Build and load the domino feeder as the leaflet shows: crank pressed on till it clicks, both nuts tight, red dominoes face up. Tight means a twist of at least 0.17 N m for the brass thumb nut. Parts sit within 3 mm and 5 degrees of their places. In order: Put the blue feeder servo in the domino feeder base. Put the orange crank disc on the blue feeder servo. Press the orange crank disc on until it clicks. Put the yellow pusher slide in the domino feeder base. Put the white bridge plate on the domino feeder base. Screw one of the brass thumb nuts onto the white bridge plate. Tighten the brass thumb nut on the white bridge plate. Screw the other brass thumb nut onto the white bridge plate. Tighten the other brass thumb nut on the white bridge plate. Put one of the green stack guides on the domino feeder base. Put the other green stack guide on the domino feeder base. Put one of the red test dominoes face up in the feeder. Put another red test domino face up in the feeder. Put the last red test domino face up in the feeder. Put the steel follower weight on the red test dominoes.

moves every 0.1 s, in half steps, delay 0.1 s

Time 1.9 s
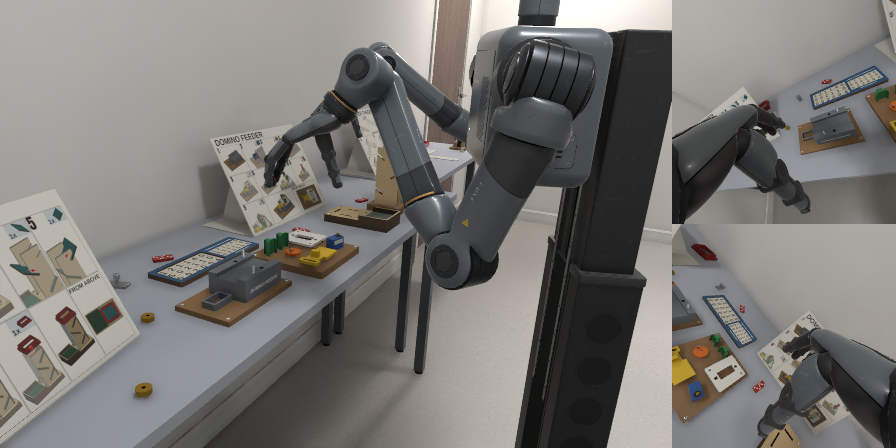C518 R499551611500600500400500509096t517487622i529606624m506607625r482607621e599552607 L487556493499600500600501491096t517513622i529394623m506393625r482393621e553576452

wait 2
Rr501490501
Rr504458495
Rr505437468
Rr503449449
Rr501478455
Rr500497477
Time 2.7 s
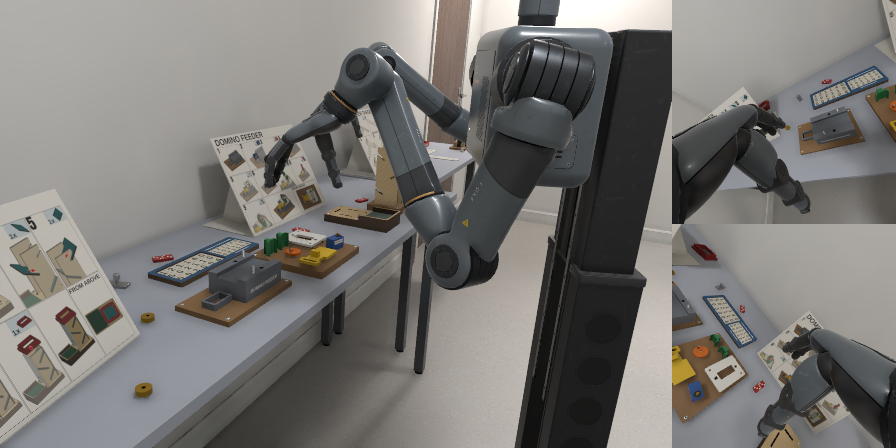C518 R499551611500600500400500509096t517487622i529606624m506607625r487543591e599552607 L487556493499600500600501491096t517513622i529394623m506393625r482393621e553576452

Rr500500492
Rr500500497
R501508496500502500500t500506502i499494501m500494500 L497500490500502500500e494500487
R502520487500506500500t500511502i499489501m500488500 L492498479500504500500e485500469
R503540476500512500500t500512502i499489501m500488500 L484496461500506500500e485500463
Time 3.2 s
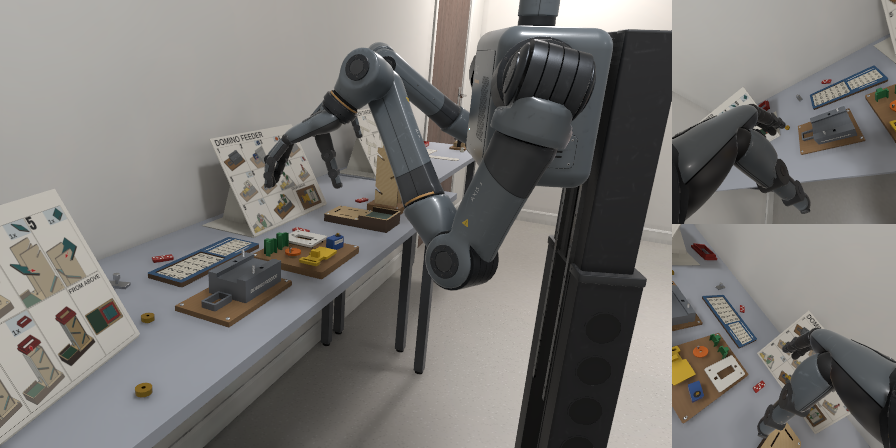C518 R500553611500600500401500510096t517490623i529602625m506603625r487540567e600553606 L486556492499600500599501490096t517513622i529394623m506393625r482393621e551576448

R503558466500518500500t500512500i499488500m500488500 L479494442500510500500e490500457
R504576455500524500500t500509499i499488500m500488500 L471494423500514500500e485496434
R505590446500528500500t500509499i499489500m500488500 L465492408500516500500e481490414
R506598442500530500500t500511500i499489500m500488500 L464488398502518499500e489490428
R506600442500530500500t500502500i500499500m500499500 L465488396502518499500e499492452
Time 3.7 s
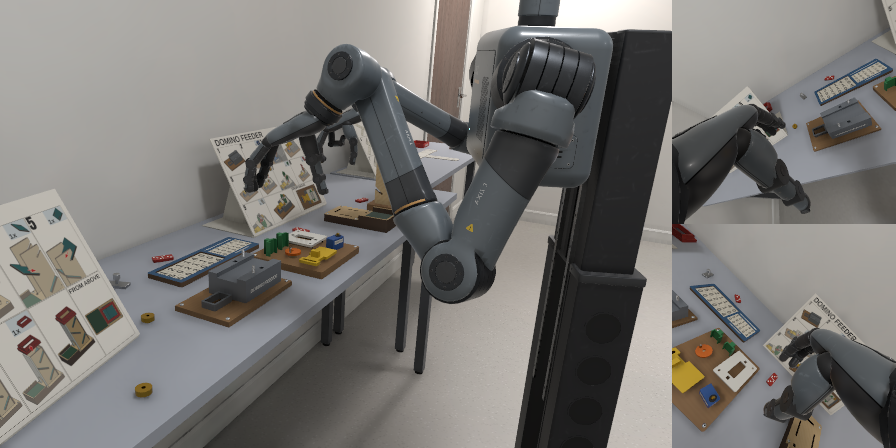C518 R501570601500600500404500528062t517506623i527584625m506585625r487540567e607558600 L480555475500600500598500480096t517513622i529394623m506393625r482393621e548575434

R507600444500530500500t500507500i500498500m500498500r500500499 L472490396500518500500
R507598446500530500500t500501500i500497500m500497500r500501500 L481490393498520501500
R506590450500526500500t500504500m500495500r500500501 L491490390500520500500
R505576459502522499500t499500500i500499500m500499500r500500501 L501492387500518500500e514486435
R504554470502516499500t500507499i500497499m500497499r500500499 L512492390500518500500e530476404
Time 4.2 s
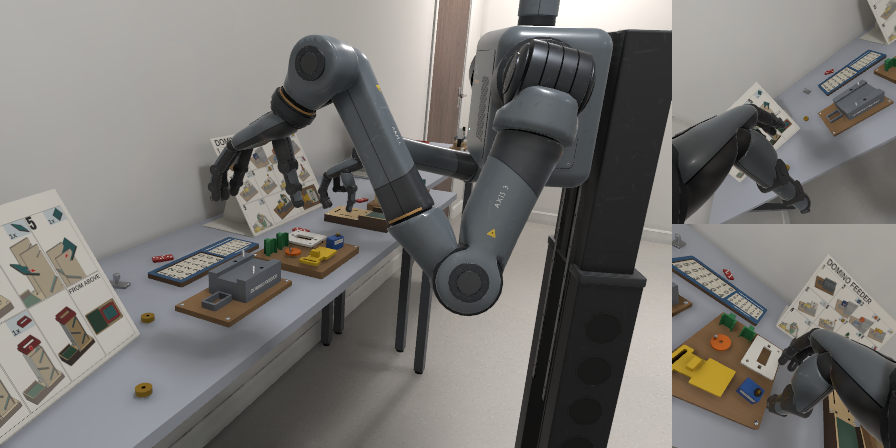C518 R502597586500600500415500553048t517513624i526577625m506578625r487541567e611566586 L474552445500600500592500461096t517513622i529394623m506393625r482393621e548573424

R503536480500510500500t500502500i500499500m500499500r500500499 L520490390500518500500e543468396
R502520491500506500500t500503500i500498500m500498500 L526490395500518500500e551462404
Rt500507500i500496500m500495500r500500498 L529490400500518500500e558456412
Rt500501500i500501500m500500501r500500501 L527490413500516500500e557454423
R501500502t500499500i500501500m500501500 L521492429500512500500e549456438
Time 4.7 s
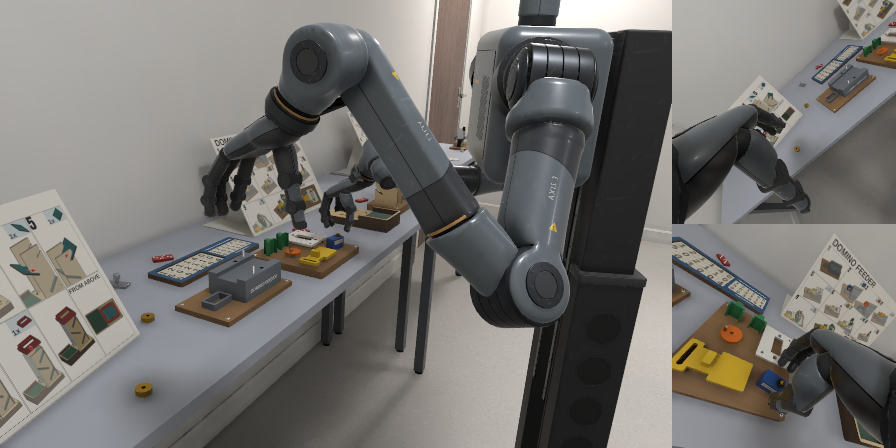C518 R503606581500600500421500561039t517519623i526575625m506575624r487541566e611569581 L479549416500600500584500446096t517513622i529394623m506393625r482393621e560564398

Ri500502500 L514496448500508500500e537464456
L508496464500506500500e524476474
L505498480e513486486
hold
hold
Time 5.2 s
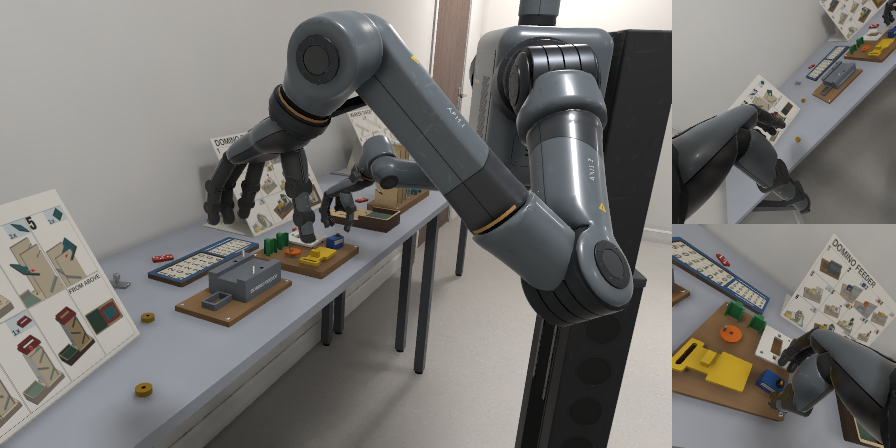C518 R503606581500600500421500561041t517518623i526576625m506576624r487541567e611569581 L483548402500600500579500439096t517513622i529394623m506393625r482393621e569555387

R498502501
R493512504
R490524507499498502500
R490532507
R493536506
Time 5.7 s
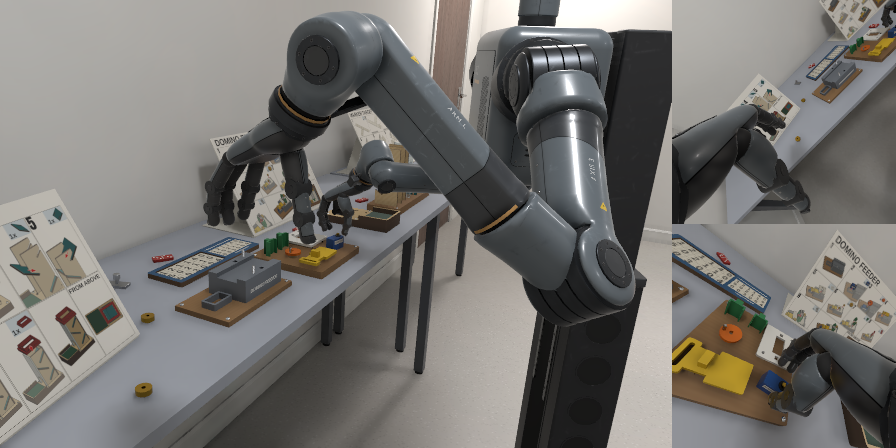C518 R501610582500600500420500560041t517518623i526576625m506576624r487541567e610569581 L482548402500600500580500439096t517513622i529394623m506393625r482393621e569555387

R497532503500500500500
R500524500t500503500i500497500m500497500
R501512498t500509500i499492500m500492500
Rt500512500i499488500m500488500
Rt500505500i499495500m500495500
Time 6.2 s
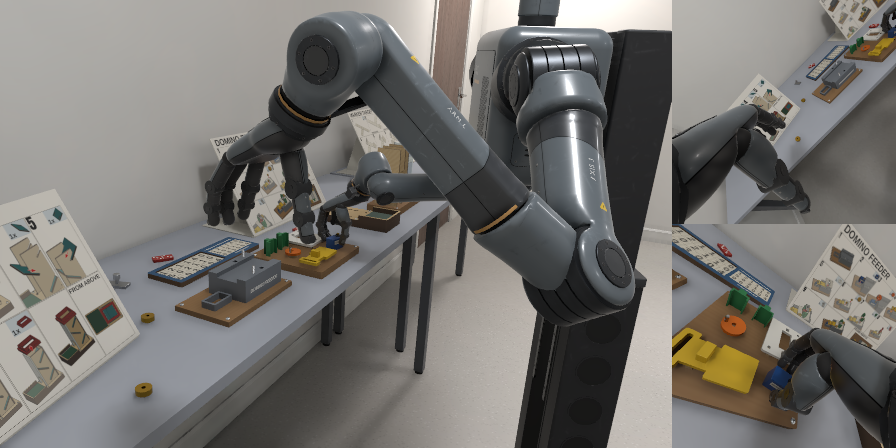C518 R501616582500600500420500560031t517523623i526570625m506570625r487541567e610569580 L483548402500600500580500439096t517513622i529394623m506393625r482393621e569555387

Rt500504499i500498499m500498499r500500499
Rt501509497i500497498m500497498r500500497
Rt501514496i499493498m500494497
Rm500494498r500500497
Rm500494498r500500497
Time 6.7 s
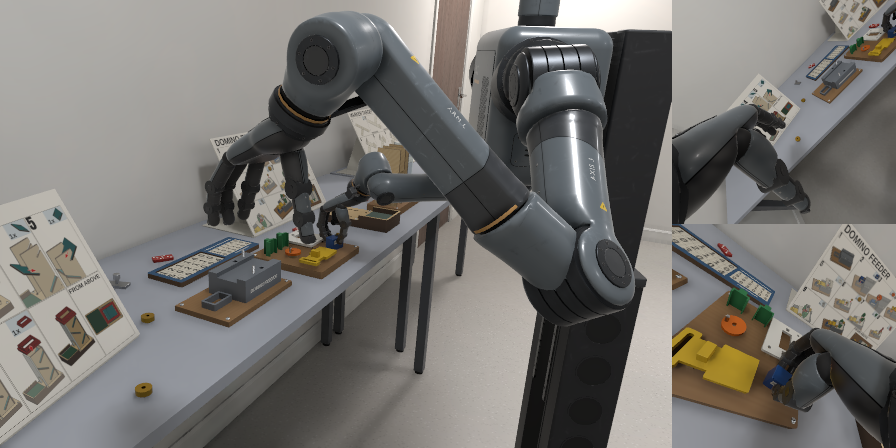C518 R501616582500600500420500560020t517529622i525566624m506566624r487541564e610569580 L483548402500600500580500439096t517513622i529394623m506393625r482393621e569555387

Ri499493498m500493498r500500497
R500496500t502512497r500500497
R498488499r500500497
R497476497
R493456490500498500500t501513497r500501497
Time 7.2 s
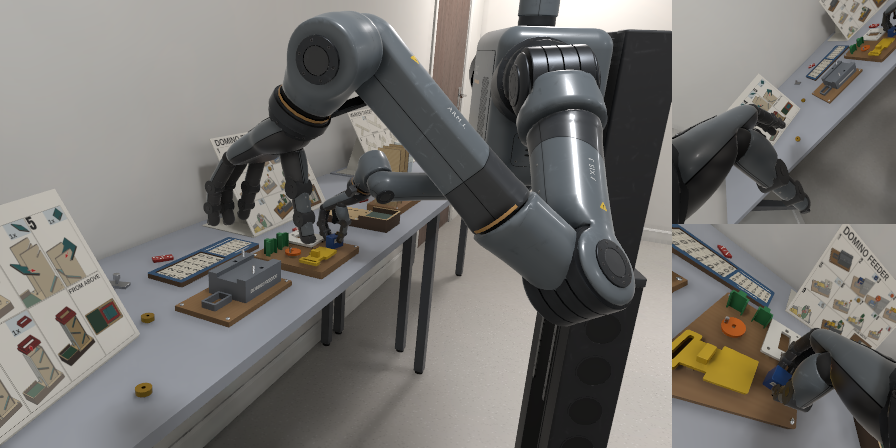C518 R500613582500600500420500560020t517529623i525566624m506565624r487541559e610570580 L483548402500600500580500439096t517513622i529394623m506393625r482393621e569555387

R486438481500496500500
R476422467500496500500e457510510
R466418449499496498500r500501499e435516506
R452440429499494498500
R439468412500494500500
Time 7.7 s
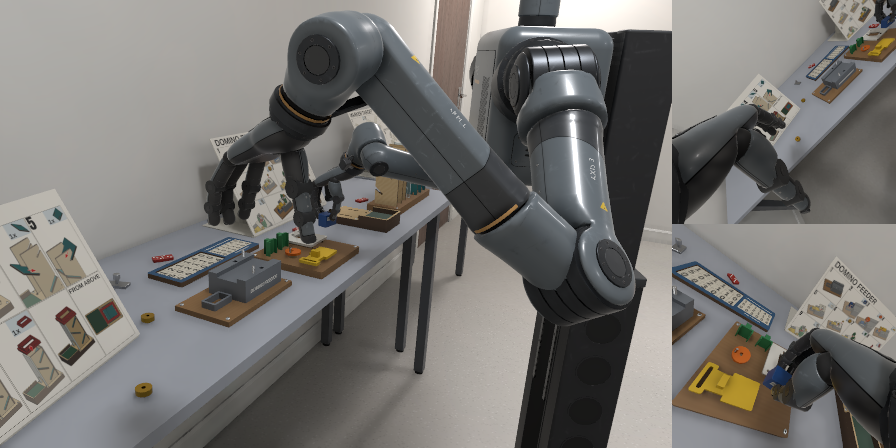C518 R493595570500600500418500557020t517529623i525566624m506566624r486542557e596573581 L483548403500600500580500439096t517513622i529394623m506393625r482393621e569555387

R432488403500494500500
R432496401500494500500
R434500401500494500500
R434500401
R434498401498496501500
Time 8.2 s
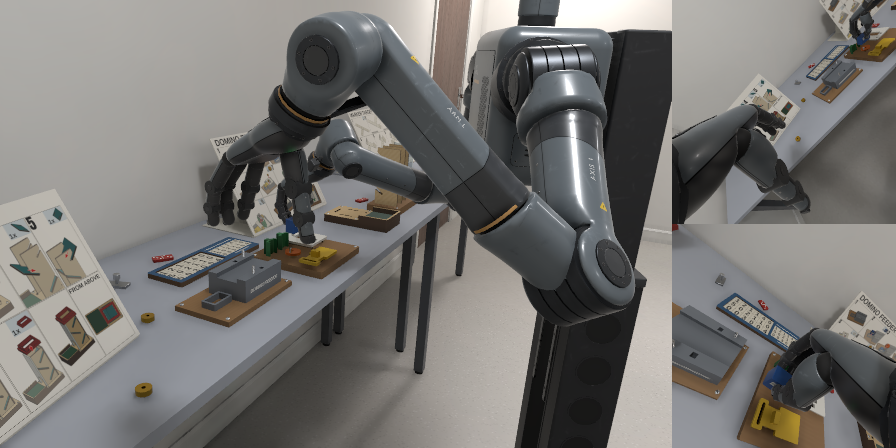C518 R474593544500600501415500553020t517529623i525566624m506566624r486542557e571577568 L483548402500600500580500439096t517513622i529394623m506393625r482393621e569555387

R433498399498494501500e411484466
R433498399498492501500e404470484
R434500401498494501500e396456493
R434500401498494501500e392442494
R435502404498494501500e395432489
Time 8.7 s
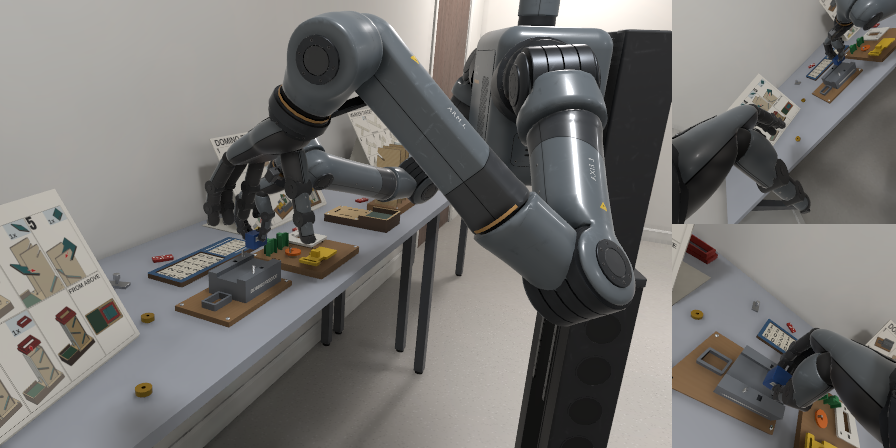C518 R455593516500600501413500549020t517529623i525566624m506566624r486542557e543567562 L482548402500600500580500439096t517513622i529394623m506393625r482393621e569555387

R440520409498494501500e412436476 L502500499
R447542420498494501500e441454455
R463558444e474480453
R480564468498496501500e494496466
R491552484
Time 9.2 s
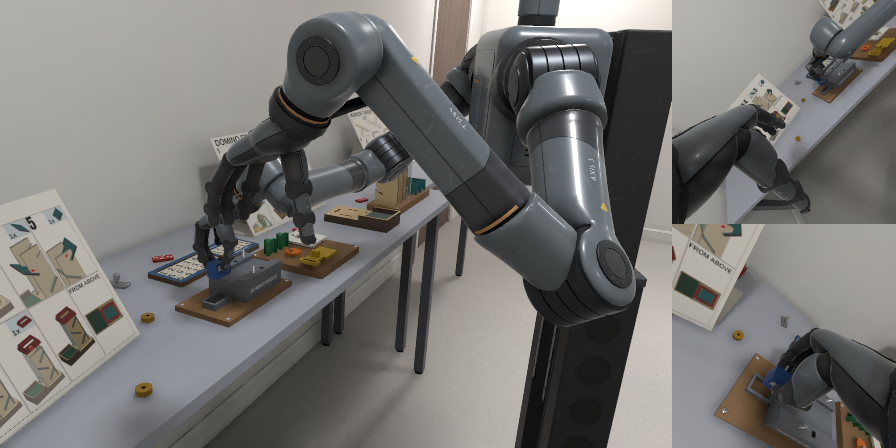C518 R443605498501600501411500545020t517529623i525566624m506566624r486542557e529557551 L483548402500600500580500439096t517513622i529394623m506393625r482393621e569556387

R496532493
R498516499
R500506500
hold
hold
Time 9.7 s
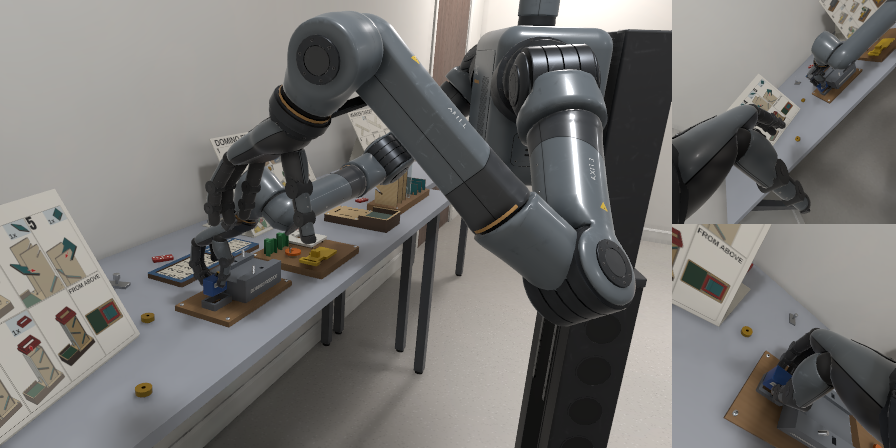C518 R442609497500600500410500545020t517529623i525566624m506566624r486542557e529557549 L483548402500600500580500439096t517513622i529394623m506393625r482393621e569555387

hold
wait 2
R501504502501498502500
R500510506
R500512508502500499500
R500510508502500499500
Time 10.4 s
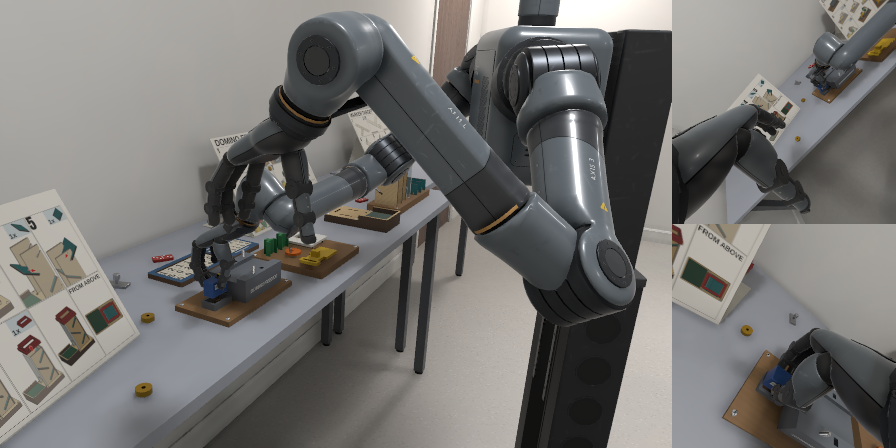C518 R442611498500600501410499544020t517529623i525566624m506566624r486542557e530557550 L483548402500600500580500439096t517513622i529394623m506393625r482393621e569555387

R500508506502498501500
R502510506502498501500
R501508504
R501506502
R500506500
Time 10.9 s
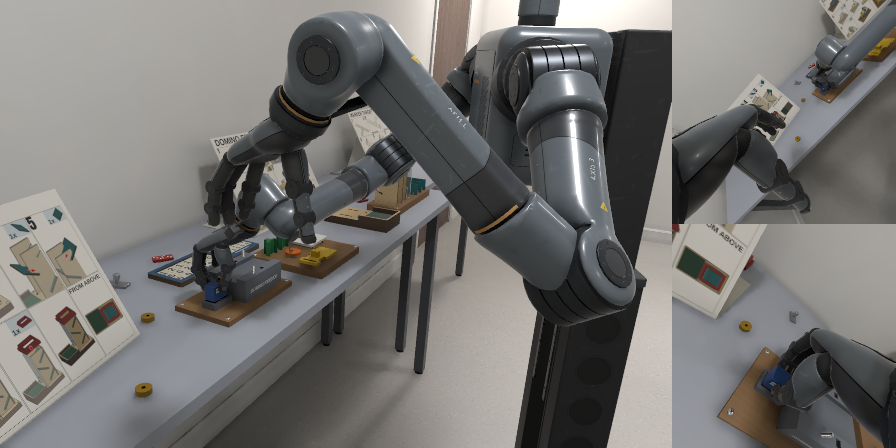C518 R442614499499600502410498543020t517529623i525566624m506566624r486542557e530558551 L483548402500600500580500439096t517513622i529394623m506393625r482393621e569555387

R500506500
R500506500
R502508499
R500510500
R500510500
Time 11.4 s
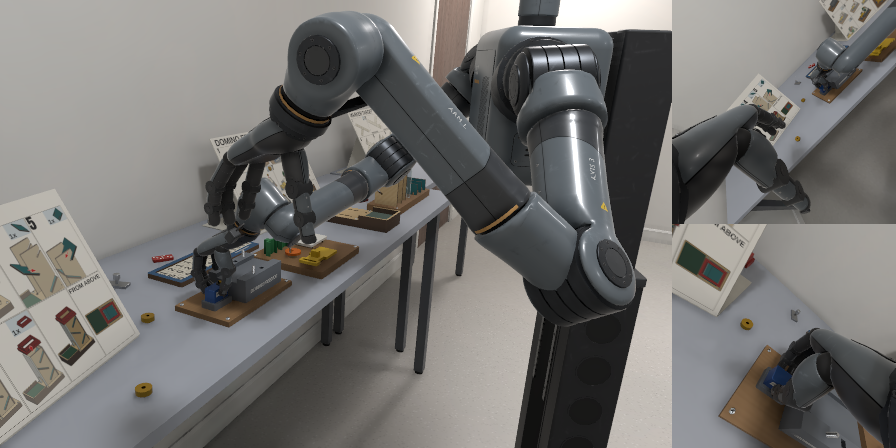C518 R442616499499600502410498543020t517529623i525566624m506566624r486542557e530558550 L483548402500600500580500439096t517513622i529394623m506393625r482393621e569555387

R500510500
R500510500
hold
hold
hold
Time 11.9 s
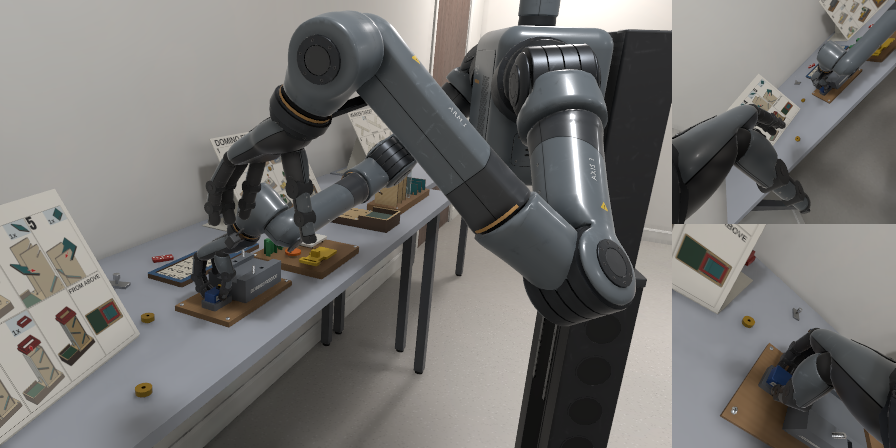C518 R442617499499600502410498543020t516529623i525566624m506566624r486542557e531558549 L483548402500600500580500439096t517513622i529394623m506393625r482393621e569555387

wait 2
Rt501507498i500497499m500497499
Rt499500500i500499500m500499500
Rt500499500i500501500m500501500
Rt500498500i500502500m500502500
Rt500498500i500502500m500502500
Rt500498500i500503500m500503500
Rt500495500i500504500m500504500r500499504
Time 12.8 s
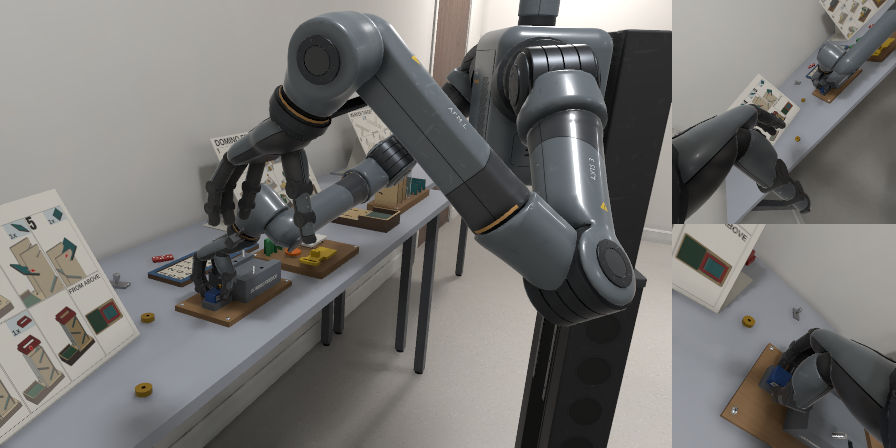C518 R442618499499600502410498543025t516526623i525568624m506568624r486542557e531558549 L483548402500600500580500439096t517513622i529394623m506393625r482393621e569555387

Rm500504500r500498506
Rt501496500i500503500r500498507
Rr500499505
R501492502r500500504
R501480502
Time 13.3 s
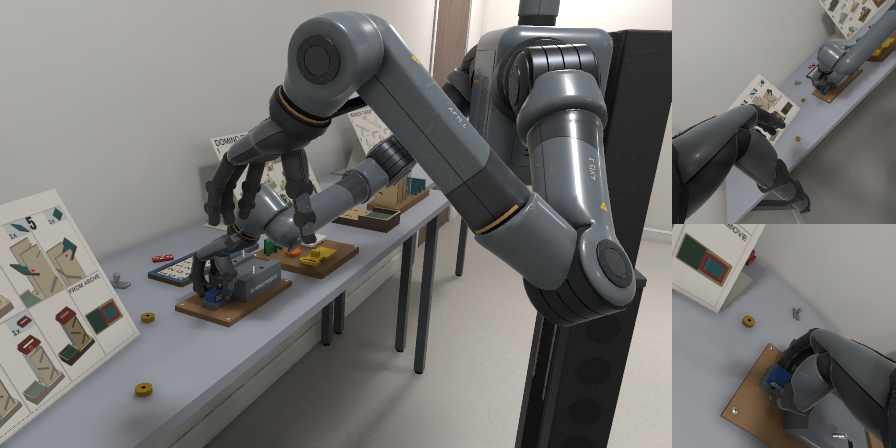C518 R442618499499600502410498543035t517521623i526573624m506572624r487540565e531558550 L483548402500600500580500439096t517513622i529394623m506393625r482393621e569555387

R501470502
R501462504
R505450511t500495501i500505501m500506501
R512436521e497496538
R524438547500498500500t500496500m500504500
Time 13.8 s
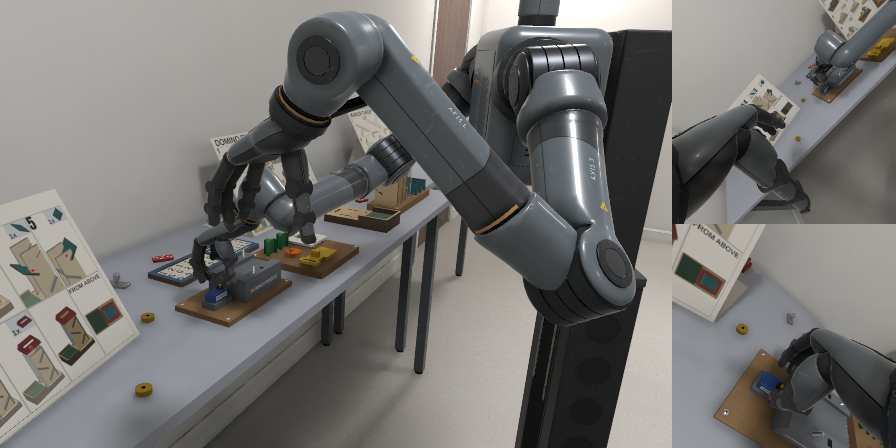C518 R442608500499600502410498543037t517520623i526574624m506574624r487540566e530558553 L483548402500600500580500439096t517513622i529394623m506393625r482393621e569555387

R539450578
R550472600499498498500
R555490609
R557498610e568508597
R559502608499498498500e574500595
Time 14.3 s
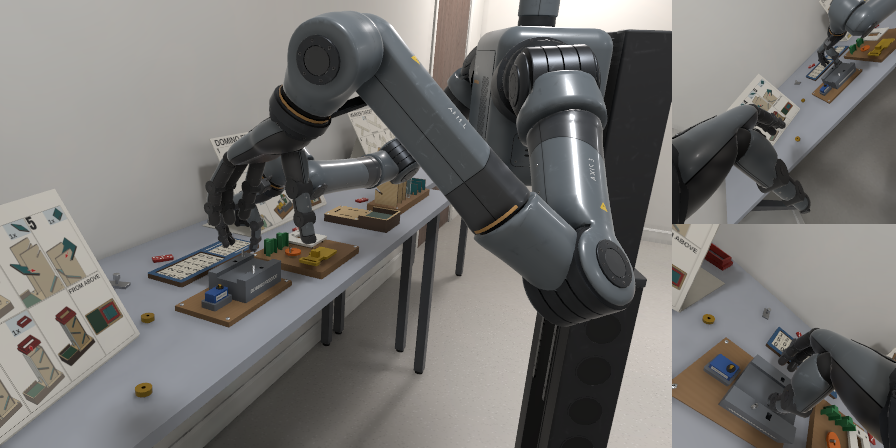C518 R455598524499600502409498541045t517516623i526578625m506578624r487540566e544562580 L483548403500600500580500439096t517513622i529394623m506393625r482393621e569556387

R557502608e580494589
R557502610e585486584
R557504610500500500500e588476579
R556510605500498500500e590468572
R549524588499498498500
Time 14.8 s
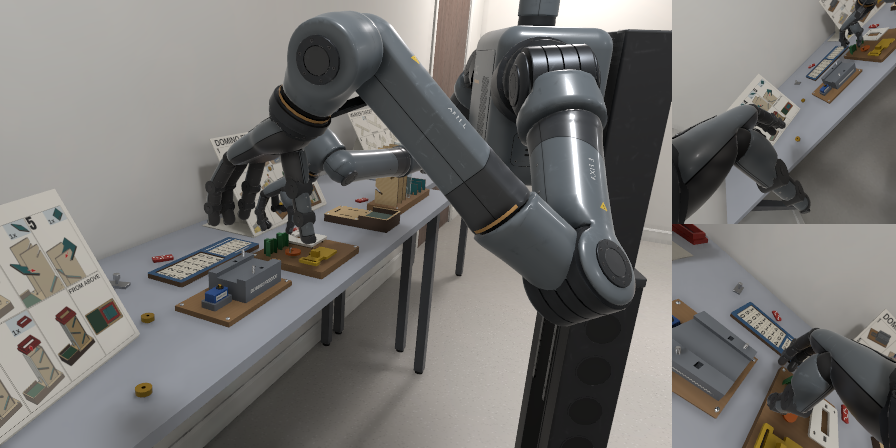C518 R471598554499600501408499540045t517516623i526578625m506578624r487540566e568557602 L483548402500600500580500439096t517513622i529394623m506393625r482393621e569555387

R534546561
R519552536
R508540521500500500500
R503524510
hold
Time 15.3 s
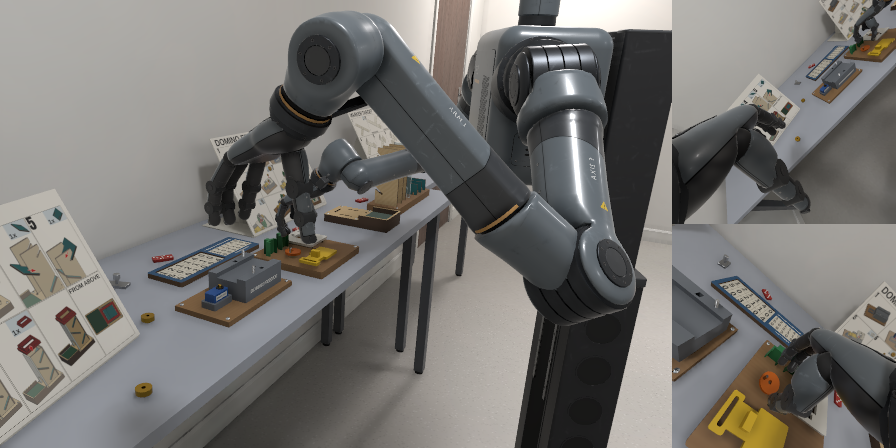C518 R478609567500600500408500539045t517516623i526578625m506578624r487540566e577555606 L483548402500600500580500439096t517513622i529394623m506393625r482393621e569555387

hold
hold
hold
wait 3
R494506502500498500500
R486514502500496500500
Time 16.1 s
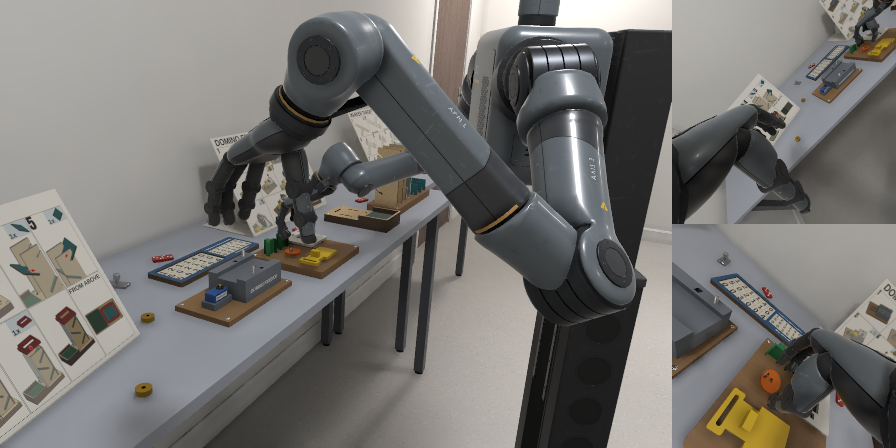C518 R478609567500600500408500539045t517516623i526578625m506578624r487540566e577555606 L483548402500600500580500439096t517513622i529394623m506393625r482393621e569555387

R490520501
R496526499
R499528498
R502526499
R501524502
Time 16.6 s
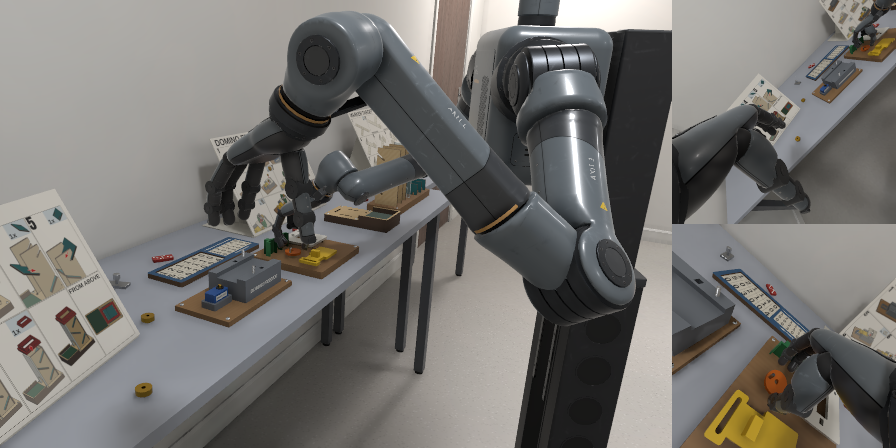C518 R476616567500600500407500537045t517516623i526578625m506578624r487540566e577557604 L483548402500600500580500439096t517513622i529394623m506393625r482393621e569555387

R500522500t500504500i500496499m500497500
R500512500t500509500i499491499m500492500
Rt500512500i499488500m500488500
Rt500503500i500499500m500499500
Rt501509498i500498499m500499498r500500498
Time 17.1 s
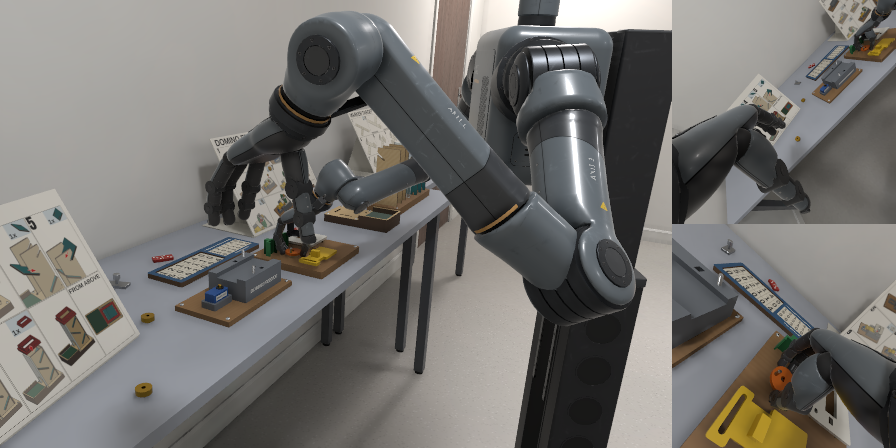C518 R476619567500600500407500537034t517521624i526571625m506572625r487540566e577558603 L483548402500600500580500439096t517513622i529394623m506393625r482393621e569555387

Rt502517496i500496498m500496497r500500497
Rt501517496i499492499m500493498
Rt501517496i499490498m500491498r500500497
R500496500i499489498m500490498r500500497
R500490500e496492507
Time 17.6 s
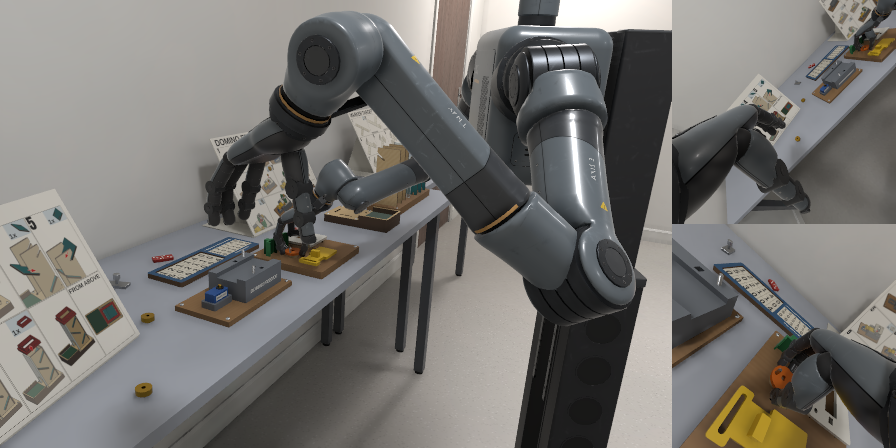C518 R476619567500600500407500537033t517523623i526572625m506573624r487540563e577558603 L483548402500600500580500439096t517513622i529394623m506393625r482393621e569555387

R500482500i499490498r500500497
R499474496
R496464493
R492448486r500501498
R486432473500502500500
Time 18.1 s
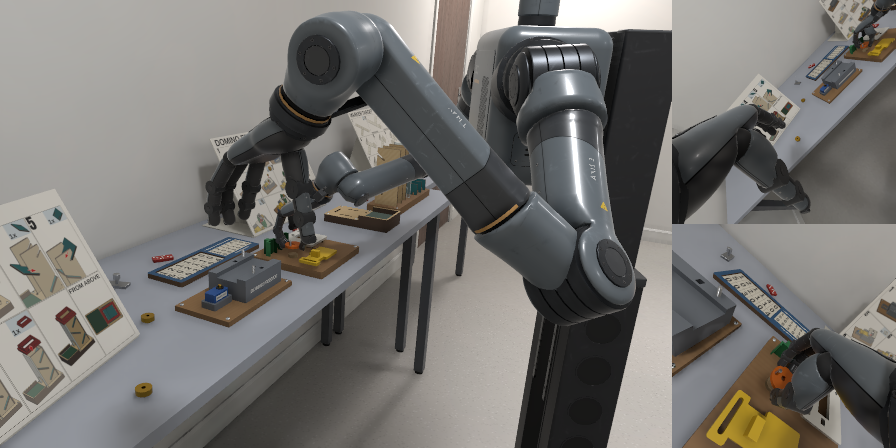C518 R476612566500600500407500537033t517523623i526572625m506572625r487541559e575556605 L483548402500600500580500439096t517513622i529394623m506393625r482393621e569555387

R474432447
R462442421500502500500r500501499e427516463
R453466403499504498500e413522444
R446488395e412524428
R445498391500502500500e416518420
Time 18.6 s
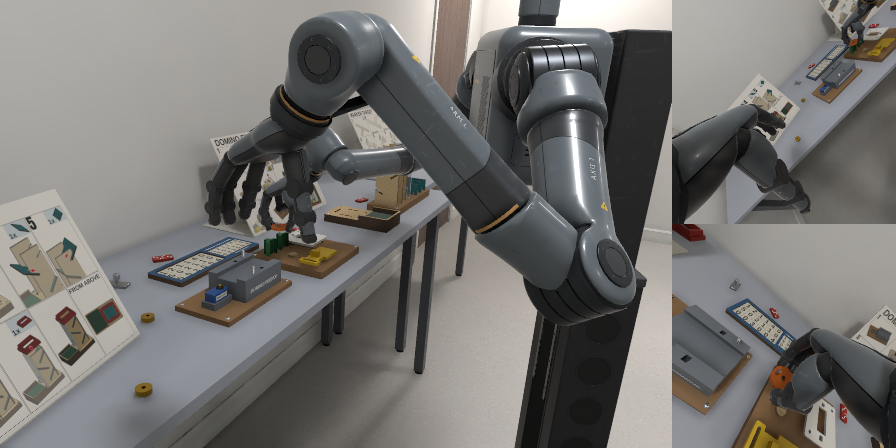C518 R466598547500600500408500540033t517523623i526572625m506572625r487542557e556561593 L483548402500600500580500439096t517513622i529394623m506393625r482393621e569556387

R448500392500502500500e422510417
R450500392500502500500e426502411
R450500392500502500500e432494409
R448506394e438486408
R453518401501502502500e449484411
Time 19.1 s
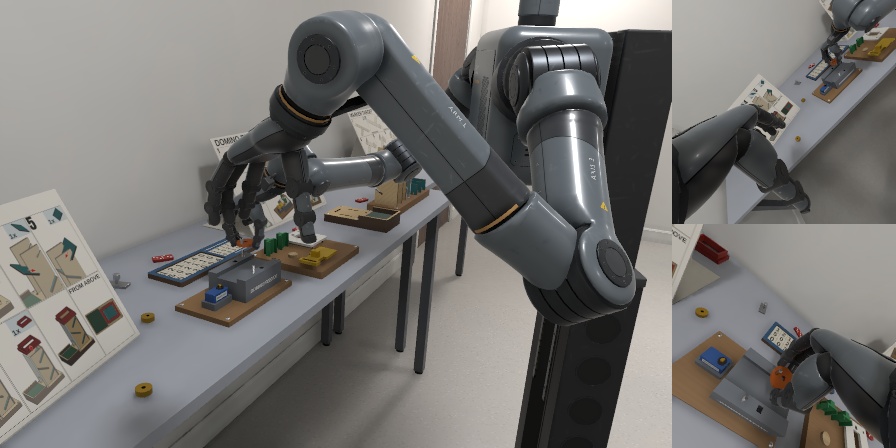C518 R451599517501600500409501542033t517523623i526572625m506572625r487542557e535560568 L483548402500600500580500439096t517513622i529394623m506393625r482393621e569555387

R466538427499504502500e469488428
R478552454
R488546479
R495534491
R499518498
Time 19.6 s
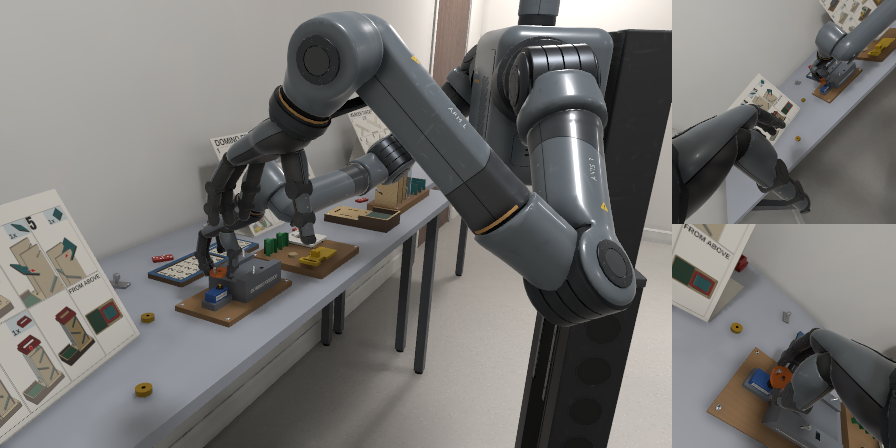C518 R444609502500600501410500544033t517523623i526572625m506572625r486542557e531558555 L483548402500600500580500439096t517513622i529394623m506393625r482393621e569555387

hold
hold
hold
hold
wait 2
R500504500
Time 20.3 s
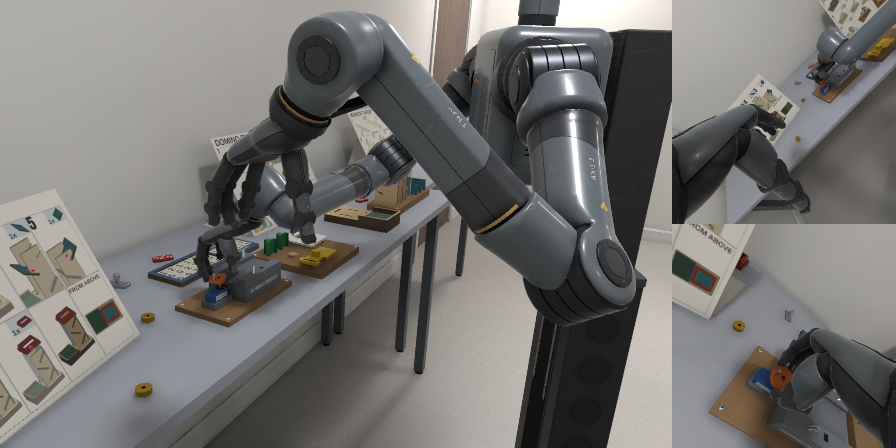C518 R444610502500600500410500544033t517523623i526572625m506572625r487542557e531559555 L483548402500600500580500439096t517513622i529394623m506393625r482393621e569555387

R501508502501498502500
R501508502
R501508502499498502500
R501506502
R501504502
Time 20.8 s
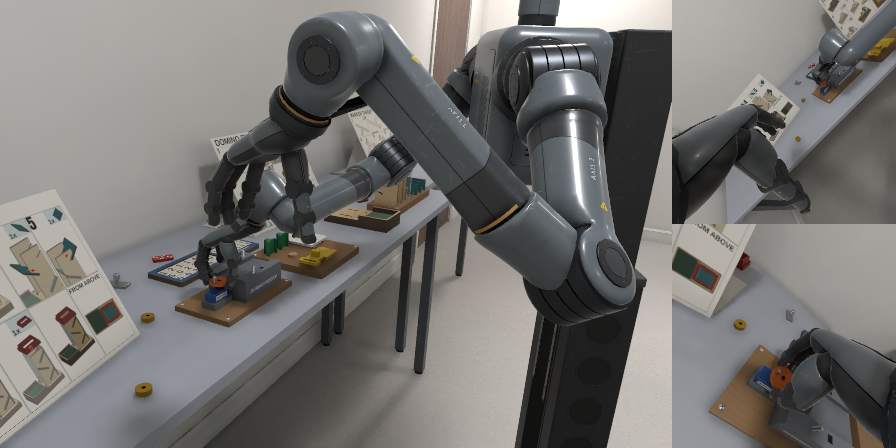C518 R444612502498600500409499542033t517523623i526572625m506572625r487542557e532560556 L483548402500600500580500439096t517513622i529394623m506393625r482393621e569555387

R500502500
R500504500
R500504500
R500504500
R500506500
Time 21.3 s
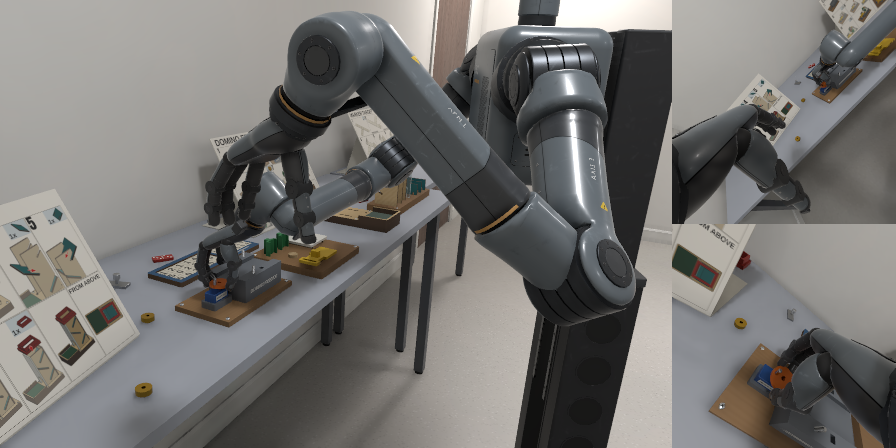C518 R444613502498600499409499542033t517523623i526572625m506572625r487542557e532560556 L483548402500600500580500439096t517513622i529394623m506393625r482393621e569555387

R500506500
hold
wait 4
Rt501509499i500495499m500496499
Rt500499500i500499500m500499500
Ri500501500m500501500
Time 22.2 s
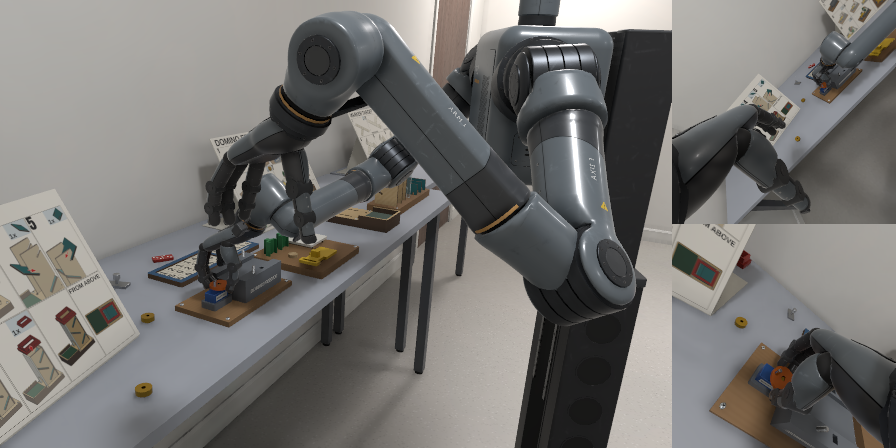C518 R444614502498600499409498542034t517522624i526572625m506572625r487542557e532560555 L483548402500600500580500439096t517513622i529394623m506393625r482393621e569555387

Rt500499500i500502500m500502500
Rt500499500i500503500m500503500
Rt500498500i500503500m500503500
Rt500498500
Rt500498500r500499502
Rt500498500r500499505
Rr500498506
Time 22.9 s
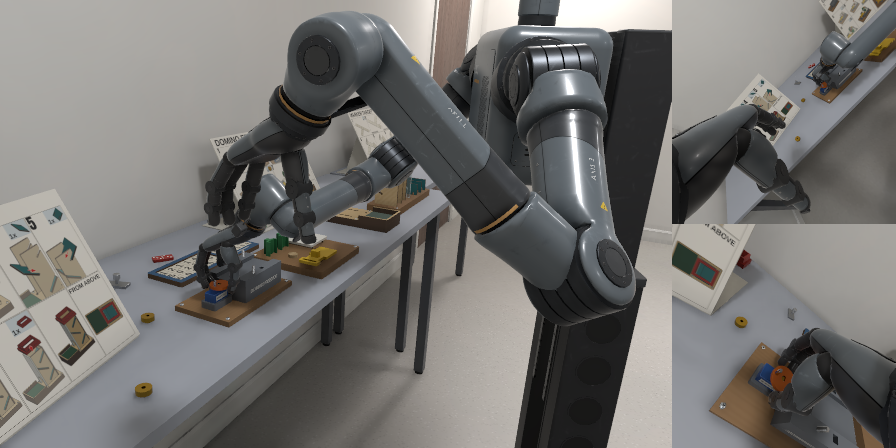C518 R444614502498600500409499542041t516518624i526576625m506577625r487542557e532560555 L483548402500600500580500439096t517513622i529394623m506393625r482393621e569555387

Ri500501500r500499506
Rr500499505
R501496502
R501486502501500498500r500500502
R501482502501502496500t501502500i500499500m500499500
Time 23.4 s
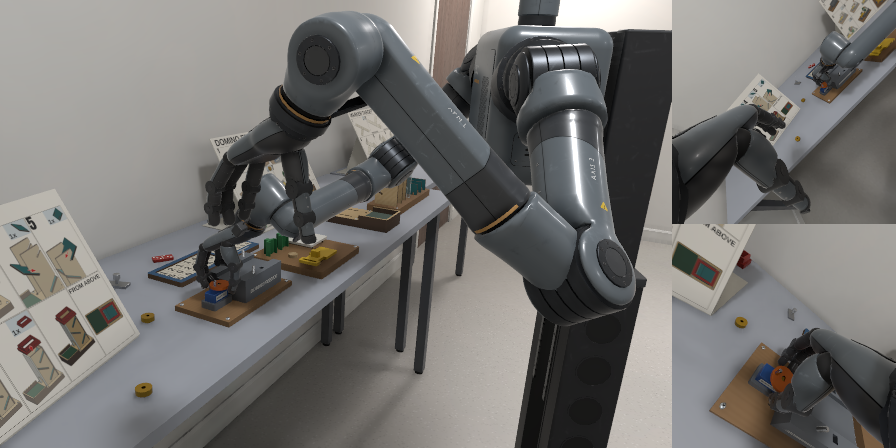C518 R444614502498600499409499542043t516517624i526577625m506577625r487540566e532560555 L483548402500600500580500439096t517513622i529394623m506393625r482393621e569555387

R500484500t501507499i500497499m500497499r500500499
R500490500t500502500i500499500m500499500r500501500
Rt500505499i500497500m500497499r500500499
R500498500t500498500i500500501m500500501r500500501
Rt500501500i500498500m500498500
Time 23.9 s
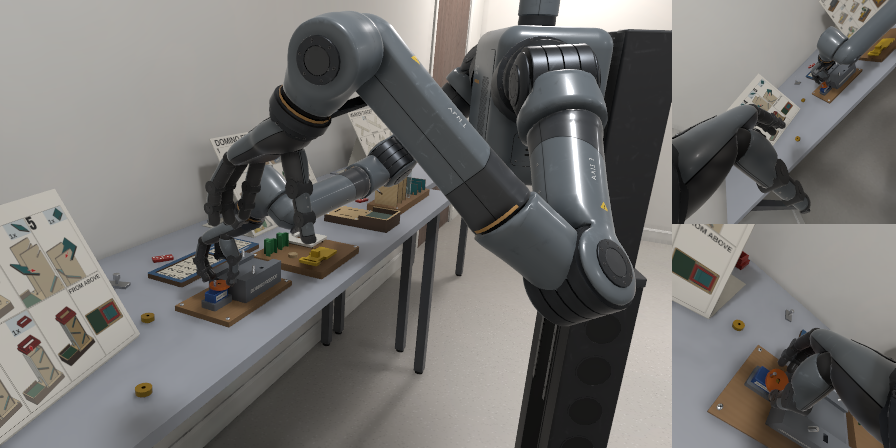C518 R444611503500600500410500543035t517522623i526574624m506574624r487540566e532559555 L483548402500600500580500439096t517513622i529394623m506393625r482393621e569555387

Rt500502501i500495500m500496501
Rm500495500
Rt500503500i500495500m500495500
Rt500505500i500495500m500494500
Rt500501500i500499500m500499500
Rt500506499i500498499m500497499r500500499
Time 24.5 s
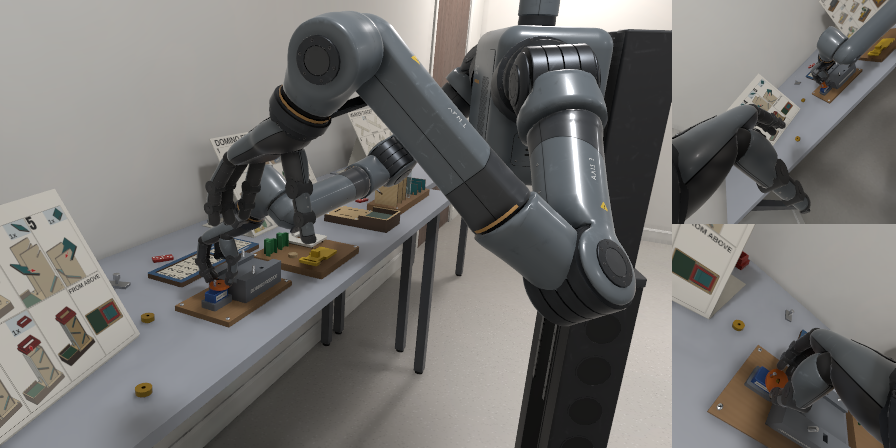C518 R444610503500600500410500543026t517525624i525568625m506568625r487540567e532559555 L483548402500600500580500439096t517513622i529394623m506393625r482393621e569555387

Rt500501500i500498500m500499500r500501500
Rt500503499i500498500m500497499r500500499
Rt501508498i500495499m500495498r500500498
Rt500500501i500499500m500500501r500499500
R500502500t500502500i500499500m500499500
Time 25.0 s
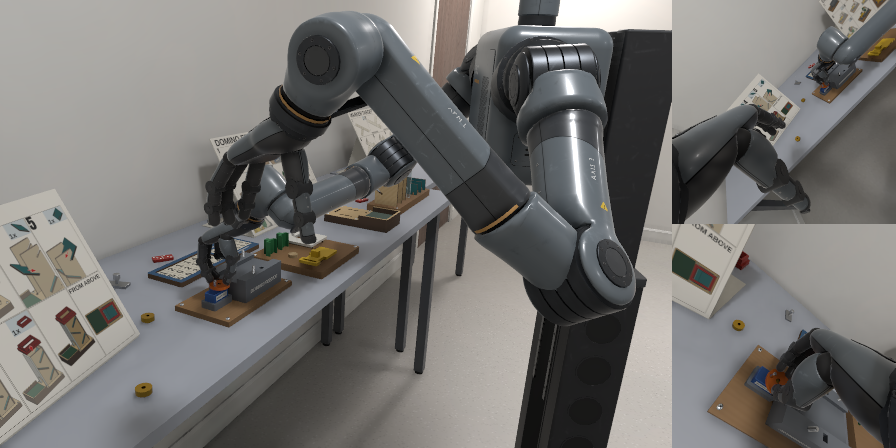C518 R444611503500600500410500543014t518532622i525563624m506563623r487540565e532559555 L483548402500600500580500439096t517513622i529394623m506393625r482393621e569555387

R500506500t499496501i500502501m500502501
R500506500
hold
R501506502i500502500
Rm500501500
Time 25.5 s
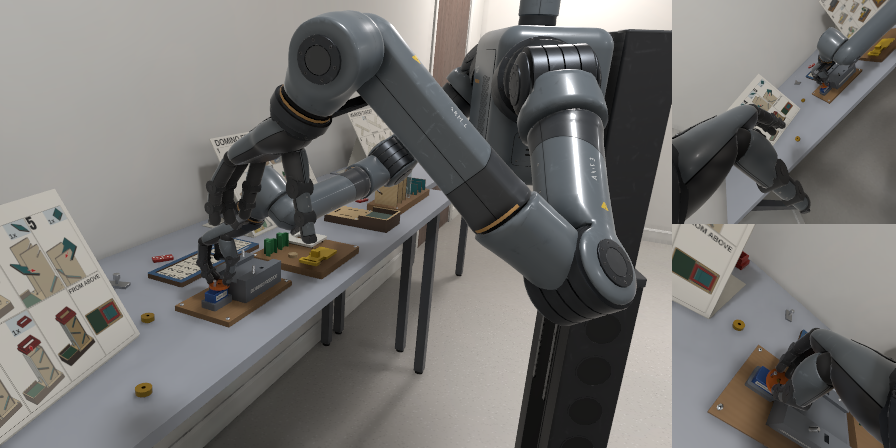C518 R444611503500600500410500543018t517529623i525564624m506564624r487540566e532559555 L483548402500600500580500439096t517513622i529394623m506393625r482393621e569555387

hold
Ri500503501m500502501
hold
Rm500502501
Rm500502501
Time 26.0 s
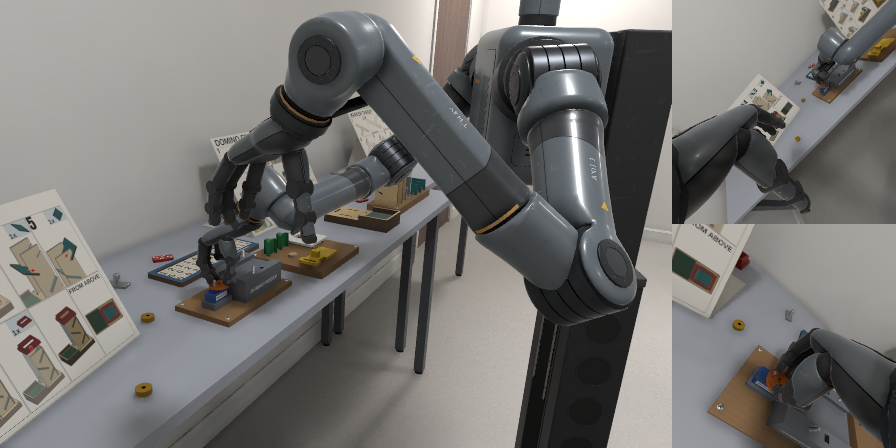C518 R444611503500600500410500543019t517529623i525565624m506565624r487540566e532559555 L483548402500600500580500439096t517513622i529394623m506393625r482393621e569555387

hold
L498500501
R500504500i500503501
Rt500499500
R501510502m500502501
R501514502
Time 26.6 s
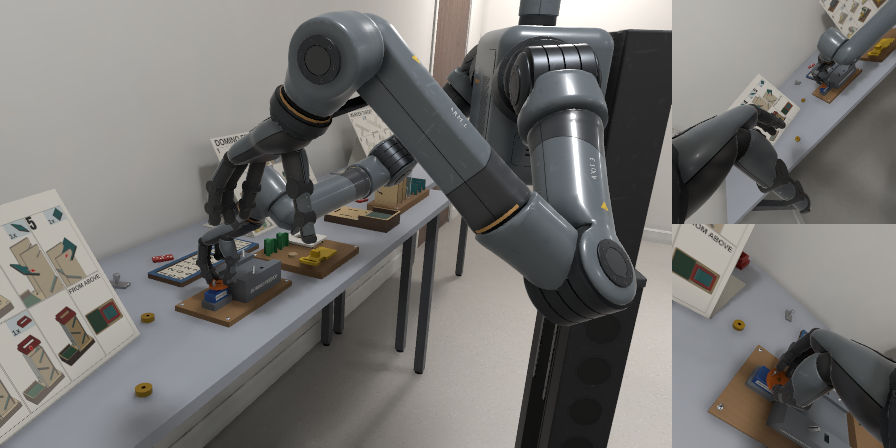C518 R444611502500600500410500543020t517529623i525566625m506565625r487540566e532559555 L483548402500600500580500439096t517513622i529394623m506393625r482393621e569555387

R501520502
R501524502t500499501
R501528502i500502501
R499530502
hold
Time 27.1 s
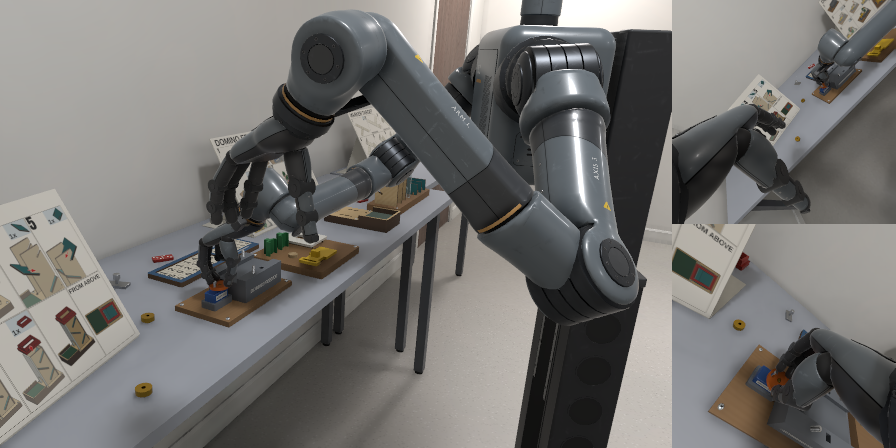C518 R444611502498600500410499543020t516528624i525564624m506564624r487540566e532559555 L483547403499600500580500439096t517513622i529394623m506393625r482393621e569555387

R501528502t501501500
R501518502i500504501m500504502
R501508502
R499500502t501501500i500504501
R499496502t501499500i501506501m500505502
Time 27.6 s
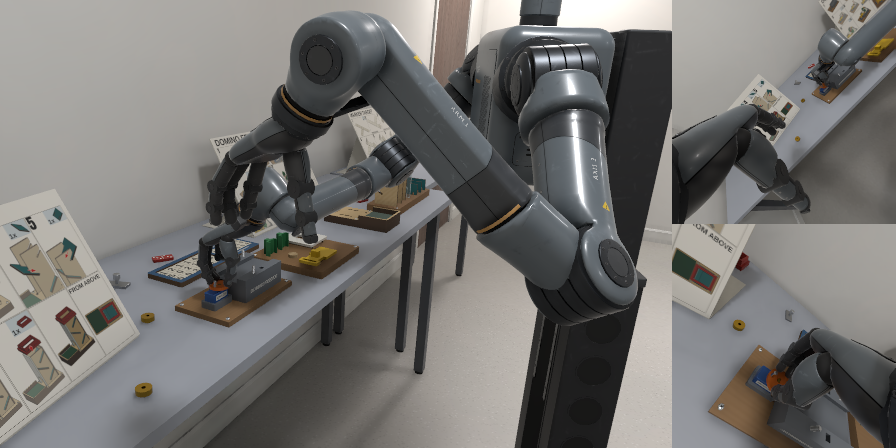C518 R444611502499600500410499543020t517528624i525565625m506565625r487540566e532560555 L483548402500600500580500439096t517513622i529394623m506393625r482393621e569555387

R501496502t500492500i501511500m500511501
Rt500487500i501511499m500517500
Ri501507499m500510499
Rm500502499
hold
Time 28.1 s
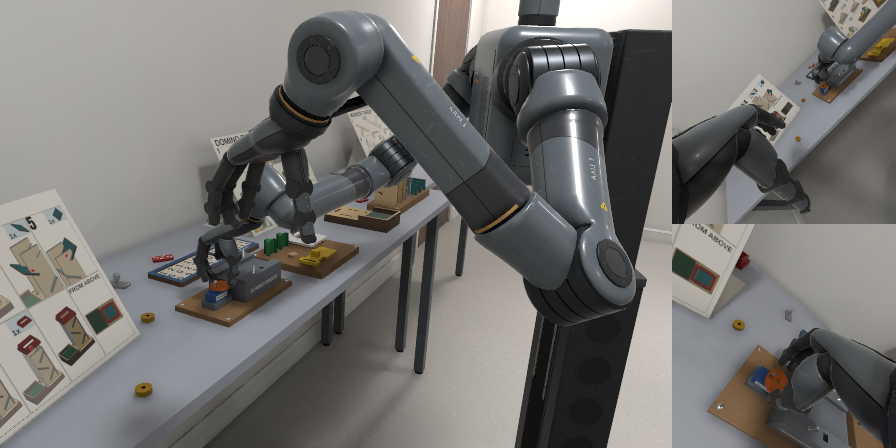C518 R444611503500600500410500543045t517518624i526578625m506580626r487540566e532559555 L483548402500600500580500439096t517513622i529394623m506393625r482393621e569555387

Ri500499500
R500508500
R500516500
R500518500e498498501
R500514500t500501500
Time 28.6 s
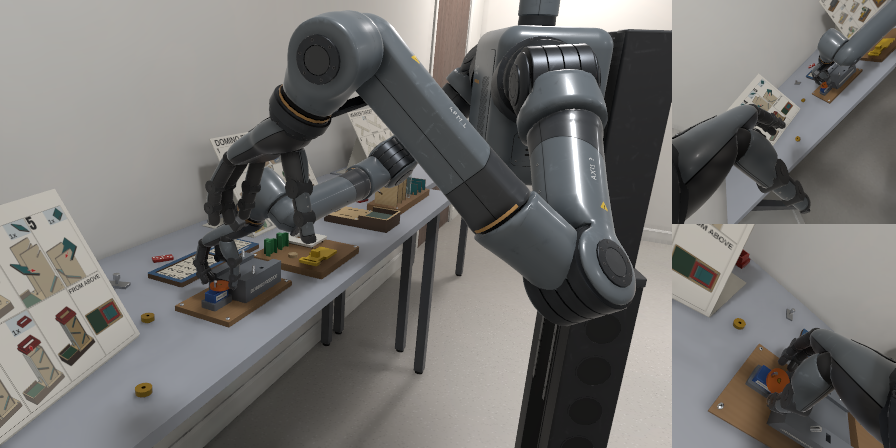C518 R444612503500600500410500543046t517515624i526577625m506578625r487540566e532560555 L483548402500600500580500439096t517513622i529394623m506393625r482393621e569555387

R500508500
hold
hold
Rt499503500i500497500m500496500
Rt499508500i499492500m500491500
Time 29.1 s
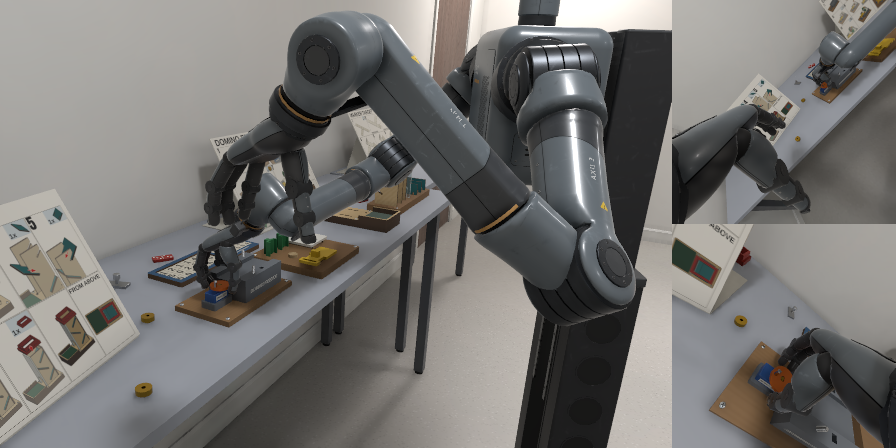C518 R444614503500600500410500543044t517517624i526577625m506577625r487540566e532559555 L483548402500600500580500439096t517513622i529394623m506393625r482393621e569555387

Rt500502500i500498500m500497500
Rt501507499i500497500m500497499r500501500
Rt501513497i500495499m500495498r500500498
Rt501519495i499491498m500491497r500500497
Ri499491498r500500497
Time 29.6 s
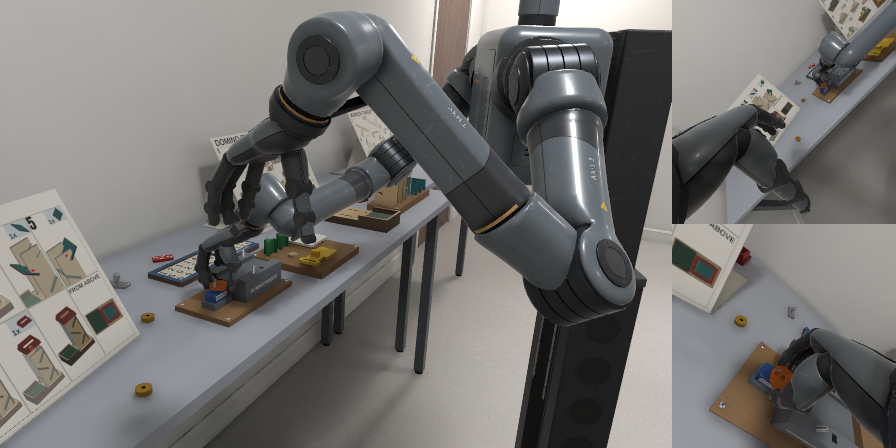C518 R444614503500600500410500543034t517522623i526573625m506573625r487540565e532559555 L483548402500600500580500439096t517513622i529394623m506393625r482393621e569555387

R501498502t501517496i499490498m500490497r500500497
R501494502t502517496r500500497
R500494500r500500497
R500494500r500500497
hold
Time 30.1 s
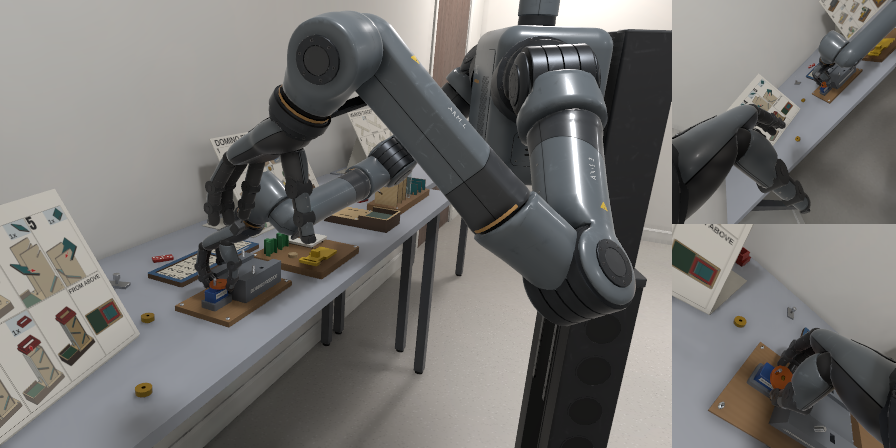C518 R444613503500600500410500543033t516523623i526572625m506572624r487540560e532559555 L483548402500600500580500439096t517513622i529394623m506393625r482393621e569555387

R500498500r500501498
hold
hold
Rr500501499
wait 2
R500502500r500501499
R500506500
R500506500
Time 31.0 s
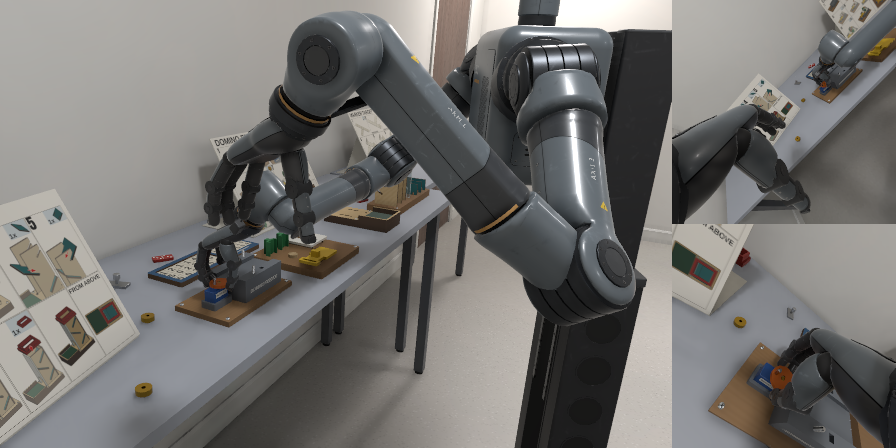C518 R444614503500600500410500543033t516523623i526572625m506572624r486542557e532559555 L483548402500600500580500439096t517513622i529394623m506393625r482393621e569555387

R500504500t501513497i499493498m500493498
Rt500504499i500497499m500498499
Rt500499500i500501500m500501500
Rt500499500i500502500
Rt500499500i500502500m500502500
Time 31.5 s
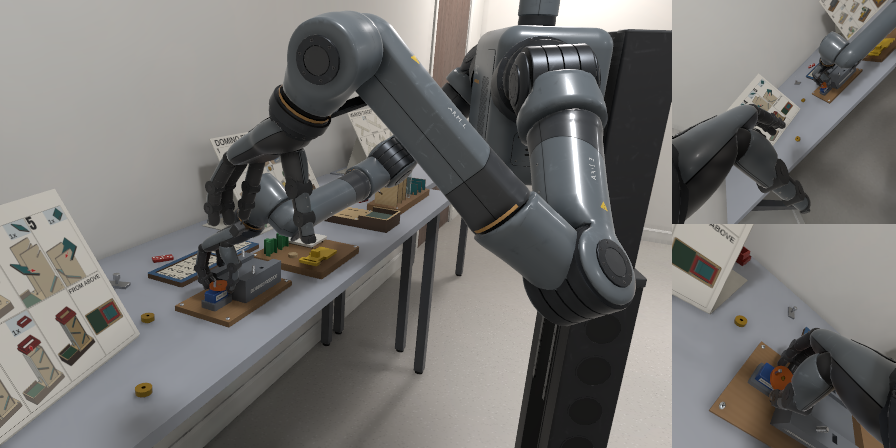C518 R444614503500600500410500543035t516521623i526573624m506573624r486543556e532559555 L483548402500600500580500439096t517513622i529394623m506393625r482393621e569555387

Rt500498500i500502500m500503500
Rt500495500i500504500m500505500r500499502
Rm500503500r500499505
Rt501497500r500498506
Rr500498506
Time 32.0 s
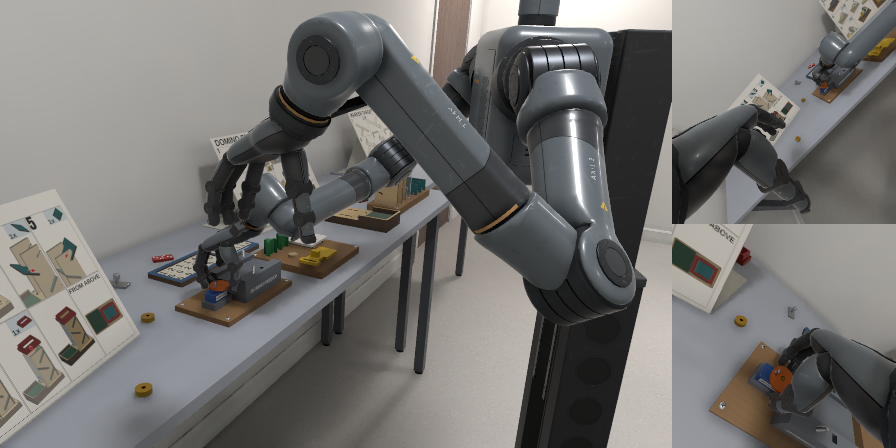C518 R444614503500600500410500543045t516516623i526578624m506578625r487542560e532559555 L483548402500600500580500439096t517513622i529394623m506393625r482393621e569555387

Rr500499505
R501490502
R501478502r500500502
R500472500
R500470500r500500501
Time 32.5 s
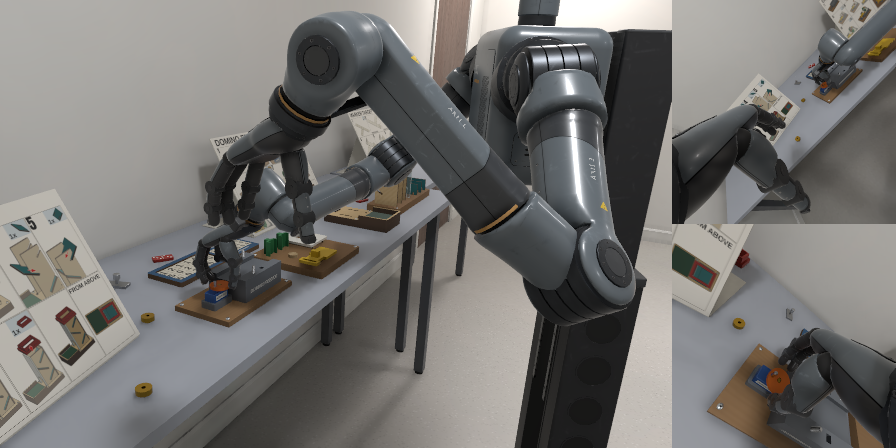C518 R444611503500600500410500543046t517516623i526578624m506578624r487540566e532559556 L483548402500600500580500439096t517513622i529394623m506393625r482393621e569555387

R500462500
R500456500
R500458500
R500466500
R500482500
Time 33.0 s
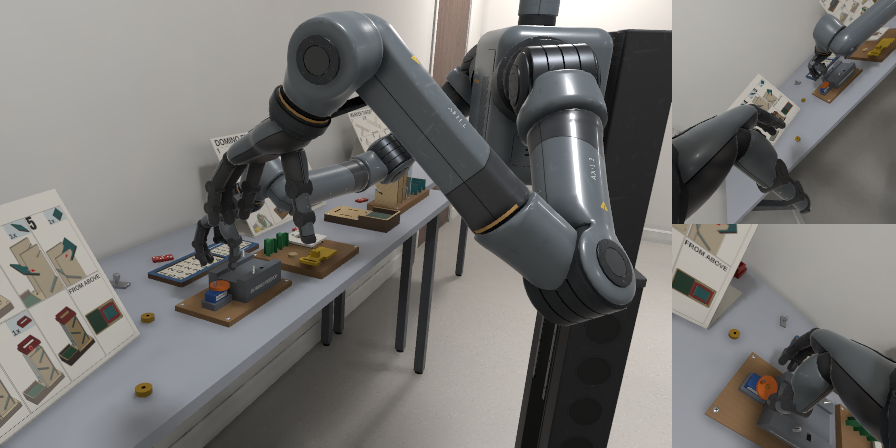C518 R444601503500600500410500543046t517516623i526578624m506578624r487540567e531558556 L483548402500600500580500439096t517513622i529394623m506393625r482393621e569555387

R500494500
hold
hold
B501500499
B506500490
B514500473
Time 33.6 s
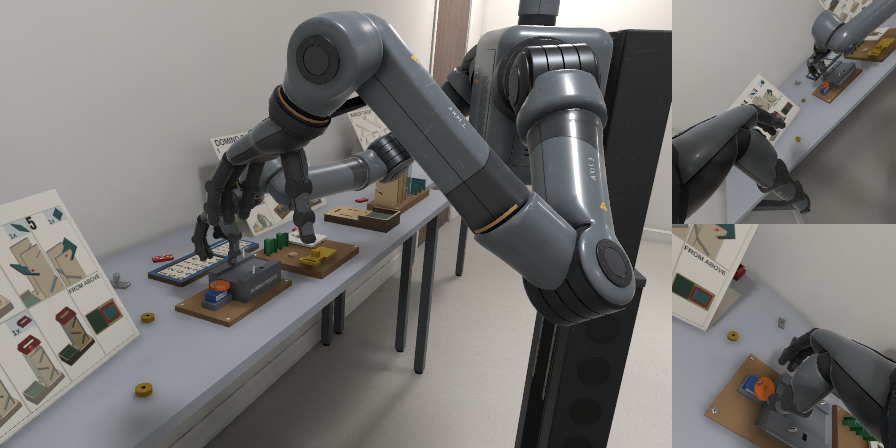C518 R444599503500600500410500543046t517516623i526578624m506578624r487540567e530558557 L482548403500600500579500439096t517513622i529394623m506393625r482393621e569555387

R497504503 B524499455
R492506509 L490502508 B531498443
R493506509 B534498439
L496500506 B532498442
B528499451
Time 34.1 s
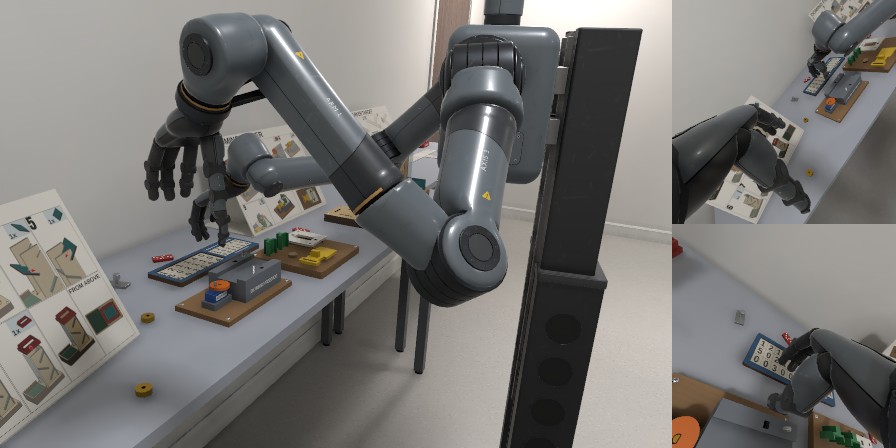C518 R433600535500600500420500560046t517516623i526578624m506578624r487540567e528558569 L451548429500600500567500425096t517513622i529394623m506393625r482393621e538555395

B520499465
B510500483
R503496493 L505498492
hold
hold
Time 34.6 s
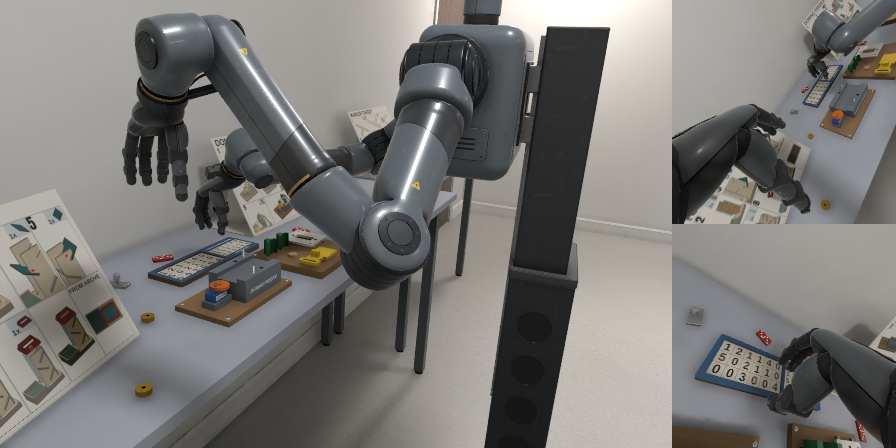C518 R430599550500600500425500566046t517516623i526578624m506578624r487540567e528558578 L440548443500600500560500420096t517513622i529394623m506393625r482393621e519555404

hold
hold
hold
hold
hold
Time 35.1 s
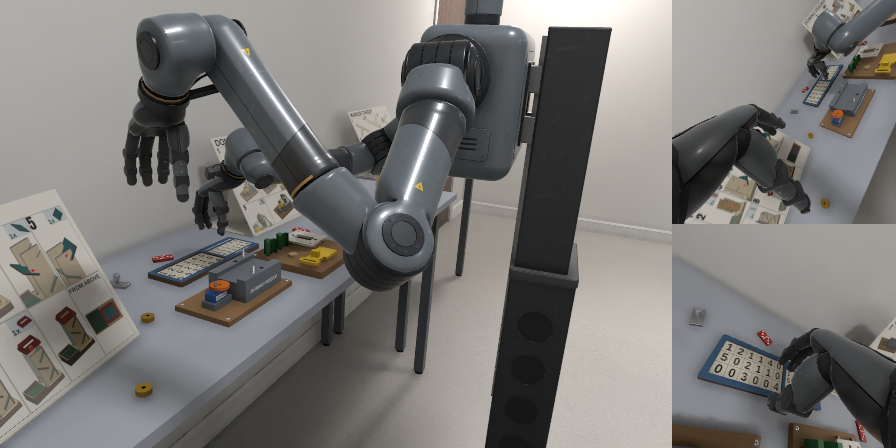C518 R430599550500600500425500566046t517516623i526578624m506578624r487540567e528558578 L440548443500600500560500420096t517513622i529394623m506393625r482393621e519555404

R515500502500488500500t500504500i500497500m500496500
R529502508500476500500t500505500i500496500m500495500
R547504515500462500500i500496500m500495500
R563504517500448500500t500504500i500496500m500495500
R573504518498440501500t500503500i500496500m500496500e579504585
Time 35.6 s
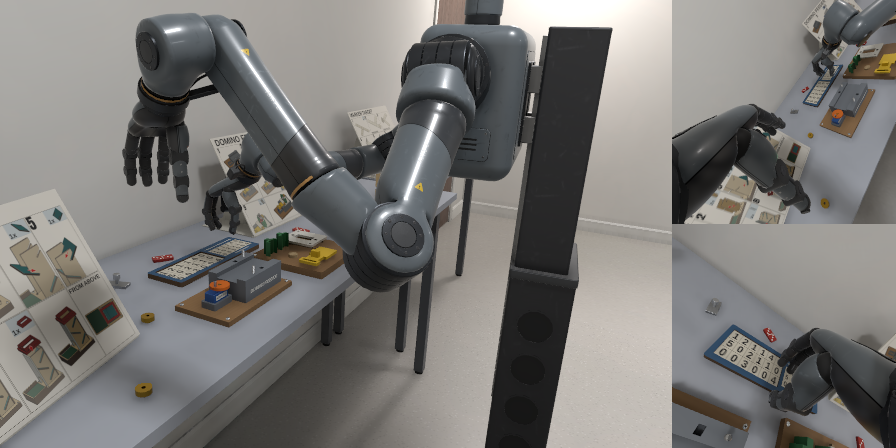C518 R440600552500600500410500543036t517521623i526573624m506572624r487540567e539561589 L440548443500600500560500420096t517513622i529394623m506393625r482393621e519555404

R577504517498438501500t500503500i500496500e582490588
R577506517500436500500t499500500i500501500e578478583
R576506516500434500500t500505499i500498500m500497499r500500499e575468578
R576506516500436500500t500499500i500501500m500499500r500501500e569456572
R577506517499436498500t501505499i500497499m500498499r500500499 L502500499
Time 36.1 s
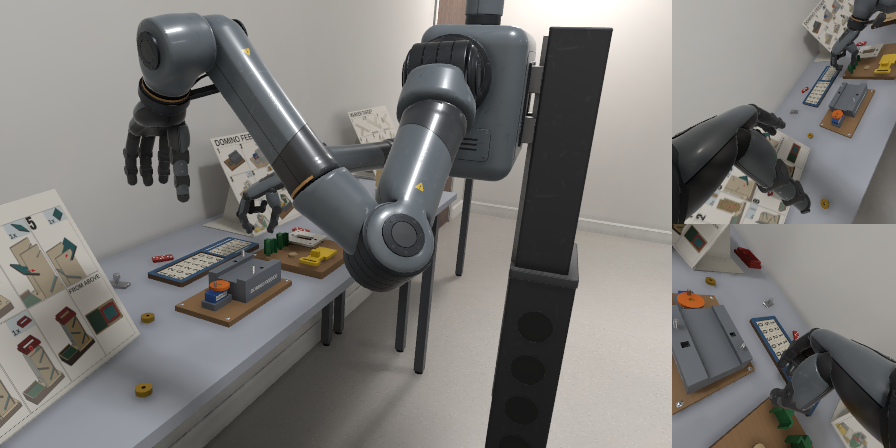C518 R459602556500600501401500490028t517524623i526570624m506568624r487540566e557557607 L440548443500600500560500420096t517513622i529394623m506393625r482393621e519555404

R577506517499436498500t500500501i500499501m500501501r500500501
R577506517497436499500t500503500i500499500m500499500r500499500
R577506517497434499500t500507498i500497499m500496499r500500497
R576508519500434500500t500499500i500499500m500501500r500500501
R567510517500440500500i500501501r500500501
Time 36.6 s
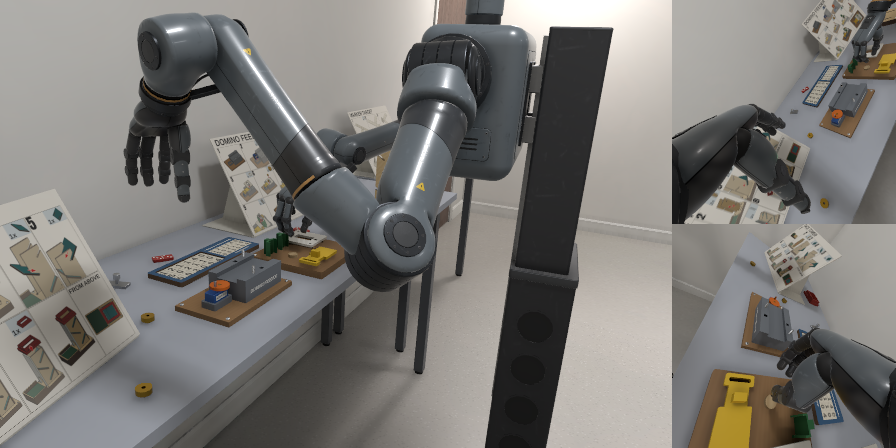C518 R481603561500600500425500434021t517529622i525568624m506566624r487540565e571538624 L440548442500600500560500420096t517513622i529394623m506393625r482393621e519555404

R558512513499446498500
R539516509499458498500
R518518505499474498500
R504512502499488498500
hold
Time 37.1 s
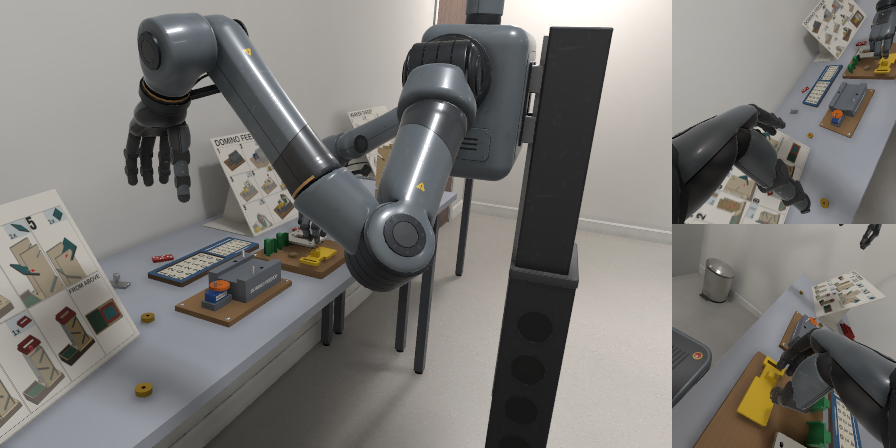C518 R492607563499600500455500411028t517525623i526569625m506569624r487540567e572526629 L440548442500600500560500420096t517513622i529394623m506393625r482393621e519555404

hold
R501500502 L500498500
hold
hold
R500500500
hold
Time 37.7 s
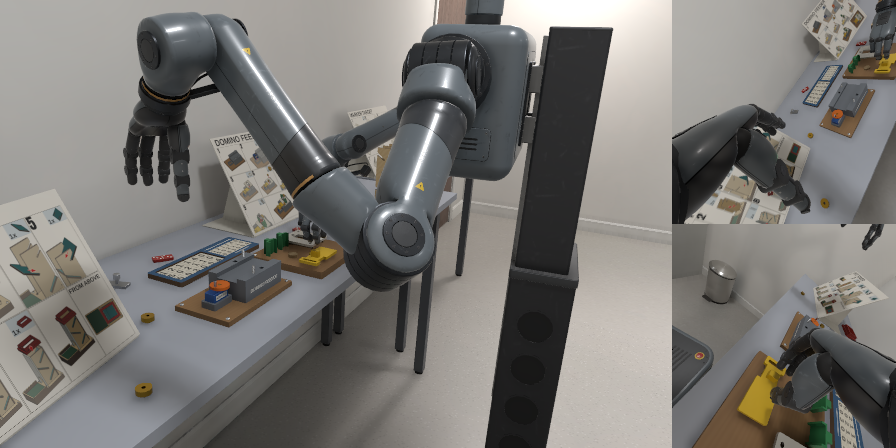C518 R492608563500600500455500411028t517525623i526569625m506569624r487540567e571527628 L440548442500600500560500420096t517513622i529394623m506393625r482393621e519555404

L500500500
hold
R499502498
R498508489
R495516482
R494526480
R497530483
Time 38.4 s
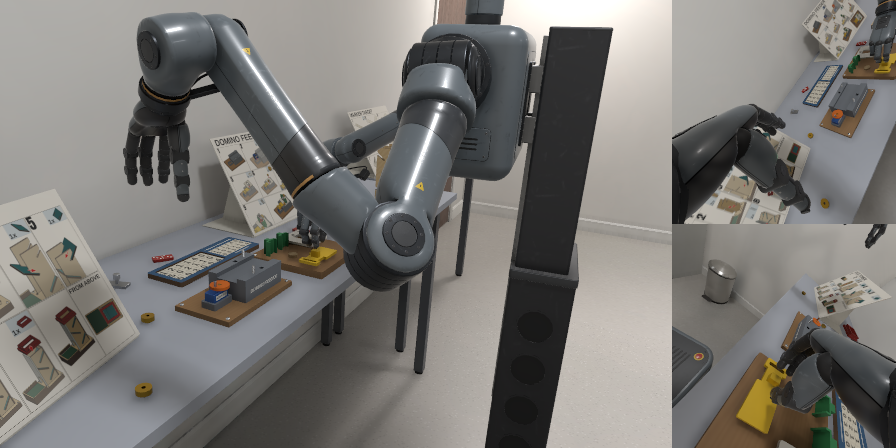C518 R491611560500600500455500411028t517525623i526569625m506569624r487540567e569530627 L440548442500600500560500420096t517513622i529394623m506393625r482393621e519555404

R497528492
R500522496t500502500i500496499m500498500
R500512500t500505500i499494499m500495500
hold
Rt500504500i500496500m500495500
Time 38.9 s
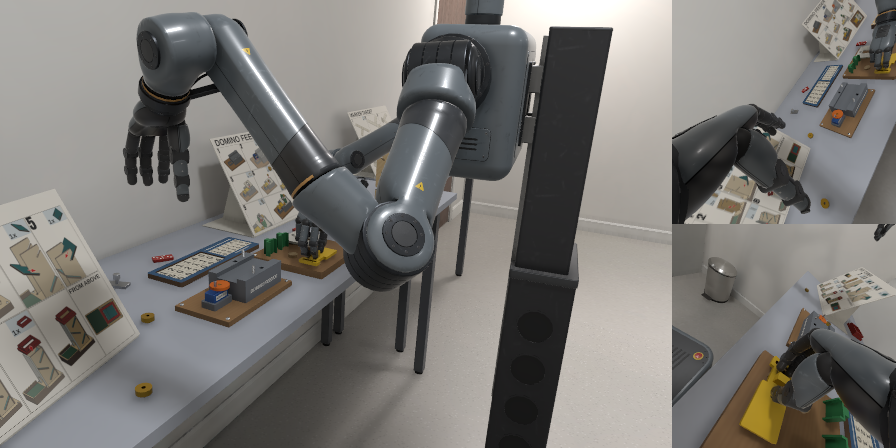C518 R491616559500600500455500411019t517529623i525564624m506565624r487540567e568534626 L440548442500600500560500420096t517513622i529394623m506393625r482393621e519555404

Rt500503500i500497500m500495500
Rt500503500i500497500m500495500
Rt500503500i500496500m500495500
Rt500504500m500495500
Ri500496500m500495500
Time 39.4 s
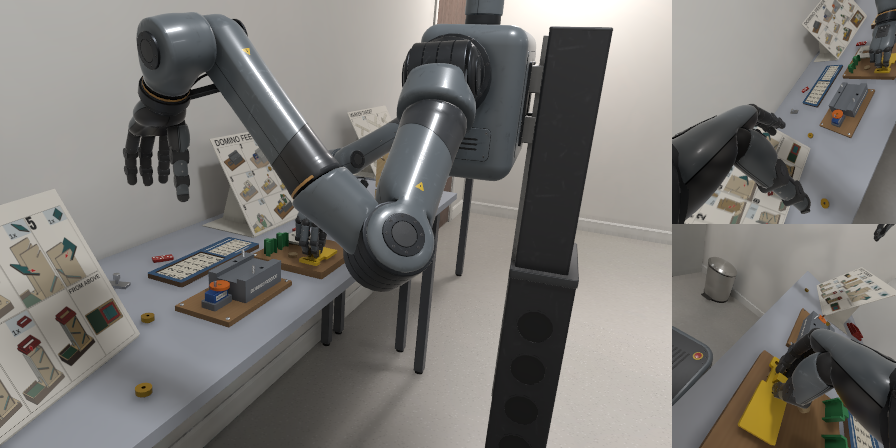C518 R491616559500600500455500411010t517532623i525560624m506559625r487540567e568534626 L440548442500600500560500420096t517513622i529394623m506393625r482393621e519555404

Rt500499500i500496500m500501500
Rt500503499i500499500m500498499
Rt501509498i500498499m500496498r500500498
Rt501514496i500497498m500493497r500500497
Rt501514496i500495498r500500497
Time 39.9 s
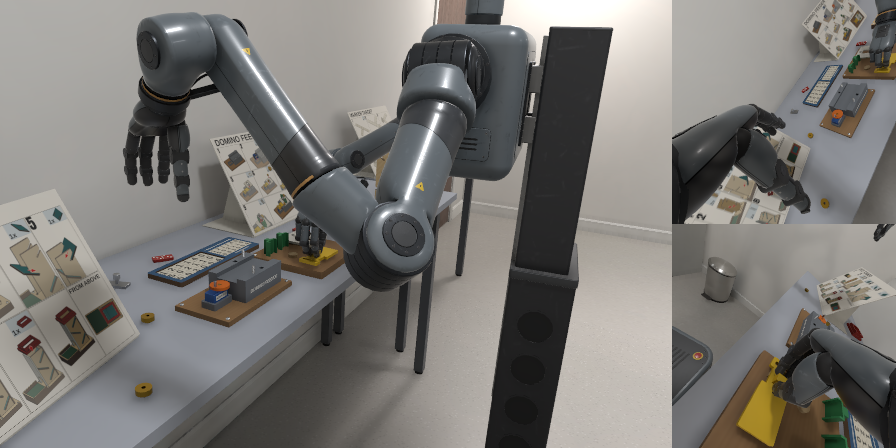C518 R491616559500600500455500411008t517534624i525559624m506557625r487540565e568534626 L440548442500600500560500420096t517513622i529394623m506393625r482393621e519555404

Ri499494498m500493497r500500497
Rr500500497
R500496500r500500497
R499488498r500500497
R498476497
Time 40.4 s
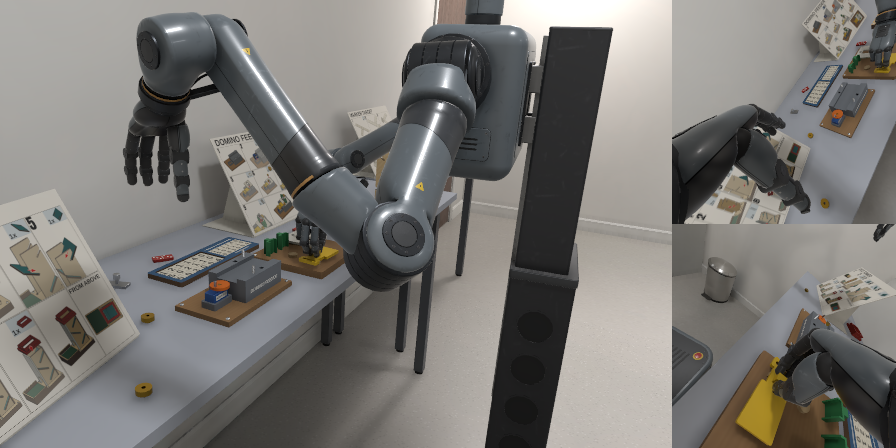C518 R491615559500600500455500411007t517534623i525558624m506557625r487540560e568533626 L440548442500600500560500420096t517513622i529394623m506393625r482393621e519555404

R492458491r500501497
R485442484502500499500 L502500499
R471432466
R458432448r500501499
R442454430e427516478
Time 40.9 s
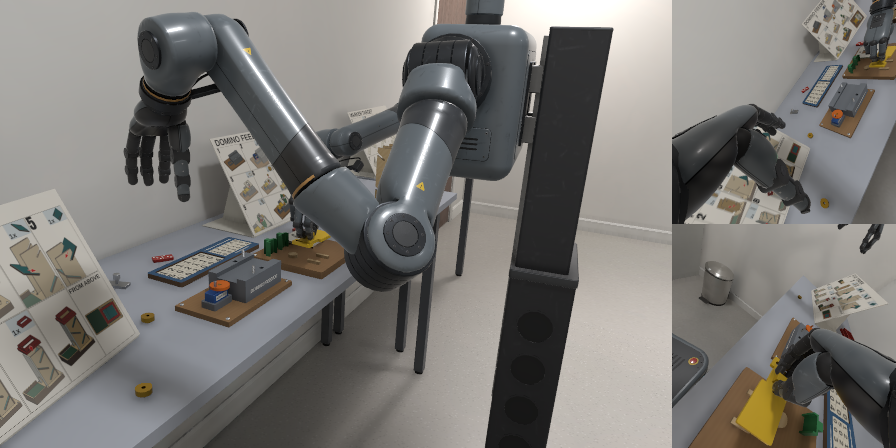C518 R485599551500600500455500411007t517534623i525558624m506557625r487541557e562531626 L440548442500600500560500420096t517513622i529394623m506393625r482393621e519555404

R430480419
R426494412
R426498409
R426498409498500501500
R428500413
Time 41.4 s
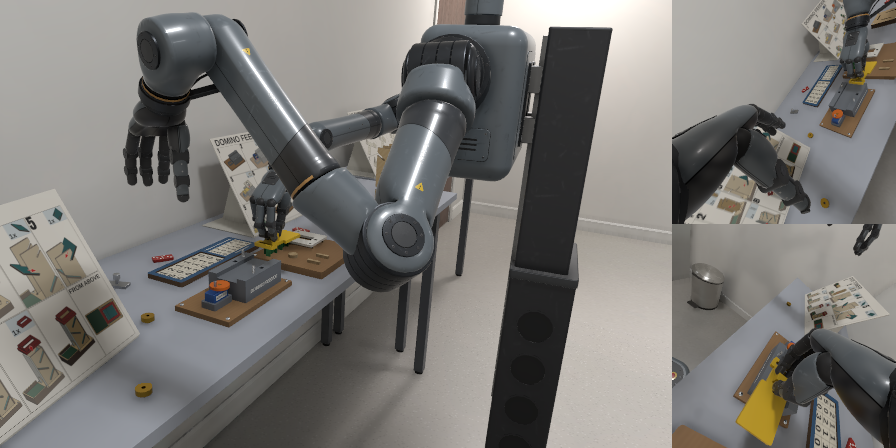C518 R466597530501600500455501410007t517534623i525558624m506557625r487542557e542538615 L440548442500600500560500420096t517513622i529394623m506393625r482393621e519555404

R429500414 L500500500
R432504418
R443516432
R459526450
R477528472
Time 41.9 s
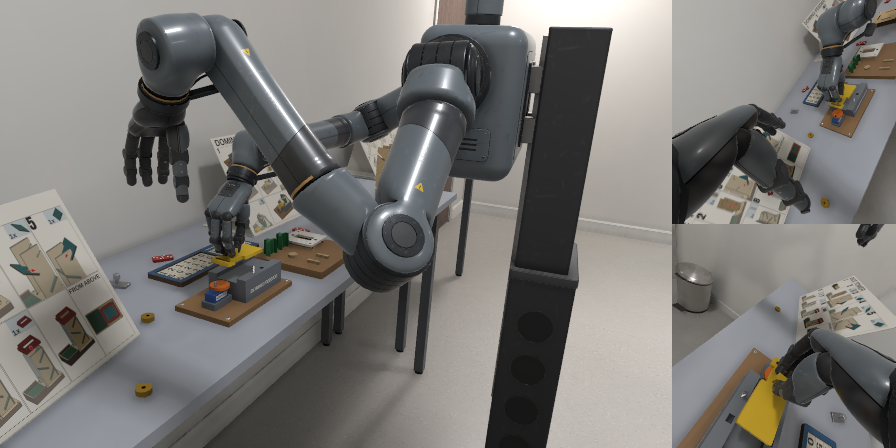C518 R448599509501600500456501410007t517534623i525558624m506557625r487542557e522541594 L440548442500600500560500420096t517513622i529394623m506393625r482393621e519555404

R489526490
R497516499
hold
hold
L500500500
R500500500
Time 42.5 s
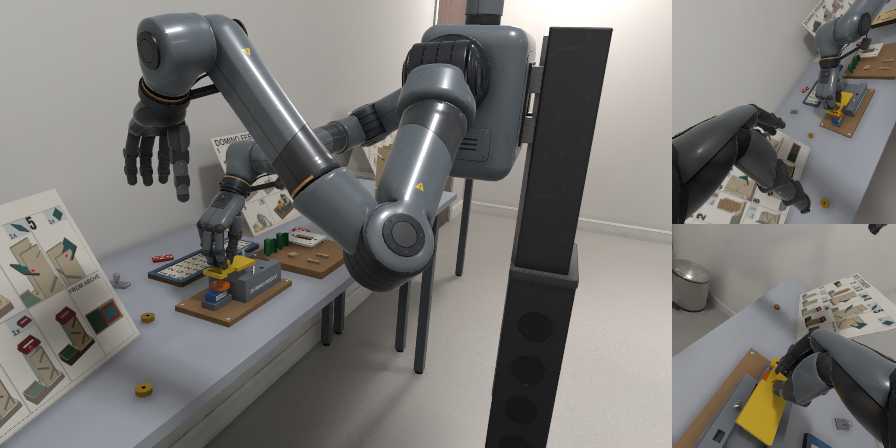C518 R446603506500600500455500410007t517534623i525558624m506557625r487542557e520543588 L440548442500600500560500420096t517513622i529394623m506393625r482393621e519555404

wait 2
R500504500502494503500
R501508497504490507500
R501510497505490508500
R502510499505492508500
R502508499504496510500
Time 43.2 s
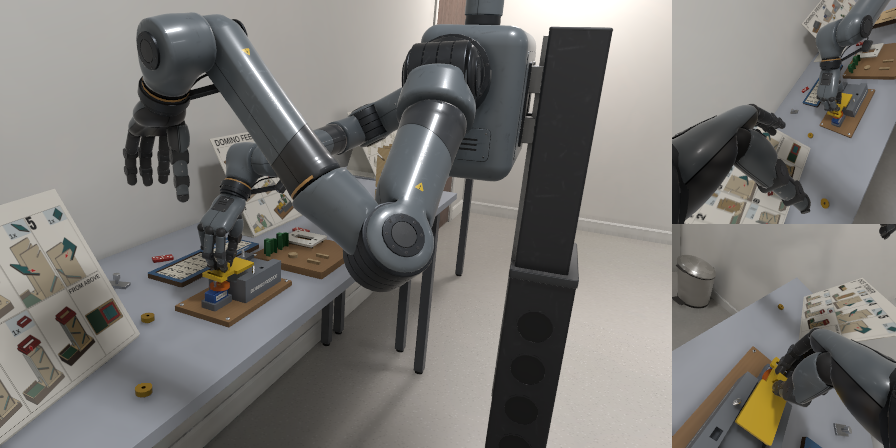C518 R446605506496600502461501408007t517534623i525558624m506557625r487542557e520543588 L440548442500600500560500420096t517513622i529394623m506393625r482393621e519555404

R502506499504498510500
R503506501
R503506501
R502504499
R502502499
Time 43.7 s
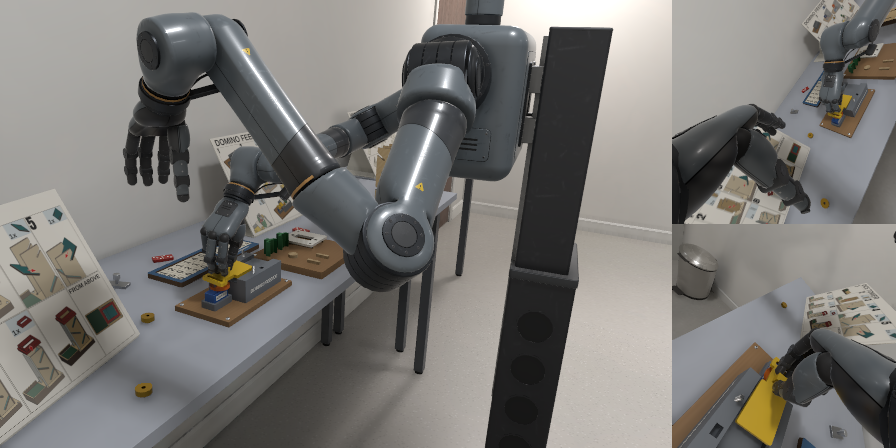C518 R446607506490599505463501407007t517534623i525558624m506557625r487542557e521544588 L440548442500600500560500420096t517513622i529394623m506393625r482393621e519555404

R500504500497500495500
R498506501495500489500
R497506502495500489500
R497508502495500489500e491492494
R498506501495500492500e492492495
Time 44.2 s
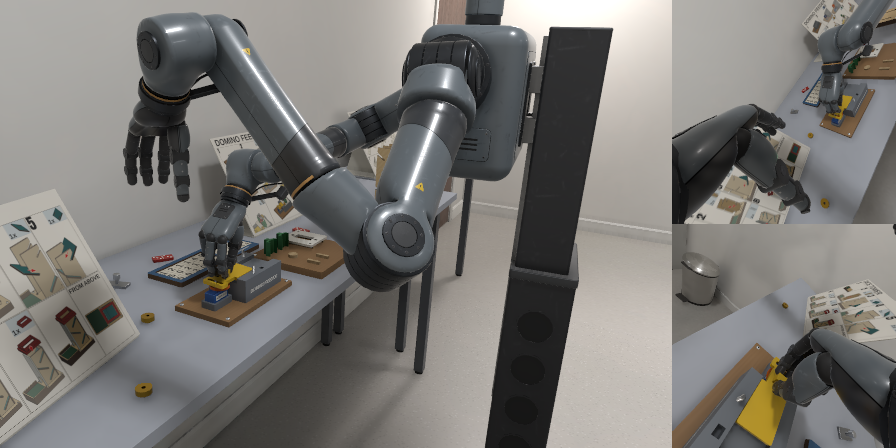C518 R446609506497600502463501407007t517534623i525558624m506557625r487542557e519543586 L440548442500600500560500420096t517513622i529394623m506393625r482393621e519555404

R498504501
hold
hold
hold
hold
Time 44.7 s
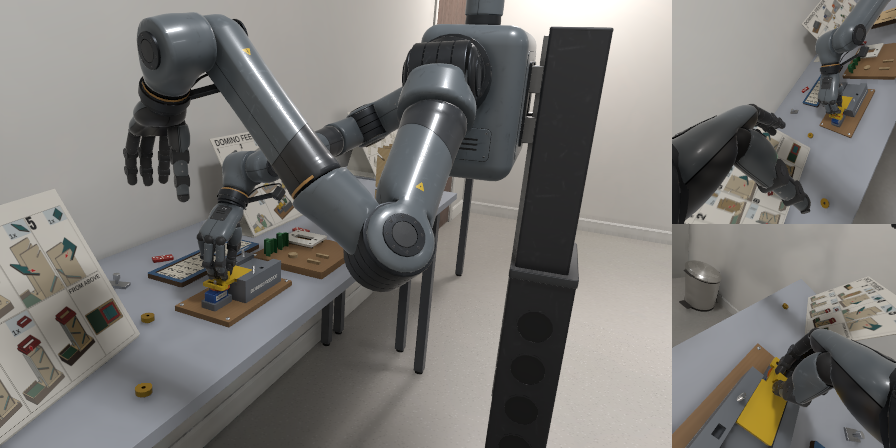C518 R446610506499600500463500407007t517534623i525558624m506557625r487542557e519543586 L440548442500600500560500420096t517513622i529394623m506393625r482393621e519555404

hold
Rt500507498i500497499m500497499
Rt500499500i500499500m500499500
Ri500501500m500501500
Rt500499500i500502500m500502500
Rt500498500i500503500m500503500
Rt500497500i500503500m500503500
Rt500494500i500505500m500507500r500499504
Rt500493500r500499505
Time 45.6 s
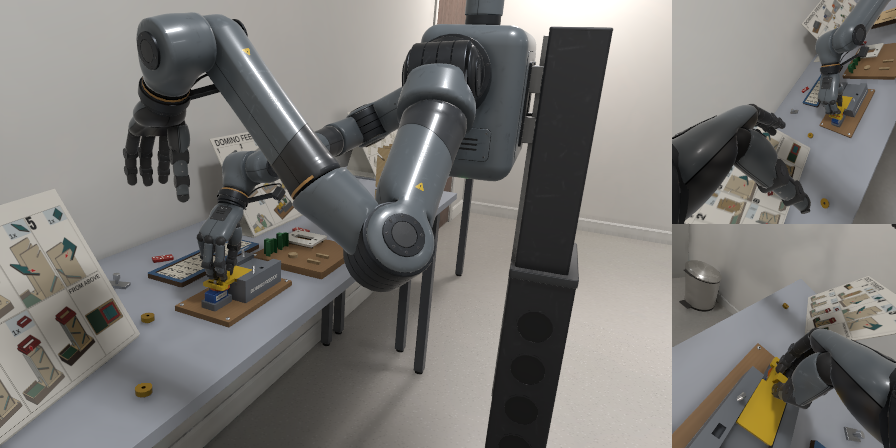C518 R446610506499600500463500407014t517531623i525562624m506561625r487542557e519543586 L440548442500600500560500420096t517513622i529394623m506393625r482393621e519555404

Rr500499505
Rt499496500r500499506
R500494500i500501500
R500482500
R501466502t500502500
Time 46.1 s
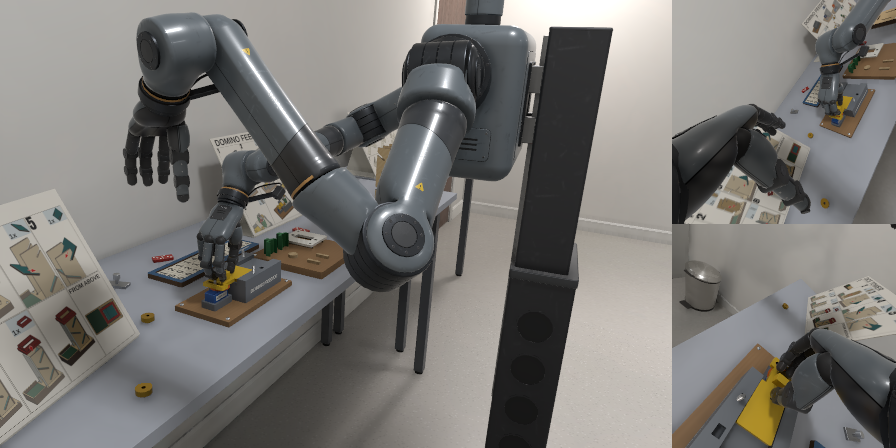C518 R446609506500600500463500407025t517524623i525566625m506566625r487540566e519543586 L440548442500600500560500420096t517513622i529394623m506393625r482393621e519555404

R503456508t500503500r500500501
R511456529t500496500i501507500m500507500
R523464559499502498500t500494500i501508500m500508500
R534476587
R540490605500502500500
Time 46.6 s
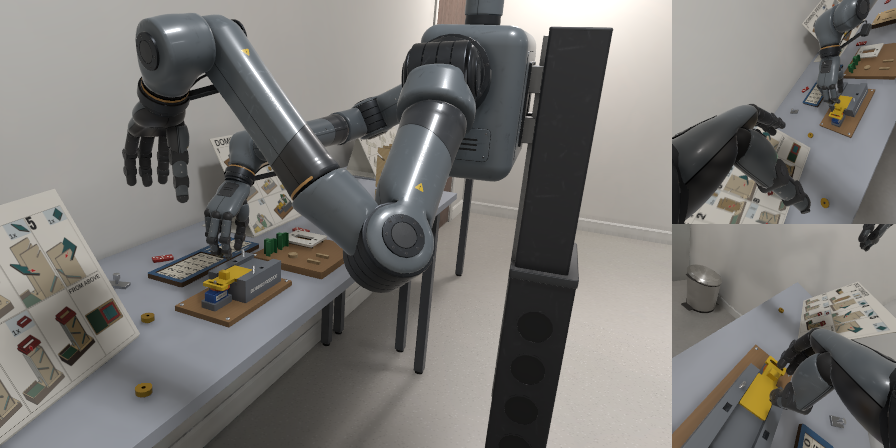C518 R449598515500600500462499408035t516521623i526573625m506573625r487540567e522539595 L440548442500600500560500420096t517513622i529394623m506393625r482393621e519555404

R542498611
R544502612502502499500e566480572
R543502610e568474566
R543502610501502497500e570474558
R544502611499502498500e573472551
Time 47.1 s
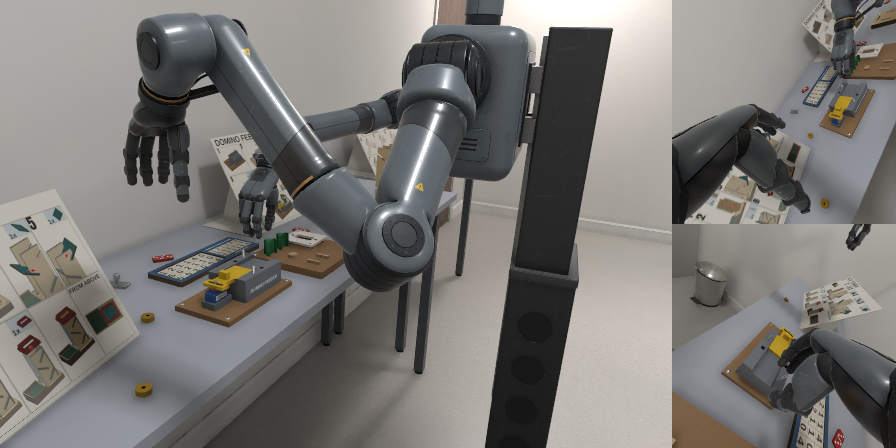C518 R463598548499600500460500409038t517520623i526574625m506574625r487540567e544534618 L440548442500600500560500420096t517513622i529394623m506393625r482393621e519555404

R543502613
R543502613502502499500
R544502612
R543502610499502498500
R543502610499502498500
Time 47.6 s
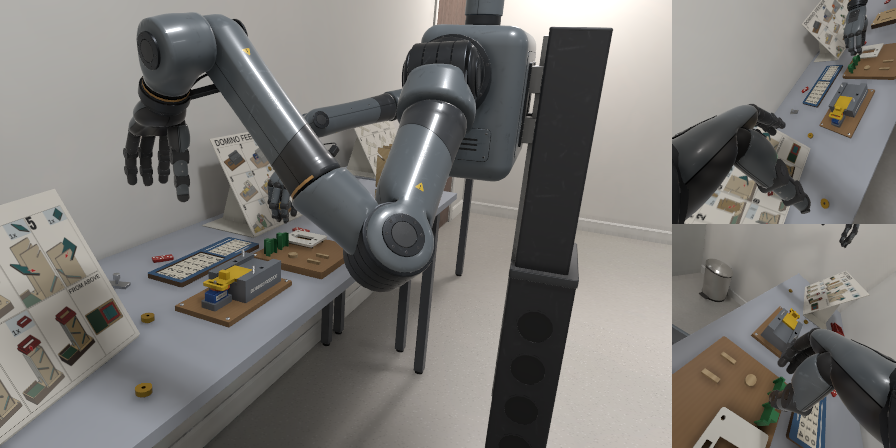C518 R475598579499600500458500409038t517520623i526574625m506574625r487540567e563525628 L440548442500600500560500420096t517513622i529394623m506393625r482393621e519555404

R542510608e549468514
R540522605502502499500
R532538584
R521556553499502498500
R511556529
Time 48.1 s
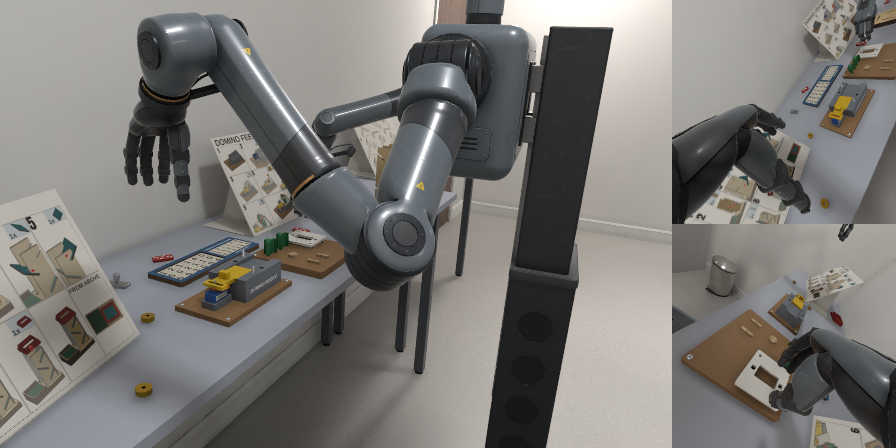C518 R484604602500600500457500410038t517520623i526574625m506574625r487540567e573521630 L440548443500600500560500420096t517513622i529394623m506393625r482393621e519555404

R504542514
R503524508
hold
hold
hold
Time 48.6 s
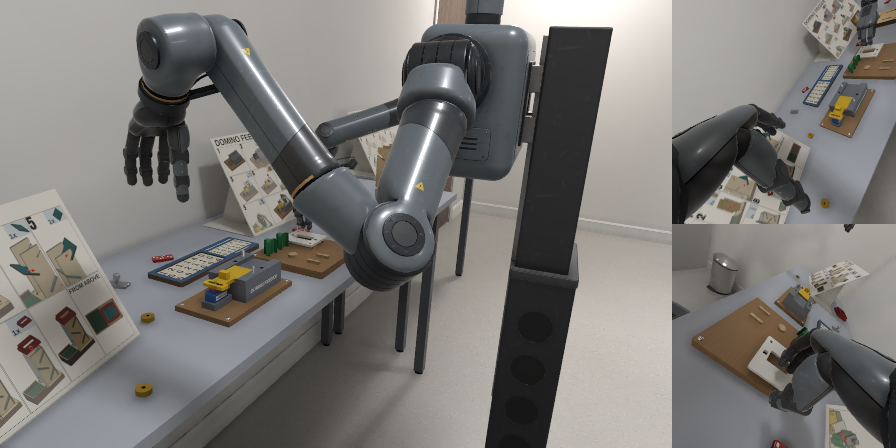C518 R486612605500600500456500410038t517520623i526574625m506574625r487540567e572526629 L440548442500600500560500420096t517513622i529394623m506393625r482393621e519555404

hold
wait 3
R497508492500502500500
R497516483
R497524481500502500500
R495528482
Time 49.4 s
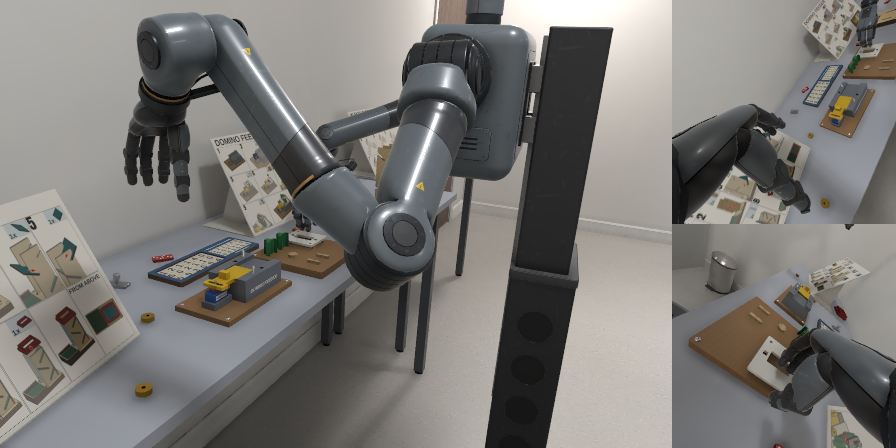C518 R485614603500600500455500411038t517520623i526574625m506574625r487540567e571528628 L440548442500600500560500420096t517513622i529394623m506393625r482393621e519555404

R496528490
R498522497t500503500i500498500m500496499
Rt500505500i499492500m500494499
R501504502t500505500i499490500m500495500
Rt500504500i500495500m500496500
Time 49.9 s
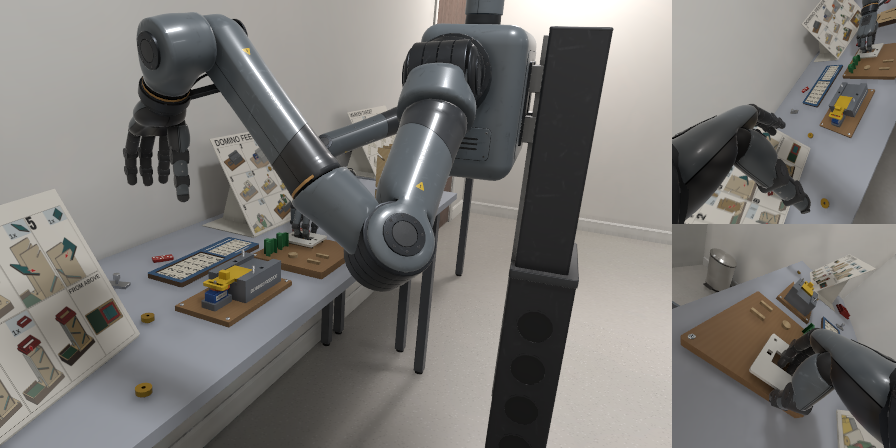C518 R484619601500600500455500411030t517523623i526569625m506570624r487540567e570531627 L440548442500600500560500420096t517513622i529394623m506393625r482393621e519555404

Rt501500500i500499500m500501500 L500500500
Rt501506499i500498499m500499499r500500499
Rt501512497i500495498m500496498r500500497
Rt501516496i499493498m500494498
Rr500500497
Ri499492498m500493498r500500497
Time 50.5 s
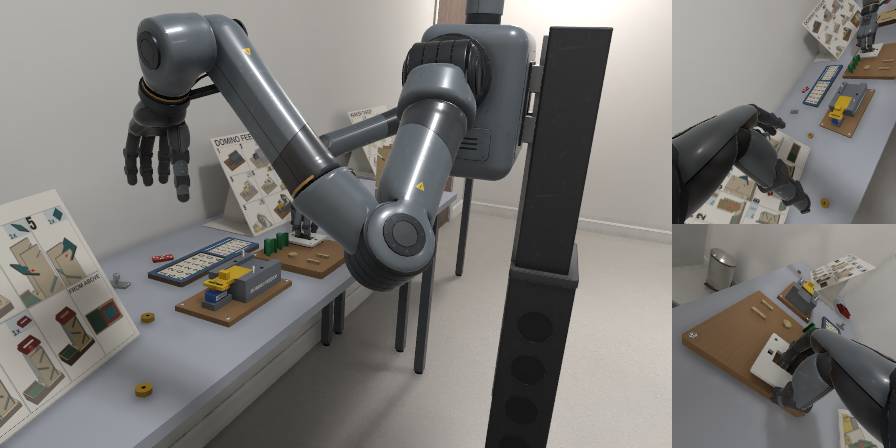C518 R484620601500600500455500411026t517526623i525568624m506568624r487540564e570531627 L440548442500600500560500420096t517513622i529394623m506393625r482393621e519555404

R500496500r500500497
R500490500r500500497
R500484500r500500497
R500478500
R500476500r500501498e504480507
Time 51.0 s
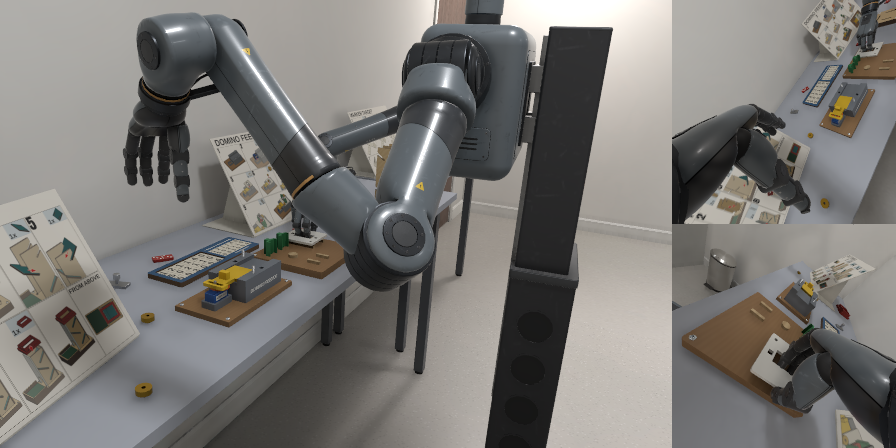C518 R484618601500600500455500411026t516526623i525567624m506568624r487540560e571530627 L440548442500600500560500420096t517513622i529394623m506393625r482393621e519555404

R502476499
R502476499
R497466492r500501499
R492456484
R483452459
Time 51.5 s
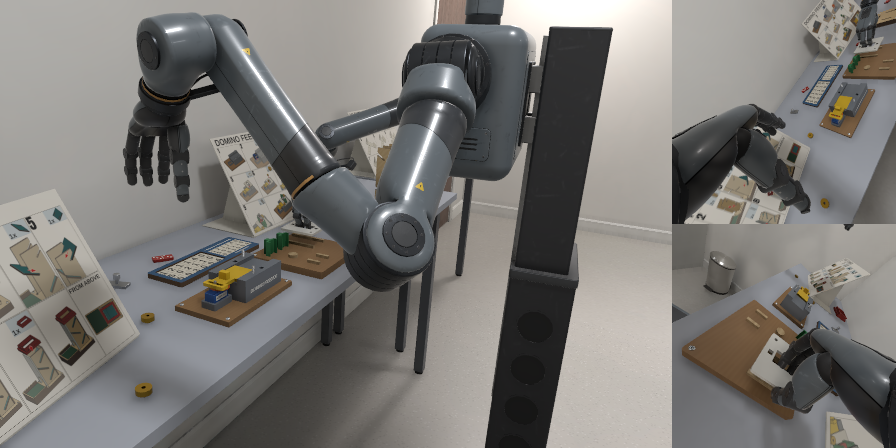C518 R484610600500600500455500411026t516526623i525567624m506568624r487541558e572525629 L440548442500600500560500420096t517513622i529394623m506393625r482393621e519555404

R475456431r500501499
R466472408
R460490392
R459498386e439526482
R457498387
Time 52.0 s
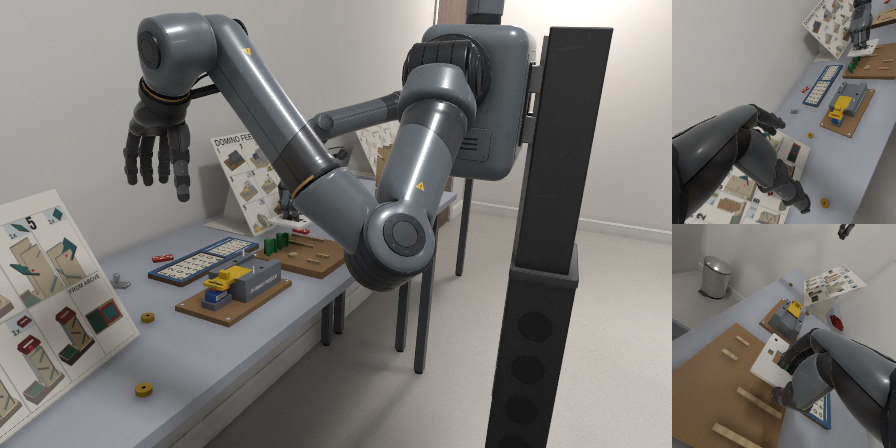C518 R476602580500600500455500411026t516526623i525567624m506568624r486543556e565527628 L440548442500600500560500420096t517513622i529394623m506393625r482393621e519555404

R458498389
R460498388
R459498391
R462500394500498500500
R466502408
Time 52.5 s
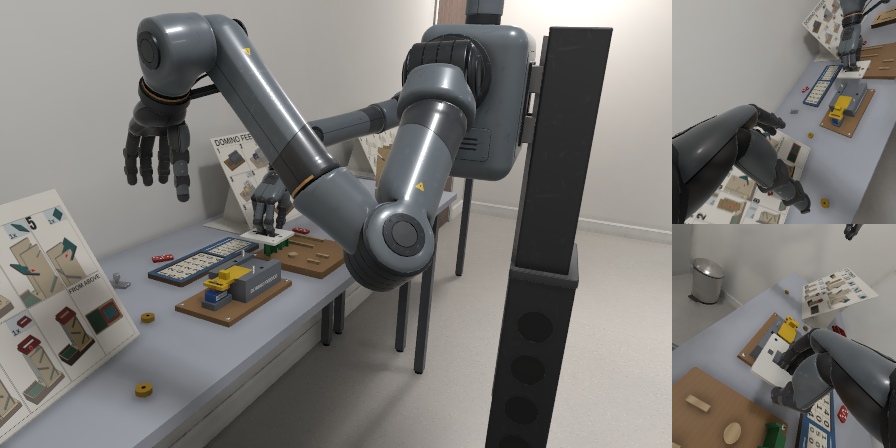C518 R465602550500600500455500411026t516526623i525567624m506568624r486543556e546535619 L440548442500600500560500420096t517513622i529394623m506393625r482393621e519555404

R472504426
R483508451
R492510472
R498508489
hold
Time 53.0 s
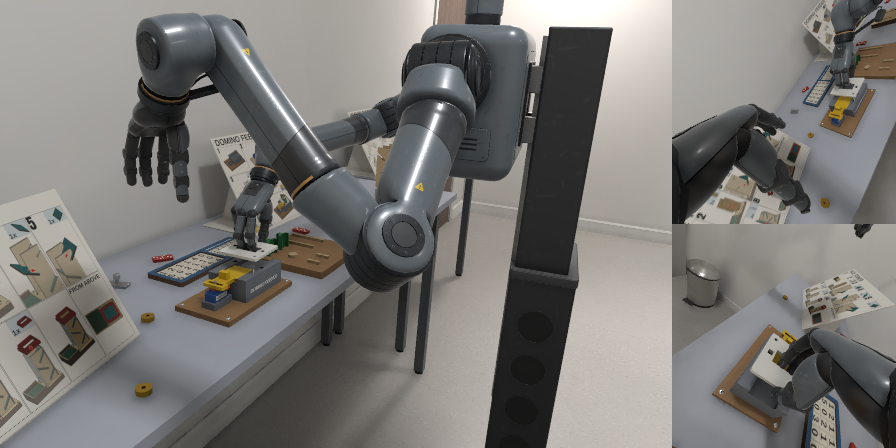C518 R458604531501600500456500410026t516526623i525567624m506568624r486543556e535541608 L440548442500600500560500420096t517513622i529394623m506393625r482393621e519555404

hold
hold
R499500498
hold
hold
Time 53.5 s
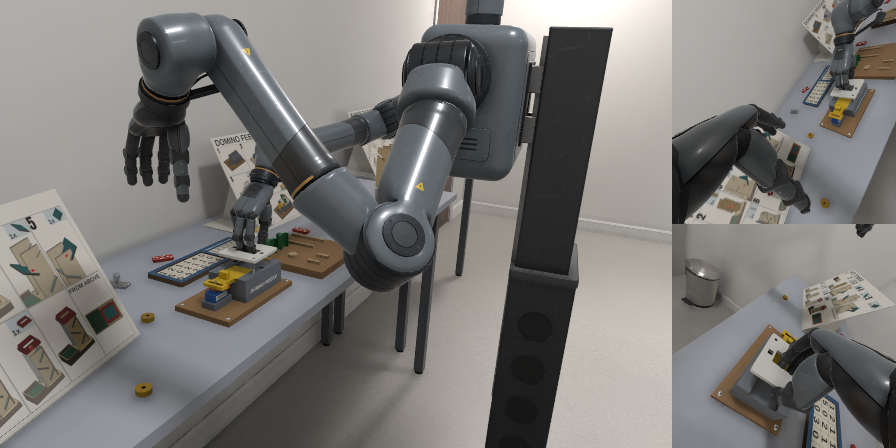C518 R458604531500600500456500410026t516526623i525567624m506568624r486543556e535541608 L440548442500600500560500420096t517513622i529394623m506393625r482393621e519555404

hold
R500502500499502503500
R500506500
R501510502498502501500
R501510502498502501500
R502508499498502501500
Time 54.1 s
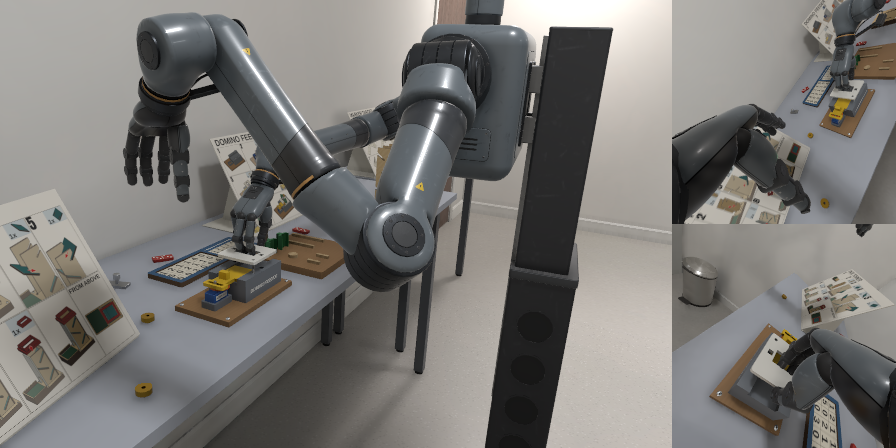C518 R458606531499600499455499411026t516526623i525567624m506568624r486543556e536542608 L440548442500600500560500420096t517513622i529394623m506393625r482393621e519555404

R502506499
R500506500
R500506500
R500508500
R500510500
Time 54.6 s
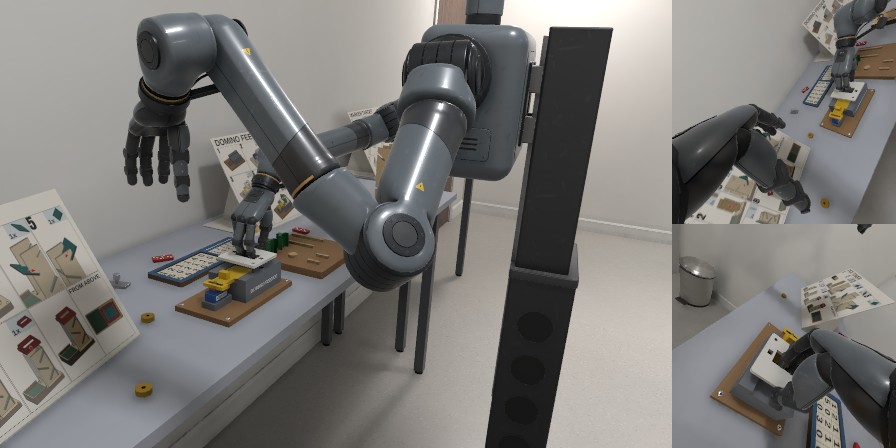C518 R458608531499600499454498411026t516525623i525567624m506568624r486543556e536543608 L440548442500600500560500420096t517513622i529394623m506393625r482393621e519555404

R500512500
R500512500
R500512500
R500510500
R500506500
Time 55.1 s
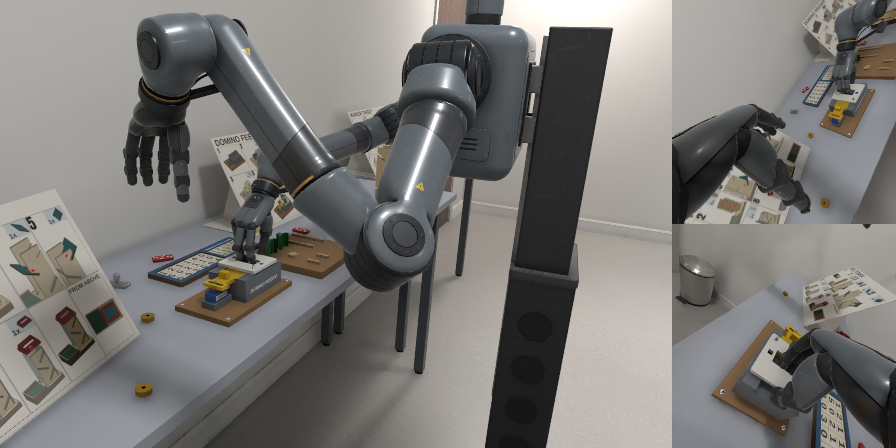C518 R458611531499600499454498411026t516525623i525567624m506568624r486543556e537544607 L440548442500600500560500420096t517513622i529394623m506393625r482393621e519555404

hold
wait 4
Lr501508501
Lr503537497
Lr505562472
Lr504554453
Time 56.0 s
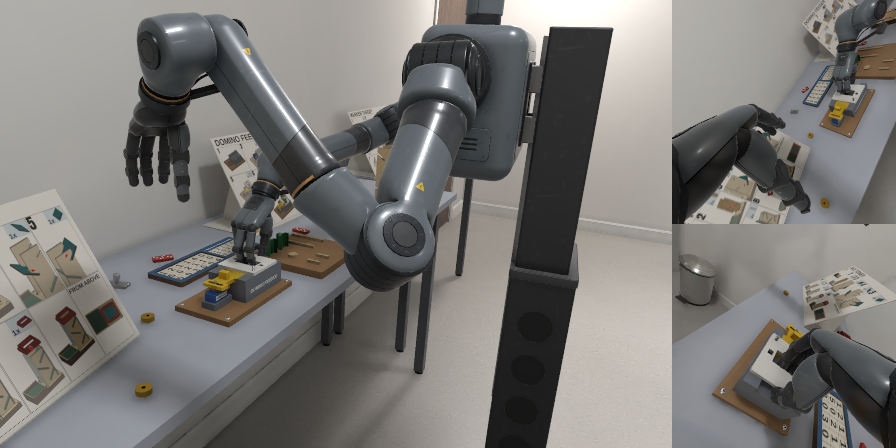C518 R458611531499600499454498411025t516525623i525567624m506568624r486543556e537544607 L440548442500600500560500420096t517513622i529394623m506393625r484419621e519555404

Lr501526452
Lr500505473
hold
Lr500500497
Rt501507498i500496499m500497499 L499508498500496500500t500495501i499505501m500506500
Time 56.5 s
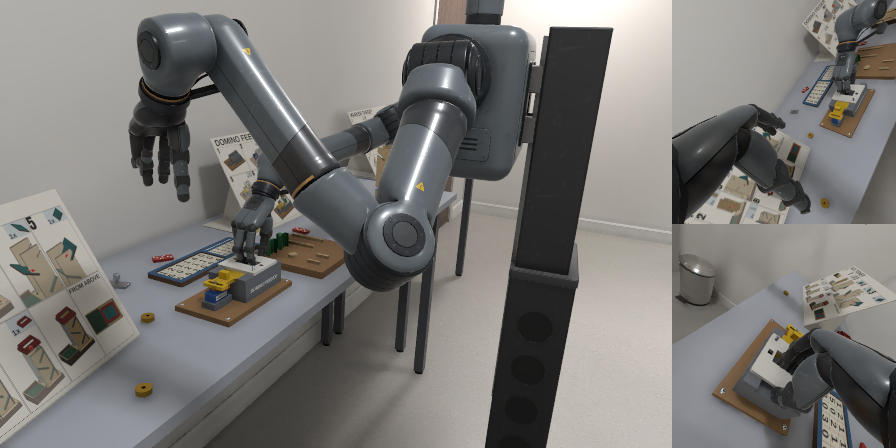C518 R458611531499600499454498411025t516525623i525567624m506568624r486543556e537544607 L440548442500600500560500420096t517513622i529394623m506393625r487460568e519555404

Rt500499500i500499500m500499500 L500520496500490500500t500489502i499511501m500511500
Ri500501500m500501500 L499536491500480500500t500486502i499511501m500512500
R501502502t500499500i500502500m500502500 L495554489500472500500t500489501i499512500m500512500
Rt500499500i500503500m500503500 L494574487500462500500i499512500m500512500
Rt500498500m500503500 L495590482500452500500i499511500m500512500
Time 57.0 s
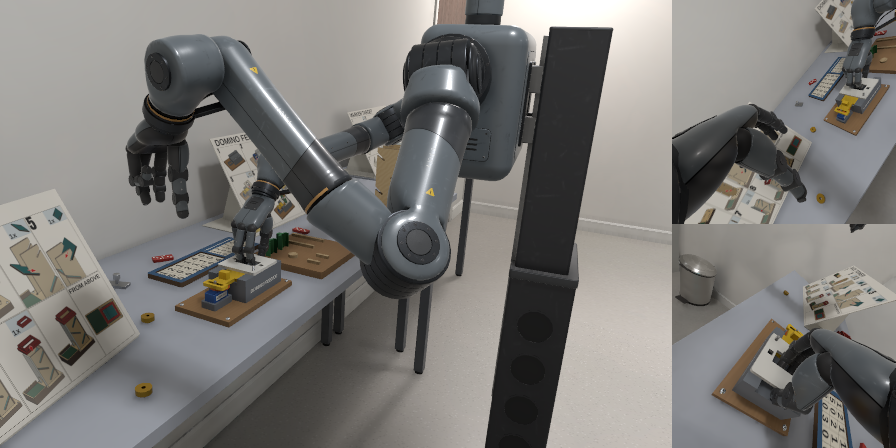C518 R458611531499600499454498411029t516523623i526569624m506569624r486543556e537544607 L439558440500600500573500432072t517498626i528410625m506409625r487460567e528560405

Ri500502500m500503500 L495600477498448501500t500497498i499511500m500512500
R499500498i500501500 L494606475498446501500t500492499i499510500m500511500
R499494498m500503501 L493608474500444500500t500490500i500505500m500505500
R499480498 L492608477500444500500t500488500i500504500m500504500e547536556
R503468505500502500500r500500501 L492606477498446501500t500499500m500501500
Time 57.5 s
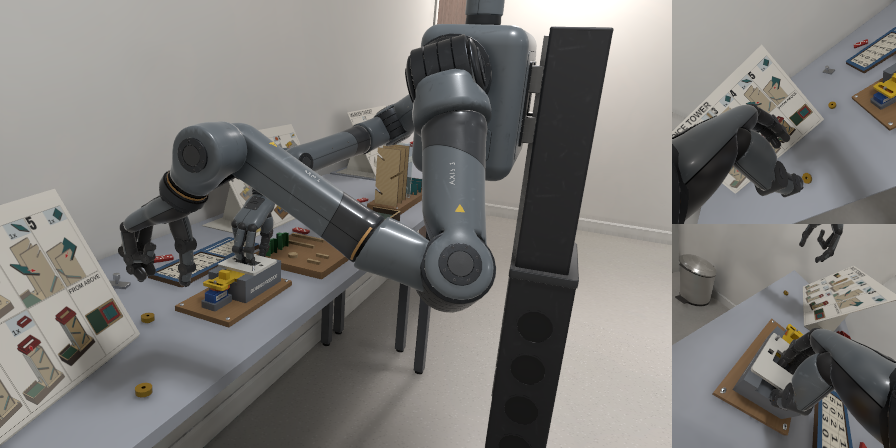C518 R458610531499600498454498411033t516522623i526571624m506572624r486543556e537544607 L437586434501600501597500476048t517489624i526424625m506424625r487460567e544569416

R509460514500506500500t500499500i500501500r500499505 L493602478498448501500t500495499i500505499m500505499r500500498
R522456531500510500500 L495590482498452501500t500497500i500501500m500501500r500500499
R539454558502516499500i500501500r500499505e552470552 L496574486498460501500t500495500r500500501
R552452576502520499500r500499505e572462561 L496554490498470501500t500497500i500501500m500501500r500500501
R558448584500522500500r500499505e586456562 L497536492498480501500t500492499i500504499m500504499r500500498
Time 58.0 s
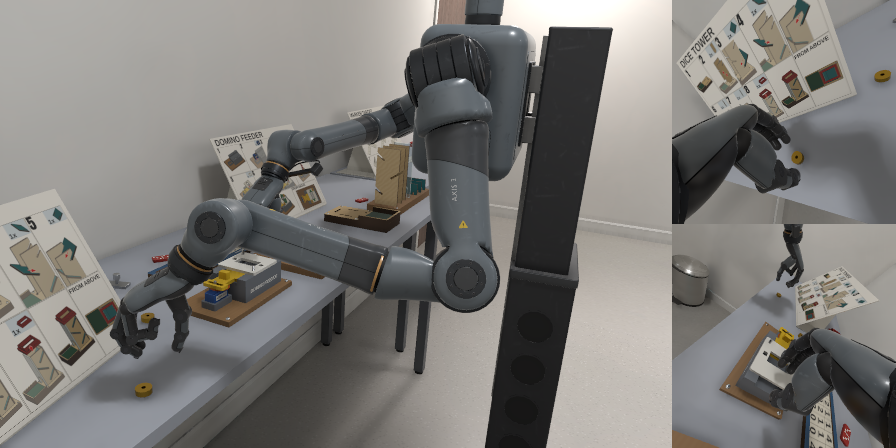C518 R464599541498600499445499416035t516521623i526572624m506573624r487541562e548537619 L436610428501600501598499519039t517482623i526427625m506426624r487460567e548575430

R563450588499522498500 L498520494498490501500t500499500i500499500m500499500r500499500
R564448590501524497500 L498508497r500500501
R564448590501524497500r500500501 L501502497
R563448588499522498500
R563448588501522497500
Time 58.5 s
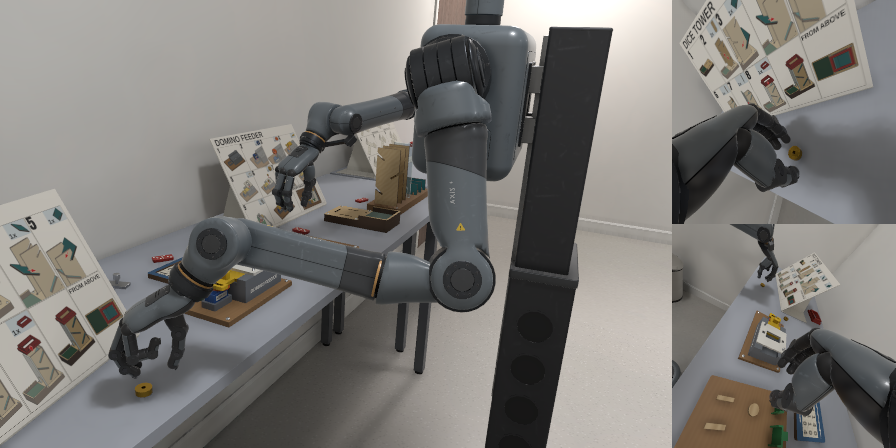C518 R480585562498600500430498429035t516521623i526573624m506573624r487540566e570524629 L435614427500600500597500525037t517480623i526426625m506426624r487460567e548576431

R563450588501522497500
R554458575499520498500
R538470552499514498500e556430484
R524478537502510499500e545472486
R520484535502508499500e535474485
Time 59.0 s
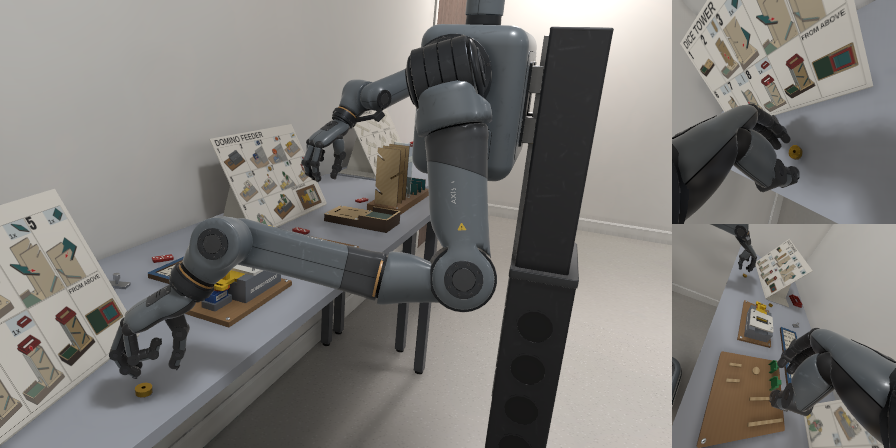C518 R496572583499600499417499444035t516521623i526573624m506573624r487540567e595495628 L436614427500600500597500525038t517480623i526426625m506426624r487460567e548576431

R521484534499508498500e520442480
R521482529499508498500e495386465
R524482527499508498500e469350444
R524480530502508499500e475374438
R525474539502510499500e505428452
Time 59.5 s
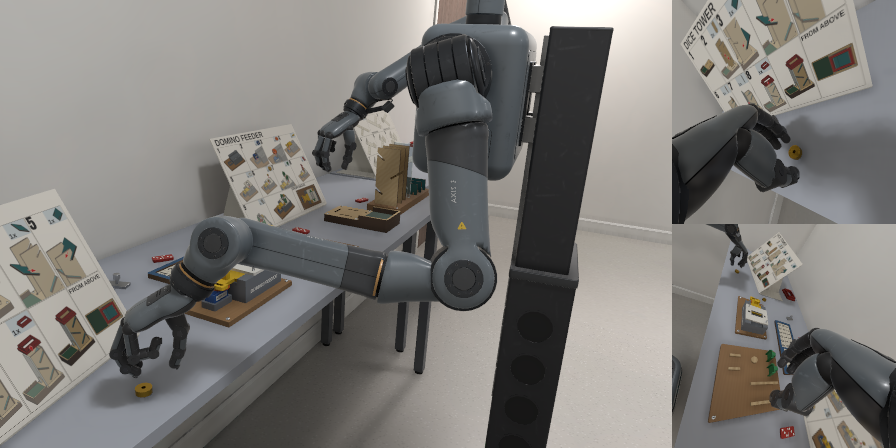C518 R501569591500600499414499449035t516521623i526573624m506573624r487540567e594472620 L436613427500600500597500525038t517480623i526426625m506426624r487460567e548575431

R528476541499510498500e526466467
R535474549499512498500e538480471 L500498504
R549464566501516497500
R557452580501520497500
R562448584499522498500e572496450
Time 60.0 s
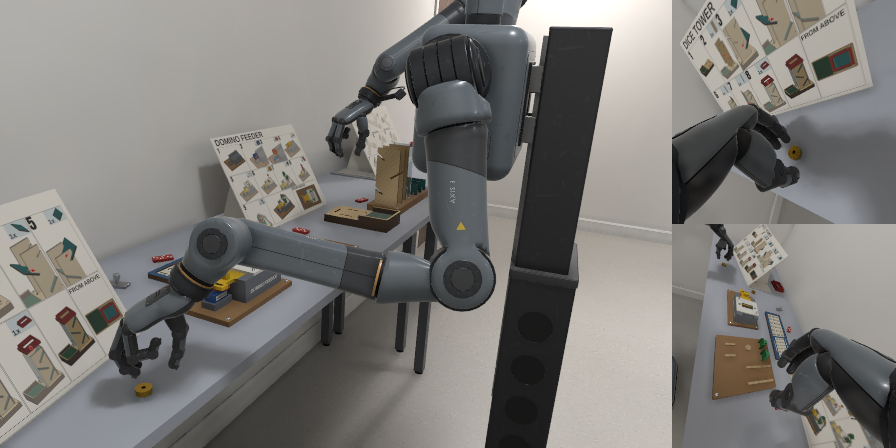C518 R510560605499600500408499460035t516521623i526573624m506573624r487540567e602460608 L435614427500600500597500525038t517480623i526426625m506426624r487460567e548575431

R561450582499522498500e572514457
R553458573501520497500e558520468
R543468560500516496500e541518479 L501498502
R528478544500510496500e523512488
R516486525501506497500e513510494
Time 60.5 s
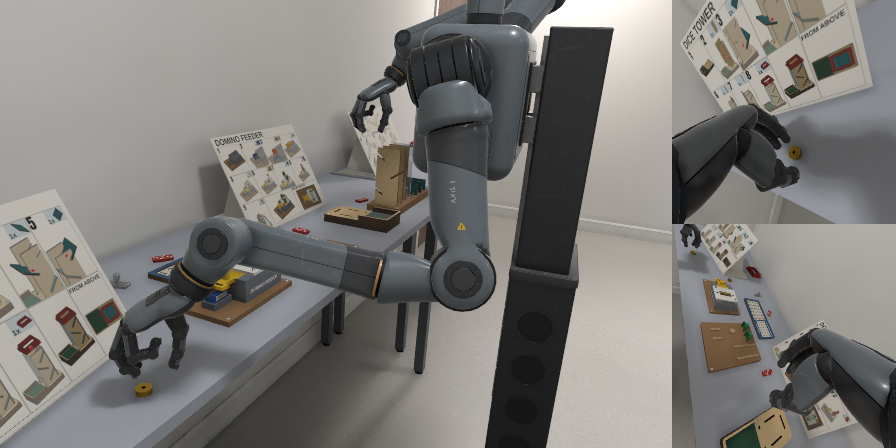C518 R526547626499600500402499480035t516521623i526573624m506573624r487540567e620463597 L436614427500600500597500525038t517480623i526426625m506426624r487460567e548576431

R506494510 L499500498
hold
hold
hold
R500500500 L491510496500498500500
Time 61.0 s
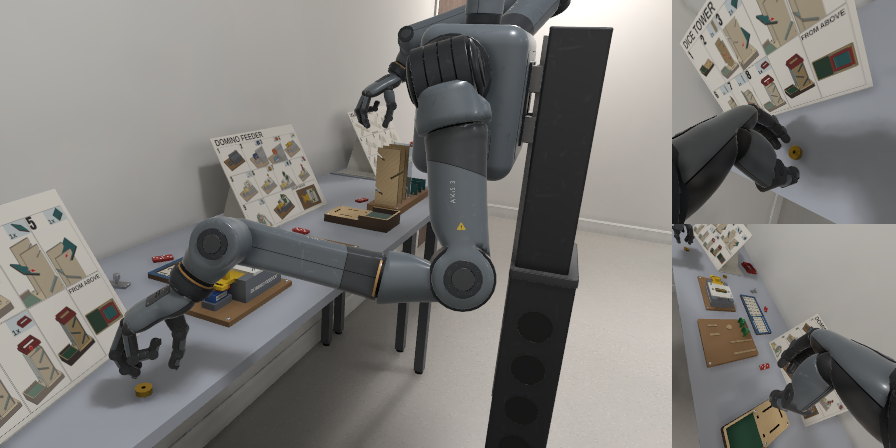C518 R527546629500600500402500482035t516521623i526573624m506573624r487540567e621463597 L436614427500600500597500525038t517480623i526426625m506426624r487460567e548575431

L482522495
L480532494
L482536495
R501500502 L489530498
L497522499t500497500i500503500m500503500
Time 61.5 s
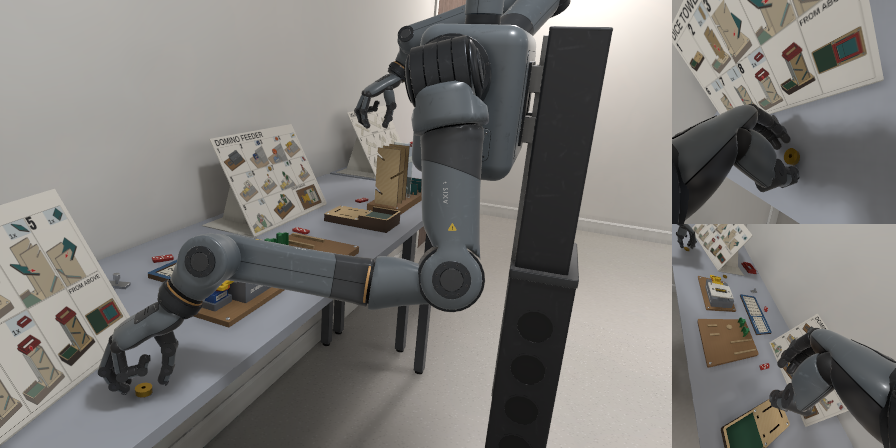C518 R527546628500600500402500482035t516521623i526573624m506573624r487540567e621463597 L431621426500600500597500526038t517480623i526426625m506426624r487460567e545576432

L501512502t500492500i499509500m500508500
L501504502t500488500i499512500m500512500
Lt500489500i499508500m500511500
Lt500497500i499506500m500505500
Lt500499499i500503499m500500499
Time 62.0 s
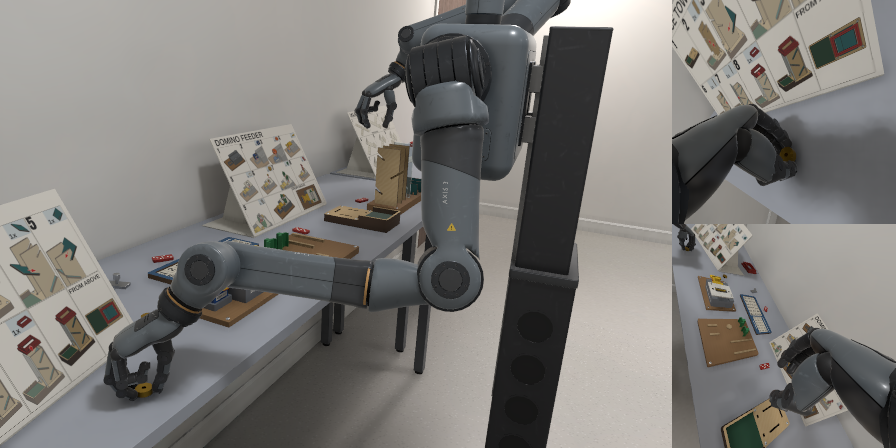C518 R528546629500600500402500482035t516521623i526573624m506573624r487540567e621463597 L431623426500600500597500526019t517472624i525435625m506437625r487460567e544576433

R499500498 Lt501494498i500505498m500502498r500500498
Lt501488497i499507498m500504498r500500497
L499500498t502486496m500505498r500500497
Li499508498r500500497
L500496500m500505499r500500497
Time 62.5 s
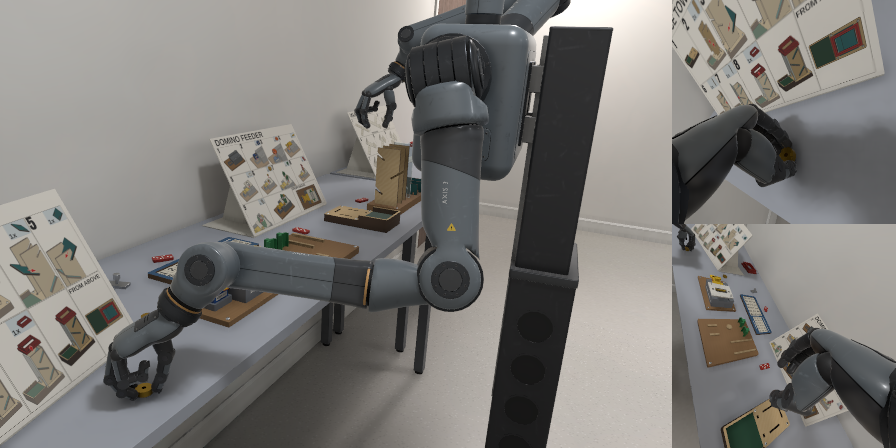C518 R527546629500600500402500482035t516521623i526573624m506573624r487540567e621463597 L431623426500600500597500526018t517471623i525436625m506437624r487460564e544576433

L501486502t501488497i499509497r500500497
L502472506500498500500r500500497
L504452514500496500500
L510436527500494500500m500505498r500499497
L518430550500492500500e504502502
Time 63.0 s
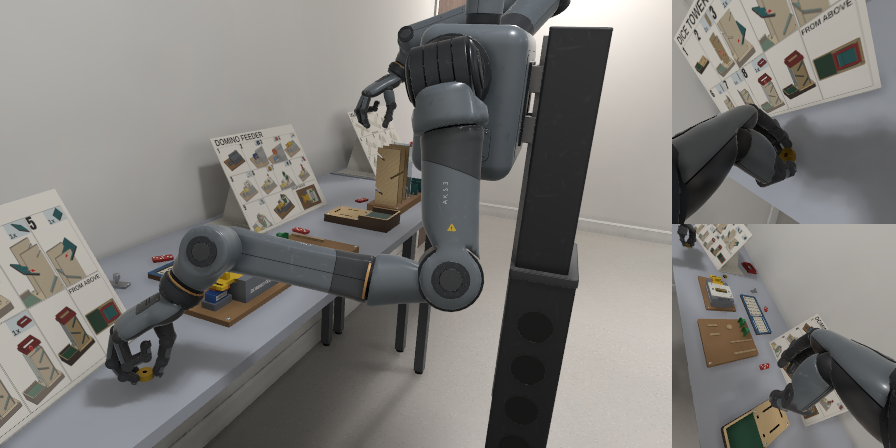C518 R527546628500600500402500482035t516521623i526573624m506573624r487540567e621463597 L432613429500600500596500529017t516471623i525437625m506438624r487459559e545576434

L525436577500490500500e503502501
R501498502 L530458597499488498500r500499499e503500498
L536480610501488497500e504502510
R500500500 L538492613502488499500e499502510
L538494613500488500500e493504519
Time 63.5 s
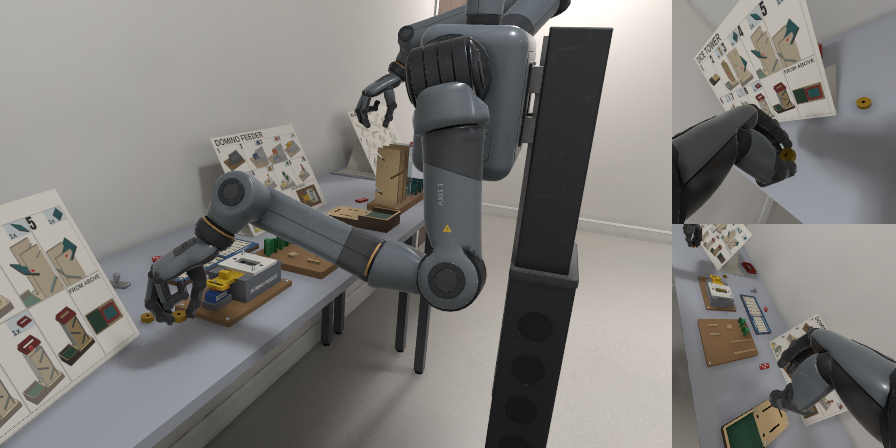C518 R528546629500600500402500482035t516521623i526573624m506573624r487540567e621464597 L440603452500600500592500538017t516471623i525437625m506438624r487458557e546577434

L538494613499490498500e480506517
L538494616501490497500e470506519
L537494614500490500500e462506522
L536494612500490500500e453506527
L536494610501490497500e452506540
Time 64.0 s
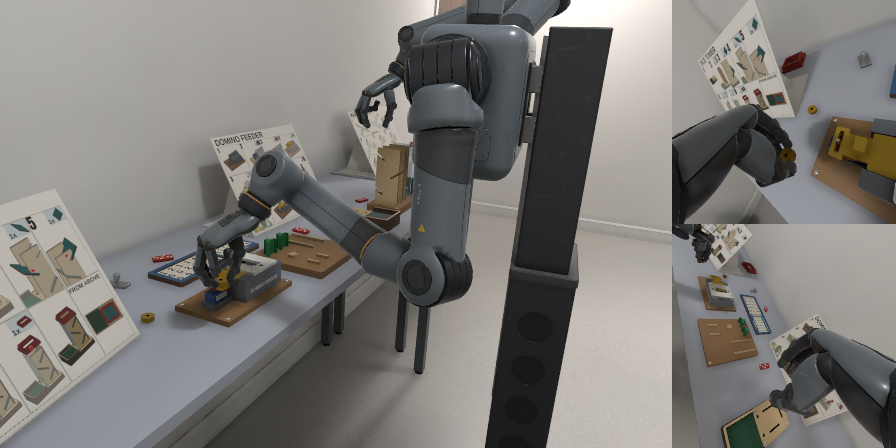C518 R528546629500600500402500482035t516521623i526573624m506573624r487540567e621463597 L450601484499600500588501548017t516471623i525437625m506438624r487458557e540578439

L535494608501490497500e465506560
L529496595500492500500e481506567
L526496578500494500500e490502559
L520496554502496499500e493500542
L511498533502498499500
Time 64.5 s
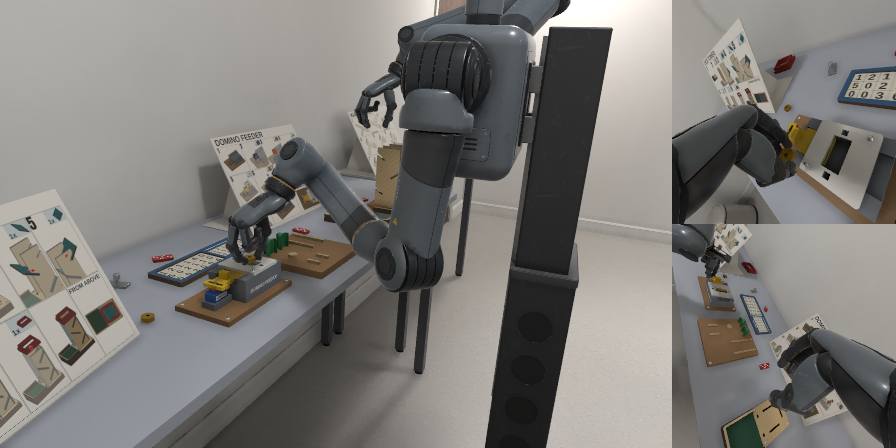C518 R528546629500600500402500482035t516521623i526573624m506573624r487540567e621463596 L459600510500600500584501555017t516471623i525437625m506438624r487458557e532579456

L504500514
hold
hold
hold
Lt503487497r500499499
hold
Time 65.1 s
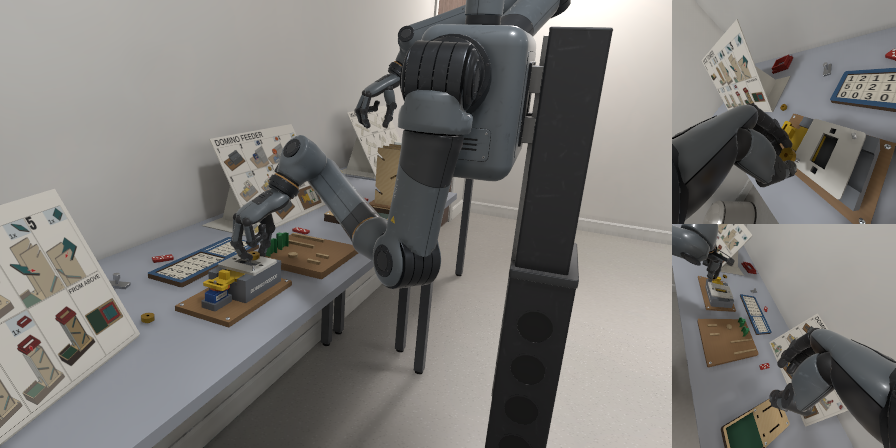C518 R528546629500600500402500482035t516521623i526573624m506573624r487540567e621464597 L460600512500600500583500555017t517471623i525437625m506438624r486458557e532580457

hold
hold
L500504500
L498510501498500501500
L498514501
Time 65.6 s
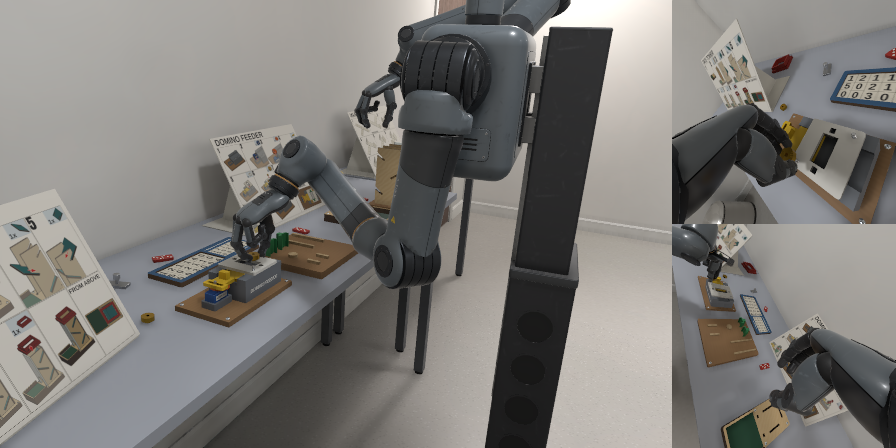C518 R528546629500600500402500482035t516521623i526573624m506573624r487540567e621464597 L459600512500600500583500555017t518471624i525437625m506438624r486457556e532580457

L500514500498498501500
L500510500
L500504500
L500504500t501487496
L499506498
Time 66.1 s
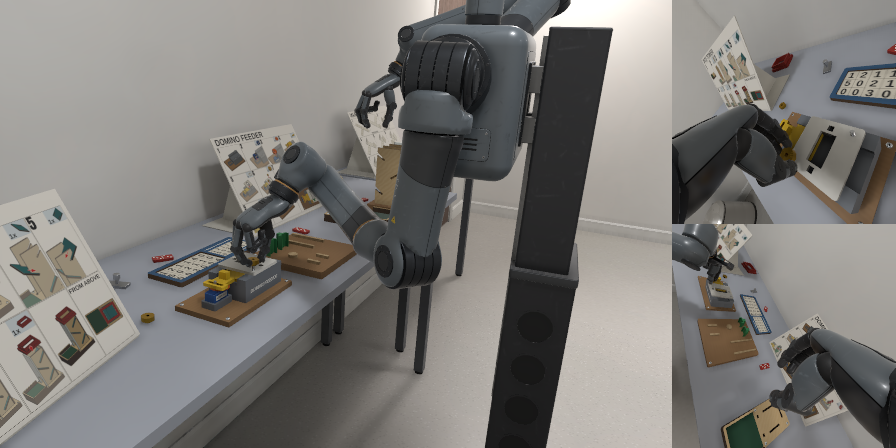C518 R528546629500600500402500482035t516521623i526573624m506573624r487540567e621464597 L459603512499600499583501556017t518471623i525437625m506438624r486457556e532580457

L499506498
L499508498
L500508500
L502506499
L499504498
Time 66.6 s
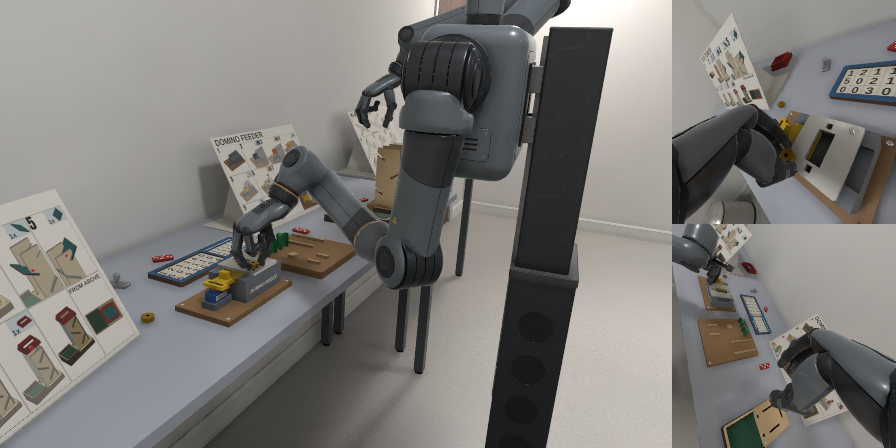C518 R528546629500600500402500482035t516521623i526573624m506573624r487540567e621464596 L459605512499600499583501556017t517472623i525437625m506438624r486457556e533580457

L499502498
hold
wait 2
L499502498500546500500t501487497i500507498m500503499
L500504500500592500500e490492390
L501504497502608499500
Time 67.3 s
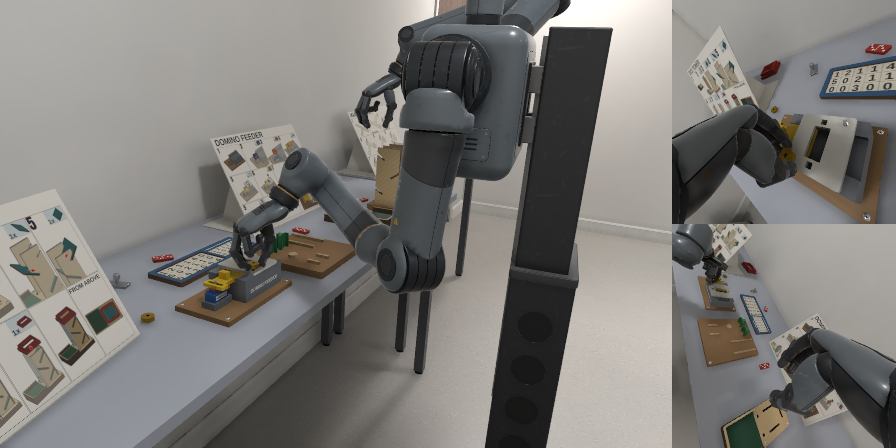C518 R528546629500600500402500482035t516521623i526573624m506573624r487540567e621464597 L459605512498600498597502525017t517472623i525437625m506438624r486457556e532579445

L501504497502610499500
L502504499500610500500e461454383
L502506499500610500500
L501506497501610497500t500489497
L502504496502610496500
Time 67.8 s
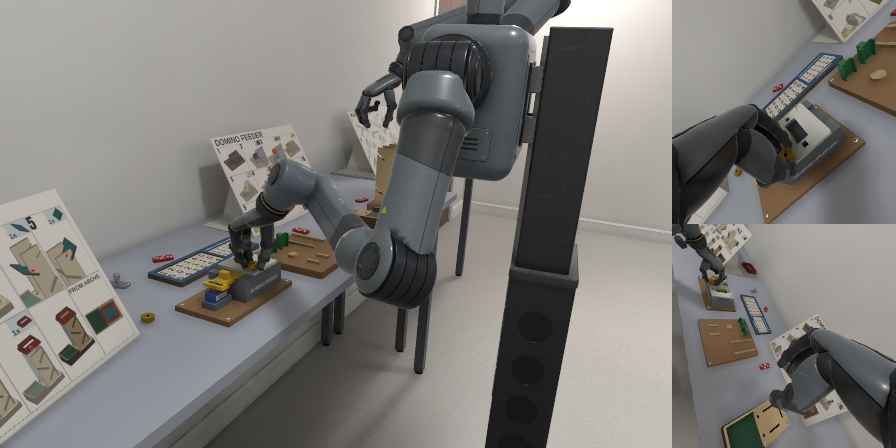C518 R528546629500600500402500482035t516521623i526573624m506573624r487540567e621464597 L459605512498600499571501429017t517471623i525437625m506438624r486457556e519565416

L502506496502608496500
L501506494501606497500
L501504494501604497500
L500504493501602497500e419446525
L500504493501604497500
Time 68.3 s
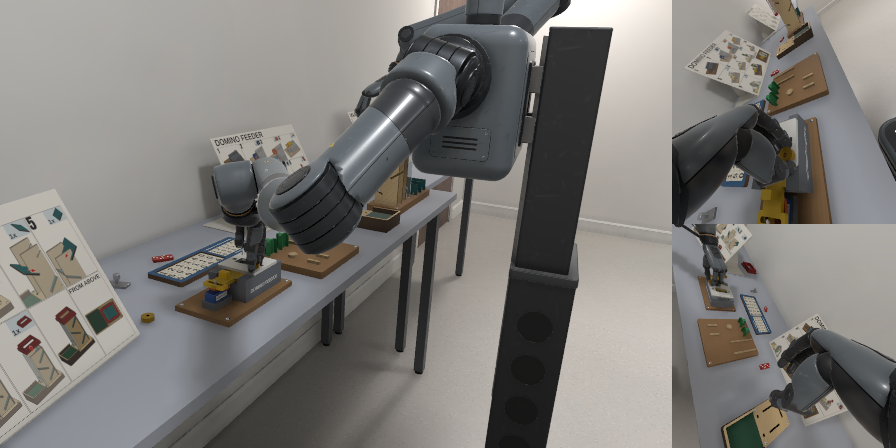C518 R528546629500600500402500482035t516521623i526573624m506573624r487540567e621463596 L459605512498600501479501402017t516470623i525436625m506437624r486457556e492543411

L500502496501608497500
R498498497 L500502496501610497500
L500502496501608497500t502492498i499507498
L498500494500572496500t501496499i500503499m500502499
L497498495497526492500t500501500i500499500m500499500
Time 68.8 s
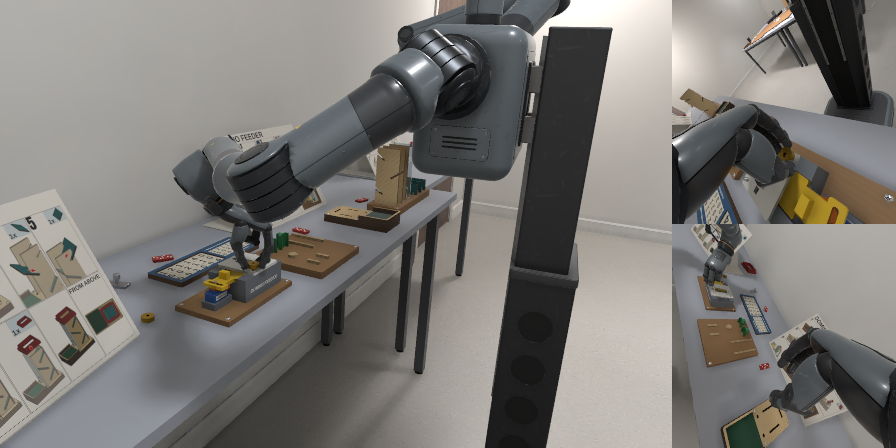C518 R527546629500600500402500482035t516521623i526573624m506573624r487540567e621463596 L459606512501600503410502457018t516471623i525436625m506436625r486457556e478542429

L498498494498504494500t500501500i500499500
Lt500502500i500499500m500499500
L498500497500498500500t500502500i500498500m500499500
R500500500 Lt500503500i500496500m500498499
R501502502 L498500501t500502500m500498499
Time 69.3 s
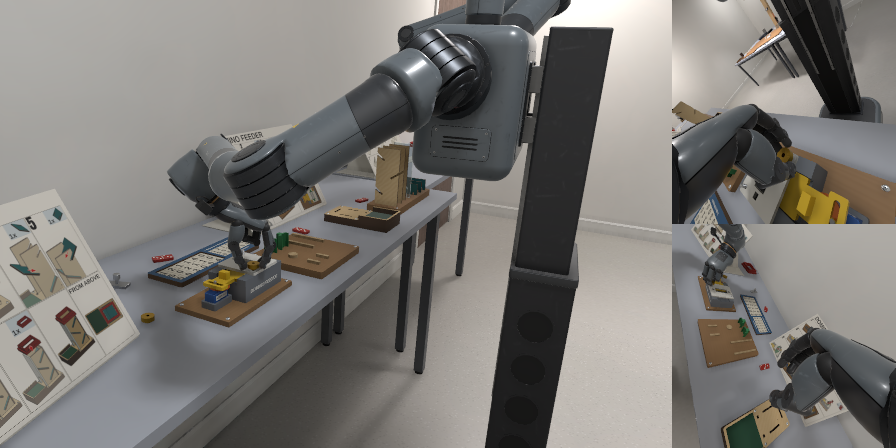C518 R527546628500600500402500482035t516521623i526573624m506573624r487540567e621463597 L459605511504600502409505458024t516473623i525433625m506432625r486457556e478542430

L501500502500498500500
L501500502500464500500
L500500504498422501500i500499500r500501502
L502500503498400501500t501501500r500501505
R502498499 L504500500501392502500r500501505
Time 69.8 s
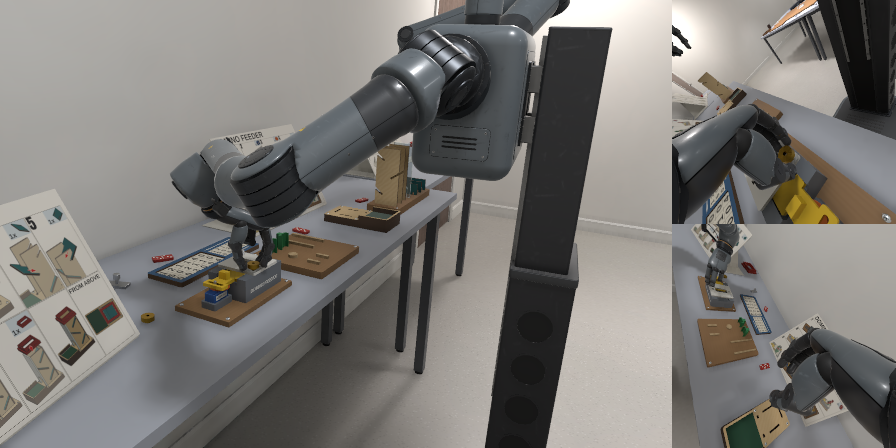C518 R527546629500600500402500482035t516521623i526573624m506573624r487540567e621463597 L459606512503600502439503421027t516475623i526430625m506431624r487458558e484542419

L503500498501392502500t501501501r500501505
L503500501501398502500r500501505
L505500504501402502500r500501504e576540464
L506498506501404502500r500501503
L503498505502402503500e605592516
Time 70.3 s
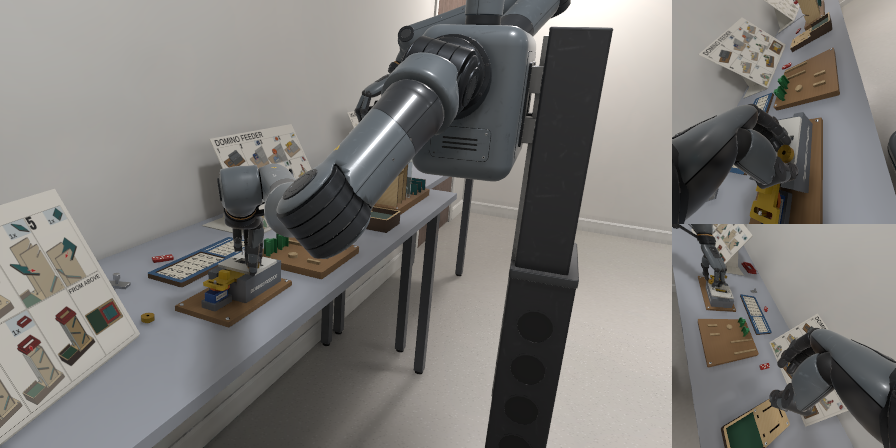C518 R527546629500600500402500482035t516521623i526573624m506573624r487540567e621464597 L460606512500600503521503402029t517476624i526430625m506431624r487459565e499546407

L502498503502396503500
L502496503499392503500
L499496503498390504500
L499498503498388504500
L499500503499390503500e548554621
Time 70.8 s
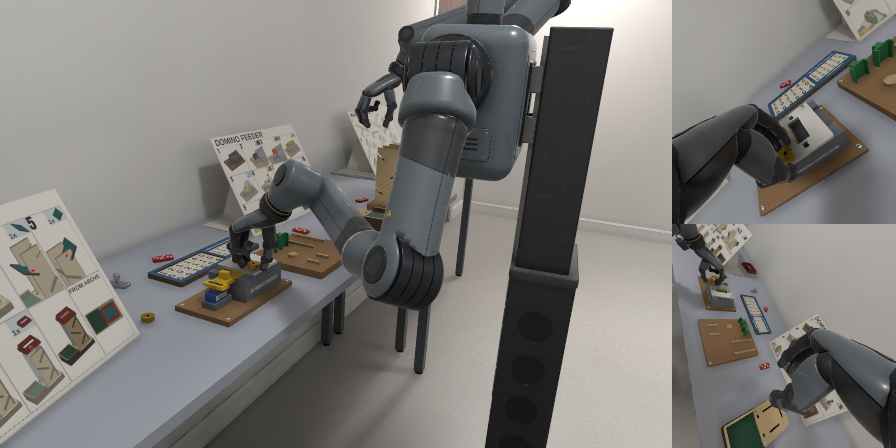C518 R528546629500600500402500482035t516521623i526573624m506573624r487540567e621463597 L460605512496600501597504475029t517476624i526430625m506431624r487460566e529574428

L499500503498390501500e521536624
L499500503498390501500e491520617
R499500498 L500498504497408502500t500495500i499506500m500504500
L499498503497452502500t500494500m500505500
L501498502498504501500i499506500m500505500
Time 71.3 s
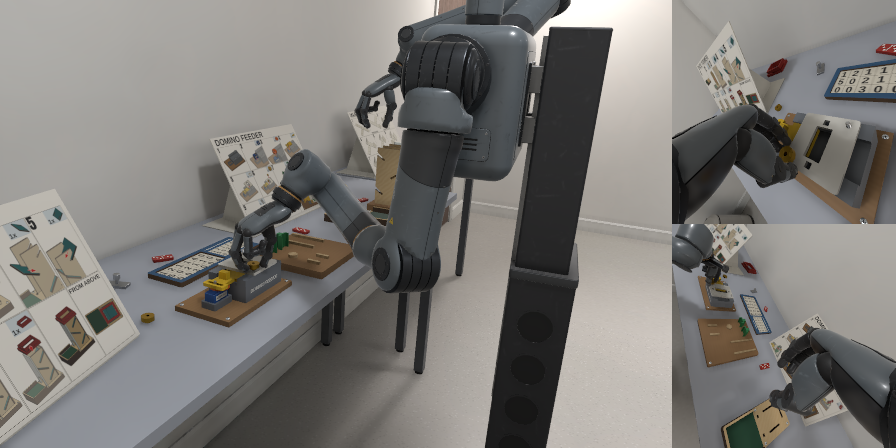C518 R527546629500600500402500482035t516521623i526573624m506573624r487540567e621464596 L460606513496600498585504553024t517473624i525433625m506433624r487460566e531579452

L501500497500556500500t500500499i500501499m500505500e490494428
L501500497502592499500t501496499i500504499m500501500
L502500496502606499500t501491497i500505498m500502498r500500498
L502500499502608499500t501487496i499507498m500502498r500500497e468452374
L502500499502610499500t500488497
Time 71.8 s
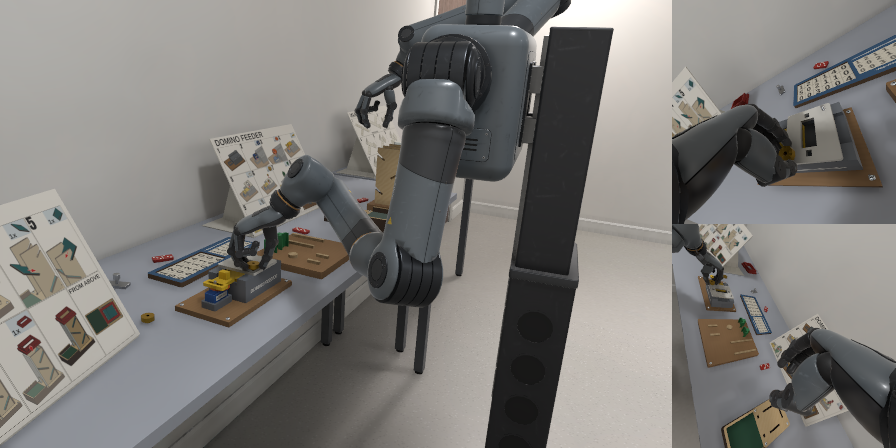C518 R528546628500600500402500482035t516521623i526573624m506573624r487540567e621463597 L460606512496600500597504478018t518470623i525435625m506436624r487460565e526573427

L499500498502610499500m500503499r500500497
L499500498503610498500t500490498i499508498r500500497
L499500498503608498500
L499500498503600498500t502490498m500504499r500500497
L499500498501592497500
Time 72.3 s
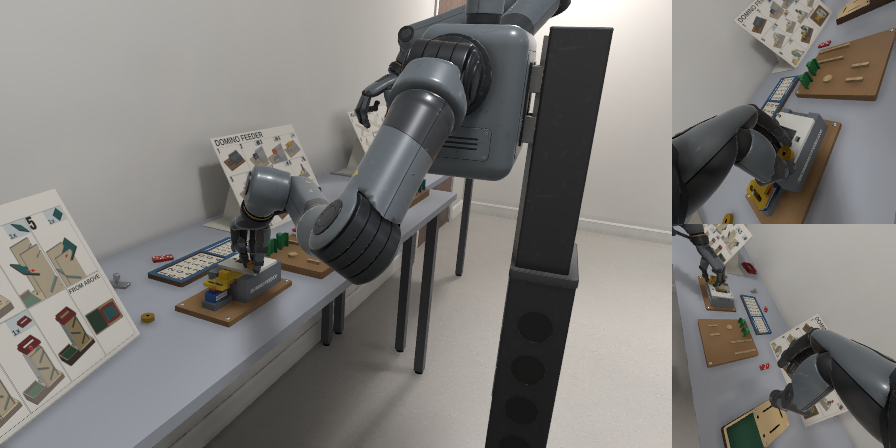C518 R527546628500600500402500482035t516521623i526573624m506573624r487540567e621463597 L460606512498600504533504406018t516470623i525435625m506436624r487460560e503548406

L496500498501590497500
L496500498501590497500t502490497r500499498
L496500498501594497500
L497498499502604496500
L497498502502608496500r500499499
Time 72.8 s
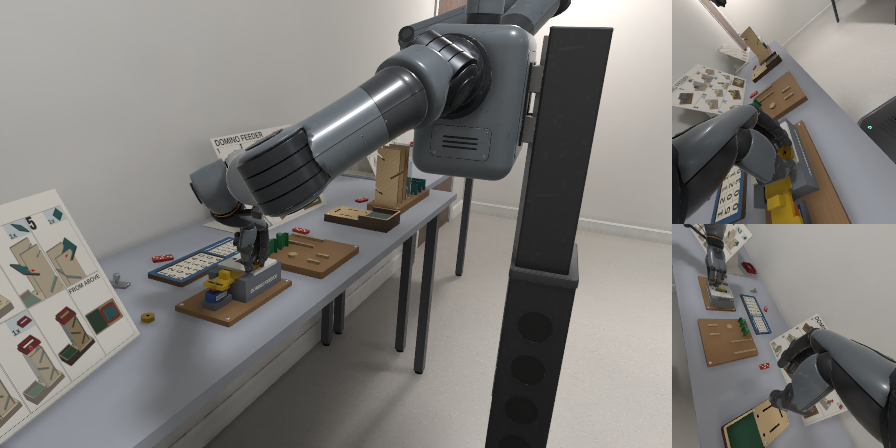C518 R528546629500600500402500482035t516521623i526573624m506573624r487540567e621463596 L459606512501600503447504415018t517469623i525435625m506436624r487459558e483536416

L497498502501610497500
L498496501499584498500t500495499i500504499m500502499
L498496501499538498500t500501500i500501500m500501500r500501501
L500498500500484500500i500499500m500499500
L502498499498434501500t500501500i500499500m500498500
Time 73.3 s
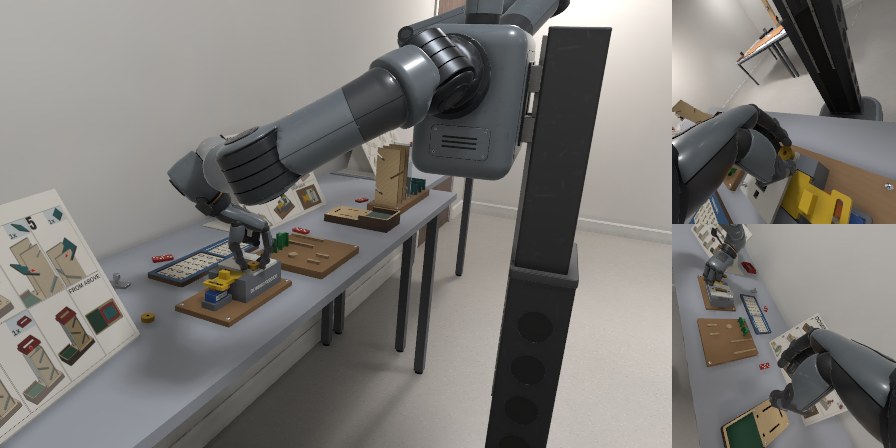C518 R527546629500600500402500482035t516521623i526573624m506573624r487540567e621463597 L459606513504600502412504452020t517471623i525434625m506435624r487459558e476538429

L502498496498404501500t500502500i500498500m500497500
L502500496501394502500t500503500i500497500m500497500
R501500502 L502500499501396502500i500497500m500497500
L504500502500404500500
L504500502501410502500
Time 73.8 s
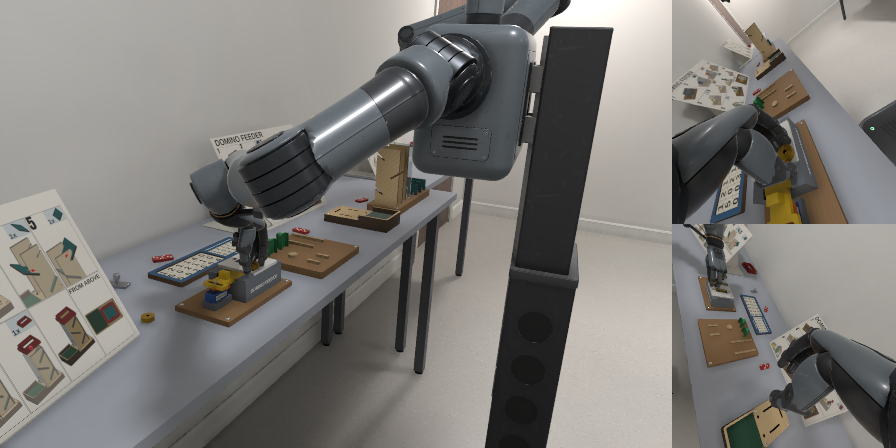C518 R528546629500600500402500482035t516521623i526573624m506573624r487540567e621463597 L459606512501600503486503401028t517474623i526430625m506430624r487459558e489536409

L507500503501414502500t500501500m500501500r500500502e569550471
L507498503501414502500i500501499m500501500r500501505
L504498502501430502500t500501500r500501506
L501498502502466503500t500501500r500500505
L498500501t500501500r500500504
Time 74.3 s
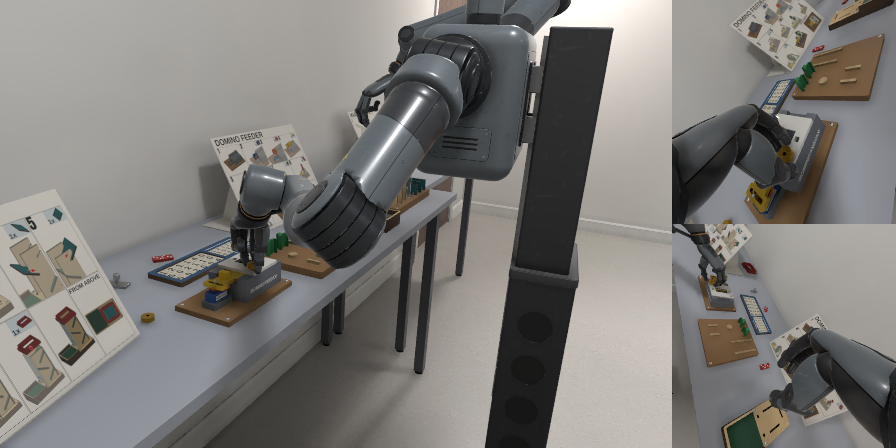C518 R528546629500600500402500482035t516521623i526573624m506573624r487540567e621463597 L460605512499600504547504412028t517475623i526431624m506431624r487460563e503548406

R497500499 L497502499500498500500m500499500
hold
hold
hold
hold
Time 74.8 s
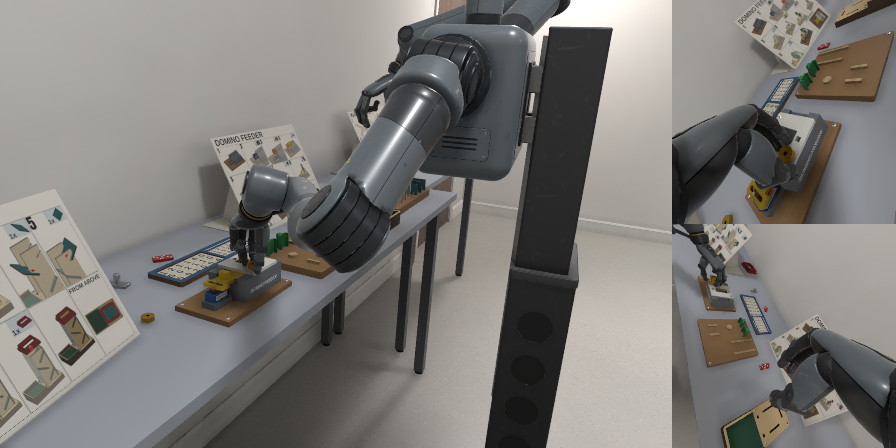C518 R527546628500600500402500482035t516521623i526573624m506573624r487540567e621463597 L460605512498600504548504413029t517476623i526431624m506430625r487460566e505550406

hold
L501500502498456501500
L502498503498410501500
L502496503499392503500
L502498503499390503500
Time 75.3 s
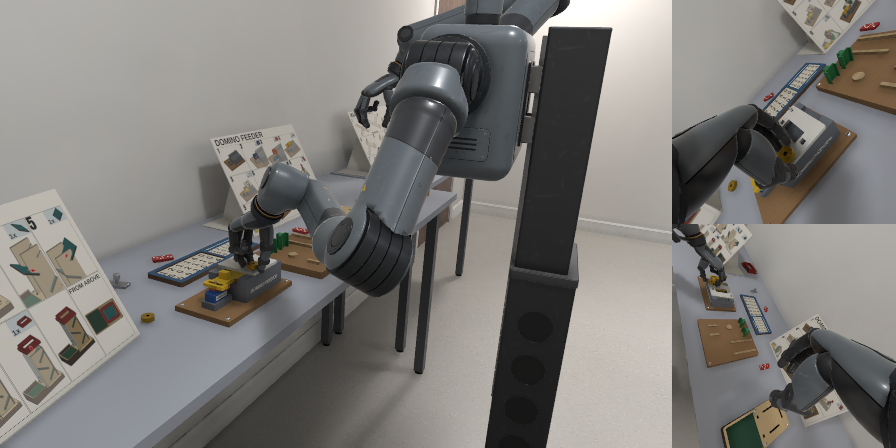C518 R527546628500600500402500482035t516521623i526573624m506573624r487540567e621463597 L460605512497600503580504441029t517476623i526431624m506430625r487460566e513560411

L500498504498388501500e550572617
R498502501 L498500504498388501500
L498500504497390502500
R500500500 L499500503497398502500t500498500i500501500m500503500e511524626
L501500502498440501500t500496500i500503500m500505500
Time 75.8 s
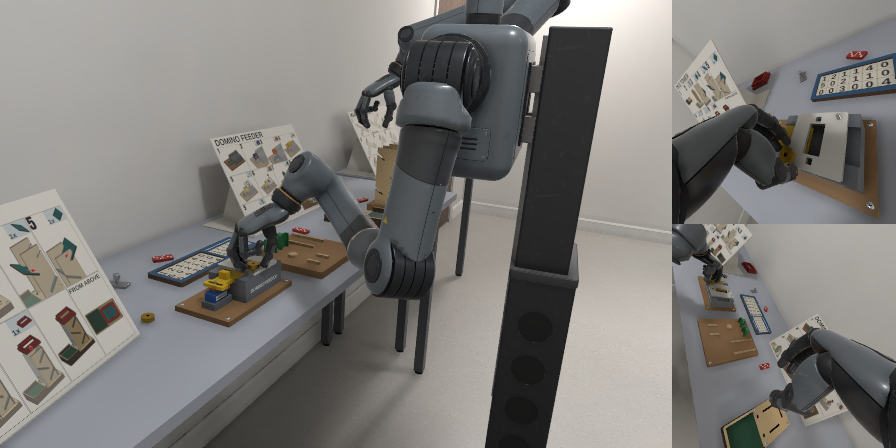C518 R528546629500600500402500482035t516521623i526573624m506573624r487540567e621463596 L460606513496600499588504547028t517475623i526431624m506431625r487460566e528579449

L501498502498488501500t500496500i500503500m500505500
L500500496498542501500t500496500i500504500m500505500
L500500496500584500500t500497500i500503500m500500499
L502500496502604499500t500501500i500504500m500499500e479468376
R499500498 L502500499502608499500t500498500i500499500m500502500
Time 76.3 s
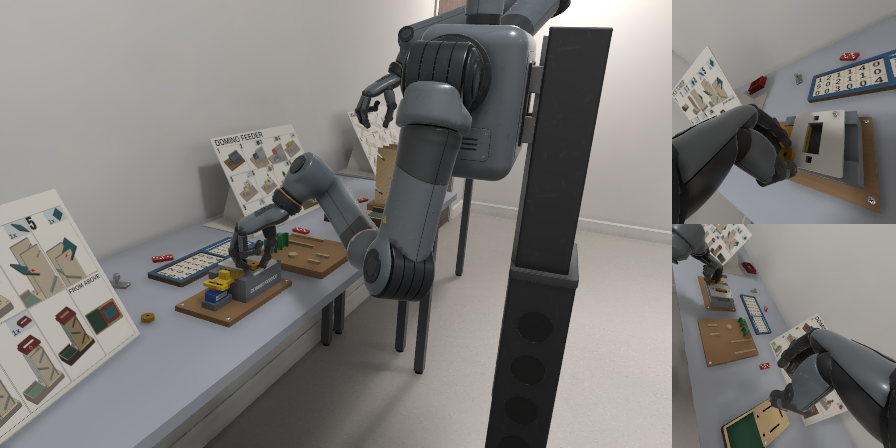C518 R528546629500600500402500482035t516521623i526573624m506573624r487540567e621464597 L460606512496600500600504505021t517472624i525434625m506434624r487460566e525576434

L502500499502610499500t500493498i500502499m500505499r500500499e457436380
L500498500502610499500t501489497i500504499m500507498r500500497
R501500502 L500498500502610499500t501489497i500506499
L500498500503608498500r500500497
L500498500503600498500m500506498r500500497
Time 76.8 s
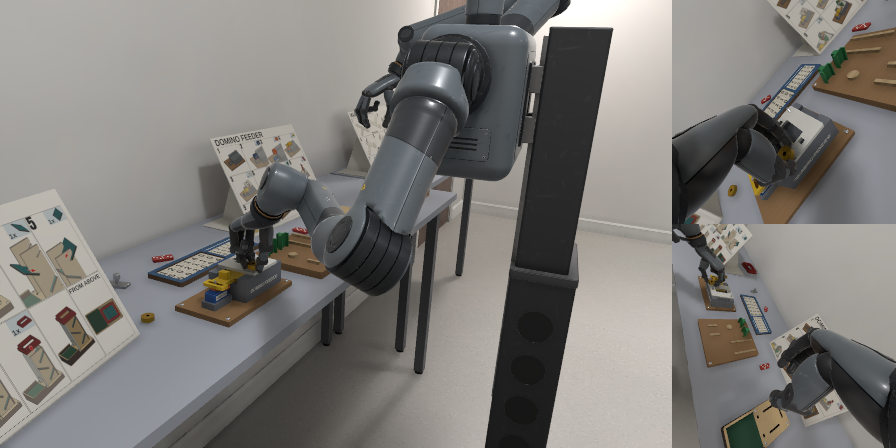C518 R528546629500600500402500482035t516521623i526573624m506573624r487540567e621464597 L460606512497600502563504422018t517470623i525435624m506436624r487460564e513560411

L499498498503592498500r500500497
L499498498501588497500r500500497
L497498499501586497500
L497498499501588497500r500499497
R499500498 L497498499501596497500
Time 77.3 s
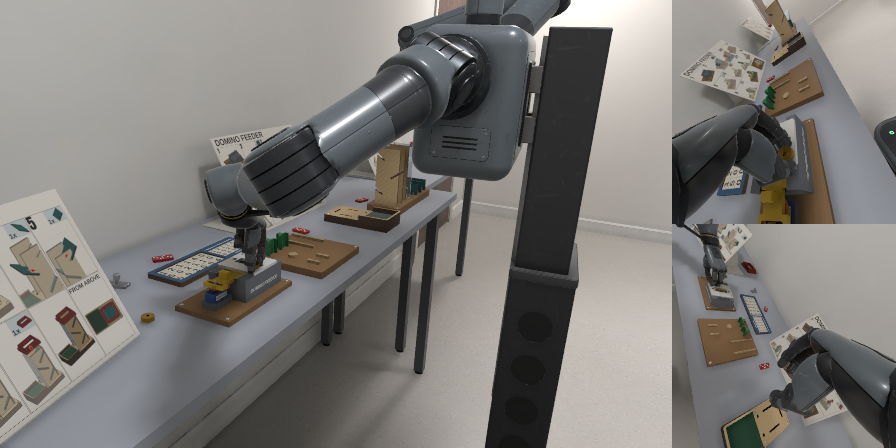C518 R528546629500600500402500482035t516521623i526573624m506573624r487540567e621464596 L459606512500600503482503402018t517470623i525435625m506437624r487460559e488534408

L497498499502606496500
L497498499502610496500r500499499
L498498501501602497500t500493498i500504498m500504498
L498496501499562498500t500498500i500501500m500502500
L500496500500514500500t500501500i500499500m500499500r500501501
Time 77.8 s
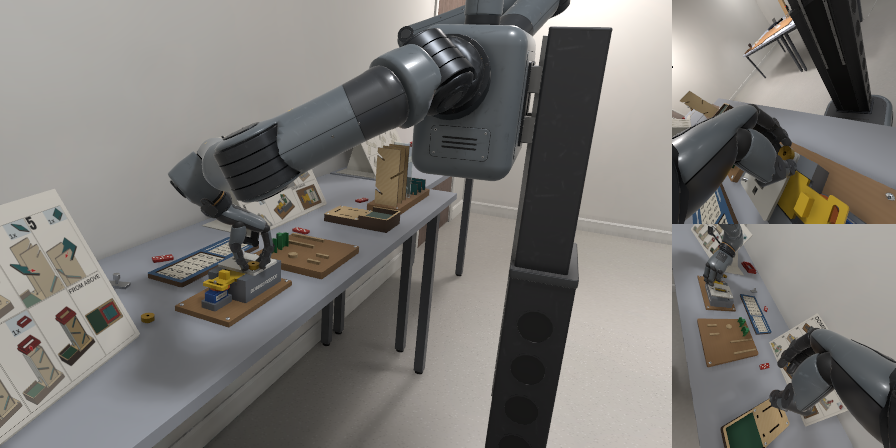C518 R527546629500600500402500482035t516521623i526573624m506573624r487540567e621463597 L459606513504600502411505455018t518470623i525434624m506436624r487458557e475536428

L502496499500458500500t500501500i500499500
L501496497498416501500t500502500i500498500m500498500
R501498497 L502498496498396501500t500502500i500498500m500497500
L503500498498392501500t500503500i500497500m500497500
L503500501501402502500t500502500m500498499
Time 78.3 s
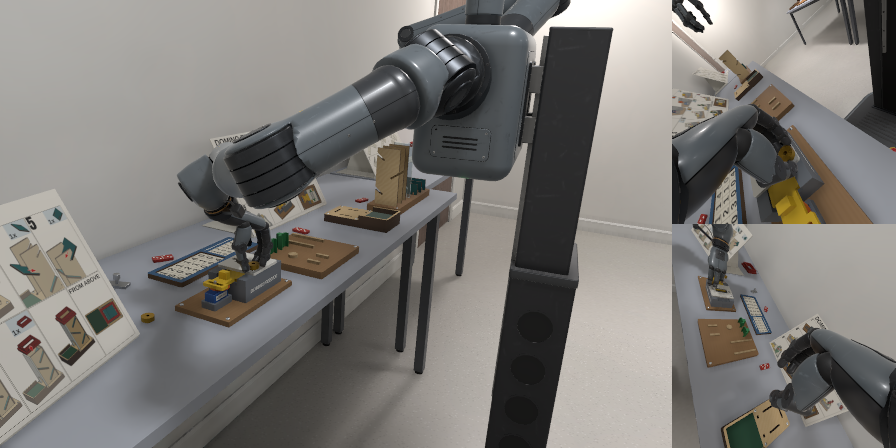C518 R527546628500600500402500482035t516521623i526573624m506573624r487540567e621464597 L459606512502600502451503413025t518473623i525431625m506433625r487459558e481535418

R501500502 L504500502501410502500
L505498504503416501500
L507498503503418501500t500501500i500501500m500499500r500500504
L505500504501416502500r500501506
L502500503499406503500t499501500r500501506
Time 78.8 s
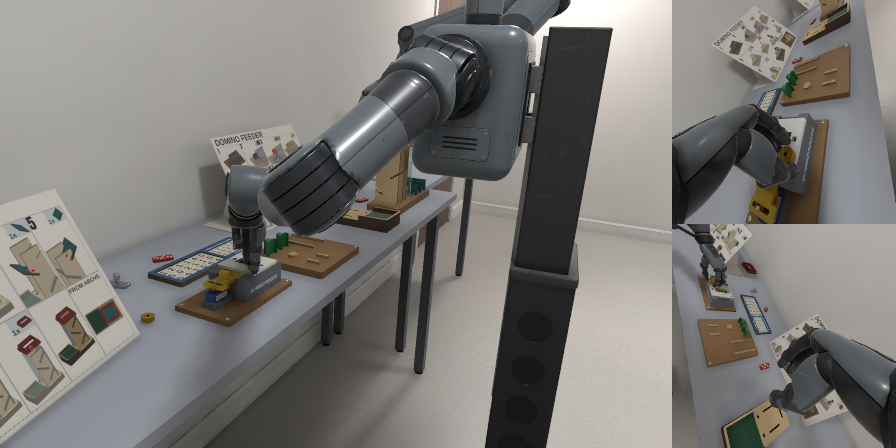C518 R528546629500600500402500482035t516521623i526573624m506573624r487540567e621464597 L460605512500600503531503405028t517475623i526430625m506431624r487460560e495538405

L502498503500396504500r500500505
L501500502500390504500
L499500503499388503500t500501500
L499500503498390501500
L499500503497390502500
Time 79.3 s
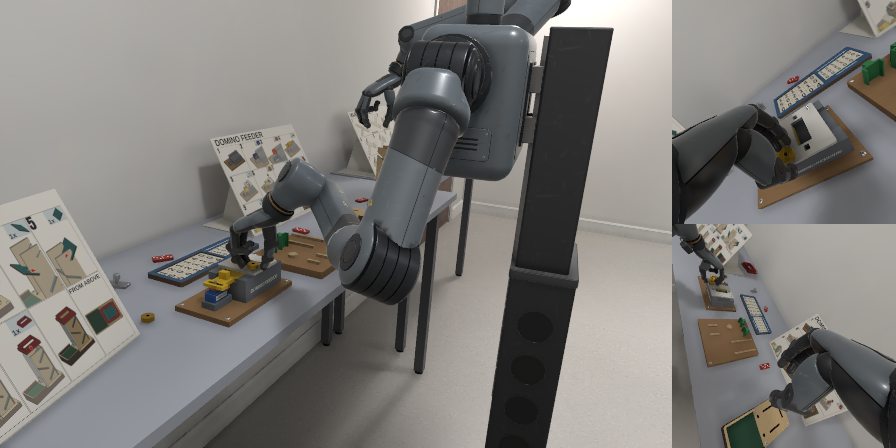C518 R528546629500600500402500482035t516521623i526573624m506573624r487540567e621463596 L460605512497600502599504485029t517476623i526431625m506431624r487460566e520571425

L499502503497390502500e526548630
L499500503498392501500t500499500i500502500m500501500
L501500502498428501500t500495500i500505500m500504500
hold
Lt500496500i500505500m500504500
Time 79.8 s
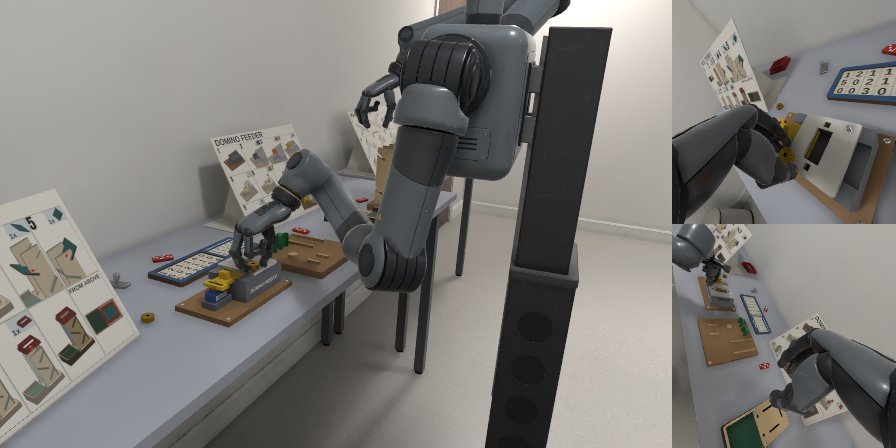C518 R528546629500600500402500482035t516521623i526573624m506573624r487540567e621463596 L459606513496600498584504554024t517473623i525434625m506433624r487460566e525578449

Lt500497500i500502500m500504500
Lt500499500m500499500
Lt500495499i500503499m500501499r500500499
L500500500500504500500t501491497i500505498m500502498r500500497
L502500499500536500500t501489497i500506498m500504499
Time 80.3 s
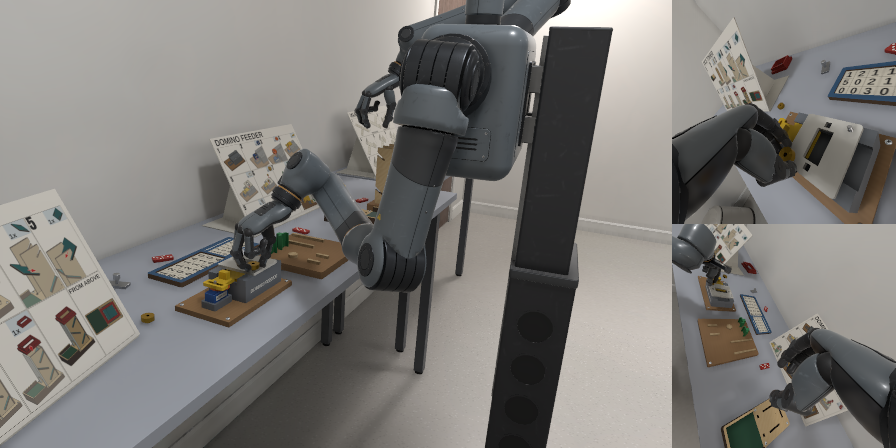C518 R528546629500600500402500482035t516521623i526573624m506573624r487540567e621463596 L459606513496600498584504554020t517471623i525436625m506435624r487460566e525578450

L501500497500578500500t501491498r500500497e484482404
L502498496500600500500t500493499r500500497
L502500496502608499500t500492498e470450374
L501500497502610499500t500490498i499506499m500503499r500500497
L501500497502610499500t500490497i499507498
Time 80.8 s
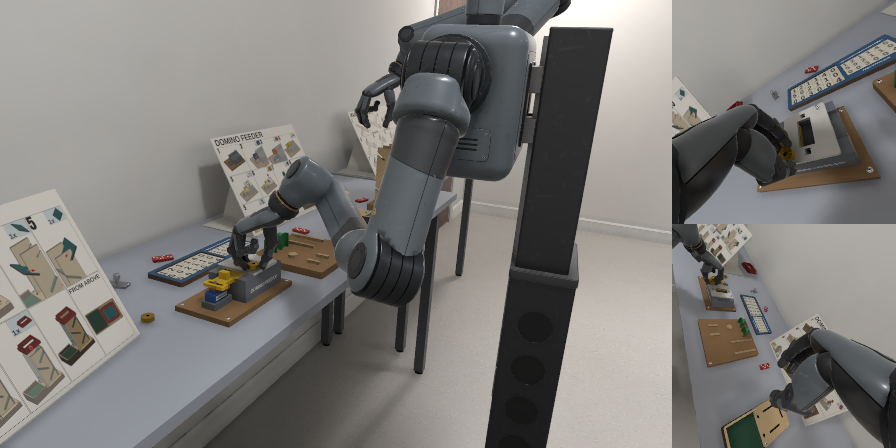C518 R528546629500600500402500482035t516521623i526573624m506573624r487540567e621464596 L460606513496600501594504467018t517470623i525436625m506436624r487460561e518568420

L501500497502610499500r500499497e431402409
L500500500501610497500m500504498
L499500498502600496500r500499498
L499500498502590496500
L498500497502584499500
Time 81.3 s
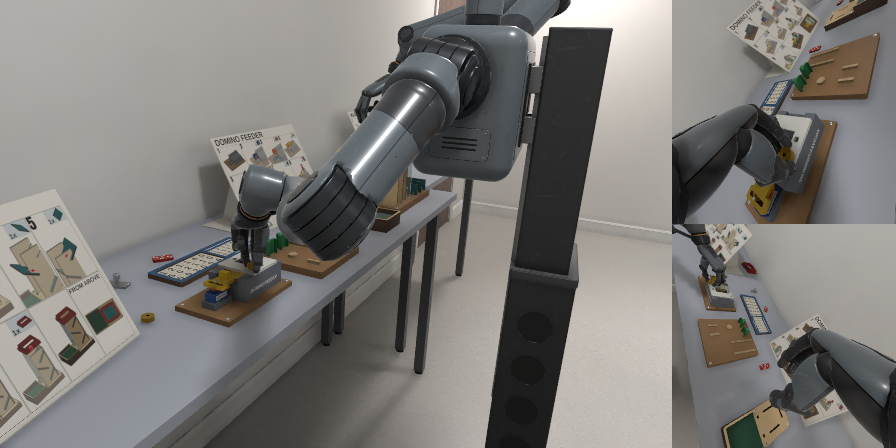C518 R527546628500600500402500482035t516521623i526573624m506573624r487540567e621464596 L460606513499600503526503404018t516470623i525436624m506436623r487458557e496540405

L496500498502580499500m500504499r500499499
L496500498501580497500
L496500498501588497500
L494498499501600497500
R497500499 L496498500501608497500
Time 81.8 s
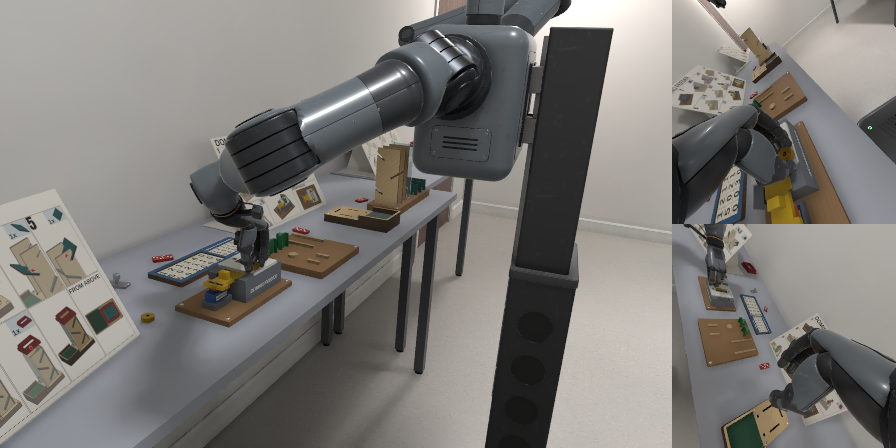C518 R528546629500600500402500482035t516521623i526573624m506573624r487540567e621464596 L459606512501600503447504415018t517470623i525436624m506436624r486458556e480530416

L497500502501610497500
L497498502501584497500t501495499i500504499m500502499
L498498501499538498500t499500500i500501500m500501500
L500498500498484501500t500501500i500499500m500499500
L502498499498434501500t499502500i500499500m500498500
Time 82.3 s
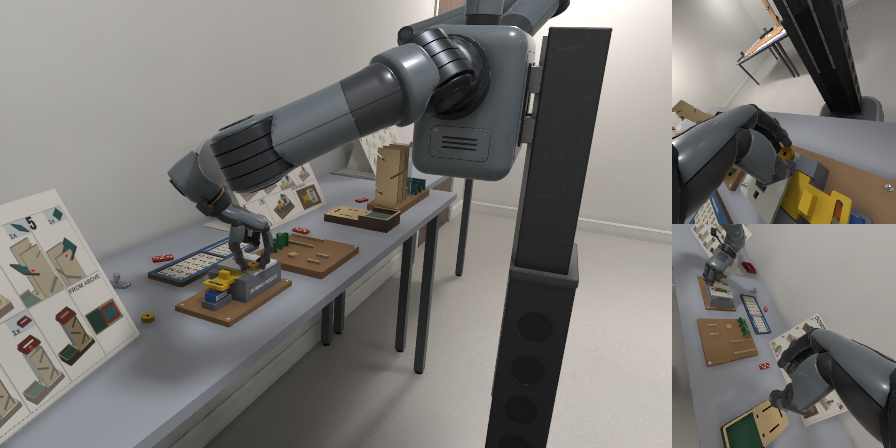C518 R527546629500600500402500482035t516521623i526573624m506573624r487540567e621464597 L459606513504600502413504452020t517471623i525435625m506435624r486458556e474533429

R502498496 L502498499500404500500t500502500i500498500m500497500e537482420
L501498497498394501500t500502500i500498500m500497500
L502500499498398501500i500498500
L504500502501408502500e551506442
R499500503 L504498502501416502500e562534452
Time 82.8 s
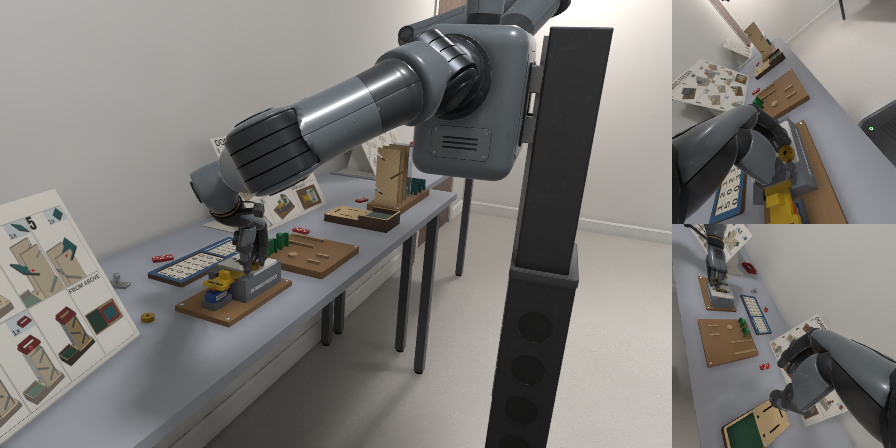C518 R528546628500600500402500482035t516521623i526573624m506573624r487540567e621463596 L459606512501600502477503403026t516474623i526431625m506432624r486458556e482529412

L506500501501418502500t500501500r500501502
L504500502502418503500r500501505
L503500505502414503500t500502500m500499500r500502506e587598499
L502500503499404503500i500499500r500502506
L500500500499394503500r500501505
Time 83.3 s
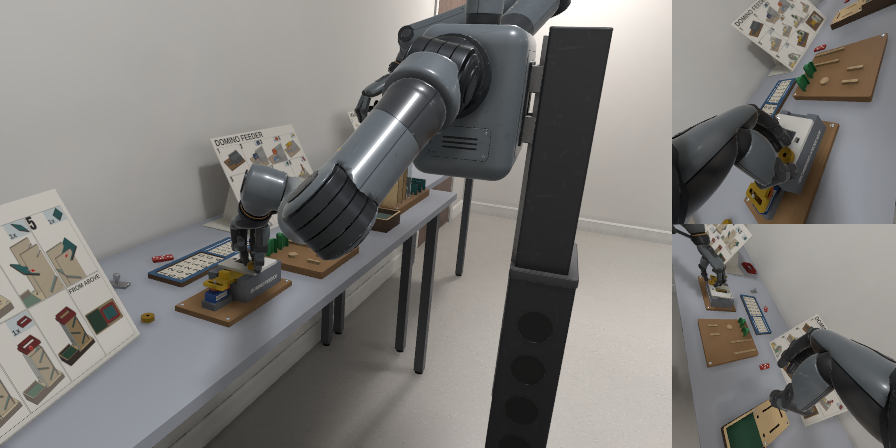C518 R528546628500600500402500482035t516521623i526573624m506573624r487540567e621463597 L460605513499600503562503421028t516475623i526431625m506431624r487460563e506552407

L498500501499388503500r500500504
L498500501498388504500
L501500502497390502500e542576615
L499500503497390502500
R497500499 L499502503497390502500
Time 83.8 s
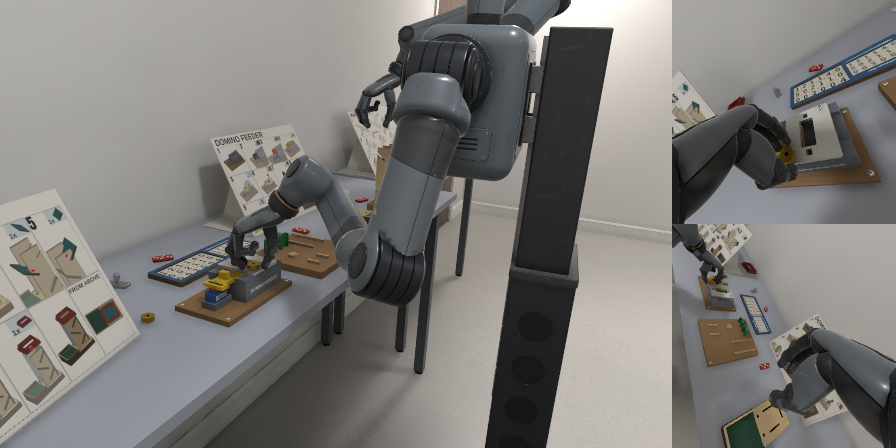C518 R528546629500600500402500482035t516521623i526573624m506573624r487540567e621464596 L459605512496600500599504513029t516476623i526430625m506430624r487460566e522575434

L502502503498404501500t500497501i500505500m500503501e514526619
L502500503497448499500t500496501i499506500m500504501
L502498499497498499500t500496500i499506500m500505500
L501500497498552501500t500494500i500502500m500506500
L501500497500590500500t501496499i500502499m500501499
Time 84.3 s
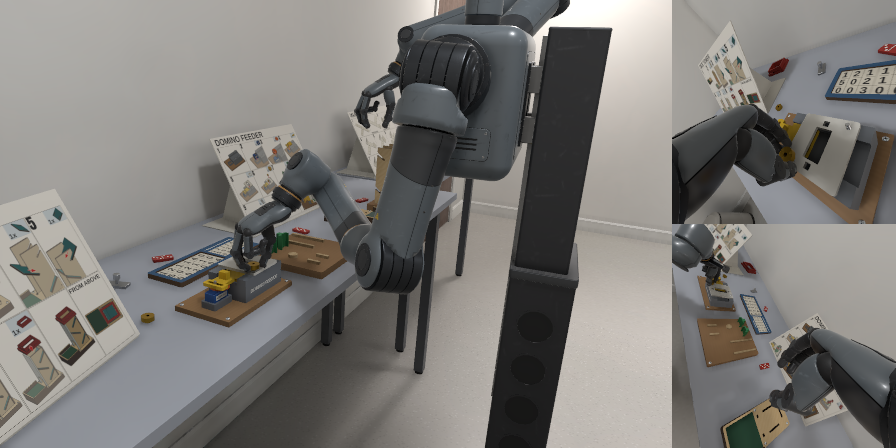C518 R527546629500600500402500482035t516521623i526573624m506573624r487540567e621464597 L459606513496600498592505539020t517472624i525435625m506436625r487460566e523578443

L502500496501604497500t501492498i500504499m500502499r500500498e475458374
L503500498502608499500t501488496i500506498m500503498r500500497
L501500497502610499500t500489497m500504498
L499500498502612499500t500489497i499509498m500506498r500500497e442410397
L499500498502610499500r500500497
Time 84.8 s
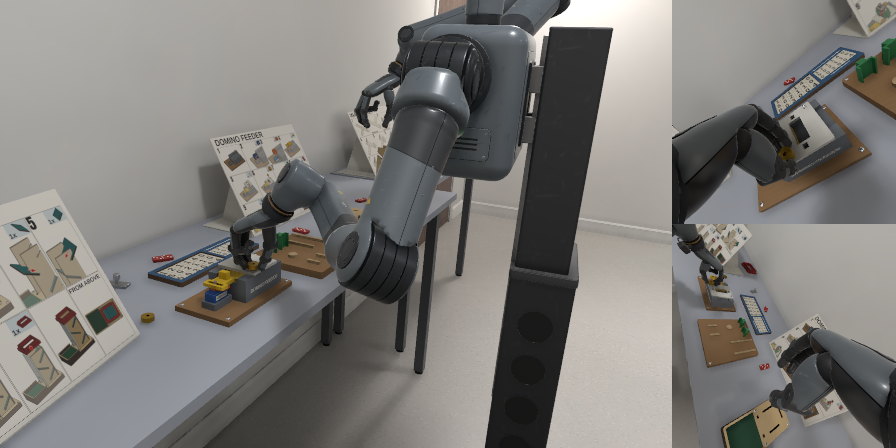C518 R527546629500600500402500482035t516521623i526573624m506573624r487540567e621464597 L460606513496600502581504442018t517470623i525436625m506436624r487460563e513561412

R503500501 L499500498502606499500i499508498r500500497
L499500498501596497500
L499500498502584496500r500500497
L496500498502580496500
L496500498501580497500
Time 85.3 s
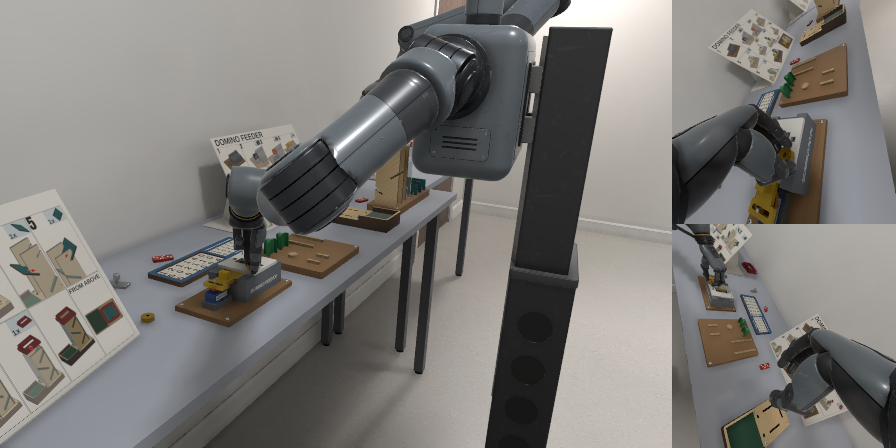C518 R528546629500600500402500482035t516521623i526573624m506573624r487540567e621464596 L460606513500600504506504400018t516471623i525436625m506436624r487460559e490533406

L496500498500580500500m500504498r500499498
R497500499 L496500498502590499500
L494498499501602497500
L496498500501610497500m500505499r500498499
L497500502501608497500t501491498i499507498m500505499
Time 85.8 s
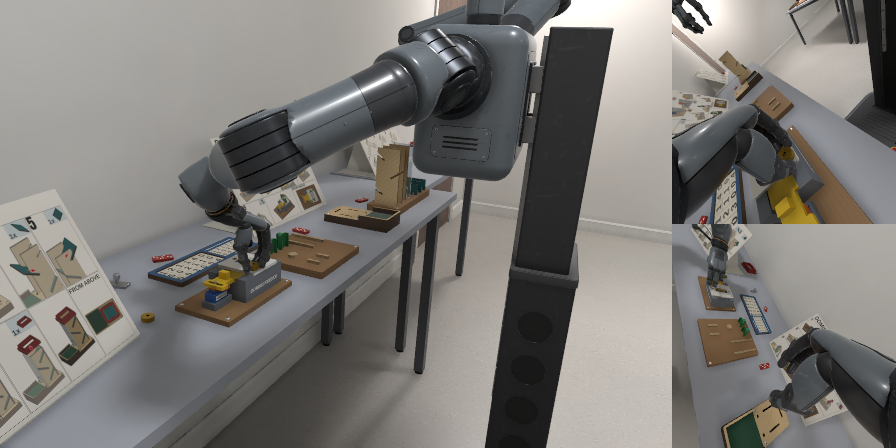C518 R528546629500600500402500482035t516521623i526573624m506573624r487540567e621464596 L459606512502600503434504425018t517470623i525436625m506436624r487459557e479530418

L497498502501572497500t500496499i500503499m500502499r500500501
Lt500501500i500499500m500500499r500501501
Li500499500m500498500
Lt500502500i500499500m500498500r500501500
Lt500502500i500498500m500498500
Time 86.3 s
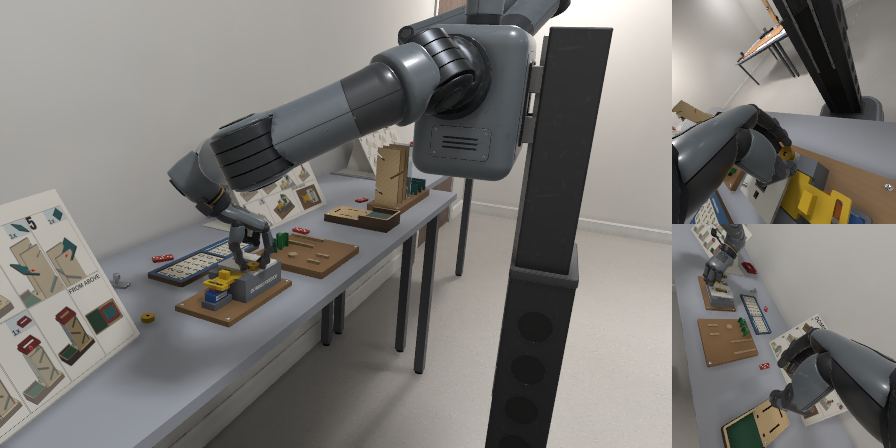C518 R528546629500600500402500482035t516521623i526573624m506573624r487540567e621464597 L459606512504600502409505458021t517471623i525433625m506434624r487458557e473533431

L499500503t500504500i500497500m500497500
R501500502 Lm500497500
L502500499498498501500i500498500m500499500r500500502
L502500499498464501500r500501505
L503498498500422500500r500501506
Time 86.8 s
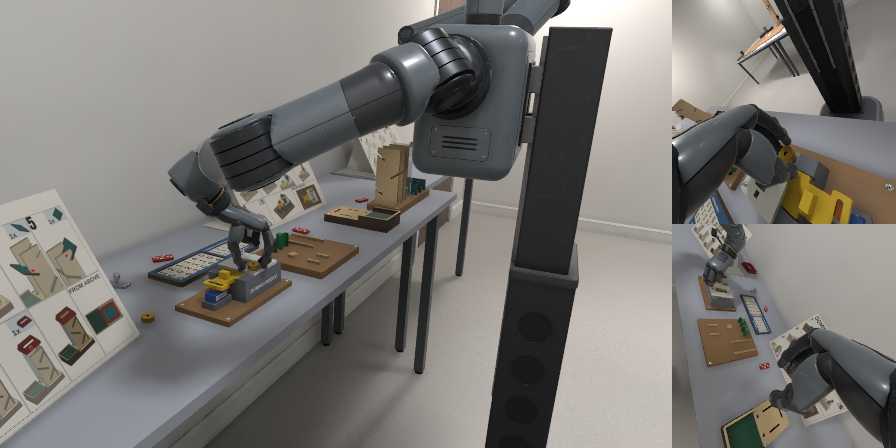C518 R528546629500600500402500482035t516521623i526573624m506573624r487540567e621464597 L459606513503600502415504448028t517475623i526430625m506431624r487459559e474533428

L504498495500400500500t500501500r500501506e540478413
R500498496 L501498494499392503500r500500504
L503500498501400502500i500501499m500499500r500500503
L506498501503412501500e553512445
R502502503 L505498504501418502500e562544459
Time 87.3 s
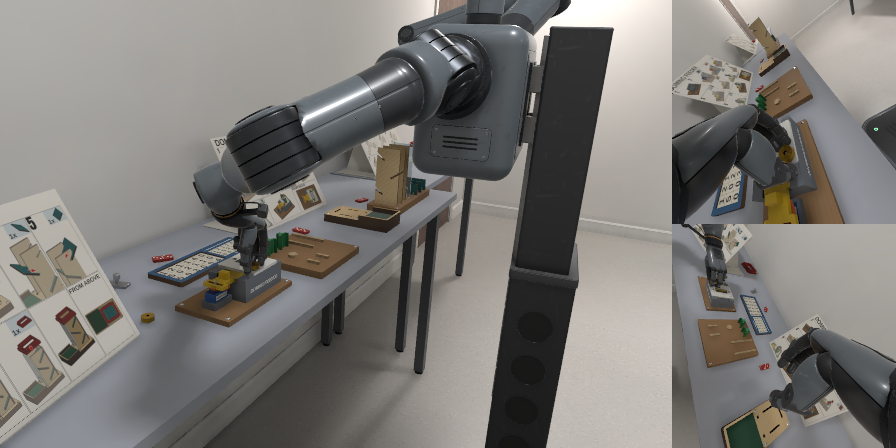C518 R527546628500600500402500482035t516521623i526573624m506573624r487540567e621463597 L459606512501600503481503402029t517476623i526431625m506431624r487460566e483528411

L505500504501420502500
L505498504501420502500
L504500502501414502500
R497500499 L501500502500400504500
L498500501499392503500
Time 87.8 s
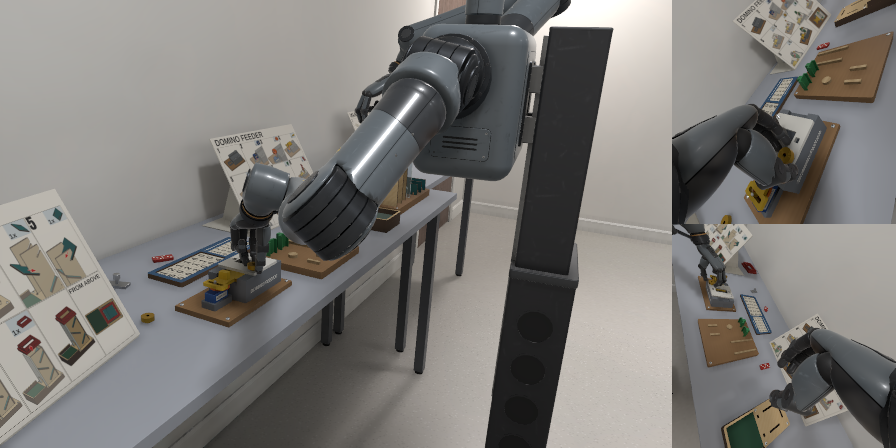C518 R527546628500600500402500482035t516521623i526573624m506573624r487540567e621464597 L460606513498600503565503424029t517476623i526431624m506430624r487460566e506552407

L498498501499390503500
R501500502 L499500503498388504500
L499500503497388502500
L501500502498390501500e531558627
L501500502497392502500
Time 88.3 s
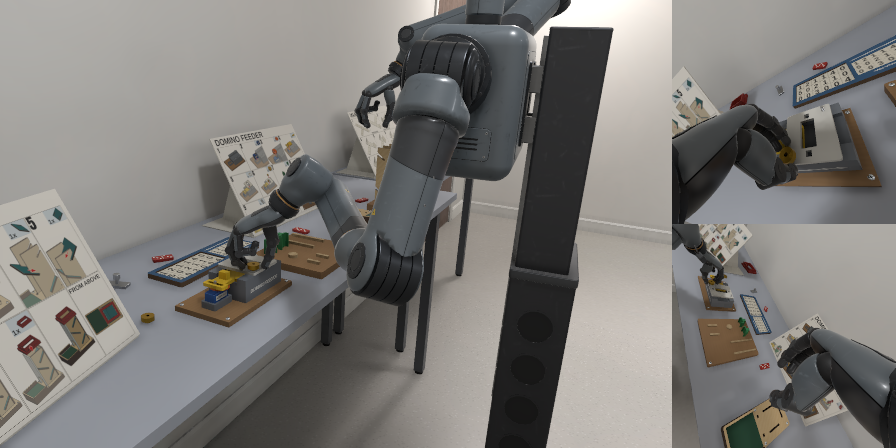C518 R528546629500600500402500482035t516521623i526573624m506573624r487540567e621463597 L460605513497600501600503508029t517476623i526431624m506430624r487460566e520573429

L501502502497414502500t500495500i500503500m500505500
L502500503498458501500
L500500500498510501500i500503500m500505500
L501500497500560500500t500496500i500504500m500505500e484486425
L502500496500594500500m500499500
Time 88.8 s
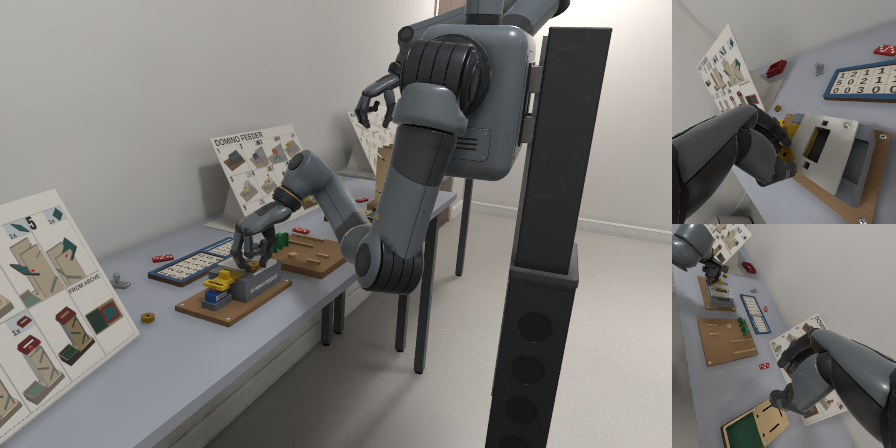C518 R528546629500600500402500482035t516521623i526573624m506573624r487540567e621464597 L460606513496600498590505543021t517472623i525434624m506435625r487460566e524578447

L501500497501606497500t500501500i500499500m500501500
L501500497501608497500t500496499i500501500m500503499e466438379
L501500497502610499500t500491497i500503499m500506498r500500497
L500500500502610499500t501488497i500506499e440406401
L501500502503610498500r500500497
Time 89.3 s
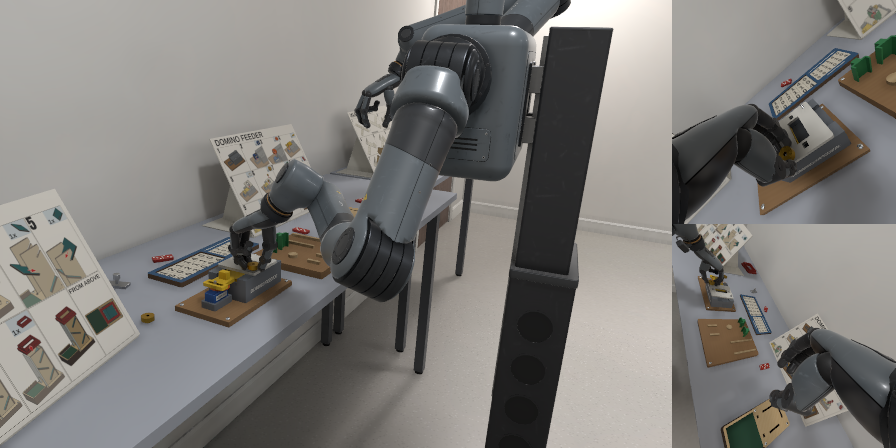C518 R527546629500600500402500482035t516521623i526573624m506573624r487540567e621464597 L460606512496600501585504447018t517470623i525434624m506436624r487460565e515565416

L500498500503606498500m500505498r500500497
L500498500503592498500r500500497
L500500500502582496500i500505498m500506498r500500497
L497498499501580497500r500500497
R503500501 L497498499502578499500
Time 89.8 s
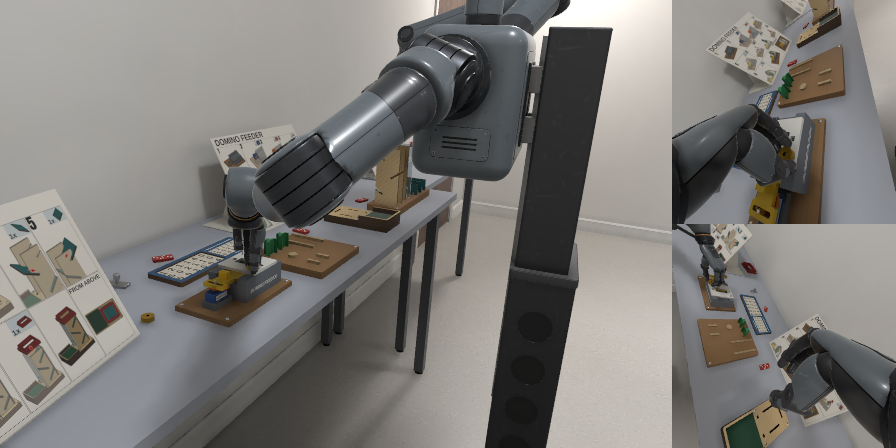C518 R527546629500600500402500482035t516521623i526573624m506573624r487540567e621464597 L460606512499600503511504401018t517470623i525435624m506437624r487460560e492536405

L497498499501578497500
R499500498 L497498499501588497500t500489497r500499499
L498498501501602497500
L499498503501608497500
L499498503501606497500t500492498i500505499m500504498r500499499
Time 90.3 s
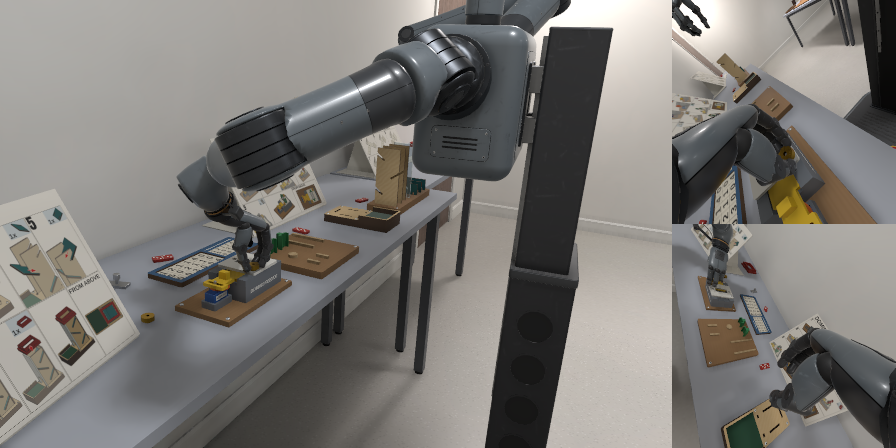C518 R527546628500600500402500482035t516521623i526573624m506573624r487540567e621464596 L459606512502600503432504426017t518469623i525435624m506436624r487459558e478530418

L499498503499568498500t500497499i500502499m500502499
L501498502497518499500t500501500i500499500m500499500r500501500
L502498499498462501500i500499500r500501501
L503498498498418501500t500501500i500498500m500498500
L502498496498398501500t500501500i500498500m500497500e542478412
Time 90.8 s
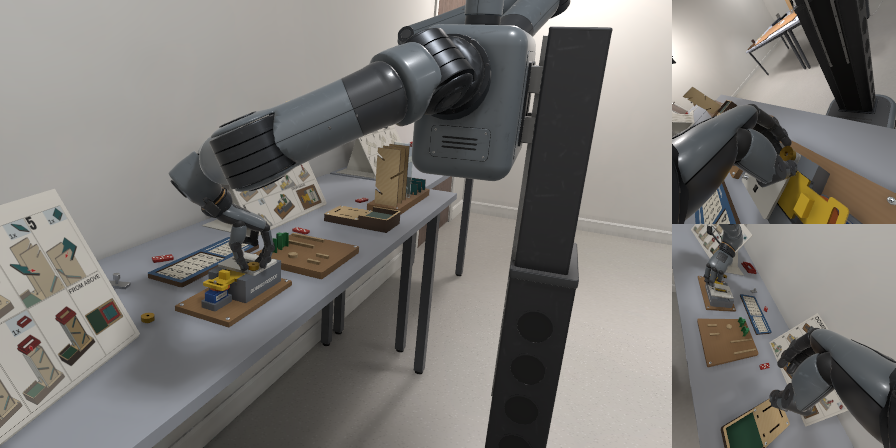C518 R527546629500600500402500482035t516521623i526573624m506573624r487540567e621464597 L459606513503600502426504433022t517472623i525433624m506435625r487459558e476532423

L502500496500392500500t500502500i500497500m500497500
R501500502 L504500500500402500500i500499500
R502500503 L506500501501414502500t500502500m500498500e552516448
L504500502501418502500i500501500r500500502
L504500502501418502500t500502500r500500505e569566471
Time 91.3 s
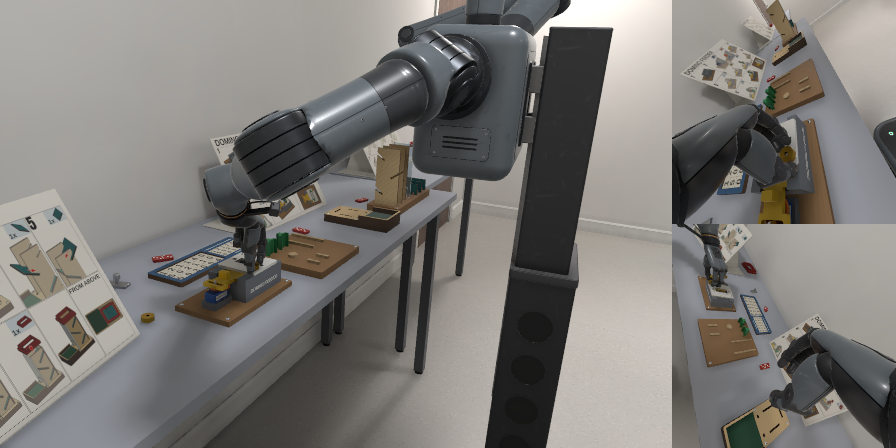C518 R528546629500600500402500482035t516521623i526573624m506573624r487540567e621464597 L459606512500600503498503400026t517474623i526431624m506431625r487459558e485529409

L504500502501420502500m500499500r500501506
L504500502499412503500i500499500r500500505
R500500500 L501500502499400503500t499501500r500500504
L498500501499390503500
L498500501498388504500
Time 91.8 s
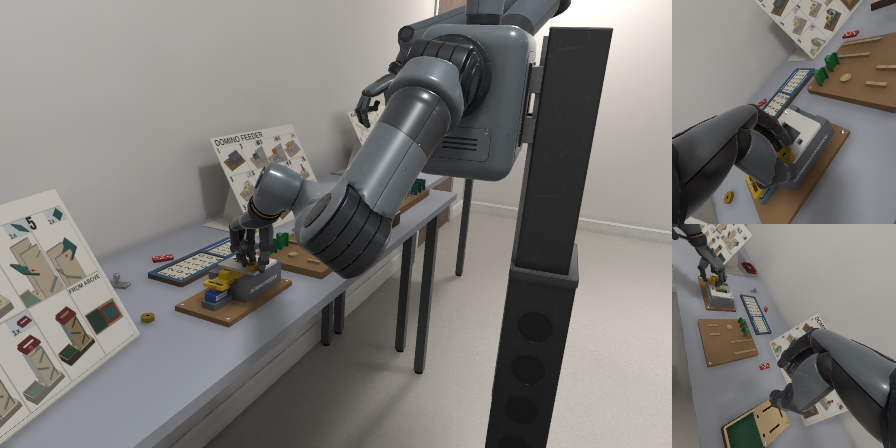C518 R528546629500600500402500482035t516521623i526573624m506573624r487540567e621464596 L460605513498600503580503440029t517476623i526430624m506430625r487460566e510559411

L498500501498388504500
L500500500498388504500
L500502500497388502500e531556627
L500502500497390502500
L500500500497416502500t500495500i500504500m500505500
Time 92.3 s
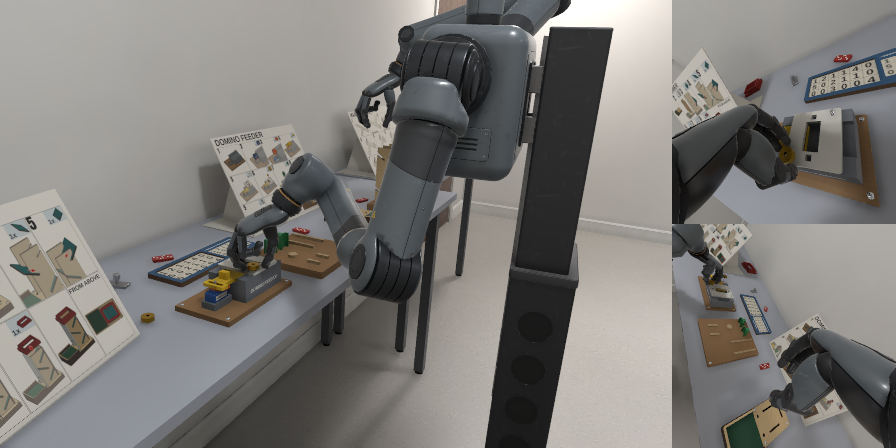C518 R528546629500600500402500482035t516521623i526573624m506573624r487540567e621463596 L459606513496600499592504539029t517476623i526430624m506430625r487460567e522577442

L503500501497460499500
L501498497498514501500m500505500
L500500496500566500500t500496500i500504500m500501500e484484418
R500498496 L501500494500596500500
L502500496500606500500t500501500i500501500m500499500
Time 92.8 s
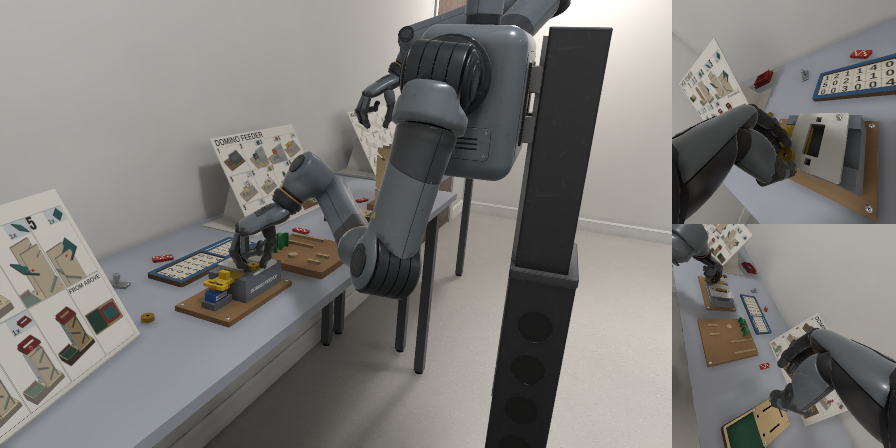C518 R528546629500600500402500482035t516521623i526573624m506573624r487540567e621464597 L460606513495600499599505514020t517471624i525435625m506434625r487460567e520575434

L501500497502608499500t500496499m500503499e464434379
L501500497501610497500t500491498i500503499m500505498r500500497
L501500497502610499500t501488497i500505499m500507498
L499500498503610498500i500506498r500500497
R501500502 L500498500503602498500m500506498r500500497e409382453
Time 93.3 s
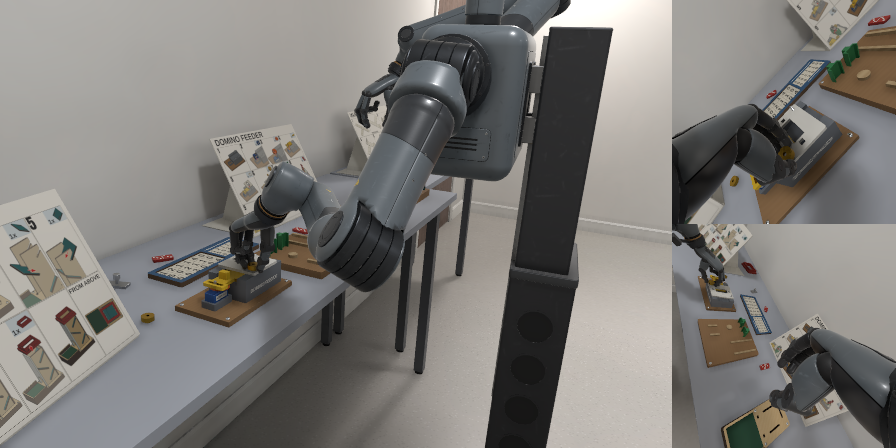C518 R527546628500600500402500482035t516521623i526573624m506573624r487540567e621464597 L460606512496600502570504429018t517469623i525435625m506436624r487460564e510558411

L498498501503590498500r500500497
L497498499501582497500r500500497
L497498499501578497500t501489497r500500497
L497498499501578497500e440448533
L497498499502580499500t500489497r500499498
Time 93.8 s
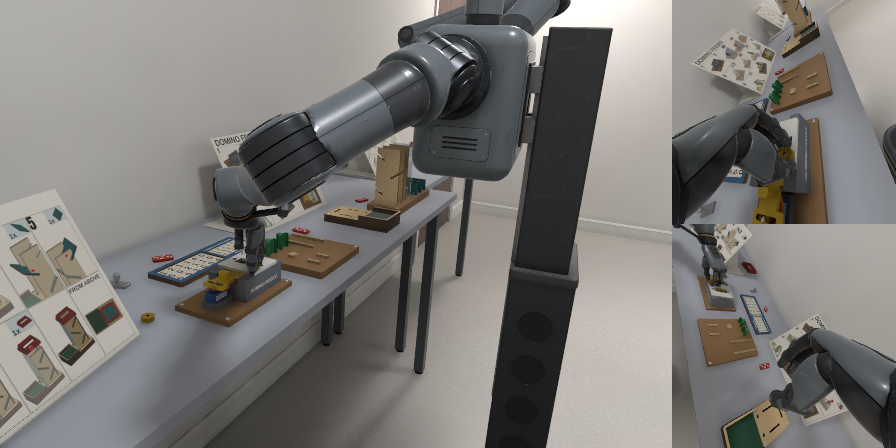C518 R528546629500600500402500482035t516521623i526573624m506573624r487540567e621464596 L460606512500600503488503401017t517470623i525435624m506436624r487460559e485528409

R499500498 L497498499501592497500
L497498502501604497500
L498498504501610497500t500490497i500506499r500499499
L498498504501602497500t500493498i500505499m500505499
L499498503501562497500t500497500i500502500m500502500
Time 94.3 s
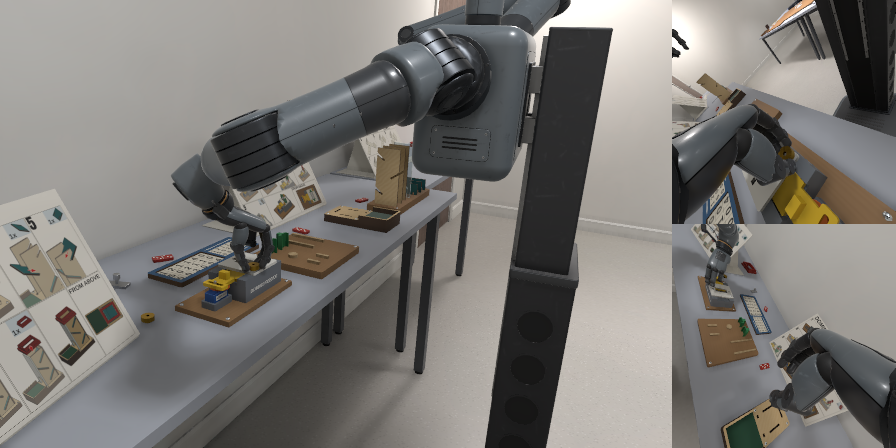C518 R527546629500600500402500482035t516521623i526573624m506573624r487540567e621464596 L459606512503600503418504443017t517469623i525435624m506436624r487458557e475531424

Lt500501500i500499500m500499500r500501501
Li500499500m500498500
R501498497 Lt500501500i500498500m500498500
R500498500 Lt500502500i500497500m500497500
Lt500503500
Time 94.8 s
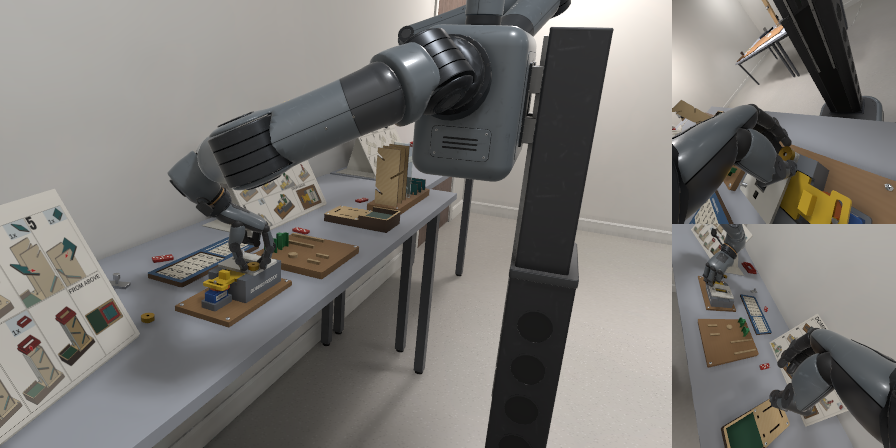C518 R527546628500600500402500482035t516521623i526573624m506573624r487540567e621464596 L459606512504600502409505458023t518472624i525432625m506433625r487459558e472532431

Li500499500
L501498502500494500500t500502500m500498500r500500504
L503498501498456501500t500502500r500501506e511488465
L503498498498416501500r500501506
R501500497 L503498493500398500500r500500504
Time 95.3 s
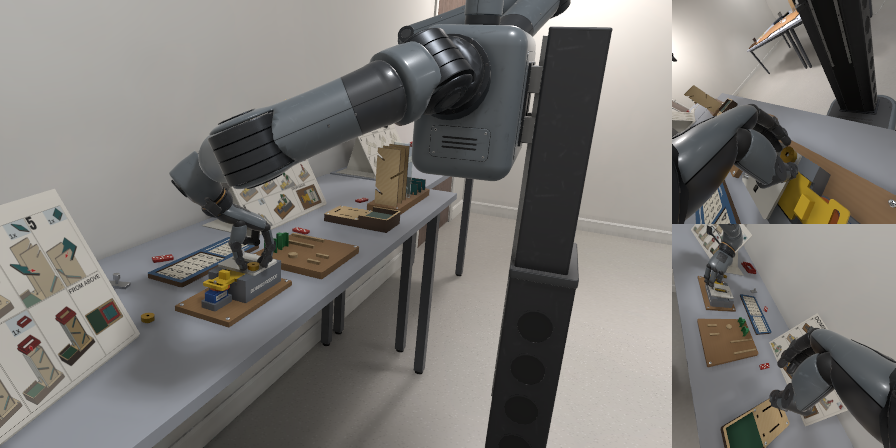C518 R527546629500600500402500482035t516521623i526573624m506573624r487540567e621464597 L459606513503600502427503431028t517475624i526431625m506430625r487460564e475530423

L501500494501396502500r500500503
L501500497501406502500i500499500
L504500500501416502500r500500501e548510448
L505500504500420500500e559542458
L505498504501422502500
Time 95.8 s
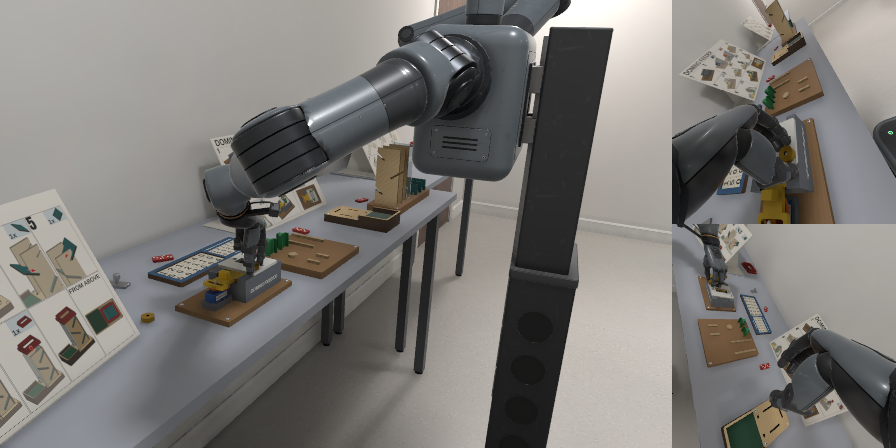C518 R527546629500600500402500482035t516521623i526573624m506573624r487540567e621464597 L460606512500600503498503400029t517476624i526430625m506430625r487460567e485528409

L504498502502422503500
L504500502501414502500
L501500502499400503500
L500500500499392503500
L500500500499388503500
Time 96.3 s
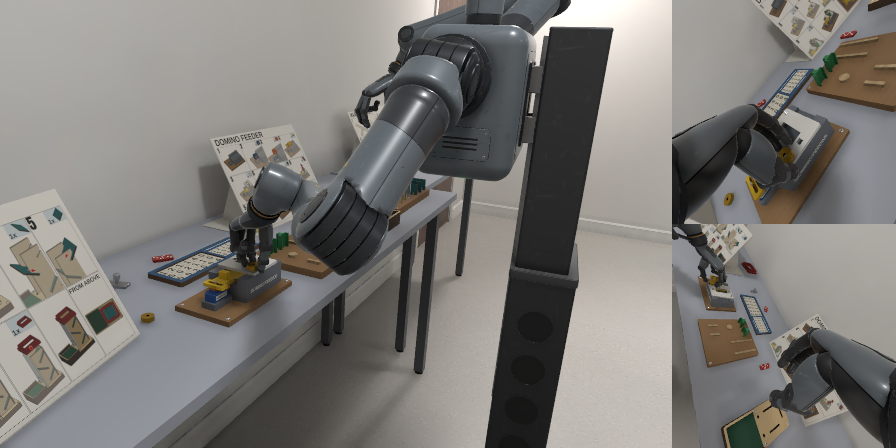C518 R528546628500600500402500482035t516521623i526573624m506573624r487540567e621464597 L460605513498600503579503439029t517476624i526430625m506430625r487460567e509557410

L498500501498388504500
L498500501498390504500
L498502501497390502500e530560626
L501502502497390502500
L502500503497412502500t499495500i500505500m500506500
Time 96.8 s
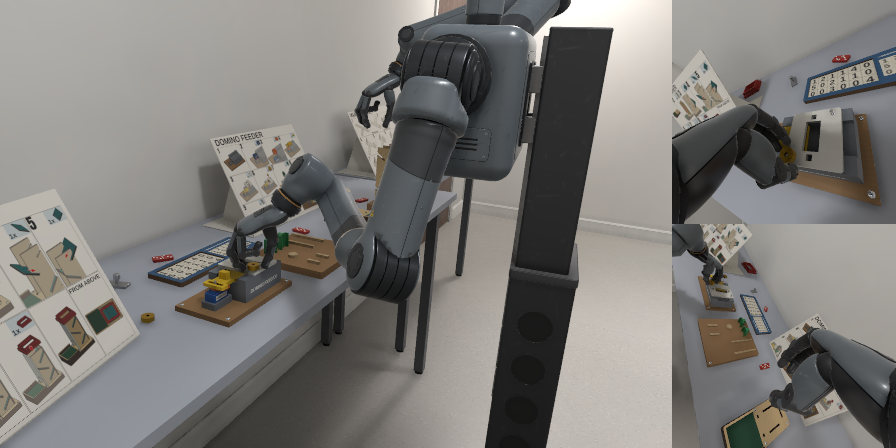C518 R528546629500600500402500482035t516521623i526573624m506573624r487540567e621464596 L460606513496600499593504538029t517476624i526430625m506430625r487460567e521577441

L501500502497458499500
L499500498497510499500t500495500i500505500m500506500
L500500496500560500500t500496500i500505500m500500499e485484424
L502500496502594499500t500497499i500501499m500502498
L502500496502606499500t500493498i500502499m500504498r500500498e474452372
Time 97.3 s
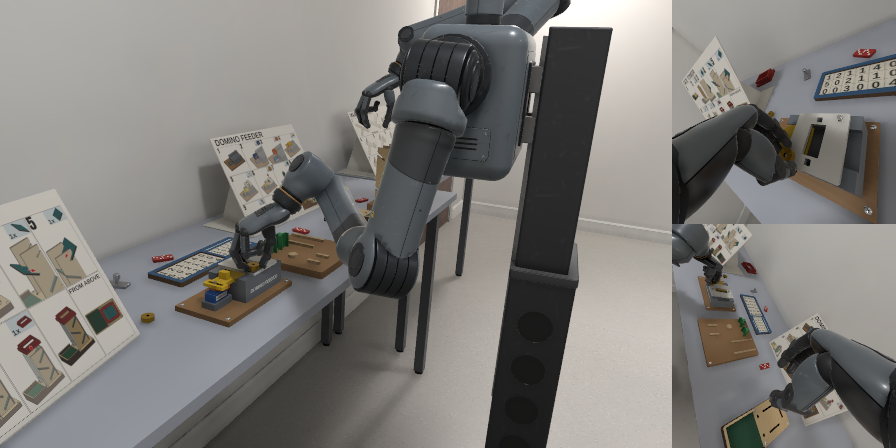C518 R528546629500600500402500482035t516521623i526573624m506573624r487540567e621464597 L460606513496600499596504526020t517471624i525435625m506435625r487460567e521576441

L502500496500610500500t500489496i500505498m500506498r500500497
L501500497502610499500r500500497
L499500498502610499500t500490497r500500497e442404404
L499498498502610499500m500506499r500500497
L500498500503604498500r500500497
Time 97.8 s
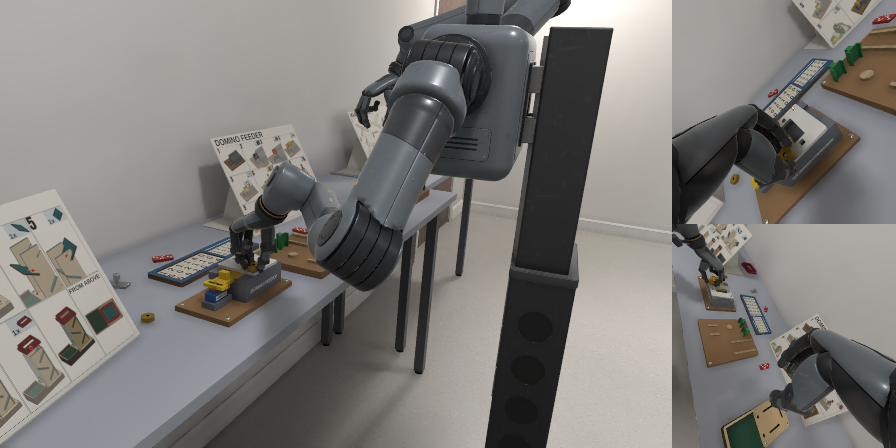C518 R528546628500600500402500482035t516521623i526573624m506573624r487540567e621464597 L460606513497600502564504423018t517470623i525435624m506436624r487460562e505552407

L500500500502592496500m500506498r500500497
L497500499501584497500
L497500499501580497500r500499497
L496498498501576497500
L497498499502578499500
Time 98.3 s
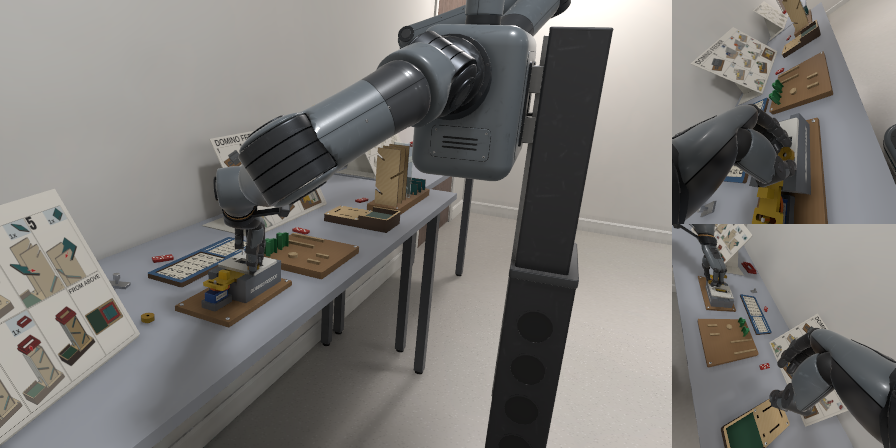C518 R528546629500600500402500482035t516521623i526573624m506573624r487540567e621464597 L460606512500600503489503401018t517470623i525436624m506436624r487459558e484528409

L497500499501588497500r500499499
L496498500501598497500
L497498502502606496500
L498498504501606497500t500492498m500505499r500499500
L498498504499572498500t500497499i500502499m500502499
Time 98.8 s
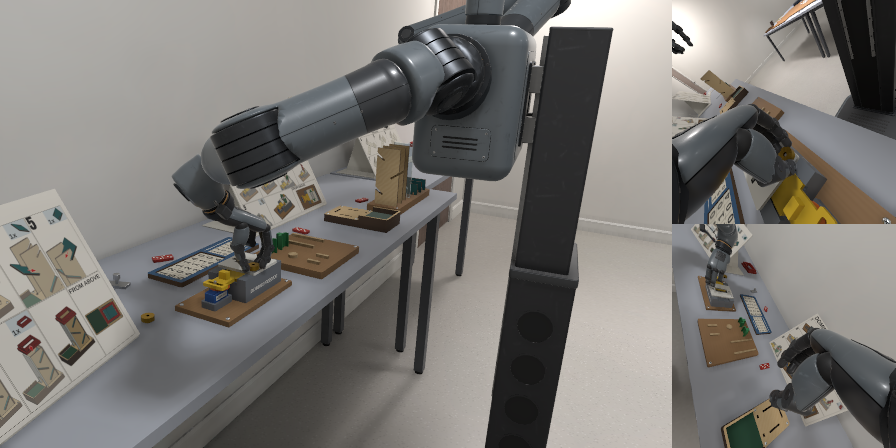C518 R527546629500600500402500482035t516521623i526573624m506573624r487540567e621464596 L459606512503600503415504448018t517470623i525435624m506436624r487458557e473531428

L499498503499524498500t500501500i500499500m500499500r500501500
L501498502500468500500i500499500r500501500
L502496499498422501500t499501500i500498500m500498500e525484435
L503498498498402501500t500502500i500498500m500497500
L503500498498396501500t500502500i500498500
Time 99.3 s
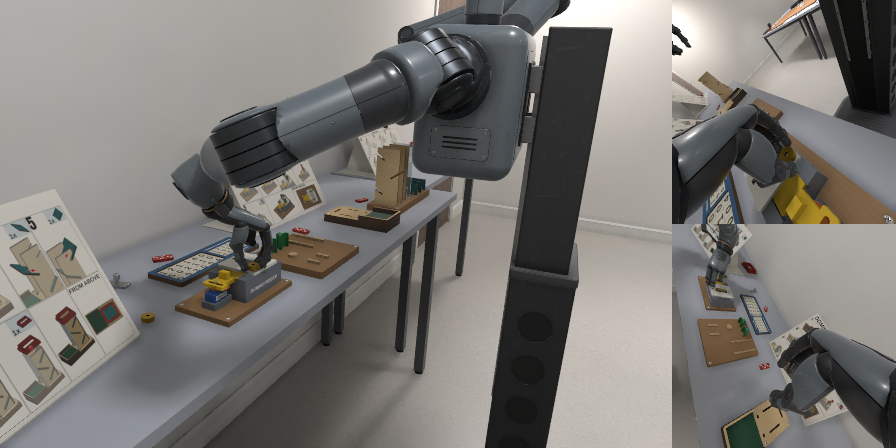C518 R527546628500600500402500482035t516521623i526573624m506573624r487540567e621464597 L459606512502600502439503421023t517472623i525432624m506434624r487458557e477529419

L503500498501404502500
R501500502 L503498501503414501500t500502500m500498500r500501504e547506447
L504500502503420501500r500501505
L504500502501422502500r500501505e562556468
L504500502501424502500i500499500r500500505
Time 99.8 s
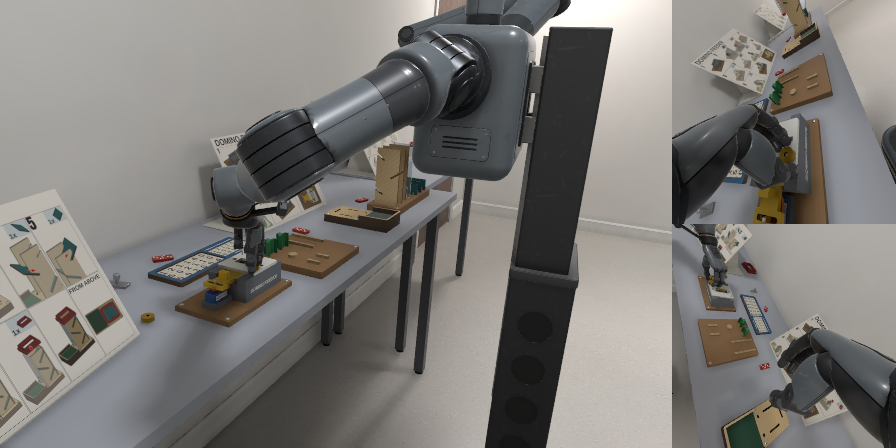C518 R528546629500600500402500482035t516521623i526573624m506573624r487540567e621463597 L460606513500600504516503401027t517475623i526431624m506431624r487460562e490533406

L504500502499420503500r500500504
L501500502499406503500r500500503
L498500501499394503500t500501500r500500502
L500502500498390504500
L501502502498388504500
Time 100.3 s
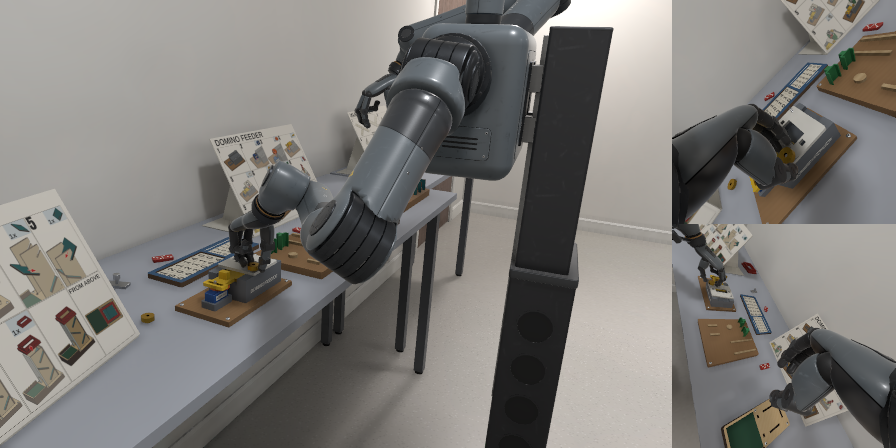C518 R528546629500600500402500482035t516521623i526573624m506573624r487540567e621463597 L460605513498600503582504442028t517475623i526430624m506431624r487460566e508555409

L499500503497390502500e544584612
L499500503497390502500
L499502503497390502500
L502502503498400501500t500498500i500502500m500503500e516532622
L502500503497442499500t500496500i500504500m500505500
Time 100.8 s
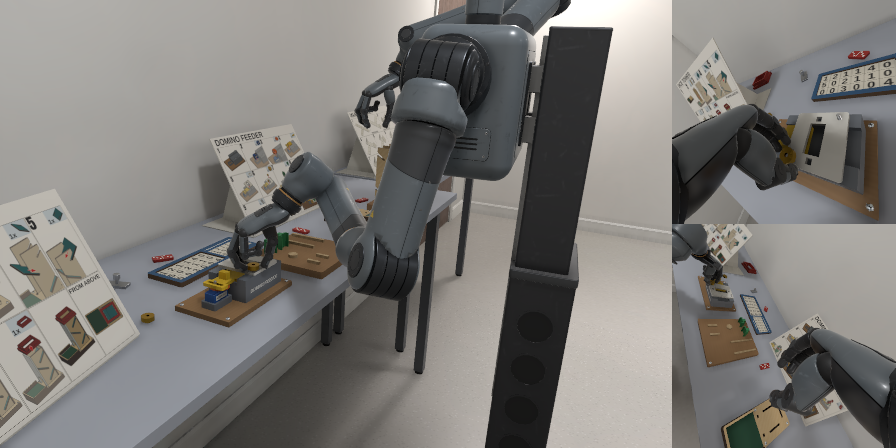C518 R528546629500600500402500482035t516521623i526573624m506573624r487540567e621463596 L460606513496600499588504548028t517476623i526431624m506431624r487460566e521577445

L500500500497494499500
L500500496498548501500t500497500i500504500m500500501
R500498496 L502500496500586500500t500497500i500504500m500499500
L502500496499602498500t500502500i500504500e475456378
L502500499500608500500t500497500i500501500m500503499
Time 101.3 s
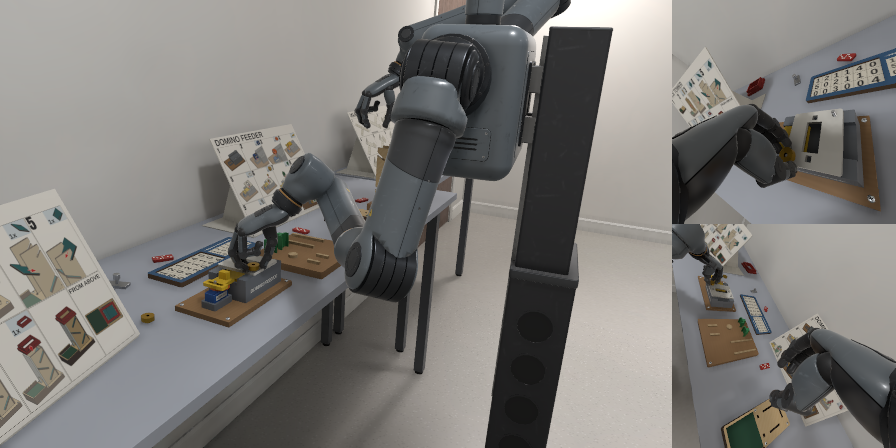C518 R528546628500600500402500482035t516521623i526573624m506573624r487540567e621464597 L460606513496600499599504513021t517472623i525435625m506434625r487460566e520575436

L502500499502610499500t500493499i500503499m500506499r500500497
L502500499502610496500t501489497i500504498m500507498e448408398
R501500502 L502500499502610496500i500505498m500505498r500500497
L500500500503608498500t500490497i499507498m500506498r500500497
L500498500503594498500r500500497
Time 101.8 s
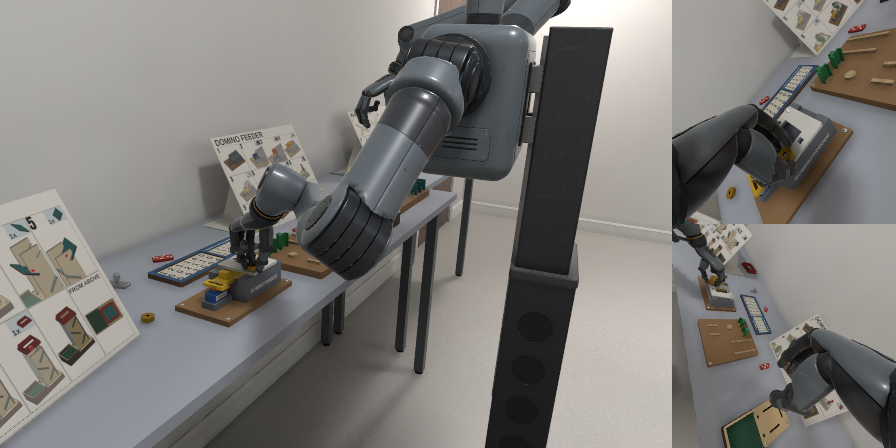C518 R527546628500600500402500482035t516521623i526573624m506573624r487540567e621464597 L460606513497600502561503421018t517470623i525435624m506436624r487460563e506553408

L499498498502582499500i500506499r500500497
L499498498502578499500r500500497
L497498499501576497500
L497498499501574497500r500499498
R499500498 L496498498501580497500
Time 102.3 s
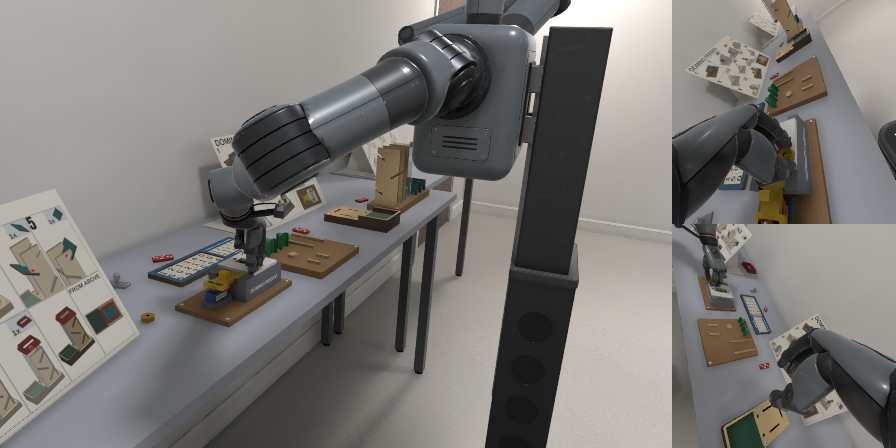C518 R528546629500600500402500482035t516521623i526573624m506573624r487540567e621463597 L460606512500600504482504402018t517471623i525436625m506437624r487459558e483526410

L497498499501594497500
L497498502501604497500r500499499
L497498502501608497500
L497498502501592497500t500494499i500504499m500504499
L499498503500548500500t500499500i500501500m500501500r500501500
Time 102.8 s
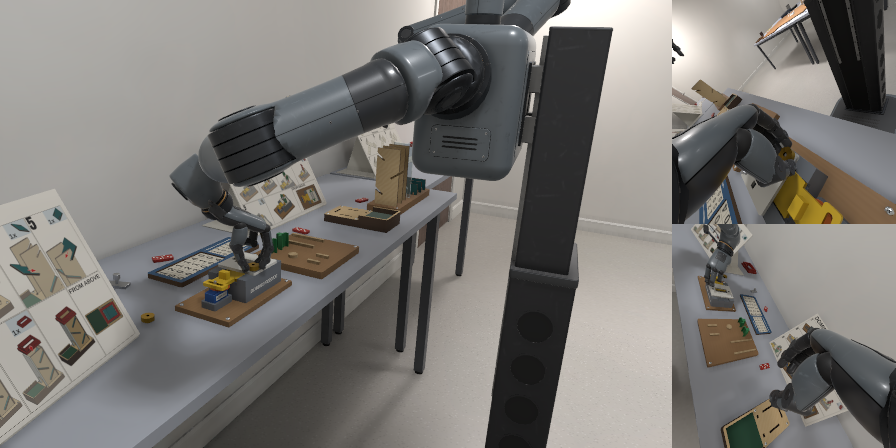C518 R527546629500600500402500482035t516521623i526573624m506573624r487540567e621463597 L459607512504600503415505447017t517470623i525436625m506437624r487458557e474530426

Lt500501500i500499500m500499500r500501501
L500498500t499501500i500499500m500498500
R502498499 Lt499502500i500498500m500497500
Lt499502500i500497500m500497500
L499500503t500503500m500497500
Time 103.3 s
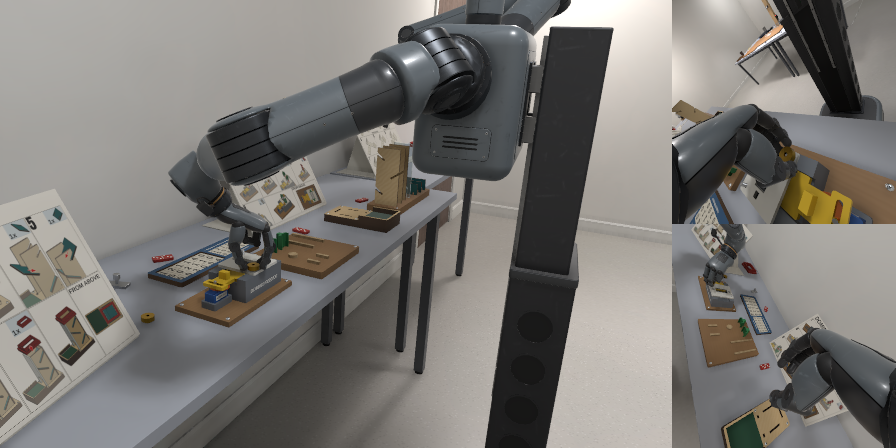C518 R528546628500600500402500482035t516521623i526573624m506573624r487540567e621463597 L459606513504600502409504458023t517473623i525433625m506434625r487459558e472531431

L501500502t500502500i500498500m500497500r500500502
L502500499500486500500r500501505
L502498499500448500500t500501500r500501506e516488454
L502498496498416501500r500501506
L501498494500402500500
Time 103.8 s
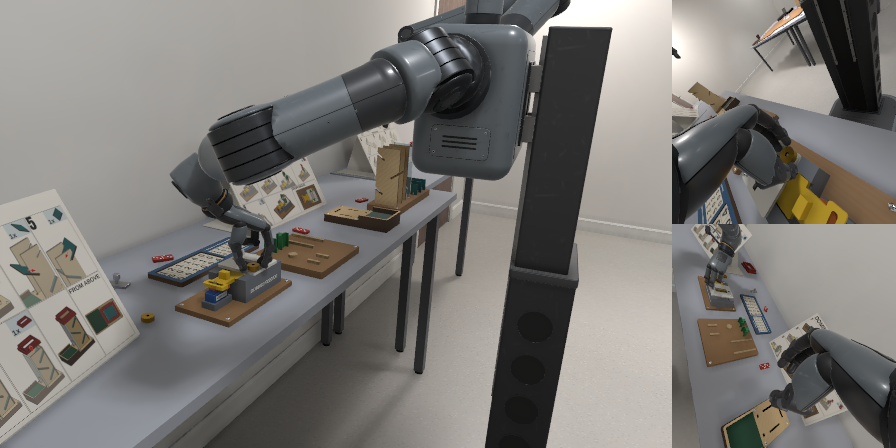C518 R528546629500600500402500482035t516521623i526573624m506573624r487540567e621463597 L459606513503600502423504436028t517475623i526431625m506431625r487460563e473530427

R499500498 L502500496500402500500r500500502
L503500498500414500500
L503500501501424502500
R501500502 L502500503503444501500t500496501i499506500m500505500
hold
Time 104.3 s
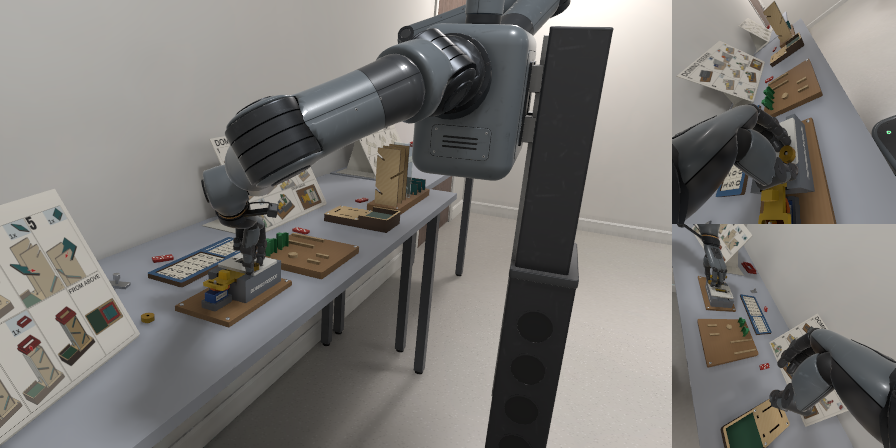C518 R527546629500600500402500482035t516521623i526573624m506573624r487540567e621463597 L459606512501600503493503400028t517475623i526431625m506431625r487460566e483526410

L500500500501512502500t500495500i499506500m500505500
L499502498500546500500t500498499i500502499m500501499
L497502499500566500500t500495499i500504499m500502499
L498500501500582500500t500492498i499507498m500504499r500500497
R499500498 L498498501501594497500t500489497i499509498m500504499
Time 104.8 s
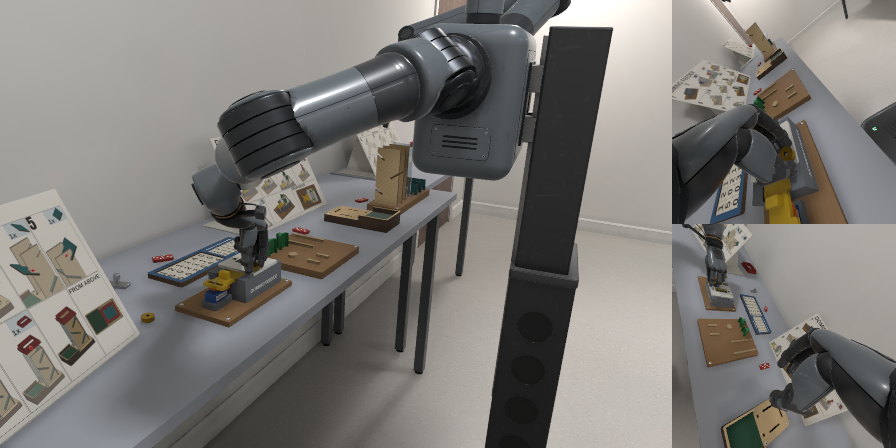C518 R528546629500600500402500482035t516521623i526573624m506573624r487540567e621463597 L459606512501600504463504407020t517471624i525434625m506436624r487460566e480524413

L498498501501602497500r500500497
L498498501502600499500m500504499r500500498
L499498503499568498500t500496499i500503499m500502499r500500499e473506562
L501498502499522498500t499501500i500499500m500499500r500500501
L502496499498470501500t498502500i500499500m500498500r500500502
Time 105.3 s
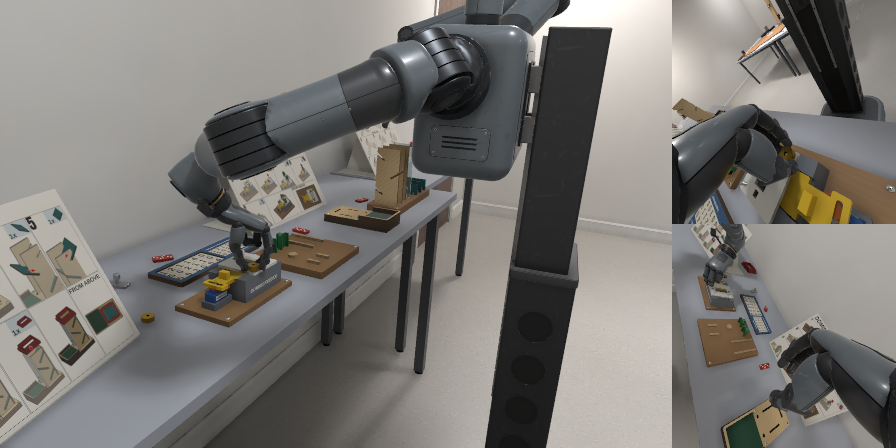C518 R527546629500600500402500482035t516521623i526573624m506573624r487540567e621464596 L459607513504600502410505458019t519471623i525434625m506437624r487460563e471529431

L502496496498426501500i500498500m500497500
L502498496500404500500t499502500i500498500m500497500
L501500497498400501500t500503500i500496500m500496500e537470424
R501500502 L502500499498408501500m500497500
L503500501501422502500i500497500
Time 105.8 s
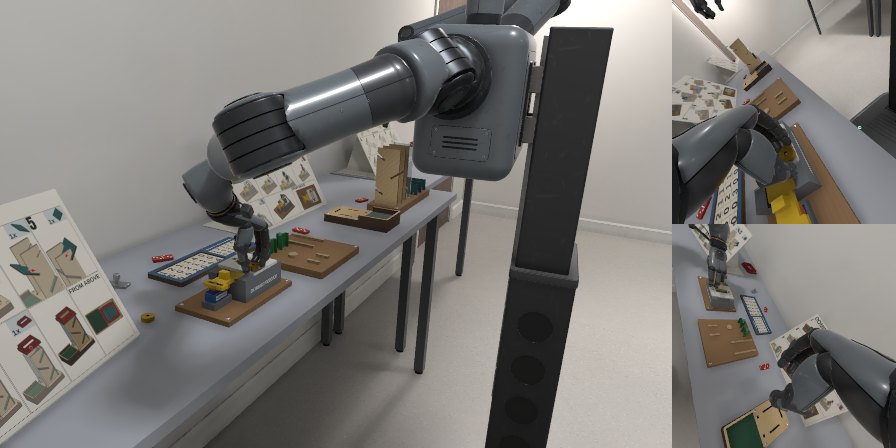C518 R527546628500600500402500482035t516521623i526573624m506573624r487540567e621463597 L459606512501600502469503405027t517475624i526430625m506432624r487460564e479523414

L504502502503430501500i500499499r500500501
L504500502503432501500i500500499r500500502e552548462
L506500501501430502500
L503502498499430503500t500498500i500502500m500502500r500500502
L499500498502456503500t500495500i500504500m500505500r500500501
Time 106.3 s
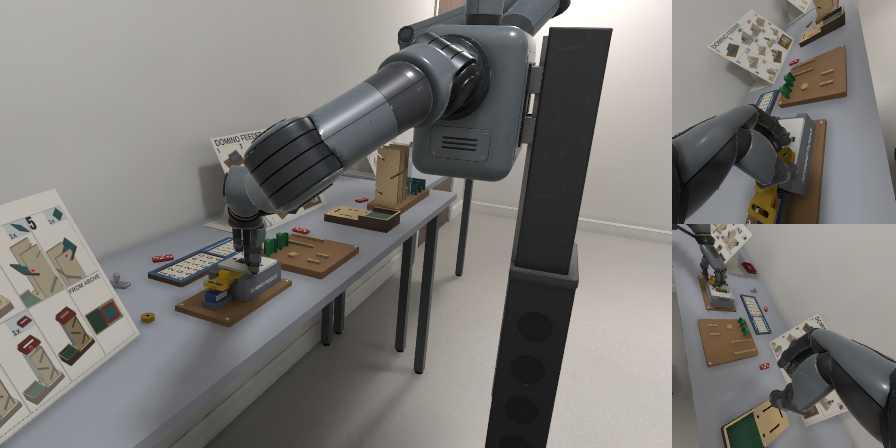C518 R528546628500600500402500482035t516521623i526573624m506573624r487540567e621464597 L460606512500600504533503406028t517475623i526430624m506431624r487460566e492535405

L498500501501490502500i500504500
L498502501500528500500t500496500i500505500m500505500
L499504498500558500500t500501500i500504500m500499500
L497500499500552500500t499500500i500502500m500501500
L497498499500526500500t500495499m500503499r500500499
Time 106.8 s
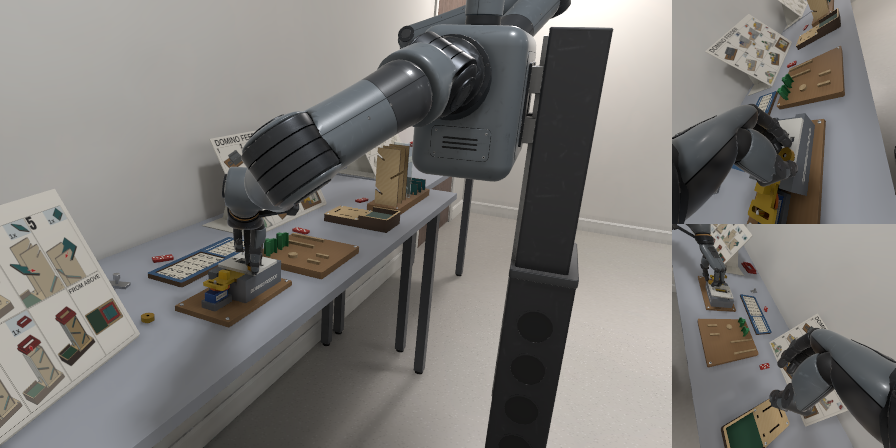C518 R527546629500600500402500482035t516521623i526573624m506573624r487540567e621464597 L460606513499600504513504401021t517472624i525435625m506434625r487460567e489530406

Lt500490497i500502499m500505498r500500497
L501500497t501489497i500503498m500504498
Lt500493498i500503499m500503499r500500497
Lt500493499i500505499m500505499r500500497
Lr500500497
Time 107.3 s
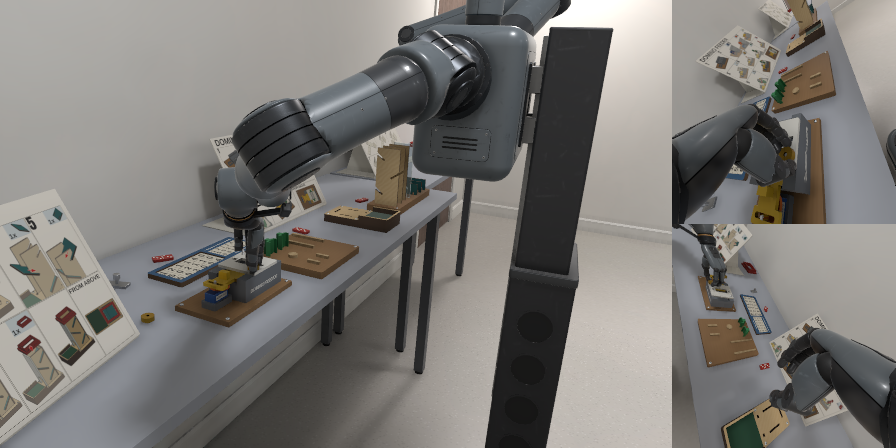C518 R528546629500600500402500482035t516521623i526573624m506573624r487540567e621464596 L460606512500600504506504400018t517470623i525435624m506436624r487460563e486526407

L500498500r500500497
Lt501492498r500500497
R499500498 Lt501491498
Lt501487496i500506498m500506497r500499498
Lt502478492i499511496m500511495
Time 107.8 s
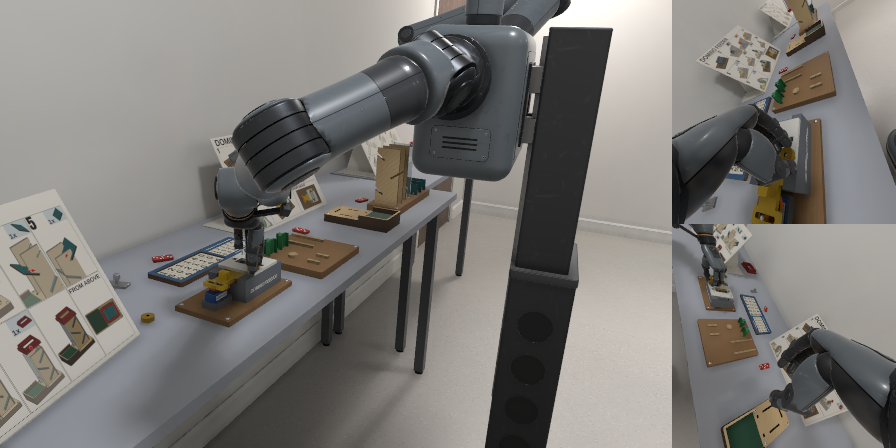C518 R527546629500600500402500482035t516521623i526573624m506573624r487540567e621464597 L460606512500600504506504400018t517470624i525435624m506436625r487460559e485526407

L500500500500506500500t503472488i499514495m500514493r500499499
L497500499500532500500t503471488i499515495r500499499e479482516
L497500499500558500500t503470488i499516495m500515494r500499499
R501500502 L498500501500570500500t503469487i499518494m500516493r500499499
L499500503501576497500t501469486
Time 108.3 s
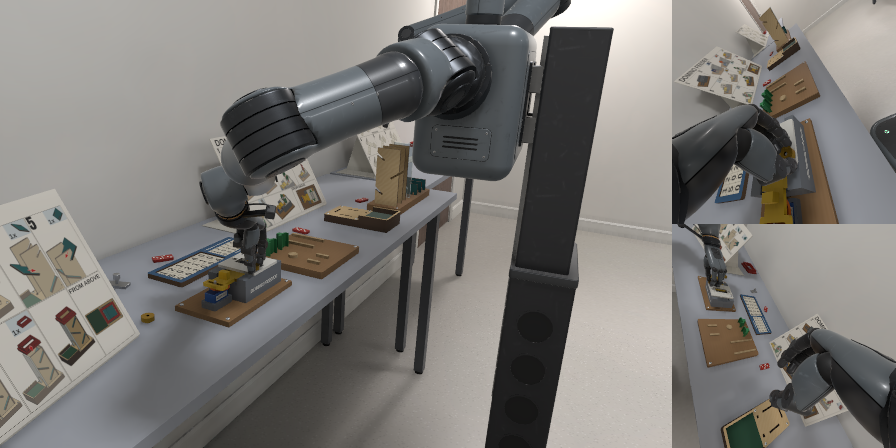C518 R528546629500600500402500482035t516521623i526573624m506573624r487540567e621464597 L459606512500600504471504404015t520469623i525435624m506438624r487458557e479523413

L499498503501578497500
L501498502502576499500t499470487m500514494
L501498502500550500500
Lt496471488m500513494
L504498500500504500500
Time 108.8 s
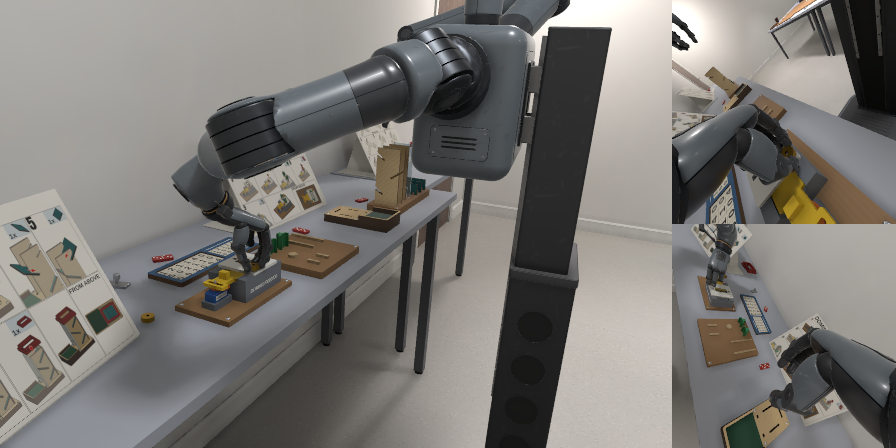C518 R527546629500600500402500482035t516521623i526573624m506573624r487540567e621464596 L459606513503600503429504430015t523469623i525435625m506440624r486458557e474527423

Lt494472488i499517494m500511495
Lt493473489m500510495
R500500500
Lt493474489
R502500499 Lt499474490
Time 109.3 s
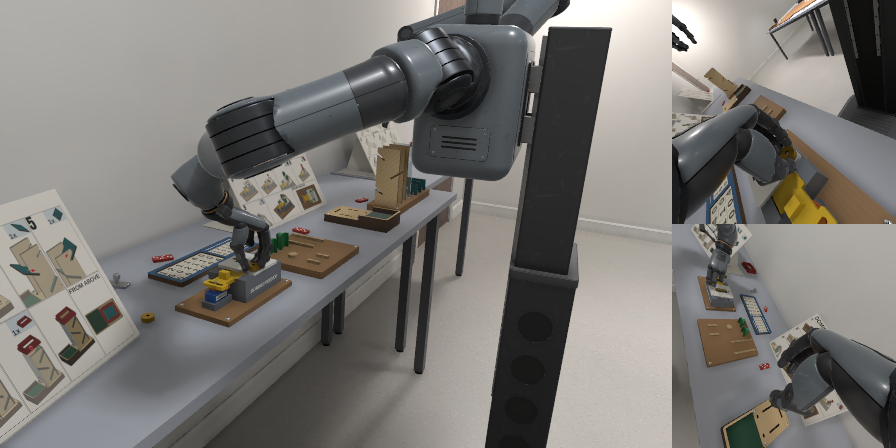C518 R527546629500600500402500482035t516521623i526573624m506573624r487540567e621464597 L459606513503600503428504430015t515469623i525435625m506440624r486458557e474527423

L503498498
hold
Lt501479493i499513496m500507497
Lt500492498i500505499m500503499
Lt500501500i500499500m500499500
Li500499500m500499500
Lt499501500i500499500m500498500
Lt500501500i500498500m500498500
Lt500505500i500495500m500494500r500500501
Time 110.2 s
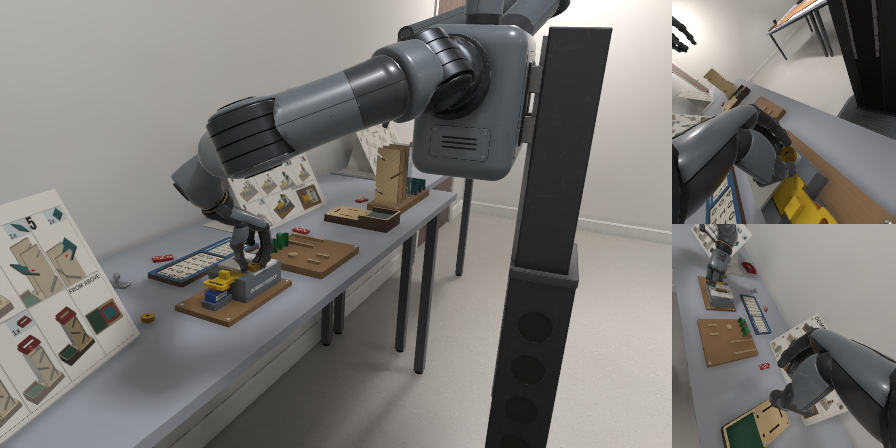C518 R527546629500600500402500482035t516521623i526573624m506573624r487540567e621464597 L459606513503600503428505431021t515472624i525432625m506436624r486458557e474527423

Lt501508500i501494500m500491500r500501505
Li500497500m500491500r500502506
L500500500t501503500m500496500r500502507
L501500502t501500500r500501505
L501490502
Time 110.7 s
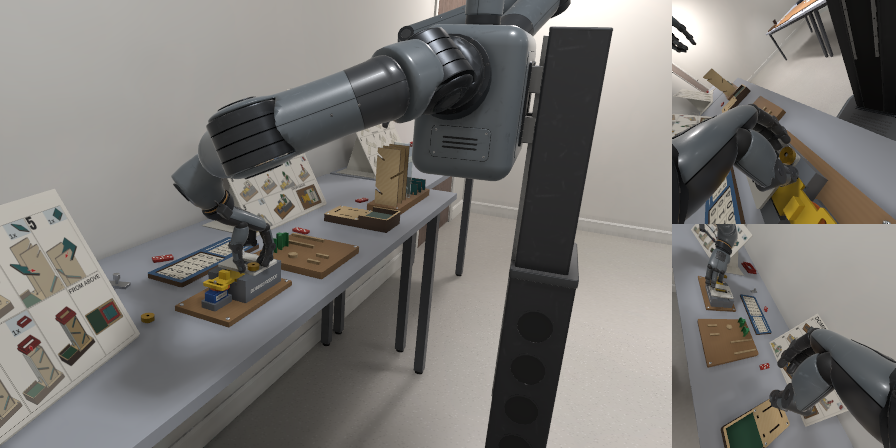C518 R527546629500600500402500482035t516521623i526573624m506573624r487540567e621464597 L459606513503600503428505431035t516479623i526427625m506427624r487460564e474527423

L500476500r500500502
L491466494500490500500
L480462487498476501500t500502500i500499500m500498500
L457472470498462501500
R502498499 L432486453498448501500
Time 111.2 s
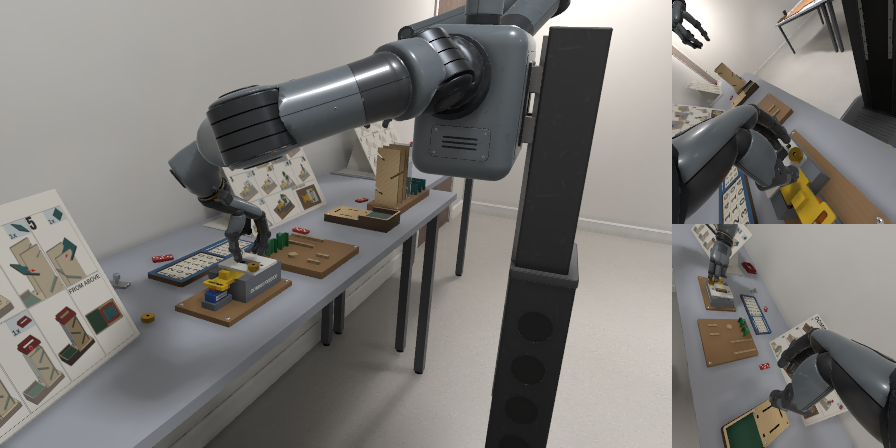C518 R528546629500600500402500482035t516521623i526573624m506573624r487540567e621464597 L454598509502600503441503420037t517480624i526427625m506426624r487460567e476522417

L415494440498440501500i500499500e520470461
R499500498 L409498435498438501500e519472467
L404500435498436501500e518478472
L406502437498436501500e515482479
R501500502 L407506438498434501500e513482483
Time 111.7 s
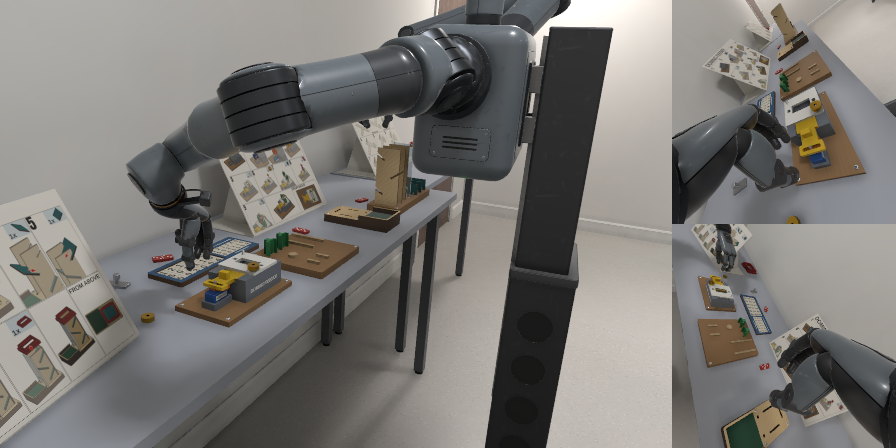C518 R527546628500600500402500482035t516521623i526573624m506573624r487540567e621464597 L432597494500600502490502401038t517481623i526426625m506426624r487460567e480516409

L413514441498436501500
L433530455497444499500
L457546470496452500500
L476544484497466502500
L489532493499480503500
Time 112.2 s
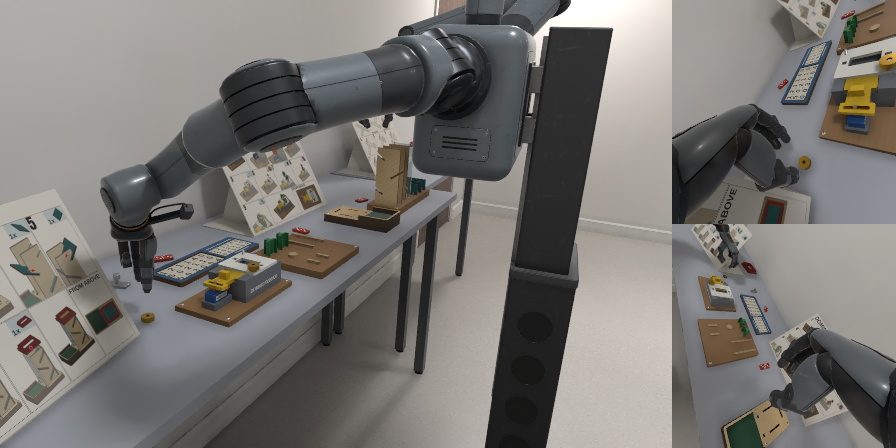C518 R527546629500600500402500482035t516521623i526573624m506573624r487540567e621464597 L413606481501600500544500410038t517481624i526426625m506426624r487460567e482516408

L498518497
L502506499500498500500
hold
hold
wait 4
Le511526495
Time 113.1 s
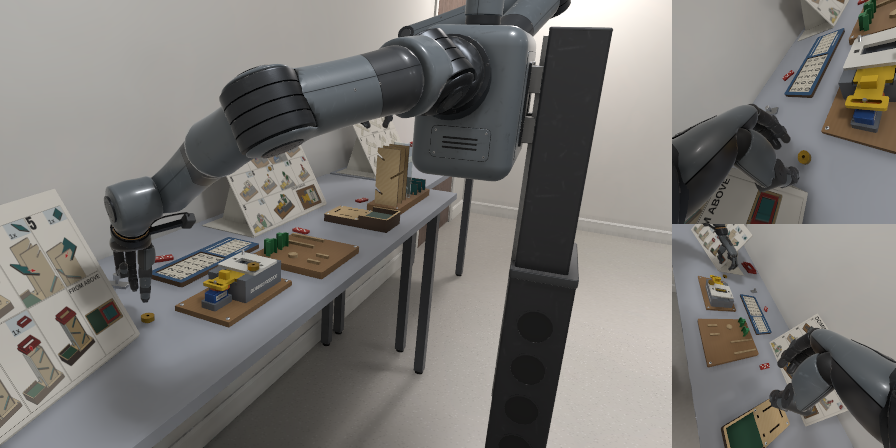C518 R528546629500600500402500482035t516521623i526573624m506573624r487540567e621464597 L413608481500600500547500412038t517481624i526426625m506426624r487460567e482517408

Le521540489
L502504499e522544491
Le523548495
Le525552498
L500500500e526552500
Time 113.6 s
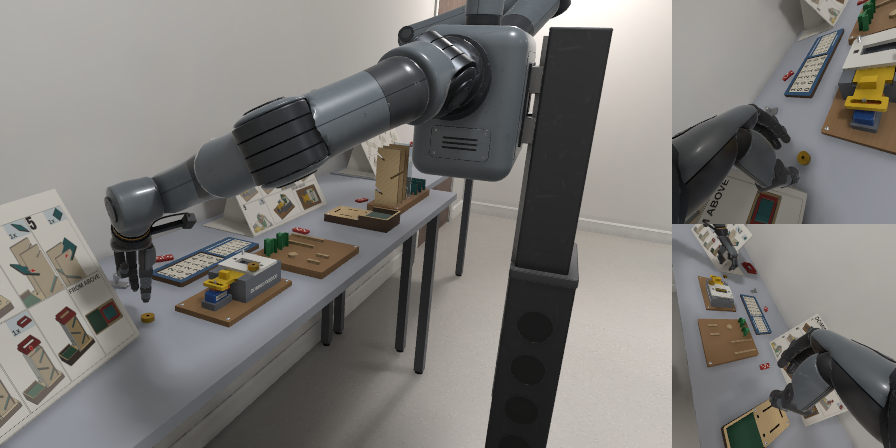C518 R528546629500600500402500482035t516521623i526573624m506573624r487540567e621464597 L413608481500600500547500412038t517481624i526426625m506426624r487460567e486527407

Le527556505
Le527556509
Le528558515
Le526556519
hold
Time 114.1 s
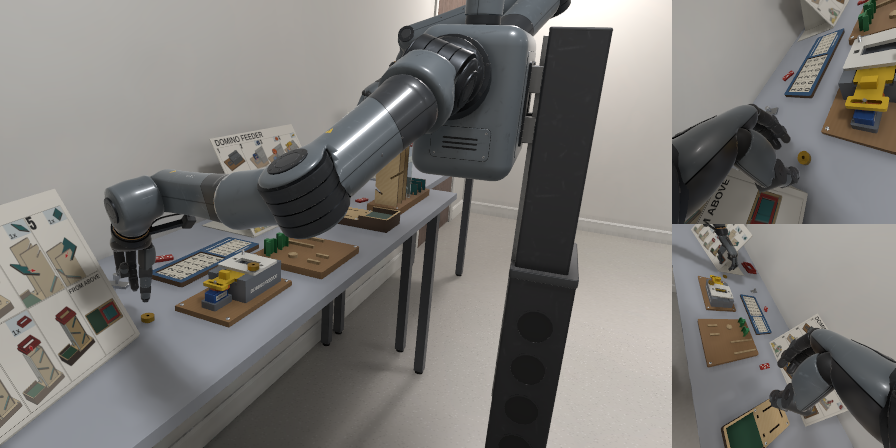C518 R528546629500600500402500482035t516521623i526573624m506573624r487540567e621464597 L412608481500600500548500412038t517481624i526426625m506426624r487460567e495545410

hold
hold
hold
L500510504
L501524509
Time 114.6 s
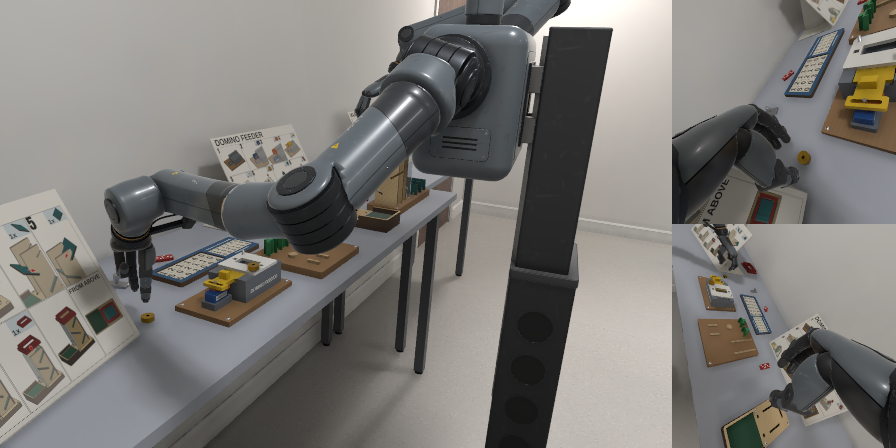C518 R528546629500600500402500482035t516521623i526573624m506573624r487540567e621464597 L412609481500600500547500412038t517481624i526426625m506426624r487460567e495546410

L499538513500498500500
L500546514501496502500
L500546512501496502500
L500540507
L500530504
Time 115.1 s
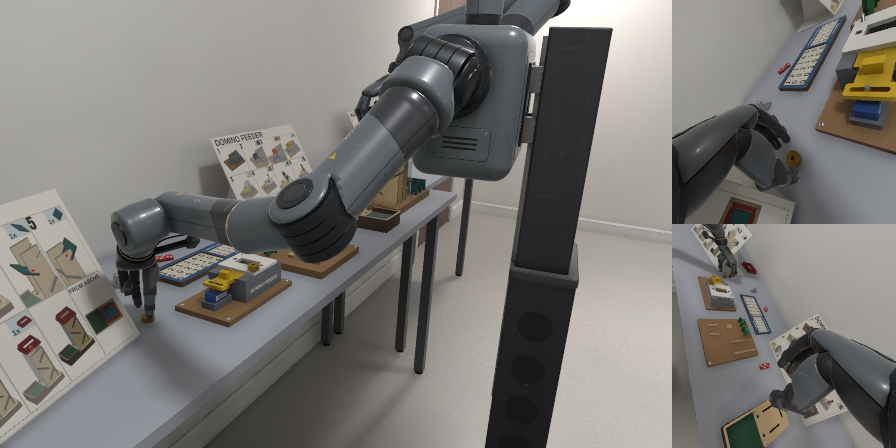C518 R528546629500600500402500482035t516521623i526573624m506573624r487540567e621464596 L412619484500600500550500413038t517481624i526426625m506426624r487460567e495550414

L500520500t500497500i500504500m500502500
L500510500t500491500i499509500m500508500
L499504498t500488500i499513500m500512500
Lt500489500i499507500m500511500
Lt500497500i499506499m500505500
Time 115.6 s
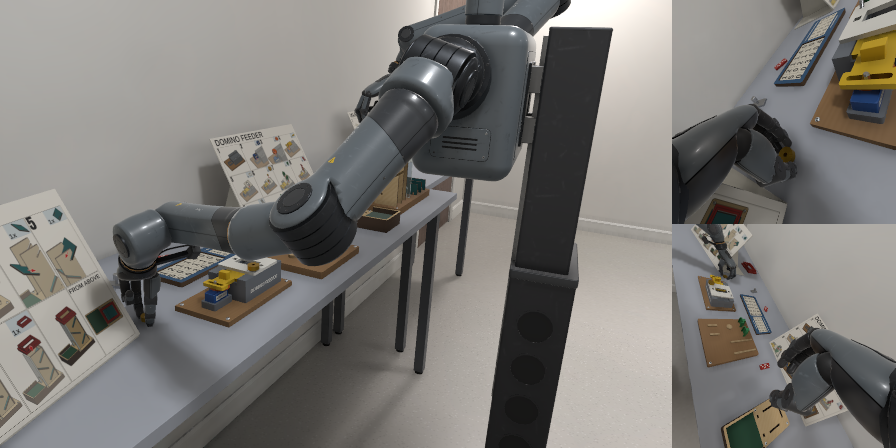C518 R528546629500600500402500482035t516521623i526573624m506573624r487540567e621464597 L412623484500600500550500413021t516472624i525435625m506435625r487460567e495552416

Lm500500499
Lt501493497i499506498m500502498r500500499
Lt502487496i499507498m500504498r500500497
Lt502485496i499508498m500505498
L500498500t502487497r500500497
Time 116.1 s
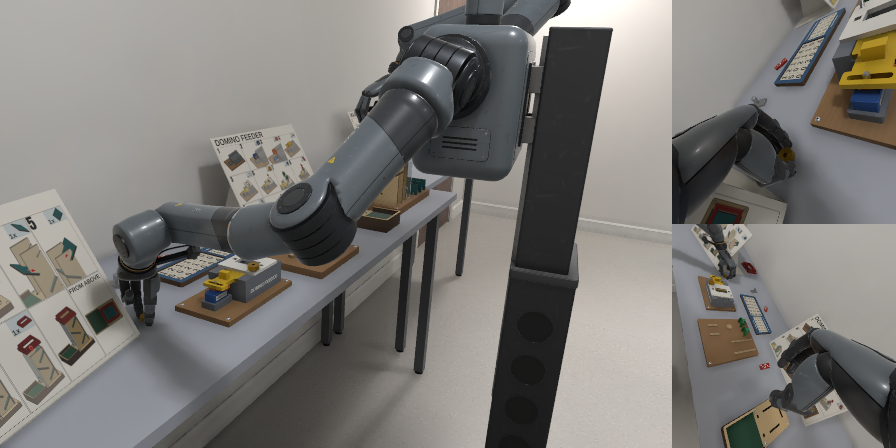C518 R528546629500600500402500482035t516521623i526573624m506573624r487540567e621464597 L412623484500600500550500413018t516471623i525437625m506437624r487460565e495552416

L500494500500498500500r500500497
L502484503500494500500r500500497
L506472506500490500500r500500497
L510452512499478498500
L516434521499464498500r500499497e524512489
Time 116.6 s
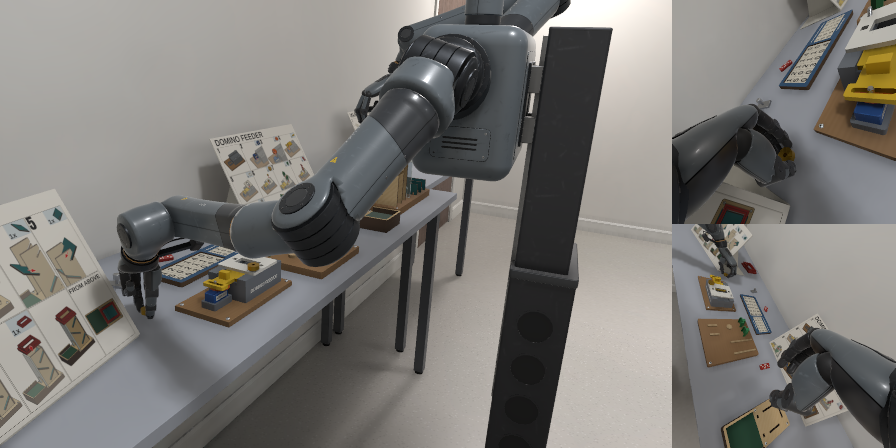C518 R527546629500600500402500482035t516521623i526573624m506573624r487540567e621464597 L413618485500600500555500417018t516471623i525437625m506437624r487460560e496552415

L529424538498450501500e533528503
L542424559498438501500
L555448579498434501500r500499499
L566476593500434500500
L570492600500436500500
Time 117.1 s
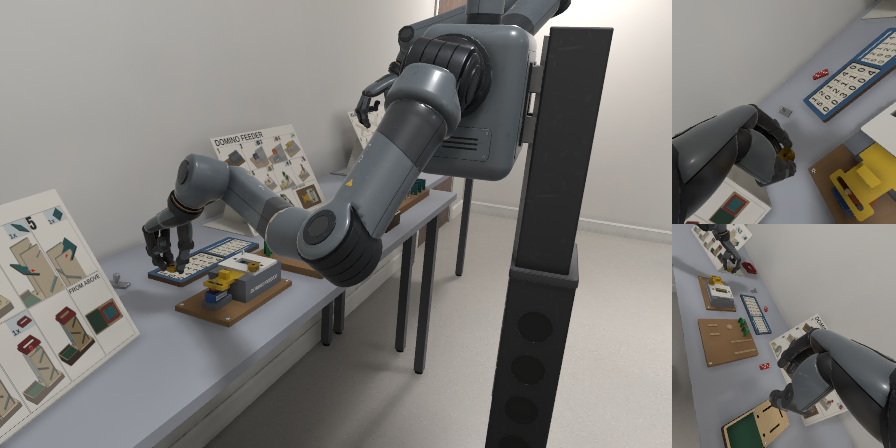C518 R528546629500600500402500482035t516521623i526573624m506573624r487540567e621464597 L426601502500600500592500462018t516471623i525437625m506437624r487458557e505564424

L572498603498438501500
L572500603498440501500
L571500597497442499500
L563502585497450499500e507514609
L552502571498458501500e506504591
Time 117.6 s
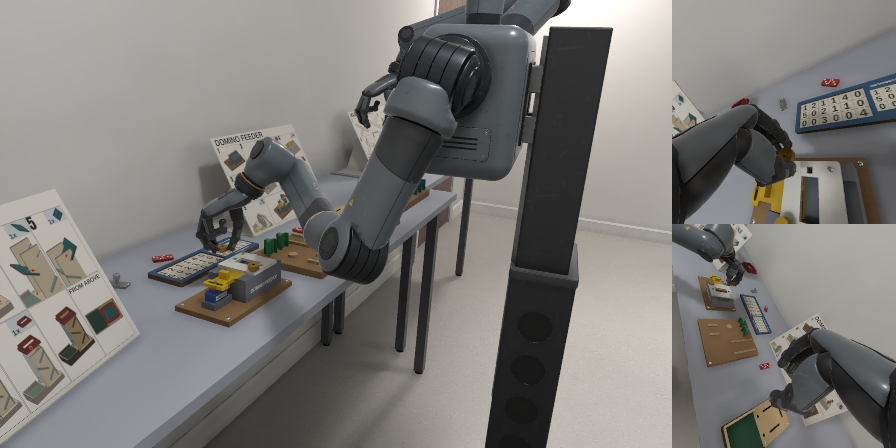C518 R528546629500600500402500482035t516521623i526573624m506573624r487540567e621463597 L443601526500600501599500512018t516471623i525437625m506437624r487458557e509574448

L537500550500470500500
L522500531499482498500
L511500514
hold
hold
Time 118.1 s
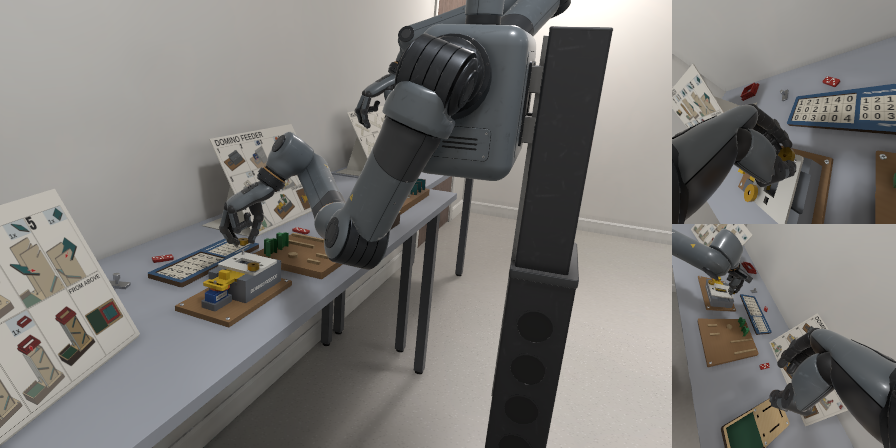C518 R528546629500600500402500482035t516521623i526573624m506573624r487540567e621464597 L450601536500600500595500532018t516471623i525437625m506437624r487458557e511574464

hold
hold
hold
L501500502
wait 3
L499504498503500501500
L498508497504500502500
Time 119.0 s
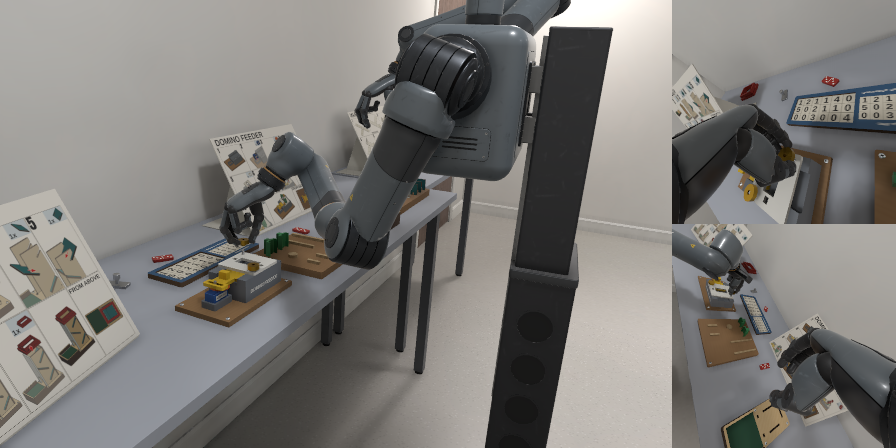C518 R528546629500600500402500482035t516521623i526573624m506573624r487540567e621464597 L450601536500600500595500532018t516471623i525437625m506437624r487458557e511574464

L500508496506500501500
L500508496506500501500
L501506497
L500506500
L499506498
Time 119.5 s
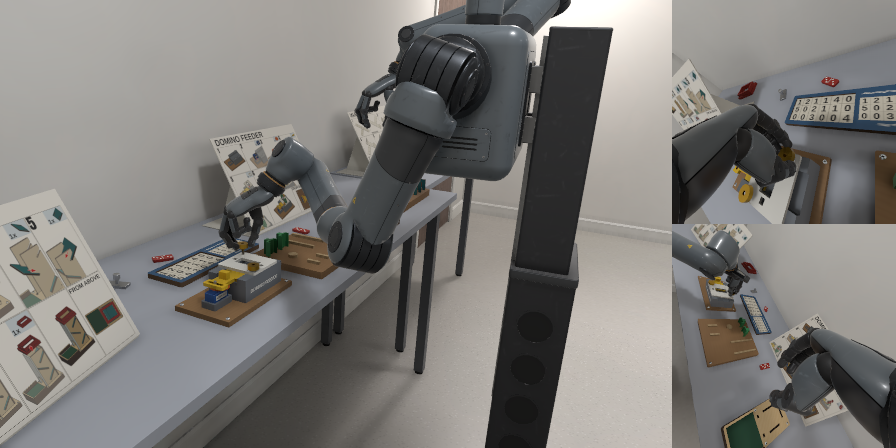C518 R528546629500600500402500482035t516521623i526573624m506573624r487540567e621464597 L450603535499600504595500532018t516471623i525437625m506437624r487458557e513575462

L499504498
L500506500
L500510500
L500508500
L499506498t503487497i499509497m500504499r500499499
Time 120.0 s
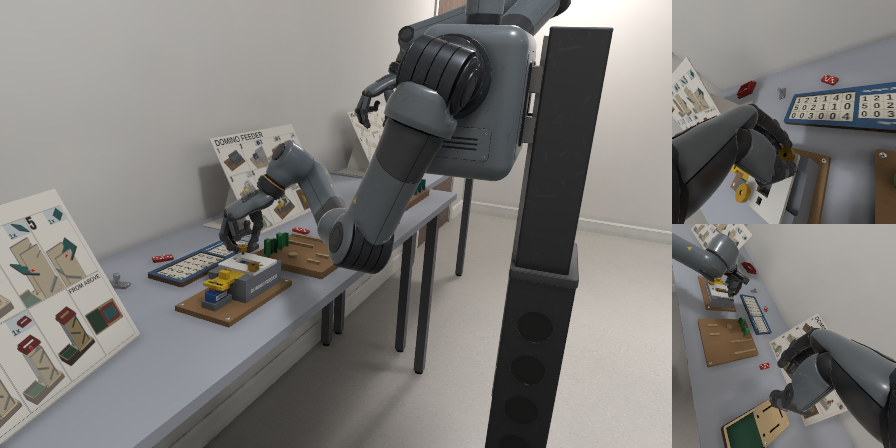C518 R528546629500600500402500482035t516521623i526573624m506573624r487540567e621464597 L450605535499600504595500532018t516471623i525437625m506437624r487458557e513575462

hold
hold
R497500499
hold
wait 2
L500504500500544500500e476494444
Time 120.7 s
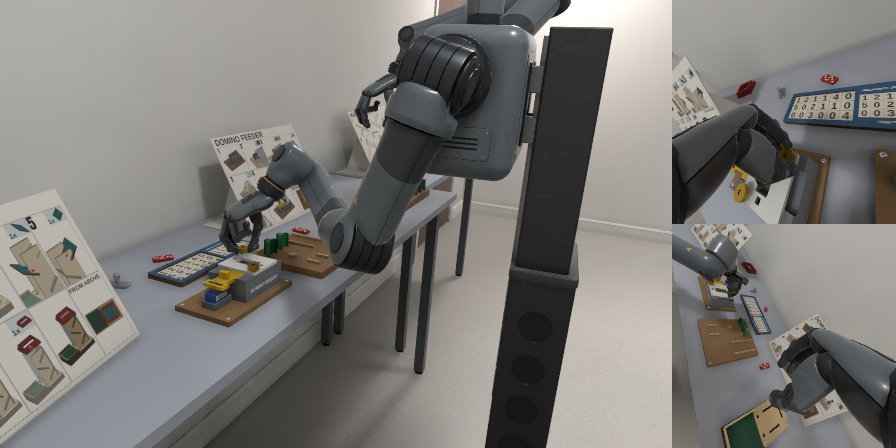C518 R528546629500600500402500482035t516521623i526573624m506573624r487540567e621464597 L450605535499600504595500532018t516472624i525438625m506437624r486457556e513575461

L500504500500590500500
L501504497502608499500t503488497i499507498m500503499e463476389
R499498498 L502506499502610499500
R501500502 L502506499502612499500
L502506499501612497500
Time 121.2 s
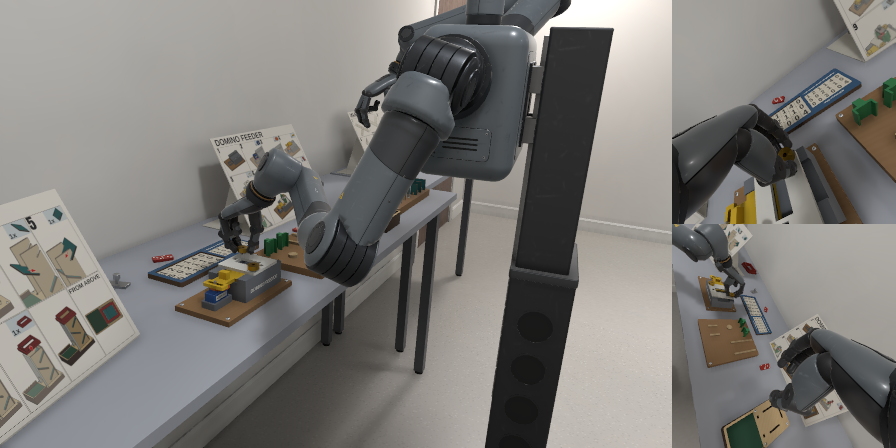C518 R528546628500600500402500482035t516521623i526573624m506573624r487540567e621464597 L450605535501600503587501450018t517471623i525437625m506437624r486457556e505570440

L502506499501610497500
L501506497501610497500
L500506496501608497500
L500506496501604497500
L500504496501606497500
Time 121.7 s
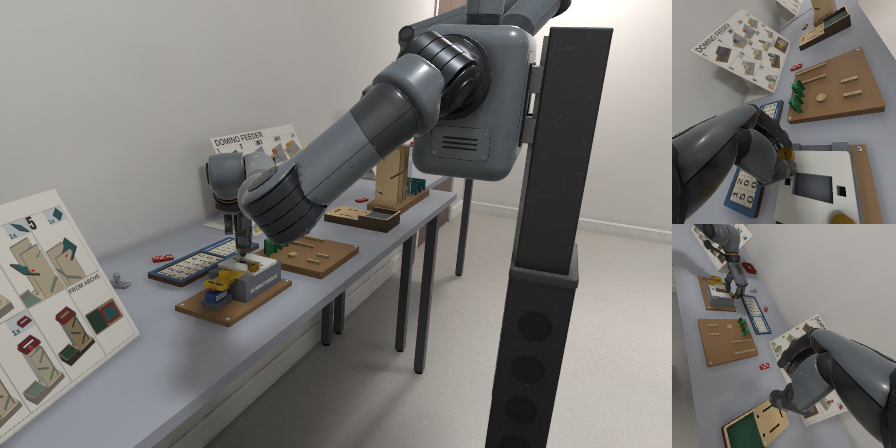C518 R528546629500600500402500482035t516521623i526573624m506573624r487540567e622464596 L450606535503600500501500400018t518471623i525437625m506437624r486457556e484550429

R497500499 L498502494501608497500
L500502496500610496500
L500502496501610497500t500489497
L500502496501610497500
L500502496499606498500t500492498i499507498m500503499e483468608
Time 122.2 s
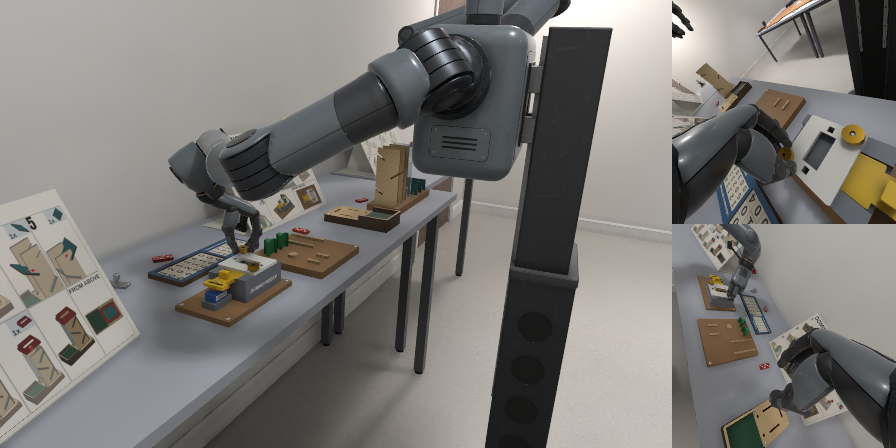C518 R527546629500600500402500482035t516521623i526573624m506573624r487540567e622464596 L450606535502600497410501456018t516470623i525436625m506436624r486457556e471540456

L498498497503566498500t501497499i500503499m500502499
L495496496508522495500t502500500i500499500m500500499
L495496496507502496500t501501500i500498500m500499500
Lt501502500i500498500m500498500
Lt500503500i500498500m500499500
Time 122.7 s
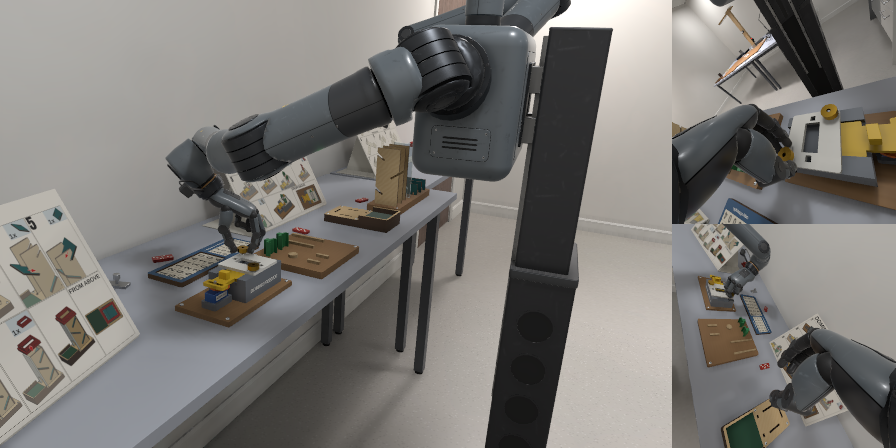C518 R527546628500600500402500482035t516521623i526573624m506573624r487540567e622464596 L450606534504600501401504484021t517472623i525434625m506433625r486457556e470537463

Lt500503500i500497500m500498499
R501502502 L499500503m500498499
L501500502500494500500
L501500502500460500500i500499500r500500501
R500498500 L503500501500420500500t500501500i500498499r500501505e507514413
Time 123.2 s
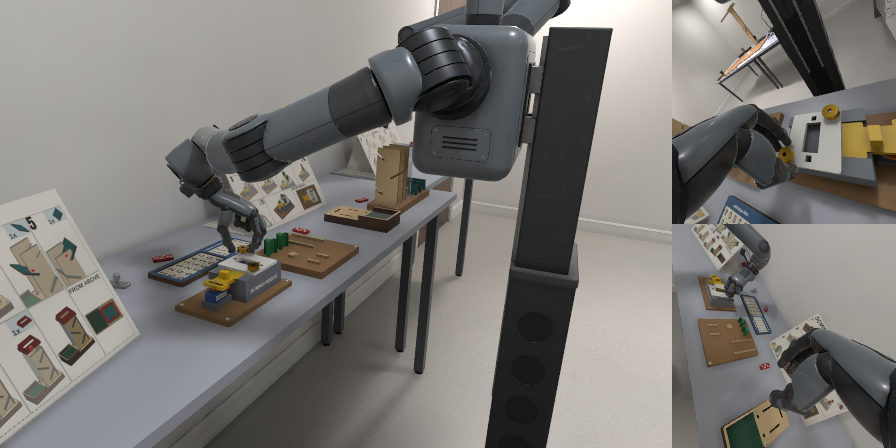C518 R528546629500600500402500482035t516521623i526573624m506573624r487540567e621464596 L449606535504600501404504471028t517475623i526431625m506430624r486457556e470538460

L504500500500398500500
R501498497 L503500498500392500500i500499500m500500501r500501505
L503500498500394500500r500501505
L504500500501398502500i500501500r500501505
L506502501503404501500
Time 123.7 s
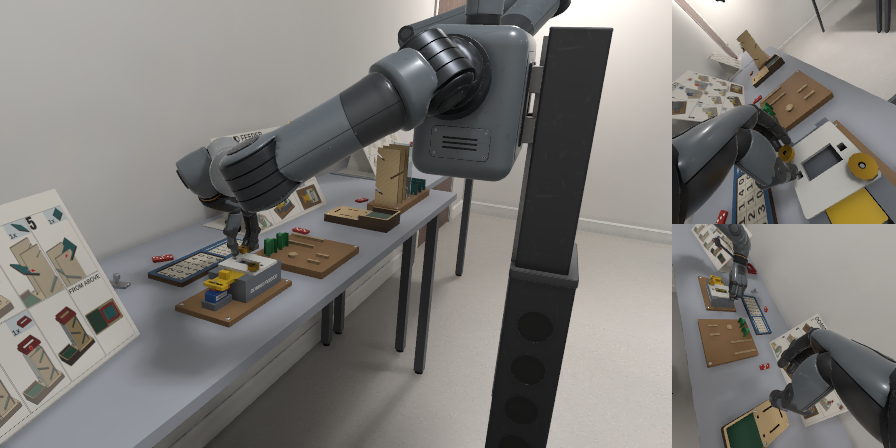C518 R527546629500600500402500482035t516521623i526573624m506573624r487540567e621464597 L450606534501600502471502404029t517476623i526430625m506430625r487459565e477542432

L506500501503408501500r500501502
L507500503501408502500e563562472
L505498504501404502500
L503498505502400503500
L502498503500394504500
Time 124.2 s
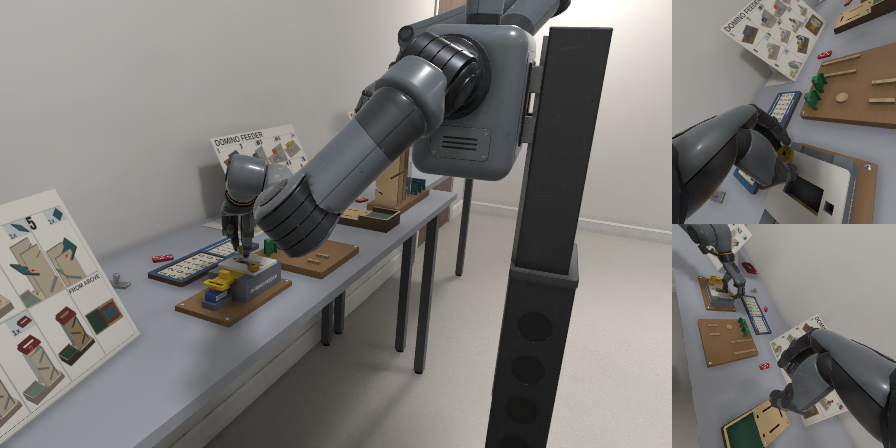C518 R528546629500600500402500482035t516521623i526573624m506573624r487540567e621464597 L450605535499600503556503417029t517476623i526430625m506430625r487460567e493558428

L501500502499390503500
L499500503499390503500
L500498504499390503500
L499500503498390504500e532528617
L499500503497402502500t500498500i500503500m500504500
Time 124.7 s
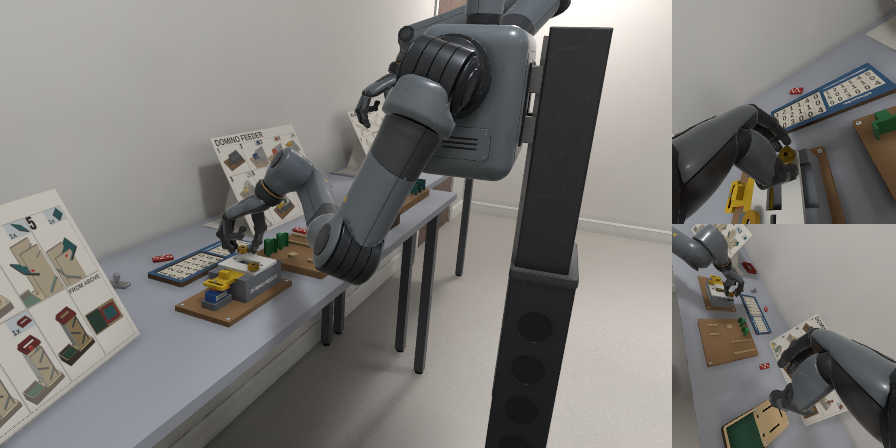C518 R528546629500600500402500482035t516521623i526573624m506573624r487540567e621464597 L450605535497600501600503496029t517476623i526430625m506430625r487460567e507573446

L502498503498442501500t500496500i500504500m500505500
R499500498 L501498502498492501500i500504500m500506500
L501500497498546501500t500497500i500505500m500505500
L502502496500588500500t500497500i500504500m500500499e476488402
L502502496502606499500t500498500i500501500m500502499
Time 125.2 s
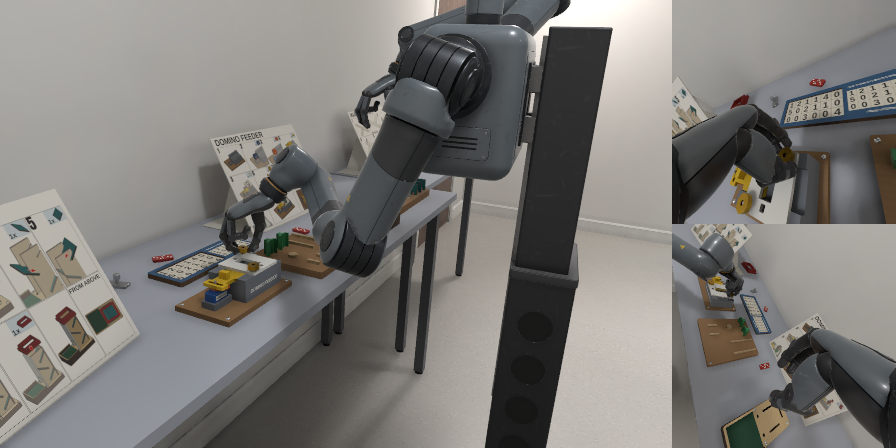C518 R528546629500600500402500482035t516521623i526573624m506573624r487540567e621464597 L450605535495600500600505496020t517472623i525435625m506436625r487460567e508573450

L501502497501608497500t500494498i500502499m500503498r500500498
L501502497501608497500t500490497i500505498m500506498r500500497e448444403
L502500499502610499500r500500497
R501500502 L502498499503606498500t500491498i499507498m500505499r500500497
L502500499502602496500r500500497
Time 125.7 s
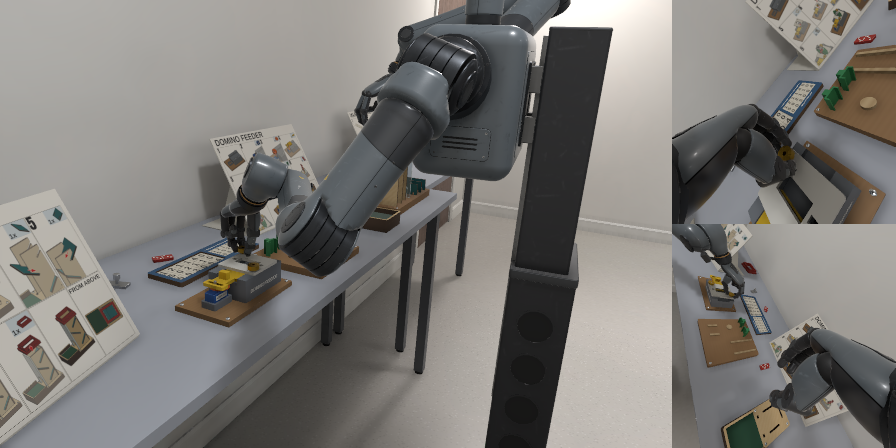C518 R527546629500600500402500482035t516521623i526573624m506573624r487540567e621464597 L450606535497600502557504418018t517470623i525435624m506437624r487460564e496562430

L499500498501598497500r500500497
L499498498501592497500r500500497
L499498498501590497500
R499500498 L498498497502592496500r500499497
L499498498502598496500
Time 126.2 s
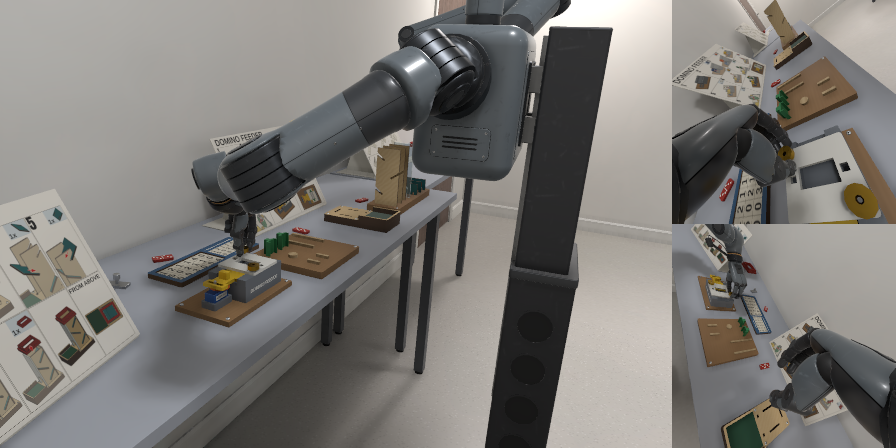C518 R528546629500600500402500482035t516521623i526573624m506573624r487540567e622464596 L450606535501600503464503407018t517470623i525435624m506437624r487460559e475539433

L497498499501604497500
L498496501501608497500r500499499
L498496501499610498500
L498496501499596498500t500494499i500504499m500504499
L498496501499552498500t500499500i500501500m500501500
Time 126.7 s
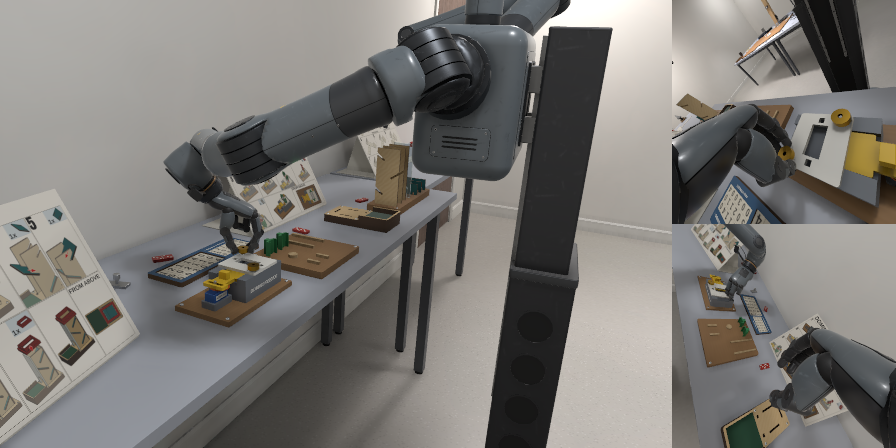C518 R527546629500600500402500482035t516521623i526573624m506573624r487540567e621464597 L450606535504600501403505478018t517470623i525435625m506437625r487458557e469536462

L500496500498500501500t500501500i500499500m500499500r500501501
L501496497499448503500t500501500i500499500m500498500
L502498496500410500500t500502500i500498500m500498500e506512397
R502498499 L502500496500394500500t500502500i500498500m500497500
L503500498500392500500t500502500i500497500
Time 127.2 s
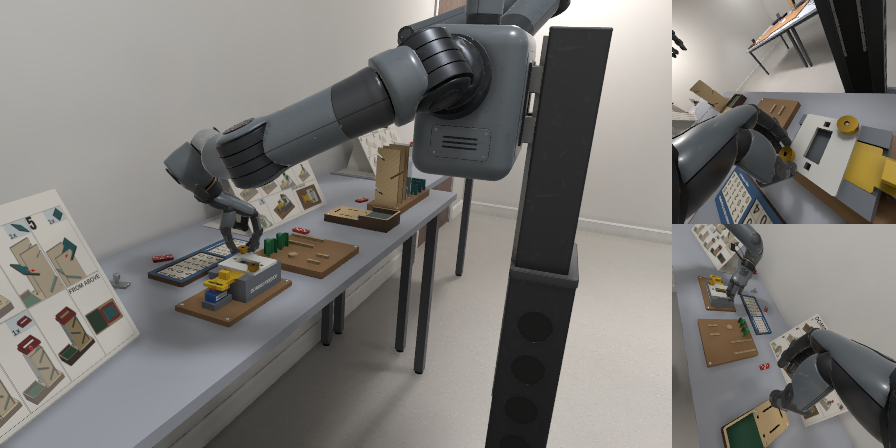C518 R527546628500600500402500481035t516521623i526573624m506573624r487540567e621464597 L449606535503600502426503433024t517473623i525432625m506433625r487459558e471538446

L504500500500394500500m500498499
L504502500500398500500i500500499e539518416
L506502501501404502500t500501500i500501500m500498500r500500502e552540436
L507500503503408501500m500499500r500501505
L504496502504432502500t500501500r500501505
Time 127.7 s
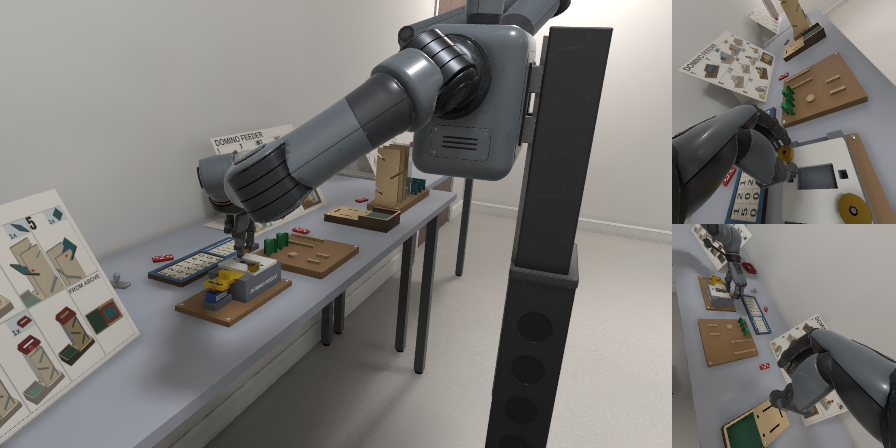C518 R528546629500600500402500482035t516521623i526573624m506573624r487540567e621464597 L450606535500600503510503401027t517474623i526431625m506431625r487460560e482545426

L502498503504468502500t500501500i500499500r500500505
Lt500501500r500500504
Lt500501500
L500500500
R499500498 L501498497r500500501
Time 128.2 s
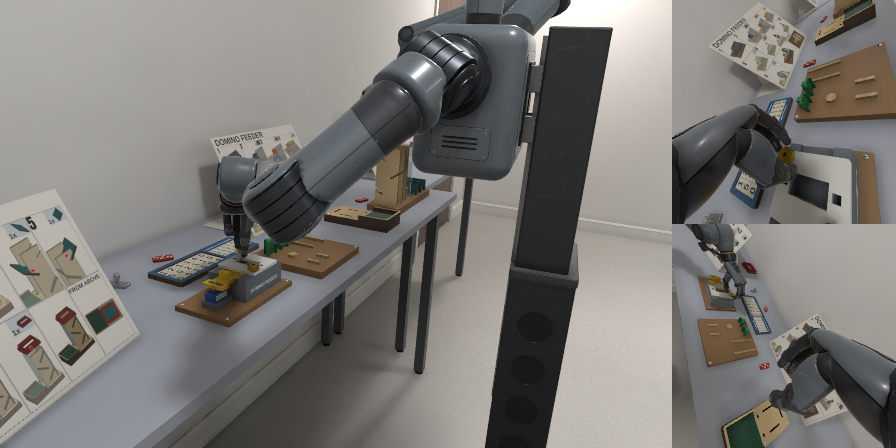C518 R528546629500600500402500482035t516521623i526573624m506573624r487540567e621464597 L450606535499600504524505403029t517475623i526430625m506431624r487460566e485549425

hold
hold
L501500502500494500500
L501500502499458498500
L501498502498422501500
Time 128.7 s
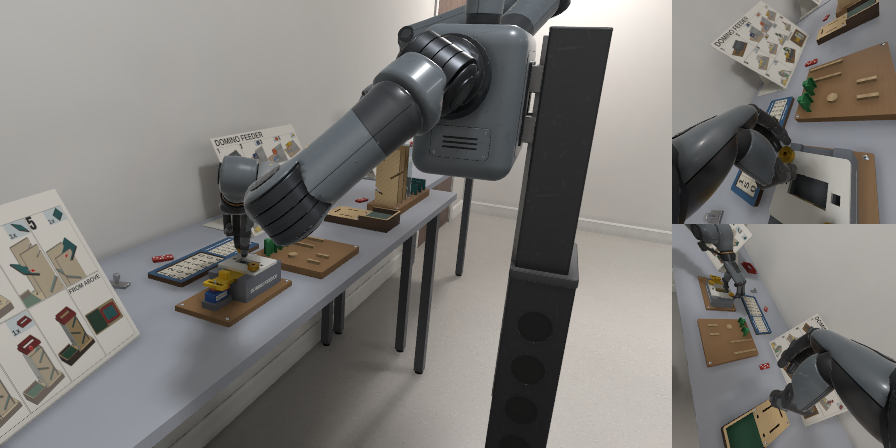C518 R527546629500600500402500482035t516521623i526573624m506573624r487540567e621463597 L450605535499600504536504407029t517476623i526430625m506431624r487460567e488552425

L503498501499400503500
L501498502499392503500
L499500503499390503500
L500502504498390501500
L502502506498390501500e535536615
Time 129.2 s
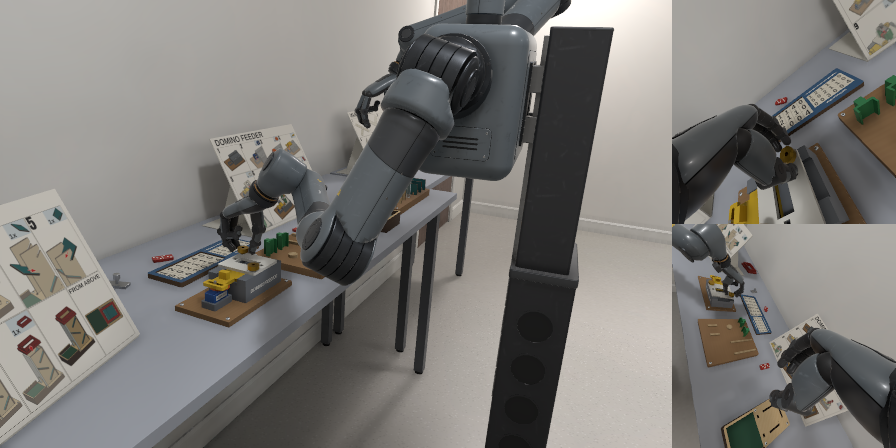C518 R528546629500600500402500482035t516521623i526573624m506573624r487540567e621463597 L450605535497600502595504469029t517476623i526430625m506431624r487460567e503569438

L500502504497394502500t500499500i500502500m500501500
L502500503497430502500t500496500i500505500m500505500
L503500501498478501500i500505500
L500500496498532501500t500496500i499505500m500505500
L500500496500578500500t500497500i500504500m500499500e478490412
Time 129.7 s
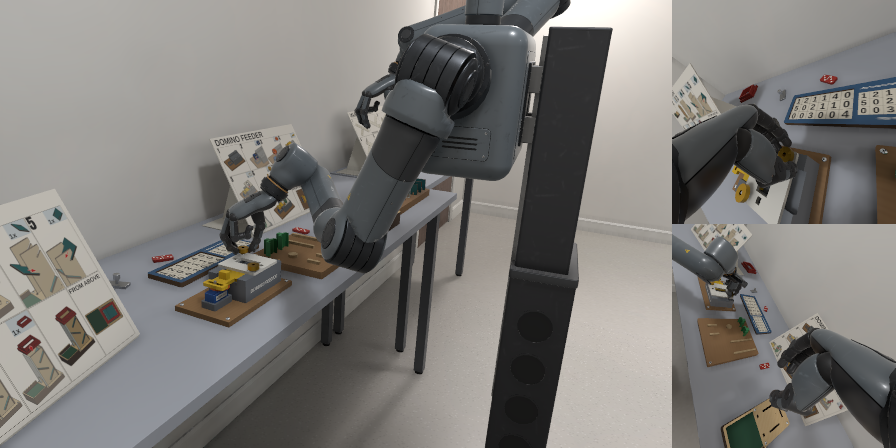C518 R528546629500600500402500482035t516521623i526573624m506573624r487540567e621464597 L450605536496600499598504520021t517472623i525435625m506435625r487460567e509574457

L501500494502600499500t500501500i500501500m500501500
L501500494502608499500t500496499i500503499m500502499r500500499
L501500497502610499500t500491497i500505498m500505498r500500497e450446399
L502498499502610499500t500489497i499507498m500505498
L501498497502608499500r500500497
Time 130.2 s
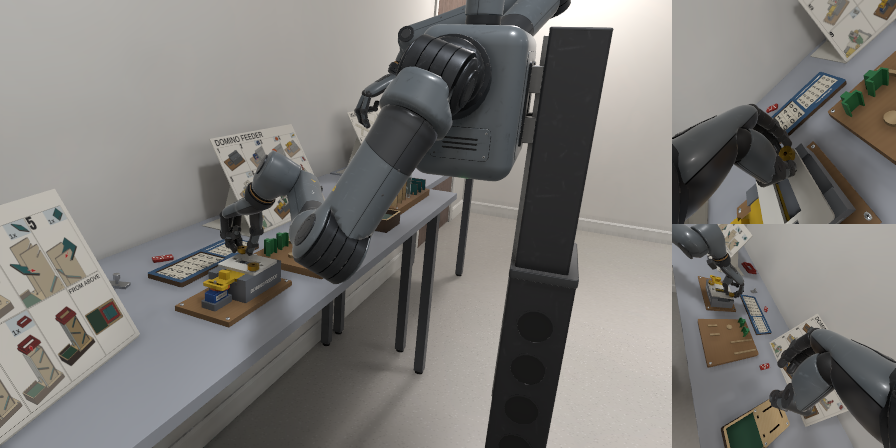C518 R527546629500600500402500482035t516521623i526573624m506573624r487540567e621464597 L450606535497600502570504428018t517470623i525435625m506436624r487460564e497562430

L499498498501604497500i499508498m500505499r500500497
L499498498501598497500r500500497
R503500501 L499498498502592496500t501491498r500500497
R501500502 L497498495502590496500
R500498500 L498498497501592497500r500499497
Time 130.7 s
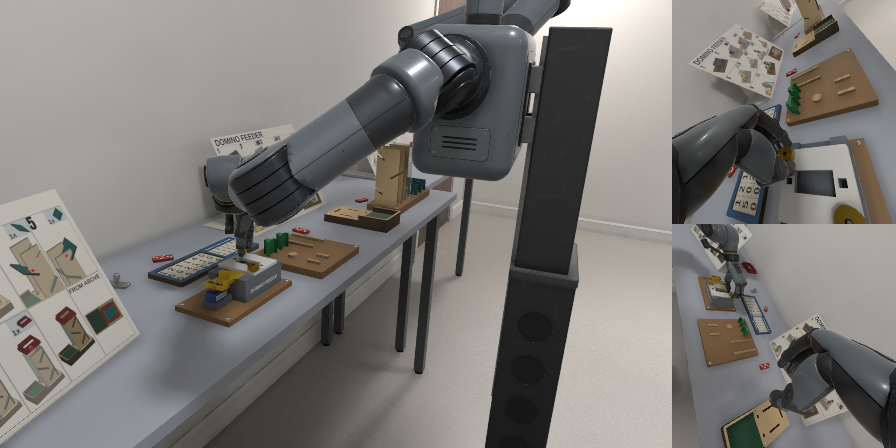C518 R528546629500600500402500482035t516521623i526573624m506573624r487540567e621464597 L450606535500600504486504401017t517470623i525435625m506436624r487460560e477540429

R499498498 L497498499501596497500
L497496499501602497500
L497498499501608497500t501492498m500505498r500499499
L498498501501610497500
L498498501499604498500t501494498i499507498m500504498
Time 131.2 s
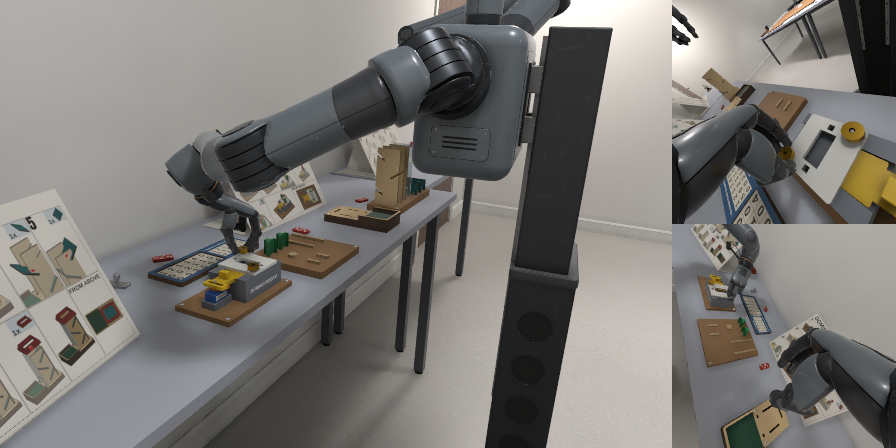C518 R527546629500600500402500482035t516521623i526573624m506573624r487540567e621464597 L450606535504600502410504456018t517470623i525435625m506436624r487458557e470537454

L498498501499566498500t500497499i500502499m500502499
L500498500500516500500t499500500i500499500m500499500r500501500
L501496497498462501500t499501500i500499500m500498500
L501496494498420501500t500501500i500498500m500498500e503510408
R502498499 L502496496500398500500t500502500i500498500m500498500
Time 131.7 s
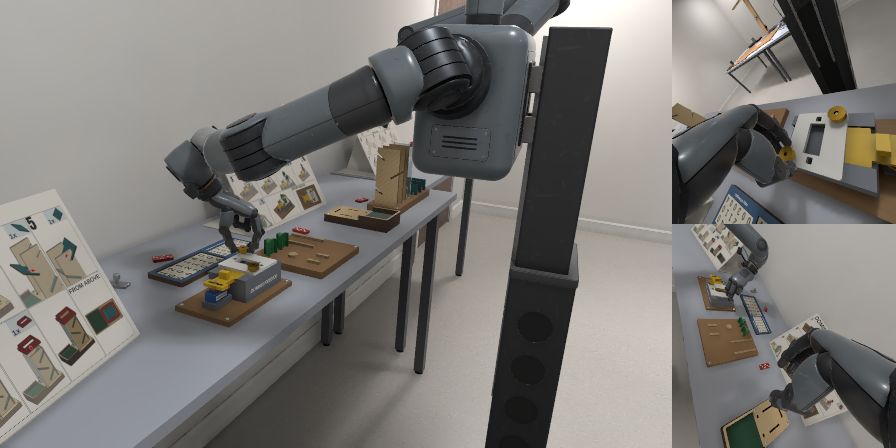C518 R527546629500600500402500482035t516521623i526573624m506573624r487540567e621464597 L450606535503600501411504455022t516472623i525433625m506434625r487459557e470537454

R503500501 L502498499500392500500t500503500i500497500m500497500
L502500499500392500500t500502500
L504500500501396502500
R500500500 L506500501501402502500e547530428
L506500501503408501500i500499500r500500502
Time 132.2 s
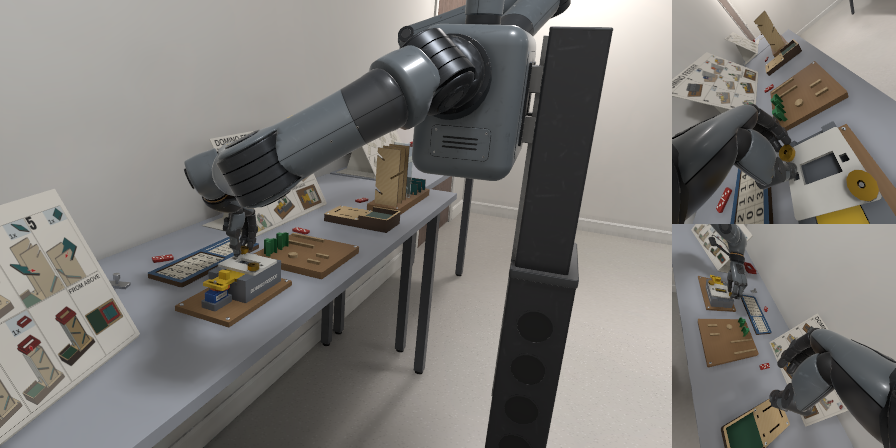C518 R528546629500600500402500482035t516521623i526573624m506573624r487540567e621464597 L450605534500600502488502401027t517474623i526430625m506431625r487459557e478541429

L504498502503408501500t500501500i500500499r500501505e565568471
L505498504501404502500t500502501r500501506
L505500504502400503500i500501500r500500506
L503498505500396504500r500500504
R500500500 L502500503499390503500r500500503
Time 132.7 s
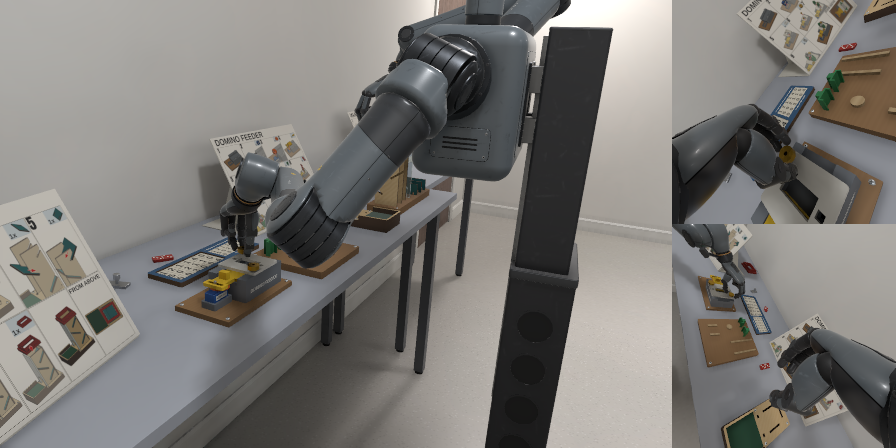C518 R528546629500600500402500482035t516521623i526573624m506573624r487540567e621464597 L450605535498600503571503430029t517476624i526430625m506431625r487460565e497562430

L499500503499388503500
L500500504499390503500e544546607
L500502504499390503500
L500502504497400502500t500495500i500504500m500504500e513510607
L502500503497442502500t500494500i499506500m500505500
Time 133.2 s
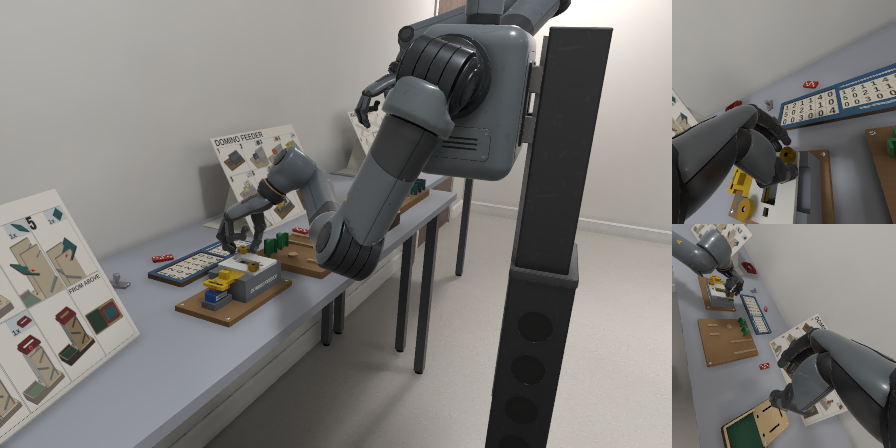C518 R528546629500600500402500482035t516521623i526573624m506573624r487540567e621464597 L450606535496600500597504524027t517475624i525431625m506431625r487460566e508573457

Lt500494500m500505500
L500500500500500500500t500499500i500501500m500501500
Lt501495498i500502499m500501499
Lt501490497i500504498m500503498r500500497
R498500501 L500500500t501488496i500506498m500505498
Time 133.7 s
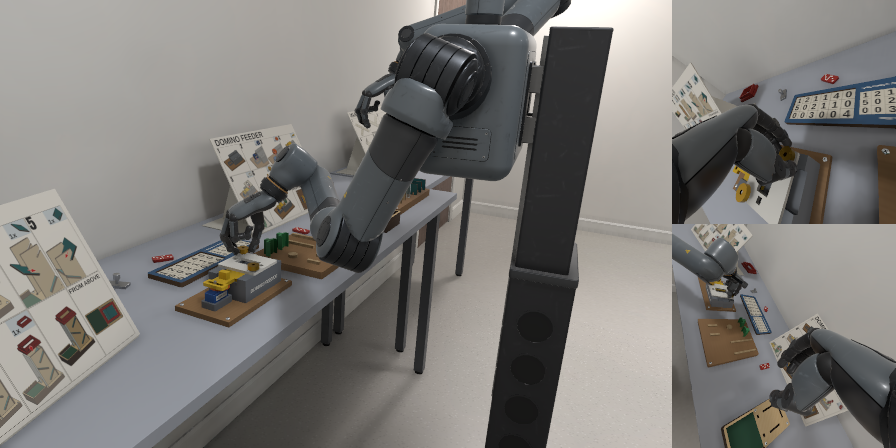C518 R528546628500600500402500482035t516521623i526573624m506573624r487540567e621464597 L450606535496600499595504530020t517471624i525435625m506435624r487460566e508573460

L499498498500510500500r500500497
L501498497500548500500t501489497r500500497
L500498496500586500500r500500497e474484403
L500498496502604499500r500500497
L500498496502608499500r500500497
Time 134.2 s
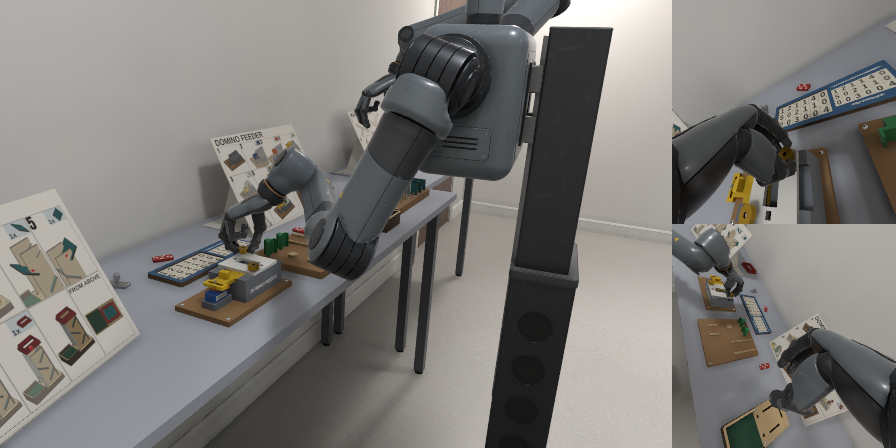C518 R527546629500600500402500482035t516521623i526573624m506573624r487540567e621464597 L450606535496600500599504486018t517470623i525436624m506436624r487460561e505572449

R501500502 L501498497502610499500e449440404
R501500502 L498498497502608499500
L499498498502604496500r500499498
L499498498502602496500
L498498497502596499500
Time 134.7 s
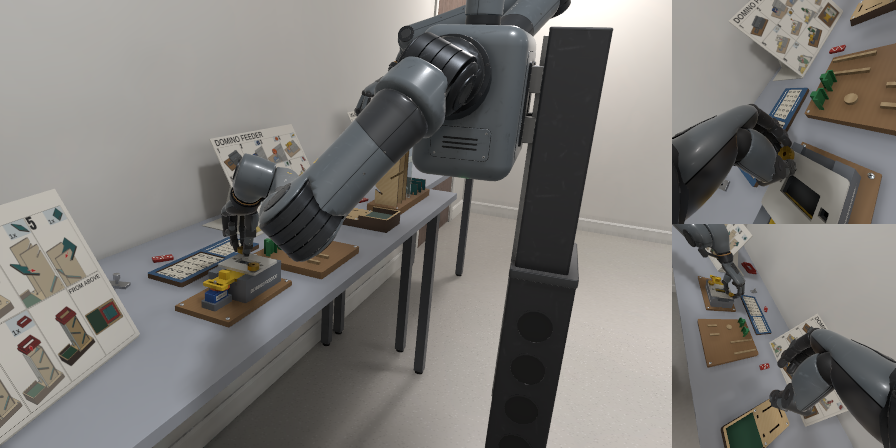C518 R527546629500600500402500482035t516521623i526573624m506573624r487540567e621464597 L450606535498600503541503409018t517470623i525435624m506436624r487459558e490555427

L496498498502590499500r500498499
L496498498501586497500
L496496498501588497500
R499500498 L497496499501592497500
L497496499501600497500
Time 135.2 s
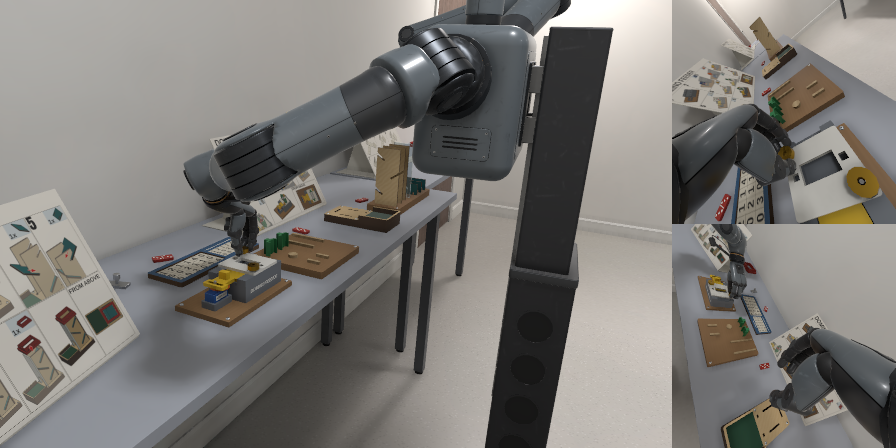C518 R528546629500600500402500482035t516521623i526573624m506573624r487540567e622464597 L450606535501600503450503414018t517469623i525434624m506435624r486457556e472537437

L498498501501606497500t499491497i499507498m500505498
L499498503501610497500
L499498503499602498500t500493499i500505499m500504499
L499496503499562498500t501497500i500501500m500501500
L500496500497514499500t501500500i500499500m500499500
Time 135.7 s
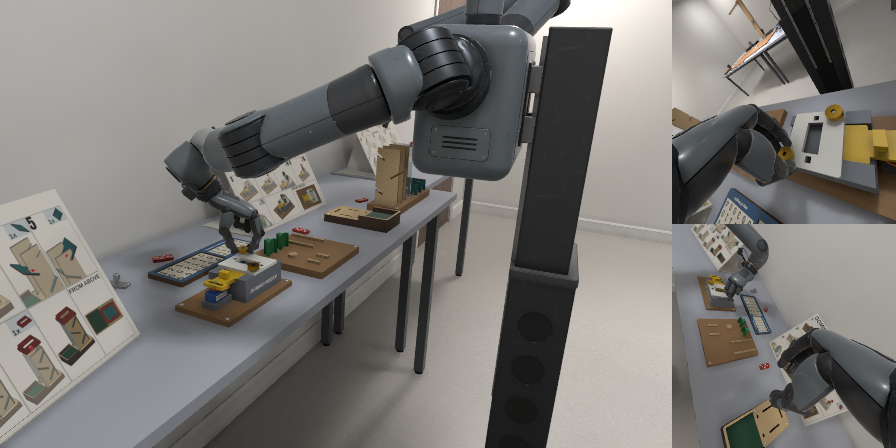C518 R527546629500600500402500482035t516521623i526573624m506573624r487540567e621464597 L449606535504600502402505480018t517470623i525435624m506435624r486457556e469535461

L502496499498458501500t500501500i500498500m500498500e497500454
R501498497 L503496498498416501500i500498500m500498500
L502498496500398500500t500501499i500498500m500497500
L502498496500392500500t500502499i500498500
L503500498500396500500t500503500i500499500r500501502
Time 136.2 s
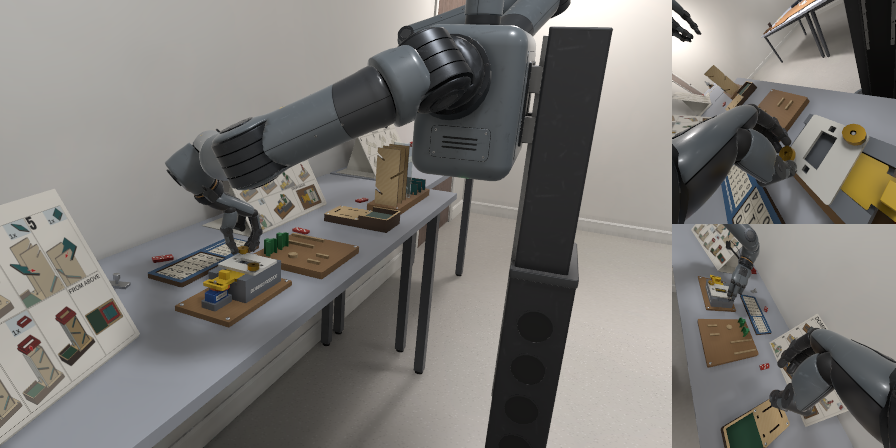C518 R527546628500600500402500482035t516521623i526573624m506573624r487540567e621464597 L449606535502600502438503422024t517472623i526431625m506432624r486457556e471537441

L504500500501402502500m500499500r500501503
L504500500501406502500r500501504e540524432
L504500500503410501500t500501500r500501505
L504500502503412501500t500501500r500501504e559566470
L505500504501408502500r500501504
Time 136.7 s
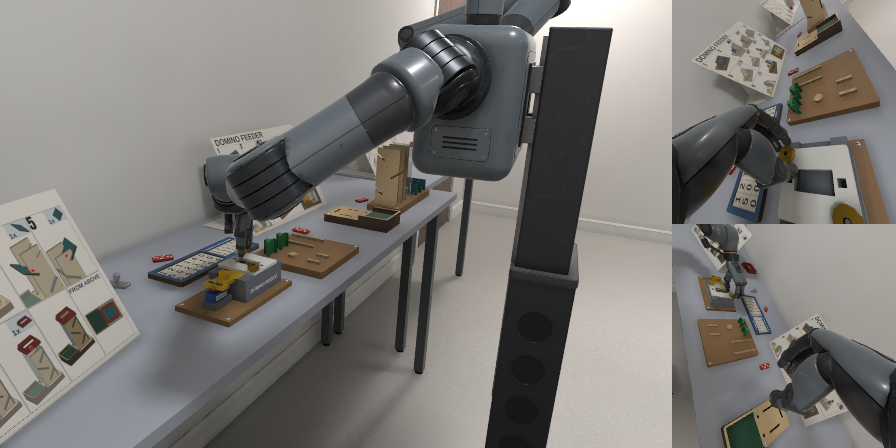C518 R527546629500600500402500482035t516521623i526573624m506573624r487540567e621464597 L450605535500600504521504402028t517475623i526431625m506431624r487459562e483545425

L502500503499400503500t500501500r500501503
L501500502499394503500r500500503
L501500502499392503500
L499500503499390503500
L499502503498390504500
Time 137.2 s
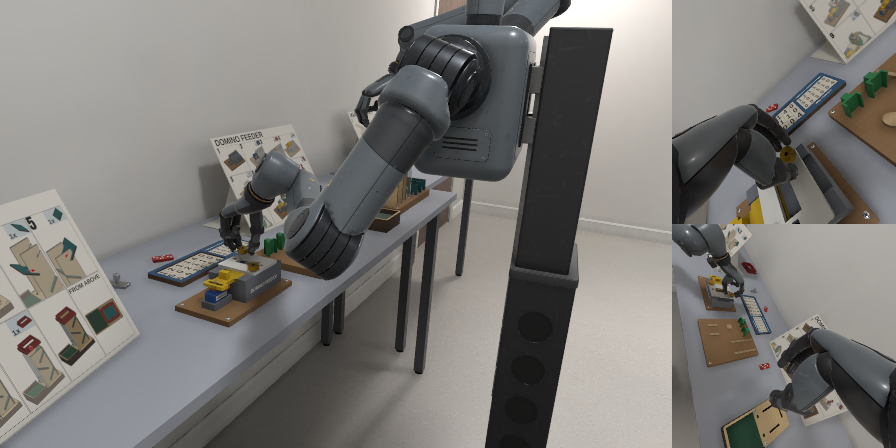C518 R528546629500600500402500482035t516521623i526573624m506573624r487540567e622464597 L450605535497600502593504463028t517476623i526431625m506431624r487460566e501568438

L499504503497388502500e536536617
L502504503497396502500t500498500i500503500m500503500e517514610
L502500503497438502500t500496500i499505500m500505500
L501498502498488501500i499505500
L500500496500542500500t500496500i500505500m500505500
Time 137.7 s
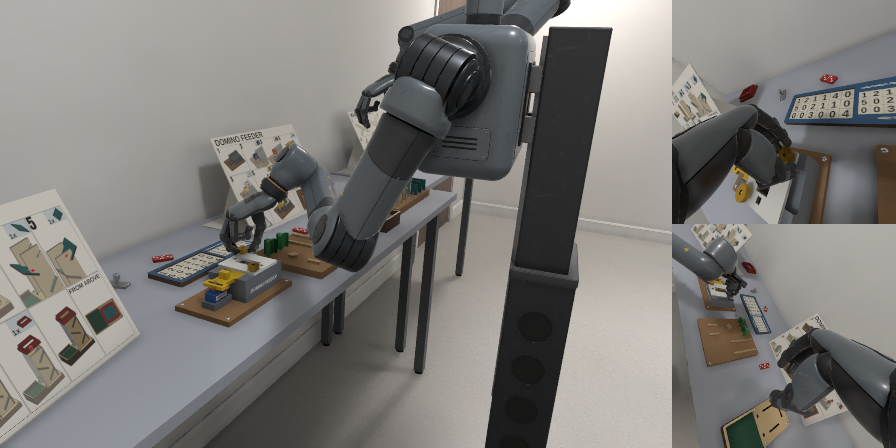C518 R528546629500600500402500482035t516521623i526573624m506573624r487540567e621464597 L450606536496600499596504529022t517473623i525435625m506434625r487459566e506573458

R500498496 L501500494500584500500t500497500i500501500m500499500e473482406
L501500494500604500500t500499500i500502500m500501500
L501500497500608500500t500495499i500504499m500502499r500500499
L501500497501608497500t500491498i499507498m500505498r500500497e452438405
L501500497501608497500t500489497i499508497m500505498
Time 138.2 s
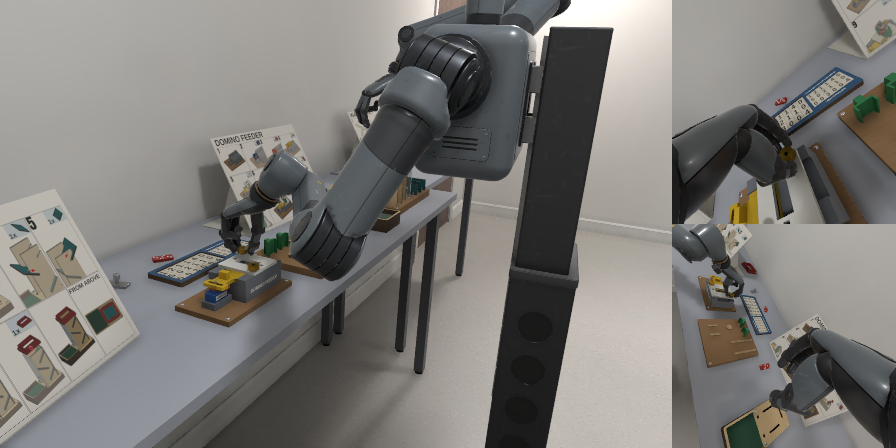C518 R527546628500600500402500482035t516521623i526573624m506573624r487540567e621464597 L450606535496600502581504441019t517471623i525435625m506436624r487459565e496563432

R501500502 L501500497501606497500t501489497i499510497m500506498r500500497
L501498497502600496500r500500497
L501498497502592496500
L498498497502586499500r500500497
L497498495501584497500
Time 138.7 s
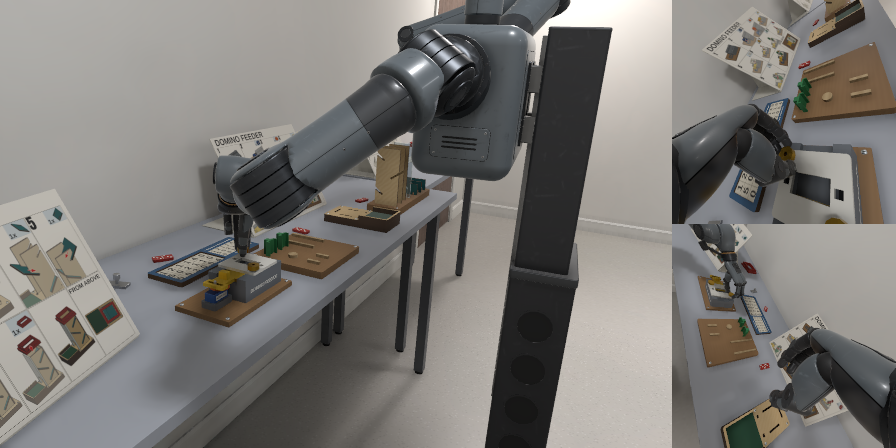C518 R527546629500600500402500482035t516521623i526573624m506573624r487540567e621464597 L450606535499600504502504400018t517470623i525435625m506437624r487459561e478539427

L498498497501584497500r500499497
R499498498 L498498497501588497500
R498498497 L499498498501594497500
L499498498501604497500r500499499
L499498498501608497500
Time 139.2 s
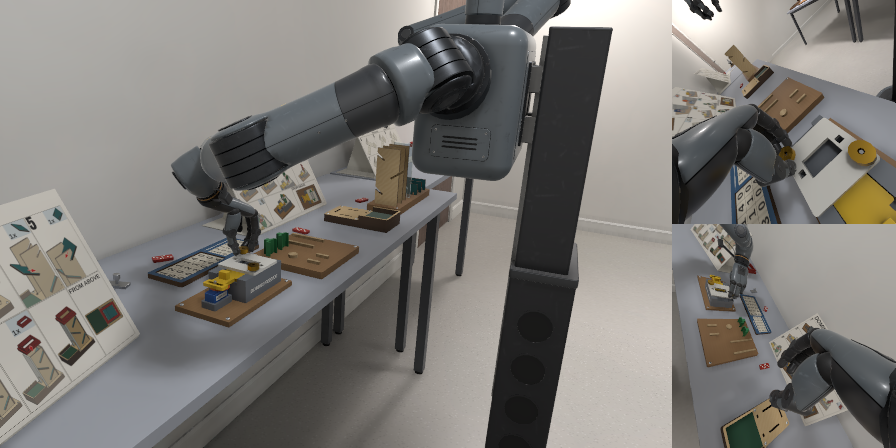C518 R527546629500600500402500482035t516521623i526573624m506573624r487540567e621464597 L450606535502600503433504426018t517470623i525435625m506437624r487458558e471535440

L498500501499610498500t501491498r500499499
L500498500499580498500t501496499i500505499m500502499
L499498498t501500500i500499500m500499500r500501501
Lt500501500r500501501
Lt500501500i500498500m500498500
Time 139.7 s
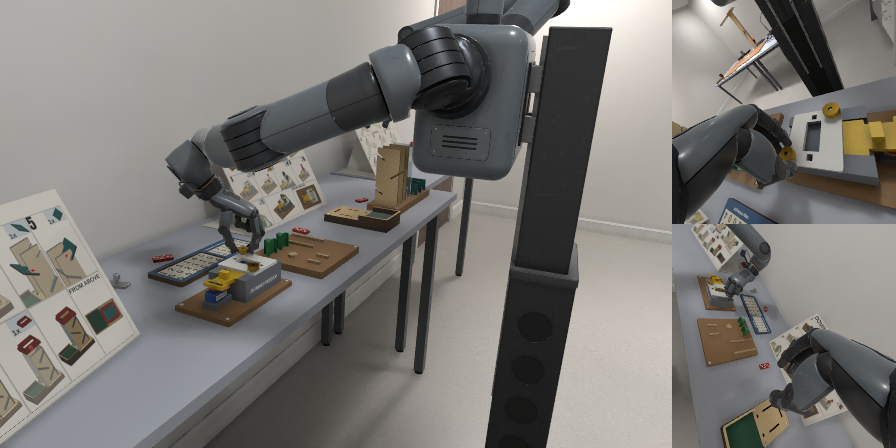C518 R527546629500600500402500482035t516521623i526573624m506573624r487540567e621464597 L449606535505600501402505483021t517472623i525433625m506435625r487458557e469534465

R502500499 L500500500t500502500i500498500m500498500
L501500502t500503500i500497500m500497500
hold
Li500498500m500497500r500500501
L501498497501472502500t500501500r500501505e495498465
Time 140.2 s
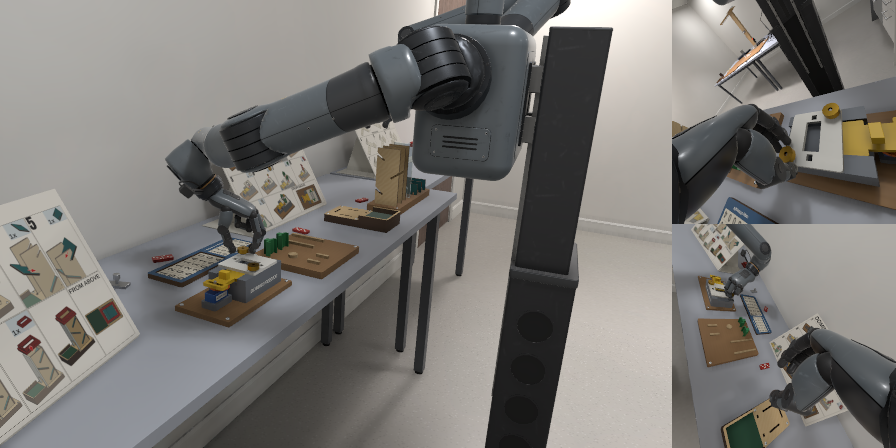C518 R528546629500600500402500482035t516521623i526573624m506573624r487540567e621464597 L450606535505600501402505483027t517474623i526430625m506432625r487458558e469534465

L502498496499430503500t500501500i500500499m500499500r500501505
L502498496500402500500r500501506
L502498496500392500500r500501504e515504382
R501498497 L502498496500396500500r500500503
L503498498501404502500r500500502
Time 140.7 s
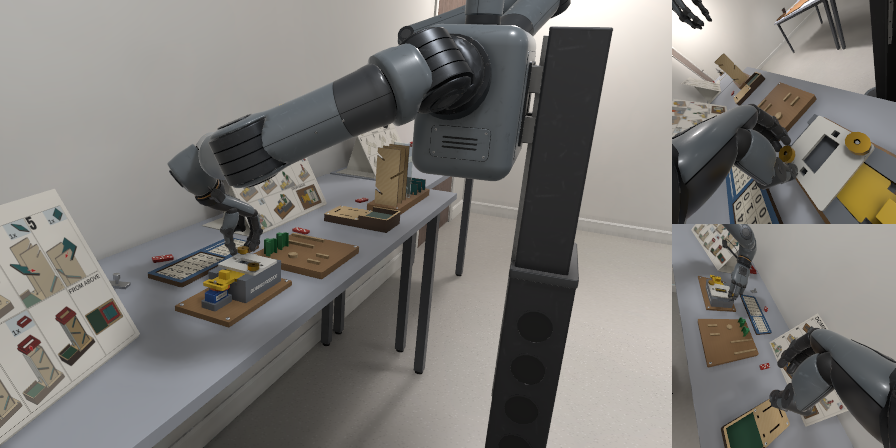C518 R527546628500600500402500482035t516521623i526573624m506573624r487540567e621464597 L449606535502600502439503420029t517475623i526430624m506430625r487460565e470535444

L503500501501410502500
L506500501503414501500i500501500e541532441
L507498503503416501500
L504498502503414501500e562576475
L503498505502410503500
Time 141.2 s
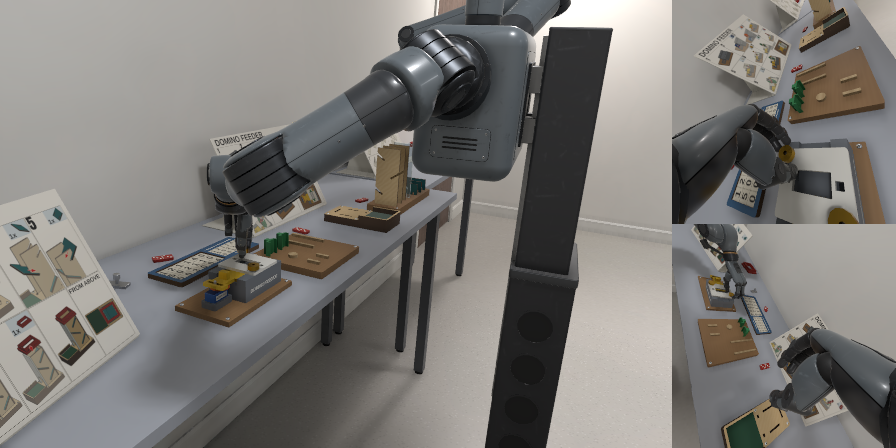C518 R528546629500600500402500482035t516521623i526573624m506573624r487540567e622464597 L450605535500600503526503403028t517475623i526431624m506430625r487460567e482544425

L504500502500404504500
L502498503500396504500
L500500504499390503500
L499500503499388503500e549568589
L500500504499390503500
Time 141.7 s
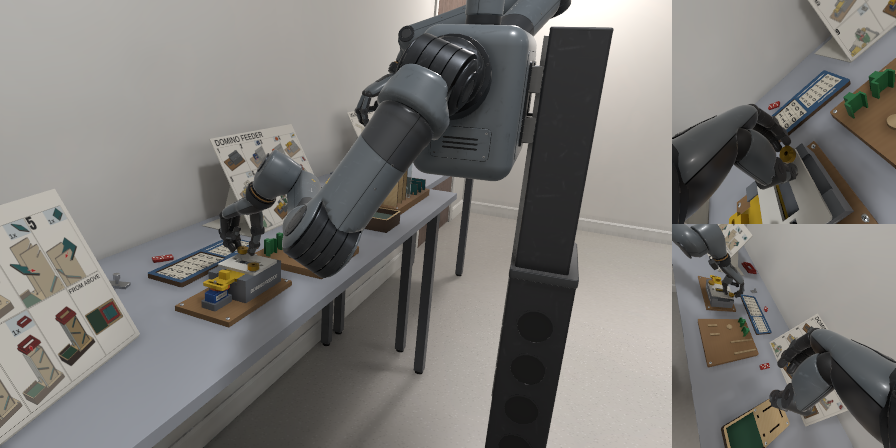C518 R528546629500600500402500482035t516521623i526573624m506573624r487540567e621464597 L450606535497600502591503458028t517475623i526431624m506430625r487460567e497564434

L500500504499392503500
L500500504497404502500t500497500i500503500m500504500
L502500503497446502500t500496500i500504500m500505500
L501500502498498501500t500496500i500504500m500505500e496496500
L500500496500552500500t500497500i500504500m500505500e479488437
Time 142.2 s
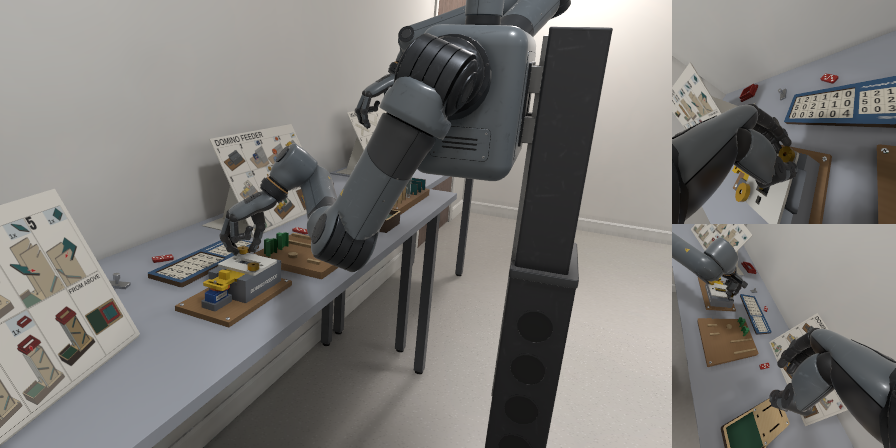C518 R528546629500600500402500482035t516521623i526573624m506573624r487540567e622464596 L450606536496600499595504530022t517473623i525433624m506434625r487460567e506573459

L500498496502590499500t500497500i500499500m500500499
R498498497 L501498494502606499500t500497499i500501500m500502499
L501498497502608499500t500493498i500503499m500503498r500500498e460450395
L501500497502610499500t500490497i500506498m500505498r500500497
R501502502 L501500502502610499500
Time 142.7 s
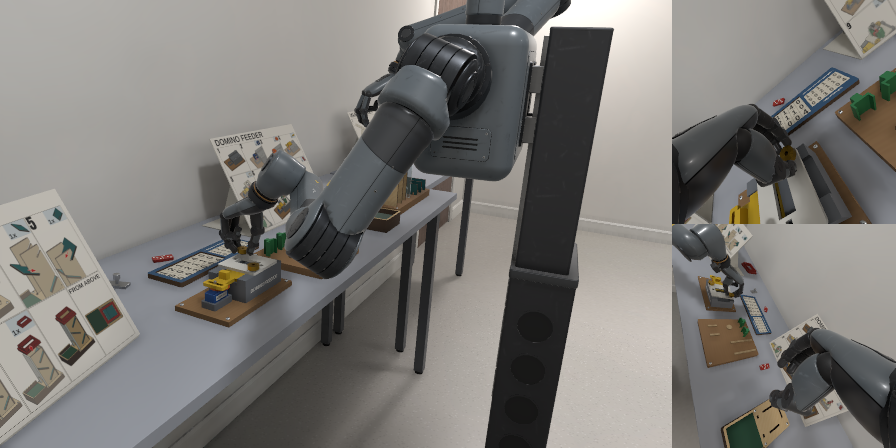C518 R527546628500600500402500482035t516521623i526573624m506573624r487540567e621464597 L450606535496600501584504446019t517470623i525433625m506437624r487460565e498565436

L501498502503604498500t501491498i499507498m500505499r500500497e431410451
L502498499502596496500r500500497
L502498499502590496500r500500497
L499498498501586497500r500500497
L499498498501584497500
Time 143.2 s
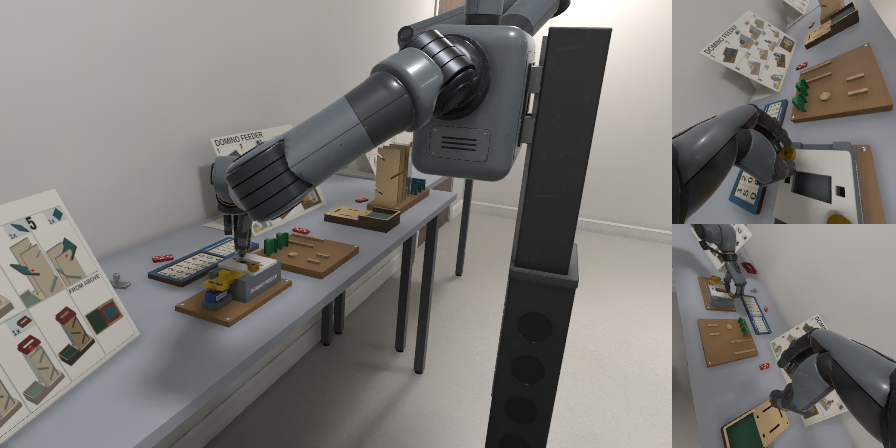C518 R527546629500600500402500482035t516521623i526573624m506573624r487540567e622464597 L450606535499600503499503400018t517470623i525434624m506437624r487460560e476537427

L501498497501586497500r500499497
R499498498 L501498497501588497500
L502498499501594497500
L500498500501604497500i499508498r500499499
L500498500501608497500
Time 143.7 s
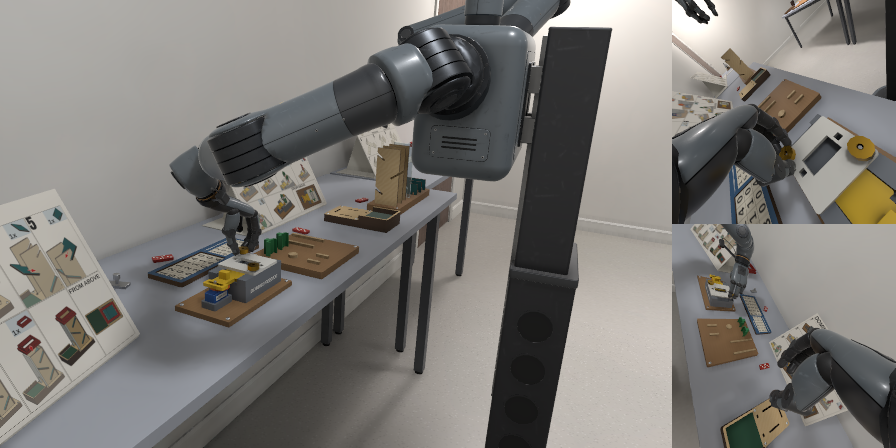C518 R527546629500600500402500482035t516521623i526573624m506573624r487540567e622464597 L449606535502600503430504429018t516469623i525434624m506437624r487459557e470534441

L501500502500606500500t502493498i499507498m500504498r500499499
L502498499500570500500t501497499i500503499m500502499
L501498497497522499500t499500500i500499500m500499500r500501501
L501498494498468501500t499500500i500498500m500498500r500501501e496498464
L501496494498422501500t500501500i500498500m500497500
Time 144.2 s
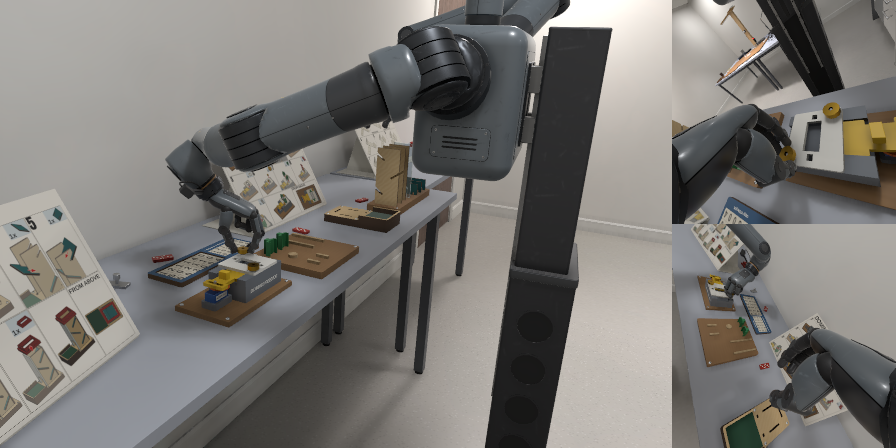C518 R527546629500600500402500482035t516521623i526573624m506573624r487540567e621464597 L450606536504600501402504479020t516471623i525433624m506437624r487458557e468534464

L503498493500398500500t501502500i500497500m500497500
R503498498 L503498498501392502500m500498500e515500382
R503500501 L502498499501396502500t500502500i500499500m500499500
L502498499500406500500i500501500
L503498501502412499500e526502432
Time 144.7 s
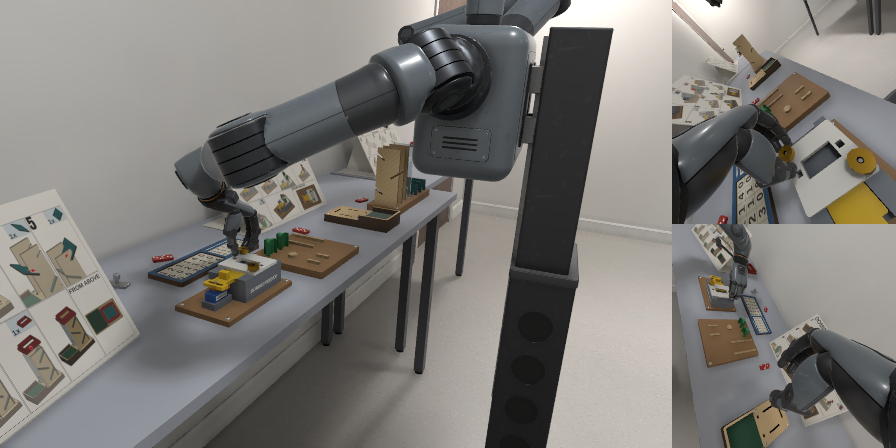C518 R528546629500600500402500481035t516521623i526573624m506573624r487540567e621464597 L450606534501600502464502407026t517474623i526430624m506431625r487459557e472533434

L504498502503416501500e540532444
L506498501504418502500
L507498503504416502500e560574472
L506496506504410502500
L503496505502404503500
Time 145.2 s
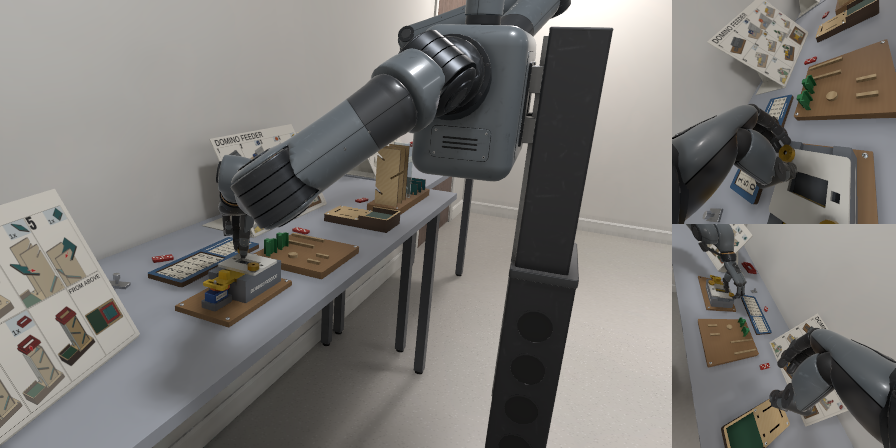C518 R528546628500600500402500482035t516521623i526573624m506573624r487540567e621464597 L450606534499600503534503406026t516474623i526431624m506432625r487459557e481543425

L502496503502396503500t500501500m500499500r500501503
L502498503502390503500r500501505
L500498504499390503500t500502500i500499500r500501506e551568588
L500496504499390503500m500499500r500500505
L500498504500390504500r500500504
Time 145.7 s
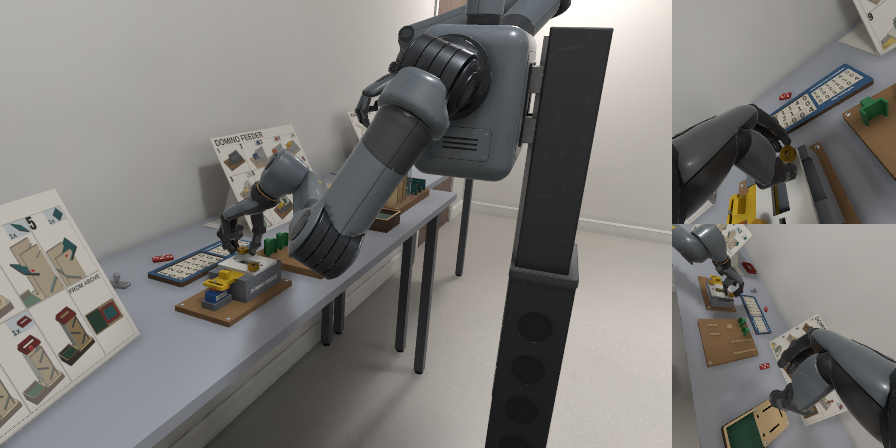C518 R528546629500600500402500482035t516521623i526573624m506573624r487540567e622464597 L450606535497600500597503477028t516475623i526431624m506431625r487460563e499567439

L502500506500404504500t500496500i500503500m500504500r500500503e526520604
L500498504499448503500i500504500m500505500
R499500498 L500496500501498502500t500496500i500504500m500505500
L500498496501550502500t500497500i500504500m500505500
L500498496502590499500t500501500i500502500m500500499
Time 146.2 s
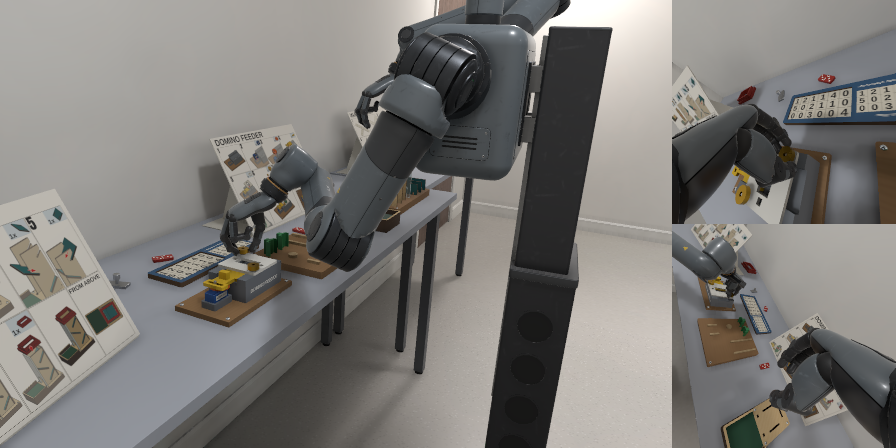C518 R528546629500600500402500482035t516521623i526573624m506573624r487540567e621464597 L450606535496600499599505514021t517472623i525434625m506436625r487460567e503571452

L501498497502606499500t501497499m500501499e466464389
L502498499502608499500t501492498i500503499m500503498r500500497
L502498499503610498500t501489497i500505498m500505498e451432408
R501500502 L501496502503608498500i499507498r500500497
L501496502503602498500r500500497
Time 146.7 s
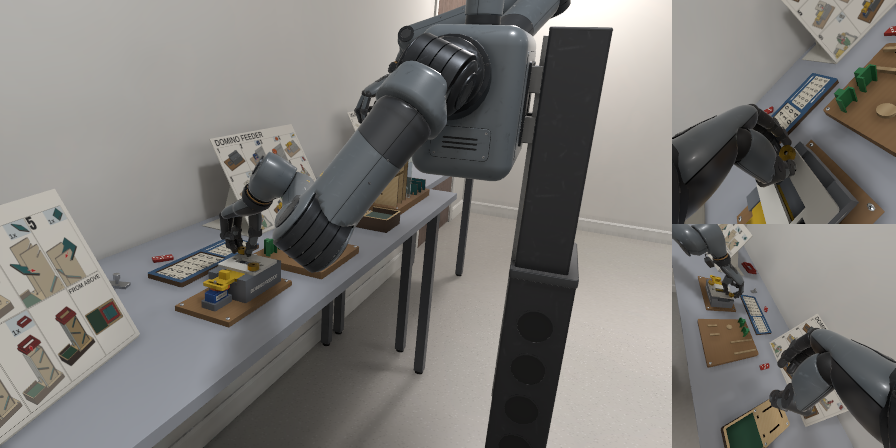C518 R527546629500600500402500482035t516521623i526573624m506573624r487540567e621464597 L450606535497600502571504430018t517470623i525433625m506437624r487460564e494561431

L503496501502598496500m500504499r500500497
L502496499502590496500t501492498r500500497
L502496499502584496500m500505499r500500497
L500496500502582496500
L501496497501582497500r500499498
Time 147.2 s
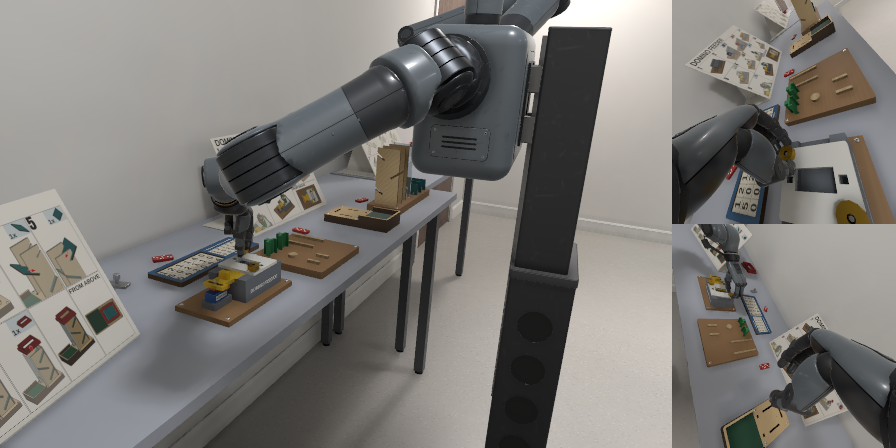C518 R528546629500600500402500482035t516521623i526573624m506573624r487540567e622464597 L450606535500600503484503401018t516470623i525433625m506437624r487460559e474534430

R499498498 L501496497502586499500
L502496499501594497500
L500496500501604497500i499508498r500499499
L500498500501608497500
L501498502499608498500t501493499i499507498r500499499
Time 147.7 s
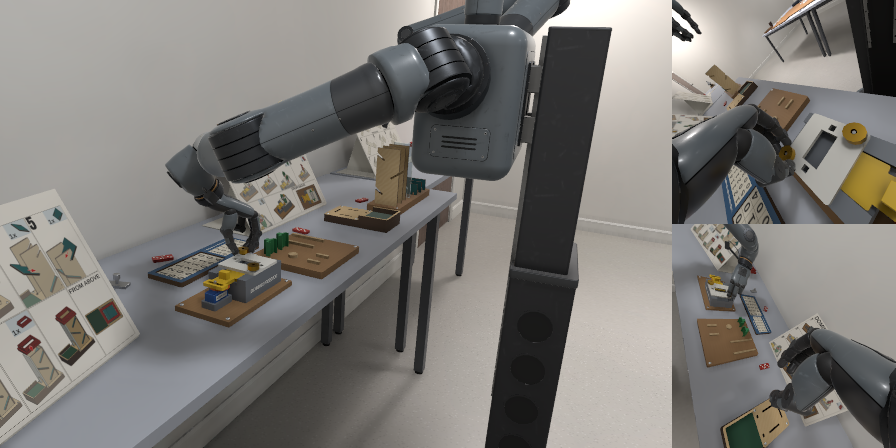C518 R527546629500600500402500482035t516521623i526573624m506573624r487540567e621464597 L449606535503600503418504444018t516469623i525434625m506437624r487458558e469534447

L502496499500574500500t501497499i500503499m500502499
L501496497500528500500t500499500i500499500m500499500r500501501
Lt500500499i500498500m500498500r500501501
R501498494 L501498497t500501500i500498500m500498500
Lt500502500i500497500m500498500
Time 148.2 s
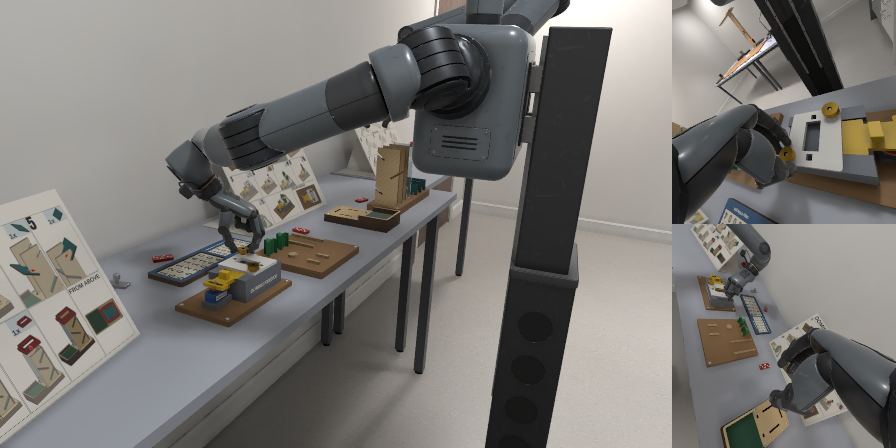C518 R527546629500600500402500482035t516521623i526573624m506573624r487540567e621464597 L450606535505600501401505484021t516471623i525432625m506435625r487459558e468533464

R503500501 L501500502t500502500m500498500
L499500503498498501500i500499500e497492502
L500500500498468501500m500498500e495496465
L502498496500426500500t501501500m500498500r500501504
L503498493500400500500t501502501r500501505
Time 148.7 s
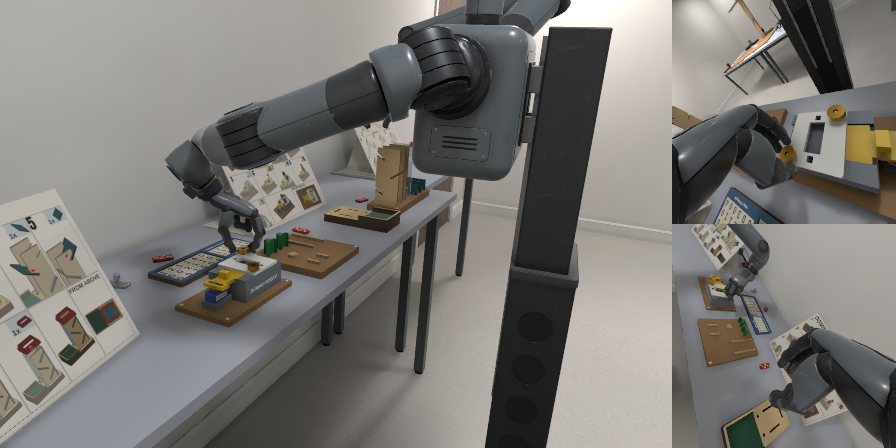C518 R528546629500600500402500482035t516521623i526573624m506573624r487540567e622464596 L450606535504600501409504458026t516474623i526430625m506432625r487459559e468533456

L502496492500392500500r500501506
L501498494501398502500r500500505e518490394
L502498499501406502500
R500502504 L504500502503414501500e525498430
L506500501503418501500e537530443
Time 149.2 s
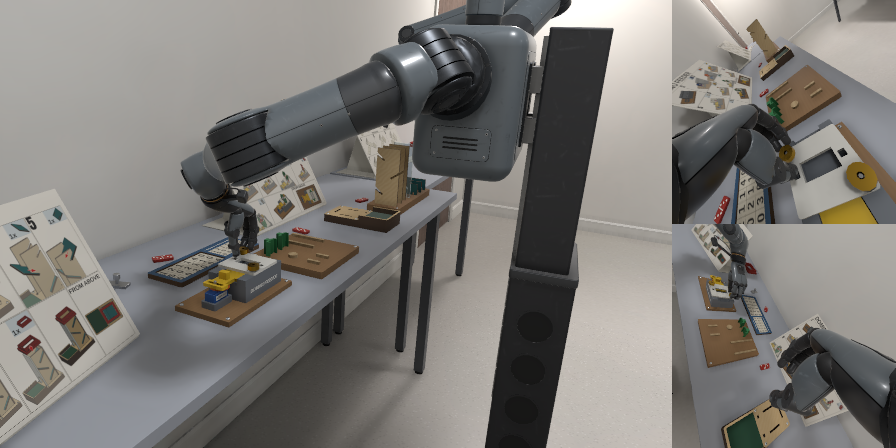C518 R528546629500600500402500482035t516521623i526573624m506573624r487540567e622464597 L450606534501600503478503402029t517476624i526430625m506431625r487460566e473532431

L506500501503418501500
L506500501501416502500e558574473
R499498498 L504498502501412502500
L501498502502404503500r500500501
L500500504500396504500
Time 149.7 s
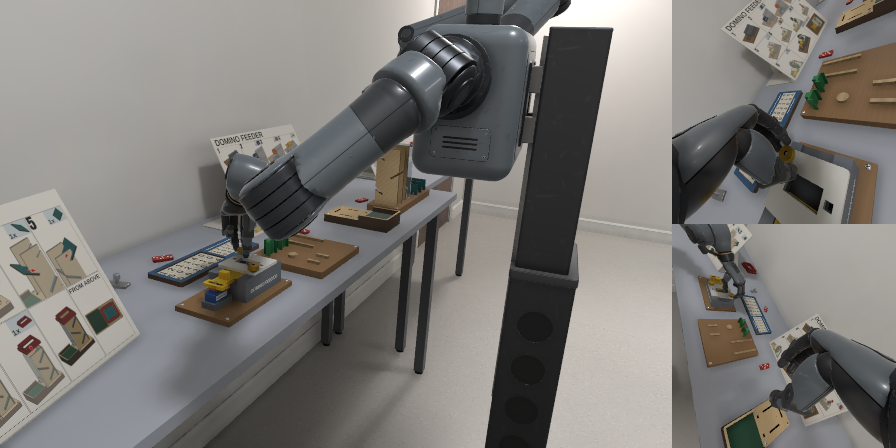C518 R527546628500600500402500482035t516521623i526573624m506573624r487540567e621464597 L450605534499600503557503418029t517476624i526430625m506431625r487460566e488552426

L500500504499392503500
L499500503499390503500e549570585
L499500503499390503500
L499500503498390504500
L501500502497400502500t500496500i500503500m500504500
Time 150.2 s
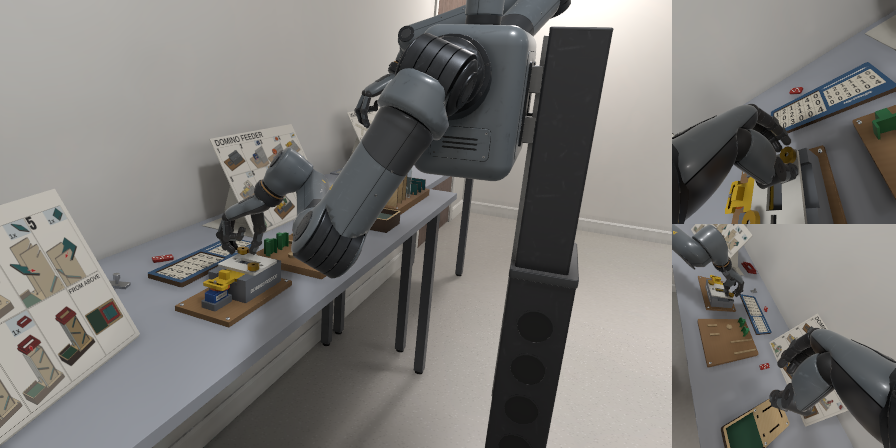C518 R527546629500600500402500482035t516521623i526573624m506573624r487540567e621464597 L450606535497600501600503496029t517476624i526430625m506431625r487460567e500568443

L504500502498442501500t500494500i500505500m500506500
L503500501498492501500e497498507
L500500496498548501500t500495500i500505500m500505500e479488445
L500500496500588500500t500497499i500501500m500502499
L500500496502604499500t501492498i500503499m500503498r500500498
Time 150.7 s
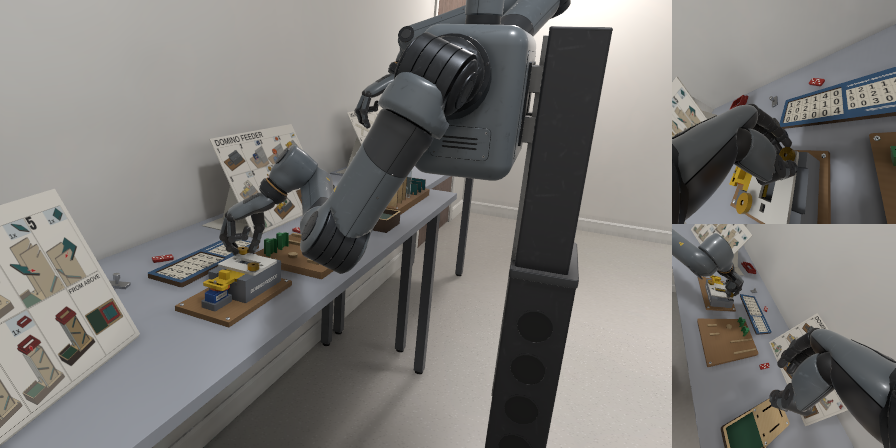C518 R528546629500600500402500482035t516521623i526573624m506573624r487540567e621464597 L450606535496600499600504496020t517472624i525434625m506437625r487460567e501569447

L501500497502608499500t501488496i500505498m500504498r500500497e460448392
L501498497502608499500
L499498498502608499500t500489497i499507498m500505498r500500497
R501500502 L500498500502604496500m500506498r500500497
L499498498502598496500r500500497
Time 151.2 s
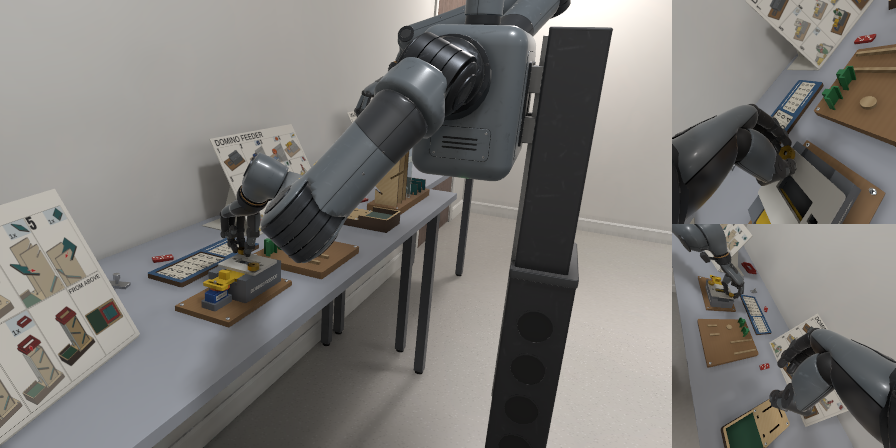C518 R527546629500600500402500482035t516521623i526573624m506573624r487540567e621464597 L450606535498600502550503413017t517469623i525434625m506436624r487460563e487551426

L499498498503590498500r500500497
L499498498502582499500
R502500499 L499498498501578497500r500499497
R499500498 L498498497501580497500
L499496498501582497500
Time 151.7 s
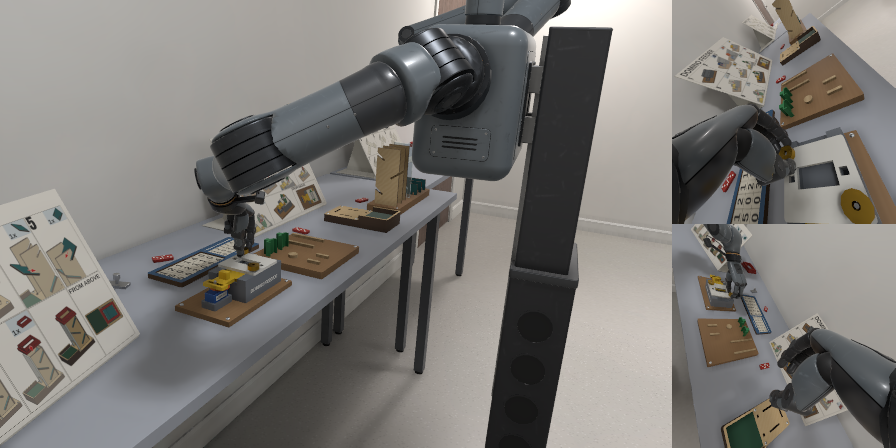C518 R528546629500600500402500482035t516521623i526573624m506573624r487540567e622464597 L450606535500600504473504404017t517469623i525434625m506436625r487459558e472532432

L500496500501590497500t500490497r500499498
R501498497 L500498500501600497500
L500498500501606497500
L501498502500610500500e488490623
L501498502500588500500t501495499i500504499m500504499
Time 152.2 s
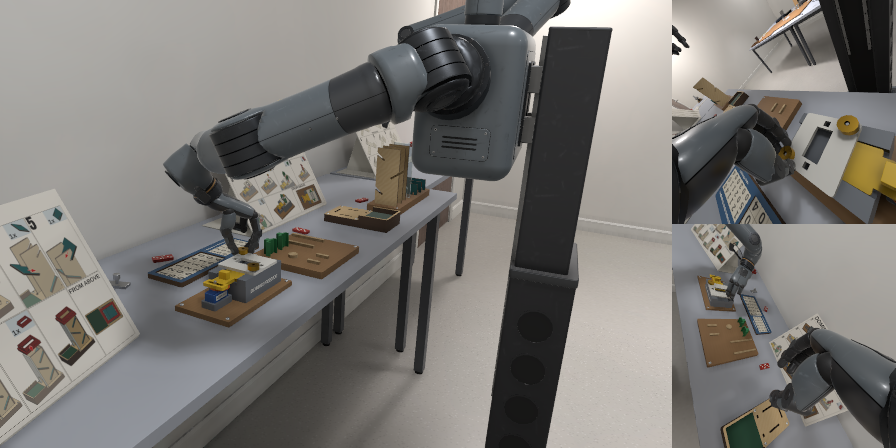C518 R527546629500600500402500482035t516521623i526573624m506573624r487540567e621464597 L449606535504600502406504466017t516469623i525434625m506436625r486458556e468533458

L502498499499542498500t500499500i500499500m500501500
L501496497498488501500t500500499m500499500
L502496496498438501500t500501500i500498500m500497500
L501496494500406500500t500501500i500497500m500497500e503504392
R502498499 L502498496500392500500t500502500i500497500m500497500
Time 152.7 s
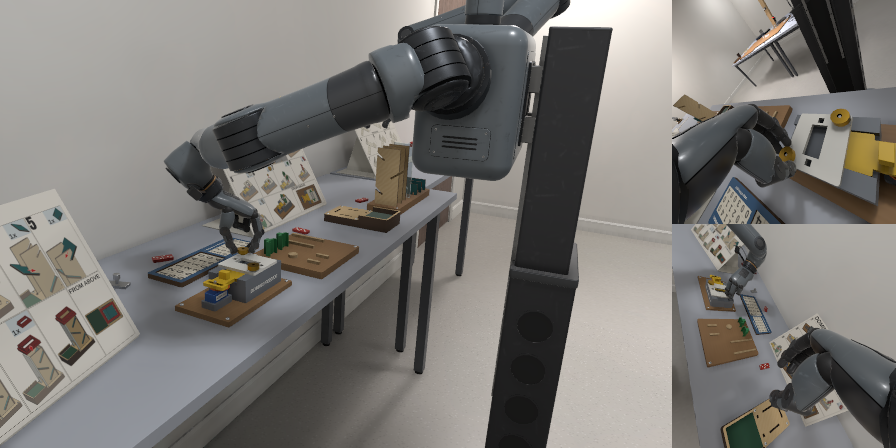C518 R527546629500600500402500482035t516521623i526573624m506573624r487540567e621464597 L450606535503600502416504446023t516472623i525432625m506433625r486458556e468533451

R503500501 L503498498500394500500t500502500m500497500
L503498501501404502500m500498499
L503500501501412502500
L504500500503416501500t500501500r500500501e531514440
L506498501503420501500i500501500r500501503e542542450
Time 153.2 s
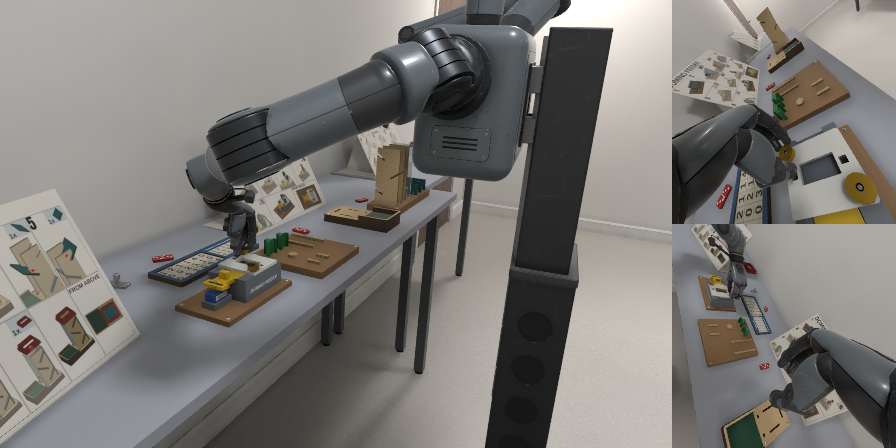C518 R528546629500600500402500482035t516521623i526573624m506573624r487540567e622464597 L450606534501600502488502401027t516474623i526430625m506430624r486458556e474533429

L504498502503420501500t500501500
L505498504502414503500
L503498505502408503500
R500500500 L502498503502400503500
L502498503502394503500t501501500r500501503
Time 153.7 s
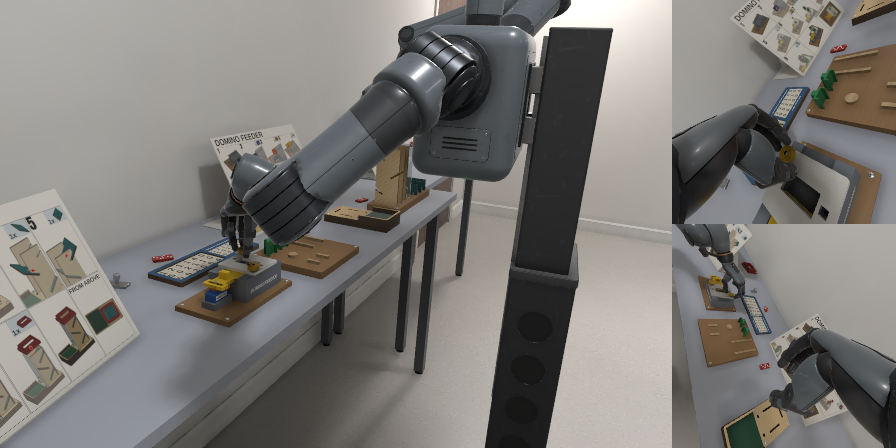C518 R528546629500600500402500482035t516521623i526573624m506573624r487540567e622464596 L450606534498600502558503419028t516474623i526431625m506430624r487459559e485549425

L500498504500390504500r500501505
R498500501 L500500504499388503500
L500500504499390503500t500501500m500501500r500500504e539548610
L500500504499392503500t500499500i500501500r500500503
L502498503499424503500t500496500i500505500m500505500
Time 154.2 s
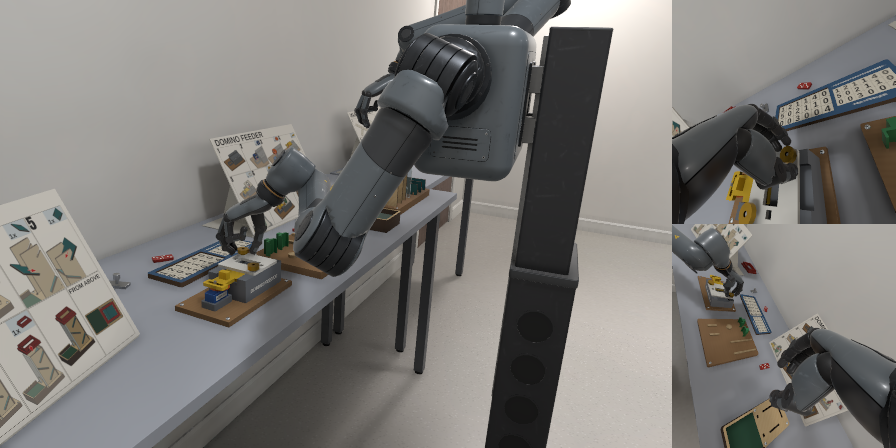C518 R527546629500600500402500482035t516521623i526573624m506573624r487540567e621464597 L450606535496600500598504518028t517475623i526431625m506430624r487460566e502570453

hold
L499498498498526501500t500496500i500505500m500505500
L498500497500574500500t500497500i500500499m500505500e474482417
L500500496502600499500t500501500i500501500m500500499
L501498494502608499500t500495498i500503499m500500499r500500499e463452389
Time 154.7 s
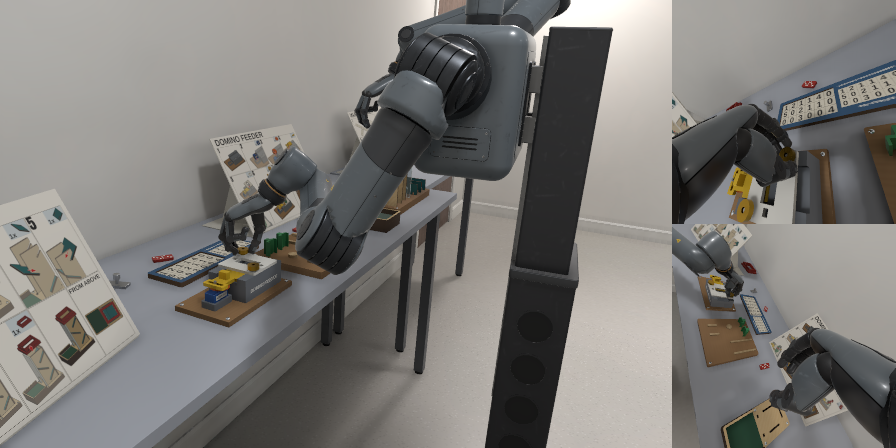C518 R528546629500600500402500482035t516521623i526573624m506573624r487540567e621464597 L450606535496600500600504495020t518472624i525434624m506437625r487460566e500569449

L502500496502610499500t500490497i500506499m500502499r500500497
L502500499503610498500t500489497i499508498m500504499
L500498500503606498500t500492498r500500497e438410440
R503500501 L502498499502600496500r500500497
L502498499502594496500t501492498m500504499r500500497
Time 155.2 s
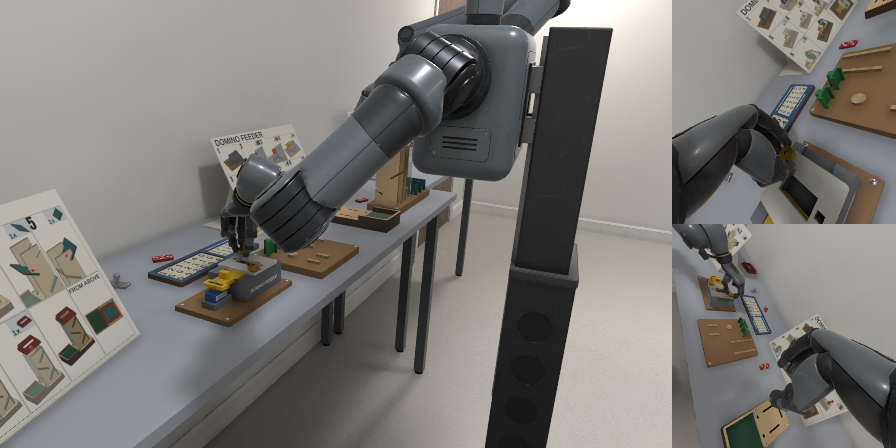C518 R527546629500600500402500482035t516521623i526573624m506573624r487540567e622464597 L450606535498600503540503408018t517470623i525434625m506436624r487460562e483546425

L501498497503586498500i499508498r500500497
L501498497502578499500
R500500500 L500498496501578497500r500499497
L500496496501582497500
L499498498501586497500
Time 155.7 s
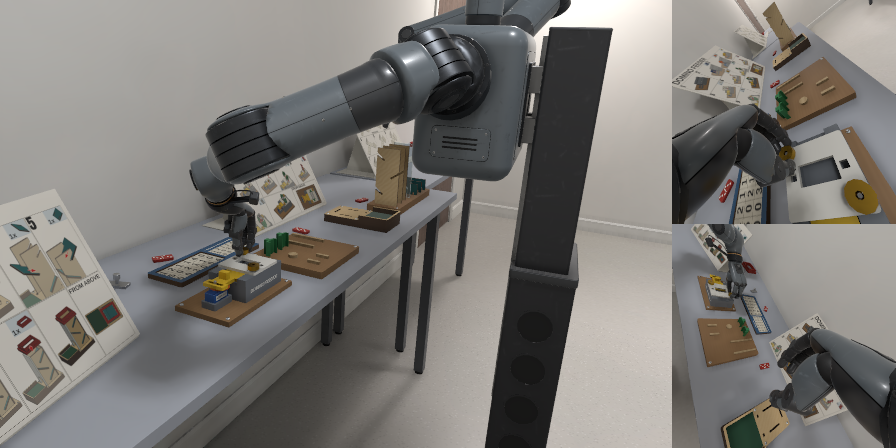C518 R528546629500600500402500482035t516521623i526573624m506573624r487540567e622464597 L450606535500600504471503404018t517469622i525434625m506436624r487459558e472531431

R500498496 L500498500501596497500m500505498r500499499
L502498499501604497500
L502498499501608497500
L500498500499602498500t501495499i499506498m500504498
L502498499497562499500t501498500i500502500m500501500
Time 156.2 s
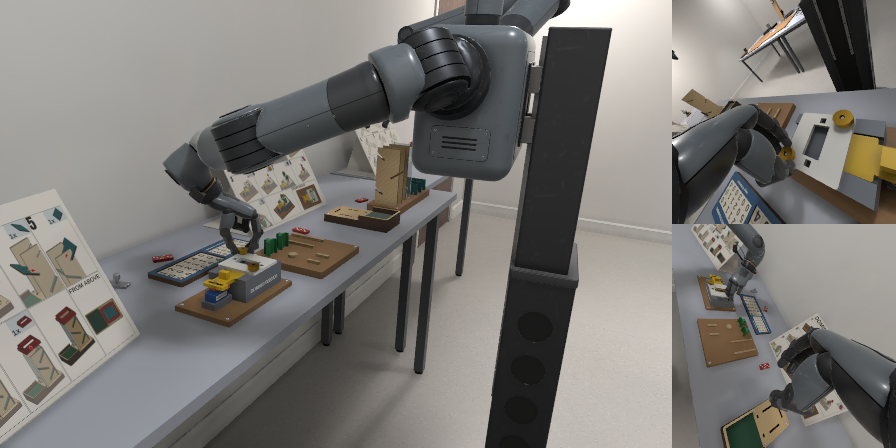C518 R527546629500600500402500482035t516521623i526573624m506573624r487540567e622464597 L449607535505600502403505475018t516470623i525435625m506437624r487458557e468533462

L501498497498518501500t501500500i500499500m500499500
Lt500500499i500498500m500498500
Lt500501500i500497500m500497500
R503500501 L501500502t500502500i500497500m500498500
R502500503 Li500497500m500498500
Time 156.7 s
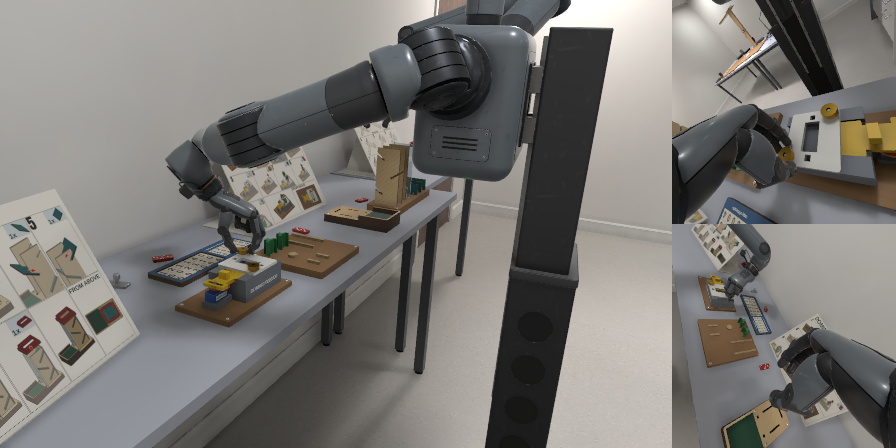C518 R527546628500600500402500481035t516521623i526573624m506573624r487540567e621464597 L449606535504600501402504483023t517472623i525432625m506433624r487458557e468532464

L501498502500494500500
L501498497500462500500t500502500m500498500r500501504e496496455
L501498494500428500500r500502506
L501498494500410500500t500502501r500502506
L502498496500406500500i500501500r500501505
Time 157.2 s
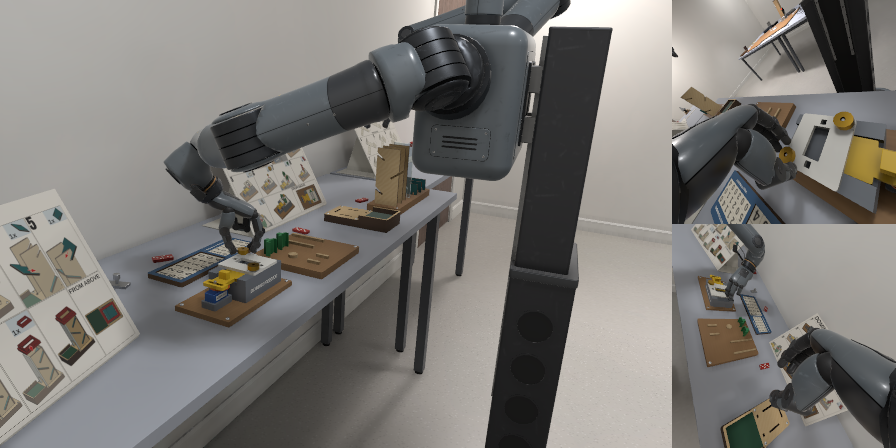C518 R527546629500600500402500482035t516521623i526573624m506573624r487540567e622464597 L450606535503600502419504441028t517474623i526430625m506431624r487460562e468533450

L501498497501406502500r500500504e515490403
L502500499501406502500t500501500
L502500499501412502500
L503500501503422501500
L503498501503426501500
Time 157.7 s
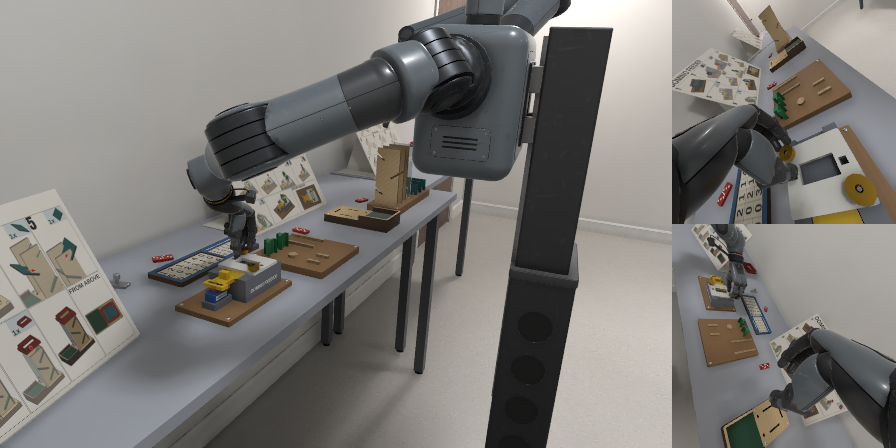C518 R528546629500600500402500482035t516521623i526573624m506573624r487540567e622464597 L450606534500600503482503402029t517476624i526430625m506431624r487460566e471530432

L506500501503426501500
R499500498 L506500501501424502500
L504500502501416502500
L501500502502408503500
L499500503500404504500
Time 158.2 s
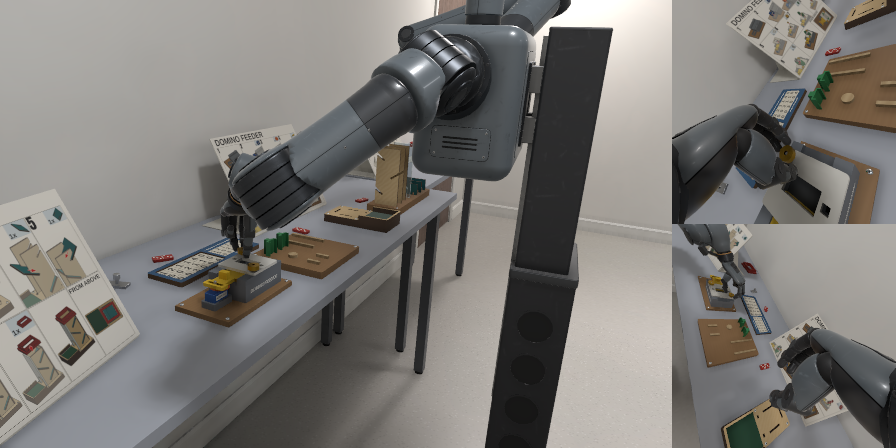C518 R528546628500600500402500482035t516521623i526573624m506573624r487540567e622464597 L450606534499600503554503416029t517476624i526430625m506431624r487460566e482544424

L500500504499408503500t500498500i500504499m500502500
L501500502499442503500t500495500i499507499m500505500
L500500500499486503500
L499502498500532500500t500495500i500499500m500505500
L501502497500570500500t501500500i500501500m500501500
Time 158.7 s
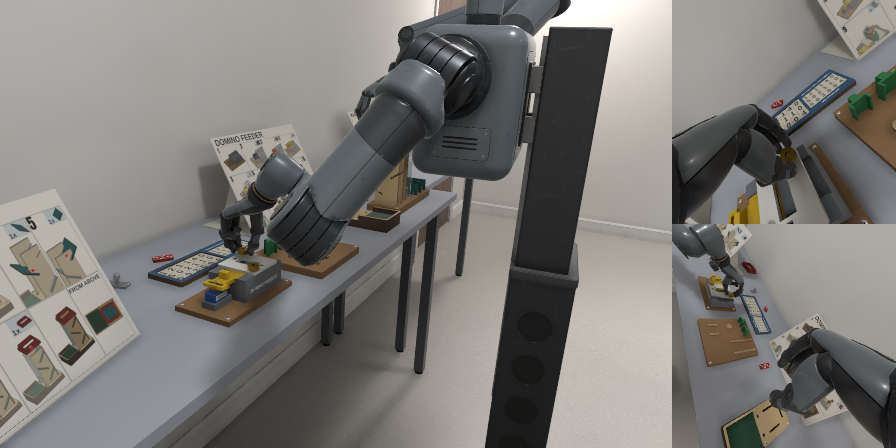C518 R528546629500600500402500482035t516521623i526573624m506573624r487540567e622464597 L450606535497600502583504444021t517472624i525434625m506436624r487460566e491558431

L500500496500590500500t501496499i500503499m500501499
L501500497501594497500t501492498i500506499m500503499r500500497
L500500500501588497500t500490497i499508498m500505498e437402490
L500498500502578499500r500500497
R503500501 L502498499501574497500m500503499r500500497
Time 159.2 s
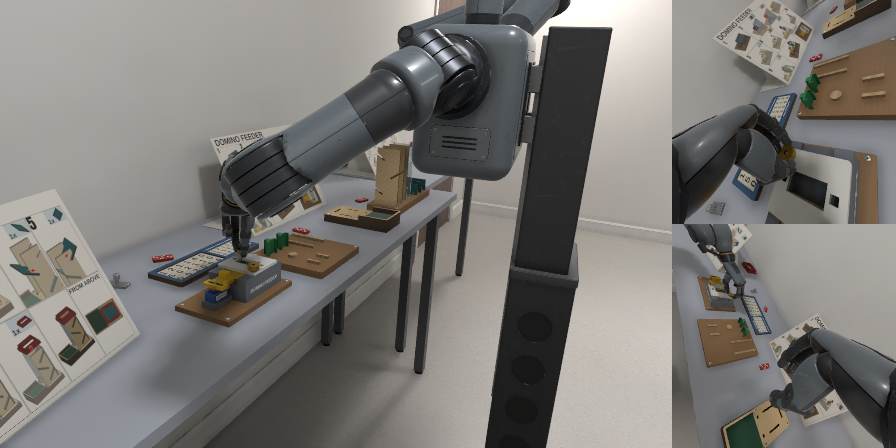C518 R527546629500600500402500482035t516521623i526573624m506573624r487540567e621463597 L450606535498600504517504401018t517469623i525433625m506437624r487460563e476535425

L501498497501572497500t501493498m500502499r500500497
L502498499501570497500r500500497
L501498497501576497500t501493498i499509498m500503499r500500497
R499498498 L503496498501588497500t500493498m500502499
L503498498501596497500r500499498
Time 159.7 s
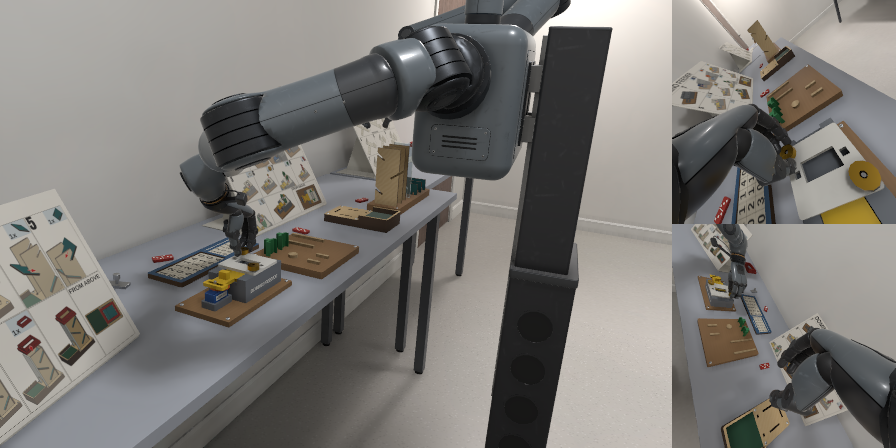C518 R528546629500600500402500482035t516521623i526573624m506573624r487540567e622464597 L449606535501600504455504411017t518468623i525432625m506437624r487460559e469527435

L503498498499596498500
L502498499500596500500t498496499i500506498m500503499r500499499
L500500500500594500500r500499499
L498500501500570500500t499497500i500501500m500502500
L498500501t501499500i500498501m500501500r500501500
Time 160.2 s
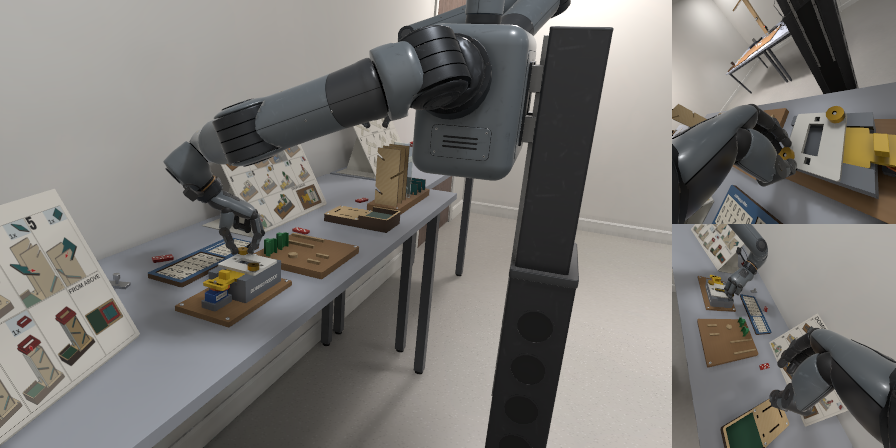C518 R527546629500600500402500482035t516521623i526573624m506573624r487540567e621464597 L450606535505600502402505481018t519470623i525435624m506435624r487458557e467531463

R501500497 L500498500498478501500t501500500i500497501m500499500r500501501e494494480
R503500498 L502498499498432501500t500501499i500497500m500499499
R502498499 L501498497498408501500t499502499i500497500m500498499
L502498496500398500500i500497500m500498500e508492389
L502498496501400502500m500498500
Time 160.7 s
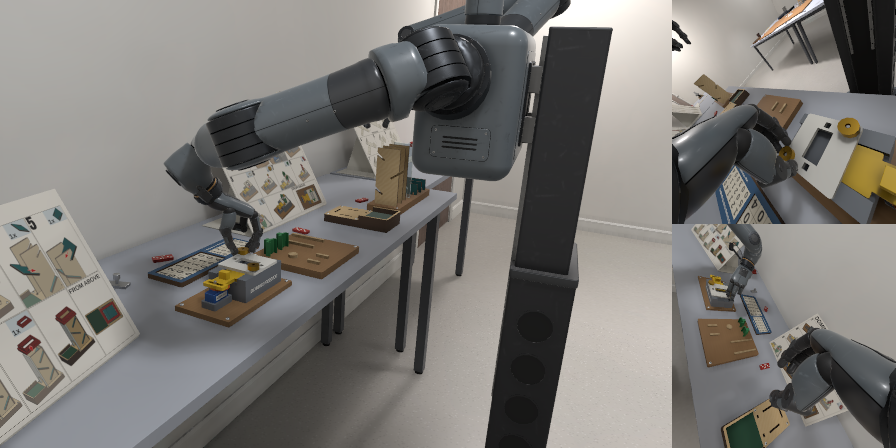C518 R527546629500600500402500482035t516521623i526573624m506573624r487540567e622464597 L450606535503600502429503430024t519472623i526431625m506432624r487459558e467530445

L502500499501408502500
L502500499501416502500
R500500500 L504500500502422499500e521502444
L506500501503426501500e533532451
L504500502503438501500t498500501i499506499m500503500r500501509
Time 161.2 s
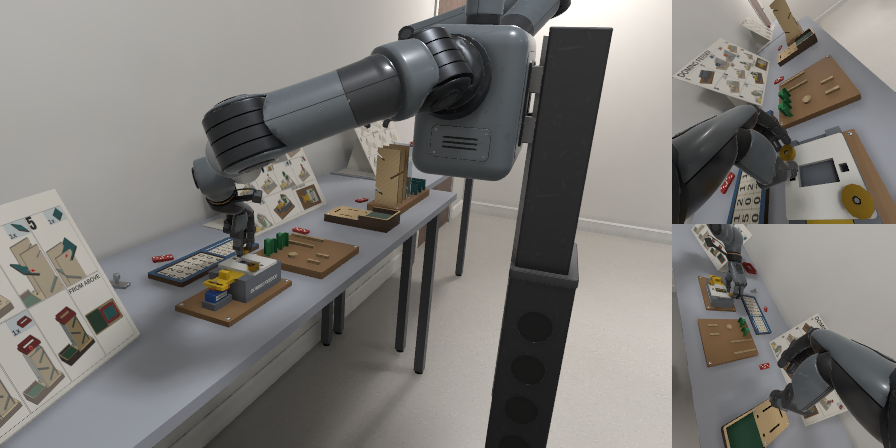C518 R528546629500600500402500482035t516521623i526573624m506573624r487540567e622464597 L450606534500600503499503400026t519472622i526429625m506431624r487459558e473529428

R499500498 L503498501504466502500t498499501i499507499m500504500
L500498500503500501500i500501500m500504501
L499500498500536500500t499497501m500499501
L499502498500560500500t500497500m500499500
L499498498502548499500t500500499i500503500m500502499
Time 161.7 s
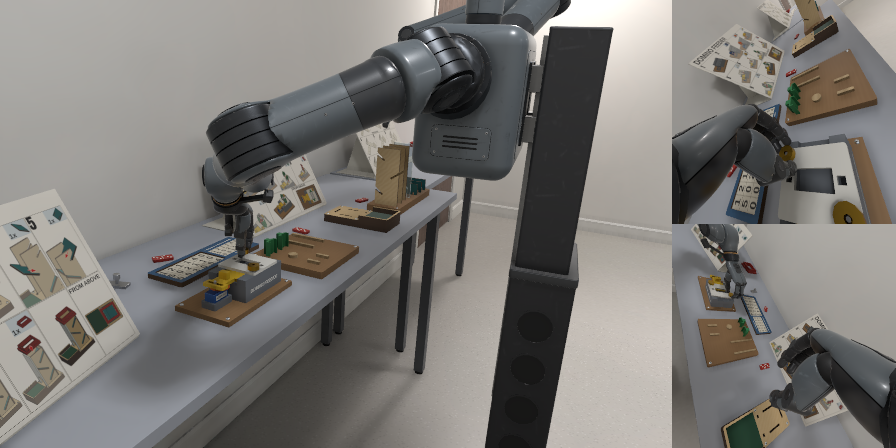C518 R527546629500600500402500482035t516521623i526573624m506573624r487540567e621464597 L450606534500600504496504400022t517471624i526431625m506433625r487460567e473529428

Lt500497499i500505499m500505499r500500498
L502498499500504500500t501493498i499507498m500507498r500500497
Lt501491498i499507498r500500497
Lt501491498m500507498r500500497
Lr500500497
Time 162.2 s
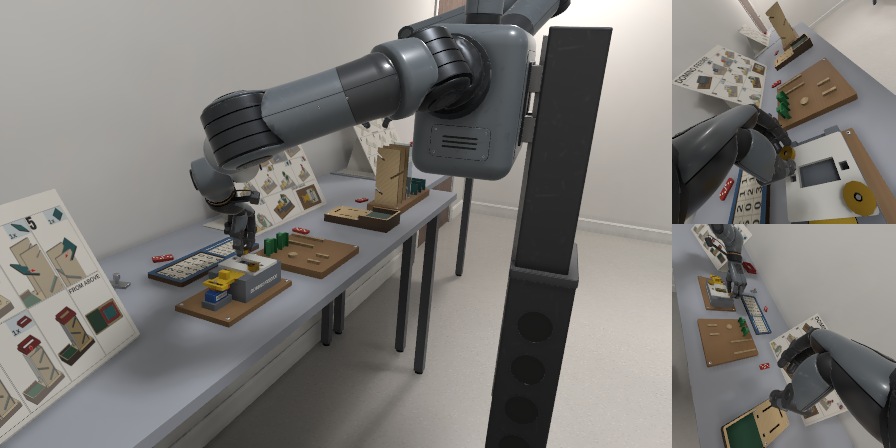C518 R527546629500600500402500482035t516521623i526573624m506573624r487540567e621464597 L450606535501600504481504402018t517469623i525433625m506435625r487460564e470526431

Lr500500497
Lr500500497
Lt501490497i499507498r500500497
L502500499t502481493i499512497m500511495r500499498
L501500502500502500500t503470487i499518494m500517492
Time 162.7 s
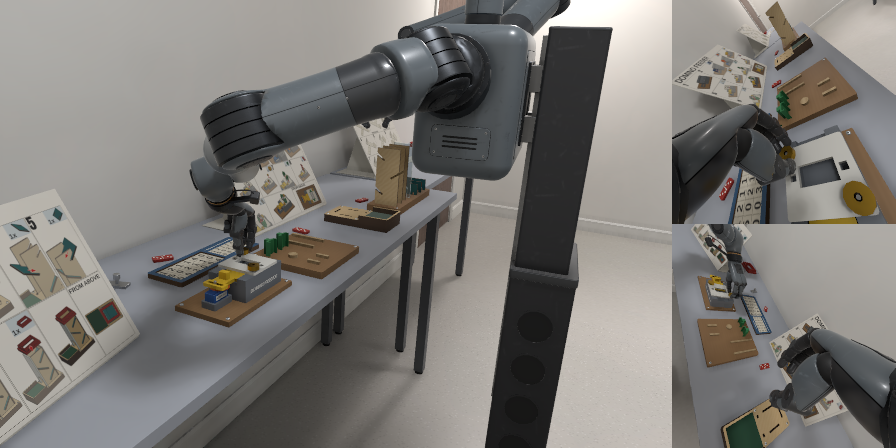C518 R527546629500600500402500482035t516521623i526573624m506573624r487540567e621464597 L450606535501600504481504402018t517468623i525433625m506435625r487460559e470526431

L501500502500524500500r500499499
L500500500500554500500t503469486i499518494r500499499
R501500502 L502500503502572499500
L502500503501578497500r500499499
L506500501499578498500
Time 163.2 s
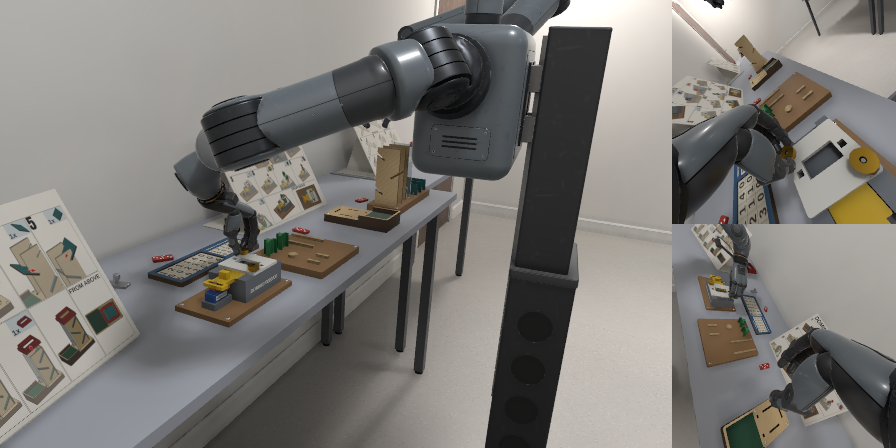C518 R527546629500600500402500482035t516521623i526573624m506573624r487540567e621464597 L449606535502600504444504418015t517467623i525433625m506439624r487458558e468528438

L504500500500578500500t503470487m500512495r500499499
L506498498500556500500
L508498497499524498500t500471487m500510495
R502498496 L506500494t498472488
L507498493t498473488i499517494m500508496
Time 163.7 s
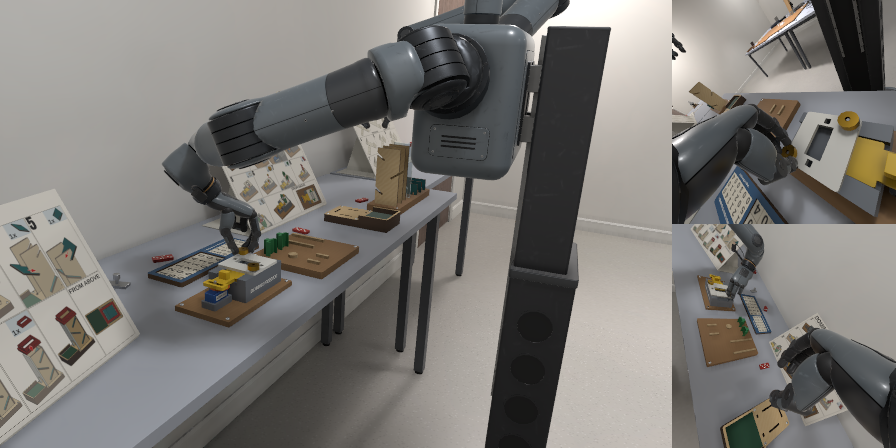C518 R527546629500600500402500482035t516521623i526573624m506573624r487540567e622464597 L449606536504600502413505451014t521468623i525433625m506441624r486457557e467531454

R502498496
Lt497474489i499517495m500508496
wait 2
Lt498482494i499511497m500505498
Lt500496499i500503499m500501499
Lt500501500i500499500m500499500
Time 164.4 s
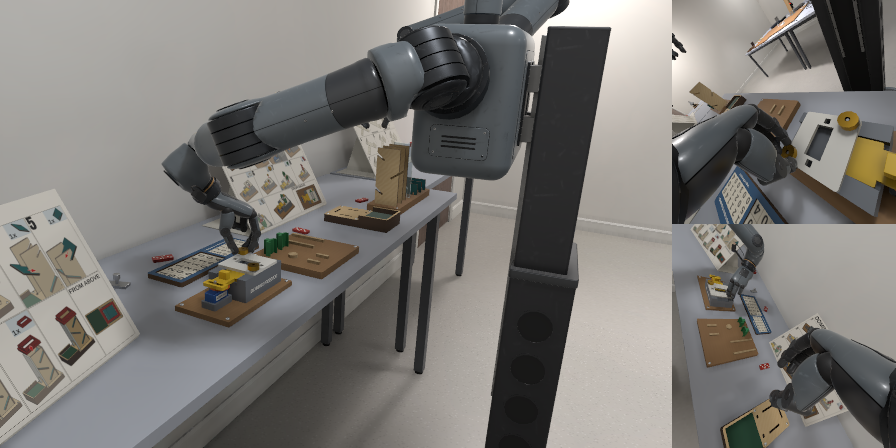C518 R527546629500600500402500482035t516521623i526573624m506573624r487540567e621464597 L449606536504600502413505451015t520468623i525433625m506440624r486457557e467531454

L506500494t500501500i500498500m500499500
Lt501500499i500497500m500499499
Lt501500499i500497500m500499499
R503500501 L499502498t500505500i501494500m500492500r500501502
Lt498507500i500496500m500490500r500502506
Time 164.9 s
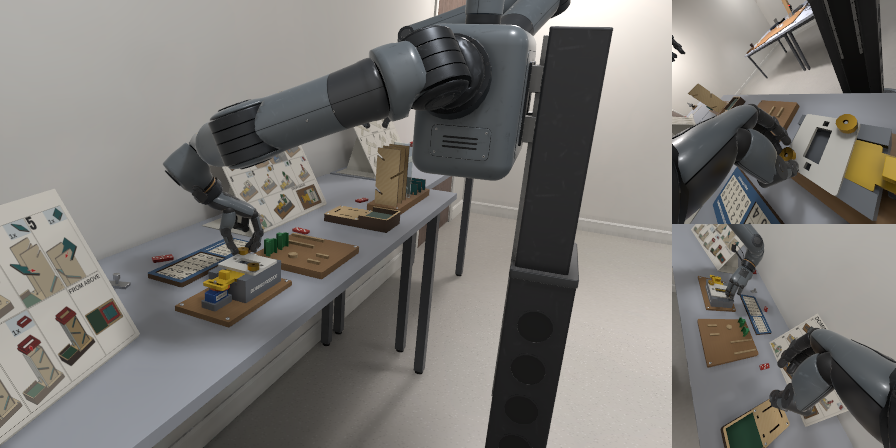C518 R527546629500600500402500481035t516521623i526573624m506573624r487540567e621464597 L450606535505600502412505452025t520473623i526429625m506435624r486457557e467531454

L502500499i500499500m500491501r500503507
Lt498503500m500497500r500501506
L500496500r500500504
L498486501m500501500r500500503e495486496
L498474501501496502500t499500500
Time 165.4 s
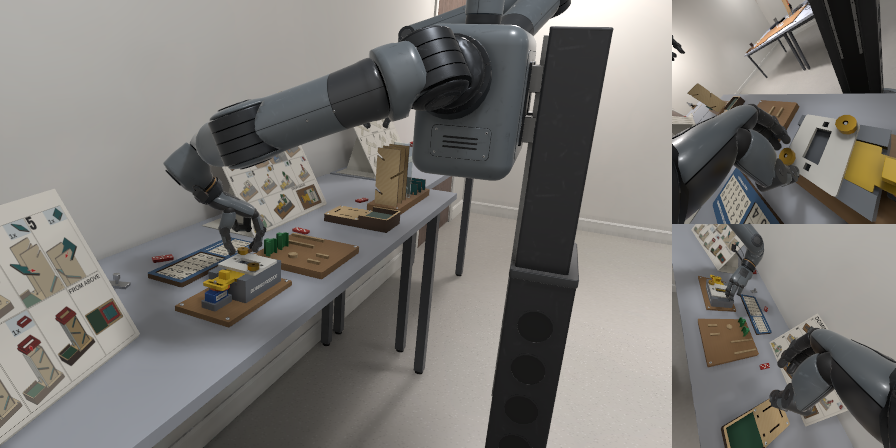C518 R528546629500600500402500482035t516521623i526573624m506573624r487540567e622464597 L450605535504600502412505452035t518479623i526428625m506427624r487460566e466530454

L500468504499480503500
L505466508498464501500
L511468517500450500500
L512474526500440500500
R499500498 L513486532498436501500e501480464
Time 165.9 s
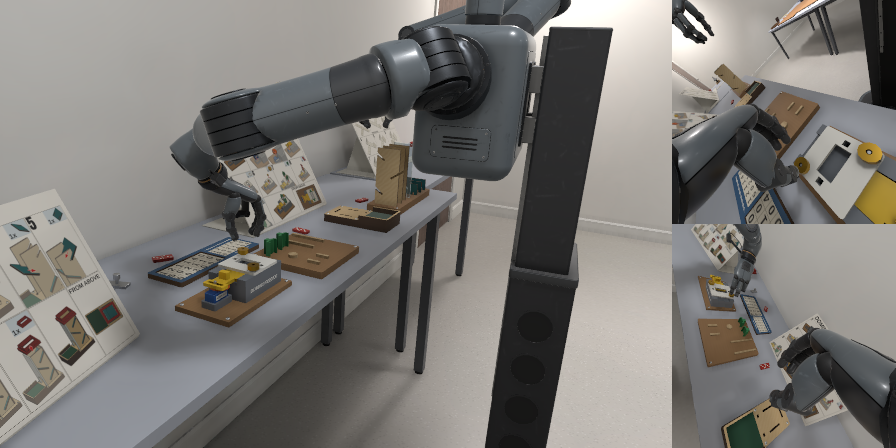C518 R528546629500600500402500482035t516521623i526573624m506573624r487540567e622464597 L451597538502600502431503427035t517479623i526428625m506428624r487460566e466526446

R497500499 L517494539498434501500e500480474
L521498544498434501500e499484487
L521500544499436503500e500494496
L522500545499436503500e504516502
L523500547501436502500e511544510
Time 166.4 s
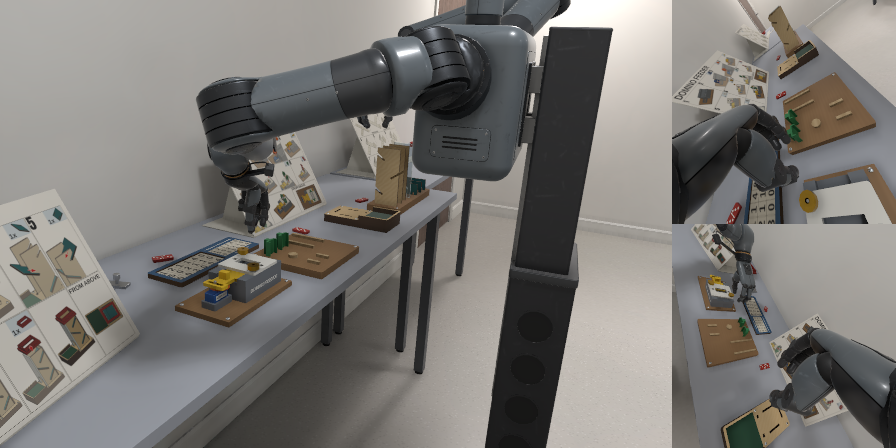C518 R527546629500600500402500482035t516521623i526573624m506573624r487540567e621464597 L457596550500600501492501400035t517479623i526428625m506428624r487460566e466523441

L521502548501436502500e519566519
L520502547501434502500
L519506545499434503500
L516512540499434503500
L514520534499434503500
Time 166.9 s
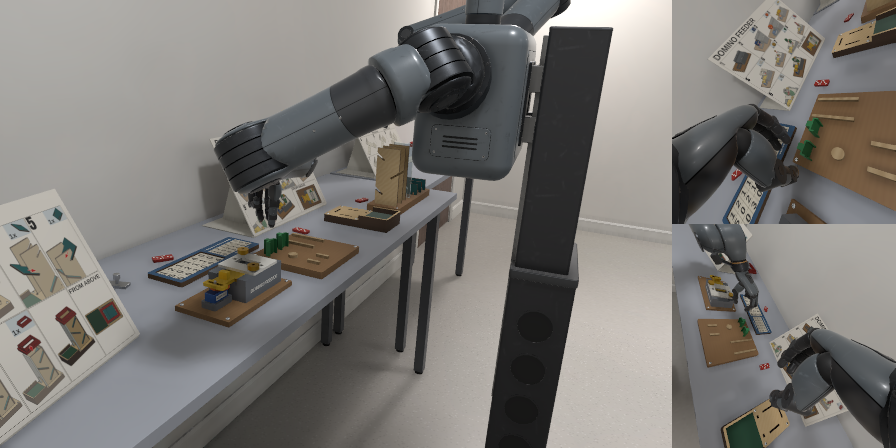C518 R527546629500600500402500482035t516521623i526573624m506573624r487540567e621464597 L462596561500600501546501411035t517479623i526428625m506428624r487460566e471538447

L511528529498436501500e531554561
L508536521498438501500e531544561
L507538515497444502500
L504530510498460501500
L503520505498476501500
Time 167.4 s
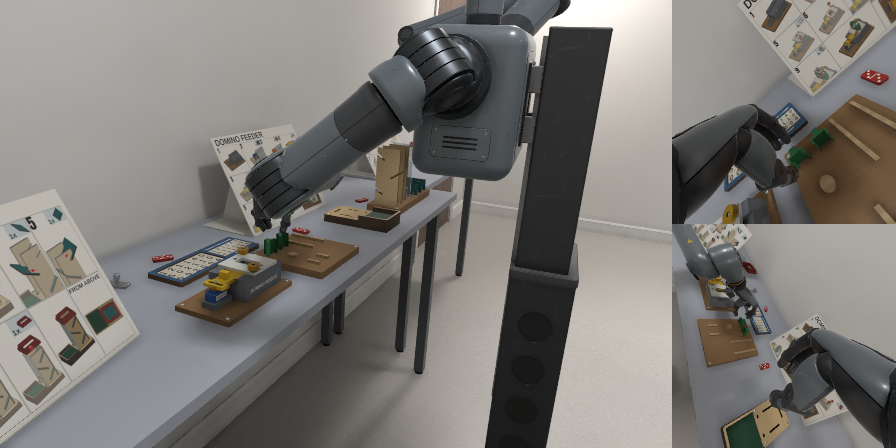C518 R527546629500600500402500482035t516521623i526573624m506573624r487540567e621464597 L464604568501600500586500449035t517479623i526428625m506428624r487460566e479552462

hold
hold
hold
L500500500500498500500
hold
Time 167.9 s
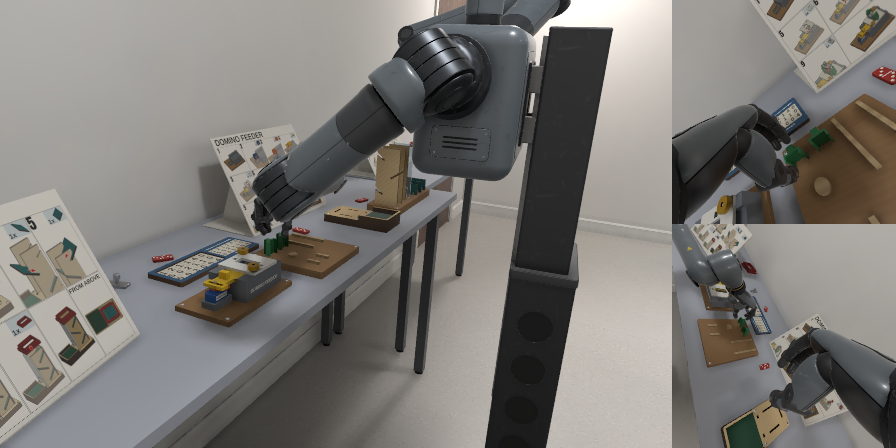C518 R527546629500600500402500482035t516521623i526573624m506573624r487540567e621464597 L464606568500600500590500456035t517479623i526428625m506428624r487460566e482554466

L500500500500500500500
R503500501 L500500500
hold
hold
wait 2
L490506504500502500500
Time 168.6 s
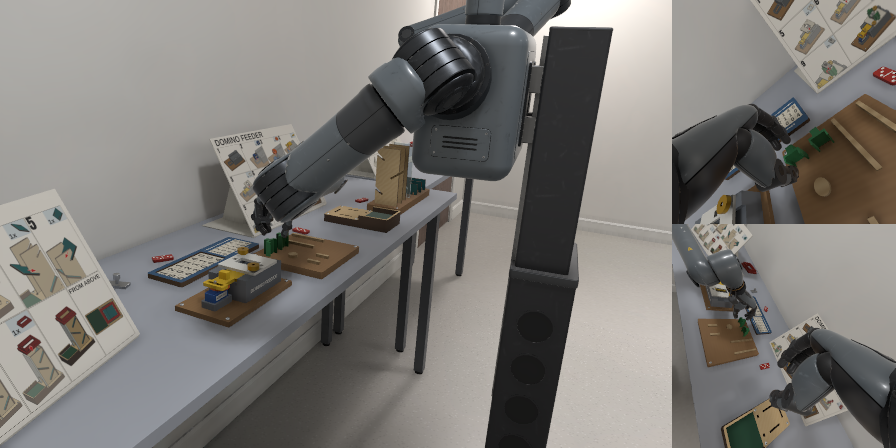C518 R528546629500600500402500482035t516521623i526573624m506573624r487540567e622464597 L464606568500600500590500456035t517479623i526428625m506428624r487460566e482554466

L481514507
R497500499 L480522506
L486528504
L492528503
L498522501t500498500i500503500m500503500
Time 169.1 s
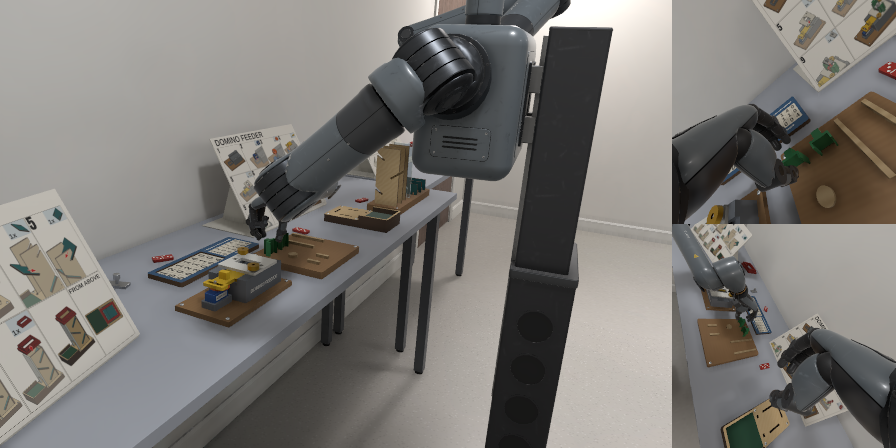C518 R527546629500600500402500482035t516521623i526573624m506573624r487540567e621464597 L460612570500600500589500455035t517479623i526428625m506428624r487460566e483555468

Lt500493500i499509500m500508500
L502504499t500489500i499513500m500512500
Lt500490501i499508500m500511500
Lt500492501i499506500m500505500
Lt500501500i500502500
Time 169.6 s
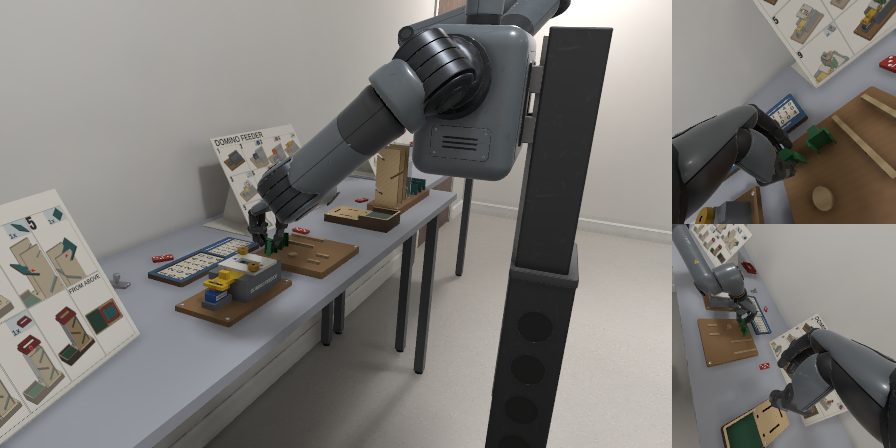C518 R527546629500600500402500482035t516521623i526573624m506573624r487540567e621464597 L460614570500600500589500455014t517470624i525439625m506439625r487460566e483555468

Lt501497498i500505498m500502498r500500499
Lt501491496i499508497m500505497r500500497
Lt501488496m500505498
L500498500t501490497r500500497
L500496500r500500497
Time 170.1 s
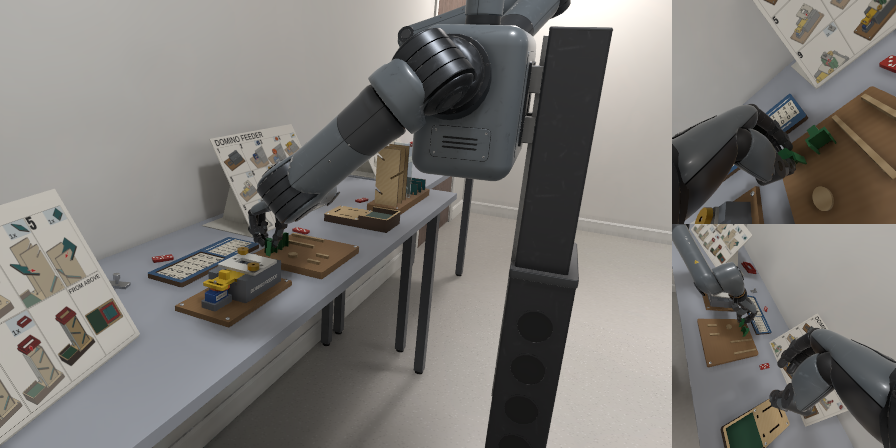C518 R527546629500600500402500482035t516521623i526573624m506573624r487540567e621464597 L460614570500600500589500455011t517468623i525441625m506441624r487460564e483555468

L502490499r500500497
L502484499t501490497r500500497
L500480500r500500497
L500478500t502489497e489490498
L498468494i499507498r500499498e486486492
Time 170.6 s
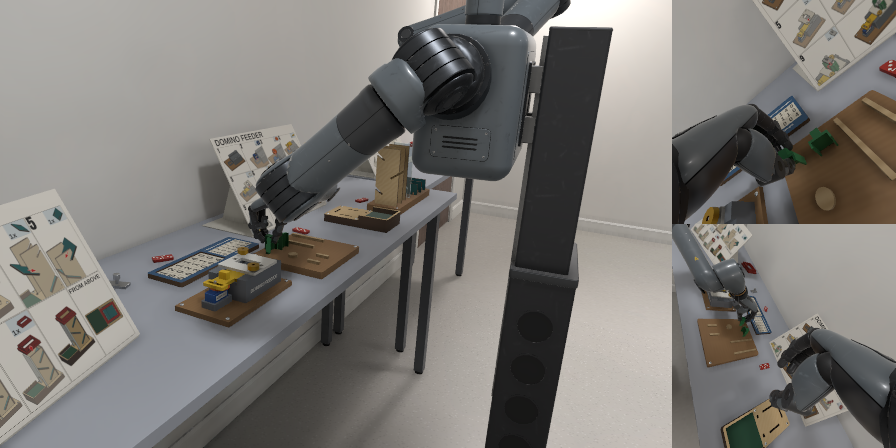C518 R527546629500600500402500482035t516521623i526573624m506573624r487540567e621464597 L460610570500600500589500455011t516468623i525441625m506441624r487460559e482554467

L496456486m500505498
L493440478t502489497r500499499
L491428470r500499499
L485426450t502488496i499508497r500499499
L478438428t502486496i499509497m500505498r500499499e481478432
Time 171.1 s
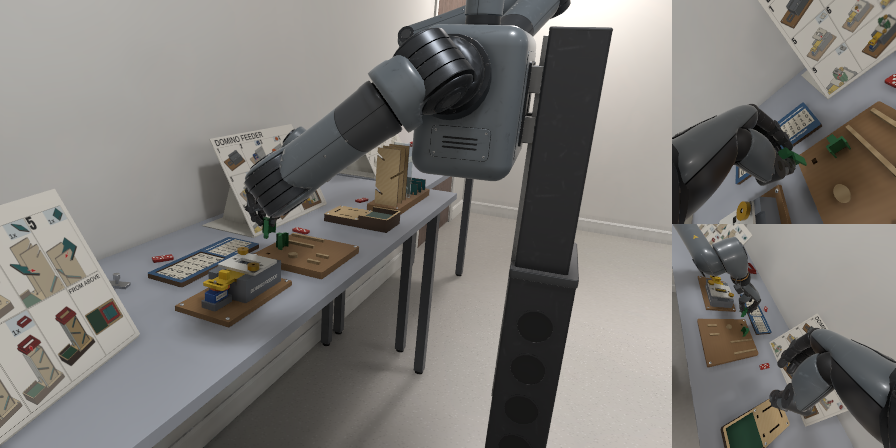C518 R527546629500600500402500482035t516521623i526573624m506573624r487540567e621464597 L459597565500600500589500455010t517468623i525441625m506441624r487459557e479551462

R501498497 L474464410m500506498e489480412
L469488399r500499500e502484402
L470500396e511482401
L472506404e515480408
L479518426e517486430
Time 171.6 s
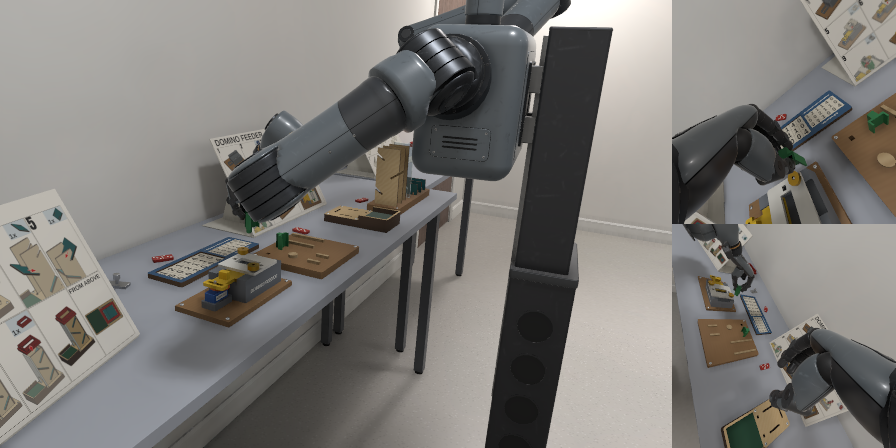C518 R527546628500600500402500482035t516521623i526573624m506573624r487540567e622464597 L452588541500600500589500455009t516467623i525441625m506442624r486457556e477546438

R501500502 L485528450e516494454
L492528472e513500475
L496524486t503487496i499512496e508502490
L500514496
L500504500
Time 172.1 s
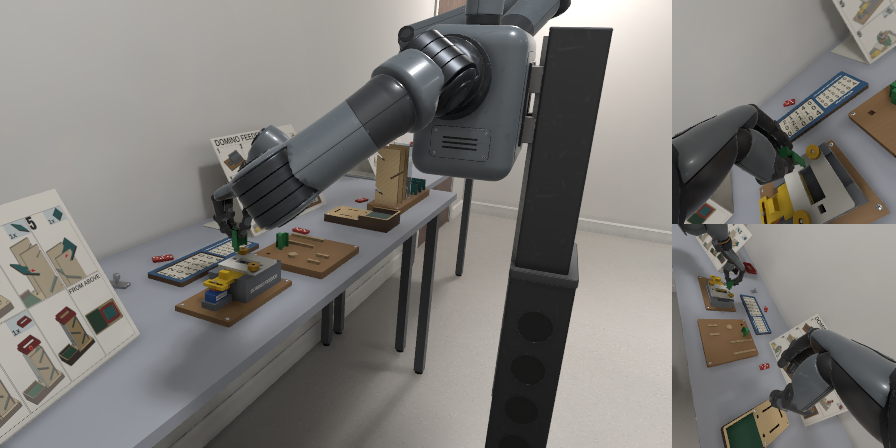C518 R528546629500600500402500482035t516521623i526573624m506573624r487540567e622464597 L448594528500600500589500455007t516466623i525440625m506444623r486457557e481544426

hold
hold
Lt503488496i499511496m500502499
L499500498500498500500
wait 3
L500500500502494499500
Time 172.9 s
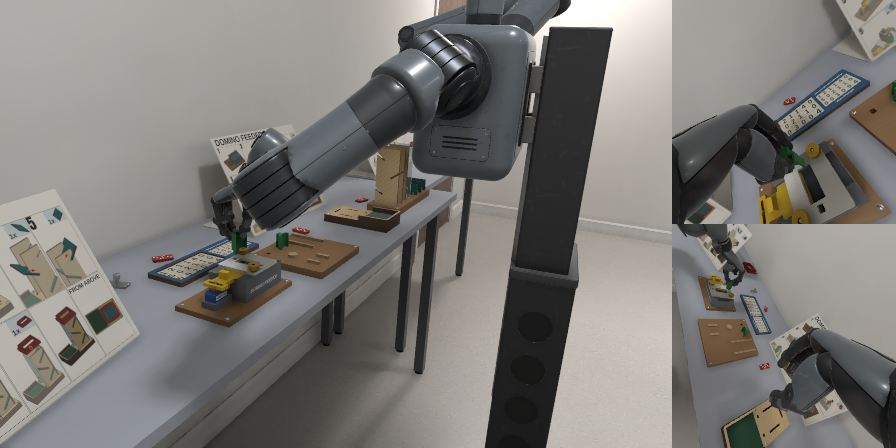C518 R528546629500600500402500482035t516521623i526573624m506573624r487540567e622464597 L448595528500600500590500456007t516466623i525441625m506444623r486457557e481544426

L497502499503488501500
L497504499503486501500
L499506498503484501500
L499506498504484500500
L499504498504486500500t504487497m500501500
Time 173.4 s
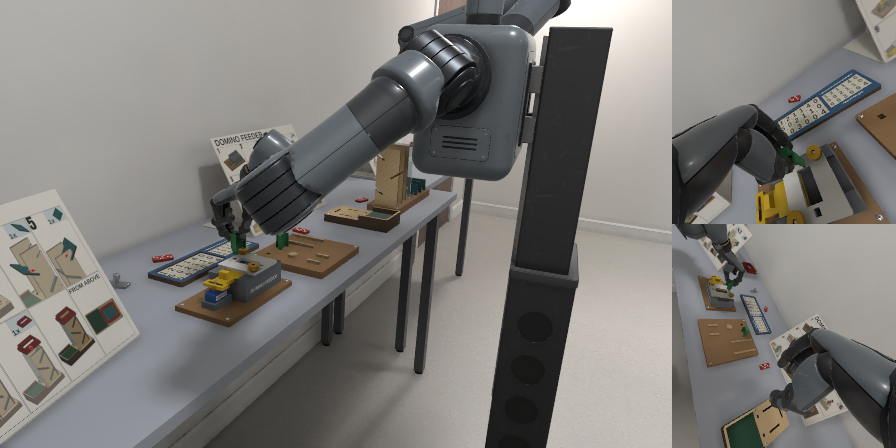C518 R528546629500600500402500482035t516521623i526573624m506573624r487540567e622464597 L448596528500600502594501466007t516466623i525441625m506444623r486457557e483547427

L499502498503486501500
L499504498502486499500
L499504498t504489497i499510497
L498504501500498500500t503490497m500501500
L497506499502498499500t503492497i499509497m499500500
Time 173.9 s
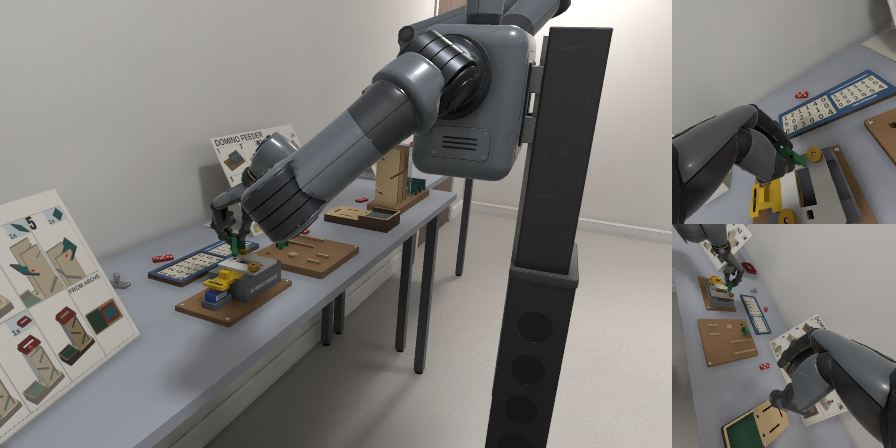C518 R528546629500600500402500482035t516521623i526573624m506573624r487540567e622464597 L447597528500600505597501477008t517466623i525440625m506444624r486457557e484549429

L497508499502500496500t502493498m500499500
L498508497504500495500t502494498i499508497
L498508497504500495500t502493498i499509497
L499508498502500496500t503492498i499510497
L500508500t503490497m500501500
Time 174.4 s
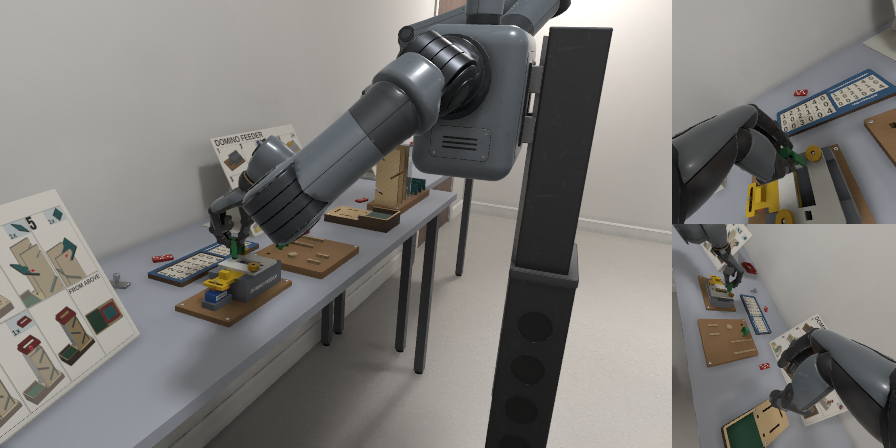C518 R528546629500600500402500482035t516521623i526573624m506573624r487540567e622464597 L447599527504600508597498477008t517467623i525440625m506444624r486457557e485550428

L502508503499500503500t503489497i499511496
L505510504497500507500
L504510502494500506500t503490497i499510496
L501508502496500505500
hold
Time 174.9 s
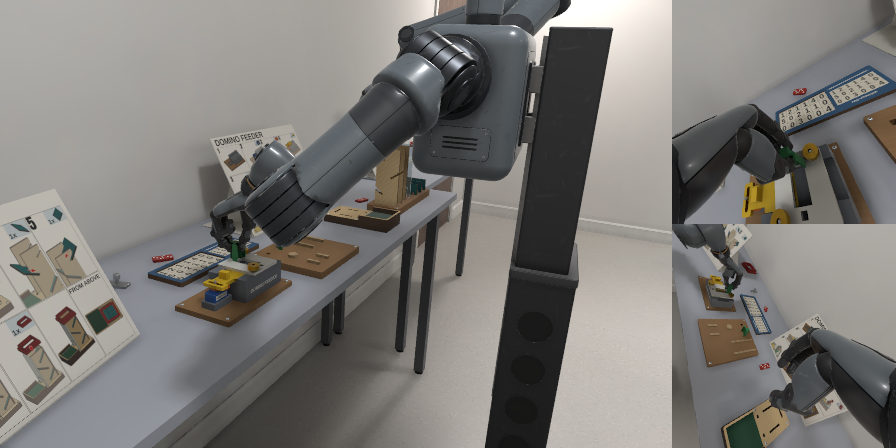C518 R528546629500600500402500482035t516521623i526573624m506573624r487540567e622464597 L447602528501600505597501477008t517467623i525441625m506444624r486457557e485551429

L500502500
hold
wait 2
Lt501495498i500505498
Lt500499500i500500501
Lt500501500i500499500m500499500
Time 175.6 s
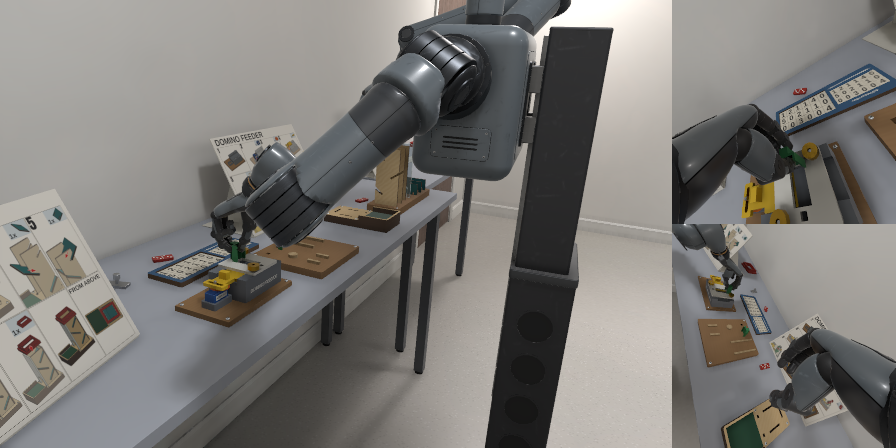C518 R528546629500600500402500482035t516521623i526573624m506573624r487540567e622464597 L447602528500600505597501477009t517467623i525440625m506444624r486457557e485551429

Lt500502500i500499500m500498500
Lt500502500i500498499m500497500
Lt500503500i500497500m500496500
Lt500508501i501491500m500488501r500501504
Lt500509501i501490500m500487501r500502506
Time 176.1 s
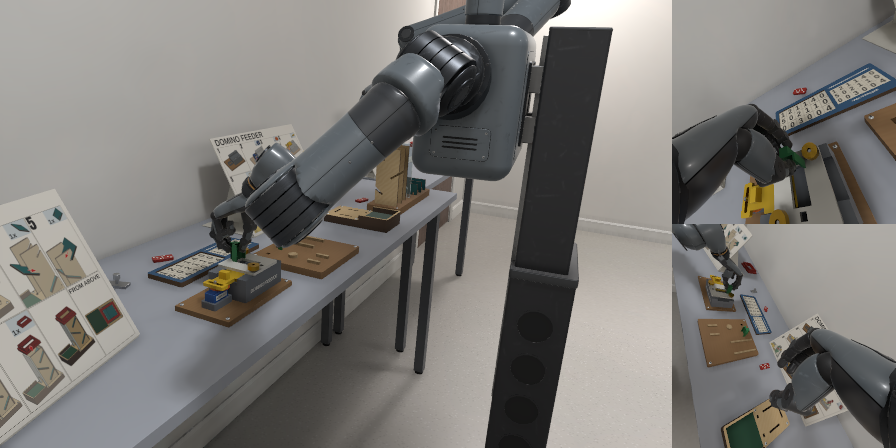C518 R528546629500600500402500482035t516521623i526573624m506573624r487540567e622464597 L447602528500600505597501477019t516472623i525435625m506438624r486457557e485551429

Lt500506500r500502507
Lr500501505
Lr500501504
hold
L501494497
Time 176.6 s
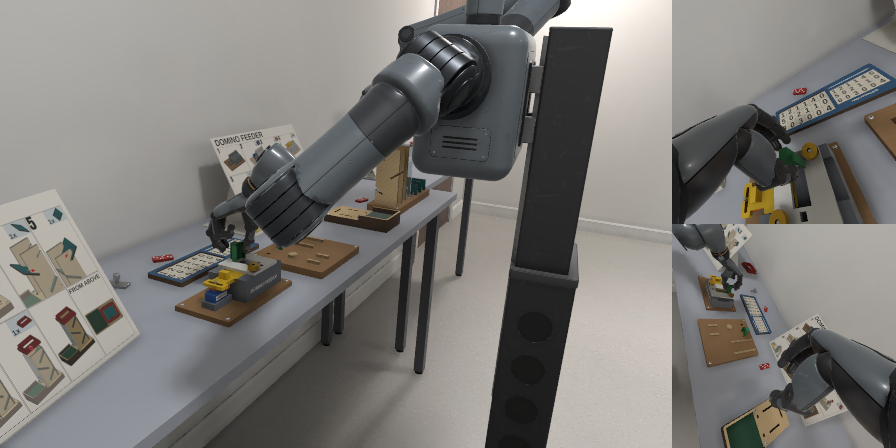C518 R528546629500600500402500482035t516521623i526573624m506573624r487540567e622464597 L447602528500600505597501477033t516478623i526428625m506428625r487460566e485551429

L501480497e492488498
L503472505
L504470514500502500500
L515476535499506498500
L528488563497508499500
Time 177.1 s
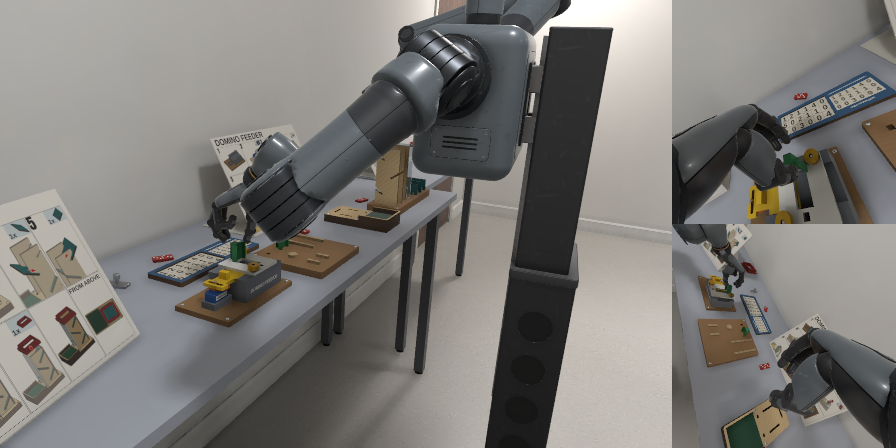C518 R528546629500600500402500482035t516521623i526573624m506573624r487540567e622464597 L448596530500600505597501476033t516478623i526428625m506428625r487460566e484550430

L537496588498510501500
L542498601498510501500e485512592
L548500607496512500500e488506600
L548500609497512499500e497504604
L548502607498512501500e505502601
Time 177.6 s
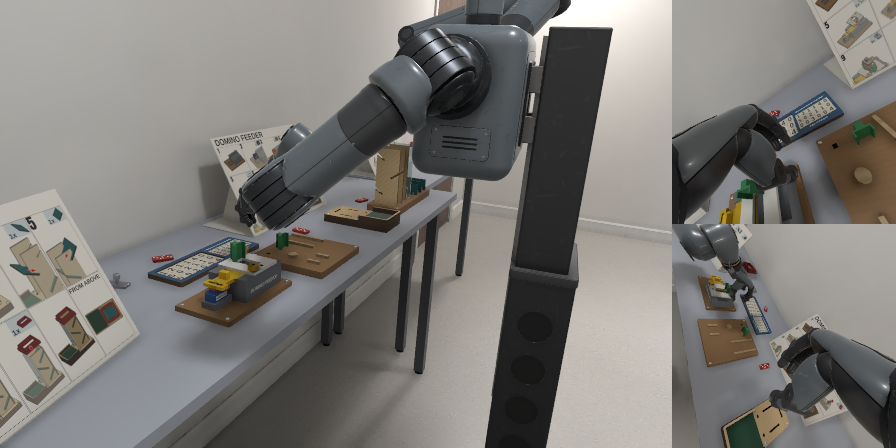C518 R528546629500600500402500482035t516521623i526573624m506573624r487540567e622464597 L461595558501600502594500466033t516478623i526428625m506428625r487460566e480553458

L546506603498512501500e510498598
L538520587498512501500e515498580
L528540563500510500500e518502555
R499500498 L516546537500508500500
L508538516
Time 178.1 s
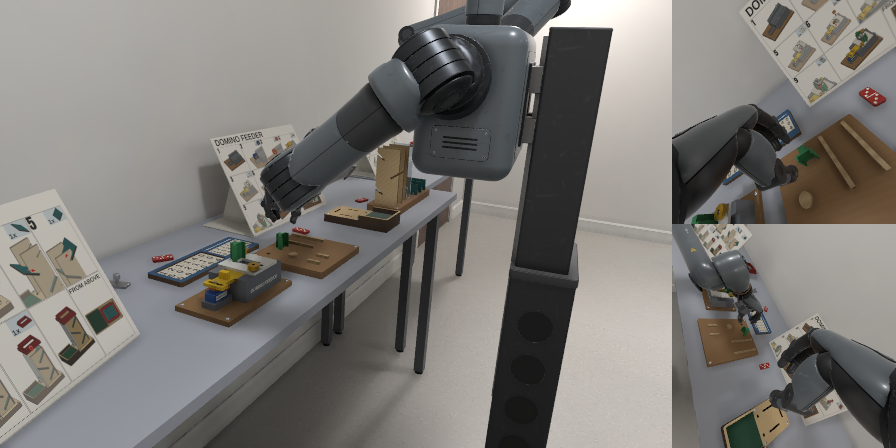C518 R528546629500600500402500482035t516521623i526573624m506573624r487540567e622464596 L470603579500600499590500457033t516478623i526428625m506428625r487460566e484553477

L502522503
L500510500
hold
L500500500500502500500
hold
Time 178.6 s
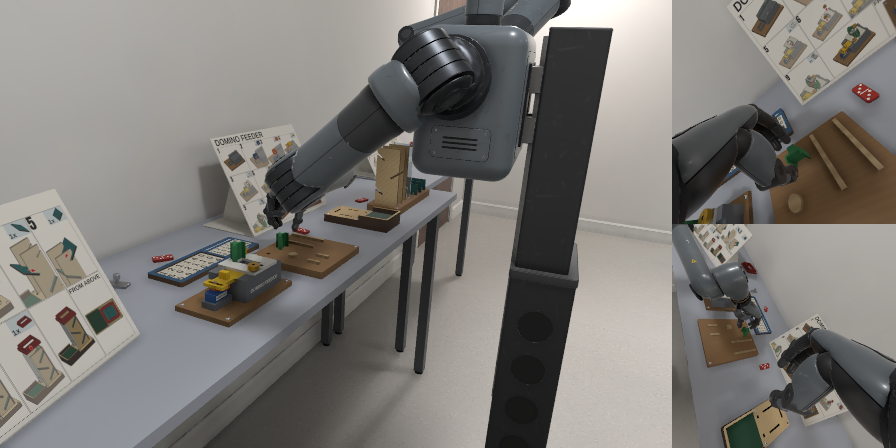C518 R527546629500600500402500482035t516521623i526573624m506573624r487540567e622464597 L470606580500600500590500456033t516478623i526428625m506428625r487460566e485554478

R501500502 L500500500
hold
hold
hold
L492508505
L483516511
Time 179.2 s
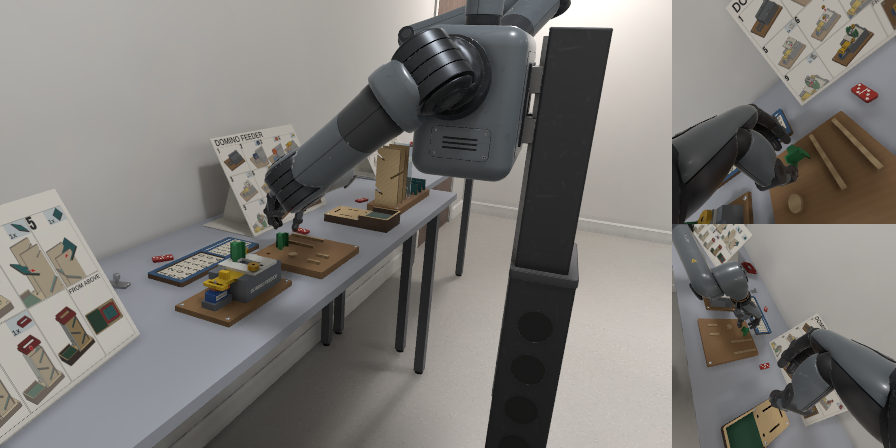C518 R528546629500600500402500482035t516521623i526573624m506573624r487540567e622464597 L470606580500600500589500455033t516478623i526428625m506428625r487460566e485554478

L482524509
L487528506
L495526503
L498522501t500498501i500504500m500503500
R499498498 L499512498t500492501i499509500m500509500
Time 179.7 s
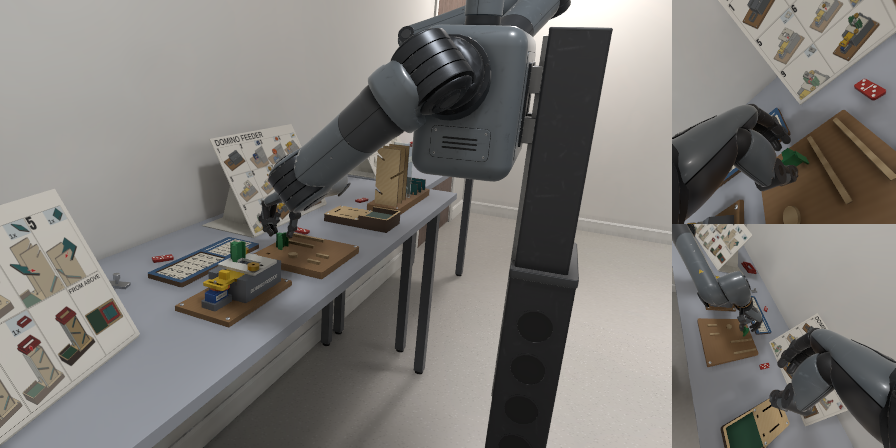C518 R528546629500600500402500482035t516521623i526573624m506573624r487540567e622464597 L467612582500600499589499455033t516478623i526428625m506428625r487460566e487554480

Lt500488500i499513500m500512500
R499500498 Lt501497499i500502499m500501499
Lt501492498i500505499m500503499r500500499
Lt500496500i500504500m500504500r500500501
Lt500498500i500504500m500504500
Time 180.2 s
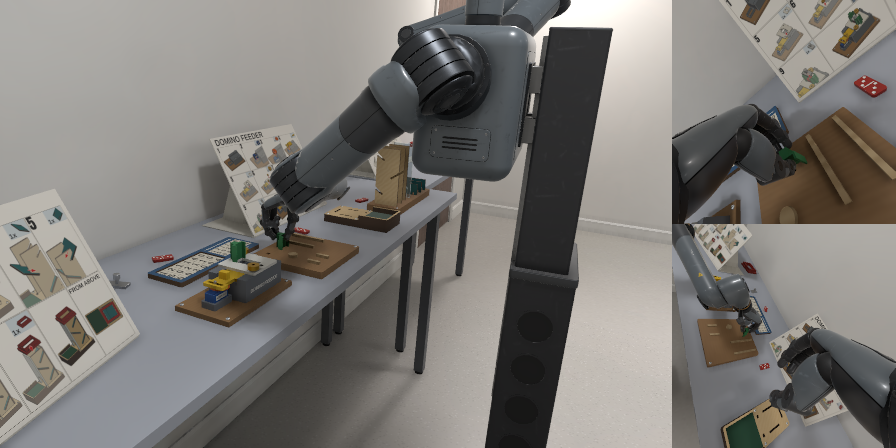C518 R527546629500600500402500482035t516521623i526573624m506573624r487540567e622464597 L467614582500600500589500455014t517468623i525438625m506437624r487460566e487555480

Lt500501500i500501499m500499500r500500501
Lt501494498i500503498m500501498r500500499
Lt502487496i500506498m500504498r500500497
Lt502485495i499507498m500506497
Lt501487496m500506498r500500497
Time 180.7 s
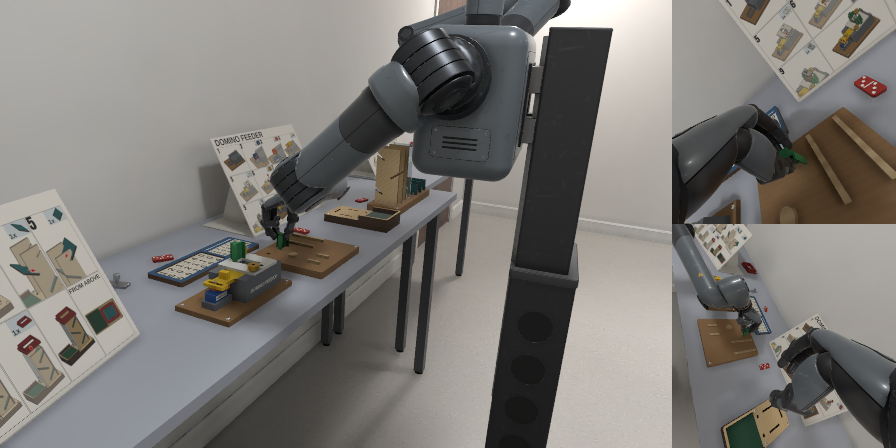C518 R527546629500600500402500482035t516521623i526573624m506573624r487540567e622464597 L467614582500600500589500455011t517466623i525439624m506439624r487460565e487555480

L500496500i499509497m500506498r500500497
L500490500r500500497
L500484500t502493498i499507498m500502499r500500497
L502478499500502500500m500501500r500500497
L501474497500508500500e484488489
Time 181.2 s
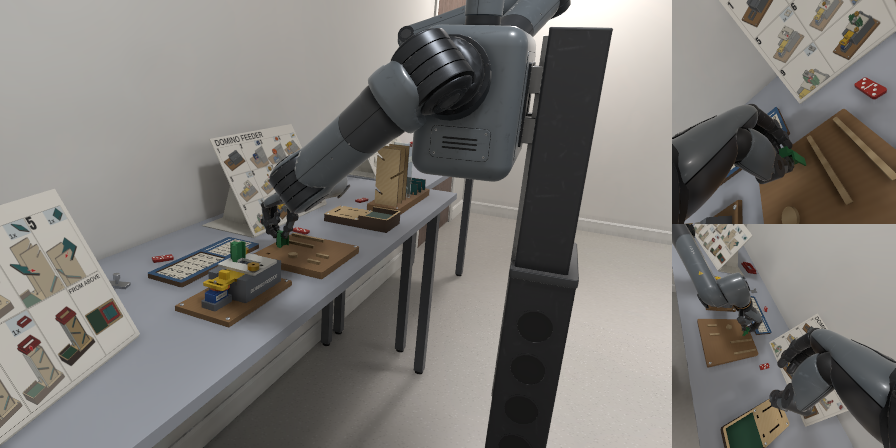C518 R527546629500600500402500482035t516521623i526573624m506573624r487540567e622464597 L467612582500600500589500455009t516465622i525439624m506441623r487460561e487554480

L499468491500524500500t502491498i499508498m500502500r500499498e473482472
L499462487500544500500t502490497m500504499r500499498e463476457
L497454483502556499500t502488496i499509497m500504498e457468447
L497450481501564497500r500499499e455458443
L498454475499568498500t503487496i499511497m500505498e455450443
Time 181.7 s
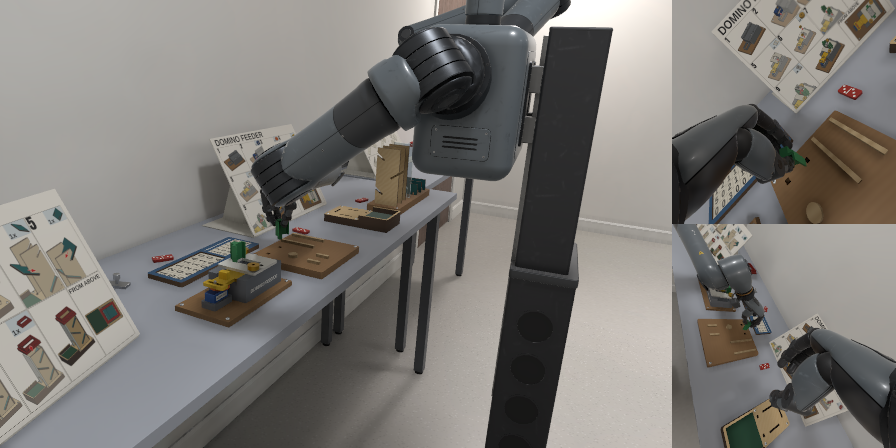C518 R527546629500600500402500482035t516521623i526573624m506573624r487540567e621464597 L466602580499600500572500431008t516465623i525439625m506441624r487459557e479549471

L497462469499568498500m500504499r500498499e459446446
L495470463501568497500e464442447
L497476457501568497500e467436452
L495486451501568497500
L495492447499570498500
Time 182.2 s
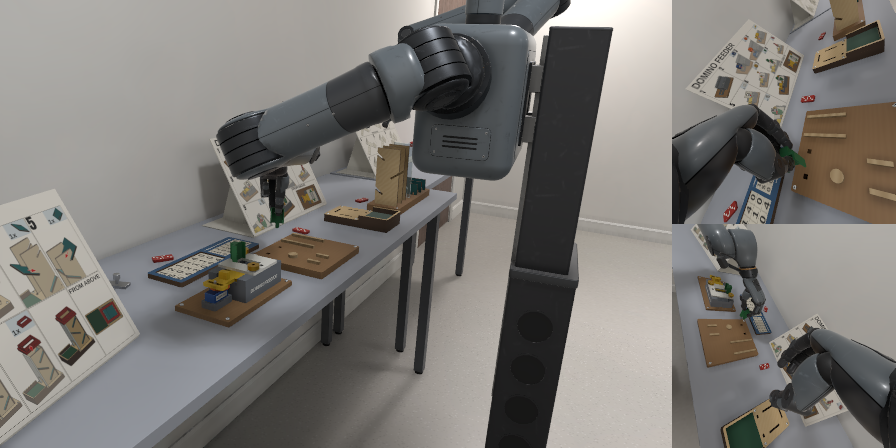C518 R527546629500600500402500482035t516521623i526573624m506573624r487540567e621464597 L466593571499600500516500401007t517465623i525439625m506443623r486457556e468534457

L494496445499568498500
L495498444501568497500
L495498444501568497500t503488496m500502499
L497498443499568498500
L497500443498570497500
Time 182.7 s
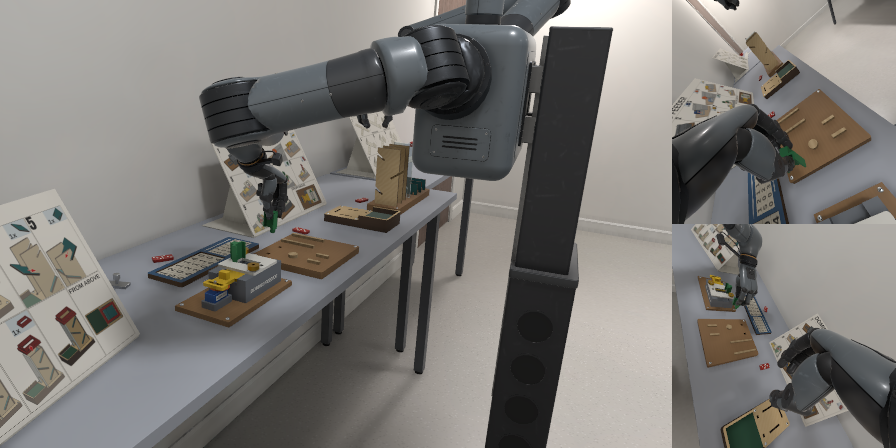C518 R527546629500600500402500482035t516521623i526573624m506573624r487540567e621464597 L464592556499600501453500411007t517465623i525439625m506443623r486457556e464522450

L497500443498570497500
L497500443499568498500
R503500501 L495500444499568498500
L494500442499570498500e496492517
L494500442497570499500
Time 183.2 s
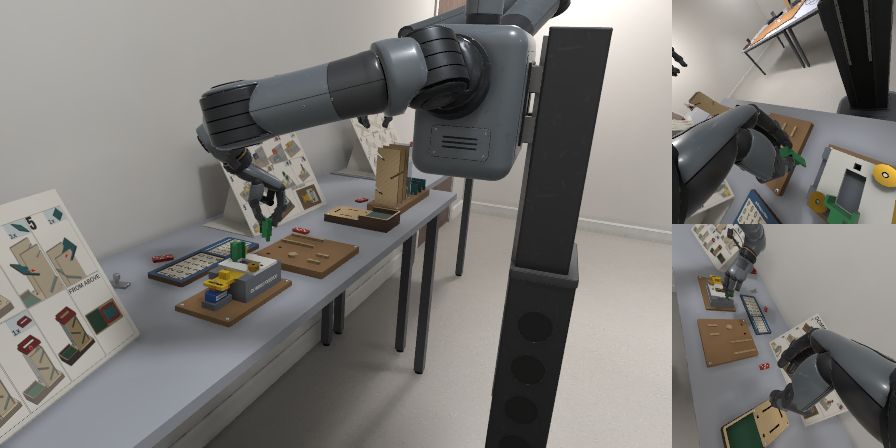C518 R528546629500600500402500482035t516521623i526573624m506573624r487540567e622464597 L463592540499600501409500458007t517465623i525439625m506443623r486457556e465523450

L494500442497568499500
R499500498 L495502444497566499500
L495506447497566499500
L496508453497562499500e498492511
R500500500 L500512469497546499500
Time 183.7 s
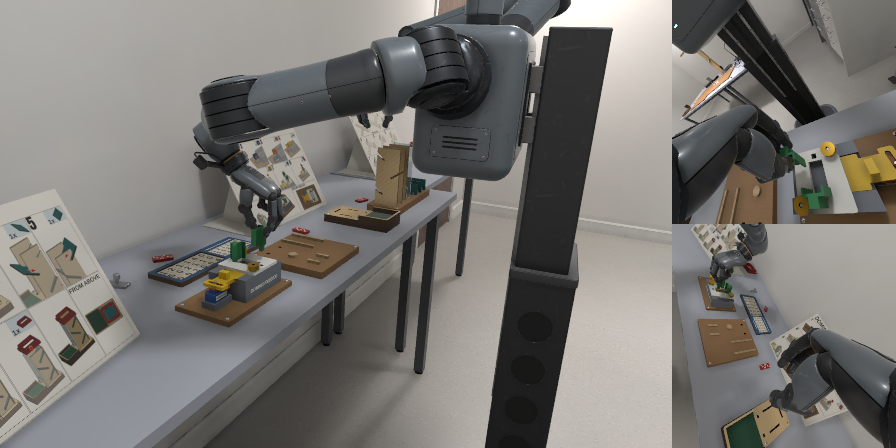C518 R528546629500600500402500482035t516521623i526573624m506573624r487540567e622464597 L461592524500600501402499520007t517465623i525439625m506443623r486457556e464522452

L500516486497530499500
L500512496499516498500i499511496m500501500
hold
L500500500498500501500
hold
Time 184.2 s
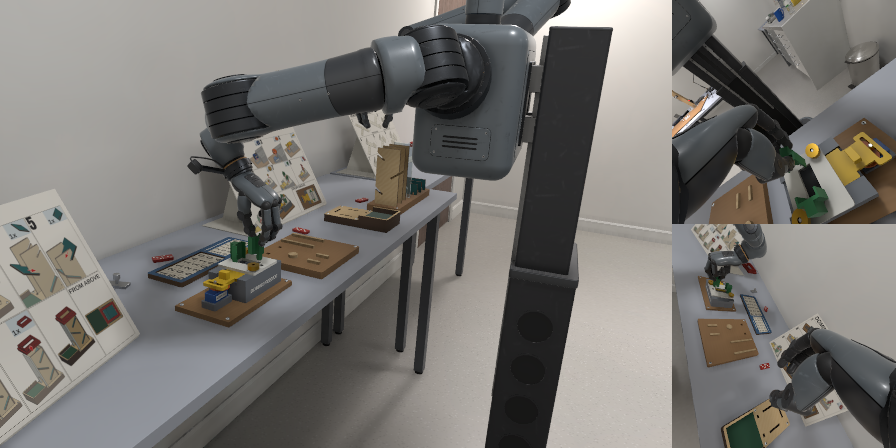C518 R527546629500600500402500482035t516521623i526573624m506573624r487540567e622464597 L461595520501600500410500545008t517465623i525439625m506442624r486457556e464522455

hold
hold
hold
L502502499500494500500
L502504499499488498500
L502504499499486498500
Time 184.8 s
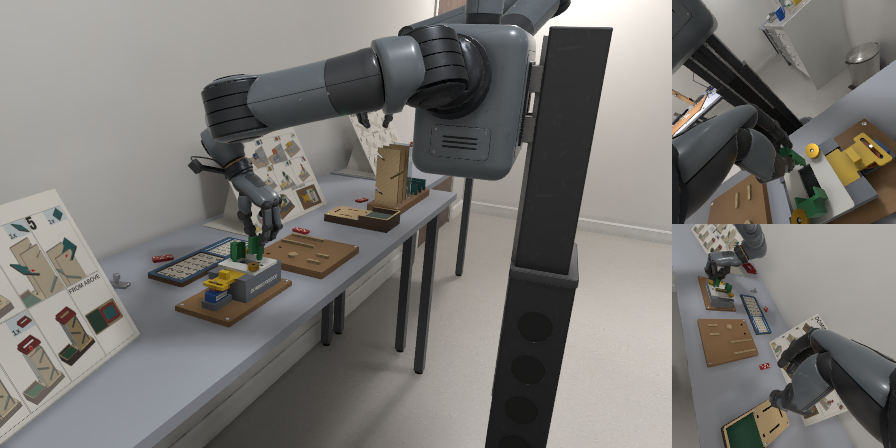C518 R527546629500600500402500482035t516521623i526573624m506573624r487540567e622464597 L461595520500600499409500541008t517465623i525439625m506442624r486457556e464522454

L500504500499486498500
L500504500499486498500
L501504502499486498500
L503504501498486497500
L502504499498488497500
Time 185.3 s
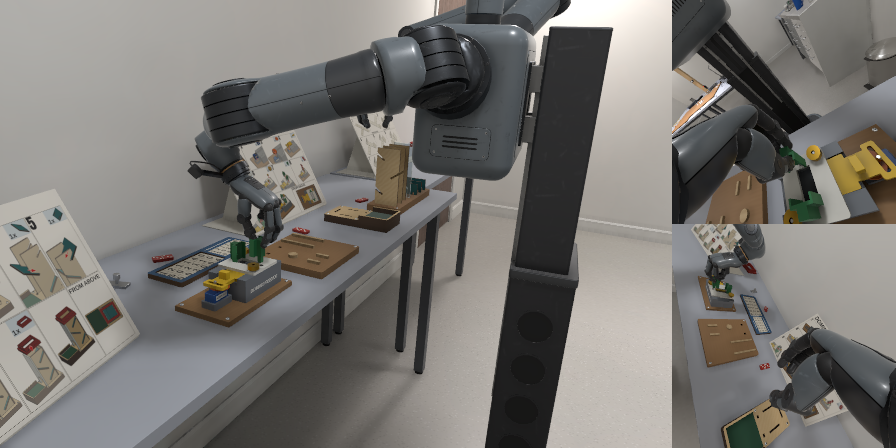C518 R527546629500600500402500482035t516521623i526573624m506573624r487540567e622464597 L462596520502600498404503529008t517465623i525439625m506442624r486457556e464523453

L500504500500492500500
L500504500
L499506498503500498500
L498508497504500495500
L498508497504500495500
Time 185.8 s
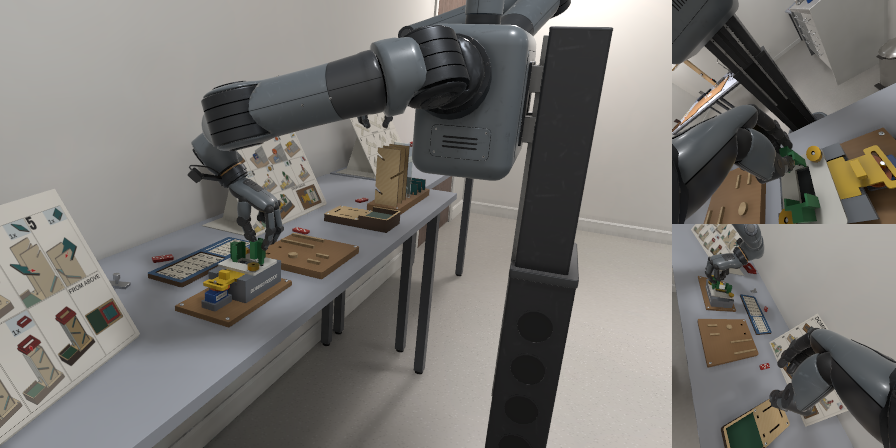C518 R528546629500600500402500482035t516521623i526573624m506573624r487540567e622464597 L462598520504600499403504524008t517465623i525439625m506442624r486457556e465524452

L497508499504500495500
L499508498502500496500
L502508499
L503510501498500504500
L502510503494500506500
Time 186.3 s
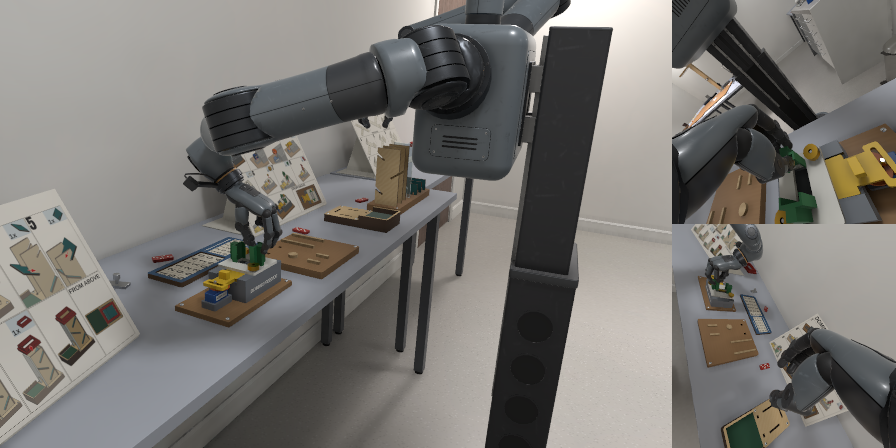C518 R527546629500600500402500482035t516521623i526573624m506573624r487540567e622464597 L461600520507600501403507524008t517465623i525439625m506442624r486457556e465526452

L502508503496500505500
L503508501498500504500
hold
L500502500
L500502500
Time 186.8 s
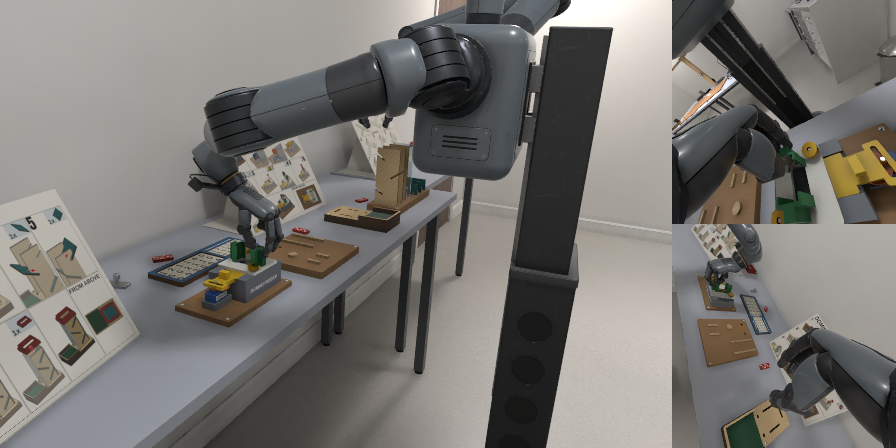C518 R528546629500600500402500482035t516521623i526573624m506573624r487540567e622464597 L462602521503600498403504524007t517465623i525439625m506442624r486457556e465526453

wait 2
Rt500499501i500502501m500499500 Lt504488497i499512496
Rt500492502i501510502m500492496
Rt500480502i502521502m500479480
Rt501473499i503526499m500473462
Rt501475497i502521497m500481458
R501500502m500493473
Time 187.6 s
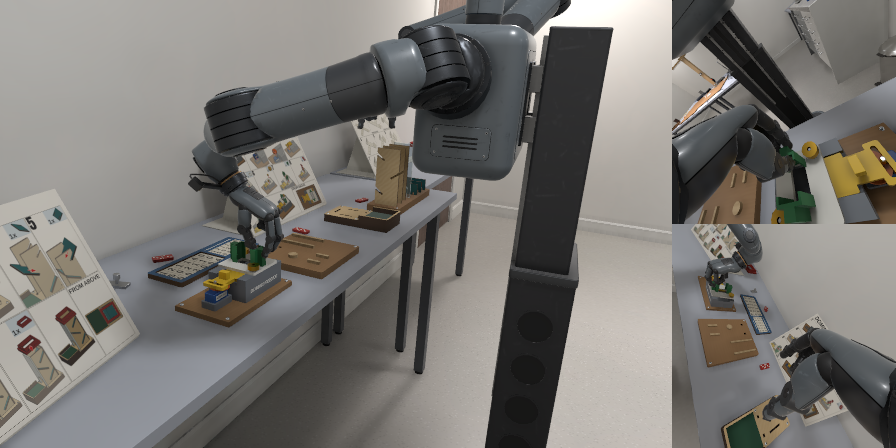C518 R528546629500600500402500482058t517498625i528598626m506547594r487540567e622464597 L462602521503600498403504524007t517465623i525439625m506442624r486457556e465526453

hold
Rm500500497
R497498499
R493504504500502500500t500505501i500495501 Lt502494498i499506498m500501500
R487514513503506501500t500511502i499489501 Lt499500500i500501500m500501500
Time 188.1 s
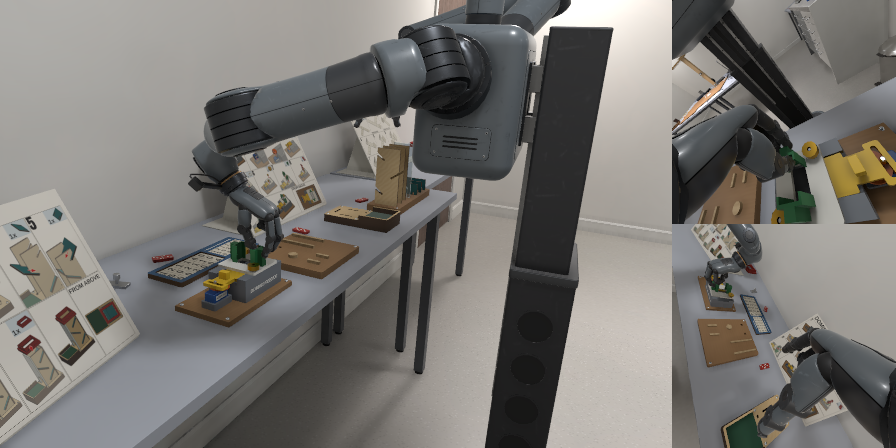C518 R527546629500600500402500482069t517488622i529603624m506544575r487540567e621464597 L462602521503600498403504524008t517465623i525439625m506442624r486457556e465526453

R474524526508510502500t500513501i499489500 Lt500501500i500499500m500499500
R463536542511516502500t500513498i499489496 Lt500501500i500498500m500498500
R456542549511520502500t500512492i499488490 Lt501502500i500498500m500497500
R456542549514520503500t500513485i499487485 Lt501503500i500497500m500496500
R457540548514520503500t500511486i499489488 Lt500509500i501493499m500489500r500502504
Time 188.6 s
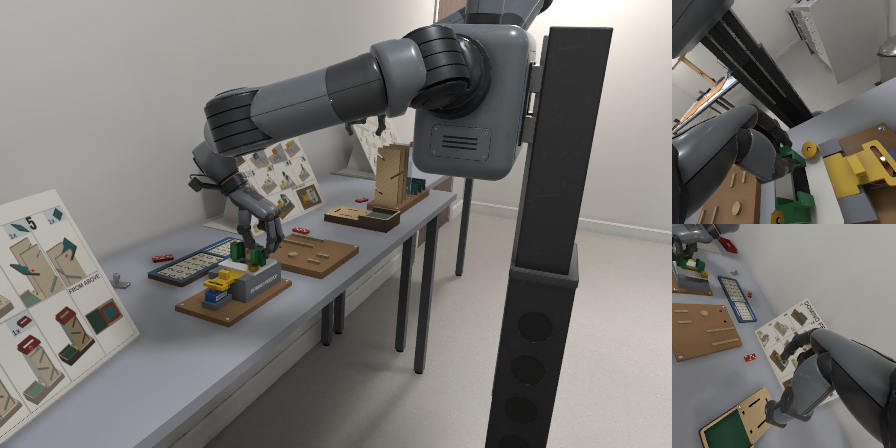C518 R519554639500600508400500495039t517508619i527583618m506544575r487540567e613463604 L462602521503600498403504524013t517467623i525436625m506440624r486457556e465526453

R463536542512518504500t500510492i499491494e448496526 Lt500510500i501492499m500488500r500503506
R472528530509514504500t500500501i500499499m500500499e463502521 Lt500508500r500503507e498494504
R479520523508510505500t500502500i500499500e478510518 L501498502r500501506
R482518523507510503500t500501499i500498500 Lr500500504
R483518525507510503500t500506497i499494498m500500498r500500498
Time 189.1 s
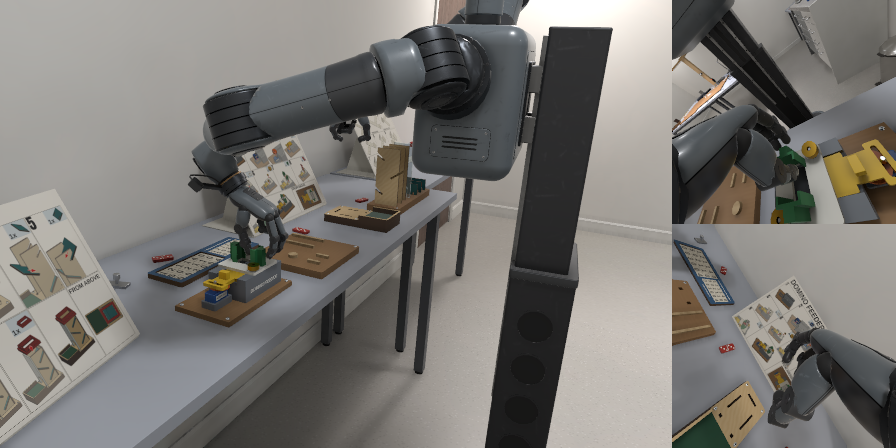C518 R510563649499599517400498508025t517517609i526574609m506544574r487540567e602463612 L462602521504600498403504524033t517478623i526428624m506428624r487460565e465526454

R478518526507508503500t500501499i500498500m500500501r500499500 L500500500r500500501
R474524530507510503500t500502499i500498499m500500501r500499500 Lr500500501
R460540549514520503500t500500501i500502501r500500501 L499500498
R448556568518528503500t500500501 L499498498
R455568583520530502500t500499500 L500486500
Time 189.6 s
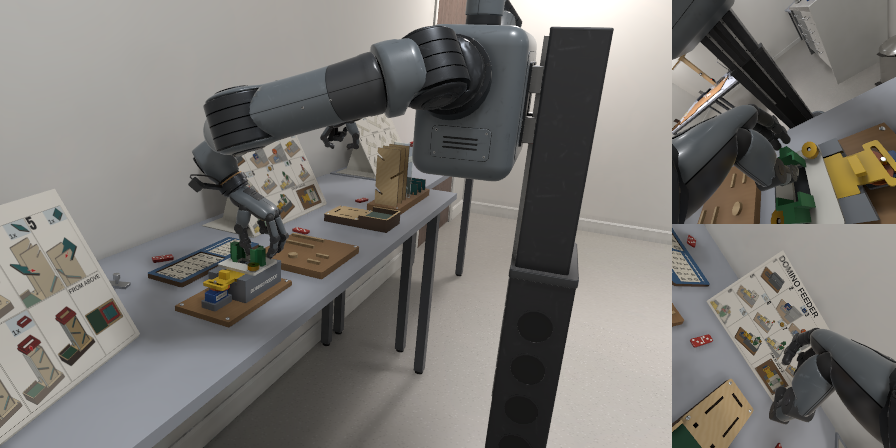C518 R502571659501597525403495522020t517521608i526571609m506544575r487540567e601479621 L462602520503600498403504524034t517478623i526428624m506428624r487460567e465526454

R474572590521532499500 L500474500498498501500
R498570591519534497500 L498464494500490500500
R520568591519534493500 L498458482500478500500
R538566587518530491500 L497454457500458500500
R545566583517530489500 L495454432500442500500
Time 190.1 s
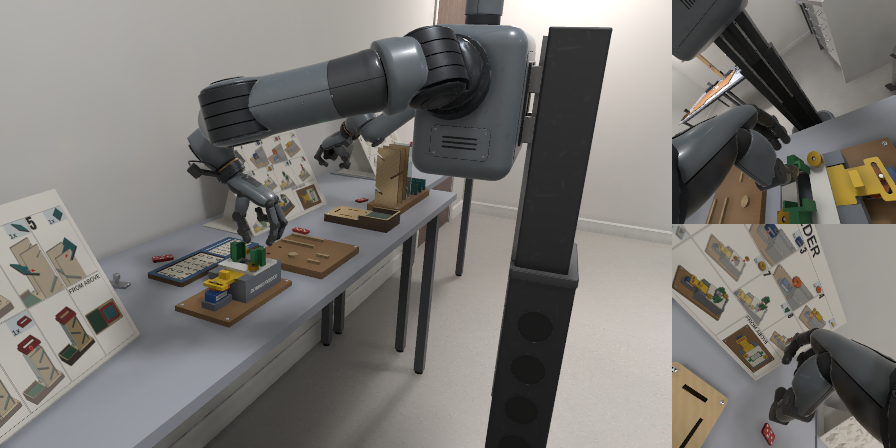C518 R501591684514591539413493549021t517520607i526572609m506544575r487540567e591503630 L462593518503600499401503512034t517478623i526428624m506428624r487460567e464522448

R550564582517530489500 L492452420500434500500e529452378
R552564583517530489500 L491452415500432500500
R553566585516530488500 L493452417500432500500
R551564581516528488500 L494452419500432500500
R547556570512524490500e451562486 L492452420500432500500
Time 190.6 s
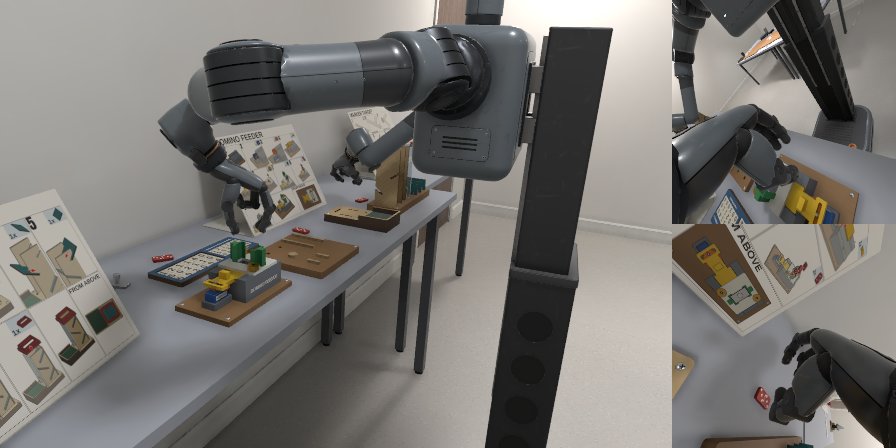C518 R514608707535582545429492570021t517520607i526572609m506544575r487540567e582521630 L459580496502600501413502450034t517478623i526428624m506428624r487460567e474509416

R535548556511520491500 L491454418499432498500
R520536535507514493500 L491454418499432498500
R508526516504508495500 L491452418500432500500
R503512505 L492452415498432501500
L492452415498432501500
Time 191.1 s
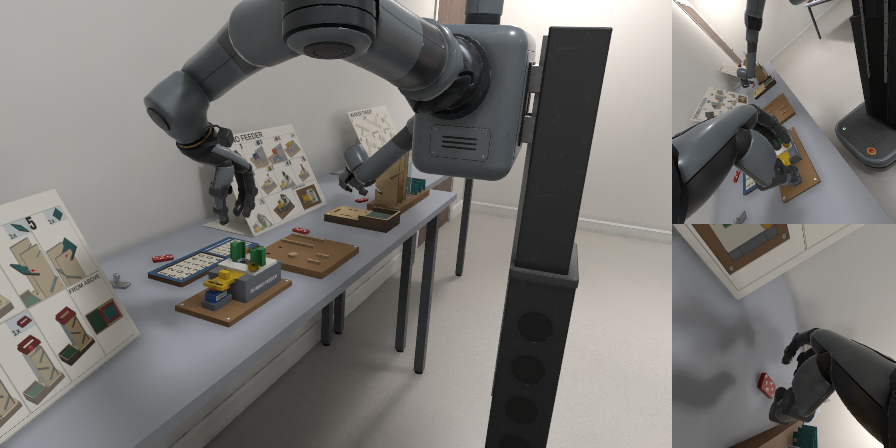C518 R520618718547577544439492579021t517520607i526572609m506544575r487540567e570535625 L457567474501600501462502408034t517478623i526428624m506428624r487460567e499488395

R504500502 L492452420499434498500
L492452420499434498500e600440501
L489454419498432501500e601448507
L490454421498434501500e593454517
R499500498 L492458424499440498500e581464520
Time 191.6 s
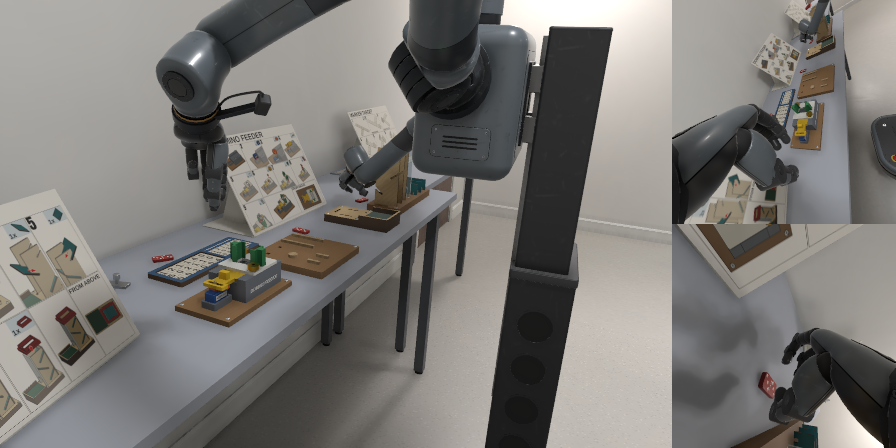C518 R520618718546577545439491579021t517520607i526572609m506544575r487540567e569536625 L454553451500600501526501403034t517478623i526428624m506428624r487460567e528469394

L494464435499448498500e567480517
R501498502 L493474455497462499500e547488511
L496484474498476501500e528496506
L499494487
L500498496500498500500
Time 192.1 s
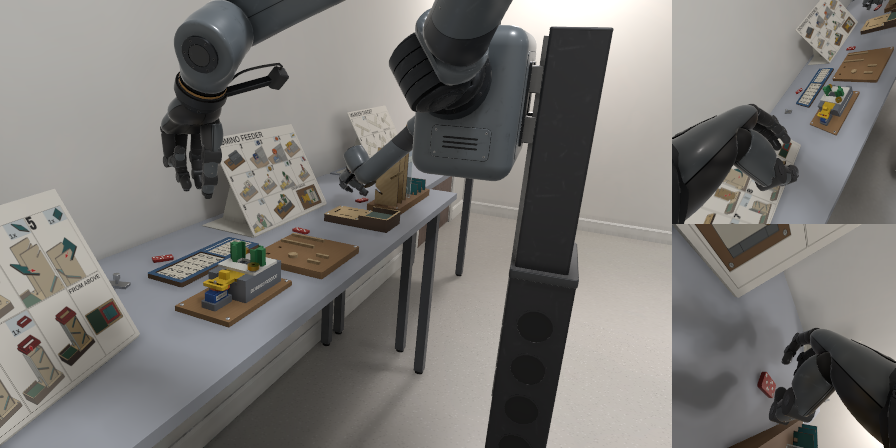C518 R521618718546577545439491579021t517520607i526572609m506544575r487540567e570536625 L453546438500600500560500420034t517478623i526428624m506428624r487460567e544464397

R499500498
hold
R501500502
R513500509
R523502514
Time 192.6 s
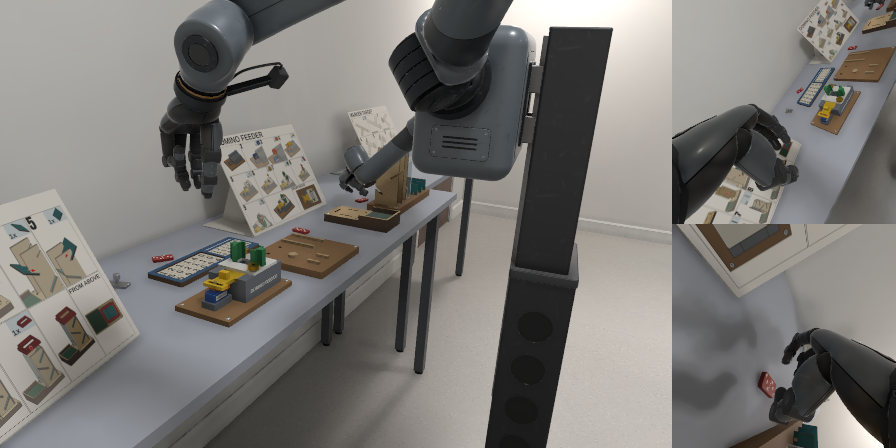C518 R521618719546577545439492578021t517520607i526572609m506544575r487540567e570536625 L453546438500600500560500420034t517478623i526428624m506428624r487460567e544464397

R526510515
R520520513
R510526505
R503528501 L499500498
R500526500 L499500498
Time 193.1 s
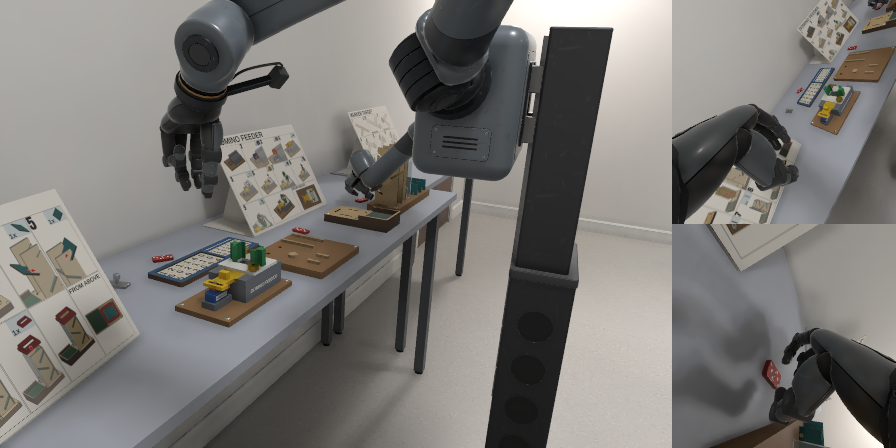C518 R526623721546577544439492579021t517520607i526572609m506544575r487540567e568540623 L453546438500600500560500420034t517478623i526428624m506428624r487460567e544464397

R500520500t500503500i500497500
R500512500t500505500i500495500
R501508497
R501508497500500500500t500503500i500495500
R504508500t500502500i500495500 L500500504
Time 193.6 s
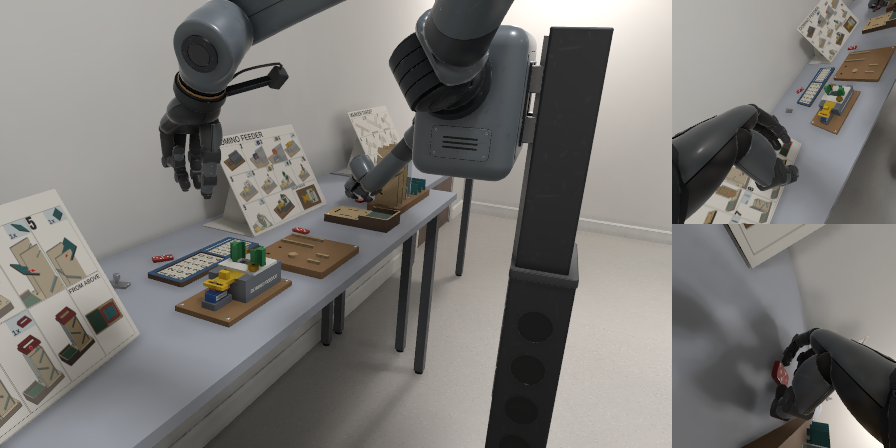C518 R525625721546576545439490579014t517525607i526568608m506544575r487540567e565543621 L453546437500600500560500420034t517478623i526428624m506428624r487460567e544464397

hold
Rt500502500i500496501
Ri500501501
Rt500500499i500499500m500500499r500500499
Rt500502499i500498499m500500497r500500497 L499498503
hold
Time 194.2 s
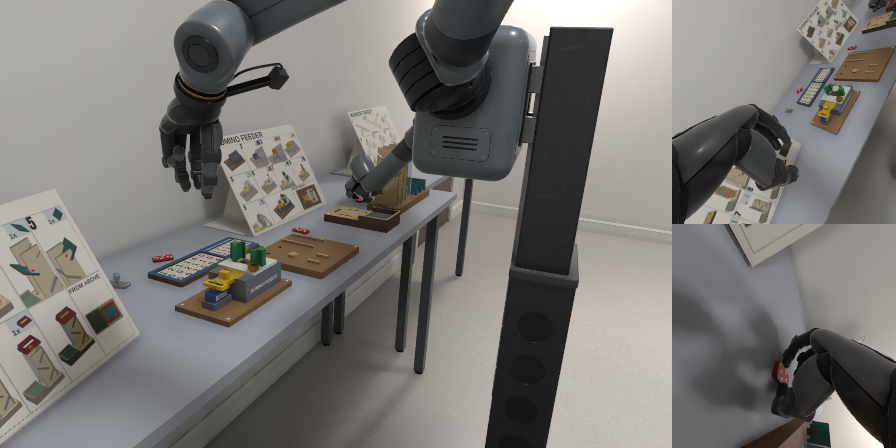C518 R526625722546576545439490579011t517526607i526565608m506544574r487540566e565543621 L453546438500600500560500420034t517478623i526428624m506428624r487460567e544464397

Ri500497500m500500497r500500497
R501502497t501502499i500497500m500500497r500500497
R501494497m500500497r500500497
R502484499t501503499i500496499m500500497r500500497
R497466495500494500500t500502500m500500497 L502500499
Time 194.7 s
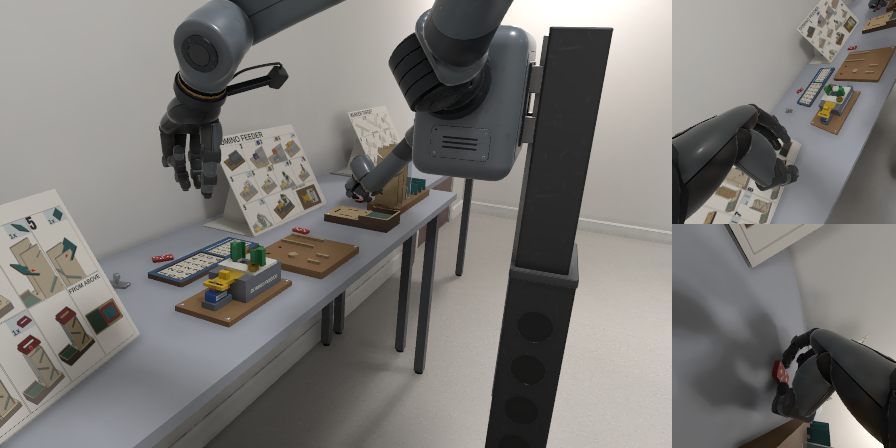C518 R526625721546576545439491579010t518528607i526564608m506544569r487540561e568541622 L453546438500600500560500420034t517478623i526428624m506428624r487460567e544464397

R493448485500488500500t500501500i500498500r500501499 L501500497
R492428477500482500500i500498500e565420535
R489412464500478500500m500500501r500501501e567404531
R484412444500472500500t500502499i500497499
R474426424498468501500t500503499
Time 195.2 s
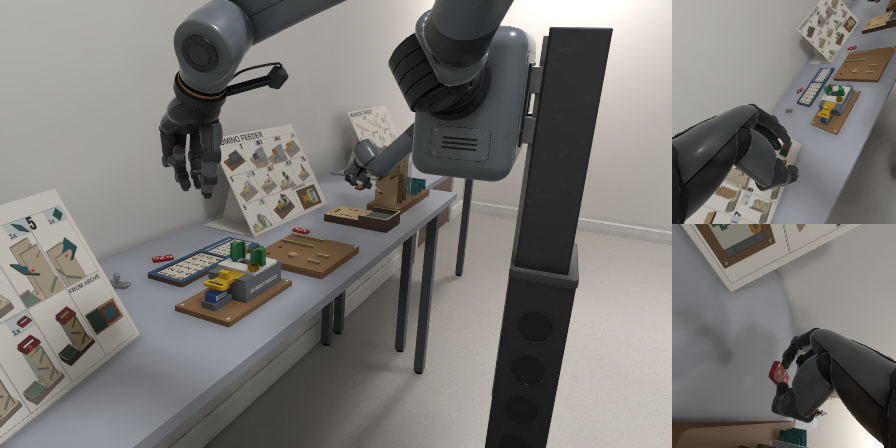C518 R523607715539576552427490568009t517527608i525563609m506544567r487541560e585520630 L453546438500600500560500420034t517478623i526428624m506428624r487460567e544464397

R466454405498468501500i500496499m500500499r500500499
R463482393500470500500t501504499
R462496387499472498500m500501498r500501498
R462498387497472499500i500496498
R462498387498472501500e506484501
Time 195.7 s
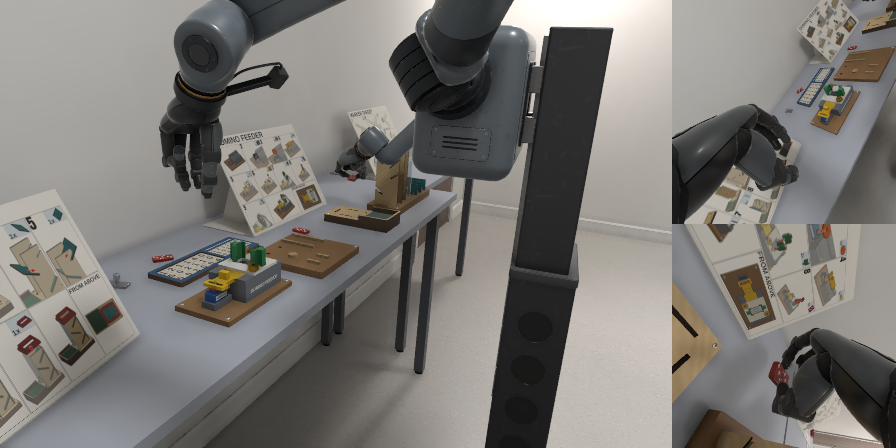C518 R513599687523576561411491545010t517527608i525563609m506544566r487542559e593509630 L453546438500600500560500420034t517478623i526428624m506428624r487460567e544464397

R463498389500472500500
R463498389500472500500
R462500387500472500500
R462500387500472500500t500504498
R461498390498472501500
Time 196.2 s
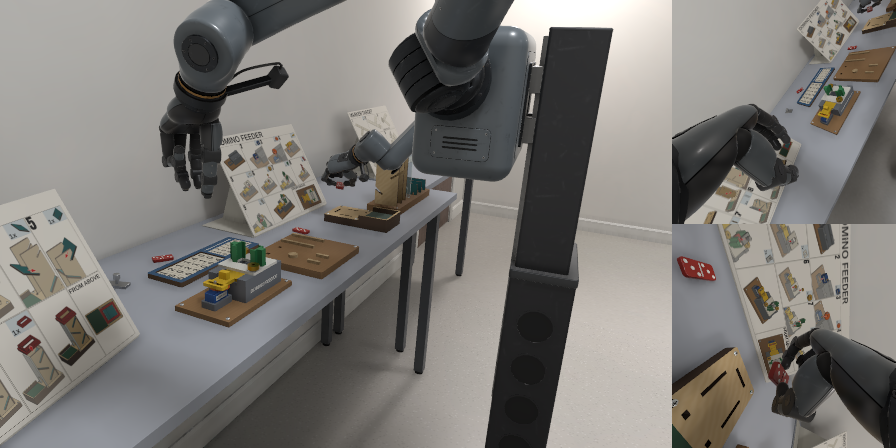C518 R502599656506576565402491519010t517527608i525562609m506545566r487542559e593509630 L453546438500600500560500420034t517478623i526428624m506428624r487460567e544464397

R461498390498472501500t500503499i500497499
R461498390499472498500m500499502r500499501e482524502
R461498390499472498500r500499502e478526502
R460498388500470500500e477534501
R463500389500472500500e473542498
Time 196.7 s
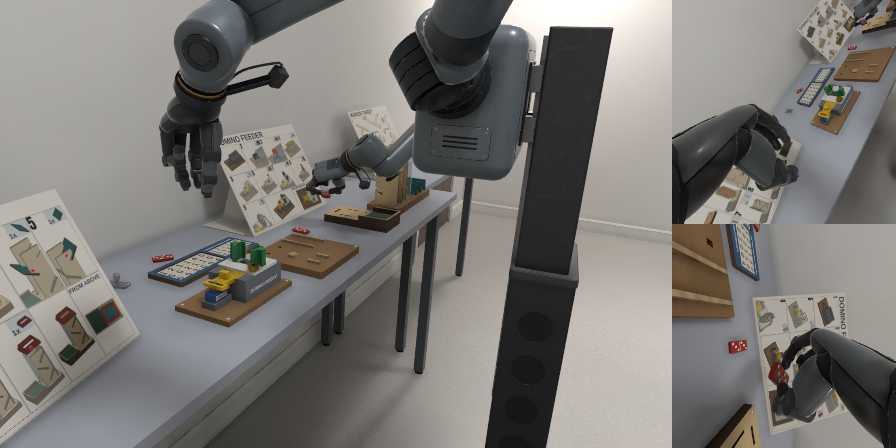C518 R492598629490577564400491495009t517527608i525562609m506544567r487542559e590515630 L453546438500600500560500420034t517478623i526428624m506428624r487460567e544463397

R462498391500472500500e469544496
R462498391500472500500e465546494
R462498391498472501500e460542492
R464498390498472501500
R461498390500472500500
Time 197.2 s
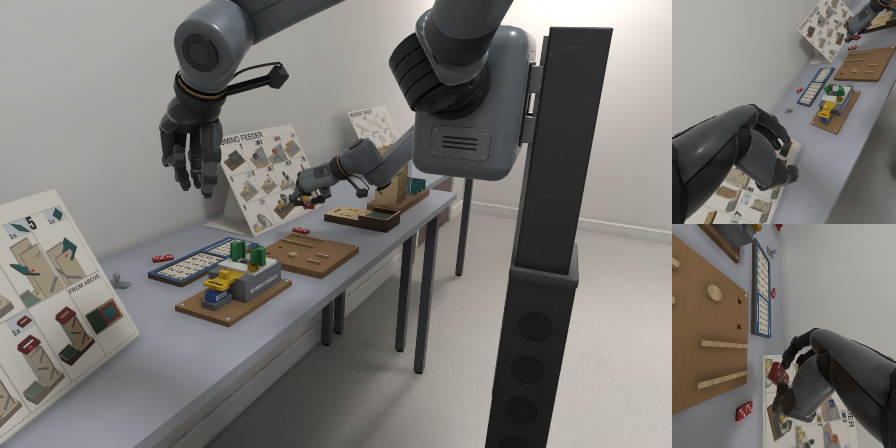C518 R479598595472576558406491466009t517527608i525562609m506544568r487541560e578530628 L453546438500600500560500420034t517478623i526428624m506428624r487460567e544464397

R461498390500470500500
R462498391498470501500e442538480
R462498391498472501500e436534477
R462498391500472500500e434532471
R462498391499472498500e434528466
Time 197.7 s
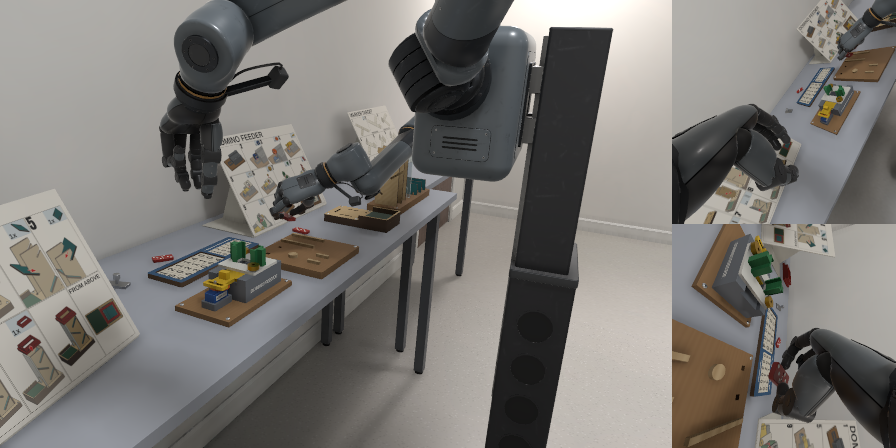C518 R468598565457576549419491442009t517527608i525562609m506544568r487541560e561541621 L453546438500600500560500420034t517478623i526428624m506428624r487460567e544464397

R462498391499472498500t501504498i500496498r500500499e432524463
R463498393498472501500t501505498m500500499e432520460
R465498399498472501500m500501498r500501498
R469498413500476500500
R475496431498482501500
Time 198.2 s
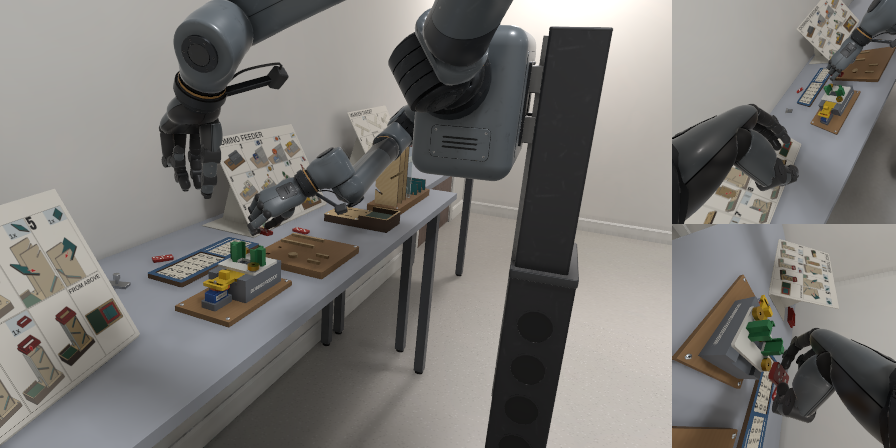C518 R458598538447576537435492425009t517527608i525562609m506544567r487542559e546546612 L453546438500600500560500420034t517478623i526428624m506428624r487460567e544464397

R485498453498488501500
R492500472499492498500
R497498488t501504498
R499498498498498501500t501503499i500497499m500499501r500499501
Rm500499502
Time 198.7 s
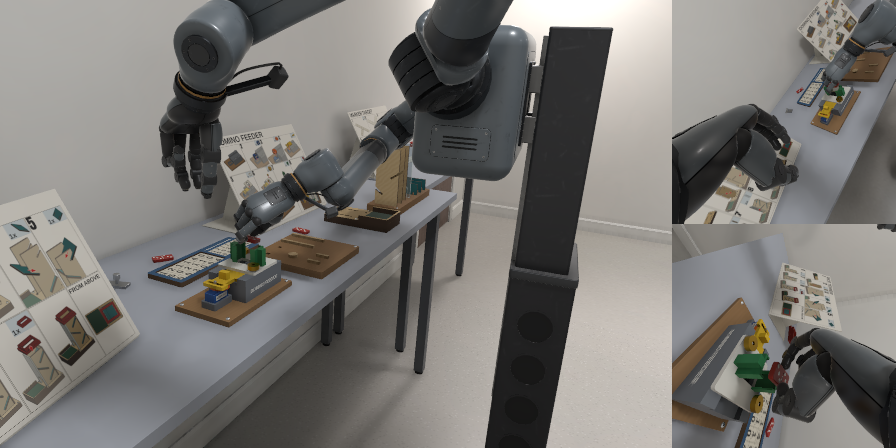C518 R454597526444577531443492418010t517527608i525562609m506545566r487542558e539547606 L453546438500600500560500420034t517478623i526428624m506428624r487460567e544464397

Rr500499502
R499500498
hold
hold
hold
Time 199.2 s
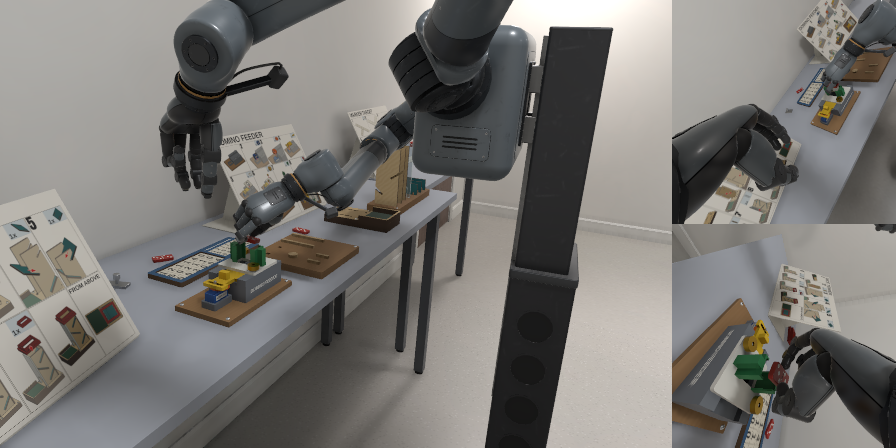C518 R454598526443577531443491418009t517527608i525562609m506544568r487541560e539547606 L453546438500600500560500420034t517478623i526428624m506428624r487460567e544464397

R499502498502502499500
R498506497503506498500
R498508494504508500500
R500508496503506501500
R499506498499504503500
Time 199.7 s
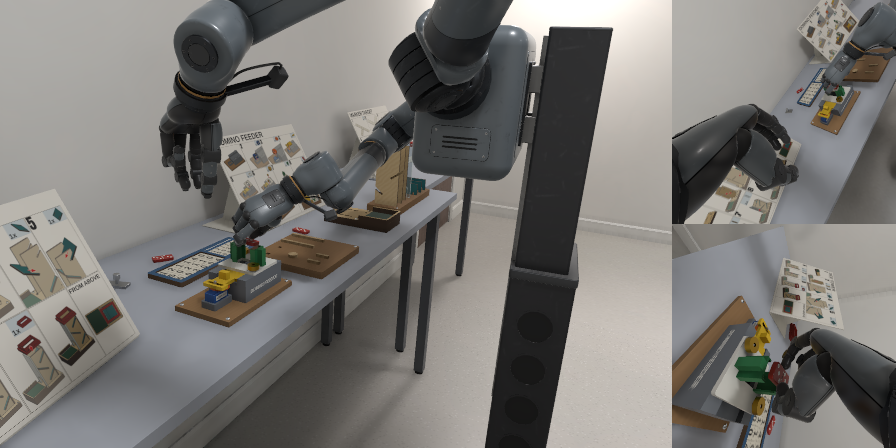C518 R453599525445576535440493421009t517527608i525562609m506544568r487541560e537549603 L453546438500600500560500420034t517478623i526428624m506428624r487460567e544464397

R501506502496502505500
R504504500496500505500
R504502500498500501500
R502502499495500492500e494490506
R500502500491498486500e489482509
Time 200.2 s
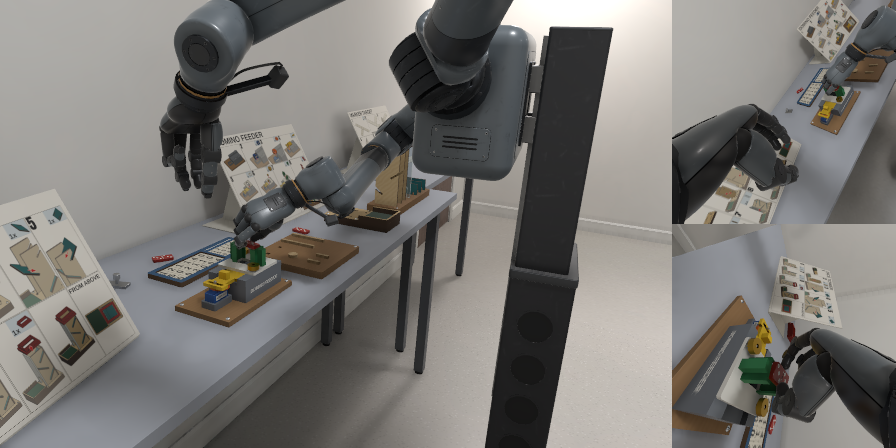C518 R454600525446577533439490421009t517527608i525562609m506544568r487541560e539550604 L453546438500600500560500420034t517478623i526428624m506428624r487460567e544464397

R499502503494498490500
R500502504
R500504504508500495500
R500508500518500491500
R497512495516500495500
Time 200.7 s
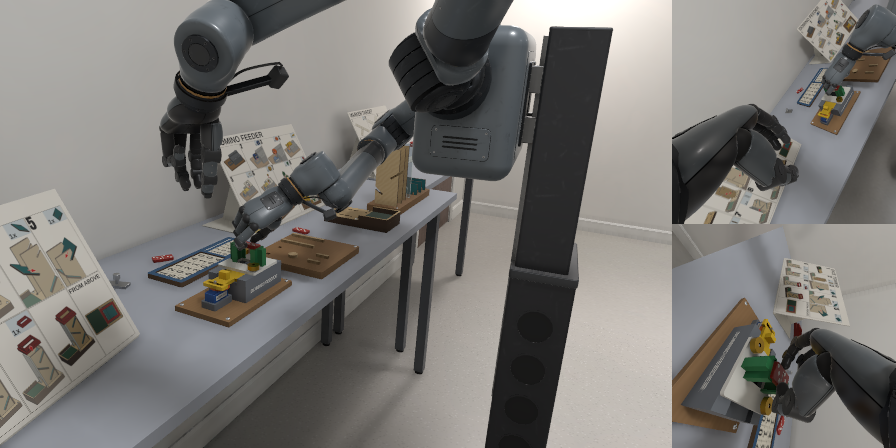C518 R454601525451580534439496421009t517527608i525562609m506544568r487541560e537547604 L453546438500600500560500420034t517478623i526428624m506428624r487460567e544464397

R497516495510500501500
R501518497506500506500
R504520502503502508500
R502520503501502509500
R501520502500500507500
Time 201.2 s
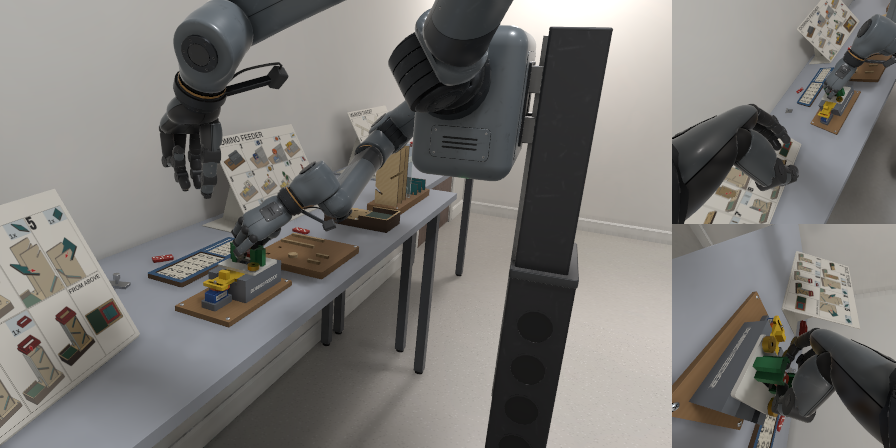C518 R454607525448575540438499421009t517527608i525562609m506544568r487541560e536550601 L453546438500600500560500420034t517478623i526428624m506428624r487460567e544464397

R502518499500498504500 L498500501
R499516498 L500500500
R501510497501500497500
R502504499502500492500
R501502502503500486500
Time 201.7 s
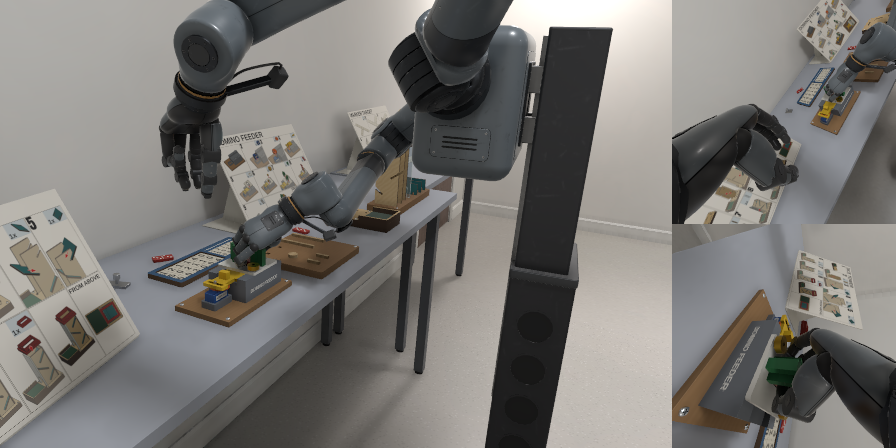C518 R454610525448576540439501421009t517527608i525562609m506544568r487541560e536551599 L453546438500600500560500420034t517478623i526428624m506428624r487460567e544464397

R500504500503500486500
R500504500501500490500
hold
Ri500497499
Rt500504498
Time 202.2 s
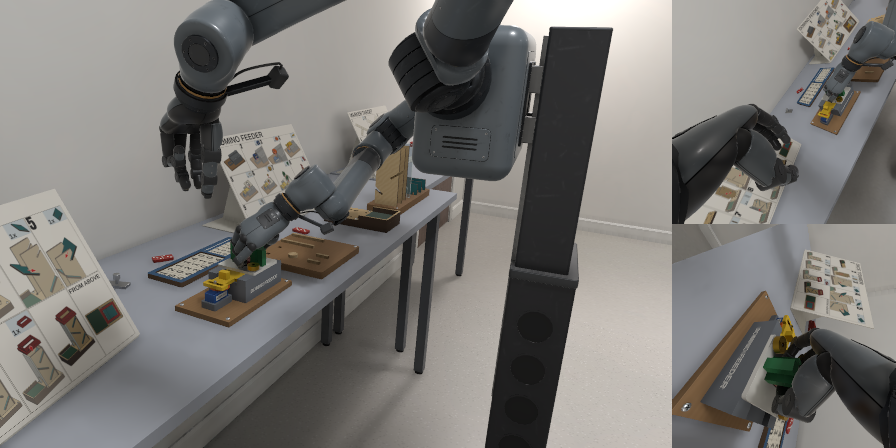C518 R454610525454579541439505421009t517527608i525562608m506544568r487541560e533549599 L453546438500600500560500420034t517478623i526428624m506428624r487460567e544464397

Rt500505498i499496498m500500499r500500499
Rr500501498
Rt501504499i500497499r500501499
Rt501501500i500499500r500500501
Rt500499500i500501500m500500501
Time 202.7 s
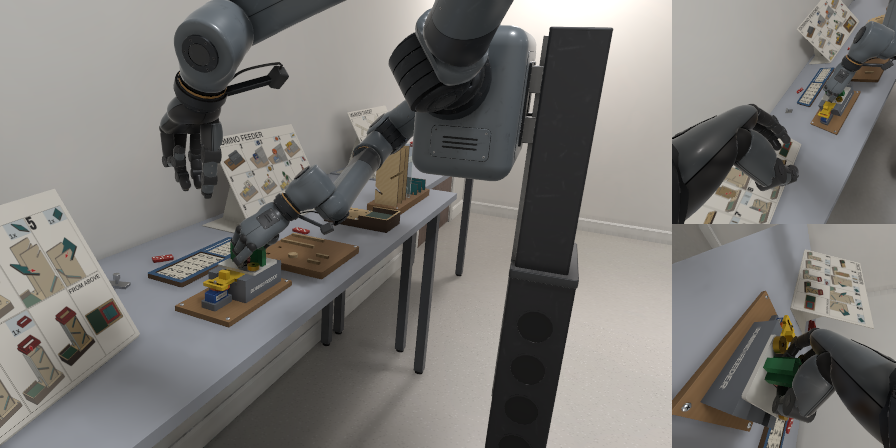C518 R454610525454579541439505421009t517527609i525562608m506544567r487542559e533549599 L453546438500600500560500420034t517478623i526428624m506428624r487460567e544464397

Rt500498500i500502500
Rt500498500i500503501
Rt500497500i500504501
Rt500495500i501508501m500500501r500499501
Rt500497499i501510501m500500504r500499503
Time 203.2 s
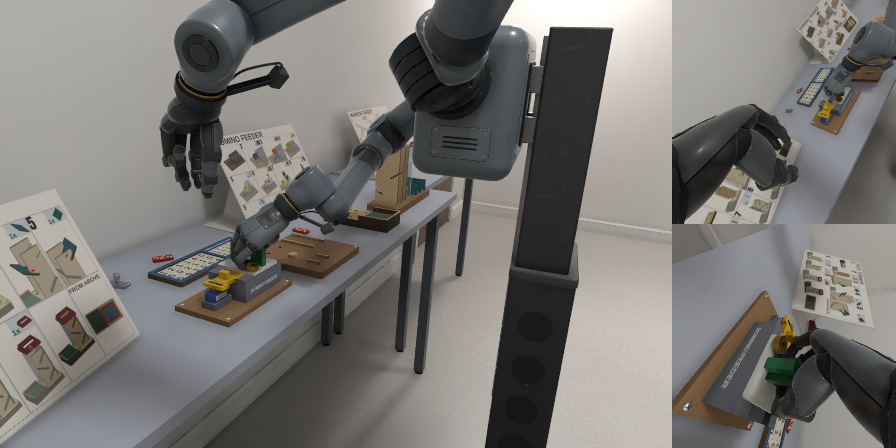C518 R454610525454579541439505421013t517524609i525563607m506544568r487541560e534549599 L453546438500600500560500420034t517478623i526428624m506428624r487460567e544464397

Ri501510502m500500505r500499505
Ri501508502m500500505
R498502501r500500503
R498492501i500505503m500500502
R498480501e490486504
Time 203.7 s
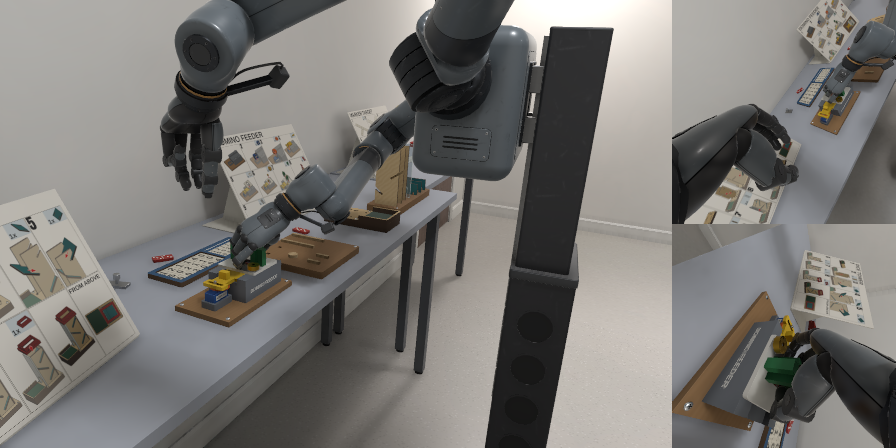C518 R454609525454579541439506421021t517521608i526574609m506544574r487540566e534549600 L453546438500600500560500420034t517478623i526428624m506428624r487460567e544464397

R497468499i500500501
R500466500i500496499
R501464502 L501500502
R501464502
R501464502
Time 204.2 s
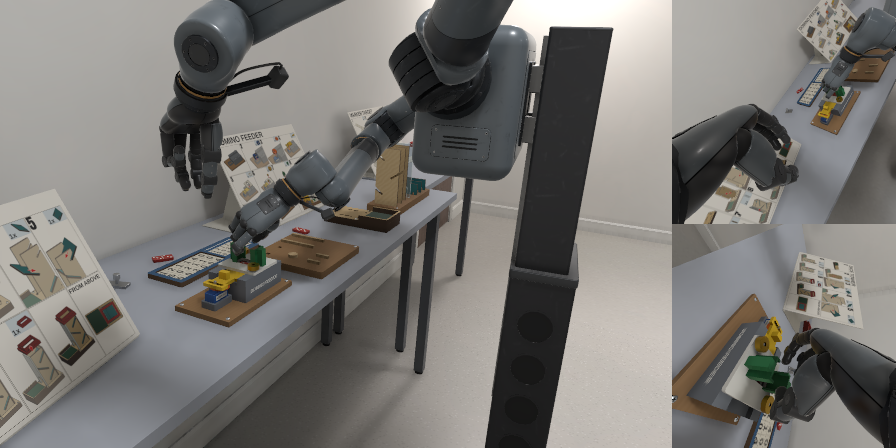C518 R454600525454579541439505421020t517521608i526571609m506544575r487540566e532545602 L453546438500600500560500420034t517478623i526428624m506428624r487460567e544464397

R500466500i500499500
R500478500
hold
hold
hold
B500500504
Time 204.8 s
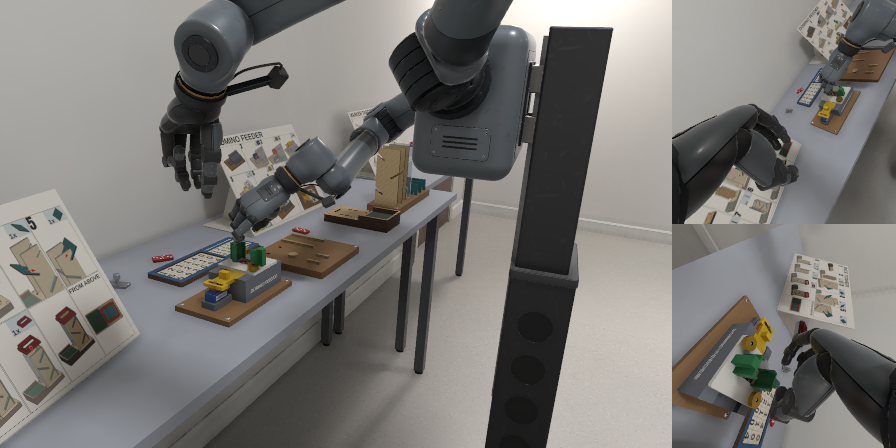C518 R454595525454579541439506421019t517522608i526570609m506544575r487540566e531543603 L453546438500600500560500420034t517478623i526428624m506428624r487460567e544464397

B500500513
B500500526
R501500497 L501500497 B500500539
L501500495 B500500551
R500500496 B500500560
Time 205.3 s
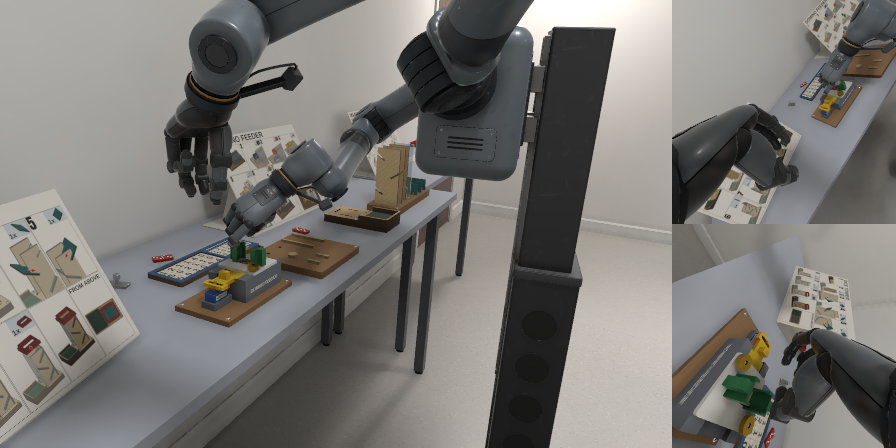C518 R452596512450579536448506415019t517522608i526570609m506544575r487540566e520543597 L460546425500600500568500427034t517478623i526428624m506428624r487460567e556464395

B500500567
L502500499 B500500571
R502498499 B499500574
B499500575
B499500573
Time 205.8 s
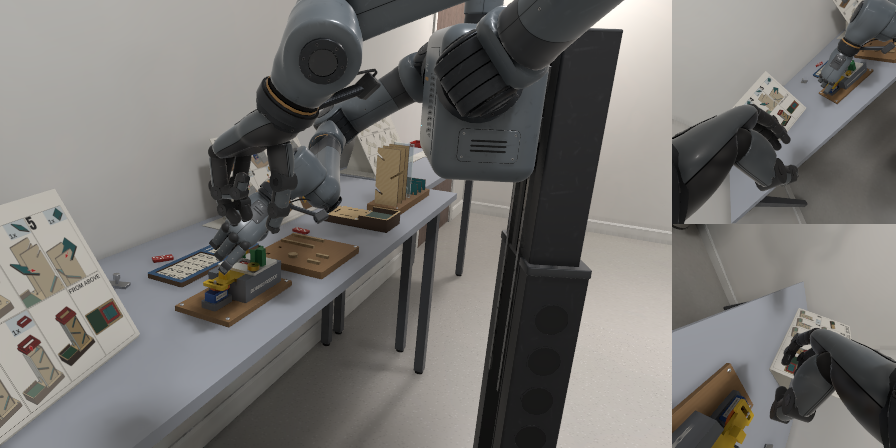C518 R453595478442579521473506404019t517522608i526570609m506544575r487540566e496543579 L485546396500600500585500448034t517478623i526428624m506428624r487460567e584464393

R500500500 B499500569
B499500561
B500500552
B500501540
R498500504 L498498502 B499501528
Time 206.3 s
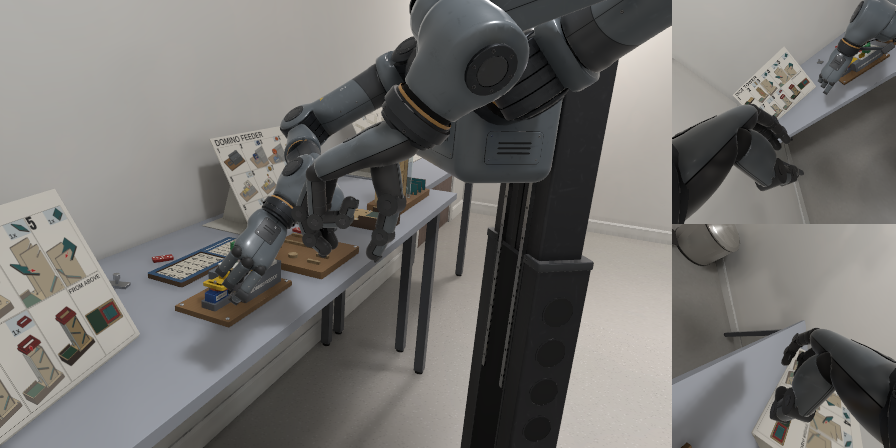C518 R460595453439579509493506400019t517522608i526570609m506544575r487540566e482543562 L508546380500600500594500466034t517478623i526428624m506428624r487460567e605464397

B499501515
R500500504 L498500504 B503501505
B513501500
B528500497
B542500493
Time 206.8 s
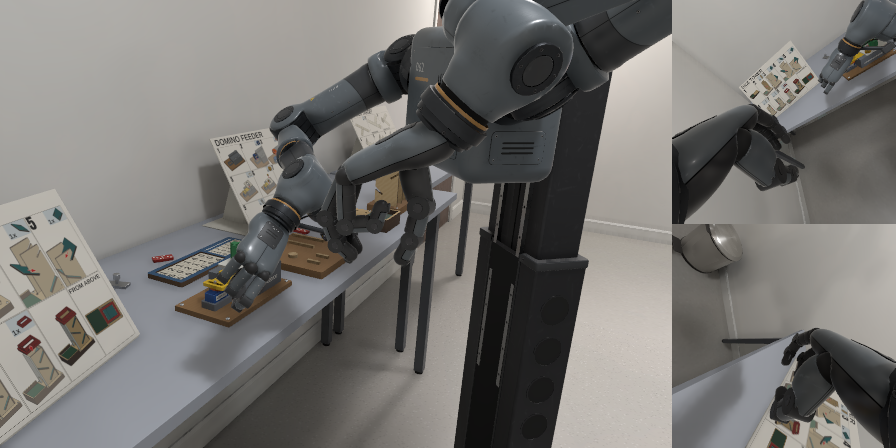C518 R460595447438578505499505400019t517522608i526570609m506544575r487540566e476543555 L512545376499600500596501472034t517478623i526428624m506428624r487460567e609464399

B551499491
B554499492
B552499493
B544499494
R508496501500500502500 B532499495
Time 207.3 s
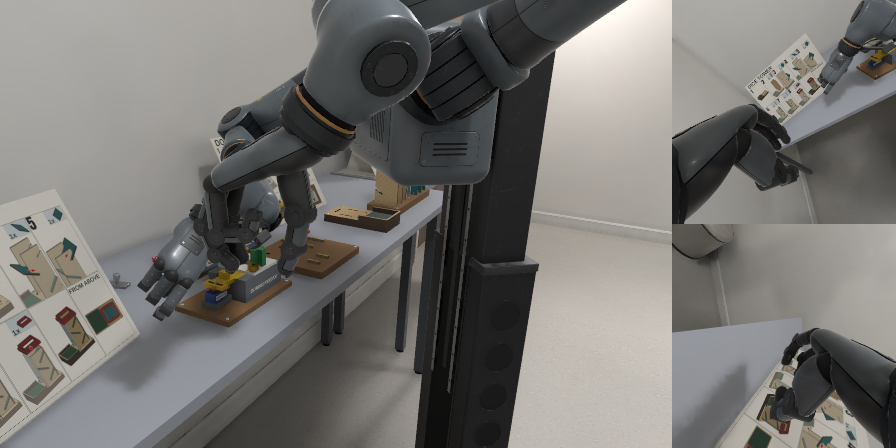C518 R429596439439579506498506400019t517522608i526570609m506544575r487540566e446543548 L480546368500600500596500471034t517478623i526428624m506428624r487460567e579464390

B517499496
R508496503 L508496503 B505499497
B499499496
B499499497
hold
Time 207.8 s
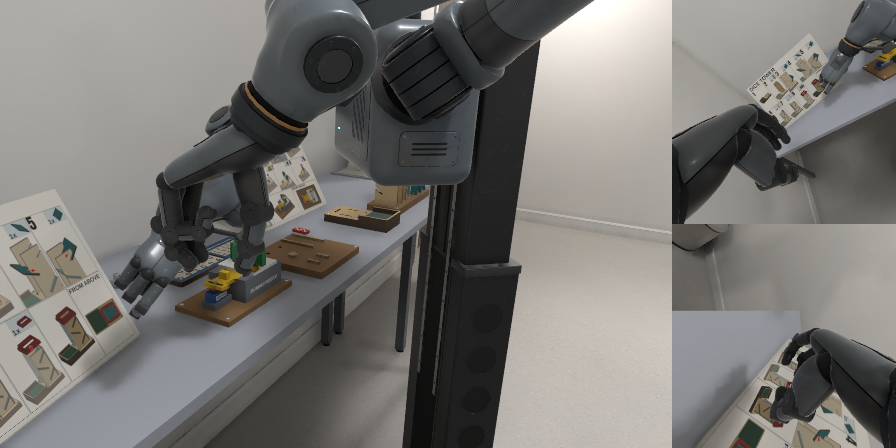C518 R426595441438578507496506400019t517522608i526570609m506544575r487540566e443543548 L475546369500600500595500469034t517478623i526428624m506428624r487460567e573464389

hold
hold
hold
hold
hold
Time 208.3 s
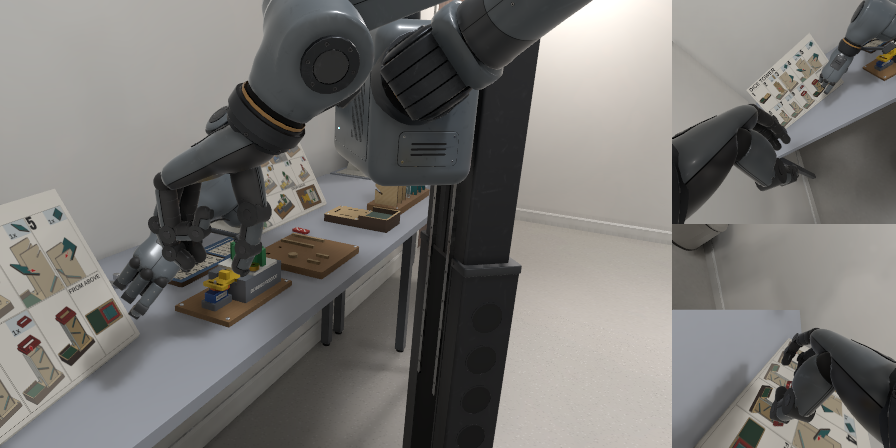C518 R425596440438578507496506400019t517522608i526570609m506544575r487540566e443543548 L475546369500600500595500469034t517478623i526428624m506428624r487460567e573464389

hold
R498500500
hold
hold
R501502514500508500500t500499500i500502500
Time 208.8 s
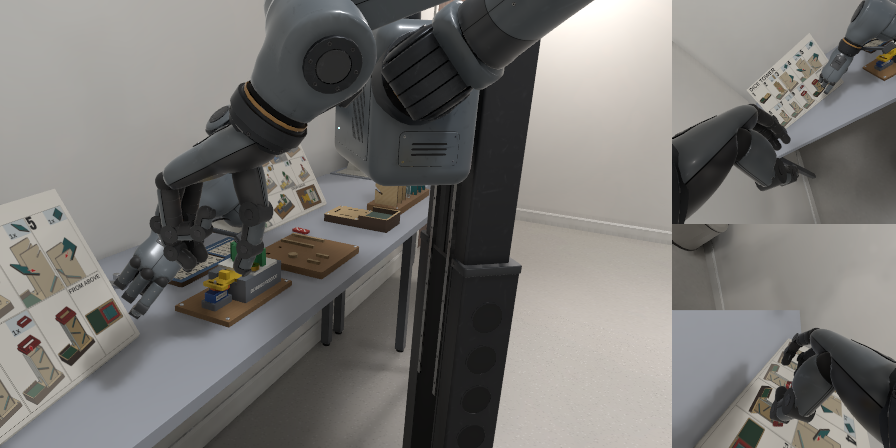C518 R425596440438578507496506400019t517522608i526570609m506544575r487540566e443543548 L475546368500600500595500469034t517478623i526428624m506428624r487460567e573464389

R500506530498520500500
R499508550496532500500
R498512568496542500500
R497516586496554498500
R497518598494562498500e534528538
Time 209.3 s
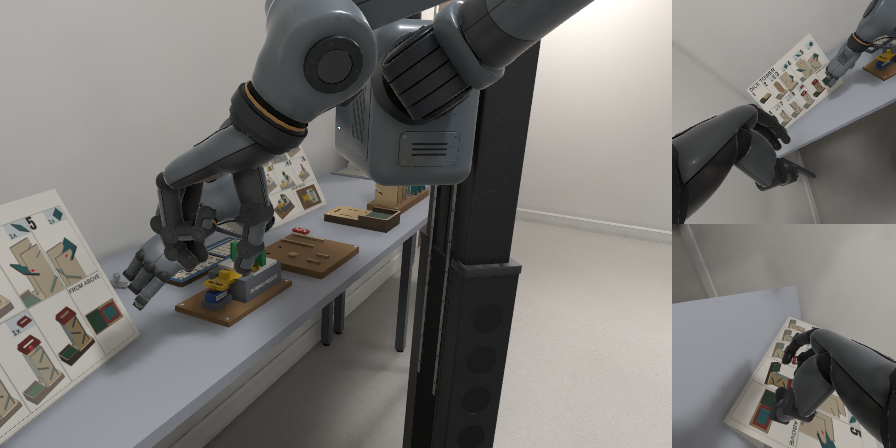C518 R425598456445580524463503407021t517521608i526572609m506544575r487540566e450550556 L475546368500600500595500469034t517478623i526428624m506428624r487460567e573464389

R498518604494564500500e536526538
R496518604496566500500e538526534
R492518606496568500500e540524532
R490518606496566500500e538520532
R484520605496566500500e536518530
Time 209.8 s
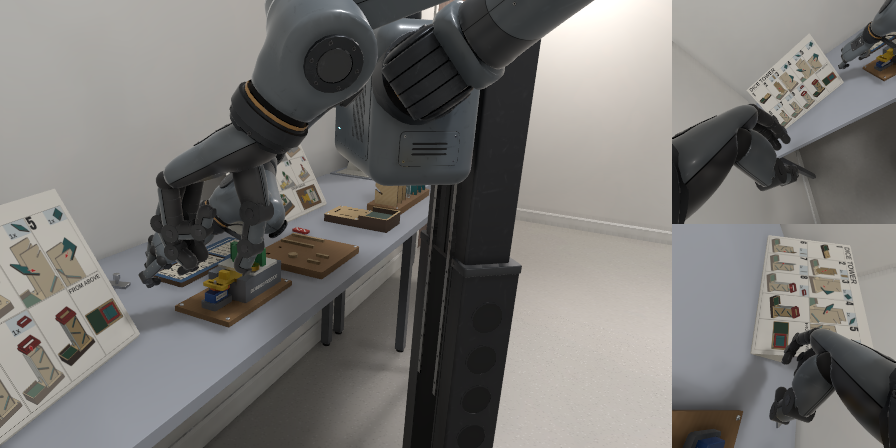C518 R425603486468582547416498445021t517521608i526572609m506544575r487540566e460556566 L475546368500600500595500469034t517478623i526428624m506428624r487460567e573464389

R480520603496566502500e535516526
R474520603496566502500e533512524
R468518602496568502500e529510520
R464518602498568502500e525508515
R460520602498566504500e521506511
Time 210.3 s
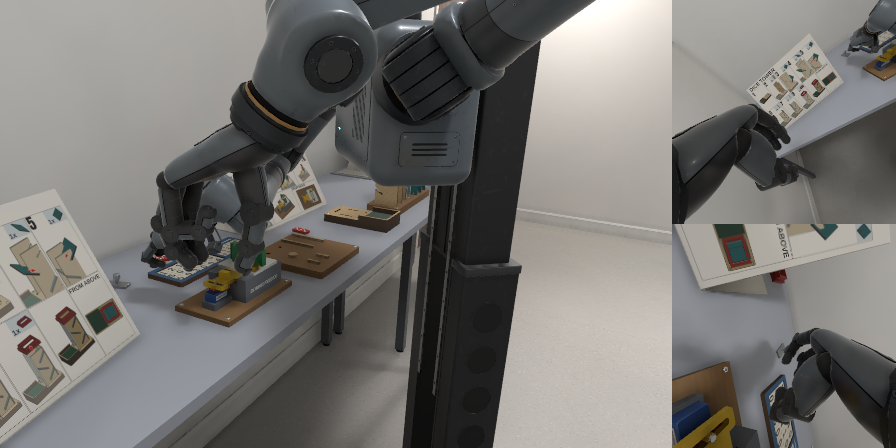C518 R419608511496585553400496499021t517521608i526572609m506544575r487540566e467559573 L475546369500600500595500469034t517478623i526428624m506428624r487460567e573464389

R454520602498566504500e516506507
R450518599498566504500e510506501
R448518599498566506500e504504496
R446520599498564506500e496504492
R449520597498564504500e491502487
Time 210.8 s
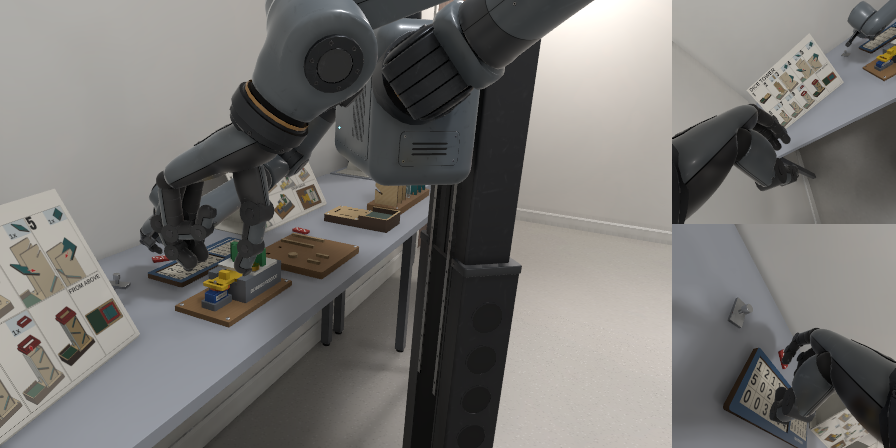C518 R406613542526587542423492563021t517521608i526572609m506544575r487540566e471560574 L475546369500600500595500469034t517478623i526428624m506428624r487460567e573464389

R451518593498562504500
R457518582498554506500
R469520562498544506500
R482522539500532504500
R491520518502518502500
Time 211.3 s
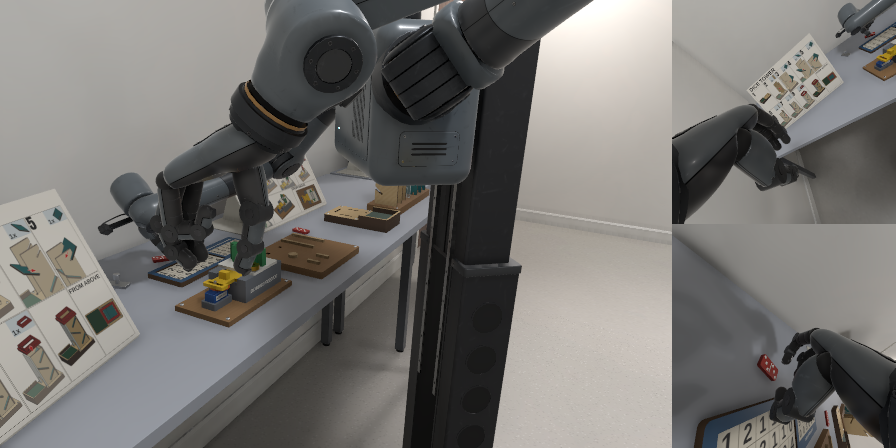C518 R397619561539589524461492592021t517521608i526572609m506544575r487540566e467560568 L475546369500600500595500469034t517478623i526428624m506428624r487460567e573464389

R498512506502508502500
hold
R500500500500500500500
hold
hold
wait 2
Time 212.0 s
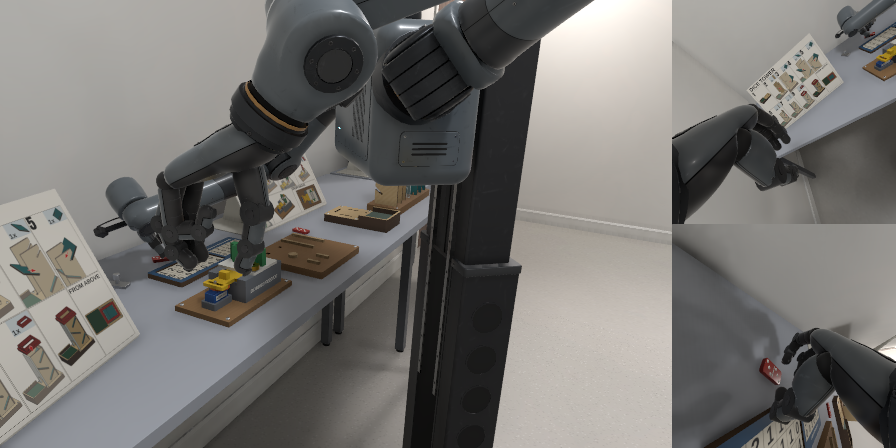C518 R396621561539589524464491593021t517521608i526572609m506544575r487540566e466561567 L475546369500600500595500469034t517478623i526428624m506428624r487460567e573464389

R498506506
R495514514
R495522516
R497526512498502500500
R498524506
R500516502t501503500i500497500
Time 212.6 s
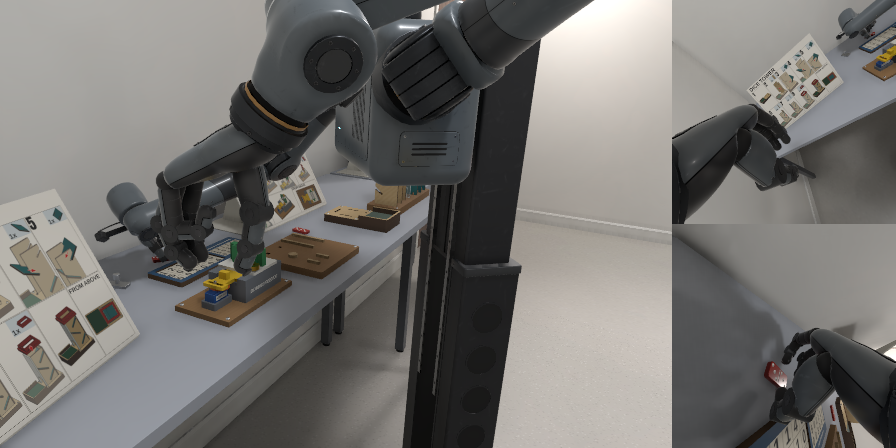C518 R395626564540589523465492593021t517521608i526572609m506544575r487540566e465561565 L475546369500600500595500469034t517478623i526428624m506428624r487460567e573464389

R500510500t500505500i499495500
hold
Rt500503500i500495500
Ri499495500
Rt500501500
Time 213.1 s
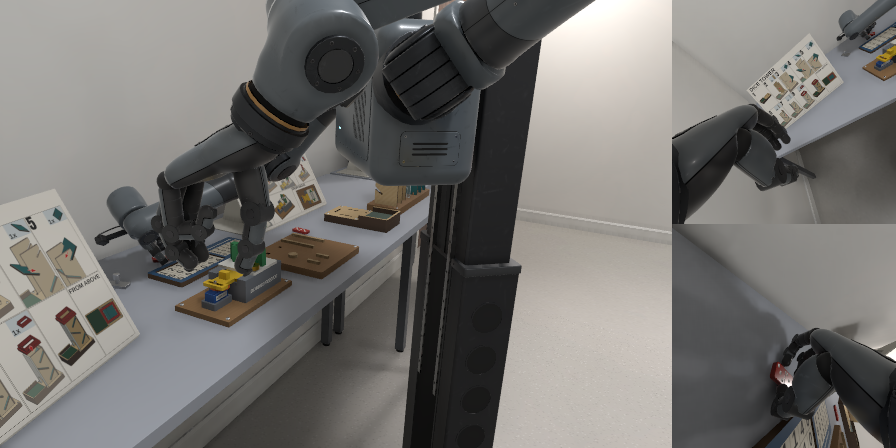C518 R395627565539589523465491593014t517525608i526568608m506544575r487540566e465561565 L475546368500600500595500469034t517478623i526428624m506428624r487460567e573463389

Rt500502500i499496501
Rt500499500i500500501
Rt501501499i500499500m500500498r500500499
Rt501502499i500498499m500500497r500500497
Rt501504499i500497499m500500497
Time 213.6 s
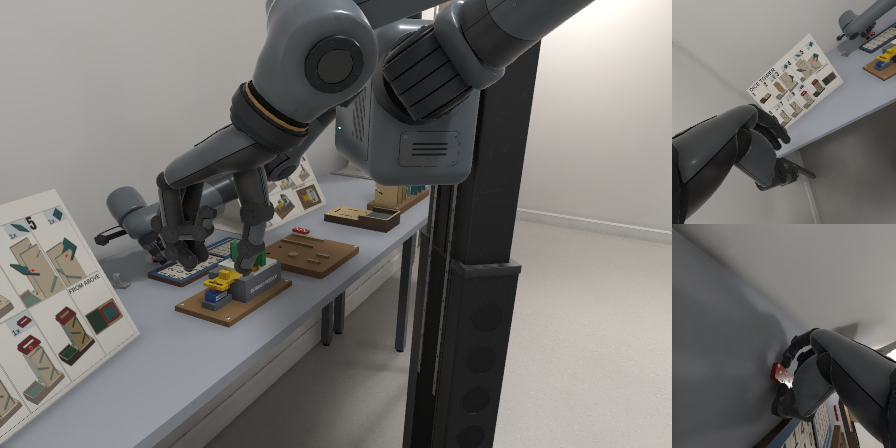C518 R395627565539589523465491593012t517526608i526564608m506544574r487540566e465561565 L475546368500600500595500469034t517478623i526428624m506428624r487460567e573464389

R502502498t500503499m500500497r500500497
R502500498m500500497r500500497
R502494500i500496499m500500497
R502486502t500501500i500497500m500500497r500500497
R500474502i500498500r500501498
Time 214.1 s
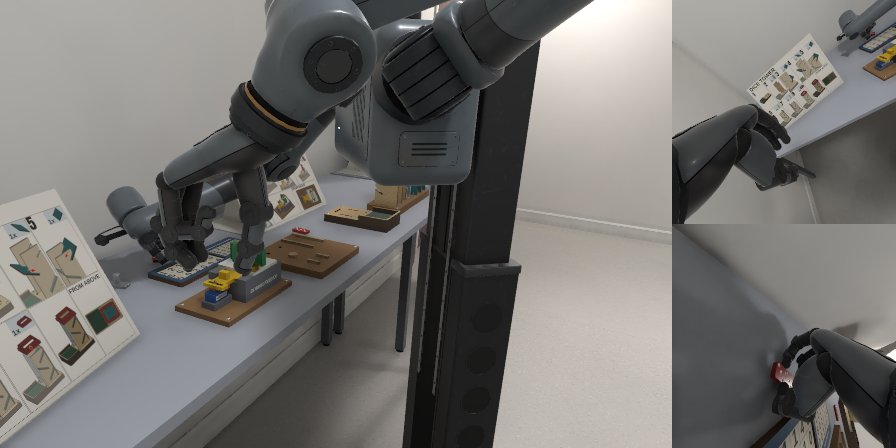C518 R395626564539589523465492593010t517527607i526564608m506544569r487540561e466561566 L475546368500600500595500469034t517478623i526428624m506428624r487460567e573464389

R500462500r500501500
R500444500m500500501e497486524
R494426496500498502500e473444555
R494416498e446390579
R502418502500498498500e448378571
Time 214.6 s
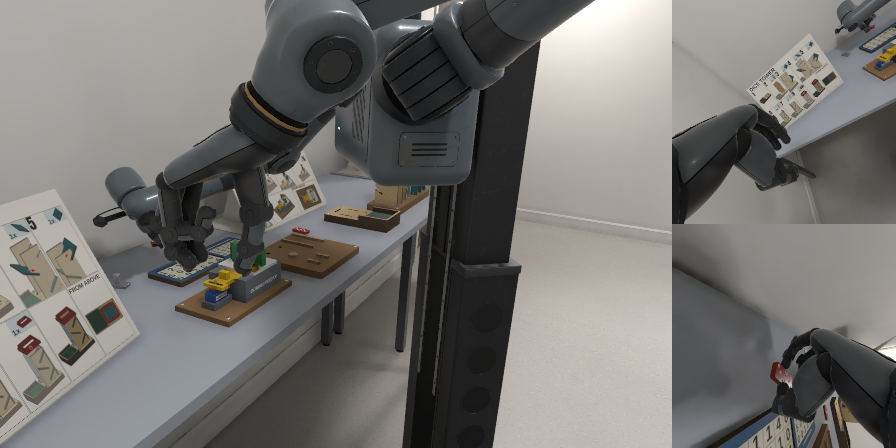C518 R394611564537590523464491593010t517527608i526564609m506544568r487541560e460548577 L475546368500600500595500469034t517478623i526428624m506428624r487460567e573464389

R512436507498490498500t501502499i500496499e481414555
R516454503496478502500t501503499e511452547
R518472501494470504500m500500499e526466545
R518484501492466504500t500503499r500500499
R518492503492466504500
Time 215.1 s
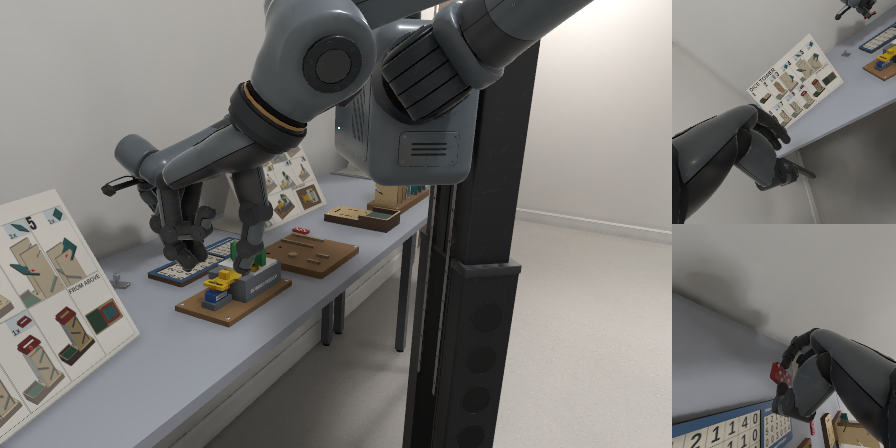C518 R398598565531591527448493585010t517527608i525563609m506544568r487541561e462533591 L475546368500600500595500469034t517478623i526428624m506428624r487460567e573464389

R518494503494466506500i500496498m500500499
R518496501494466506500m500501498r500501499
R520500501492466506500
R520500503492466506500r500501499
R518498503494464506500
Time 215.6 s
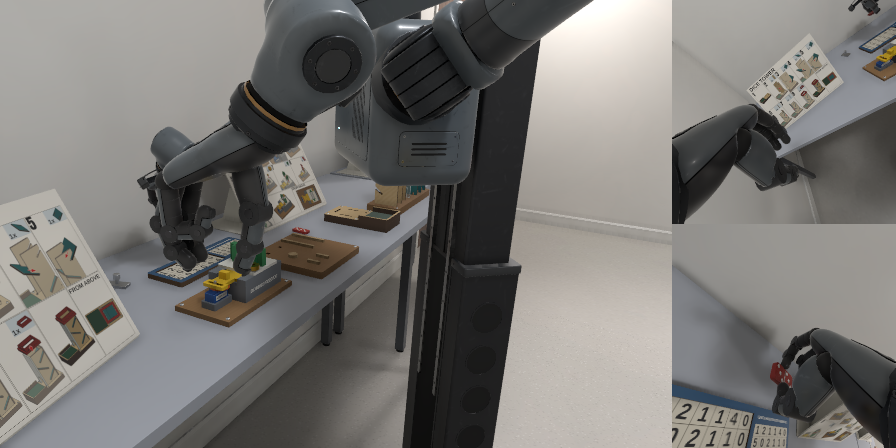C518 R403597565518594529423495563010t517527608i525563609m506545566r487542559e472523601 L475546369500600500595500469034t517478623i526428624m506428624r487460567e573464389

R518498501494464506500
R518500503492466506500
R518500503492466506500
R518500503492466506500
R518500503494470506500
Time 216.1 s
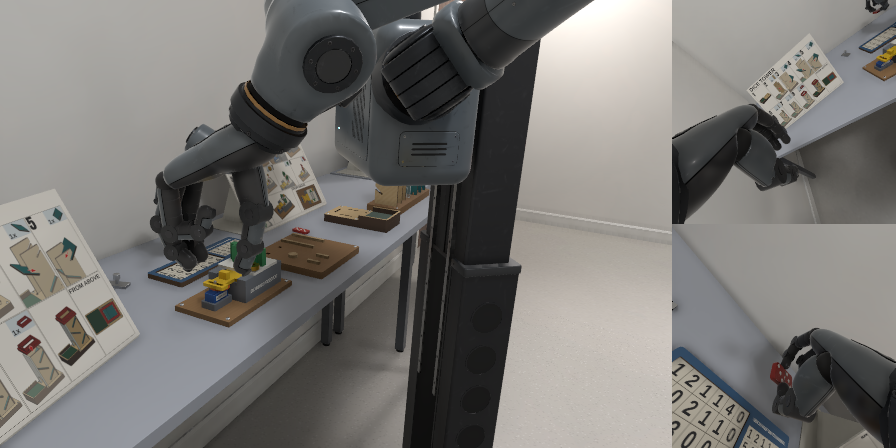C518 R407597565505596527407494537010t517527608i525563609m506545566r487543559e479512607 L475546369500600500595500469034t517478623i526428624m506428624r487460567e573464389

R514500503494476504500
R506500500496486502500t501503499
Rt501502500i500497499m500499501r500499500
R500500500m500499502r500499501
Rt501502499r500499502
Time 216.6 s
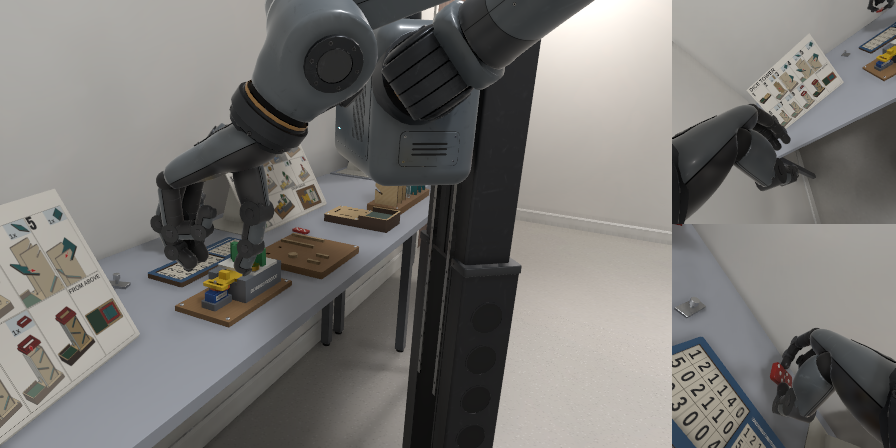C518 R409597566498597523402493520010t517527608i525563609m506545566r487542559e484503608 L475546369500600500595500469034t517478623i526428624m506428624r487460567e573464389

Rm500500502
hold
B499500497
B498500490
B496500478
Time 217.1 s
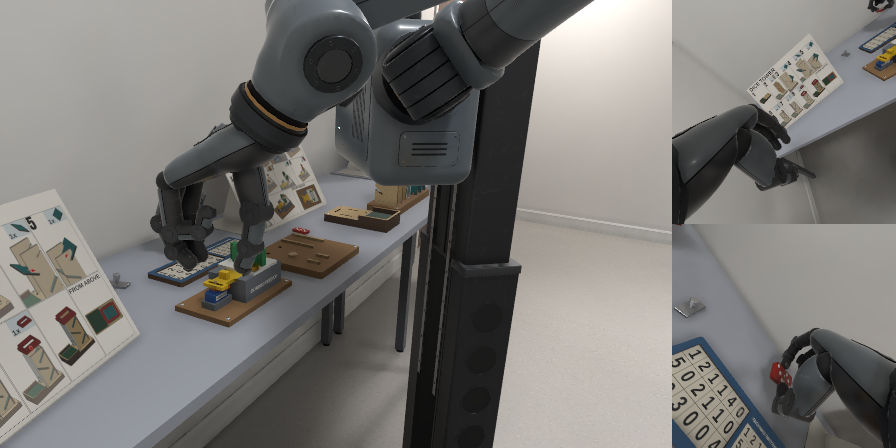C518 R410597566498597523402493521010t517527608i525563609m506544568r487541560e485503609 L475546369500600500595500469034t517478623i526428624m506428624r487460567e572464388

B493500465
R502500504 L500498502 B491500454
L500498504 B490501444
B489501435
B487501428
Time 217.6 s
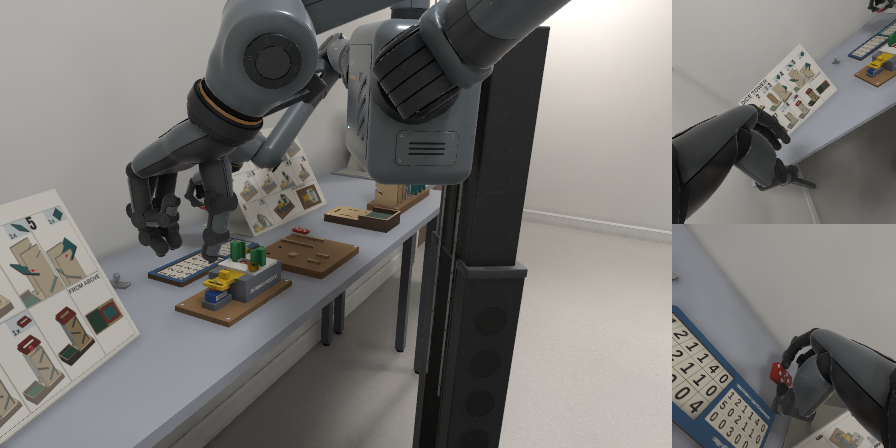C518 R424597582501597523406493532010t517527608i525563609m506544568r487541560e502503615 L464546378500600500591500458034t517478623i526428624m506428624r487460567e563464386

R502500500 B486501422
L500500500 B485501417
R502498502500502500500 B484502414
B484502414
B485502415
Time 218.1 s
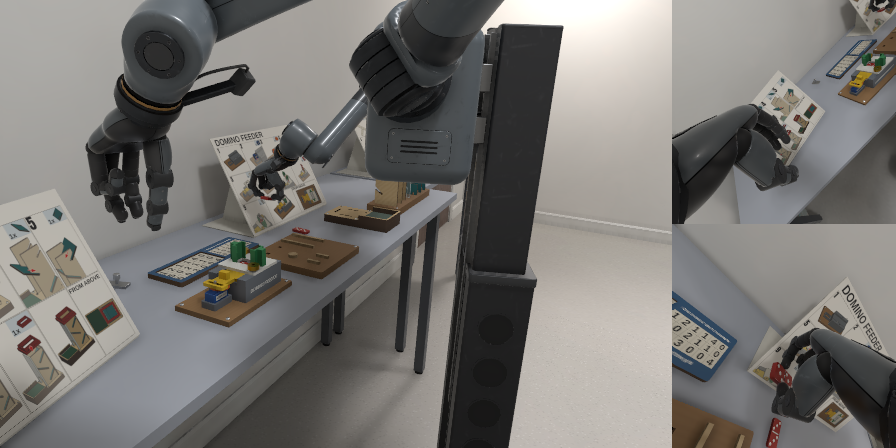C518 R465597613508597522420493560010t517527608i525563609m506544568r487541560e554503621 L442546407500600500574500432034t517478623i526428624m506428624r487460567e536464384

L500500500 B485502418
B485502423
B487501429
B488501437
B489501447
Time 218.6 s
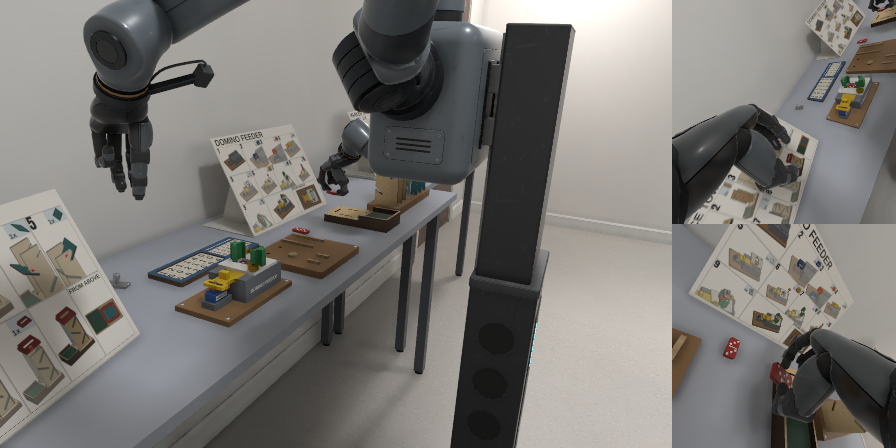C518 R509597630513597519440493580010t517527608i525563609m506544568r487541560e596503613 L430546438500600500552500415034t517478623i526428624m506428624r487460567e515464389

L500500497 B491501457
R497500497 B494501467
R496500498 B496501479
B498501491
R497500500500498500500 L497502497
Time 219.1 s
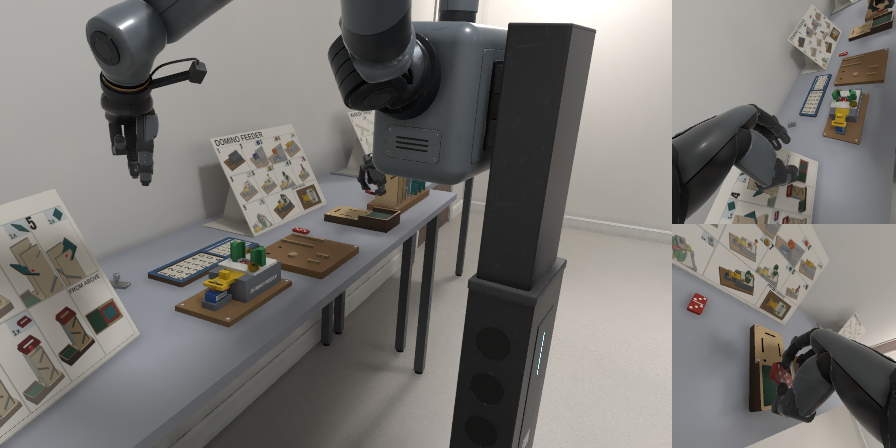C518 R531597633516597517451493587010t517527608i525563609m506544568r487541560e612503606 L428546453500600500541500409034t517478623i526428624m506428624r487460567e508464393

hold
hold
hold
hold
hold
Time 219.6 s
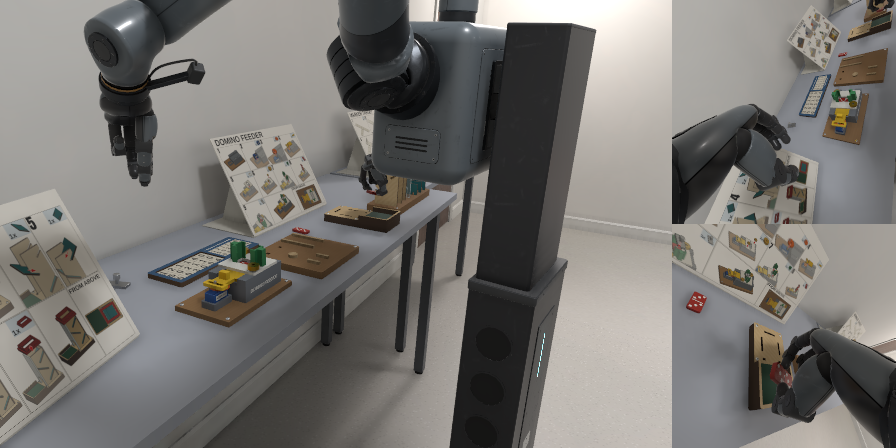C518 R530597633516597517450493586010t517527608i525563609m506544568r487541560e611503606 L427546452500600500541500409034t517478623i526428624m506428624r487460567e508464393

hold
R490500487500494500500 B500500500
R479500470501484499500
R468498450504474499500
R456498433504466499500
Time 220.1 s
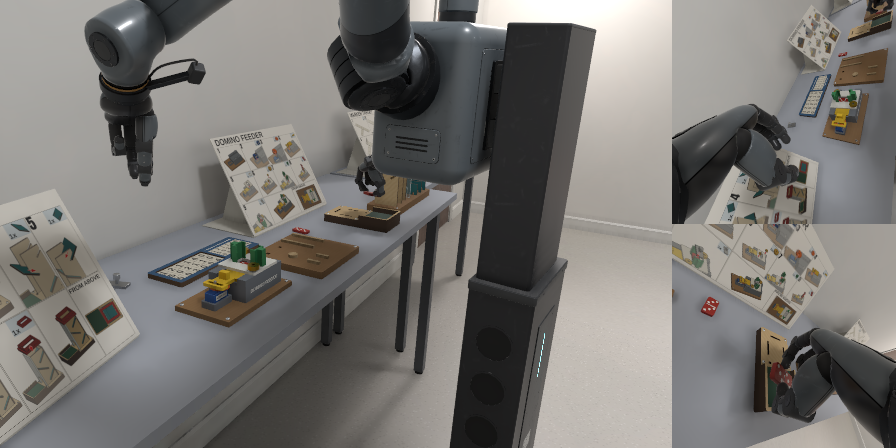C518 R526597627514597520440492580010t517527608i525563609m506544568r487541560e611506607 L427546452500600500541500409034t517478623i526428624m506428624r487460567e508464393

R444500418504458499500
R435500406506452497500
R433500401507450499500
R433500401506450500500e470558504
R434500402504450499500
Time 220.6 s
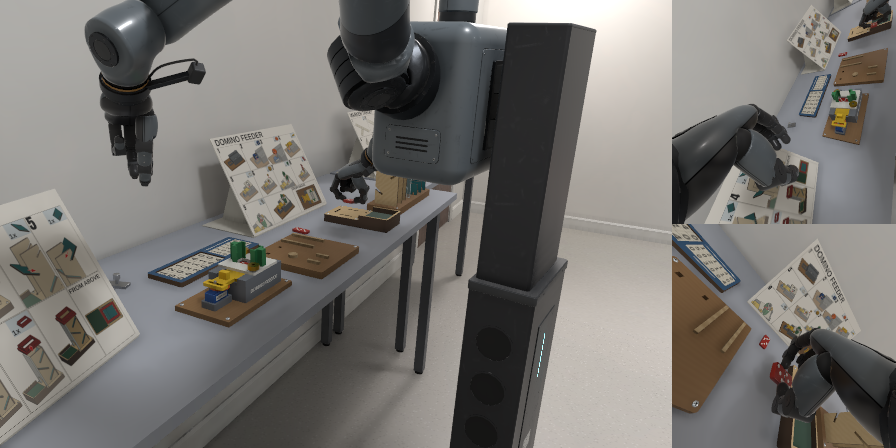C518 R510598604506595529414490550010t517527608i525563609m506544568r487541560e608519607 L427546452500600500541500409034t517478623i526428624m506428624r487460567e508464393

R433498401504448499500
R433498401506448500500t500502499i500497498
R433500401506448500500t500503499i500496498
R434500402506448500500m500500499r500500499e436544501
R434500402504448501500m500500498e428534501
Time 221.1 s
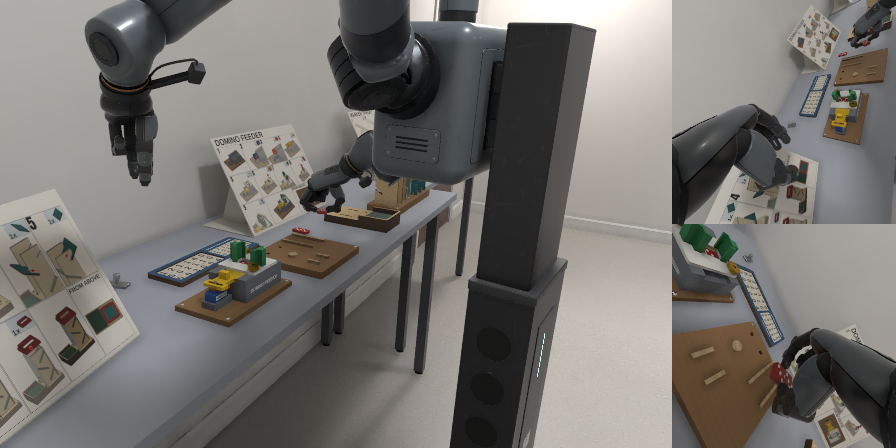C518 R489597574490593535401490497010t517527608i525563609m506544568r487541560e591537607 L428546452500600500541500409034t517478623i526428624m506428624r487460567e508464393

R434500402504450501500r500501498e425530498
R434500402506450503500t501504499m500500498e419526495
R434500402506448503500
R434498402503448503500
R435498404503448503500
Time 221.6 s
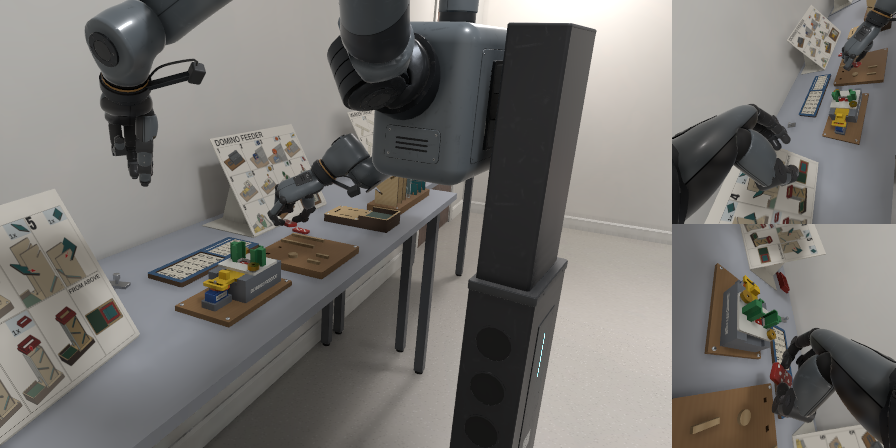C518 R470597547472591531414490450010t517527608i525563609m506544566r487542558e568544606 L427546452500600500541500409034t517478623i526428624m506428624r487460567e508464393

R437500408503450503500
R444500421503458503500
R455502435503466503500e427482486
R472504457501476501500e449482491
R483506477500484500500e473492493
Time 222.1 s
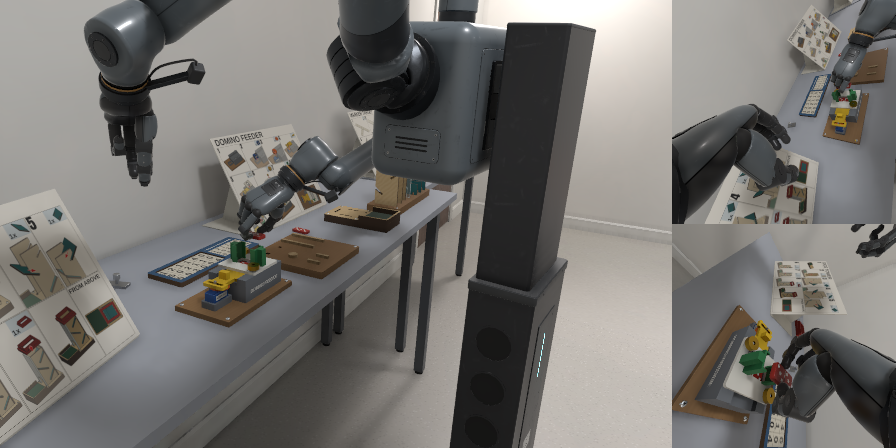C518 R456598527460589522438492422010t517527608i525563609m506544566r487542558e547541602 L427546452500600500541500409034t517478623i526428624m506428624r487460567e508464393

R493504490e490498496
Rt500502499i500497499
R500500503499500501500m500500501r500499501
Rm500500502r500499502
hold
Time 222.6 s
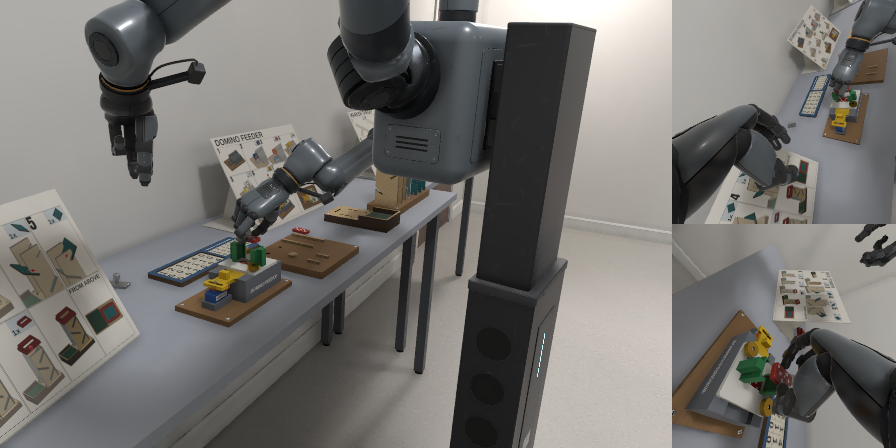C518 R455599526459589520441491420010t517527608i525563609m506544567r487541560e546541601 L427546452500600500541500409034t517478623i526428624m506428624r487460567e508463393

Rm500500502
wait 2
R500502497497502506500
R499506496494502511500
R499506496493504516500
R500506497493504516500
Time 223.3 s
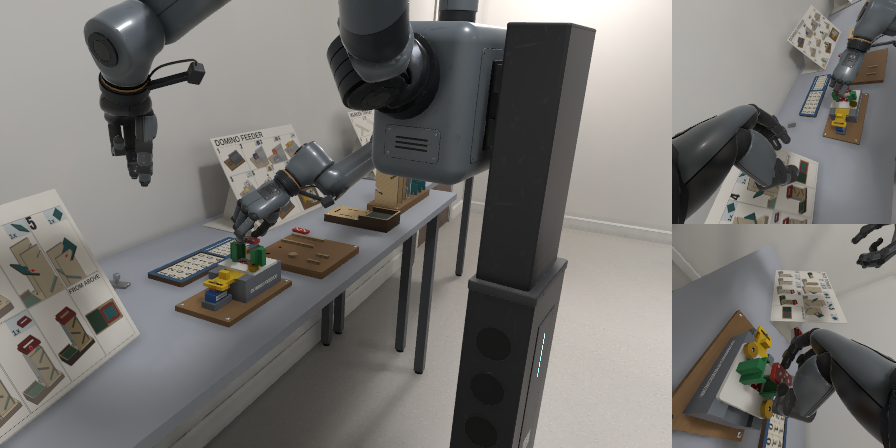C518 R454599525456588519441487421010t517527608i525563609m506544568r487541560e549544600 L427546452500600500541500409034t517478623i526428624m506428624r487460567e508463393

R500508500494502514500
R501508501496500510500
R503504500
R504502499497500500500
R503502497493500493500
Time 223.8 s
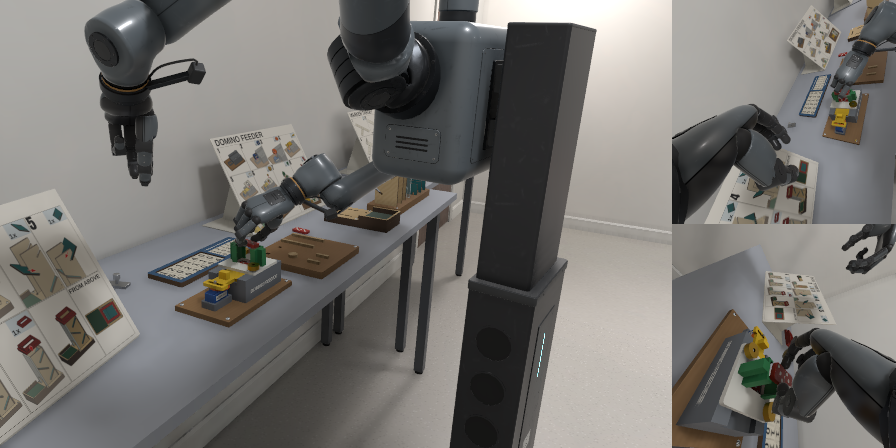C518 R454601525447584515441477422010t517527608i525563609m506544568r487541560e556552597 L427546452500600500541500409034t517478623i526428624m506428624r487460567e508463393

R500504500492500486500
R499502504494498489500
R500502506
R501504501509500494500
R501508499517500492500
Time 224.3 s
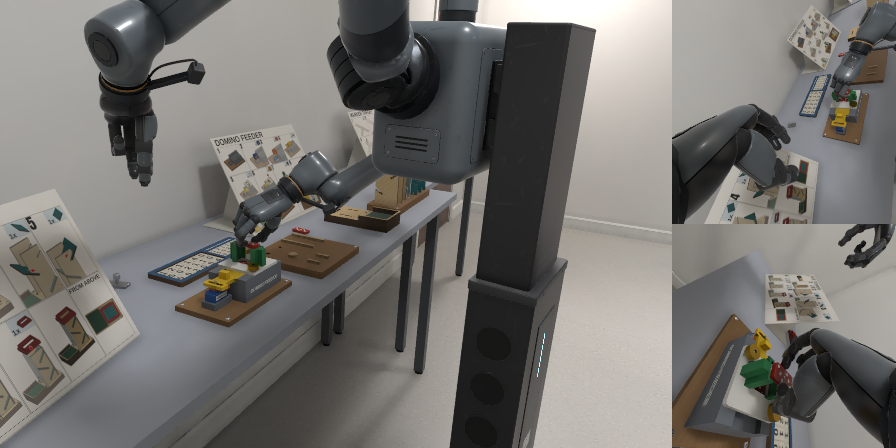C518 R455602525454588512440479423010t517527608i525563609m506544568r487541560e552548599 L427546452500600500541500409034t517478623i526428624m506428624r487460567e508463393

R499512496516500496500
R497514497510500501500
R499516499506500506500
R501518501503500508500t501503499r500500501
R503520500503500508500
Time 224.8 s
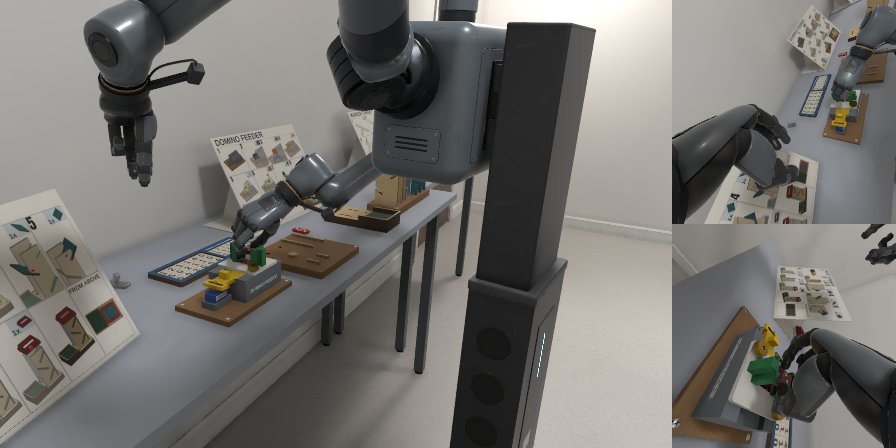C518 R454605525454586521440487421009t517527608i525562609m506544568r487541560e551550597 L427546452500600500541500409034t517478623i526428624m506428624r487460567e508463393

R503522500501500507500
R500520500
R500516500
R500508500501500496500
R501504501503500492500
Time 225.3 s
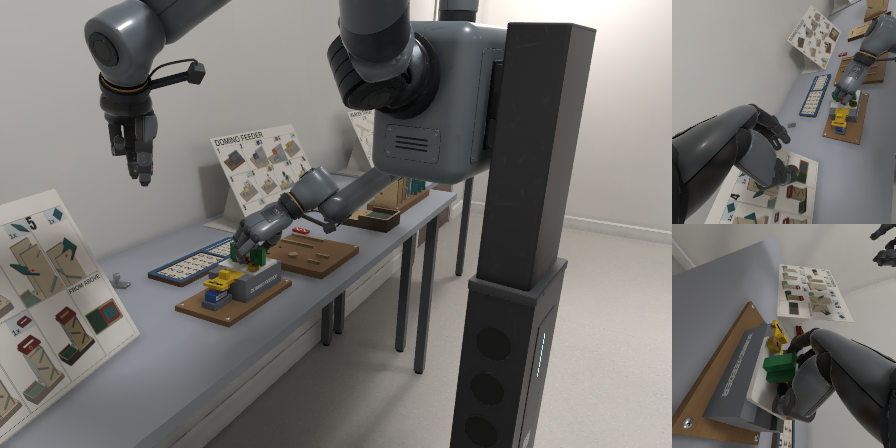C518 R455610525451584522440485421009t517527608i525563609m506544568r487541561e554554594 L427546452500600500541500409034t517478623i526428624m506428624r487460567e508463393

R500502500503500489500
R500502500503500486500e466474508
R500502500
hold
hold
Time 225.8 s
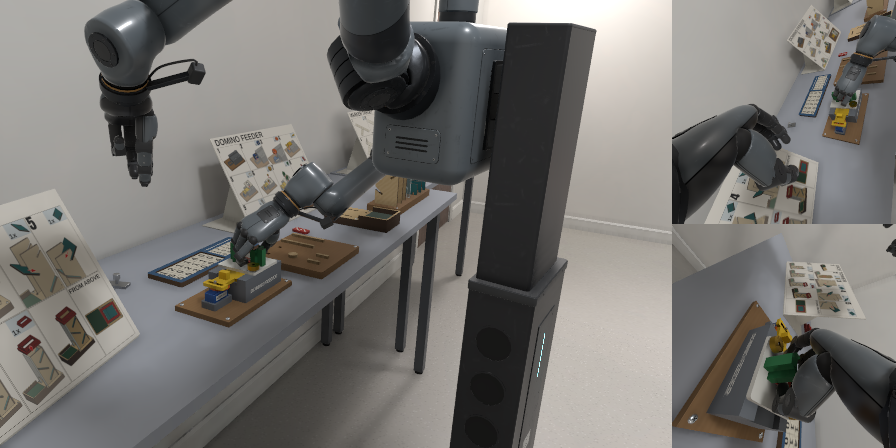C518 R455611525459588524439493421009t517528608i525563609m506544568r487541561e548549596 L427546452500600500541500409034t517478623i526428624m506428624r487460567e508464393

Rt500502499i500498499
Rt500501500i500499500
Rt500499500i500501500
Rt500498500
Rt500497500i500503500
Rt500497500i500503500
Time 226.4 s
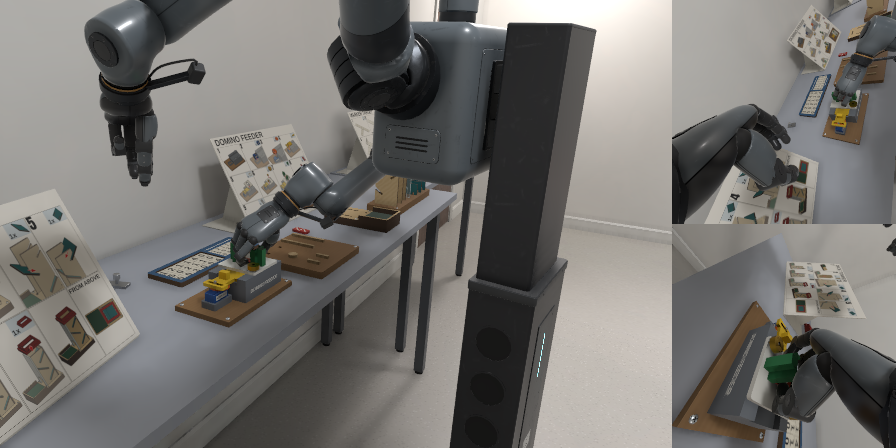C518 R455611525459588524439493421011t517526608i525563608m506544568r487541561e548549596 L427546452500600500541500409034t517478623i526428624m506428624r487460567e508464393

Rt500494501i500507501m500500501r500500501
Rt501494500i501507501m500500504r500499503
Ri501507501m500500505r500499504
Ri501505501m500500504r500499504
R500500500
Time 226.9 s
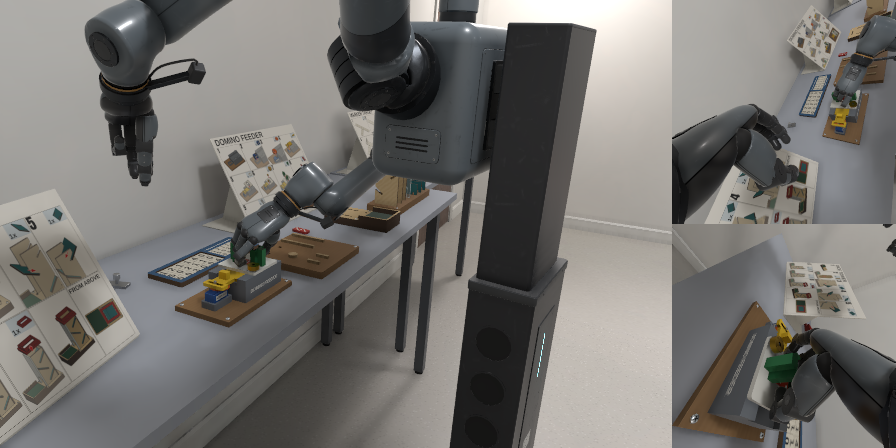C518 R455611525459588524439493421021t517520607i526571608m506544573r487540565e548549596 L428546452500600500541500409034t517478623i526428624m506428624r487460567e508464393

R500488500i500500501m500500502
R500476500t500504499i500496499m500500499r500500499
R499468499t500508498i499491497m500500497r500500497
R500464500t500509498i499491497
R501462501t500498501i500502501m500500502r500500502
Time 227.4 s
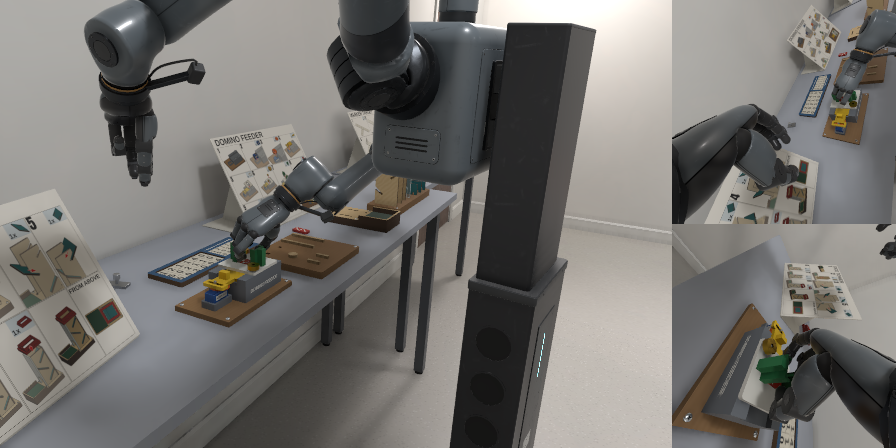C518 R455606525459588524439492421014t518525606i526566607m506544572r487540564e547546598 L427546452500600500541500409034t517478623i526428624m506428624r487460567e508464393

R501464507i501507503
R504464527i501507502
R510468550e520456537
R517480579500502500500
R521494603t500499500
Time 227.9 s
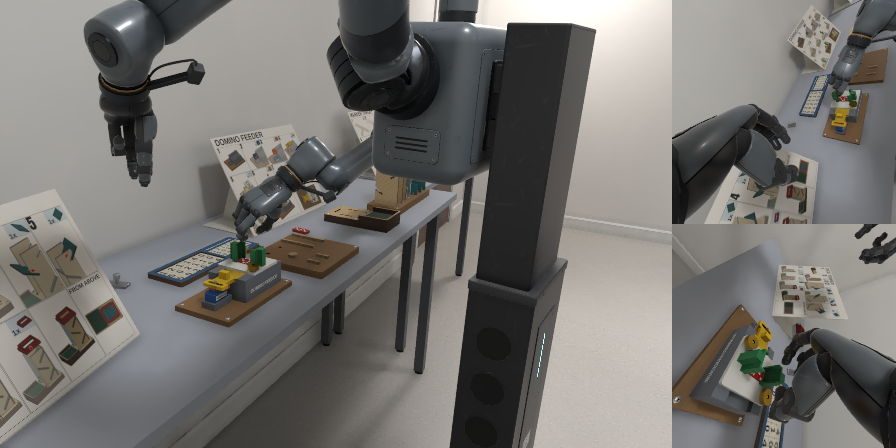C518 R456597531459588524439492421020t518521607i526571609m506544575r487540567e549539604 L427546452500600500541500409034t517478623i526428624m506428624r487460567e508464393

R524500615
R525500616499500499500
R524502615
R522502616499502499500
R521502617
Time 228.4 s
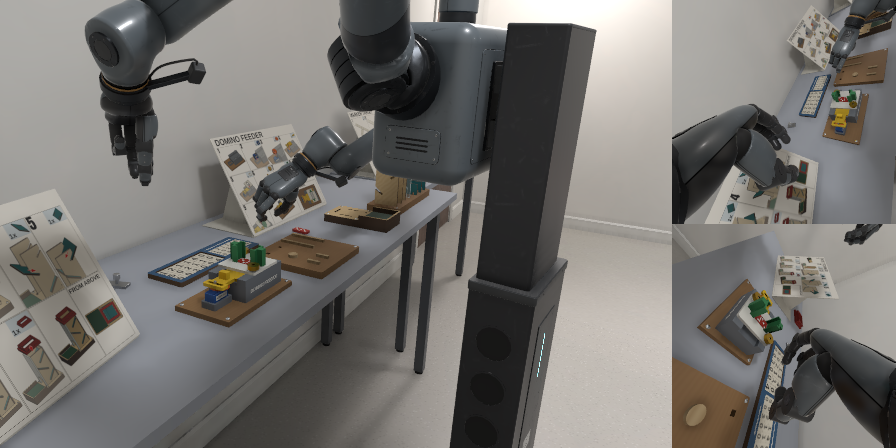C518 R463596564459588523438492422020t518521607i526572609m506544575r487540567e569521615 L427546452500600500541500409034t517478623i526428624m506428624r487460567e508464393

R524502617
R524500617
R524500617501502499500
R524502615
R522504616499502499500
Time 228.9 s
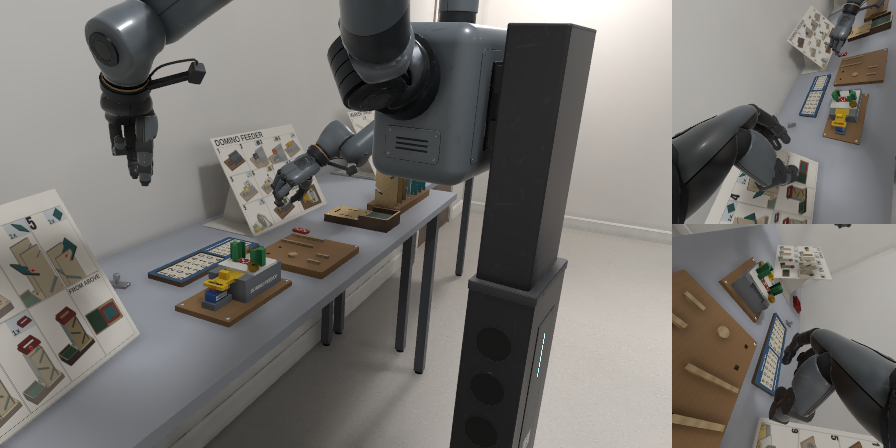C518 R470596597460588524437492423020t518521607i526572609m506544575r487540567e574502617 L428546452500600500541500409034t517478623i526428624m506428624r487460567e508464393

R521512615e482460499
R521526609e480494500
R521560586500502497500e476528501
R515586564e469556500
R508588542500502500500e470566498
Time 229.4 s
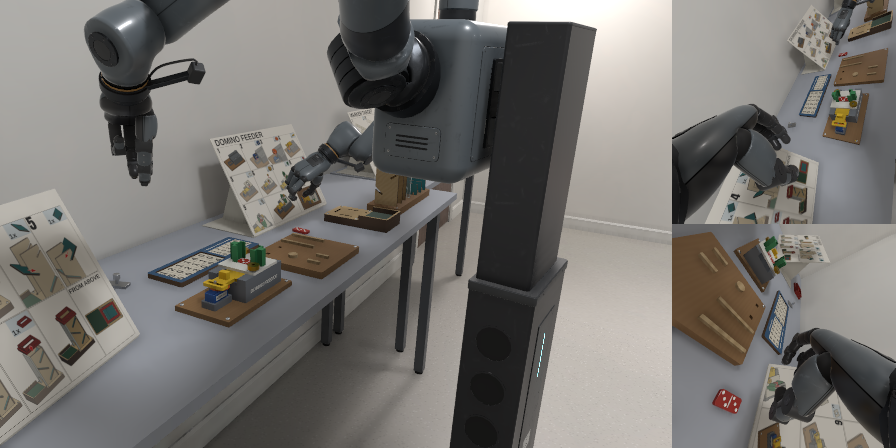C518 R476605625461589523436492424021t518521607i526572609m506544575r487540567e567504617 L428546452500600500541500409034t517478623i526428624m506428624r487460567e508463393

R503572525e476556496
R503552514500502500500
R504532510
R503516506
hold
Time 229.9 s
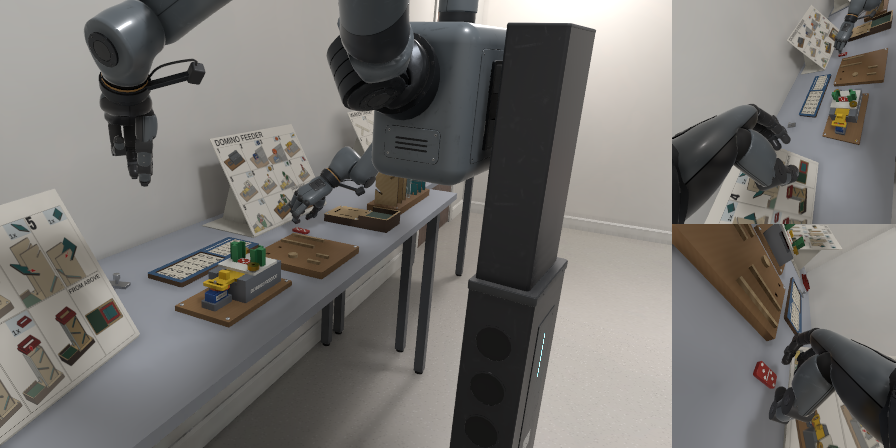C518 R477620631461589523435491424021t518521607i526572609m506544575r487540567e563514616 L427546452500600500541500409034t517478623i526428624m506428624r487460567e508464393

hold
hold
hold
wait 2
R499508496
R494516491500502500500
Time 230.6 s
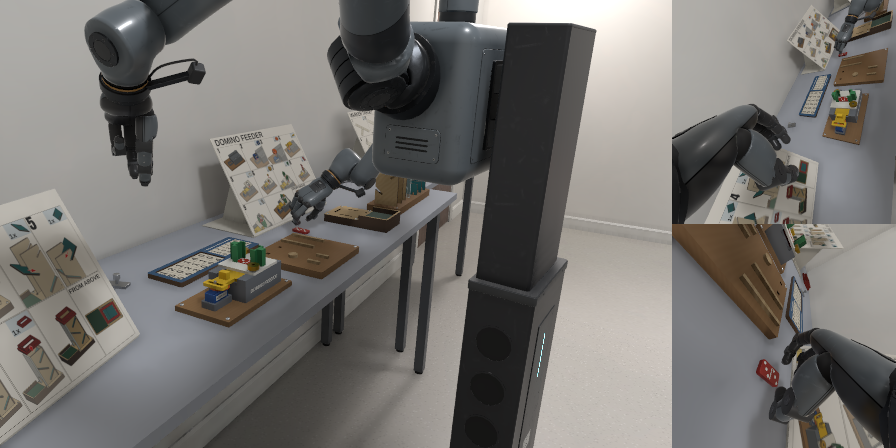C518 R477621631461589523435491424021t518521607i526572609m506544575r487540567e563514616 L427546452500600500541500409034t517478623i526428624m506428624r487460567e508464393

R494524491
R497528494500502500500
R499524496
R500518497t500503500i500497500
Rt500505500i500495500
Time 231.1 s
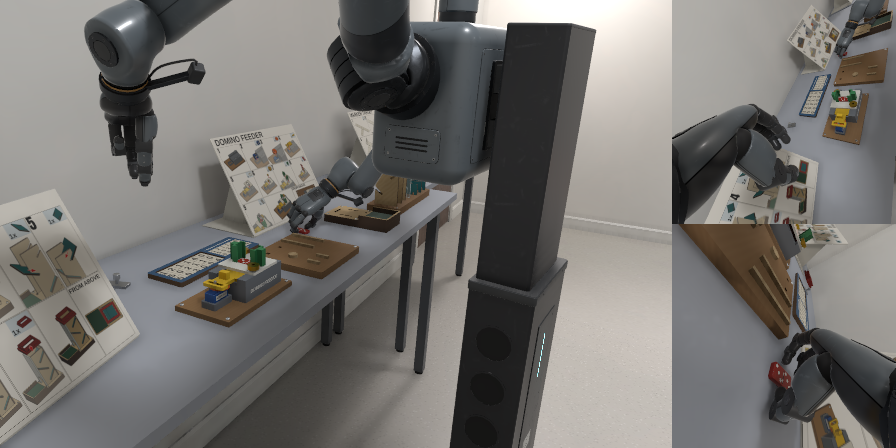C518 R476627629461589524434491425020t517521607i526571609m506544575r487540567e562519615 L427546452500600500541500409034t517478623i526428624m506428624r487460567e508464393

hold
R501504501i500495500
Rt500502500i500495500
Rt500502500
Rt500501500
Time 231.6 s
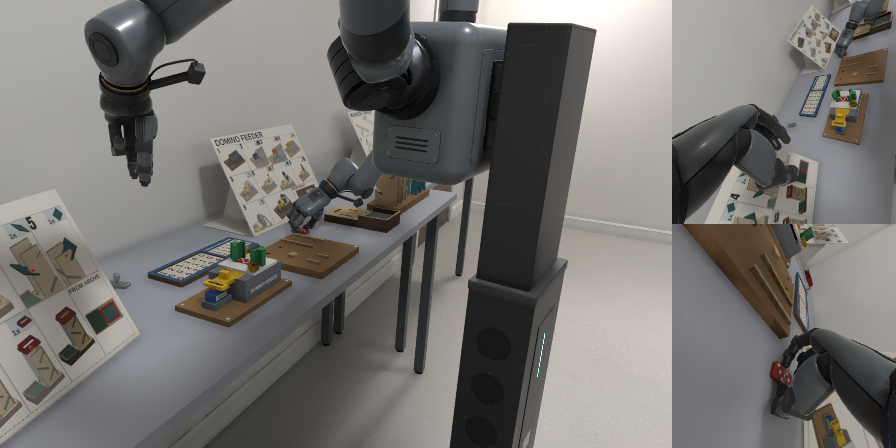C518 R476627629461589524434491425011t517526607i526564608m506544575r487540567e562520614 L427546452500600500541500409034t517478623i526428624m506428624r487460567e508464393

Ri500499500r500500499
Rt501502499i500498499m500500497r500500497
hold
R501500501t500503499i499496499m500500497r500500497
R501492499m500500497r500500497
R500482497m500500497r500500497
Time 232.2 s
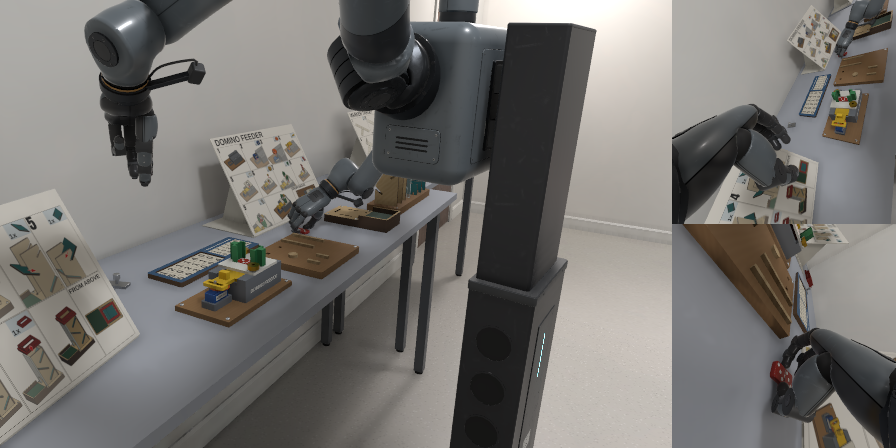C518 R476627629461589524434491425010t517527607i525564608m506544571r487540563e562519615 L427546452500600500541500409034t517478623i526428624m506428624r487460567e508464393

R499466493t501500500i500497499m500500497r500500497
R497448486500498500500r500501498
R496426476r500501500
R493410467500498500500t500501499
R490404450500496500500
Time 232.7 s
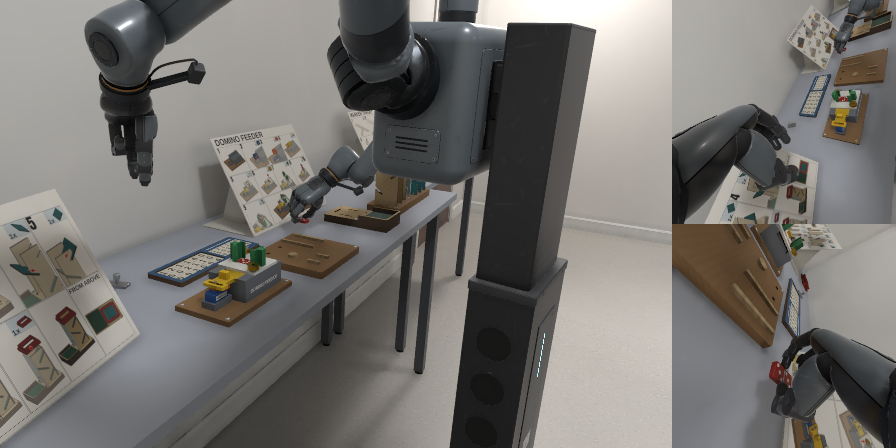C518 R475613625461589524435491425010t518527608i525563609m506544568r487541560e568507617 L427546452500600500541500409034t517478623i526428624m506428624r487460567e508464393

R486412429
R482444405499496499500
R478474390i500498499
R476492383
R476498380499496501500m500500501
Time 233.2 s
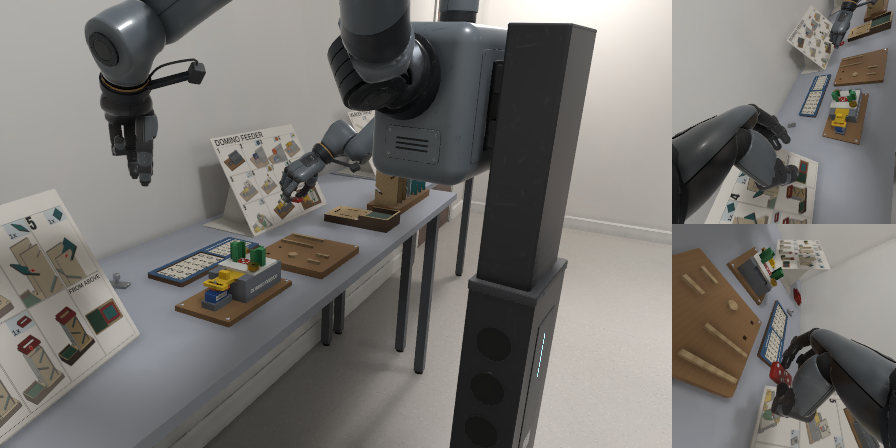C518 R470597601461589523436492423010t517527607i525563609m506544568r487541561e572504617 L427546452500600500541500409034t517478623i526428624m506428624r487460567e508464393

R478500381
R476498383
R475498381500498500500
R475498381
R476498380499496501500
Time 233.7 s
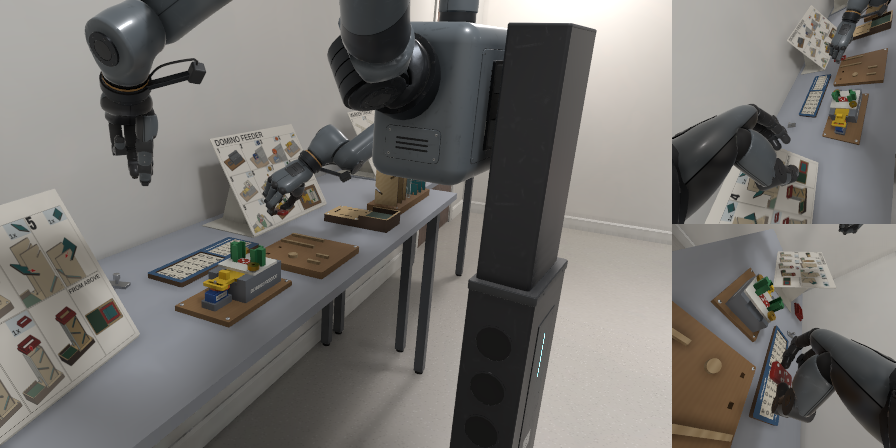C518 R464597571461589521438492422010t517527607i525563609m506544569r487541561e568518616 L428546452500600500541500409034t517478623i526428624m506428624r487460567e508464393

R478498381
R476498383501498501500
R478498387501498501500
R481500401
R485502419500498500500
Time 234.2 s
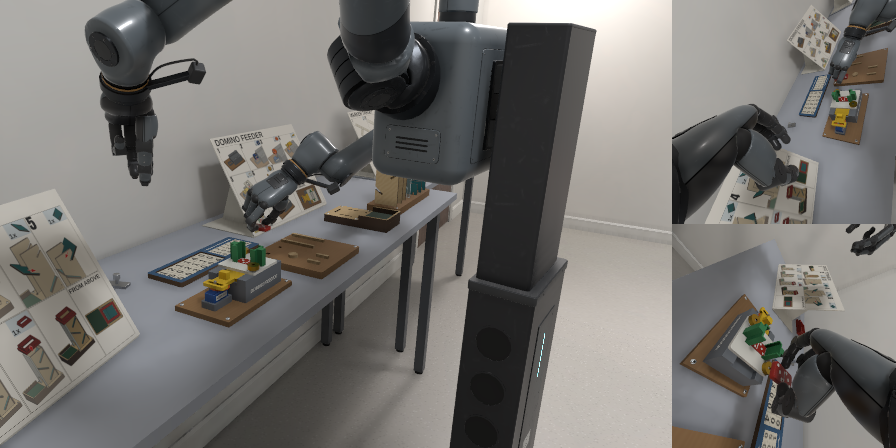C518 R457597536459589521440491420010t517527607i525563609m506544569r487541561e550538605 L427546452500600500541500409034t517478623i526428624m506428624r487460567e508464393

R490506445
R494508469499498501500
R499506487
hold
hold
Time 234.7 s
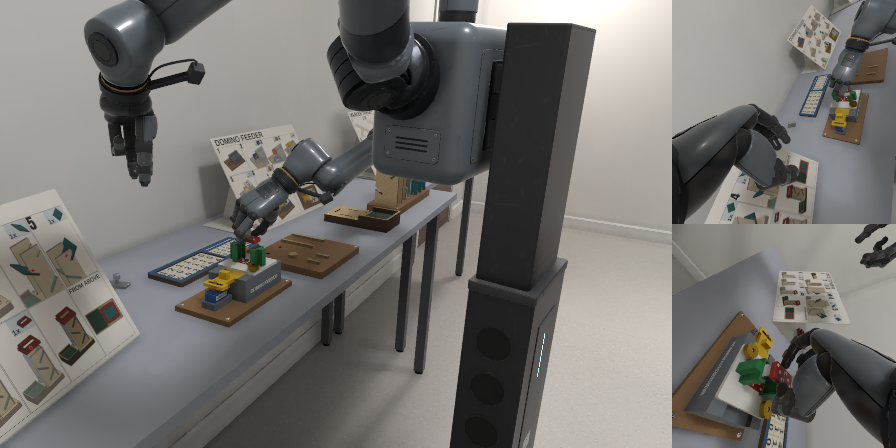C518 R454599525459589520441491419010t517527607i525563609m506544569r487541561e546542601 L427546452500600500541500409034t517478623i526428624m506428624r487460567e508464393

hold
hold
hold
hold
R499504499504502493500
R499506499510502487500
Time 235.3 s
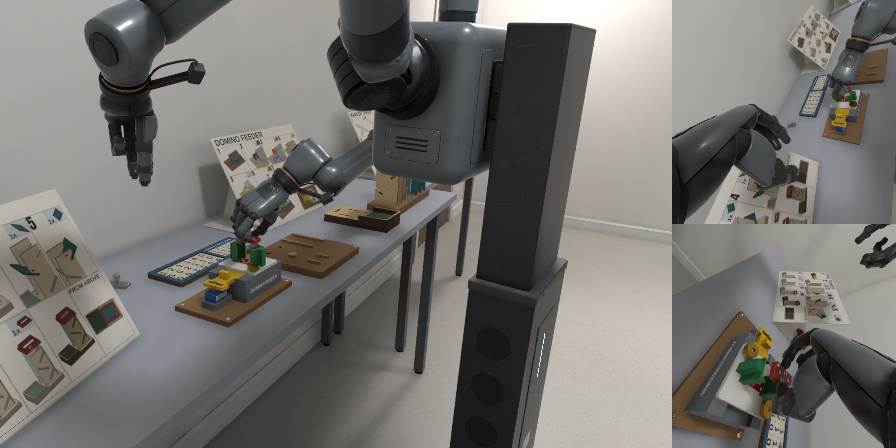C518 R455599525460589520441492420010t517527607i525563609m506544569r487541561e546542601 L427546452500600500541500409034t517478623i526428624m506428624r487460567e508464393

R497506497511502486500
R497508497511504486500
R500508497510502487500
R500506500509500492500
R499502501504500496500
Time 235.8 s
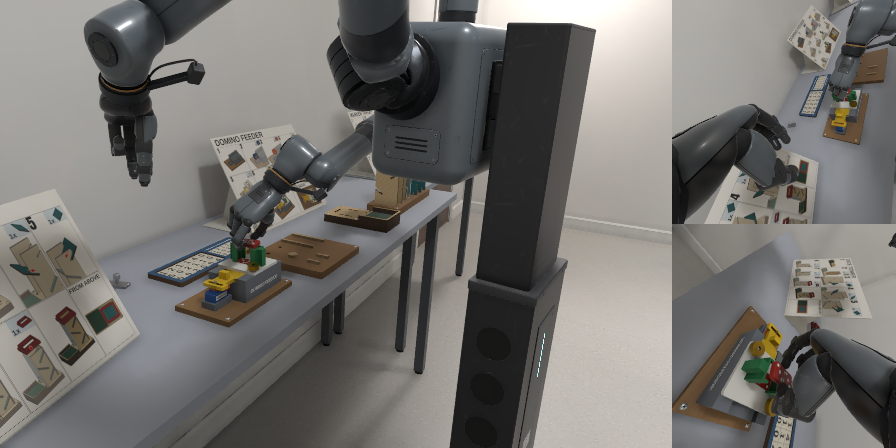C518 R454601525471591530439507421010t517527607i525563609m506544569r487541561e537538598 L427546452500600500541500409034t517478623i526428624m506428624r487460567e508464393

R496500501
R499502501504500507500
R501504499508498514500
R501504496507498513500
R500502494
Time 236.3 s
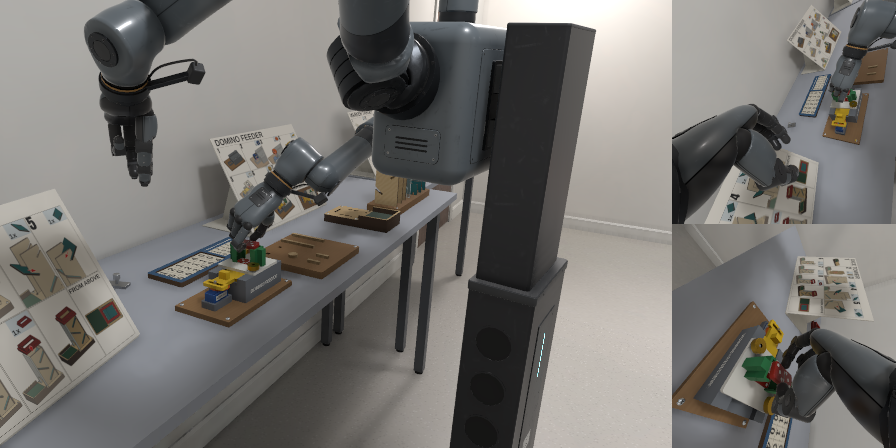C518 R454602525465587534440507421010t517527607i525563609m506544569r487541561e537540597 L427546452500600500541500409034t517478623i526428624m506428624r487460567e508464393

R501504499491500506500
R501506504482500510500
R503510506479500510500
R503514506483500508500
R501516504
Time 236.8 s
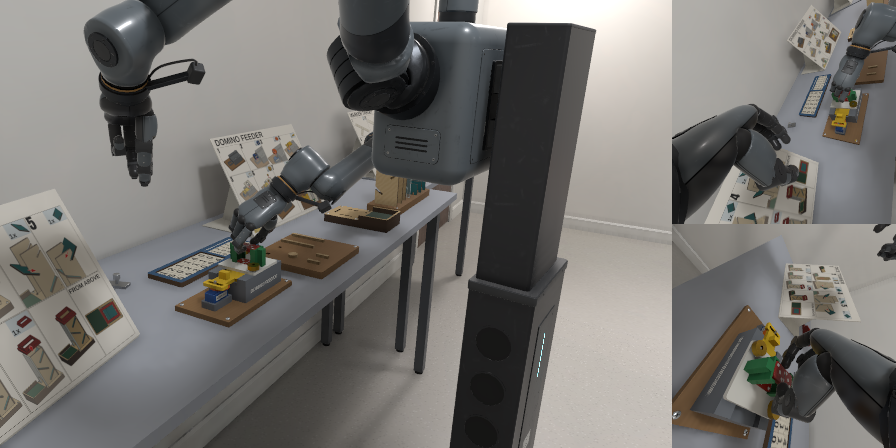C518 R454604525459588523440493421010t517527607i525563609m506544569r487541561e546545598 L428546452500600500541500409034t517478623i526428624m506428624r487460567e508464393

R500520500
R499520499
R500520500
R503516500499500501500
R501514501
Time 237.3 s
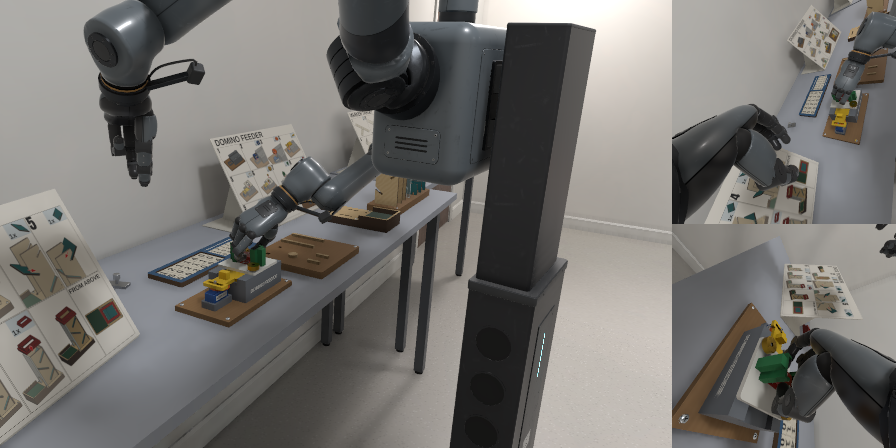C518 R454609525459588522440492421010t517527607i525563609m506544569r487541561e547548597 L427546452500600500541500409034t517478623i526428624m506428624r487460567e508464393

R499510501
R500506500
hold
hold
hold
L494508511500502500500t500499500i500501500m500501500
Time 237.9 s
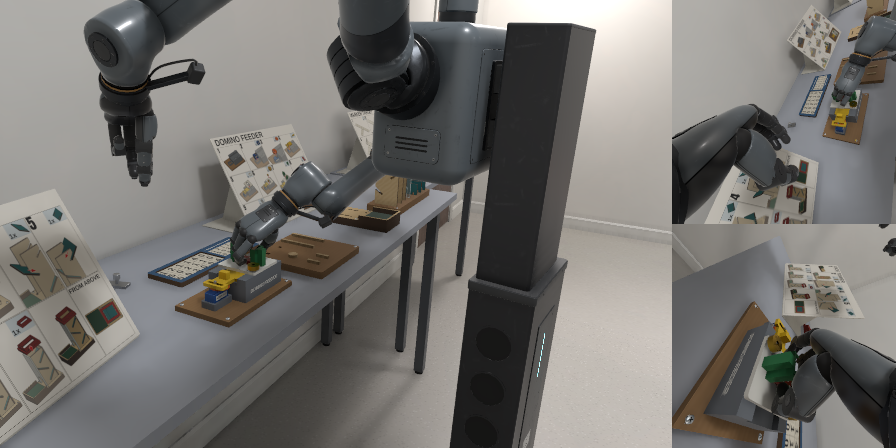C518 R454611525458588522440491421010t517527607i525564609m506544569r487541561e548549596 L427546452500600500541500409034t517478623i526428624m506428624r487460567e508464393

R500500500t500501500i500499500 L484516524500504500500t500497500
Rt500499500i500501500 L473528538500508500500t500499500
Rt500498500 L464540549500512500500t500497500i500501500m500501500
Rt500497500i500502500 L456550563500514500500t500501500
Rt500497500i500503500 L450556575500516500500
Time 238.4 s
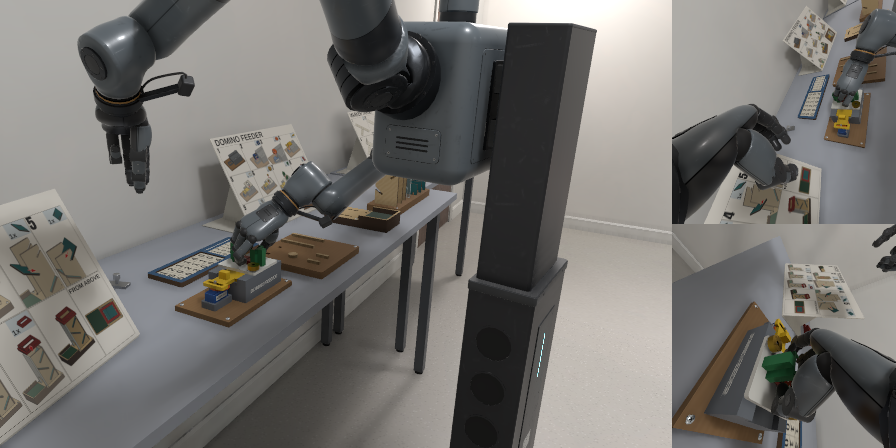C518 R454611525458588522440491421012t517526608i526565609m506544569r487541561e548549596 L422552460500600500535500406031t517476623i526429624m506429624r487460567e496467393

Rt500496500i500505500 L445560580499518501500
Rt500498500m500500503r500499503 L445560580500518503500
Ri500503500m500500504r500499504 L445560580501516501500
Rm500500504r500499504 L446560579501516501500
Rm500500503r500500503 L446560582500518503500
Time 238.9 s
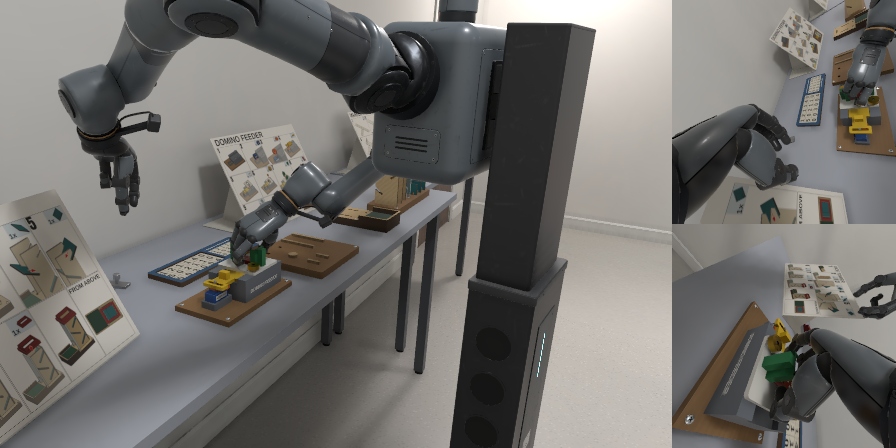C518 R454611525458588522440491421019t517522608i526570609m506544571r487540563e548549596 L407568481501600500520500402031t517477623i526429624m506429624r487460567e467486399

L449554576500516503500
Re517522489 L469534548500510503500
Rm500500501r500500501e537550472
R503498500e547562459 L501498499
R503498500500502500500e548562449
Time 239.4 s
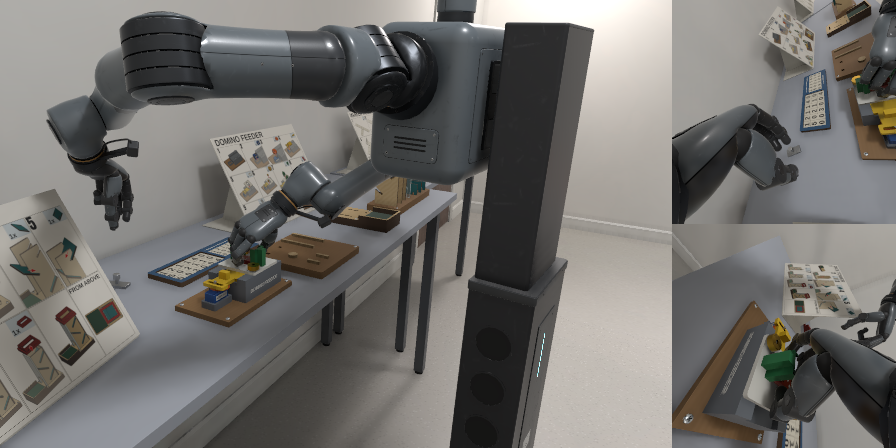C518 R454611525459588521440491421019t517522607i526570609m506544574r487540566e552555593 L397579497501600500509500400031t517477623i526429624m506429624r487460567e453503410

Re547560442
R499502504e546556435
Re543552427
R501500501e540548418
Re536544411
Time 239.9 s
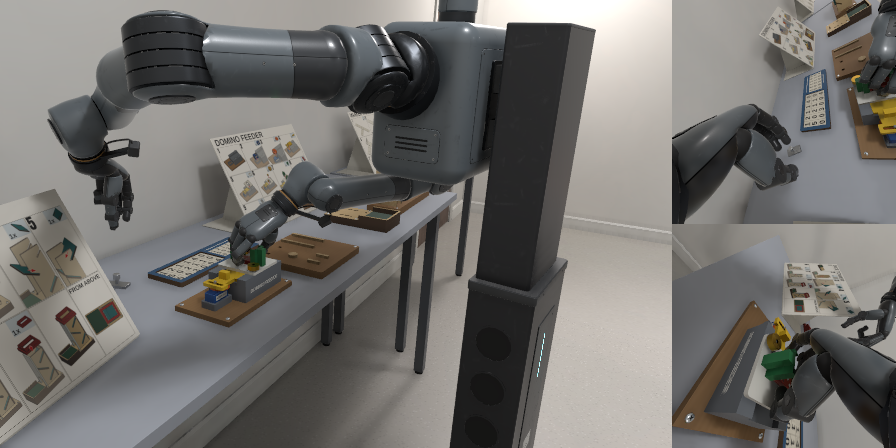C518 R454611525459589521440491421019t517522607i526570609m506544575r487540567e566573572 L397579497500600500509500400031t517477623i526429624m506429624r487460567e453503409

R501500501e530536405
R500492503e520522427 L484516521500504500500
R500480503e504508467 L462542555500512500500
R499470501 L449558576500518500500
R497468503 L446560582500518500500e457560604
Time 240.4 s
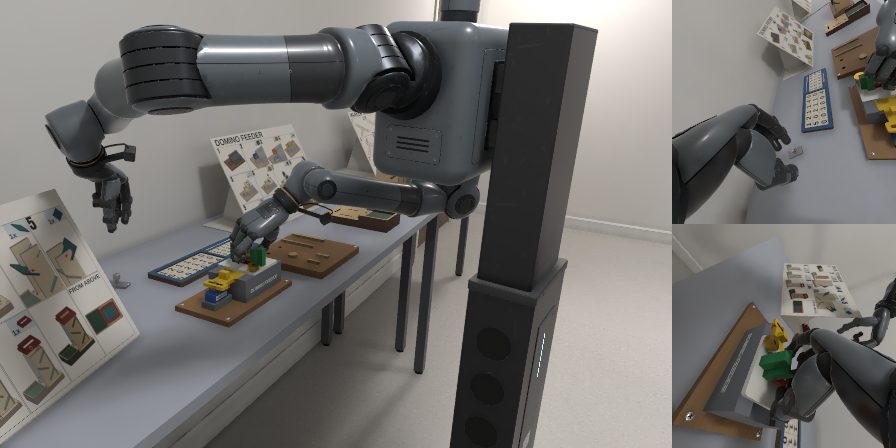C518 R454608525458588521440491421019t517522607i526570609m506544575r487540567e571578558 L392585504500600500503500400031t517477623i526429624m506429624r487460567e447513421

R500464503 L456558569500514500500e471550599
R504462501500502497500 L467552549500512503500
R513458513499506496500 L482542530500510503500
R525458531497510497500 L490530516500506503500
R541460555494516494500 L496518507
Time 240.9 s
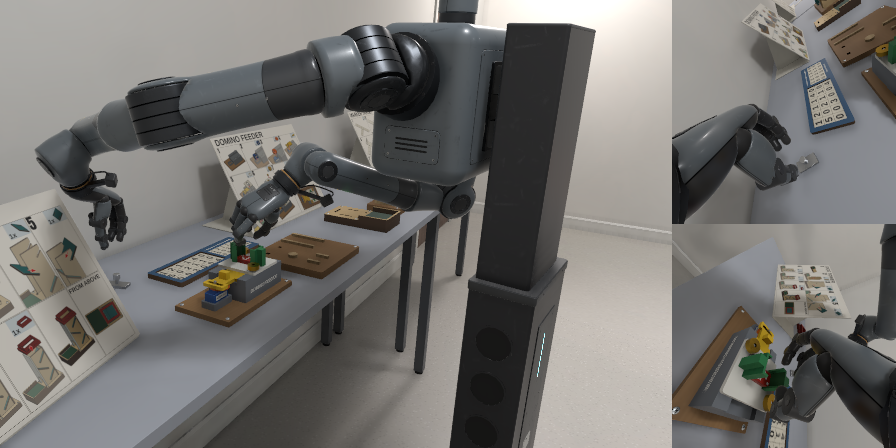C518 R456597528461589522437491423019t517522607i526570609m506544575r487540567e571578560 L383599518501600500490500400031t517477623i526429624m506429624r487460567e442524442

R555458578492520491500
R562458588492522491500e554494514 L500500500500500500500
R565458591492522491500e555492510
R566458592492522491500
R566458592492524491500
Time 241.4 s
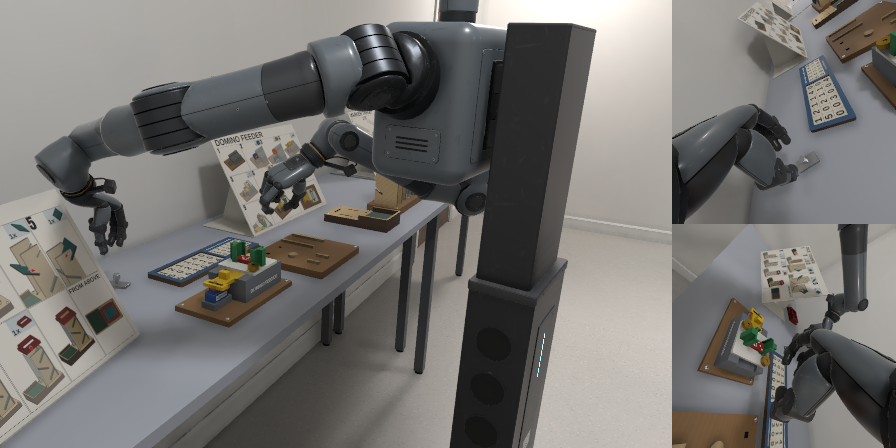C518 R470587547469593521424490435019t517522607i526570609m506544575r487540567e582576563 L382601518500600500490500401031t517477623i526429624m506429624r487460567e442524443

R565458594490524490500
R565458594490522490500e535490510
R559462582493520493500e517502483
R549468569494518494500e472528424
R542474560494516494500e423538379
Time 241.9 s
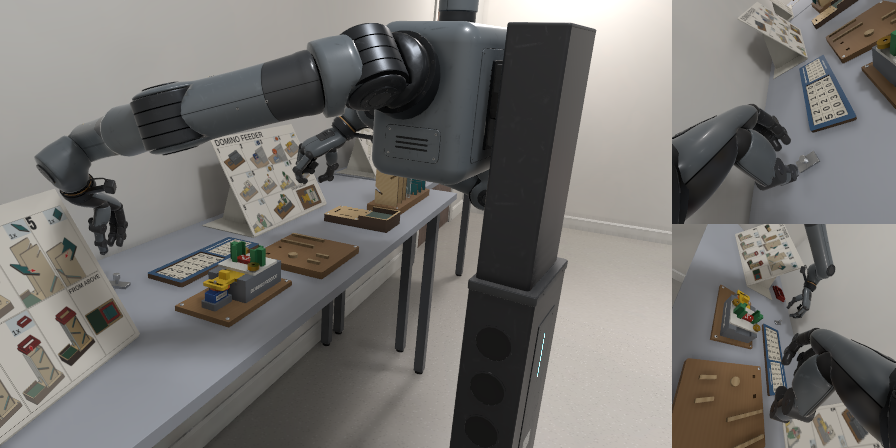C518 R489574573481596518411491455019t517522607i526570609m506544575r487540567e590577559 L382601519500600500490500401031t517477623i526429624m506429624r487460567e442525443

R542474560493516493500e393524384
R553468574492518491500e389506430
R563464587490520490500e425496504
R566462592490522490500e486494573 L503500503
R567458596489524491500e533490610
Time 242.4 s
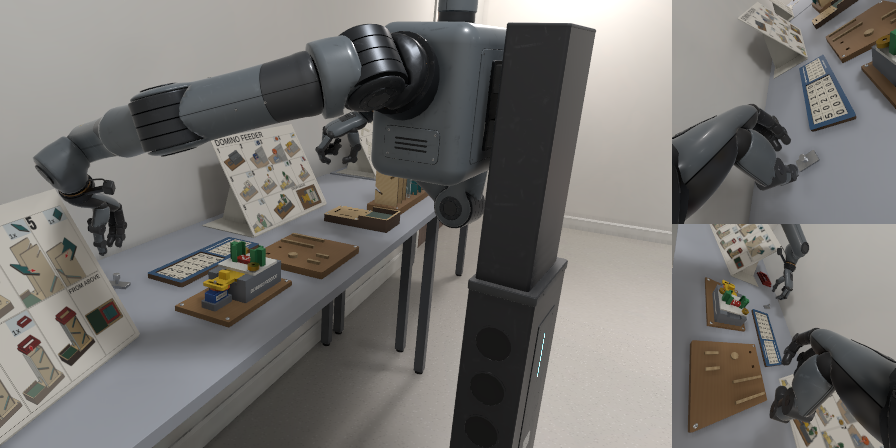C518 R501566590488598514405492469019t517522607i526570609m506544575r487540567e570579544 L382601518500600500490500401031t517477623i526429624m506429624r487460567e442524443

R569456595490524493500e557478618
R566456592490522493500e573466611
R563456589490522493500e580454601
R559460585492522494500e582448582
R552466572492518497500e572448564
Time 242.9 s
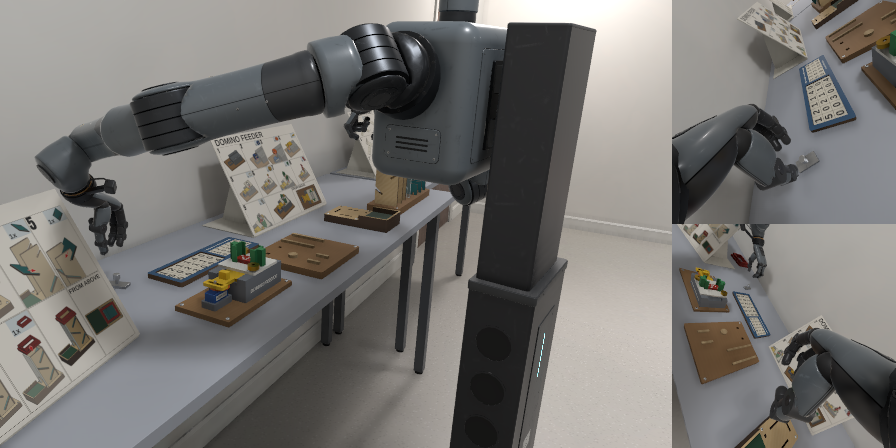C518 R522553618498600504400498493019t517522607i526570609m506544575r487540567e590569579 L382601518500600500490500401031t517477623i526429624m506429624r487460567e442524443

R541474555494514497500e559454545
R527482538497510497500e545464528
R515488521499506499500e532474516
R506496509e517488506
Re506498500
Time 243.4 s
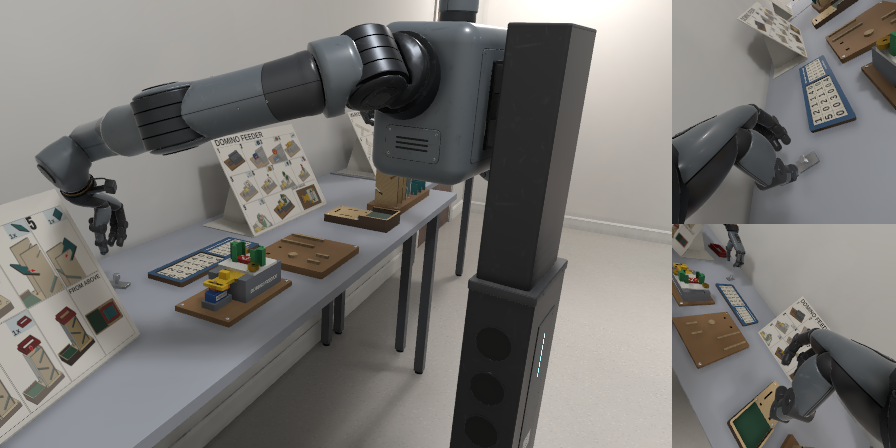C518 R530548630500600500400500503019t517522607i526570609m506544575r487540567e601560586 L382601518500600500490500401031t517477623i526429624m506429624r487460567e442524443

hold
hold
L500514503
L500530508
R500500500 L501548513500502500500
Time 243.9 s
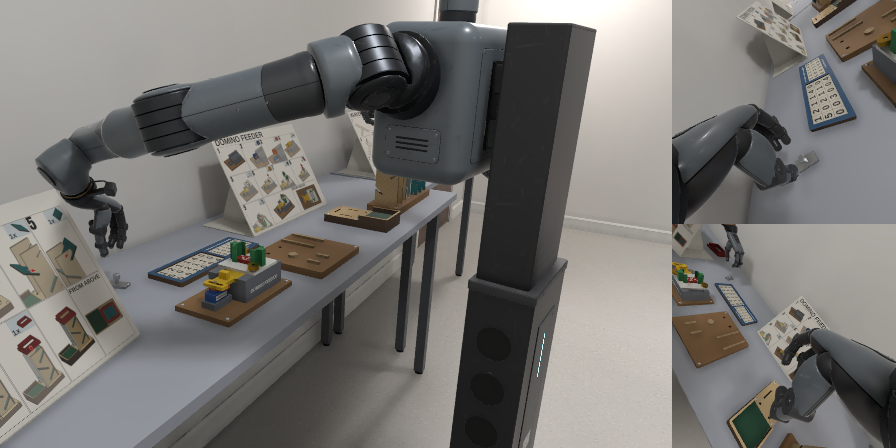C518 R530548630500600500400500503019t517522607i526570609m506544575r487540567e601560586 L382603519500600500490500401031t517477623i526429624m506429624r487460567e442525443

L500558517
L500556514
L499546510
L500534503
L500524500t500498500i500502500m500501500
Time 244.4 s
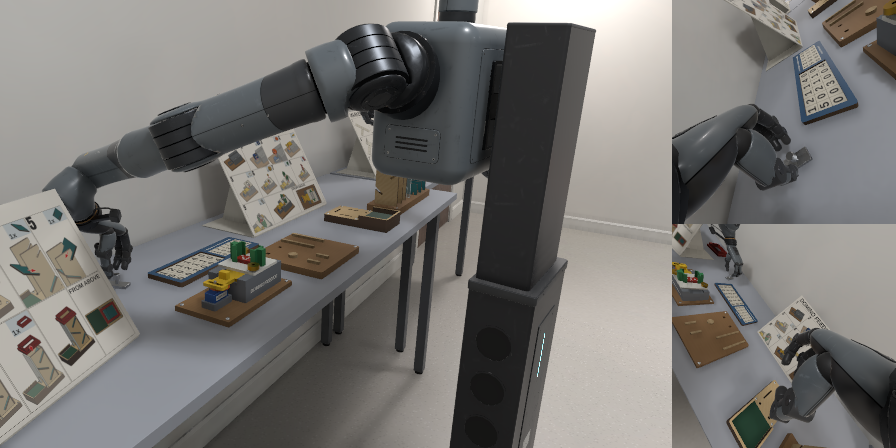C518 R530548630500600500400500503019t517522607i526570609m506544575r487540567e601560586 L382617522501600500489500401031t517477623i526429624m506429624r487460567e445533455

L499512499t500496500i500504500m500504500
hold
Lt500496500i500504500m500504500
Lt500497500i500504500m500504500
Lt500497500i500504500
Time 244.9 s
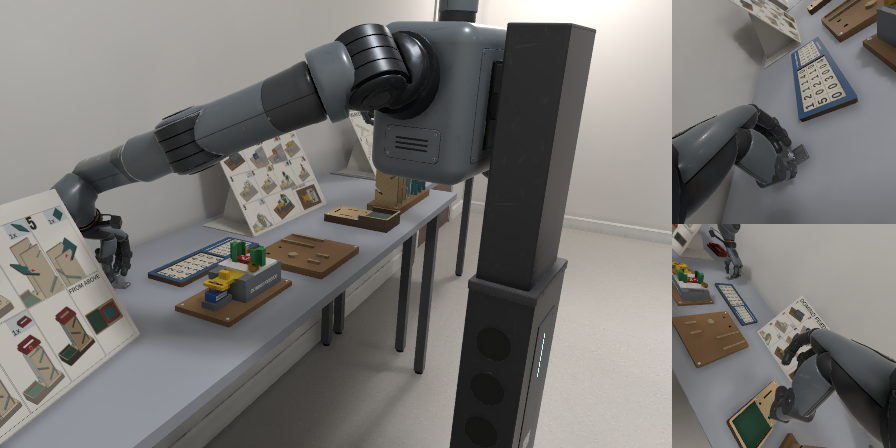C518 R530548630500600500400500503019t517522607i526570609m506544575r487540567e601560586 L382619522500600500489500401021t517472623i525435624m506434624r487460567e445534458

Lt500497500i500504500m500504500
Lt500497500i500504500m500504500
Lt500496500i500504500
Lt500496500i500504500m500504500
Lt500496500i500505500m500504500
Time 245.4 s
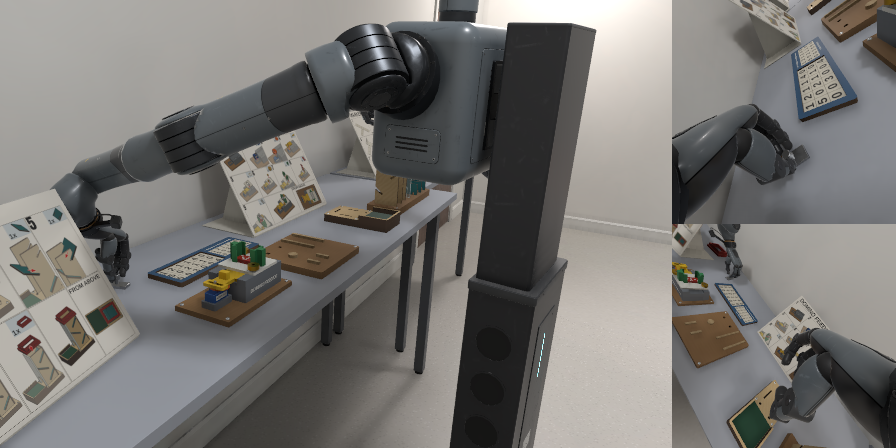C518 R530548630500600500400500503019t517522607i526570609m506544575r487540567e601560586 L382619522500600500489500401012t517468623i525440625m506439624r487460567e445534458

Lt500498500i500499500m500504501
Lt500501500i500499500m500504501
Lm500505500
Lt500495499i500504499m500502499
Lt501488497i499507498m500503497r500500497
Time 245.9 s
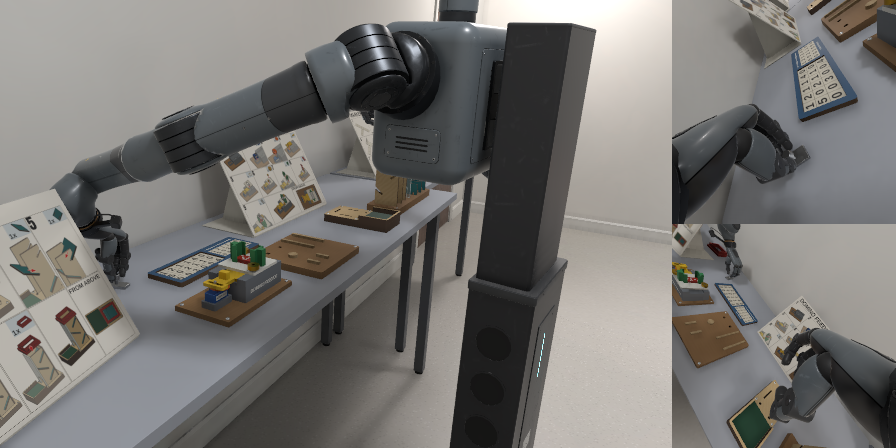C518 R530548630500600500400500503019t517522607i526570609m506544575r487540567e601560586 L382619522500600500489500401009t517468624i525440625m506445625r487460567e445534458

Lt501489497
Lt501489497i499507498m500503498r500500497
L501496501t501488496i499508497m500504498r500500497
L503486500t502487496i499509497r500500497
L506476500501502501500t502487496r500500497
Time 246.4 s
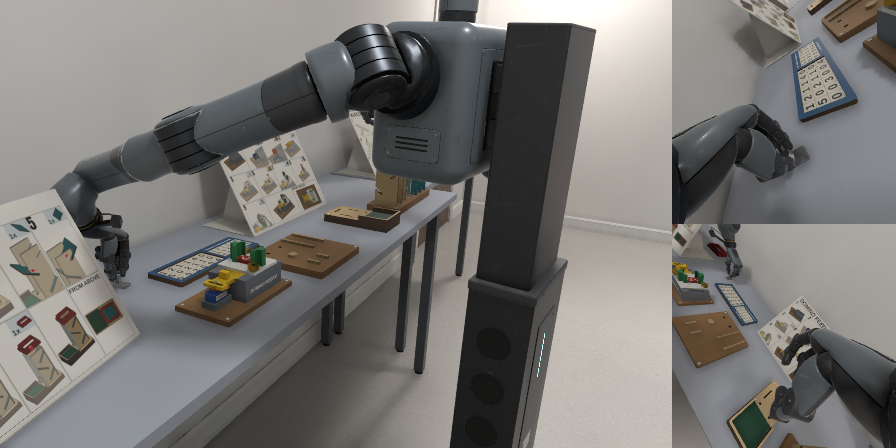C518 R530548630500600500400500503019t517522607i526570609m506544575r487540567e601560586 L383618522500600500489500401005t516465623i525441625m506446623r487460562e445534456

L513456499501504501500t502486496i499510497r500500497e489476455
L521438499500506500500t502485495m500505498e486462446
L530418499499510499500t503484494i499512496r500499498
L537406500500512497500t503482493i499514495m500506497r500499498
L549404502501512499500t503482493m500505498
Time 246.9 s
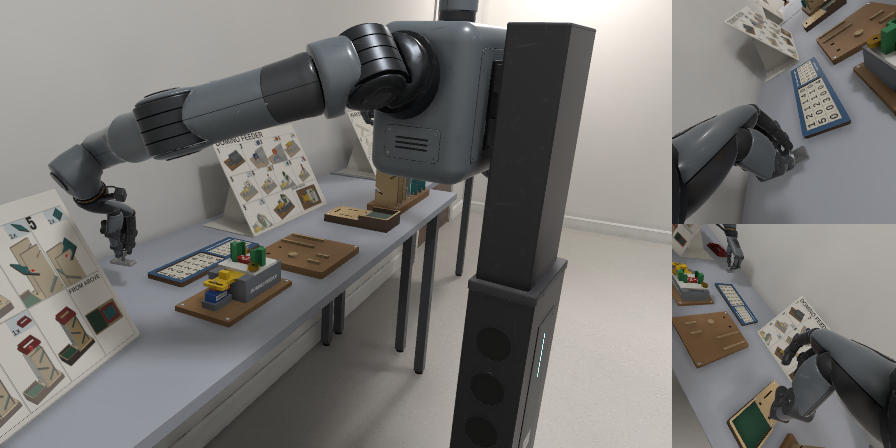C518 R530548630500600500400500503019t517522607i526570609m506544575r487540567e601560586 L388603522500600500483500401003t517463623i525440625m506448623r487459558e443526444

L566414502500512500500t503481493i499515494r500499499
L588442500499512499500e507458442
L603472502500512497500e510468451
L612492502500514497500e513478456
L613498503501512499500e513482462
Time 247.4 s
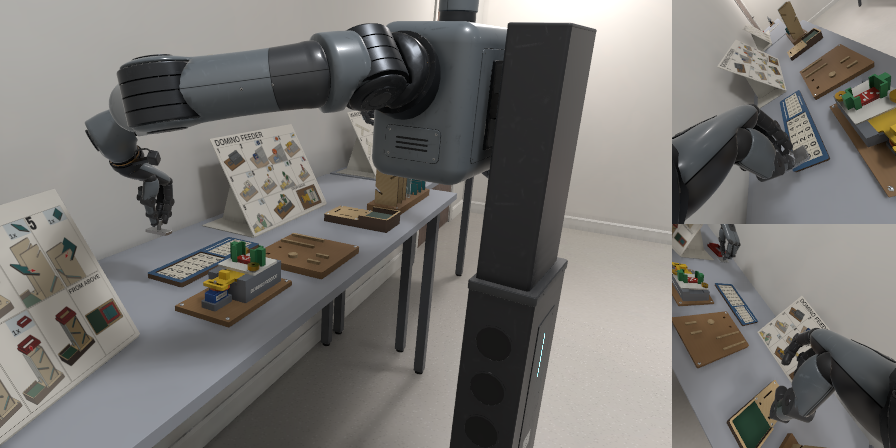C518 R530548630500600500400500503019t517522607i526570609m506544575r487540567e601560586 L410587523499600500472500404002t517463623i525440625m506449623r487458557e444515428

L613500503500512500500
L613498503499512499500
L612500502500512497500
L606502502501510499500
L591506500500510500500i499516494m500503499r500499499
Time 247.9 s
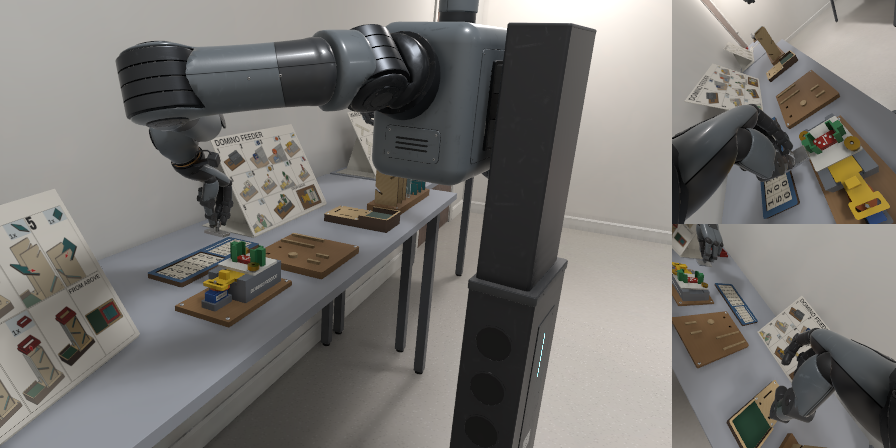C518 R530548630500600500400500503019t517522607i526570609m506544575r487540567e601560586 L441587523500600500461500408002t517463623i525440625m506448623r487458557e447511420

L571510500499508499500
L544516502501506499500
L518520501501504499500
L506514500
hold
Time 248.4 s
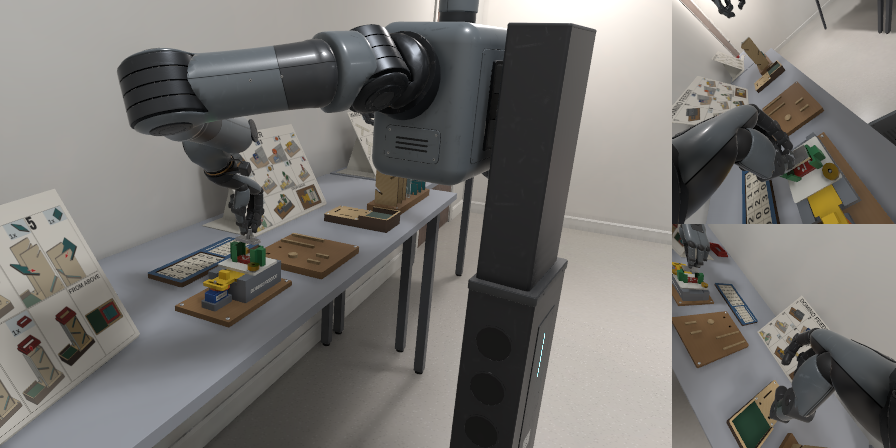C518 R530548630500600500400500503019t517522607i526570609m506544575r487540567e601560586 L455590523500600500456500410002t517463623i525440625m506448623r486457556e448513418

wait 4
Lm500502499
hold
hold
L501500501496500507500
L501500504491498514500
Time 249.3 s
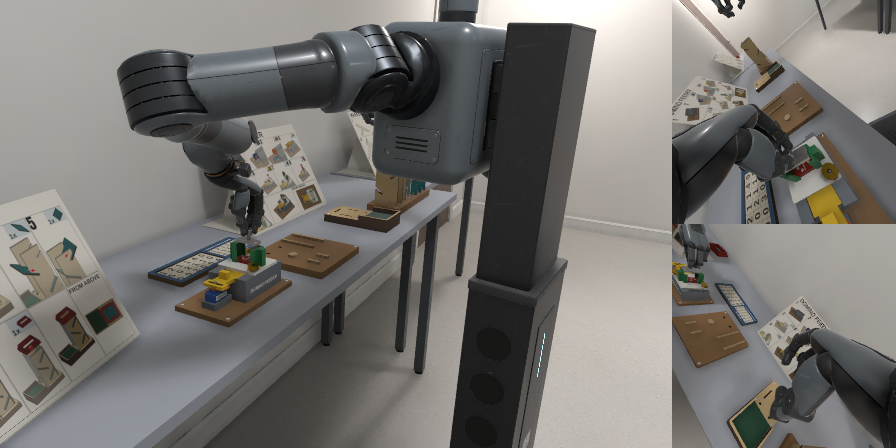C518 R530548630500600500400500503019t517522607i526570609m506544575r487540567e601560586 L455591524498600499456498410003t517463623i525440625m506448623r486457556e448514419

L503502506490498516500e493502516
L504502507491498514500
L504502507490498516500
L506504506490498516500
L507504501493500510500
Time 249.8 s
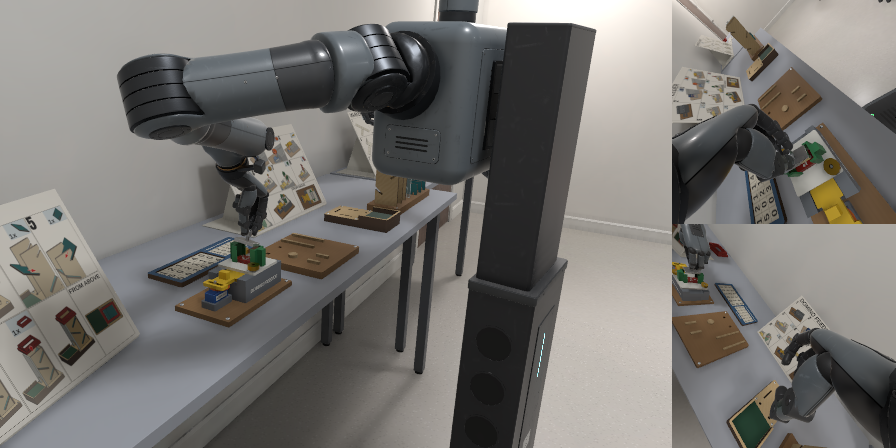C518 R530548630500600500400500503019t517522607i526570609m506544575r487540567e601560586 L455592525484598489459484410002t517463623i525440625m506448623r486457556e446516423

L504504499494500500500t504481493i499517494m500501500
L497504500493498487500
L493504504490498482500
L493502507493498487500
L497500506500500492500
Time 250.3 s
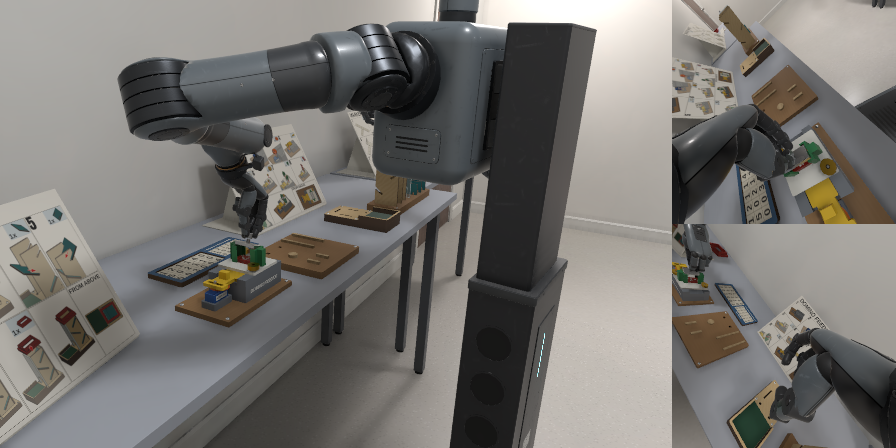C518 R530548630500600500400500503019t517522607i526570609m506544575r487540567e601560586 L455593525492598483459481411003t517463623i525440626m506448624r486457556e445516426

L497500497513500490500
L497504489523500489500
L496506484527500487500
L493506487527500487500
L494504494516500493500
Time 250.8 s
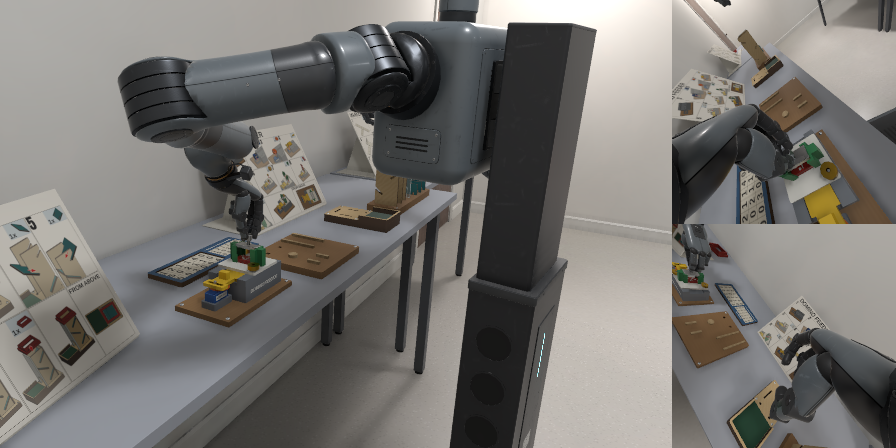C518 R530548630500600500400500503019t517522607i526570609m506544575r487540567e601560586 L454594524502600499458500409003t517463623i525440626m506448624r486457556e447516421

hold
Lt503482493i499518493
hold
hold
hold
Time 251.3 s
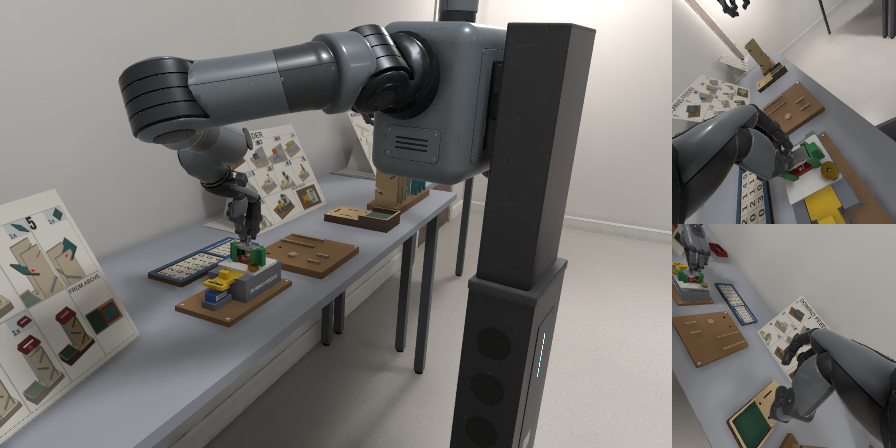C518 R530548630500600500400500503019t517522607i526570609m506544575r487540567e601560586 L454594524504600503457505410003t517463623i525440626m506448624r486457556e448516419

L499502499504500499500
L499506499506500497500e501496496
L500512497
L499516499
L500518500
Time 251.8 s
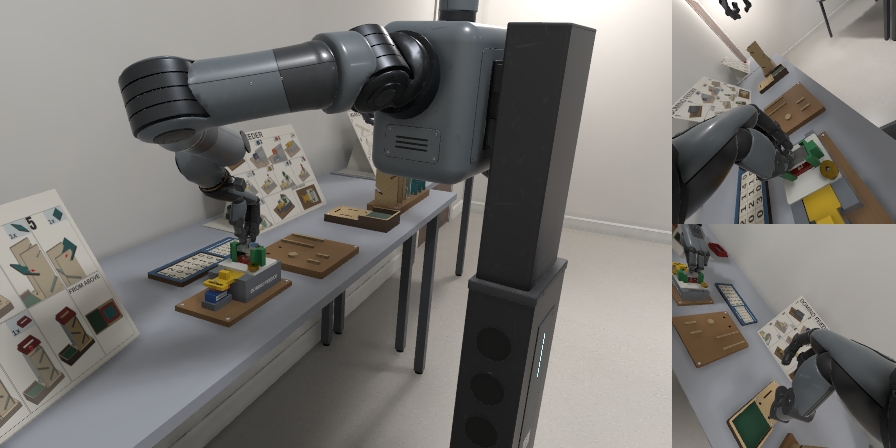C518 R530548630500600500400500503019t517522607i526570609m506544575r487540567e601560586 L454596524505600506457507410003t517463623i525440626m506448624r486457556e449516418

L500516500
L501514499
L500510500
L500506500
L500502500t504482493i498519492m500500501
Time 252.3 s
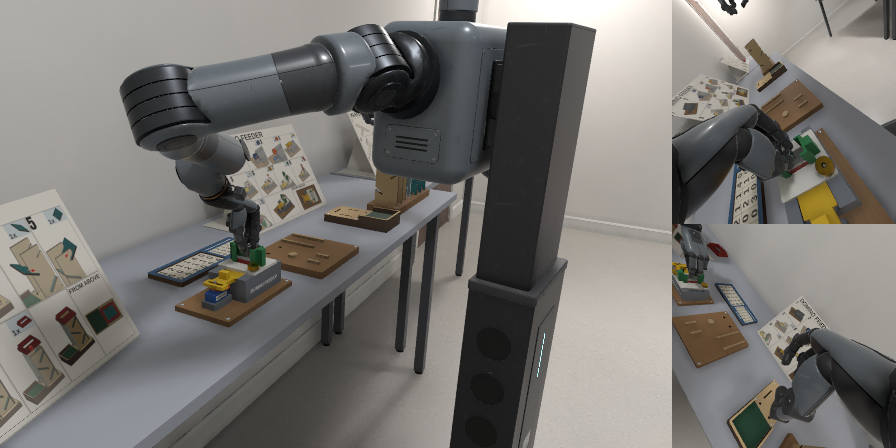C518 R530548630500600500400500503019t517522607i526570609m506544575r487540567e601560586 L454600524505600506457507410002t517463623i525440626m506448623r486457556e449518419

hold
hold
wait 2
Lt502491497i499509497
Lt500501500i500501500
Li500499500m500499500
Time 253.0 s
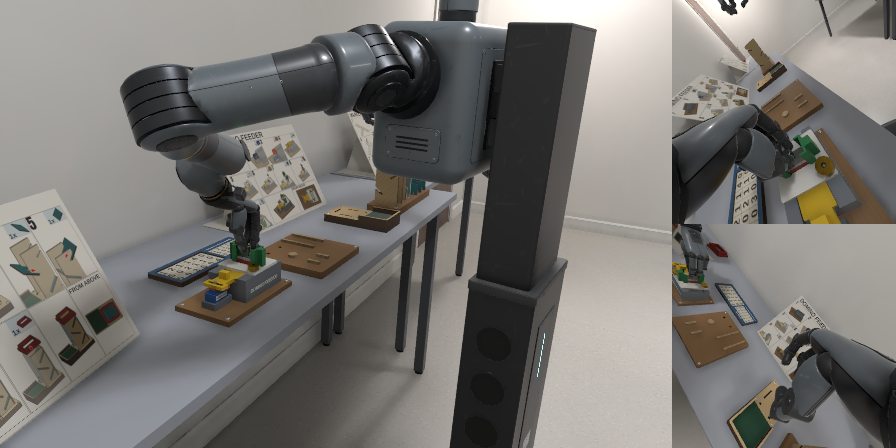C518 R530548630500600500400500503019t517522607i526570609m506544575r487540567e601560586 L454600524505600506457507410003t517463623i525440625m506448624r486457556e449518419

Lt500501500i500498500m500498500
Lt500501500i500498500m500496500
Lt500502500i500498500
Lt500508500i501493499m500485501r500501504
Lt500509500m500482500r500503506
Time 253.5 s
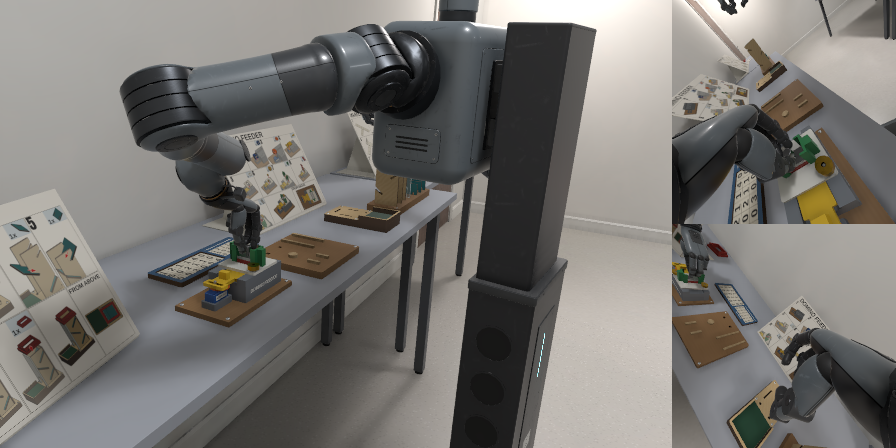C518 R530548630500600500400500503019t517522607i526570609m506544575r487540567e601560586 L454600524505600506457507410010t517467623i525436626m506445624r486457556e449518419

Lt500506500i500496499m500483500r500502507
Lm500489500r500501506
Li500501500m500495500r500500504
Lm500504500r500500503
L500494500m500507500
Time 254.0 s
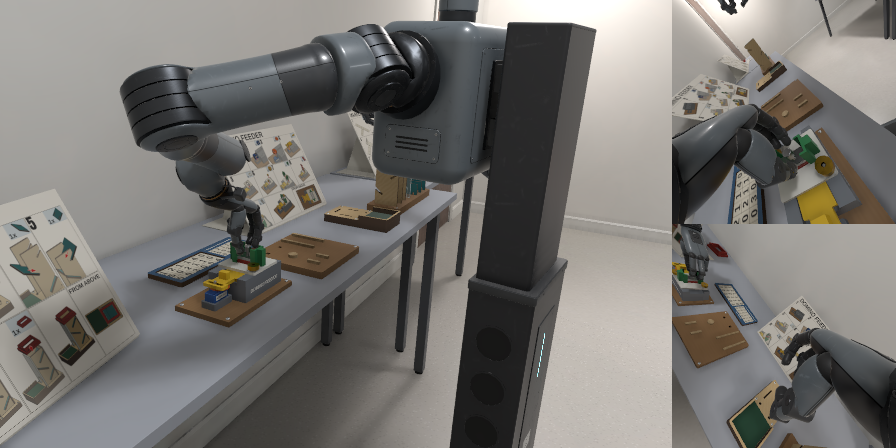C518 R530548630500600500400500503019t517522607i526570609m506544575r487540567e601560586 L454600524505600506458507410030t517474623i525431625m506425624r487460565e449518419

L500482500
L500472497
L499464493
L493456479t500507500i501493500m500494500
L486448463t500512500i501488500m500488500
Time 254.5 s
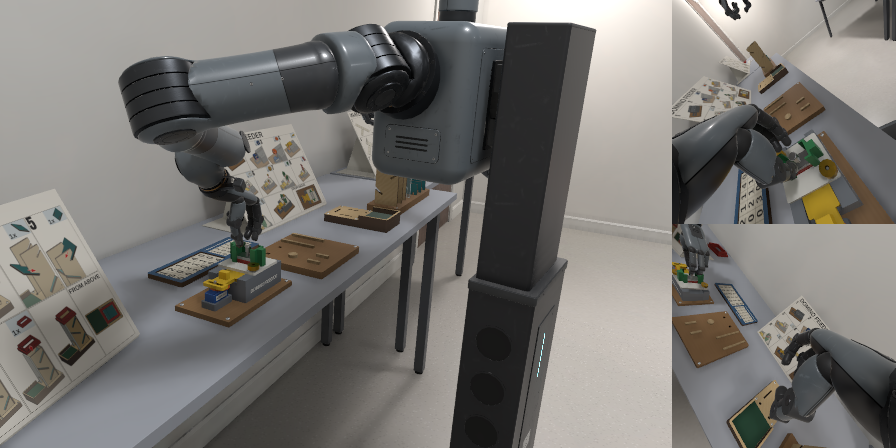C518 R530548630500600500400500503019t517522607i526570609m506544575r487540567e601560586 L453593522505600506458507410026t517474623i525432625m506431624r487460566e450513416

L480442446501500499500
L478438435
L479440436
L480450446
L485462462
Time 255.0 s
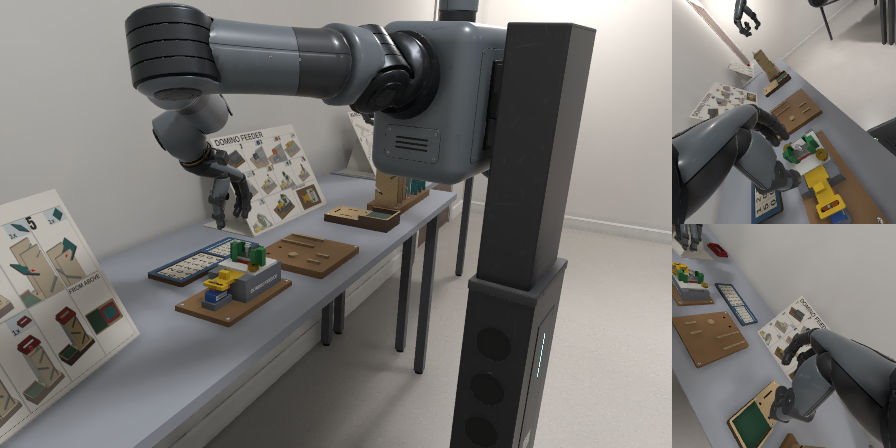C518 R530548630500600500400500503019t517522607i526570609m506544575r487540567e601560586 L448579509504600507458508410049t517486623i527420625m506420624r487460566e456500406

L490474476
L494486486
hold
hold
hold
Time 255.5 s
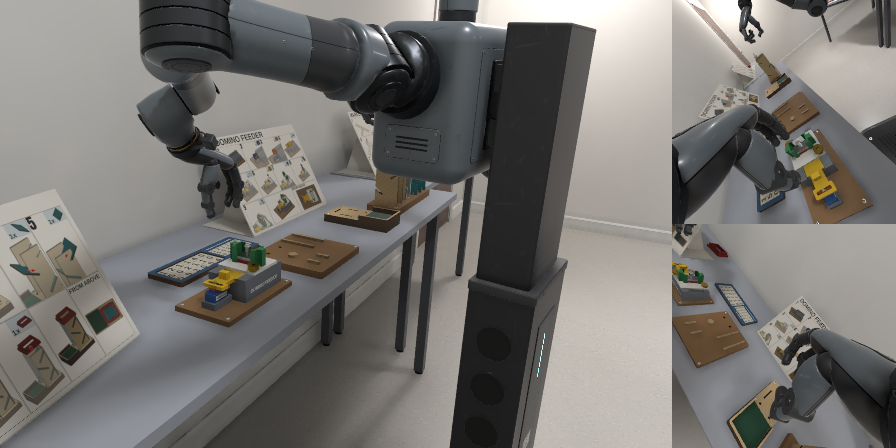C518 R530548630500600500400500503019t517522607i526570609m506544575r487540567e601560586 L446573502505600506458508410050t517486623i527420625m506420624r487460566e461494402

hold
hold
hold
hold
hold
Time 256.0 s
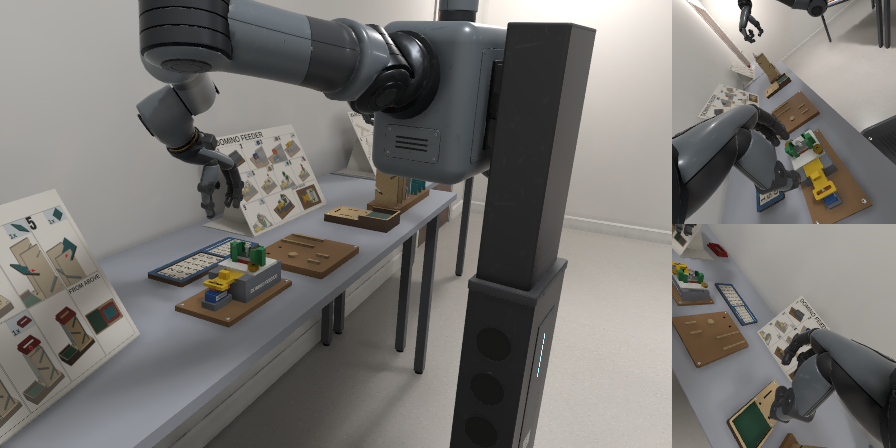C518 R530548630500600500400500503019t517522607i526570609m506544575r487540567e601560586 L446573502505600506458508410050t517486623i527420625m506420624r487460566e461494402

hold
hold
hold
hold
hold
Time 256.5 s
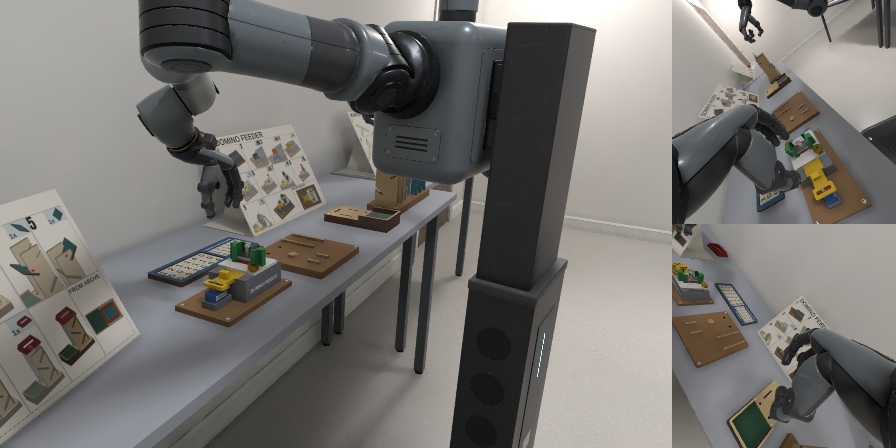C518 R530548630500600500400500503019t517522607i526570609m506544575r487540567e601560586 L446573502505600506458508410050t517486623i527420625m506420624r487460566e461494402

done
